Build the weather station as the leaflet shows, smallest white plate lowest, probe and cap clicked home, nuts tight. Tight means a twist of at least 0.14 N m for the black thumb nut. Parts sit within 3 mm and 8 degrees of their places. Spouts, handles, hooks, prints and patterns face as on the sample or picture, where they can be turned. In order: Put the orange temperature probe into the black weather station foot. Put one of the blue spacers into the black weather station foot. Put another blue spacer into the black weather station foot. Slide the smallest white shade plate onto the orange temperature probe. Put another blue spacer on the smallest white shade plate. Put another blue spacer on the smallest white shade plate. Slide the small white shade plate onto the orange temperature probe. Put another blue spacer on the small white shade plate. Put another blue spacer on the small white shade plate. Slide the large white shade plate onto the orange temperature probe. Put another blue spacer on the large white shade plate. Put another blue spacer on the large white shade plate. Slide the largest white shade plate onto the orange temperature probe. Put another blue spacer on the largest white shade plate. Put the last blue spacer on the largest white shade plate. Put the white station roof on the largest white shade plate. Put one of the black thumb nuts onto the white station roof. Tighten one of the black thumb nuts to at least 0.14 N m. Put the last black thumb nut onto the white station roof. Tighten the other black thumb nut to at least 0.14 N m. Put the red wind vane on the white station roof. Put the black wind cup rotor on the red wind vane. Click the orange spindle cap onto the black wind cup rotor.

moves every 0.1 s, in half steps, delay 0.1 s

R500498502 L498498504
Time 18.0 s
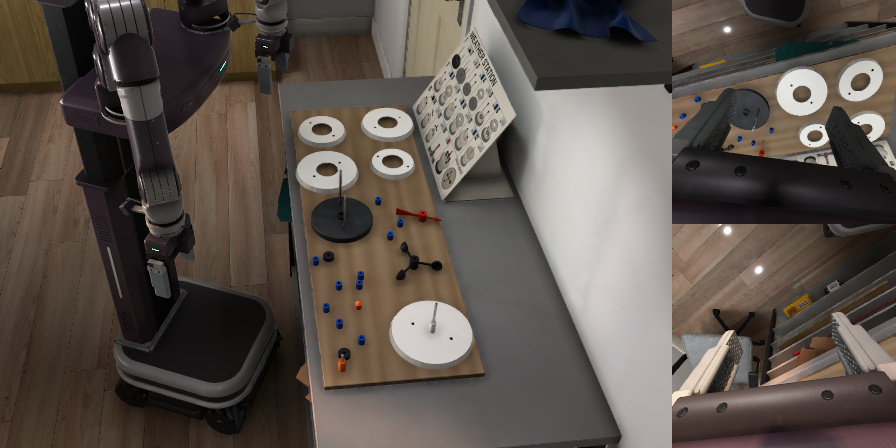C544 R429786508500600500532499595094e417668540 L471758639500600500533500594094e445643665

B501498505
R498498504 L500500502 B504492516
B508485532
B512479546
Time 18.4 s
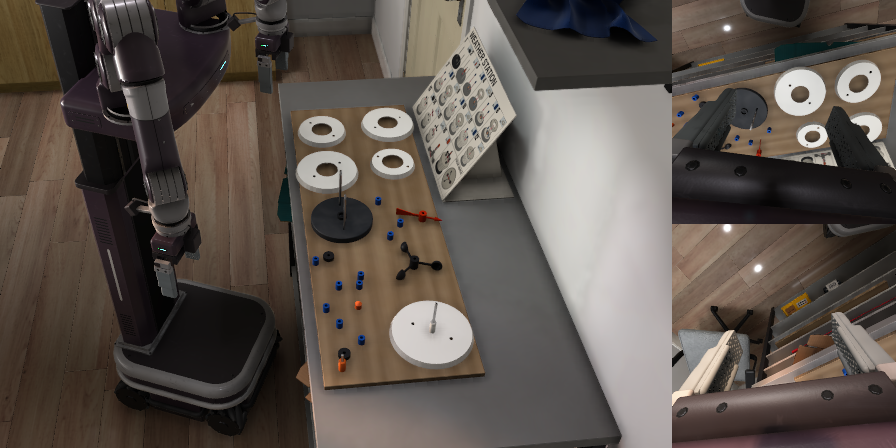C544 R436785507500600500527500596094e422668537 L472758640501600500528500596094e444643663

B515474557
B517470564
B518469568
B518470568
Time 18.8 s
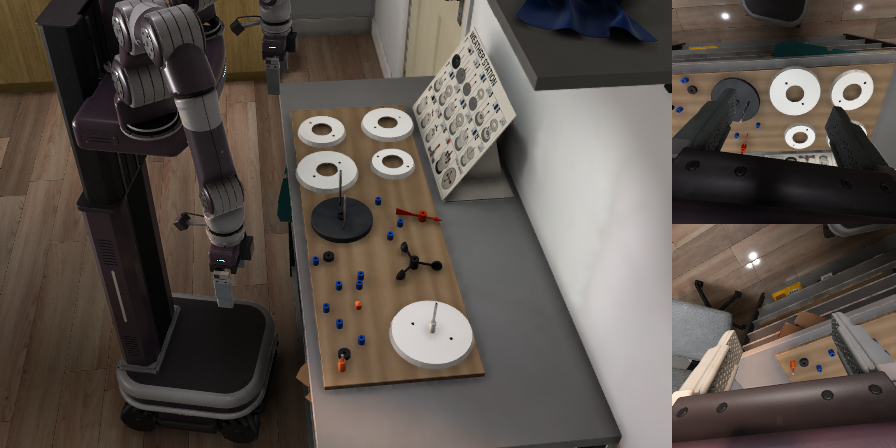C544 R464786501500600501509499600094e445668530 L474758638500600500509500600094e443643658

B517472564
B514476553
B511481542
B507487527
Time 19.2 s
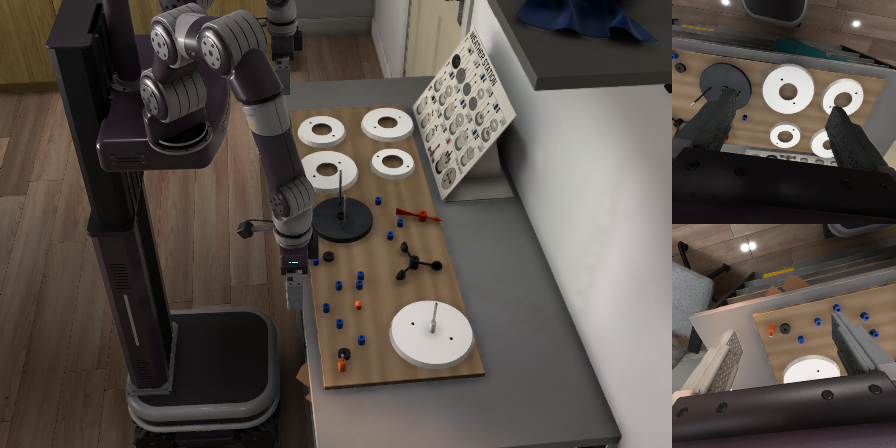C544 R489786502500600501493499600094e463667527 L477758638500600500493500600094e442643653

B503494512
hold
hold
hold
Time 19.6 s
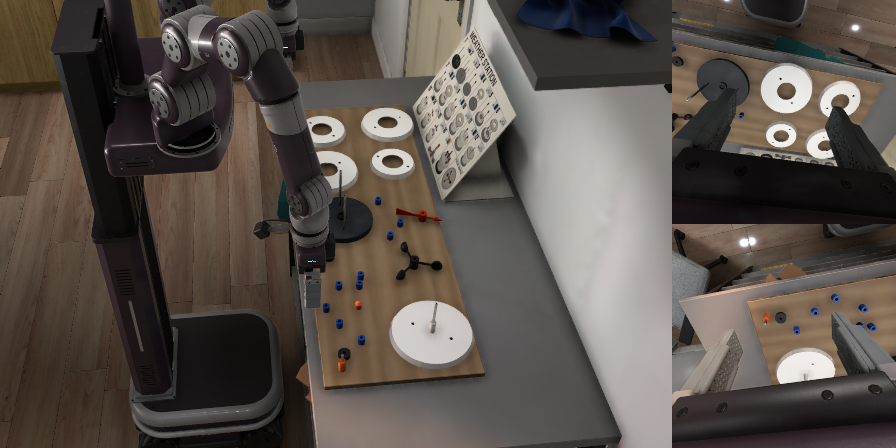C544 R493785503500600501490499599094e469667527 L477758639500600500490500599094e442643652

hold
hold
hold
hold
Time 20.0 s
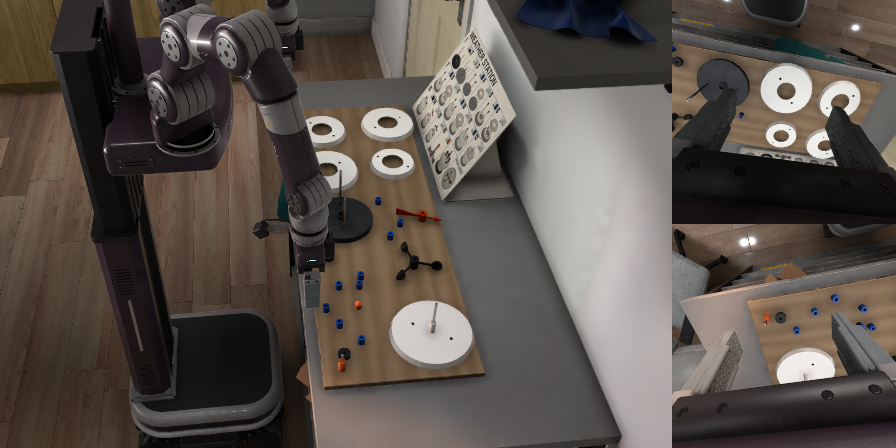C544 R494786502500600501490499599094e469668526 L477758639500600500490500600094e442643652

hold
R502510500500504500460 L507510512500500500460
R510524494500510500460 L521522521500500500460
R517536489500520500460 L542538534500500500460
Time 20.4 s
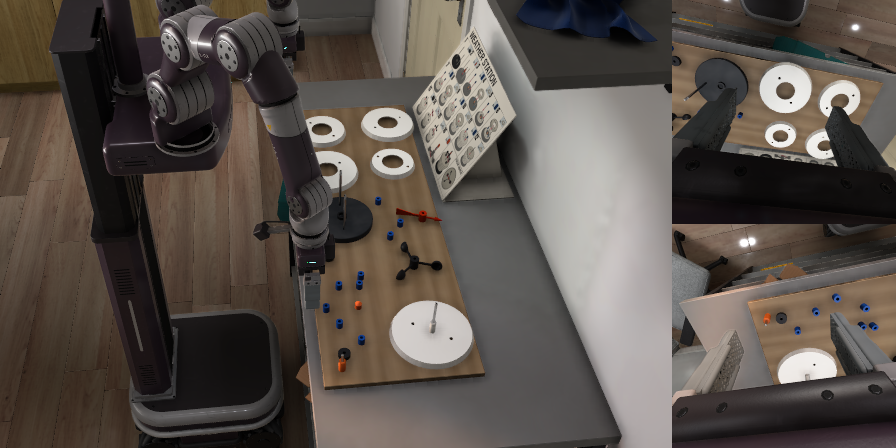C544 R494788501500600501493499600061e470670525 L479761641500600500490500600064e446644651

R521542487500530500467 L558554547500500498460
R521542487498534500500 L565562555
R517540489498534500500 L565564557
R515540489498534498500 L565564557
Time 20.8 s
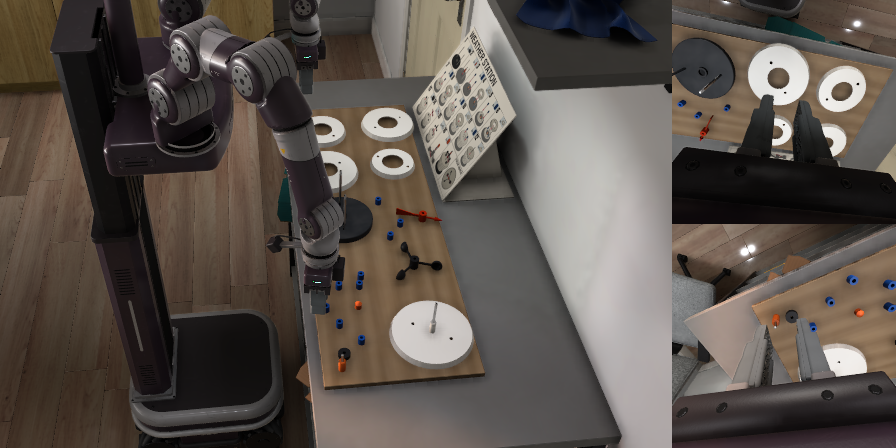C544 R499797498499600501515499599028e474677522 L492772650500600500490500600024e460651654

R517540487498534498500 L565562557
R517540487500534498500 L565562557
R517540487500534500500 L565564555
R517540487498534500500 L565564553500498498500
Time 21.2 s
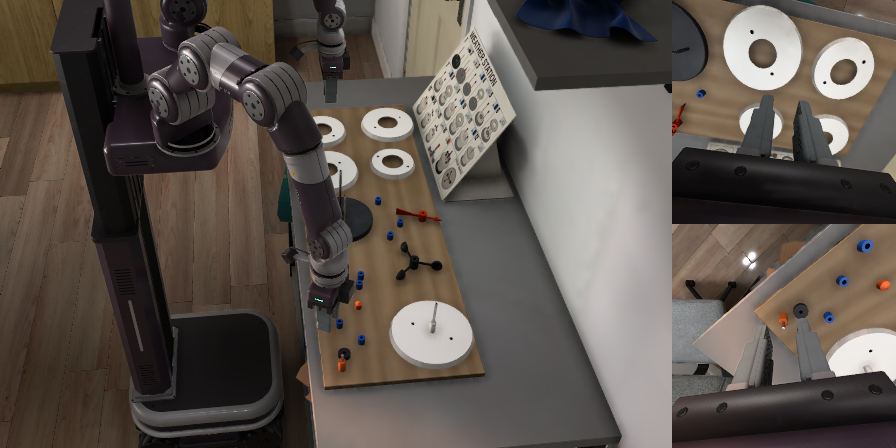C544 R504808495499600501544500590028e480689517 L509788663500600500490500600024e480668663

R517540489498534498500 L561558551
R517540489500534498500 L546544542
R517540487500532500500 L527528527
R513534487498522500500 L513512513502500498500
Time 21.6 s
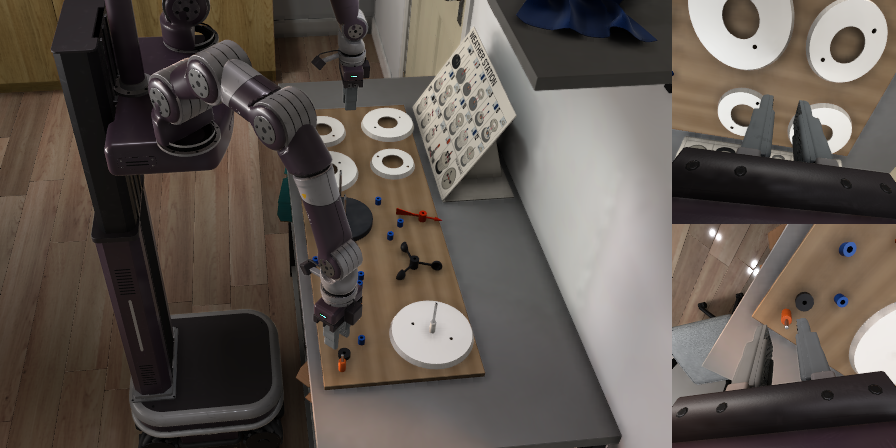C544 R508817493499600501563500578028e482697516 L519798671500600499489501599024e487678668

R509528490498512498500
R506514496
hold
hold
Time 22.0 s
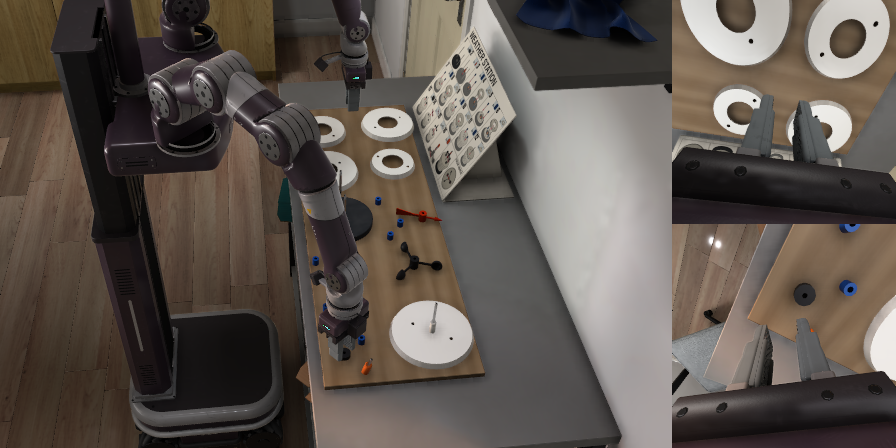C544 R510822491500600500569500572028e484704514 L520799672500600500489500599024e488680669

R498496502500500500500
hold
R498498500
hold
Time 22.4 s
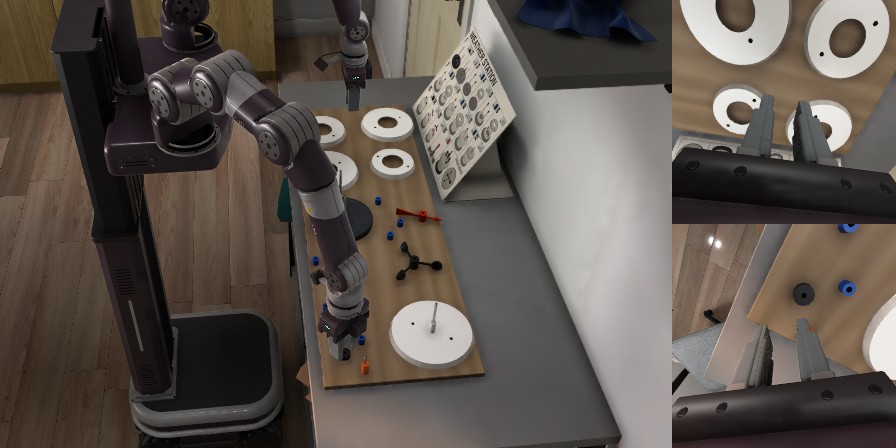C544 R510822491499600500569500572028e484704514 L520799672500600500489500599024e488680669

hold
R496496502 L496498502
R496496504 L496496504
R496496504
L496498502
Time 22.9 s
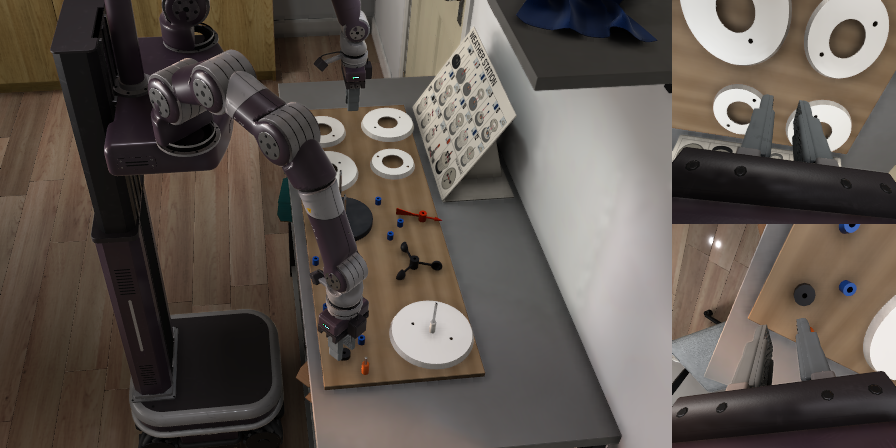C544 R510822491499600500569500572028e484704514 L520799672500600500489500599024e488680669

hold
hold
R508496500
R520496499
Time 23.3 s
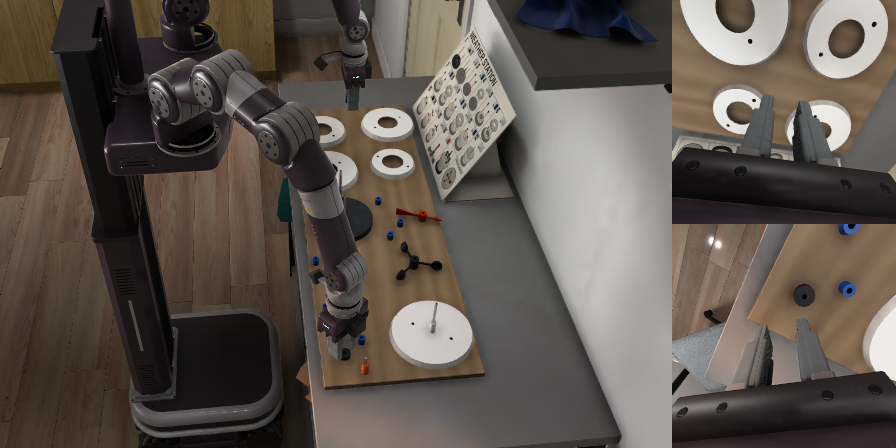C544 R511821491500600500569500572028e484704515 L520799672500600500489500599024e488680669

R536498496
R548498492
R542498494
R528498497
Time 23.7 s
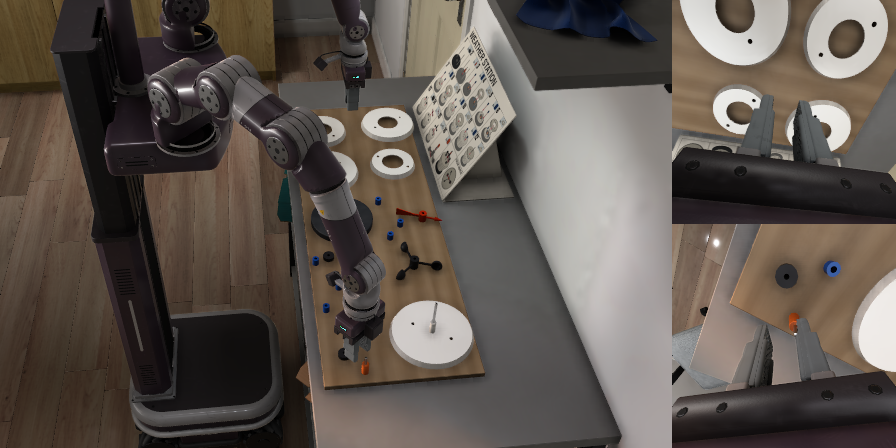C544 R519821489499600500569500572028e487707515 L520799672500600500489500599024e488680669

R512498499
hold
hold
R500508502
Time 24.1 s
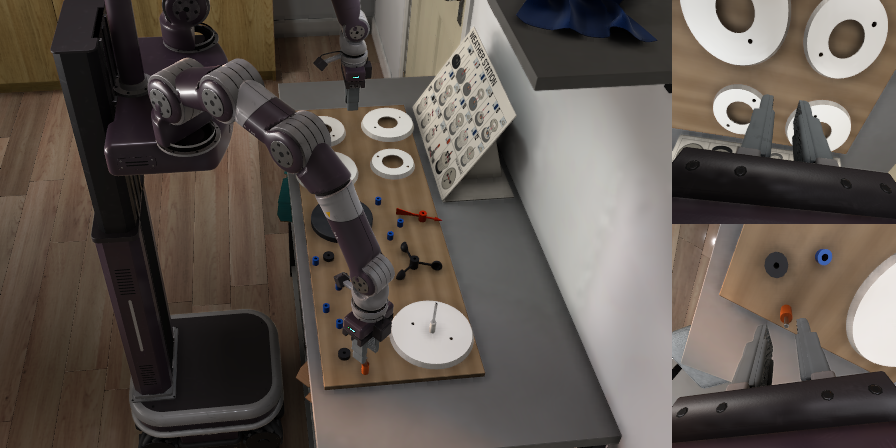C544 R522822489500600500569500572028e489709516 L520799672500600500489500599024e488680669

R504522504
R504538504
R504546504
R500536502
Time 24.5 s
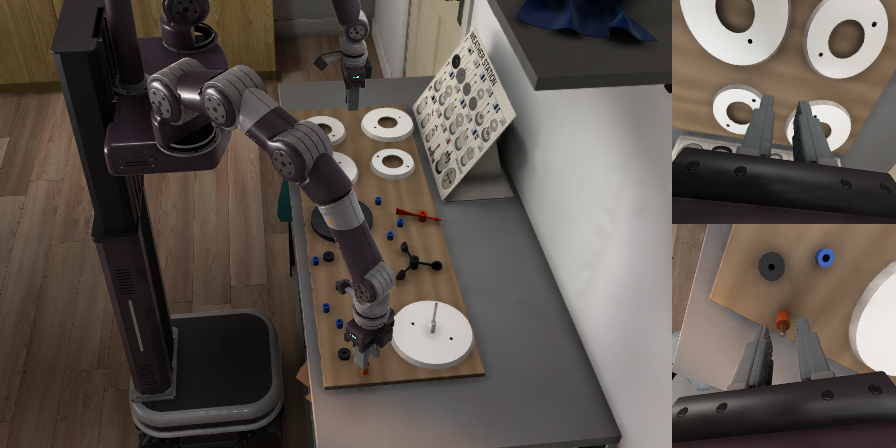C544 R523830489499600501569500572028e490717516 L520799672500600500489500599024e488680669

R498520502
R498508502
hold
hold
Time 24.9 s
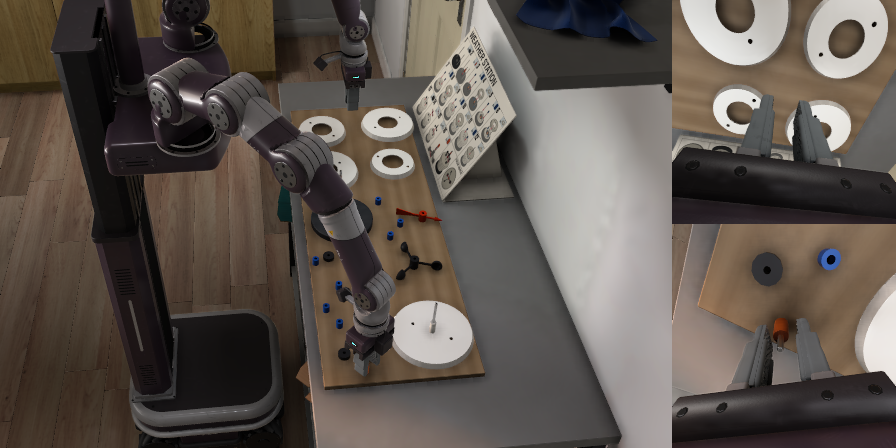C544 R523833489499600500569500572028e490721516 L520799672500600500489500599024e488680669

R498496500500500498480
hold
hold
hold
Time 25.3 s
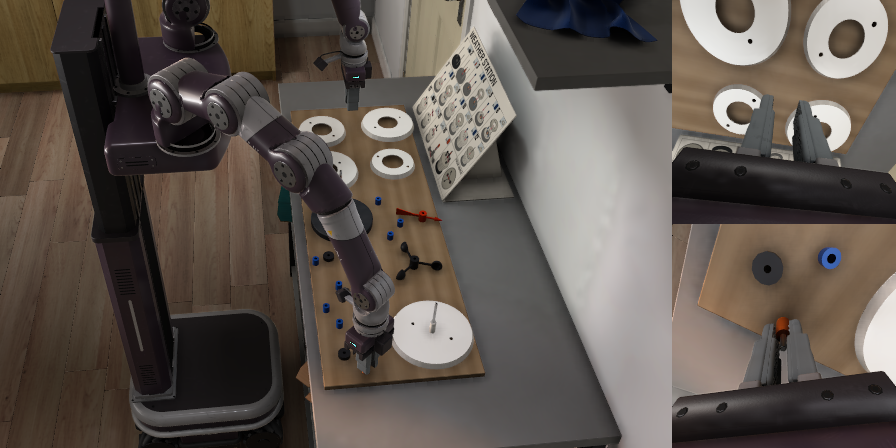C544 R523833489500600501569499572013e489720516 L520799672500600500489500599024e488680669

hold
R498498502
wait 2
R498494502
R496482502
R496464504
R497438516
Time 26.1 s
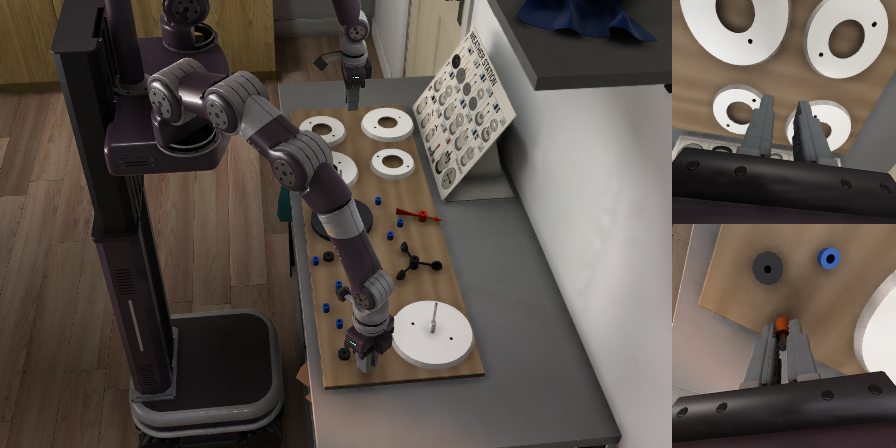C544 R523832489500600500569499572013e489719516 L520799672500600500489500599024e488680669

R496418532
R493420558
R492436581
R491454597
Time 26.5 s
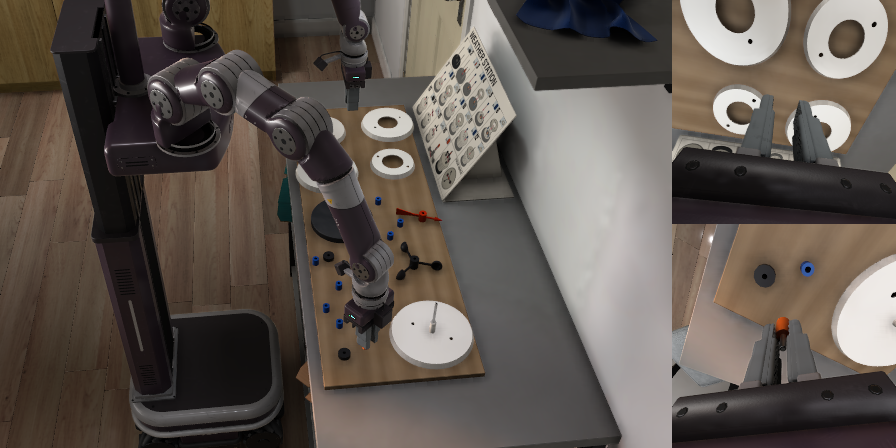C544 R522815498501600500569500572013e490698523 L520799672500600500489500599024e488680669

R491468603
R491476605
R491478607
R491478607
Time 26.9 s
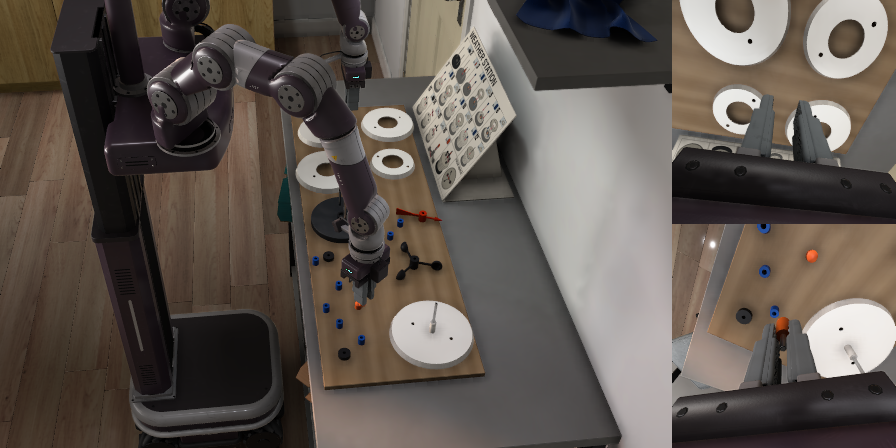C544 R520808520500600499570500572013e491688536 L520799672500600500489500599024e488680669

R489478609
R489480609
R491480607
R491478607
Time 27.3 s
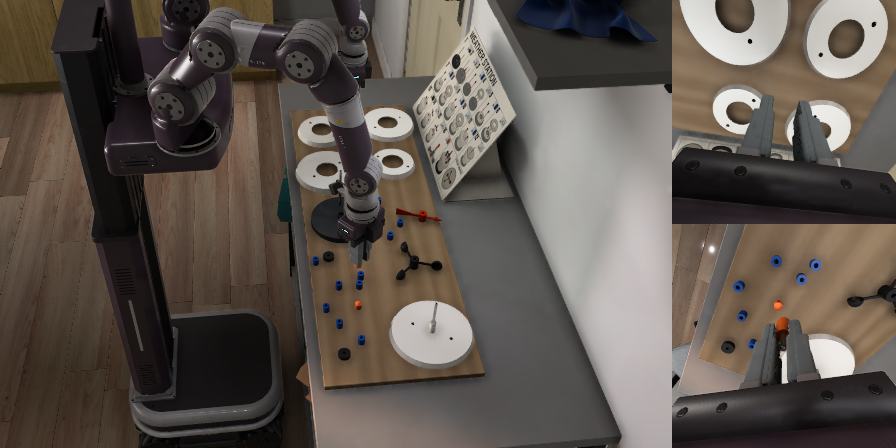C544 R519804543500600499570500572012e492681552 L520799673500600500489500599024e488680669

R491478607
R489480607
R489480605
R491478607
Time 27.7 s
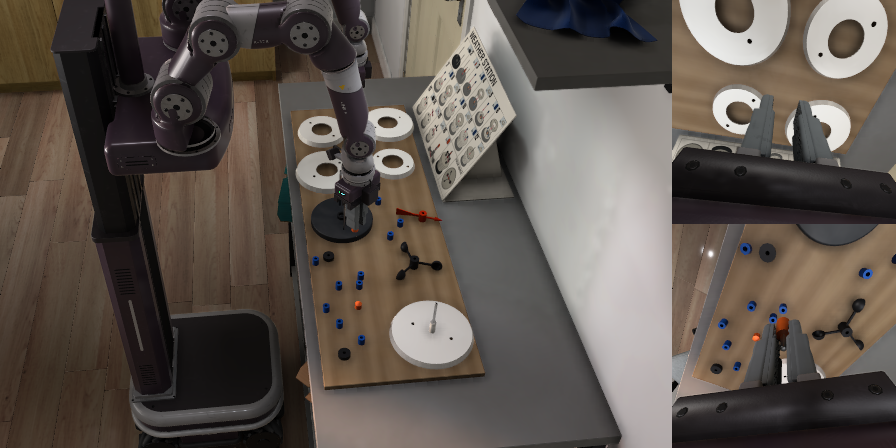C544 R517800563500600499570501572012e491677564 L520799673500600500489500599024e488680669

R491480607
R489486607
R491496605
R493522592
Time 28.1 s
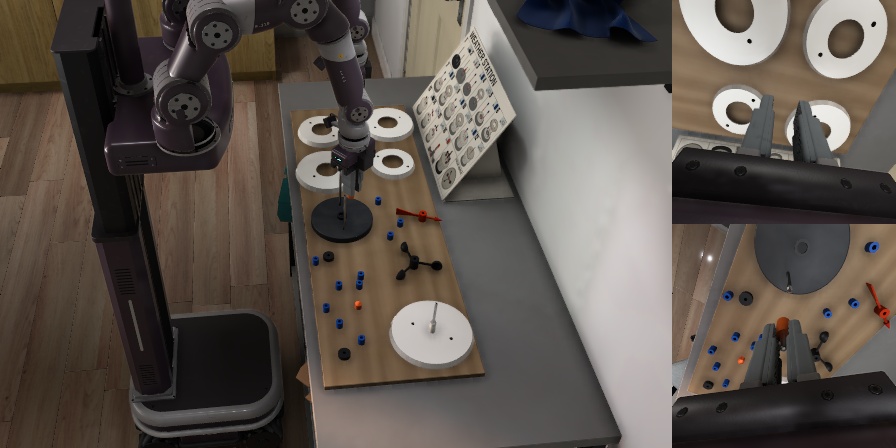C544 R515796589500600499570501572012e487675583 L520799673500600500489500599024e488680669

R494550576
R496578546
R497594520
R498596506
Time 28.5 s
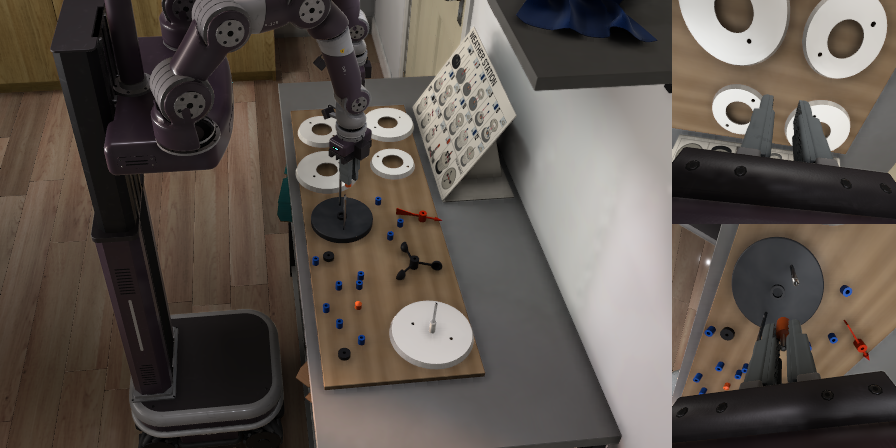C544 R514809603499600499570501572012e492689592 L520799673500600500489500599024e488680669

R500584500
R498558498
R496532500
R496514500
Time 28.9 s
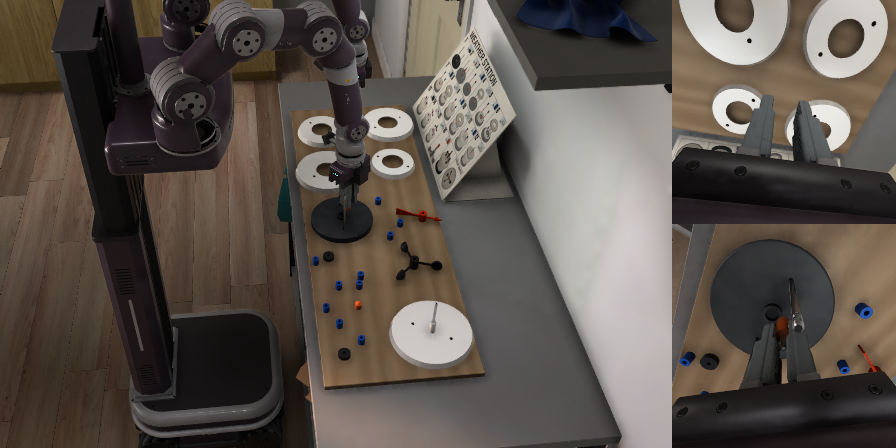C544 R514824603499600500570501572012e495700594 L520799673500600500489500599024e488680669

hold
hold
hold
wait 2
R498500496
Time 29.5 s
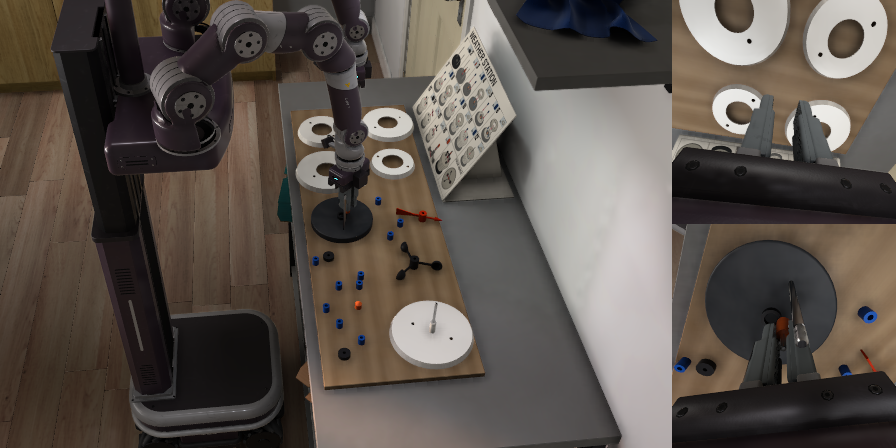C544 R514826603500600500569500572012e495702594 L520799673500600500489500599024e488680669

hold
hold
hold
R492498496
R486498495
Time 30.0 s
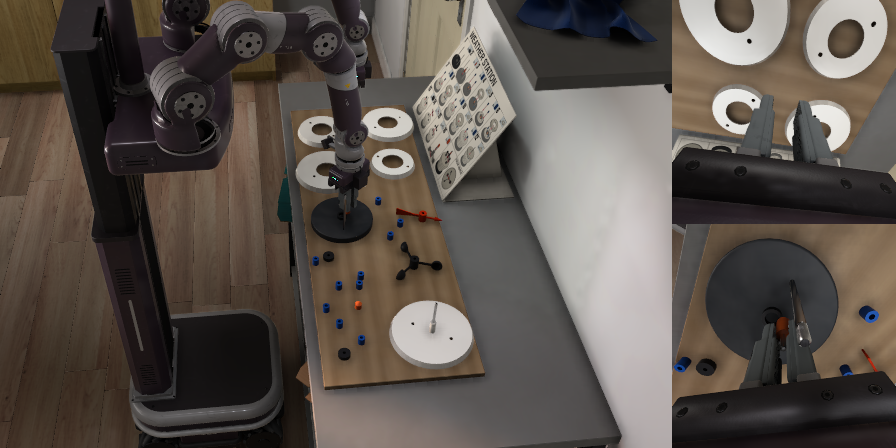C544 R514826603500600500569500572012e495702594 L520799673500600500489500599024e488680669

R484498493
R486498493
hold
R496498498
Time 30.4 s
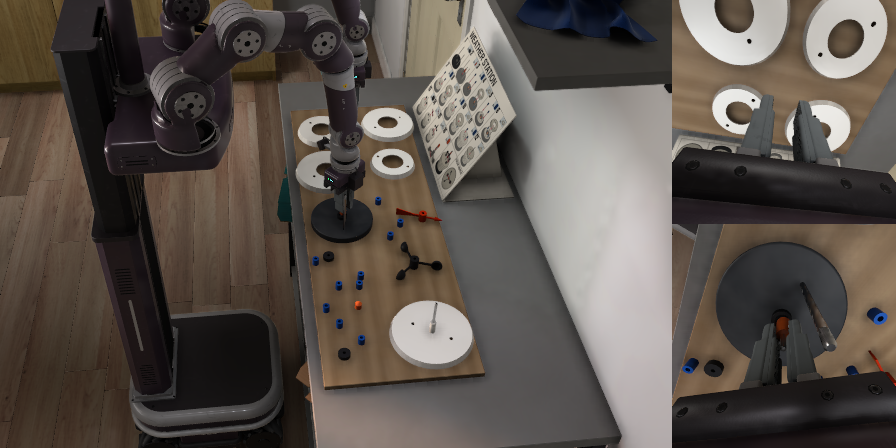C544 R511826601500600500569500572012e495701594 L520799673500600500489500599024e488680669

hold
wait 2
R498500500
R498504500
R498506500
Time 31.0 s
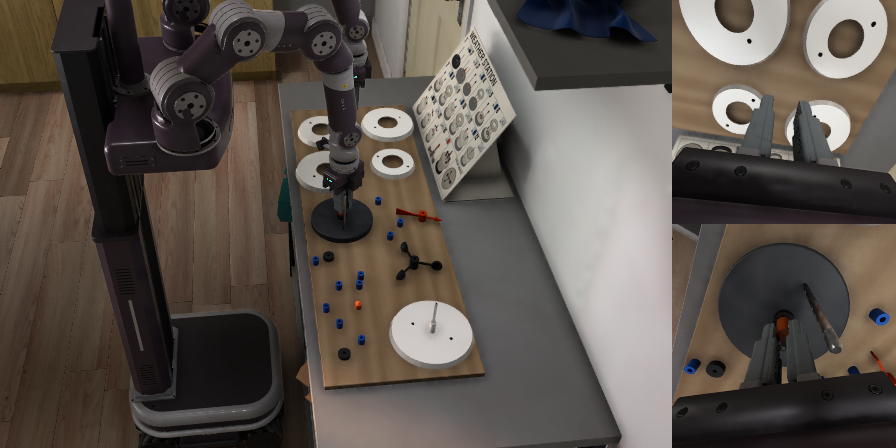C544 R511826602500600500569500572012e495701594 L520799673500600500489500599024e488680669

R498506500
R498506498
R498510498
R498510498
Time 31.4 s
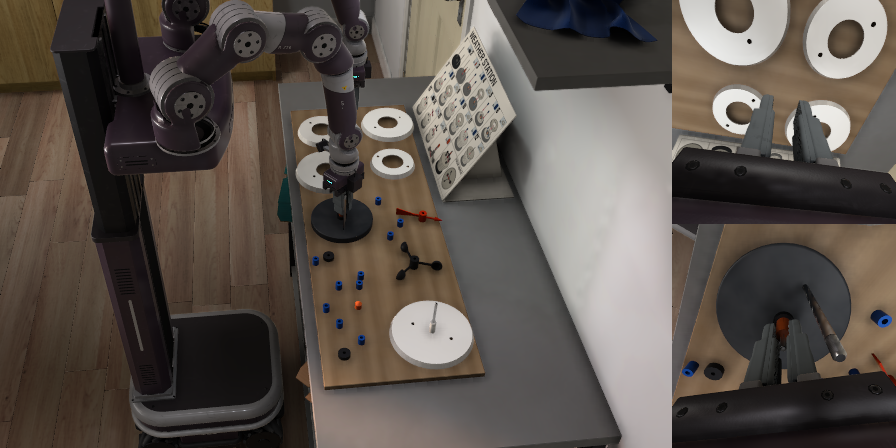C544 R511829601500600500569500572013e495703594 L520799673500600500489500599024e488680669

R498506500
R498508500
R498512500
hold
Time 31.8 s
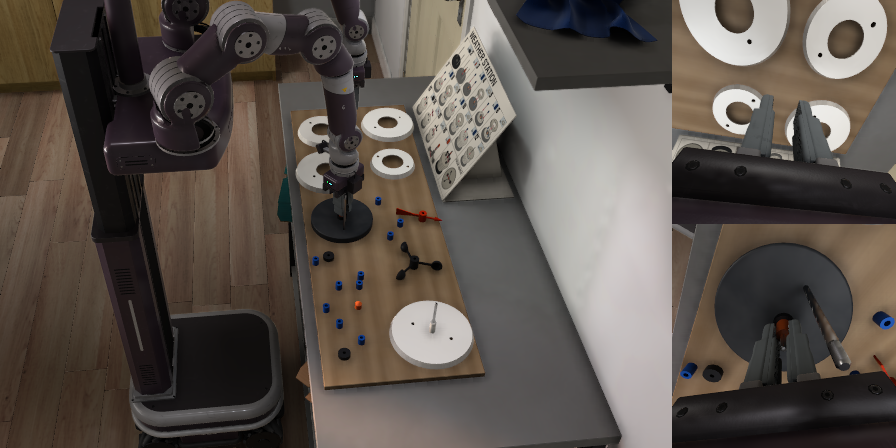C544 R511829602500600500569500572012e495704594 L519799673500600500489500599024e488680669

hold
R498518498
R498524498
R498526500
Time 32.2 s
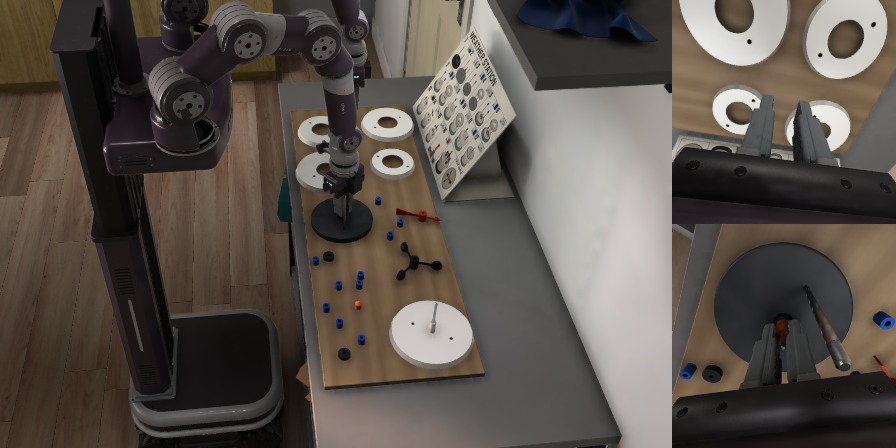C544 R511829601500600500569500572012e496704594 L519799673500600500489500599024e488680669

R498532500
hold
hold
R498514498
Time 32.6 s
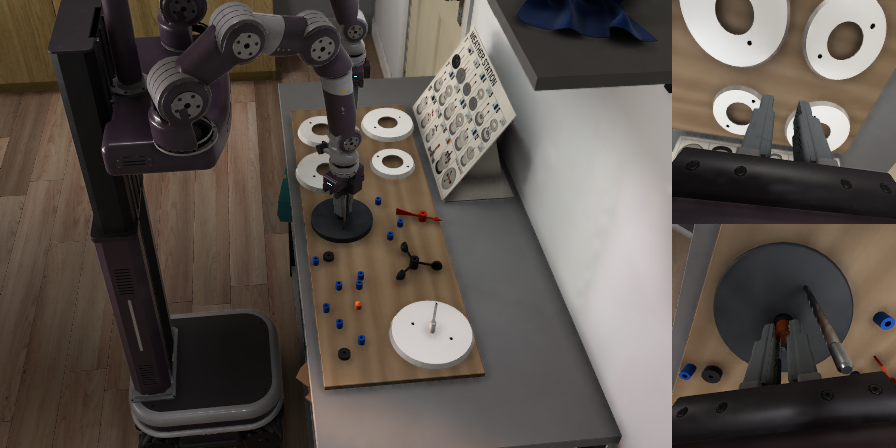C544 R511829601500600500569500572013e496705594 L519798673501600500489500599024e488680669

R496500498 L504500500
R496496500
hold
hold
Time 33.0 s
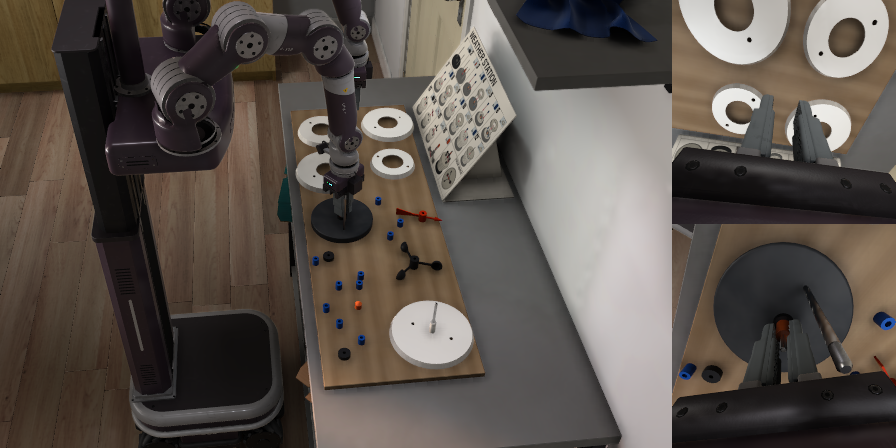C544 R511829601500600500569500572014e495704594 L520799673500600500489500599024e488680669

hold
R498496500500500500511
R498498500
hold
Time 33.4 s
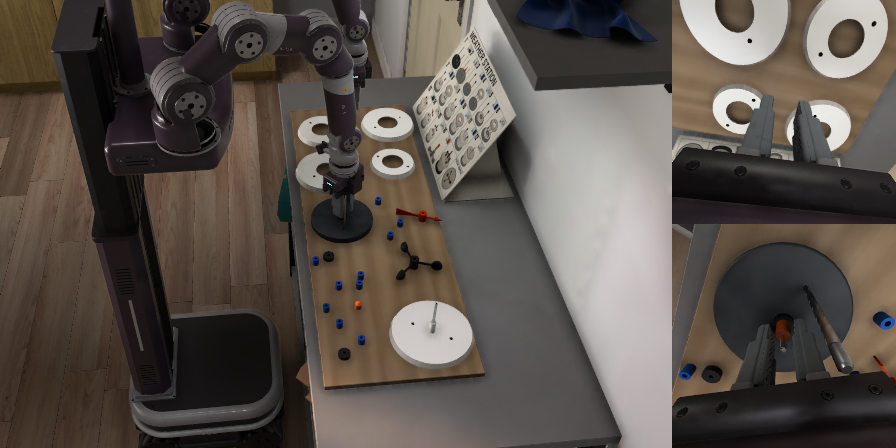C544 R511829602500600500569500572025e495704594 L520799673500600500489500599024e488680669

hold
hold
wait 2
R498484498
R498468500
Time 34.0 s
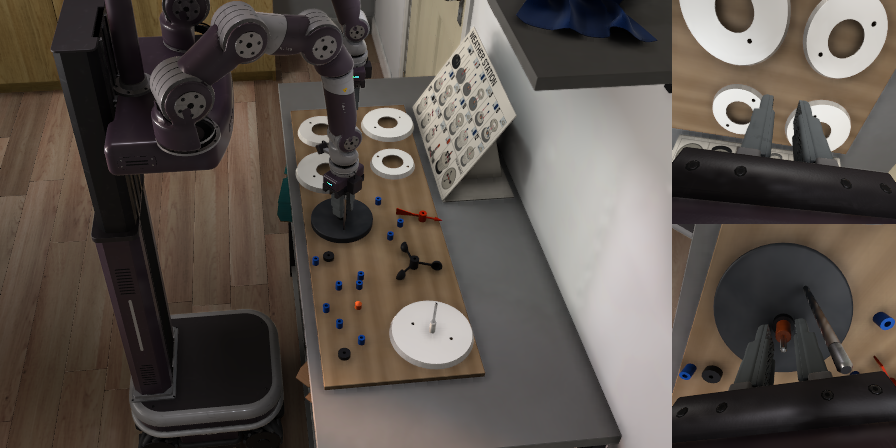C544 R511829602500600500569500572025e495702594 L520799673500600500489500599024e488680669

R502452500
R512444503502502504503
R538458508508506510500
R565480513513510513500
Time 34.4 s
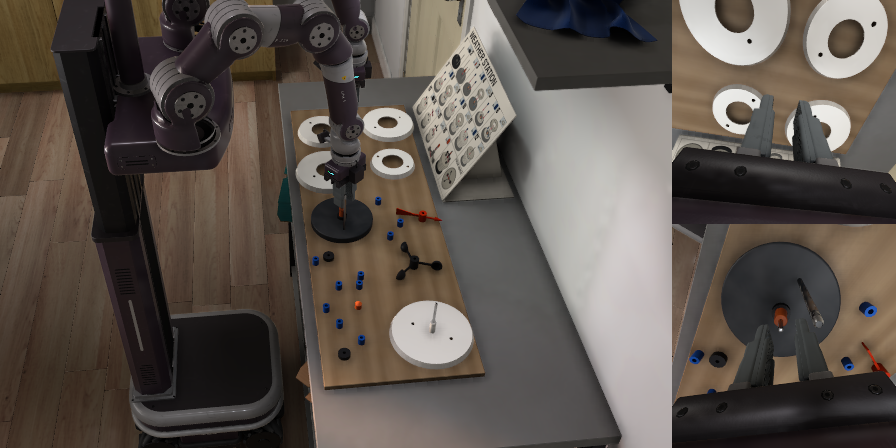C544 R514818602498600501570500571028e495695591 L520799673500600500489500599024e488680669

R580500506515510515500
R582512494517510515500
R570518466517512513500
R555518439517512513500
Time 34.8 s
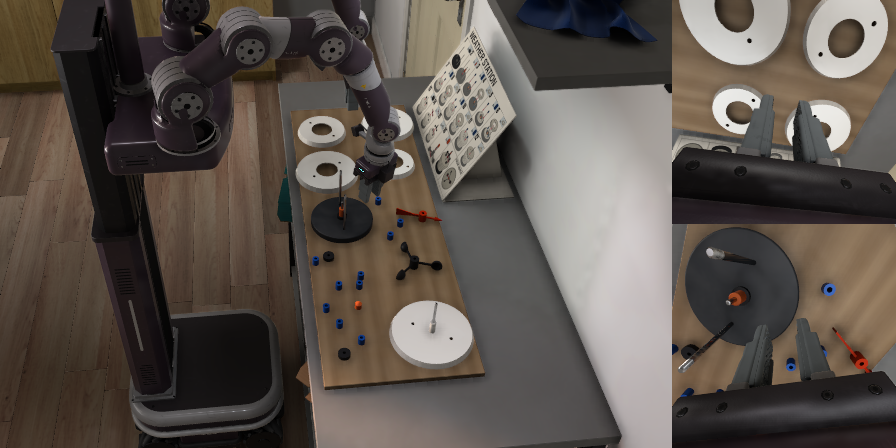C544 R531819603487598514576501565028e503705583 L520799673500600500489500599024e488680669

R538520426517510511500
R527522431514510509500
R516524451510506505500
R507522476504502502500
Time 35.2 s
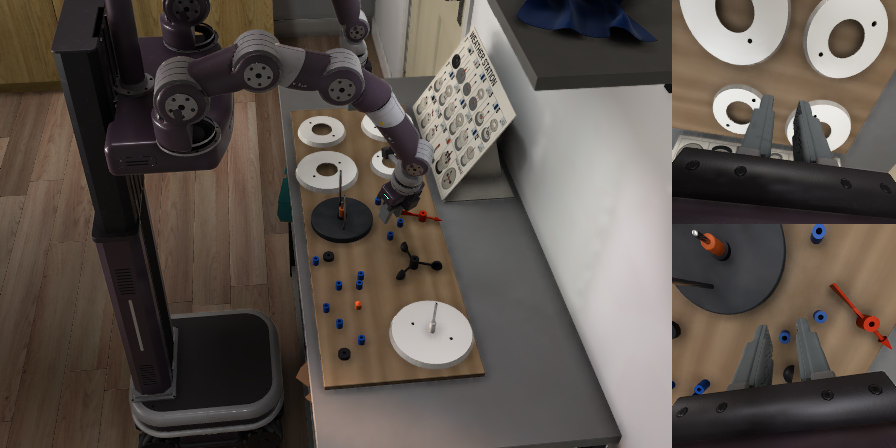C544 R540824588480594527581500559028e507717569 L520799672500600500489500599024e488680669

R502514492
hold
R496498500
hold
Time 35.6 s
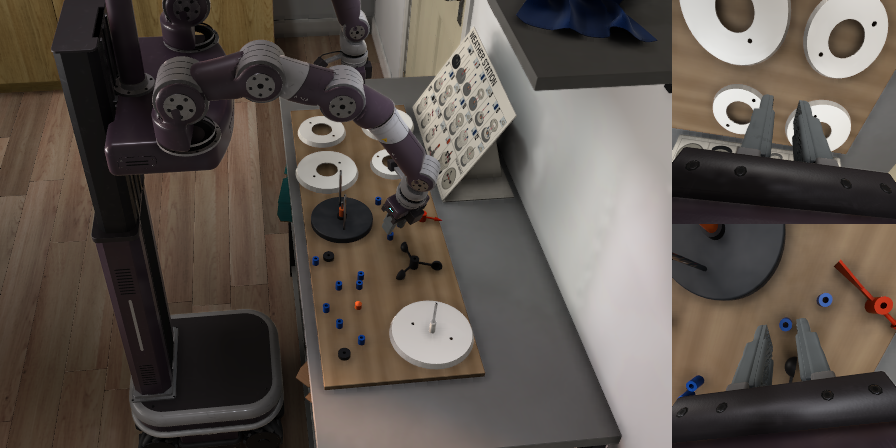C544 R541827587479594528581500559028e508719568 L520799673500600500489500599024e488680669

R498500500
R498508502
R498518502
R496528502
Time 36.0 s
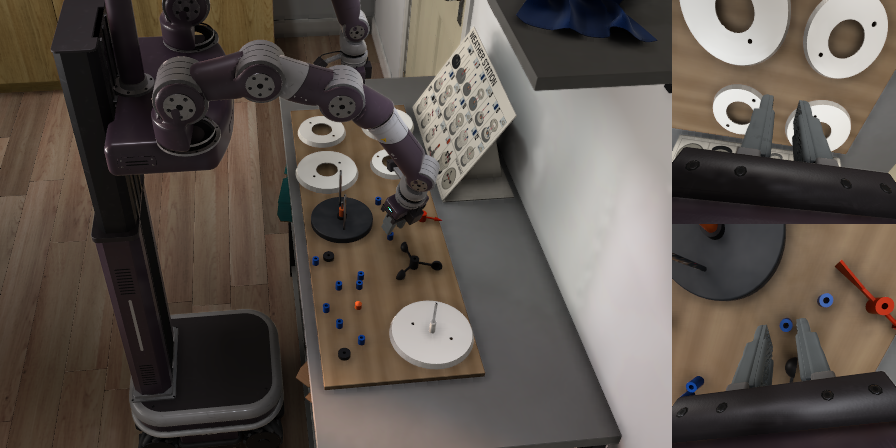C544 R541828587480594527581500559028e508722568 L520799673500600500489500599024e488680669

R496534502
R498528502
R498518500
R498508500
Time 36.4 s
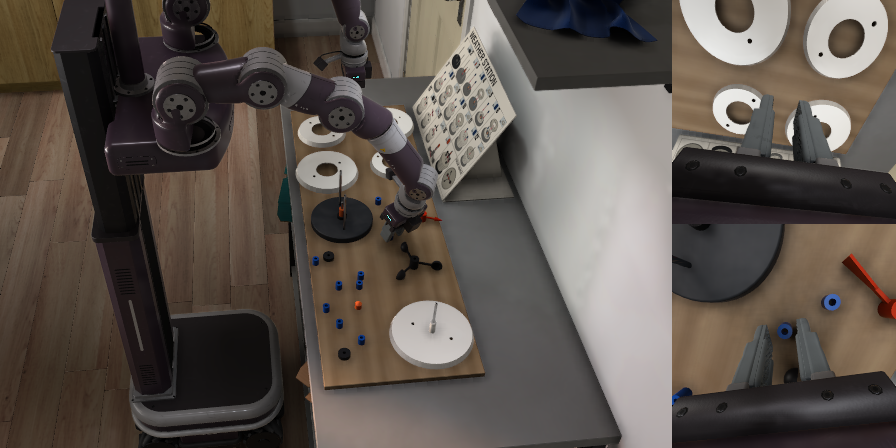C544 R540835587479594527581501559028e507728568 L520799673500600500489500599024e488680669

hold
hold
R498498500500500500484
hold
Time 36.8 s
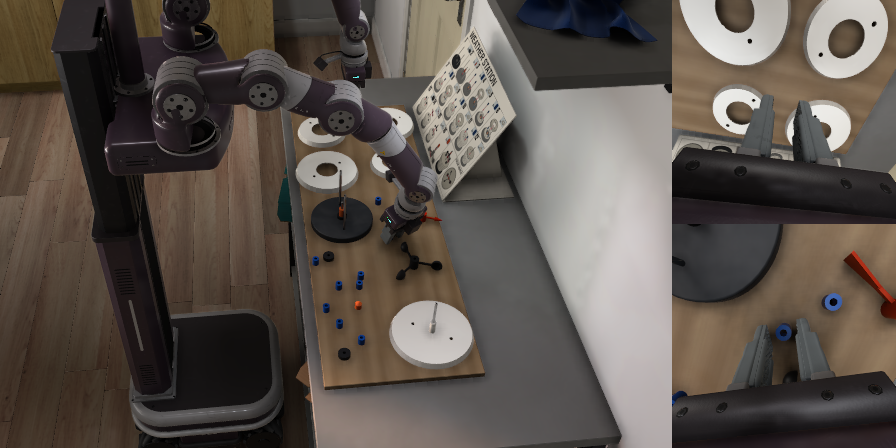C544 R540836587480594527581500559018e507729568 L520799673500600500489500599024e488680669

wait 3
R498498500500500500497
hold
hold
R496496500
R496482500
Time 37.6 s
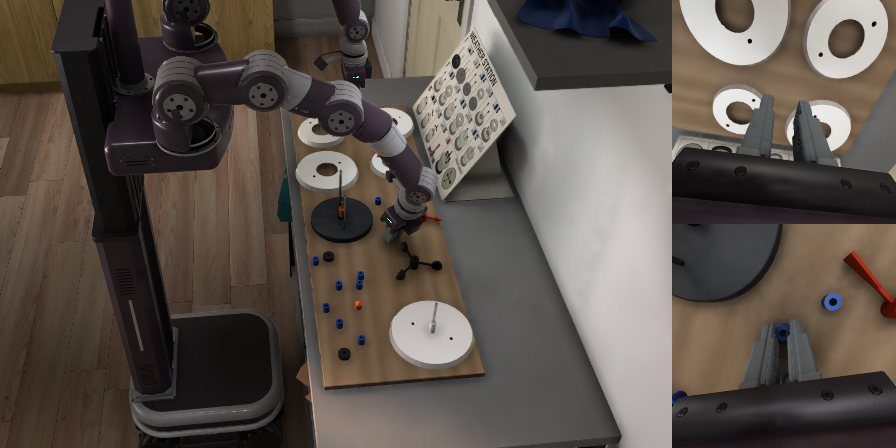C544 R540836587479594527581501559014e507729568 L520799673500600500489500599024e488680669

R498464500
R496438500500498500500
R490416501500494500500
R476410501500482500500
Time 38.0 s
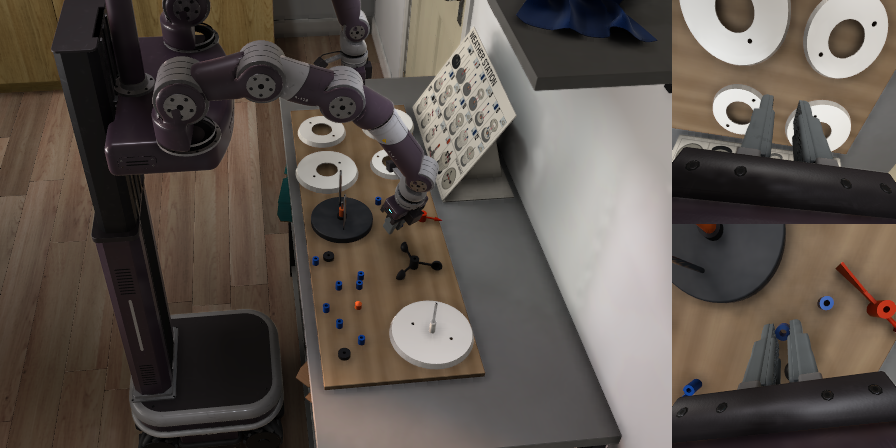C544 R540823587480594527580500560014e507715569 L520799673500600500489500599024e488680669

R462418504500470502500
R450430506500464502500
R440440509500464502500
R430448511500464502500
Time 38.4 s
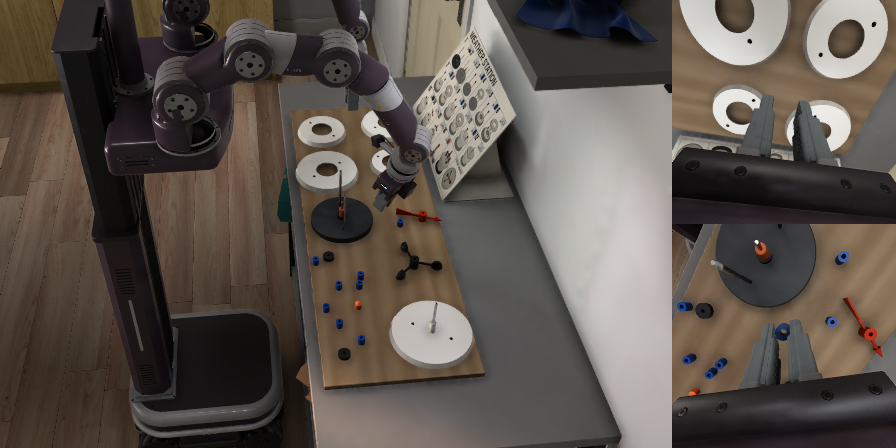C544 R532809588475594522565500576014e505701571 L520799673500600500489500599024e488680669

R424458510500464502500
R424470510500468502500
R432482509500474502500
R456498506500484502500
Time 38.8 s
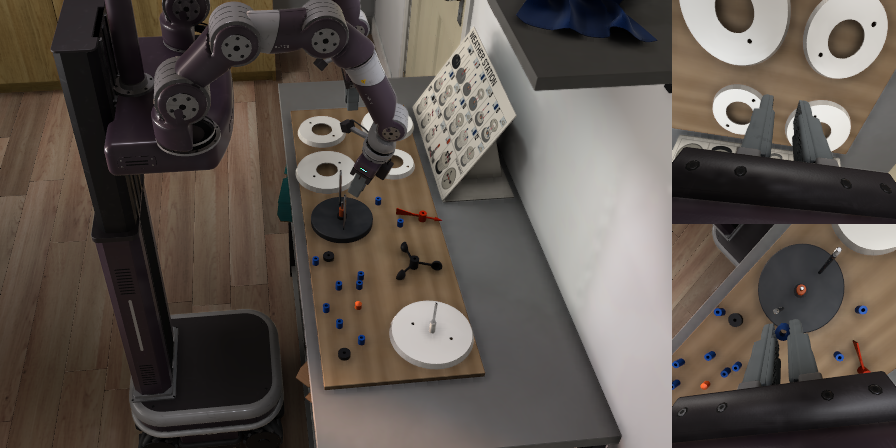C544 R516801590470594515545500590014e498688575 L520799673500600500489500599024e488680669

R482512503
R494510500
hold
hold
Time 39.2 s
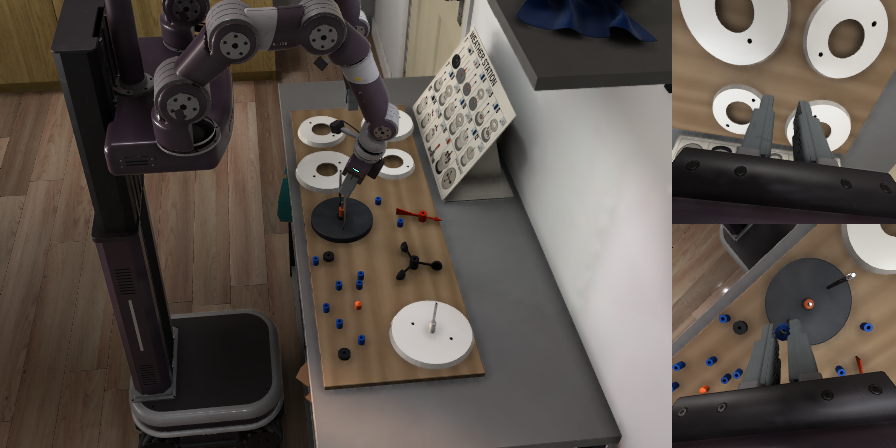C544 R512803591469594514540500591014e497688577 L520799673500600500489500599024e488680669

hold
hold
R498502500
R500506500
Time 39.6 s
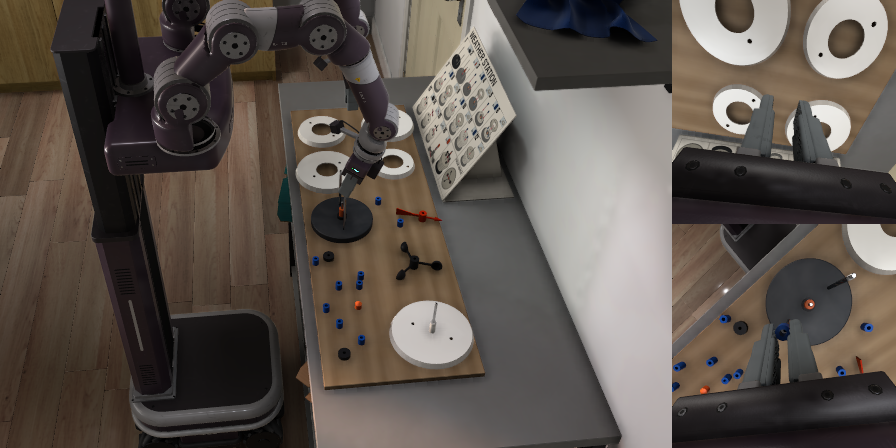C544 R512803591469594514541500591014e497688577 L520799673500600500489500599024e488680669

R500506500
R498506498
R498504498
hold
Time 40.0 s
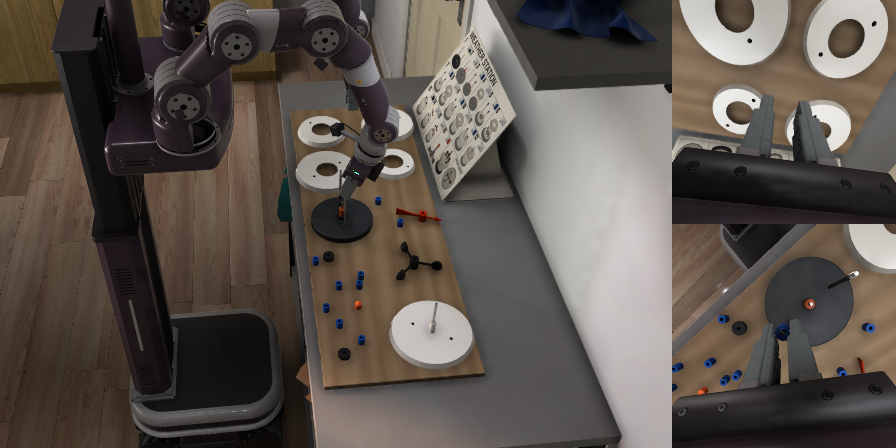C544 R512804591468594514541500591014e498689577 L520799673500600500489500599024e488680669

hold
R498514500
R498532500
R498546500
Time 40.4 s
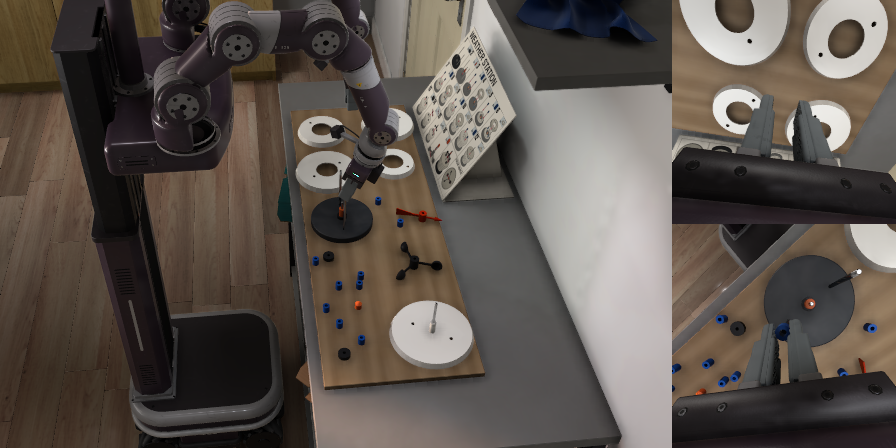C544 R512808591468594514541500591014e499692577 L520799673500600500489500599024e488680669

R498554500
R498556500
R498556500
R498556500
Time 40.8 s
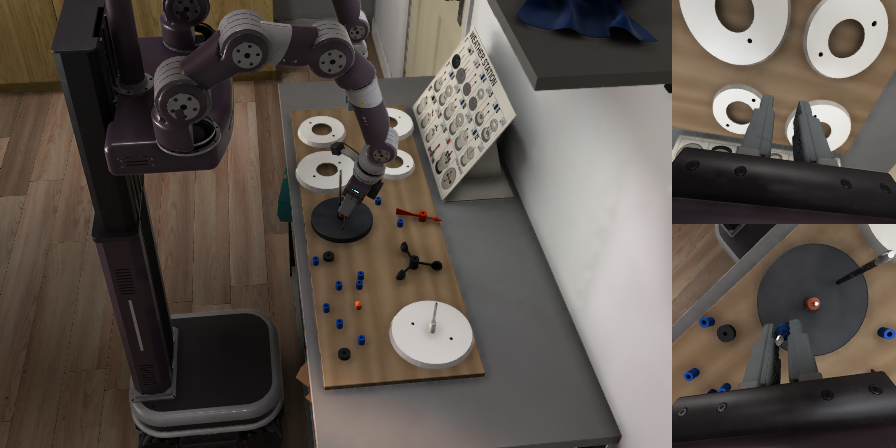C544 R512821591468594514540501591014e502704578 L520799673500600500489500599024e488680669

R498554498
R498544498
R498530500500500498510
R498514500
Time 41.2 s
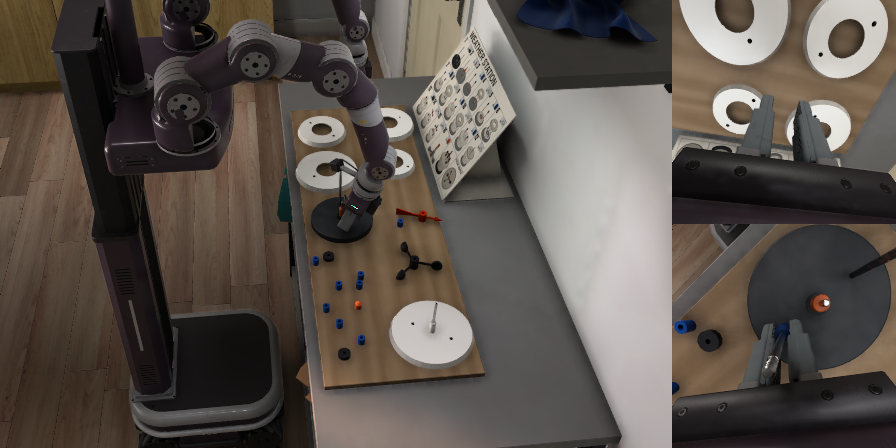C544 R512830591468594514541500591015e503712578 L520799673500600500489500599024e488680669

hold
hold
hold
hold
R498484500
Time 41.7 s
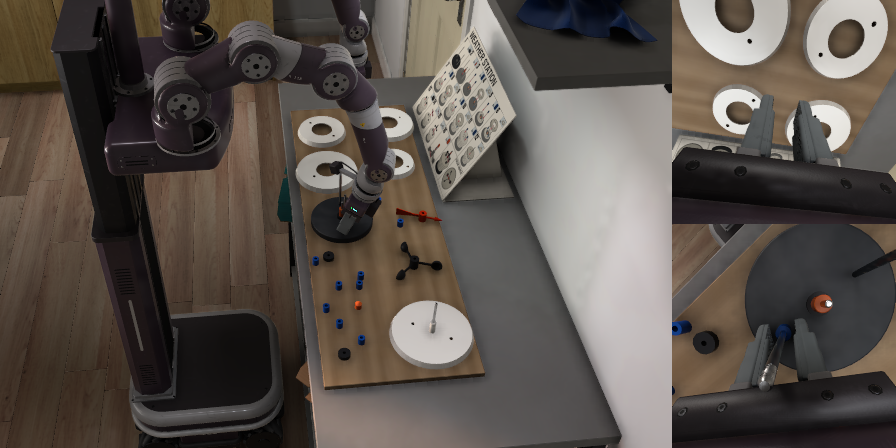C544 R512832591469594513540500591024e503713578 L520799673500600500489500599024e488680669

R498464500
R496438498
R496414498
R496402498
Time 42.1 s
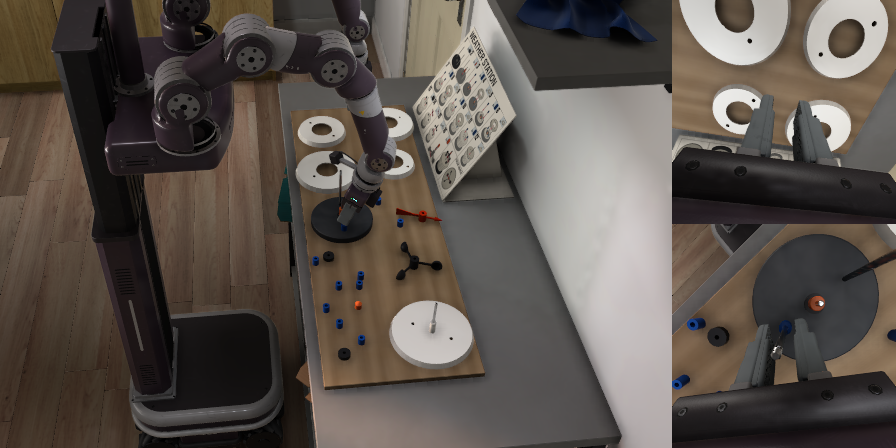C544 R512821591469594514541500591024e502706578 L520799673500600500489500599024e488680669

R494402496500498502503
R489418487500486502500
R483438477500474502500
R472466465500468502500
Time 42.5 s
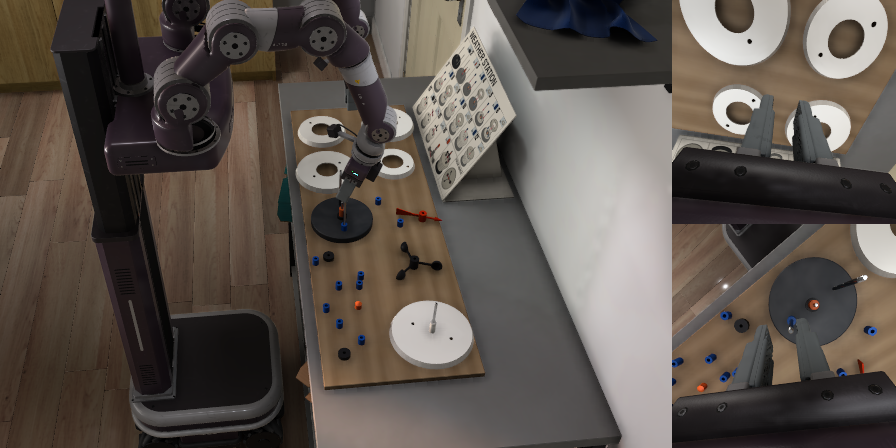C544 R510801588468594511531500595027e496686576 L520799673500600500489500599024e488680669

R468488458500464502500
R468504456498464502500
R468514456498464500500
R468524458500464500500
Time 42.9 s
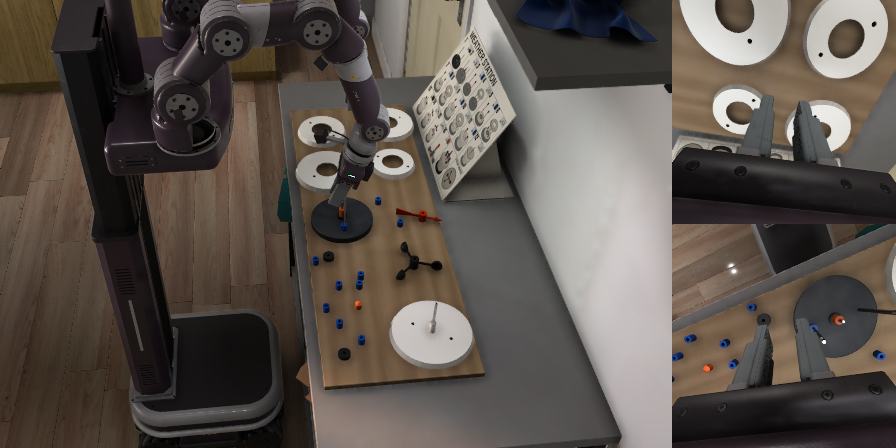C544 R505801580466594503508500600027e495683574 L520799673500600500489500599024e488680669

R472528459500466502500
R472532461498466502500
R476536467498466500500
R481542473500464500500
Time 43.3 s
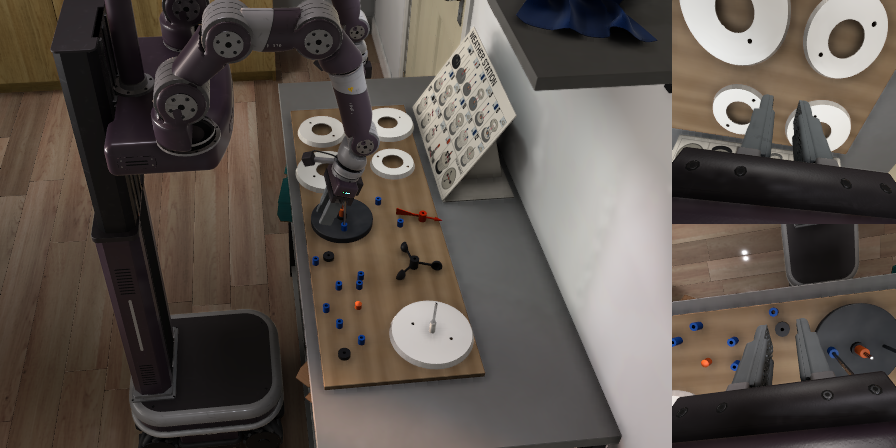C544 R498809571466594493478499598027e496689572 L520799673500600500489500599024e488680669

R485548477500466500500
R489556483500472498500
R491562488500480498500
R496554494500490498500
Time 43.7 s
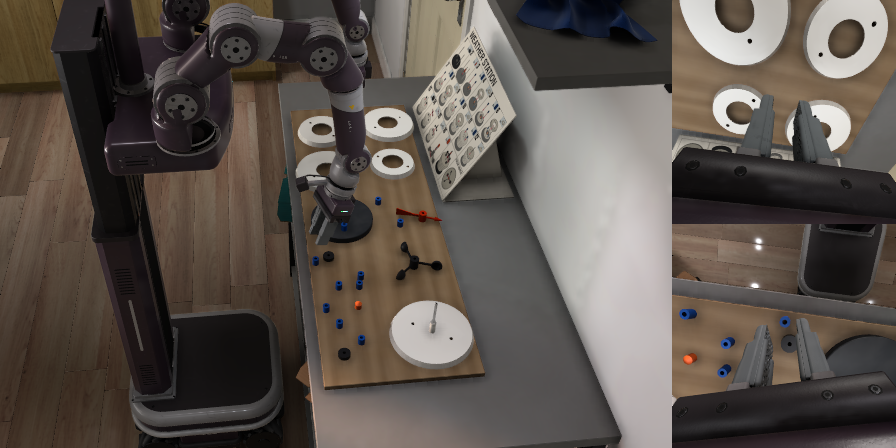C544 R496822566468594486457499590027e499700572 L520799673500600500489500599024e488680669

R498538498
R498518500
hold
hold
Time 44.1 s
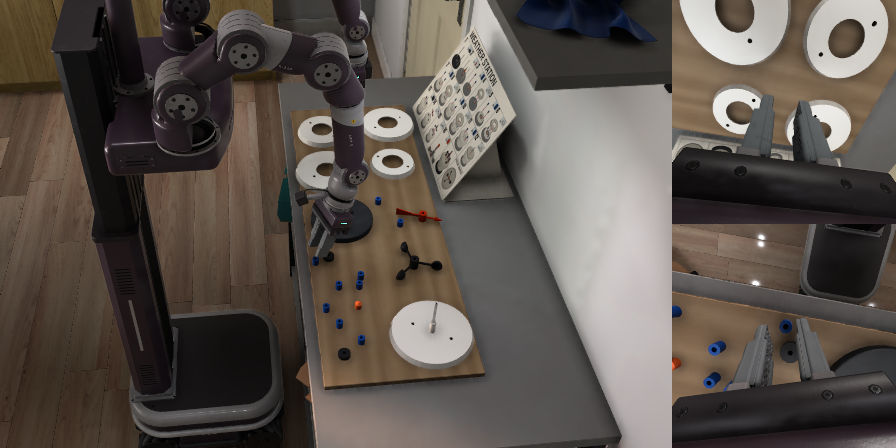C544 R496827566469594486456499590027e500705573 L520799673500600500489500599024e488680669

hold
hold
R498508500
R498518500
R496528500
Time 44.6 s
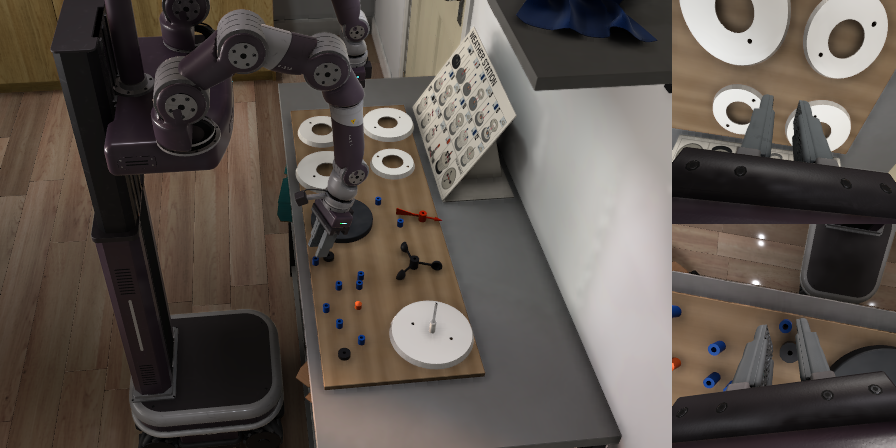C544 R496828566469594486456499590027e500705573 L520799673500600500489500599024e488680669

R496534500
R498528500
R498516500
R498506500
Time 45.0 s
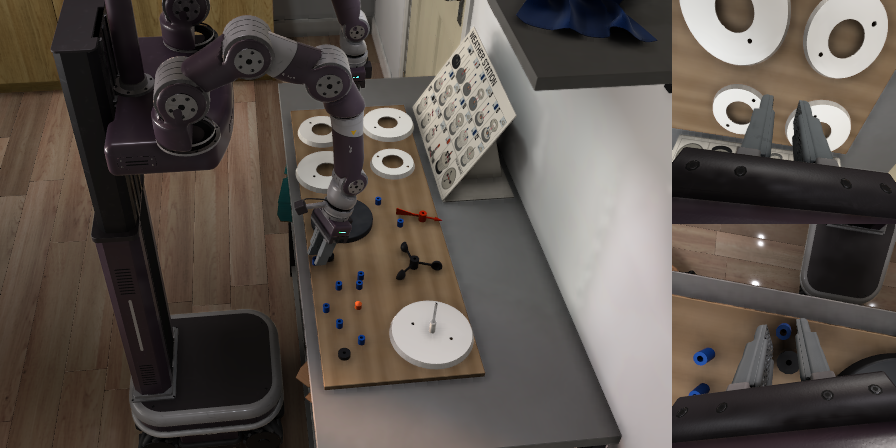C544 R495834566469594486456499590027e501712573 L520799673500600500489500599024e488680669

hold
hold
R498498500498500500484
R498500500
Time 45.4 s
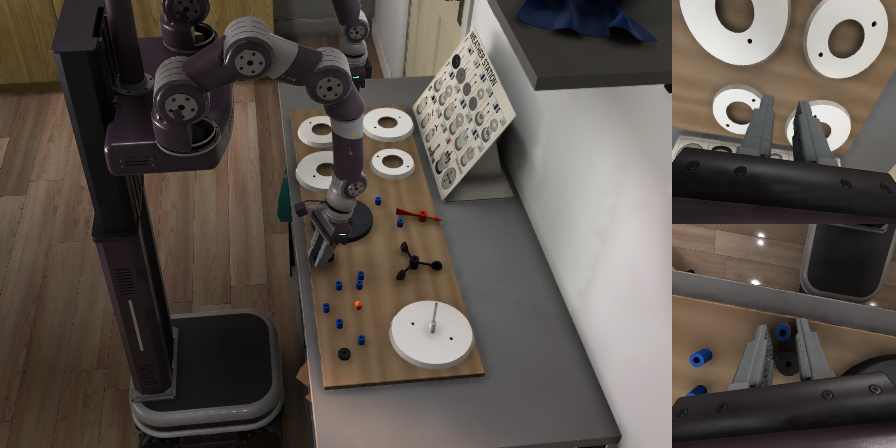C544 R495835566469594486456499590027e501713573 L520799673500600500489500599024e488680669

hold
hold
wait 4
R498492498
R498478498
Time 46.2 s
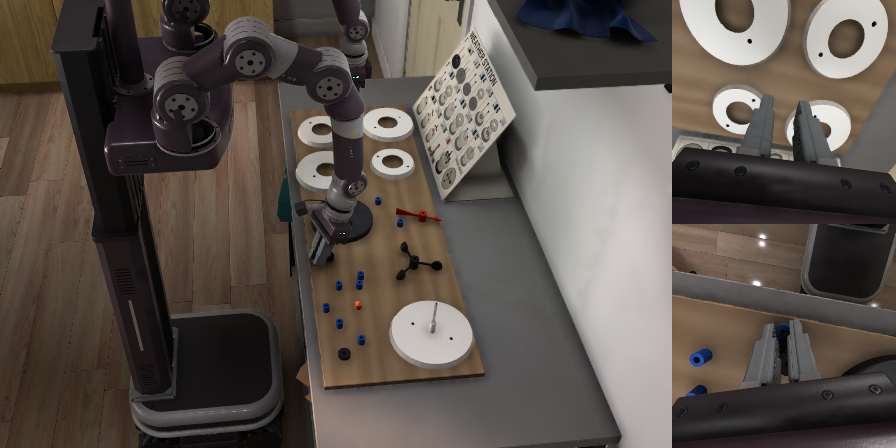C544 R495835566468594485456500590014e501712573 L520799673500600500489500599024e488680669

R498454500
R498424500
R500408506500494500500
R503404516500488500500
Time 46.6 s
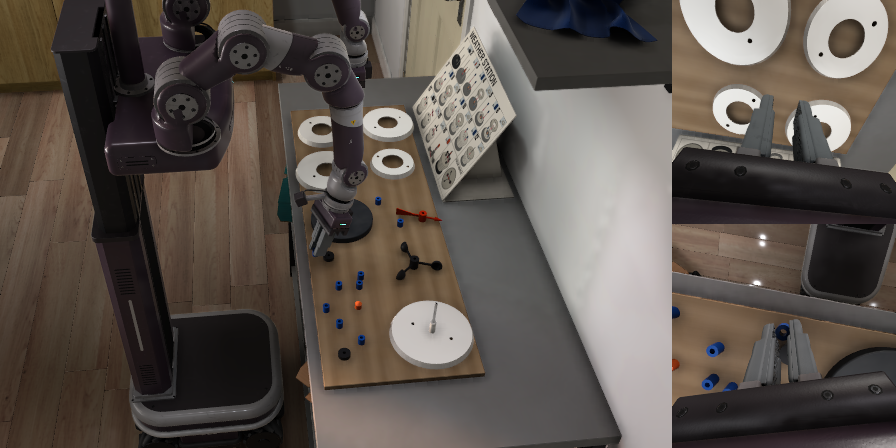C544 R495825566469594485456500590014e499703573 L520799673500600500489500599024e488680669

R508410534500480502500
R513426555500470502500
R520442571500466502500
R522458583500466502500
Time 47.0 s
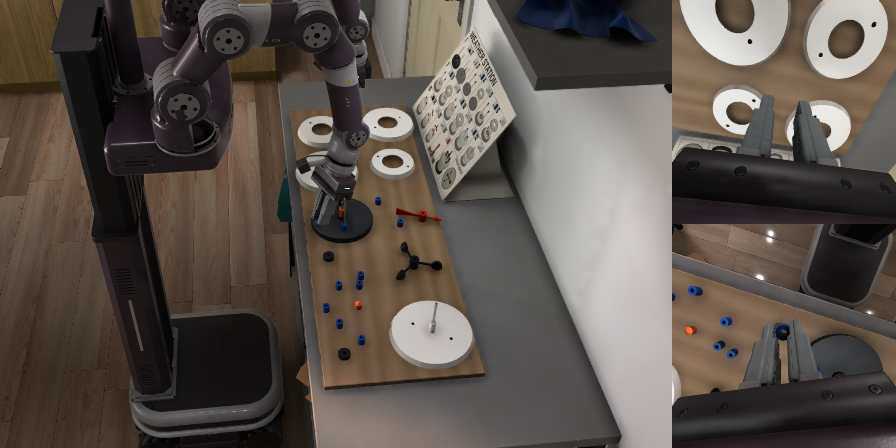C544 R498805576473594480440500580014e492684583 L520799673500600500489500599024e488680669

R524468589500466502500
R525474591500466502500
R525478591502464500500
R527482591502464500500
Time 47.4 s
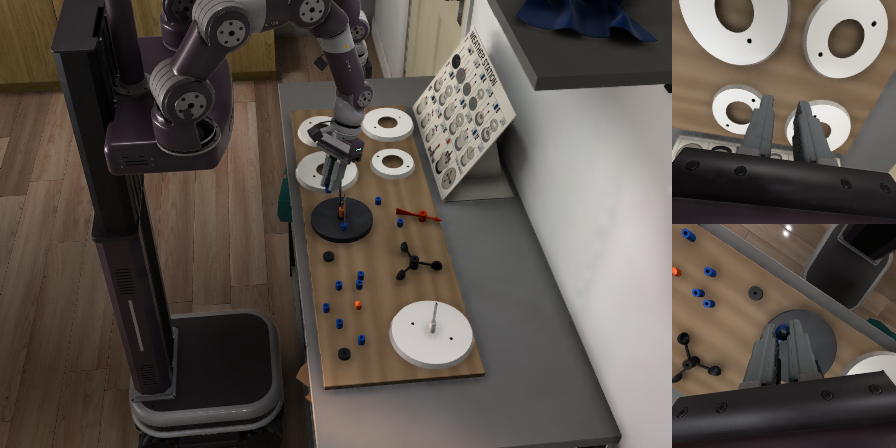C544 R504798595478594473421500561014e487683597 L520799673500600500489500599024e488680669

R522496583500468500500
R520514571500474500500
R514524547502482500500
R505526520
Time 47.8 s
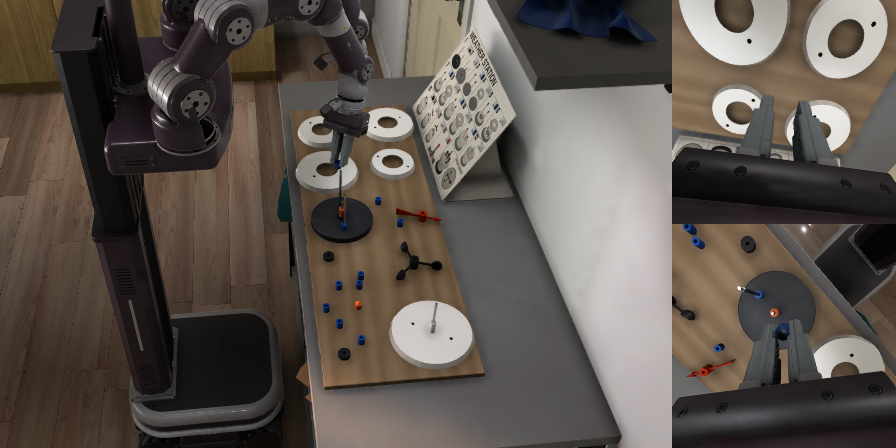C544 R508798611484594468410500544014e486687606 L520799673500600500489500599024e488680669

R500518502
R498506498
hold
hold
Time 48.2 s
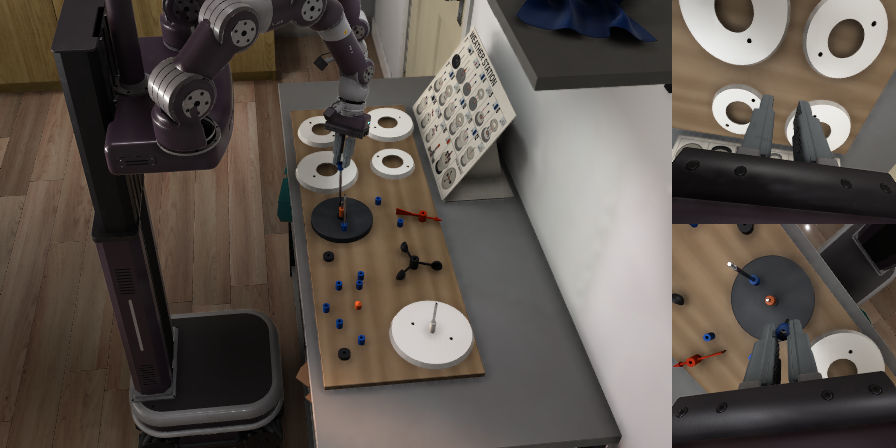C544 R509802614485594469409499541014e487691608 L520799673500600500489500599024e488680669

hold
R500504498
R500506498
R500508498
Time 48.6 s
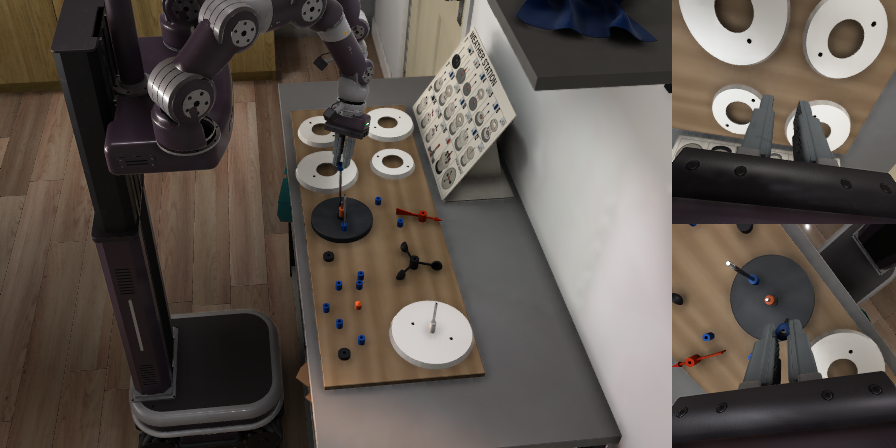C544 R509803614485594469409499541014e487691608 L520799673500600500489500599024e488680669

R498508498
hold
R498500498
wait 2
R498514498
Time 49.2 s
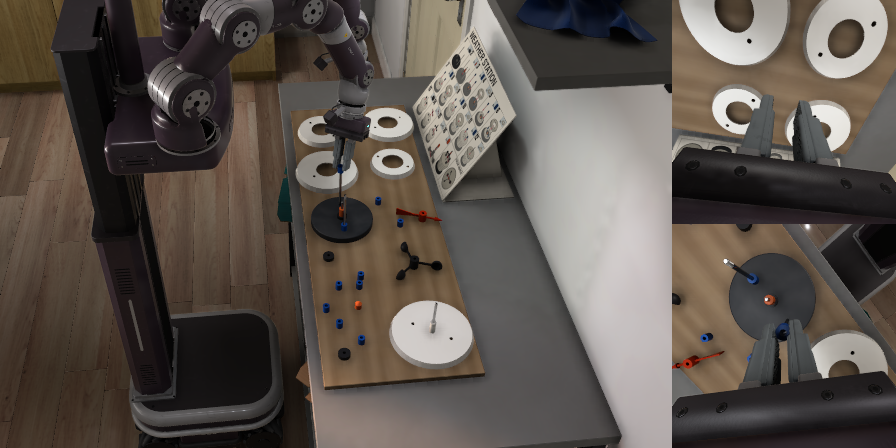C544 R509805614485594469409499541014e487693608 L520799673500600500489500599024e488680669

R498532498
R498546498
R498558498
R498558498
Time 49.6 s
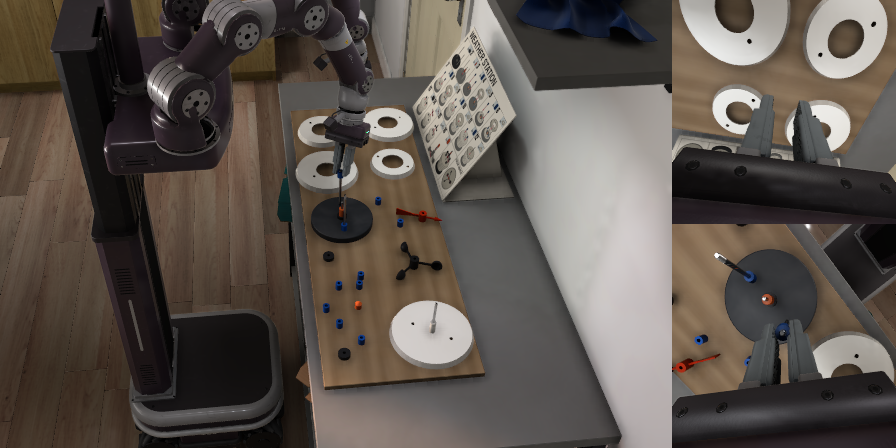C544 R509813614485594469409499541014e489701609 L520799673500600500489500599024e488680669

R498556498
R498556498
R498554498
R498544500
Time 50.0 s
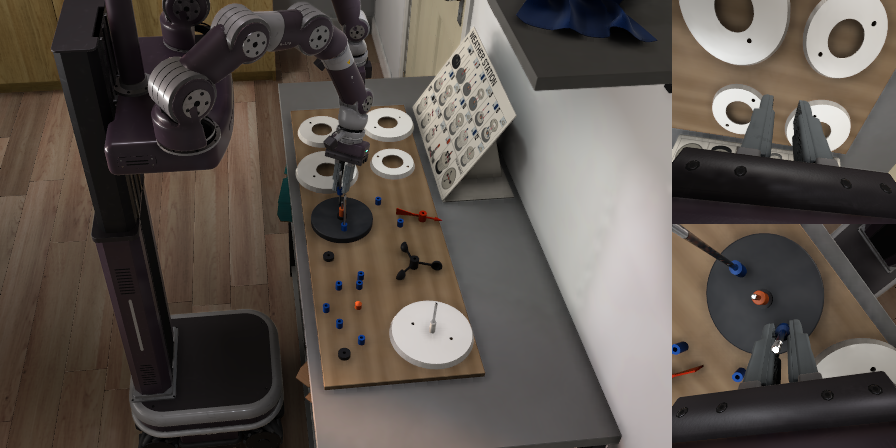C544 R509826614485594468409499541014e491713610 L520799673500600500489500599024e488680669

R498530500502500498511
R498514498
R498504498
hold
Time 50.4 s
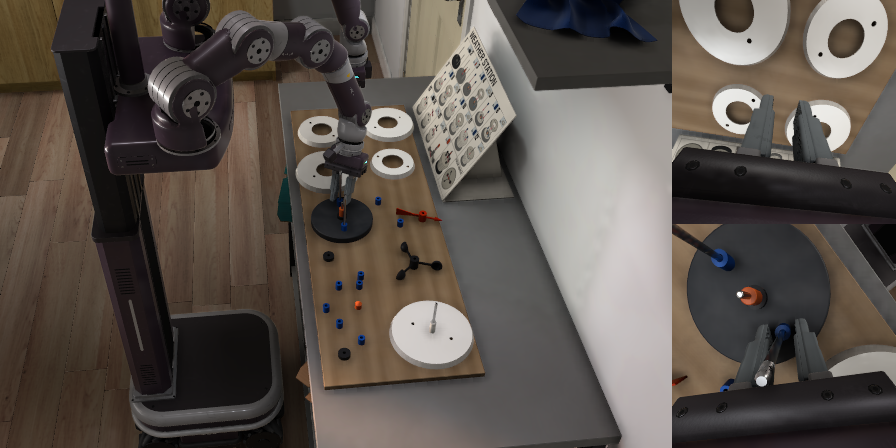C544 R509832614486594469409500541025e491717611 L520799673500600500489500599024e488680669

hold
hold
R498480498 L496498502
R498460498 L496498504
R498432498
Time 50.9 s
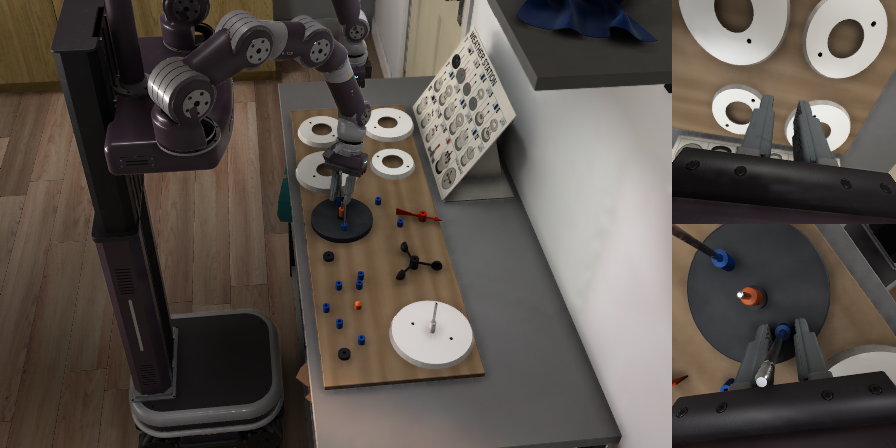C544 R509830614486594469409500541025e491715611 L520799673500600500489500599024e488680669

R498406498 L498500498
R496394494500502500500 L508508492
R493394486500508500503 L521520485
R484418467498520502500 L541538474
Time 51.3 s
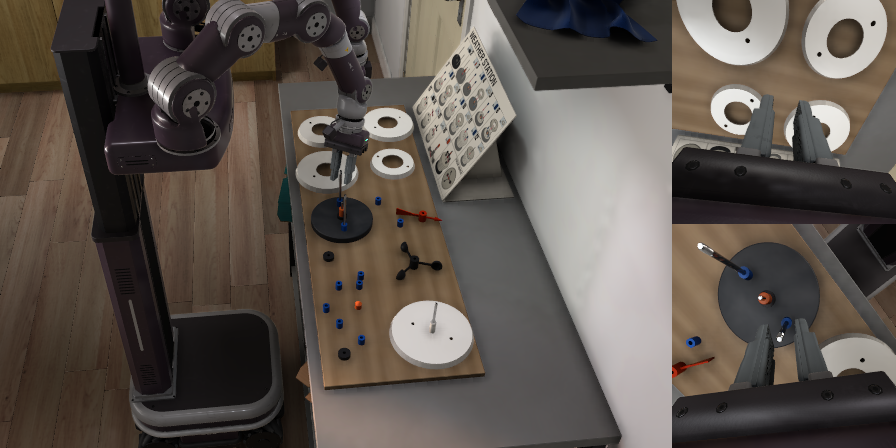C544 R509812614487594470409500541025e488698609 L520800673500600500489500599024e488681669

R477448447498532502500 L558554465
R473476433498536502500 L566564461
R470496425500538502500 L570566460
R466510426500538502500 L568564461
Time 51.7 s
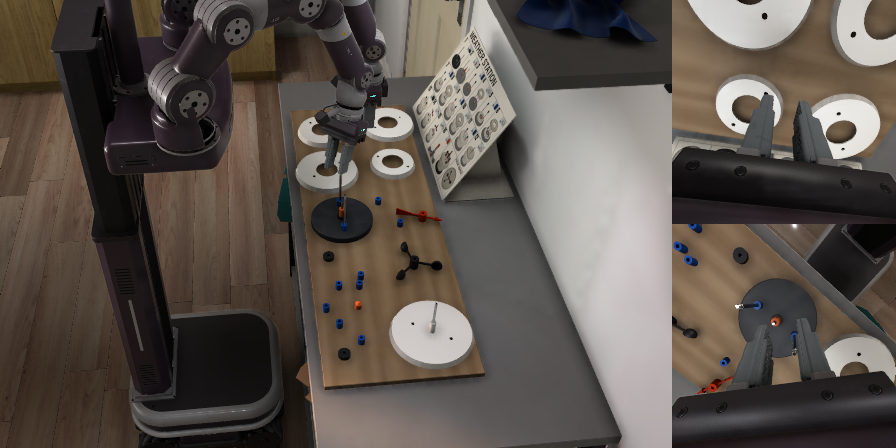C544 R505799602479594474421500562028e488684597 L534813665499600500489500599024e497701663

R466516426498538502500 L562560461
R468518427498538500500 L547546472
R468520429498538500500 L529530483
R468520429500538500500 L512514491
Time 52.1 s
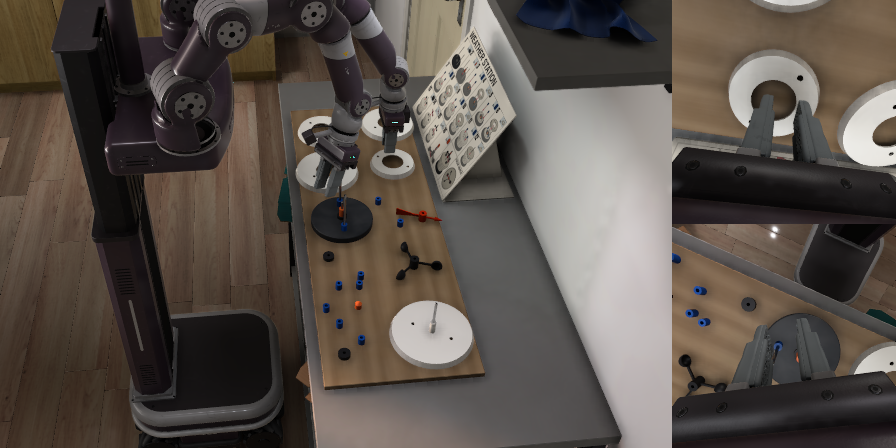C544 R498803586472594481443500582028e491684586 L547825658499600500489500599024e500717659

R468520429500538500500
R471518431498536500500 L498498498
R473518431498536500500
R473520431498536500500
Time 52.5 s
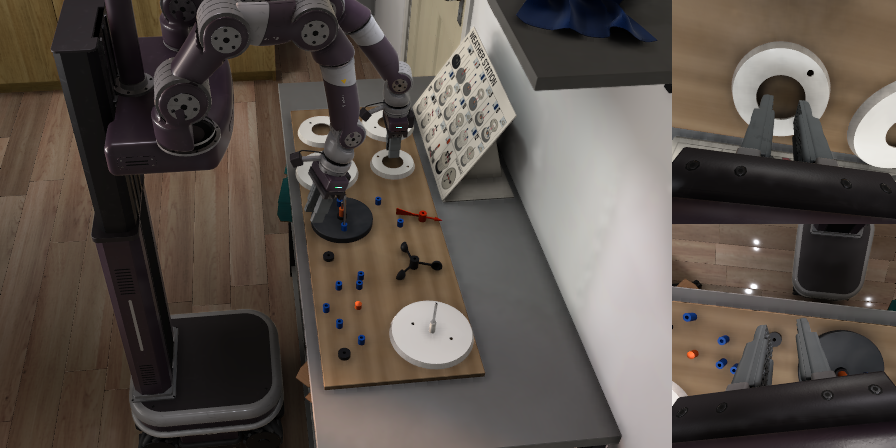C544 R492808570467594490469500595028e494686571 L548826658500600500489500599024e500718659

R470520429498536500500
R472520429500538500500
R473518433500536500500
R477514445498524500500
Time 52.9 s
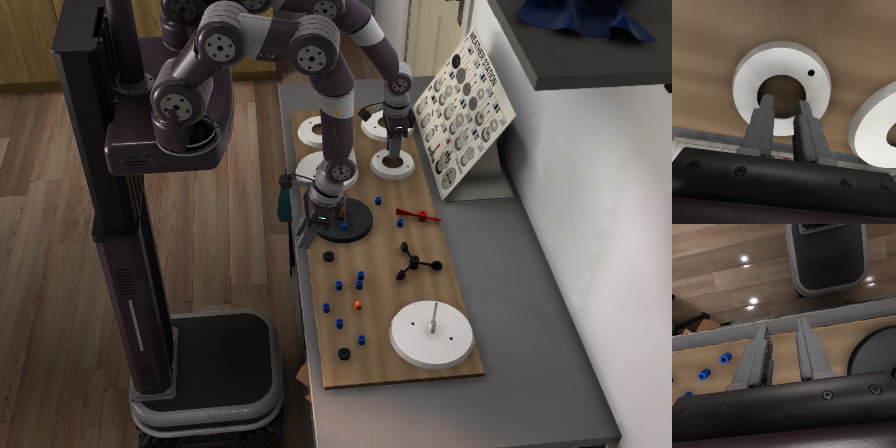C544 R487812557465594499495499600028e494689558 L548826658500600500489500599024e500718659

R484510461498512500500
R493506480 L498498502
hold
hold
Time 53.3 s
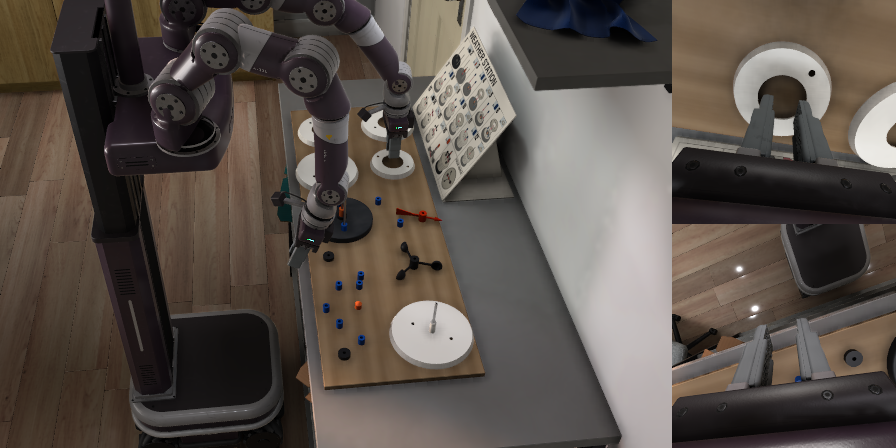C544 R483815547465594503507499600028e493692548 L548826657500600500489500599024e500718659

hold
hold
hold
hold
R498498502
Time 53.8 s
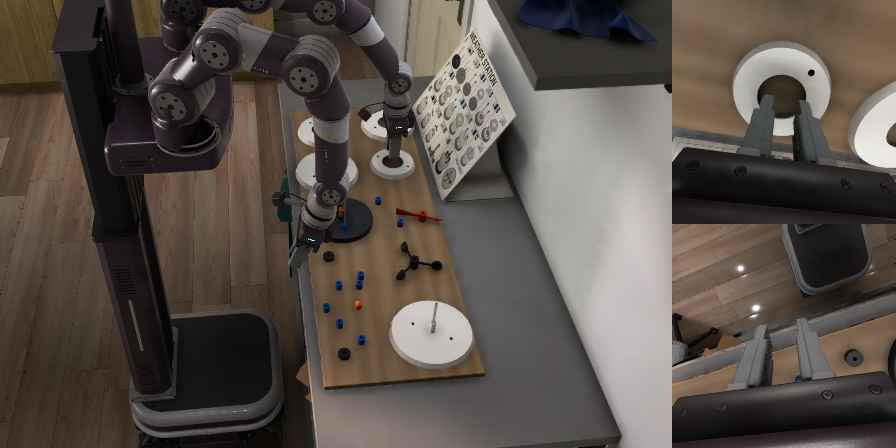C544 R484815547465594503507500600028e493692548 L548826657500600500489500599024e500718659

hold
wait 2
L498506500
L498516500
L498528500
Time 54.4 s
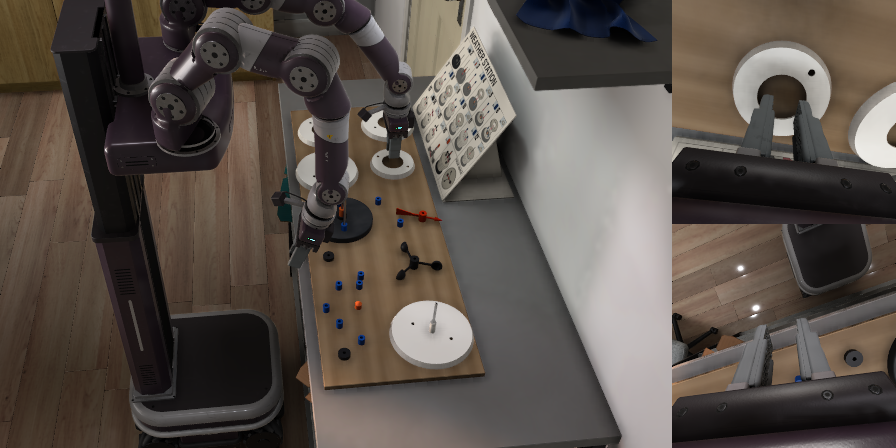C544 R484815548465594503507500600028e493692548 L548827657500600500489500599024e500720659

L498534500
L498526500
L498516500500500500511
L498506500
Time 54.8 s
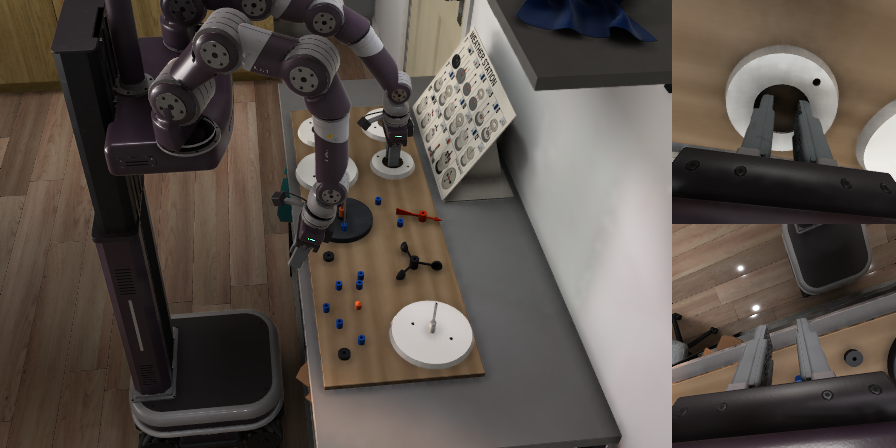C544 R484815548465594503507500600028e493692548 L548834657500600500489500599024e499727658

hold
L498500502
hold
hold
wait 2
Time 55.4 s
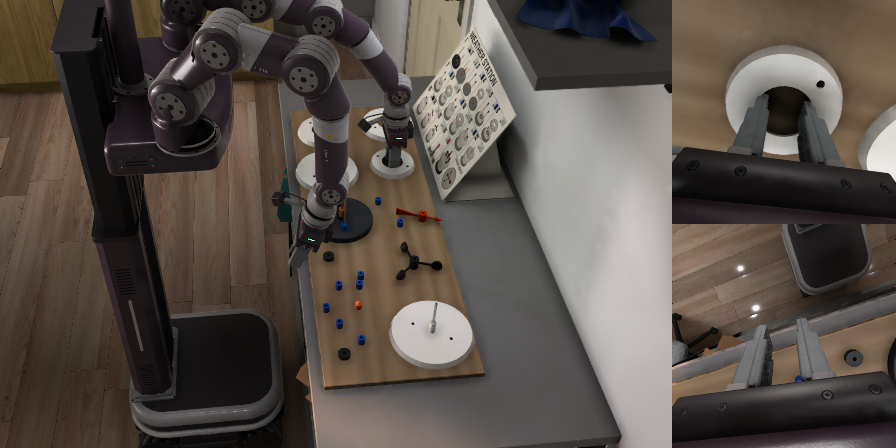C544 R484815548465594503507500600028e493692548 L548834657500600500489500599033e499727659

L498496500500500500505
L498482500
L498462502
L498432500
L496406498500502500500
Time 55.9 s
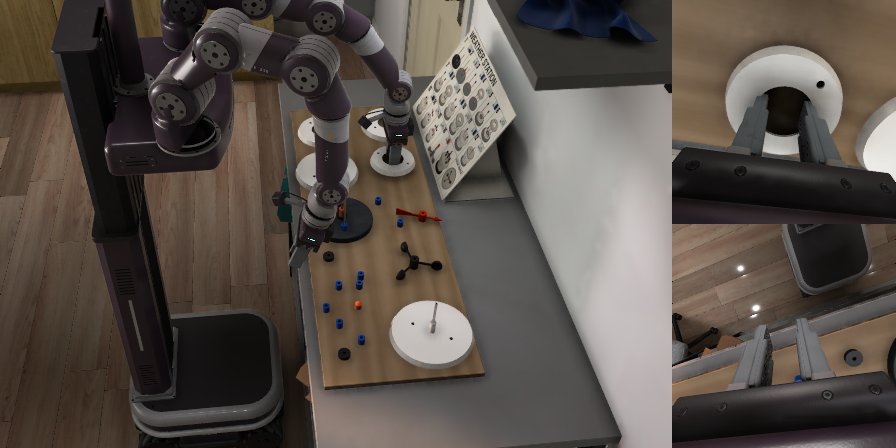C544 R484815548465594503507500600028e493692548 L548829657500600500489500599034e500719658

L489400487500512500500
L481408471500524500500
L470424453500532502500
L459442440500536502500
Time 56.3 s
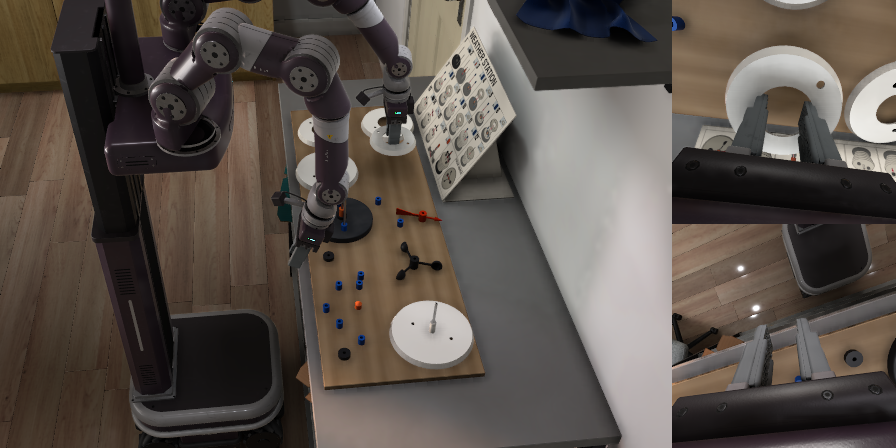C544 R484815548465594503507500600028e493692548 L545808653501600500502500600034e497698654

L452462430500536502500
L450474424500538502500
L448480423500538502500
L448482421498538500500
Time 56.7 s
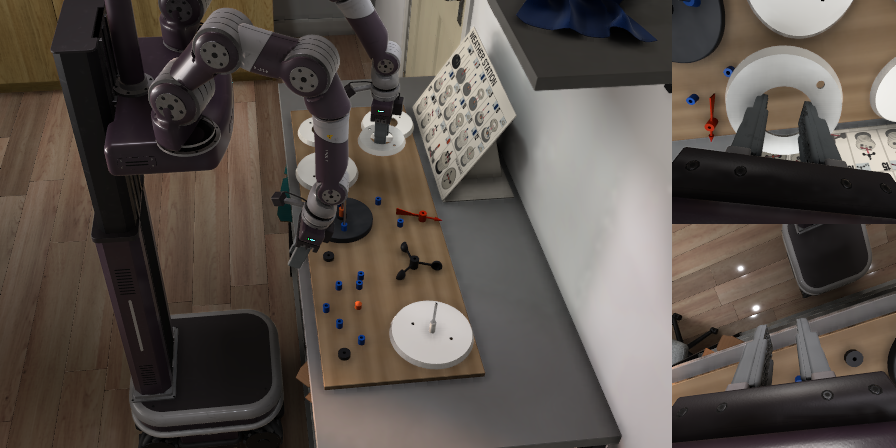C544 R484815548465594503507500600028e493692548 L535801637500600501529499596034e492689644

L448484423498538500500
L448484423500538502500
L446486423500538502500
L448488423498538500500
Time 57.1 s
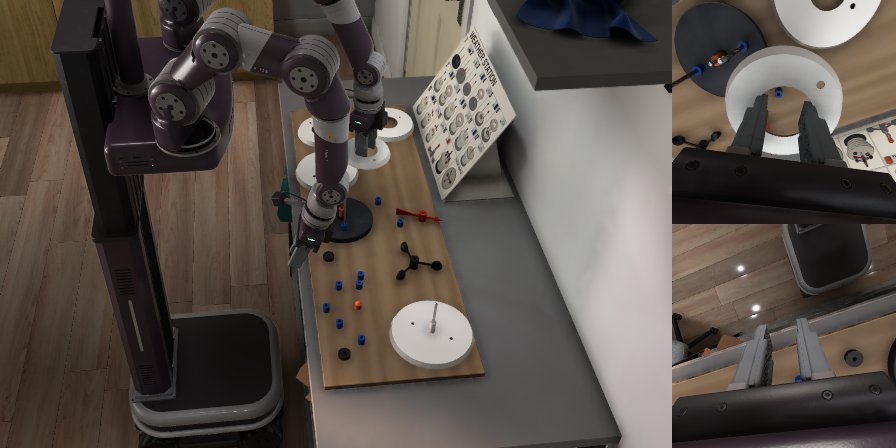C544 R484815548465594503507500600028e493692548 L525798621500600501552499585034e487685635

L450498424498536500500
L452508430500534502500
L466522452500524502500
L483528477498512500500
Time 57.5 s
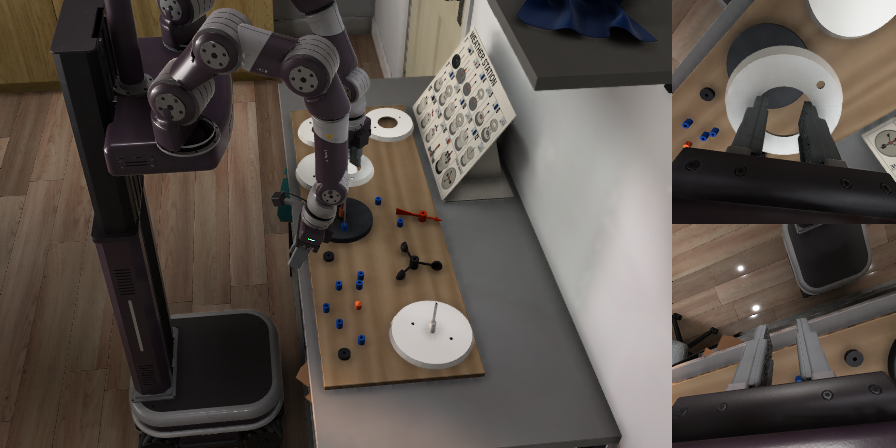C544 R484815548465594503507500600028e493692549 L514798605500600501573499568034e481684624

L492526492
L496518500
L498508502
hold
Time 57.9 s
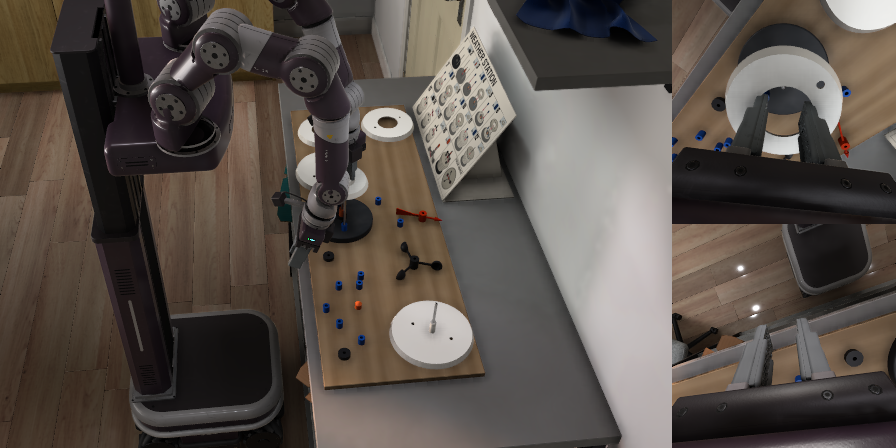C544 R484815548465594503507500600028e493692549 L512804601500600501577500564034e481688621

hold
L496498500500496500500
L496500500500492500500
L498502502
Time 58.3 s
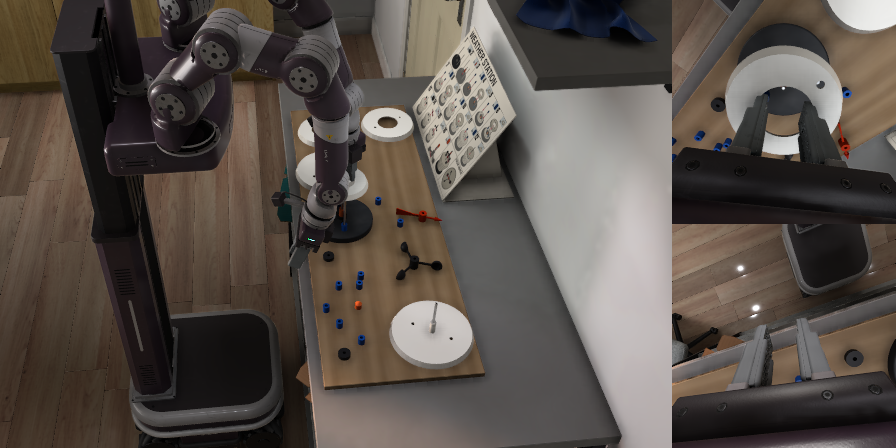C544 R484815548465594503507500600028e493692549 L512804601500600500576500565034e481688621

L498502502
L498504502
L498506502
hold
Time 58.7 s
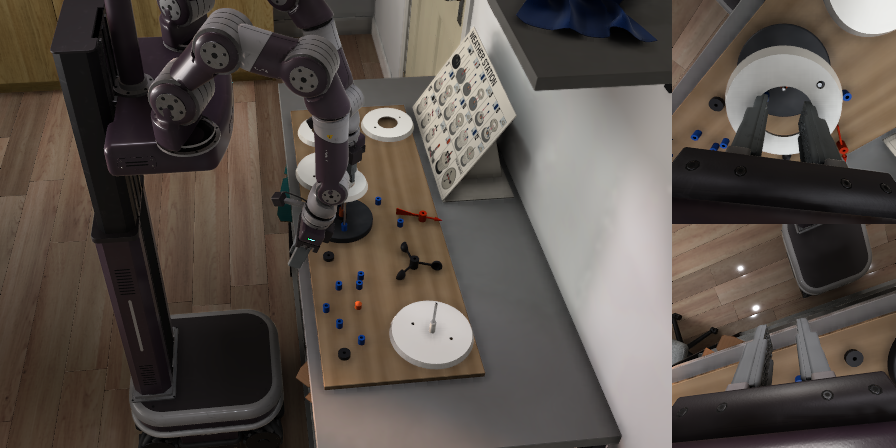C544 R484815548465594503507500600028e493692549 L512805601500600500575500567034e482690621

hold
hold
L496512500
L496526500
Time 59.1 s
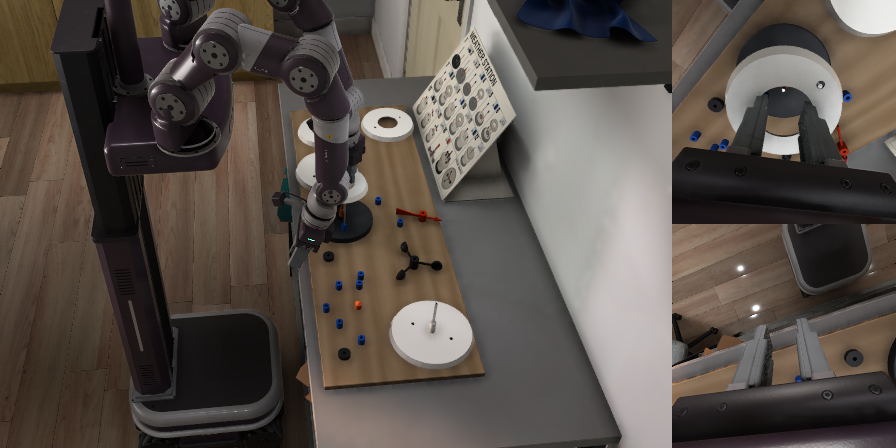C544 R484815548465594503507500600028e493692549 L512807601500600500575500567034e482691620

L498536502
L498548502
L496566504
L494576504
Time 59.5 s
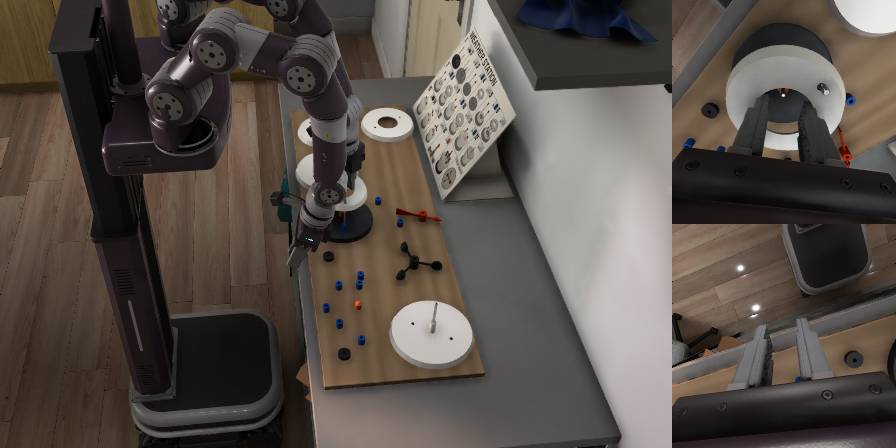C544 R483815548465594503507500600028e493692548 L512816601500600502575499566034e484699619

L496556504
L494544504
L494534504
L496524504
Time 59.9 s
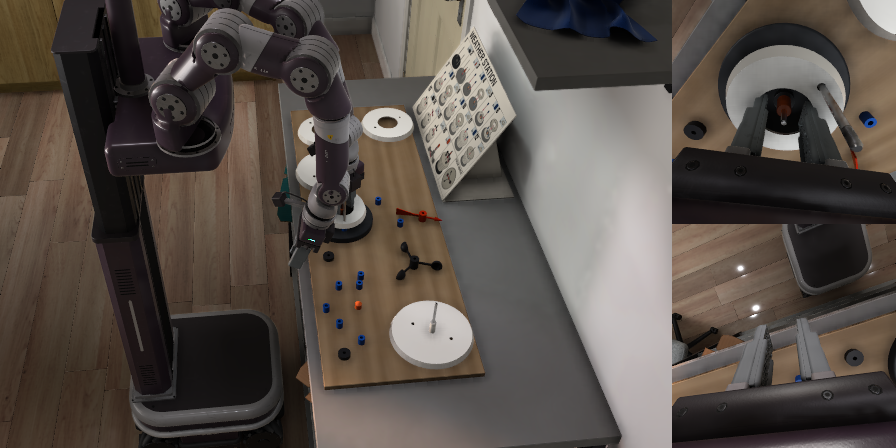C544 R484815548465594503507500600028e493692549 L513826601500600500575500566035e485707618

L494514504
hold
L494506504502498502490
L494506504502498502490
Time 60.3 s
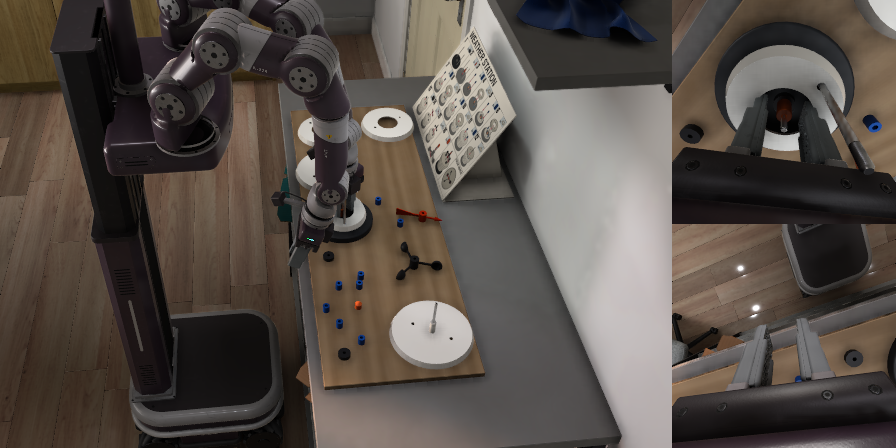C544 R484815548465594503507500600028e493692549 L513828601500600499575501566028e486709619

hold
L498498502502500500503
hold
hold
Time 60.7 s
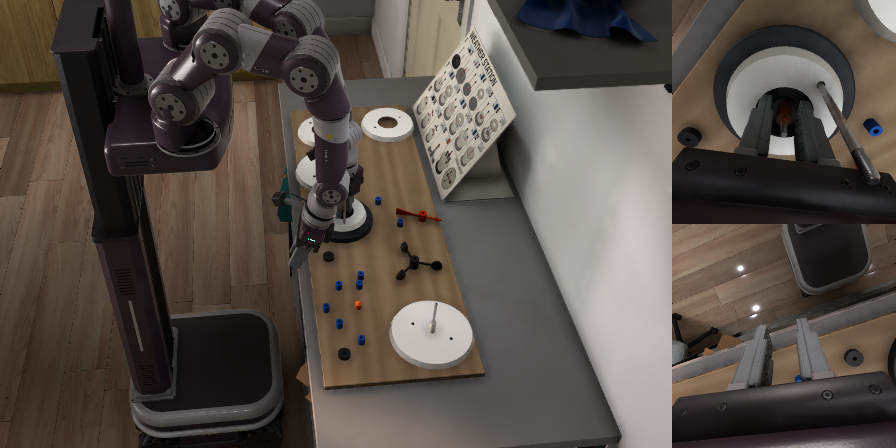C544 R484815548465594503507500600028e493692549 L512829601500600500575500567028e486710618

hold
hold
R498498502
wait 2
R512504501 L498482502
R528512501 L498460502
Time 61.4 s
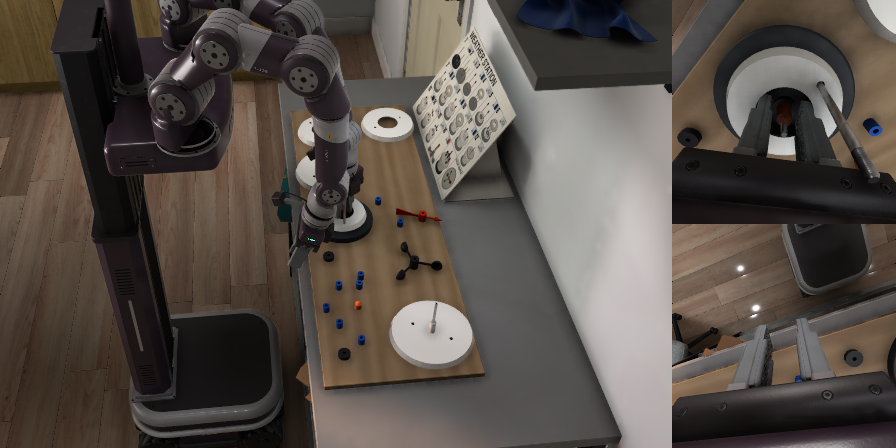C544 R485815548465594503507500600028e494692549 L512827601500600500575500567028e486709618

R552524499 L498432502
R572534498 L498410502
R580536498 L498398504
R578534500 L497398512500496502496
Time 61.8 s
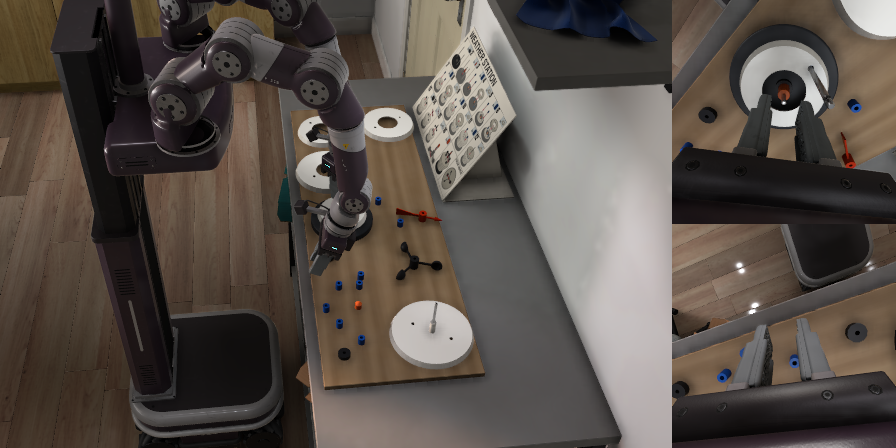C544 R500822547465594503507500600028e499702550 L512809601500600500575500567028e482692621

R558526501 L492420536500488502500
R536516500 L489448565500480500500
R516506501 L486484589500474500500
L483512601502472502500
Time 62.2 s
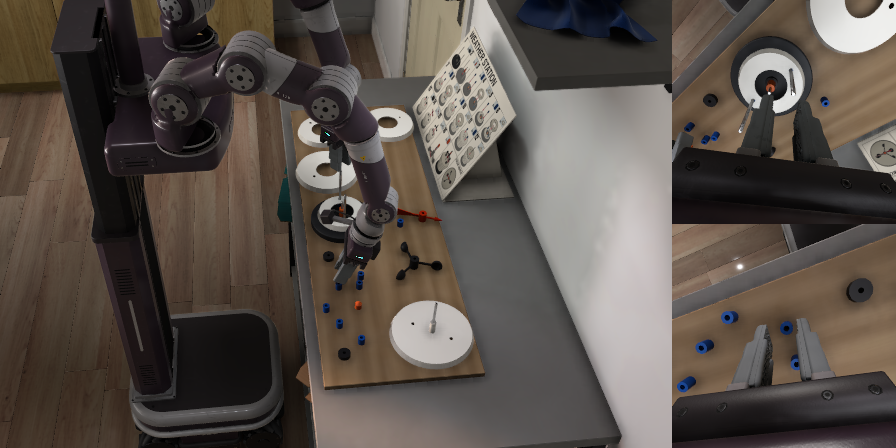C544 R509827547465594503507499600028e502708550 L511797611500600499567500574024e480681627

L483528605502470500500
L483534605500470500500
L483536603500470500500
L483536603502470500500
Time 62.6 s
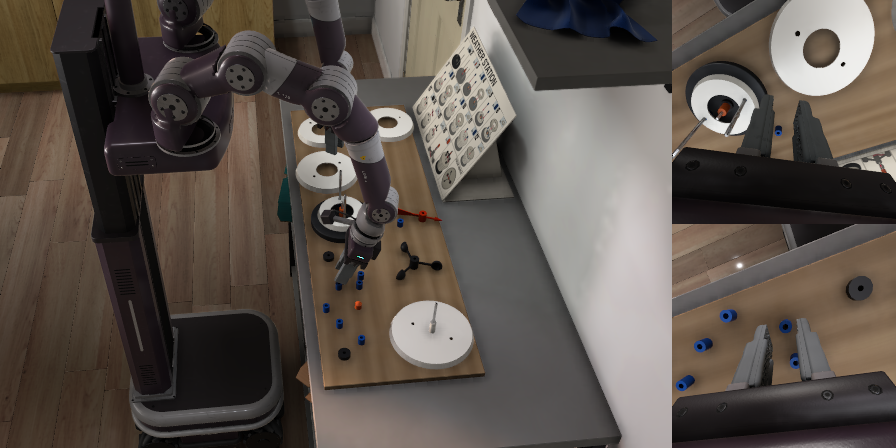C544 R509827547465594503507499600028e502709550 L508804634499600499548501587024e484681640

L483536603502470500500
L483536603502472500500
L485536603502472498500
L485536603502470498500
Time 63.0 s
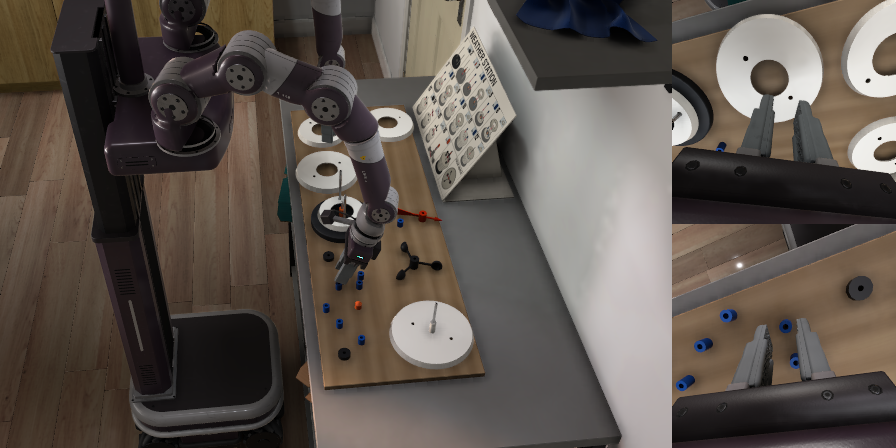C544 R509827547465594503507499600028e502709550 L505812657499600499528501596024e489687656

L483538601502470500500
L483538601500470500500
L485536601500472498500
L487534595502474498500
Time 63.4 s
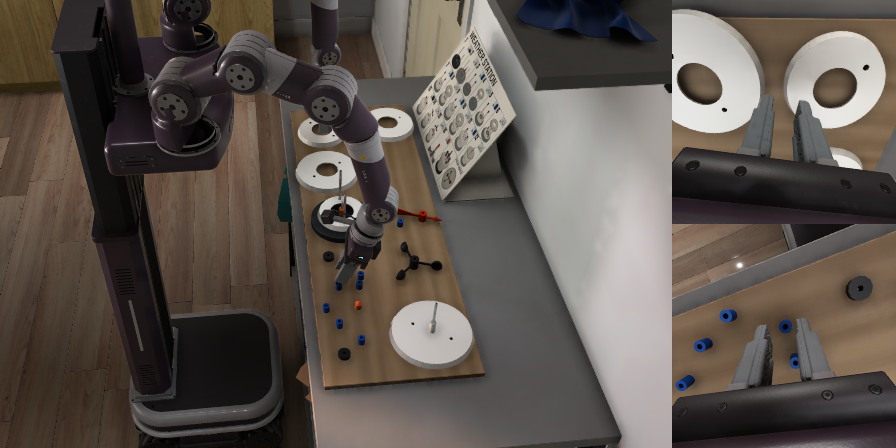C544 R509827547465594503507499600028e502709550 L502821679499600499505501600024e490694674

L488526571502482500500
L490516547500490500500
L497506522
hold
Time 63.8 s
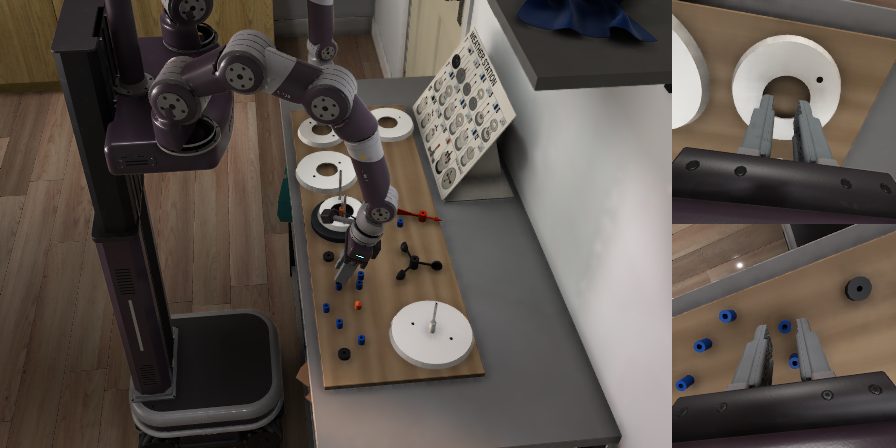C544 R509827547465594503507500600028e502709550 L500826693500600499494501600024e487700688

hold
Le514498501
hold
L496500500
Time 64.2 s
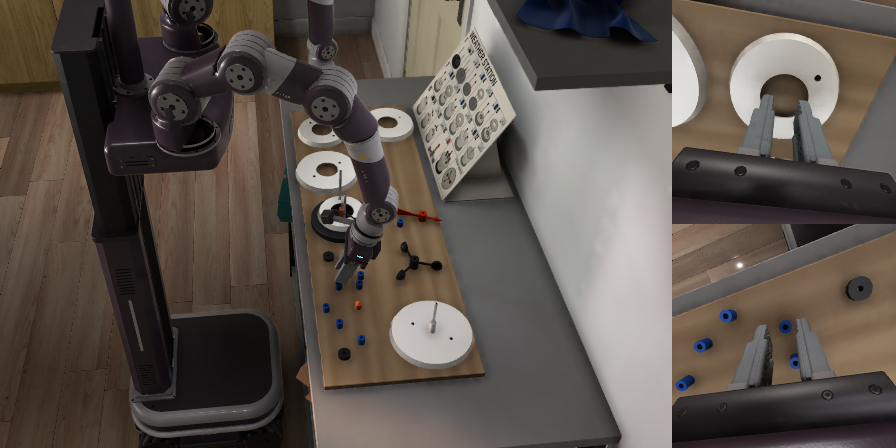C544 R509827547465594503507500600028e502709550 L500826693500600500494500600024e488701688

hold
hold
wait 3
L500498498
hold
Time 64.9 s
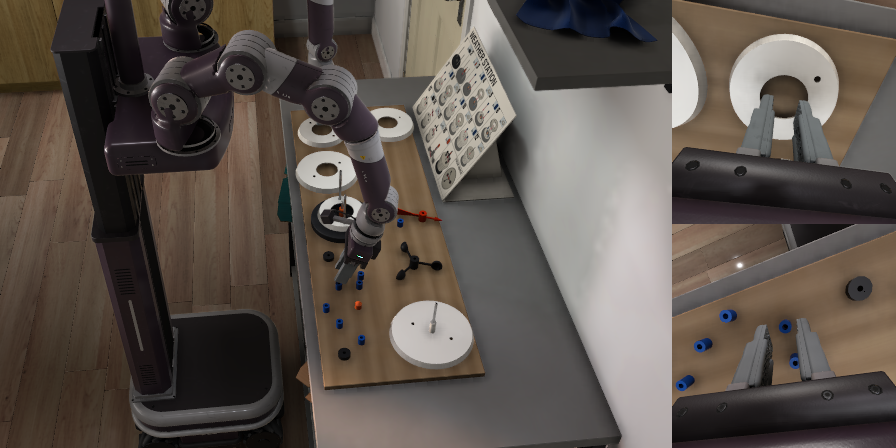C544 R509827547465594503507500600028e502709550 L500826693500600500494500600024e488701688

hold
hold
R498508500
R498520500
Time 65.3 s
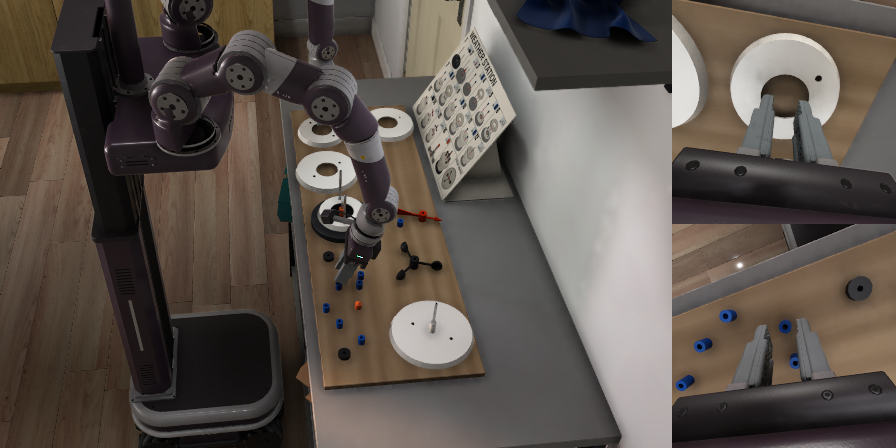C544 R509827547465594503507500600028e502709550 L500826693500600500494500600024e488701688

R498530500
R498534500
R498528500
R498518500
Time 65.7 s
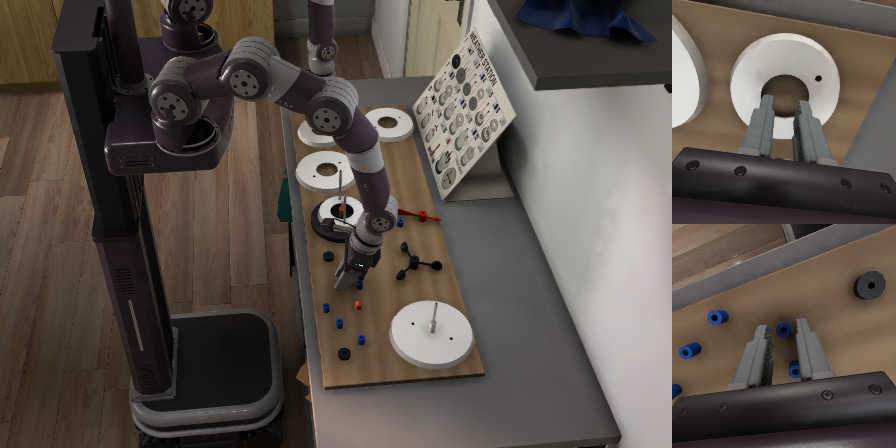C544 R509834547465594503507500600028e503715550 L500826693500600500494500600024e488701688

R498508500
hold
hold
R498498500500500500484
hold
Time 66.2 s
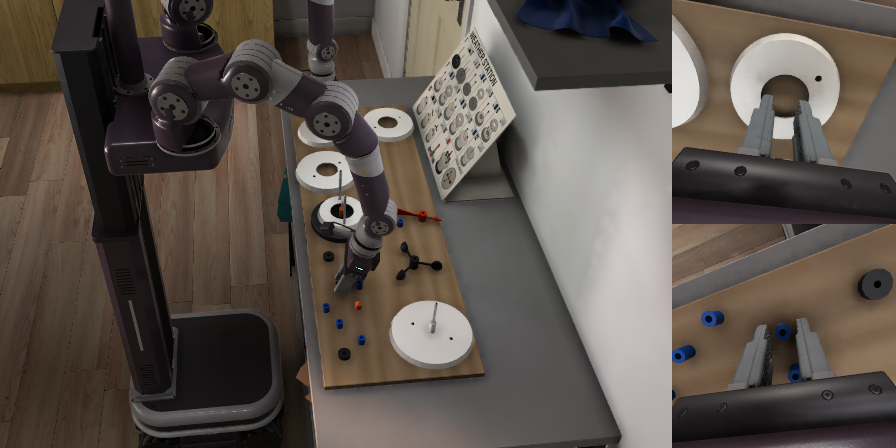C544 R509836547465594503507500600028e503717550 L500826693500600500494500600024e488701688

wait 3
R498500500500500500497
hold
hold
R498496500
R498484500
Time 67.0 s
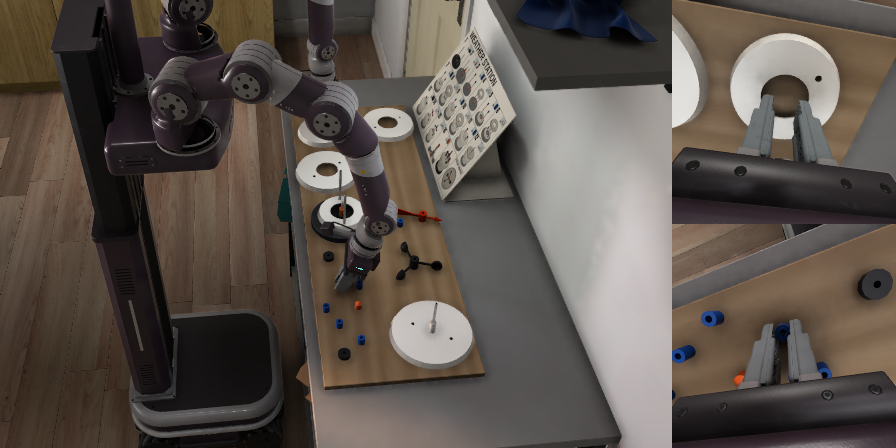C544 R509836547465594503507500600014e503717550 L500826693500600500494500600024e488701688

R498464504500502498500
R499440522500504500500
R502420542500508500500
R503420562500510500500
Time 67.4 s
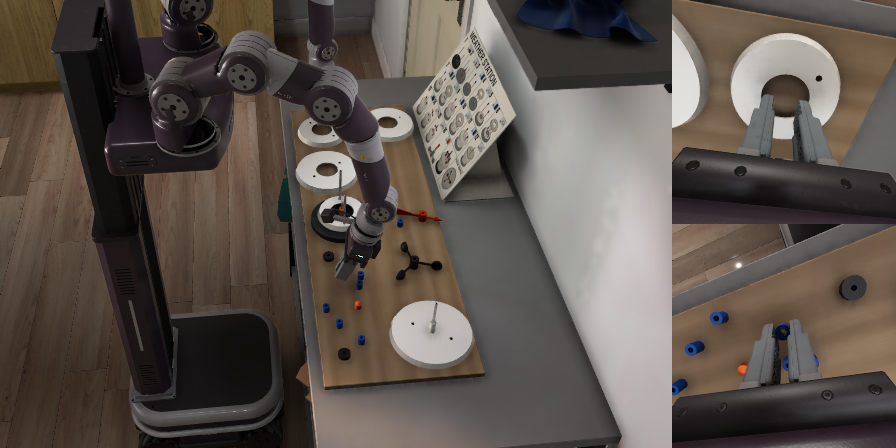C544 R510823552466594504510500599014e502705554 L500826693500600500494500600024e488701688

R502430578500510502500
R504438586500510502500
R507442592502510502500
R505448594502510500500
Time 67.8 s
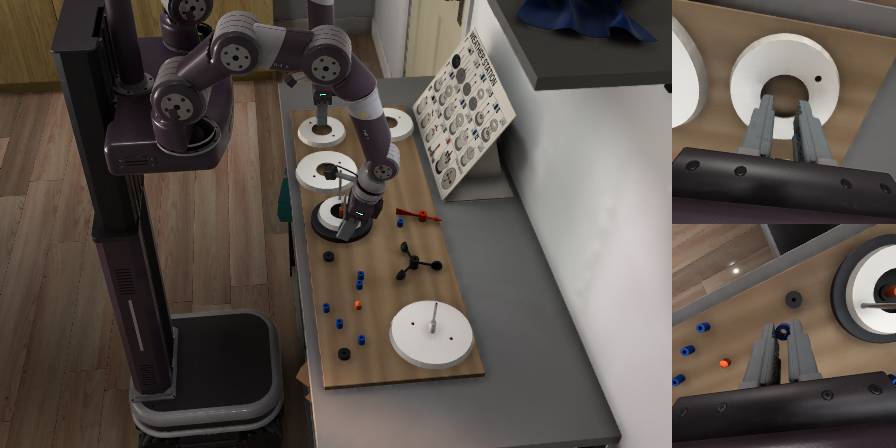C544 R511810570466594505517501598014e500693566 L500826693500600500494500600024e488701688

R505450594502510500500
R504460586502508502500
R504474574502506502500
R502494546
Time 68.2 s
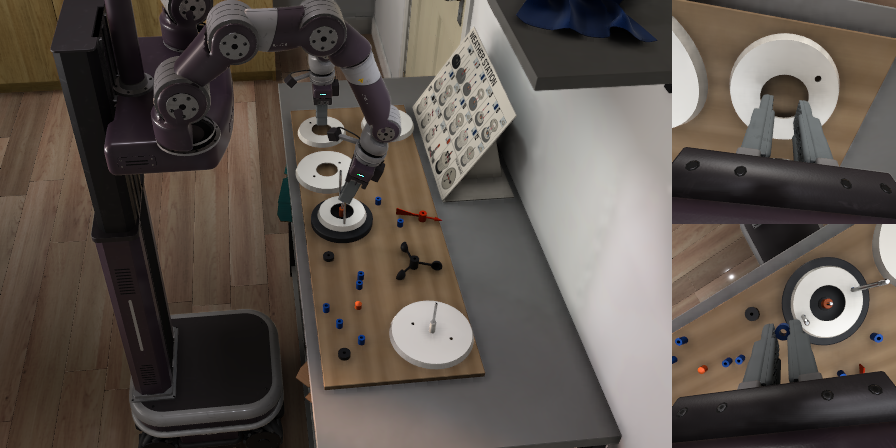C544 R512802587466594507523501597014e498687575 L500826693500600500494500600024e488701688

R499510520
R498510504502502500500
hold
hold
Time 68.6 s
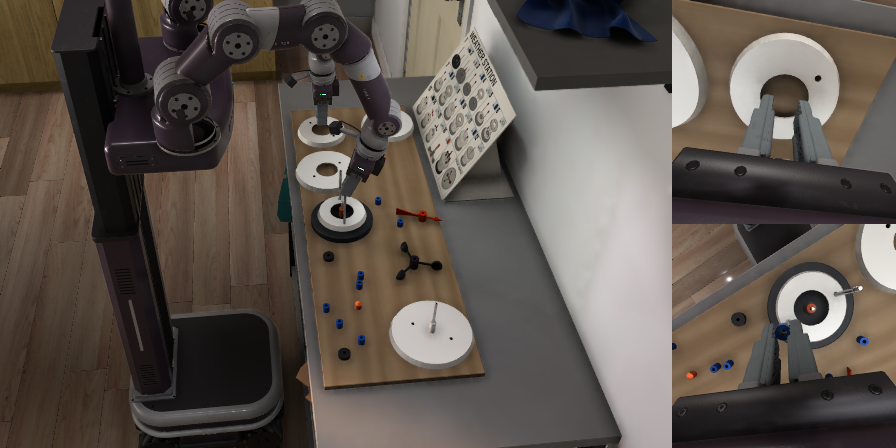C544 R512803591466594508524500597014e498689579 L500826693500600499494500600024e488701688

hold
R500502500
R500504500
R500506498
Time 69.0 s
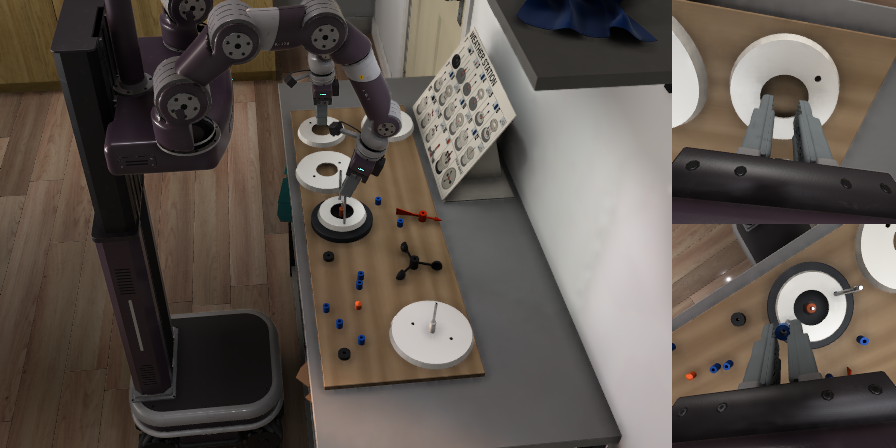C544 R513803591466594508524500597014e498689579 L500826693500600499494500600024e488701688

R498508498
hold
hold
hold
R498512498
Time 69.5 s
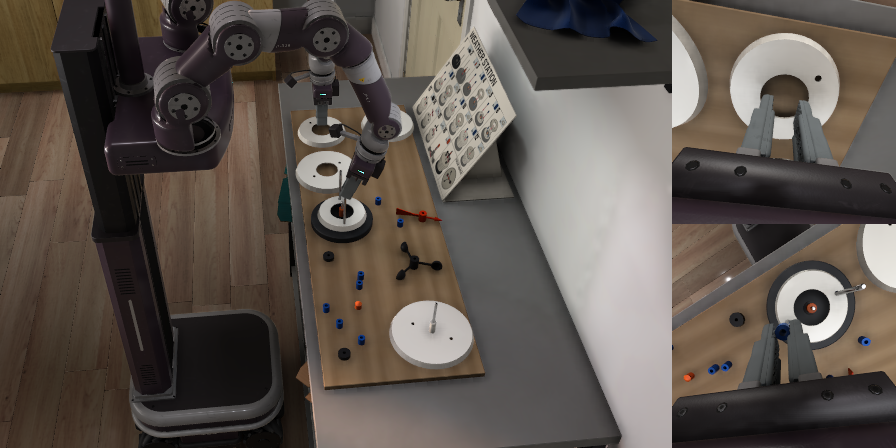C544 R513805591466594508524500597014e498690579 L500826693500600500494500600024e488701688

R498526498
R500536498
R498544498
R498548500
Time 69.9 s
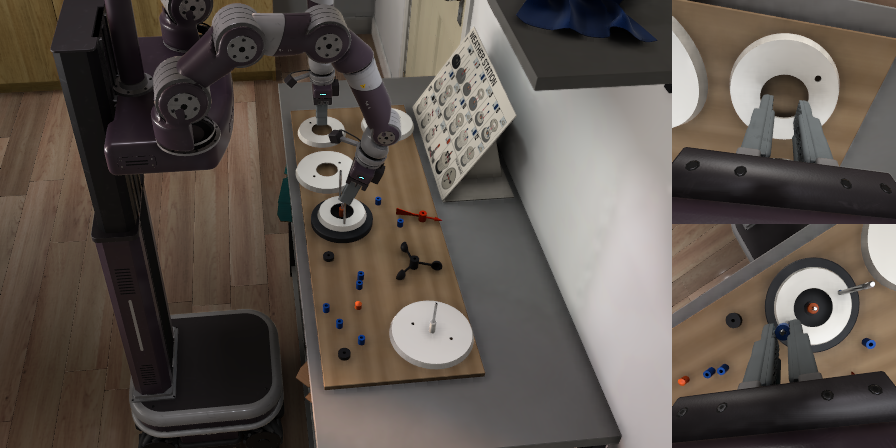C544 R513810591466594508524500597014e500695579 L500826693500600499494500600024e488701688

R498548500
R498548498
R498546498
R498534500
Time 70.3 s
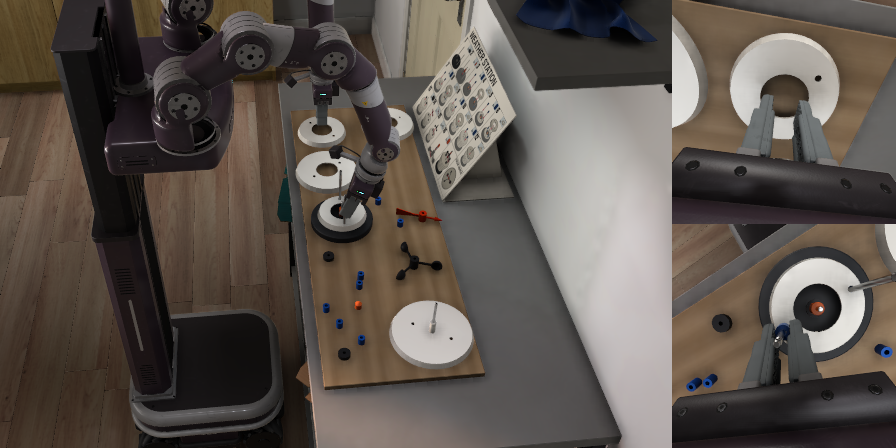C544 R513822591466594508524500597014e503707580 L500826693500600500494500600024e488701688

R498522500500500498510
R498510498
hold
hold
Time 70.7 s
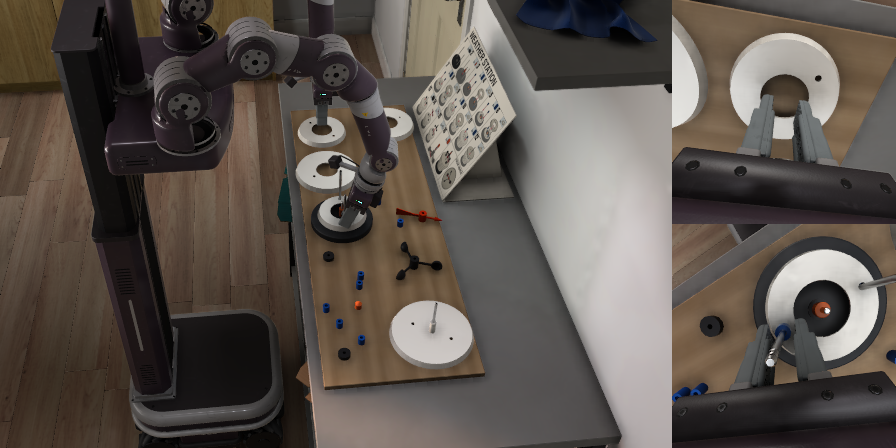C544 R512827591467594508524500597024e503710580 L500826693500600499494500600024e488701688

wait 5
R498498498
hold
hold
R498482498
R498462498
R498432498
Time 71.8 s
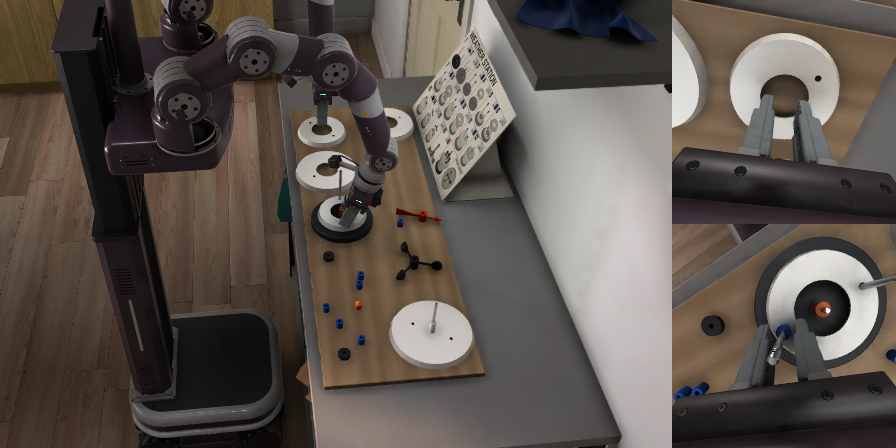C544 R513824591467594508524500597024e502706580 L500826693500600499494500600024e488701688

R498408500
R500398500
R502402504500504502503
R513432517500512502500
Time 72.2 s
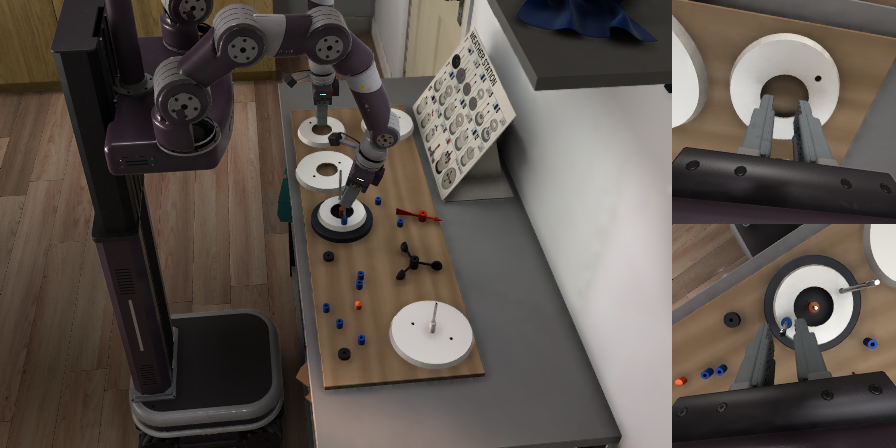C544 R513807591467594508524500597024e499692579 L500826693500600499494501600024e488701688

R524470533500522502500
R534510544500530500500
R536540548500534500500
R536552546500536500500
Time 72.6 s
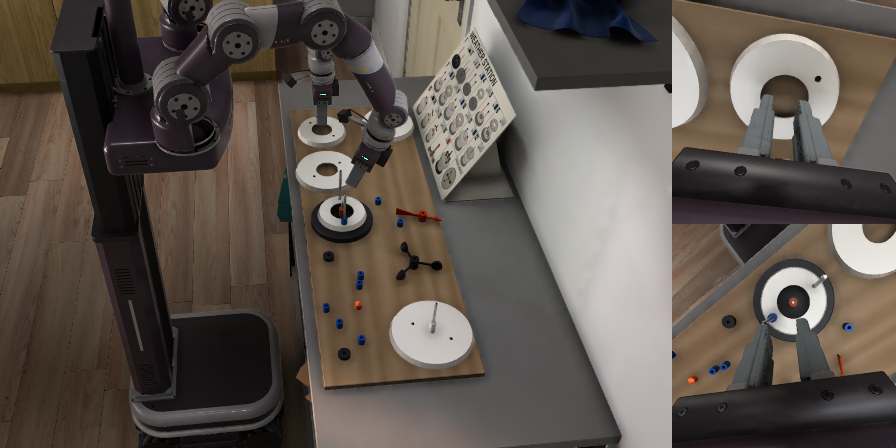C544 R519801599469594514542501591027e499692582 L500826693500600500494500600024e488701688

R534558544502538500500
R534558542502538498500
R534558542502536498500
R534558542502536498500
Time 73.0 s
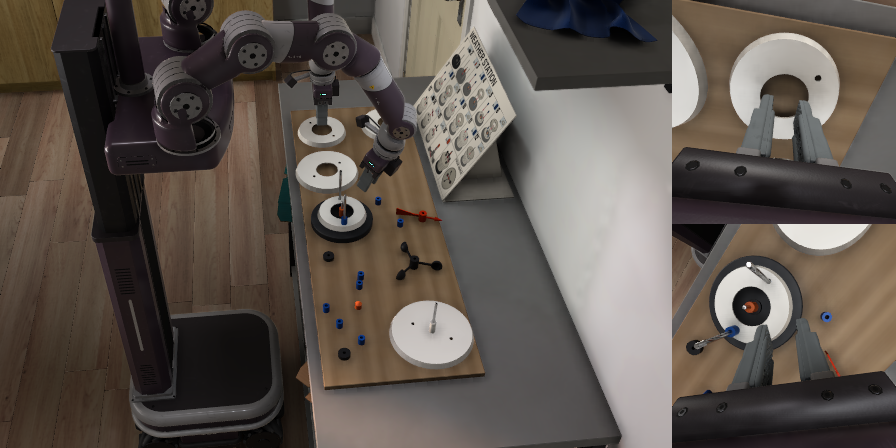C544 R527814609473594522565501576027e503706585 L500826693500600500494500600024e488701688

R532558542502536498500
R526546533502526498500
R519532521500514498500
R509516512
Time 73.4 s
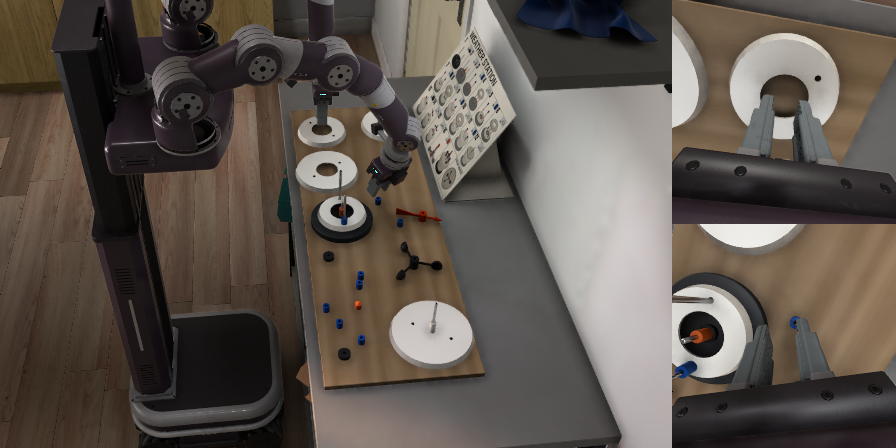C544 R533825617478594527579501561027e504716588 L500826693500600500494500600024e488701688

hold
hold
hold
R500508498
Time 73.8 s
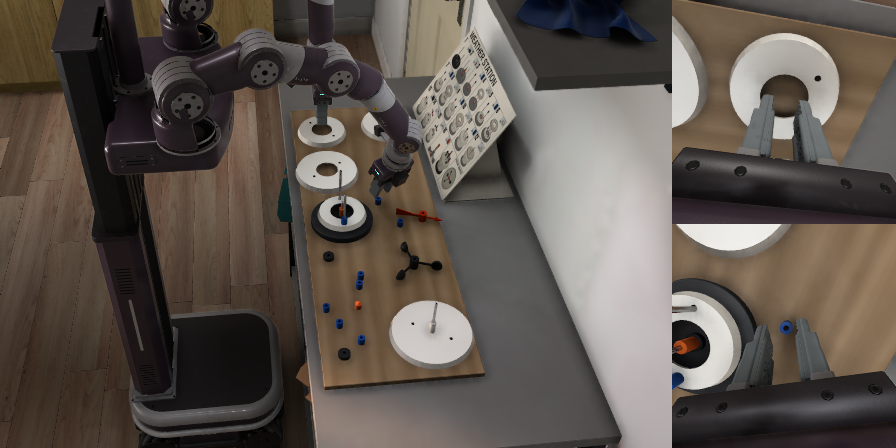C544 R534827619479594527581501559027e504719588 L500826693500600499494501600024e488701688

R500520498
R498530500
R498534500502500498500
R500528498
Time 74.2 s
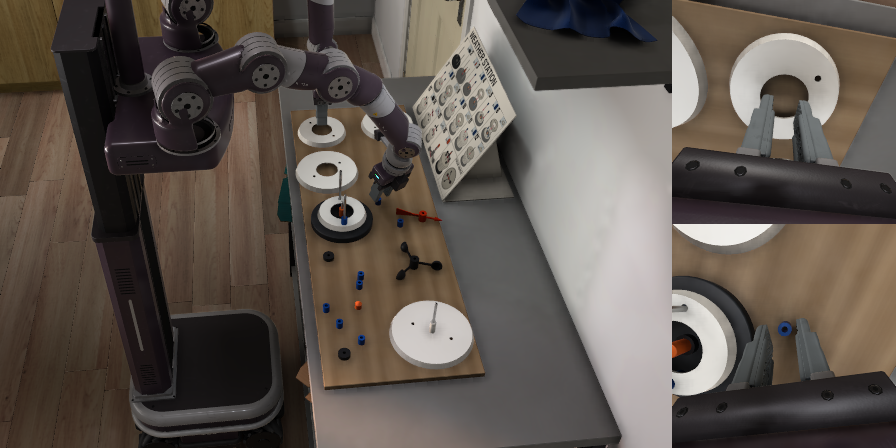C544 R534832619479594527581501559027e504726588 L500826693500600499494500600024e488701688

R500518498
R498506498
hold
hold
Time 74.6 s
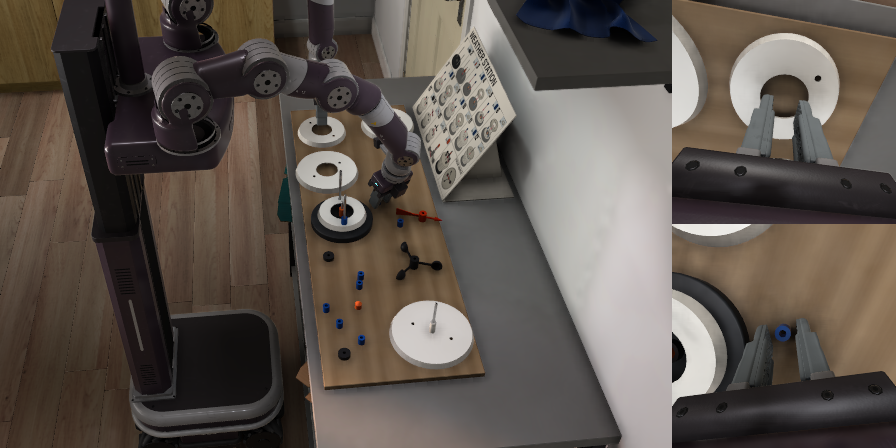C544 R535836619480594528581500559027e504729588 L500826693500600499494500600024e488701688

R498498498500500500484
hold
hold
hold
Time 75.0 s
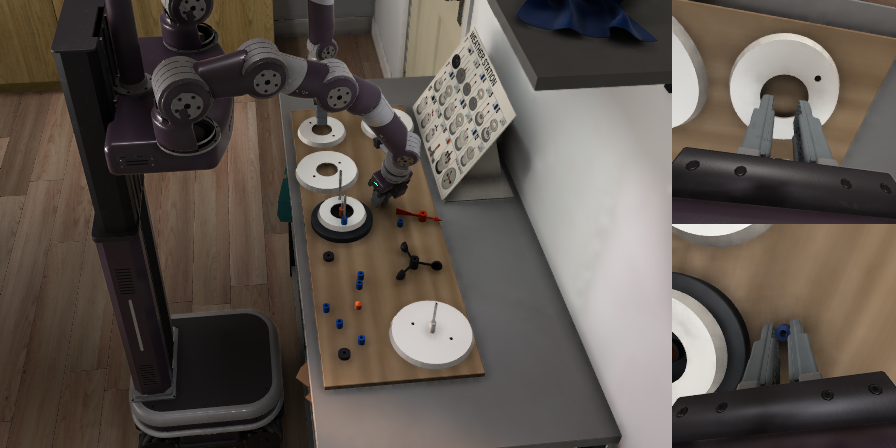C544 R535836619479594528581500559014e504729588 L500826693500600499494501600024e488701688

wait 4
R498496498
R498482498
R498464498
R494434498500498500500
R488410497500494500500
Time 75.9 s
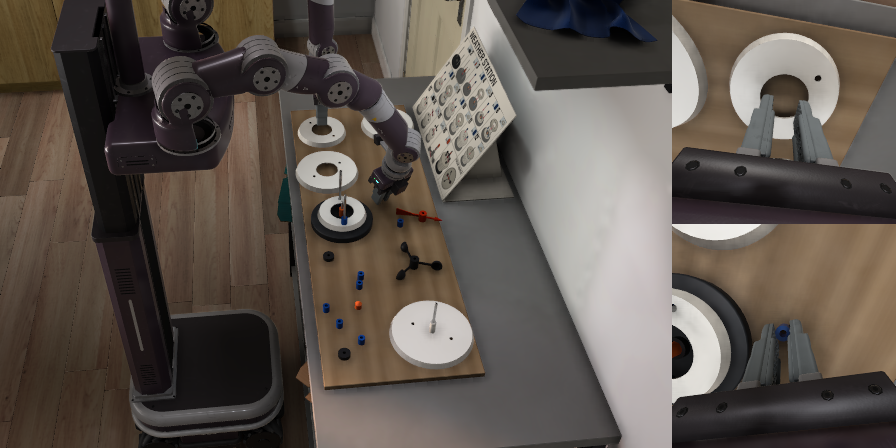C544 R535832619480594528581500559014e504724588 L500826693500600499494501600024e488701688

R472400491500482502500
R453404488500472502500
R431416483498468502500
R417432480498468504500
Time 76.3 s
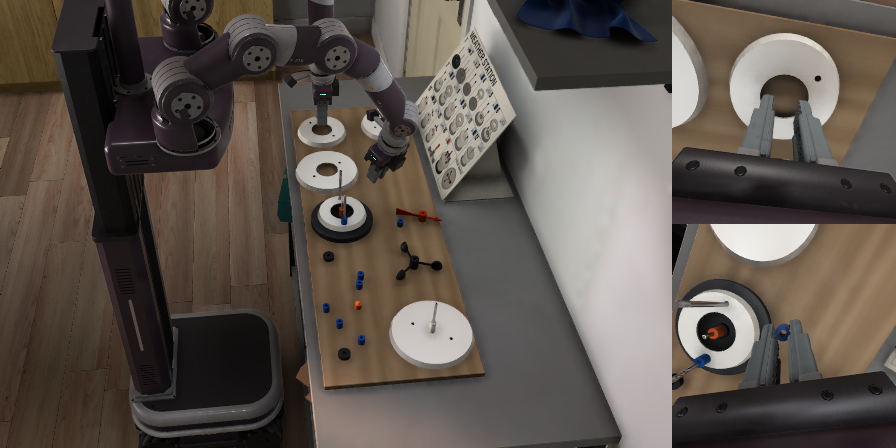C544 R528810617477594525571499570014e500697588 L500826693500600499494501600024e488701688

R417452480500472504500
R427470482500478502500 L498498498
R453492488500486502500
R480510495
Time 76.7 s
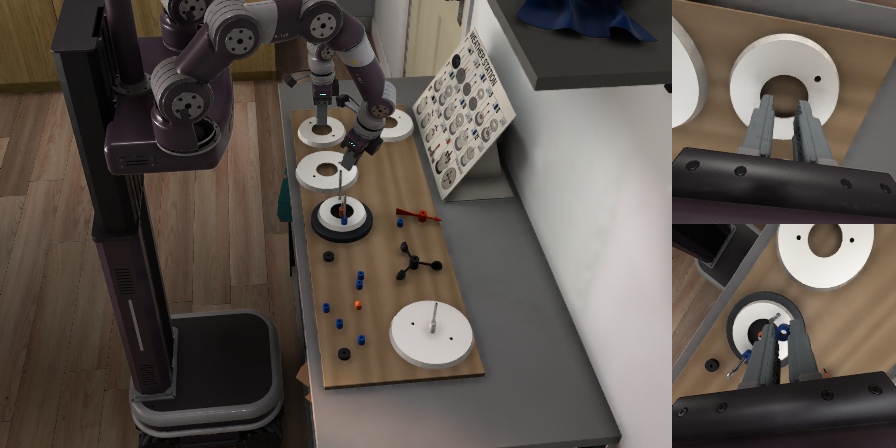C544 R513801613473594520558499581014e494687588 L500826693500600499494501600024e488701688

R494512498
R498504498
hold
hold
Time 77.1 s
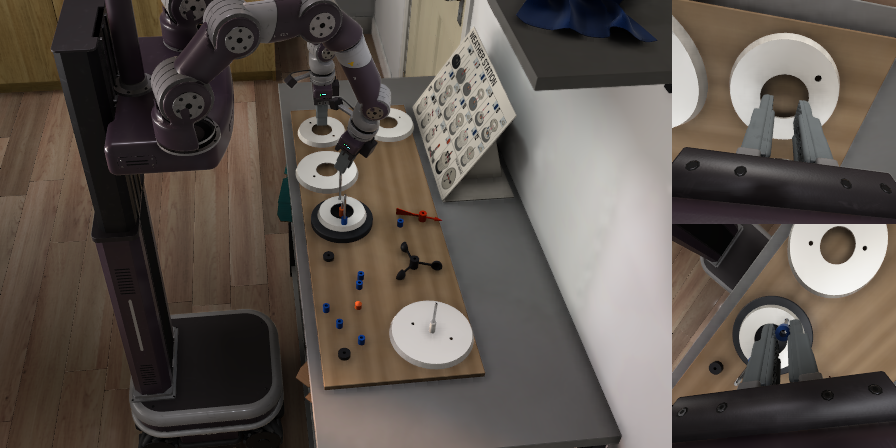C544 R510803613471594519556500583014e495688589 L500826693500600499494501600024e488701688

hold
hold
R498502498
R496506498
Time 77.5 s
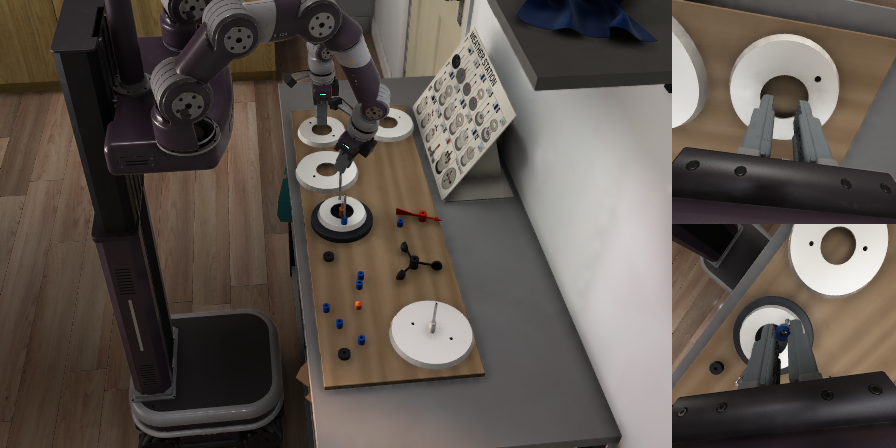C544 R510803613471594519556500583014e495689589 L500826693500600499494501600024e488701688

R496508498
R498506498
R498504498
hold
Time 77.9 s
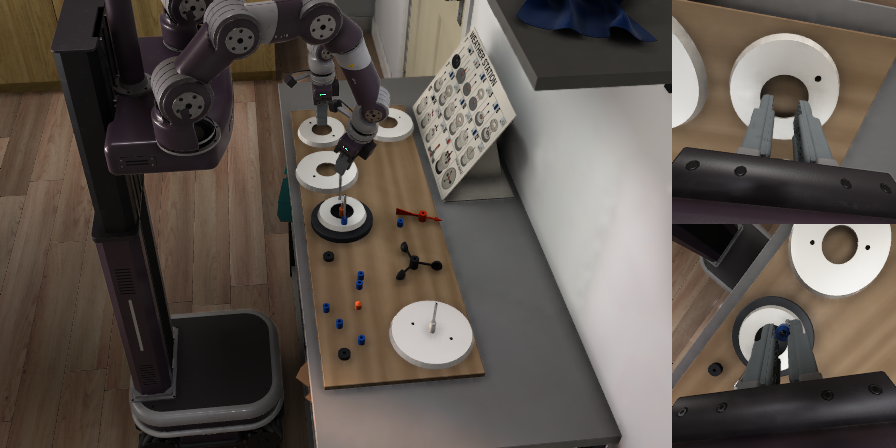C544 R510804613471594519556500583014e495690589 L500826693500600499494501600024e488701688

hold
hold
R498510498
R498524498
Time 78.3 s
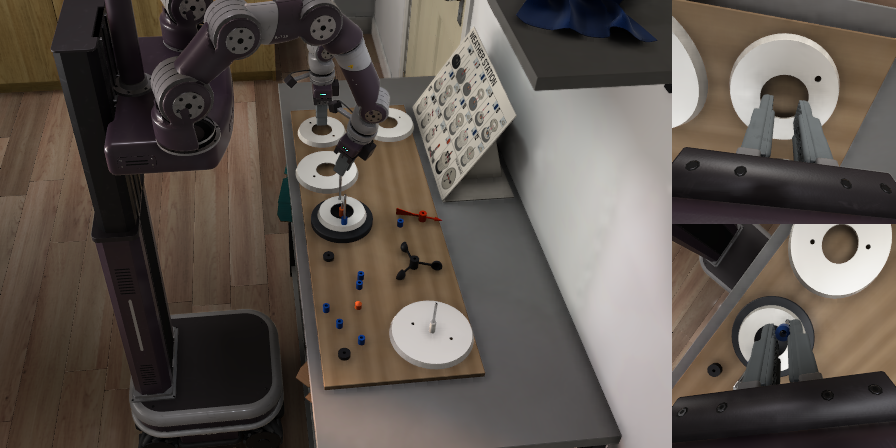C544 R510805613471594519556500583014e495690589 L500826693500600499494501600024e488701688

R498536498
R500546498
R498550500
R498548498
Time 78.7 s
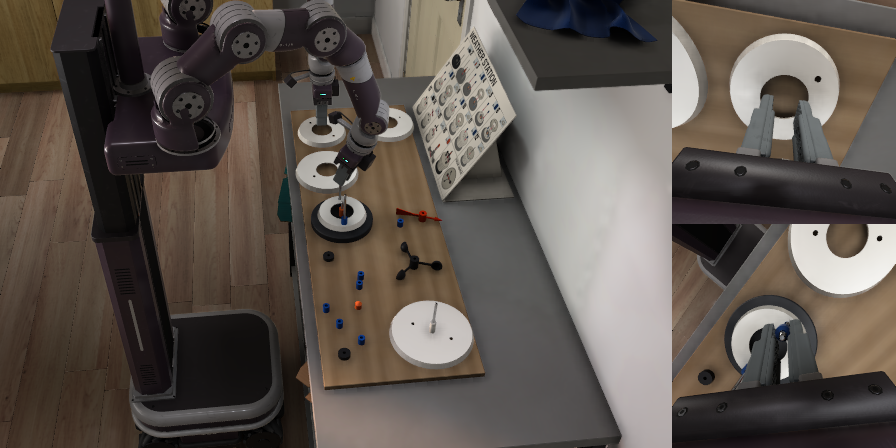C544 R510816613471594519556500583014e498699590 L500826693500600499494500600024e488701688

R498546498
R498544498
R498534498
R498524498500500498510
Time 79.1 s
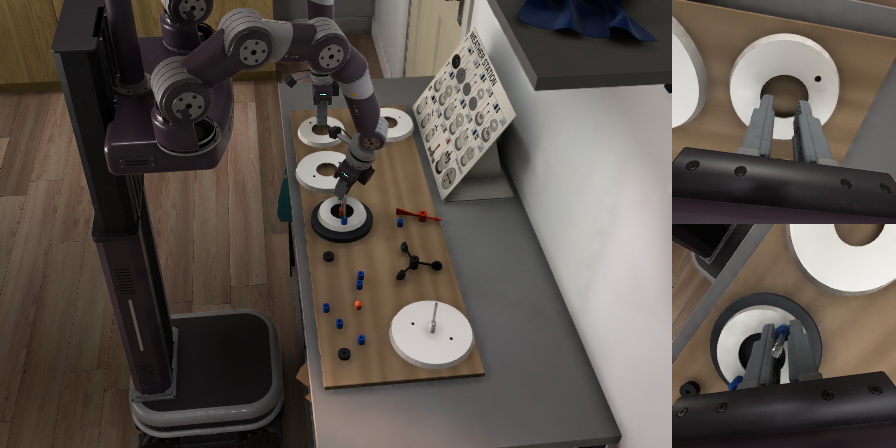C544 R510825613471594519556500583014e499708591 L500826693500600499494500600024e488701688

hold
R498502500
hold
hold
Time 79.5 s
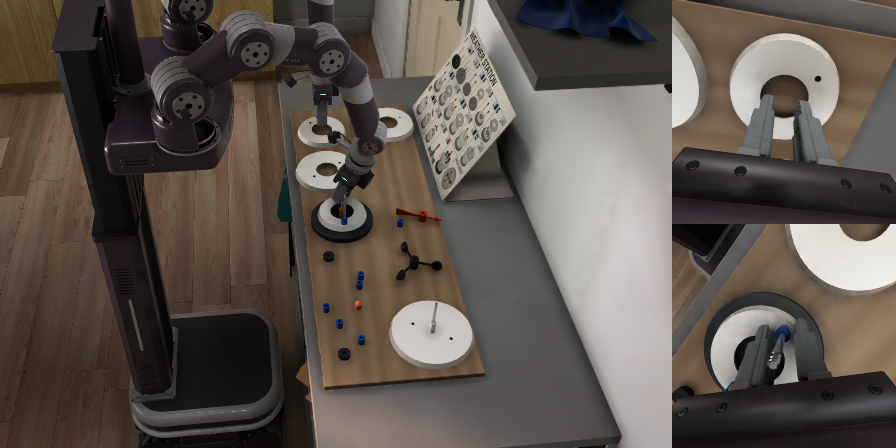C544 R510827613471594519556500583024e499709591 L500826693500600499494501600024e488701688

hold
R498482498 L498508500
R498464498 L500520500
R498438498 L500530500
R498414496 L498536498
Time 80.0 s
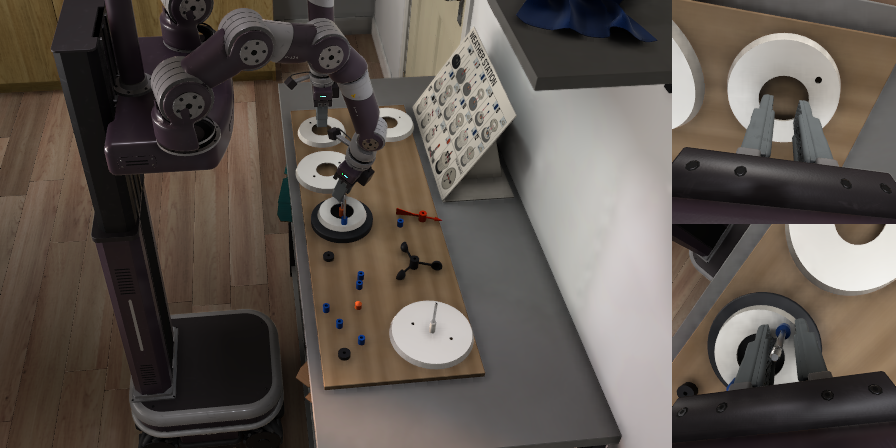C544 R510822613472594519556500583024e498702590 L501829693500600499494501600024e489705689

R496402494 L498528498
R496400490498502500503 L498516498502500498511
R493414472496510498500 L498506498
R487438449496522496500
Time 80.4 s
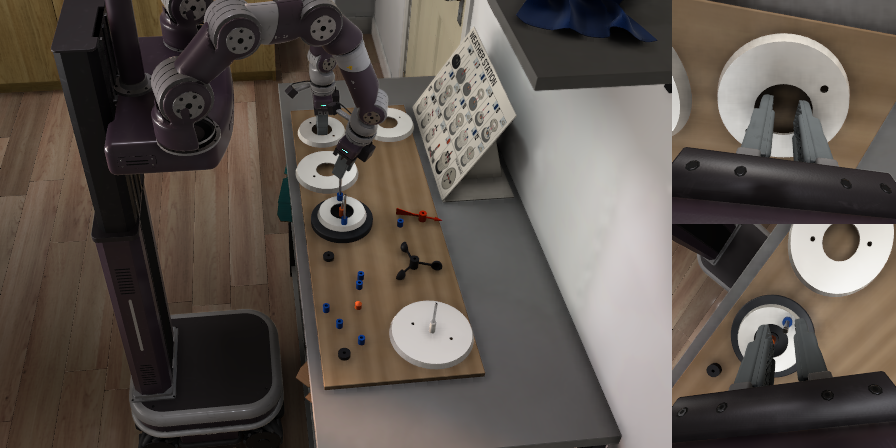C544 R510801611474595519558500582027e492683587 L501835693500600500494500600033e489709689

R484472427494528494500 L498500498
R482500415490532493500
R482520411490532493500
R482528411490532493500 L498498496500500500505
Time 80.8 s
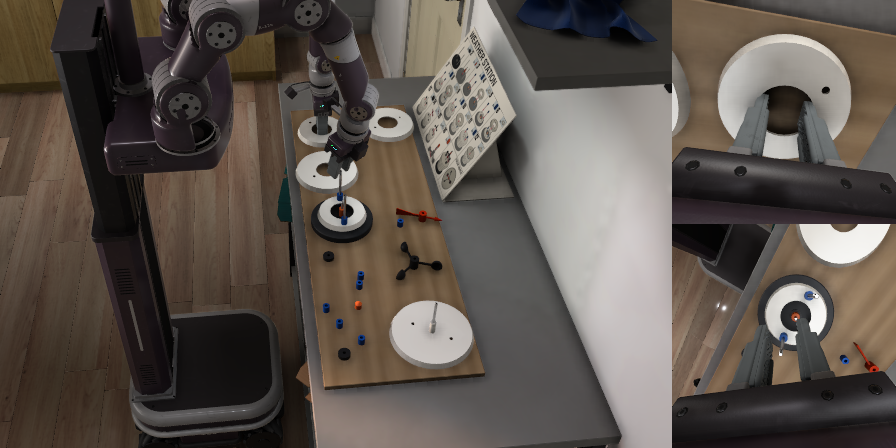C544 R507796596483597519574500567027e489677576 L501835693500600500494500600033e489710689

R481532409488534493500 L499484490
R479532409488534493500 L501468480500504500500
R477532409488532493500 L504454454500512500500
R477532407486532495500 L508444425500518500500
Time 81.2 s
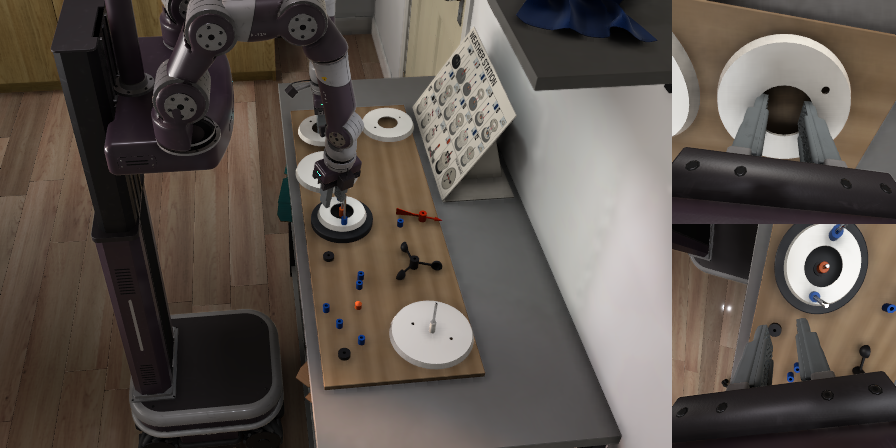C544 R503803576492599514588500547027e488680565 L501830690500600500496500600034e490704684

R479532407486534495500 L509442409500522500500
R479532409486534495500 L511446403500522500500
R478532411486532497500 L513448403500522500500
R478530415486530497500 L515448403500524500500
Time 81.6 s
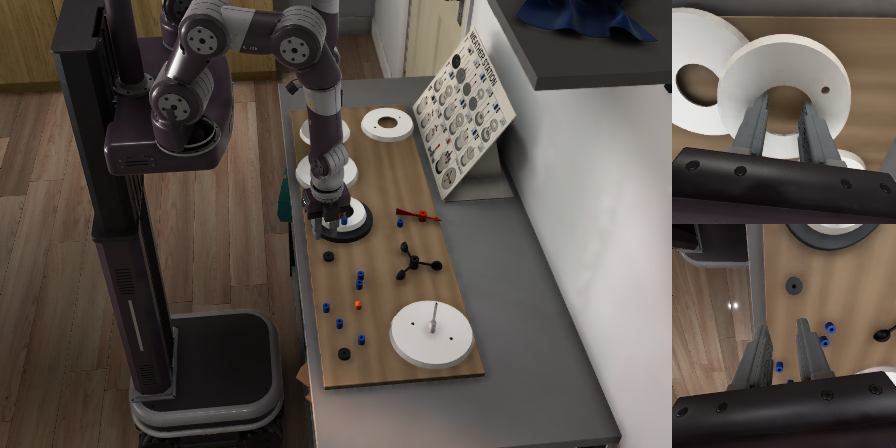C544 R499810556498600506597500523027e488685553 L503819669500600500512500599034e491692666

R483522435490520499500 L513448403500524502500
R486514459494510500500 L513448403500524500500
R491508480 L513448403498522500500
L513450403498522500500
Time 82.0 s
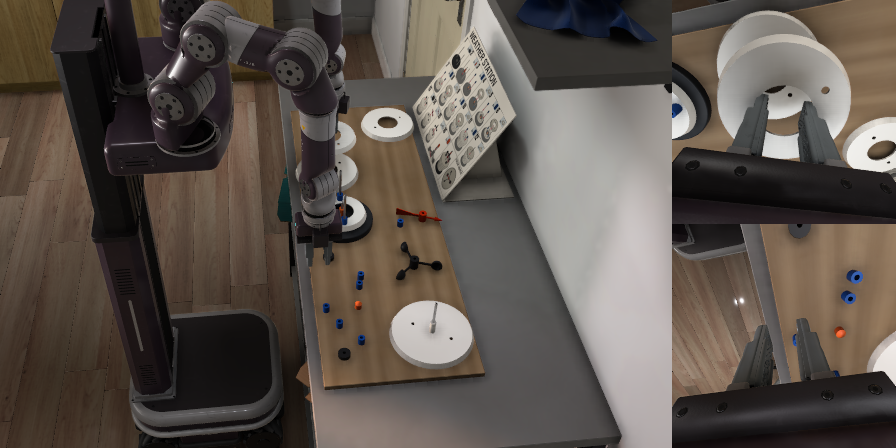C544 R496815544499600501599501511027e488688546 L506807648500600501530499595034e487682648

L513450403498524500500
L513448403498524500500
L513448399498522500500
L511454401498522502500
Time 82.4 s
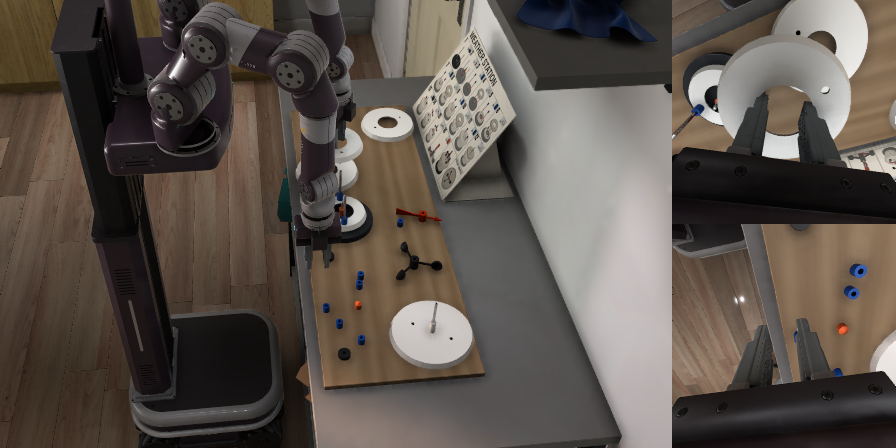C544 R496815544499600500599501511027e488688546 L509797629501600501545499589034e482677638

L513464401498522502500
L513482403498522500500
L508522429498518500500
L506554456498512500500
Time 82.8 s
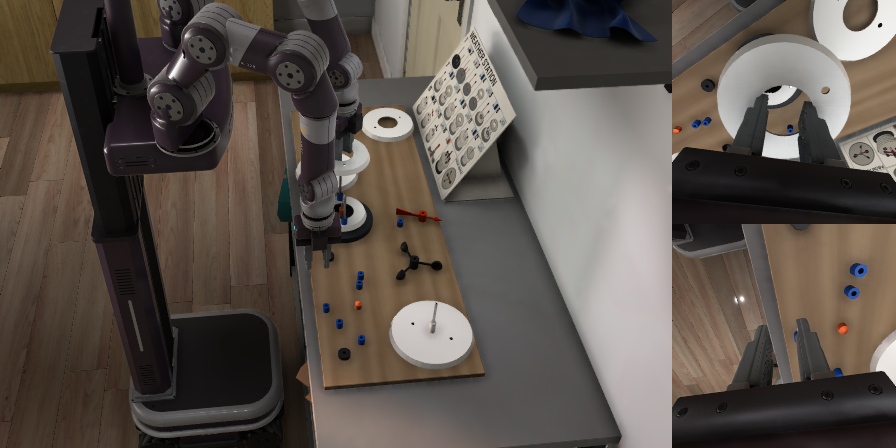C544 R496815544499600500599501511027e488688546 L511790607500600501559499581034e478676626

L503556480
L500544496498502498500
L498530502
L498518502
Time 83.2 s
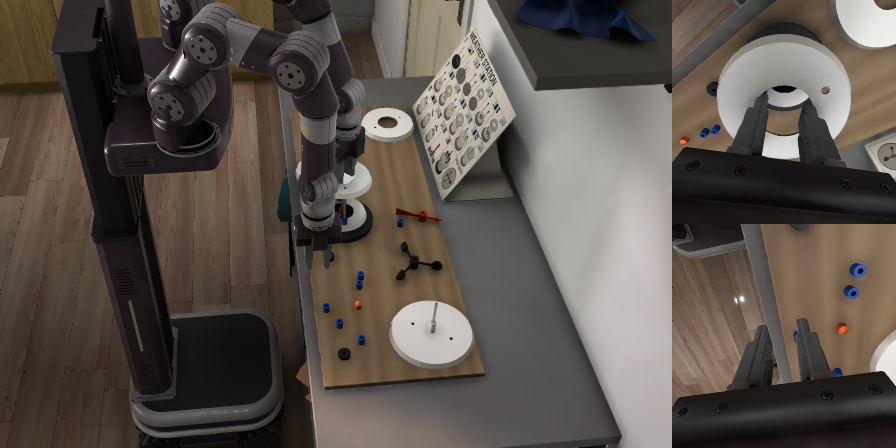C544 R496815544499600500599501511027e488688546 L512801601500600501563500577034e481686621

L496508502
L498502500
hold
hold
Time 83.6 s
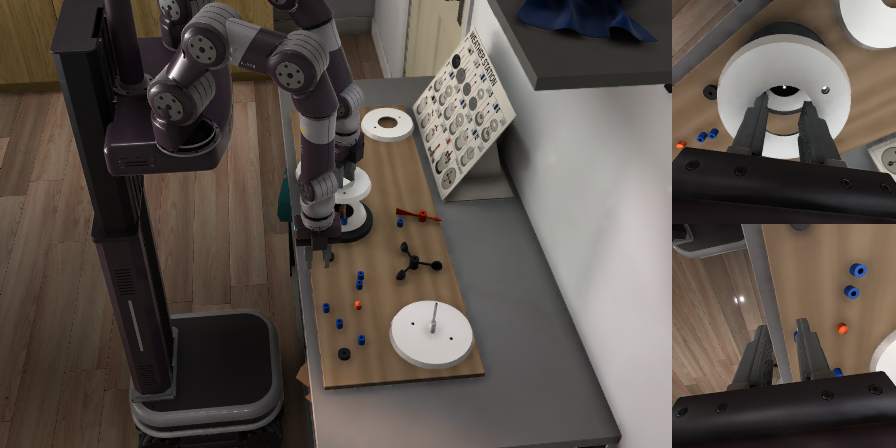C544 R496815544499600500599501511027e488688546 L512804600500600500563500577034e482689621

hold
hold
R496498504 L498496504
hold
hold
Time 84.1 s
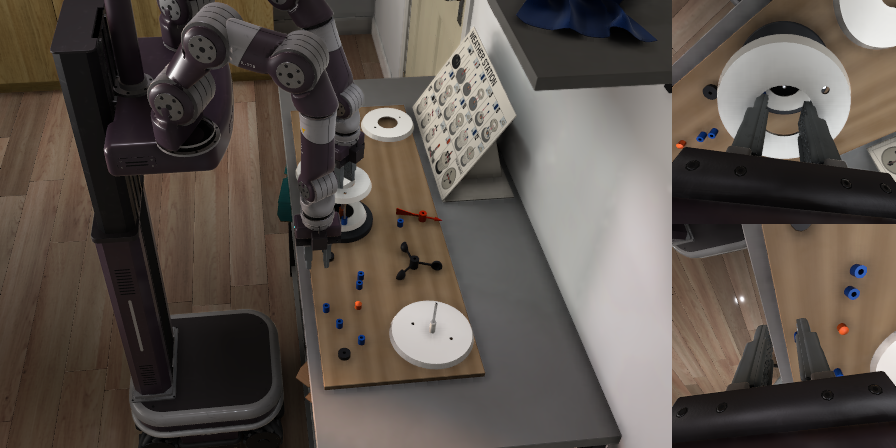C544 R496815544499600500599501511027e488688546 L513804601500600500563500577034e482688621

hold
R498498502 L496498502500498500500
L496500502500496500500
L498504502
L498506502
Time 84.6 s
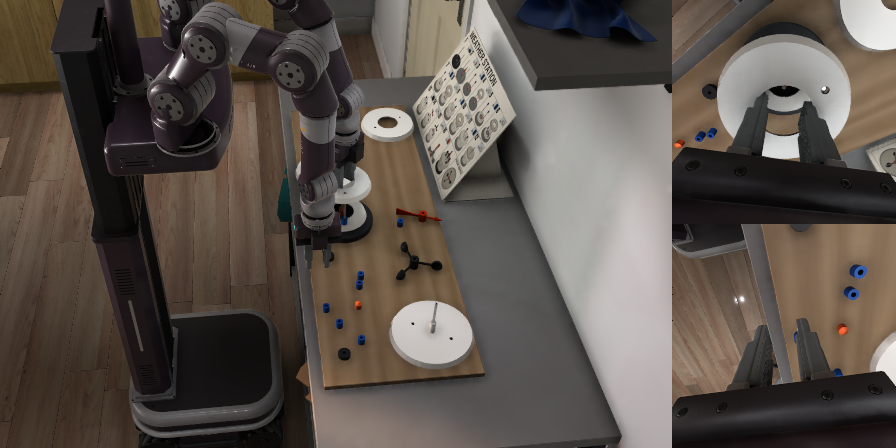C544 R496815544499600500599501511027e488688546 L512805601500600500562500578034e482689621

L498504502
hold
hold
hold
L496510502
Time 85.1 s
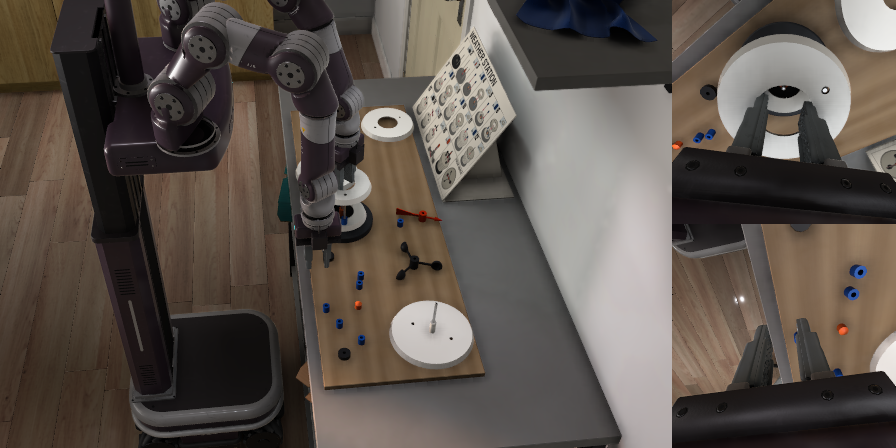C544 R496815544499600500599501511027e488688546 L513806601500600500562500578034e482690621

L496526502
L498538502
L498550502
L498552502
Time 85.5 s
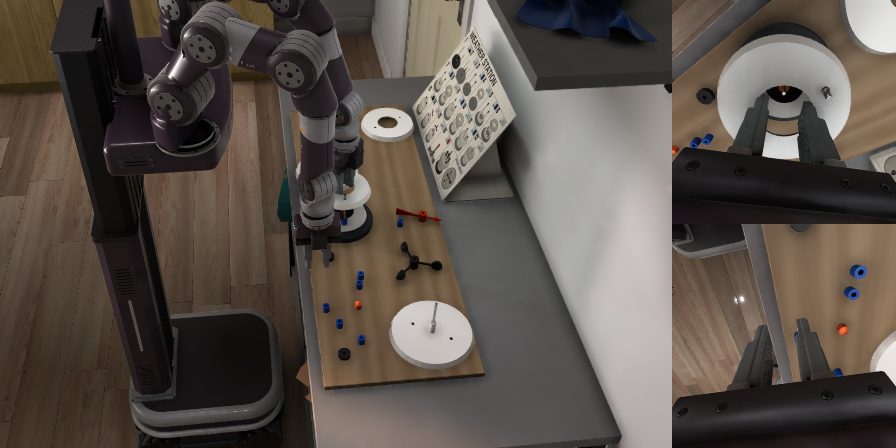C544 R496815544499600500599501511027e488688546 L512811601500600500562500578033e483694620

L498548502
L498536502
L498522502
L498510502
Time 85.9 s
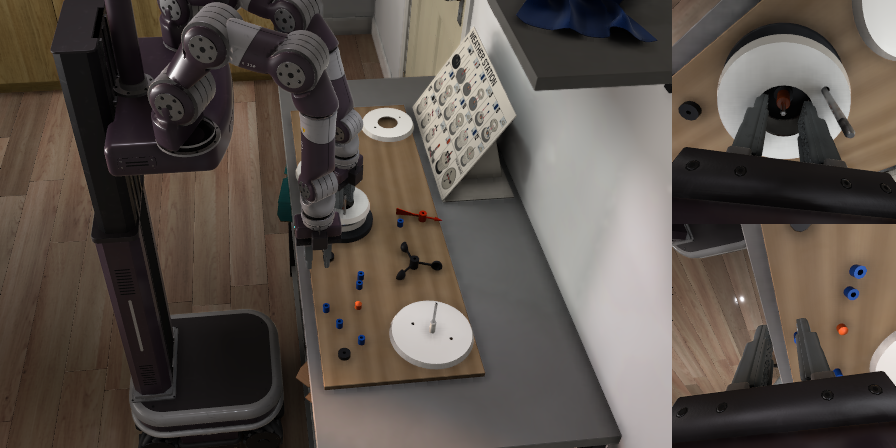C544 R496815544499600500599501511027e488688546 L513822601500600500562500578034e485705619

hold
hold
L498496502500500500493
hold
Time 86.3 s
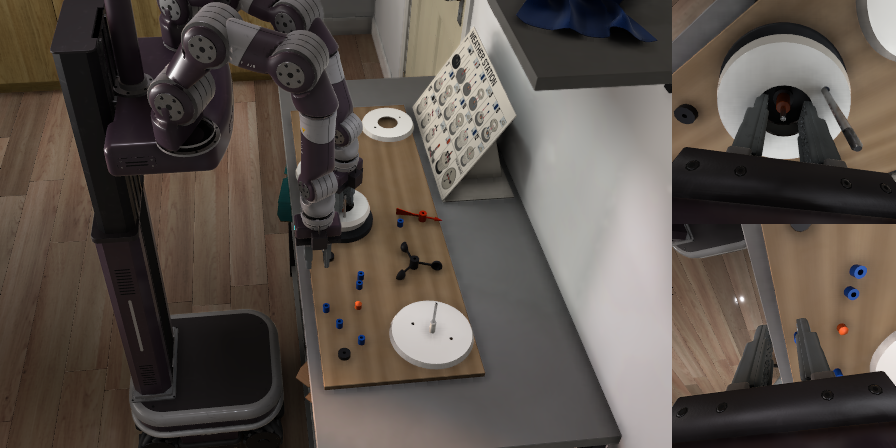C544 R496815544499600500599501511027e488688546 L513823601500600500562500578034e485705619

hold
hold
hold
hold
L498482502
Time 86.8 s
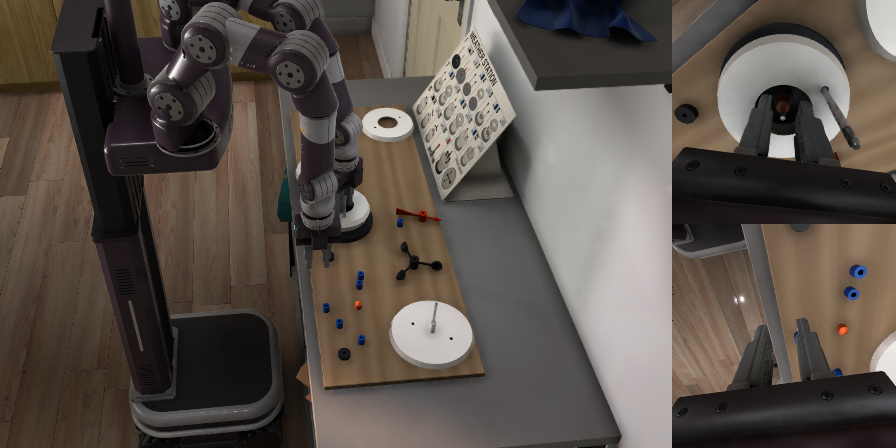C544 R496815544499600500599501511027e488688546 L513823601500600500562500578027e485705619

L498462502
L496436500
L496420500
L498444502
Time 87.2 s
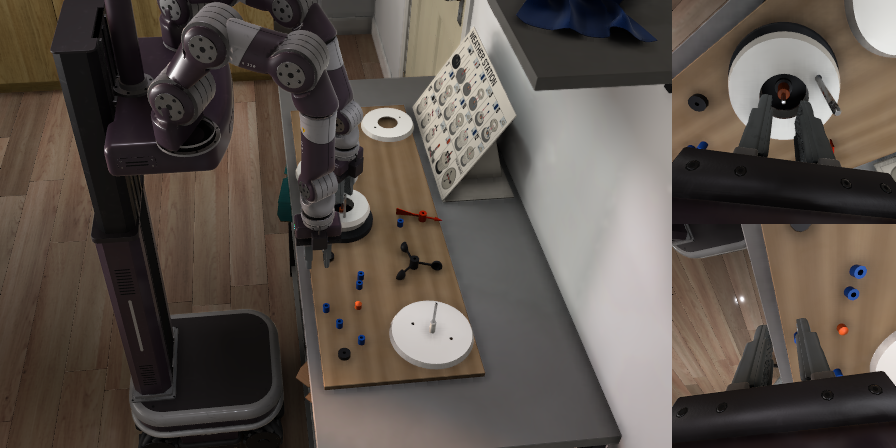C544 R496815544499600500599501511027e488688546 L513813601500600500562500578027e484698619

R496498500 L498480502
R498498500
hold
L498498502500500500497
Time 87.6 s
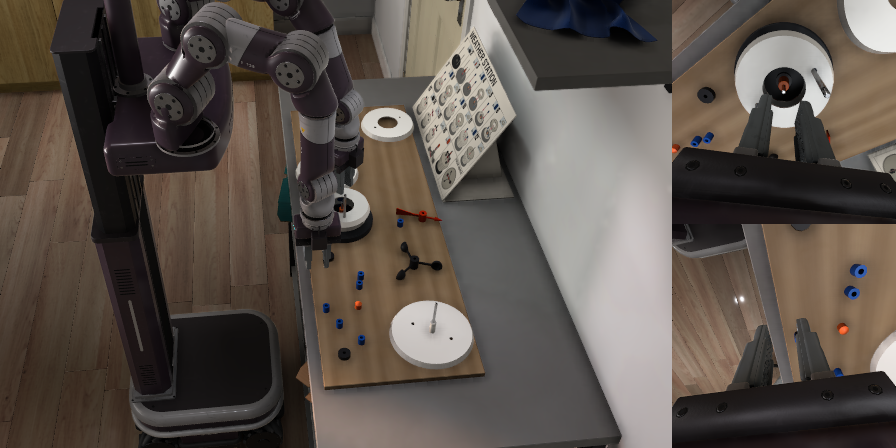C544 R496815544499600500599501511027e488688546 L513808601500600500562500578027e483692620

R506502506 L501472510
R521508511e515512511 L505436524
R543518520e523524523 L512438549
R568528531498500500500e528538533 L522464575e503478526
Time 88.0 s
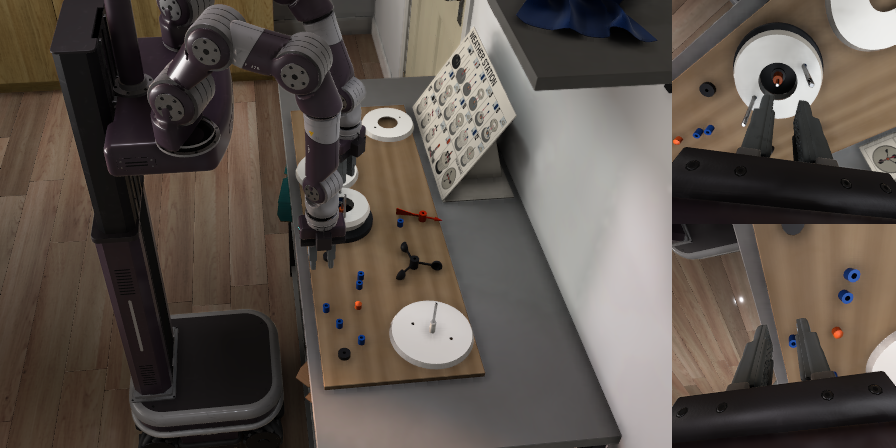C544 R501818546499600501599501511027e492691548 L514799606500600500562500578024e481684625

R580534536 L529496591e527490555
R584534536 L533516598e537508558
R566526529 L531526597
R543518520 L527530597
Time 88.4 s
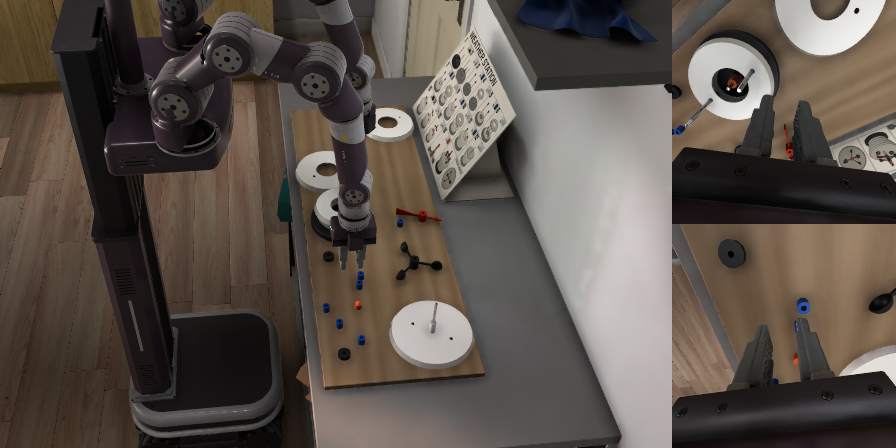C544 R518825553498600500599502511027e498701556 L522801627499600500562501579024e488684638

R521506511 L527530595
R504500504 L529530597
L529530597500502498500
L531532597
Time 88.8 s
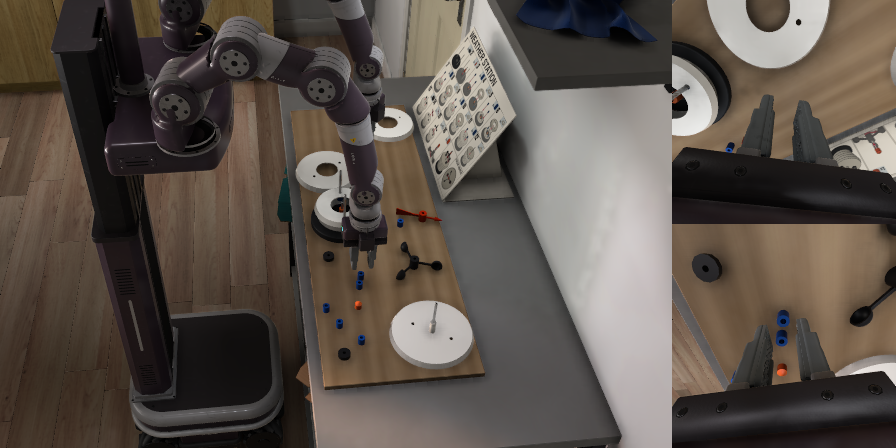C544 R521826554499600500599501511027e499703557 L529808648500600499562501578024e494691652

L531532597
L531532597
L531530597
L531530597
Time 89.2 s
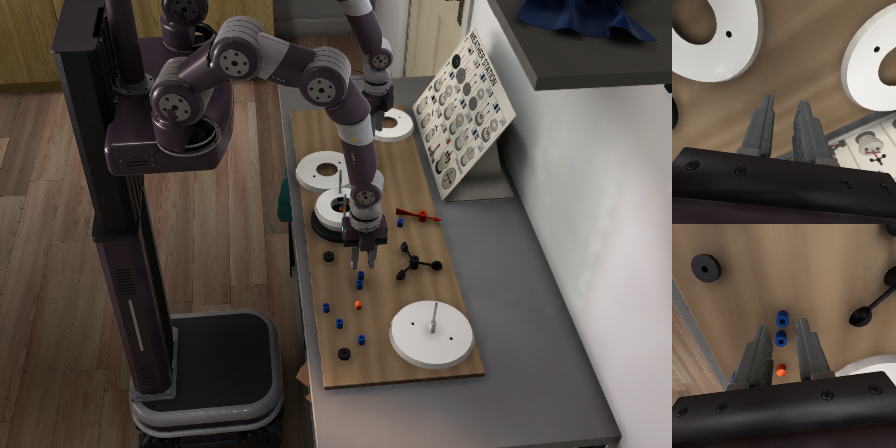C544 R522826555499600500599501511027e499703557 L536815669499600499563501578024e497701666

L531532597
L531532595
L531530593
L529530591
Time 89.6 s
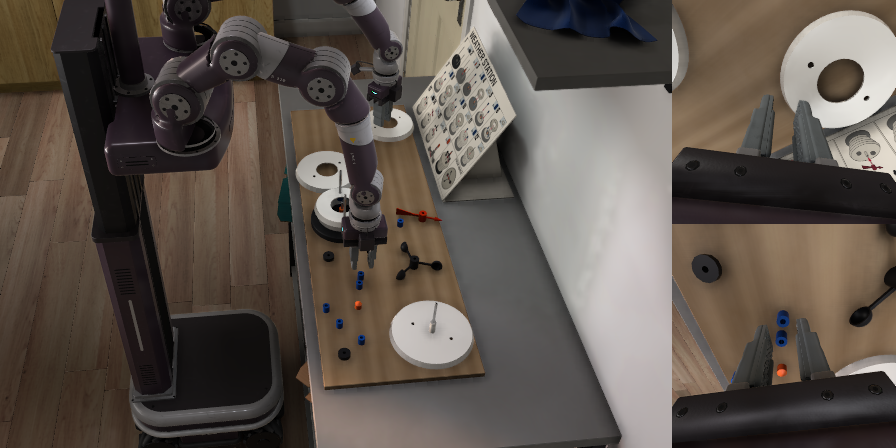C544 R521826555499600500599501511027e499703557 L544822690499600499562501578024e497714679

L522524573
L514516547
L507508524
hold
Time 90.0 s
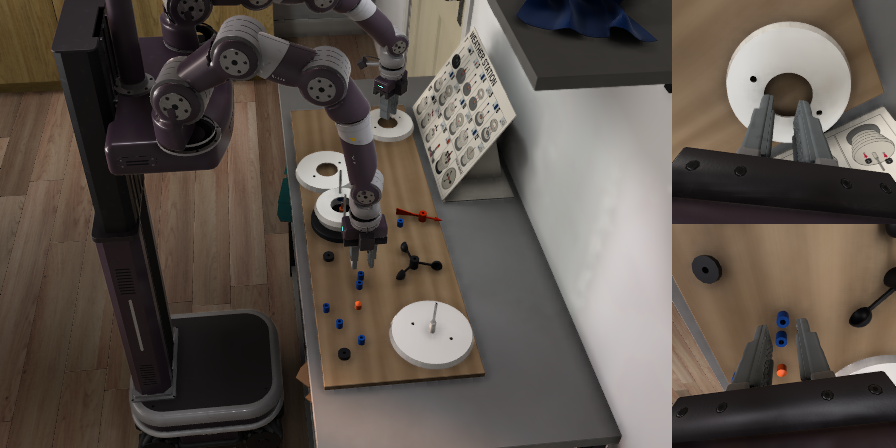C544 R521826555499600500599501511027e499703557 L547826702499600499563501578024e496725685

L498498500
L498498500
hold
hold
hold
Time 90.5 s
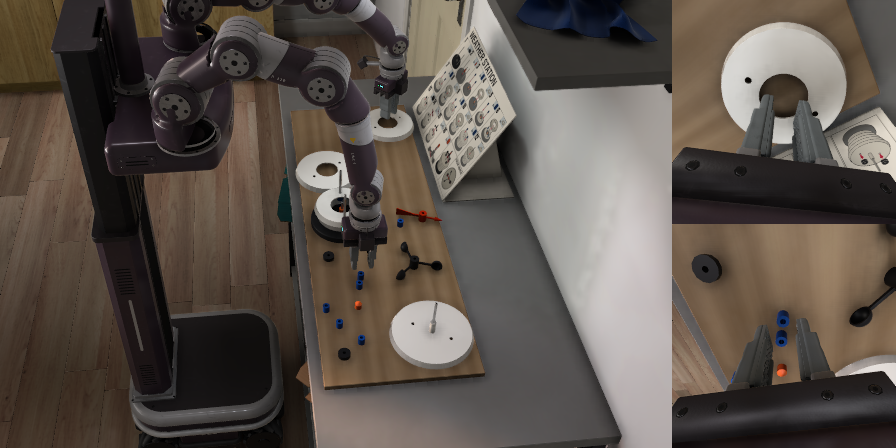C544 R521826555499600500599501511027e499703557 L548826702500600500563500578024e496725685

L498498498
R498498496 L498498496
hold
hold
hold
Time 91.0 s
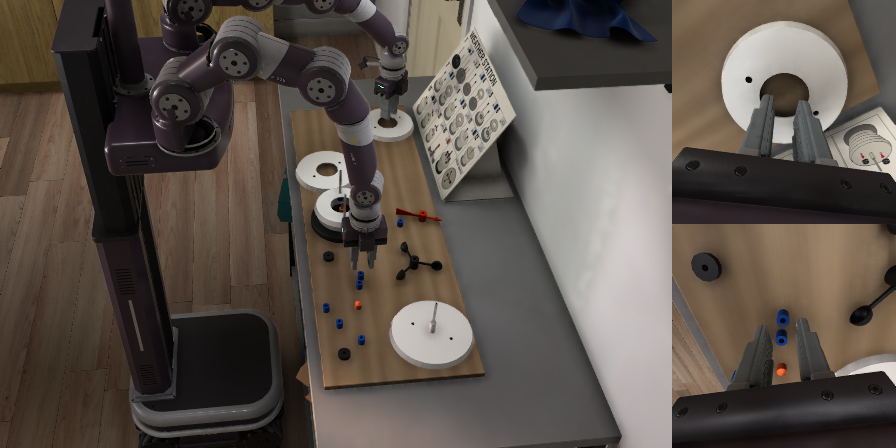C544 R521826554499600500599501511027e499703556 L548826701500600500563500578024e496725685

R498508500
R496518500
R496530500
R498536500
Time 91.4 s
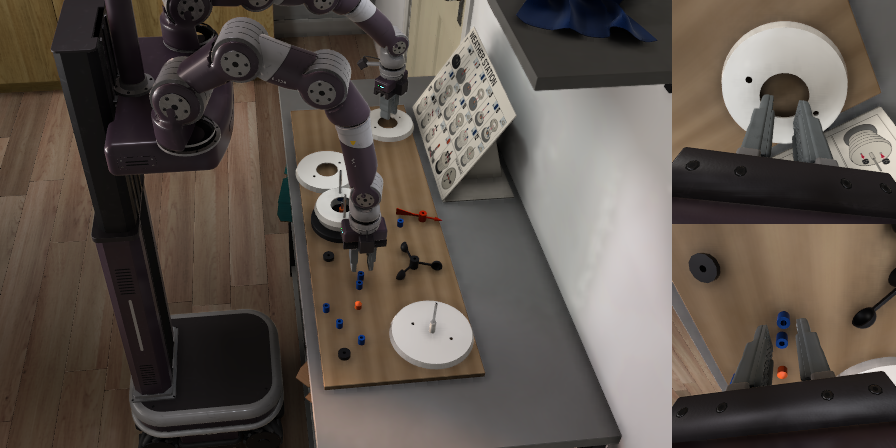C544 R521829554499600500599501511027e500706556 L548826701500600500563500578024e496725685

R498530500
R498516500
R498506500
hold
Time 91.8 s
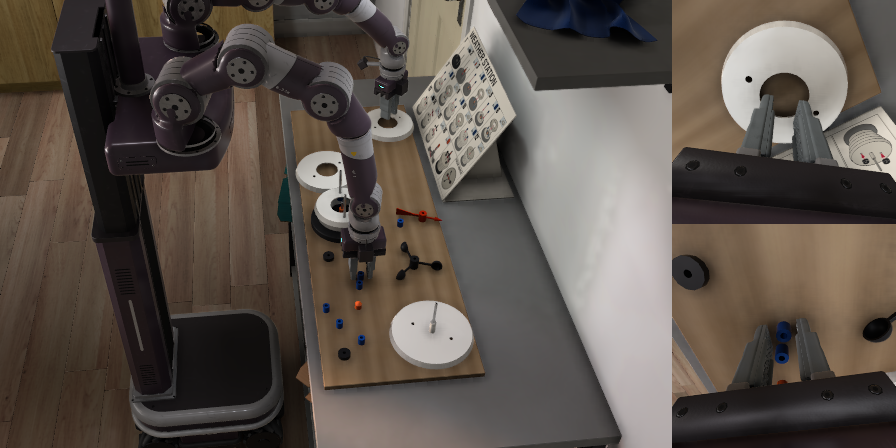C544 R521835554499600500599501511027e501711556 L548826701500600500563500578024e496725685

hold
R496498500500500500484
hold
R498500498
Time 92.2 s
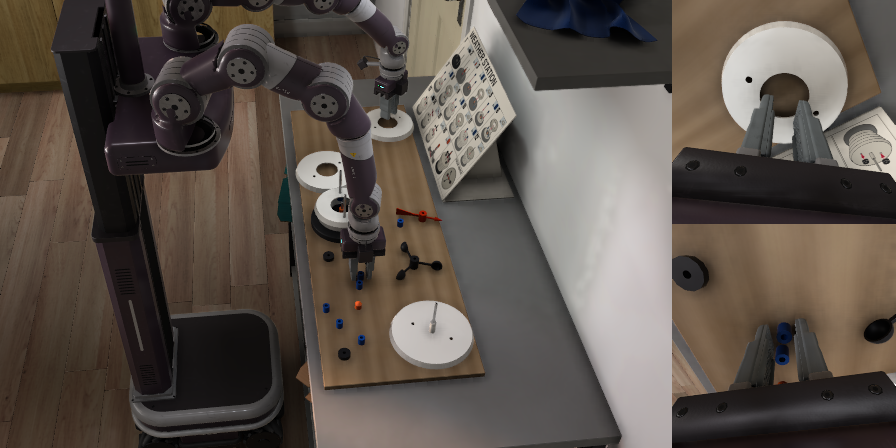C544 R521835554499600500599501511014e501711556 L548826701500600500563500578024e496725685

hold
hold
R498500500500500500496
hold
hold
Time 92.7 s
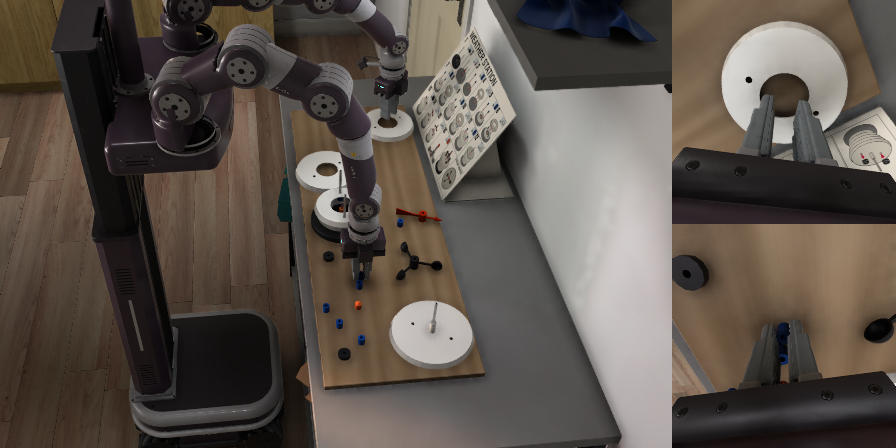C544 R521835554499600500599501511014e501711556 L548826701500600500563500578024e496725685

R498498500
R498484500
R498466500
R496440508502492500500
R493418520502484500500
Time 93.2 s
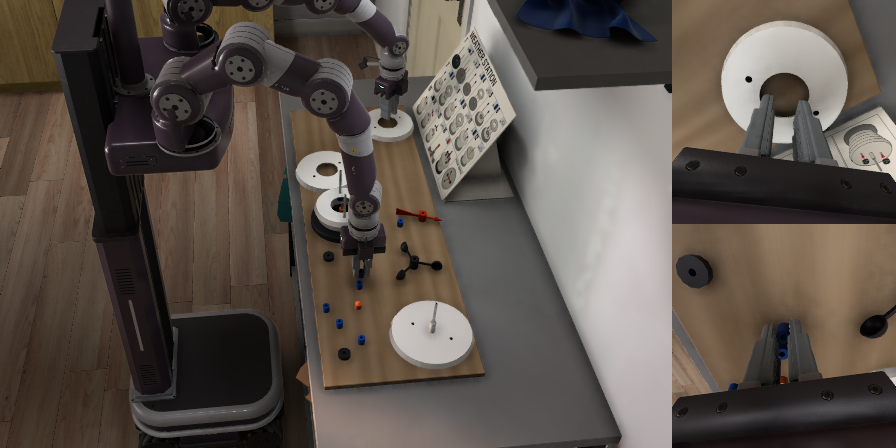C544 R521830555499600500599501512014e500704557 L548826701500600500563500578024e496725685

R488414541500476500500
R483420559500470500500
R480432573500468502500
R478442583500466502500
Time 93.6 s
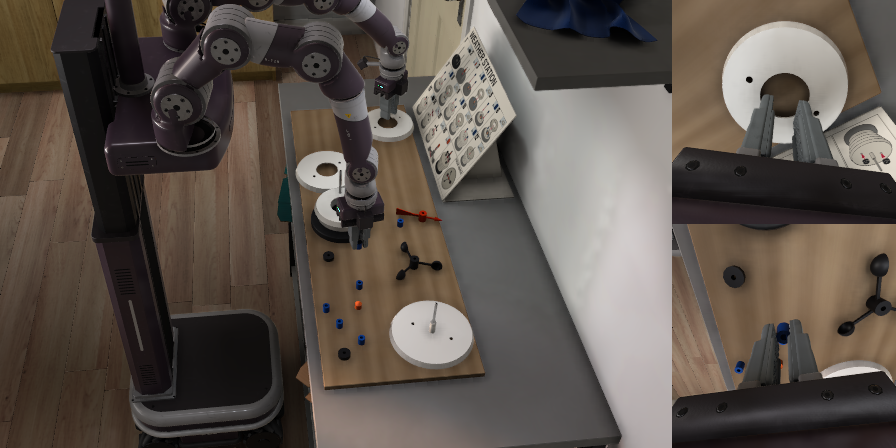C544 R518812565500600500595500531014e494687566 L548826701500600500563500578024e496725685

R478450587500466502500
R476456587502468502500
R478466579502474500500
R481480567502480500500
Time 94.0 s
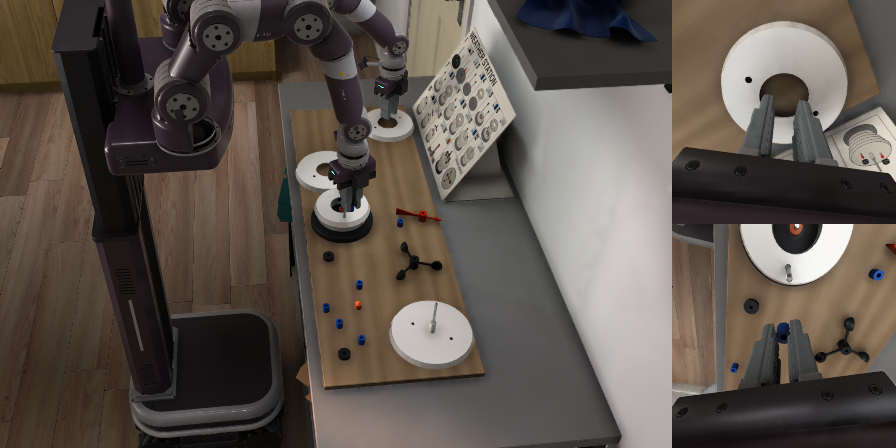C544 R514802583500600500585500553014e488679579 L548826702500600500563500578024e496725685

R488498541502488502500
R495510518
R498510504
hold
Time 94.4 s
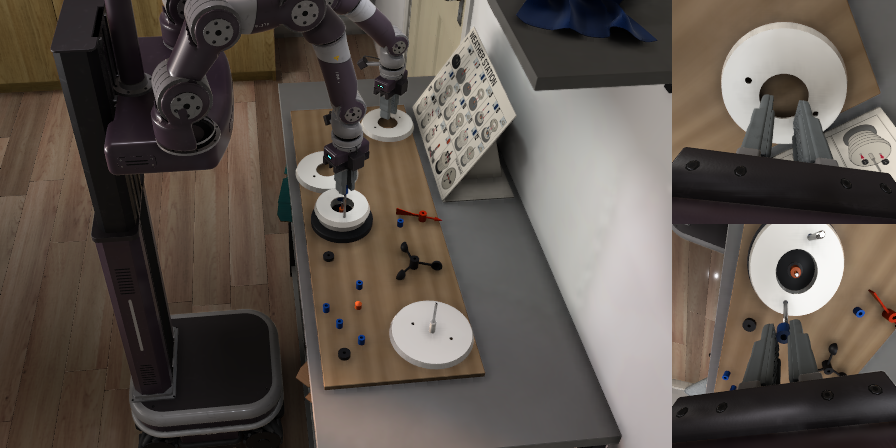C544 R512802591499600500581501559014e488679582 L548826702500600500563500578024e496725685

hold
hold
R498502500
R500504500
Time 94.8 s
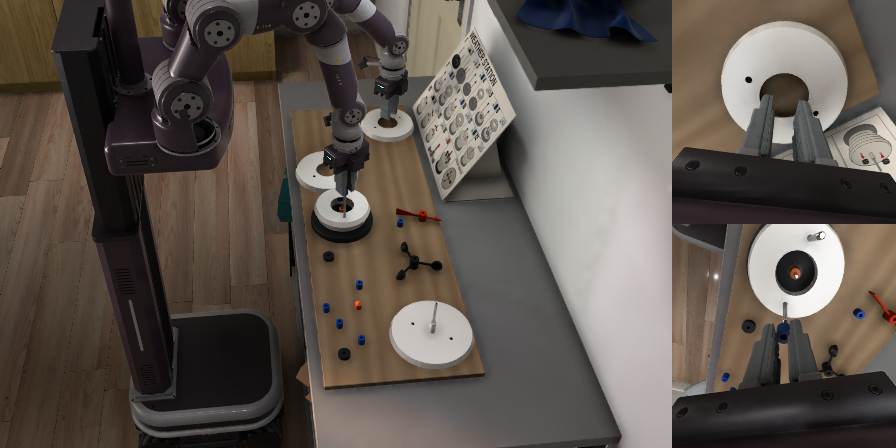C544 R512802591499600500581501559014e488680583 L548826702500600500563500578024e496725685

R500506498
R500508498
hold
hold
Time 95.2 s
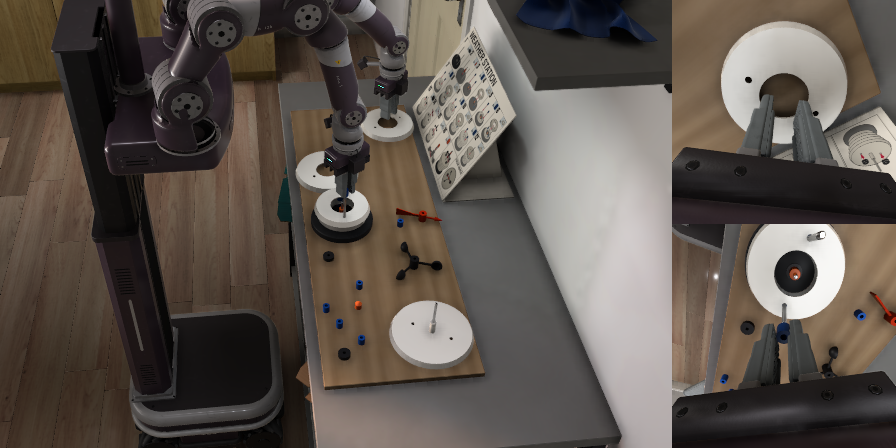C544 R512804591499600500581501559014e489681583 L548826702500600500563500578024e496725685

R496498498
hold
hold
hold
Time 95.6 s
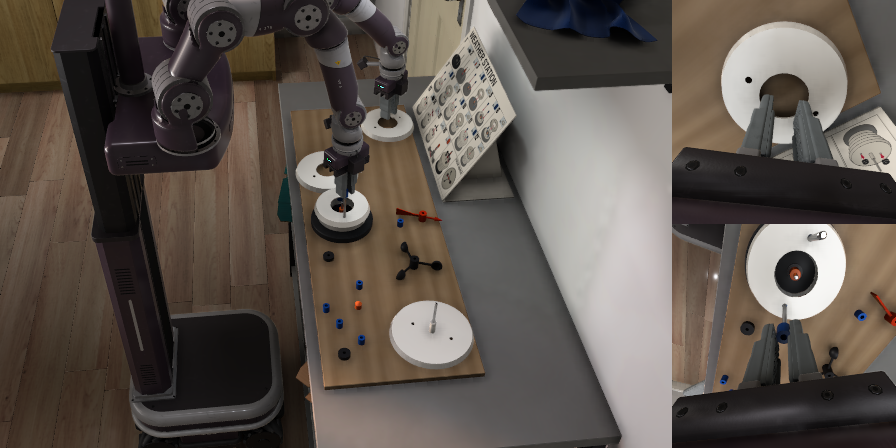C544 R512804591499600500581501559014e489681583 L548826702500600500563500578024e496725685

R498512498
R498526498
R500538500
R498548500
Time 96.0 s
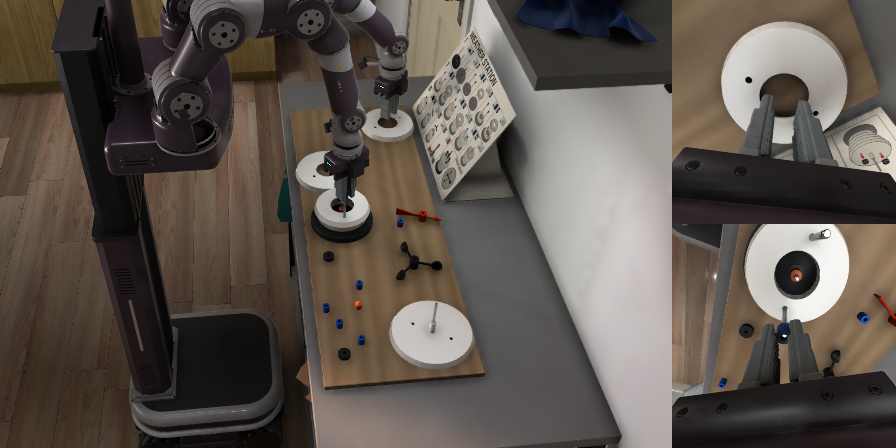C544 R512809591499600500581501559014e491686584 L547826702500600500563500578024e496725685

R498550498
R498546498
R498536498
R496524498500500500510
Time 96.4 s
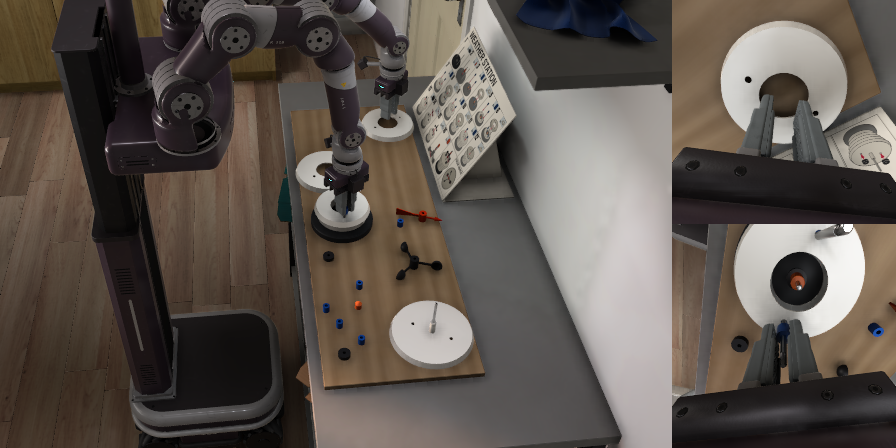C544 R512820591499600500581501559014e494695585 L548826702500600500563500578024e496725685

R498510500
R498502500
hold
R498498498
hold
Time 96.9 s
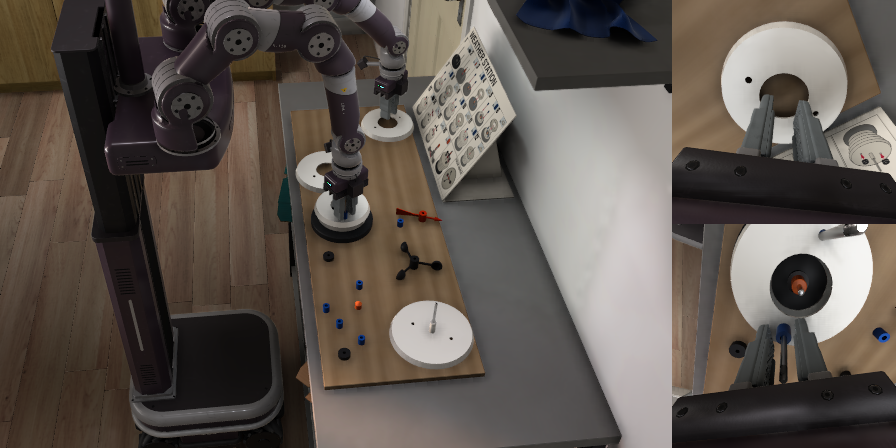C544 R512821591499600500581501559024e495697585 L548826702500600500563500578024e496725685

hold
R498484498
R498464498
R498436498
R498416498500498500503
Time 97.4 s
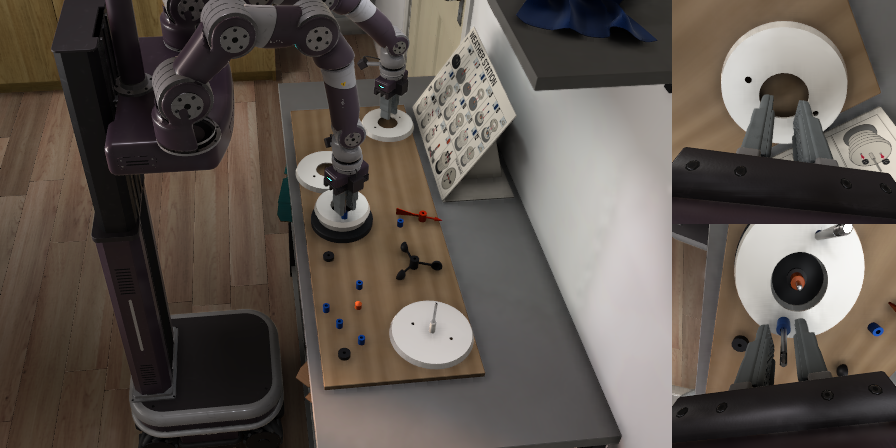C544 R512816591499600500581501559024e493693584 L548826702500600500563500578024e496725685

R506412500
R516424503500496500500
R536462506500490500500
R557504509498484502500
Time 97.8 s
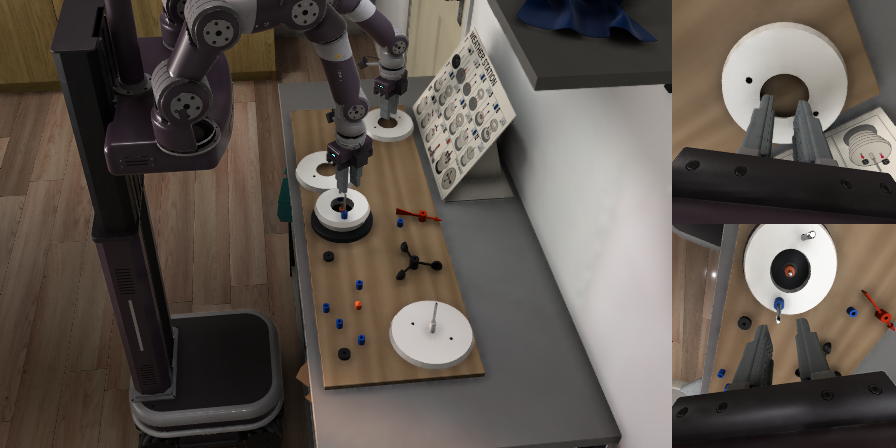C544 R515799592500600501579500561027e487678582 L547826702500600500563500578024e496725685

R567540513498482502500
R571560514500480500500
R571568514502478498500
R569570515502476496500
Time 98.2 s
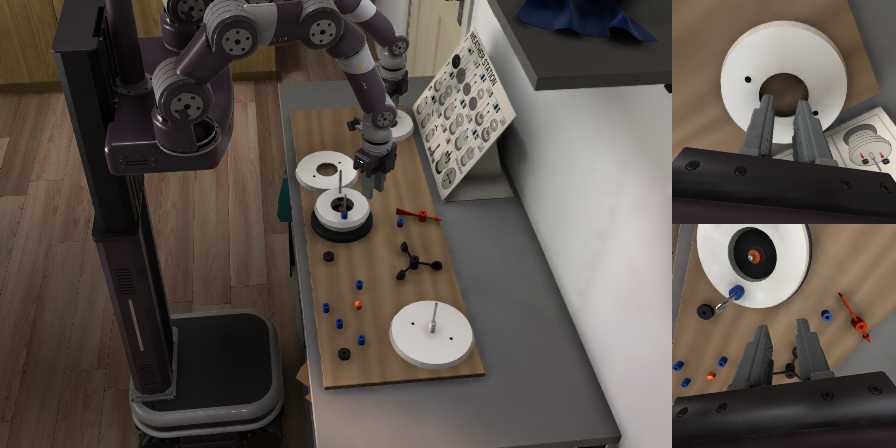C544 R530809595498600500569502572027e495689584 L548826702500600500563500578024e496725685

R565568513502478496500
R561564511500480496500
R547548510500488498500
R528530507502494498500
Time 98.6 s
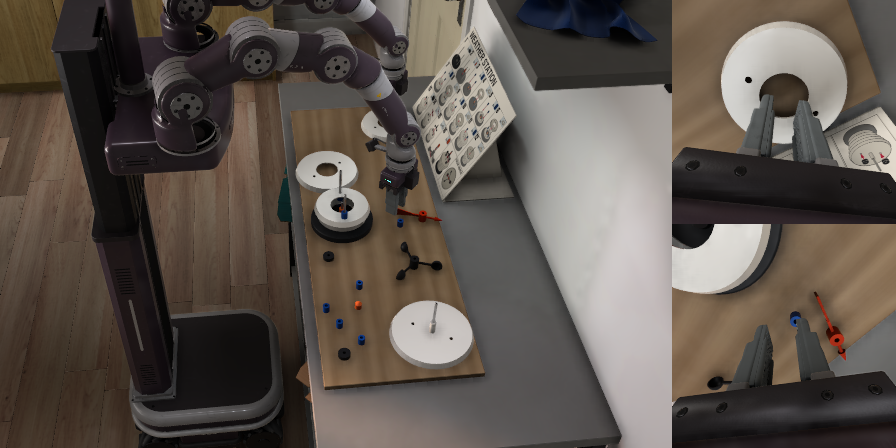C544 R545825598498600500557501582027e503713586 L548826702500600500563500578024e496725685

R514514501
hold
hold
hold
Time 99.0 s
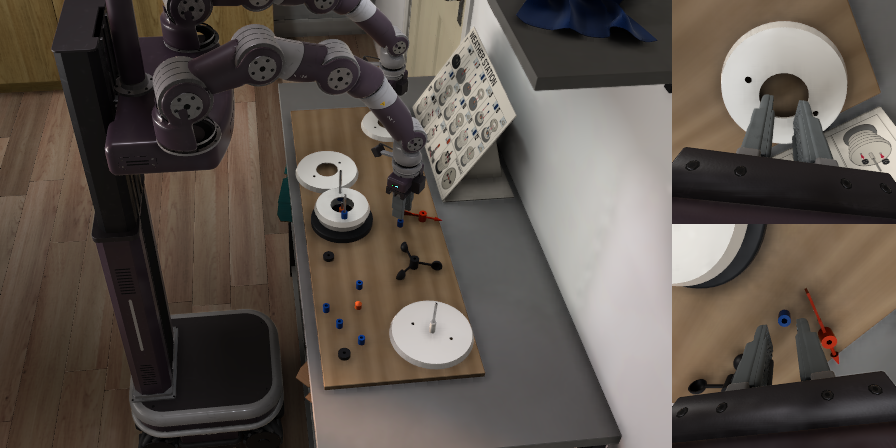C544 R547827599499600500556500583027e504716586 L548826702500600500563500578024e496725685

R498508500
R498518500
R498528498
R496536498
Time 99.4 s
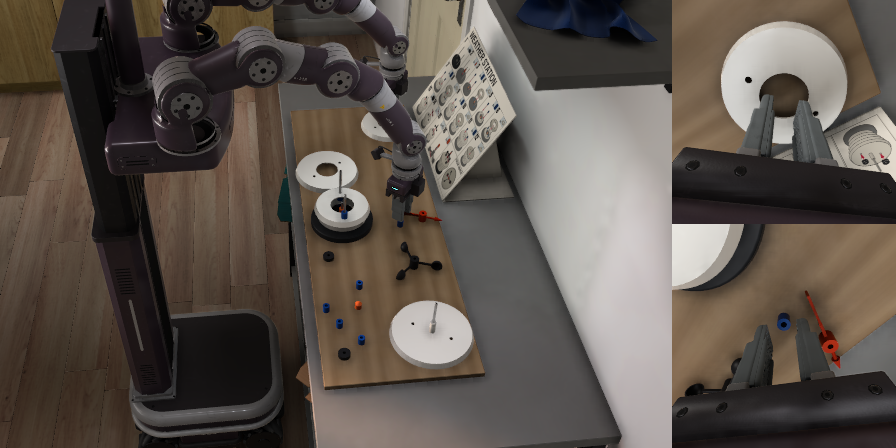C544 R547830599499600501556500583027e504718586 L548826702500600500563500578024e496725685

R496530498
R498518500
hold
R496500498
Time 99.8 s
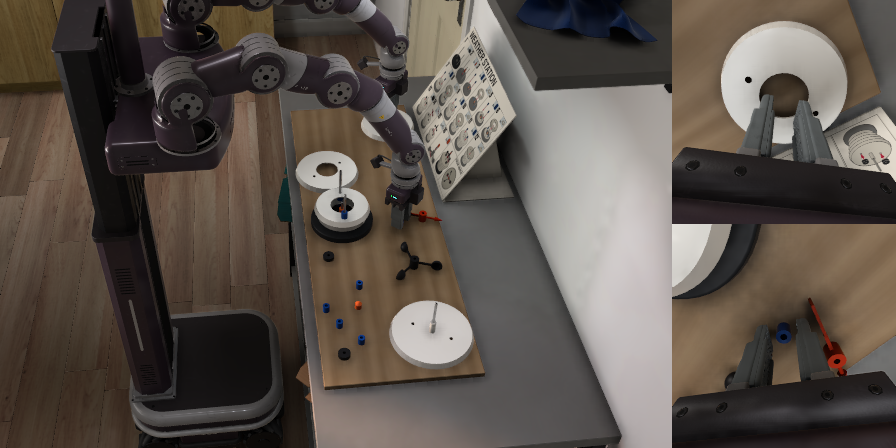C544 R547836599499600500556500583027e504724586 L548826702500600500563500578024e496725685

R496498498500500500484
R498498498
hold
hold
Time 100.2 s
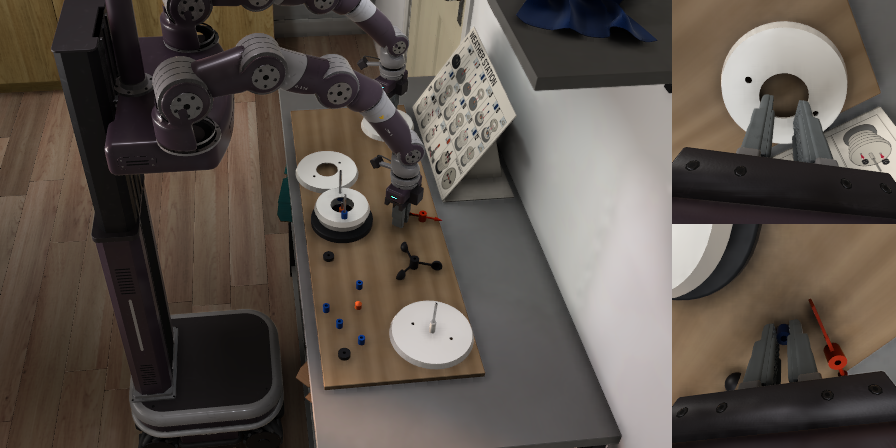C544 R547836599499600500556500583014e504724586 L548826702500600500563500578024e496725685

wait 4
R498496498
R496484498
R494468500
R482442505
R465424512
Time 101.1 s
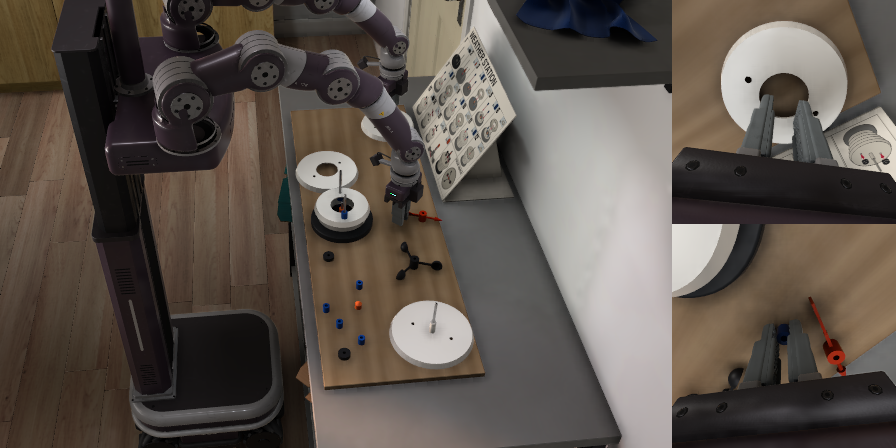C544 R546832599499600500556500583014e504721586 L548826702500600500563500578024e496725685

R447420519
R433426523
R425434528
R419440530
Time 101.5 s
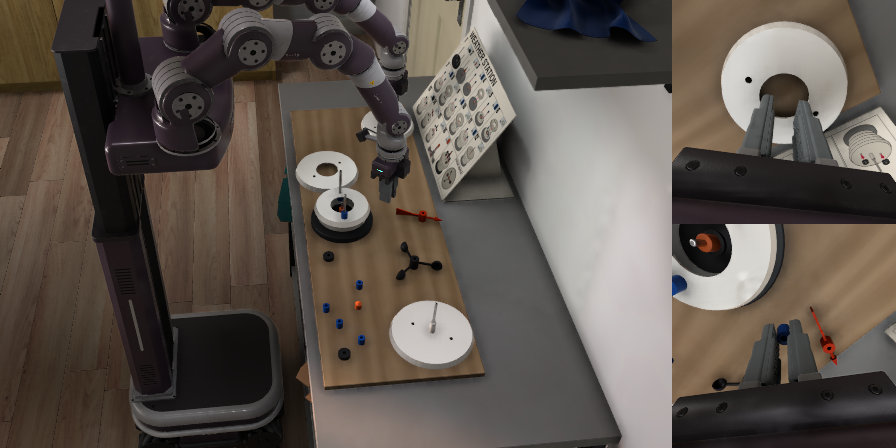C544 R534814604500600500556500583014e497696590 L548826702500600500563500578024e496725685

R415444530
R417450530
R423462528
R435476523
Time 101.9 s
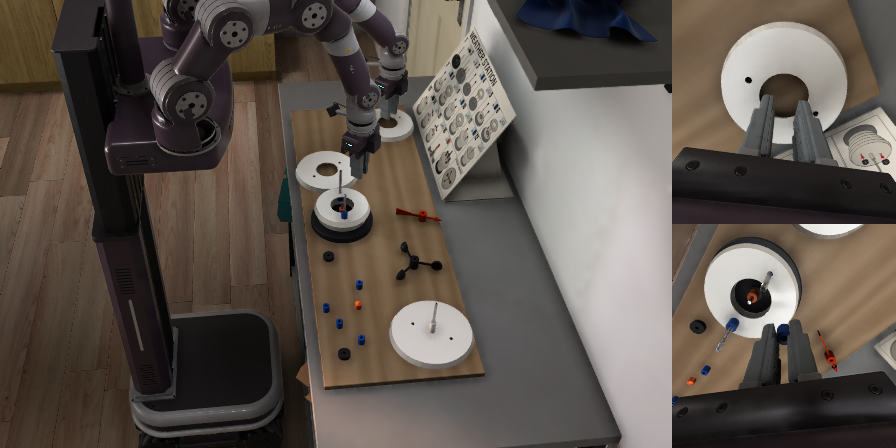C544 R518804610500600500556500583014e488685594 L548826702500600500563500578024e496725685

R461494512
R484510505
R494510500
hold
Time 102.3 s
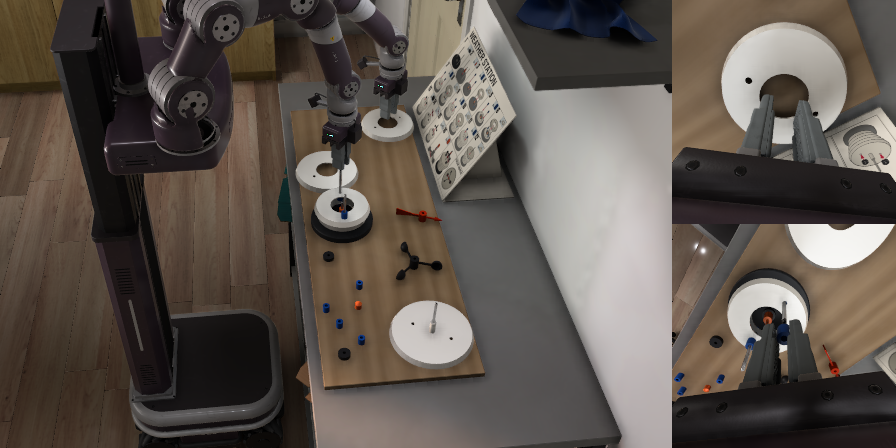C544 R509802613499600500556500583014e484682597 L548826702500600500563500578024e496726685

hold
hold
hold
R498502498
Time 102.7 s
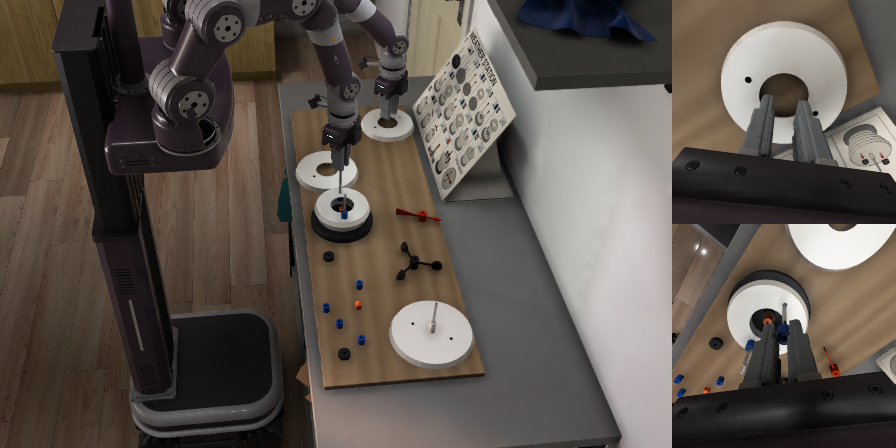C544 R509802613499600500556500583014e484682597 L548826702500600500563500578024e496725685

R498504498
R498506498
R498508498
hold
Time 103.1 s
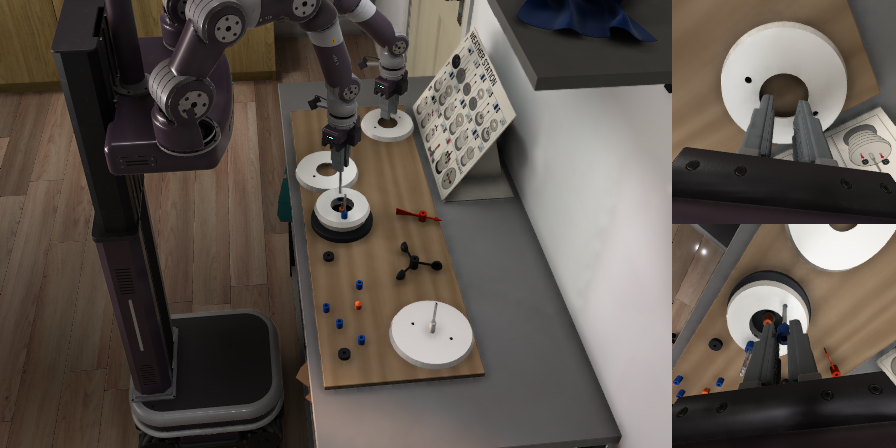C544 R509804613499600500556501583014e484683597 L548826702500600500563500578024e496725685

hold
hold
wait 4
R498512496
R498526496
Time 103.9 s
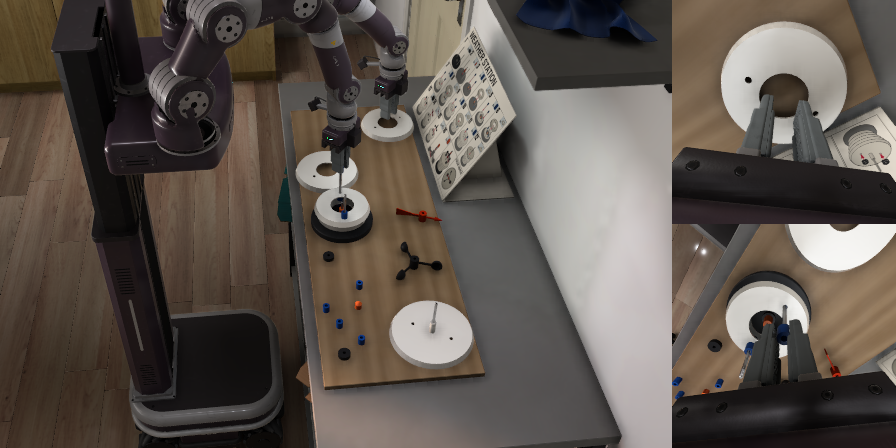C544 R509804613499600500556500583014e484683597 L548826702500600500563500578024e496725685

R498538498
R498548498
R498550498
R498546498
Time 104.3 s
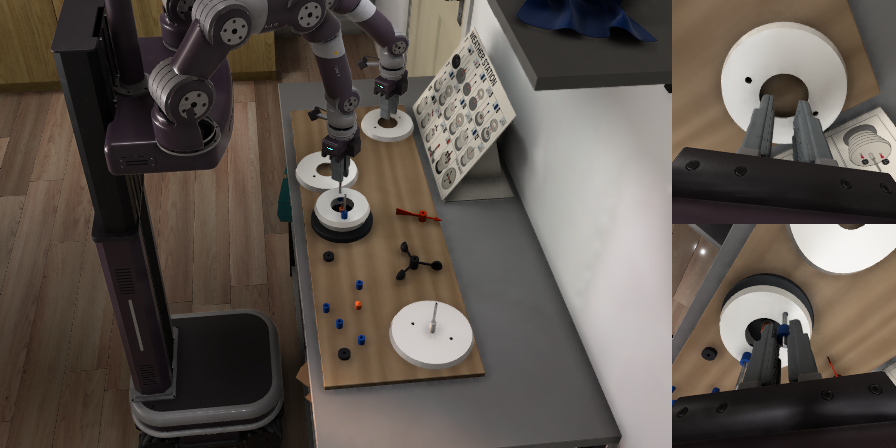C544 R509813613499600500556500583014e487690599 L548826702500600500563500578024e496725685

R498536498
R498522498500500498511
R498510498
R498502498
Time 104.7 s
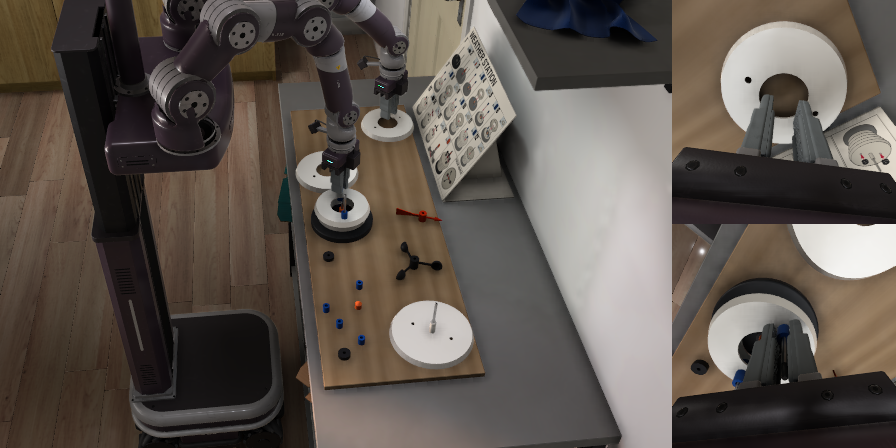C544 R509821613499600500556501583024e489698600 L548826702500600500563500578024e496725685

hold
hold
hold
R498482498 L498506498
R498464496 L496518498
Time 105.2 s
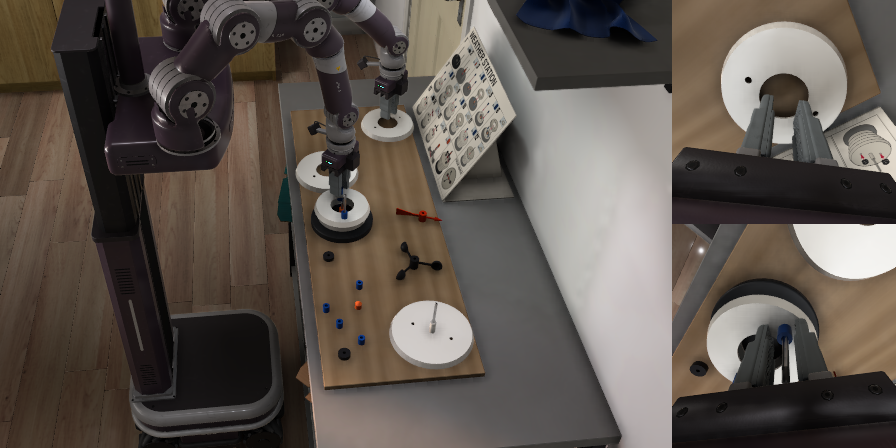C544 R509822613500600500556500583025e489698600 L548826702500600500563500578024e496725685

R498438496 L496528498
R498414496500500500503 L498530498
R495406486500498500500 L496524498
R493414470500494502500 L496516498502502500511
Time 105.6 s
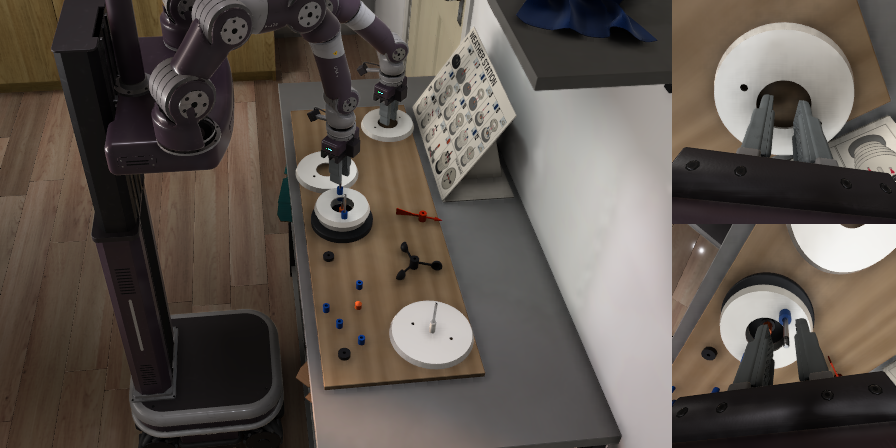C544 R509806612500600500556500583028e484682596 L547833702500600500563500578024e495734685

R487444443500490502500 L498506498
R482476419498488502500
R481504407498488502500
R479524403500486500500
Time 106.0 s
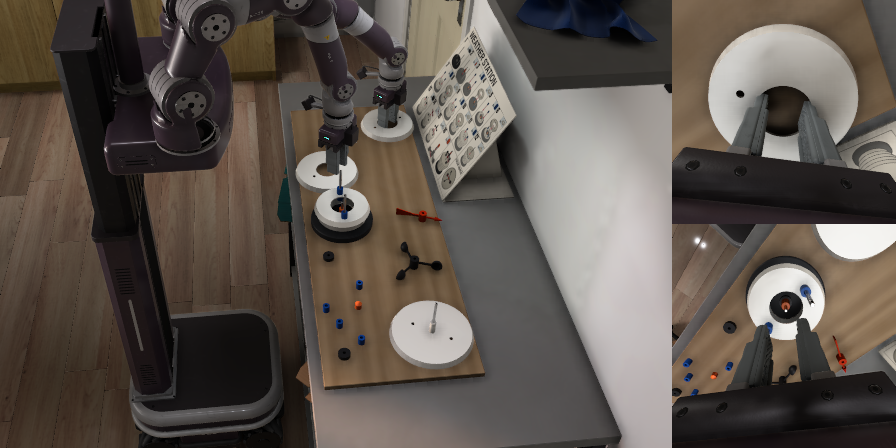C544 R506796599500600500549500587028e482674586 L547834702499600501563500578034e494736684

R479532401500486500500
R479532401498486500500 L498498498500498498504
R477534401498486500500 L498484496
R477534401498486500500 L498466492500496500500
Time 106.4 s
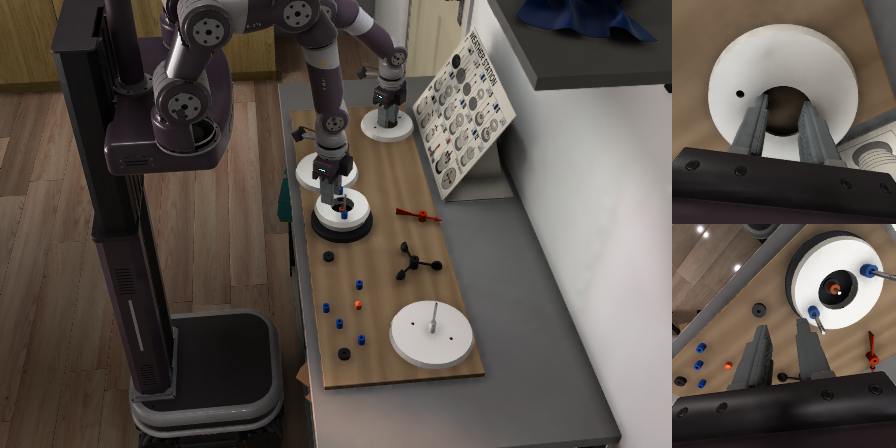C544 R503802580500600501541499591028e485677576 L547834702500600500563500578035e495735684

R477534401498486500500e504532426 L491440474500488500500
R477532401500486500500 L482424453500478500500
R477530403500486500500e488532422 L473428431500474500500
R481530409500488500500 L468444414500472502500
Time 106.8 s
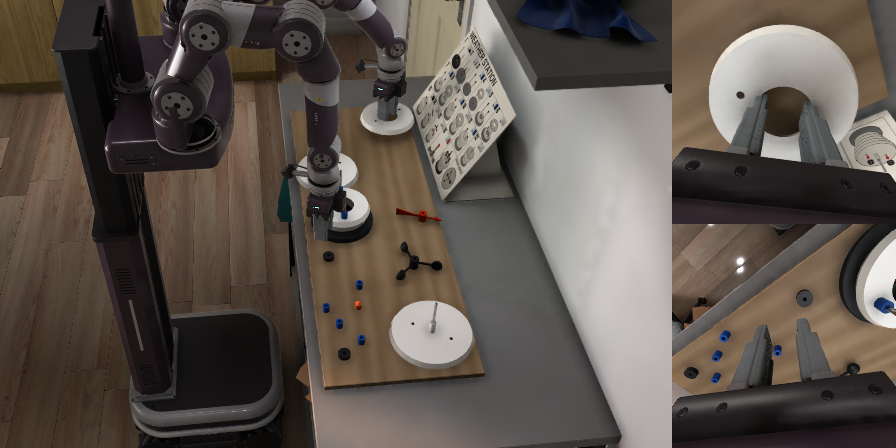C544 R499810559499600500530500595028e488683559 L546823696500600501555499583035e497718682

R487522431500492500500 L465454406500472502500
R490514458 L465462404498472500500
R495506480 L465468404498472502500
L465468404498472502500
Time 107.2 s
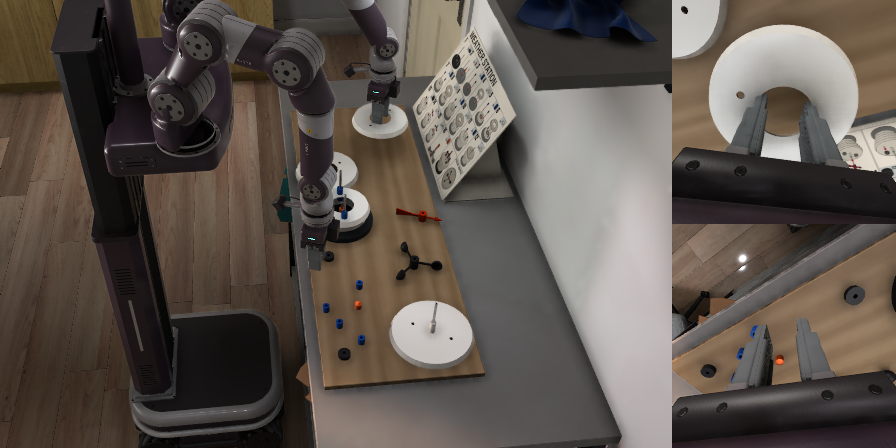C544 R496815544499600501524500597028e486688547 L539813676501600501536499593035e496701670

L463466404498472500500
R498498500 L463466404498472500500
L463468402500472502500
L465468402500472502500
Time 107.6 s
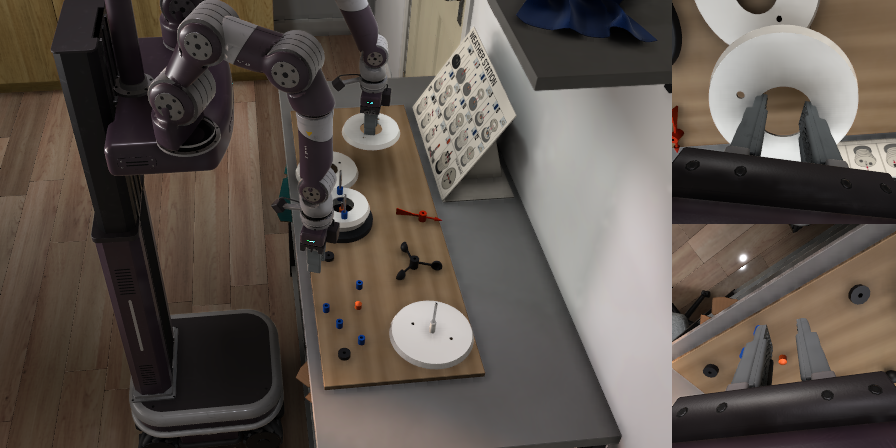C544 R496815544499600500524500597028e486689546 L531806654501600500515499599035e493691656

L465468402498472502500
L465468404498472500500
L465468402498472500500
L465468402498472500500
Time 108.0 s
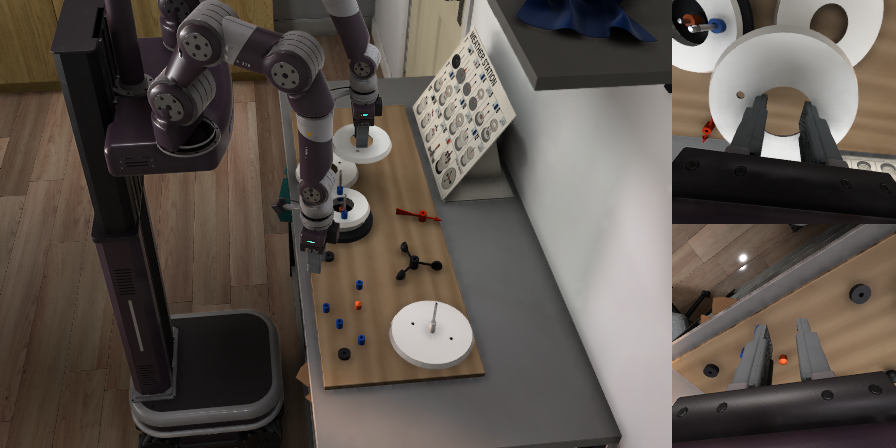C544 R496815544499600500524500597028e486689546 L524799633501600501494499600035e488684642

L465472402498472500500
L465480404498472502500
Re478504507 L470504413498474502500e489500471
L474528429500478500500e495526448
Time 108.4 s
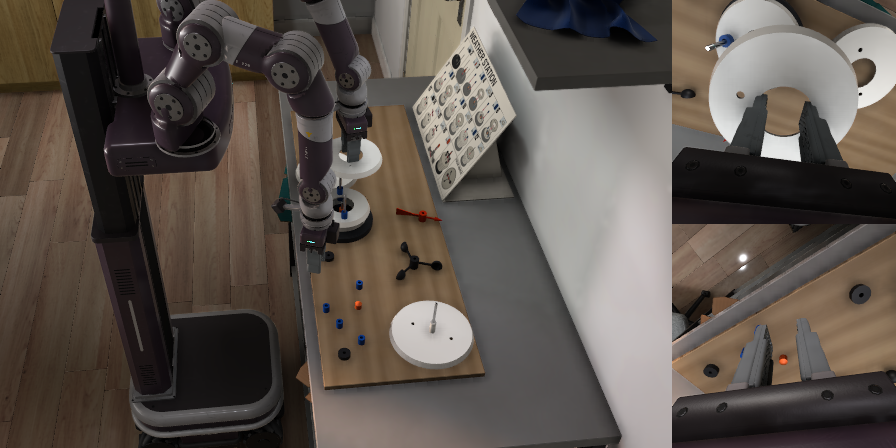C544 R496815544499600500524500597028e486689546 L516794611500600501472499596035e481680629

L482538459500486500500
L493536482498494500500
L498530498
L498518502
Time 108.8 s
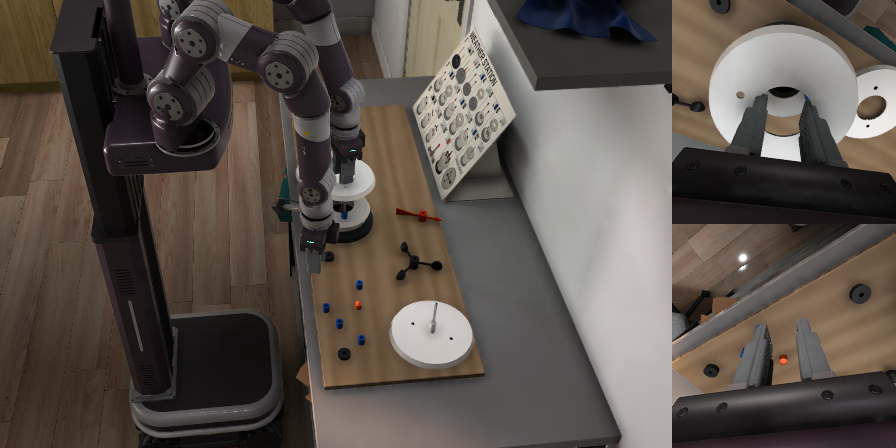C544 R496815543499600500524500597028e484689547 L512801600500600501462499592035e481686621

L498508502
L498500500500498498500
hold
hold
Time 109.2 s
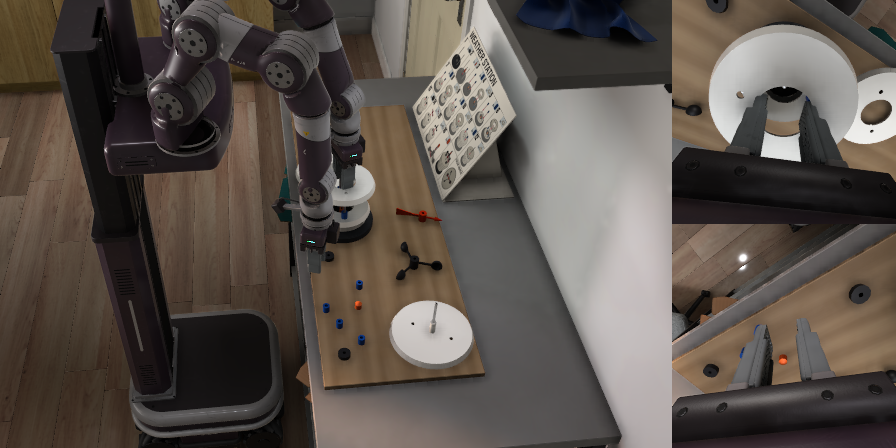C544 R496815544499600500524500597028e484689547 L513804600500600501461500592035e482688620

hold
hold
R498498504 L498498504
R498496506
L498496504
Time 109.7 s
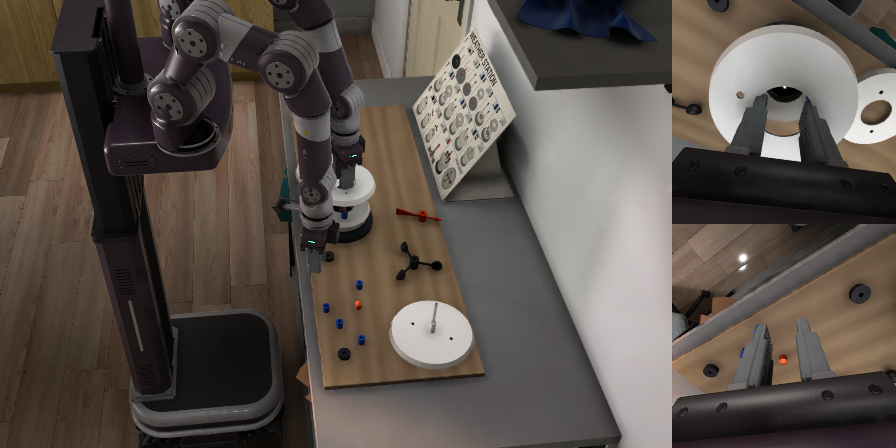C544 R496815544499600500524500597028e484689548 L513804601500600501461500592035e482688620

R498498502
hold
hold
L496498500500502500500
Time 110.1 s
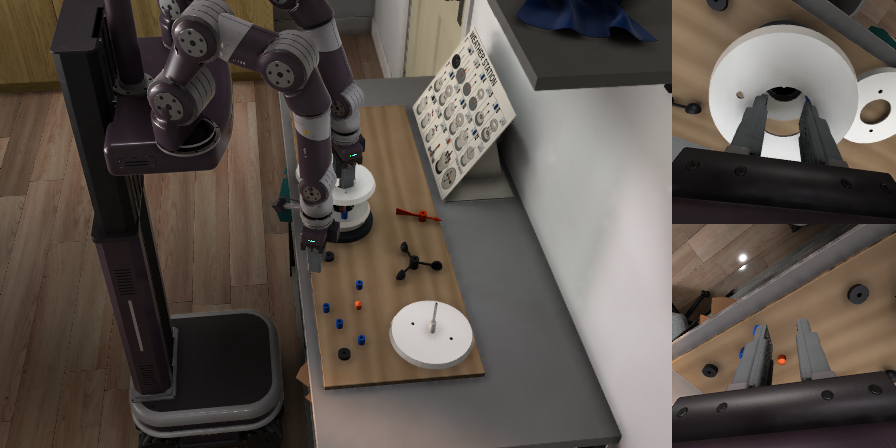C544 R496815544499600500524500597028e484689548 L513804601500600501461500592035e482688621

L494498500
L494500502
L496502502
L498504502
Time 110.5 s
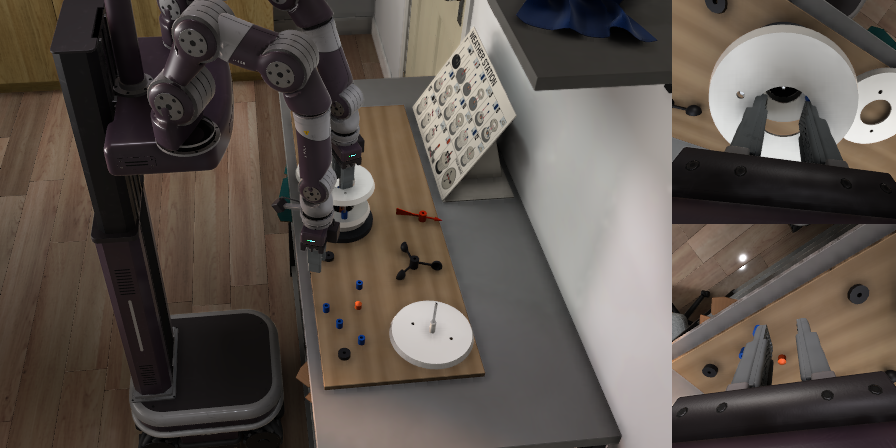C544 R496815544499600500524500597028e484689548 L512805601500600501462500592035e482688620

L498506502
hold
hold
hold
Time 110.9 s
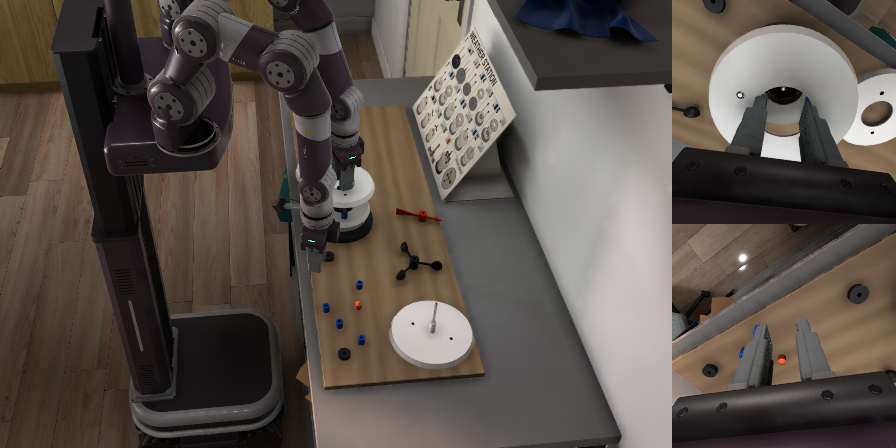C544 R496815544499600500524500597028e484689548 L512806601500600501462500592035e482689620

L498512502
L498528502
L498542502
L498546502
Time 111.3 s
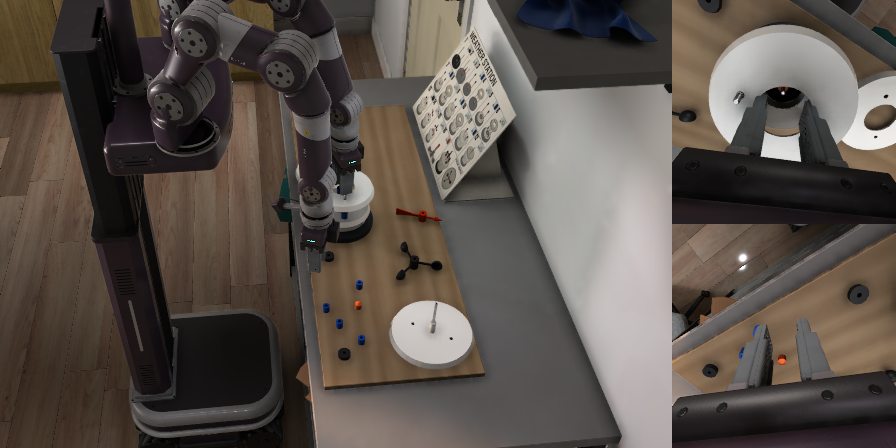C544 R496815544499600500524500597028e484689548 L512812601500600501462499592035e484695619

L496538502
L496526502
L496512502
L498502502
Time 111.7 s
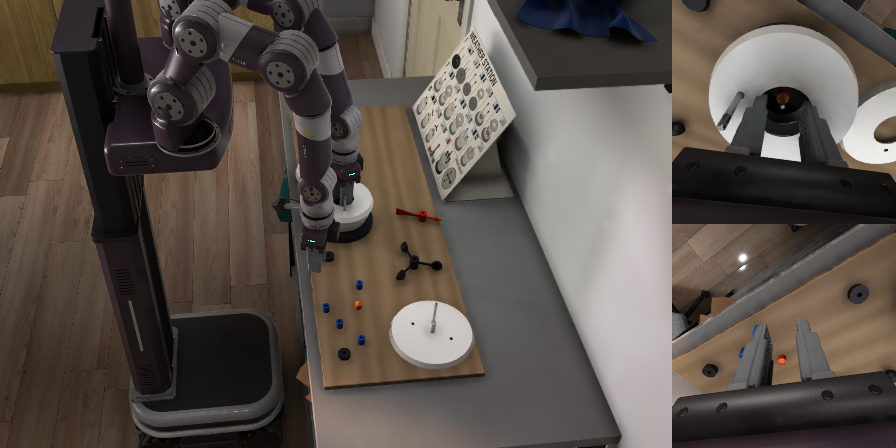C544 R496815544499600500524500597028e484689548 L512818601500600501462499592035e485700619

hold
L498498500500500498490
L498498500500500500490
hold
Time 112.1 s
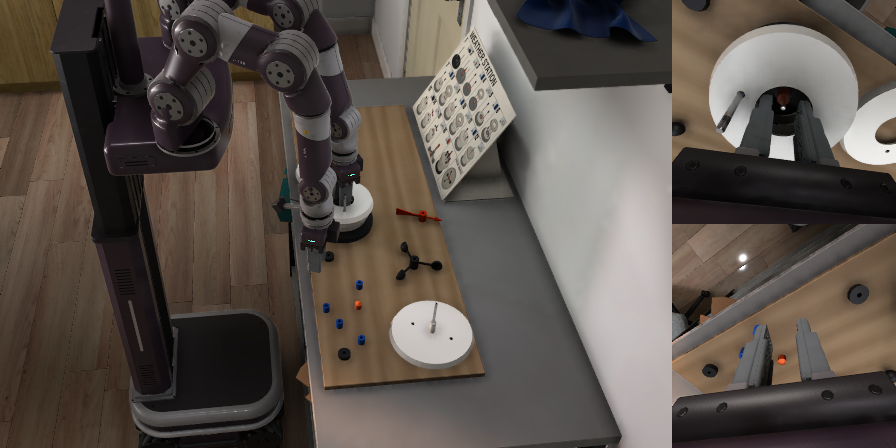C544 R496815544499600500524500597028e484689548 L512818601501600501462500592025e485700618

hold
hold
hold
R510504503 L498480502500500500503
R526510505 L498460502
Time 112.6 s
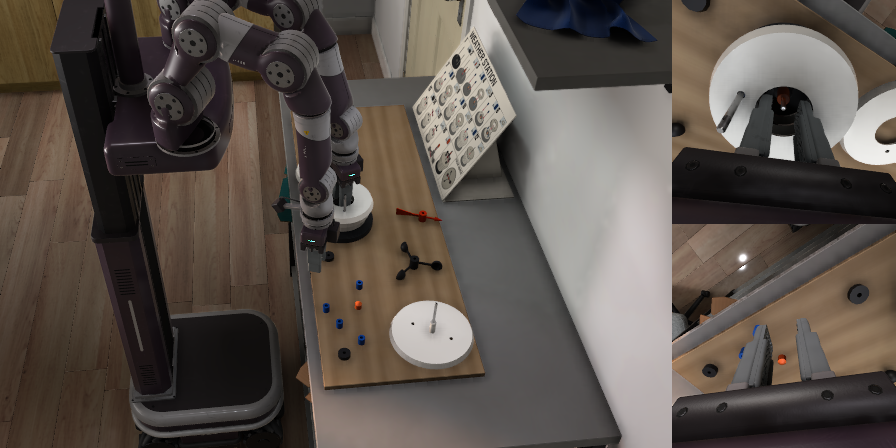C544 R497816544499600500524500597028e484690548 L512817601500600501462499592028e484699619

R551522509 L498434504500502500500
R571530512 L497414514500506500495
R577534512 L492422540500516500500
R575532512 L488442571500528500500
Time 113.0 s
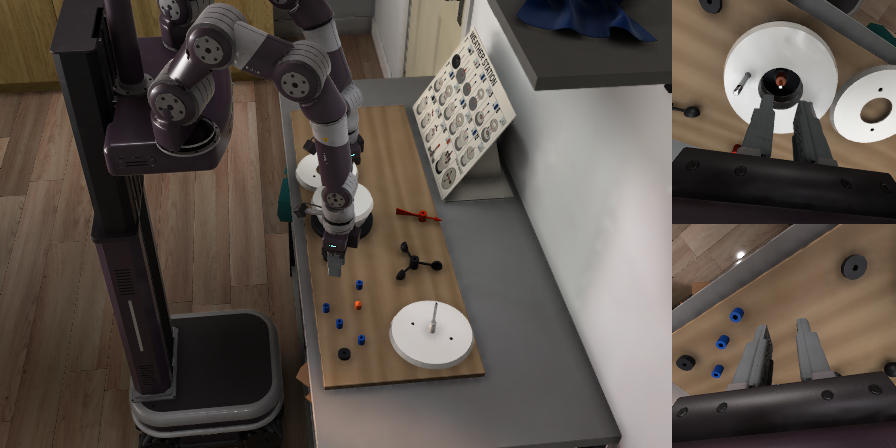C544 R511822546498600501524500597028e492698551 L512801605501600500468500595023e481684623

R557524511 L485472591500534502500
R534514506 L481500603500536502500
R516504503 L481514607500536500500
L479518609502538500500
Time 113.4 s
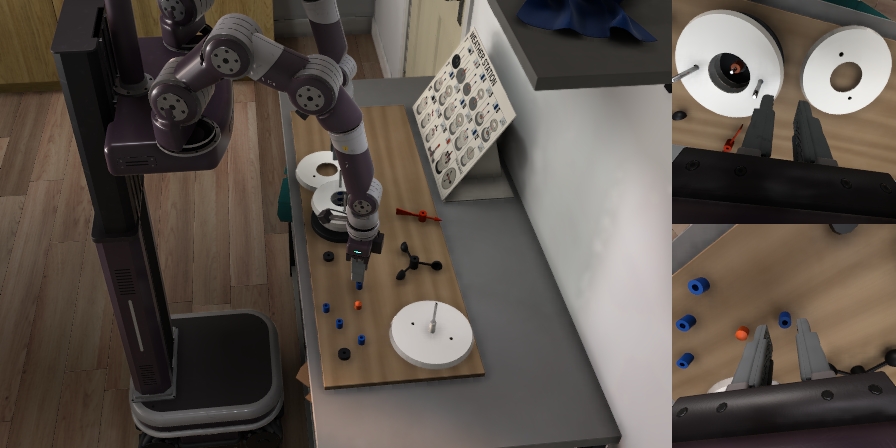C544 R520827547499600501524500597028e495704552 L509799623500600499491501600023e482679633

R498498502 L479522607502536500500
L481526605502536500500
L483536599502536500500
L484544587500532500500
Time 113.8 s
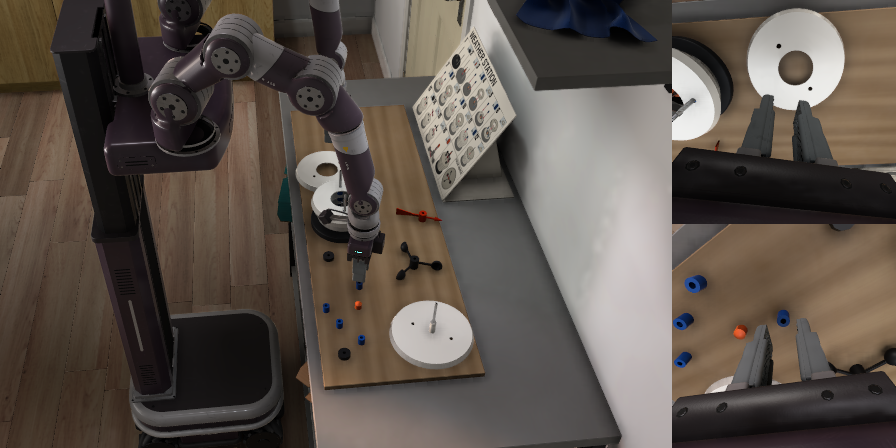C544 R520827548499600501524500597028e495704552 L505806649500600500522500598023e487682651

L489542561500522500500
L492534530502512500500
L495520510
hold
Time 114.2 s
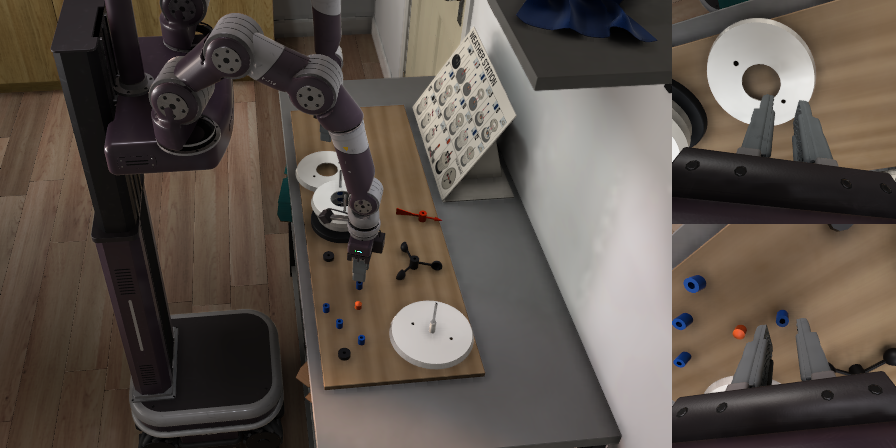C544 R520827548499600501524500597028e495704552 L504813657500600500533500594023e490688658

hold
hold
R496506500
R496518500
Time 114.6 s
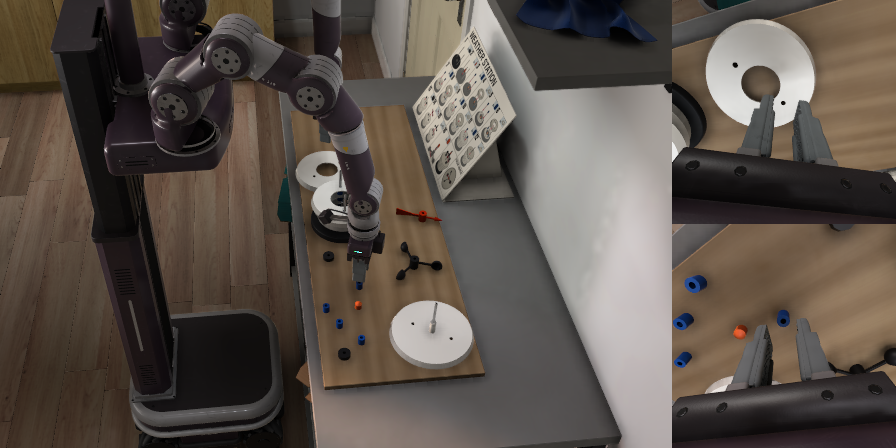C544 R520827548499600501524500597028e496705552 L504813657500600500533500595023e490688658

R496530500
R498534500
R498528500
R498516502
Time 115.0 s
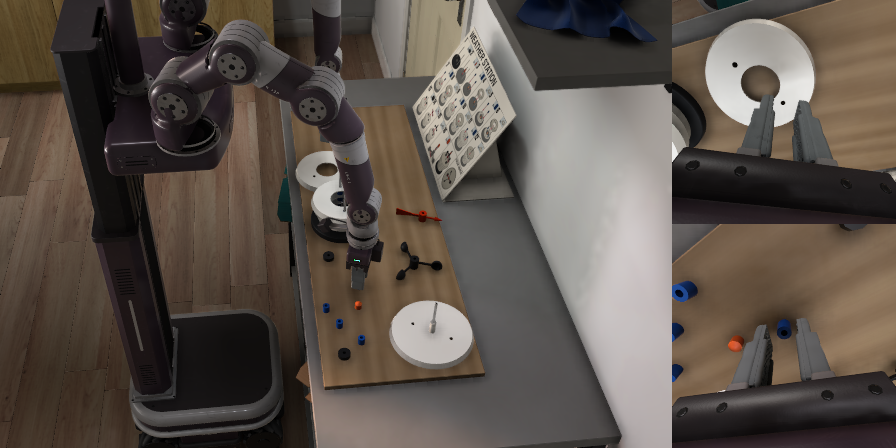C544 R520834548499600501524500597028e496710552 L504813657500600500533500595023e490688658

R498506502
hold
R498498500
R498498500500500498484
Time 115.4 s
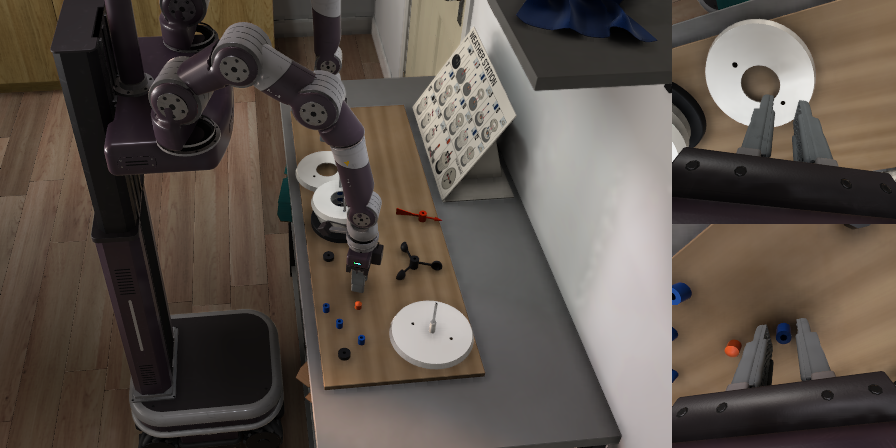C544 R520835548499600501524500597028e497712552 L504813657500600500533500595023e490688658

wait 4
R498500500500500500497
hold
hold
R498496502
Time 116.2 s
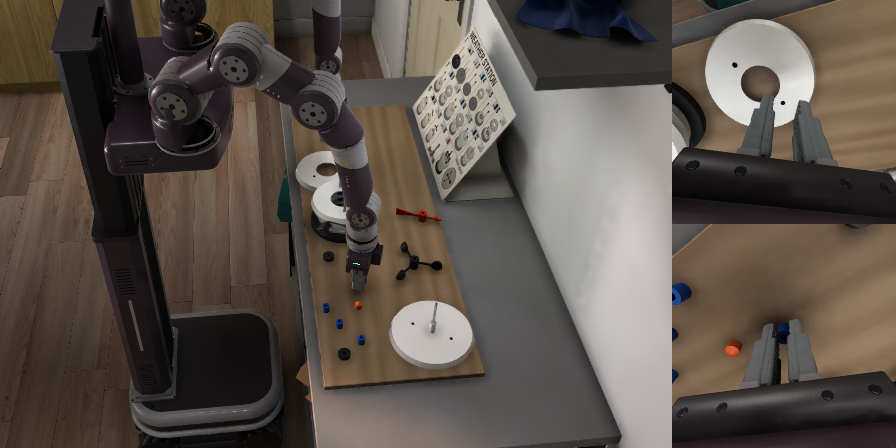C544 R520835548500600501524500597014e497712551 L504813657500600500533500595023e490688658

R498482502
R496464506
R493440522
R490422541
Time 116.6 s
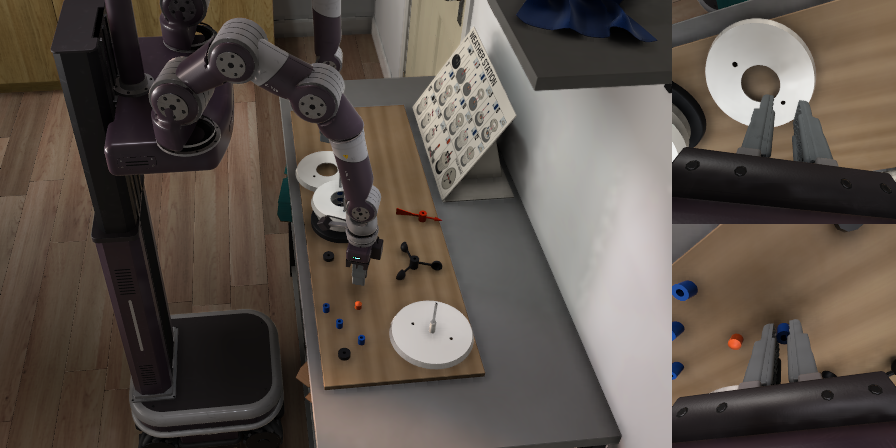C544 R520830549500600501524499597014e496708552 L504813657500600500533500595023e490688658

R485420561
R484428579
R482438587
R481444591
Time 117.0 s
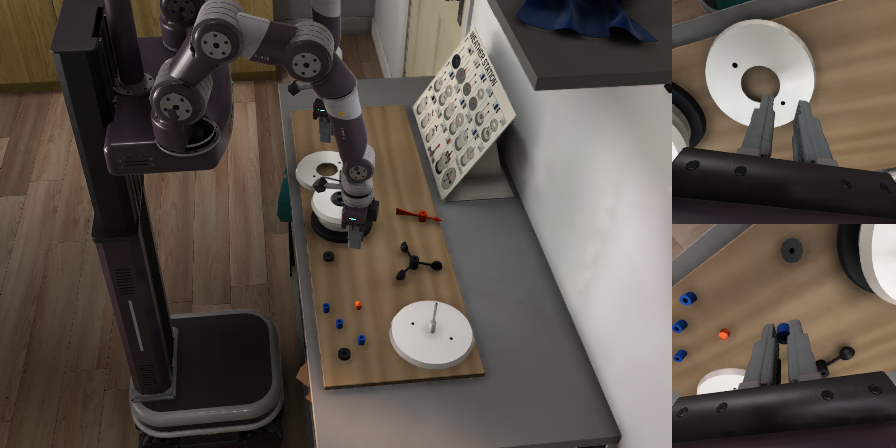C544 R517812565500600500524500597014e491689565 L504813657500600500533500595023e490688658

R481448593
R481452593
R480460587
R484474575
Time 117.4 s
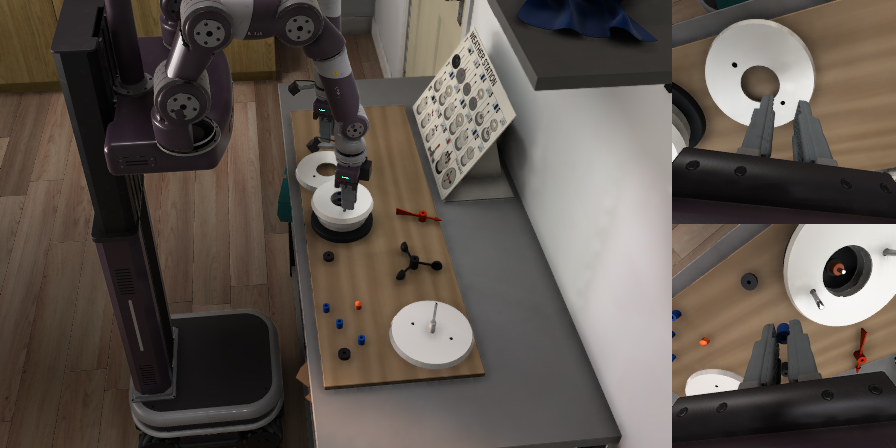C544 R513803583500600500524500597014e486682575 L504813657500600500533500595023e490688658

R490496547
R495510520
R498510506
hold
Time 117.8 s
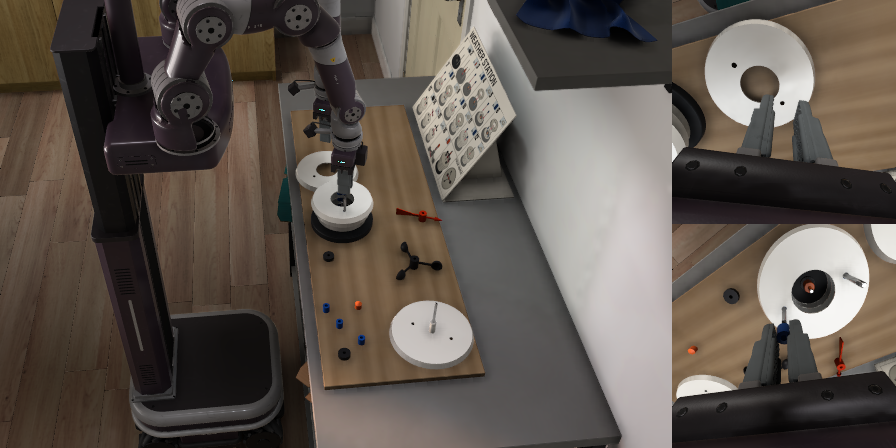C544 R512803591500600500524500597014e485681582 L504813657500600500533500595023e490688658

hold
hold
hold
hold
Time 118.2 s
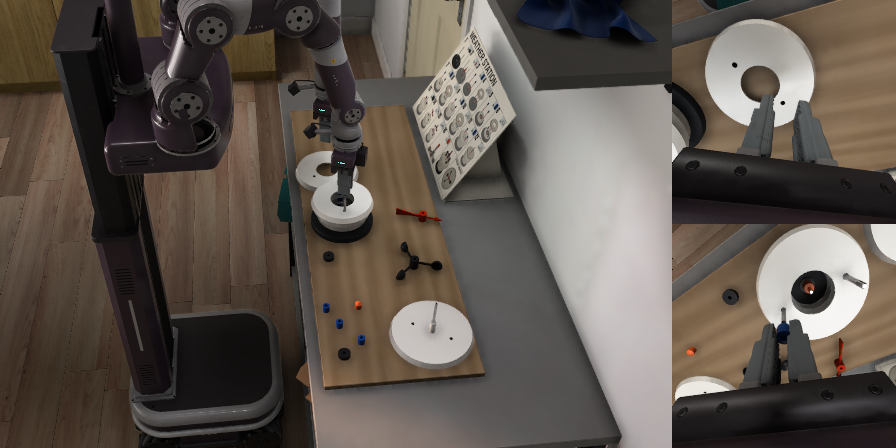C544 R512803591500600500524500597014e485681582 L504813657500600500533500595023e490688658

R498498498
hold
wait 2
R498502500
R500504498
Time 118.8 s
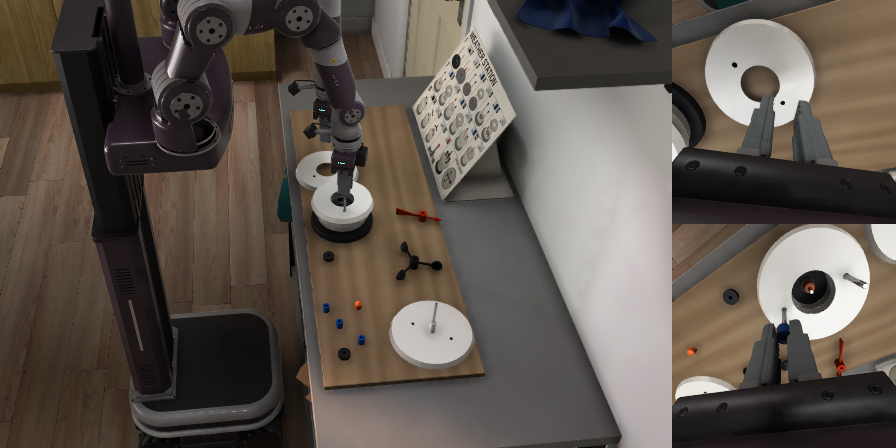C544 R512803591500600500524500597014e485681582 L504813657500600500533500595023e490688658

R500506498
R498508500
hold
hold
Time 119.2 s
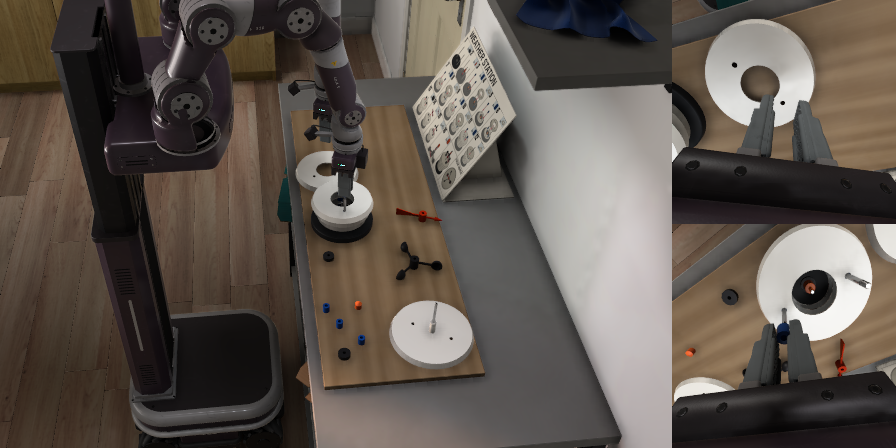C544 R512804591499600500524500597014e485683582 L504813657500600500533500595023e490688658

hold
R498512500
R498528500
R498540500
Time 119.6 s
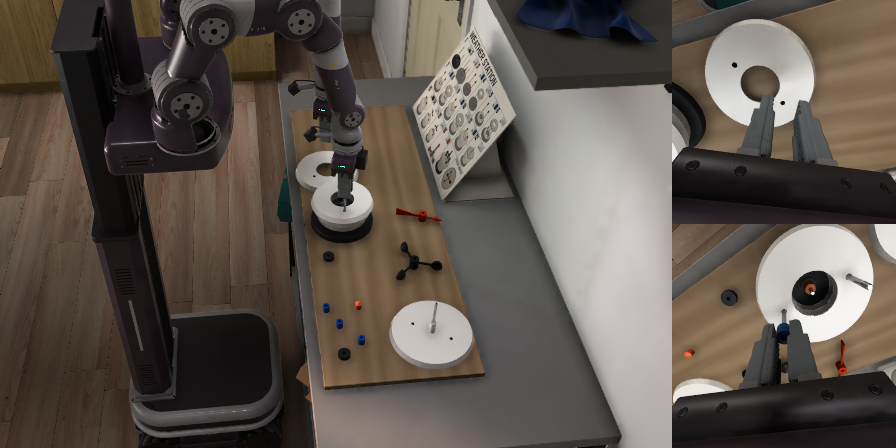C544 R512807591499600500524500597014e487685583 L504813657500600500533500595023e490688658

R498544500
R498536500
R498526500500500500511
R496512498
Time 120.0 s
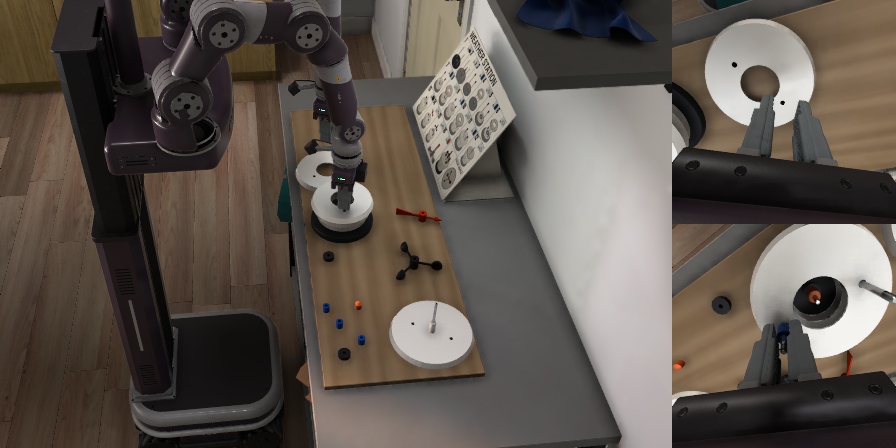C544 R512815591499600500524500597015e490693584 L504813657500600500533500595023e490688658

hold
R498498500
hold
hold
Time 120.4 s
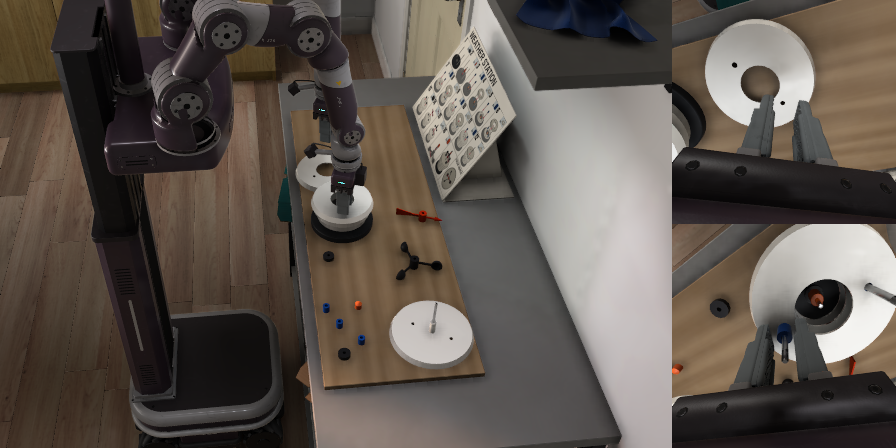C544 R512816591499600500524500597025e490693584 L504813657500600500533500595023e490688658

hold
R498482500
R498462498e484470493
R496436496e471454489
R496418490500500500503
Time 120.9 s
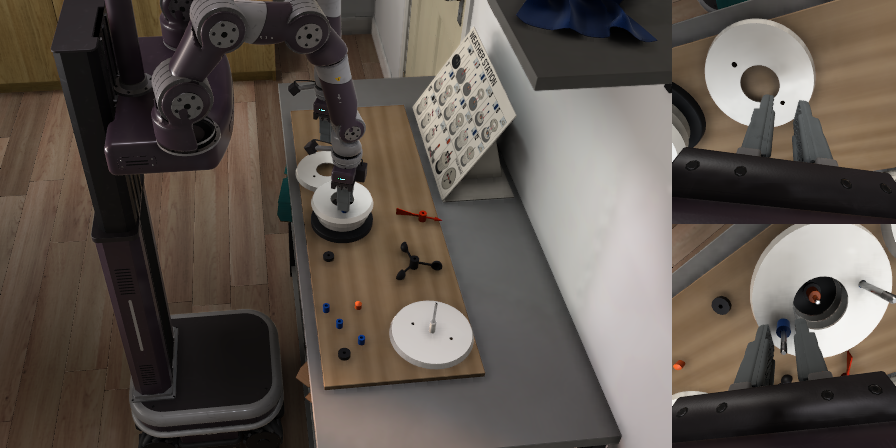C544 R512811591499600500524500597025e486687582 L504814657500600500533500595023e490688658

R492430468
R487458445
R486496423
R483526409
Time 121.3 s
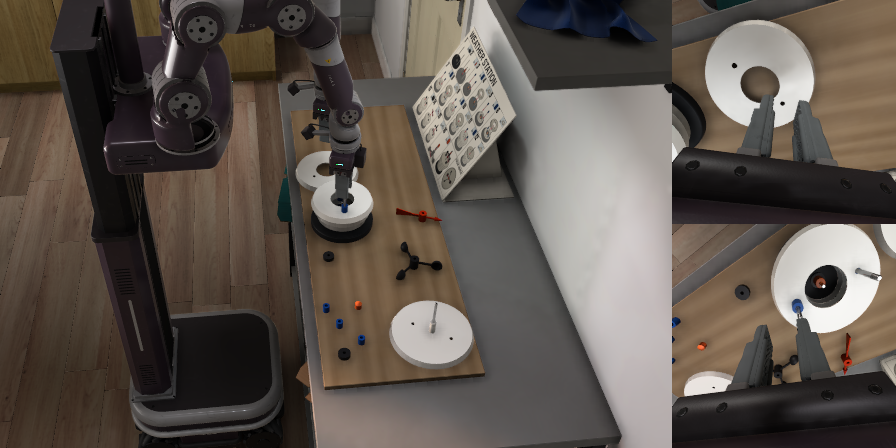C544 R510799582500600501524499597028e482678574 L504813657500600500533500595023e491688658

R481542405
R481548407
R481552407
R481550409
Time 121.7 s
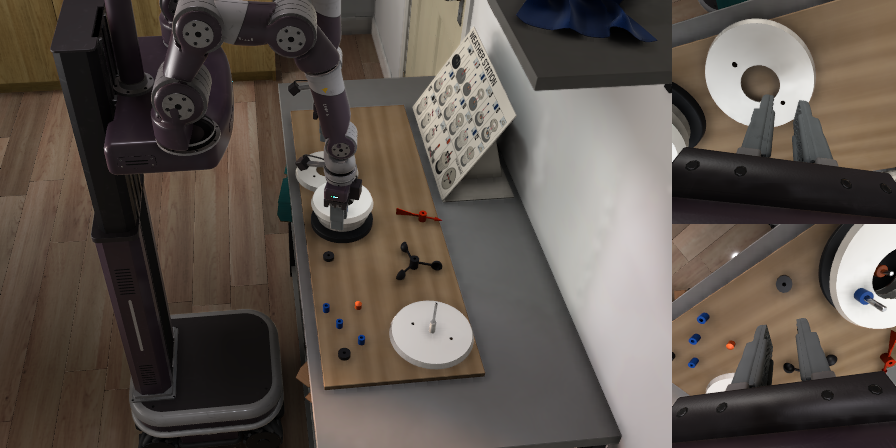C544 R507808562499600501524499597028e486685560 L504813657500600500533500595023e491688658

R481550407
R481552407
R482550411
R484546419
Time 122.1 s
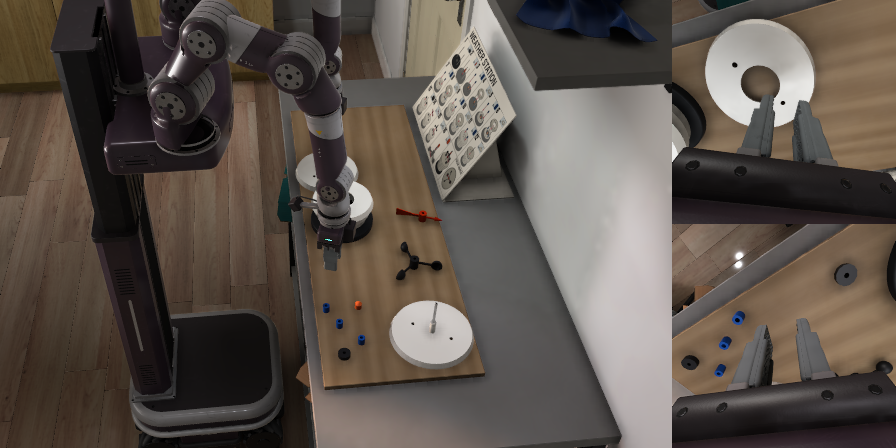C544 R504820542499600501524499597028e487696545 L504813657500600500533500595023e490688658

R487534437
R490520460
R493508480
R496502494
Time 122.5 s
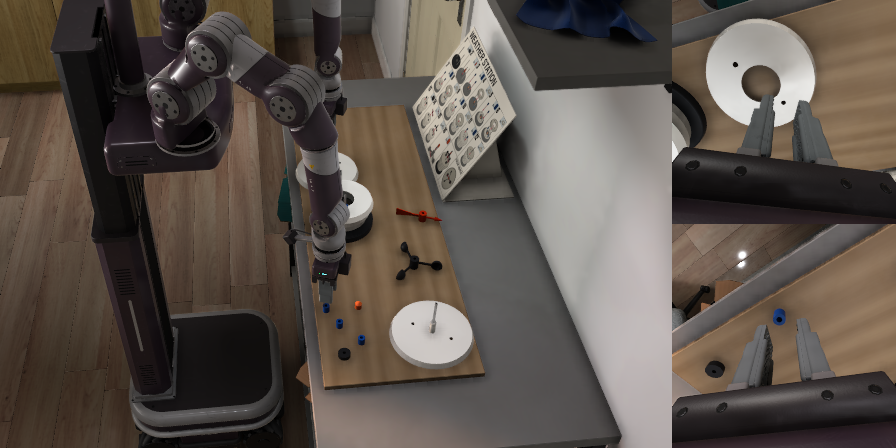C544 R502826531499600501524499597028e486701538 L504813657500600500533500595023e490688658

hold
hold
R496508502
R496518502
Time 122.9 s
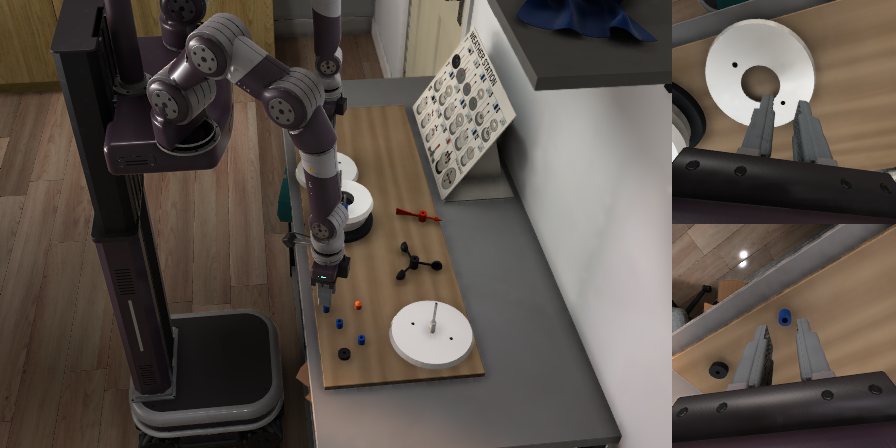C544 R502827530499600501524500597028e486702537 L504813657500600500533500595023e491688658

R496528502
R498534502
R498528502
R498518502
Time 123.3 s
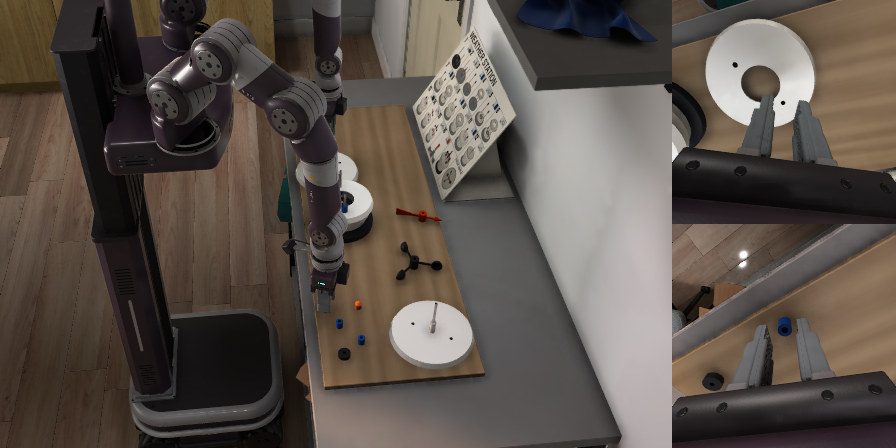C544 R501833530499600501524500597028e487707537 L504813657500600500533500595023e490688658

R496506502
hold
hold
R498498500500500500484
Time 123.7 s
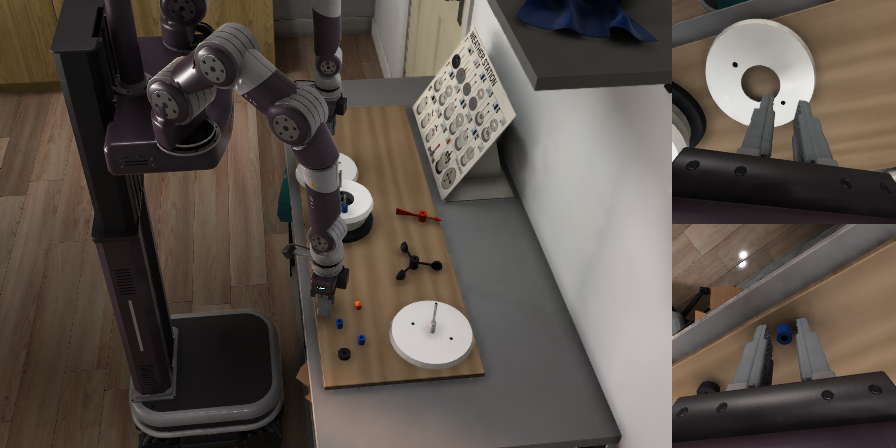C544 R501835530499600501524500597028e488710536 L504813657500600500533500595023e490688658

hold
hold
hold
hold
R498500502498500500497
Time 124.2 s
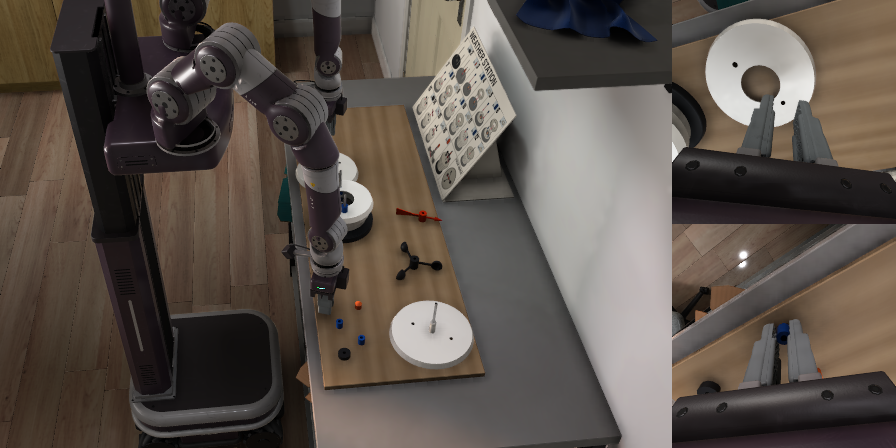C544 R501835530499600501524500597014e488710536 L504813657500600500533500595023e491688658

hold
hold
R498496502
R498484504
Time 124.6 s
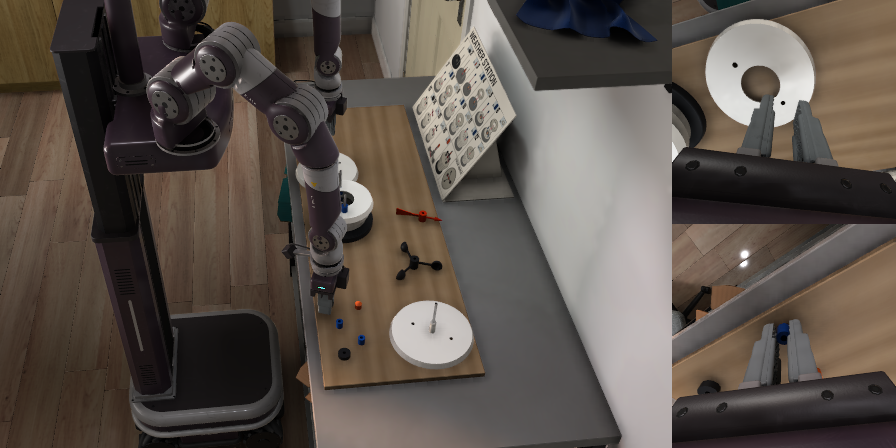C544 R501835530499600500524500597014e488710537 L504813657500600500533500595023e491688658

R501468510
R502450532
R503440556
R504442576
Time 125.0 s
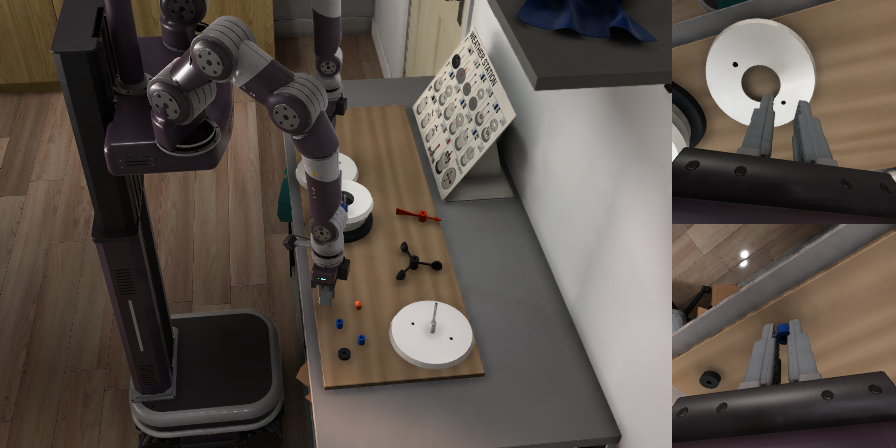C544 R502827535499600500524501597014e487700543 L504813657500600500533500595023e491688658

R506446588
R507452592502500500500
R507456594
R507456594
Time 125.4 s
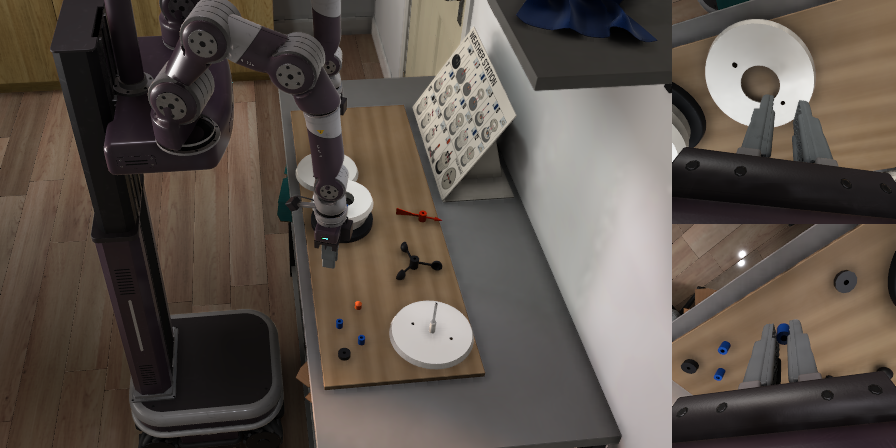C544 R503817551500600499524501597014e487692554 L504813657500600500533500595023e491688658

R507456596
R507456596
R507456596
R507456594
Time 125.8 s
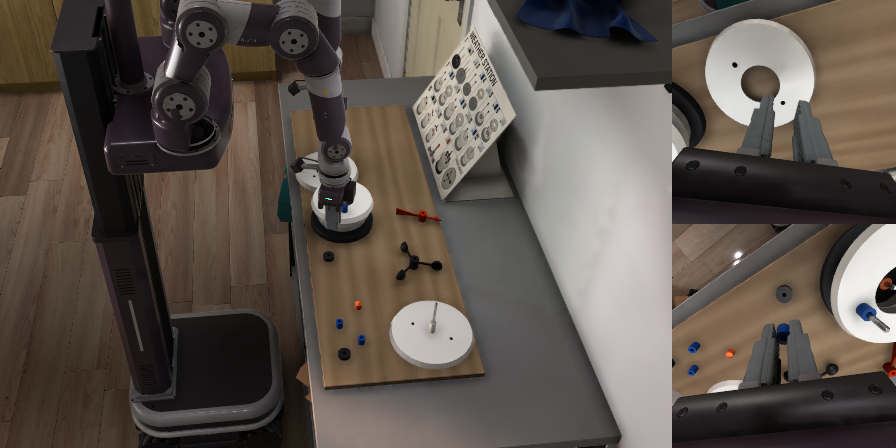C544 R505808571500600499524501597014e485683570 L504813657500600500533500595023e491688658

R507456594
R509456596
R509460594
R507472594
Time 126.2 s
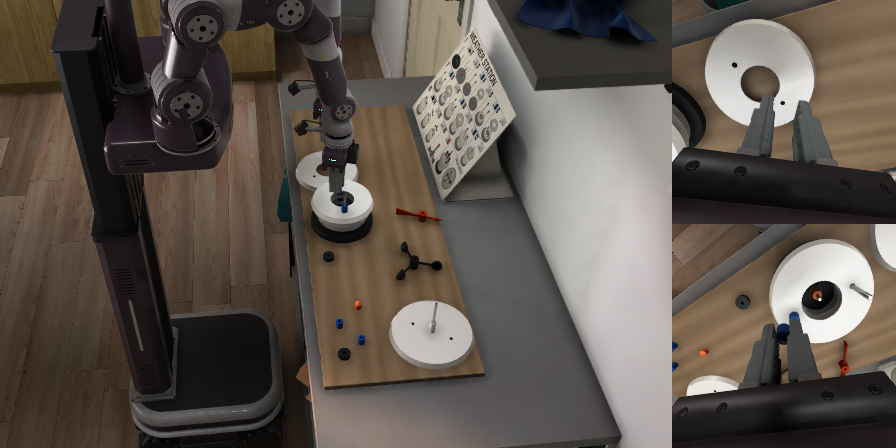C544 R507797594500600499524501597014e479676585 L504813657500600500533500595023e491688658

R508486590
R505514568
R502538544
R501538522
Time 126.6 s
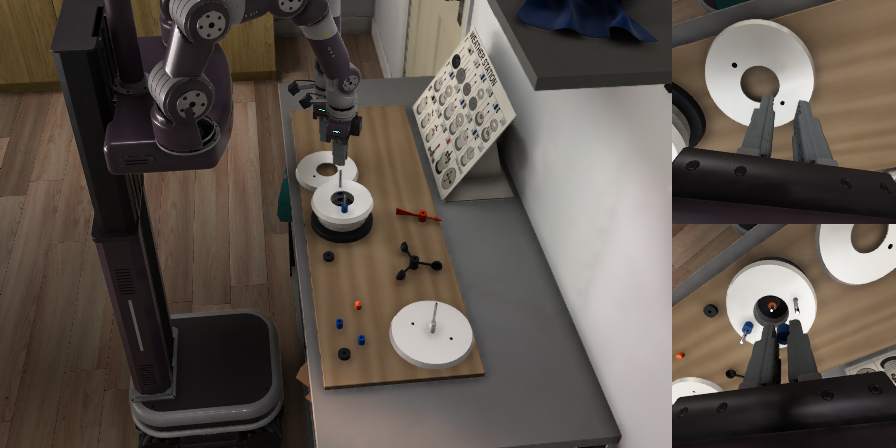C544 R509796610499600499524501597014e479678593 L504813657500600500533500595023e490688658

R500526506
R498512500
hold
hold
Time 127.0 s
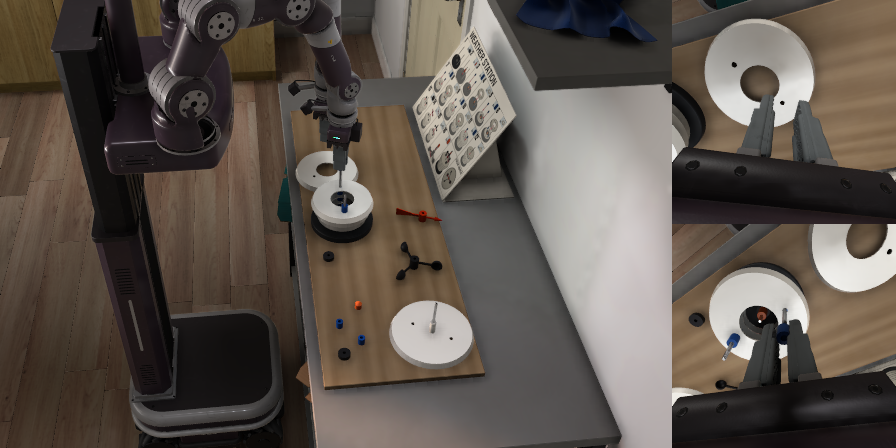C544 R509803613499600500524500597014e481684596 L504813657500600500533500595023e490688658

hold
R500502500
R500506500
R498508500
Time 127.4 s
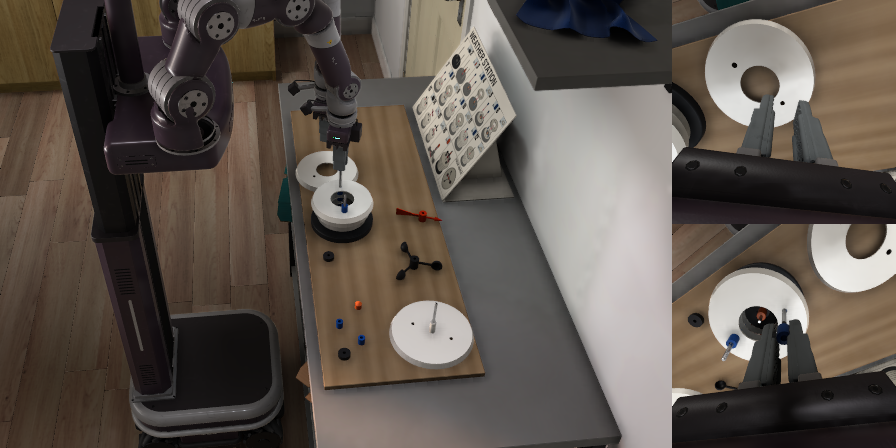C544 R509803613499600500524500597014e482684596 L504813657500600500533500595023e490688658

R498508498
R498504498
hold
hold
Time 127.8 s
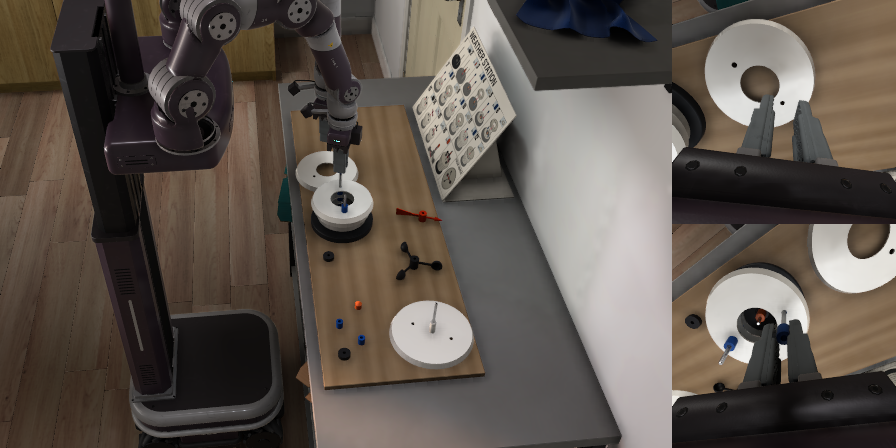C544 R509805613499600500524500597014e482685596 L504813657500600500533500595023e490688658

R498512500
R498528500
R498540498
R498544500
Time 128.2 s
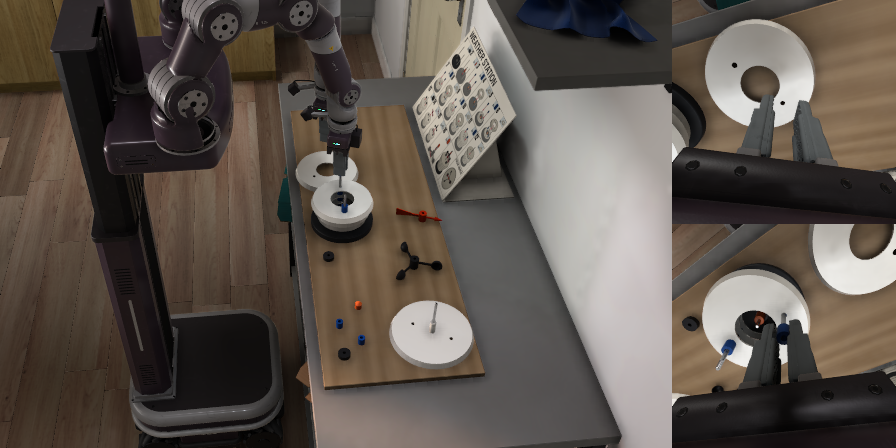C544 R509809613499600500524500597014e484690597 L504813657500600500533500595023e490688658

R498536500
R498524500500500500511
R498512500
hold
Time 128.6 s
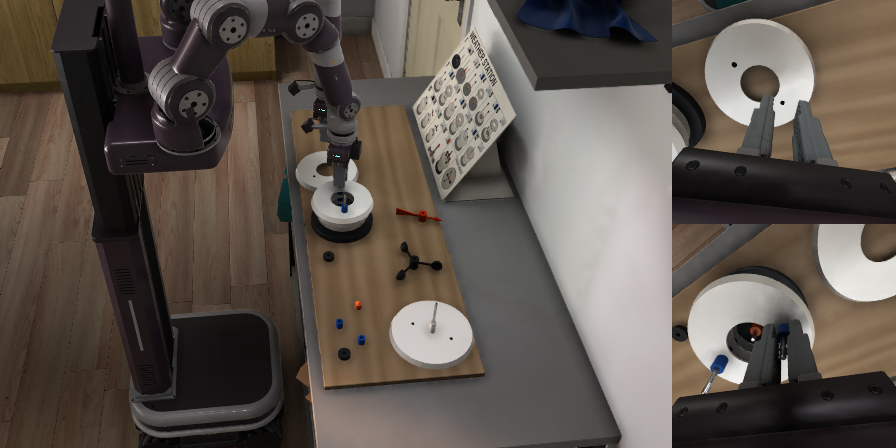C544 R509816613499600500524501597020e485695598 L504813657500600500533500595023e490688658

hold
hold
R498498498
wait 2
R498482500 L498508494
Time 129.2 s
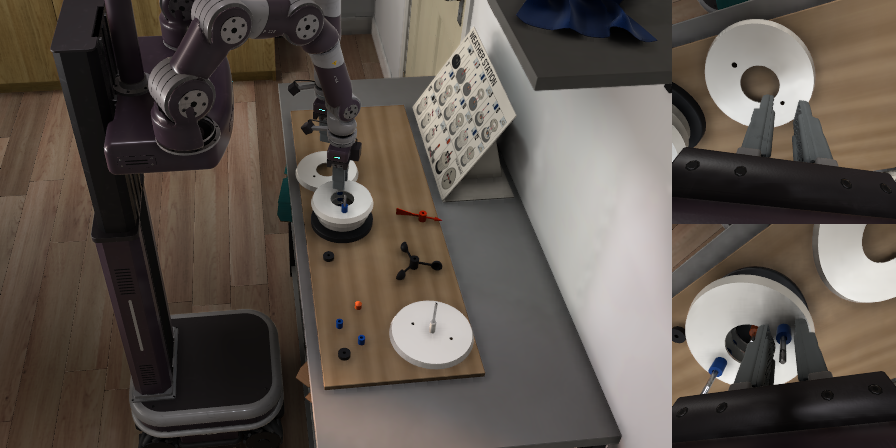C544 R509817613499600500524500597025e486695598 L504813657500600500533500595023e490688658

R498460498 L497522486
R498434494 L497540472
R497416486500500500503 L496550462
R494424460 L496542466
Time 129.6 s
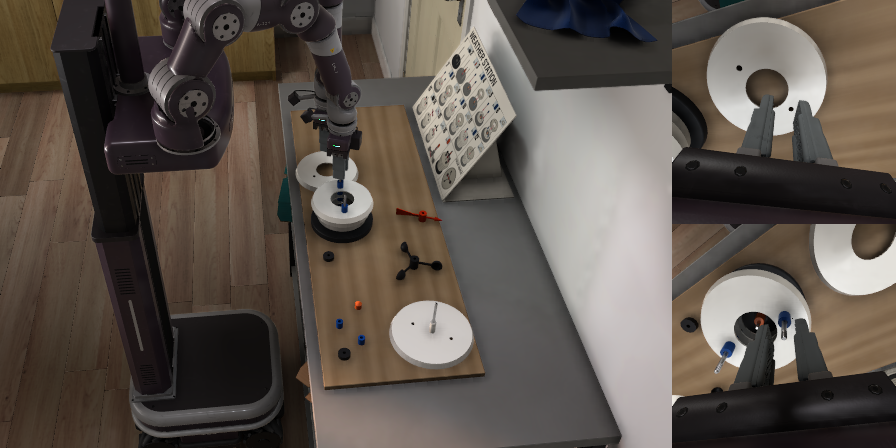C544 R509803612499600500524500597027e482684595 L504822652500600500533500595023e493697653

R493446430 L497526476
R490478410 L497512488
R487506399
R489522396e509508439
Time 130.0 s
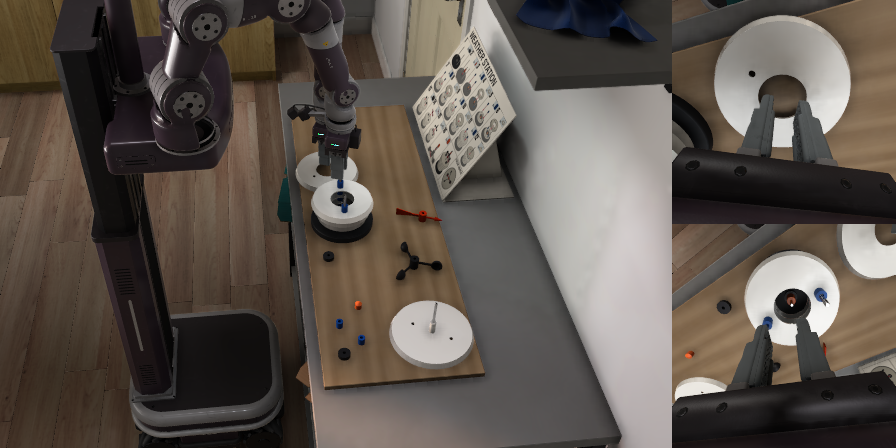C544 R508797597499600501524499597028e480677586 L504826649500600500533500595023e493700650

R487528395e511516439
R487528395e513518437 Le502500500
R489528394e513520433 Le506500500
R487530395
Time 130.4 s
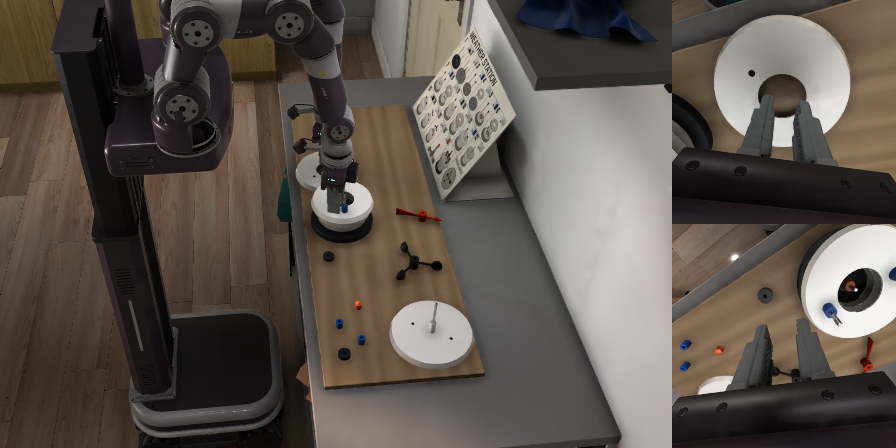C544 R506804571499600501524499597028e483680569 L504826649500600500533500595023e494700650

R487530395
R487528397
R489528394
R489528398
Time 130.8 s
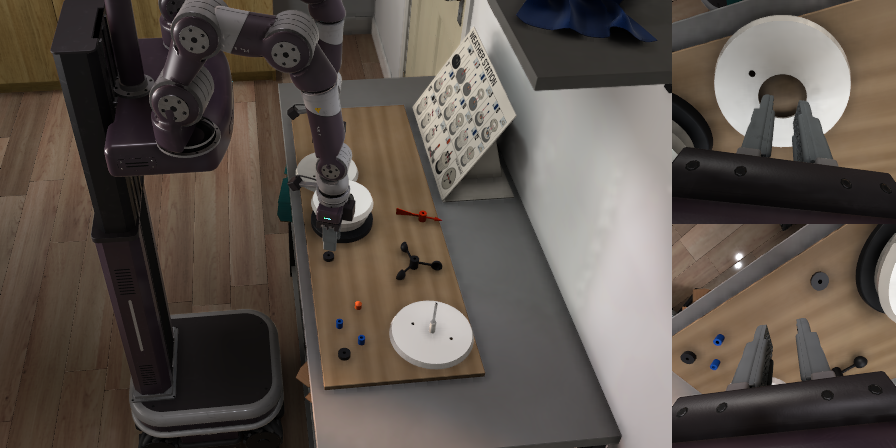C544 R504810551499600501524499597028e484684556 L504826649500600500533500595023e494700650

R489526404
R490520426
R492512452
R495504478
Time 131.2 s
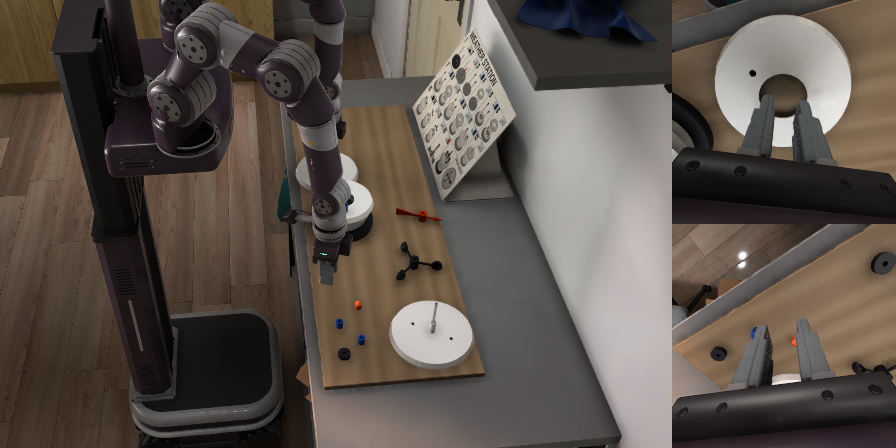C544 R502815533499600501524499597028e484690542 L504826648500600500533500595023e494700650

hold
hold
hold
L498508500e508512498
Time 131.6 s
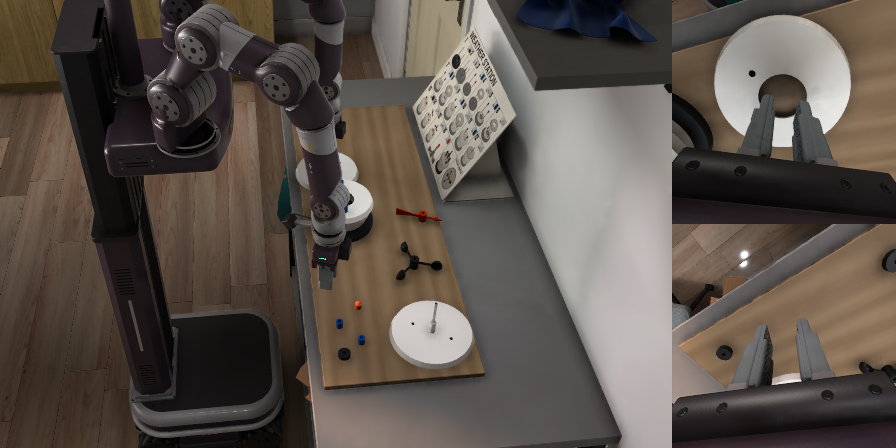C544 R502815532499600500524500597028e484691540 L504826649500600500533500595023e494700650

L498520500
Re500500500 L500530500e516532499
L500536500
L498530500
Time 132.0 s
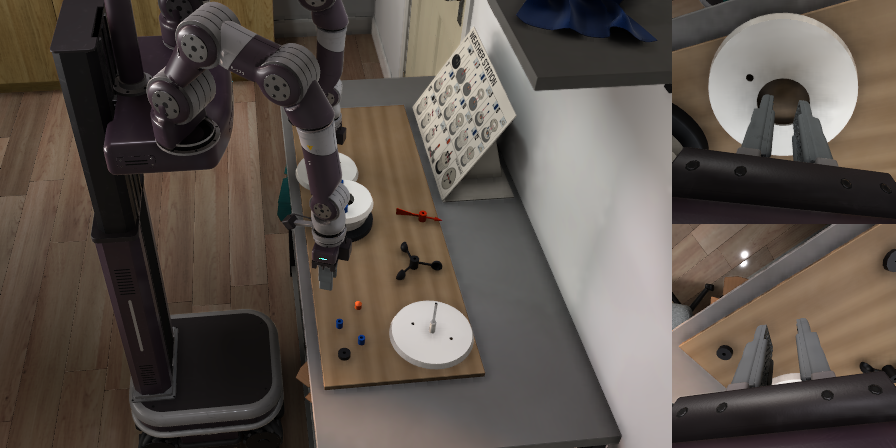C544 R502815532499600500524500597028e484691540 L504832648500600500532500595023e497706650

L496520502500500500511
hold
hold
L498500502
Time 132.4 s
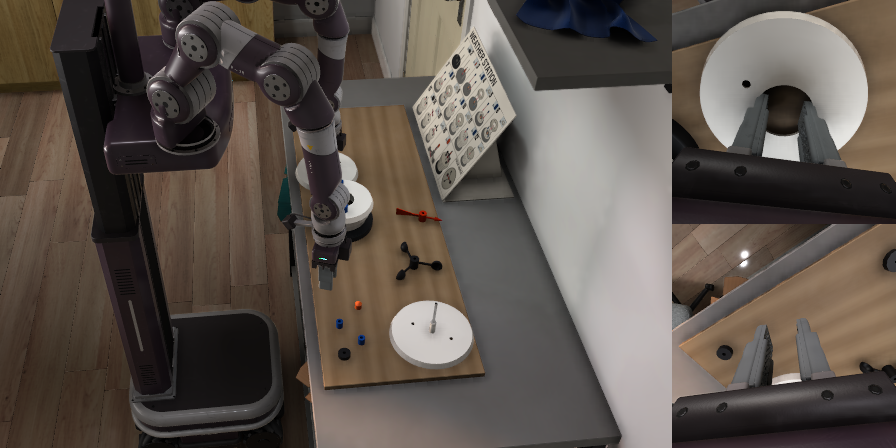C544 R502815532499600500524500597028e484691540 L504835648500600500532500595033e497709650

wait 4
L498496500500500498505
L498482500
L498460502
L498430502
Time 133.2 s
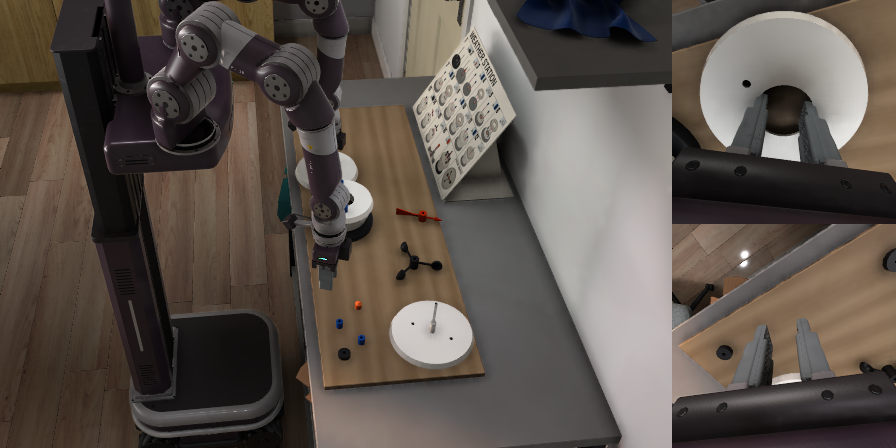C544 R502815532499600500524500597028e484691540 L504832648500600500533500595035e496705650

L498404500
L500396496500496502500
R498498500 L499400488500490502500
L503416474500478500500
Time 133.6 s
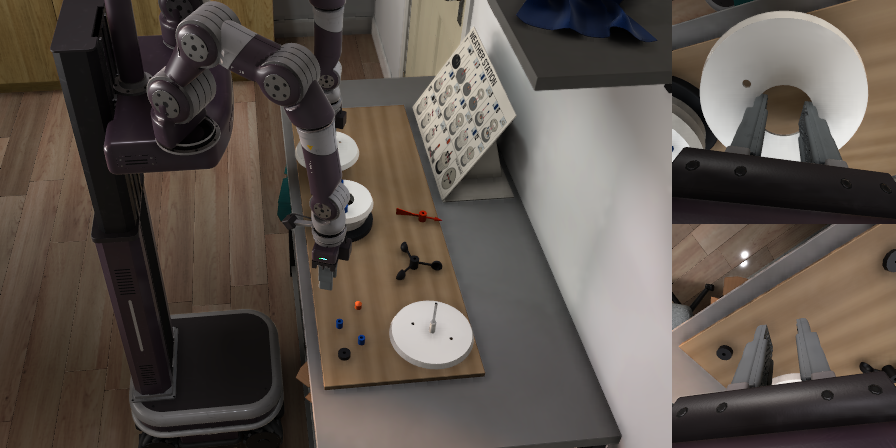C544 R502815532499600500524500597028e484691540 L504812647500600500530500595035e491684649

L508436460500468500500
L509456447500462502500
L511468437500462502500
L513478431500462500500
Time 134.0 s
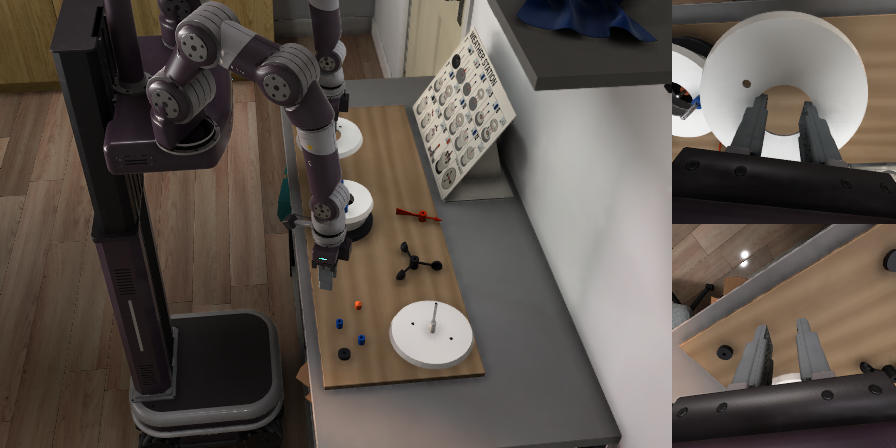C544 R502815532499600500524500597028e484691540 L505800639500600500509500600035e486677644

L512484429498462500500
L510490429498462500500
L513492431498462498500
L512494429498462498500
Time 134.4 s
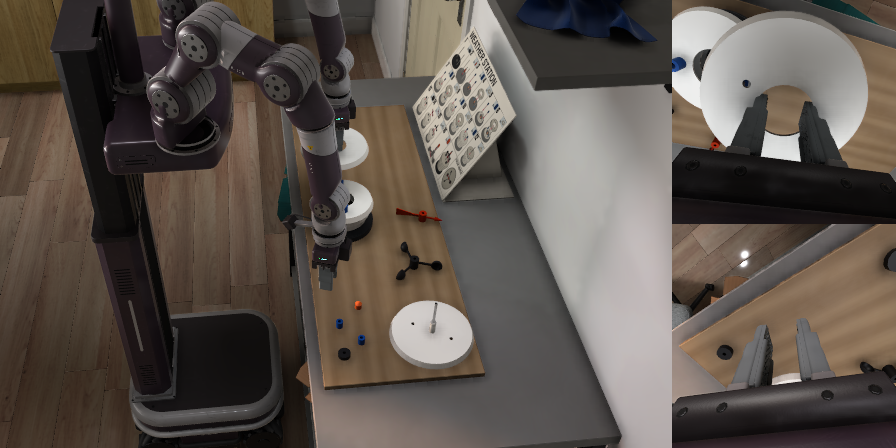C544 R502815531499600500524500597028e484691540 L509796622500600500476500597035e482676632

L512498429498462500500
L512506429500462500500
L511514437500466500500
L508524456498476500500
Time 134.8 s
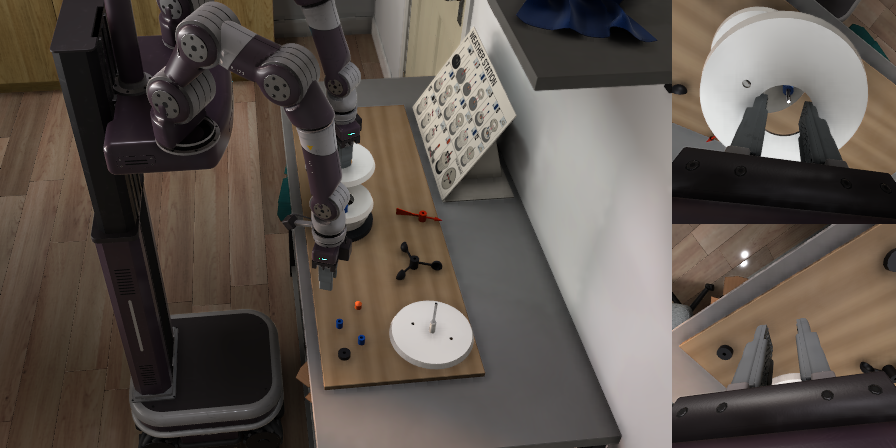C544 R502815531499600500524500597028e484691540 L511797608500600501452499588035e481680625

L503530476498488498500
L500526492498494498500
L498518500
L498508502
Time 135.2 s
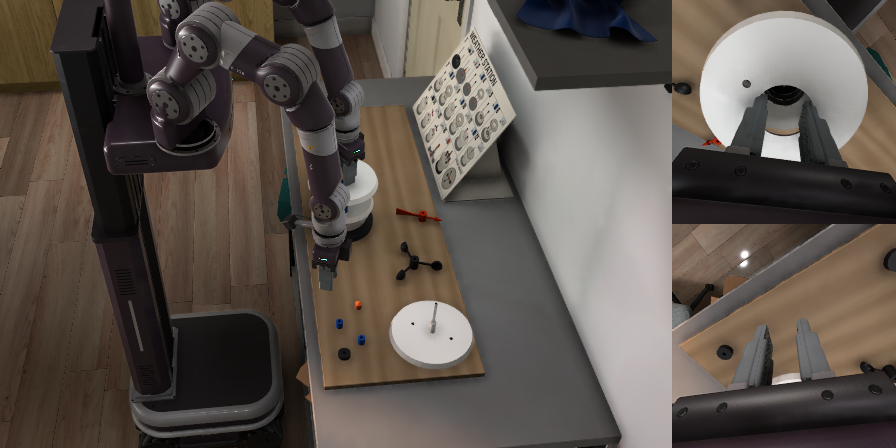C544 R502815532499600500524500597028e484691540 L513803601500600500441500581035e483687620

hold
hold
L498498502500496500500
L498500502500494500500
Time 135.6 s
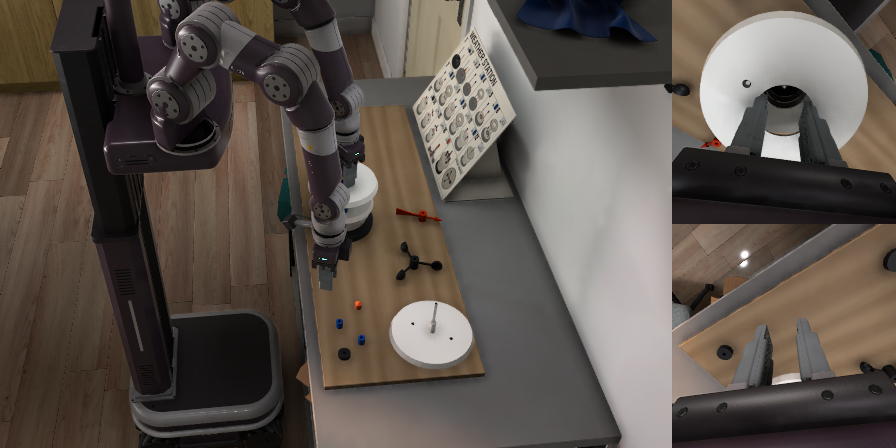C544 R502815531499600500524500597028e484691540 L513804601500600500441500581035e483687620

L498502502
L498502502500498498500
L498504502
L498504502
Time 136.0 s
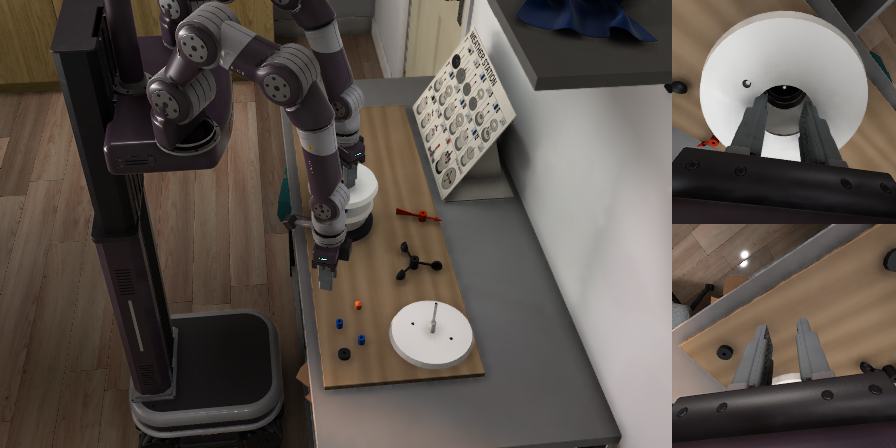C544 R502815532499600500524500597028e484691540 L513805601501600500439500579035e483688620

L498502502
hold
hold
hold
L496506502
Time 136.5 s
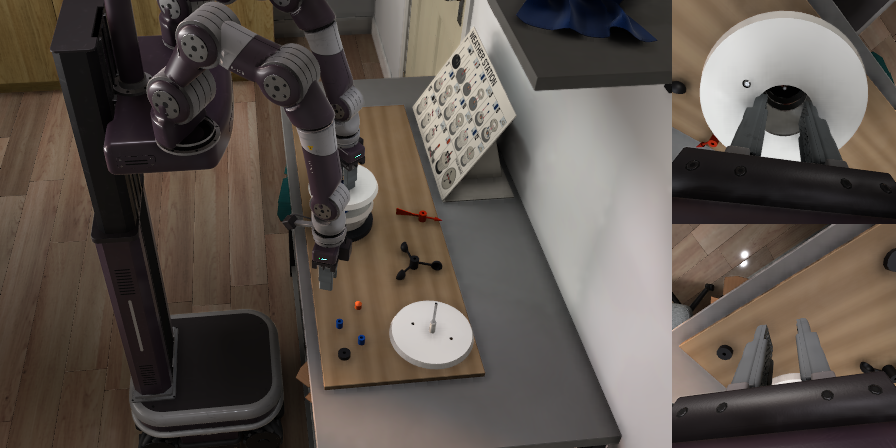C544 R502815531499600500524500597028e484691540 L513806601501600500439500579035e483689620

L496514502
L498524502
L498530502
L498524502498500500500
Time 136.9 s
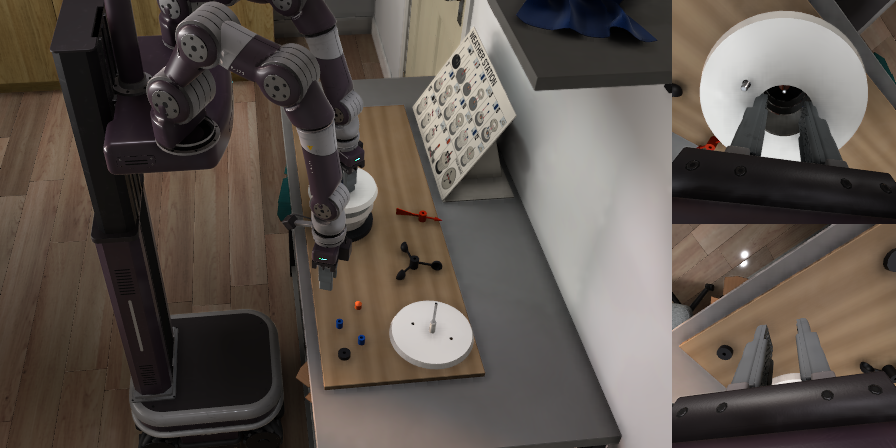C544 R502815531499600500524500597028e484691540 L513810601501600500439500579035e484692619

L498514502
L496506502
hold
L498500502500500500490
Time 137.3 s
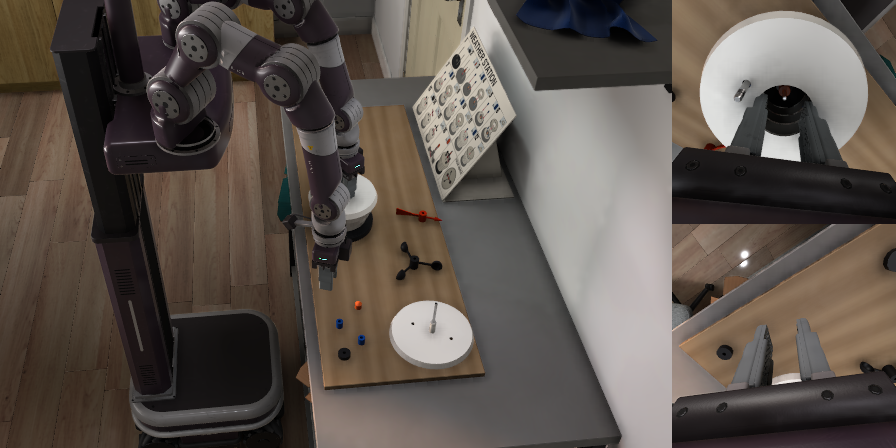C544 R502815532499600500524500597028e484691540 L513814601501600500439501579035e485695619

L498500502500500500490
L498498500
hold
hold
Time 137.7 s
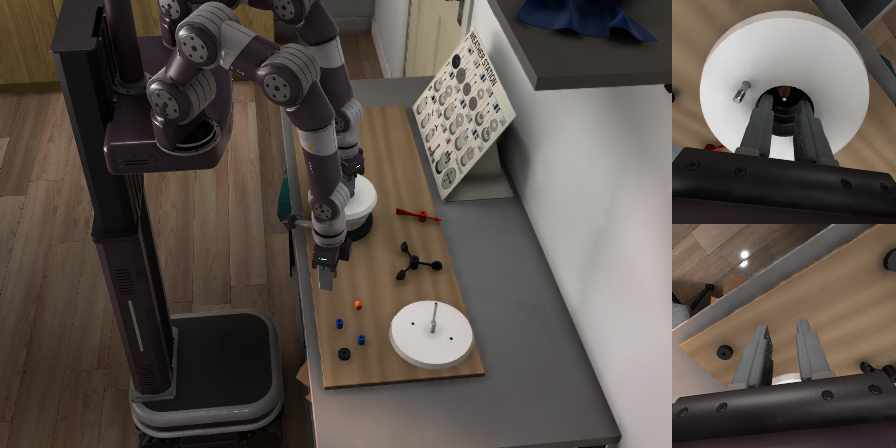C544 R502815531499600500524500597028e484691540 L513814601501600500439501579025e485696619

hold
R503508490 L498480502500500500503
R511520475 L500460502500502500506
R520536459 L504444506502510498500
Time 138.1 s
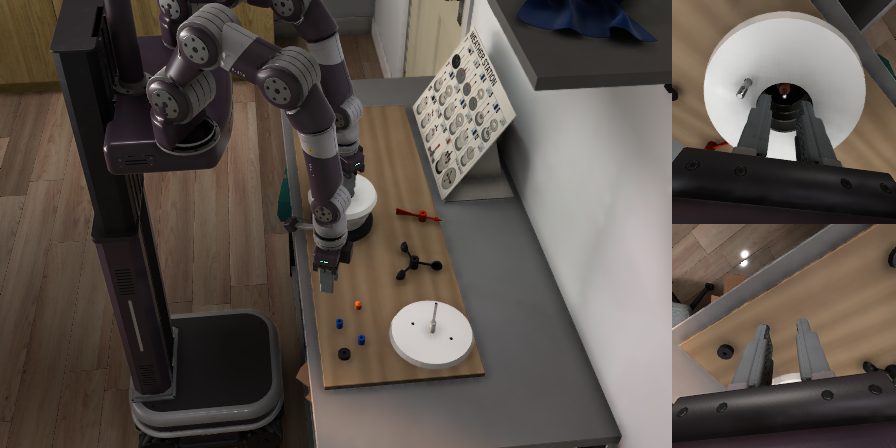C544 R503817530499600500524500597028e484692539 L513811601501600500439501579031e485694619

R527544449 L513434511502518496500
R520538457 L523444521504526494500
R513524473 L531458526506534494500
R505510488 L538470532506536492500
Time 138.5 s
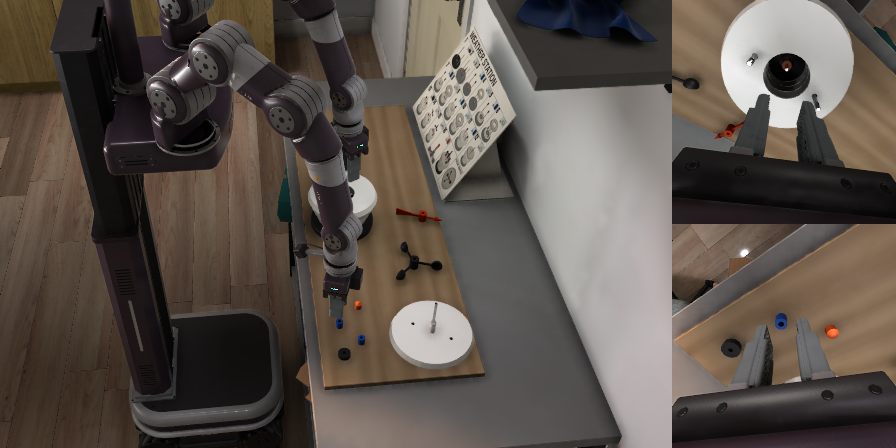C544 R508826520499600501524499597028e487702533 L517799604505600501453501588031e482684622

R500500498 L542480536503536490500
L542490534503536490500
L544494534503536490500
L544498534501536490500
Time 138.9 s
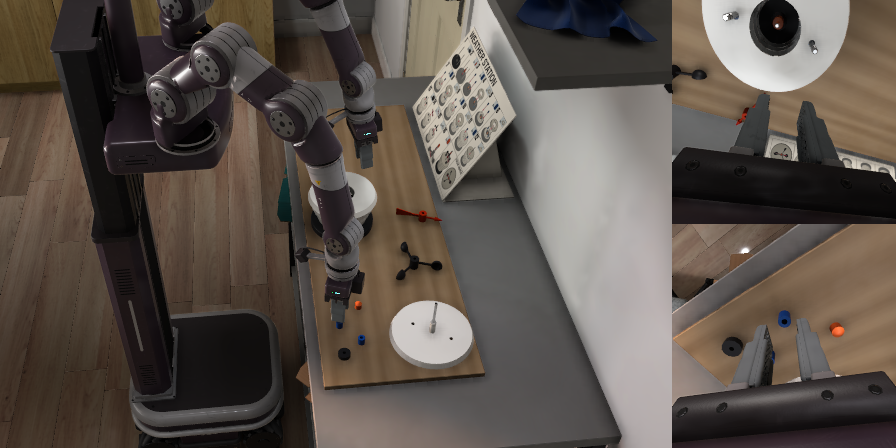C544 R509827519499600500524500597028e487704532 L527795611512599502479500598031e484682627

L544502534501534490500
L544502534501534490500
L546500534499536488500
L544500534499536488500
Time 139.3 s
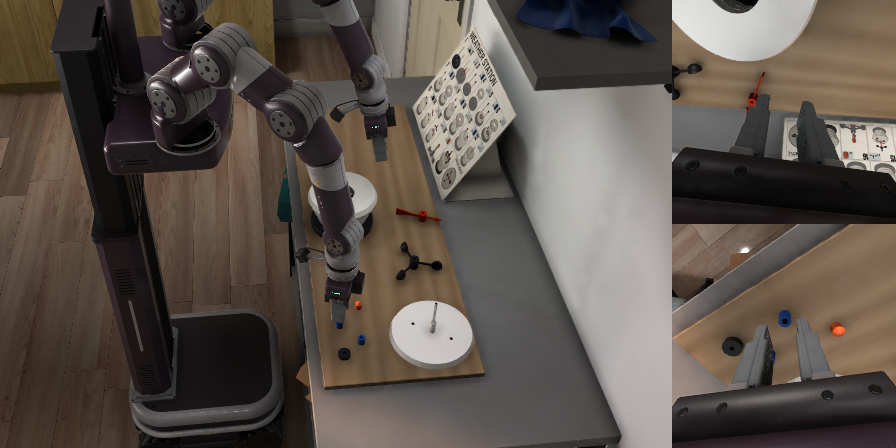C544 R509827519499600500524500597028e487704532 L537796618519598498507500600031e488683633

L544500534499536488500
L546500532497536488500
L544502532498536490500
L542502534498536490500
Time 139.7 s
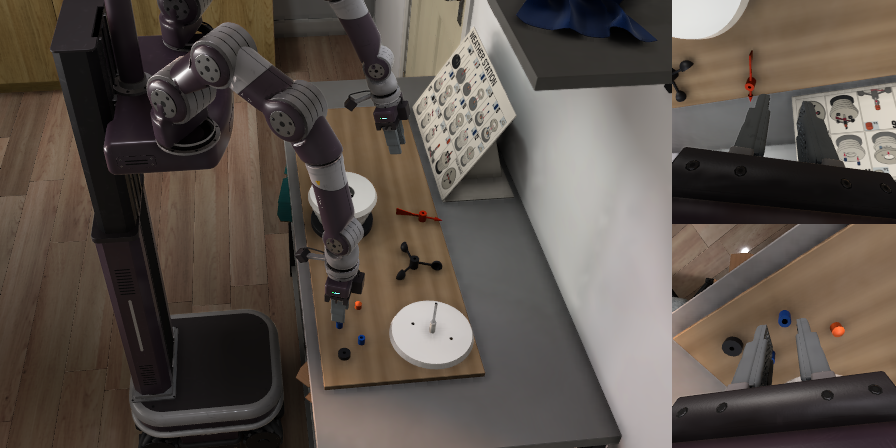C544 R509827519499600500524500597028e487704532 L549796626526596489537500593031e492687642

L542502534498536490500
L542502532496536490500
L542500532496534490500
L536500530496526494500
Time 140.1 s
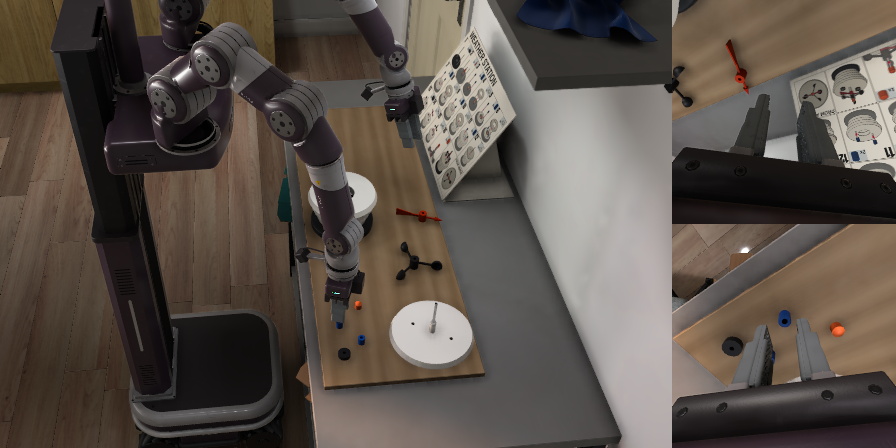C544 R509827519499600500524500597028e487704532 L559797632528594479561500579031e496693651

L527500525498516496500
L515500513
hold
hold
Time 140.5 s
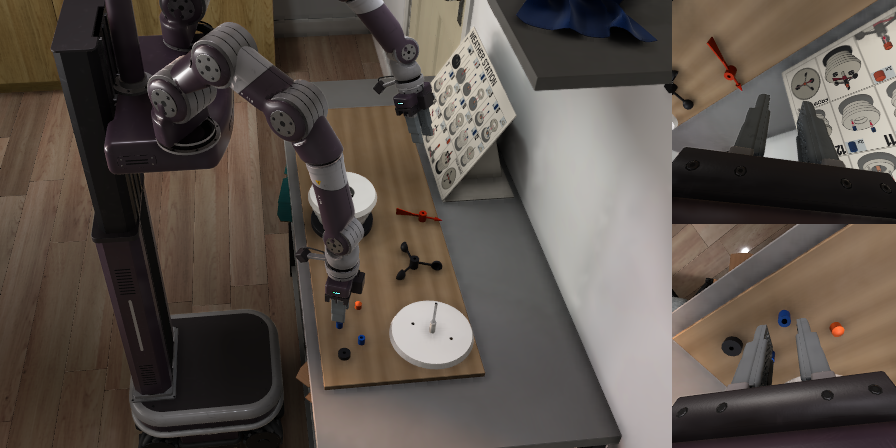C544 R509827519499600500524500597028e487704531 L563797636528593476566500575031e497696654

hold
hold
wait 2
R498496504
hold
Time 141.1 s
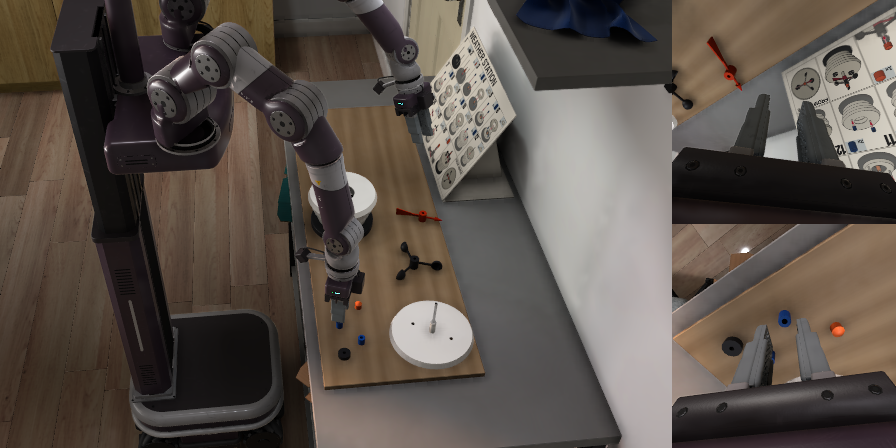C544 R509827519499600500524500597028e487704532 L563797635528593476566499575031e497696654

R498498502
hold
hold
R498506502
R496518502
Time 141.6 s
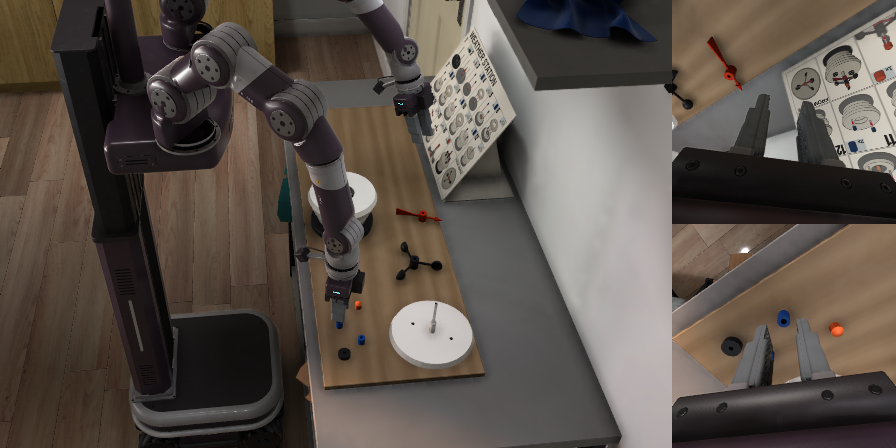C544 R509827519499600500524500597028e487705532 L563797635528593476566499575031e497696654

R496530500
R496534500
R498528502500498498500
R496516502
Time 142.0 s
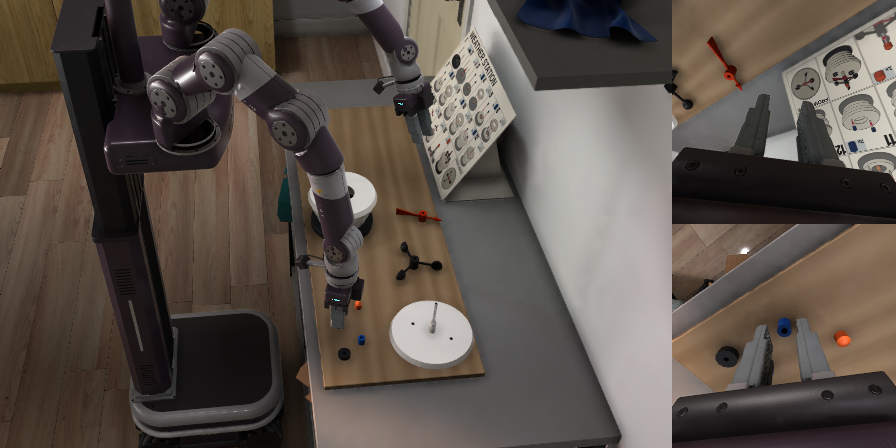C544 R509833519499600500524500597028e488710531 L563797635528593476566499575031e497696654

R496506502500500500500
hold
hold
R498498502500500500484
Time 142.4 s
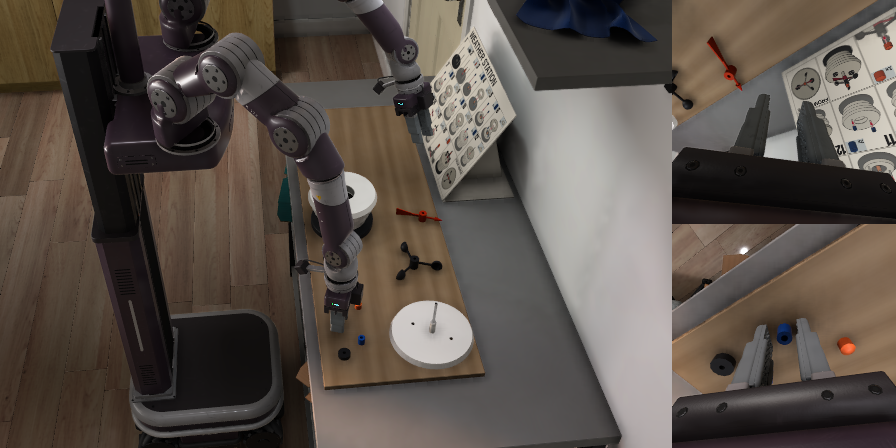C544 R509836519499600500524500597028e488712531 L563797635528593476566499575031e497696654

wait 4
R498498502500500500497
hold
hold
R498496502
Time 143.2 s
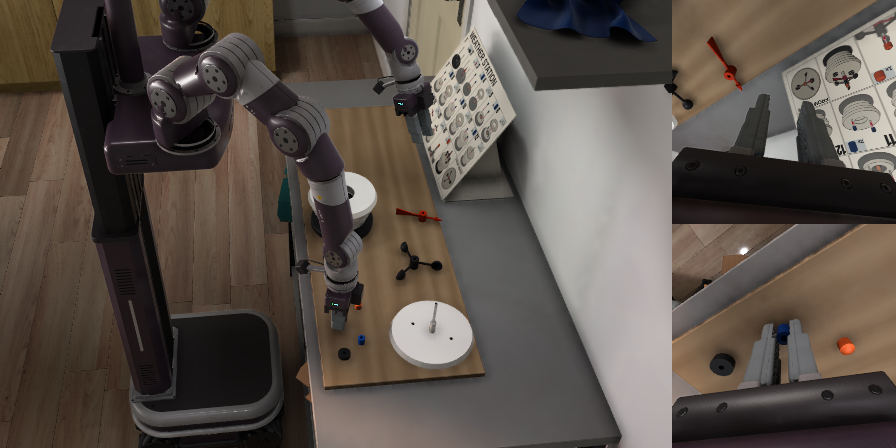C544 R509836519499600501524500597014e488712531 L563797635528593476566499575031e497696654

R498484506
R499470518
R500458544
R502450572
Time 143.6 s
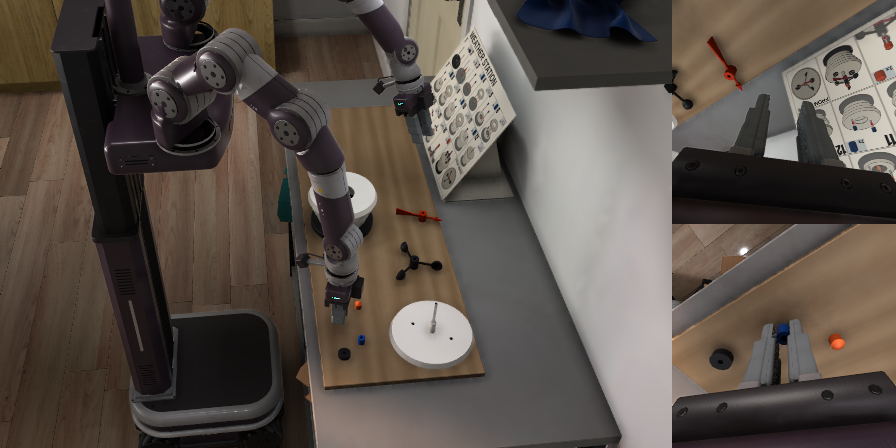C544 R509831522499600501524500597014e488709532 L563797635528593476566499575031e497696654

R502448588
R503450594
R503454596e496460570
R503456596e494460572 Le498502500
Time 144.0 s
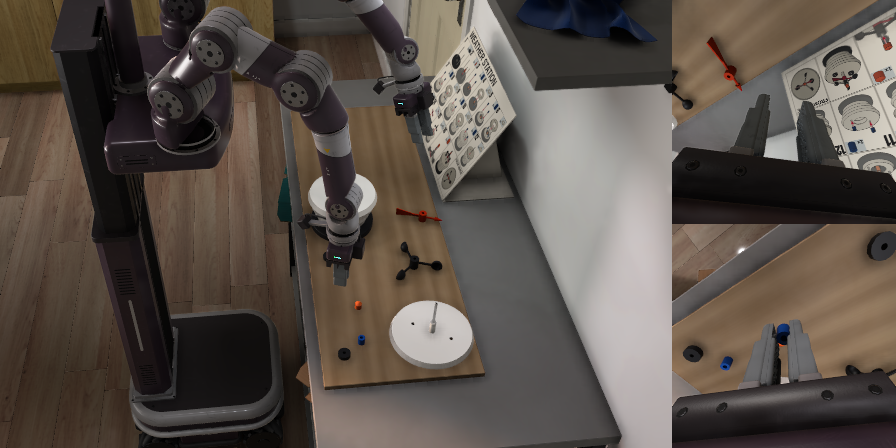C544 R510821541499600500524500597014e490697545 L563797636528593476566500575031e497696654

R501456598
R503454598
R505454598
R503454596502500500500
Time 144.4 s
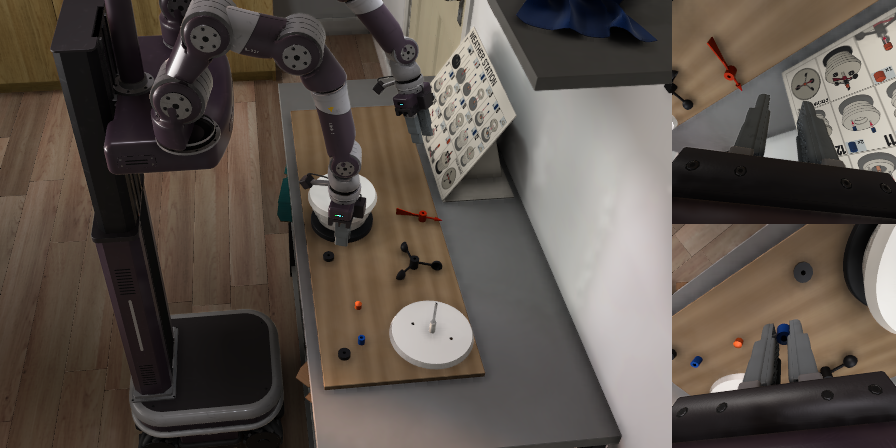C544 R510810565499600500524501597014e487686565 L563797636528593476566500575031e497696654

R503456598
R503460596
R503468590
R502480576
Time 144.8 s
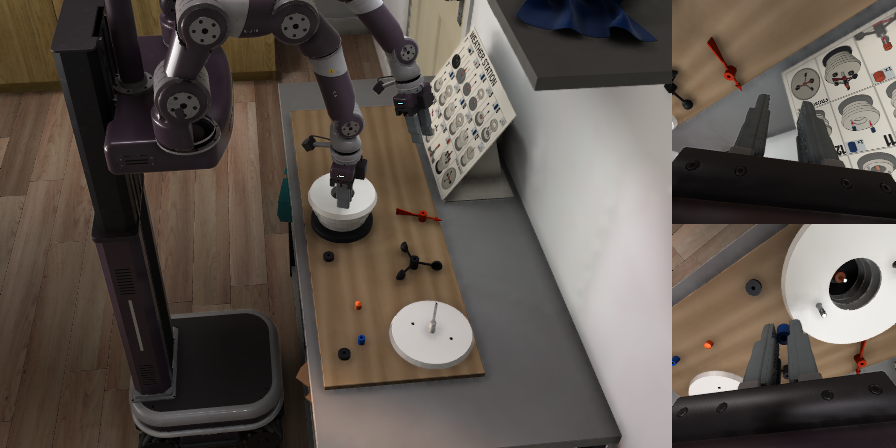C544 R511801585500600500524501597014e484680578 L563797636528593476566500575031e497696654

R502498546
R501512520
R498510506
R498502500
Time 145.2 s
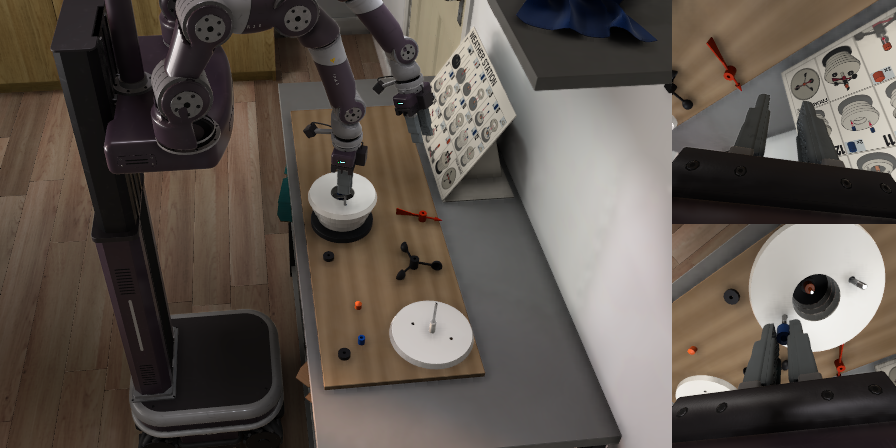C544 R512803591499600500524500597014e484682582 L563797636528593476566500575031e497696654

hold
hold
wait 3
R498498498
hold
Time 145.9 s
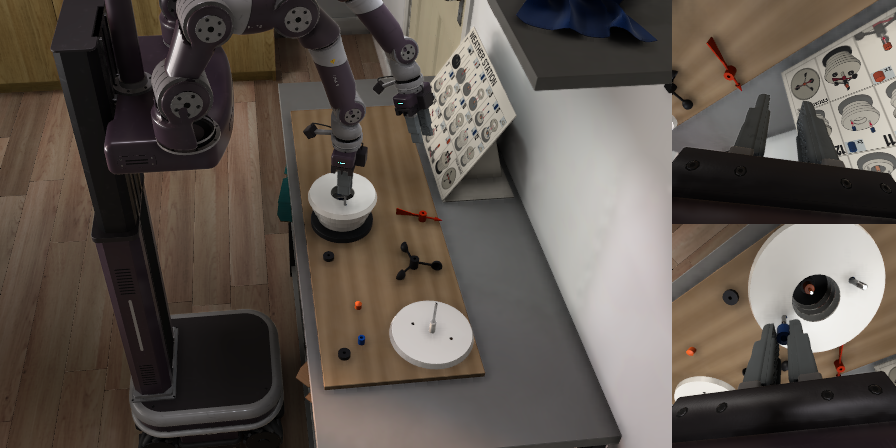C544 R512803591499600500524500597014e484682582 L563797636528593476566500575031e497696654

hold
hold
R500502500
R500506500
R500508500
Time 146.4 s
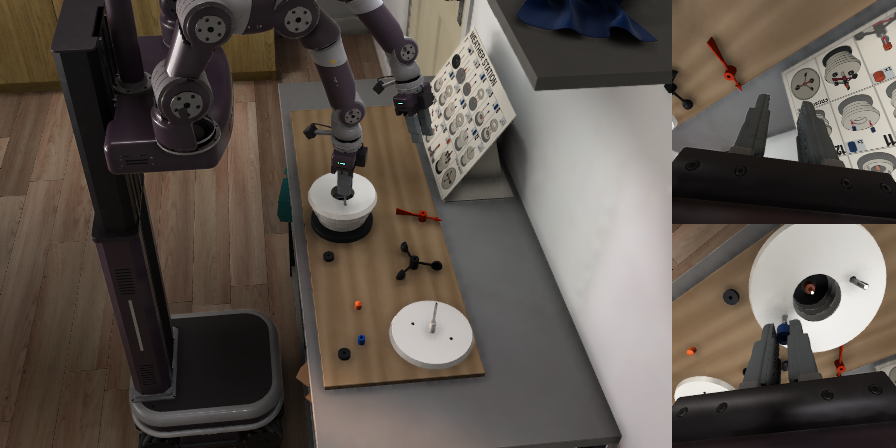C544 R512803591499600500524500597014e484682582 L563797636528593476566499575031e497696654

R498508500
hold
hold
hold
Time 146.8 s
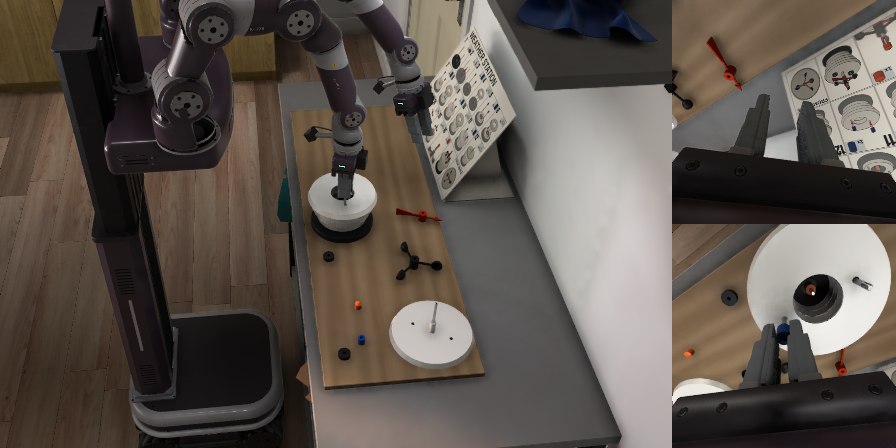C544 R512805591499600500524500597014e485683582 L563797636528593476566500575031e497696654

R498514500
R498528500
R498530500
R498528500500500500510
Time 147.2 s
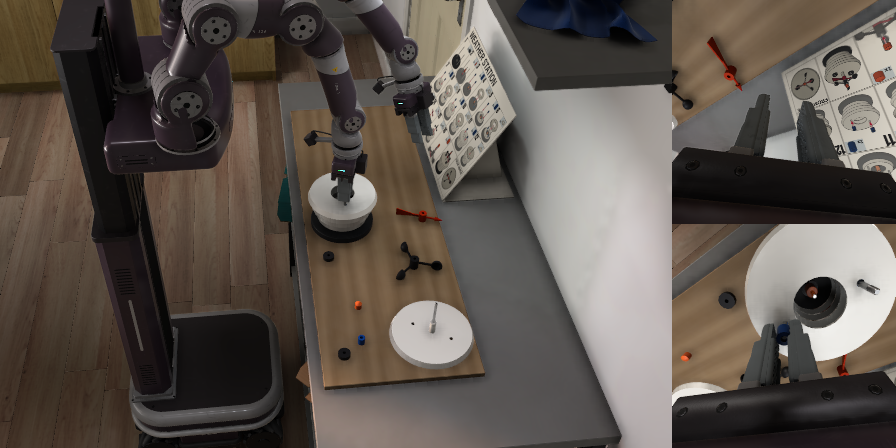C544 R512810591499600500524500597014e487687583 L563797636528593476566499575031e497696654

R498516500
hold
L496498500
hold
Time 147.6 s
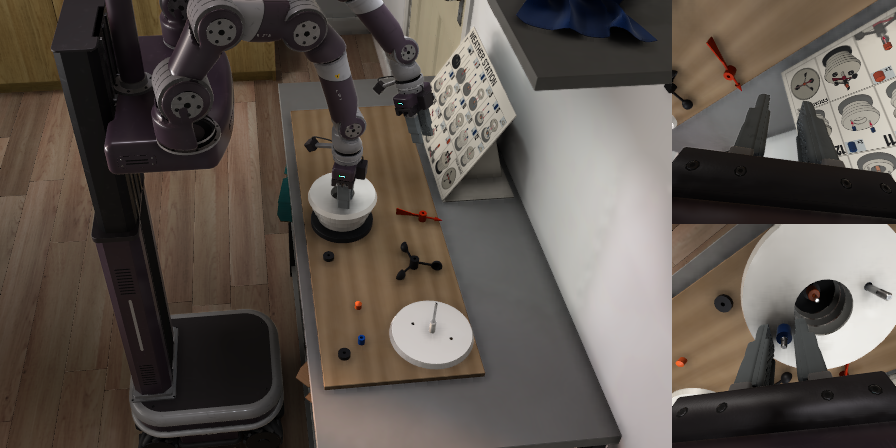C544 R512812591499600500524500597024e488689583 L563797636528593476566499575031e497696654

hold
hold
R498482500
R498462496500500500503
R499440486
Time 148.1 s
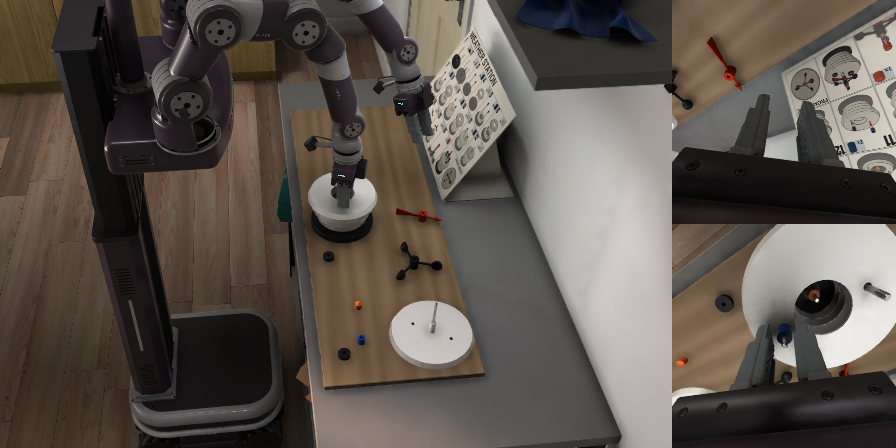C544 R512809591499600500524500597024e486686582 L563797636528593476566500575031e497696654

R500430470
R503452442
R506486416
R507516402
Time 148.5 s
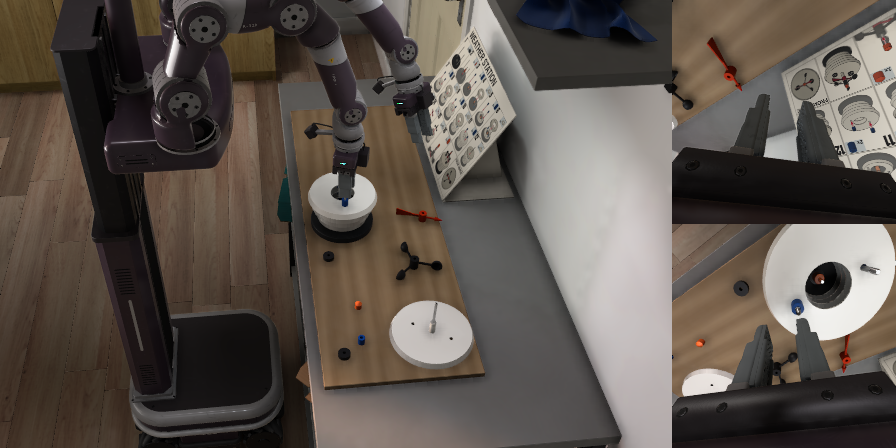C544 R513798582499600501524499597027e484678573 L563797636528593476566500575031e497696654

R509532397
R509540397
R505540400498500498500
R505540400
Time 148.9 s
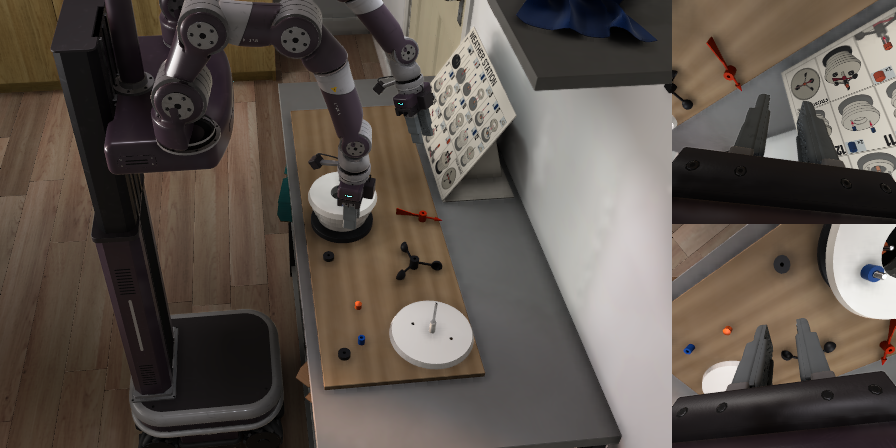C544 R515805560499600501524499597027e488685559 L563797636528593476566499575031e497696654

R507540400
R507540400
R507540400
R507542400
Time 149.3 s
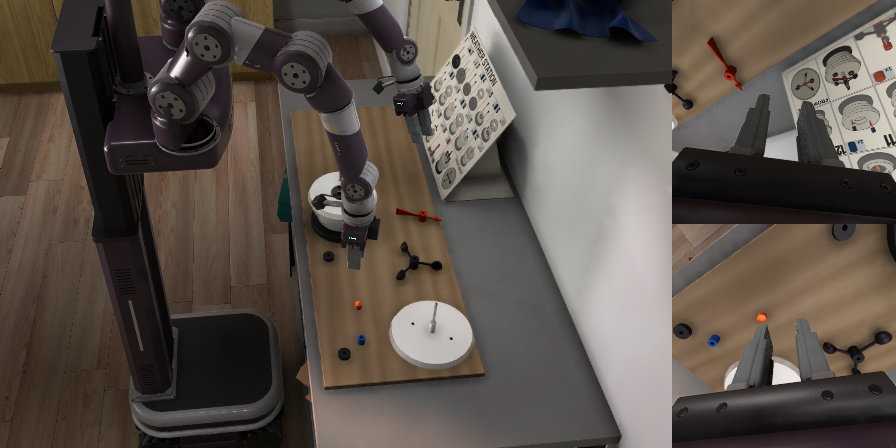C544 R518814538499600502524499597027e490694544 L563797636528593476566499575031e497696654

R507540400
R507538404
R505536410
R503528432
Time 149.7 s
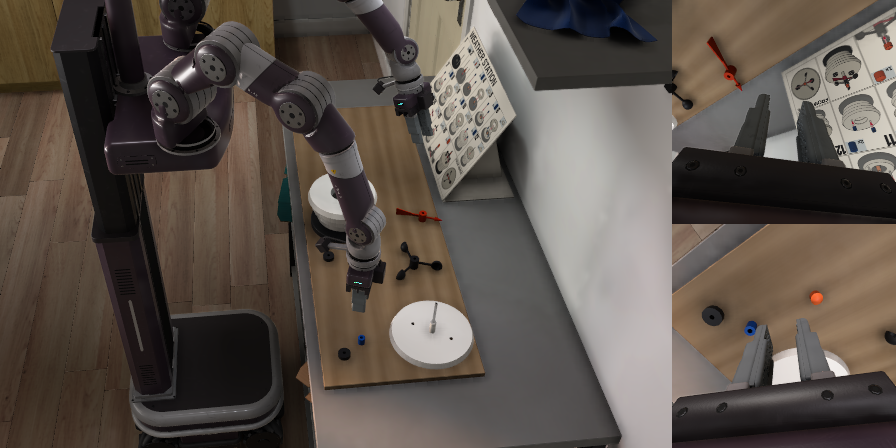C544 R520822519499600502524499597027e490703533 L563797635528593476566499575031e497696654

R502518456
R499508480
hold
hold
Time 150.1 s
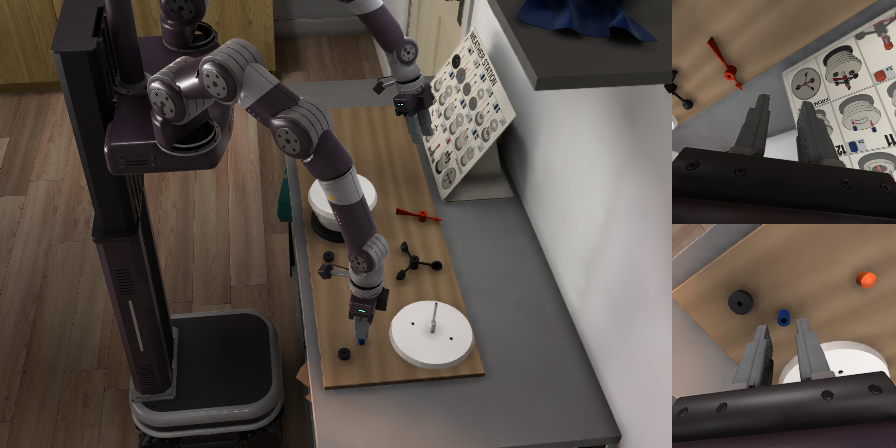C544 R521827508500600501523499597027e490710527 L563797635528593476566499575031e497696654

hold
R498506500
R498518500
R496528502
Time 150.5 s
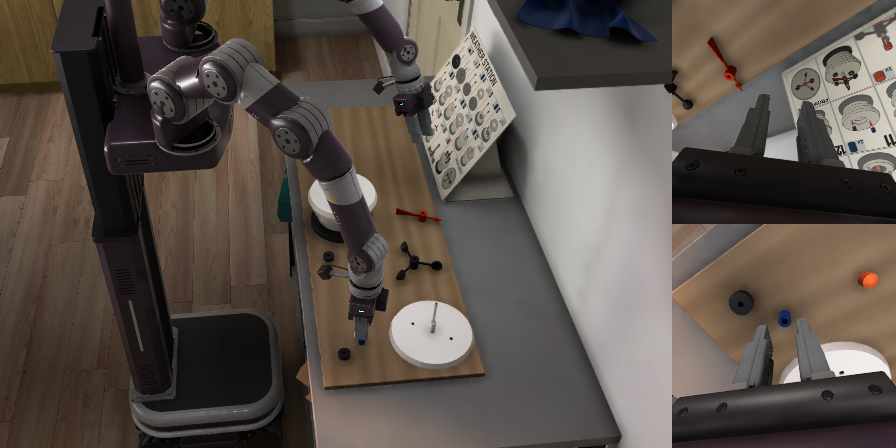C544 R521828508500600501524499597027e490711527 L563797636528593476566499575031e497696654

R496532504
R496526504
R496516502
R498506502
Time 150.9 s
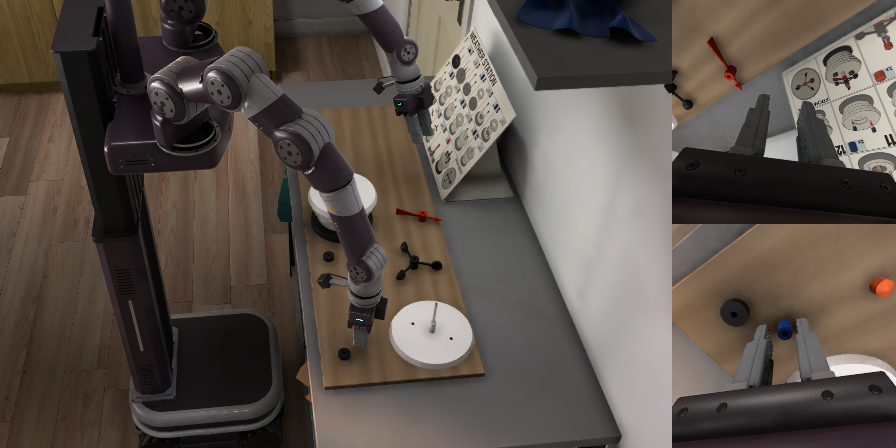C544 R520835508500600501524499597027e490717527 L563797635528593476566499575031e497696654

R498500502
hold
R498498500500500500484
hold
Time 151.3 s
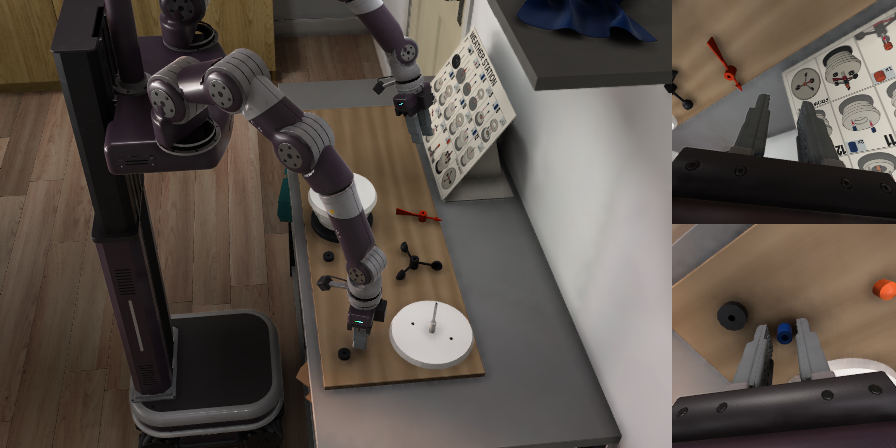C544 R520836508500600501524499597026e490718527 L563797635528593476566499575031e497696654

hold
hold
R498498502500500500497
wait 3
R498496504
R496484508
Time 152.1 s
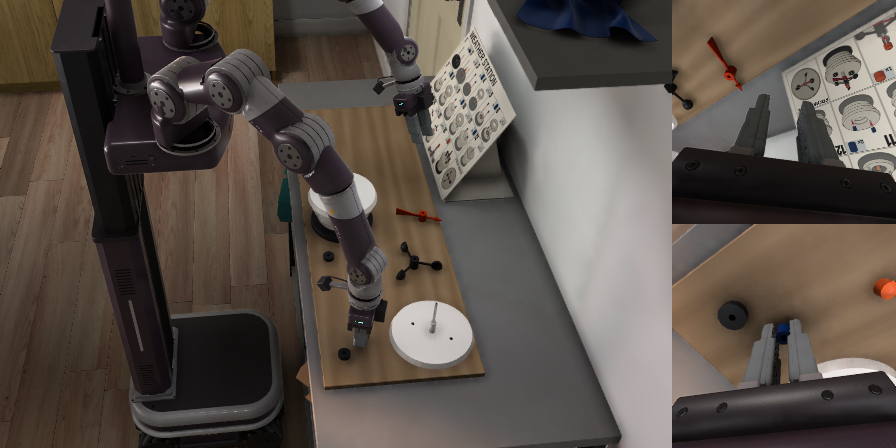C544 R521836508500600501524499597014e490718527 L563797635528593476566499575031e497696654

R495470520
R492458548
R492450577
R489452593500500500500
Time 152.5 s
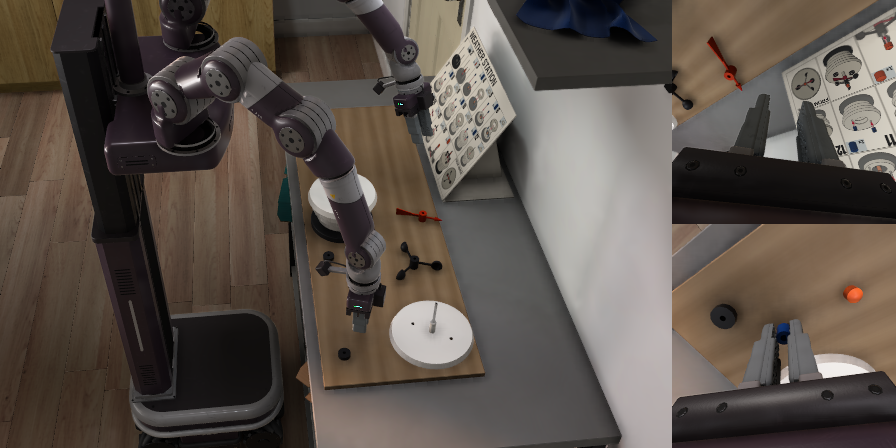C544 R520829515500600500524500597014e491711530 L563797635528593476566499575031e497696654

R489456601e499450564 Le500502500
R489458601
R487458603
R487460603
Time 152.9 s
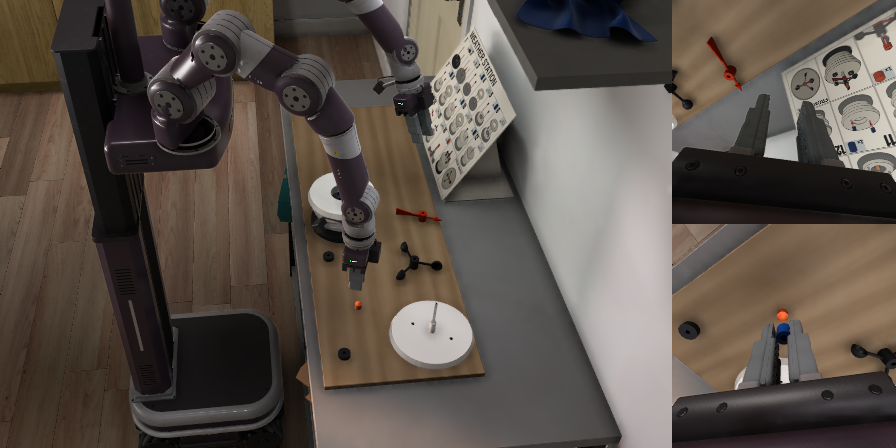C544 R517818540500600499524500597014e491696547 L563797636528593476566500575031e497696654

R487460603
R487458601
R487458603
R487458603
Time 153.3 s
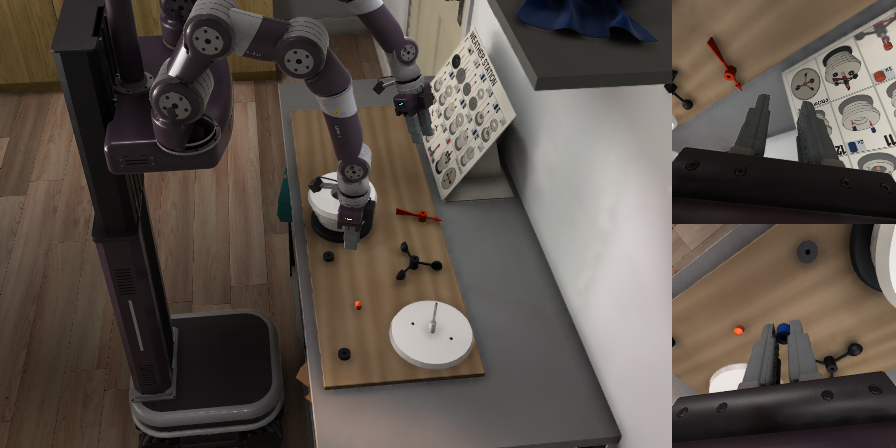C544 R515809562500600499524501597014e488687563 L563797636528593476566500575031e497696654

R489458603
R489460603
R487460603
R489458603
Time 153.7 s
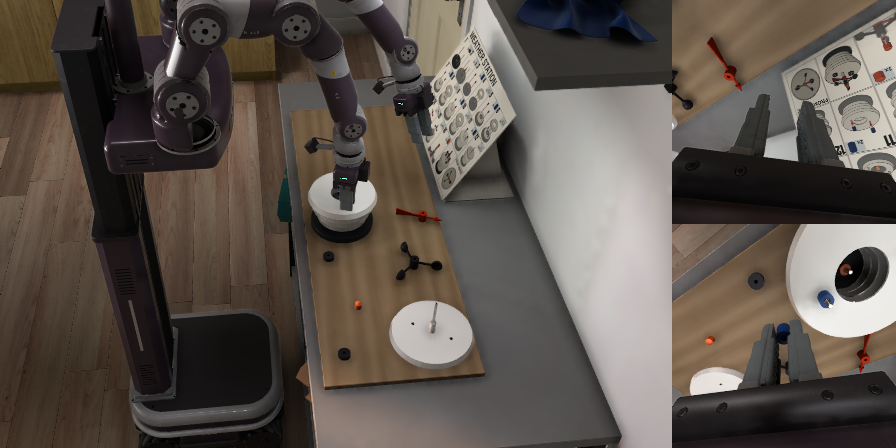C544 R512801584500600499524501597014e484679577 L563797636528593476566500575031e497696654

R489460601
R487470603
R489484601
R490514581
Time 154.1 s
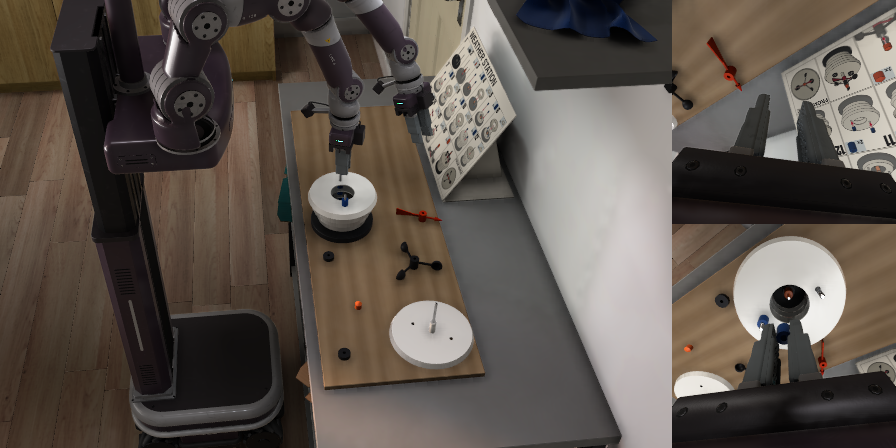C544 R510795603500600499524501597014e480676587 L563797636528593476566499575031e497696654

R495538554
R497538526
R498528508
R498514500
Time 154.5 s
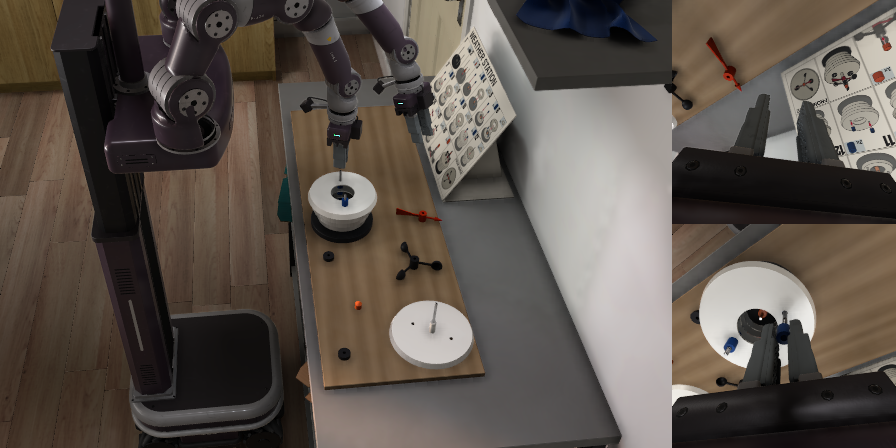C544 R509801613499600500524500597014e480682595 L563797636528593476566500575031e497696654

hold
hold
hold
R500502500
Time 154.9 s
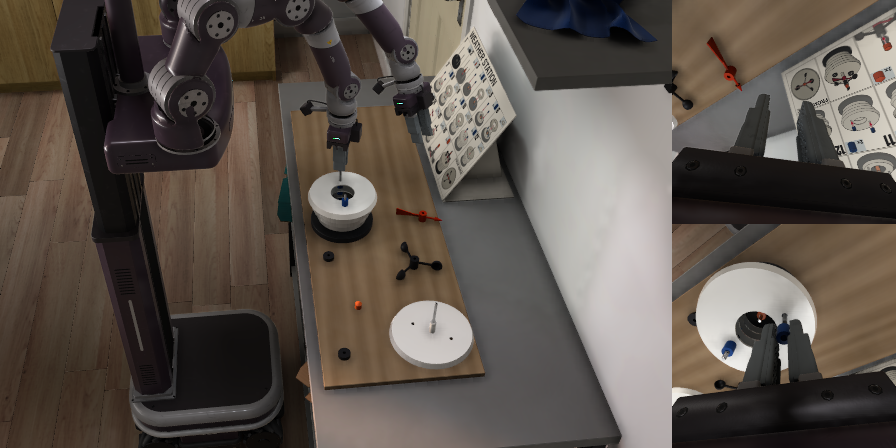C544 R509802613499600500524500597014e481683595 L563797636528593476566499575031e497696654

R500506500
R498508500
R498508500
R498504498
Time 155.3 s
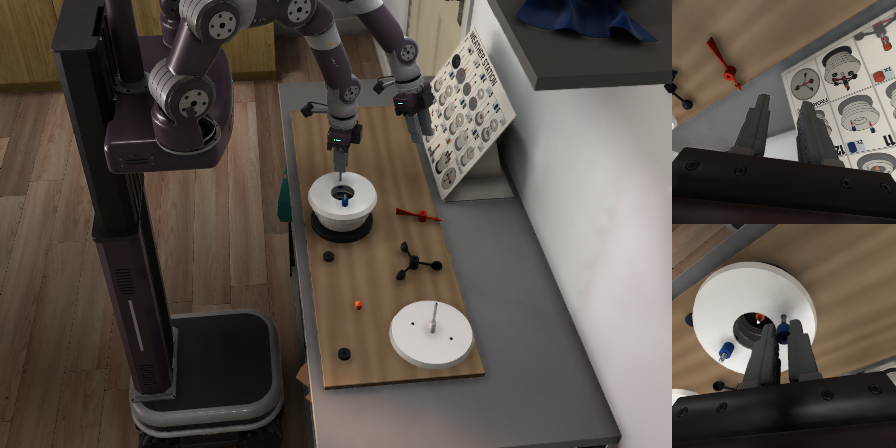C544 R509804613499600500524500597014e482685596 L563797636528593476566500575031e497696654

R498500498
hold
hold
R498514500
R498528500
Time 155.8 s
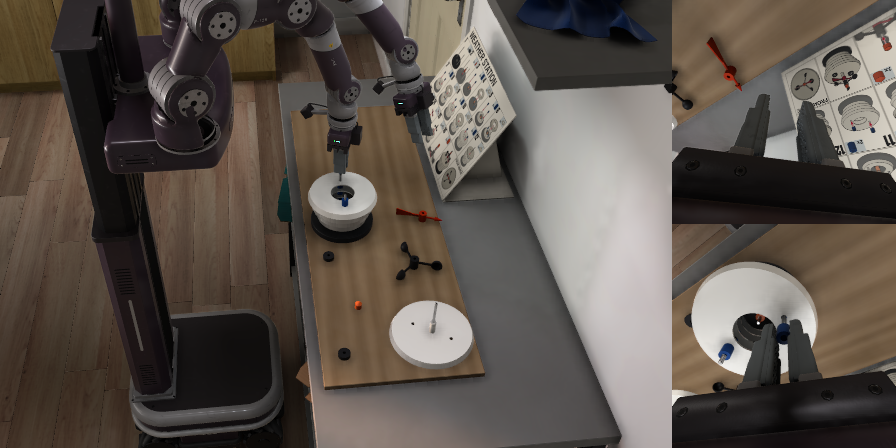C544 R510805613499600500524500597014e482686596 L563797636528593476566500575031e497696654

R498530500
R498526500500500498510
R498514500
hold
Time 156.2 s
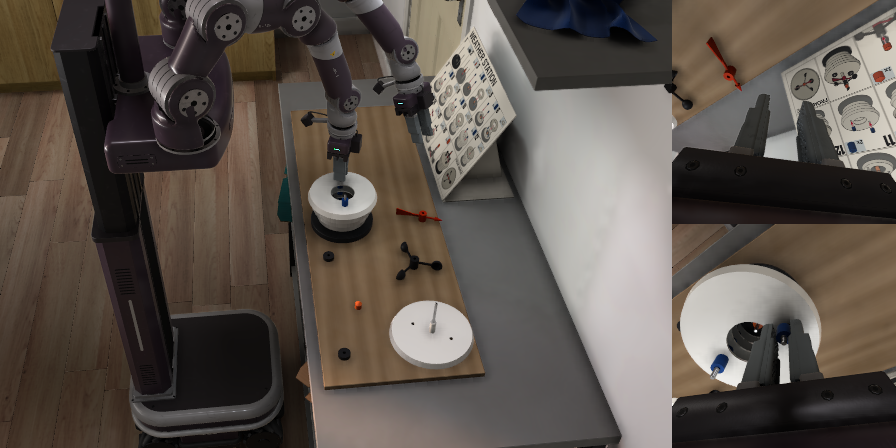C544 R510811613500600500524500597024e484691597 L563797636528593476566500575031e497696654

hold
hold
hold
R498482500
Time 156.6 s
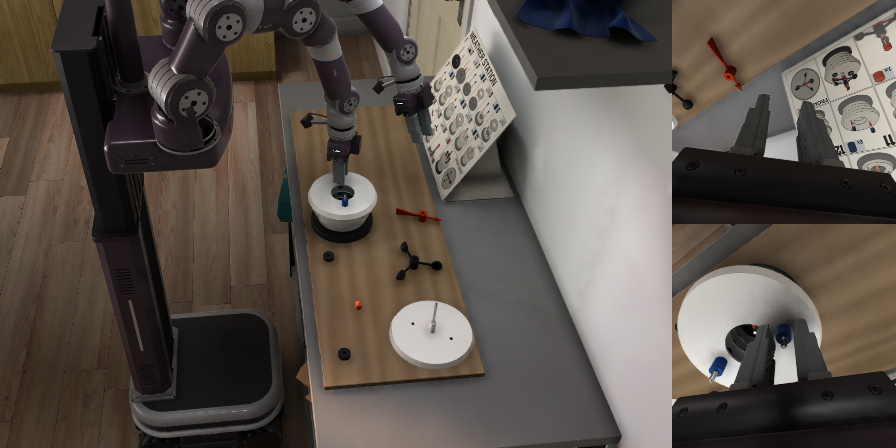C544 R509812613500600500524500597024e484691597 L563797636528593476566500575031e497696654

R500464498
R503440488500502498500
R509424472500506498500
R523436445500508498500
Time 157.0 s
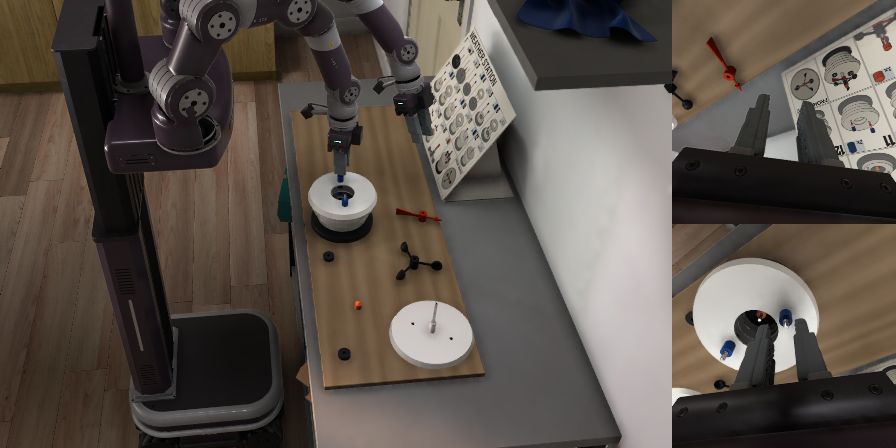C544 R510802611501600500525500597024e482685595 L563797636528593476566500575031e497696654

R536462420498512498500
R543488408498514496500
R545506404498514496500
R545514402496514496500
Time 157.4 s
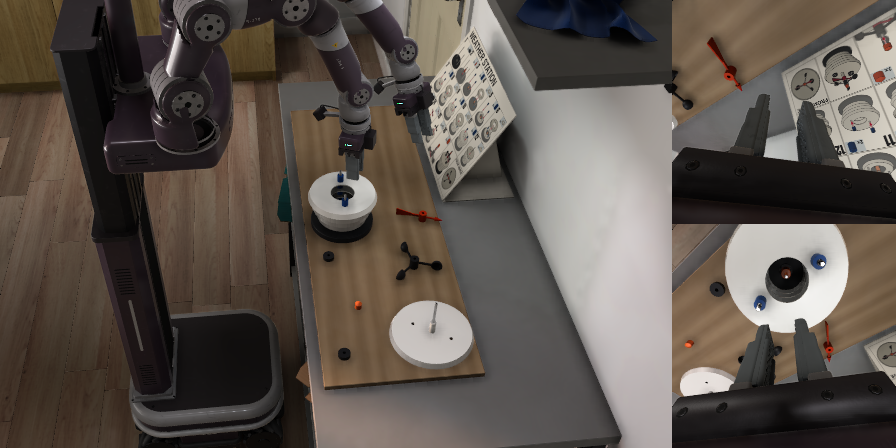C544 R520796592503600500534499594024e484678581 L563797636528593476566500575031e497696654

R545514404496514494500
R545514404496514494500
R545514402496514494500
R545516402496512494500
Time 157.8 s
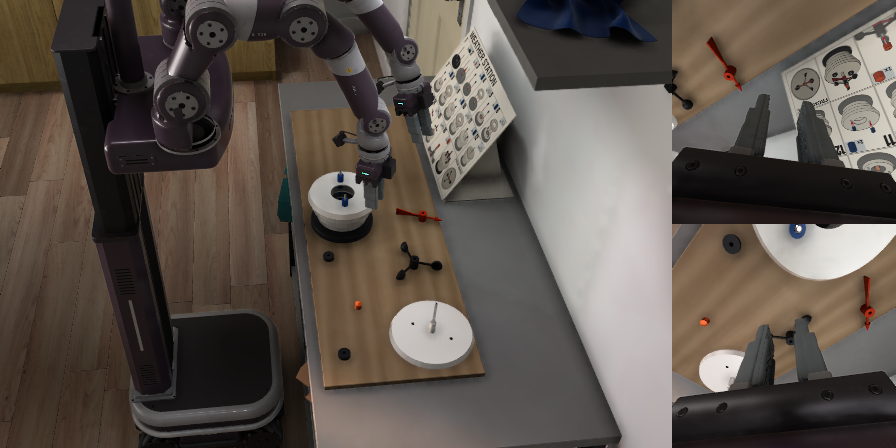C544 R529799573506600498543499590024e489681572 L563797636528593476566499575031e497696654

R545516404496512494500
R545516404496514494500
R545514404496514494500
R543514404496514496500
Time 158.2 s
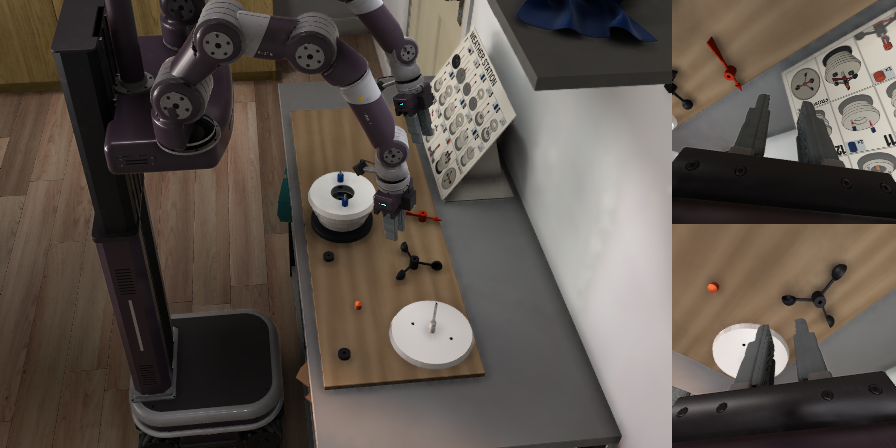C544 R540803553509600495551499586024e494687560 L563797636528593476566499575031e497696654

R543514402496514494500
R545514402496514494500
R545514404496514494500
R543514406496514494500
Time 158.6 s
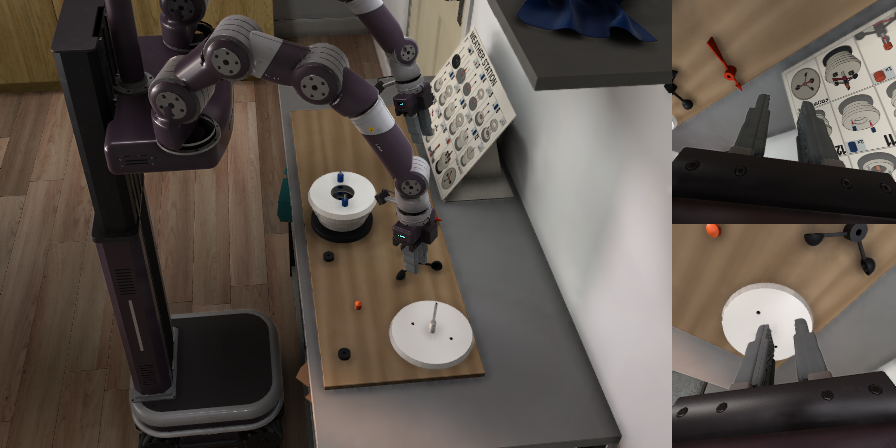C544 R552807529511599492561499579024e499699546 L563797636528593476566499575031e497696654

R540512414496512496500
R529508434496508496500
R518504459
R507500480498502498500
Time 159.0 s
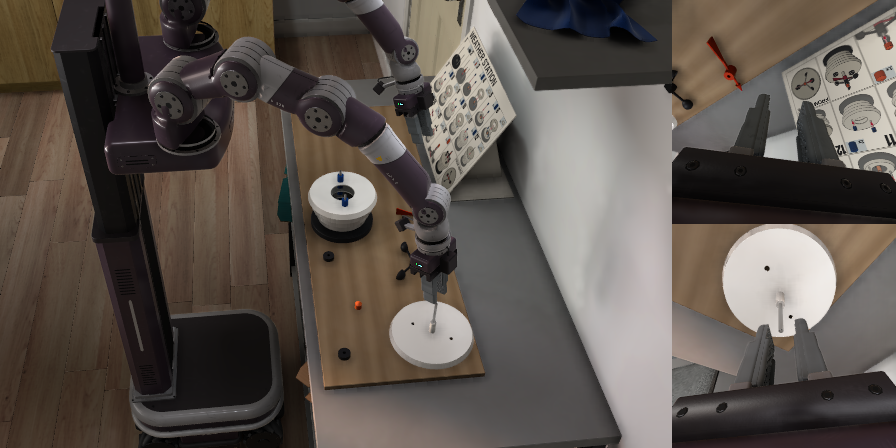C544 R559809515513599490566499575024e500707540 L563797635528593476566499575031e497696654

hold
R498498502
hold
hold
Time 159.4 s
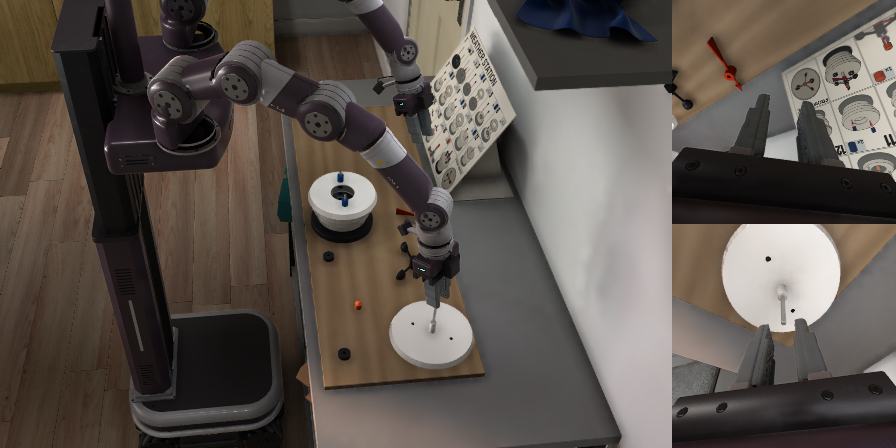C544 R559809513513599489566499575024e501709538 L563797635528593476566499575031e497696654

hold
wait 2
R496496504
hold
hold
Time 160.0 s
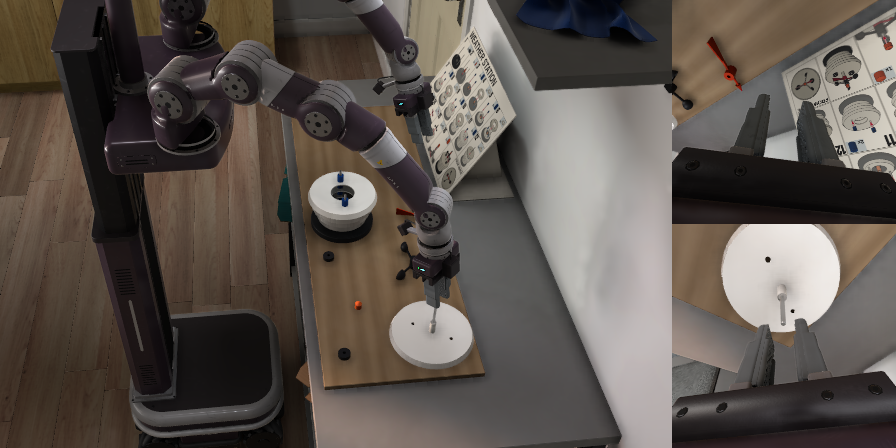C544 R559809514513599489566499575024e501709538 L563797635528593476566499575031e497696654

hold
R496510502
R496528502
R494552504
R494568504
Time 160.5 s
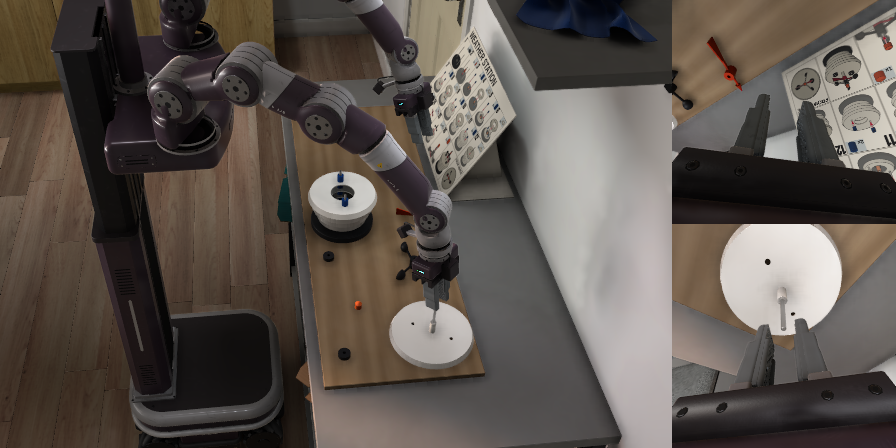C544 R559812514513599489566500575024e501711538 L563797635528593476566499575031e497696654

R496570502
R498562502
R498542502
R496522502
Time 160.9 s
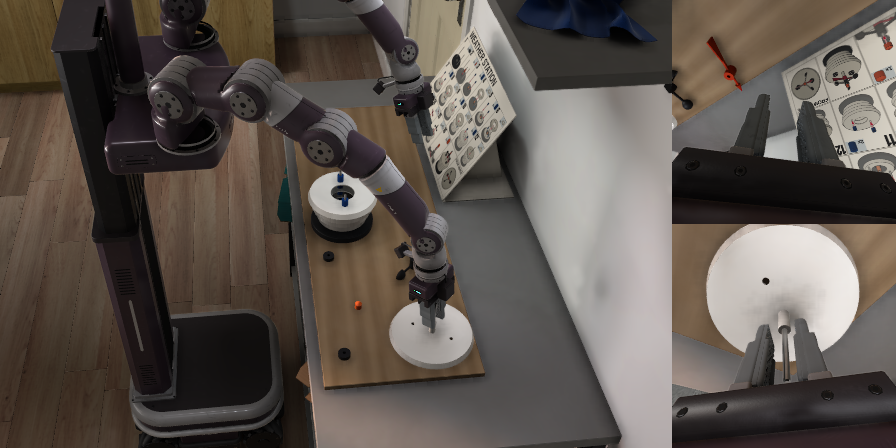C544 R559829514512599490566500575024e501727538 L563797635528593476566499575031e497696654

R496508502
hold
hold
R498496502500500500484
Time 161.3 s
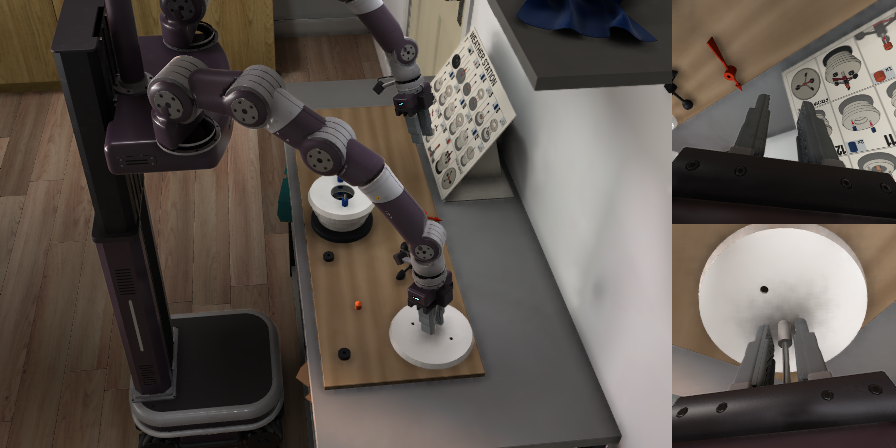C544 R559831514513599489566500575024e501729538 L563797635528593476566499575031e497696654

R498498502
hold
hold
R496498502500500500496
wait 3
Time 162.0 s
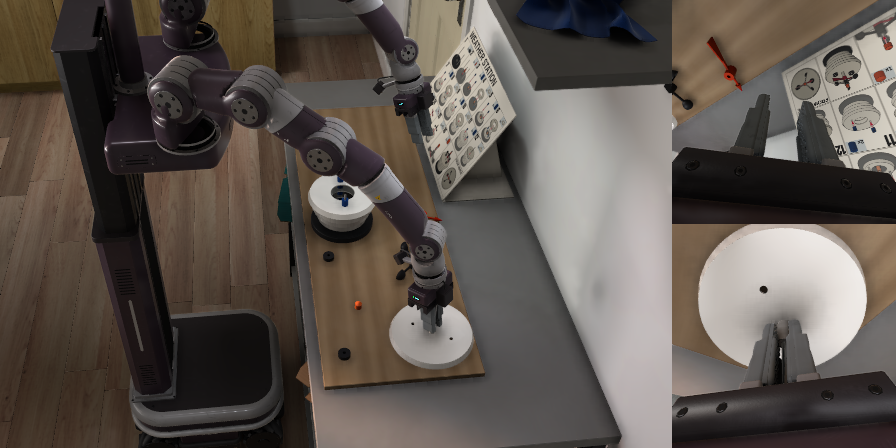C544 R559831514513599489566500575012e501729538 L563797635528593476566499575031e497696654

R498496502
R498482502
R496462502
R491436512500506500500
R483416527500514500500
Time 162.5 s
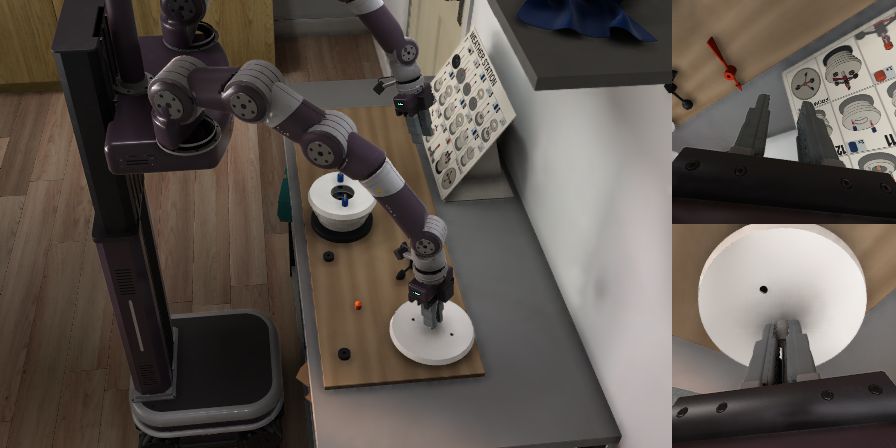C544 R558826514513599489567499575012e501725538 L563797635528593476566499575031e497696654

R472416549500520500500
R463430568500524502500e484422543 Le500504500
R456446582500528502500
R450460589502528502500
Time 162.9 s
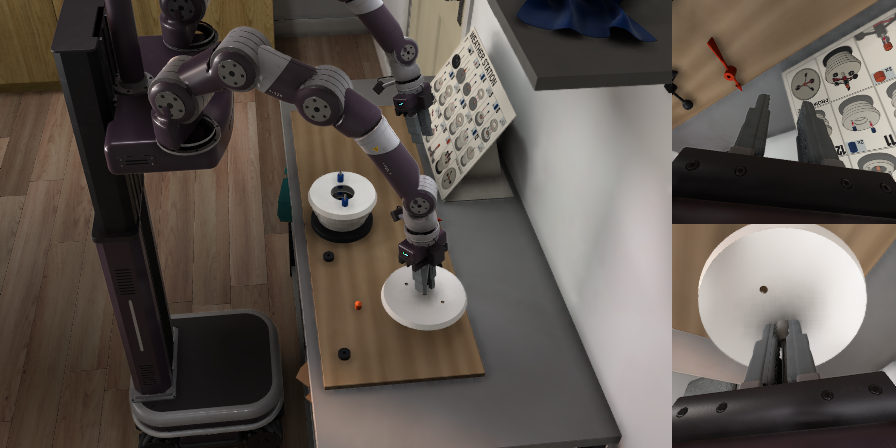C544 R551809528511598486579500561012e498701548 L563797636528593476566500575031e497696654

R450468591502526502500
R448470591500528502500
R448470591500528500500
R449470593502528500500
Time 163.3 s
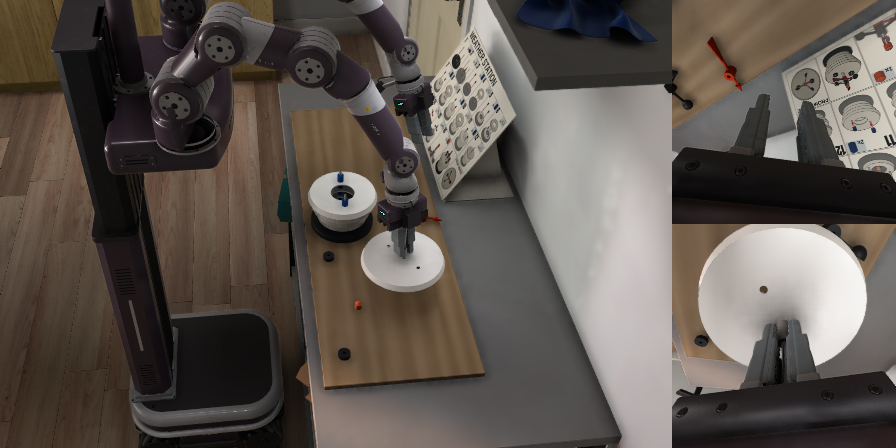C544 R540802548508598484590500543012e493690560 L563797636528593476566500575031e497696654

R449472593502528502500
R451472593500526502500
R451470593500526500500
R449470593502528500500
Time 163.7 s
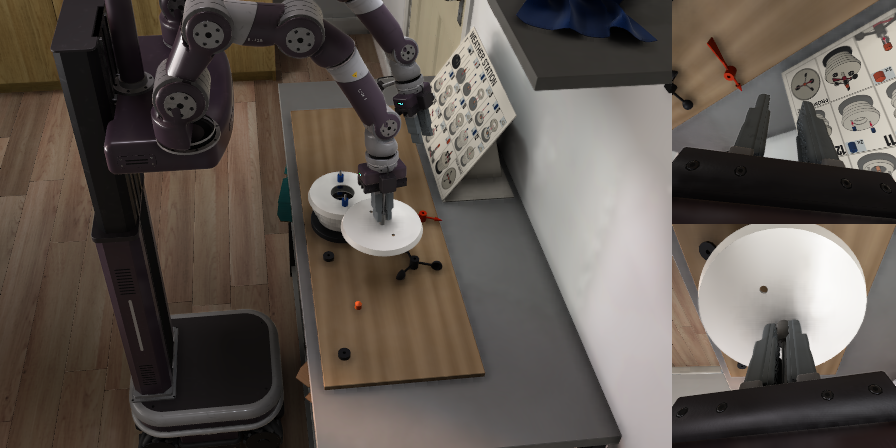C544 R530797565505598483596500526012e488684569 L563797636528593476566500575031e497696654

R447472593502528502500
R448474591502526502500
R449476593502528502500
R451484593502528502500
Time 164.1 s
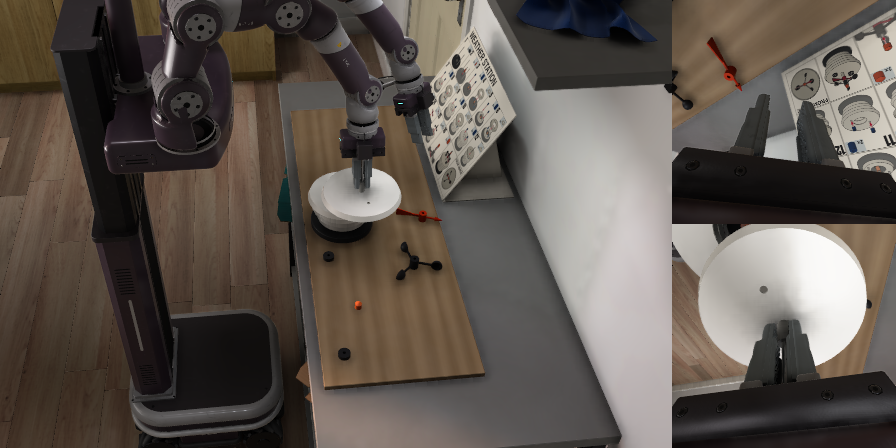C544 R518790588500599483600500503012e479678583 L563797636528593476566500575031e497696654

R454510582502526500500
R463532566502522500500
R478540541502514502500
R491536516500508500500
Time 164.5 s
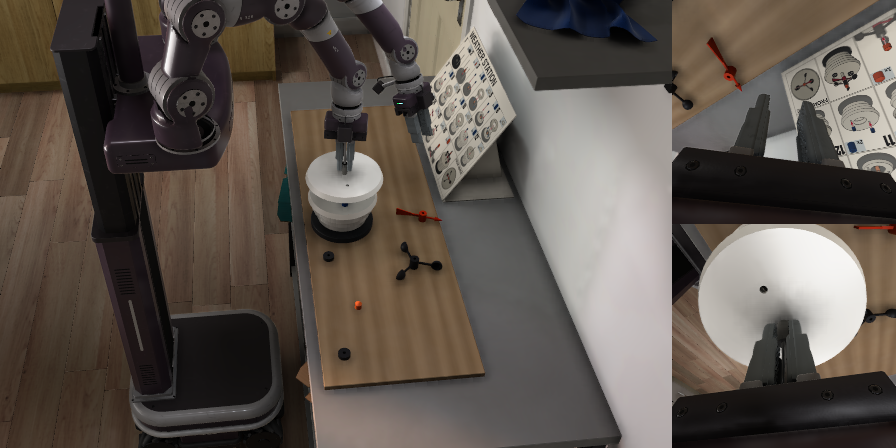C544 R510796602497599483599501487012e477682591 L563797636528593476566500575031e497697654

R496528504
R496518500502500500500
R496508500
hold
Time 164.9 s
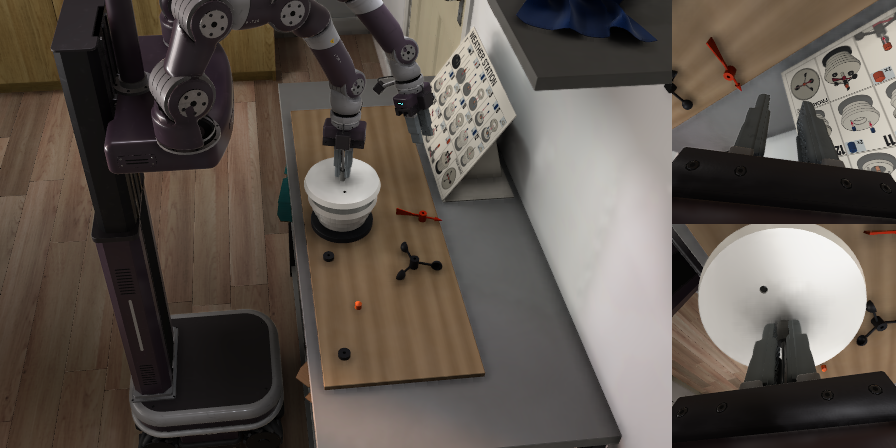C544 R510800602497599484599501486012e479685593 L563797636528593476566499575031e497696654

hold
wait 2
R498498498
R498498496
hold
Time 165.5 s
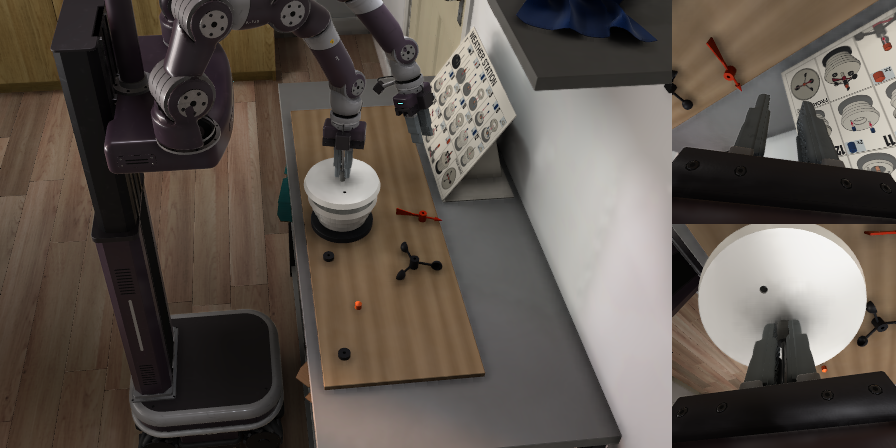C544 R510800602497599484599501486012e479685593 L563797636528593476566500575031e497696654

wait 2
R500500500
R502502500500498500500
R500502500
R498502500
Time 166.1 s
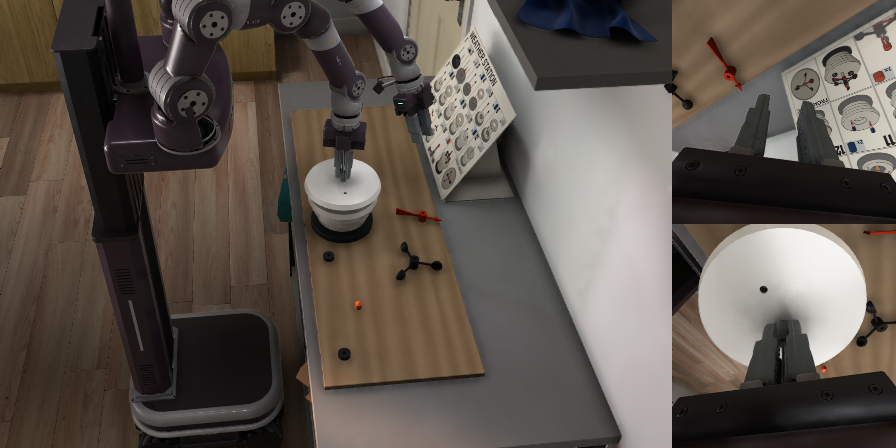C544 R511801602497599484599501487012e479686593 L563797636528593476566500575031e497696654

R498504500
R498506498
R498504498
hold
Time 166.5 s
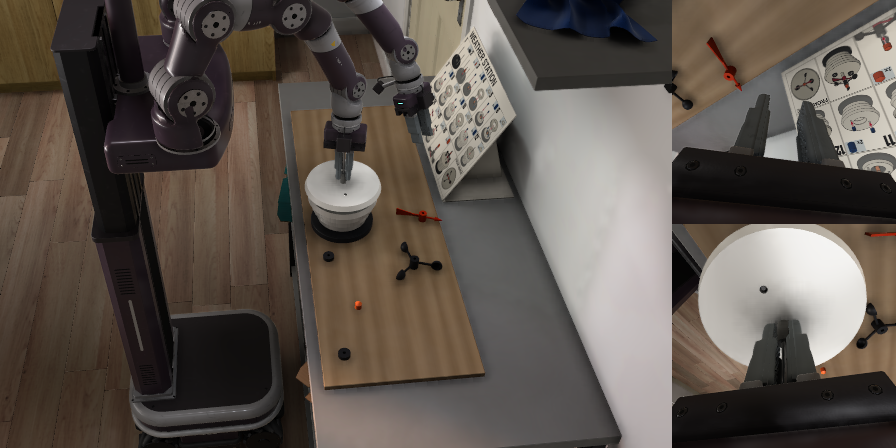C544 R511802602497599484599501487012e480687593 L563797636528593476566500575031e497696654

hold
R498504500
R498510500
R498510500
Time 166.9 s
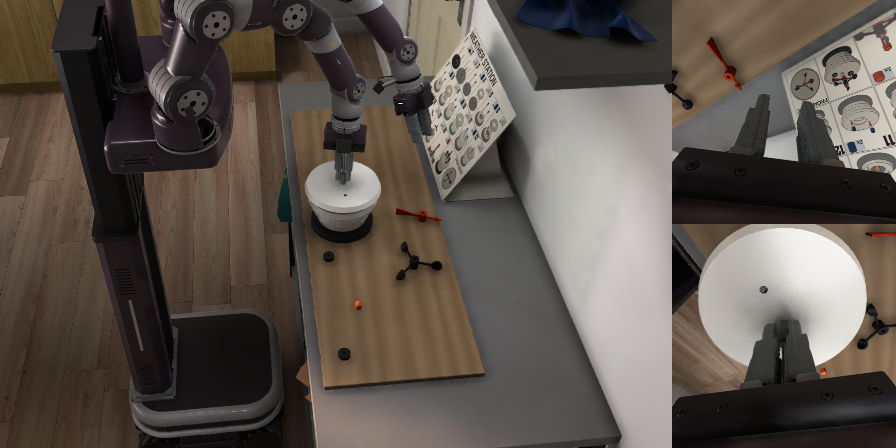C544 R511803602497599483599501487012e480688593 L563797636528593476566500575031e497696654

R498508500500500500510
R498504500
hold
hold
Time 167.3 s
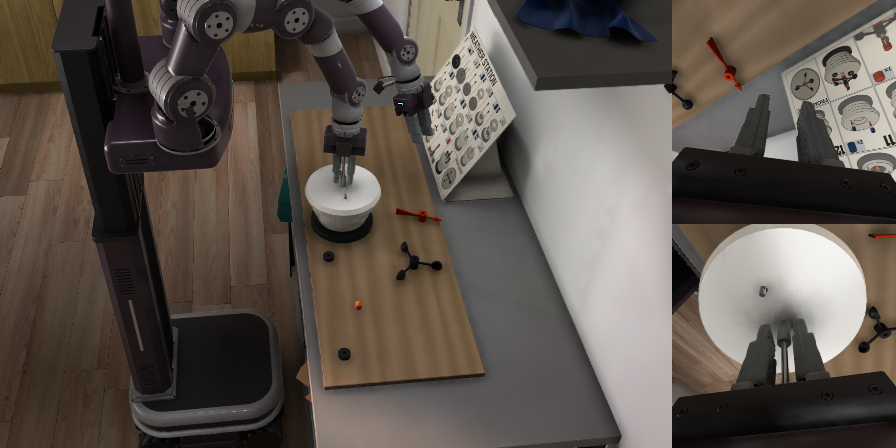C544 R511805602497599483599501487022e481689593 L563797636528593476566500575031e497696654

hold
hold
R498484498
R498466500
R498438500
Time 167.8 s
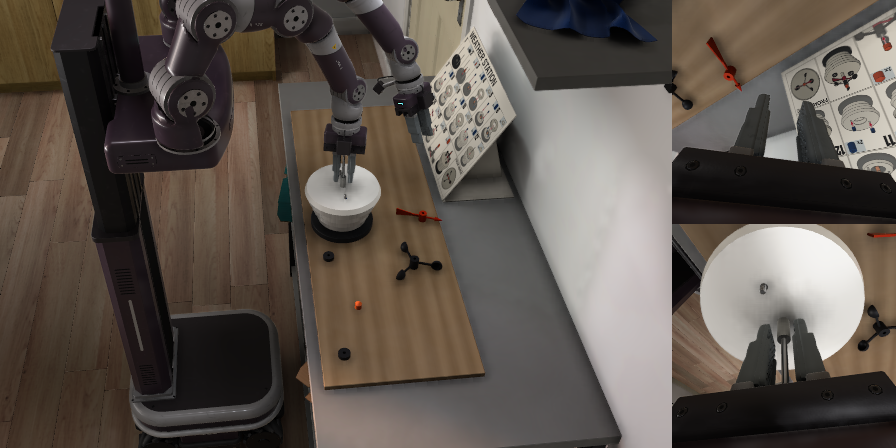C544 R511802602497599484599501487022e480686593 L563797636528593476566500575031e497696654

R496418496500498500515
R493424482502496500500
R490444464504494500500
R485480443506492500500
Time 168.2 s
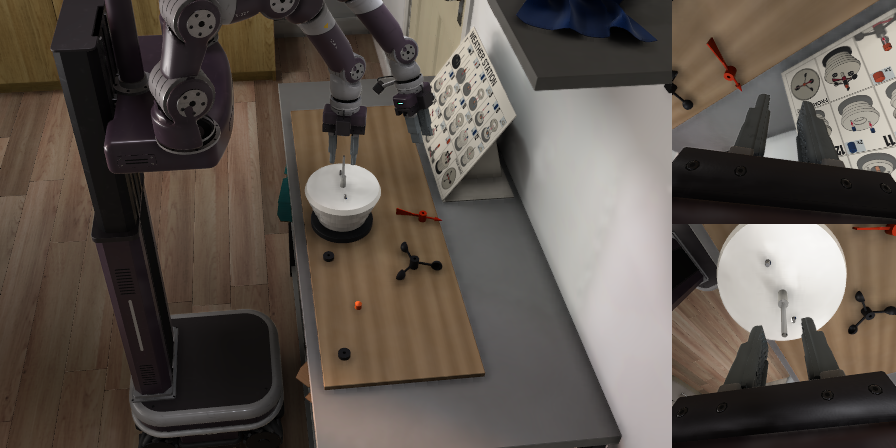C544 R510786598498599486599500490037e473674587 L563797636528593476566500575031e497696654

R480514425508488500500
R478540419508486500500
R478554423508486500500e514526457
R481564431510486499500e524536457
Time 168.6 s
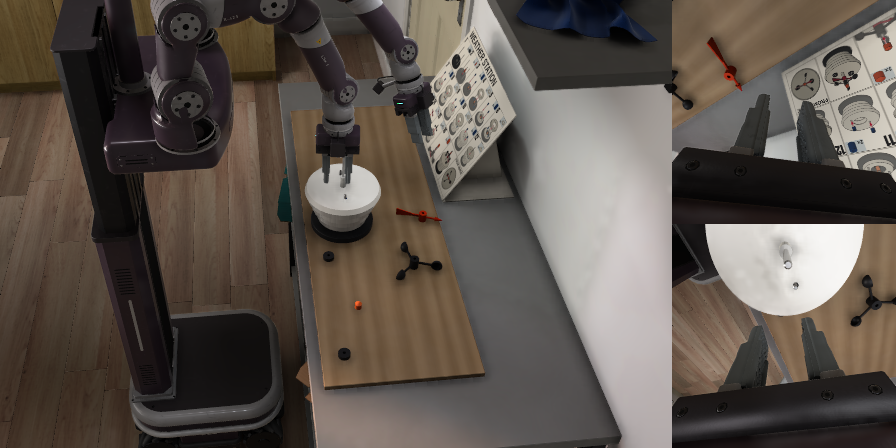C544 R506794582499600492600501500037e474675577 L563797636528593476566499575031e497697654

R481572437510486499500e532546458
R484580451508488500500e538560464 Le504500502
R488588465508488500500e541572470 Le506500500
R493592480
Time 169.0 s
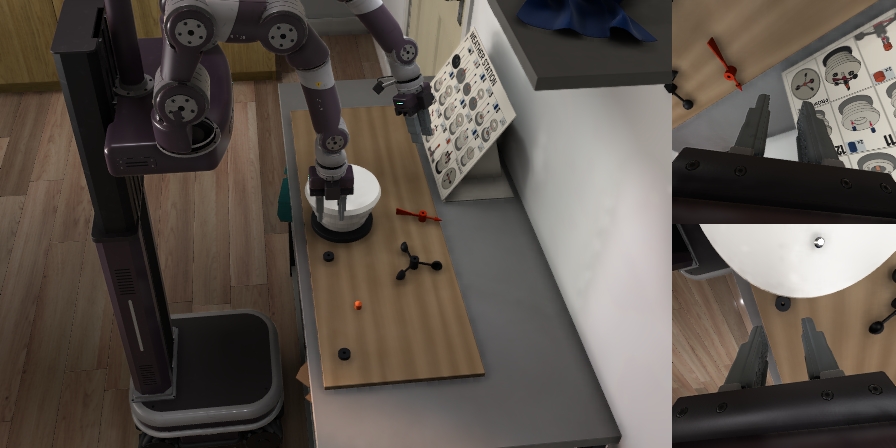C544 R503811571499600500600501509037e482687569 L563797636528593476566499575031e497696654

R496590492
R496566498
R496540500
R498518502
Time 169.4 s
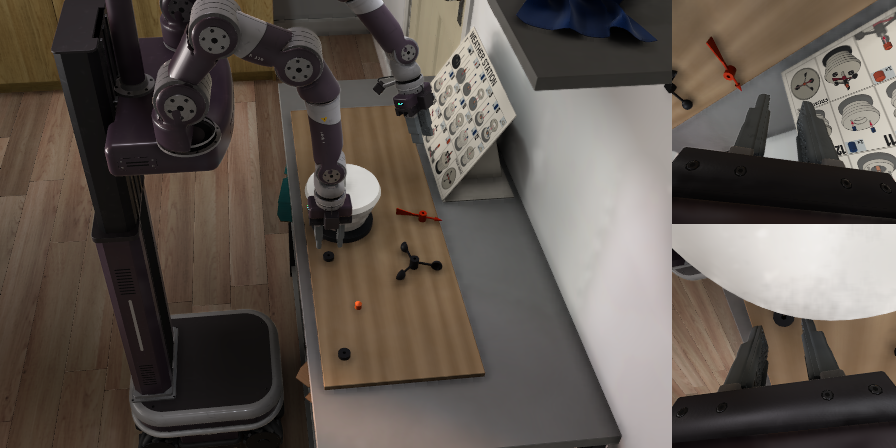C544 R502826569499600500599501510037e487699568 L563797636528593476566499575031e497696654

R498504502
hold
hold
R498508500
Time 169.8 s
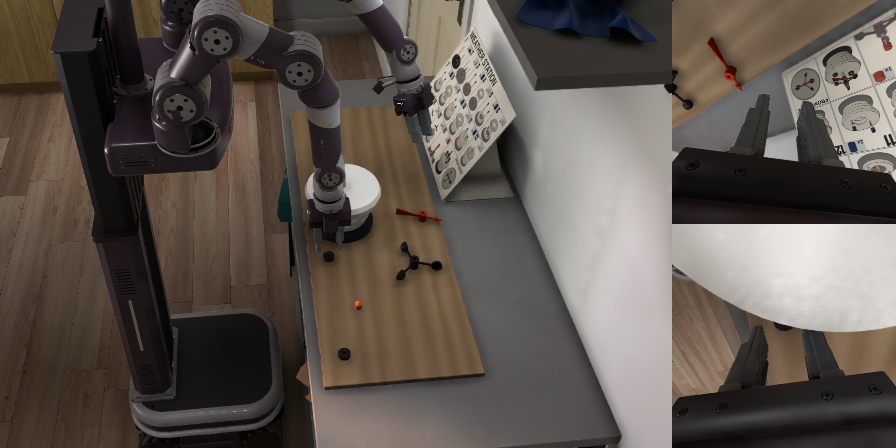C544 R502827570500600500599500510037e487702568 L563797636528593476566499575031e497696654

R498520500
R498530500
R498534500
R498528500
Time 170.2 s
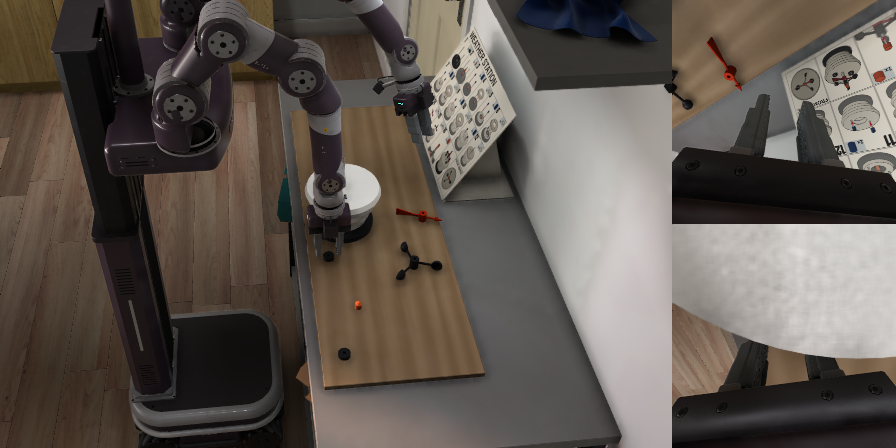C544 R502833569500600500599500510037e489706568 L563797636528593476566499575031e497696654

R498518502
hold
hold
R498498500
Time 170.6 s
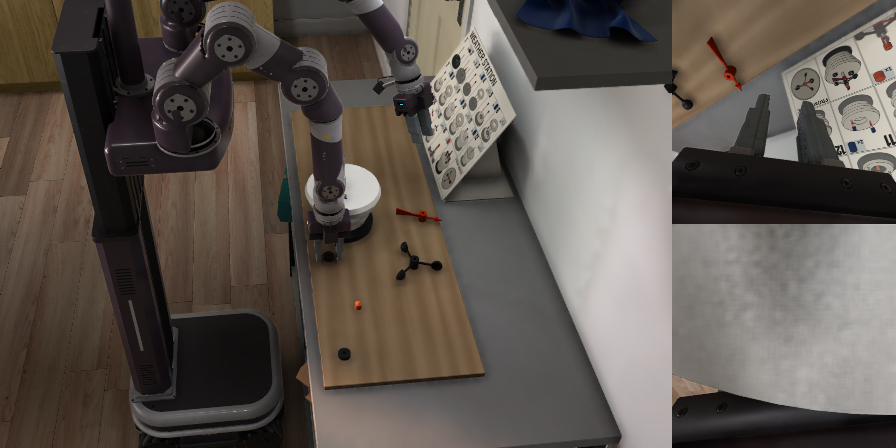C544 R502836570500600500599500510037e490710569 L563797636528593476566499575031e497696654

R498498500500500500482
hold
hold
R498500500
R498500500500500500494
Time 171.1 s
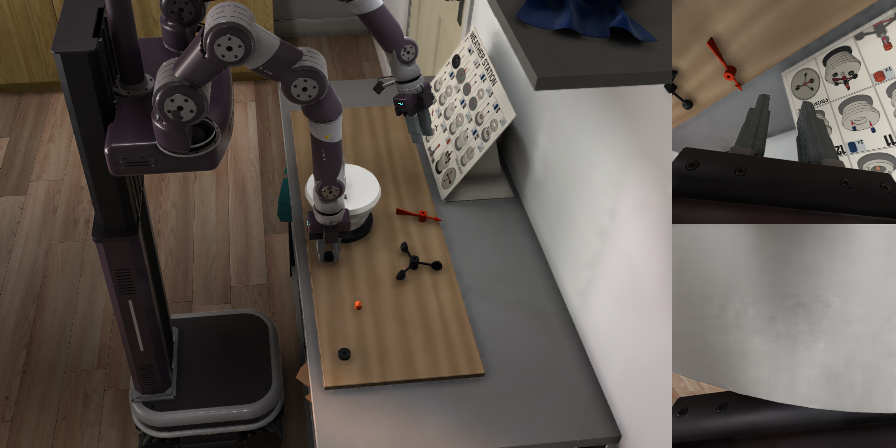C544 R502836570500600500599500510024e490710568 L563797636528593476566499575031e497696654

hold
hold
hold
R498496500
R498484500
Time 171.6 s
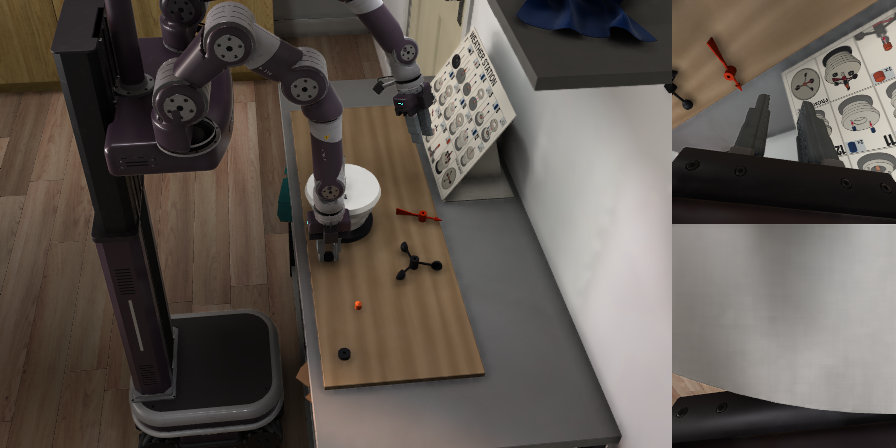C544 R502836570500600500599500510024e490710568 L563797636528593476566500575031e497696654

R498464500
R498436500
R498412500
R498402502500498502500
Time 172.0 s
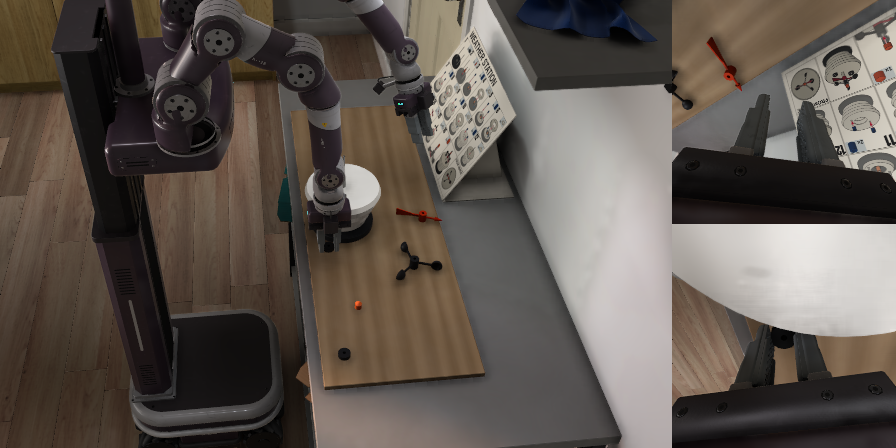C544 R502826569500600500599500510024e488702568 L563797636528593476566500575031e497696654

R500406504500494502500
R502426506500482502500
R503446512500470502500
R507458518500466500500
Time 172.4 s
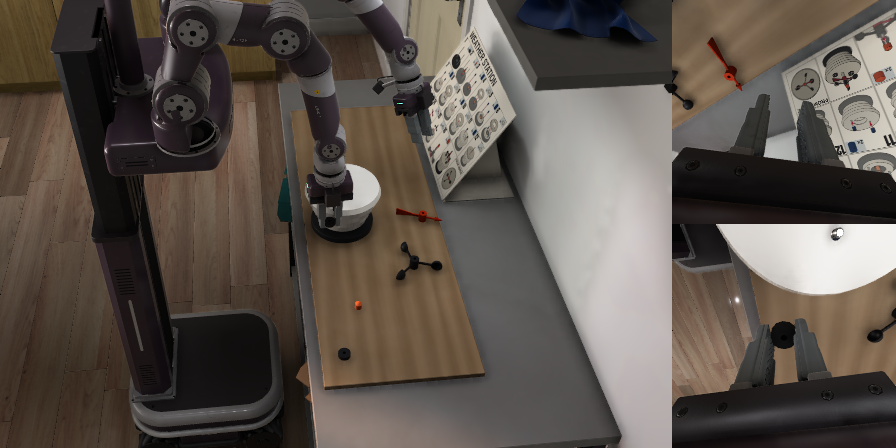C544 R503807571500600500597500523024e480683569 L563797636528593476566500575031e497696654

R509464524500464500500
R509470528500464500500
R510478534500464502500
R514486535500466500500
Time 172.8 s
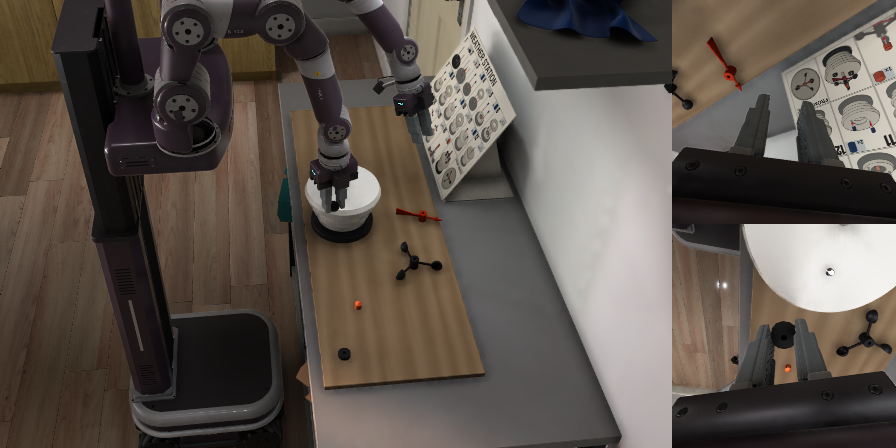C544 R505800577499600500587501549024e478679573 L563797636528593476566499575031e497696654

R516492537502466500500
R516496539502464500500
R516498539500466500500
R514504539500466500500
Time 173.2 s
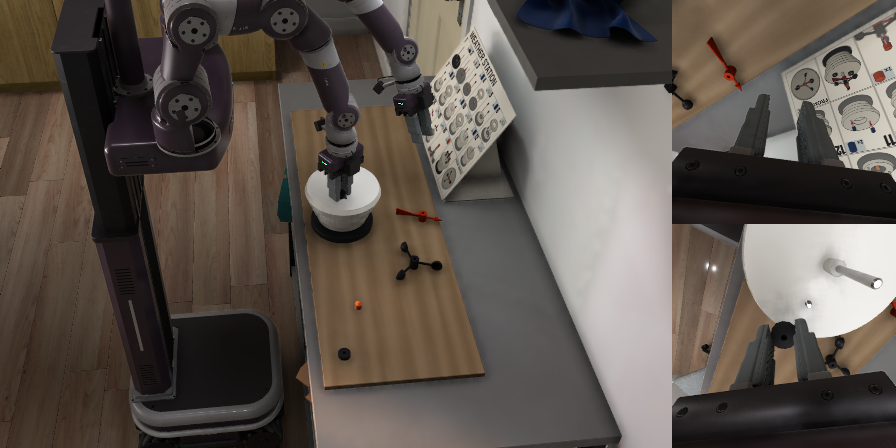C544 R509799586499600500571501571024e480679578 L563797636528593476566499575031e497696654

R514510537502470500500
R509516524502482498500
R502518510
R498512502
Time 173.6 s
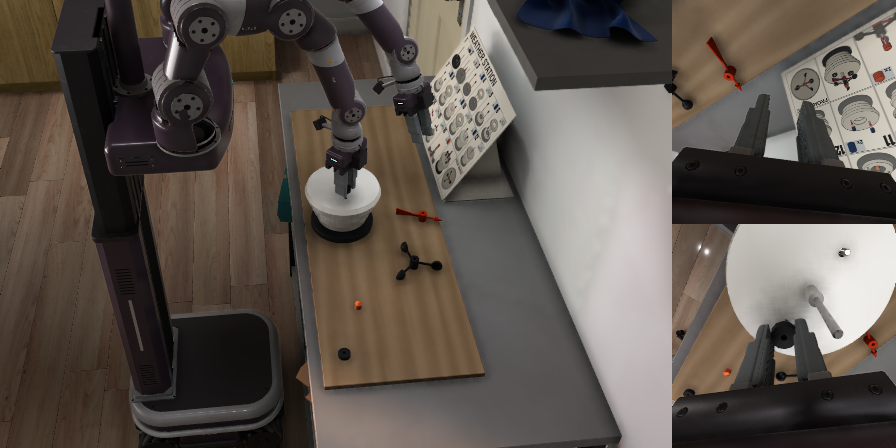C544 R512803591500600500559500580024e482683581 L563797636528593476566500575031e497696654

hold
hold
hold
R498502500
R498506500
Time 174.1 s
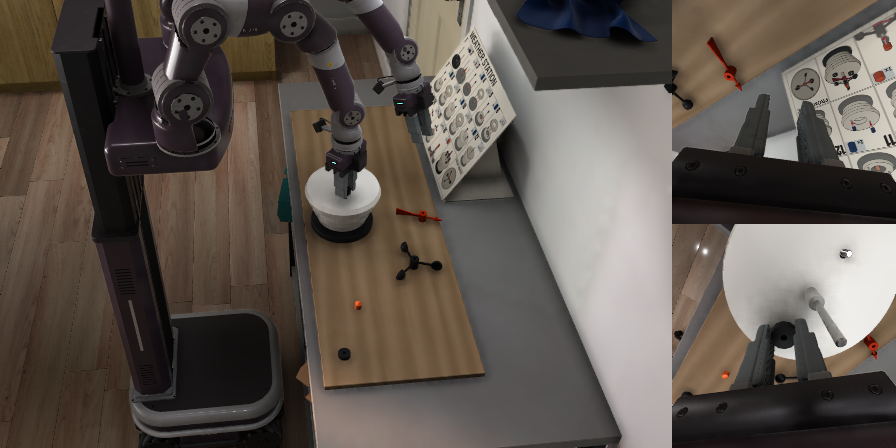C544 R512804591500600501560500580024e482684581 L563797636528593476566499575031e497696654

R498506500
R498506500
R498504500
hold
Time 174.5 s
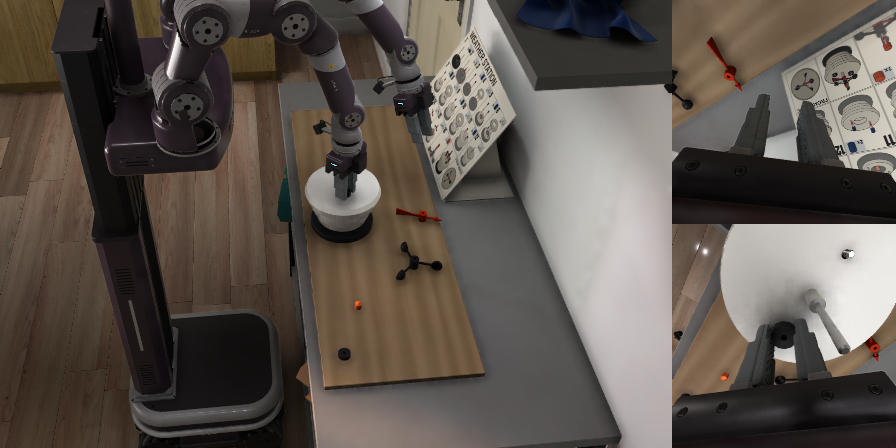C544 R512805591500600501560500580024e483685581 L563797636528593476566500575031e497696654

hold
R498502498
R498504498
R498504500
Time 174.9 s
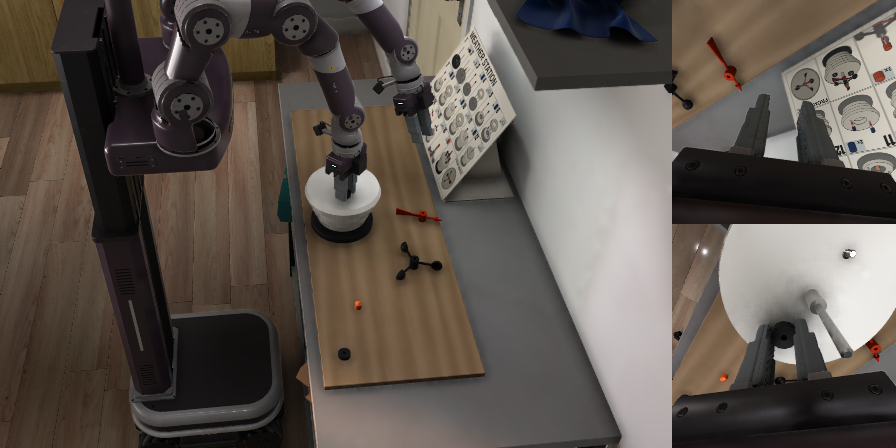C544 R512806591500600501560500580024e483686581 L563797636528593476566500575031e497696654

R498504500
hold
hold
R498500498500546500500e496506498 Le502502500
R498502498500592500500
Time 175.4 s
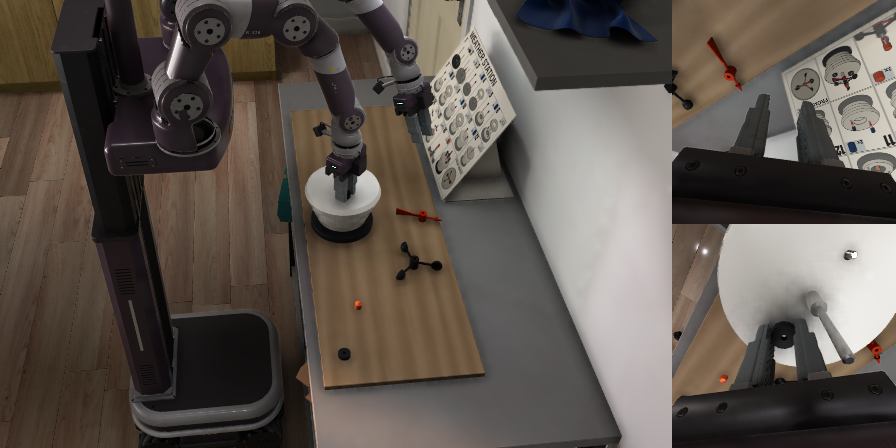C544 R512807591500600501560500580024e483686581 L563797636528593476566499575031e497696654

R498502498500608500500
R498502498500610500500
R498502498500610500500
R498502498500608502500
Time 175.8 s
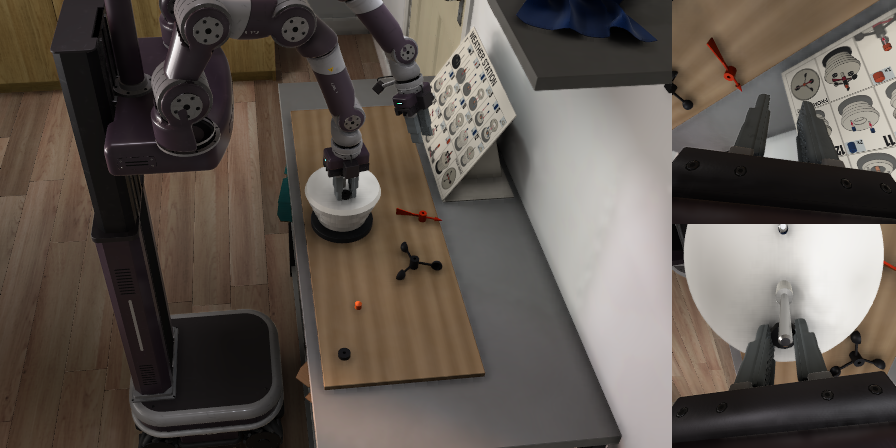C544 R512807591500600501600500507024e483686581 L563797636528593476566500575031e497696654

R498502498500608502500
R498502498500594500510
R498502498500518500508
R498500500500434500500
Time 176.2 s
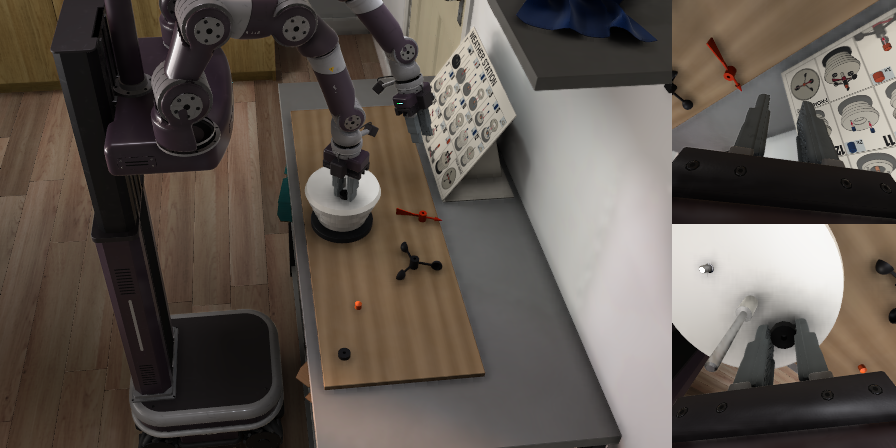C544 R512807591500600500582500442033e483687581 L563797636528593476566500575031e497696654

R498496500500400500500
R498496500500394500500
R498498500500392500500e496506498 Le502500500
R498500500500392500500
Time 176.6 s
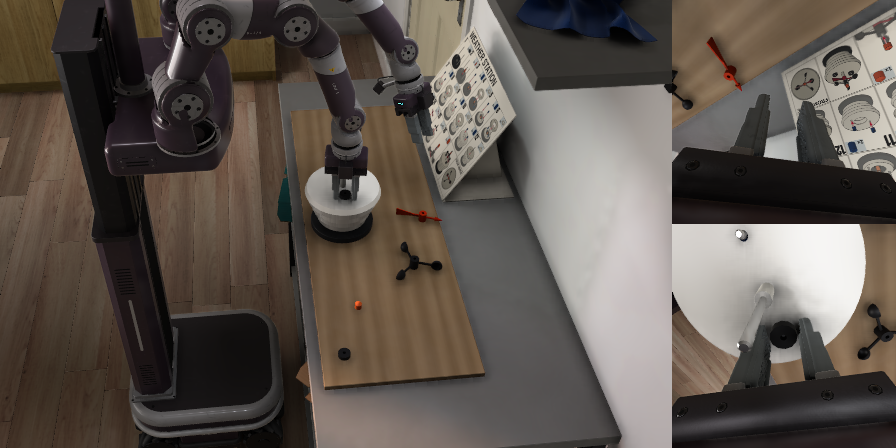C544 R512807591500600500599500513032e483687581 L563797636528593476566499575031e497696654

R498498500500392500500
R498498500500406500487
R498498500500484500500
R496498500500568500500
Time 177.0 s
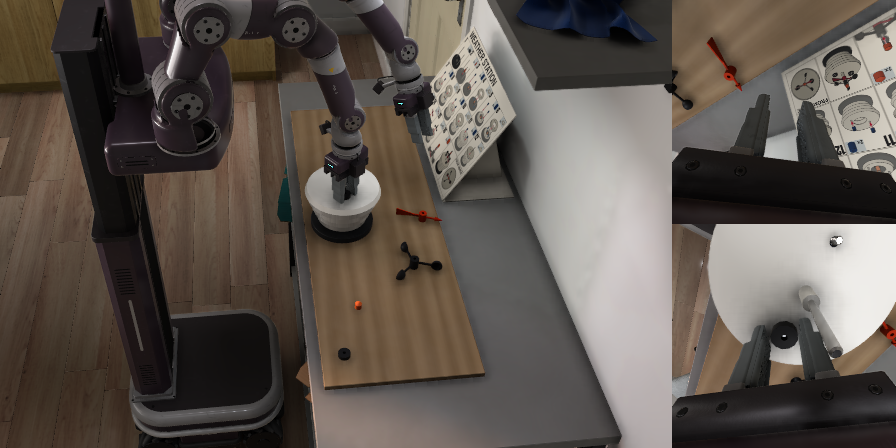C544 R512807591500600500568500573026e483687581 L563797636528593476566500575031e497696654

R496498500500604500500
R498500500500608500493
R498500500500608500504
R498500500500608500500
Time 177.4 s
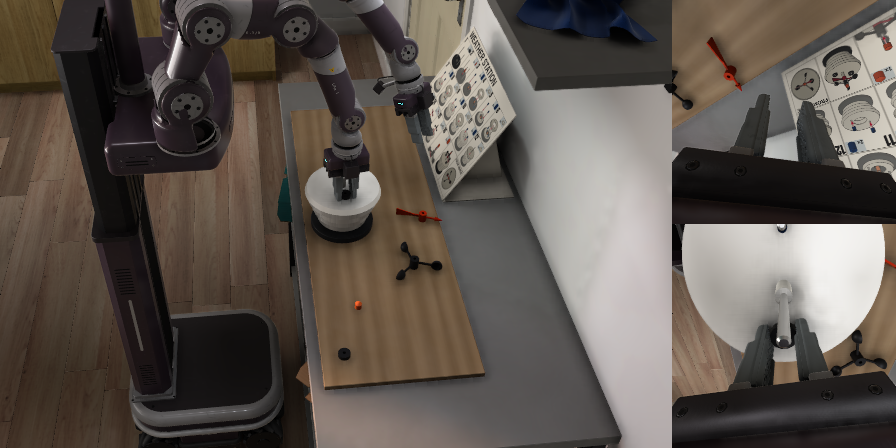C544 R512807591500600500599500516025e483686581 L563797636528593476566500575031e497696654

R498500500500606500500
R498500500500592500510
R498500500500516500506
R498498500500434500500
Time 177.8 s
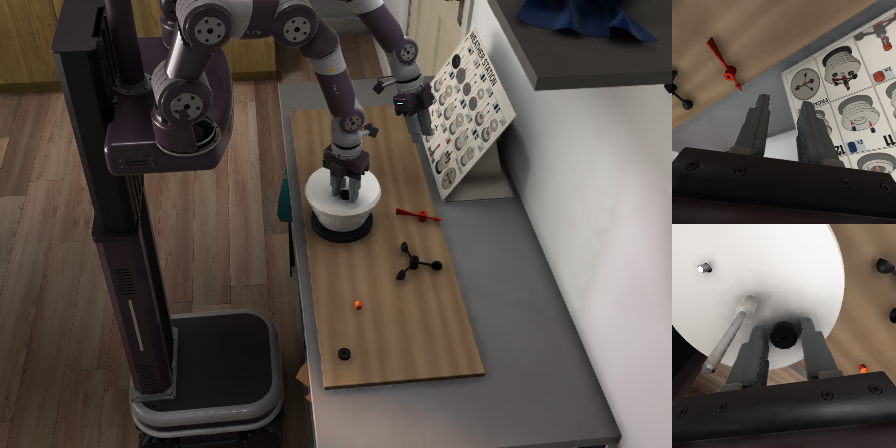C544 R512807591499600500582501442035e484687582 L563797636528593476566500575031e497696654

R498496500500398500500
R498498500500392500500
R498498500500392500500e496506498 Le502502502
R498498500502392500500
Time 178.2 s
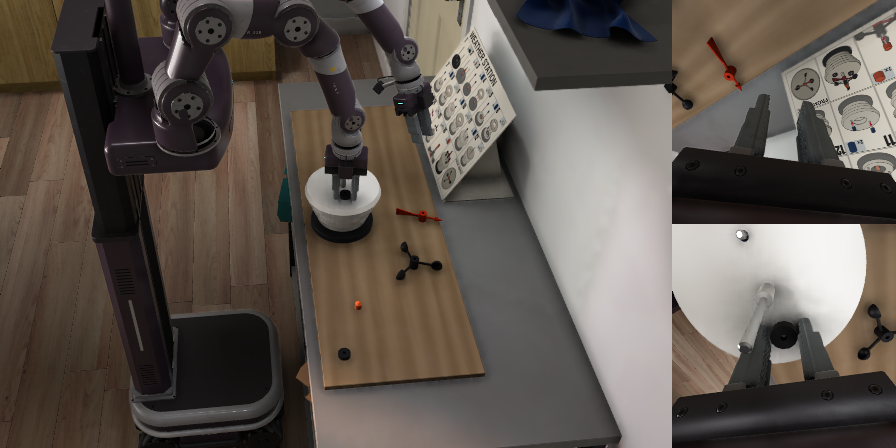C544 R512807591499600500599501513031e483687582 L563797636528593476566500575031e497696654

R498498500502392500500
R498498500500408500488
R498498500500484500500
R498500500500566500500
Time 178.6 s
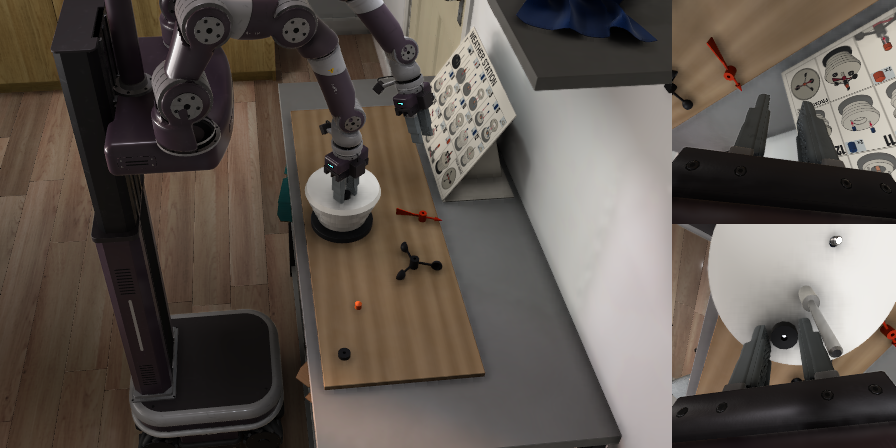C544 R512807591499600501569500573026e483687581 L563797636528593476566500575031e497696654

R498500500500602500500
R498500500500608500493
R498500500500608500504
R498500500498608500500
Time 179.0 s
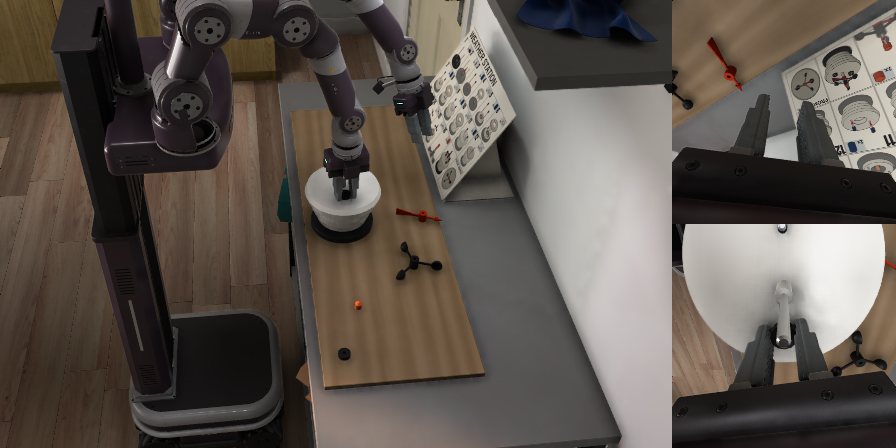C544 R512807591499600501600500507025e484686581 L563797636528593476566499575031e497696654

R498500500498608500500
R498500500500592500510
R498500500500516500507
R498498500500434500500
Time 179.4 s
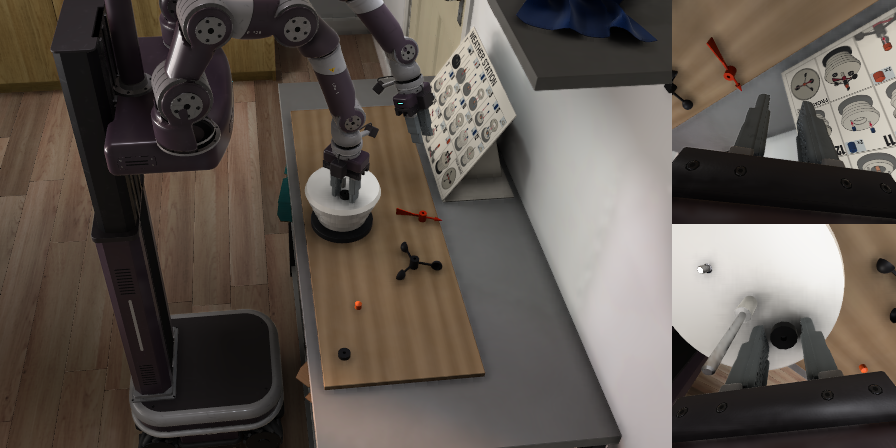C544 R512807591499600500581501442035e484687582 L563797636528593476566500575031e497696654

R498498500500398500500e496504498 Le500500500
R498498500500392500500
R498498500500392500500
R498498500500392500500
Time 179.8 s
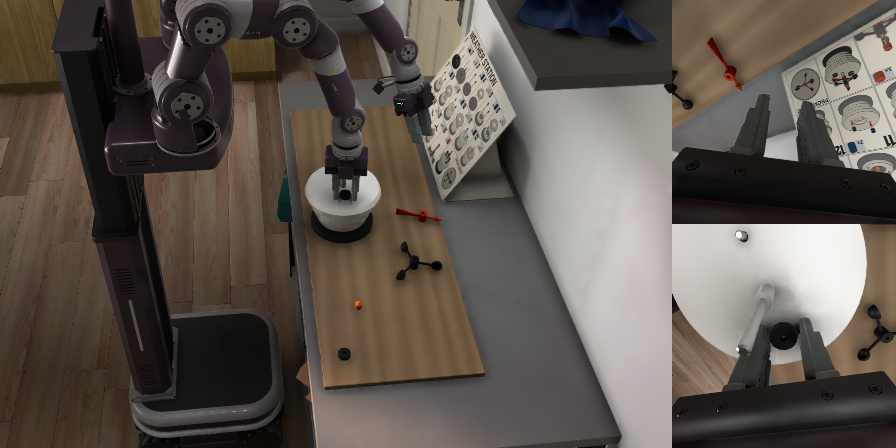C544 R512807591499600500600501503032e483687582 L563797636528593476566500575031e497696654

R498498500502392500500
R498498498502408500487
R498498498500484500500
R498498500498566500500
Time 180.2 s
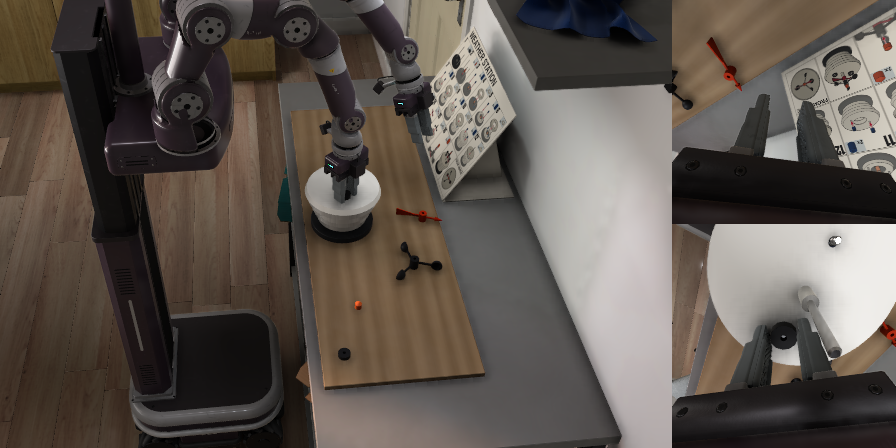C544 R512807591499600501569500573025e483687581 L563797636528593476566500575031e497696654

R498498500500602500500
R498498500500608500494
R498498500500608500500
R498498500500608500500e496506498 Le500500500
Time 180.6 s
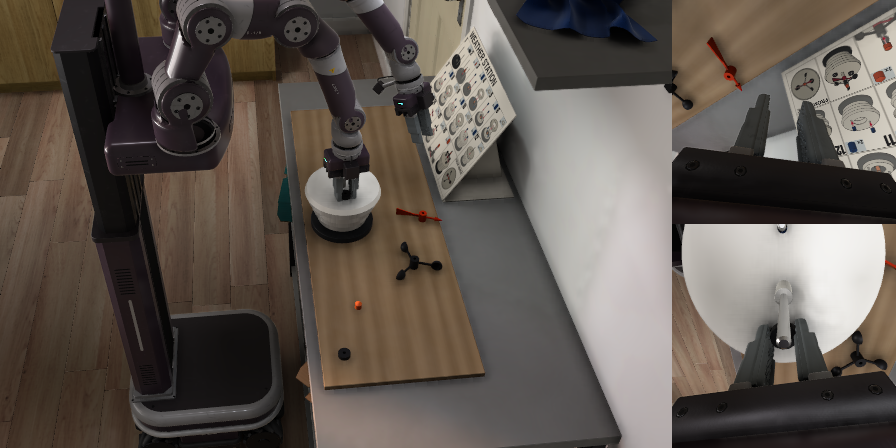C544 R512807591500600500600500506025e484686582 L563797636528593476566500575031e497696654

R498498500498608500500
R498498500500592500510
R498498500500516500507
R498498500500434500500
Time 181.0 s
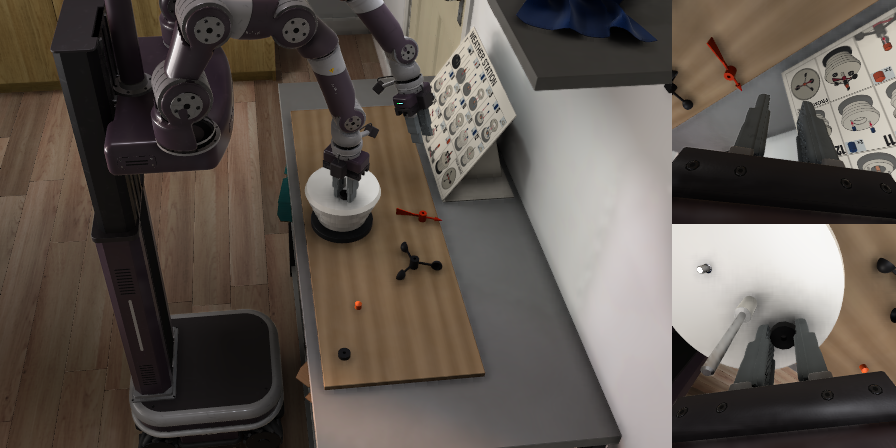C544 R512807591499600501581501442034e483687581 L563797636528593476566500575031e498696654

R498500500500398500500
R498500500500392500500
R498498500500392500500
R496498498500392500500
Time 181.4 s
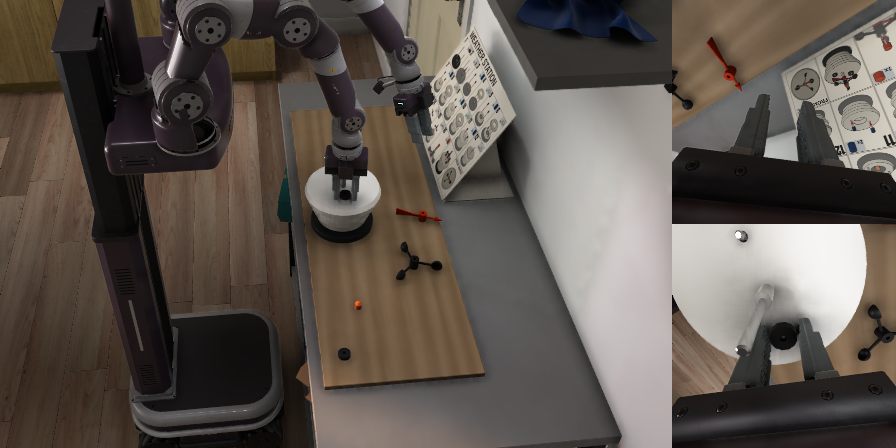C544 R512807591499600500599501513032e483687582 L563797636528593476566500575031e497696654

R496498498500392500500
R498498500502408500488
R498498500500484500500
R498500500500566500500
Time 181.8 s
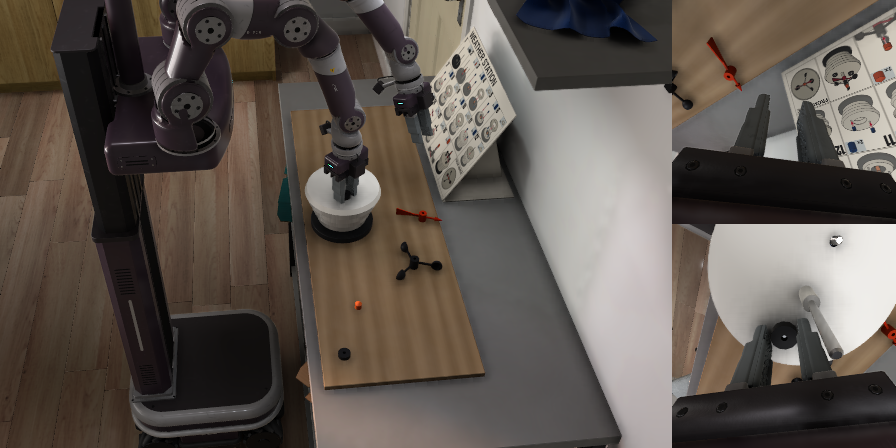C544 R512807591499600501569500573026e484687581 L563797636528593476566500575031e497696654

R498500500500602500500e498504498
R498500500500608500493
R498500500500608500500
R498500500500608500500
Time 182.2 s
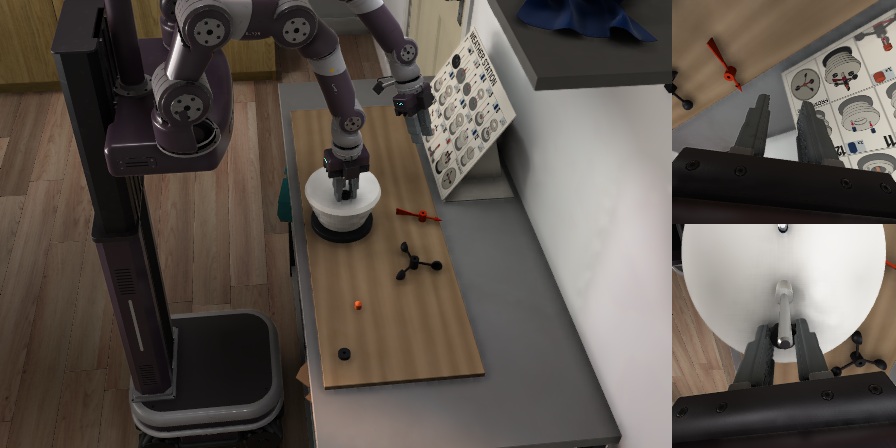C544 R512807591500600501599500517026e483687581 L563797636528593476566499575031e497696654

R498500500500608500500
R498500500498600500500
R498500500500560500500
R500500500500522500500
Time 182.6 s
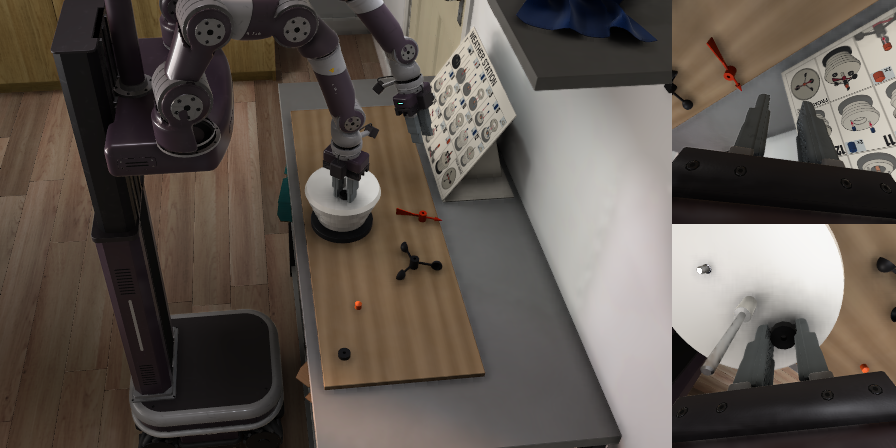C544 R512807591500600500580500440026e484687582 L563797636528593476566499575031e497696654

hold
hold
R498500500500452500510
R498500500500406500506
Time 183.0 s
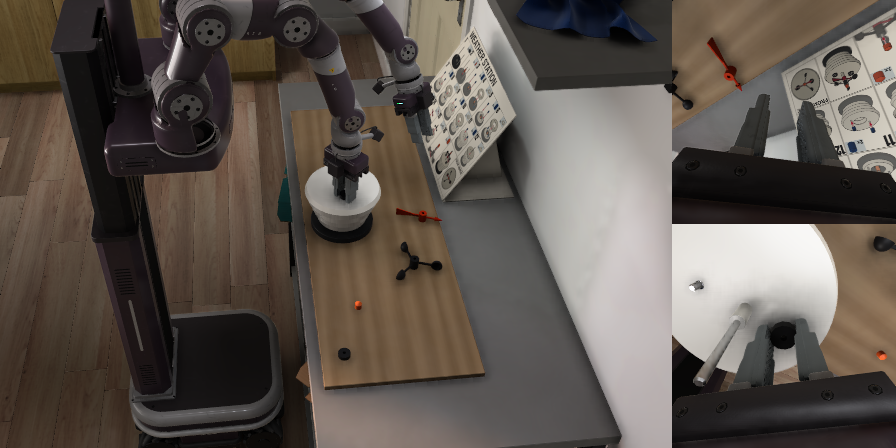C544 R512807591500600500578500437031e484687582 L563797636528593476566499575031e497696654

R498498500500394500500
R498498500500392500500e496504498 Le502502500
R498498500500392500500
R498498500500392500500
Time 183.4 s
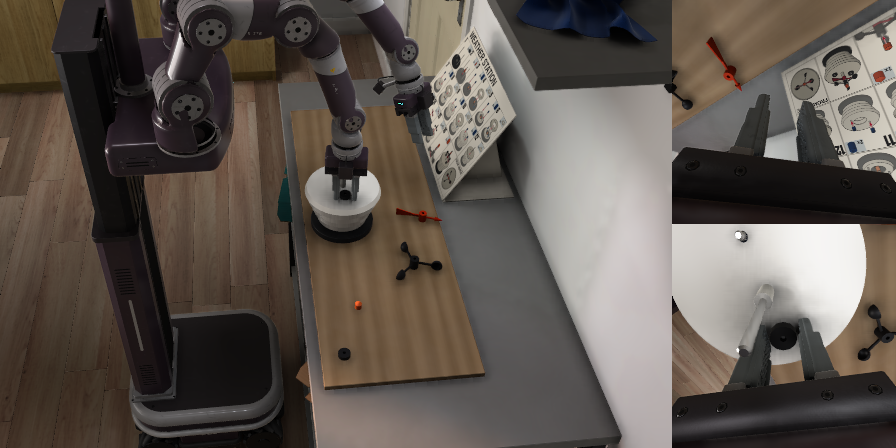C544 R512808591499600500600501503032e483687582 L563797636528593476566500575031e497696654

R496498498500390500500
R498498500502406500488
R500498500500484500500
R498498500500566500500
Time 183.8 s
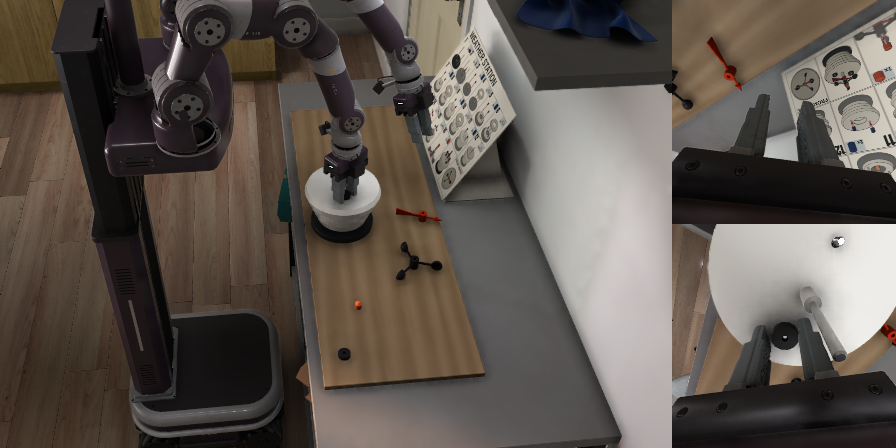C544 R512807591500600501568500573026e483687582 L563797636528593476566500575031e497696654

R498498500500602500500
R498498500500610500493
R498498500500610500500
R498498500500608500500
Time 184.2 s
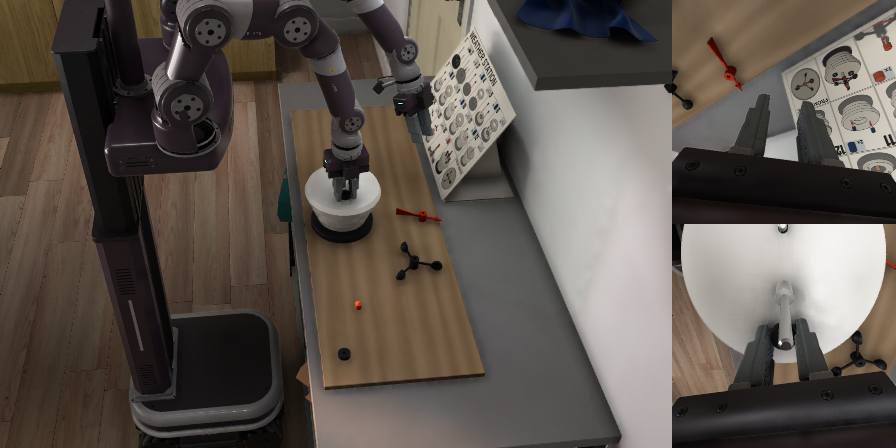C544 R512807591500600500600500506026e484687582 L563797636528593476566500575031e497696654

R498498500500608500500
R498498500500592500510
R498498500500516500506e496506498 Le502502500
R498498500500434500500
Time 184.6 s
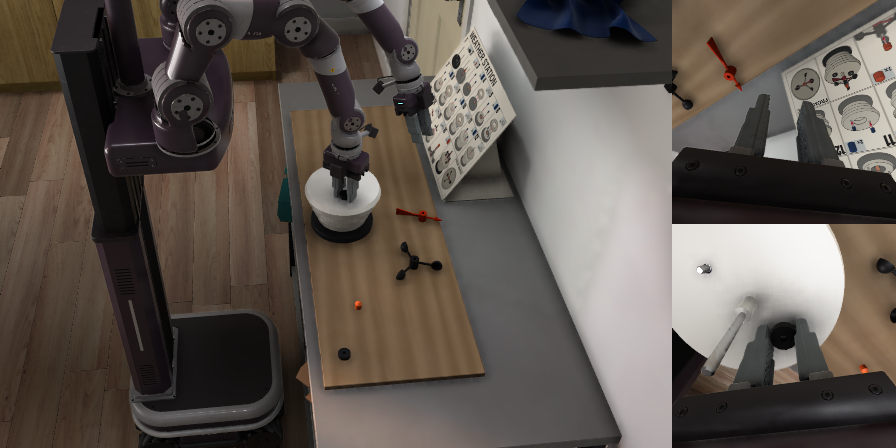C544 R512807591500600500581500442034e483687581 L563797636528593476566500575031e497696654

R498498500500398500500
R496500500500392500500
R498500500500392500500
R498498500500392500500
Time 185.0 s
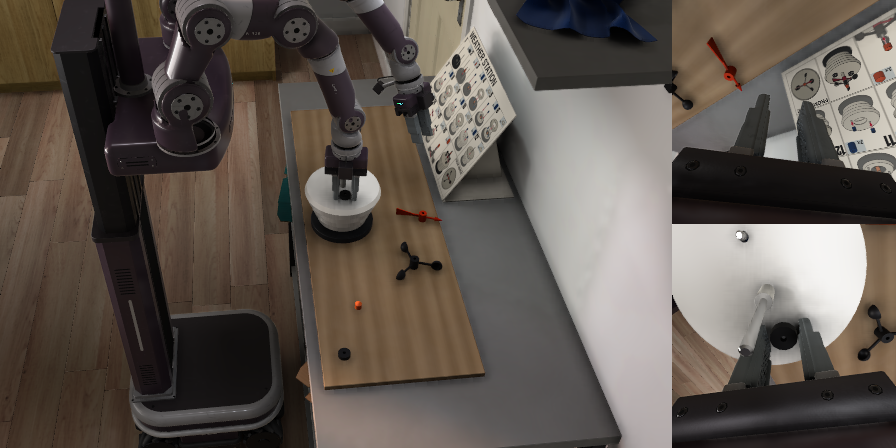C544 R512808591500600500599500513032e483687582 L563797636528593476566500575031e498696654

R498498500500390500500
R498498500500408500488
R498498500500486500500
R498498500500566500500
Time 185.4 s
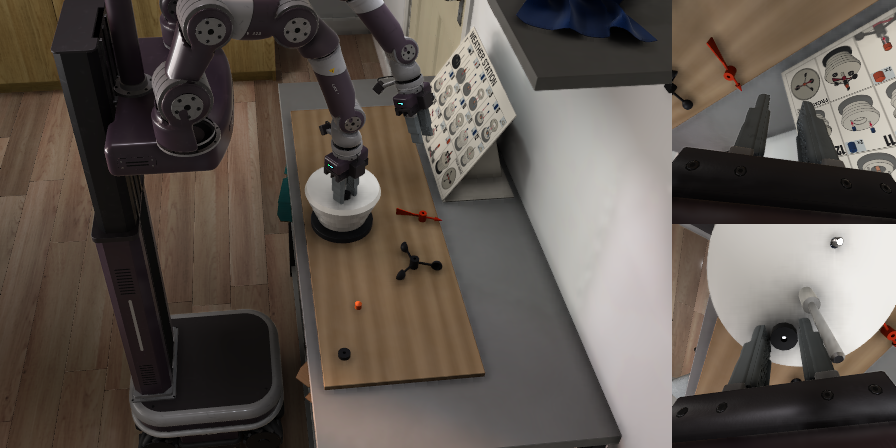C544 R512808591500600500568500573029e484687582 L563797636528593476566500575031e498696654

R498498498500602500500
R498498498500608500500
R498498498500608500493
R498498498500608500500e496504498 Le502502500
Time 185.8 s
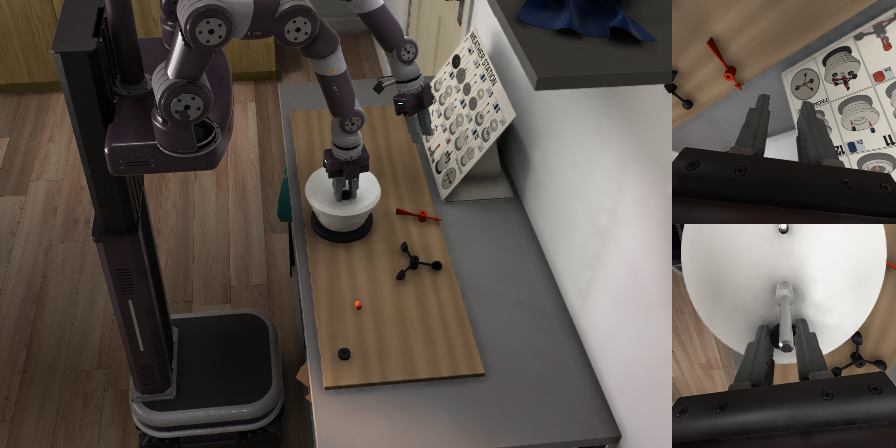C544 R512808591500600500600500507025e484687582 L563797636528593476566500575031e498696654

R498498498500608500504
R498498500500592500510
R498498500500518500506
R498498500500434500500
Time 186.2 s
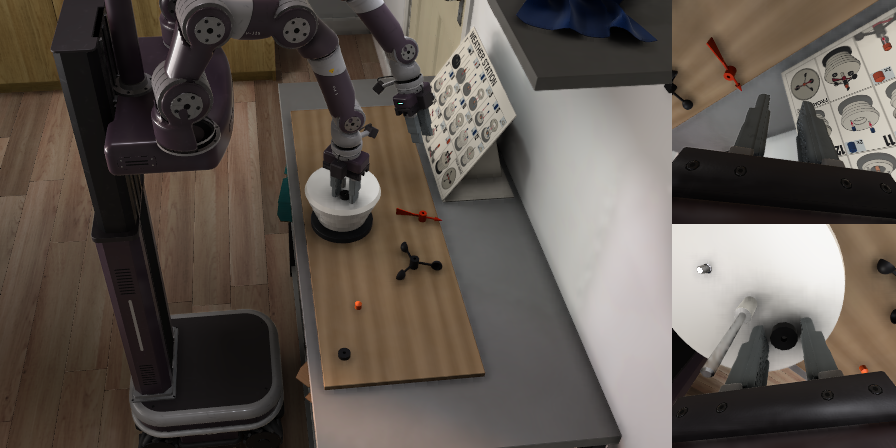C544 R512808591500600500581501442035e483687581 L563797636528593476566500575031e498696654

R498498500500398500500
R496498500500392500500
R496500500500392500500
R498500500500392500500
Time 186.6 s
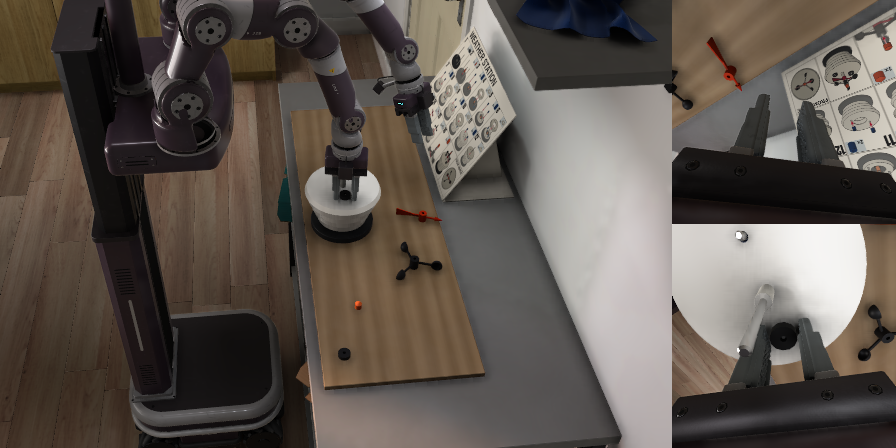C544 R512808591499600500599500514031e484687582 L563797636528593476566500575031e498695654

R498498498500392500500
R498498498500406500488
R500498500500484500500
R496498500500566500500
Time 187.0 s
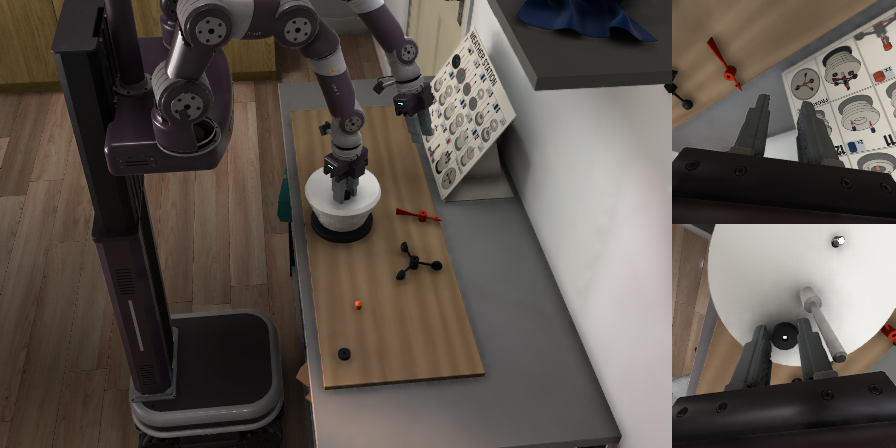C544 R512808591500600500568500573024e484687582 L563797636528593476566500575031e498695654

R498498500500602500500e496504498 Le500502498
R498498500500610500494
R498498500500610500500
R498498500500608500500
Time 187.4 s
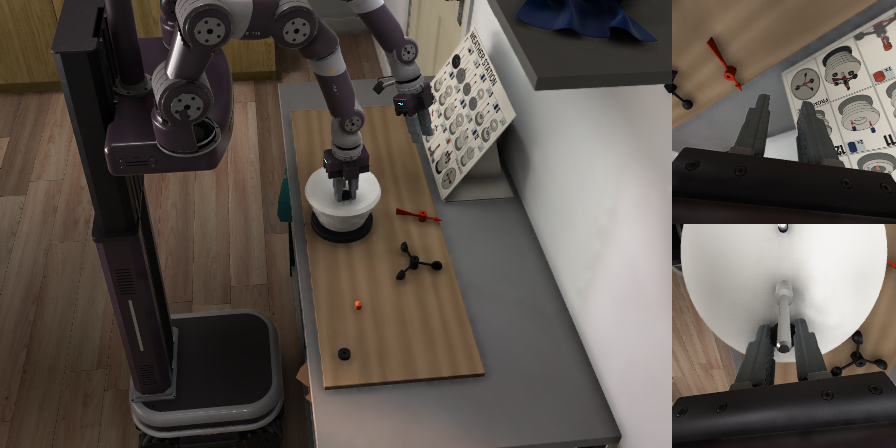C544 R512808591500600500599500516024e483687581 L563797636528593476566499575031e498695654

R498498500500608500500
R498498500500592500510
R498498500500514500508
R498498500500434500500
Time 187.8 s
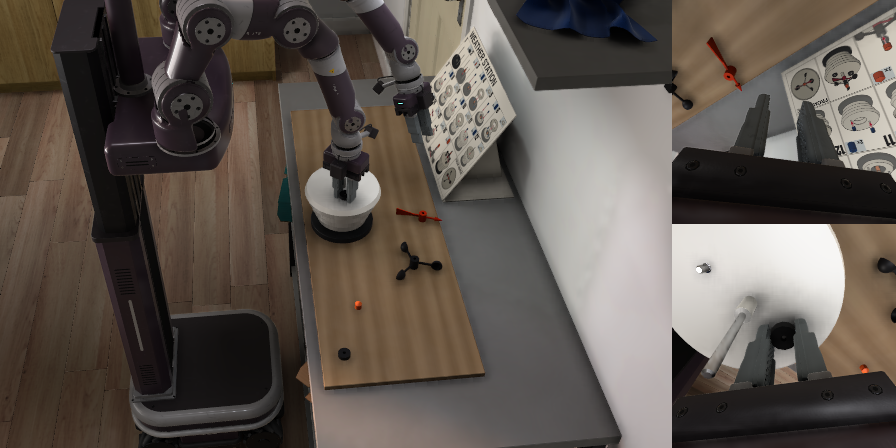C544 R512808591499600500582501442030e483687581 L563797636528593476566500575031e498696654

R498500500500398500500
R498500500500392500500
R498498500500392500500
R498498500500392500500
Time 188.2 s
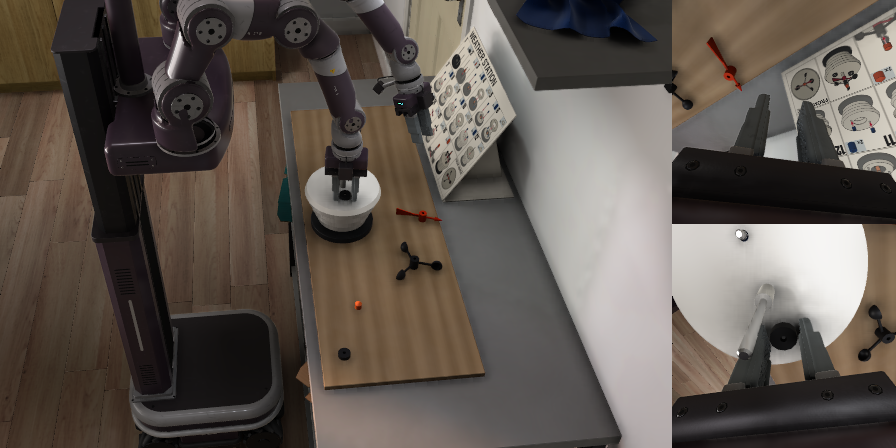C544 R512808591499600500600501503032e484687582 L563797636528593476566500575031e498695654

R498498500502392500500e496504498 Le500500500
R498498500502408500487
R498498500500484500500
R498498500500566500500
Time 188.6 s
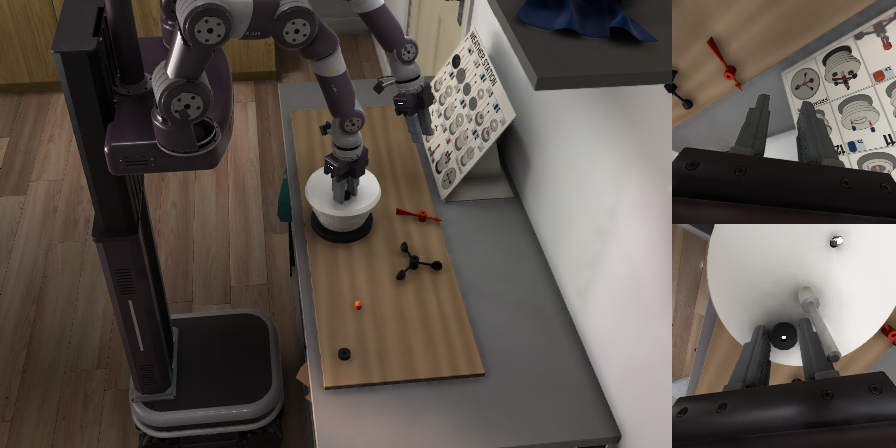C544 R512808591499600501569500573030e483687581 L563797636528593476566499575031e498695654

R498498500500602500500
R498498500498608500500
R498498500498608500493
R498498500500608500504
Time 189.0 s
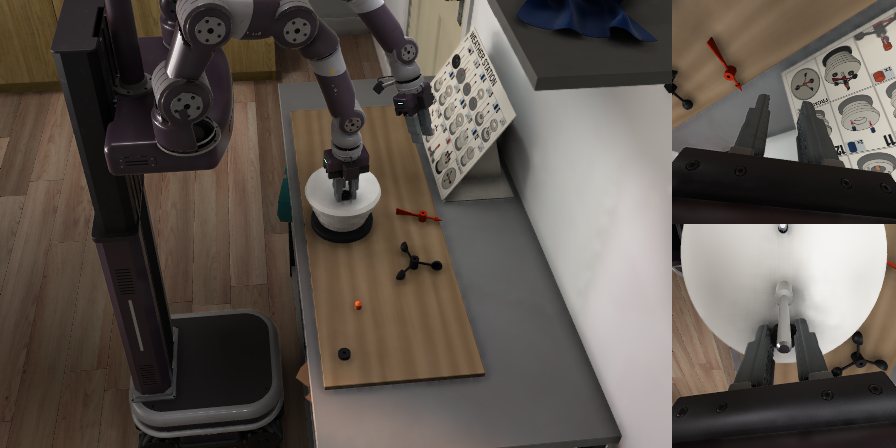C544 R512808591500600500599500517025e484687582 L563797636528593476566500575031e498695654

R498498500500606500500
R498498500500592500510
R498498500500518500507
R498500500500434500500
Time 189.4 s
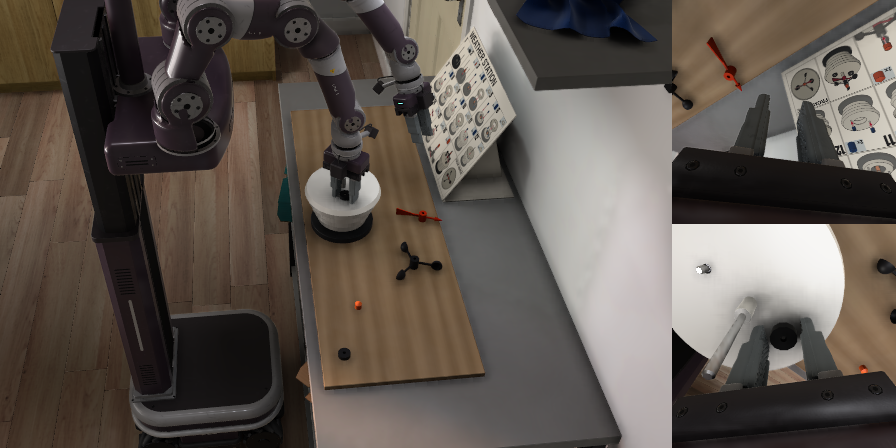C544 R512808591500600500582501442035e484687582 L563797636528593476566500575031e498695654

R498500500500398500500
R498498500500392500500
R498498500500392500500
R498498500500392500500
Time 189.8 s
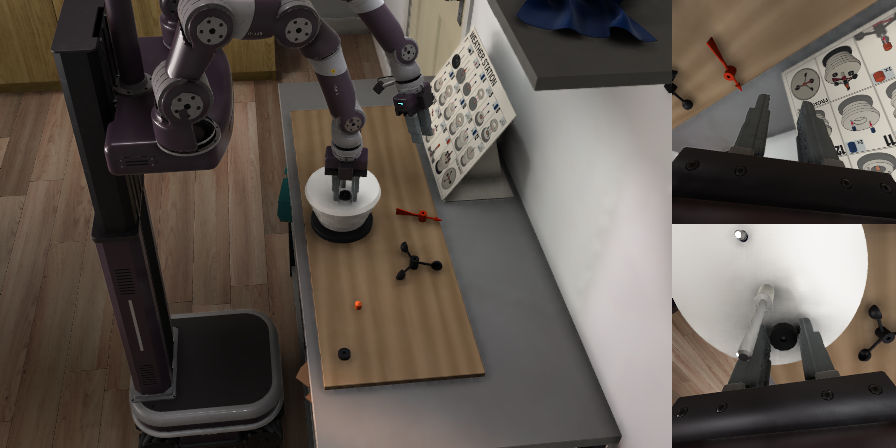C544 R512808591499600500600501503032e484687582 L563797636528593476566500575031e498695654

R498498500502394500500
R498498500502400500500
R496498500500438500500
hold
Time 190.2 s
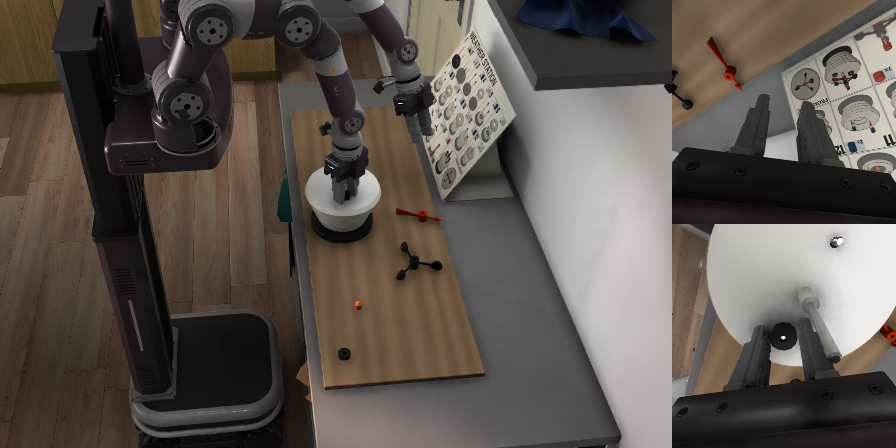C544 R512808591500600501563500578032e484687582 L563797636528593476566500575031e498695654

R498498500
R498498500500500500500
hold
hold
R498498498500546500487
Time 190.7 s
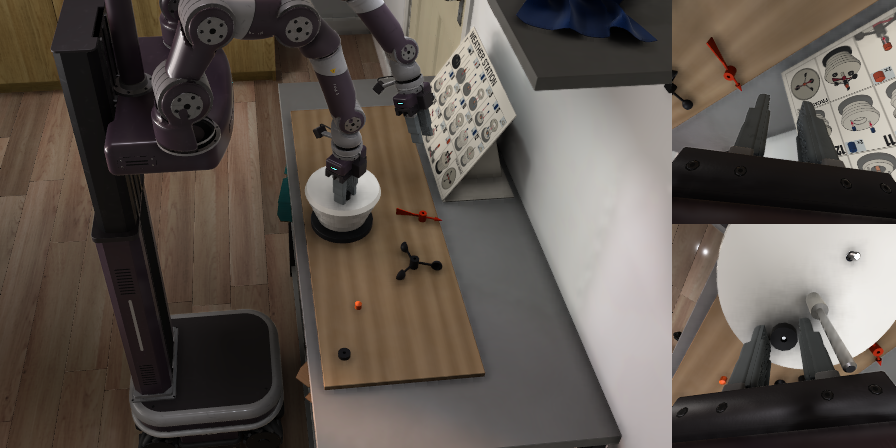C544 R512808591499600501559500580032e484687582 L563797636528593476566500575031e498695654

R498498500500592500500
R498498500500608500500
R498498500500608500500
R498498500498608500500
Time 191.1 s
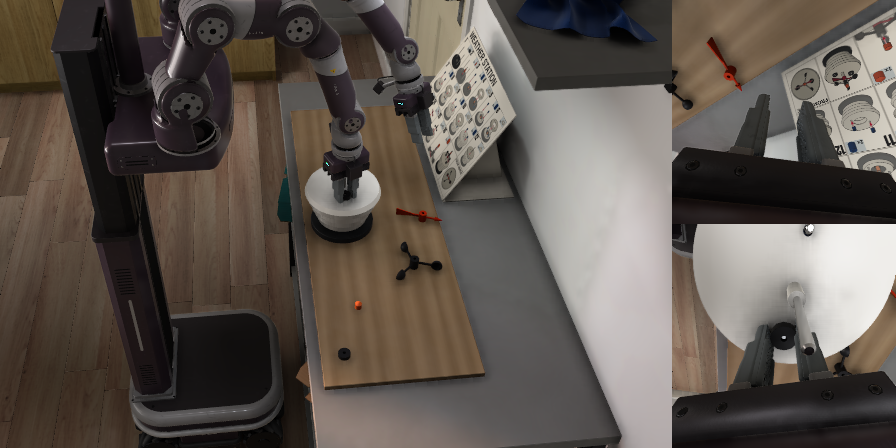C544 R512808591500600501596500527025e485686582 L563797636528593476566500575031e498695654

R498498500498608500493
R498498500500608500500
R498498500500594500510
R498498500500516500506
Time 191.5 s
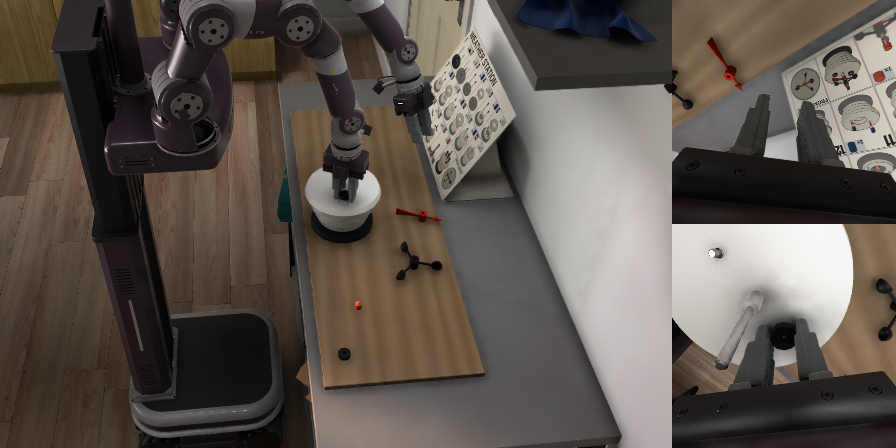C544 R512808591500600500590500456025e485686582 L563797636528593476566500575031e498695654

R498498500500434500500
R498500500500398500500
R498500500500392500500
R498498500500392500500
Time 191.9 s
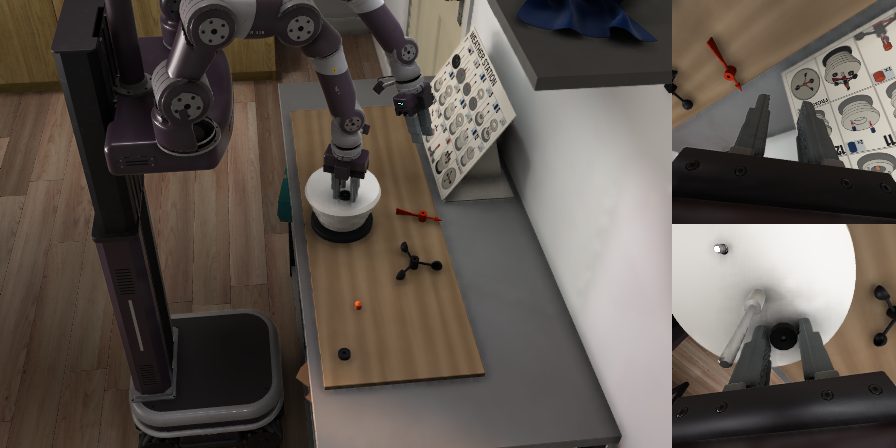C544 R512808591500600500600500493031e485686582 L563797636528593476566500575031e498695654

R498498500500392500500e496504498 Le500502498
R498498500500392500500
R496498500500408500488
R498498500500486500500
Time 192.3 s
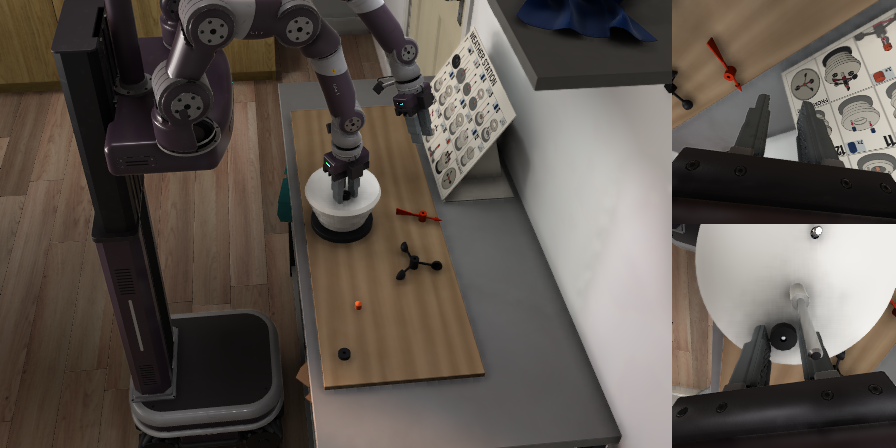C544 R512808591500600500579500561031e485687582 L563797636528593476566500575031e498695654

R498498500500566500500
R498498500500600500500
R498498500500606500494
R498498500500608500500
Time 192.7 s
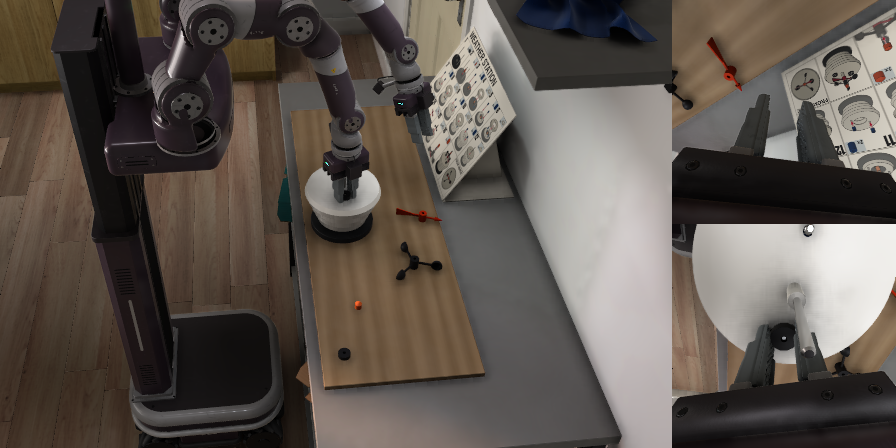C544 R512808591500600500593500537024e485687582 L563797636528593476566500575031e498695654

R498498500500610500500
R498498500500608500500
R498498500500592500510
R498498500500516500508
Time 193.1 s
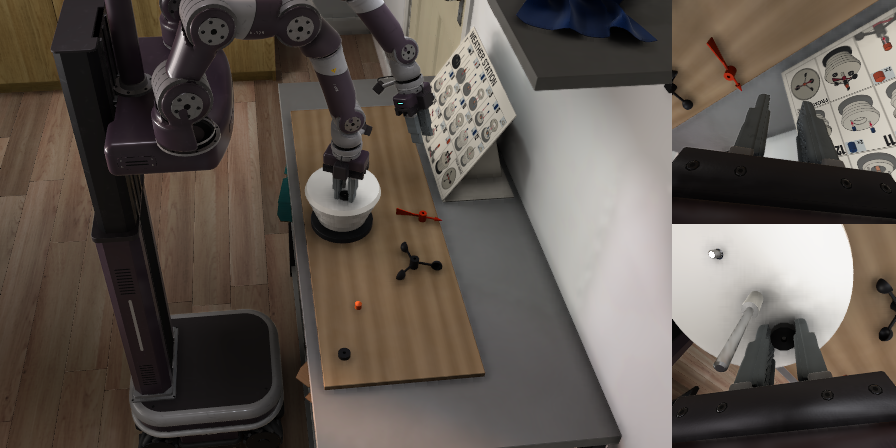C544 R512808591500600500590500456024e485686582 L563797636528593476566500575031e498695654

R498498500500434500500
R498498500500398500500
R498498500500392500500
R498498498500392500500
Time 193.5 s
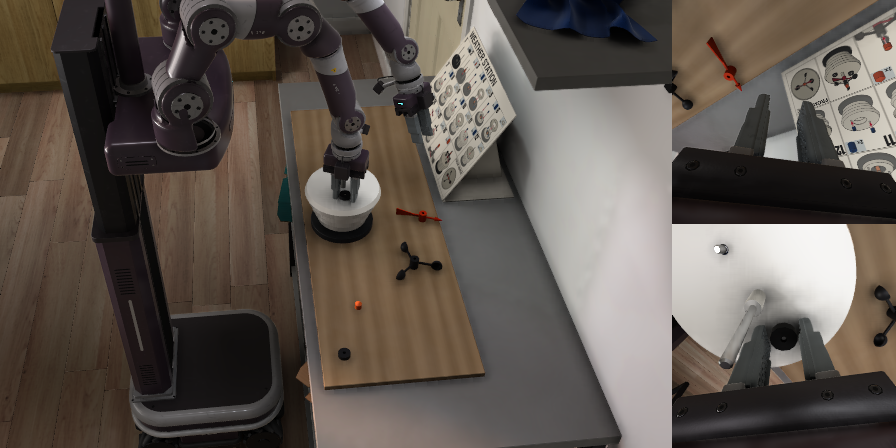C544 R512808591500600500598500482032e485686582 L563797636528593476566500575031e498695654

R498498498500392500500e496504496 Le500500500
R498498500500390500500
R496498500500406500487
R496498500500486500500
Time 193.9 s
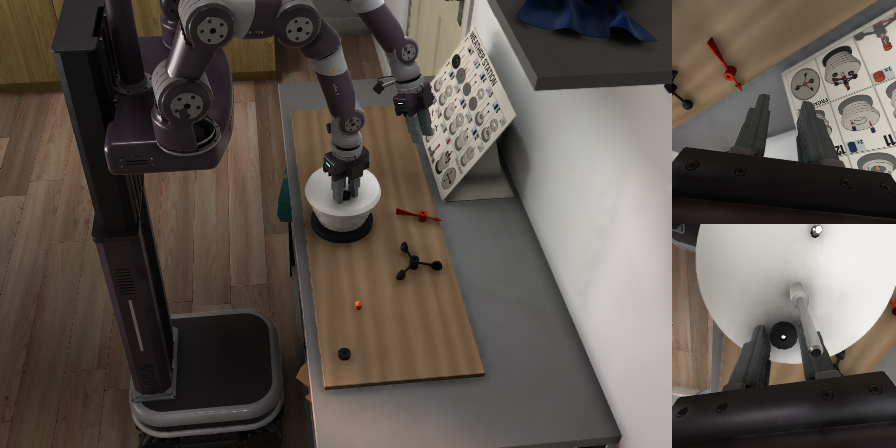C544 R512808591500600500579500561032e484687582 L563797636528593476566500575031e498695654

R498498500500568502500
R498498500500602502500
R498498500500608500494
R498498500500608500500
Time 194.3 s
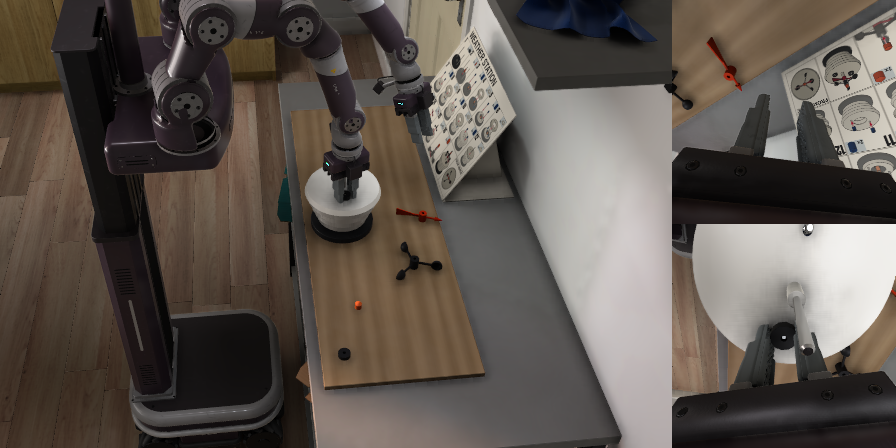C544 R512808591499600501593500537024e485687582 L563797636528593476566500575031e498695654

R498498500500608500500
R498498500498608500500
R498498500498592500510
R498498500500516500508
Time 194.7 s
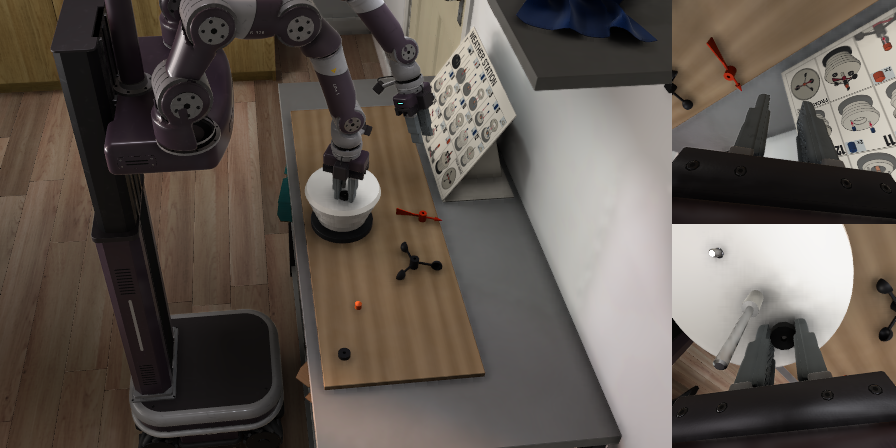C544 R512808591499600500590501456024e485686582 L563797636528593476566500575031e498695654

R498498500500434500500
R498498500500398500500
R498498500500392500500
R498498500500392500500e496504498
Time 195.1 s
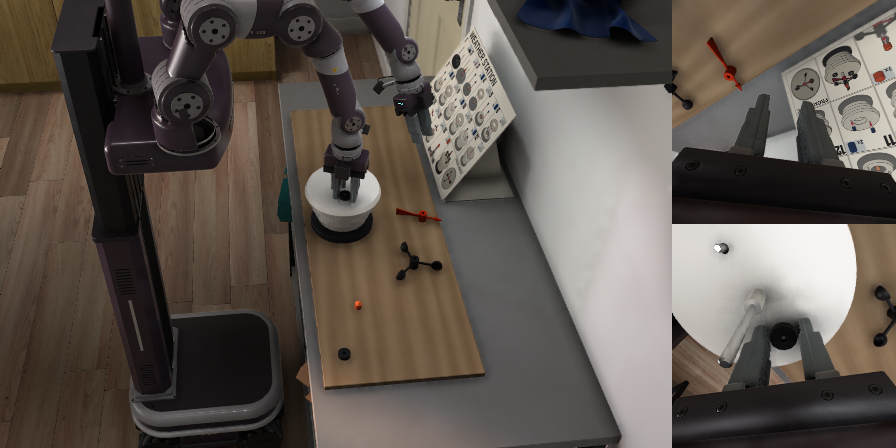C544 R512808591499600500600501493032e485686582 L563797636528593476566500575031e498695654

R498498500502392500500
R498498500502392500500
R498498500500406500487
R498500500500484500500
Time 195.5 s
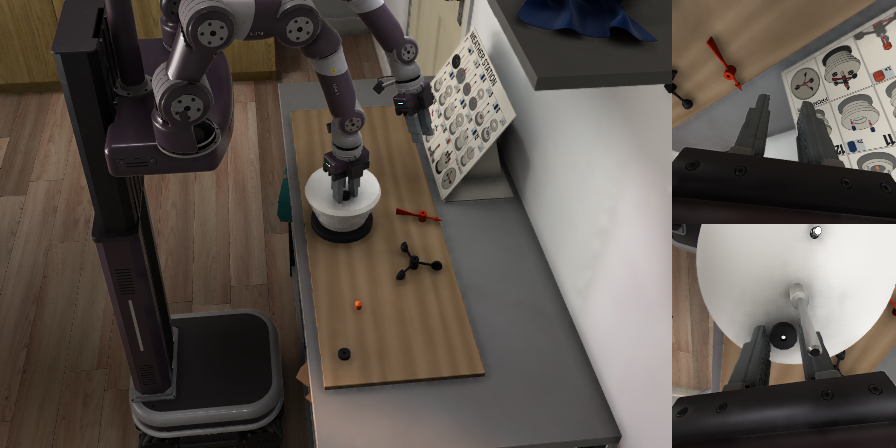C544 R512808591499600501573500568032e485686582 L563797636528593476566499575031e498695654

R498498500500568500500
R498498500500604500500
R498498500500608500500
R498498500500608500493
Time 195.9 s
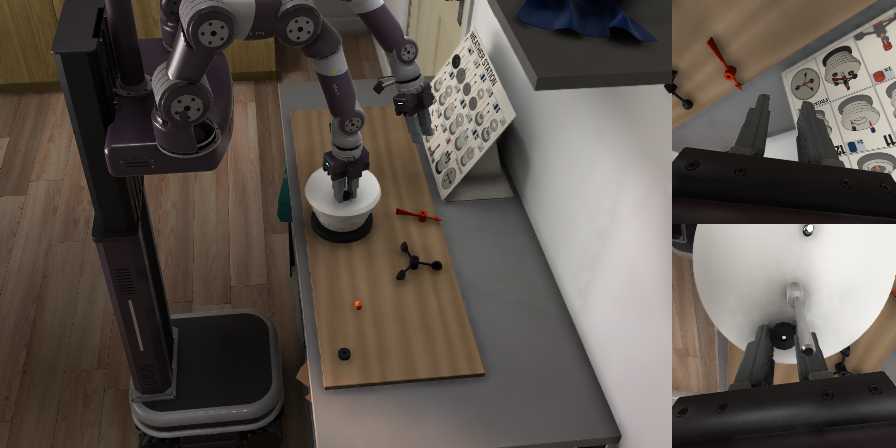C544 R512808591499600501593500537025e485686582 L563797636528593476566500575031e498696654

R498498500498606500504
R498498500498608500500
R498498500500592500510
R498498500500516500506
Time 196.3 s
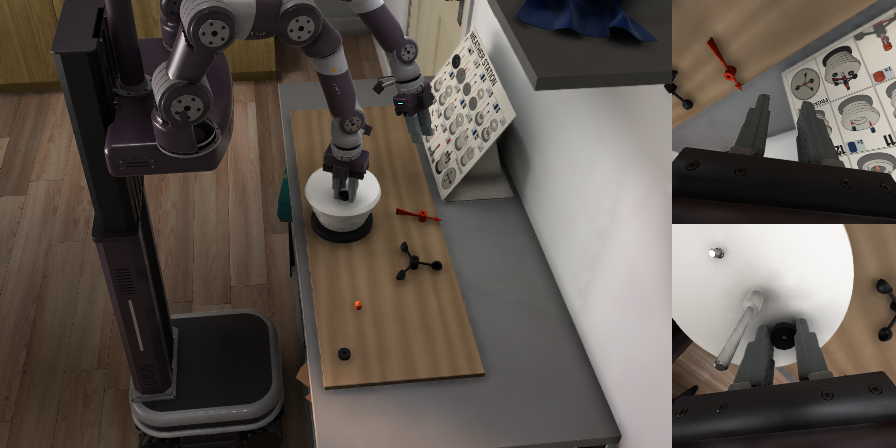C544 R512808591499600500590501456025e485686582 L563797636528593476566500575031e498696654

R498498500500434500500
R498498500500398500500
R498498500500392500500e496506498 Le502502500
R498500500500392500500
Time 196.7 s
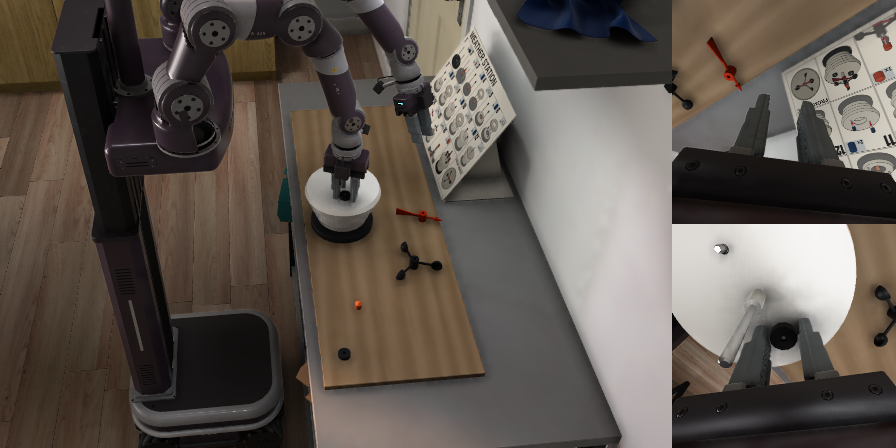C544 R512808591499600500600501493031e485686582 L563797636528593476566500575031e498695654

R496500500500392500500
R498498500502392500500
R498498500502408500488
R498498498500486500500
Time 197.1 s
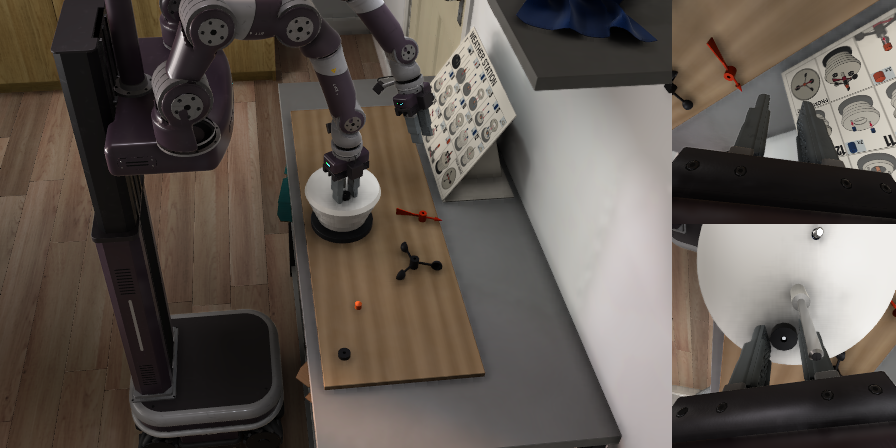C544 R512808591499600501573500568031e485687582 L563797636528593476566500575031e498695654

R498498500498566500500
R498498500498602500500
R498498500500610500493
R498498500500608500504
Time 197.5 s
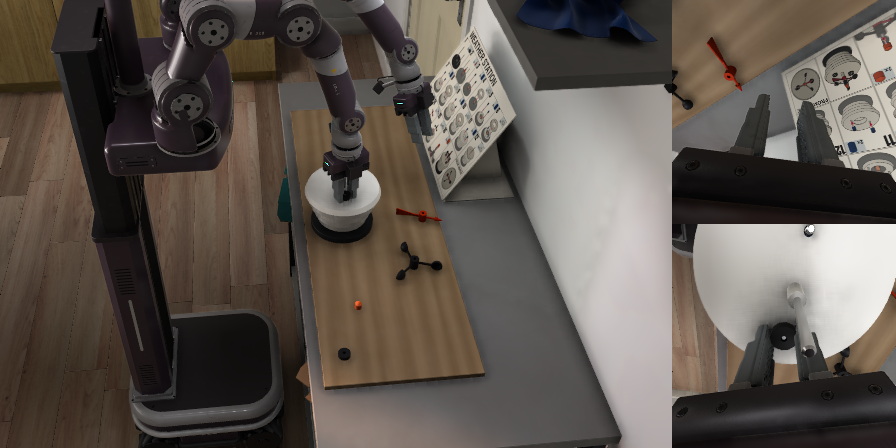C544 R512808591499600500593500537025e485686582 L563797636528593476566500575031e498695654

R498498500498606500500
R498498500498608500500
R498498500500602500500
R498498500500562500500
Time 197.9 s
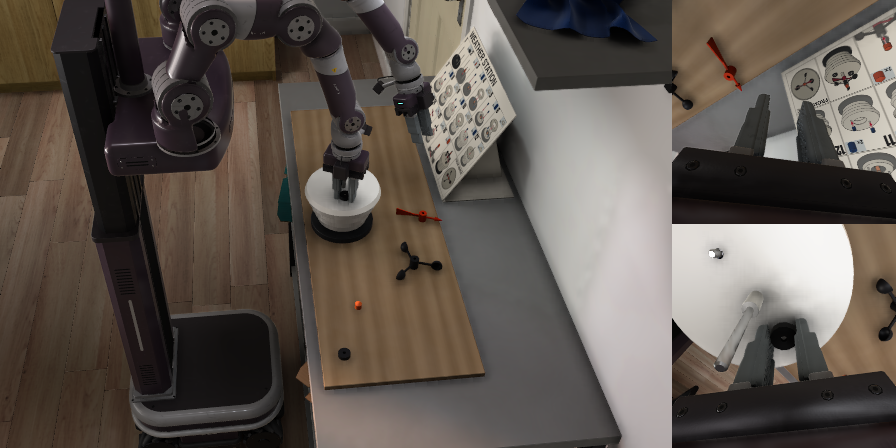C544 R512808591500600500590500456025e485686582 L563797636528593476566500575031e498695654

R498498500500520500500
hold
hold
R498498500500454500510
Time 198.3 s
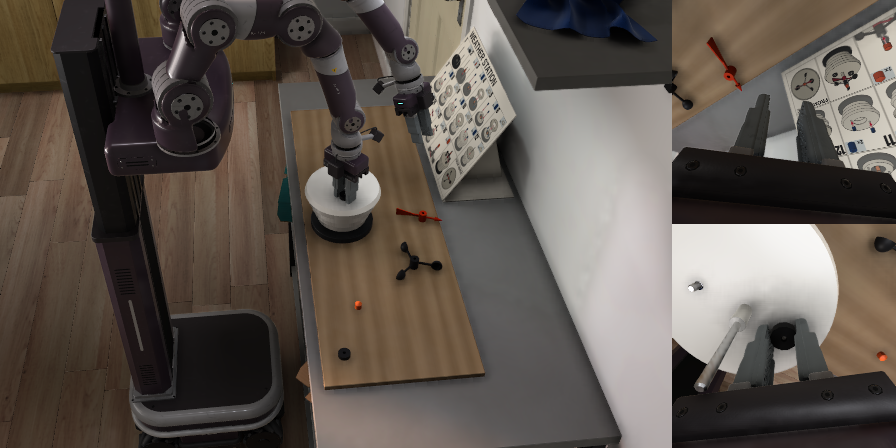C544 R512808591500600500574500433025e485686582 L563797636528593476566500575031e498695654

R498498500500408500506
R498498500500394500500
R498498500500390500500e496504496 Le502502500
R498498500500392500500
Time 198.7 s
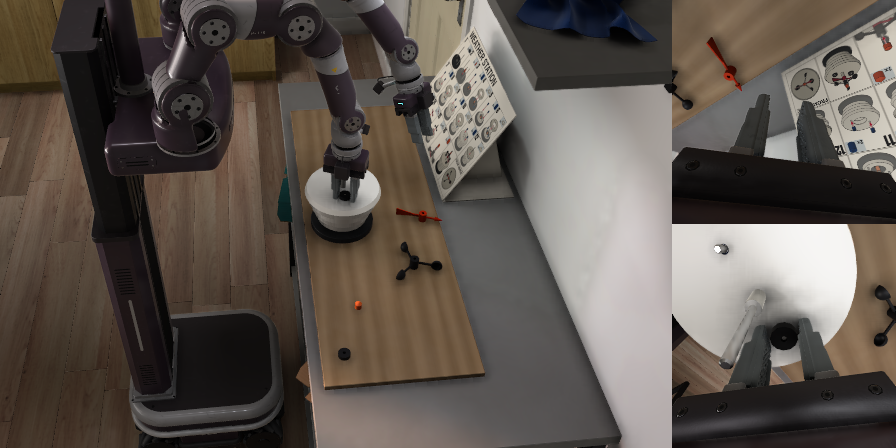C544 R512808591500600500600500492031e485686582 L563797636528593476566500575031e498695654

R496498500500392500500
R498498500500392500500
R498498500500406500488
R498498498500484502500
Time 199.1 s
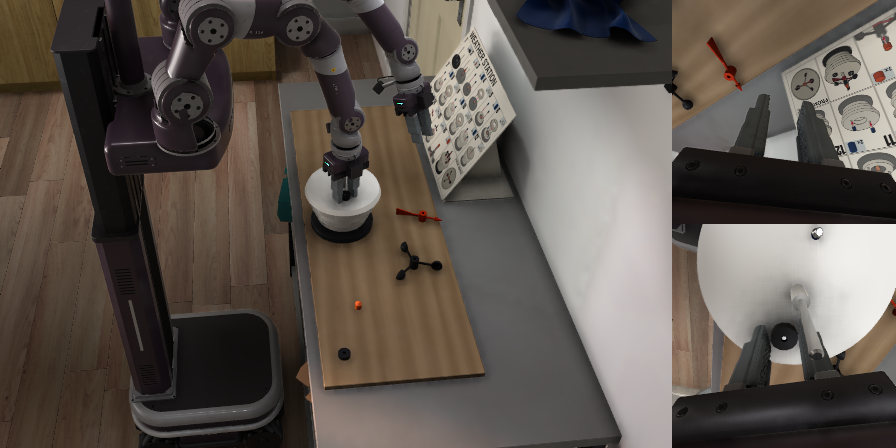C544 R512808591500600500574500568031e485686582 L563797636528593476566500575031e498695654

R498498498500566500500
R498498500500604500500
R498498500500610500500
R498498500500608500493
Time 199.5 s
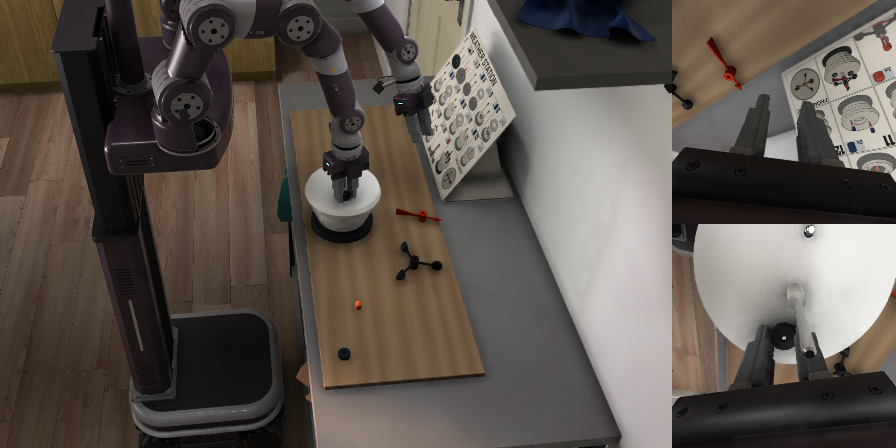C544 R512808591499600500596501527025e485686582 L563797636528593476566500575031e498695654

R498498498500608500504
R498498498500608500500
R498498498500592500510
R498498498500516500507
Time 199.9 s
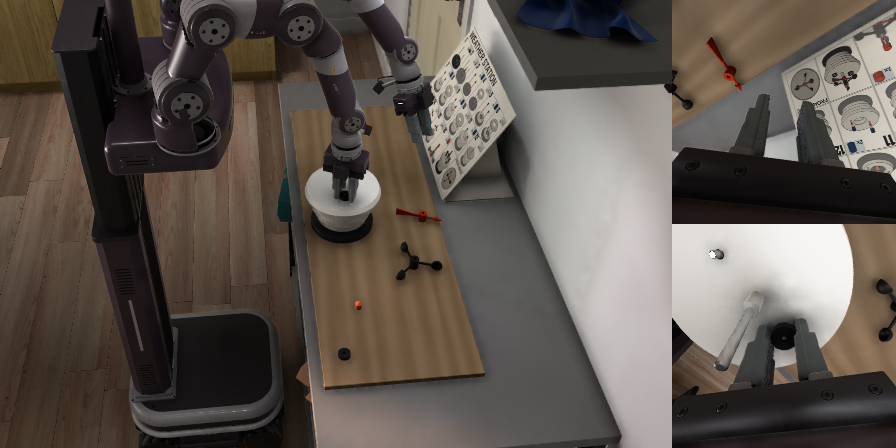C544 R512808591500600500586501449035e485686582 L563797636528593476566500575031e498695654

R498498500500434500500
R498498502500398500500e496506500 Le502504500
R498498500500392500500
R498498500500392500500
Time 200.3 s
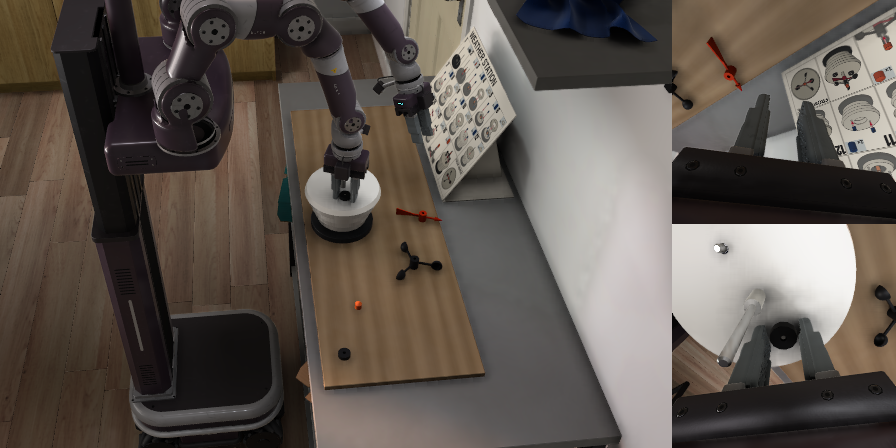C544 R512808591499600500600501493032e485686582 L563797636528593476566500575031e498695654

R496498500500392500500
R496500500500390500500
R498498500500408500487
R498498500500486500500
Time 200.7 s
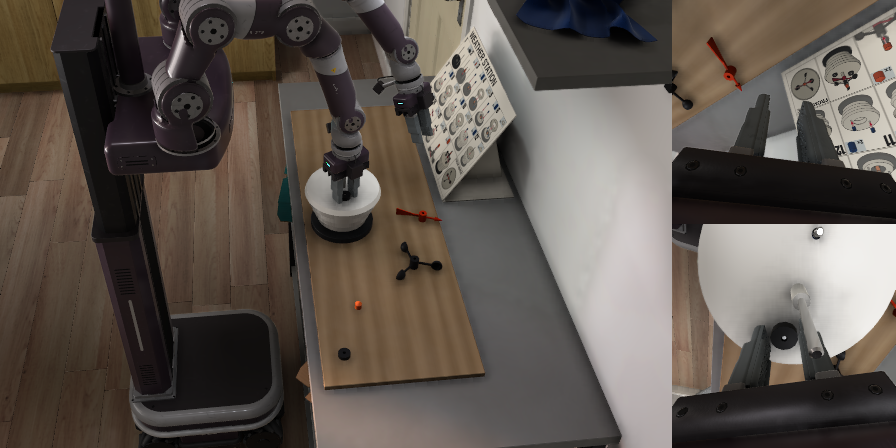C544 R512808591499600500579500562032e485686582 L563797636528593476566500575031e498695654

R498498500500566500500
R498498500500602500500
R498498500500608500494
R498498500500608500500
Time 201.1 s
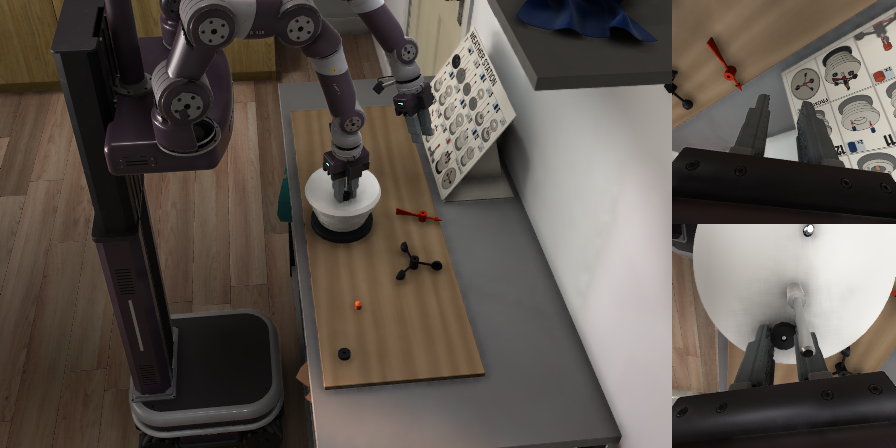C544 R512808591499600500593501537025e485686582 L563797636528593476566500575031e498695654

R498498500500608500500
R498498500500608500500
R498498500500592500510
R498498500500516500507
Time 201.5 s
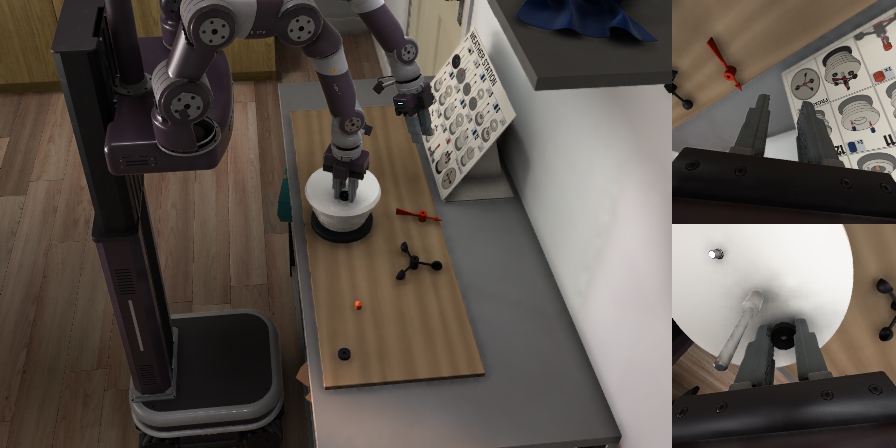C544 R512808591499600500586501448028e485686582 L563797636528593476566500575031e498695654

R498498500500434500500
R498498500500398500500
R498498500500392500500e494504498 Le500502498
R498498500500392500500
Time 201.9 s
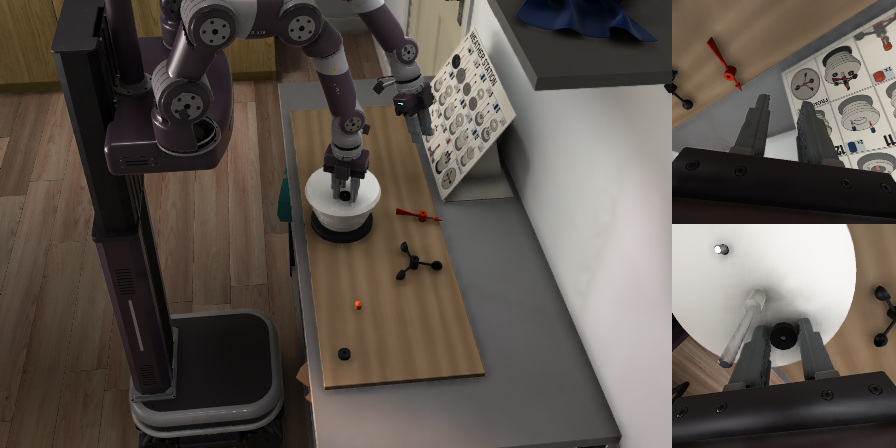C544 R512808591499600500600501492032e485686582 L563797636528593476566500575031e498695654

R498498500500392500500
R498498500500392500500
R498498500500406500488
R496500498500484500500
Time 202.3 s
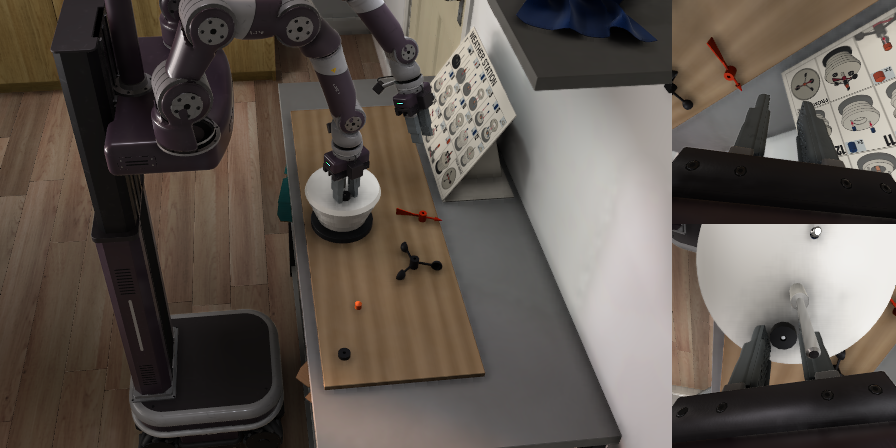C544 R512808591499600500574500568032e485686582 L563797636528593476566500575031e498695654

R496500498500566500500
R498498500500602500500
R498498500500608500500
R498498500500608500500
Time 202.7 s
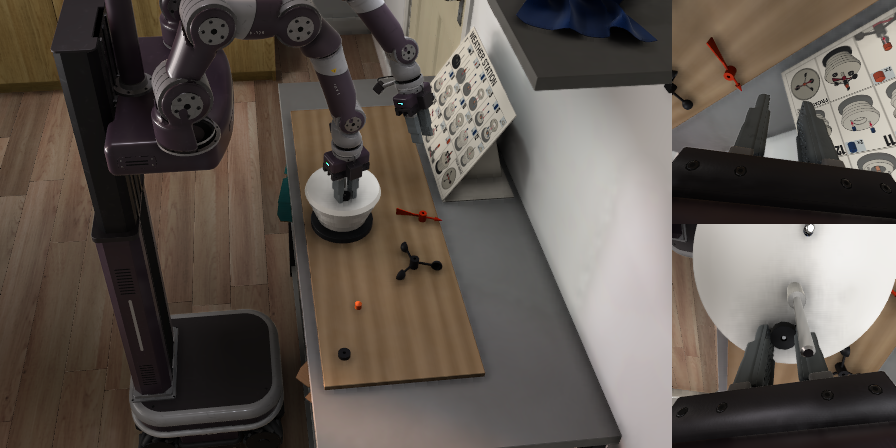C544 R512808591499600500596501527025e485686582 L563797636528593476566500575031e498695654

R498498500500608500500
R498498500500610500493
R498498500500594500510
R498498500500516500507
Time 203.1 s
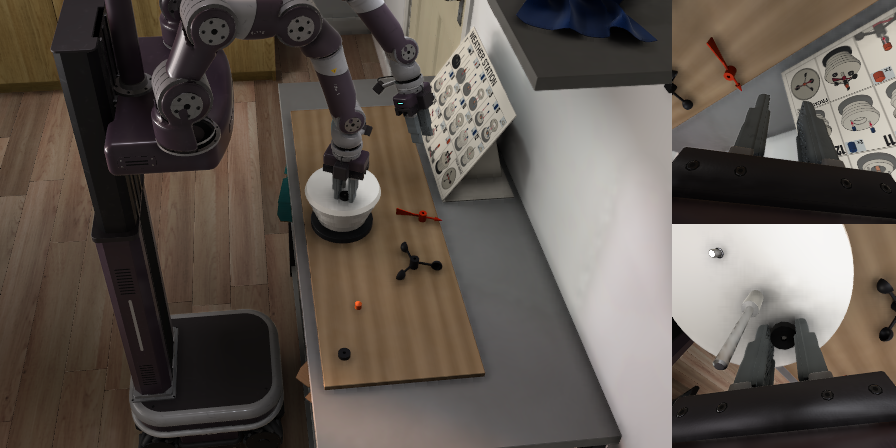C544 R512808591499600501586501448028e485686582 L563797636528593476566500575031e498695654

R498498500500434500500
R498498500500398500500
R498498500500392500500
R498498500500392500500
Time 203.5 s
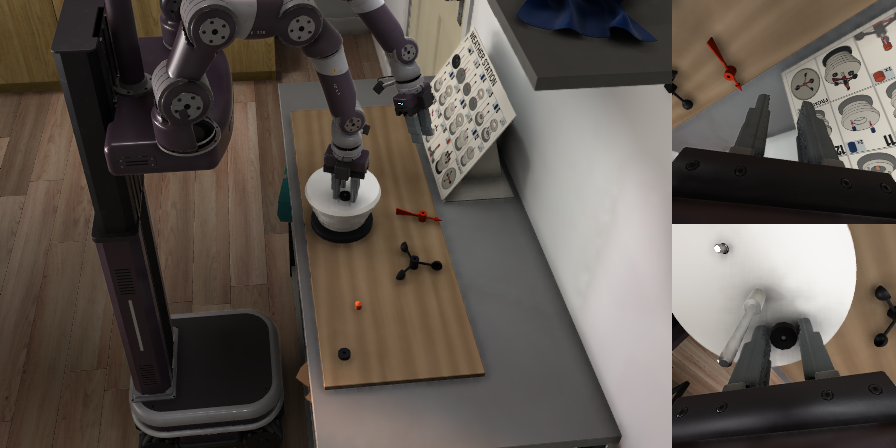C544 R512808591499600500598501482032e485686582 L563797636528593476566500575031e498695654

R498498500500390500500e494504498 Le500502498
R496498500500392500500
R498498500502408500488
R498498500502484500500
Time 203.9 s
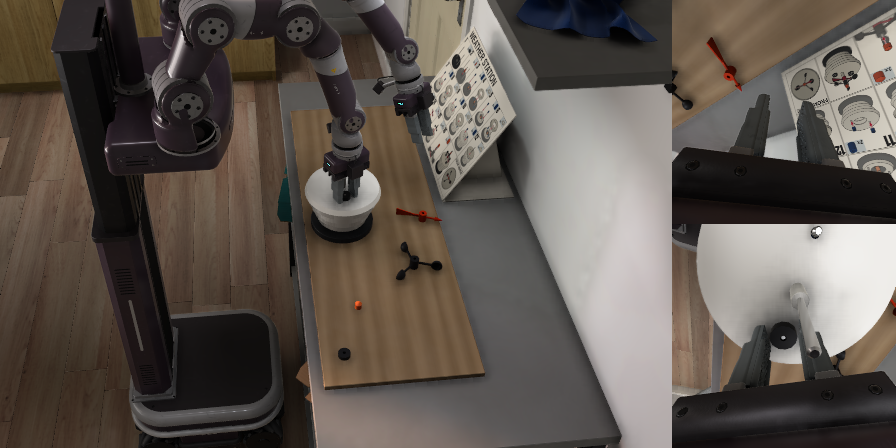C544 R512808591499600500579501561032e485687582 L563797636528593476566500575031e498695654

R498498500500566500500
R498498500498602500500
R498498500498604500500
R498498500500578500494
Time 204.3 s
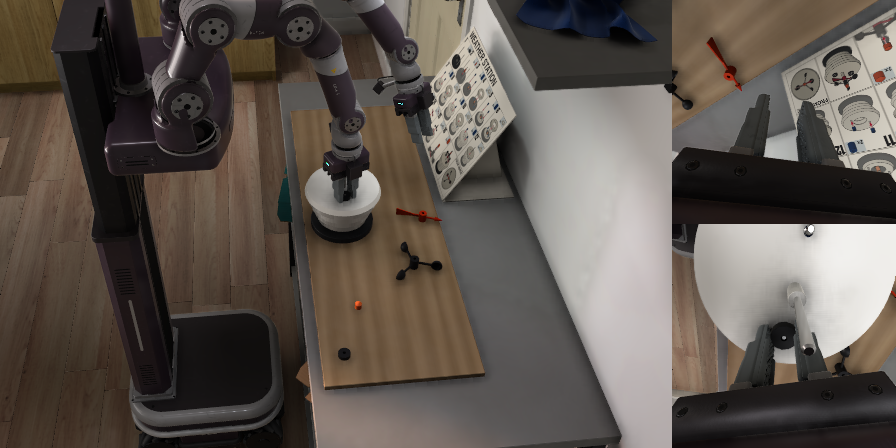C544 R512808591499600500596501528024e485686582 L563797636528593476566500575031e498695654

R498498500500482500500
R498498500500456500500
hold
hold
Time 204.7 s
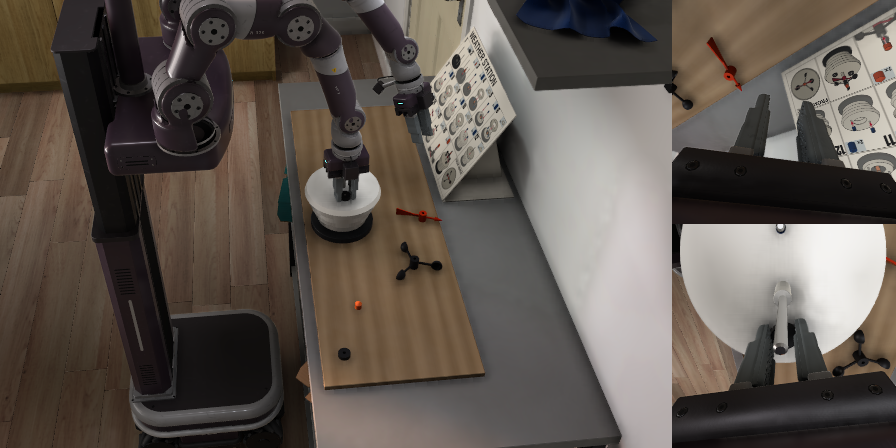C544 R512808591499600500597501526024e485686582 L563797636528593476566500575031e498695654

hold
R498498500500516500500
R498498500500532500500
R498498500500540500500
R498498500500538500500
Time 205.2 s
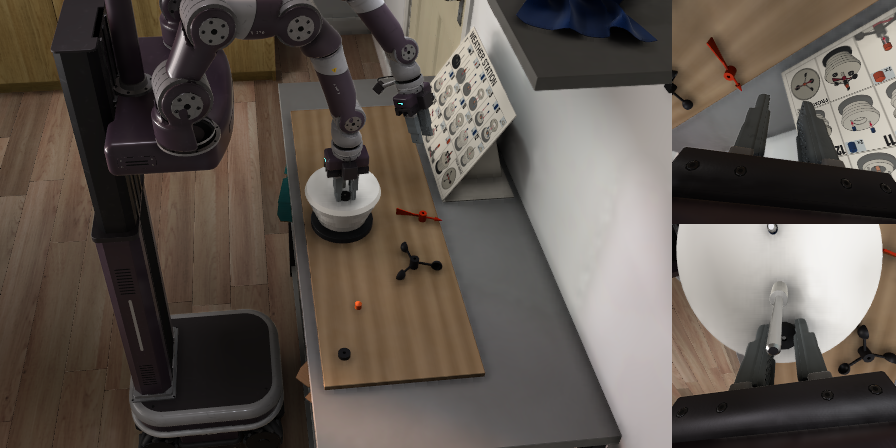C544 R512808591499600500599501511024e485686582 L563797636528593476566500575031e498695654

R498498500500524500500
hold
hold
R498498500500502500510
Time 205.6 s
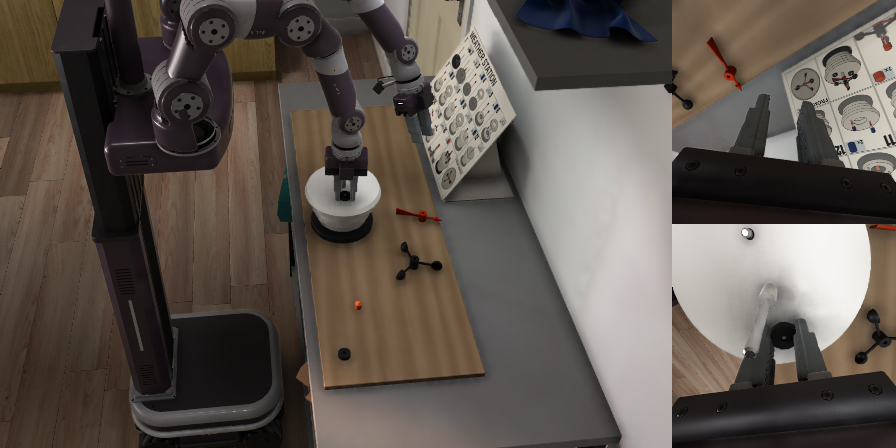C544 R512808591499600500600501497024e485686582 L563797636528593476566500575031e498695654

R498498500500500500500
hold
hold
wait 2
R498482498
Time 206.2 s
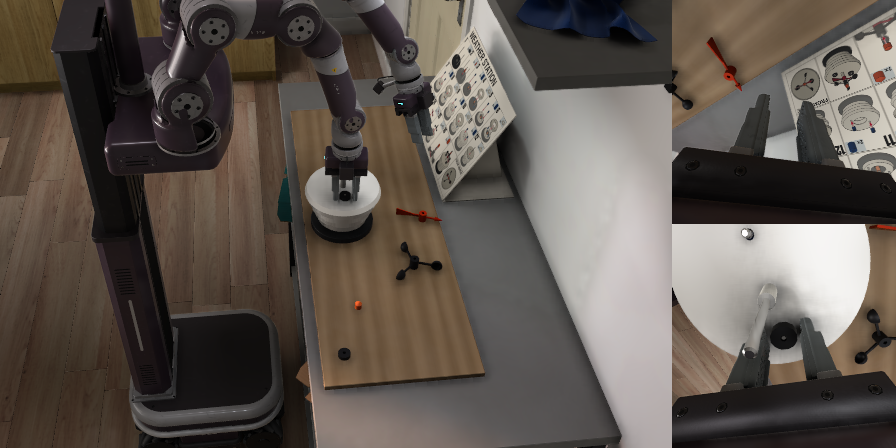C544 R512808591499600500600501497034e485686582 L563797636528593476566500575031e498695654

R498468494500496500503
R497470478500484500500
R498478462500472500500
R498490454500466500500
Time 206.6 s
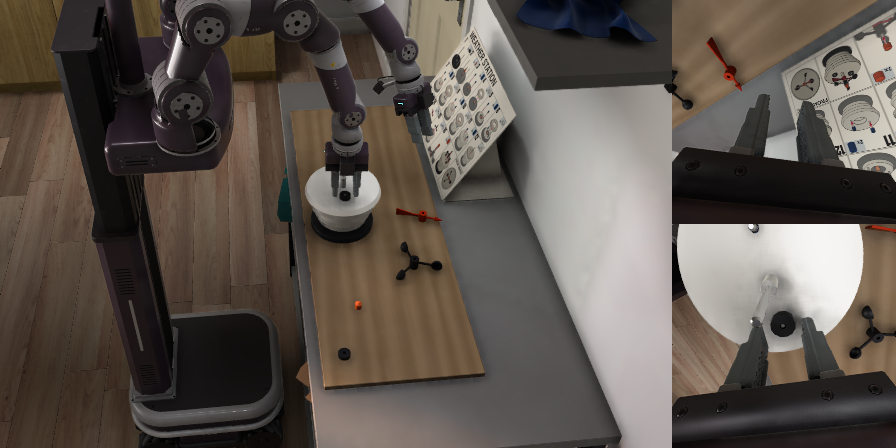C544 R512803589499600500600501503037e483682580 L563797636528593476566500575031e498695654

R498498454500464500500
R498506454500464500500
R498508454498464500500
R498510456498462500500
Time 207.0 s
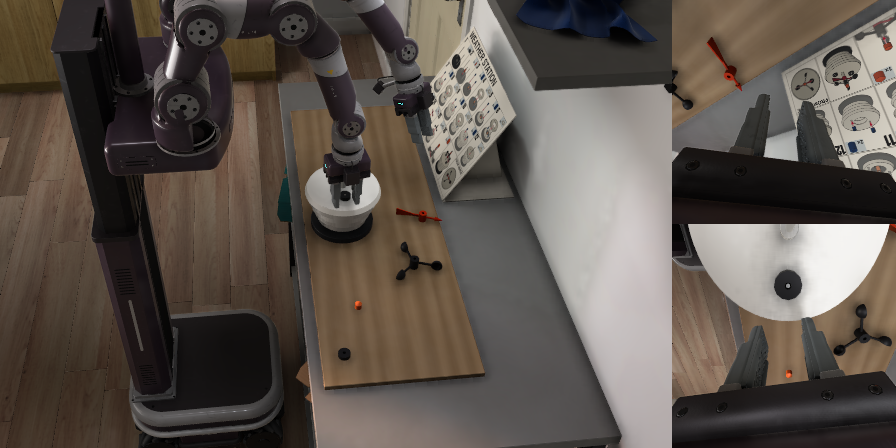C544 R512802579499600501596500530037e484681573 L563797636528593476566500575031e498695654

R496512456500462500500
R498512456500464500500
R498512458498464500500
R496512458498464500500
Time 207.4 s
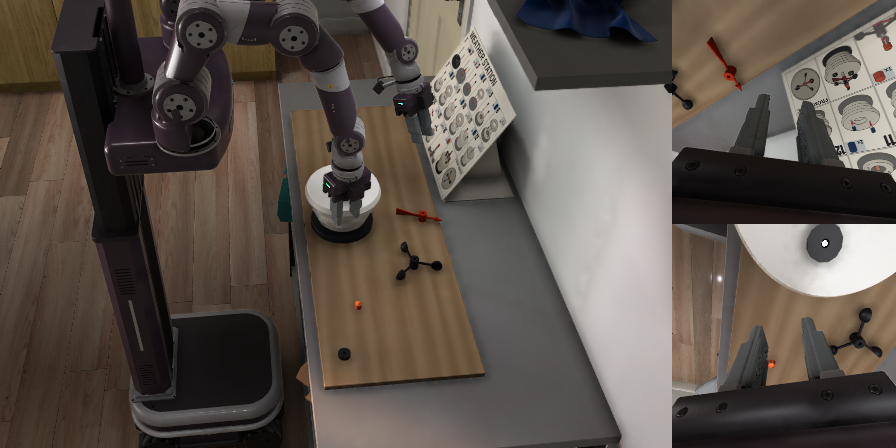C544 R512805569499600501583500555037e485683567 L563797636528593476566500575031e498695654

R496512456500464498500
R498512456500464498500
R498512458498464500500
R498510458498464500500
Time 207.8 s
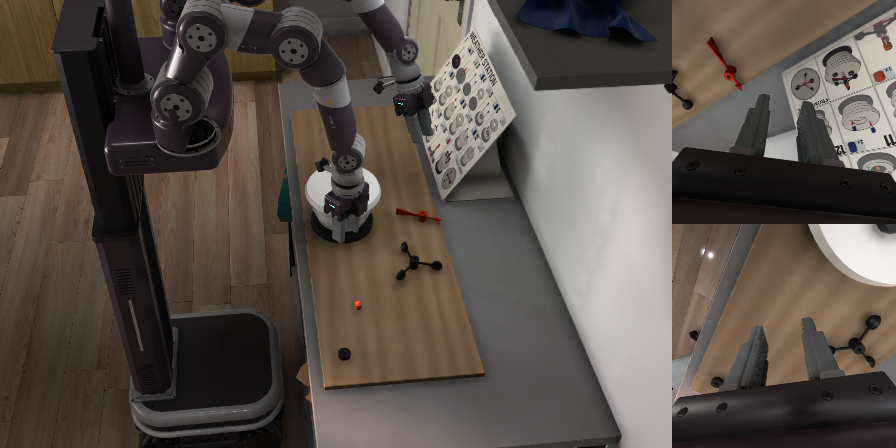C544 R512809558499600501562500579037e487686559 L563797636528593476566500575031e498695654

R498510458500466500500
R496512458500466500500
R496512458498464500500
R498512456498462500500
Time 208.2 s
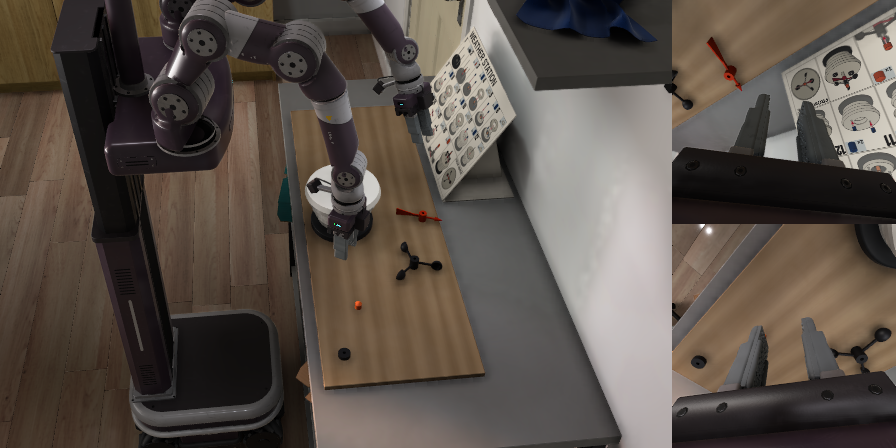C544 R512812548499600501538500592037e488689552 L563797636528593476566500575031e498695654

R498510458500464498500
R496512458500464498500e495518472 Le500502500
R496512458498464500500e497518474
R498510458498464500500e499518474 Le500502500
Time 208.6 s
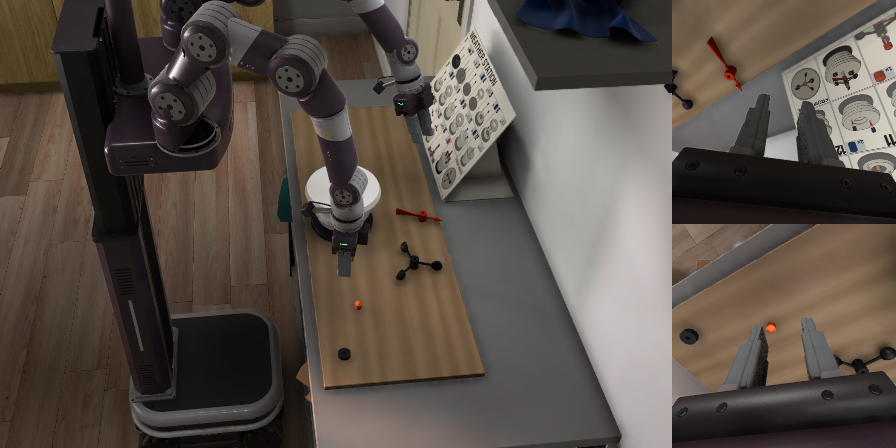C544 R511815540500600501514499599037e487692547 L563797635528593476566500575031e498695654

R498510458500464500500
R496512458500464500500
R496512456498464500500
R496512456498464500500
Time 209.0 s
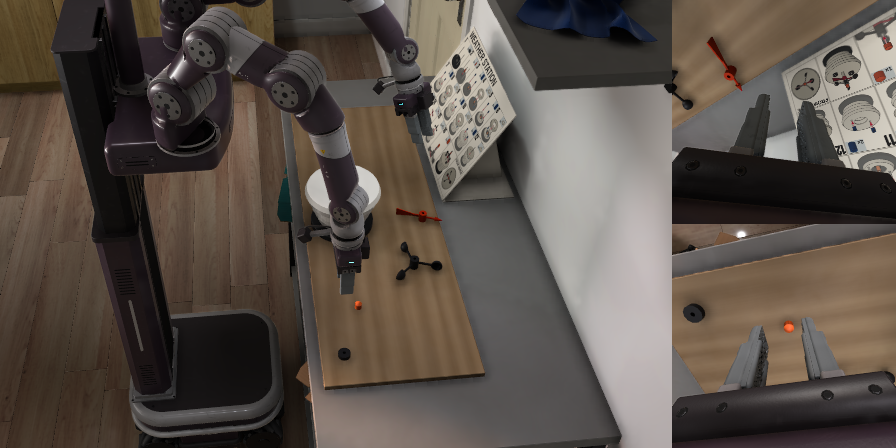C544 R511818530499600501486499599037e487696540 L563797635528593476566500575031e498695654

R496512458500464500500
R498510458500464498500
R496510460498466498500
R496510458498464500500
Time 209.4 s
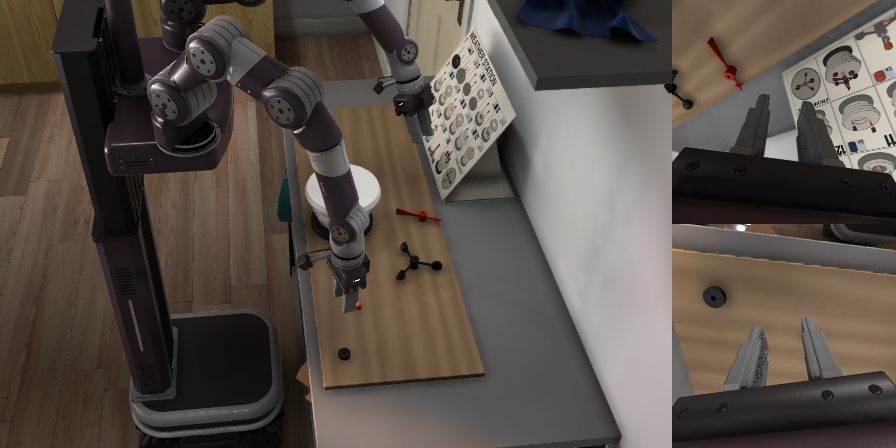C544 R511821519500600501456499590037e486701532 L563797635528593476566499575031e498695654

R498510458498464500500
R496512458500464500500
R496512458500464500500
R496512458498464500500
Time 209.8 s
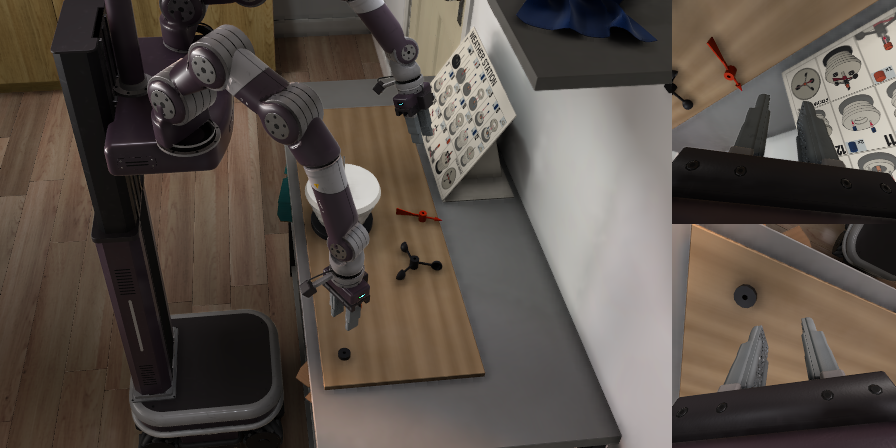C544 R511824510499600501433499574037e485705526 L563797635528593476566499575031e498695654

R498510458498466498500
R496510462500476498500
R496508468500486500500
R497502482498494500500
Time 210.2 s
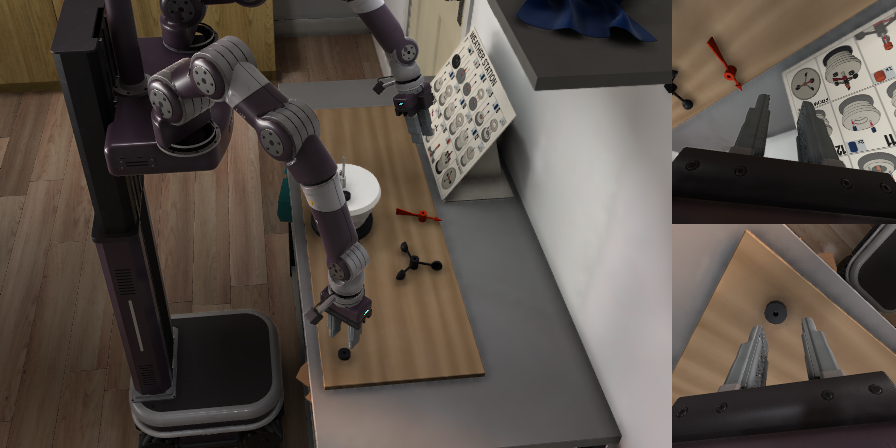C544 R511827501500600501419499559037e484709522 L563797635528593476566499575031e498695654

R498498496
hold
hold
hold
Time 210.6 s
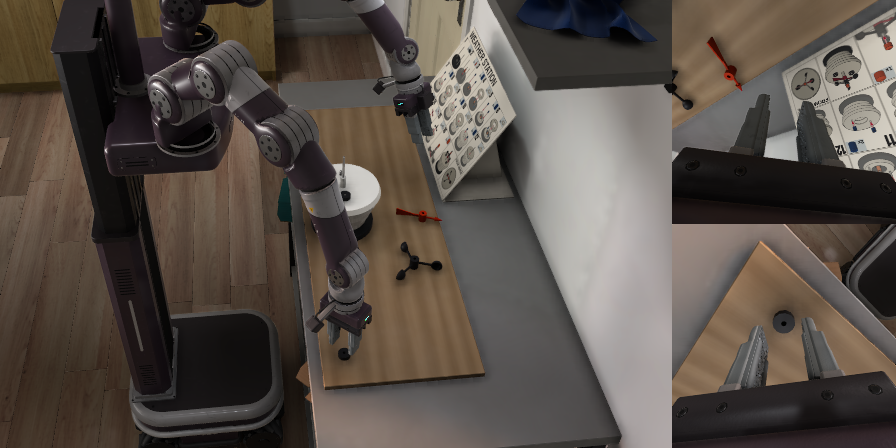C544 R511828499500600500417499556037e483710521 L563797635528593476566500575031e498695654

hold
hold
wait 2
R498506504
R500518504
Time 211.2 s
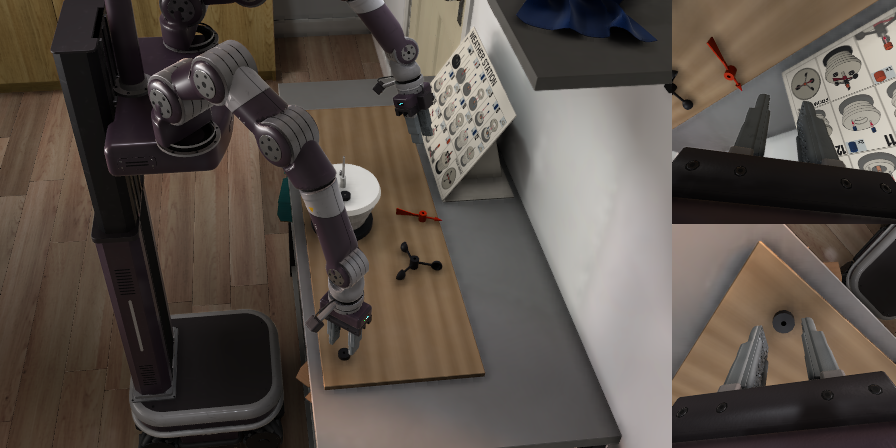C544 R511828499500600500417500556037e484711521 L563797635528593476566499575031e498695654

R500530502
R500534502
R500526502
R498516502
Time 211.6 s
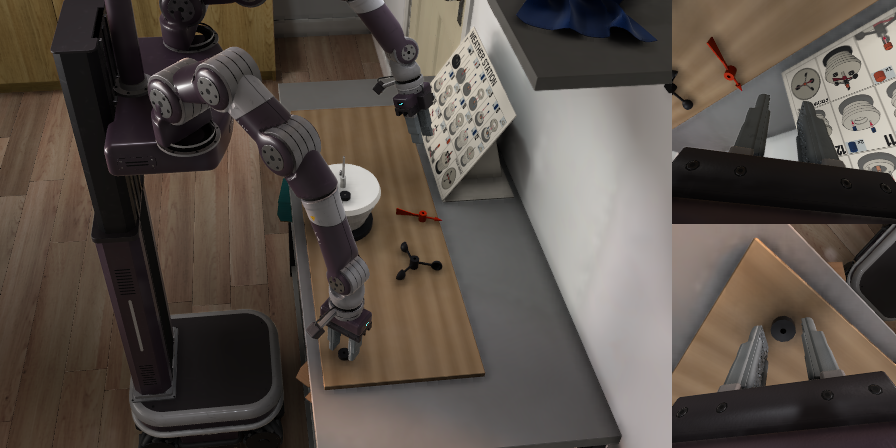C544 R511835499499600500417499556037e484717521 L563797635528593476566499575031e498695654

R498506502
R496500502
hold
R498498500500498500482
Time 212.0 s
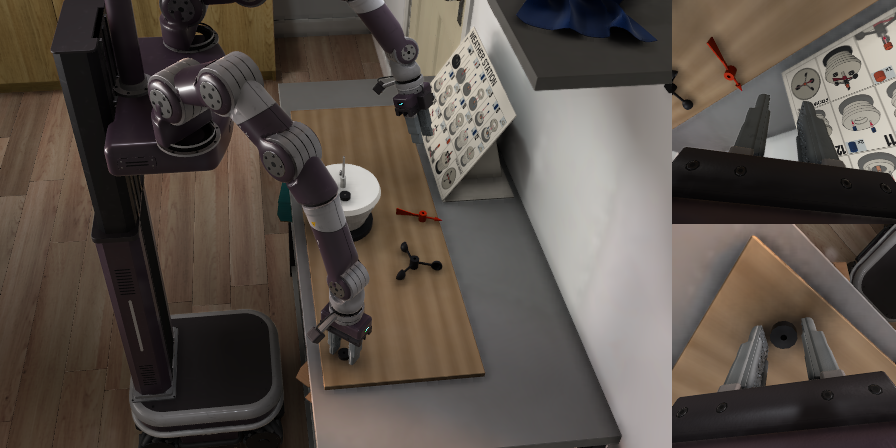C544 R511837499500600500417499556037e484718521 L563797635528593476566499575031e498695654

hold
R498498502
hold
R498498502500500500493
R498498502500500500504
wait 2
R498496502
R498484508
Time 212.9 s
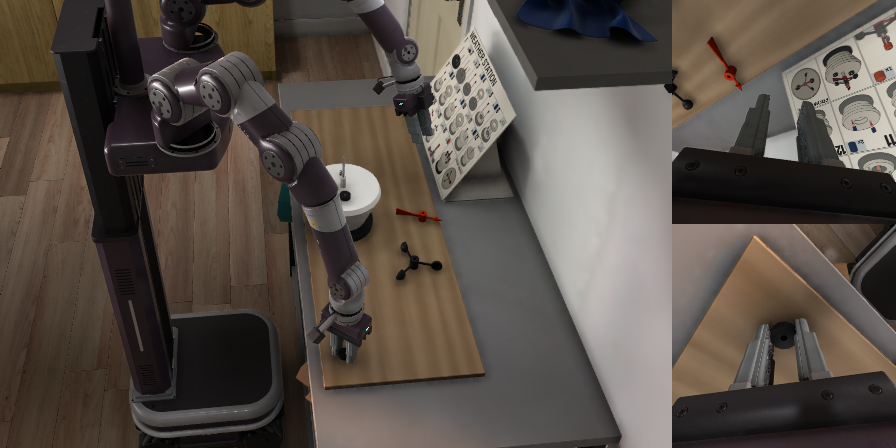C544 R511837499499600500417499556025e485718521 L563797635528593476566499575031e498695654

R497468518500496500500
R496454546500484500500
R498442572500472500500
R496440588500466500500
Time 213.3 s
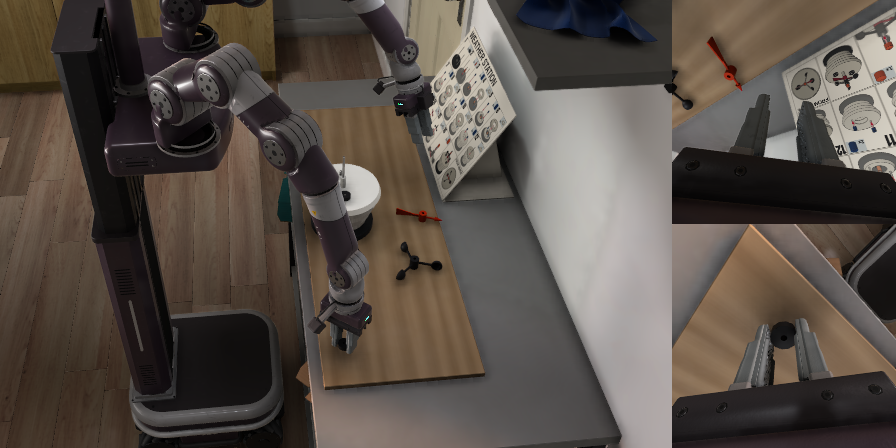C544 R511831504500600500414500551025e485711524 L563797635528593476566499575031e498695654

R497444594502464500500
R499448596502464502500
R499448596502462502500
R497448596502462500500
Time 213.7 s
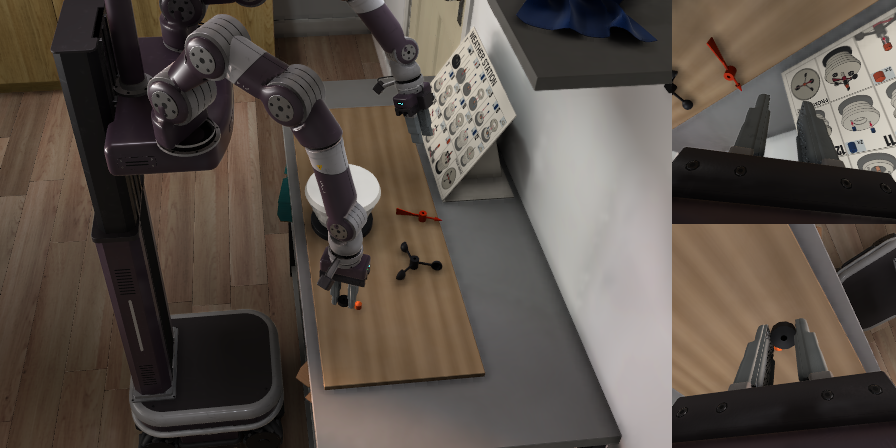C544 R511817526500600499403500523025e486694540 L563797636528593476566500575031e498695654

R495448598502464500500
R497448598502464502500e487454567
R497446598502462502500e479458567
R497448598504462500500e481458563 Le502504500
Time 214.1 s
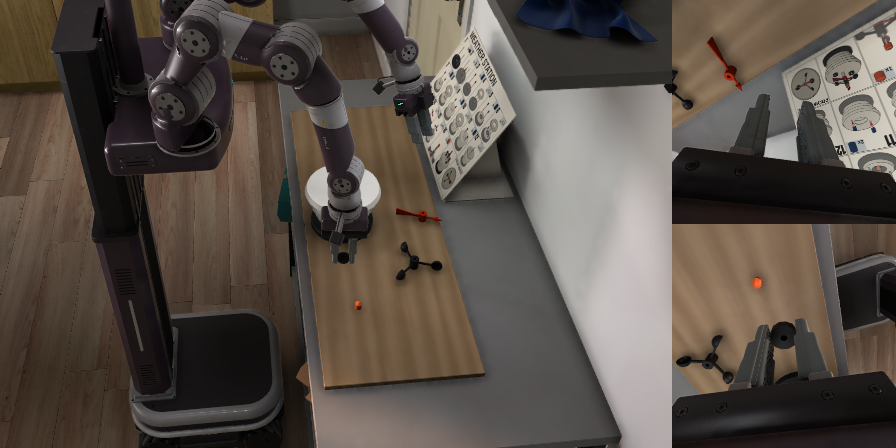C544 R510806547500600499400500495025e483683555 L563797635528593476566500575031e498695654

R497448598504464500500
R497448596502464502500
R499446596502464502500
R499446598502464500500
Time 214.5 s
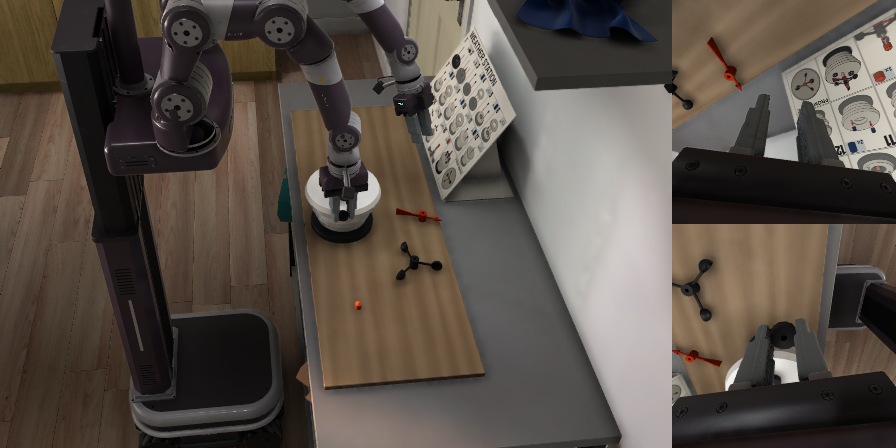C544 R510796566500600499404500471025e479675565 L563797636528593476566500575031e498695654

R497448598502464500500
R497448598502462502500
R497448598502462502500
R497452598502464500500
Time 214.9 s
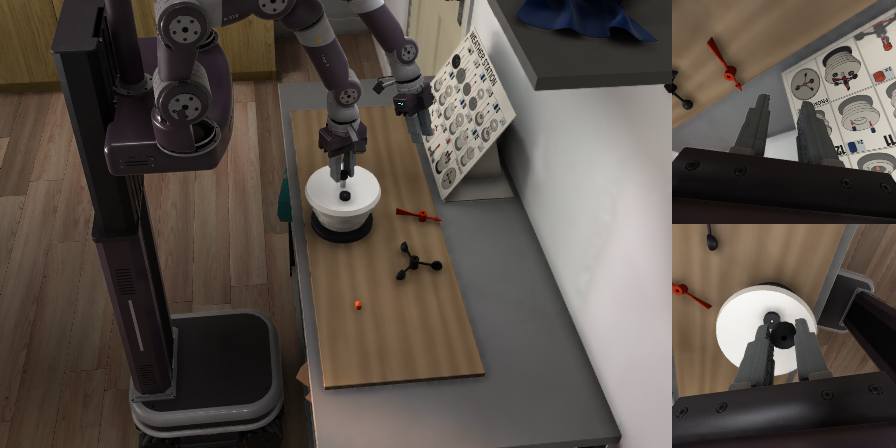C544 R510785587500600499416499445025e473668577 L563797636528593476566500575031e498695654

R499460598502464500500
R498488588502468502500
R498520572502474502500
R500560546502484500500
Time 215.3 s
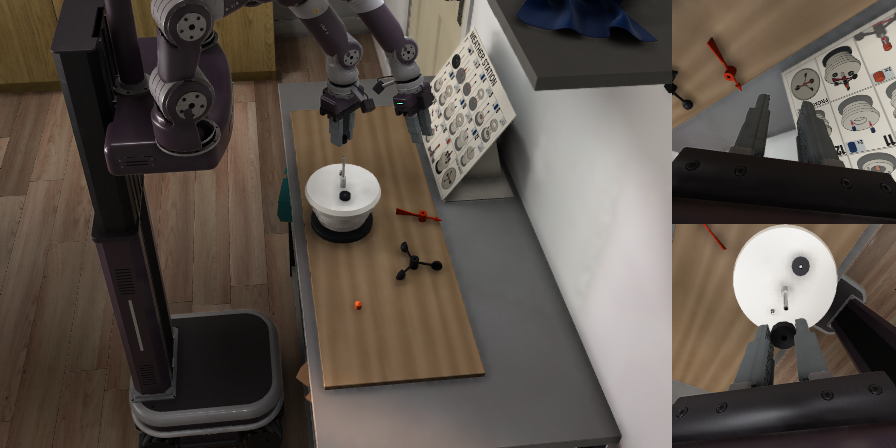C544 R509778607500600499434499425025e471666586 L563797636528593476566500575031e498695654

R499590522502492500500
R498596506
R498586500
R498560500
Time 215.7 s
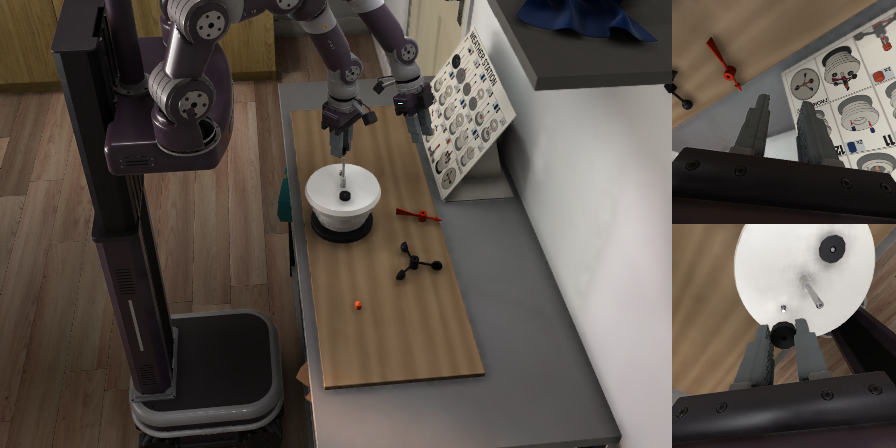C544 R509795613498600499440499420025e478678594 L563797636528593476566500575031e498695654

R498534500502500498500
R498514500
hold
hold
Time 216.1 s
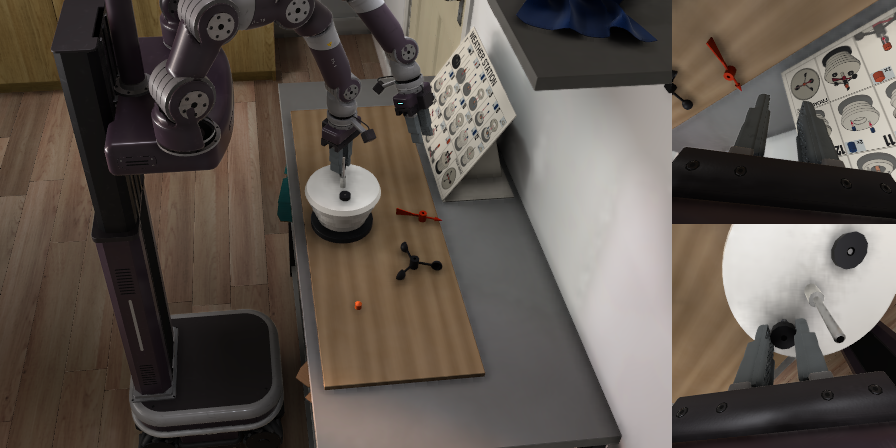C544 R509804613499600500440500420025e481685595 L563797636528593476566500575031e498695654

hold
hold
hold
R498498498
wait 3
R500500498
R500500496
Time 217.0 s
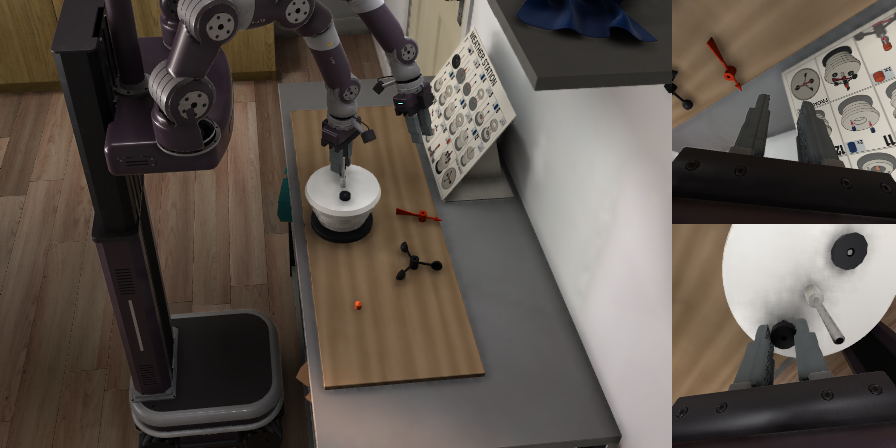C544 R509804613499600500440500420025e481685595 L563797636528593476566500575031e498695654

R498502496
R498502498
R498504500
R498506500
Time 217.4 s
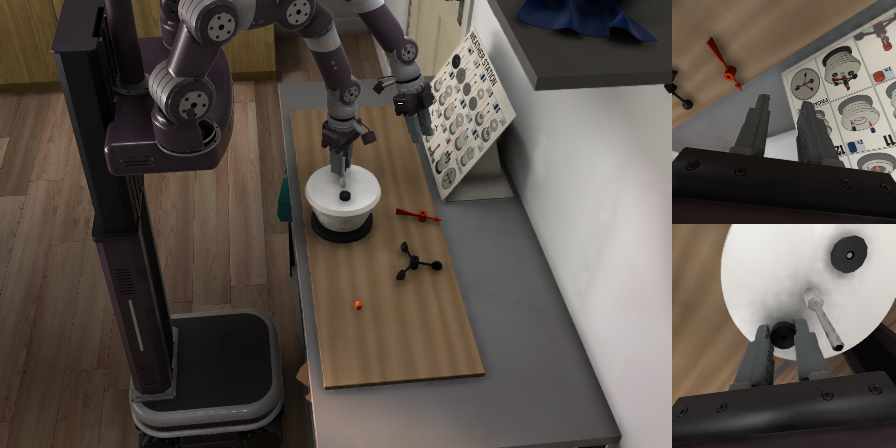C544 R509805613499600500440500420025e481686595 L563797636528593476566500575031e498695654

R498504500
hold
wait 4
R496500498
hold
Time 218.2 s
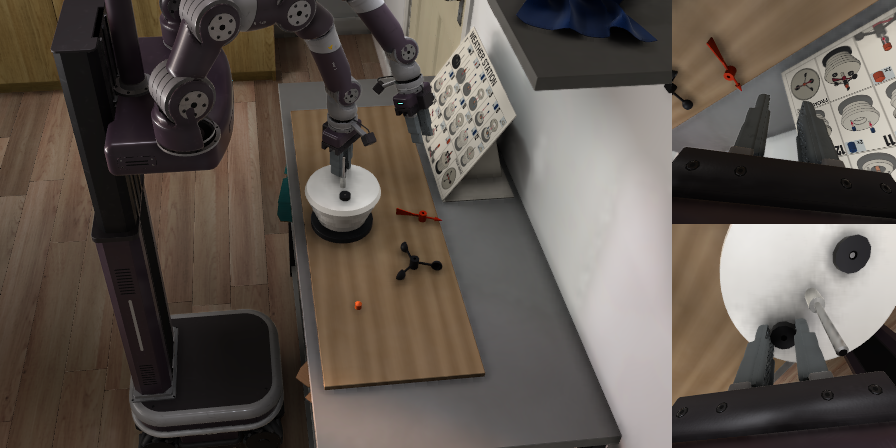C544 R509806613499600500440500420025e482686595 L563797636528593476566500575031e498695654

hold
R498500498
R498504498
R498504498
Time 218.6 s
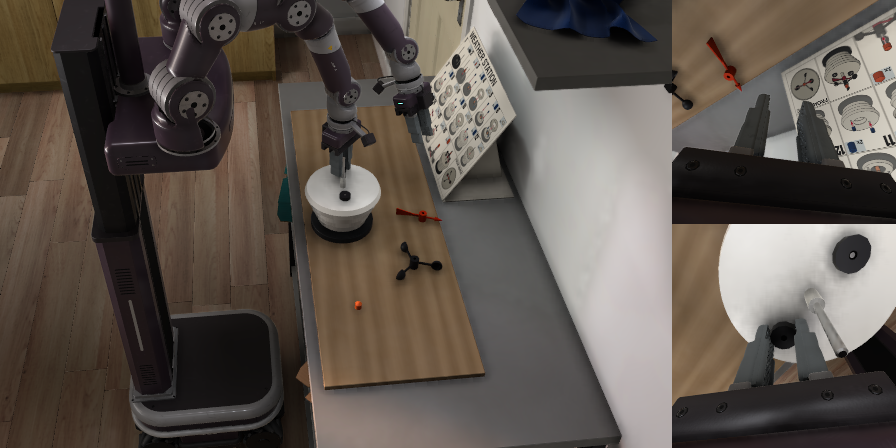C544 R509806613499600500440500420025e482687596 L563797636528593476566500575031e498695654

R498504498
hold
hold
R498500498500546500500
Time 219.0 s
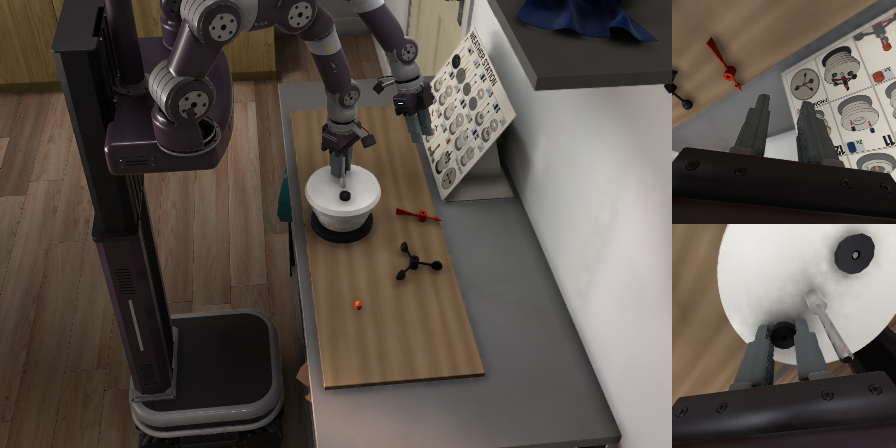C544 R509807613500600500440500420025e482687596 L563797636528593476566500575031e498695654

R498500498500592500500
R498500498500608500500
R498500498500608500500
R498500498500606500500
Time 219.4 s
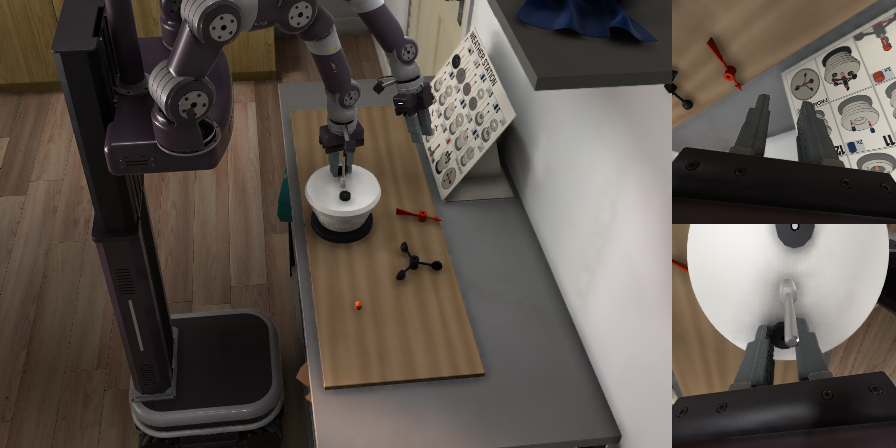C544 R509807613500600500401500484025e482687596 L563797636528593476566500575031e498695654

R498500498500608500500
R498500498500610500500
R496500498500592500510
R496500498500516500507
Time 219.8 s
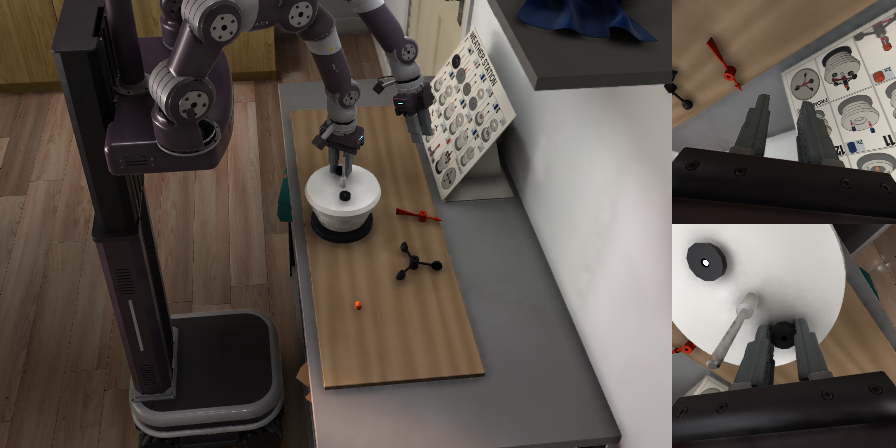C544 R510807613500600500415500553025e482687596 L563797636528593476566500575031e498695654

R496500498500434500500e496506496 Le500502498
R498498500500398500500
R498498500500392500500
R500498500500392500500
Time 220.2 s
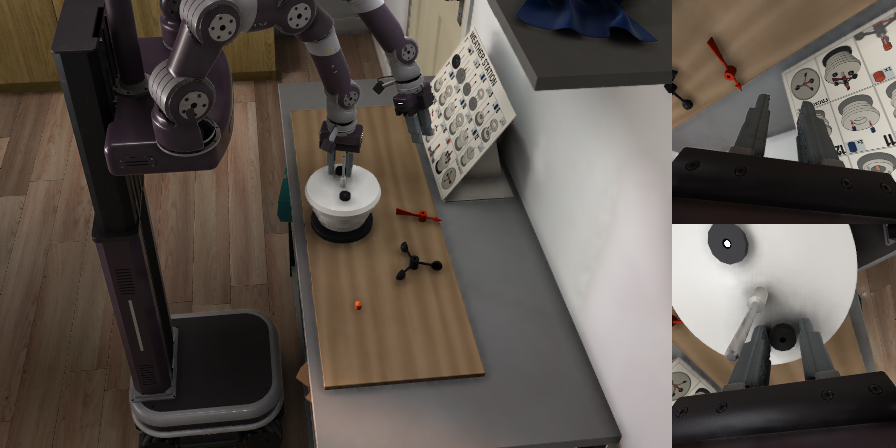C544 R509807613499600500400499498032e482688596 L563797636528593476566500575031e498695654

R500498500500392500500
R498498500500392498500
R498498498500408498487
R498498498500484500500
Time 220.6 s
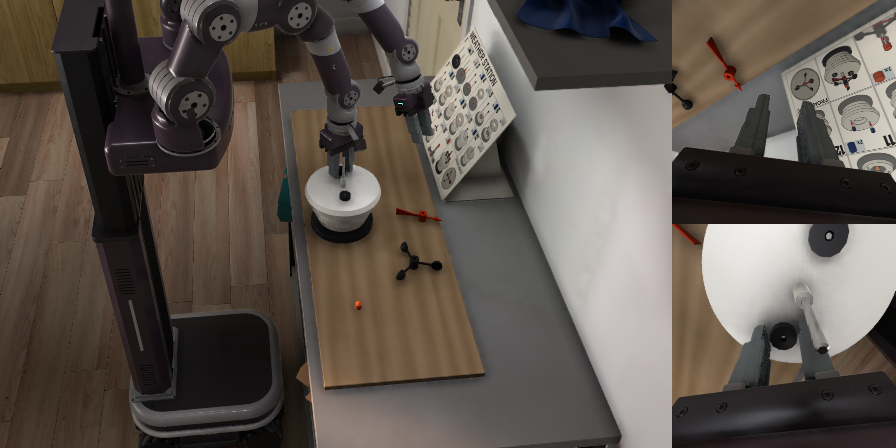C544 R509807613500600500426500433032e482688596 L563797636528593476566500575031e498695654

R496498498500566500500
R496498498500602500500
R496498498500608500494
R496498498500610500500
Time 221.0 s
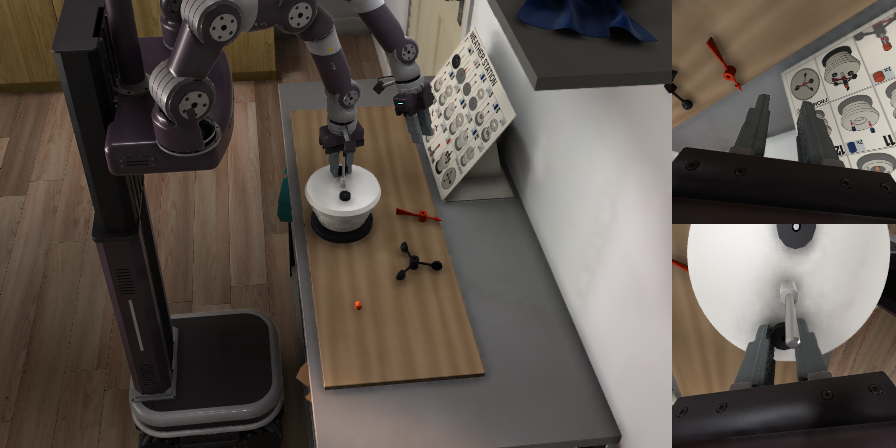C544 R509807613500600500401500483024e482688596 L563797636528593476566500575031e498695654

R496498498502610500500
R496498498502608500500
R496498498500592500510
R496498498500514500508
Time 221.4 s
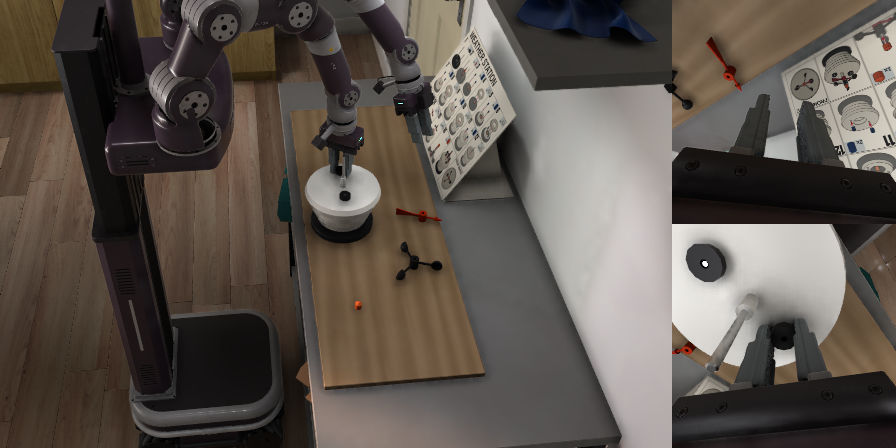C544 R509807613500600500419500559034e482687596 L563797636528593476566500575031e498695654

R498498500502434500500
R500498500500400500500
R500498500500392500500
R500498500500390500500e496506496 Le502504500
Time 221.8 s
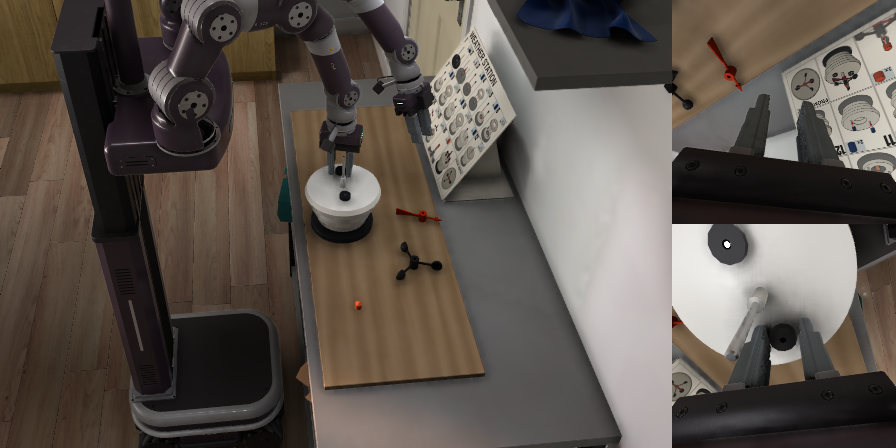C544 R509807613499600500400499508032e482687596 L563797636528593476566500575031e498695654

R498500500500392498500
R496498500500392498500
R496498498500408500487
R498498498500484500500
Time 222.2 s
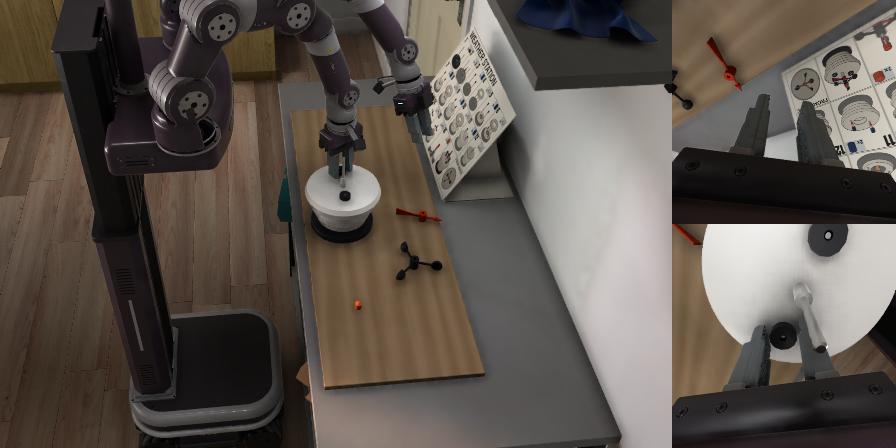C544 R509807613500600500426500433032e481688596 L563797636528593476566500575031e498695654

R498500498500566500500
R498500498500602500500
R496500498500608500493
R496500498500608500504
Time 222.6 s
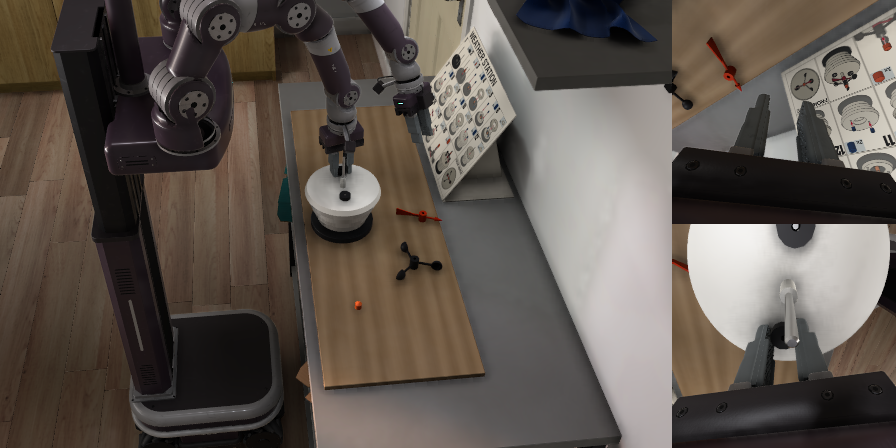C544 R509807613500600500401500484025e482688596 L563797636528593476566500575031e498695654

R496500498500608500500
R496500498500608500500
R496500498500594500510
R496500498500514500507
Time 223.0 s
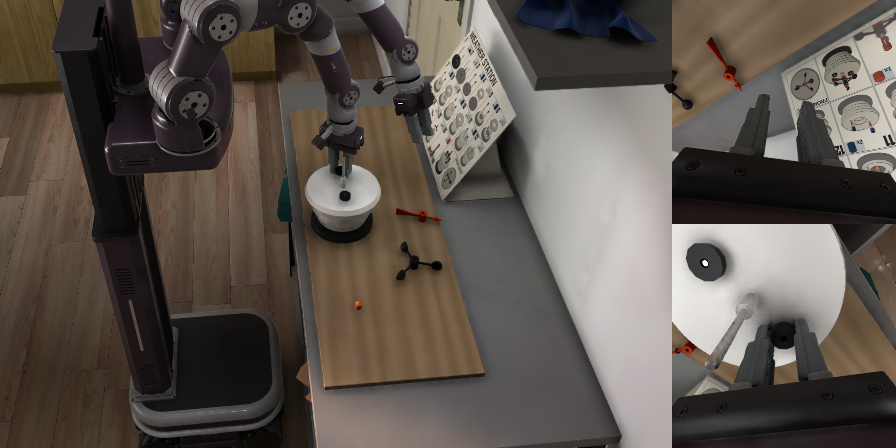C544 R510807613500600500415500553025e482688596 L563797636528593476566500575031e498695654

R496500498500432500500
R498498498500398500500
R500498500500392500500
R498498500500392500500
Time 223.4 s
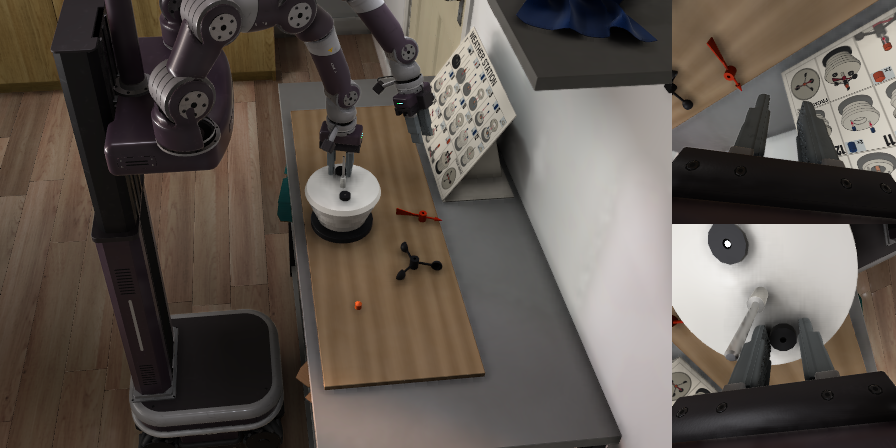C544 R509807613500600500400500498032e482688596 L563797636528593476566500575031e498695654

R498498500500392500500
R498498500500392500500
R498498498500408500488
R498498498500484500500
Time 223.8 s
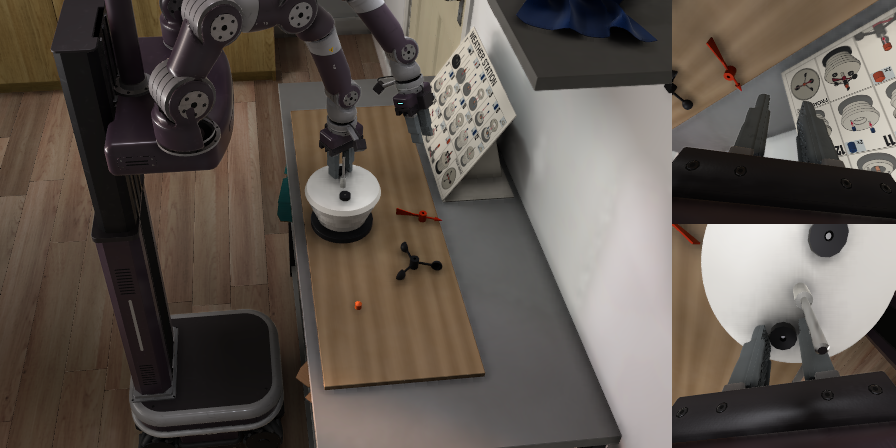C544 R509807613500600500431500428026e482688596 L563797636528593476566500575031e498695654

R496500498500566500500
R496500498500604500500e496506496 Le502504500
R498500498500608500493
R498500498500608500500
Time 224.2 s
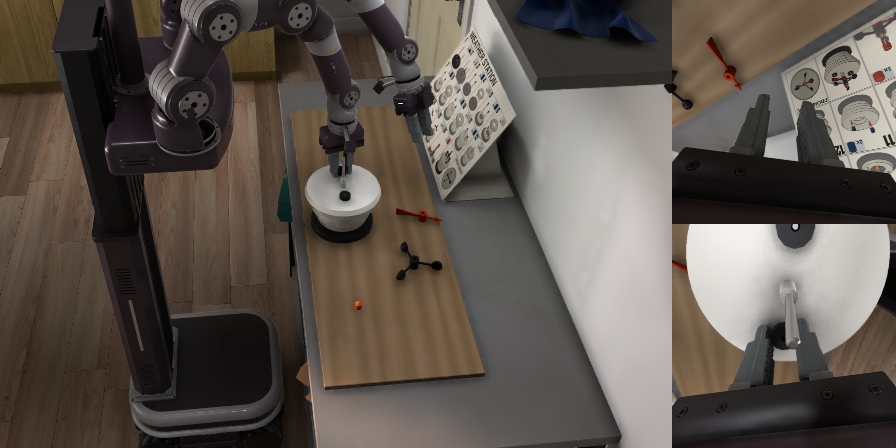C544 R509807613499600500401499484026e482688596 L563797636528593476566500575031e498695654

R496500498500608500500
R496500498500608500500
R496500498500592500510
R496500498500516500506
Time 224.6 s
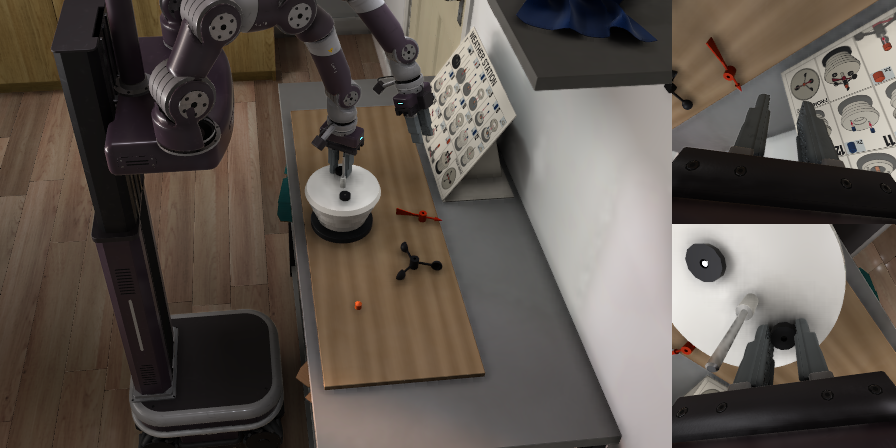C544 R509807613499600500419499559036e482688596 L563797636528593476566500575031e498695654

R498498500500434500500
R500496500500398498500
R500498500500392498500
R498498500500390500500
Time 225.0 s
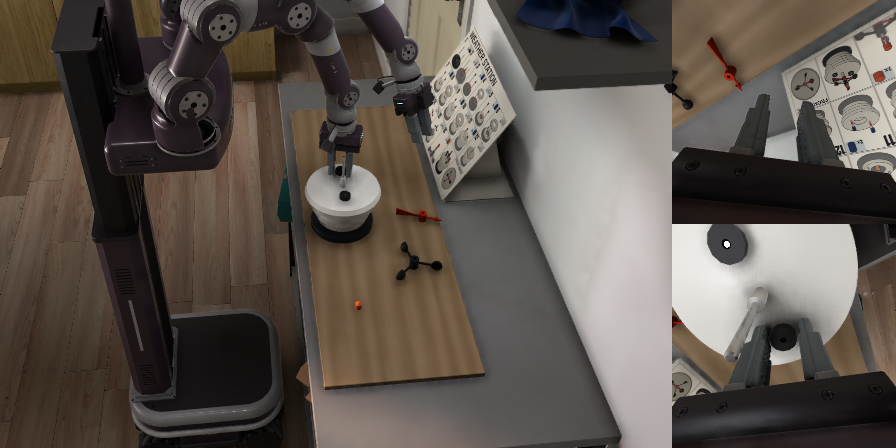C544 R509807613500600500400500498032e482688596 L563797636528593476566500575031e498695654

R498498500500392500500
R498498498500392500500
R498500498500406500488
R498500500500486500500
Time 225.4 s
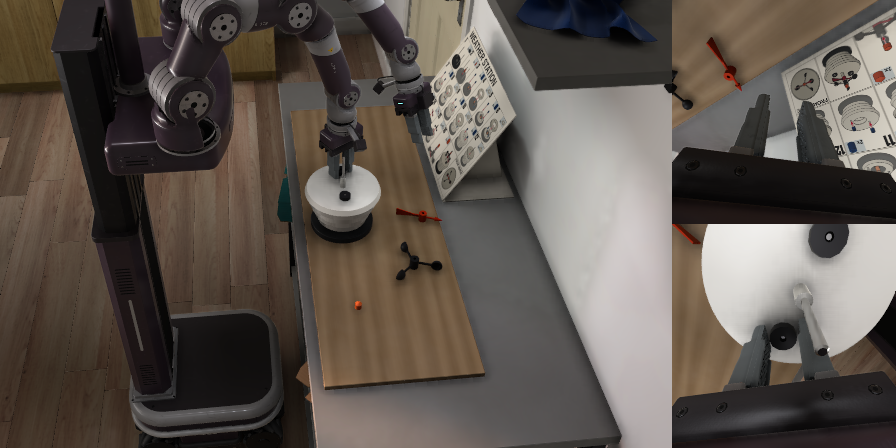C544 R509807613499600500426500433030e482688596 L563797636528593476566500575031e498695654

R496500498500568500500
R496500498500602500500
R496500498500608500493
R496500498500608500500
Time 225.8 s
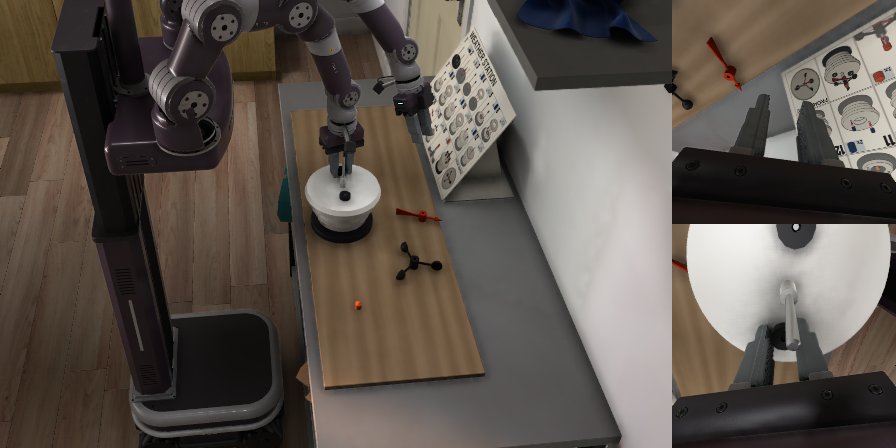C544 R509807613500600500403500474025e482688596 L563797636528593476566500575031e498695654

R496500498500608500504
R498500498500608500500
R498500498500600500500
R498500498500562500500
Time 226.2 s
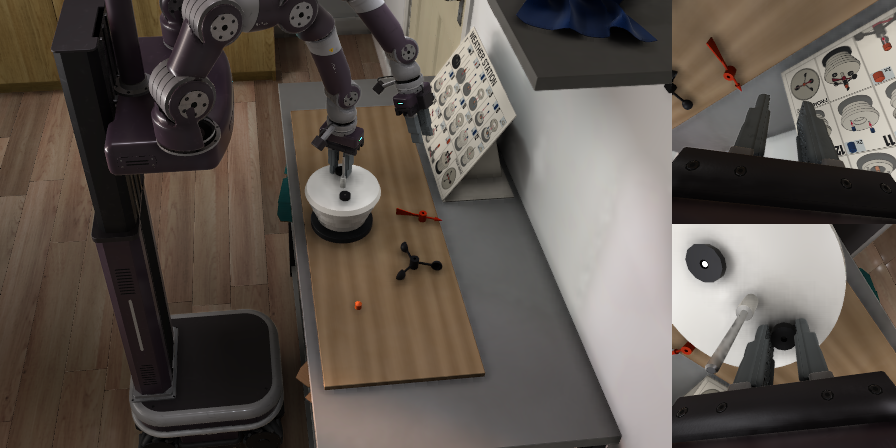C544 R509807613500600500420500560025e483688596 L563797636528593476566500575031e498695654

hold
hold
R498500498500500500500
R498500498500492500510
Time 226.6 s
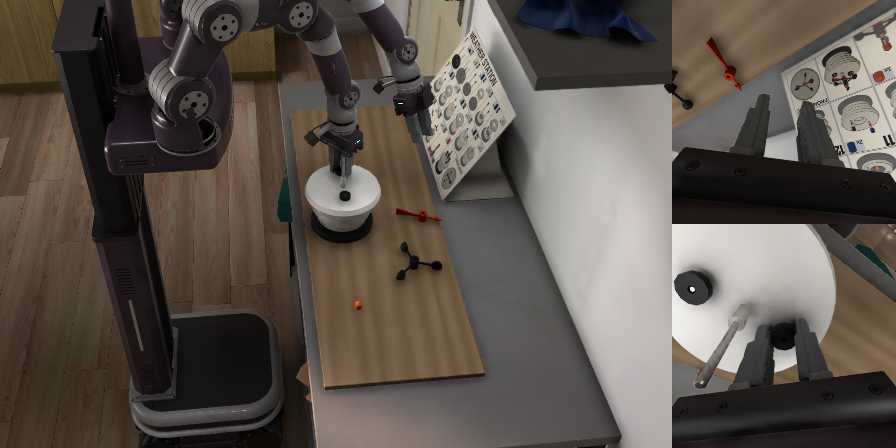C544 R509807613500600500426500568025e483688596 L563797636528593476566500575031e498695654

R498500500500454500506e496506496 Le500502498
R498498500500414500500
R498496500500396500500
R498498500500390500500
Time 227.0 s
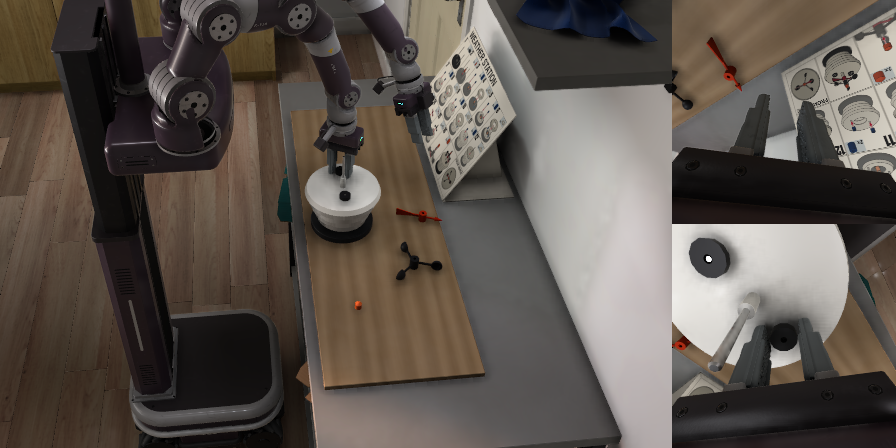C544 R509808613499600500402499519031e482688596 L563797636528593476566500575031e498695654

R498498500500390500500
R498498500500392498500
R498498498500392498500
R498498498500408500488
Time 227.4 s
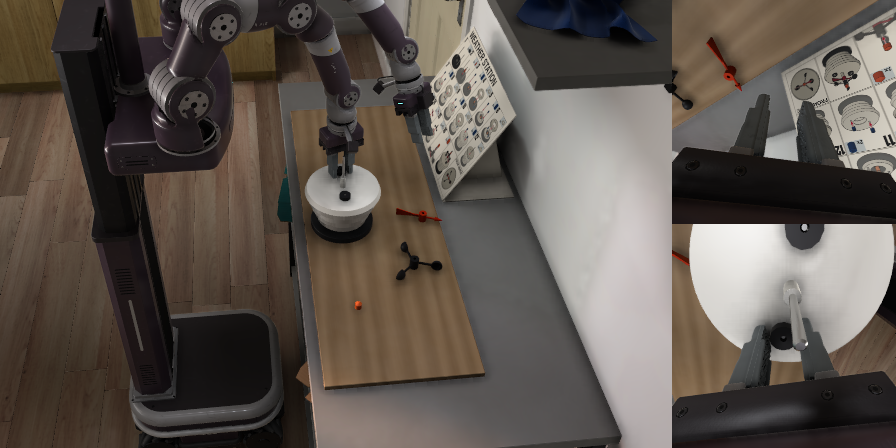C544 R509808613500600500415500448031e482688596 L563797636528593476566500575031e498695654

R498498500500486500500
R496500498500566500500
R498500498500600500500
R498500498500608500493
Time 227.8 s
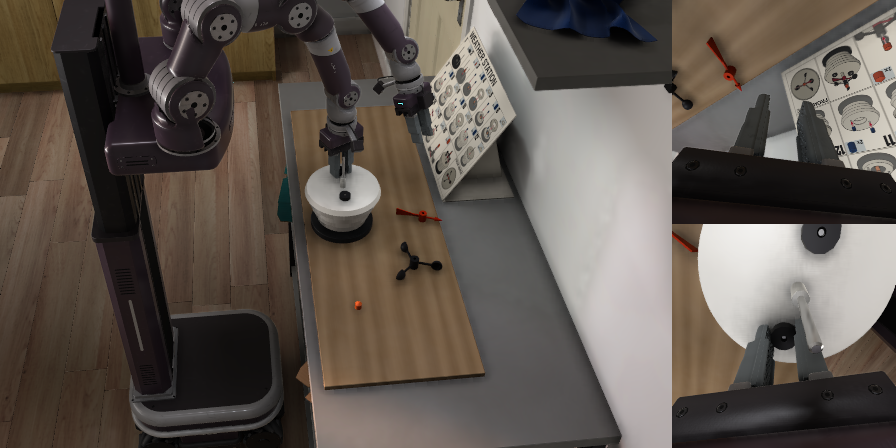C544 R509807613500600500407500463025e482688596 L563797636528593476566500575031e498695654

R498500498500610500504
R498500498500608500500
R496500500500608500500
R496500500500594500510
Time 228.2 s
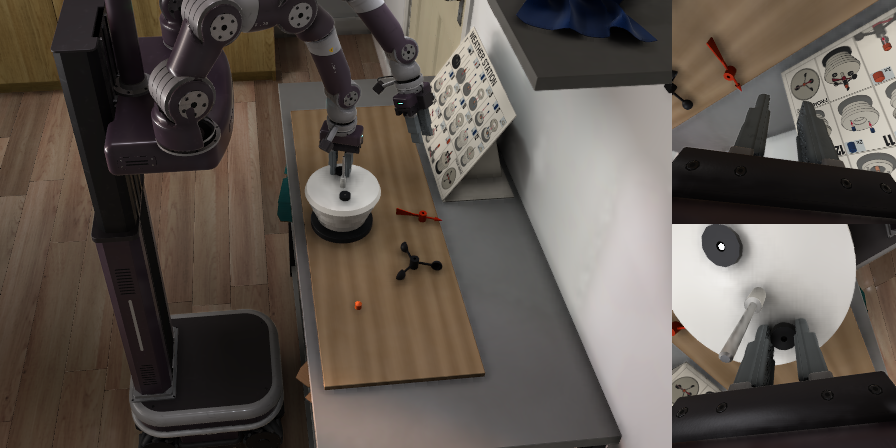C544 R509808613500600500411500545025e482688596 L563797636528593476566500575031e498695654

R498500498500516500507
R498498500502434500500
R498498500500398500500
R500498500500390498500e496504498 Le502504500
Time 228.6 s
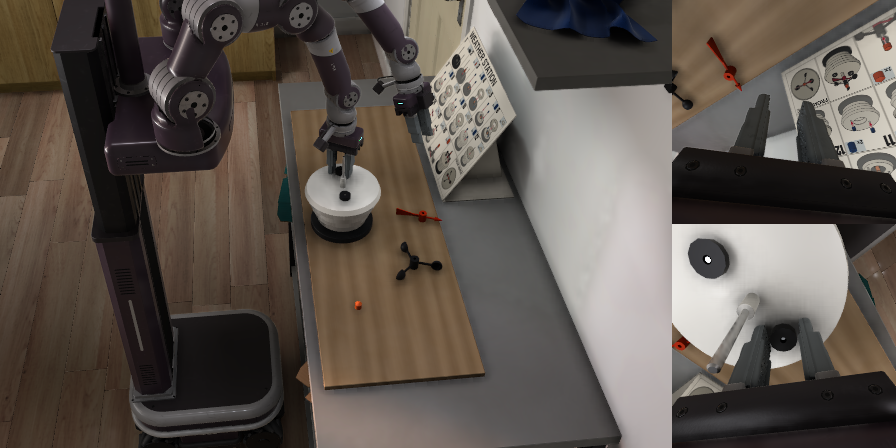C544 R509808613499600500402499519032e483688596 L563797636528593476566500575031e498695654

R498498500500392500500
R498498498500392500500
R498498500500392500500
R498498500500408500487
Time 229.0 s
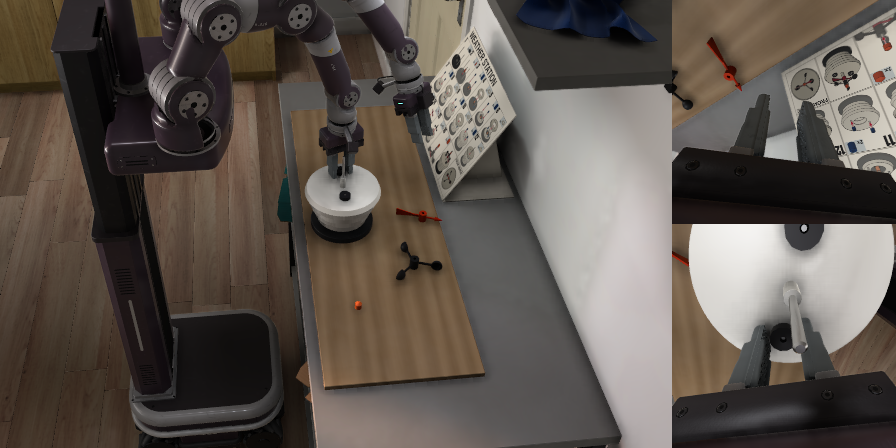C544 R509808613499600500420500439032e482688596 L563797636528593476566500575031e498695654

R498498500500486500500
R498498498500568500500
R498498498500602500500
R498498498500608500500
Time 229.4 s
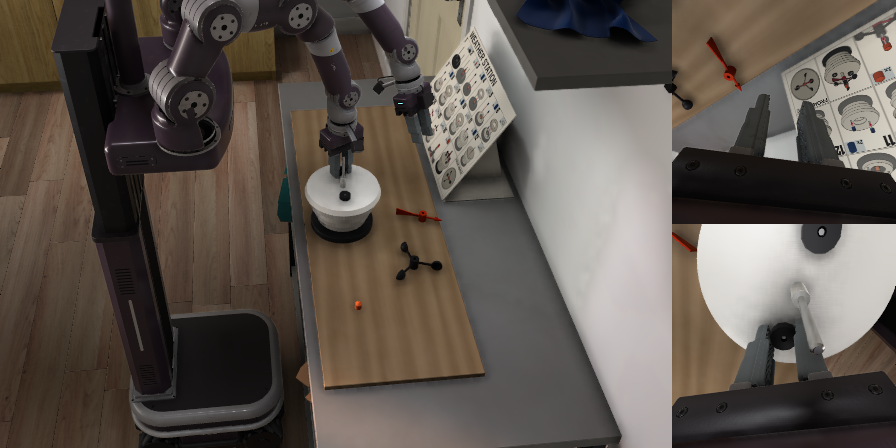C544 R509808613499600500407499464025e482688596 L563797636528593476566500575031e498695654

R498498498500608500494
R498498498500608500500
R498498498500608500500
R496498498500594500510
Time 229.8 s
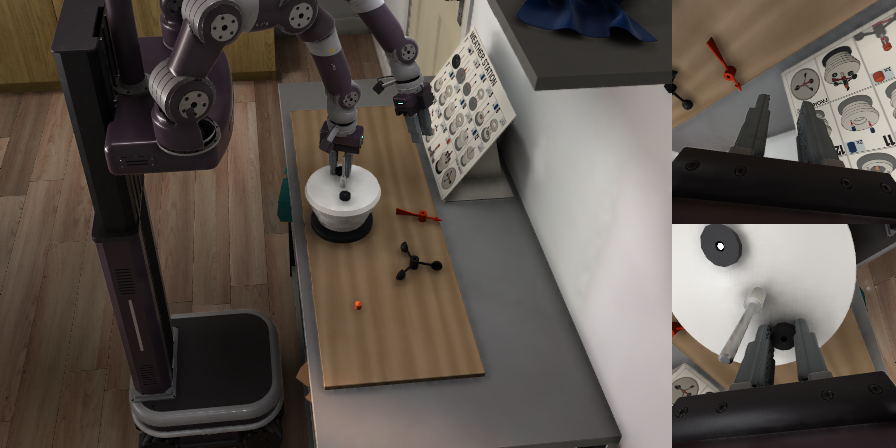C544 R509808613499600500406499535024e482688596 L563797636528593476566500575031e498695654

R496498498500516500507
R498498500500434500500
R500498500500398500500
R498498500500392498500
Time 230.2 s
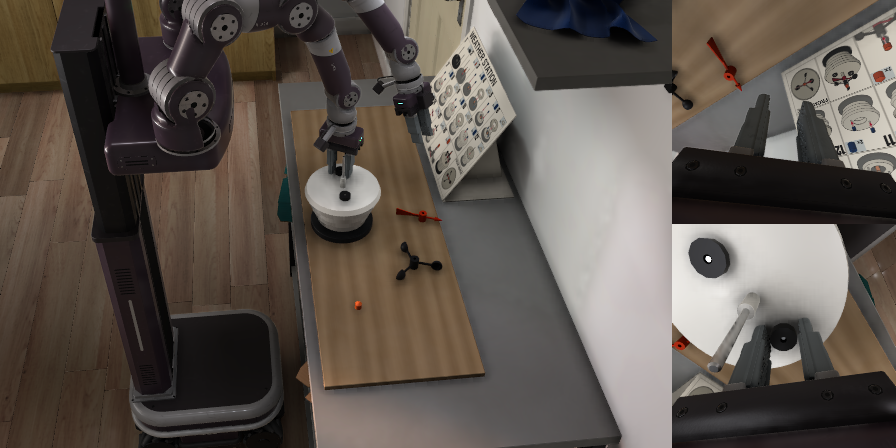C544 R509808613499600500404499529031e483688596 L563797636528593476566500575031e498695654

R498500500500392498500e494506496 Le500502500
R498500500500390500500
R498498498500392500500
R498498498500408500488
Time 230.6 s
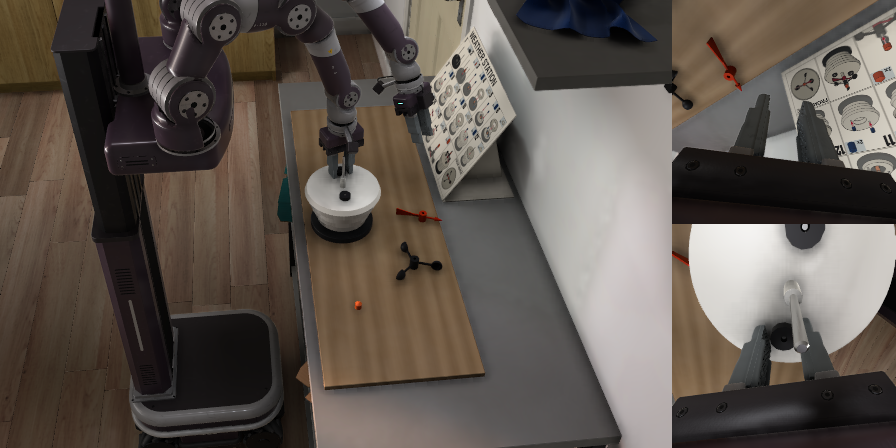C544 R509808613500600500420500440031e482688596 L563797636528593476566500575031e498695654

R498498500500484500500
R496498500500566500500
R496498500500602500500
R496498500500608500493
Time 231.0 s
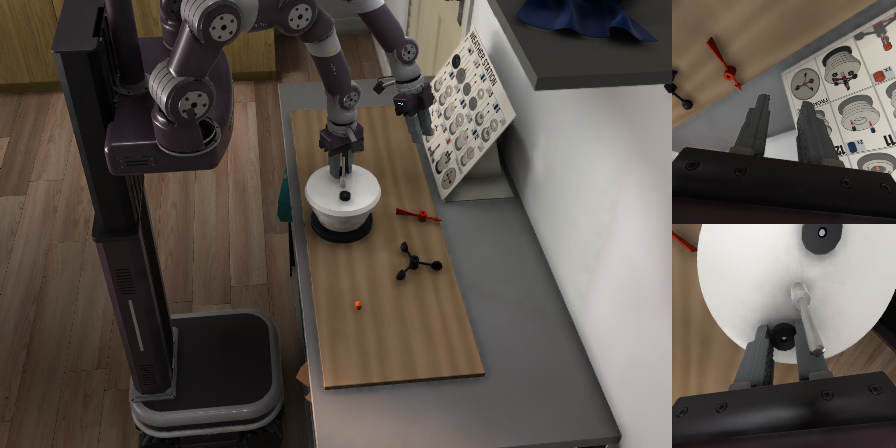C544 R509808613500600500411500455026e482688596 L563797636528593476566500575031e498695654

R496498500500608500500
R498498500500608500500
R498498500500606500500
R498498500500594500510
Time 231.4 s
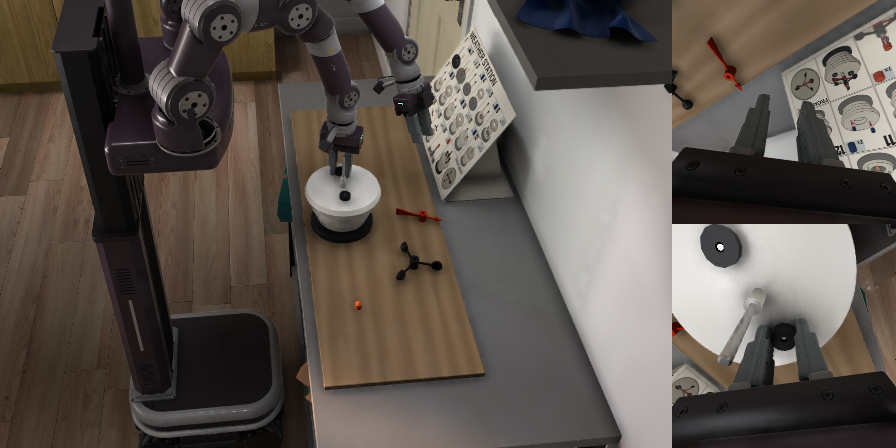C544 R509808613500600500411500545026e482688596 L563797636528593476566500575031e498695654

R498498500500516500506
R498498500500432500500
R498500498500398500500
R498500498500392500500
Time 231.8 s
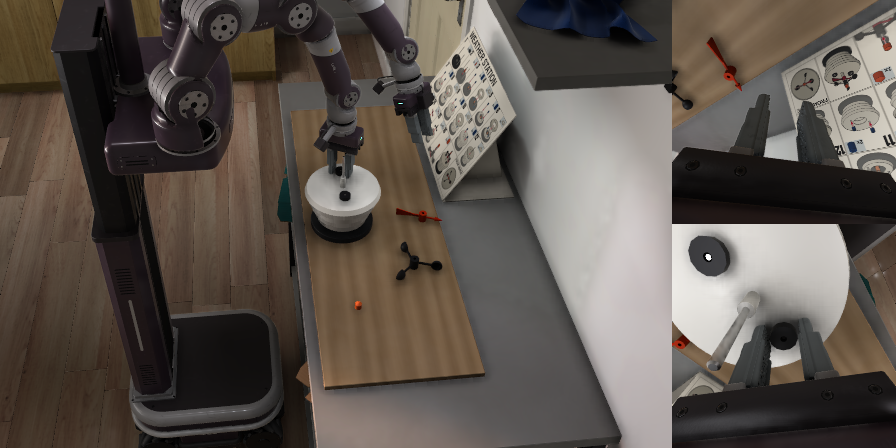C544 R509808613500600500404500528032e482688596 L563797636528593476566500575031e498695654

R498498498500392500500
R496498500500392500500
R498498500500392498500
R498498500500408498488
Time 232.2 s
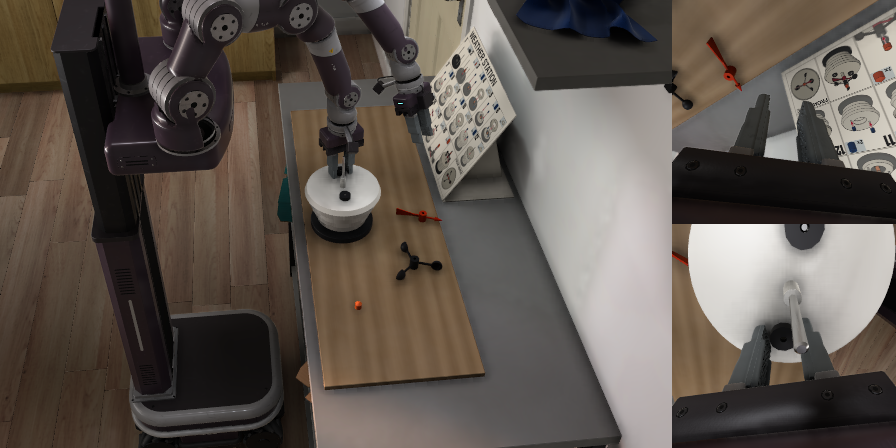C544 R509808613499600500415500448032e482688596 L563797636528593476566500575031e498695654

R498498498500486500500
R498498498500566500500e496506496 Le500502500
R498498498500602500500
R498498498500608500493
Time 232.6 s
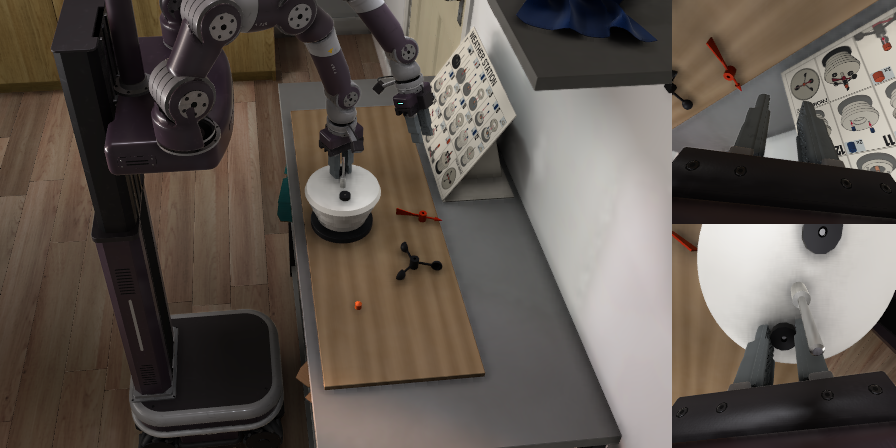C544 R509808613500600500411500454025e482688596 L563797636528593476566500575031e498695654

R498498498500610500504
R498500498500608500500
R496500498500608500500
R496500498500594500510
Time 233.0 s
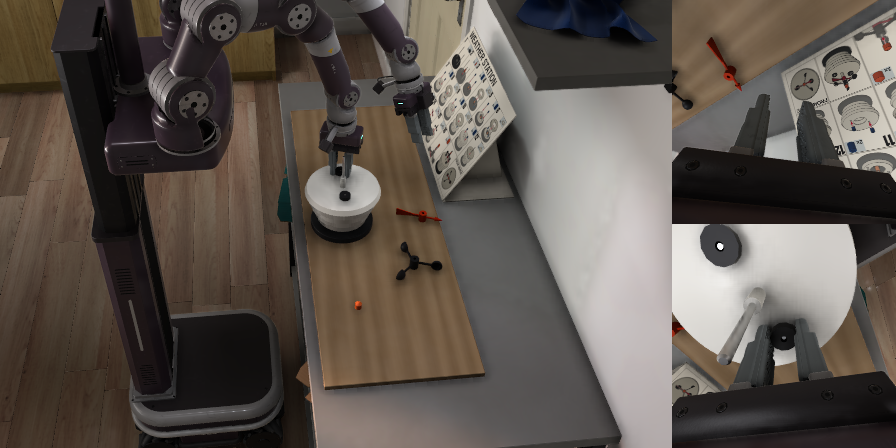C544 R509808613500600500411500545025e482688596 L563797636528593476566500575031e498695654

R496500498500514500507
R500496500502432500500
R500496500500398500500
R498498500500392500500
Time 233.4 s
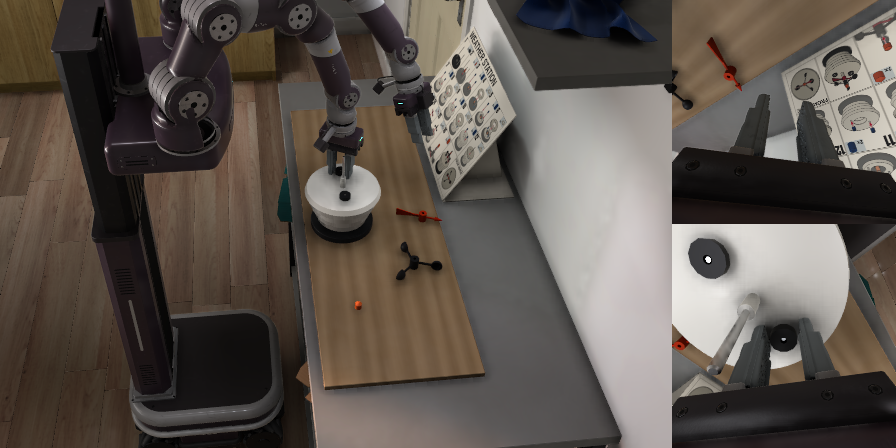C544 R509808613500600500402500518032e482688596 L563797636528593476566500575031e498695654

R498500500500392500500
R498498500500392498500
R498498500500392498500
R498498500500400500500
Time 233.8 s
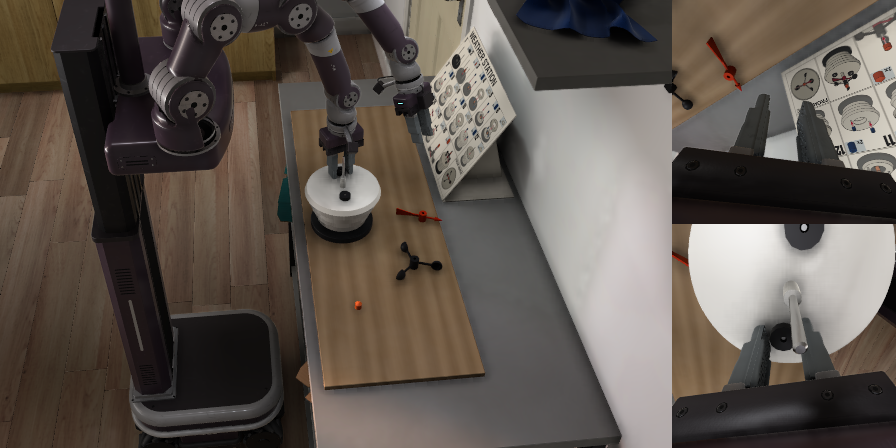C544 R509808613500600500420500440032e482688596 L563797636528593476566500575031e498695654

R498498500500438500500
R498500498500478500500
hold
hold
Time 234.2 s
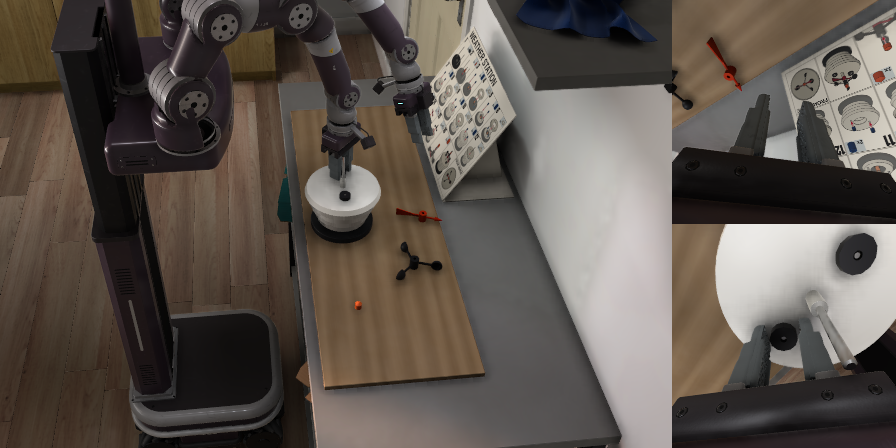C544 R509808613500600500440500420032e482688596 L563797636528593476566500575031e498695654

R498498500500548500487
R498498500500592500500
R498498500500606500500
R498498498500608500500
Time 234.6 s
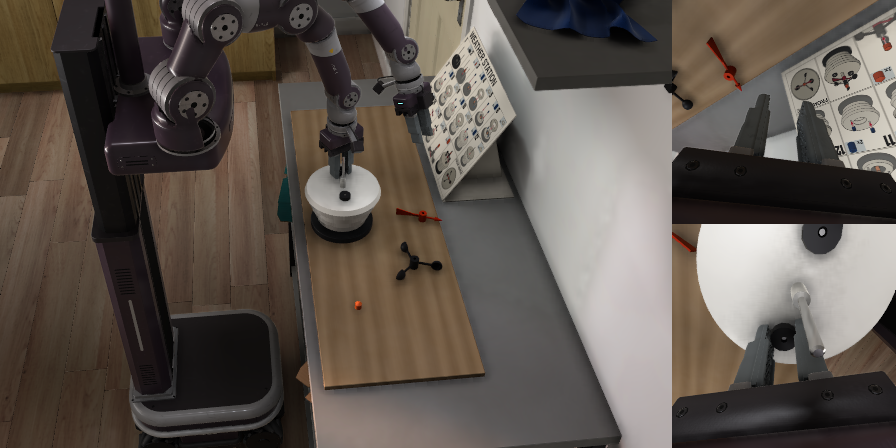C544 R509808613500600500411500454025e482688596 L563797636528593476566500575031e498695654

R498498498500608500500
R498498498500608500494
R498498498500608500500
R498498500500594500510
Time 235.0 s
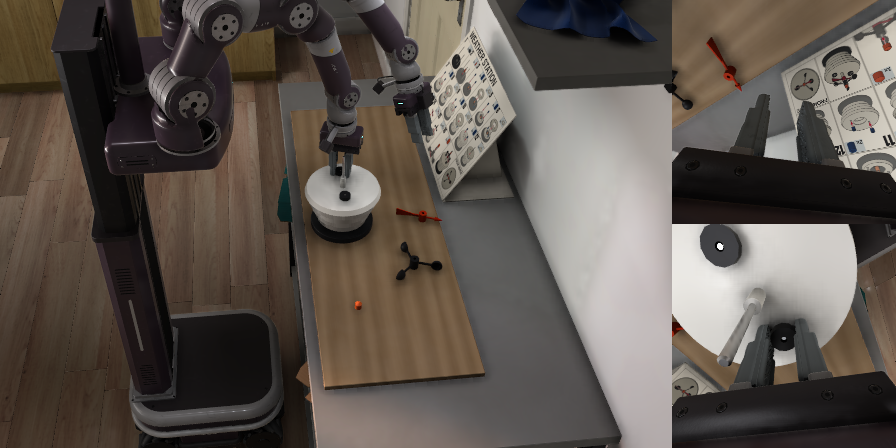C544 R509808613500600500406500535025e483688596 L563797636528593476566500575031e498695654

R498498500500516500507e496506496 Le500502500
R498498500500434500500
R498498500500398500500
R498498498500392500500
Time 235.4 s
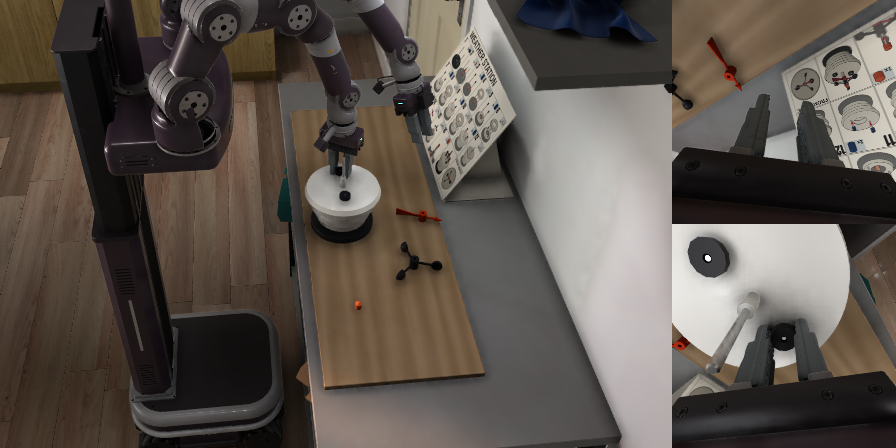C544 R509808613500600500404499529025e482689596 L563797636528593476566500575031e498695654

R498498498500392500500
R498498500500392500500
R498498500500392500500
R496498500500408498488
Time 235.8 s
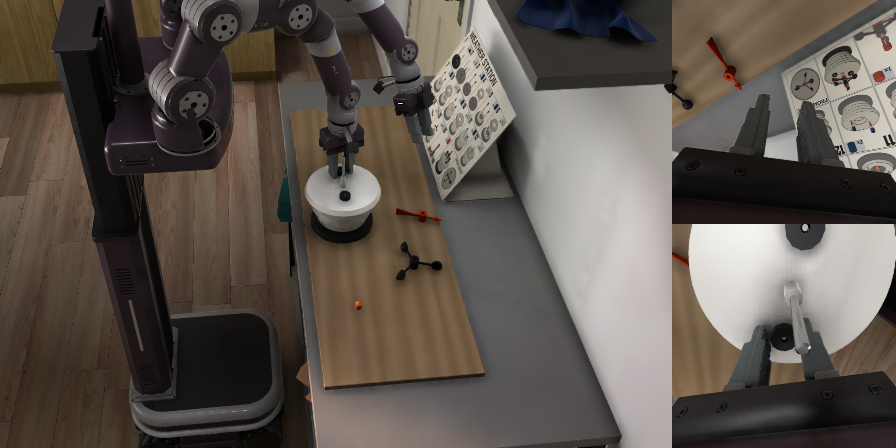C544 R509808613499600500414499448032e482688596 L563797636528593476566500575031e498695654

R496500498500484498500
R498500500500566500500
R498500500500602500500
R498500500500608500494
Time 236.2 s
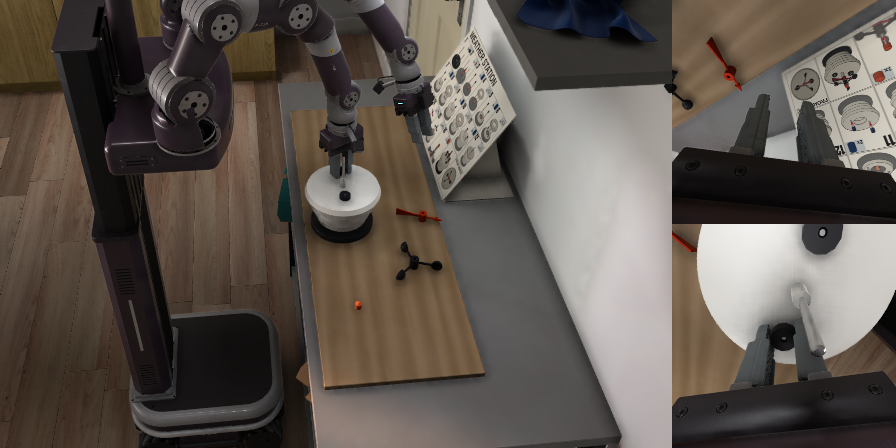C544 R509808613500600500411500454024e482688596 L563797636528593476566500575031e498695654

R498500500500608500500
R498500500500608500500
R498500500500608500500
R498500500500592498510
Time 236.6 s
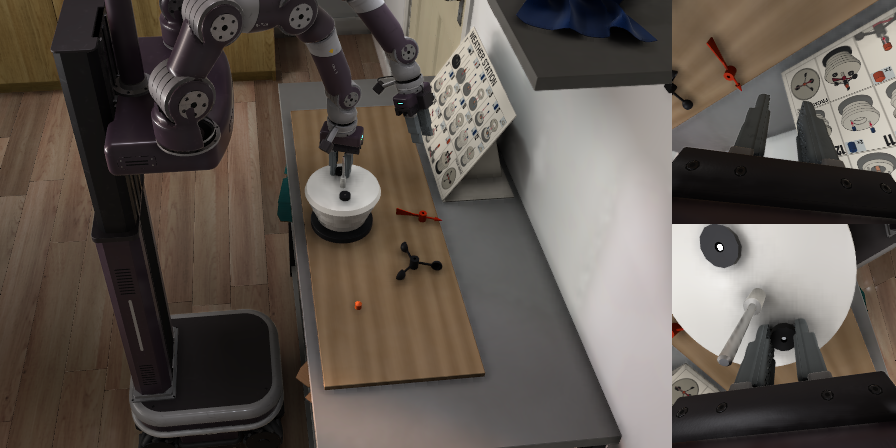C544 R509808613499600500406499535024e482688596 L563797636528593476566500575031e498695654

R498500500500516498508
R498498500500434500500
R498498498500398500500
R498498498500392500500
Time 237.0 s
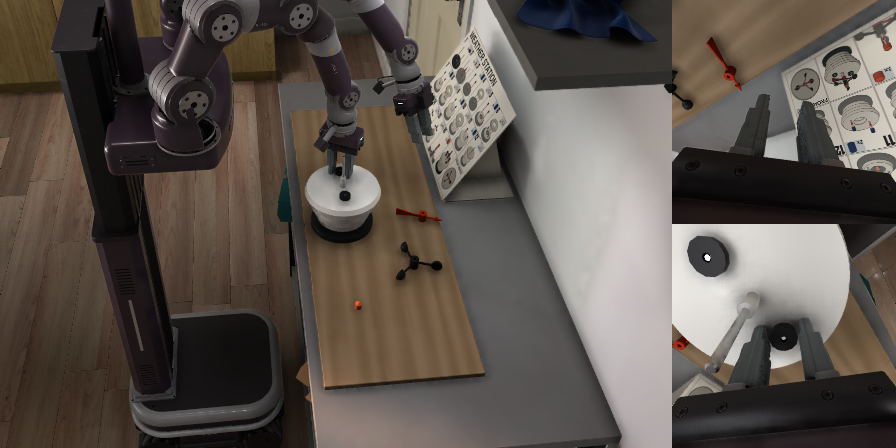C544 R509808613499600500404499529032e483688596 L563797636528593476566500575031e498695654

R498498500500392500500e496504496 Le500502500
R498498500500392500500
R498498498500392500500
R498498498500406498487
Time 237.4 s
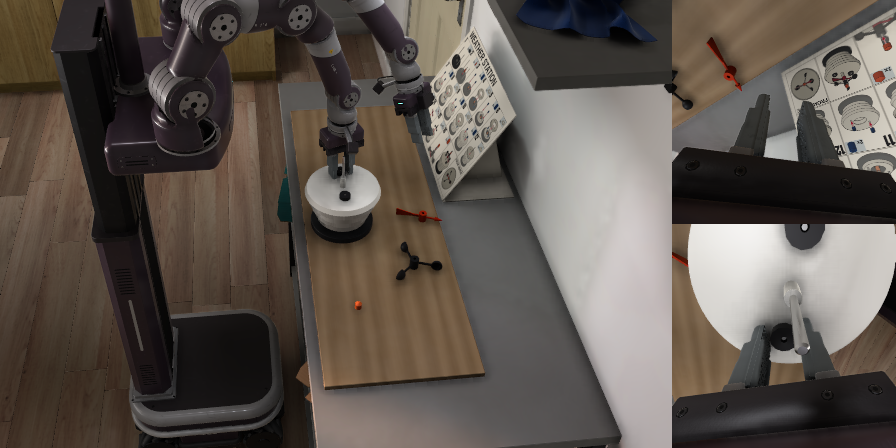C544 R509808613499600500414499448032e482689596 L563797636528593476566500575031e498695654

R498498500500484498500
R496498500500566500500
R496498500500602500500
R496498500500608500493
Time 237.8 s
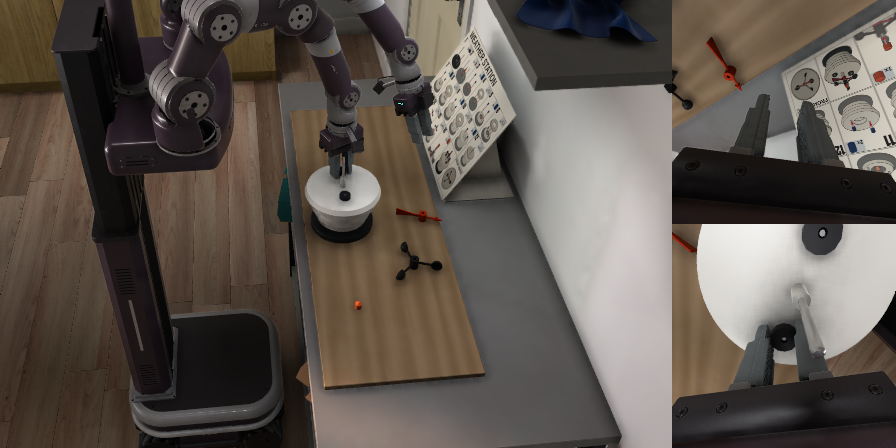C544 R509808613500600500411500454025e482689596 L563797636528593476566500575031e498695654

R498498500500608500500
R498498500500610500504
R498498500500608500500
R498498500500592500510
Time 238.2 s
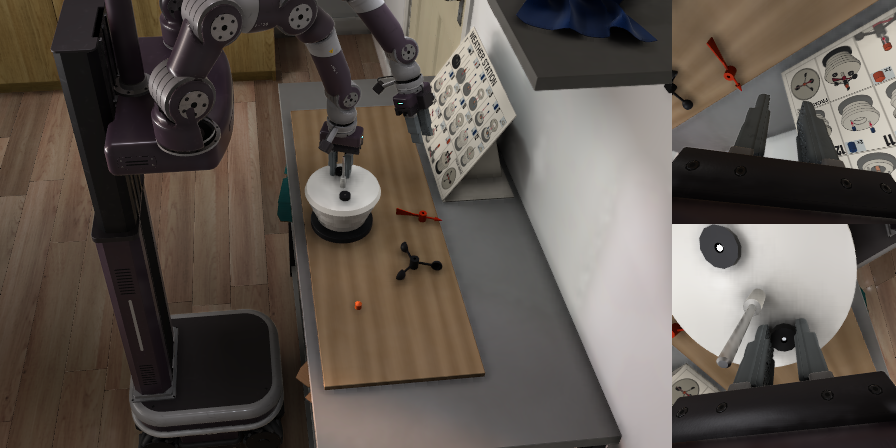C544 R509808613499600500411500545025e482689596 L563797636528593476566500575031e498695654

R498498500500516500506
R498498500500434500500
R498498500500398500500
R496500498500392500500
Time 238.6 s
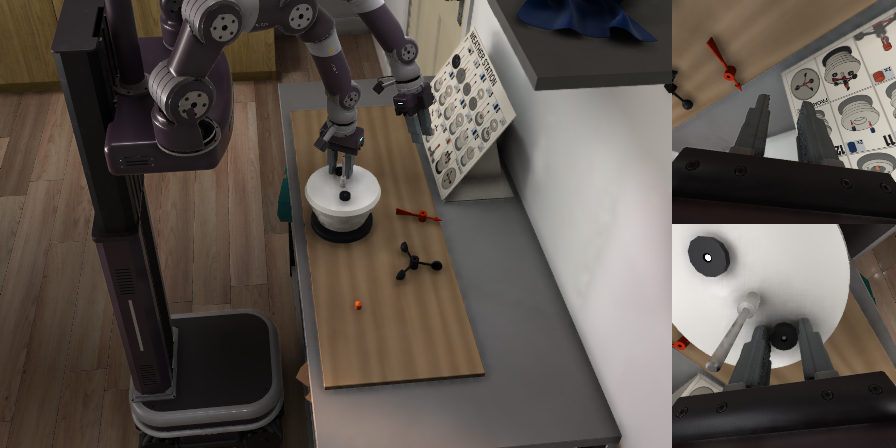C544 R509808613499600500402499519031e482688596 L563797636528593476566500575031e498695654

R496500498500390500500
R498498500500390500500
R500498500500392500500
R498498500502408500488e496504496 Le500502500
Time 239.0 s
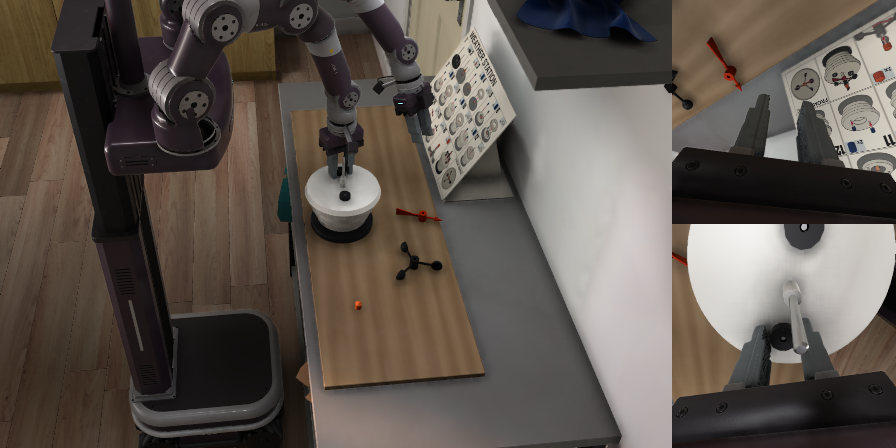C544 R509808613499600500415499448031e483688596 L563797636528593476566500575031e498695654

R498498498502484498500
R498498498500566498500
R498498498500602500500
R498498498500608500493
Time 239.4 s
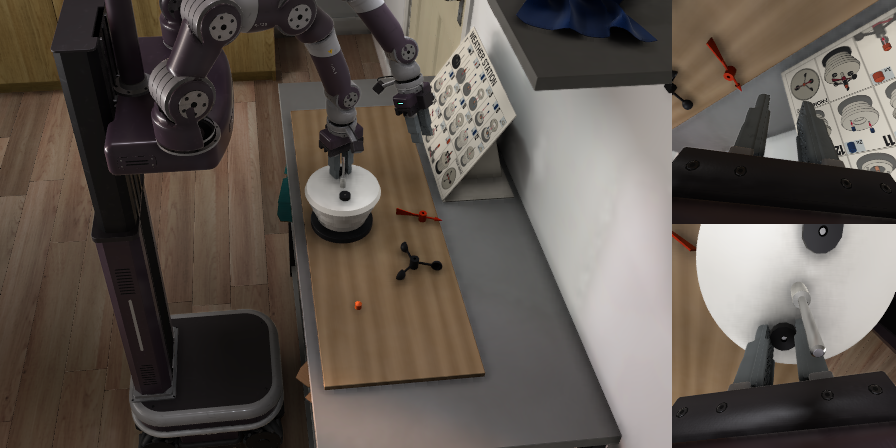C544 R509808613500600500411500454025e482689596 L563797636528593476566500575031e498695654

R498498498500610500504
R498498498500610500500
R498498498500608500500
R498498498500592500510
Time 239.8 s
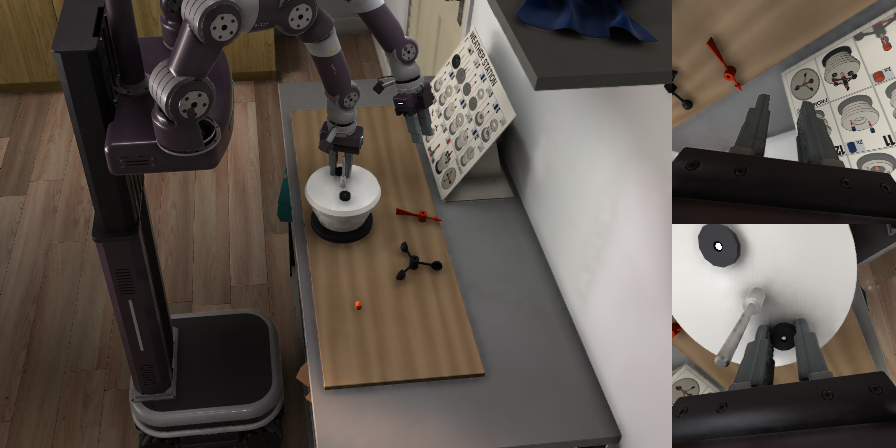C544 R509808613500600500411500545025e482689596 L563797636528593476566500575031e498695654

R496498498500516500507
R498498500500434500500
R498498500500398500500
R498498500500392500500
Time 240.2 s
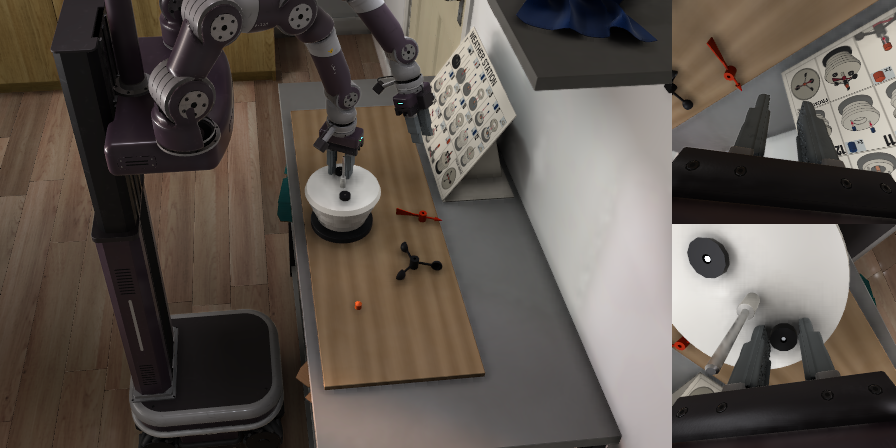C544 R509808613500600500402500519032e482688596 L563797636528593476566500575031e498695654

R498498500500392500500
R498498498500390500500
R498498498500392500500
R498498500500406500487
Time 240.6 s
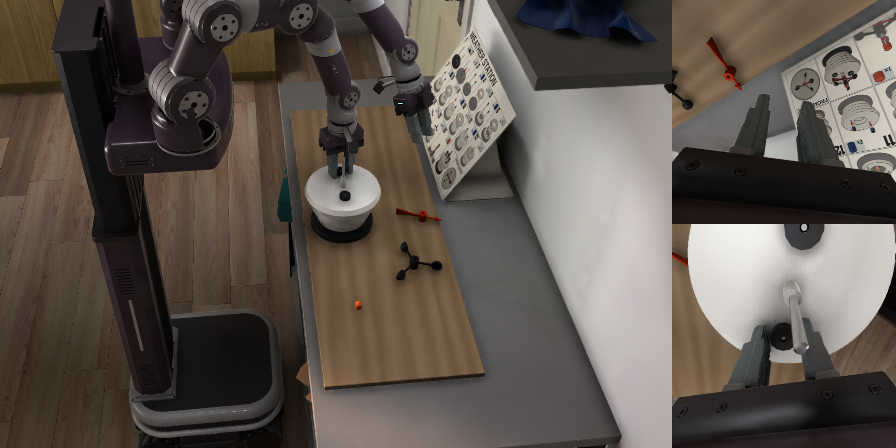C544 R509808613499600500420500440032e483688596 L563797636528593476566500575031e498695654

R498500500500484500500
R498500498500568500500
R498500498500602500500
R498500498500608498494e496504496 Le500502500
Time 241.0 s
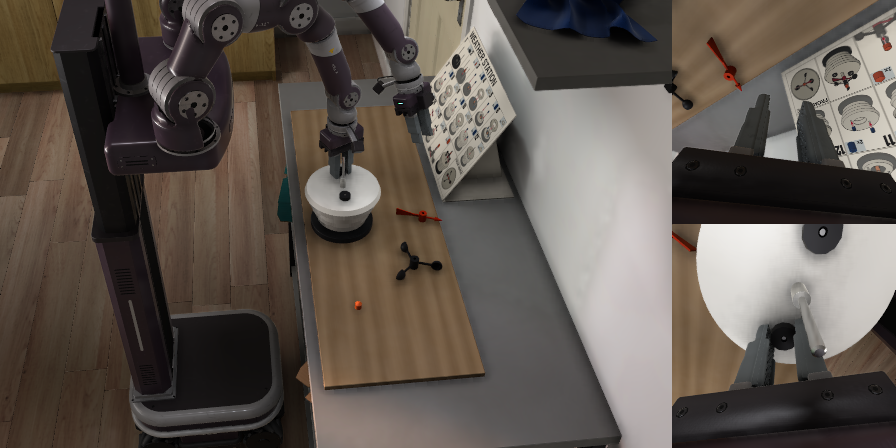C544 R509808613499600500411499454024e483688596 L563797636528593476566500575031e498695654

R498498498500608498500
R498498498500608500500
R498498498500608500500
R498498498500602500500
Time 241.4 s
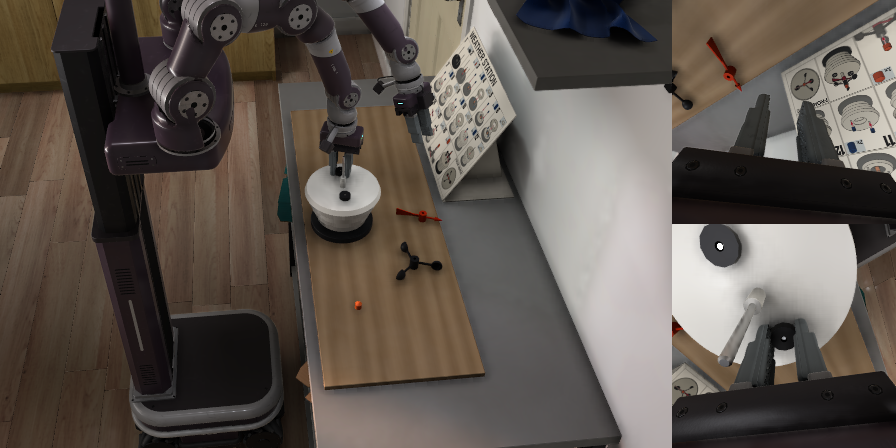C544 R509808613499600500411499545024e482688596 L563797636528593476566500575031e498695654

R498498498500560500500
R498498498500520500500
hold
hold
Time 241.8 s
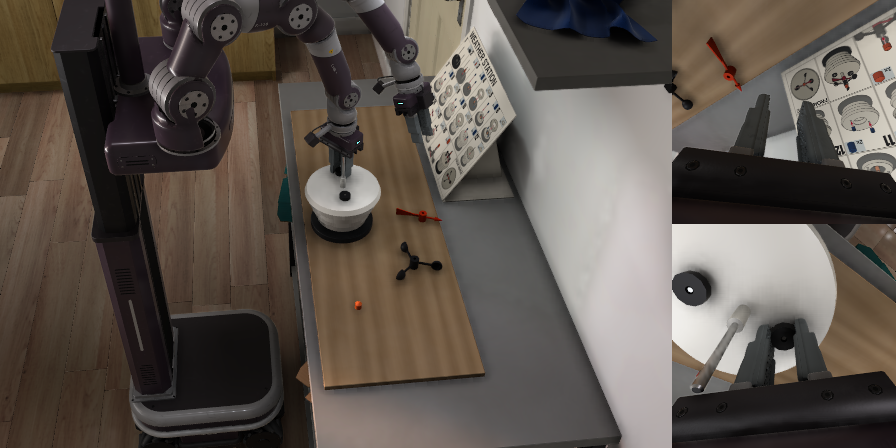C544 R509808613499600501426499568024e482688596 L563797636528593476566500575031e498695654

R498498500500454500510
R498498500500408500508
R498498500500394498500
R498500500500392498500
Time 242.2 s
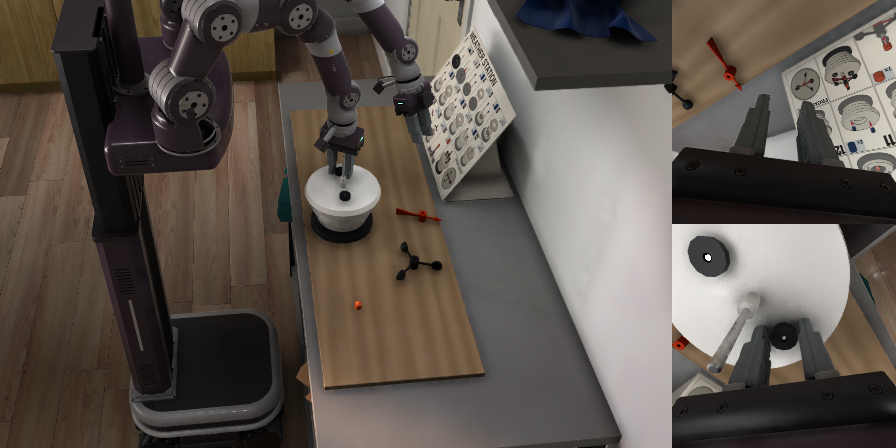C544 R509808613500600501402500518032e482688596 L563797636528593476566500575031e498695654

R498498500500392500500
R498498500500392500500
R498500498500394498500
R498498498500408498487
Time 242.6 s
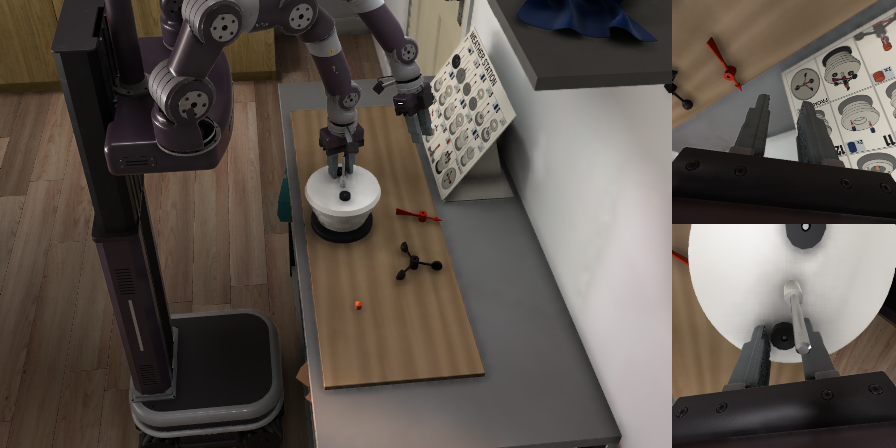C544 R509808613500600501420500440032e482688596 L563797636528593476566500575031e498695654

R498498500500484500500
R498498500500566500500
R498498500500602500500
R498498500500608500493
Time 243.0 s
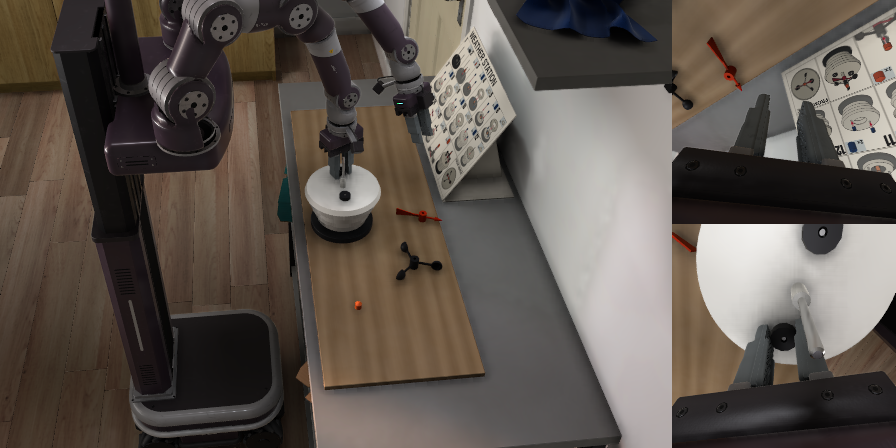C544 R509808613500600500411500454025e482688596 L563797636528593476566500575031e498695654

R498498500500608500500
R498498500500608500504
R498498500500608500500
R498498500500592500510
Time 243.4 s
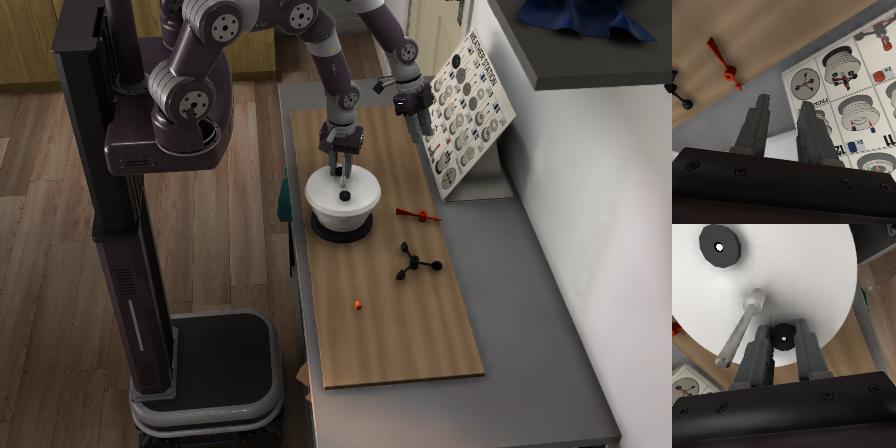C544 R509808613500600500411500545025e483688596 L563797636528593476566500575031e498695654

R498498500500514500506
R496498500500434500500e496504496 Le500502502
R498498500500398500500
R498498498500392500500
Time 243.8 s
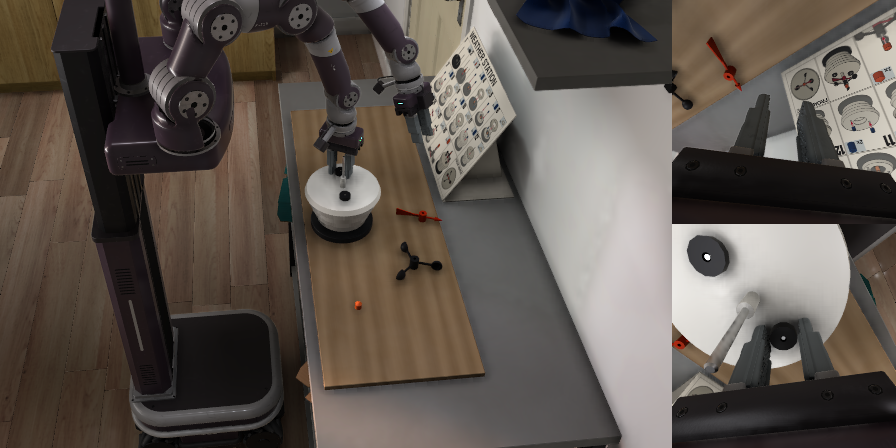C544 R509808613500600500404500528031e482688596 L563797636528593476566500575031e498695654

R498498498500392500500
R498498500500392500500
R498498500500392500500
R498498500500408500488
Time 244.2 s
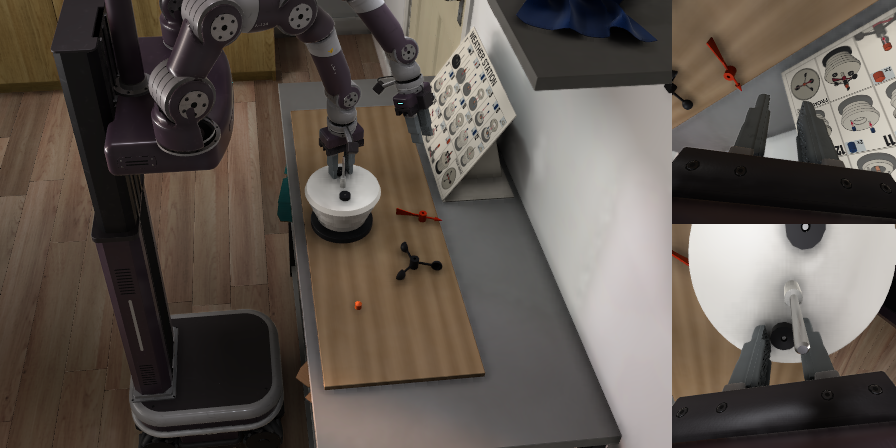C544 R509808613499600500420500439031e482688596 L563797636528593476566500575031e498695654

R498498498500484500500
R498500498500566500500
R498500500500604500500
R498498500500610500500
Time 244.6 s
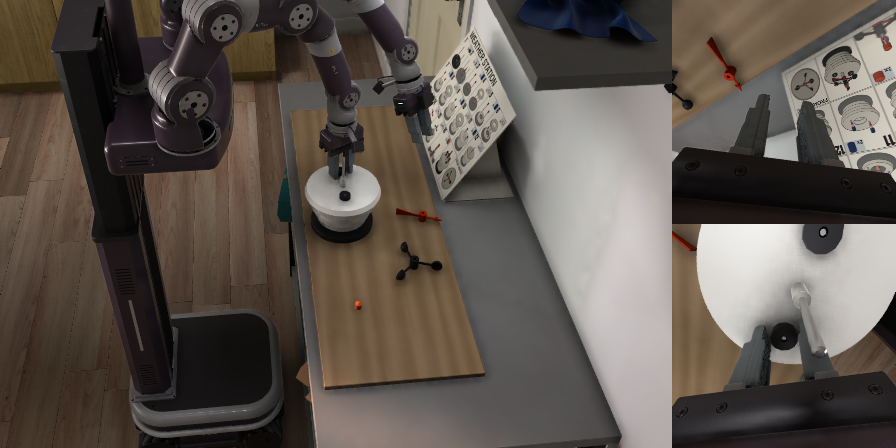C544 R509808613499600500411500454025e482688596 L563797636528593476566500575031e498695654

R498498500500608500500
R498498500500608500500
R498498500500608500494
R498498500500592500510
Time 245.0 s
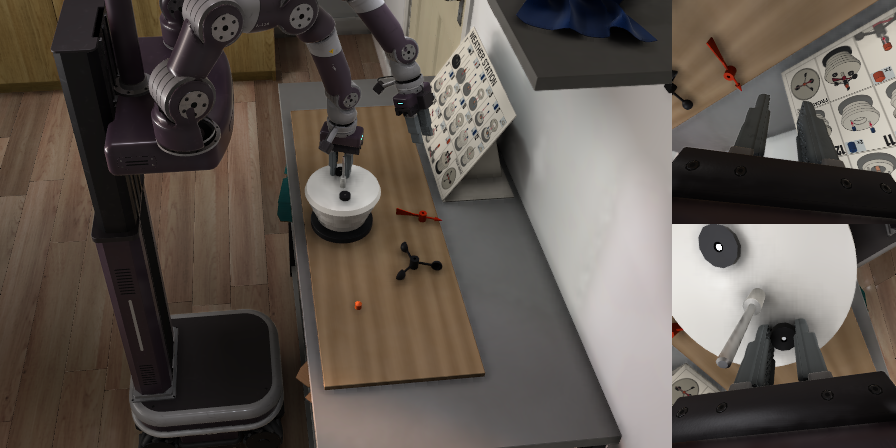C544 R509808613499600500411499545024e483688596 L563797636528593476566500575031e498695654

R498498500500516500507
R498498500500434500500e496504496 Le500502500
R498498498500398500500
R498498498500390498500
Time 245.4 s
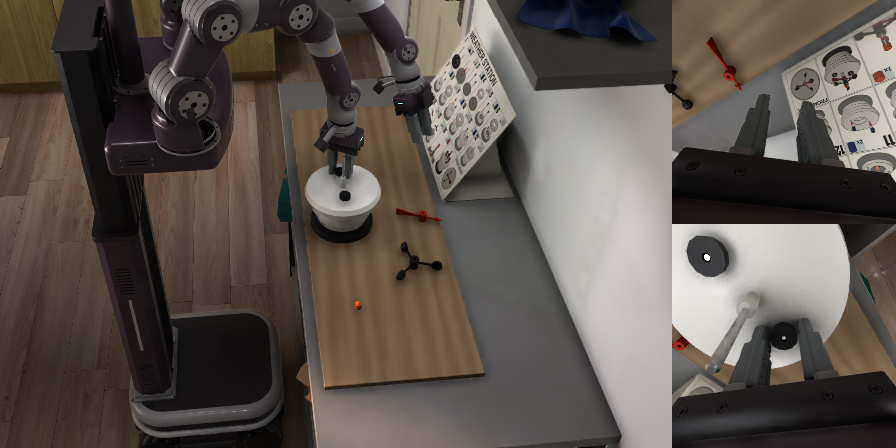C544 R510808613499600501404499529031e482689596 L563797636528593476566500575031e498695654

R498498500500390498500
R498498500500392500500
R498498500500392500500
R498498498500408500488
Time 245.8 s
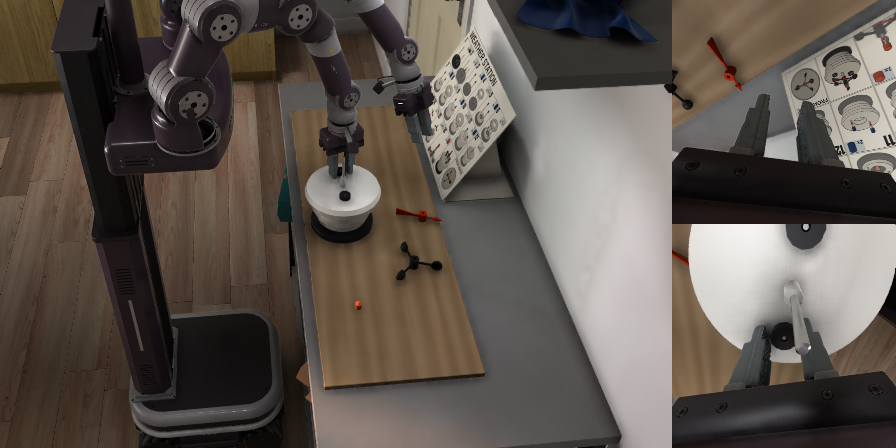C544 R510808613499600501420500440031e482688596 L563797636528593476566500575031e498695654

R496498498500484500500
R498498500500566498500
R498498500500602498500
R498498500500608500500
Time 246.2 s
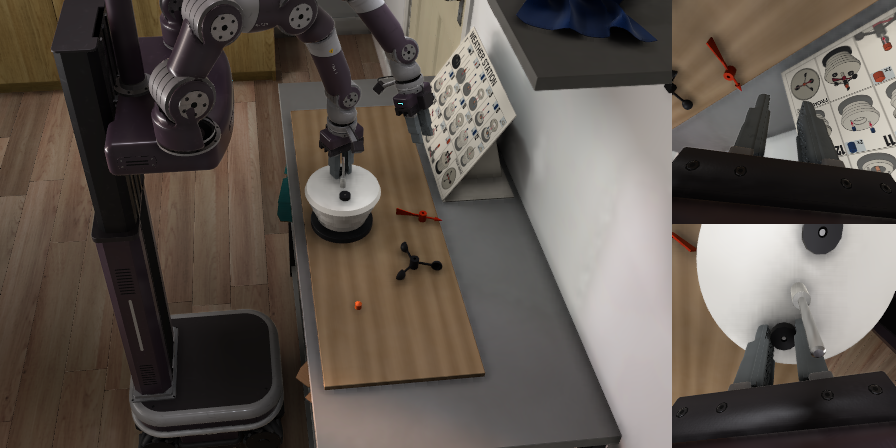C544 R509808613500600500411500454025e482688596 L563797636528593476566500575031e498695654

R498498500500608500493
R498498500500608500504
R498498500500608500500
R498498500500592500510
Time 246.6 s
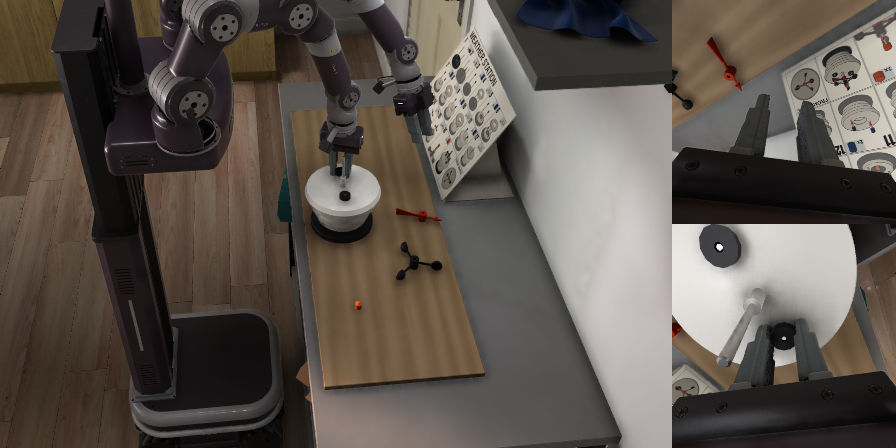C544 R509808613500600500406500535025e482688596 L563797636528593476566500575031e498695654

R498498500500516500507
R496498500500434500500
R498498498500398500500
R498498498500392500500
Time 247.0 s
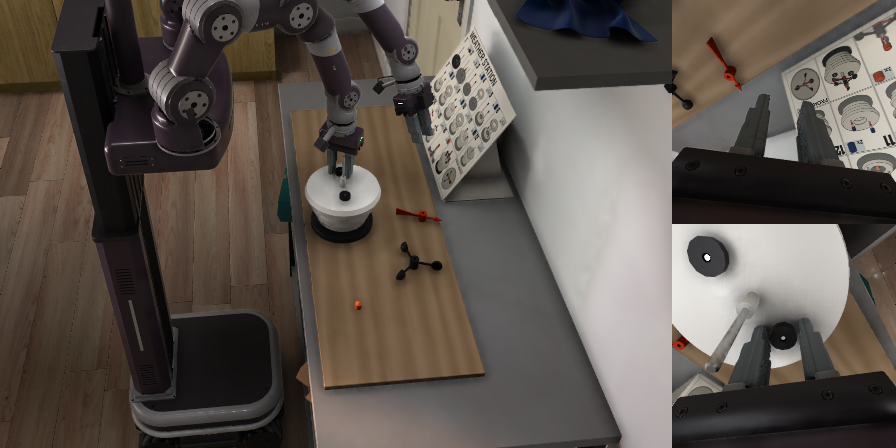C544 R509808613499600500402499518032e483688596 L563797636528593476566500575031e498695654

R498500500500392500500e496506496 Le500502502
R498500500500392498500
R498498498500392498500
R498498500500408500487
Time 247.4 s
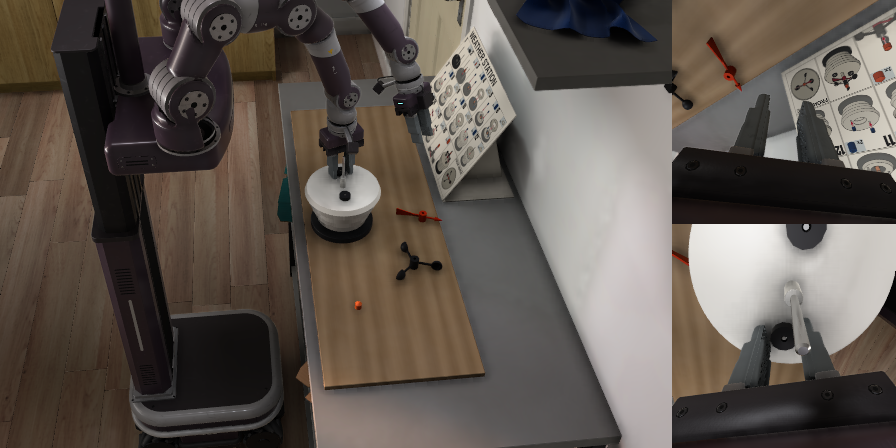C544 R509808613500600500420500440032e482689596 L563797636528593476566500575031e498695654

R498498500500484500500
R498498500500566500500
R498498500500602500500
R498498500500610500493
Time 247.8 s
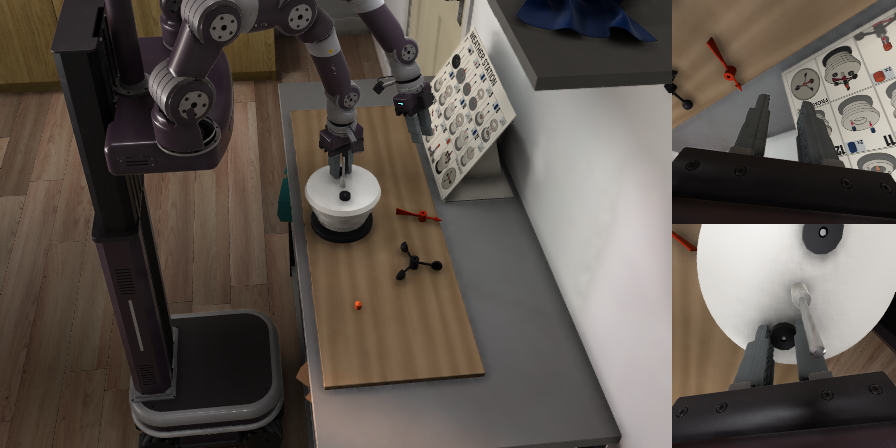C544 R509808613500600500411500454025e482689596 L563797636528593476566500575031e498695654

R498498500500610500504
R498498500500610500500
R498498500500608500500
R498498500500598500510
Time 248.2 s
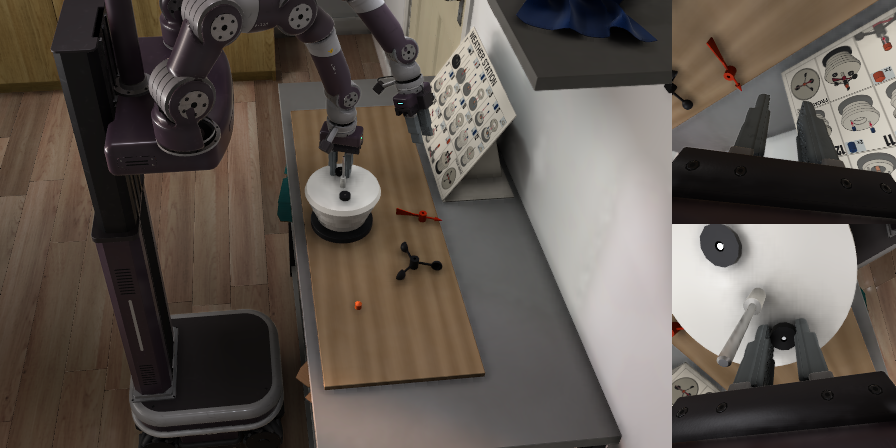C544 R509808613500600500410500544025e482688596 L563797636528593476566500575031e498695654

R498498500500548500506
R496498498500494500500
R496498498502468500500
R498500500502464500500
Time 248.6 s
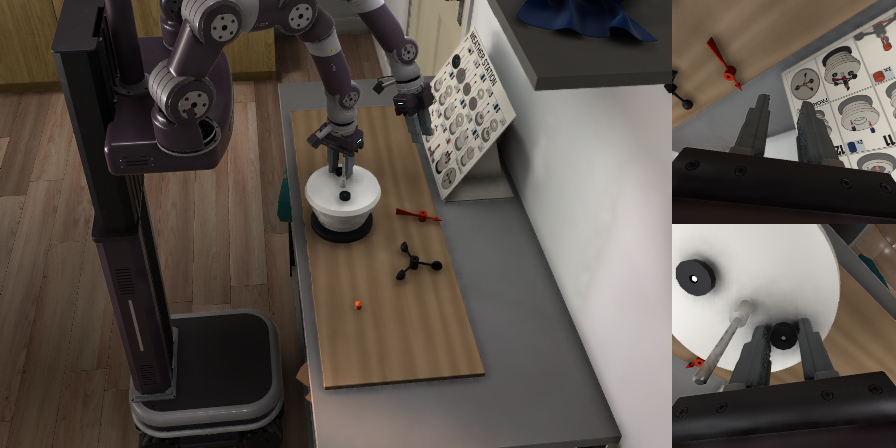C544 R509808613500600500417500556031e482688596 L563797636528593476566500575031e498695654

R498500500500464500500
R498498500500458500500
R498498500500434500500
R498498498500408498500
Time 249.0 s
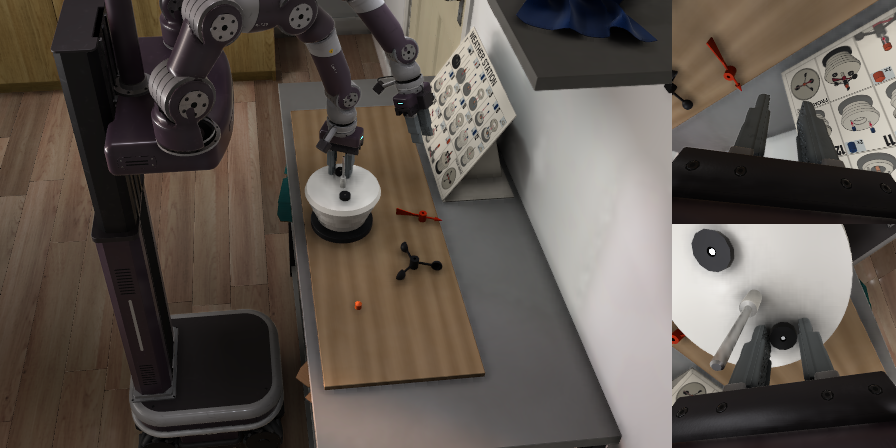C544 R509808613499600501403499526031e482688596 L563797636528593476566500575031e498695654

R498498498500394498500
R498498498500392500500
R498498500500390500500
R498498500500398500500
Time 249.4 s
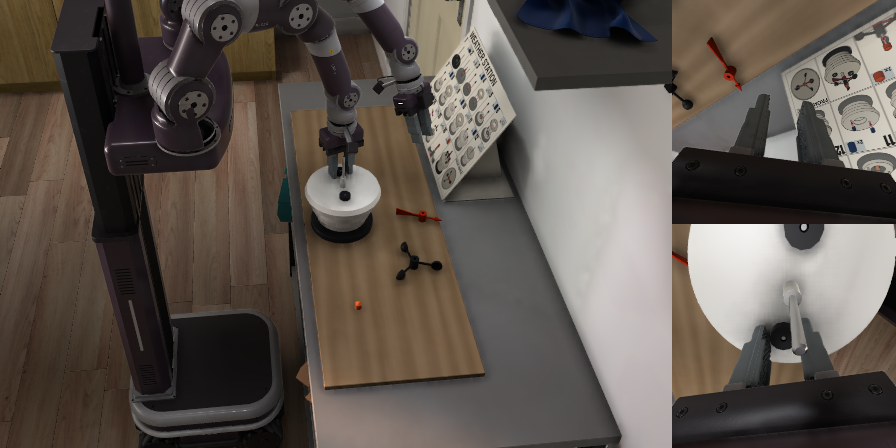C544 R509808613499600501414500448031e482688596 L563797636528593476566500575031e498695654

R498498500500440500500
R498498500500480498500
hold
R498500498
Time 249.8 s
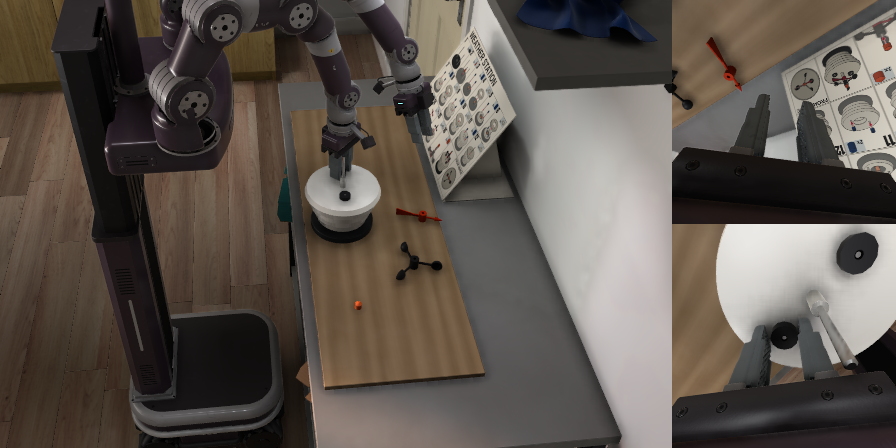C544 R509808613500600500440500420031e482688596 L563797636528593476566500575031e498695654

R498500498500508500488
R498498500500546500500
R498498500500588500500
R498498500500606500500
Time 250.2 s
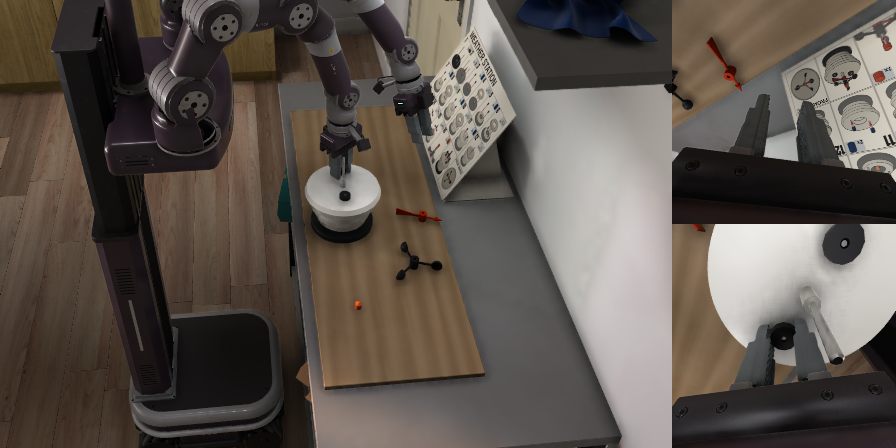C544 R509808613500600500422500437024e482688596 L563797636528593476566500575031e498695654

R498498500500468500500
R498498500500420500495
hold
hold
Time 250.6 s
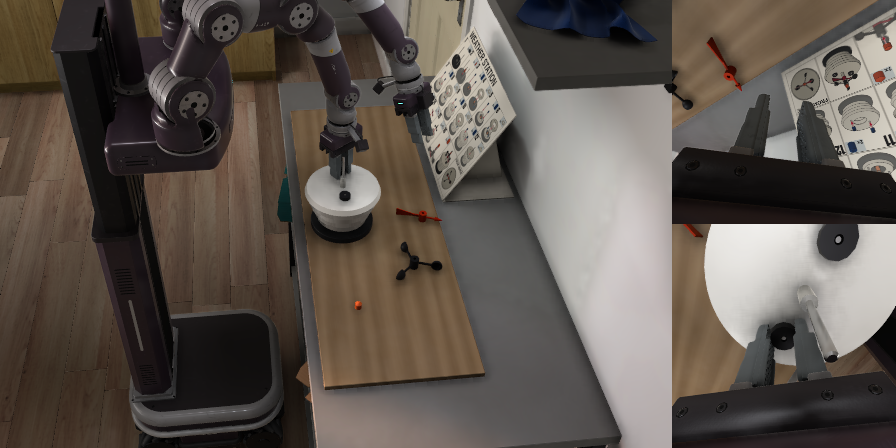C544 R509808613500600500425500434024e483688596 L563797636528593476566500575031e498695654

hold
R498498500500516500500
R498498500500532500500
R498498500500540500500
R498498500500538500500
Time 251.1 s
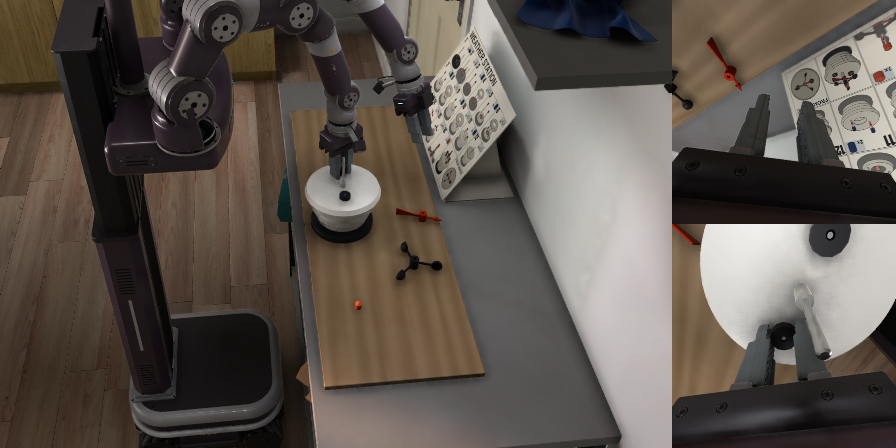C544 R509808613500600500416500446024e483688596 L563797636528593476566500575031e498695654

R498498500500524500500
hold
hold
R498498500500502500511
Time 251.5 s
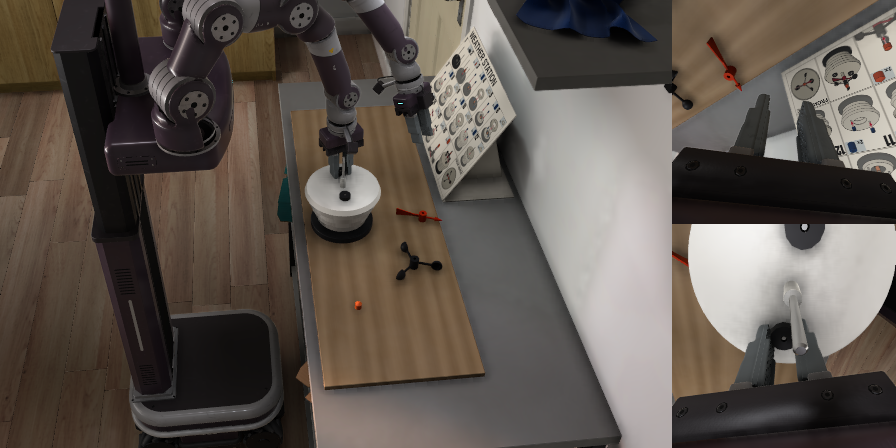C544 R509808613500600500409500458024e483688596 L563797636528593476566500575031e498695654

hold
hold
R498498498500500500500
hold
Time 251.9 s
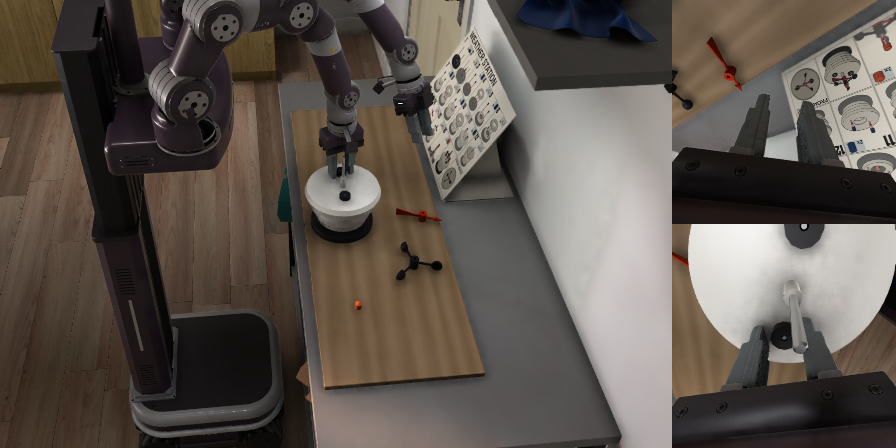C544 R509808613500600500409500458035e483688596 L563797636528593476566500575031e498695654

hold
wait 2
R498482500
R498462500 L496498502
R498434498
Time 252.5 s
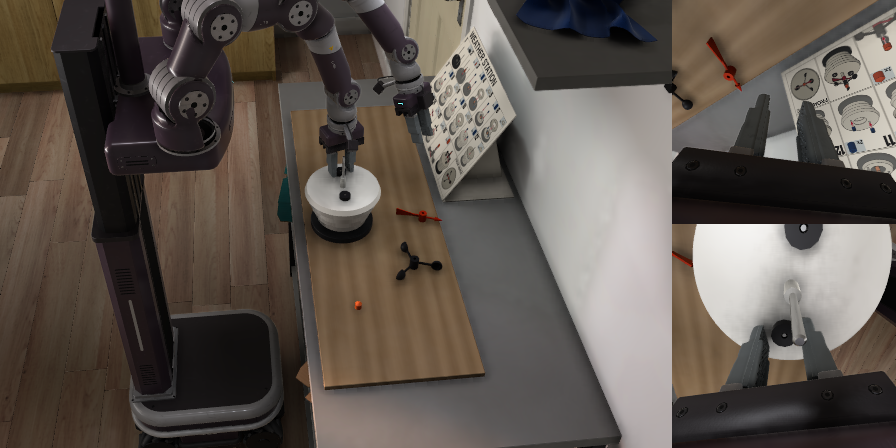C544 R510804613500600500409500458035e481685596 L563797636528593476566500575031e498695654

R498410496500502500497
R503400486500508500500
R515404471500516500500 L498500496
R529422446500524502500 L499508486
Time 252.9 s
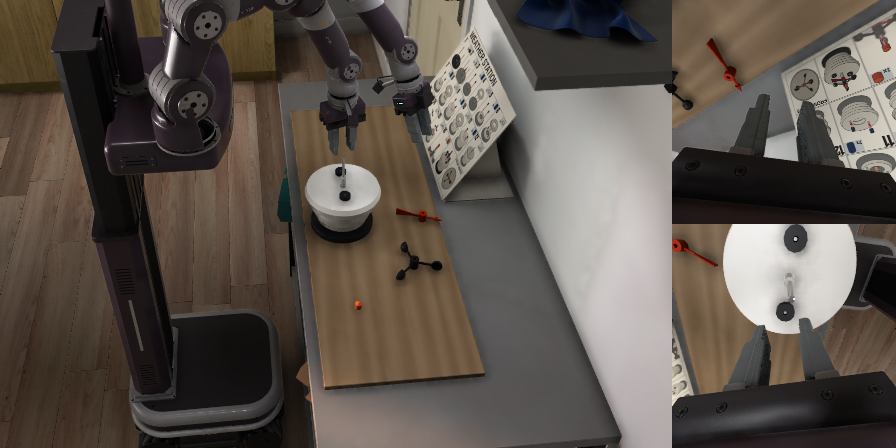C544 R510786611501600501407501462032e476673591 L563797636528593476566500575031e498695654

R542444424498528502500 L499520472
R550466411498530502500 L499536450
R553480407498532500500 L498550430
R553488407498532500500 L498558418
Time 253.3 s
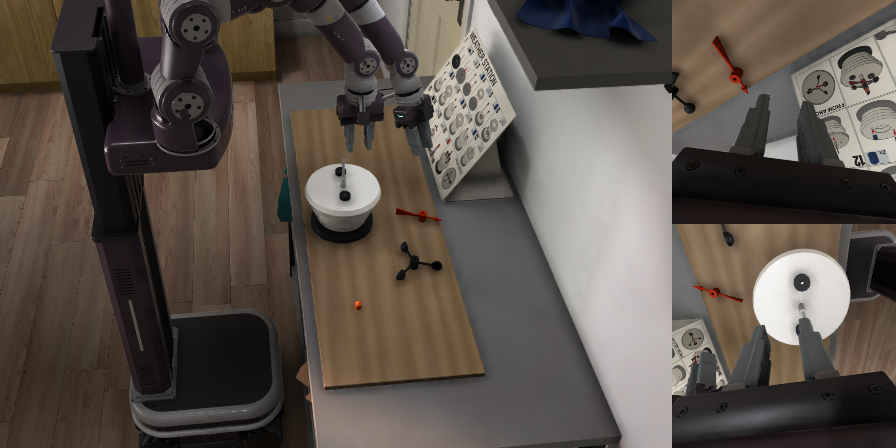C544 R520776595500600501402500483032e476666581 L563804628528593476566500575031e499700650

R551490407498532500500 L498560416
R551490407498532500500 L498558420
R551490405500532500500 L498554424
R551490407500532500500 L499540444
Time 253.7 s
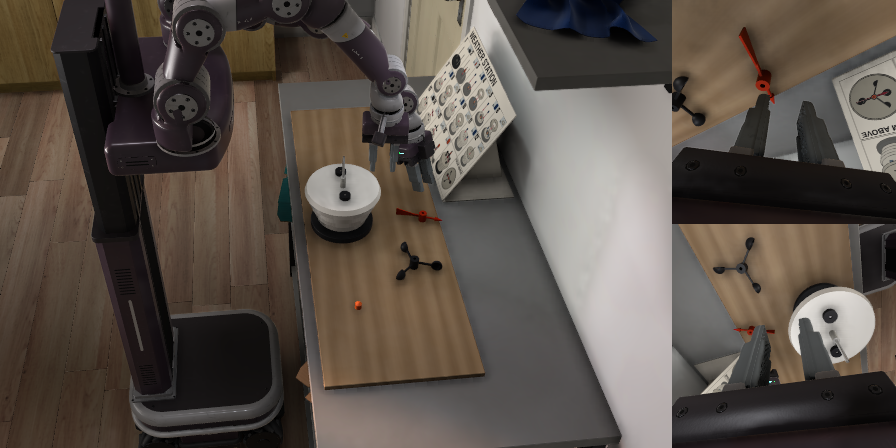C544 R533774575499600501400499507032e482668571 L563817610527593476566500575031e498715639

R553490407498532498500 L498526464
R552490411496532498500 L499510484
R546490418498528500500 L498502496498500498500
R535492438498520500500
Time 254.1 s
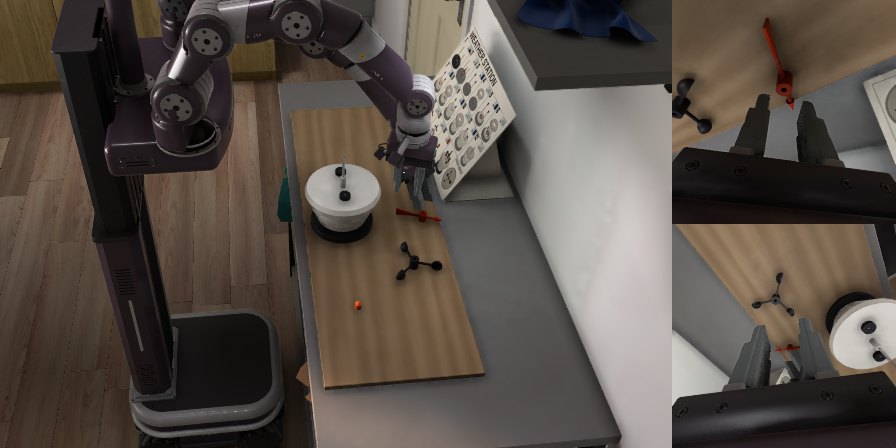C544 R545772555499600501405499530032e488672561 L563823602528593476566499575031e497725634

R522496461498510498500
R509496480
hold
hold
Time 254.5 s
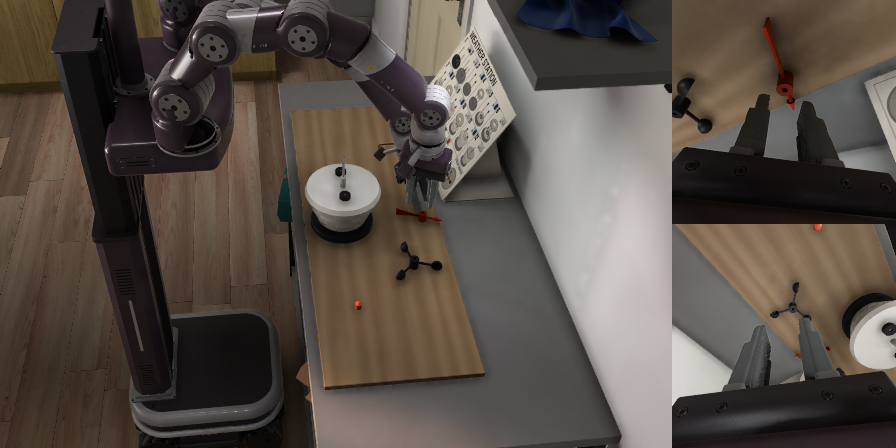C544 R549771547500600501407499537032e491676555 L563823602528593476566499575031e497725634

hold
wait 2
R498498504
hold
R498498504
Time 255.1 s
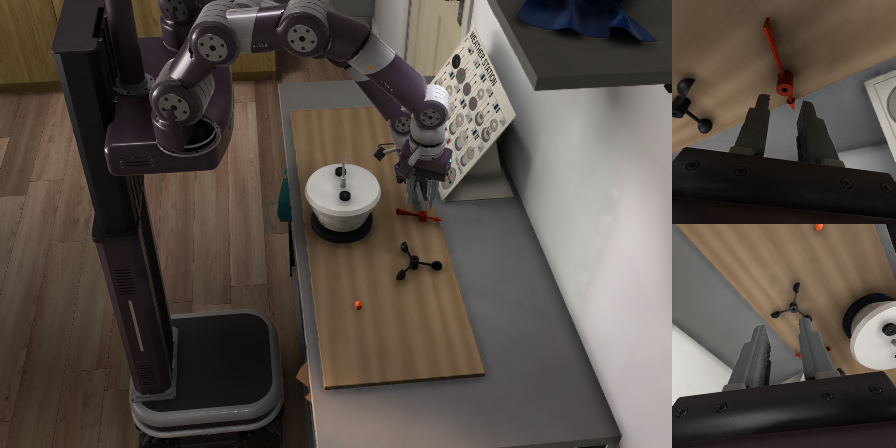C544 R549771547500600501407500537032e491675556 L563823602528593476566499575031e497725634

hold
hold
L496506502
L496516500
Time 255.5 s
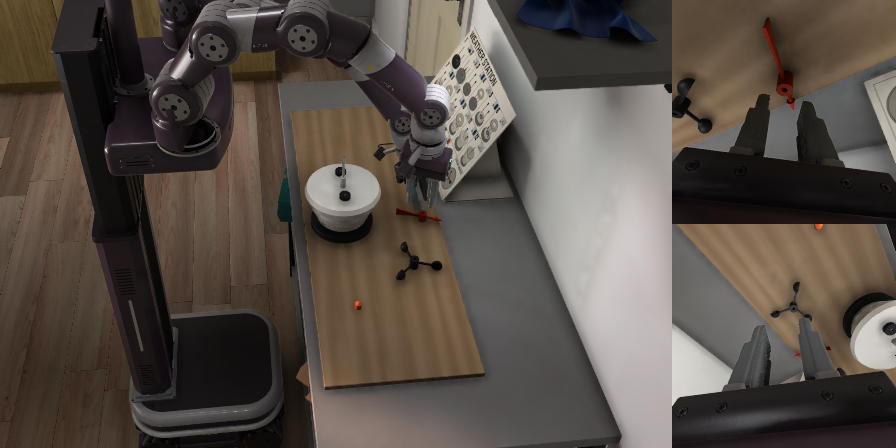C544 R550771547500600501407500537032e491676556 L563823602528593476566499575031e497725634

L496524500
L496528500
L496522500
L498514500
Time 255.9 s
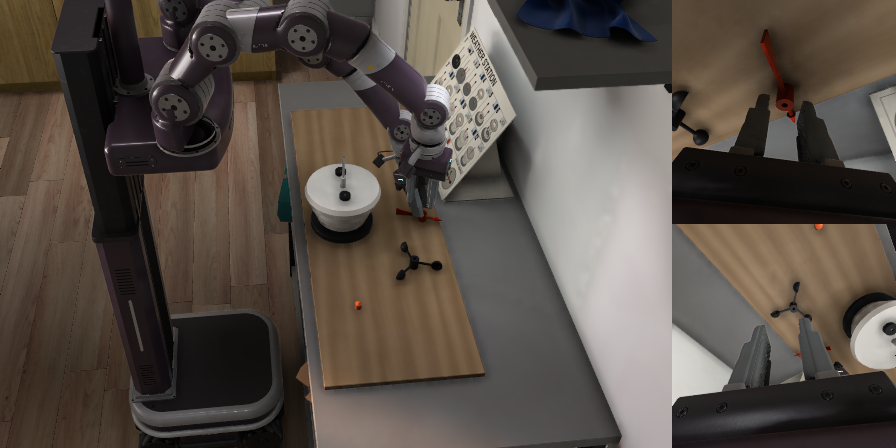C544 R550771547500600501407500537032e491676556 L563829602528593476566499575031e496732634

L498506502
hold
hold
L496498502500502500483
hold
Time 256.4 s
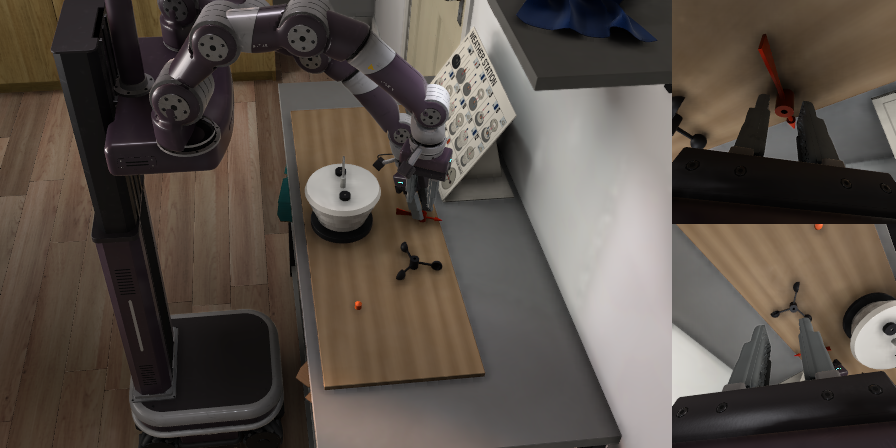C544 R550771547500600501407500537032e491676556 L563830602528593476566499575031e495734634

hold
hold
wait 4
L498494502
L496482502
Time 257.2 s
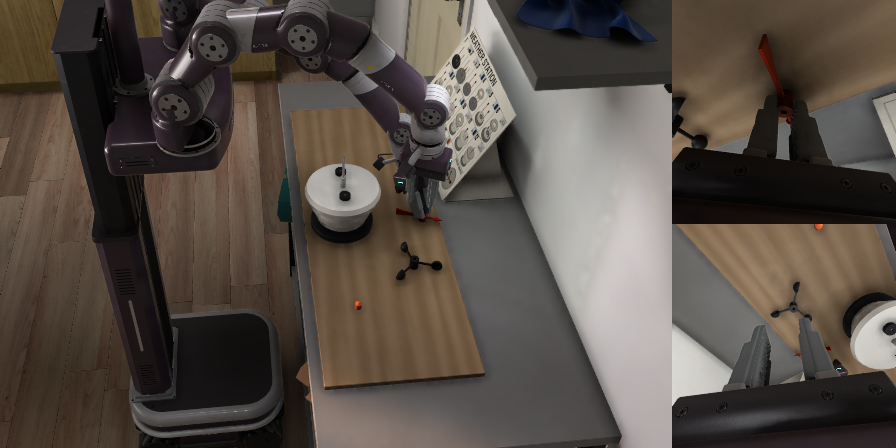C544 R550771547500600501407500537032e491676556 L563830602528593476567499574017e495734634

L496462502
L498432502
L498408502
L494400502500498502500
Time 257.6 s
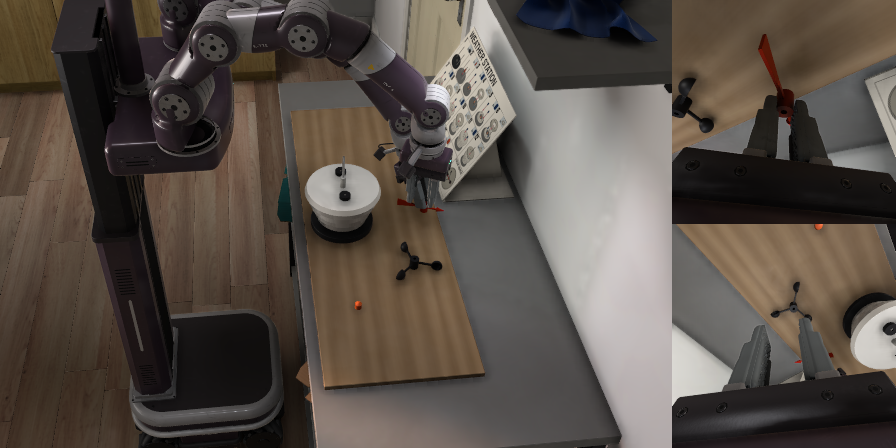C544 R550771547500600501407500537032e491676556 L563820602529593475567499574017e497724634

L490406501500492502500
L488424501500482500500
L486446503500470500500
L484458503498464500500
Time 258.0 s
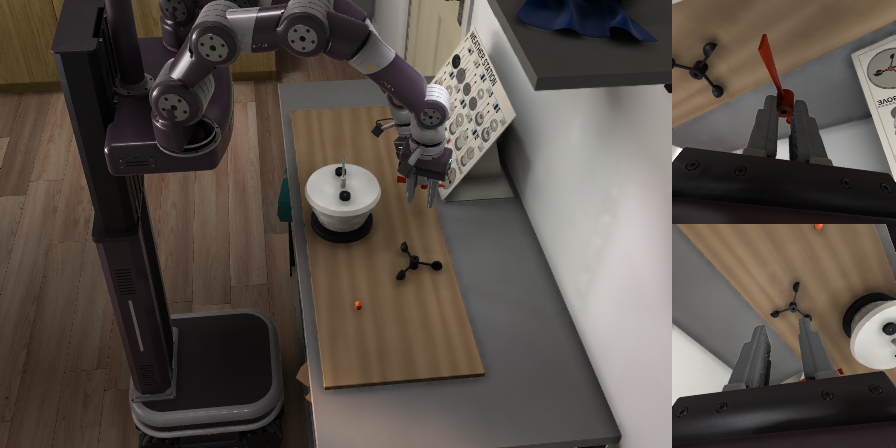C544 R550771547500600501407500537032e491676556 L561802602531593478559499581017e496704633

L482466501500464500500
L478468499500466502500
L474470501500464502500
L472472501500464500500
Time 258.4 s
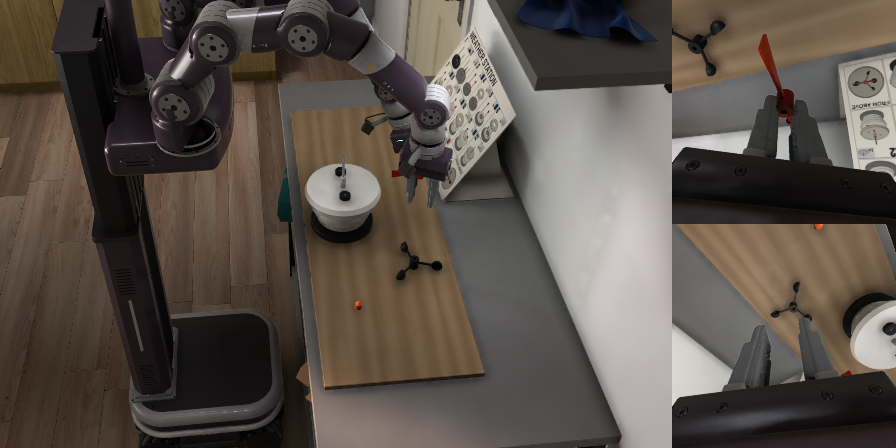C544 R550771547500600501407500537032e491676556 L557794602536593489531500595017e491692629

L470474502500464500500
L468476502500464502500
L466480502500464502500
L466482500500462500500
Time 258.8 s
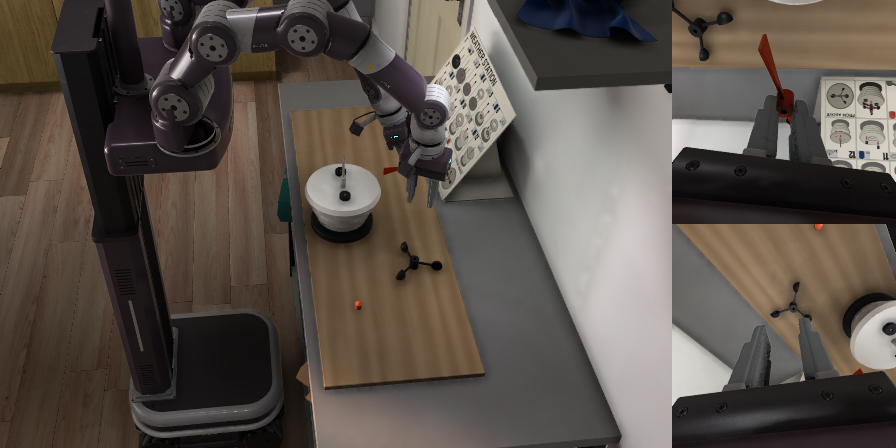C544 R550771547500600501407500537032e492676556 L551789602537593498507499600017e488687626

L464482502500462500500
L462484502500464502500
L464484502500464502500
L462486502500464500500
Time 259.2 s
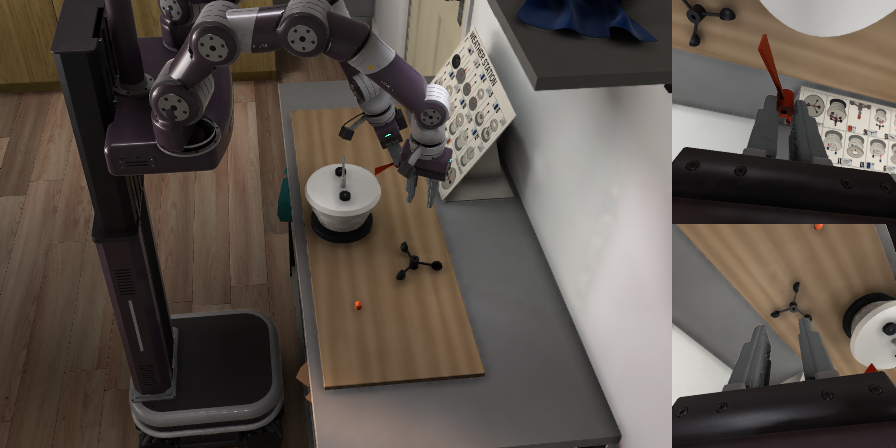C544 R550771547500600501407500537032e492676556 L543785602536593510476500597017e482682622

L462484500500464500500
L464484502500464500500
L462484502500464500500
L462484502500464502500
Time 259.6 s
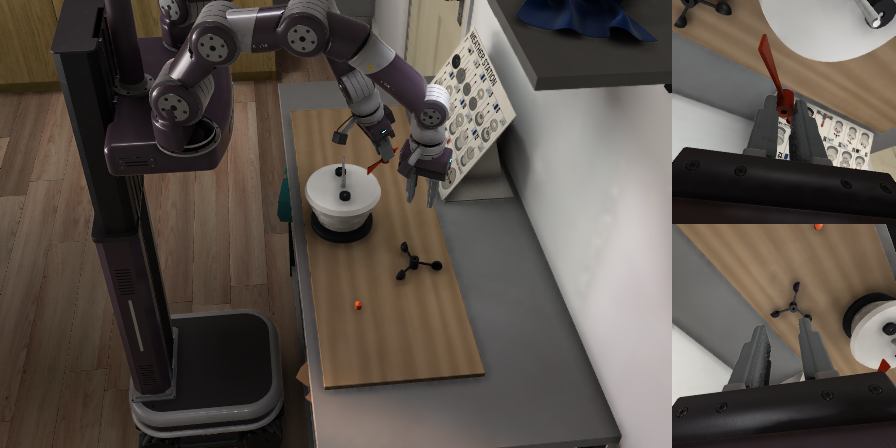C544 R550771547500600501407500537032e492676556 L536783602534593518453500588017e479679619

L462484500500464502500
L462486500502464500500
L462486500502464500500
L462484500500464500500
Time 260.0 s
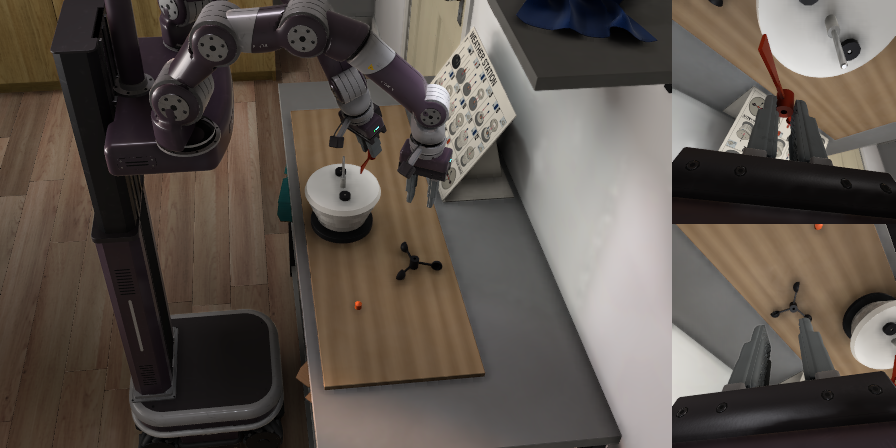C544 R550771547500600501407500537032e492676556 L528780602527592527430500572017e475677617

L462486500500464500500
L460488502500464502500
L460488500500464502500
L456490498500466500500
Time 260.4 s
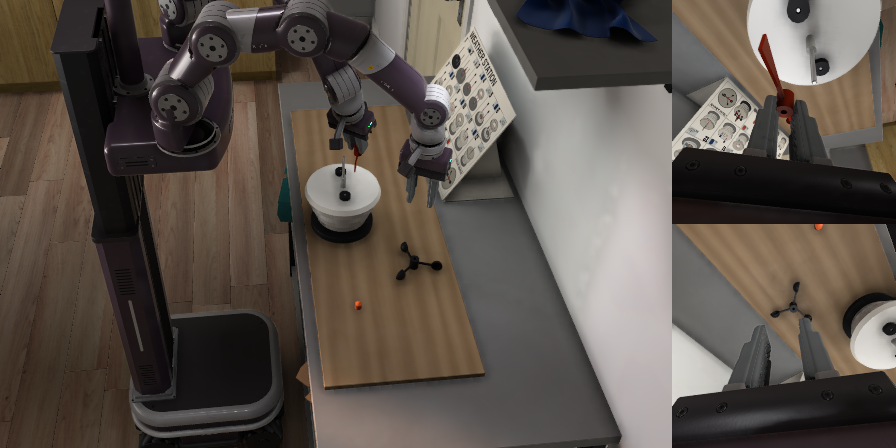C544 R550771547500600501407500537032e492676556 L519777601517593533411500546017e472675615

L456494498500470500500
L468504500500482500500
L484514503
L494512502
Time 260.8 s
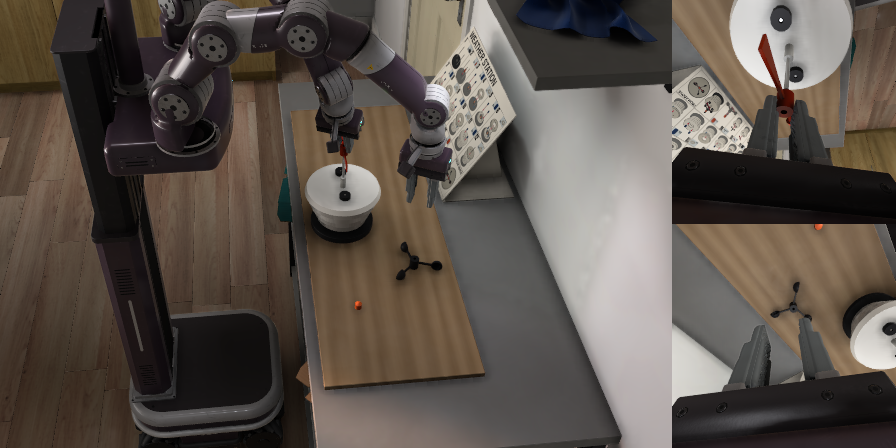C544 R549771547500600501407500537032e492676556 L512778601513593535406500533017e470675613

L498502502500500500500
hold
hold
L498498504500498500500
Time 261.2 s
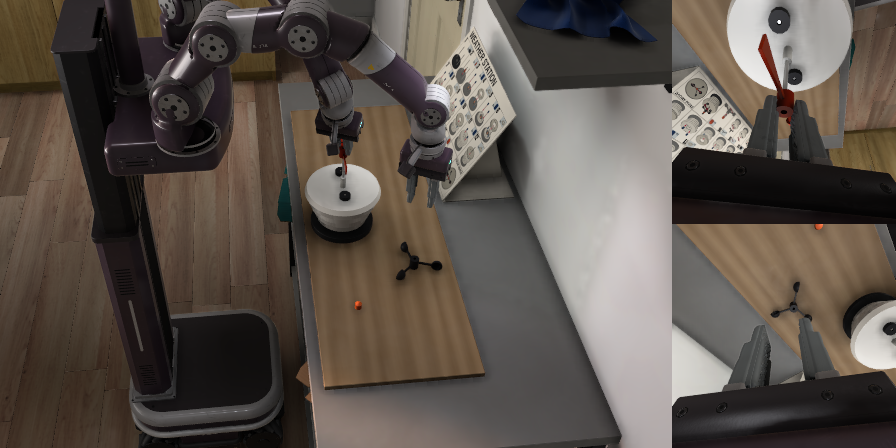C544 R550771547500600501407500537032e492676556 L512778601512593535406500533017e470675613

L500500504
L500500504500498500500
L500500502
L498504502
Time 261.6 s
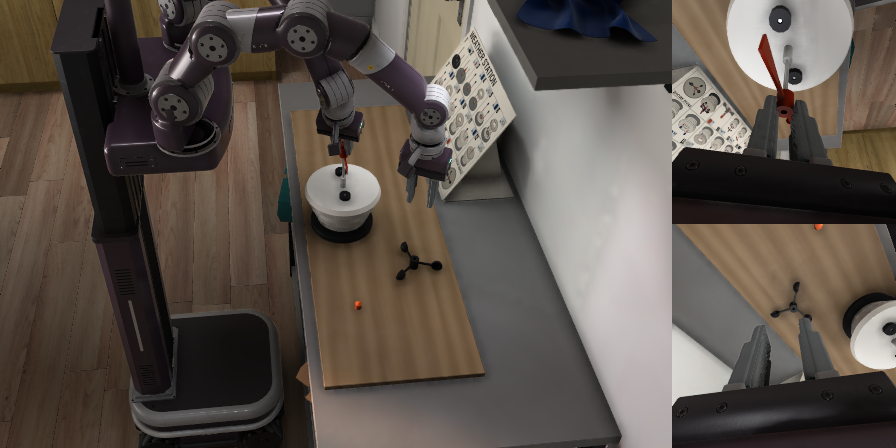C544 R550771547500600501407500537032e492676556 L513779601512593536405500531017e471676613

L496506502
hold
L498500502
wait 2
L498508502
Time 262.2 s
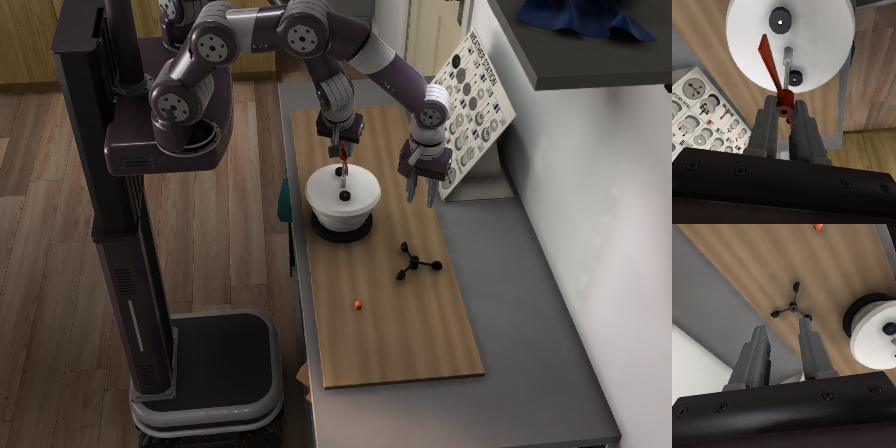C544 R550771547500600501407500537032e492676556 L513780601512593536405500531017e471676613

L496520502
L496532502
L498540502
L498542502
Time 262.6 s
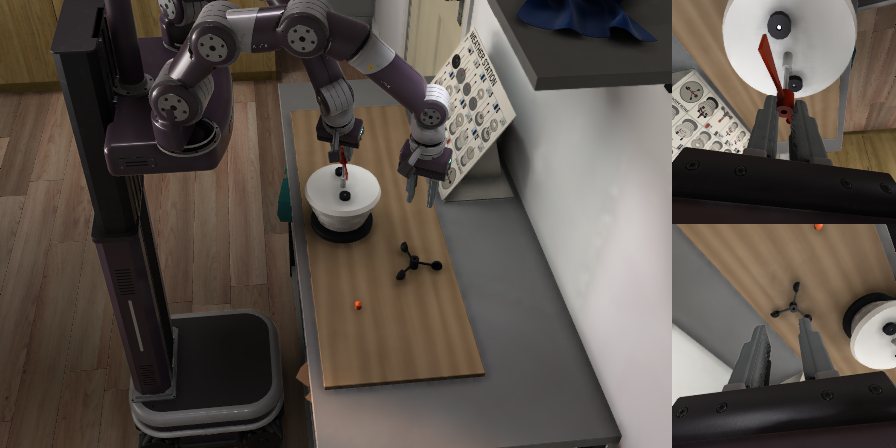C544 R550771547500600501407500537032e492676556 L513785601512593536405500531017e473681611

L498540502
L496530502
L496518502498500498511
hold
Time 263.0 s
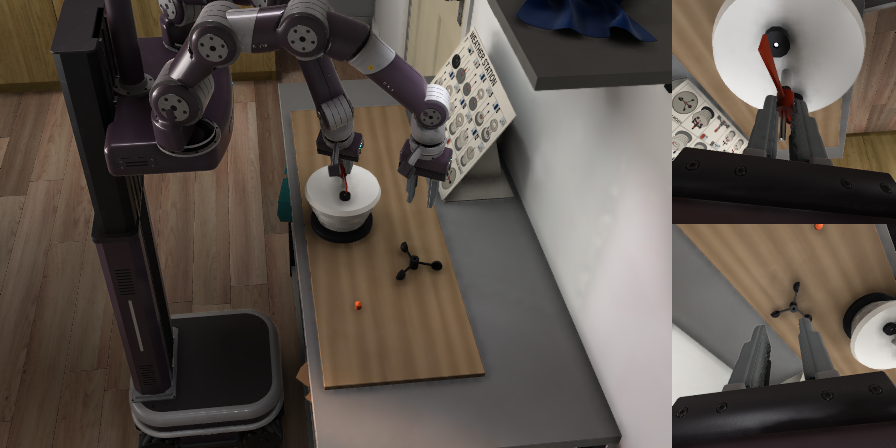C544 R550771547500600501407500537032e492676556 L513793601512593536405500531017e475686610

L496500502500500500500
L498498502
hold
hold
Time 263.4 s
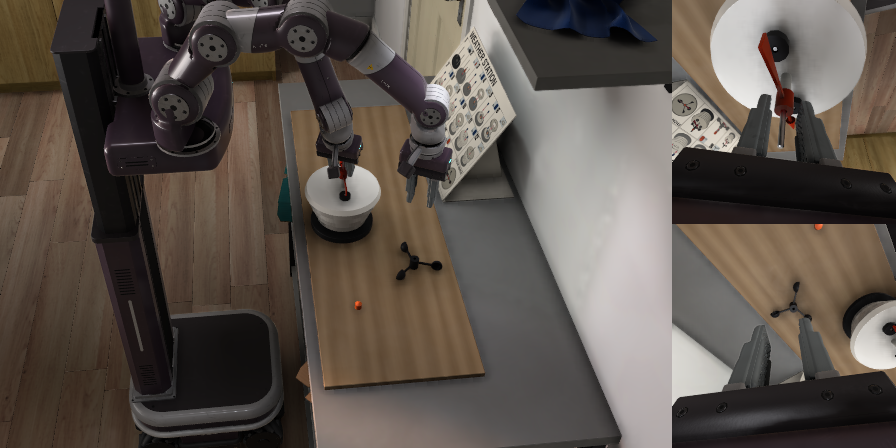C544 R550771547500600501407500537032e492676556 L513794601512593535405500531028e475687609

hold
R498514508 L496484502
R501536514 L498464504
R501566522 L502438510496500500500
R504588532 L507422524494500502500
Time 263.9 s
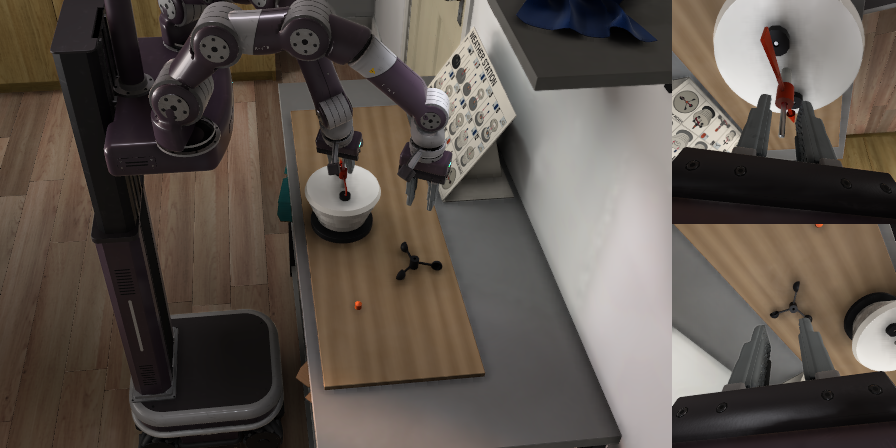C544 R550775549500600501407500537032e493678556 L513790601512593535405501531028e474684610

R504600536 L516426547490500504500
R504602536 L525442569488500505500
R504604536 L530460583486500505500
R504604534 L533476590486500505500
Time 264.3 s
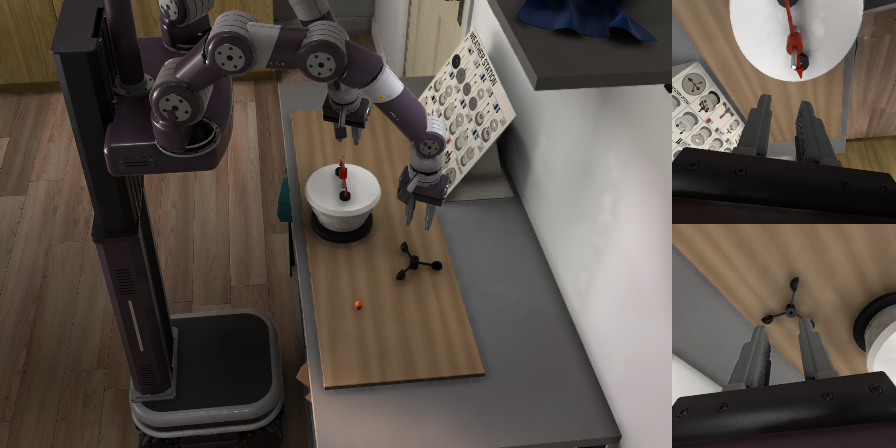C544 R551797555499600500407499537032e500692559 L517776611510595528405501532028e473670622

R504600534 L535486592486500505500
R502596532 L535488592486500505500
R501572524 L533488592486500505500
R501546516 L535488594488500503500
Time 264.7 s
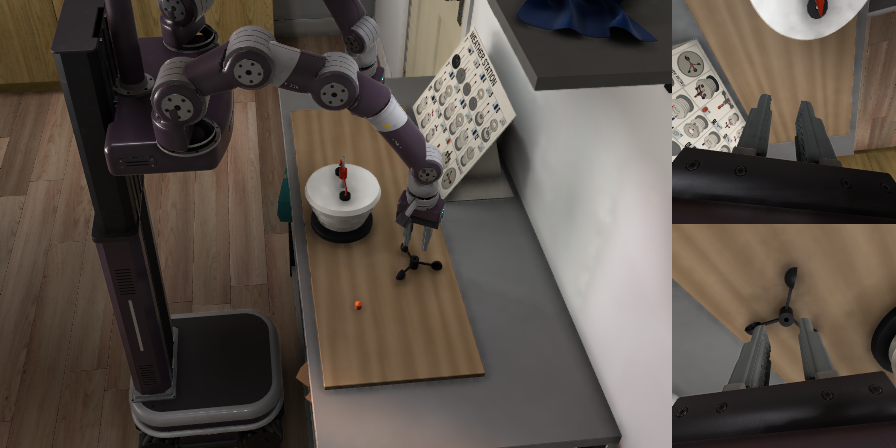C544 R552820562499600500407499537032e505711563 L525772631506598517405500532028e477665638

R499520510 L535488592488500503500
L535488592486500505500
L532490588486500505500
R498498500 L530492583488500503500
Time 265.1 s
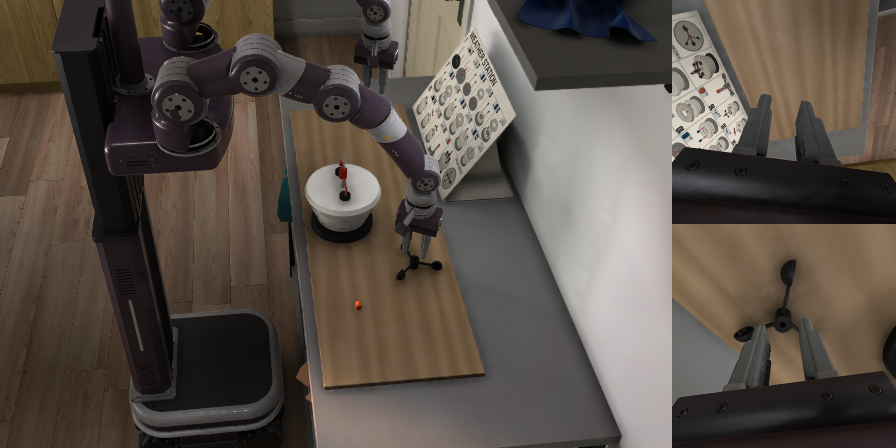C544 R552826565500600500407500537032e505717564 L533769651502600506405500532028e481665653

L523492563
L514494539498500500500
L505496518
hold
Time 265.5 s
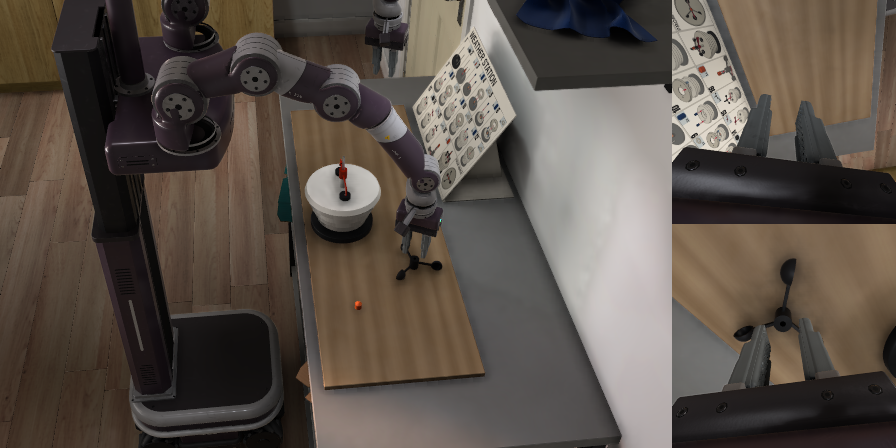C544 R553826565500600500407500537032e505717564 L539768666500600499405500532028e484668663

hold
hold
hold
hold
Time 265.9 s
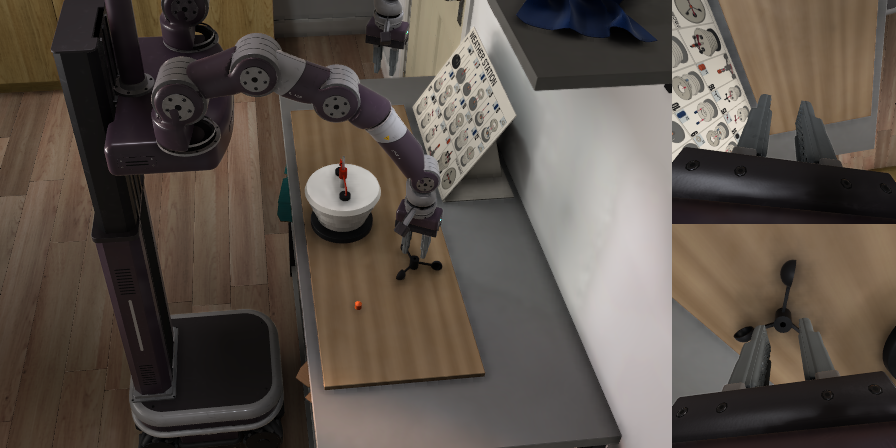C544 R552826565500600500407500537032e505717564 L539768666500600500405500532028e484668663

hold
L498498498
hold
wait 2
R498514502
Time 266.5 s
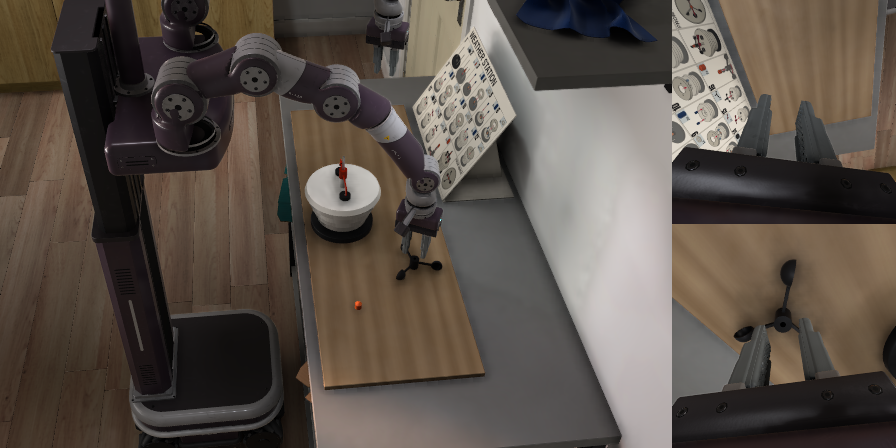C544 R552826565500600500407500537032e505717564 L539768666500600500405500532028e484668663

R500530502
R500530500
R498524498
R498512500
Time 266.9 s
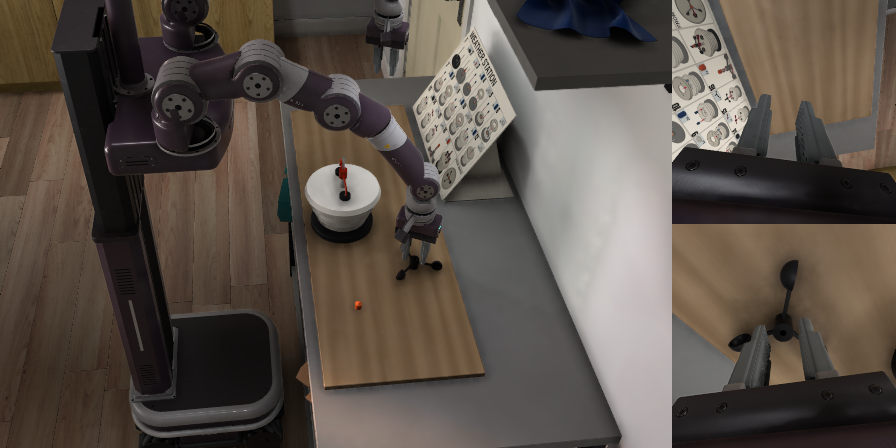C544 R553833565500600500407500537032e506723564 L539768666500600500405500532028e484668663

L496498500
hold
R498498500500500500484
hold
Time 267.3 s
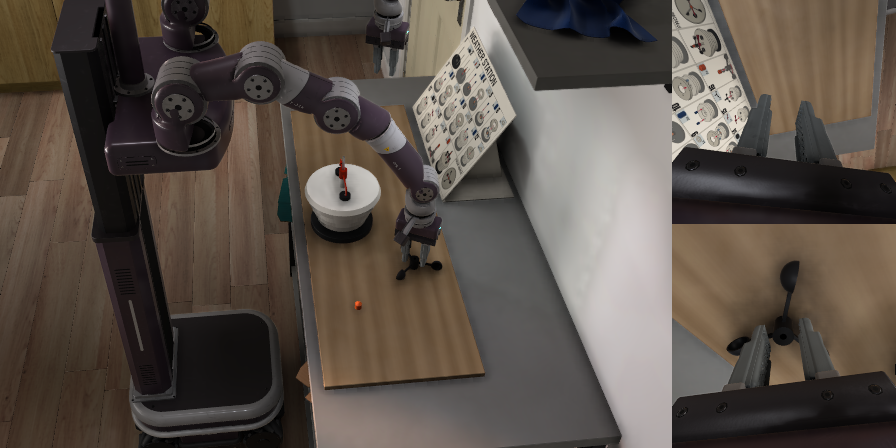C544 R553833565500600500407500537029e506724564 L539768666500600500405500532028e484668663

hold
hold
R496498500500500500495
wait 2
R498498500
R498496500
R498482500
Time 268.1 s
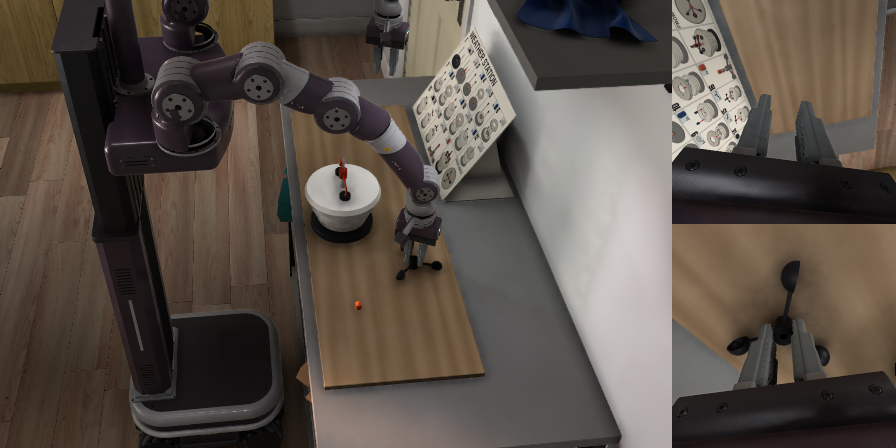C544 R553833565500600500407500537020e506724564 L539768666500600500405500532028e484668663

R498462500
R498432500
R496406502500498500500
R488394509500490500500
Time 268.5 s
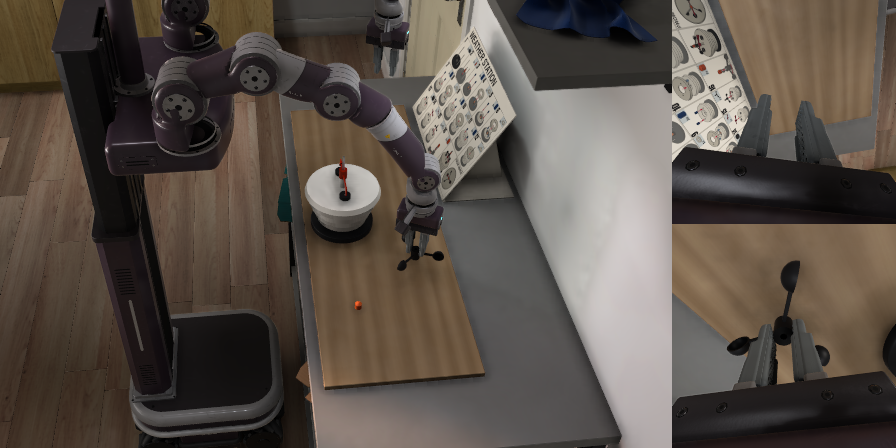C544 R553819565501600500407501536020e505710564 L539768666500600500405500532028e484668663

R477396519500480502500
R462404532500470502500
R450412543500466502500
R441424553500464502500
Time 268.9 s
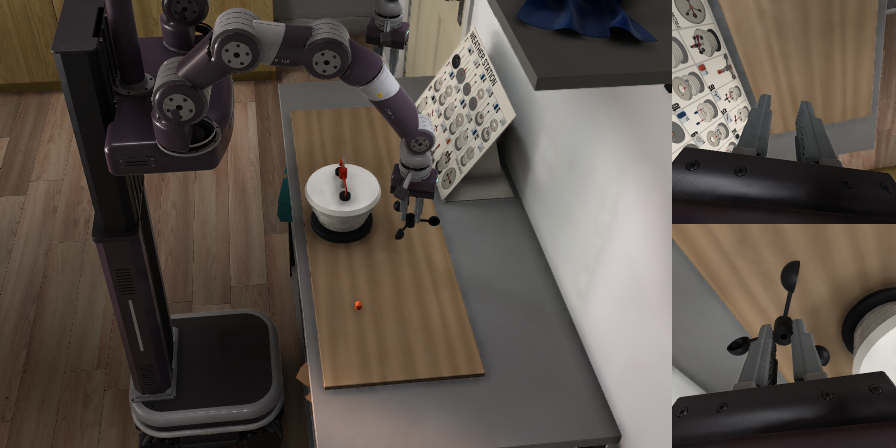C544 R546799571501600500401501517020e498689568 L539768666500600500405500532028e484668663

R433432559500462502500
R431436562500464504500
R429438562500464504500
R429440562500464502500
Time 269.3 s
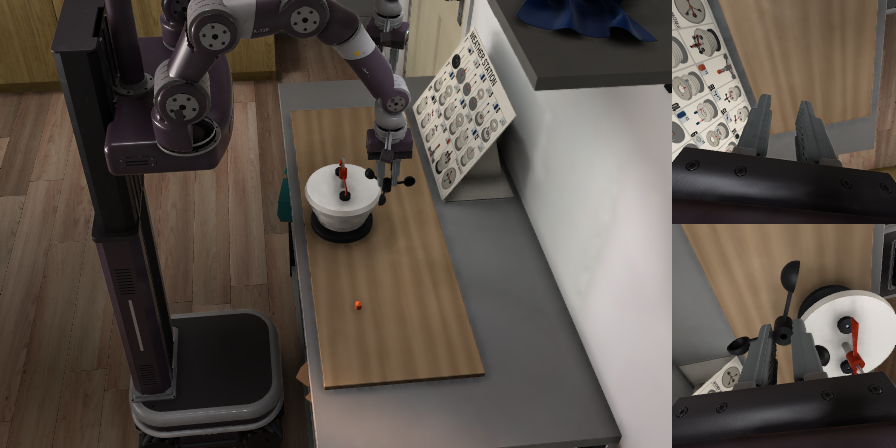C544 R531784584501600500401501489020e486674575 L539768666500600500405500532028e484669663

R429442562500464502500
R429450562500464502500
R429464562502464502500
R444496549502472502500
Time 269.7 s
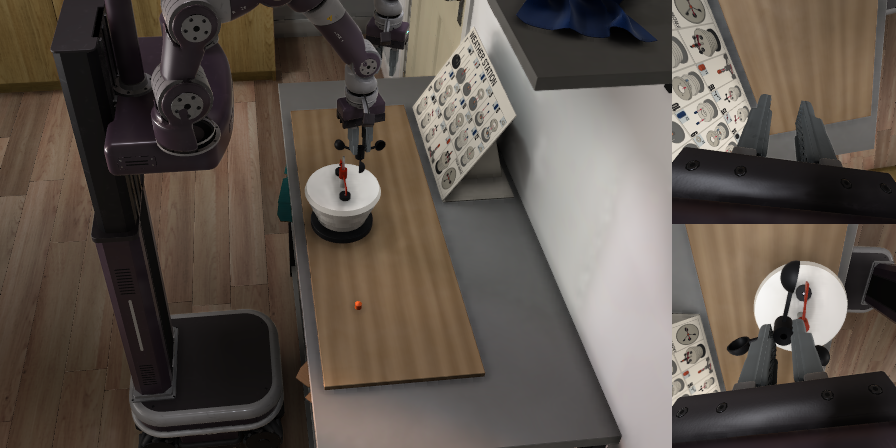C544 R518774596501600500406501466020e476665580 L539768666500600500405500532028e484669663

R464526534500480502500
R481536517500488502500
R492528504
R496512500502498500500
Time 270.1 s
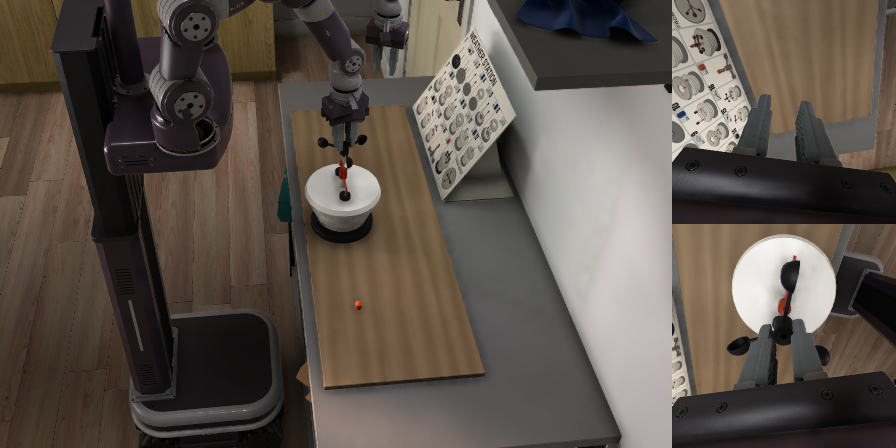C544 R511780602500600500411500454020e474666585 L539768666500600500405500532028e484669663

hold
R496498498
hold
hold
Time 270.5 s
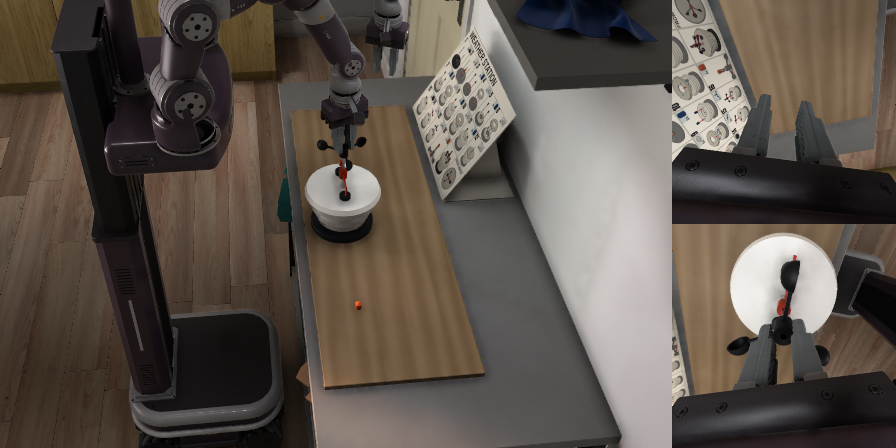C544 R511780602500600501412500453020e474666585 L539768666500600500405500532028e484669663

hold
hold
R500500498
hold
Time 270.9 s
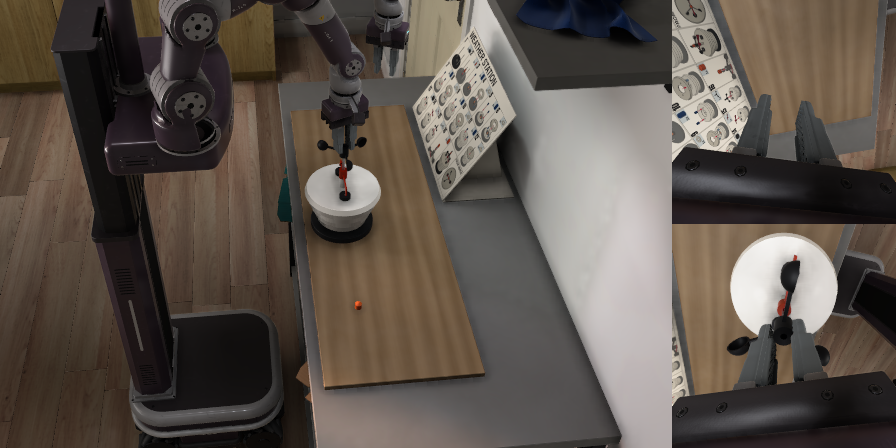C544 R511781602500600501411500453020e474666585 L539768666500600500405500532028e484669663

hold
hold
R498500502
R496502502
R498506502
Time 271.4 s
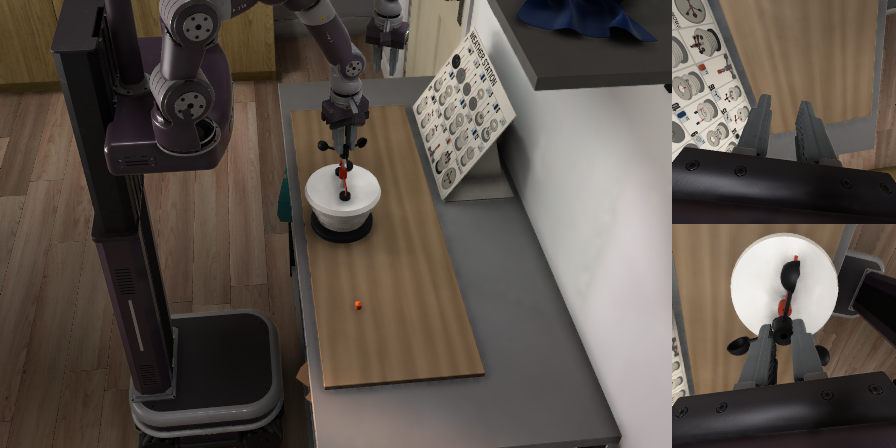C544 R511781602500600501411500453020e474667585 L539768666500600500405500532028e484669663

R498506500
R498504500
hold
hold
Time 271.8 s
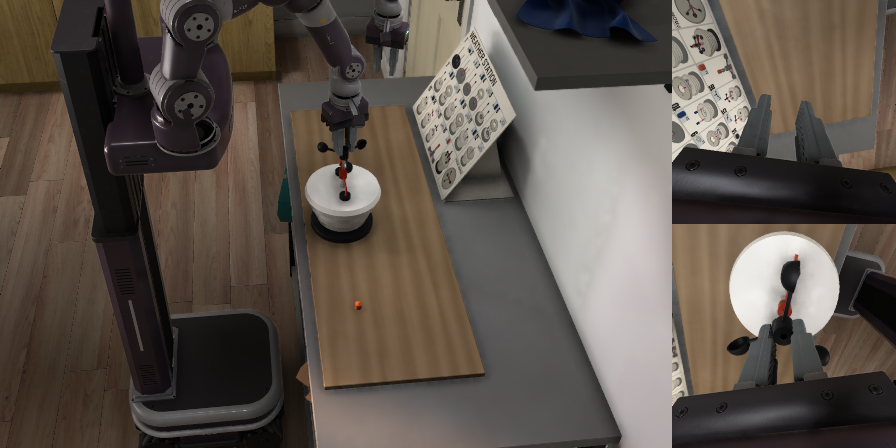C544 R511782602499600500411500453020e475667585 L539768666500600500405500532028e484669663

hold
R498508498
R498518498
R498528500
R498534500
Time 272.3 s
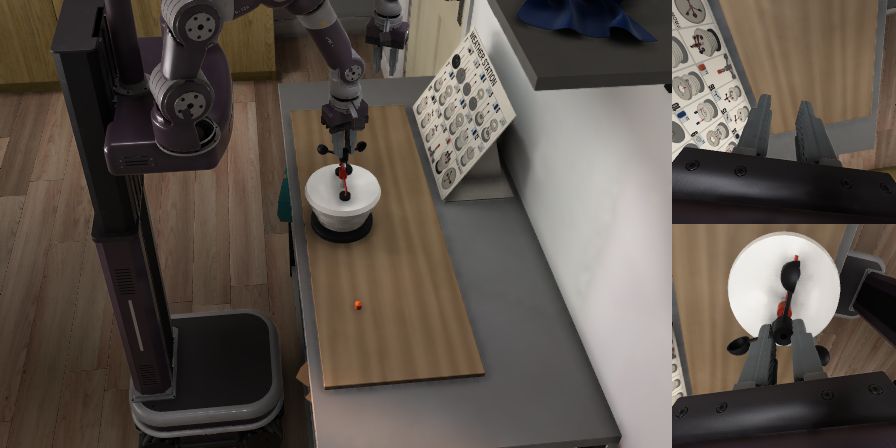C544 R511785602500600501411500453020e477670586 L539768666500600500405500532028e484669663

R498528500
R498516500500502498510
R498506500
hold
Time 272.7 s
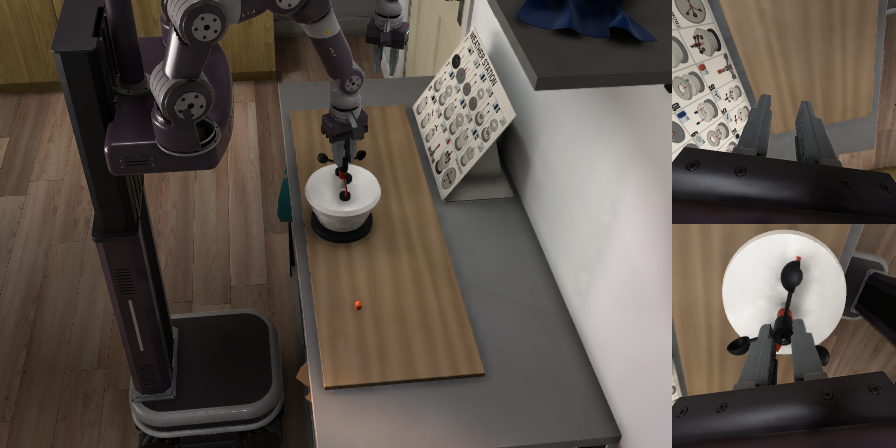C544 R511791602500600500411500454029e479673587 L539768666500600500405500532028e484669663

hold
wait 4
R496498498
hold
hold
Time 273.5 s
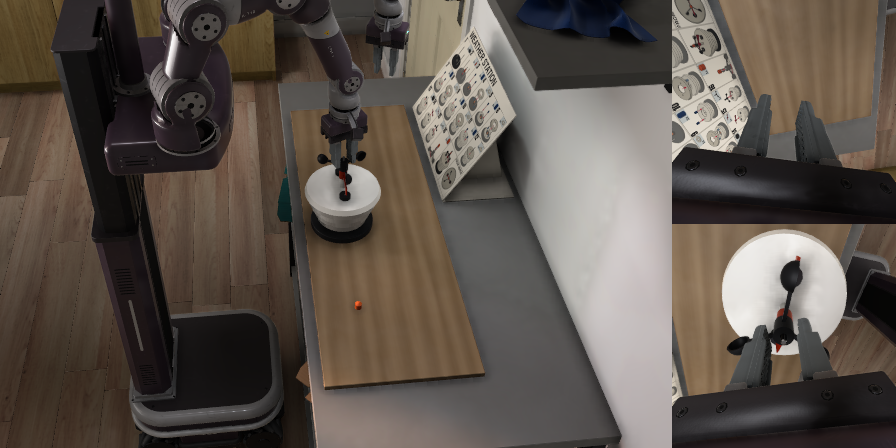C544 R511791602500600500411500454030e478673587 L539768666500600500405500532028e484669663

hold
R498480498
R498462494500504500497
R501456474500516500500
R503460450500528500500
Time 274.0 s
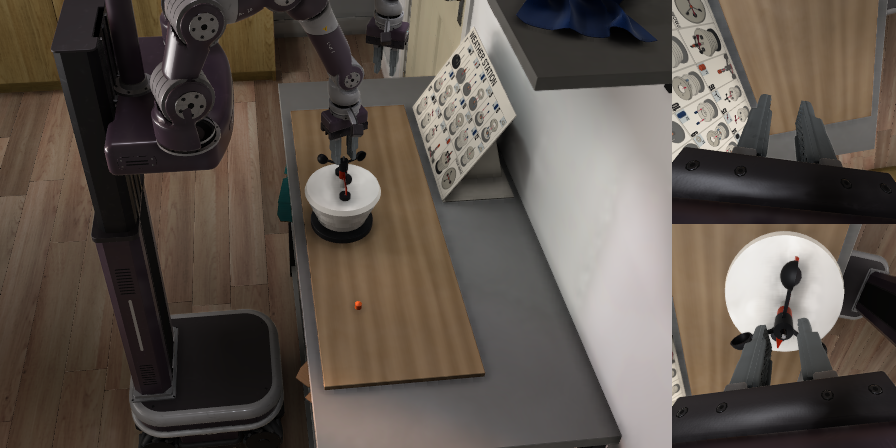C544 R511786601500600500410500457027e476668584 L539768666500600500405500532028e484669663

R506482430500534500500
R508510418500536500500
R508528416500538500500
R510536415498538500500e522528457 Le502502502
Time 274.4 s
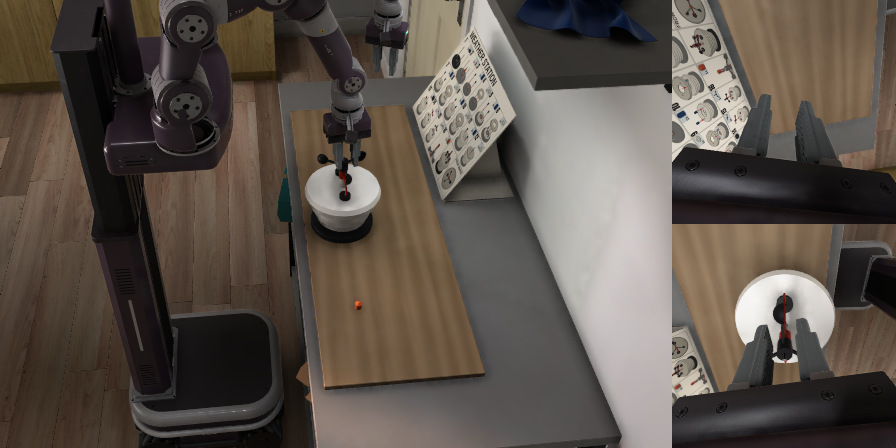C544 R513784586501600501402501482027e477668575 L539768666500600500405500532028e484669663

R508538418498538500500
R506538418498538500500
R506536418498536500500
R508538418498538500500
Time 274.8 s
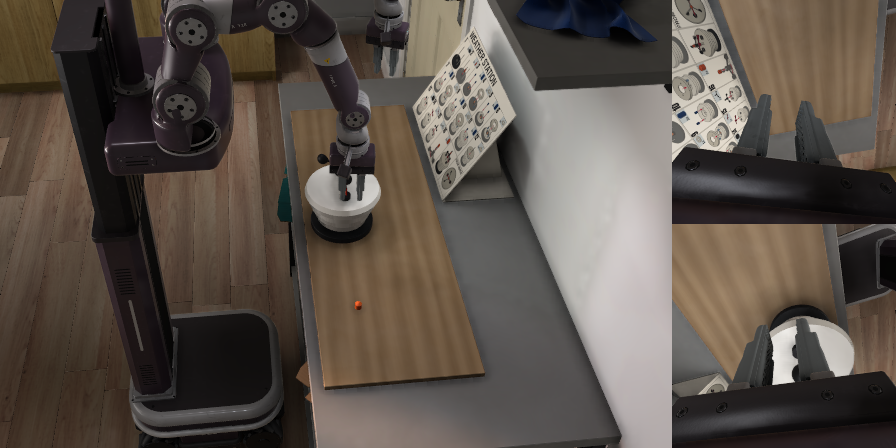C544 R515792568500600501401500511027e482674565 L539768666500600500405500532028e484669663

R508538418498538500500
R506540418498538500500
R506542422498538498500
R506546424498538498500
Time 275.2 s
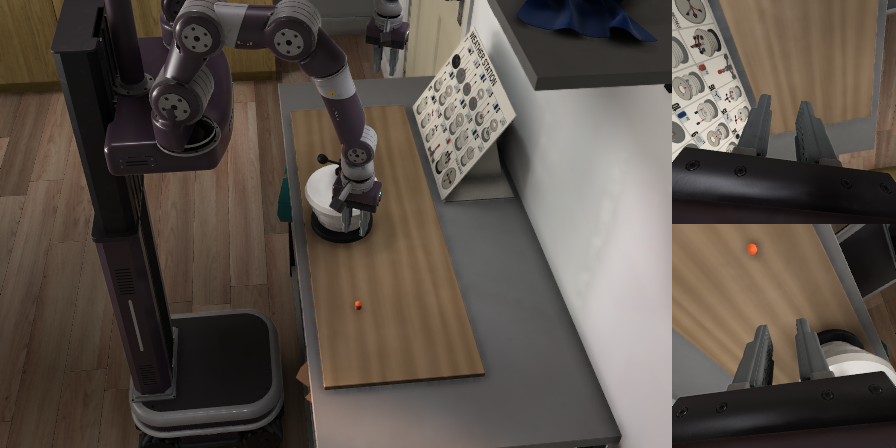C544 R517801550499600501408499539027e487682553 L539768666500600500405500532028e484669663

R504554430498538500500
R505564440498536500500
R504576456498530498500
R500582470498526498500
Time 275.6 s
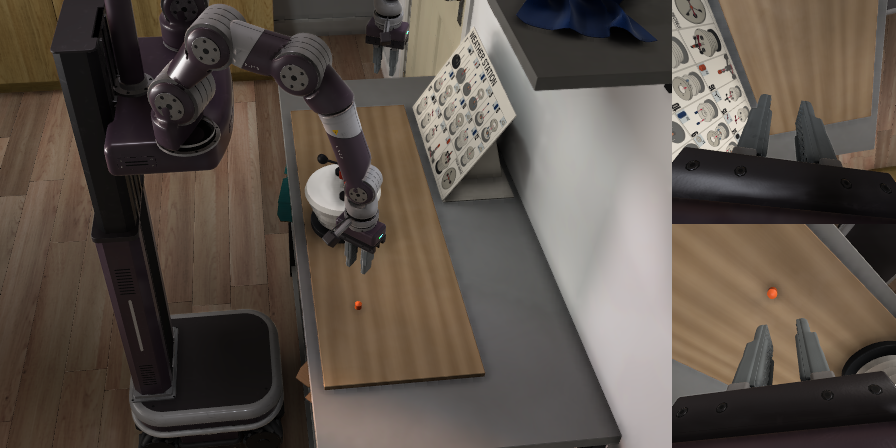C544 R519814536500600501422499563027e491696544 L539768666500600500405500532028e484668663

R499568486
R498546496498504500500
R498522500
hold
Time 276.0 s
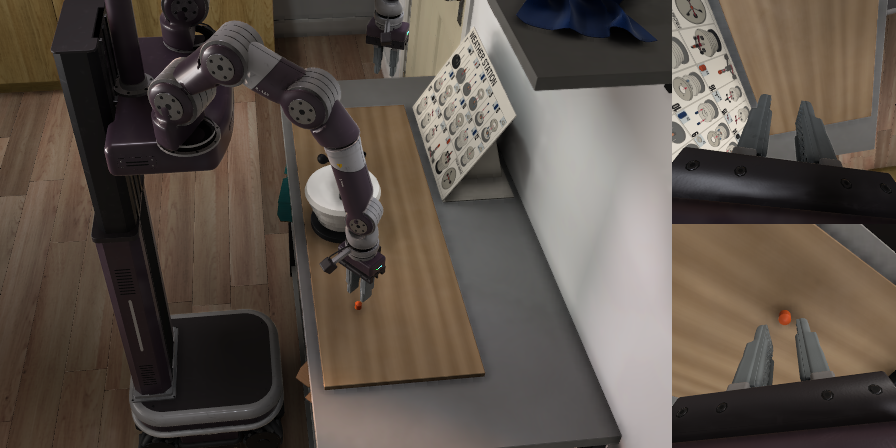C544 R519828533499600500428499570027e494706541 L539768666500600500405500532028e484668663

R496498502500500498500
hold
hold
hold
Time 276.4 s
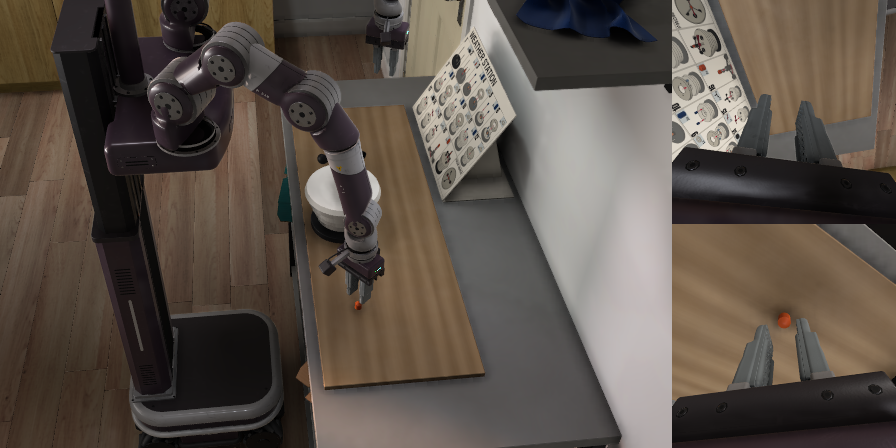C544 R519828533500600500428500570027e494706541 L539768666500600500405500532028e484668663

hold
R498498502
R498498504
hold
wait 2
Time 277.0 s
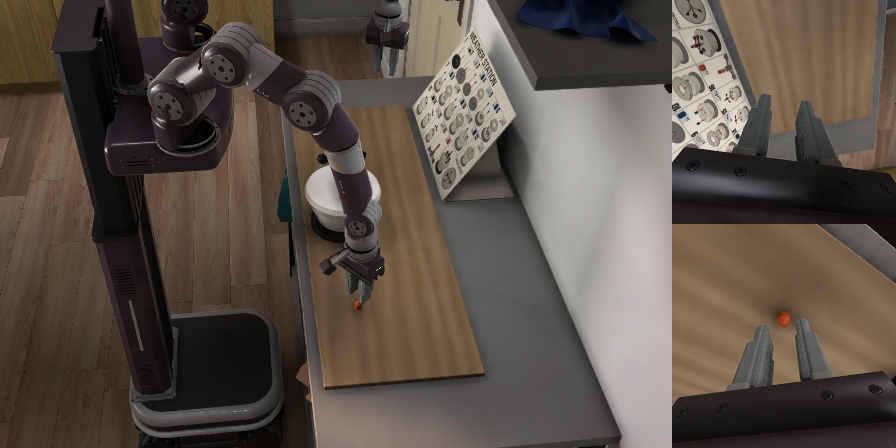C544 R519828533500600500428500570027e494706542 L539768666500600500405500532028e484668663

R498508500
R498518502
R498528502
R498534500
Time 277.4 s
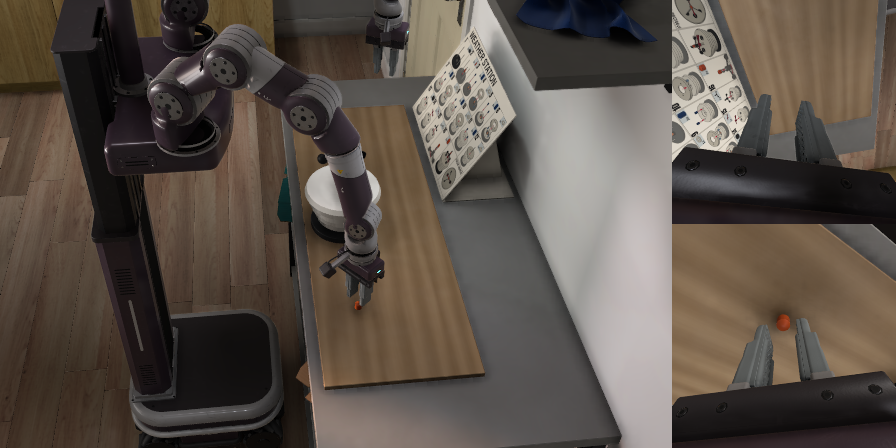C544 R519831533500600500428500570027e494708542 L539768666500600500405500532028e484668663

R498526500
R498516500
hold
hold
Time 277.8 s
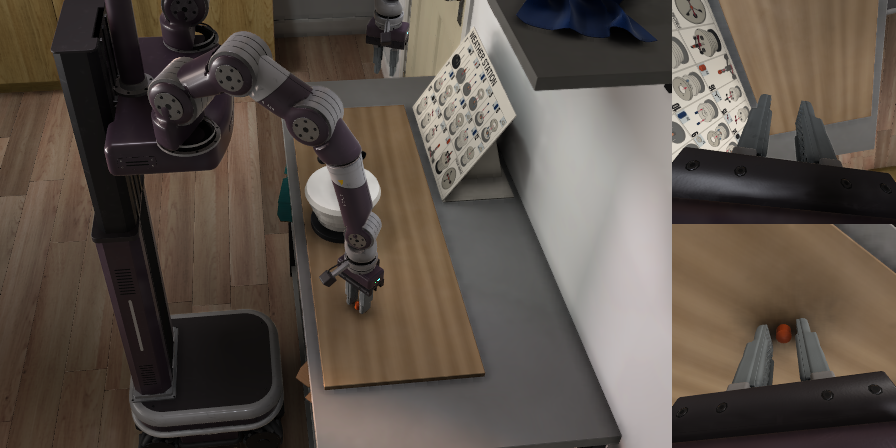C544 R519837533500600500428500570027e495714541 L539768666500600500405500532028e484668663

R498498502
R498498502500500500480
hold
R498498500
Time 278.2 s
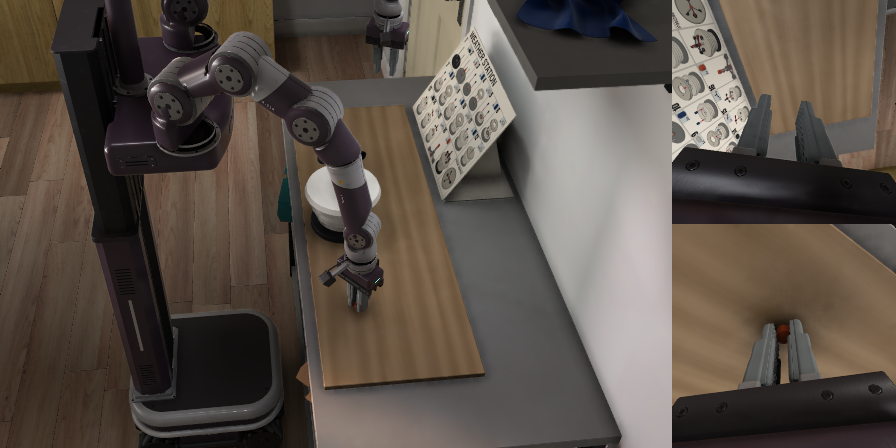C544 R519836533500600500428500570014e495714541 L539768666500600500405500532028e484668663

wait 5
R498496502
R498482502
R498464500
R498438500
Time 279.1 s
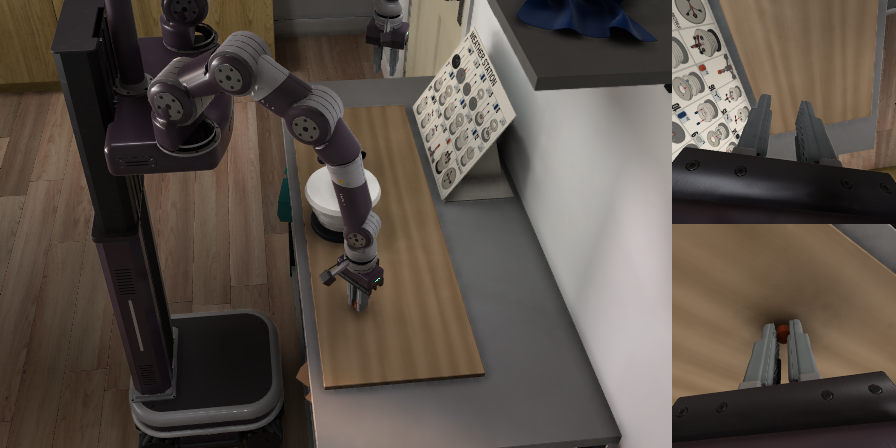C544 R519834533500600500428500570014e494710541 L539768666500600500405500532028e484668663

R498414502
R497402512
R493400526
R492410548
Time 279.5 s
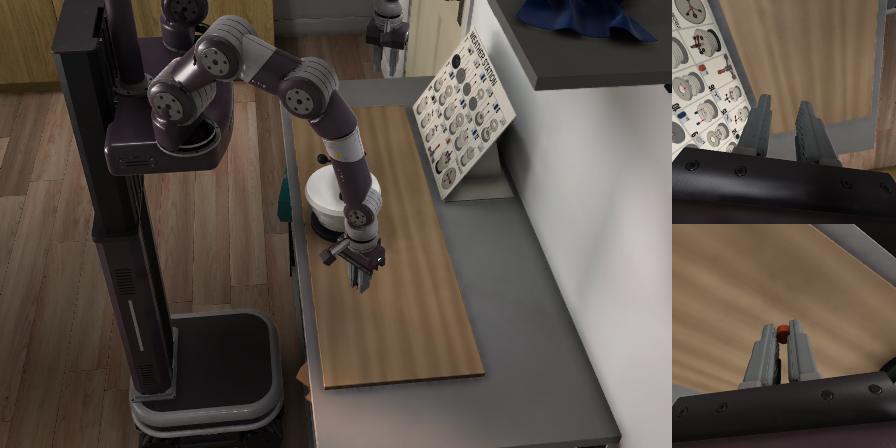C544 R519818534501600500428500570014e492697543 L539768666500600500405500532028e484668663

R489422567
R488436581
R488446589
R487452593
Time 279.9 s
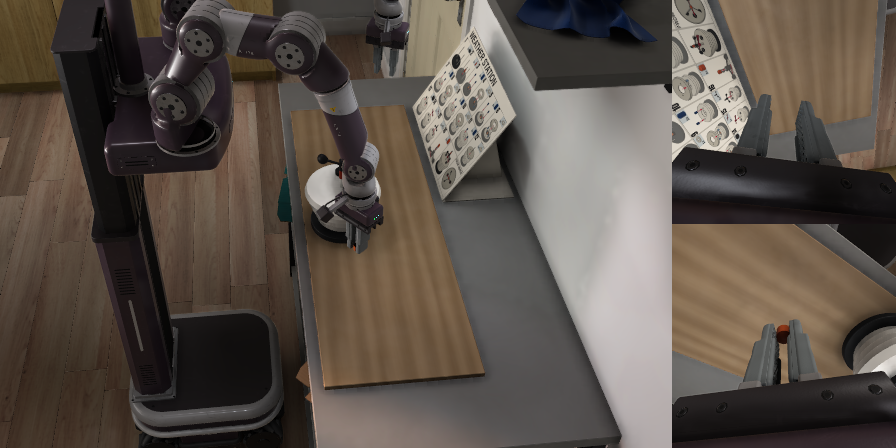C544 R517800550500600499428501570014e485678557 L539768666500600500405500532028e484669663

R487454595
R487456595
R487456595502500500500
R487454597
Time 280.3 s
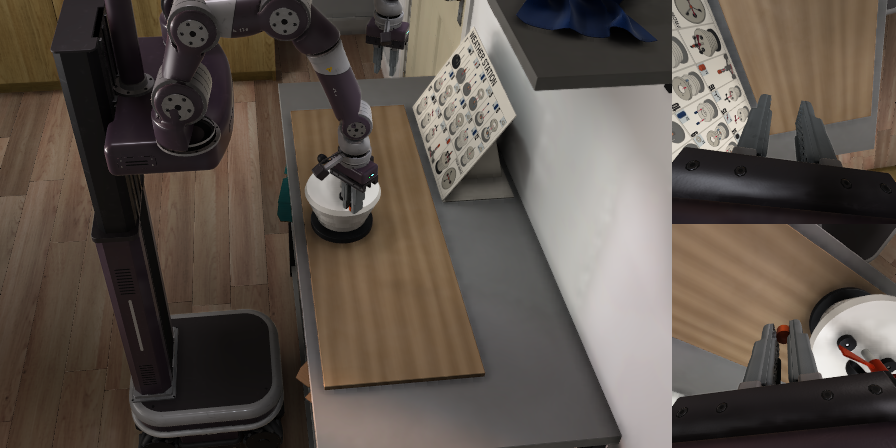C544 R515790570500600499428501570014e480670569 L539768666500600500405500532028e484669663

R487456597
R487460597
R487466595
R488486583
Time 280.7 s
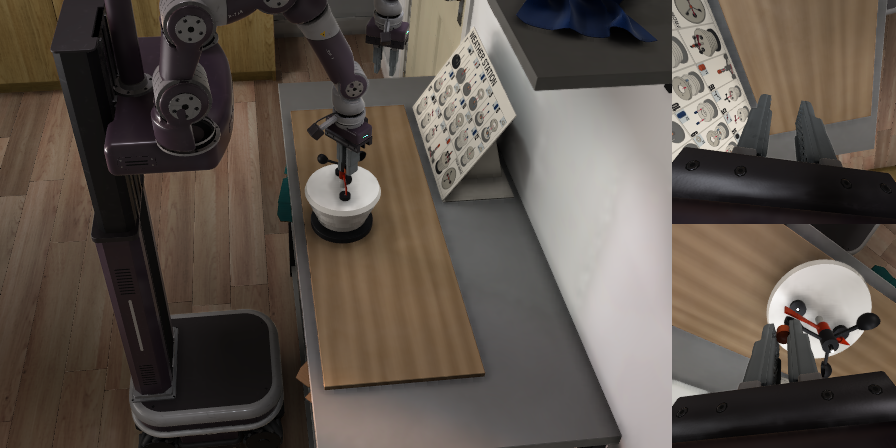C544 R512781591500600499428501570014e474665580 L539768666500600500405500532028e484669663

R489508565
R494518536
R497520512
R498512500
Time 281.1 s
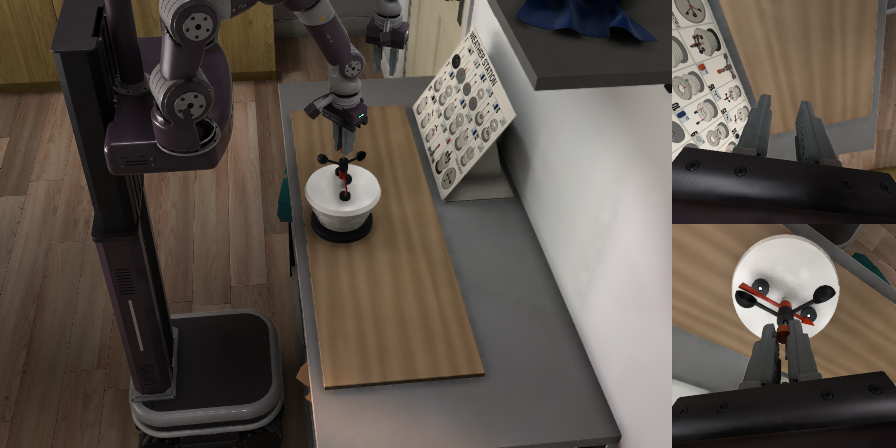C544 R511782602500600500428500570014e474667585 L539768666500600500405500532028e484669663

hold
hold
hold
R498500500
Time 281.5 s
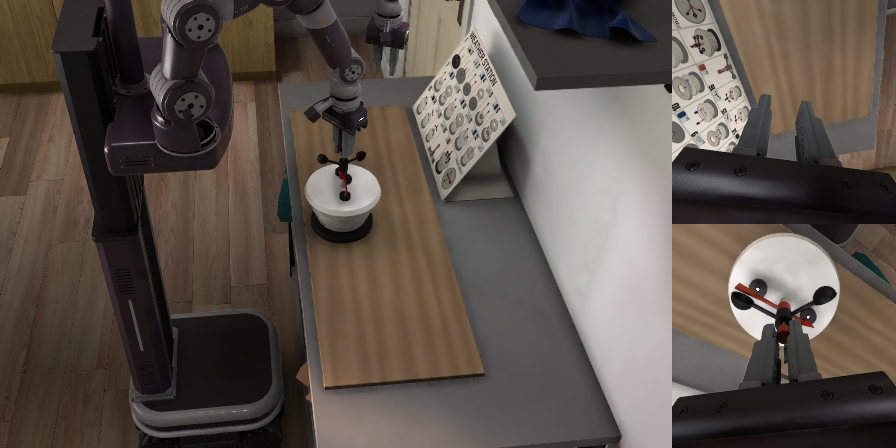C544 R511784602500600500428500570014e475668585 L539768666500600500405500532028e484669663

R498502500
R498506500
R498508498
R498508498
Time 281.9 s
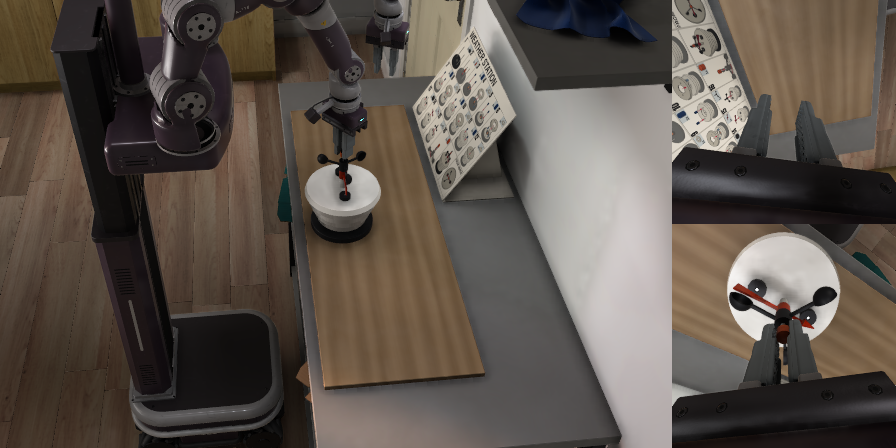C544 R511785602500600500428500570014e476669586 L539768666500600500405500532028e484669663

R498508500
R498508500
R496506498
R496506498
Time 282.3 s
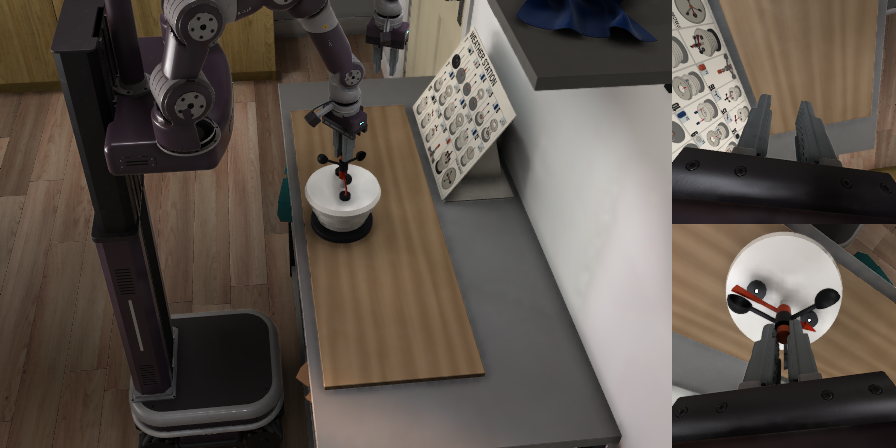C544 R511787602500600500428500570014e477670586 L539768666500600500405500532028e484669663

R498508500
R498510500
R498512500
hold
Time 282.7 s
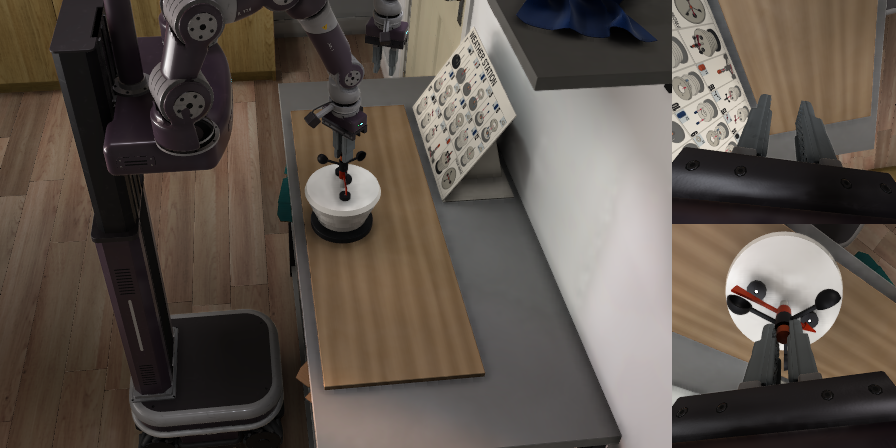C544 R511787602500600500428500570014e477671586 L538768666500600500405500532028e484669663

hold
R496516500
R496522498
R496528498
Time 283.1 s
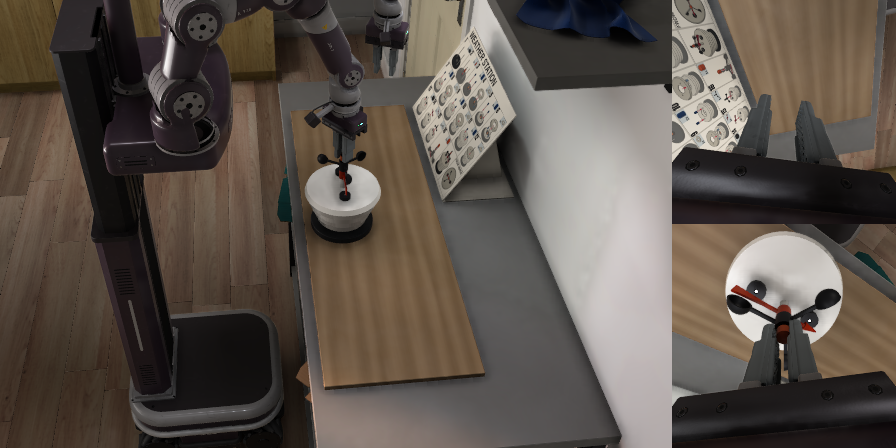C544 R511787602500600500428500570014e477671586 L539768666500600500405500532028e485669663

R496532498
R496532500
hold
hold
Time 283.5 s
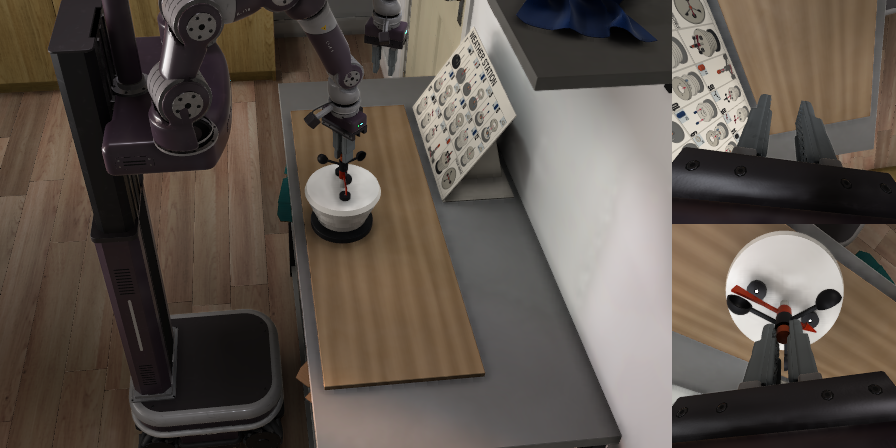C544 R511787602501600500428501570014e478671586 L538768666501600500405501532028e485669663

R496514500
R496500500
R496496500
hold
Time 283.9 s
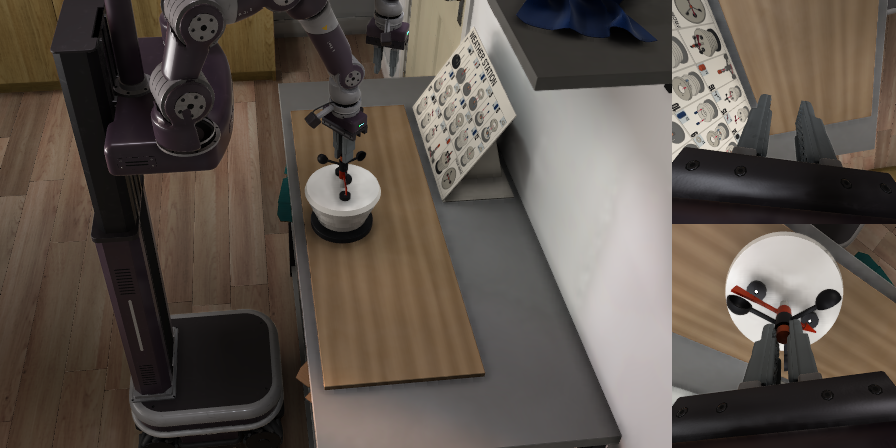C544 R511787602499600500428500570014e477671586 L539768666500600500405500532028e484669663

hold
hold
R498496500500500500511
R498498500
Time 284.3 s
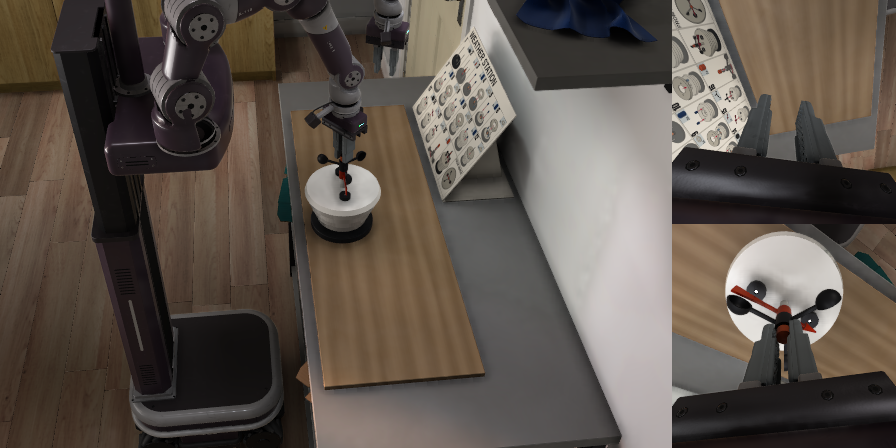C544 R511787602500600500428500570014e477671586 L539768666500600500405500532028e484668663

hold
hold
hold
hold
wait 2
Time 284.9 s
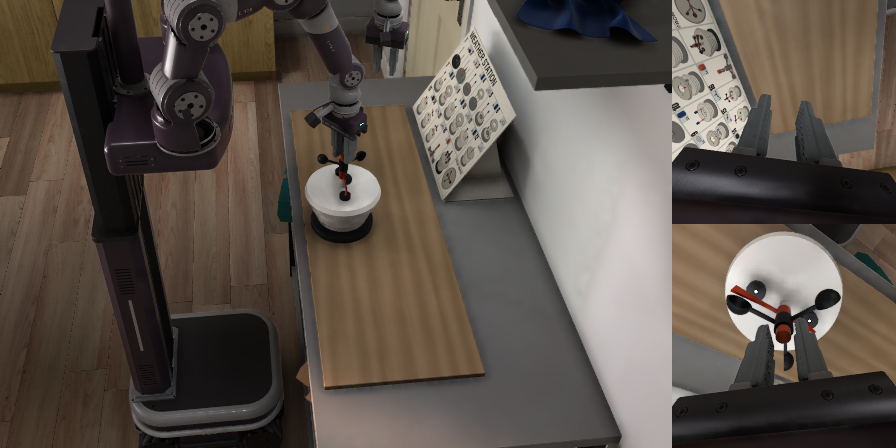C544 R511787602500600500428500570025e477671586 L539768666500600500405500532028e484669663

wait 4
R498486498
R496472494500500500535
R485466479
R476462457
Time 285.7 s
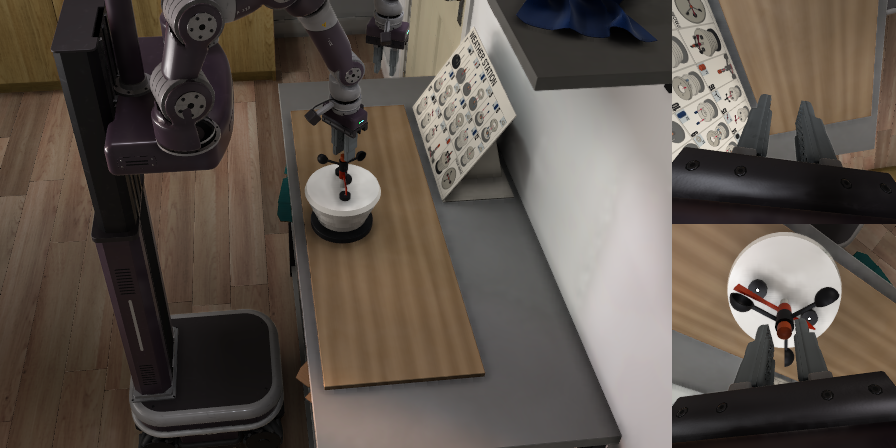C544 R510783601500600500428500569043e474667584 L539768666500600500405500532028e484669663

R467464438e464468458
R460470424e460470454
R458474418e462470454
R458476416e462474458
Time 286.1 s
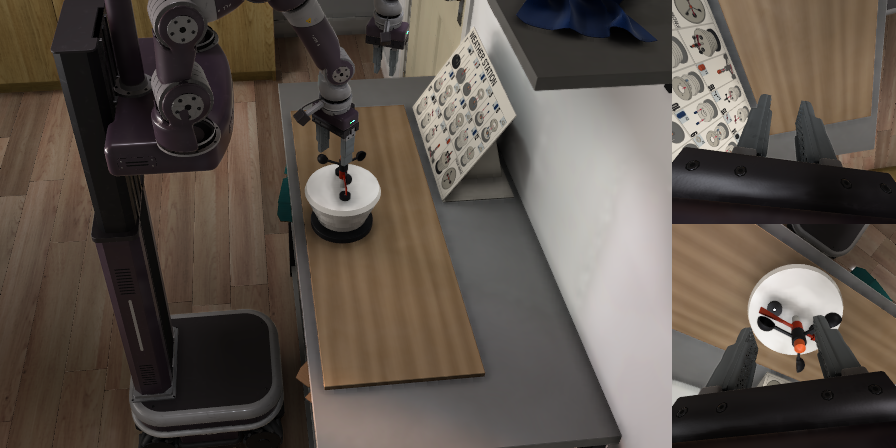C544 R504777589500600501428500570060e467661577 L539768666500600500405500532028e484669663

R460478422e468474464 Le502502500
R460480428e478472469 Le500502500
R471486447e491476478
R482492467e501484488 Le504500500
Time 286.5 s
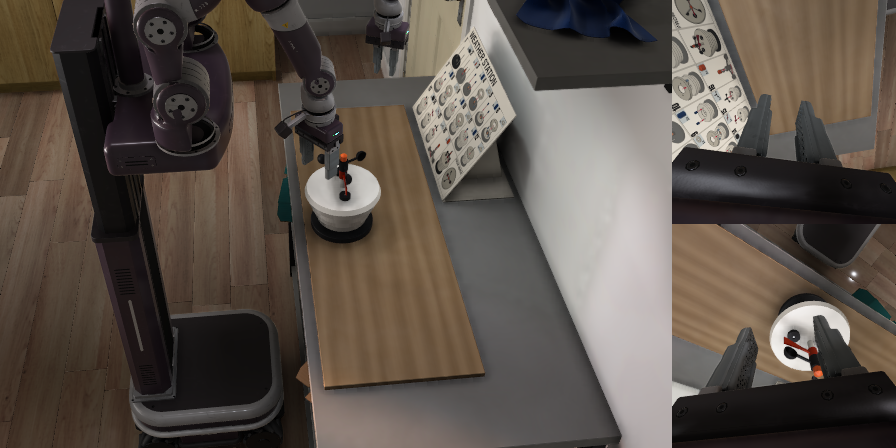C544 R496772572500600501428500570060e460655568 L539768666500600500405500532028e484669663

R489496483
hold
hold
hold
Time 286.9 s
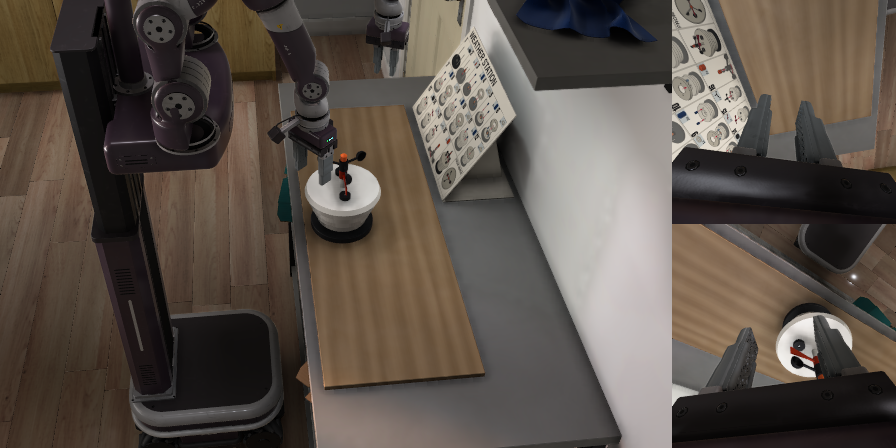C544 R494771568500600500428500570060e460652566 L539768666500600500405500532028e485668663

hold
R498498500
hold
hold
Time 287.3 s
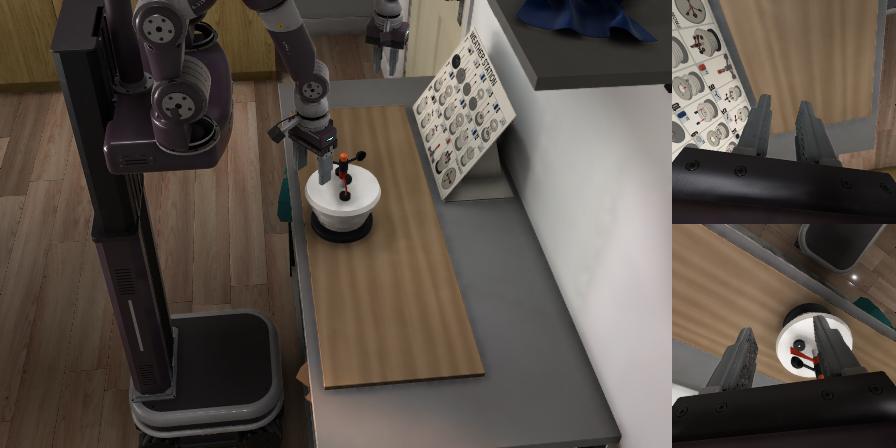C544 R494771568500600500428500570060e460652566 L539768666500600500405500532028e485668663

hold
hold
hold
hold
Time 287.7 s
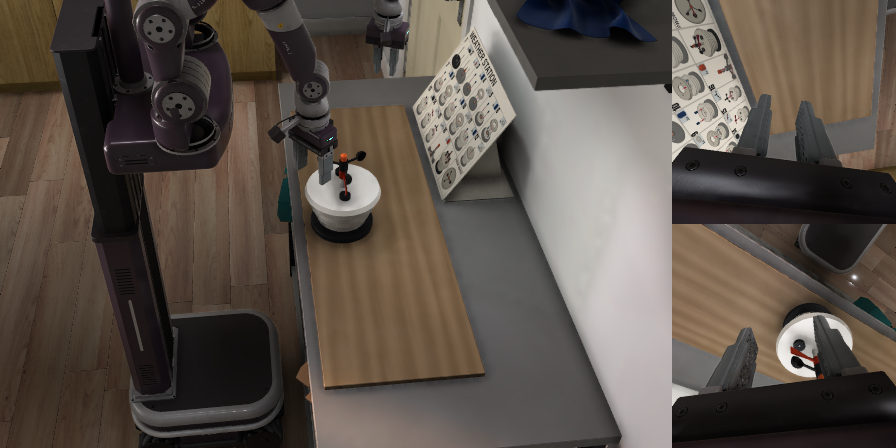C544 R494771568500600500428500570060e460652566 L539768666500600500405500532028e485668663

done
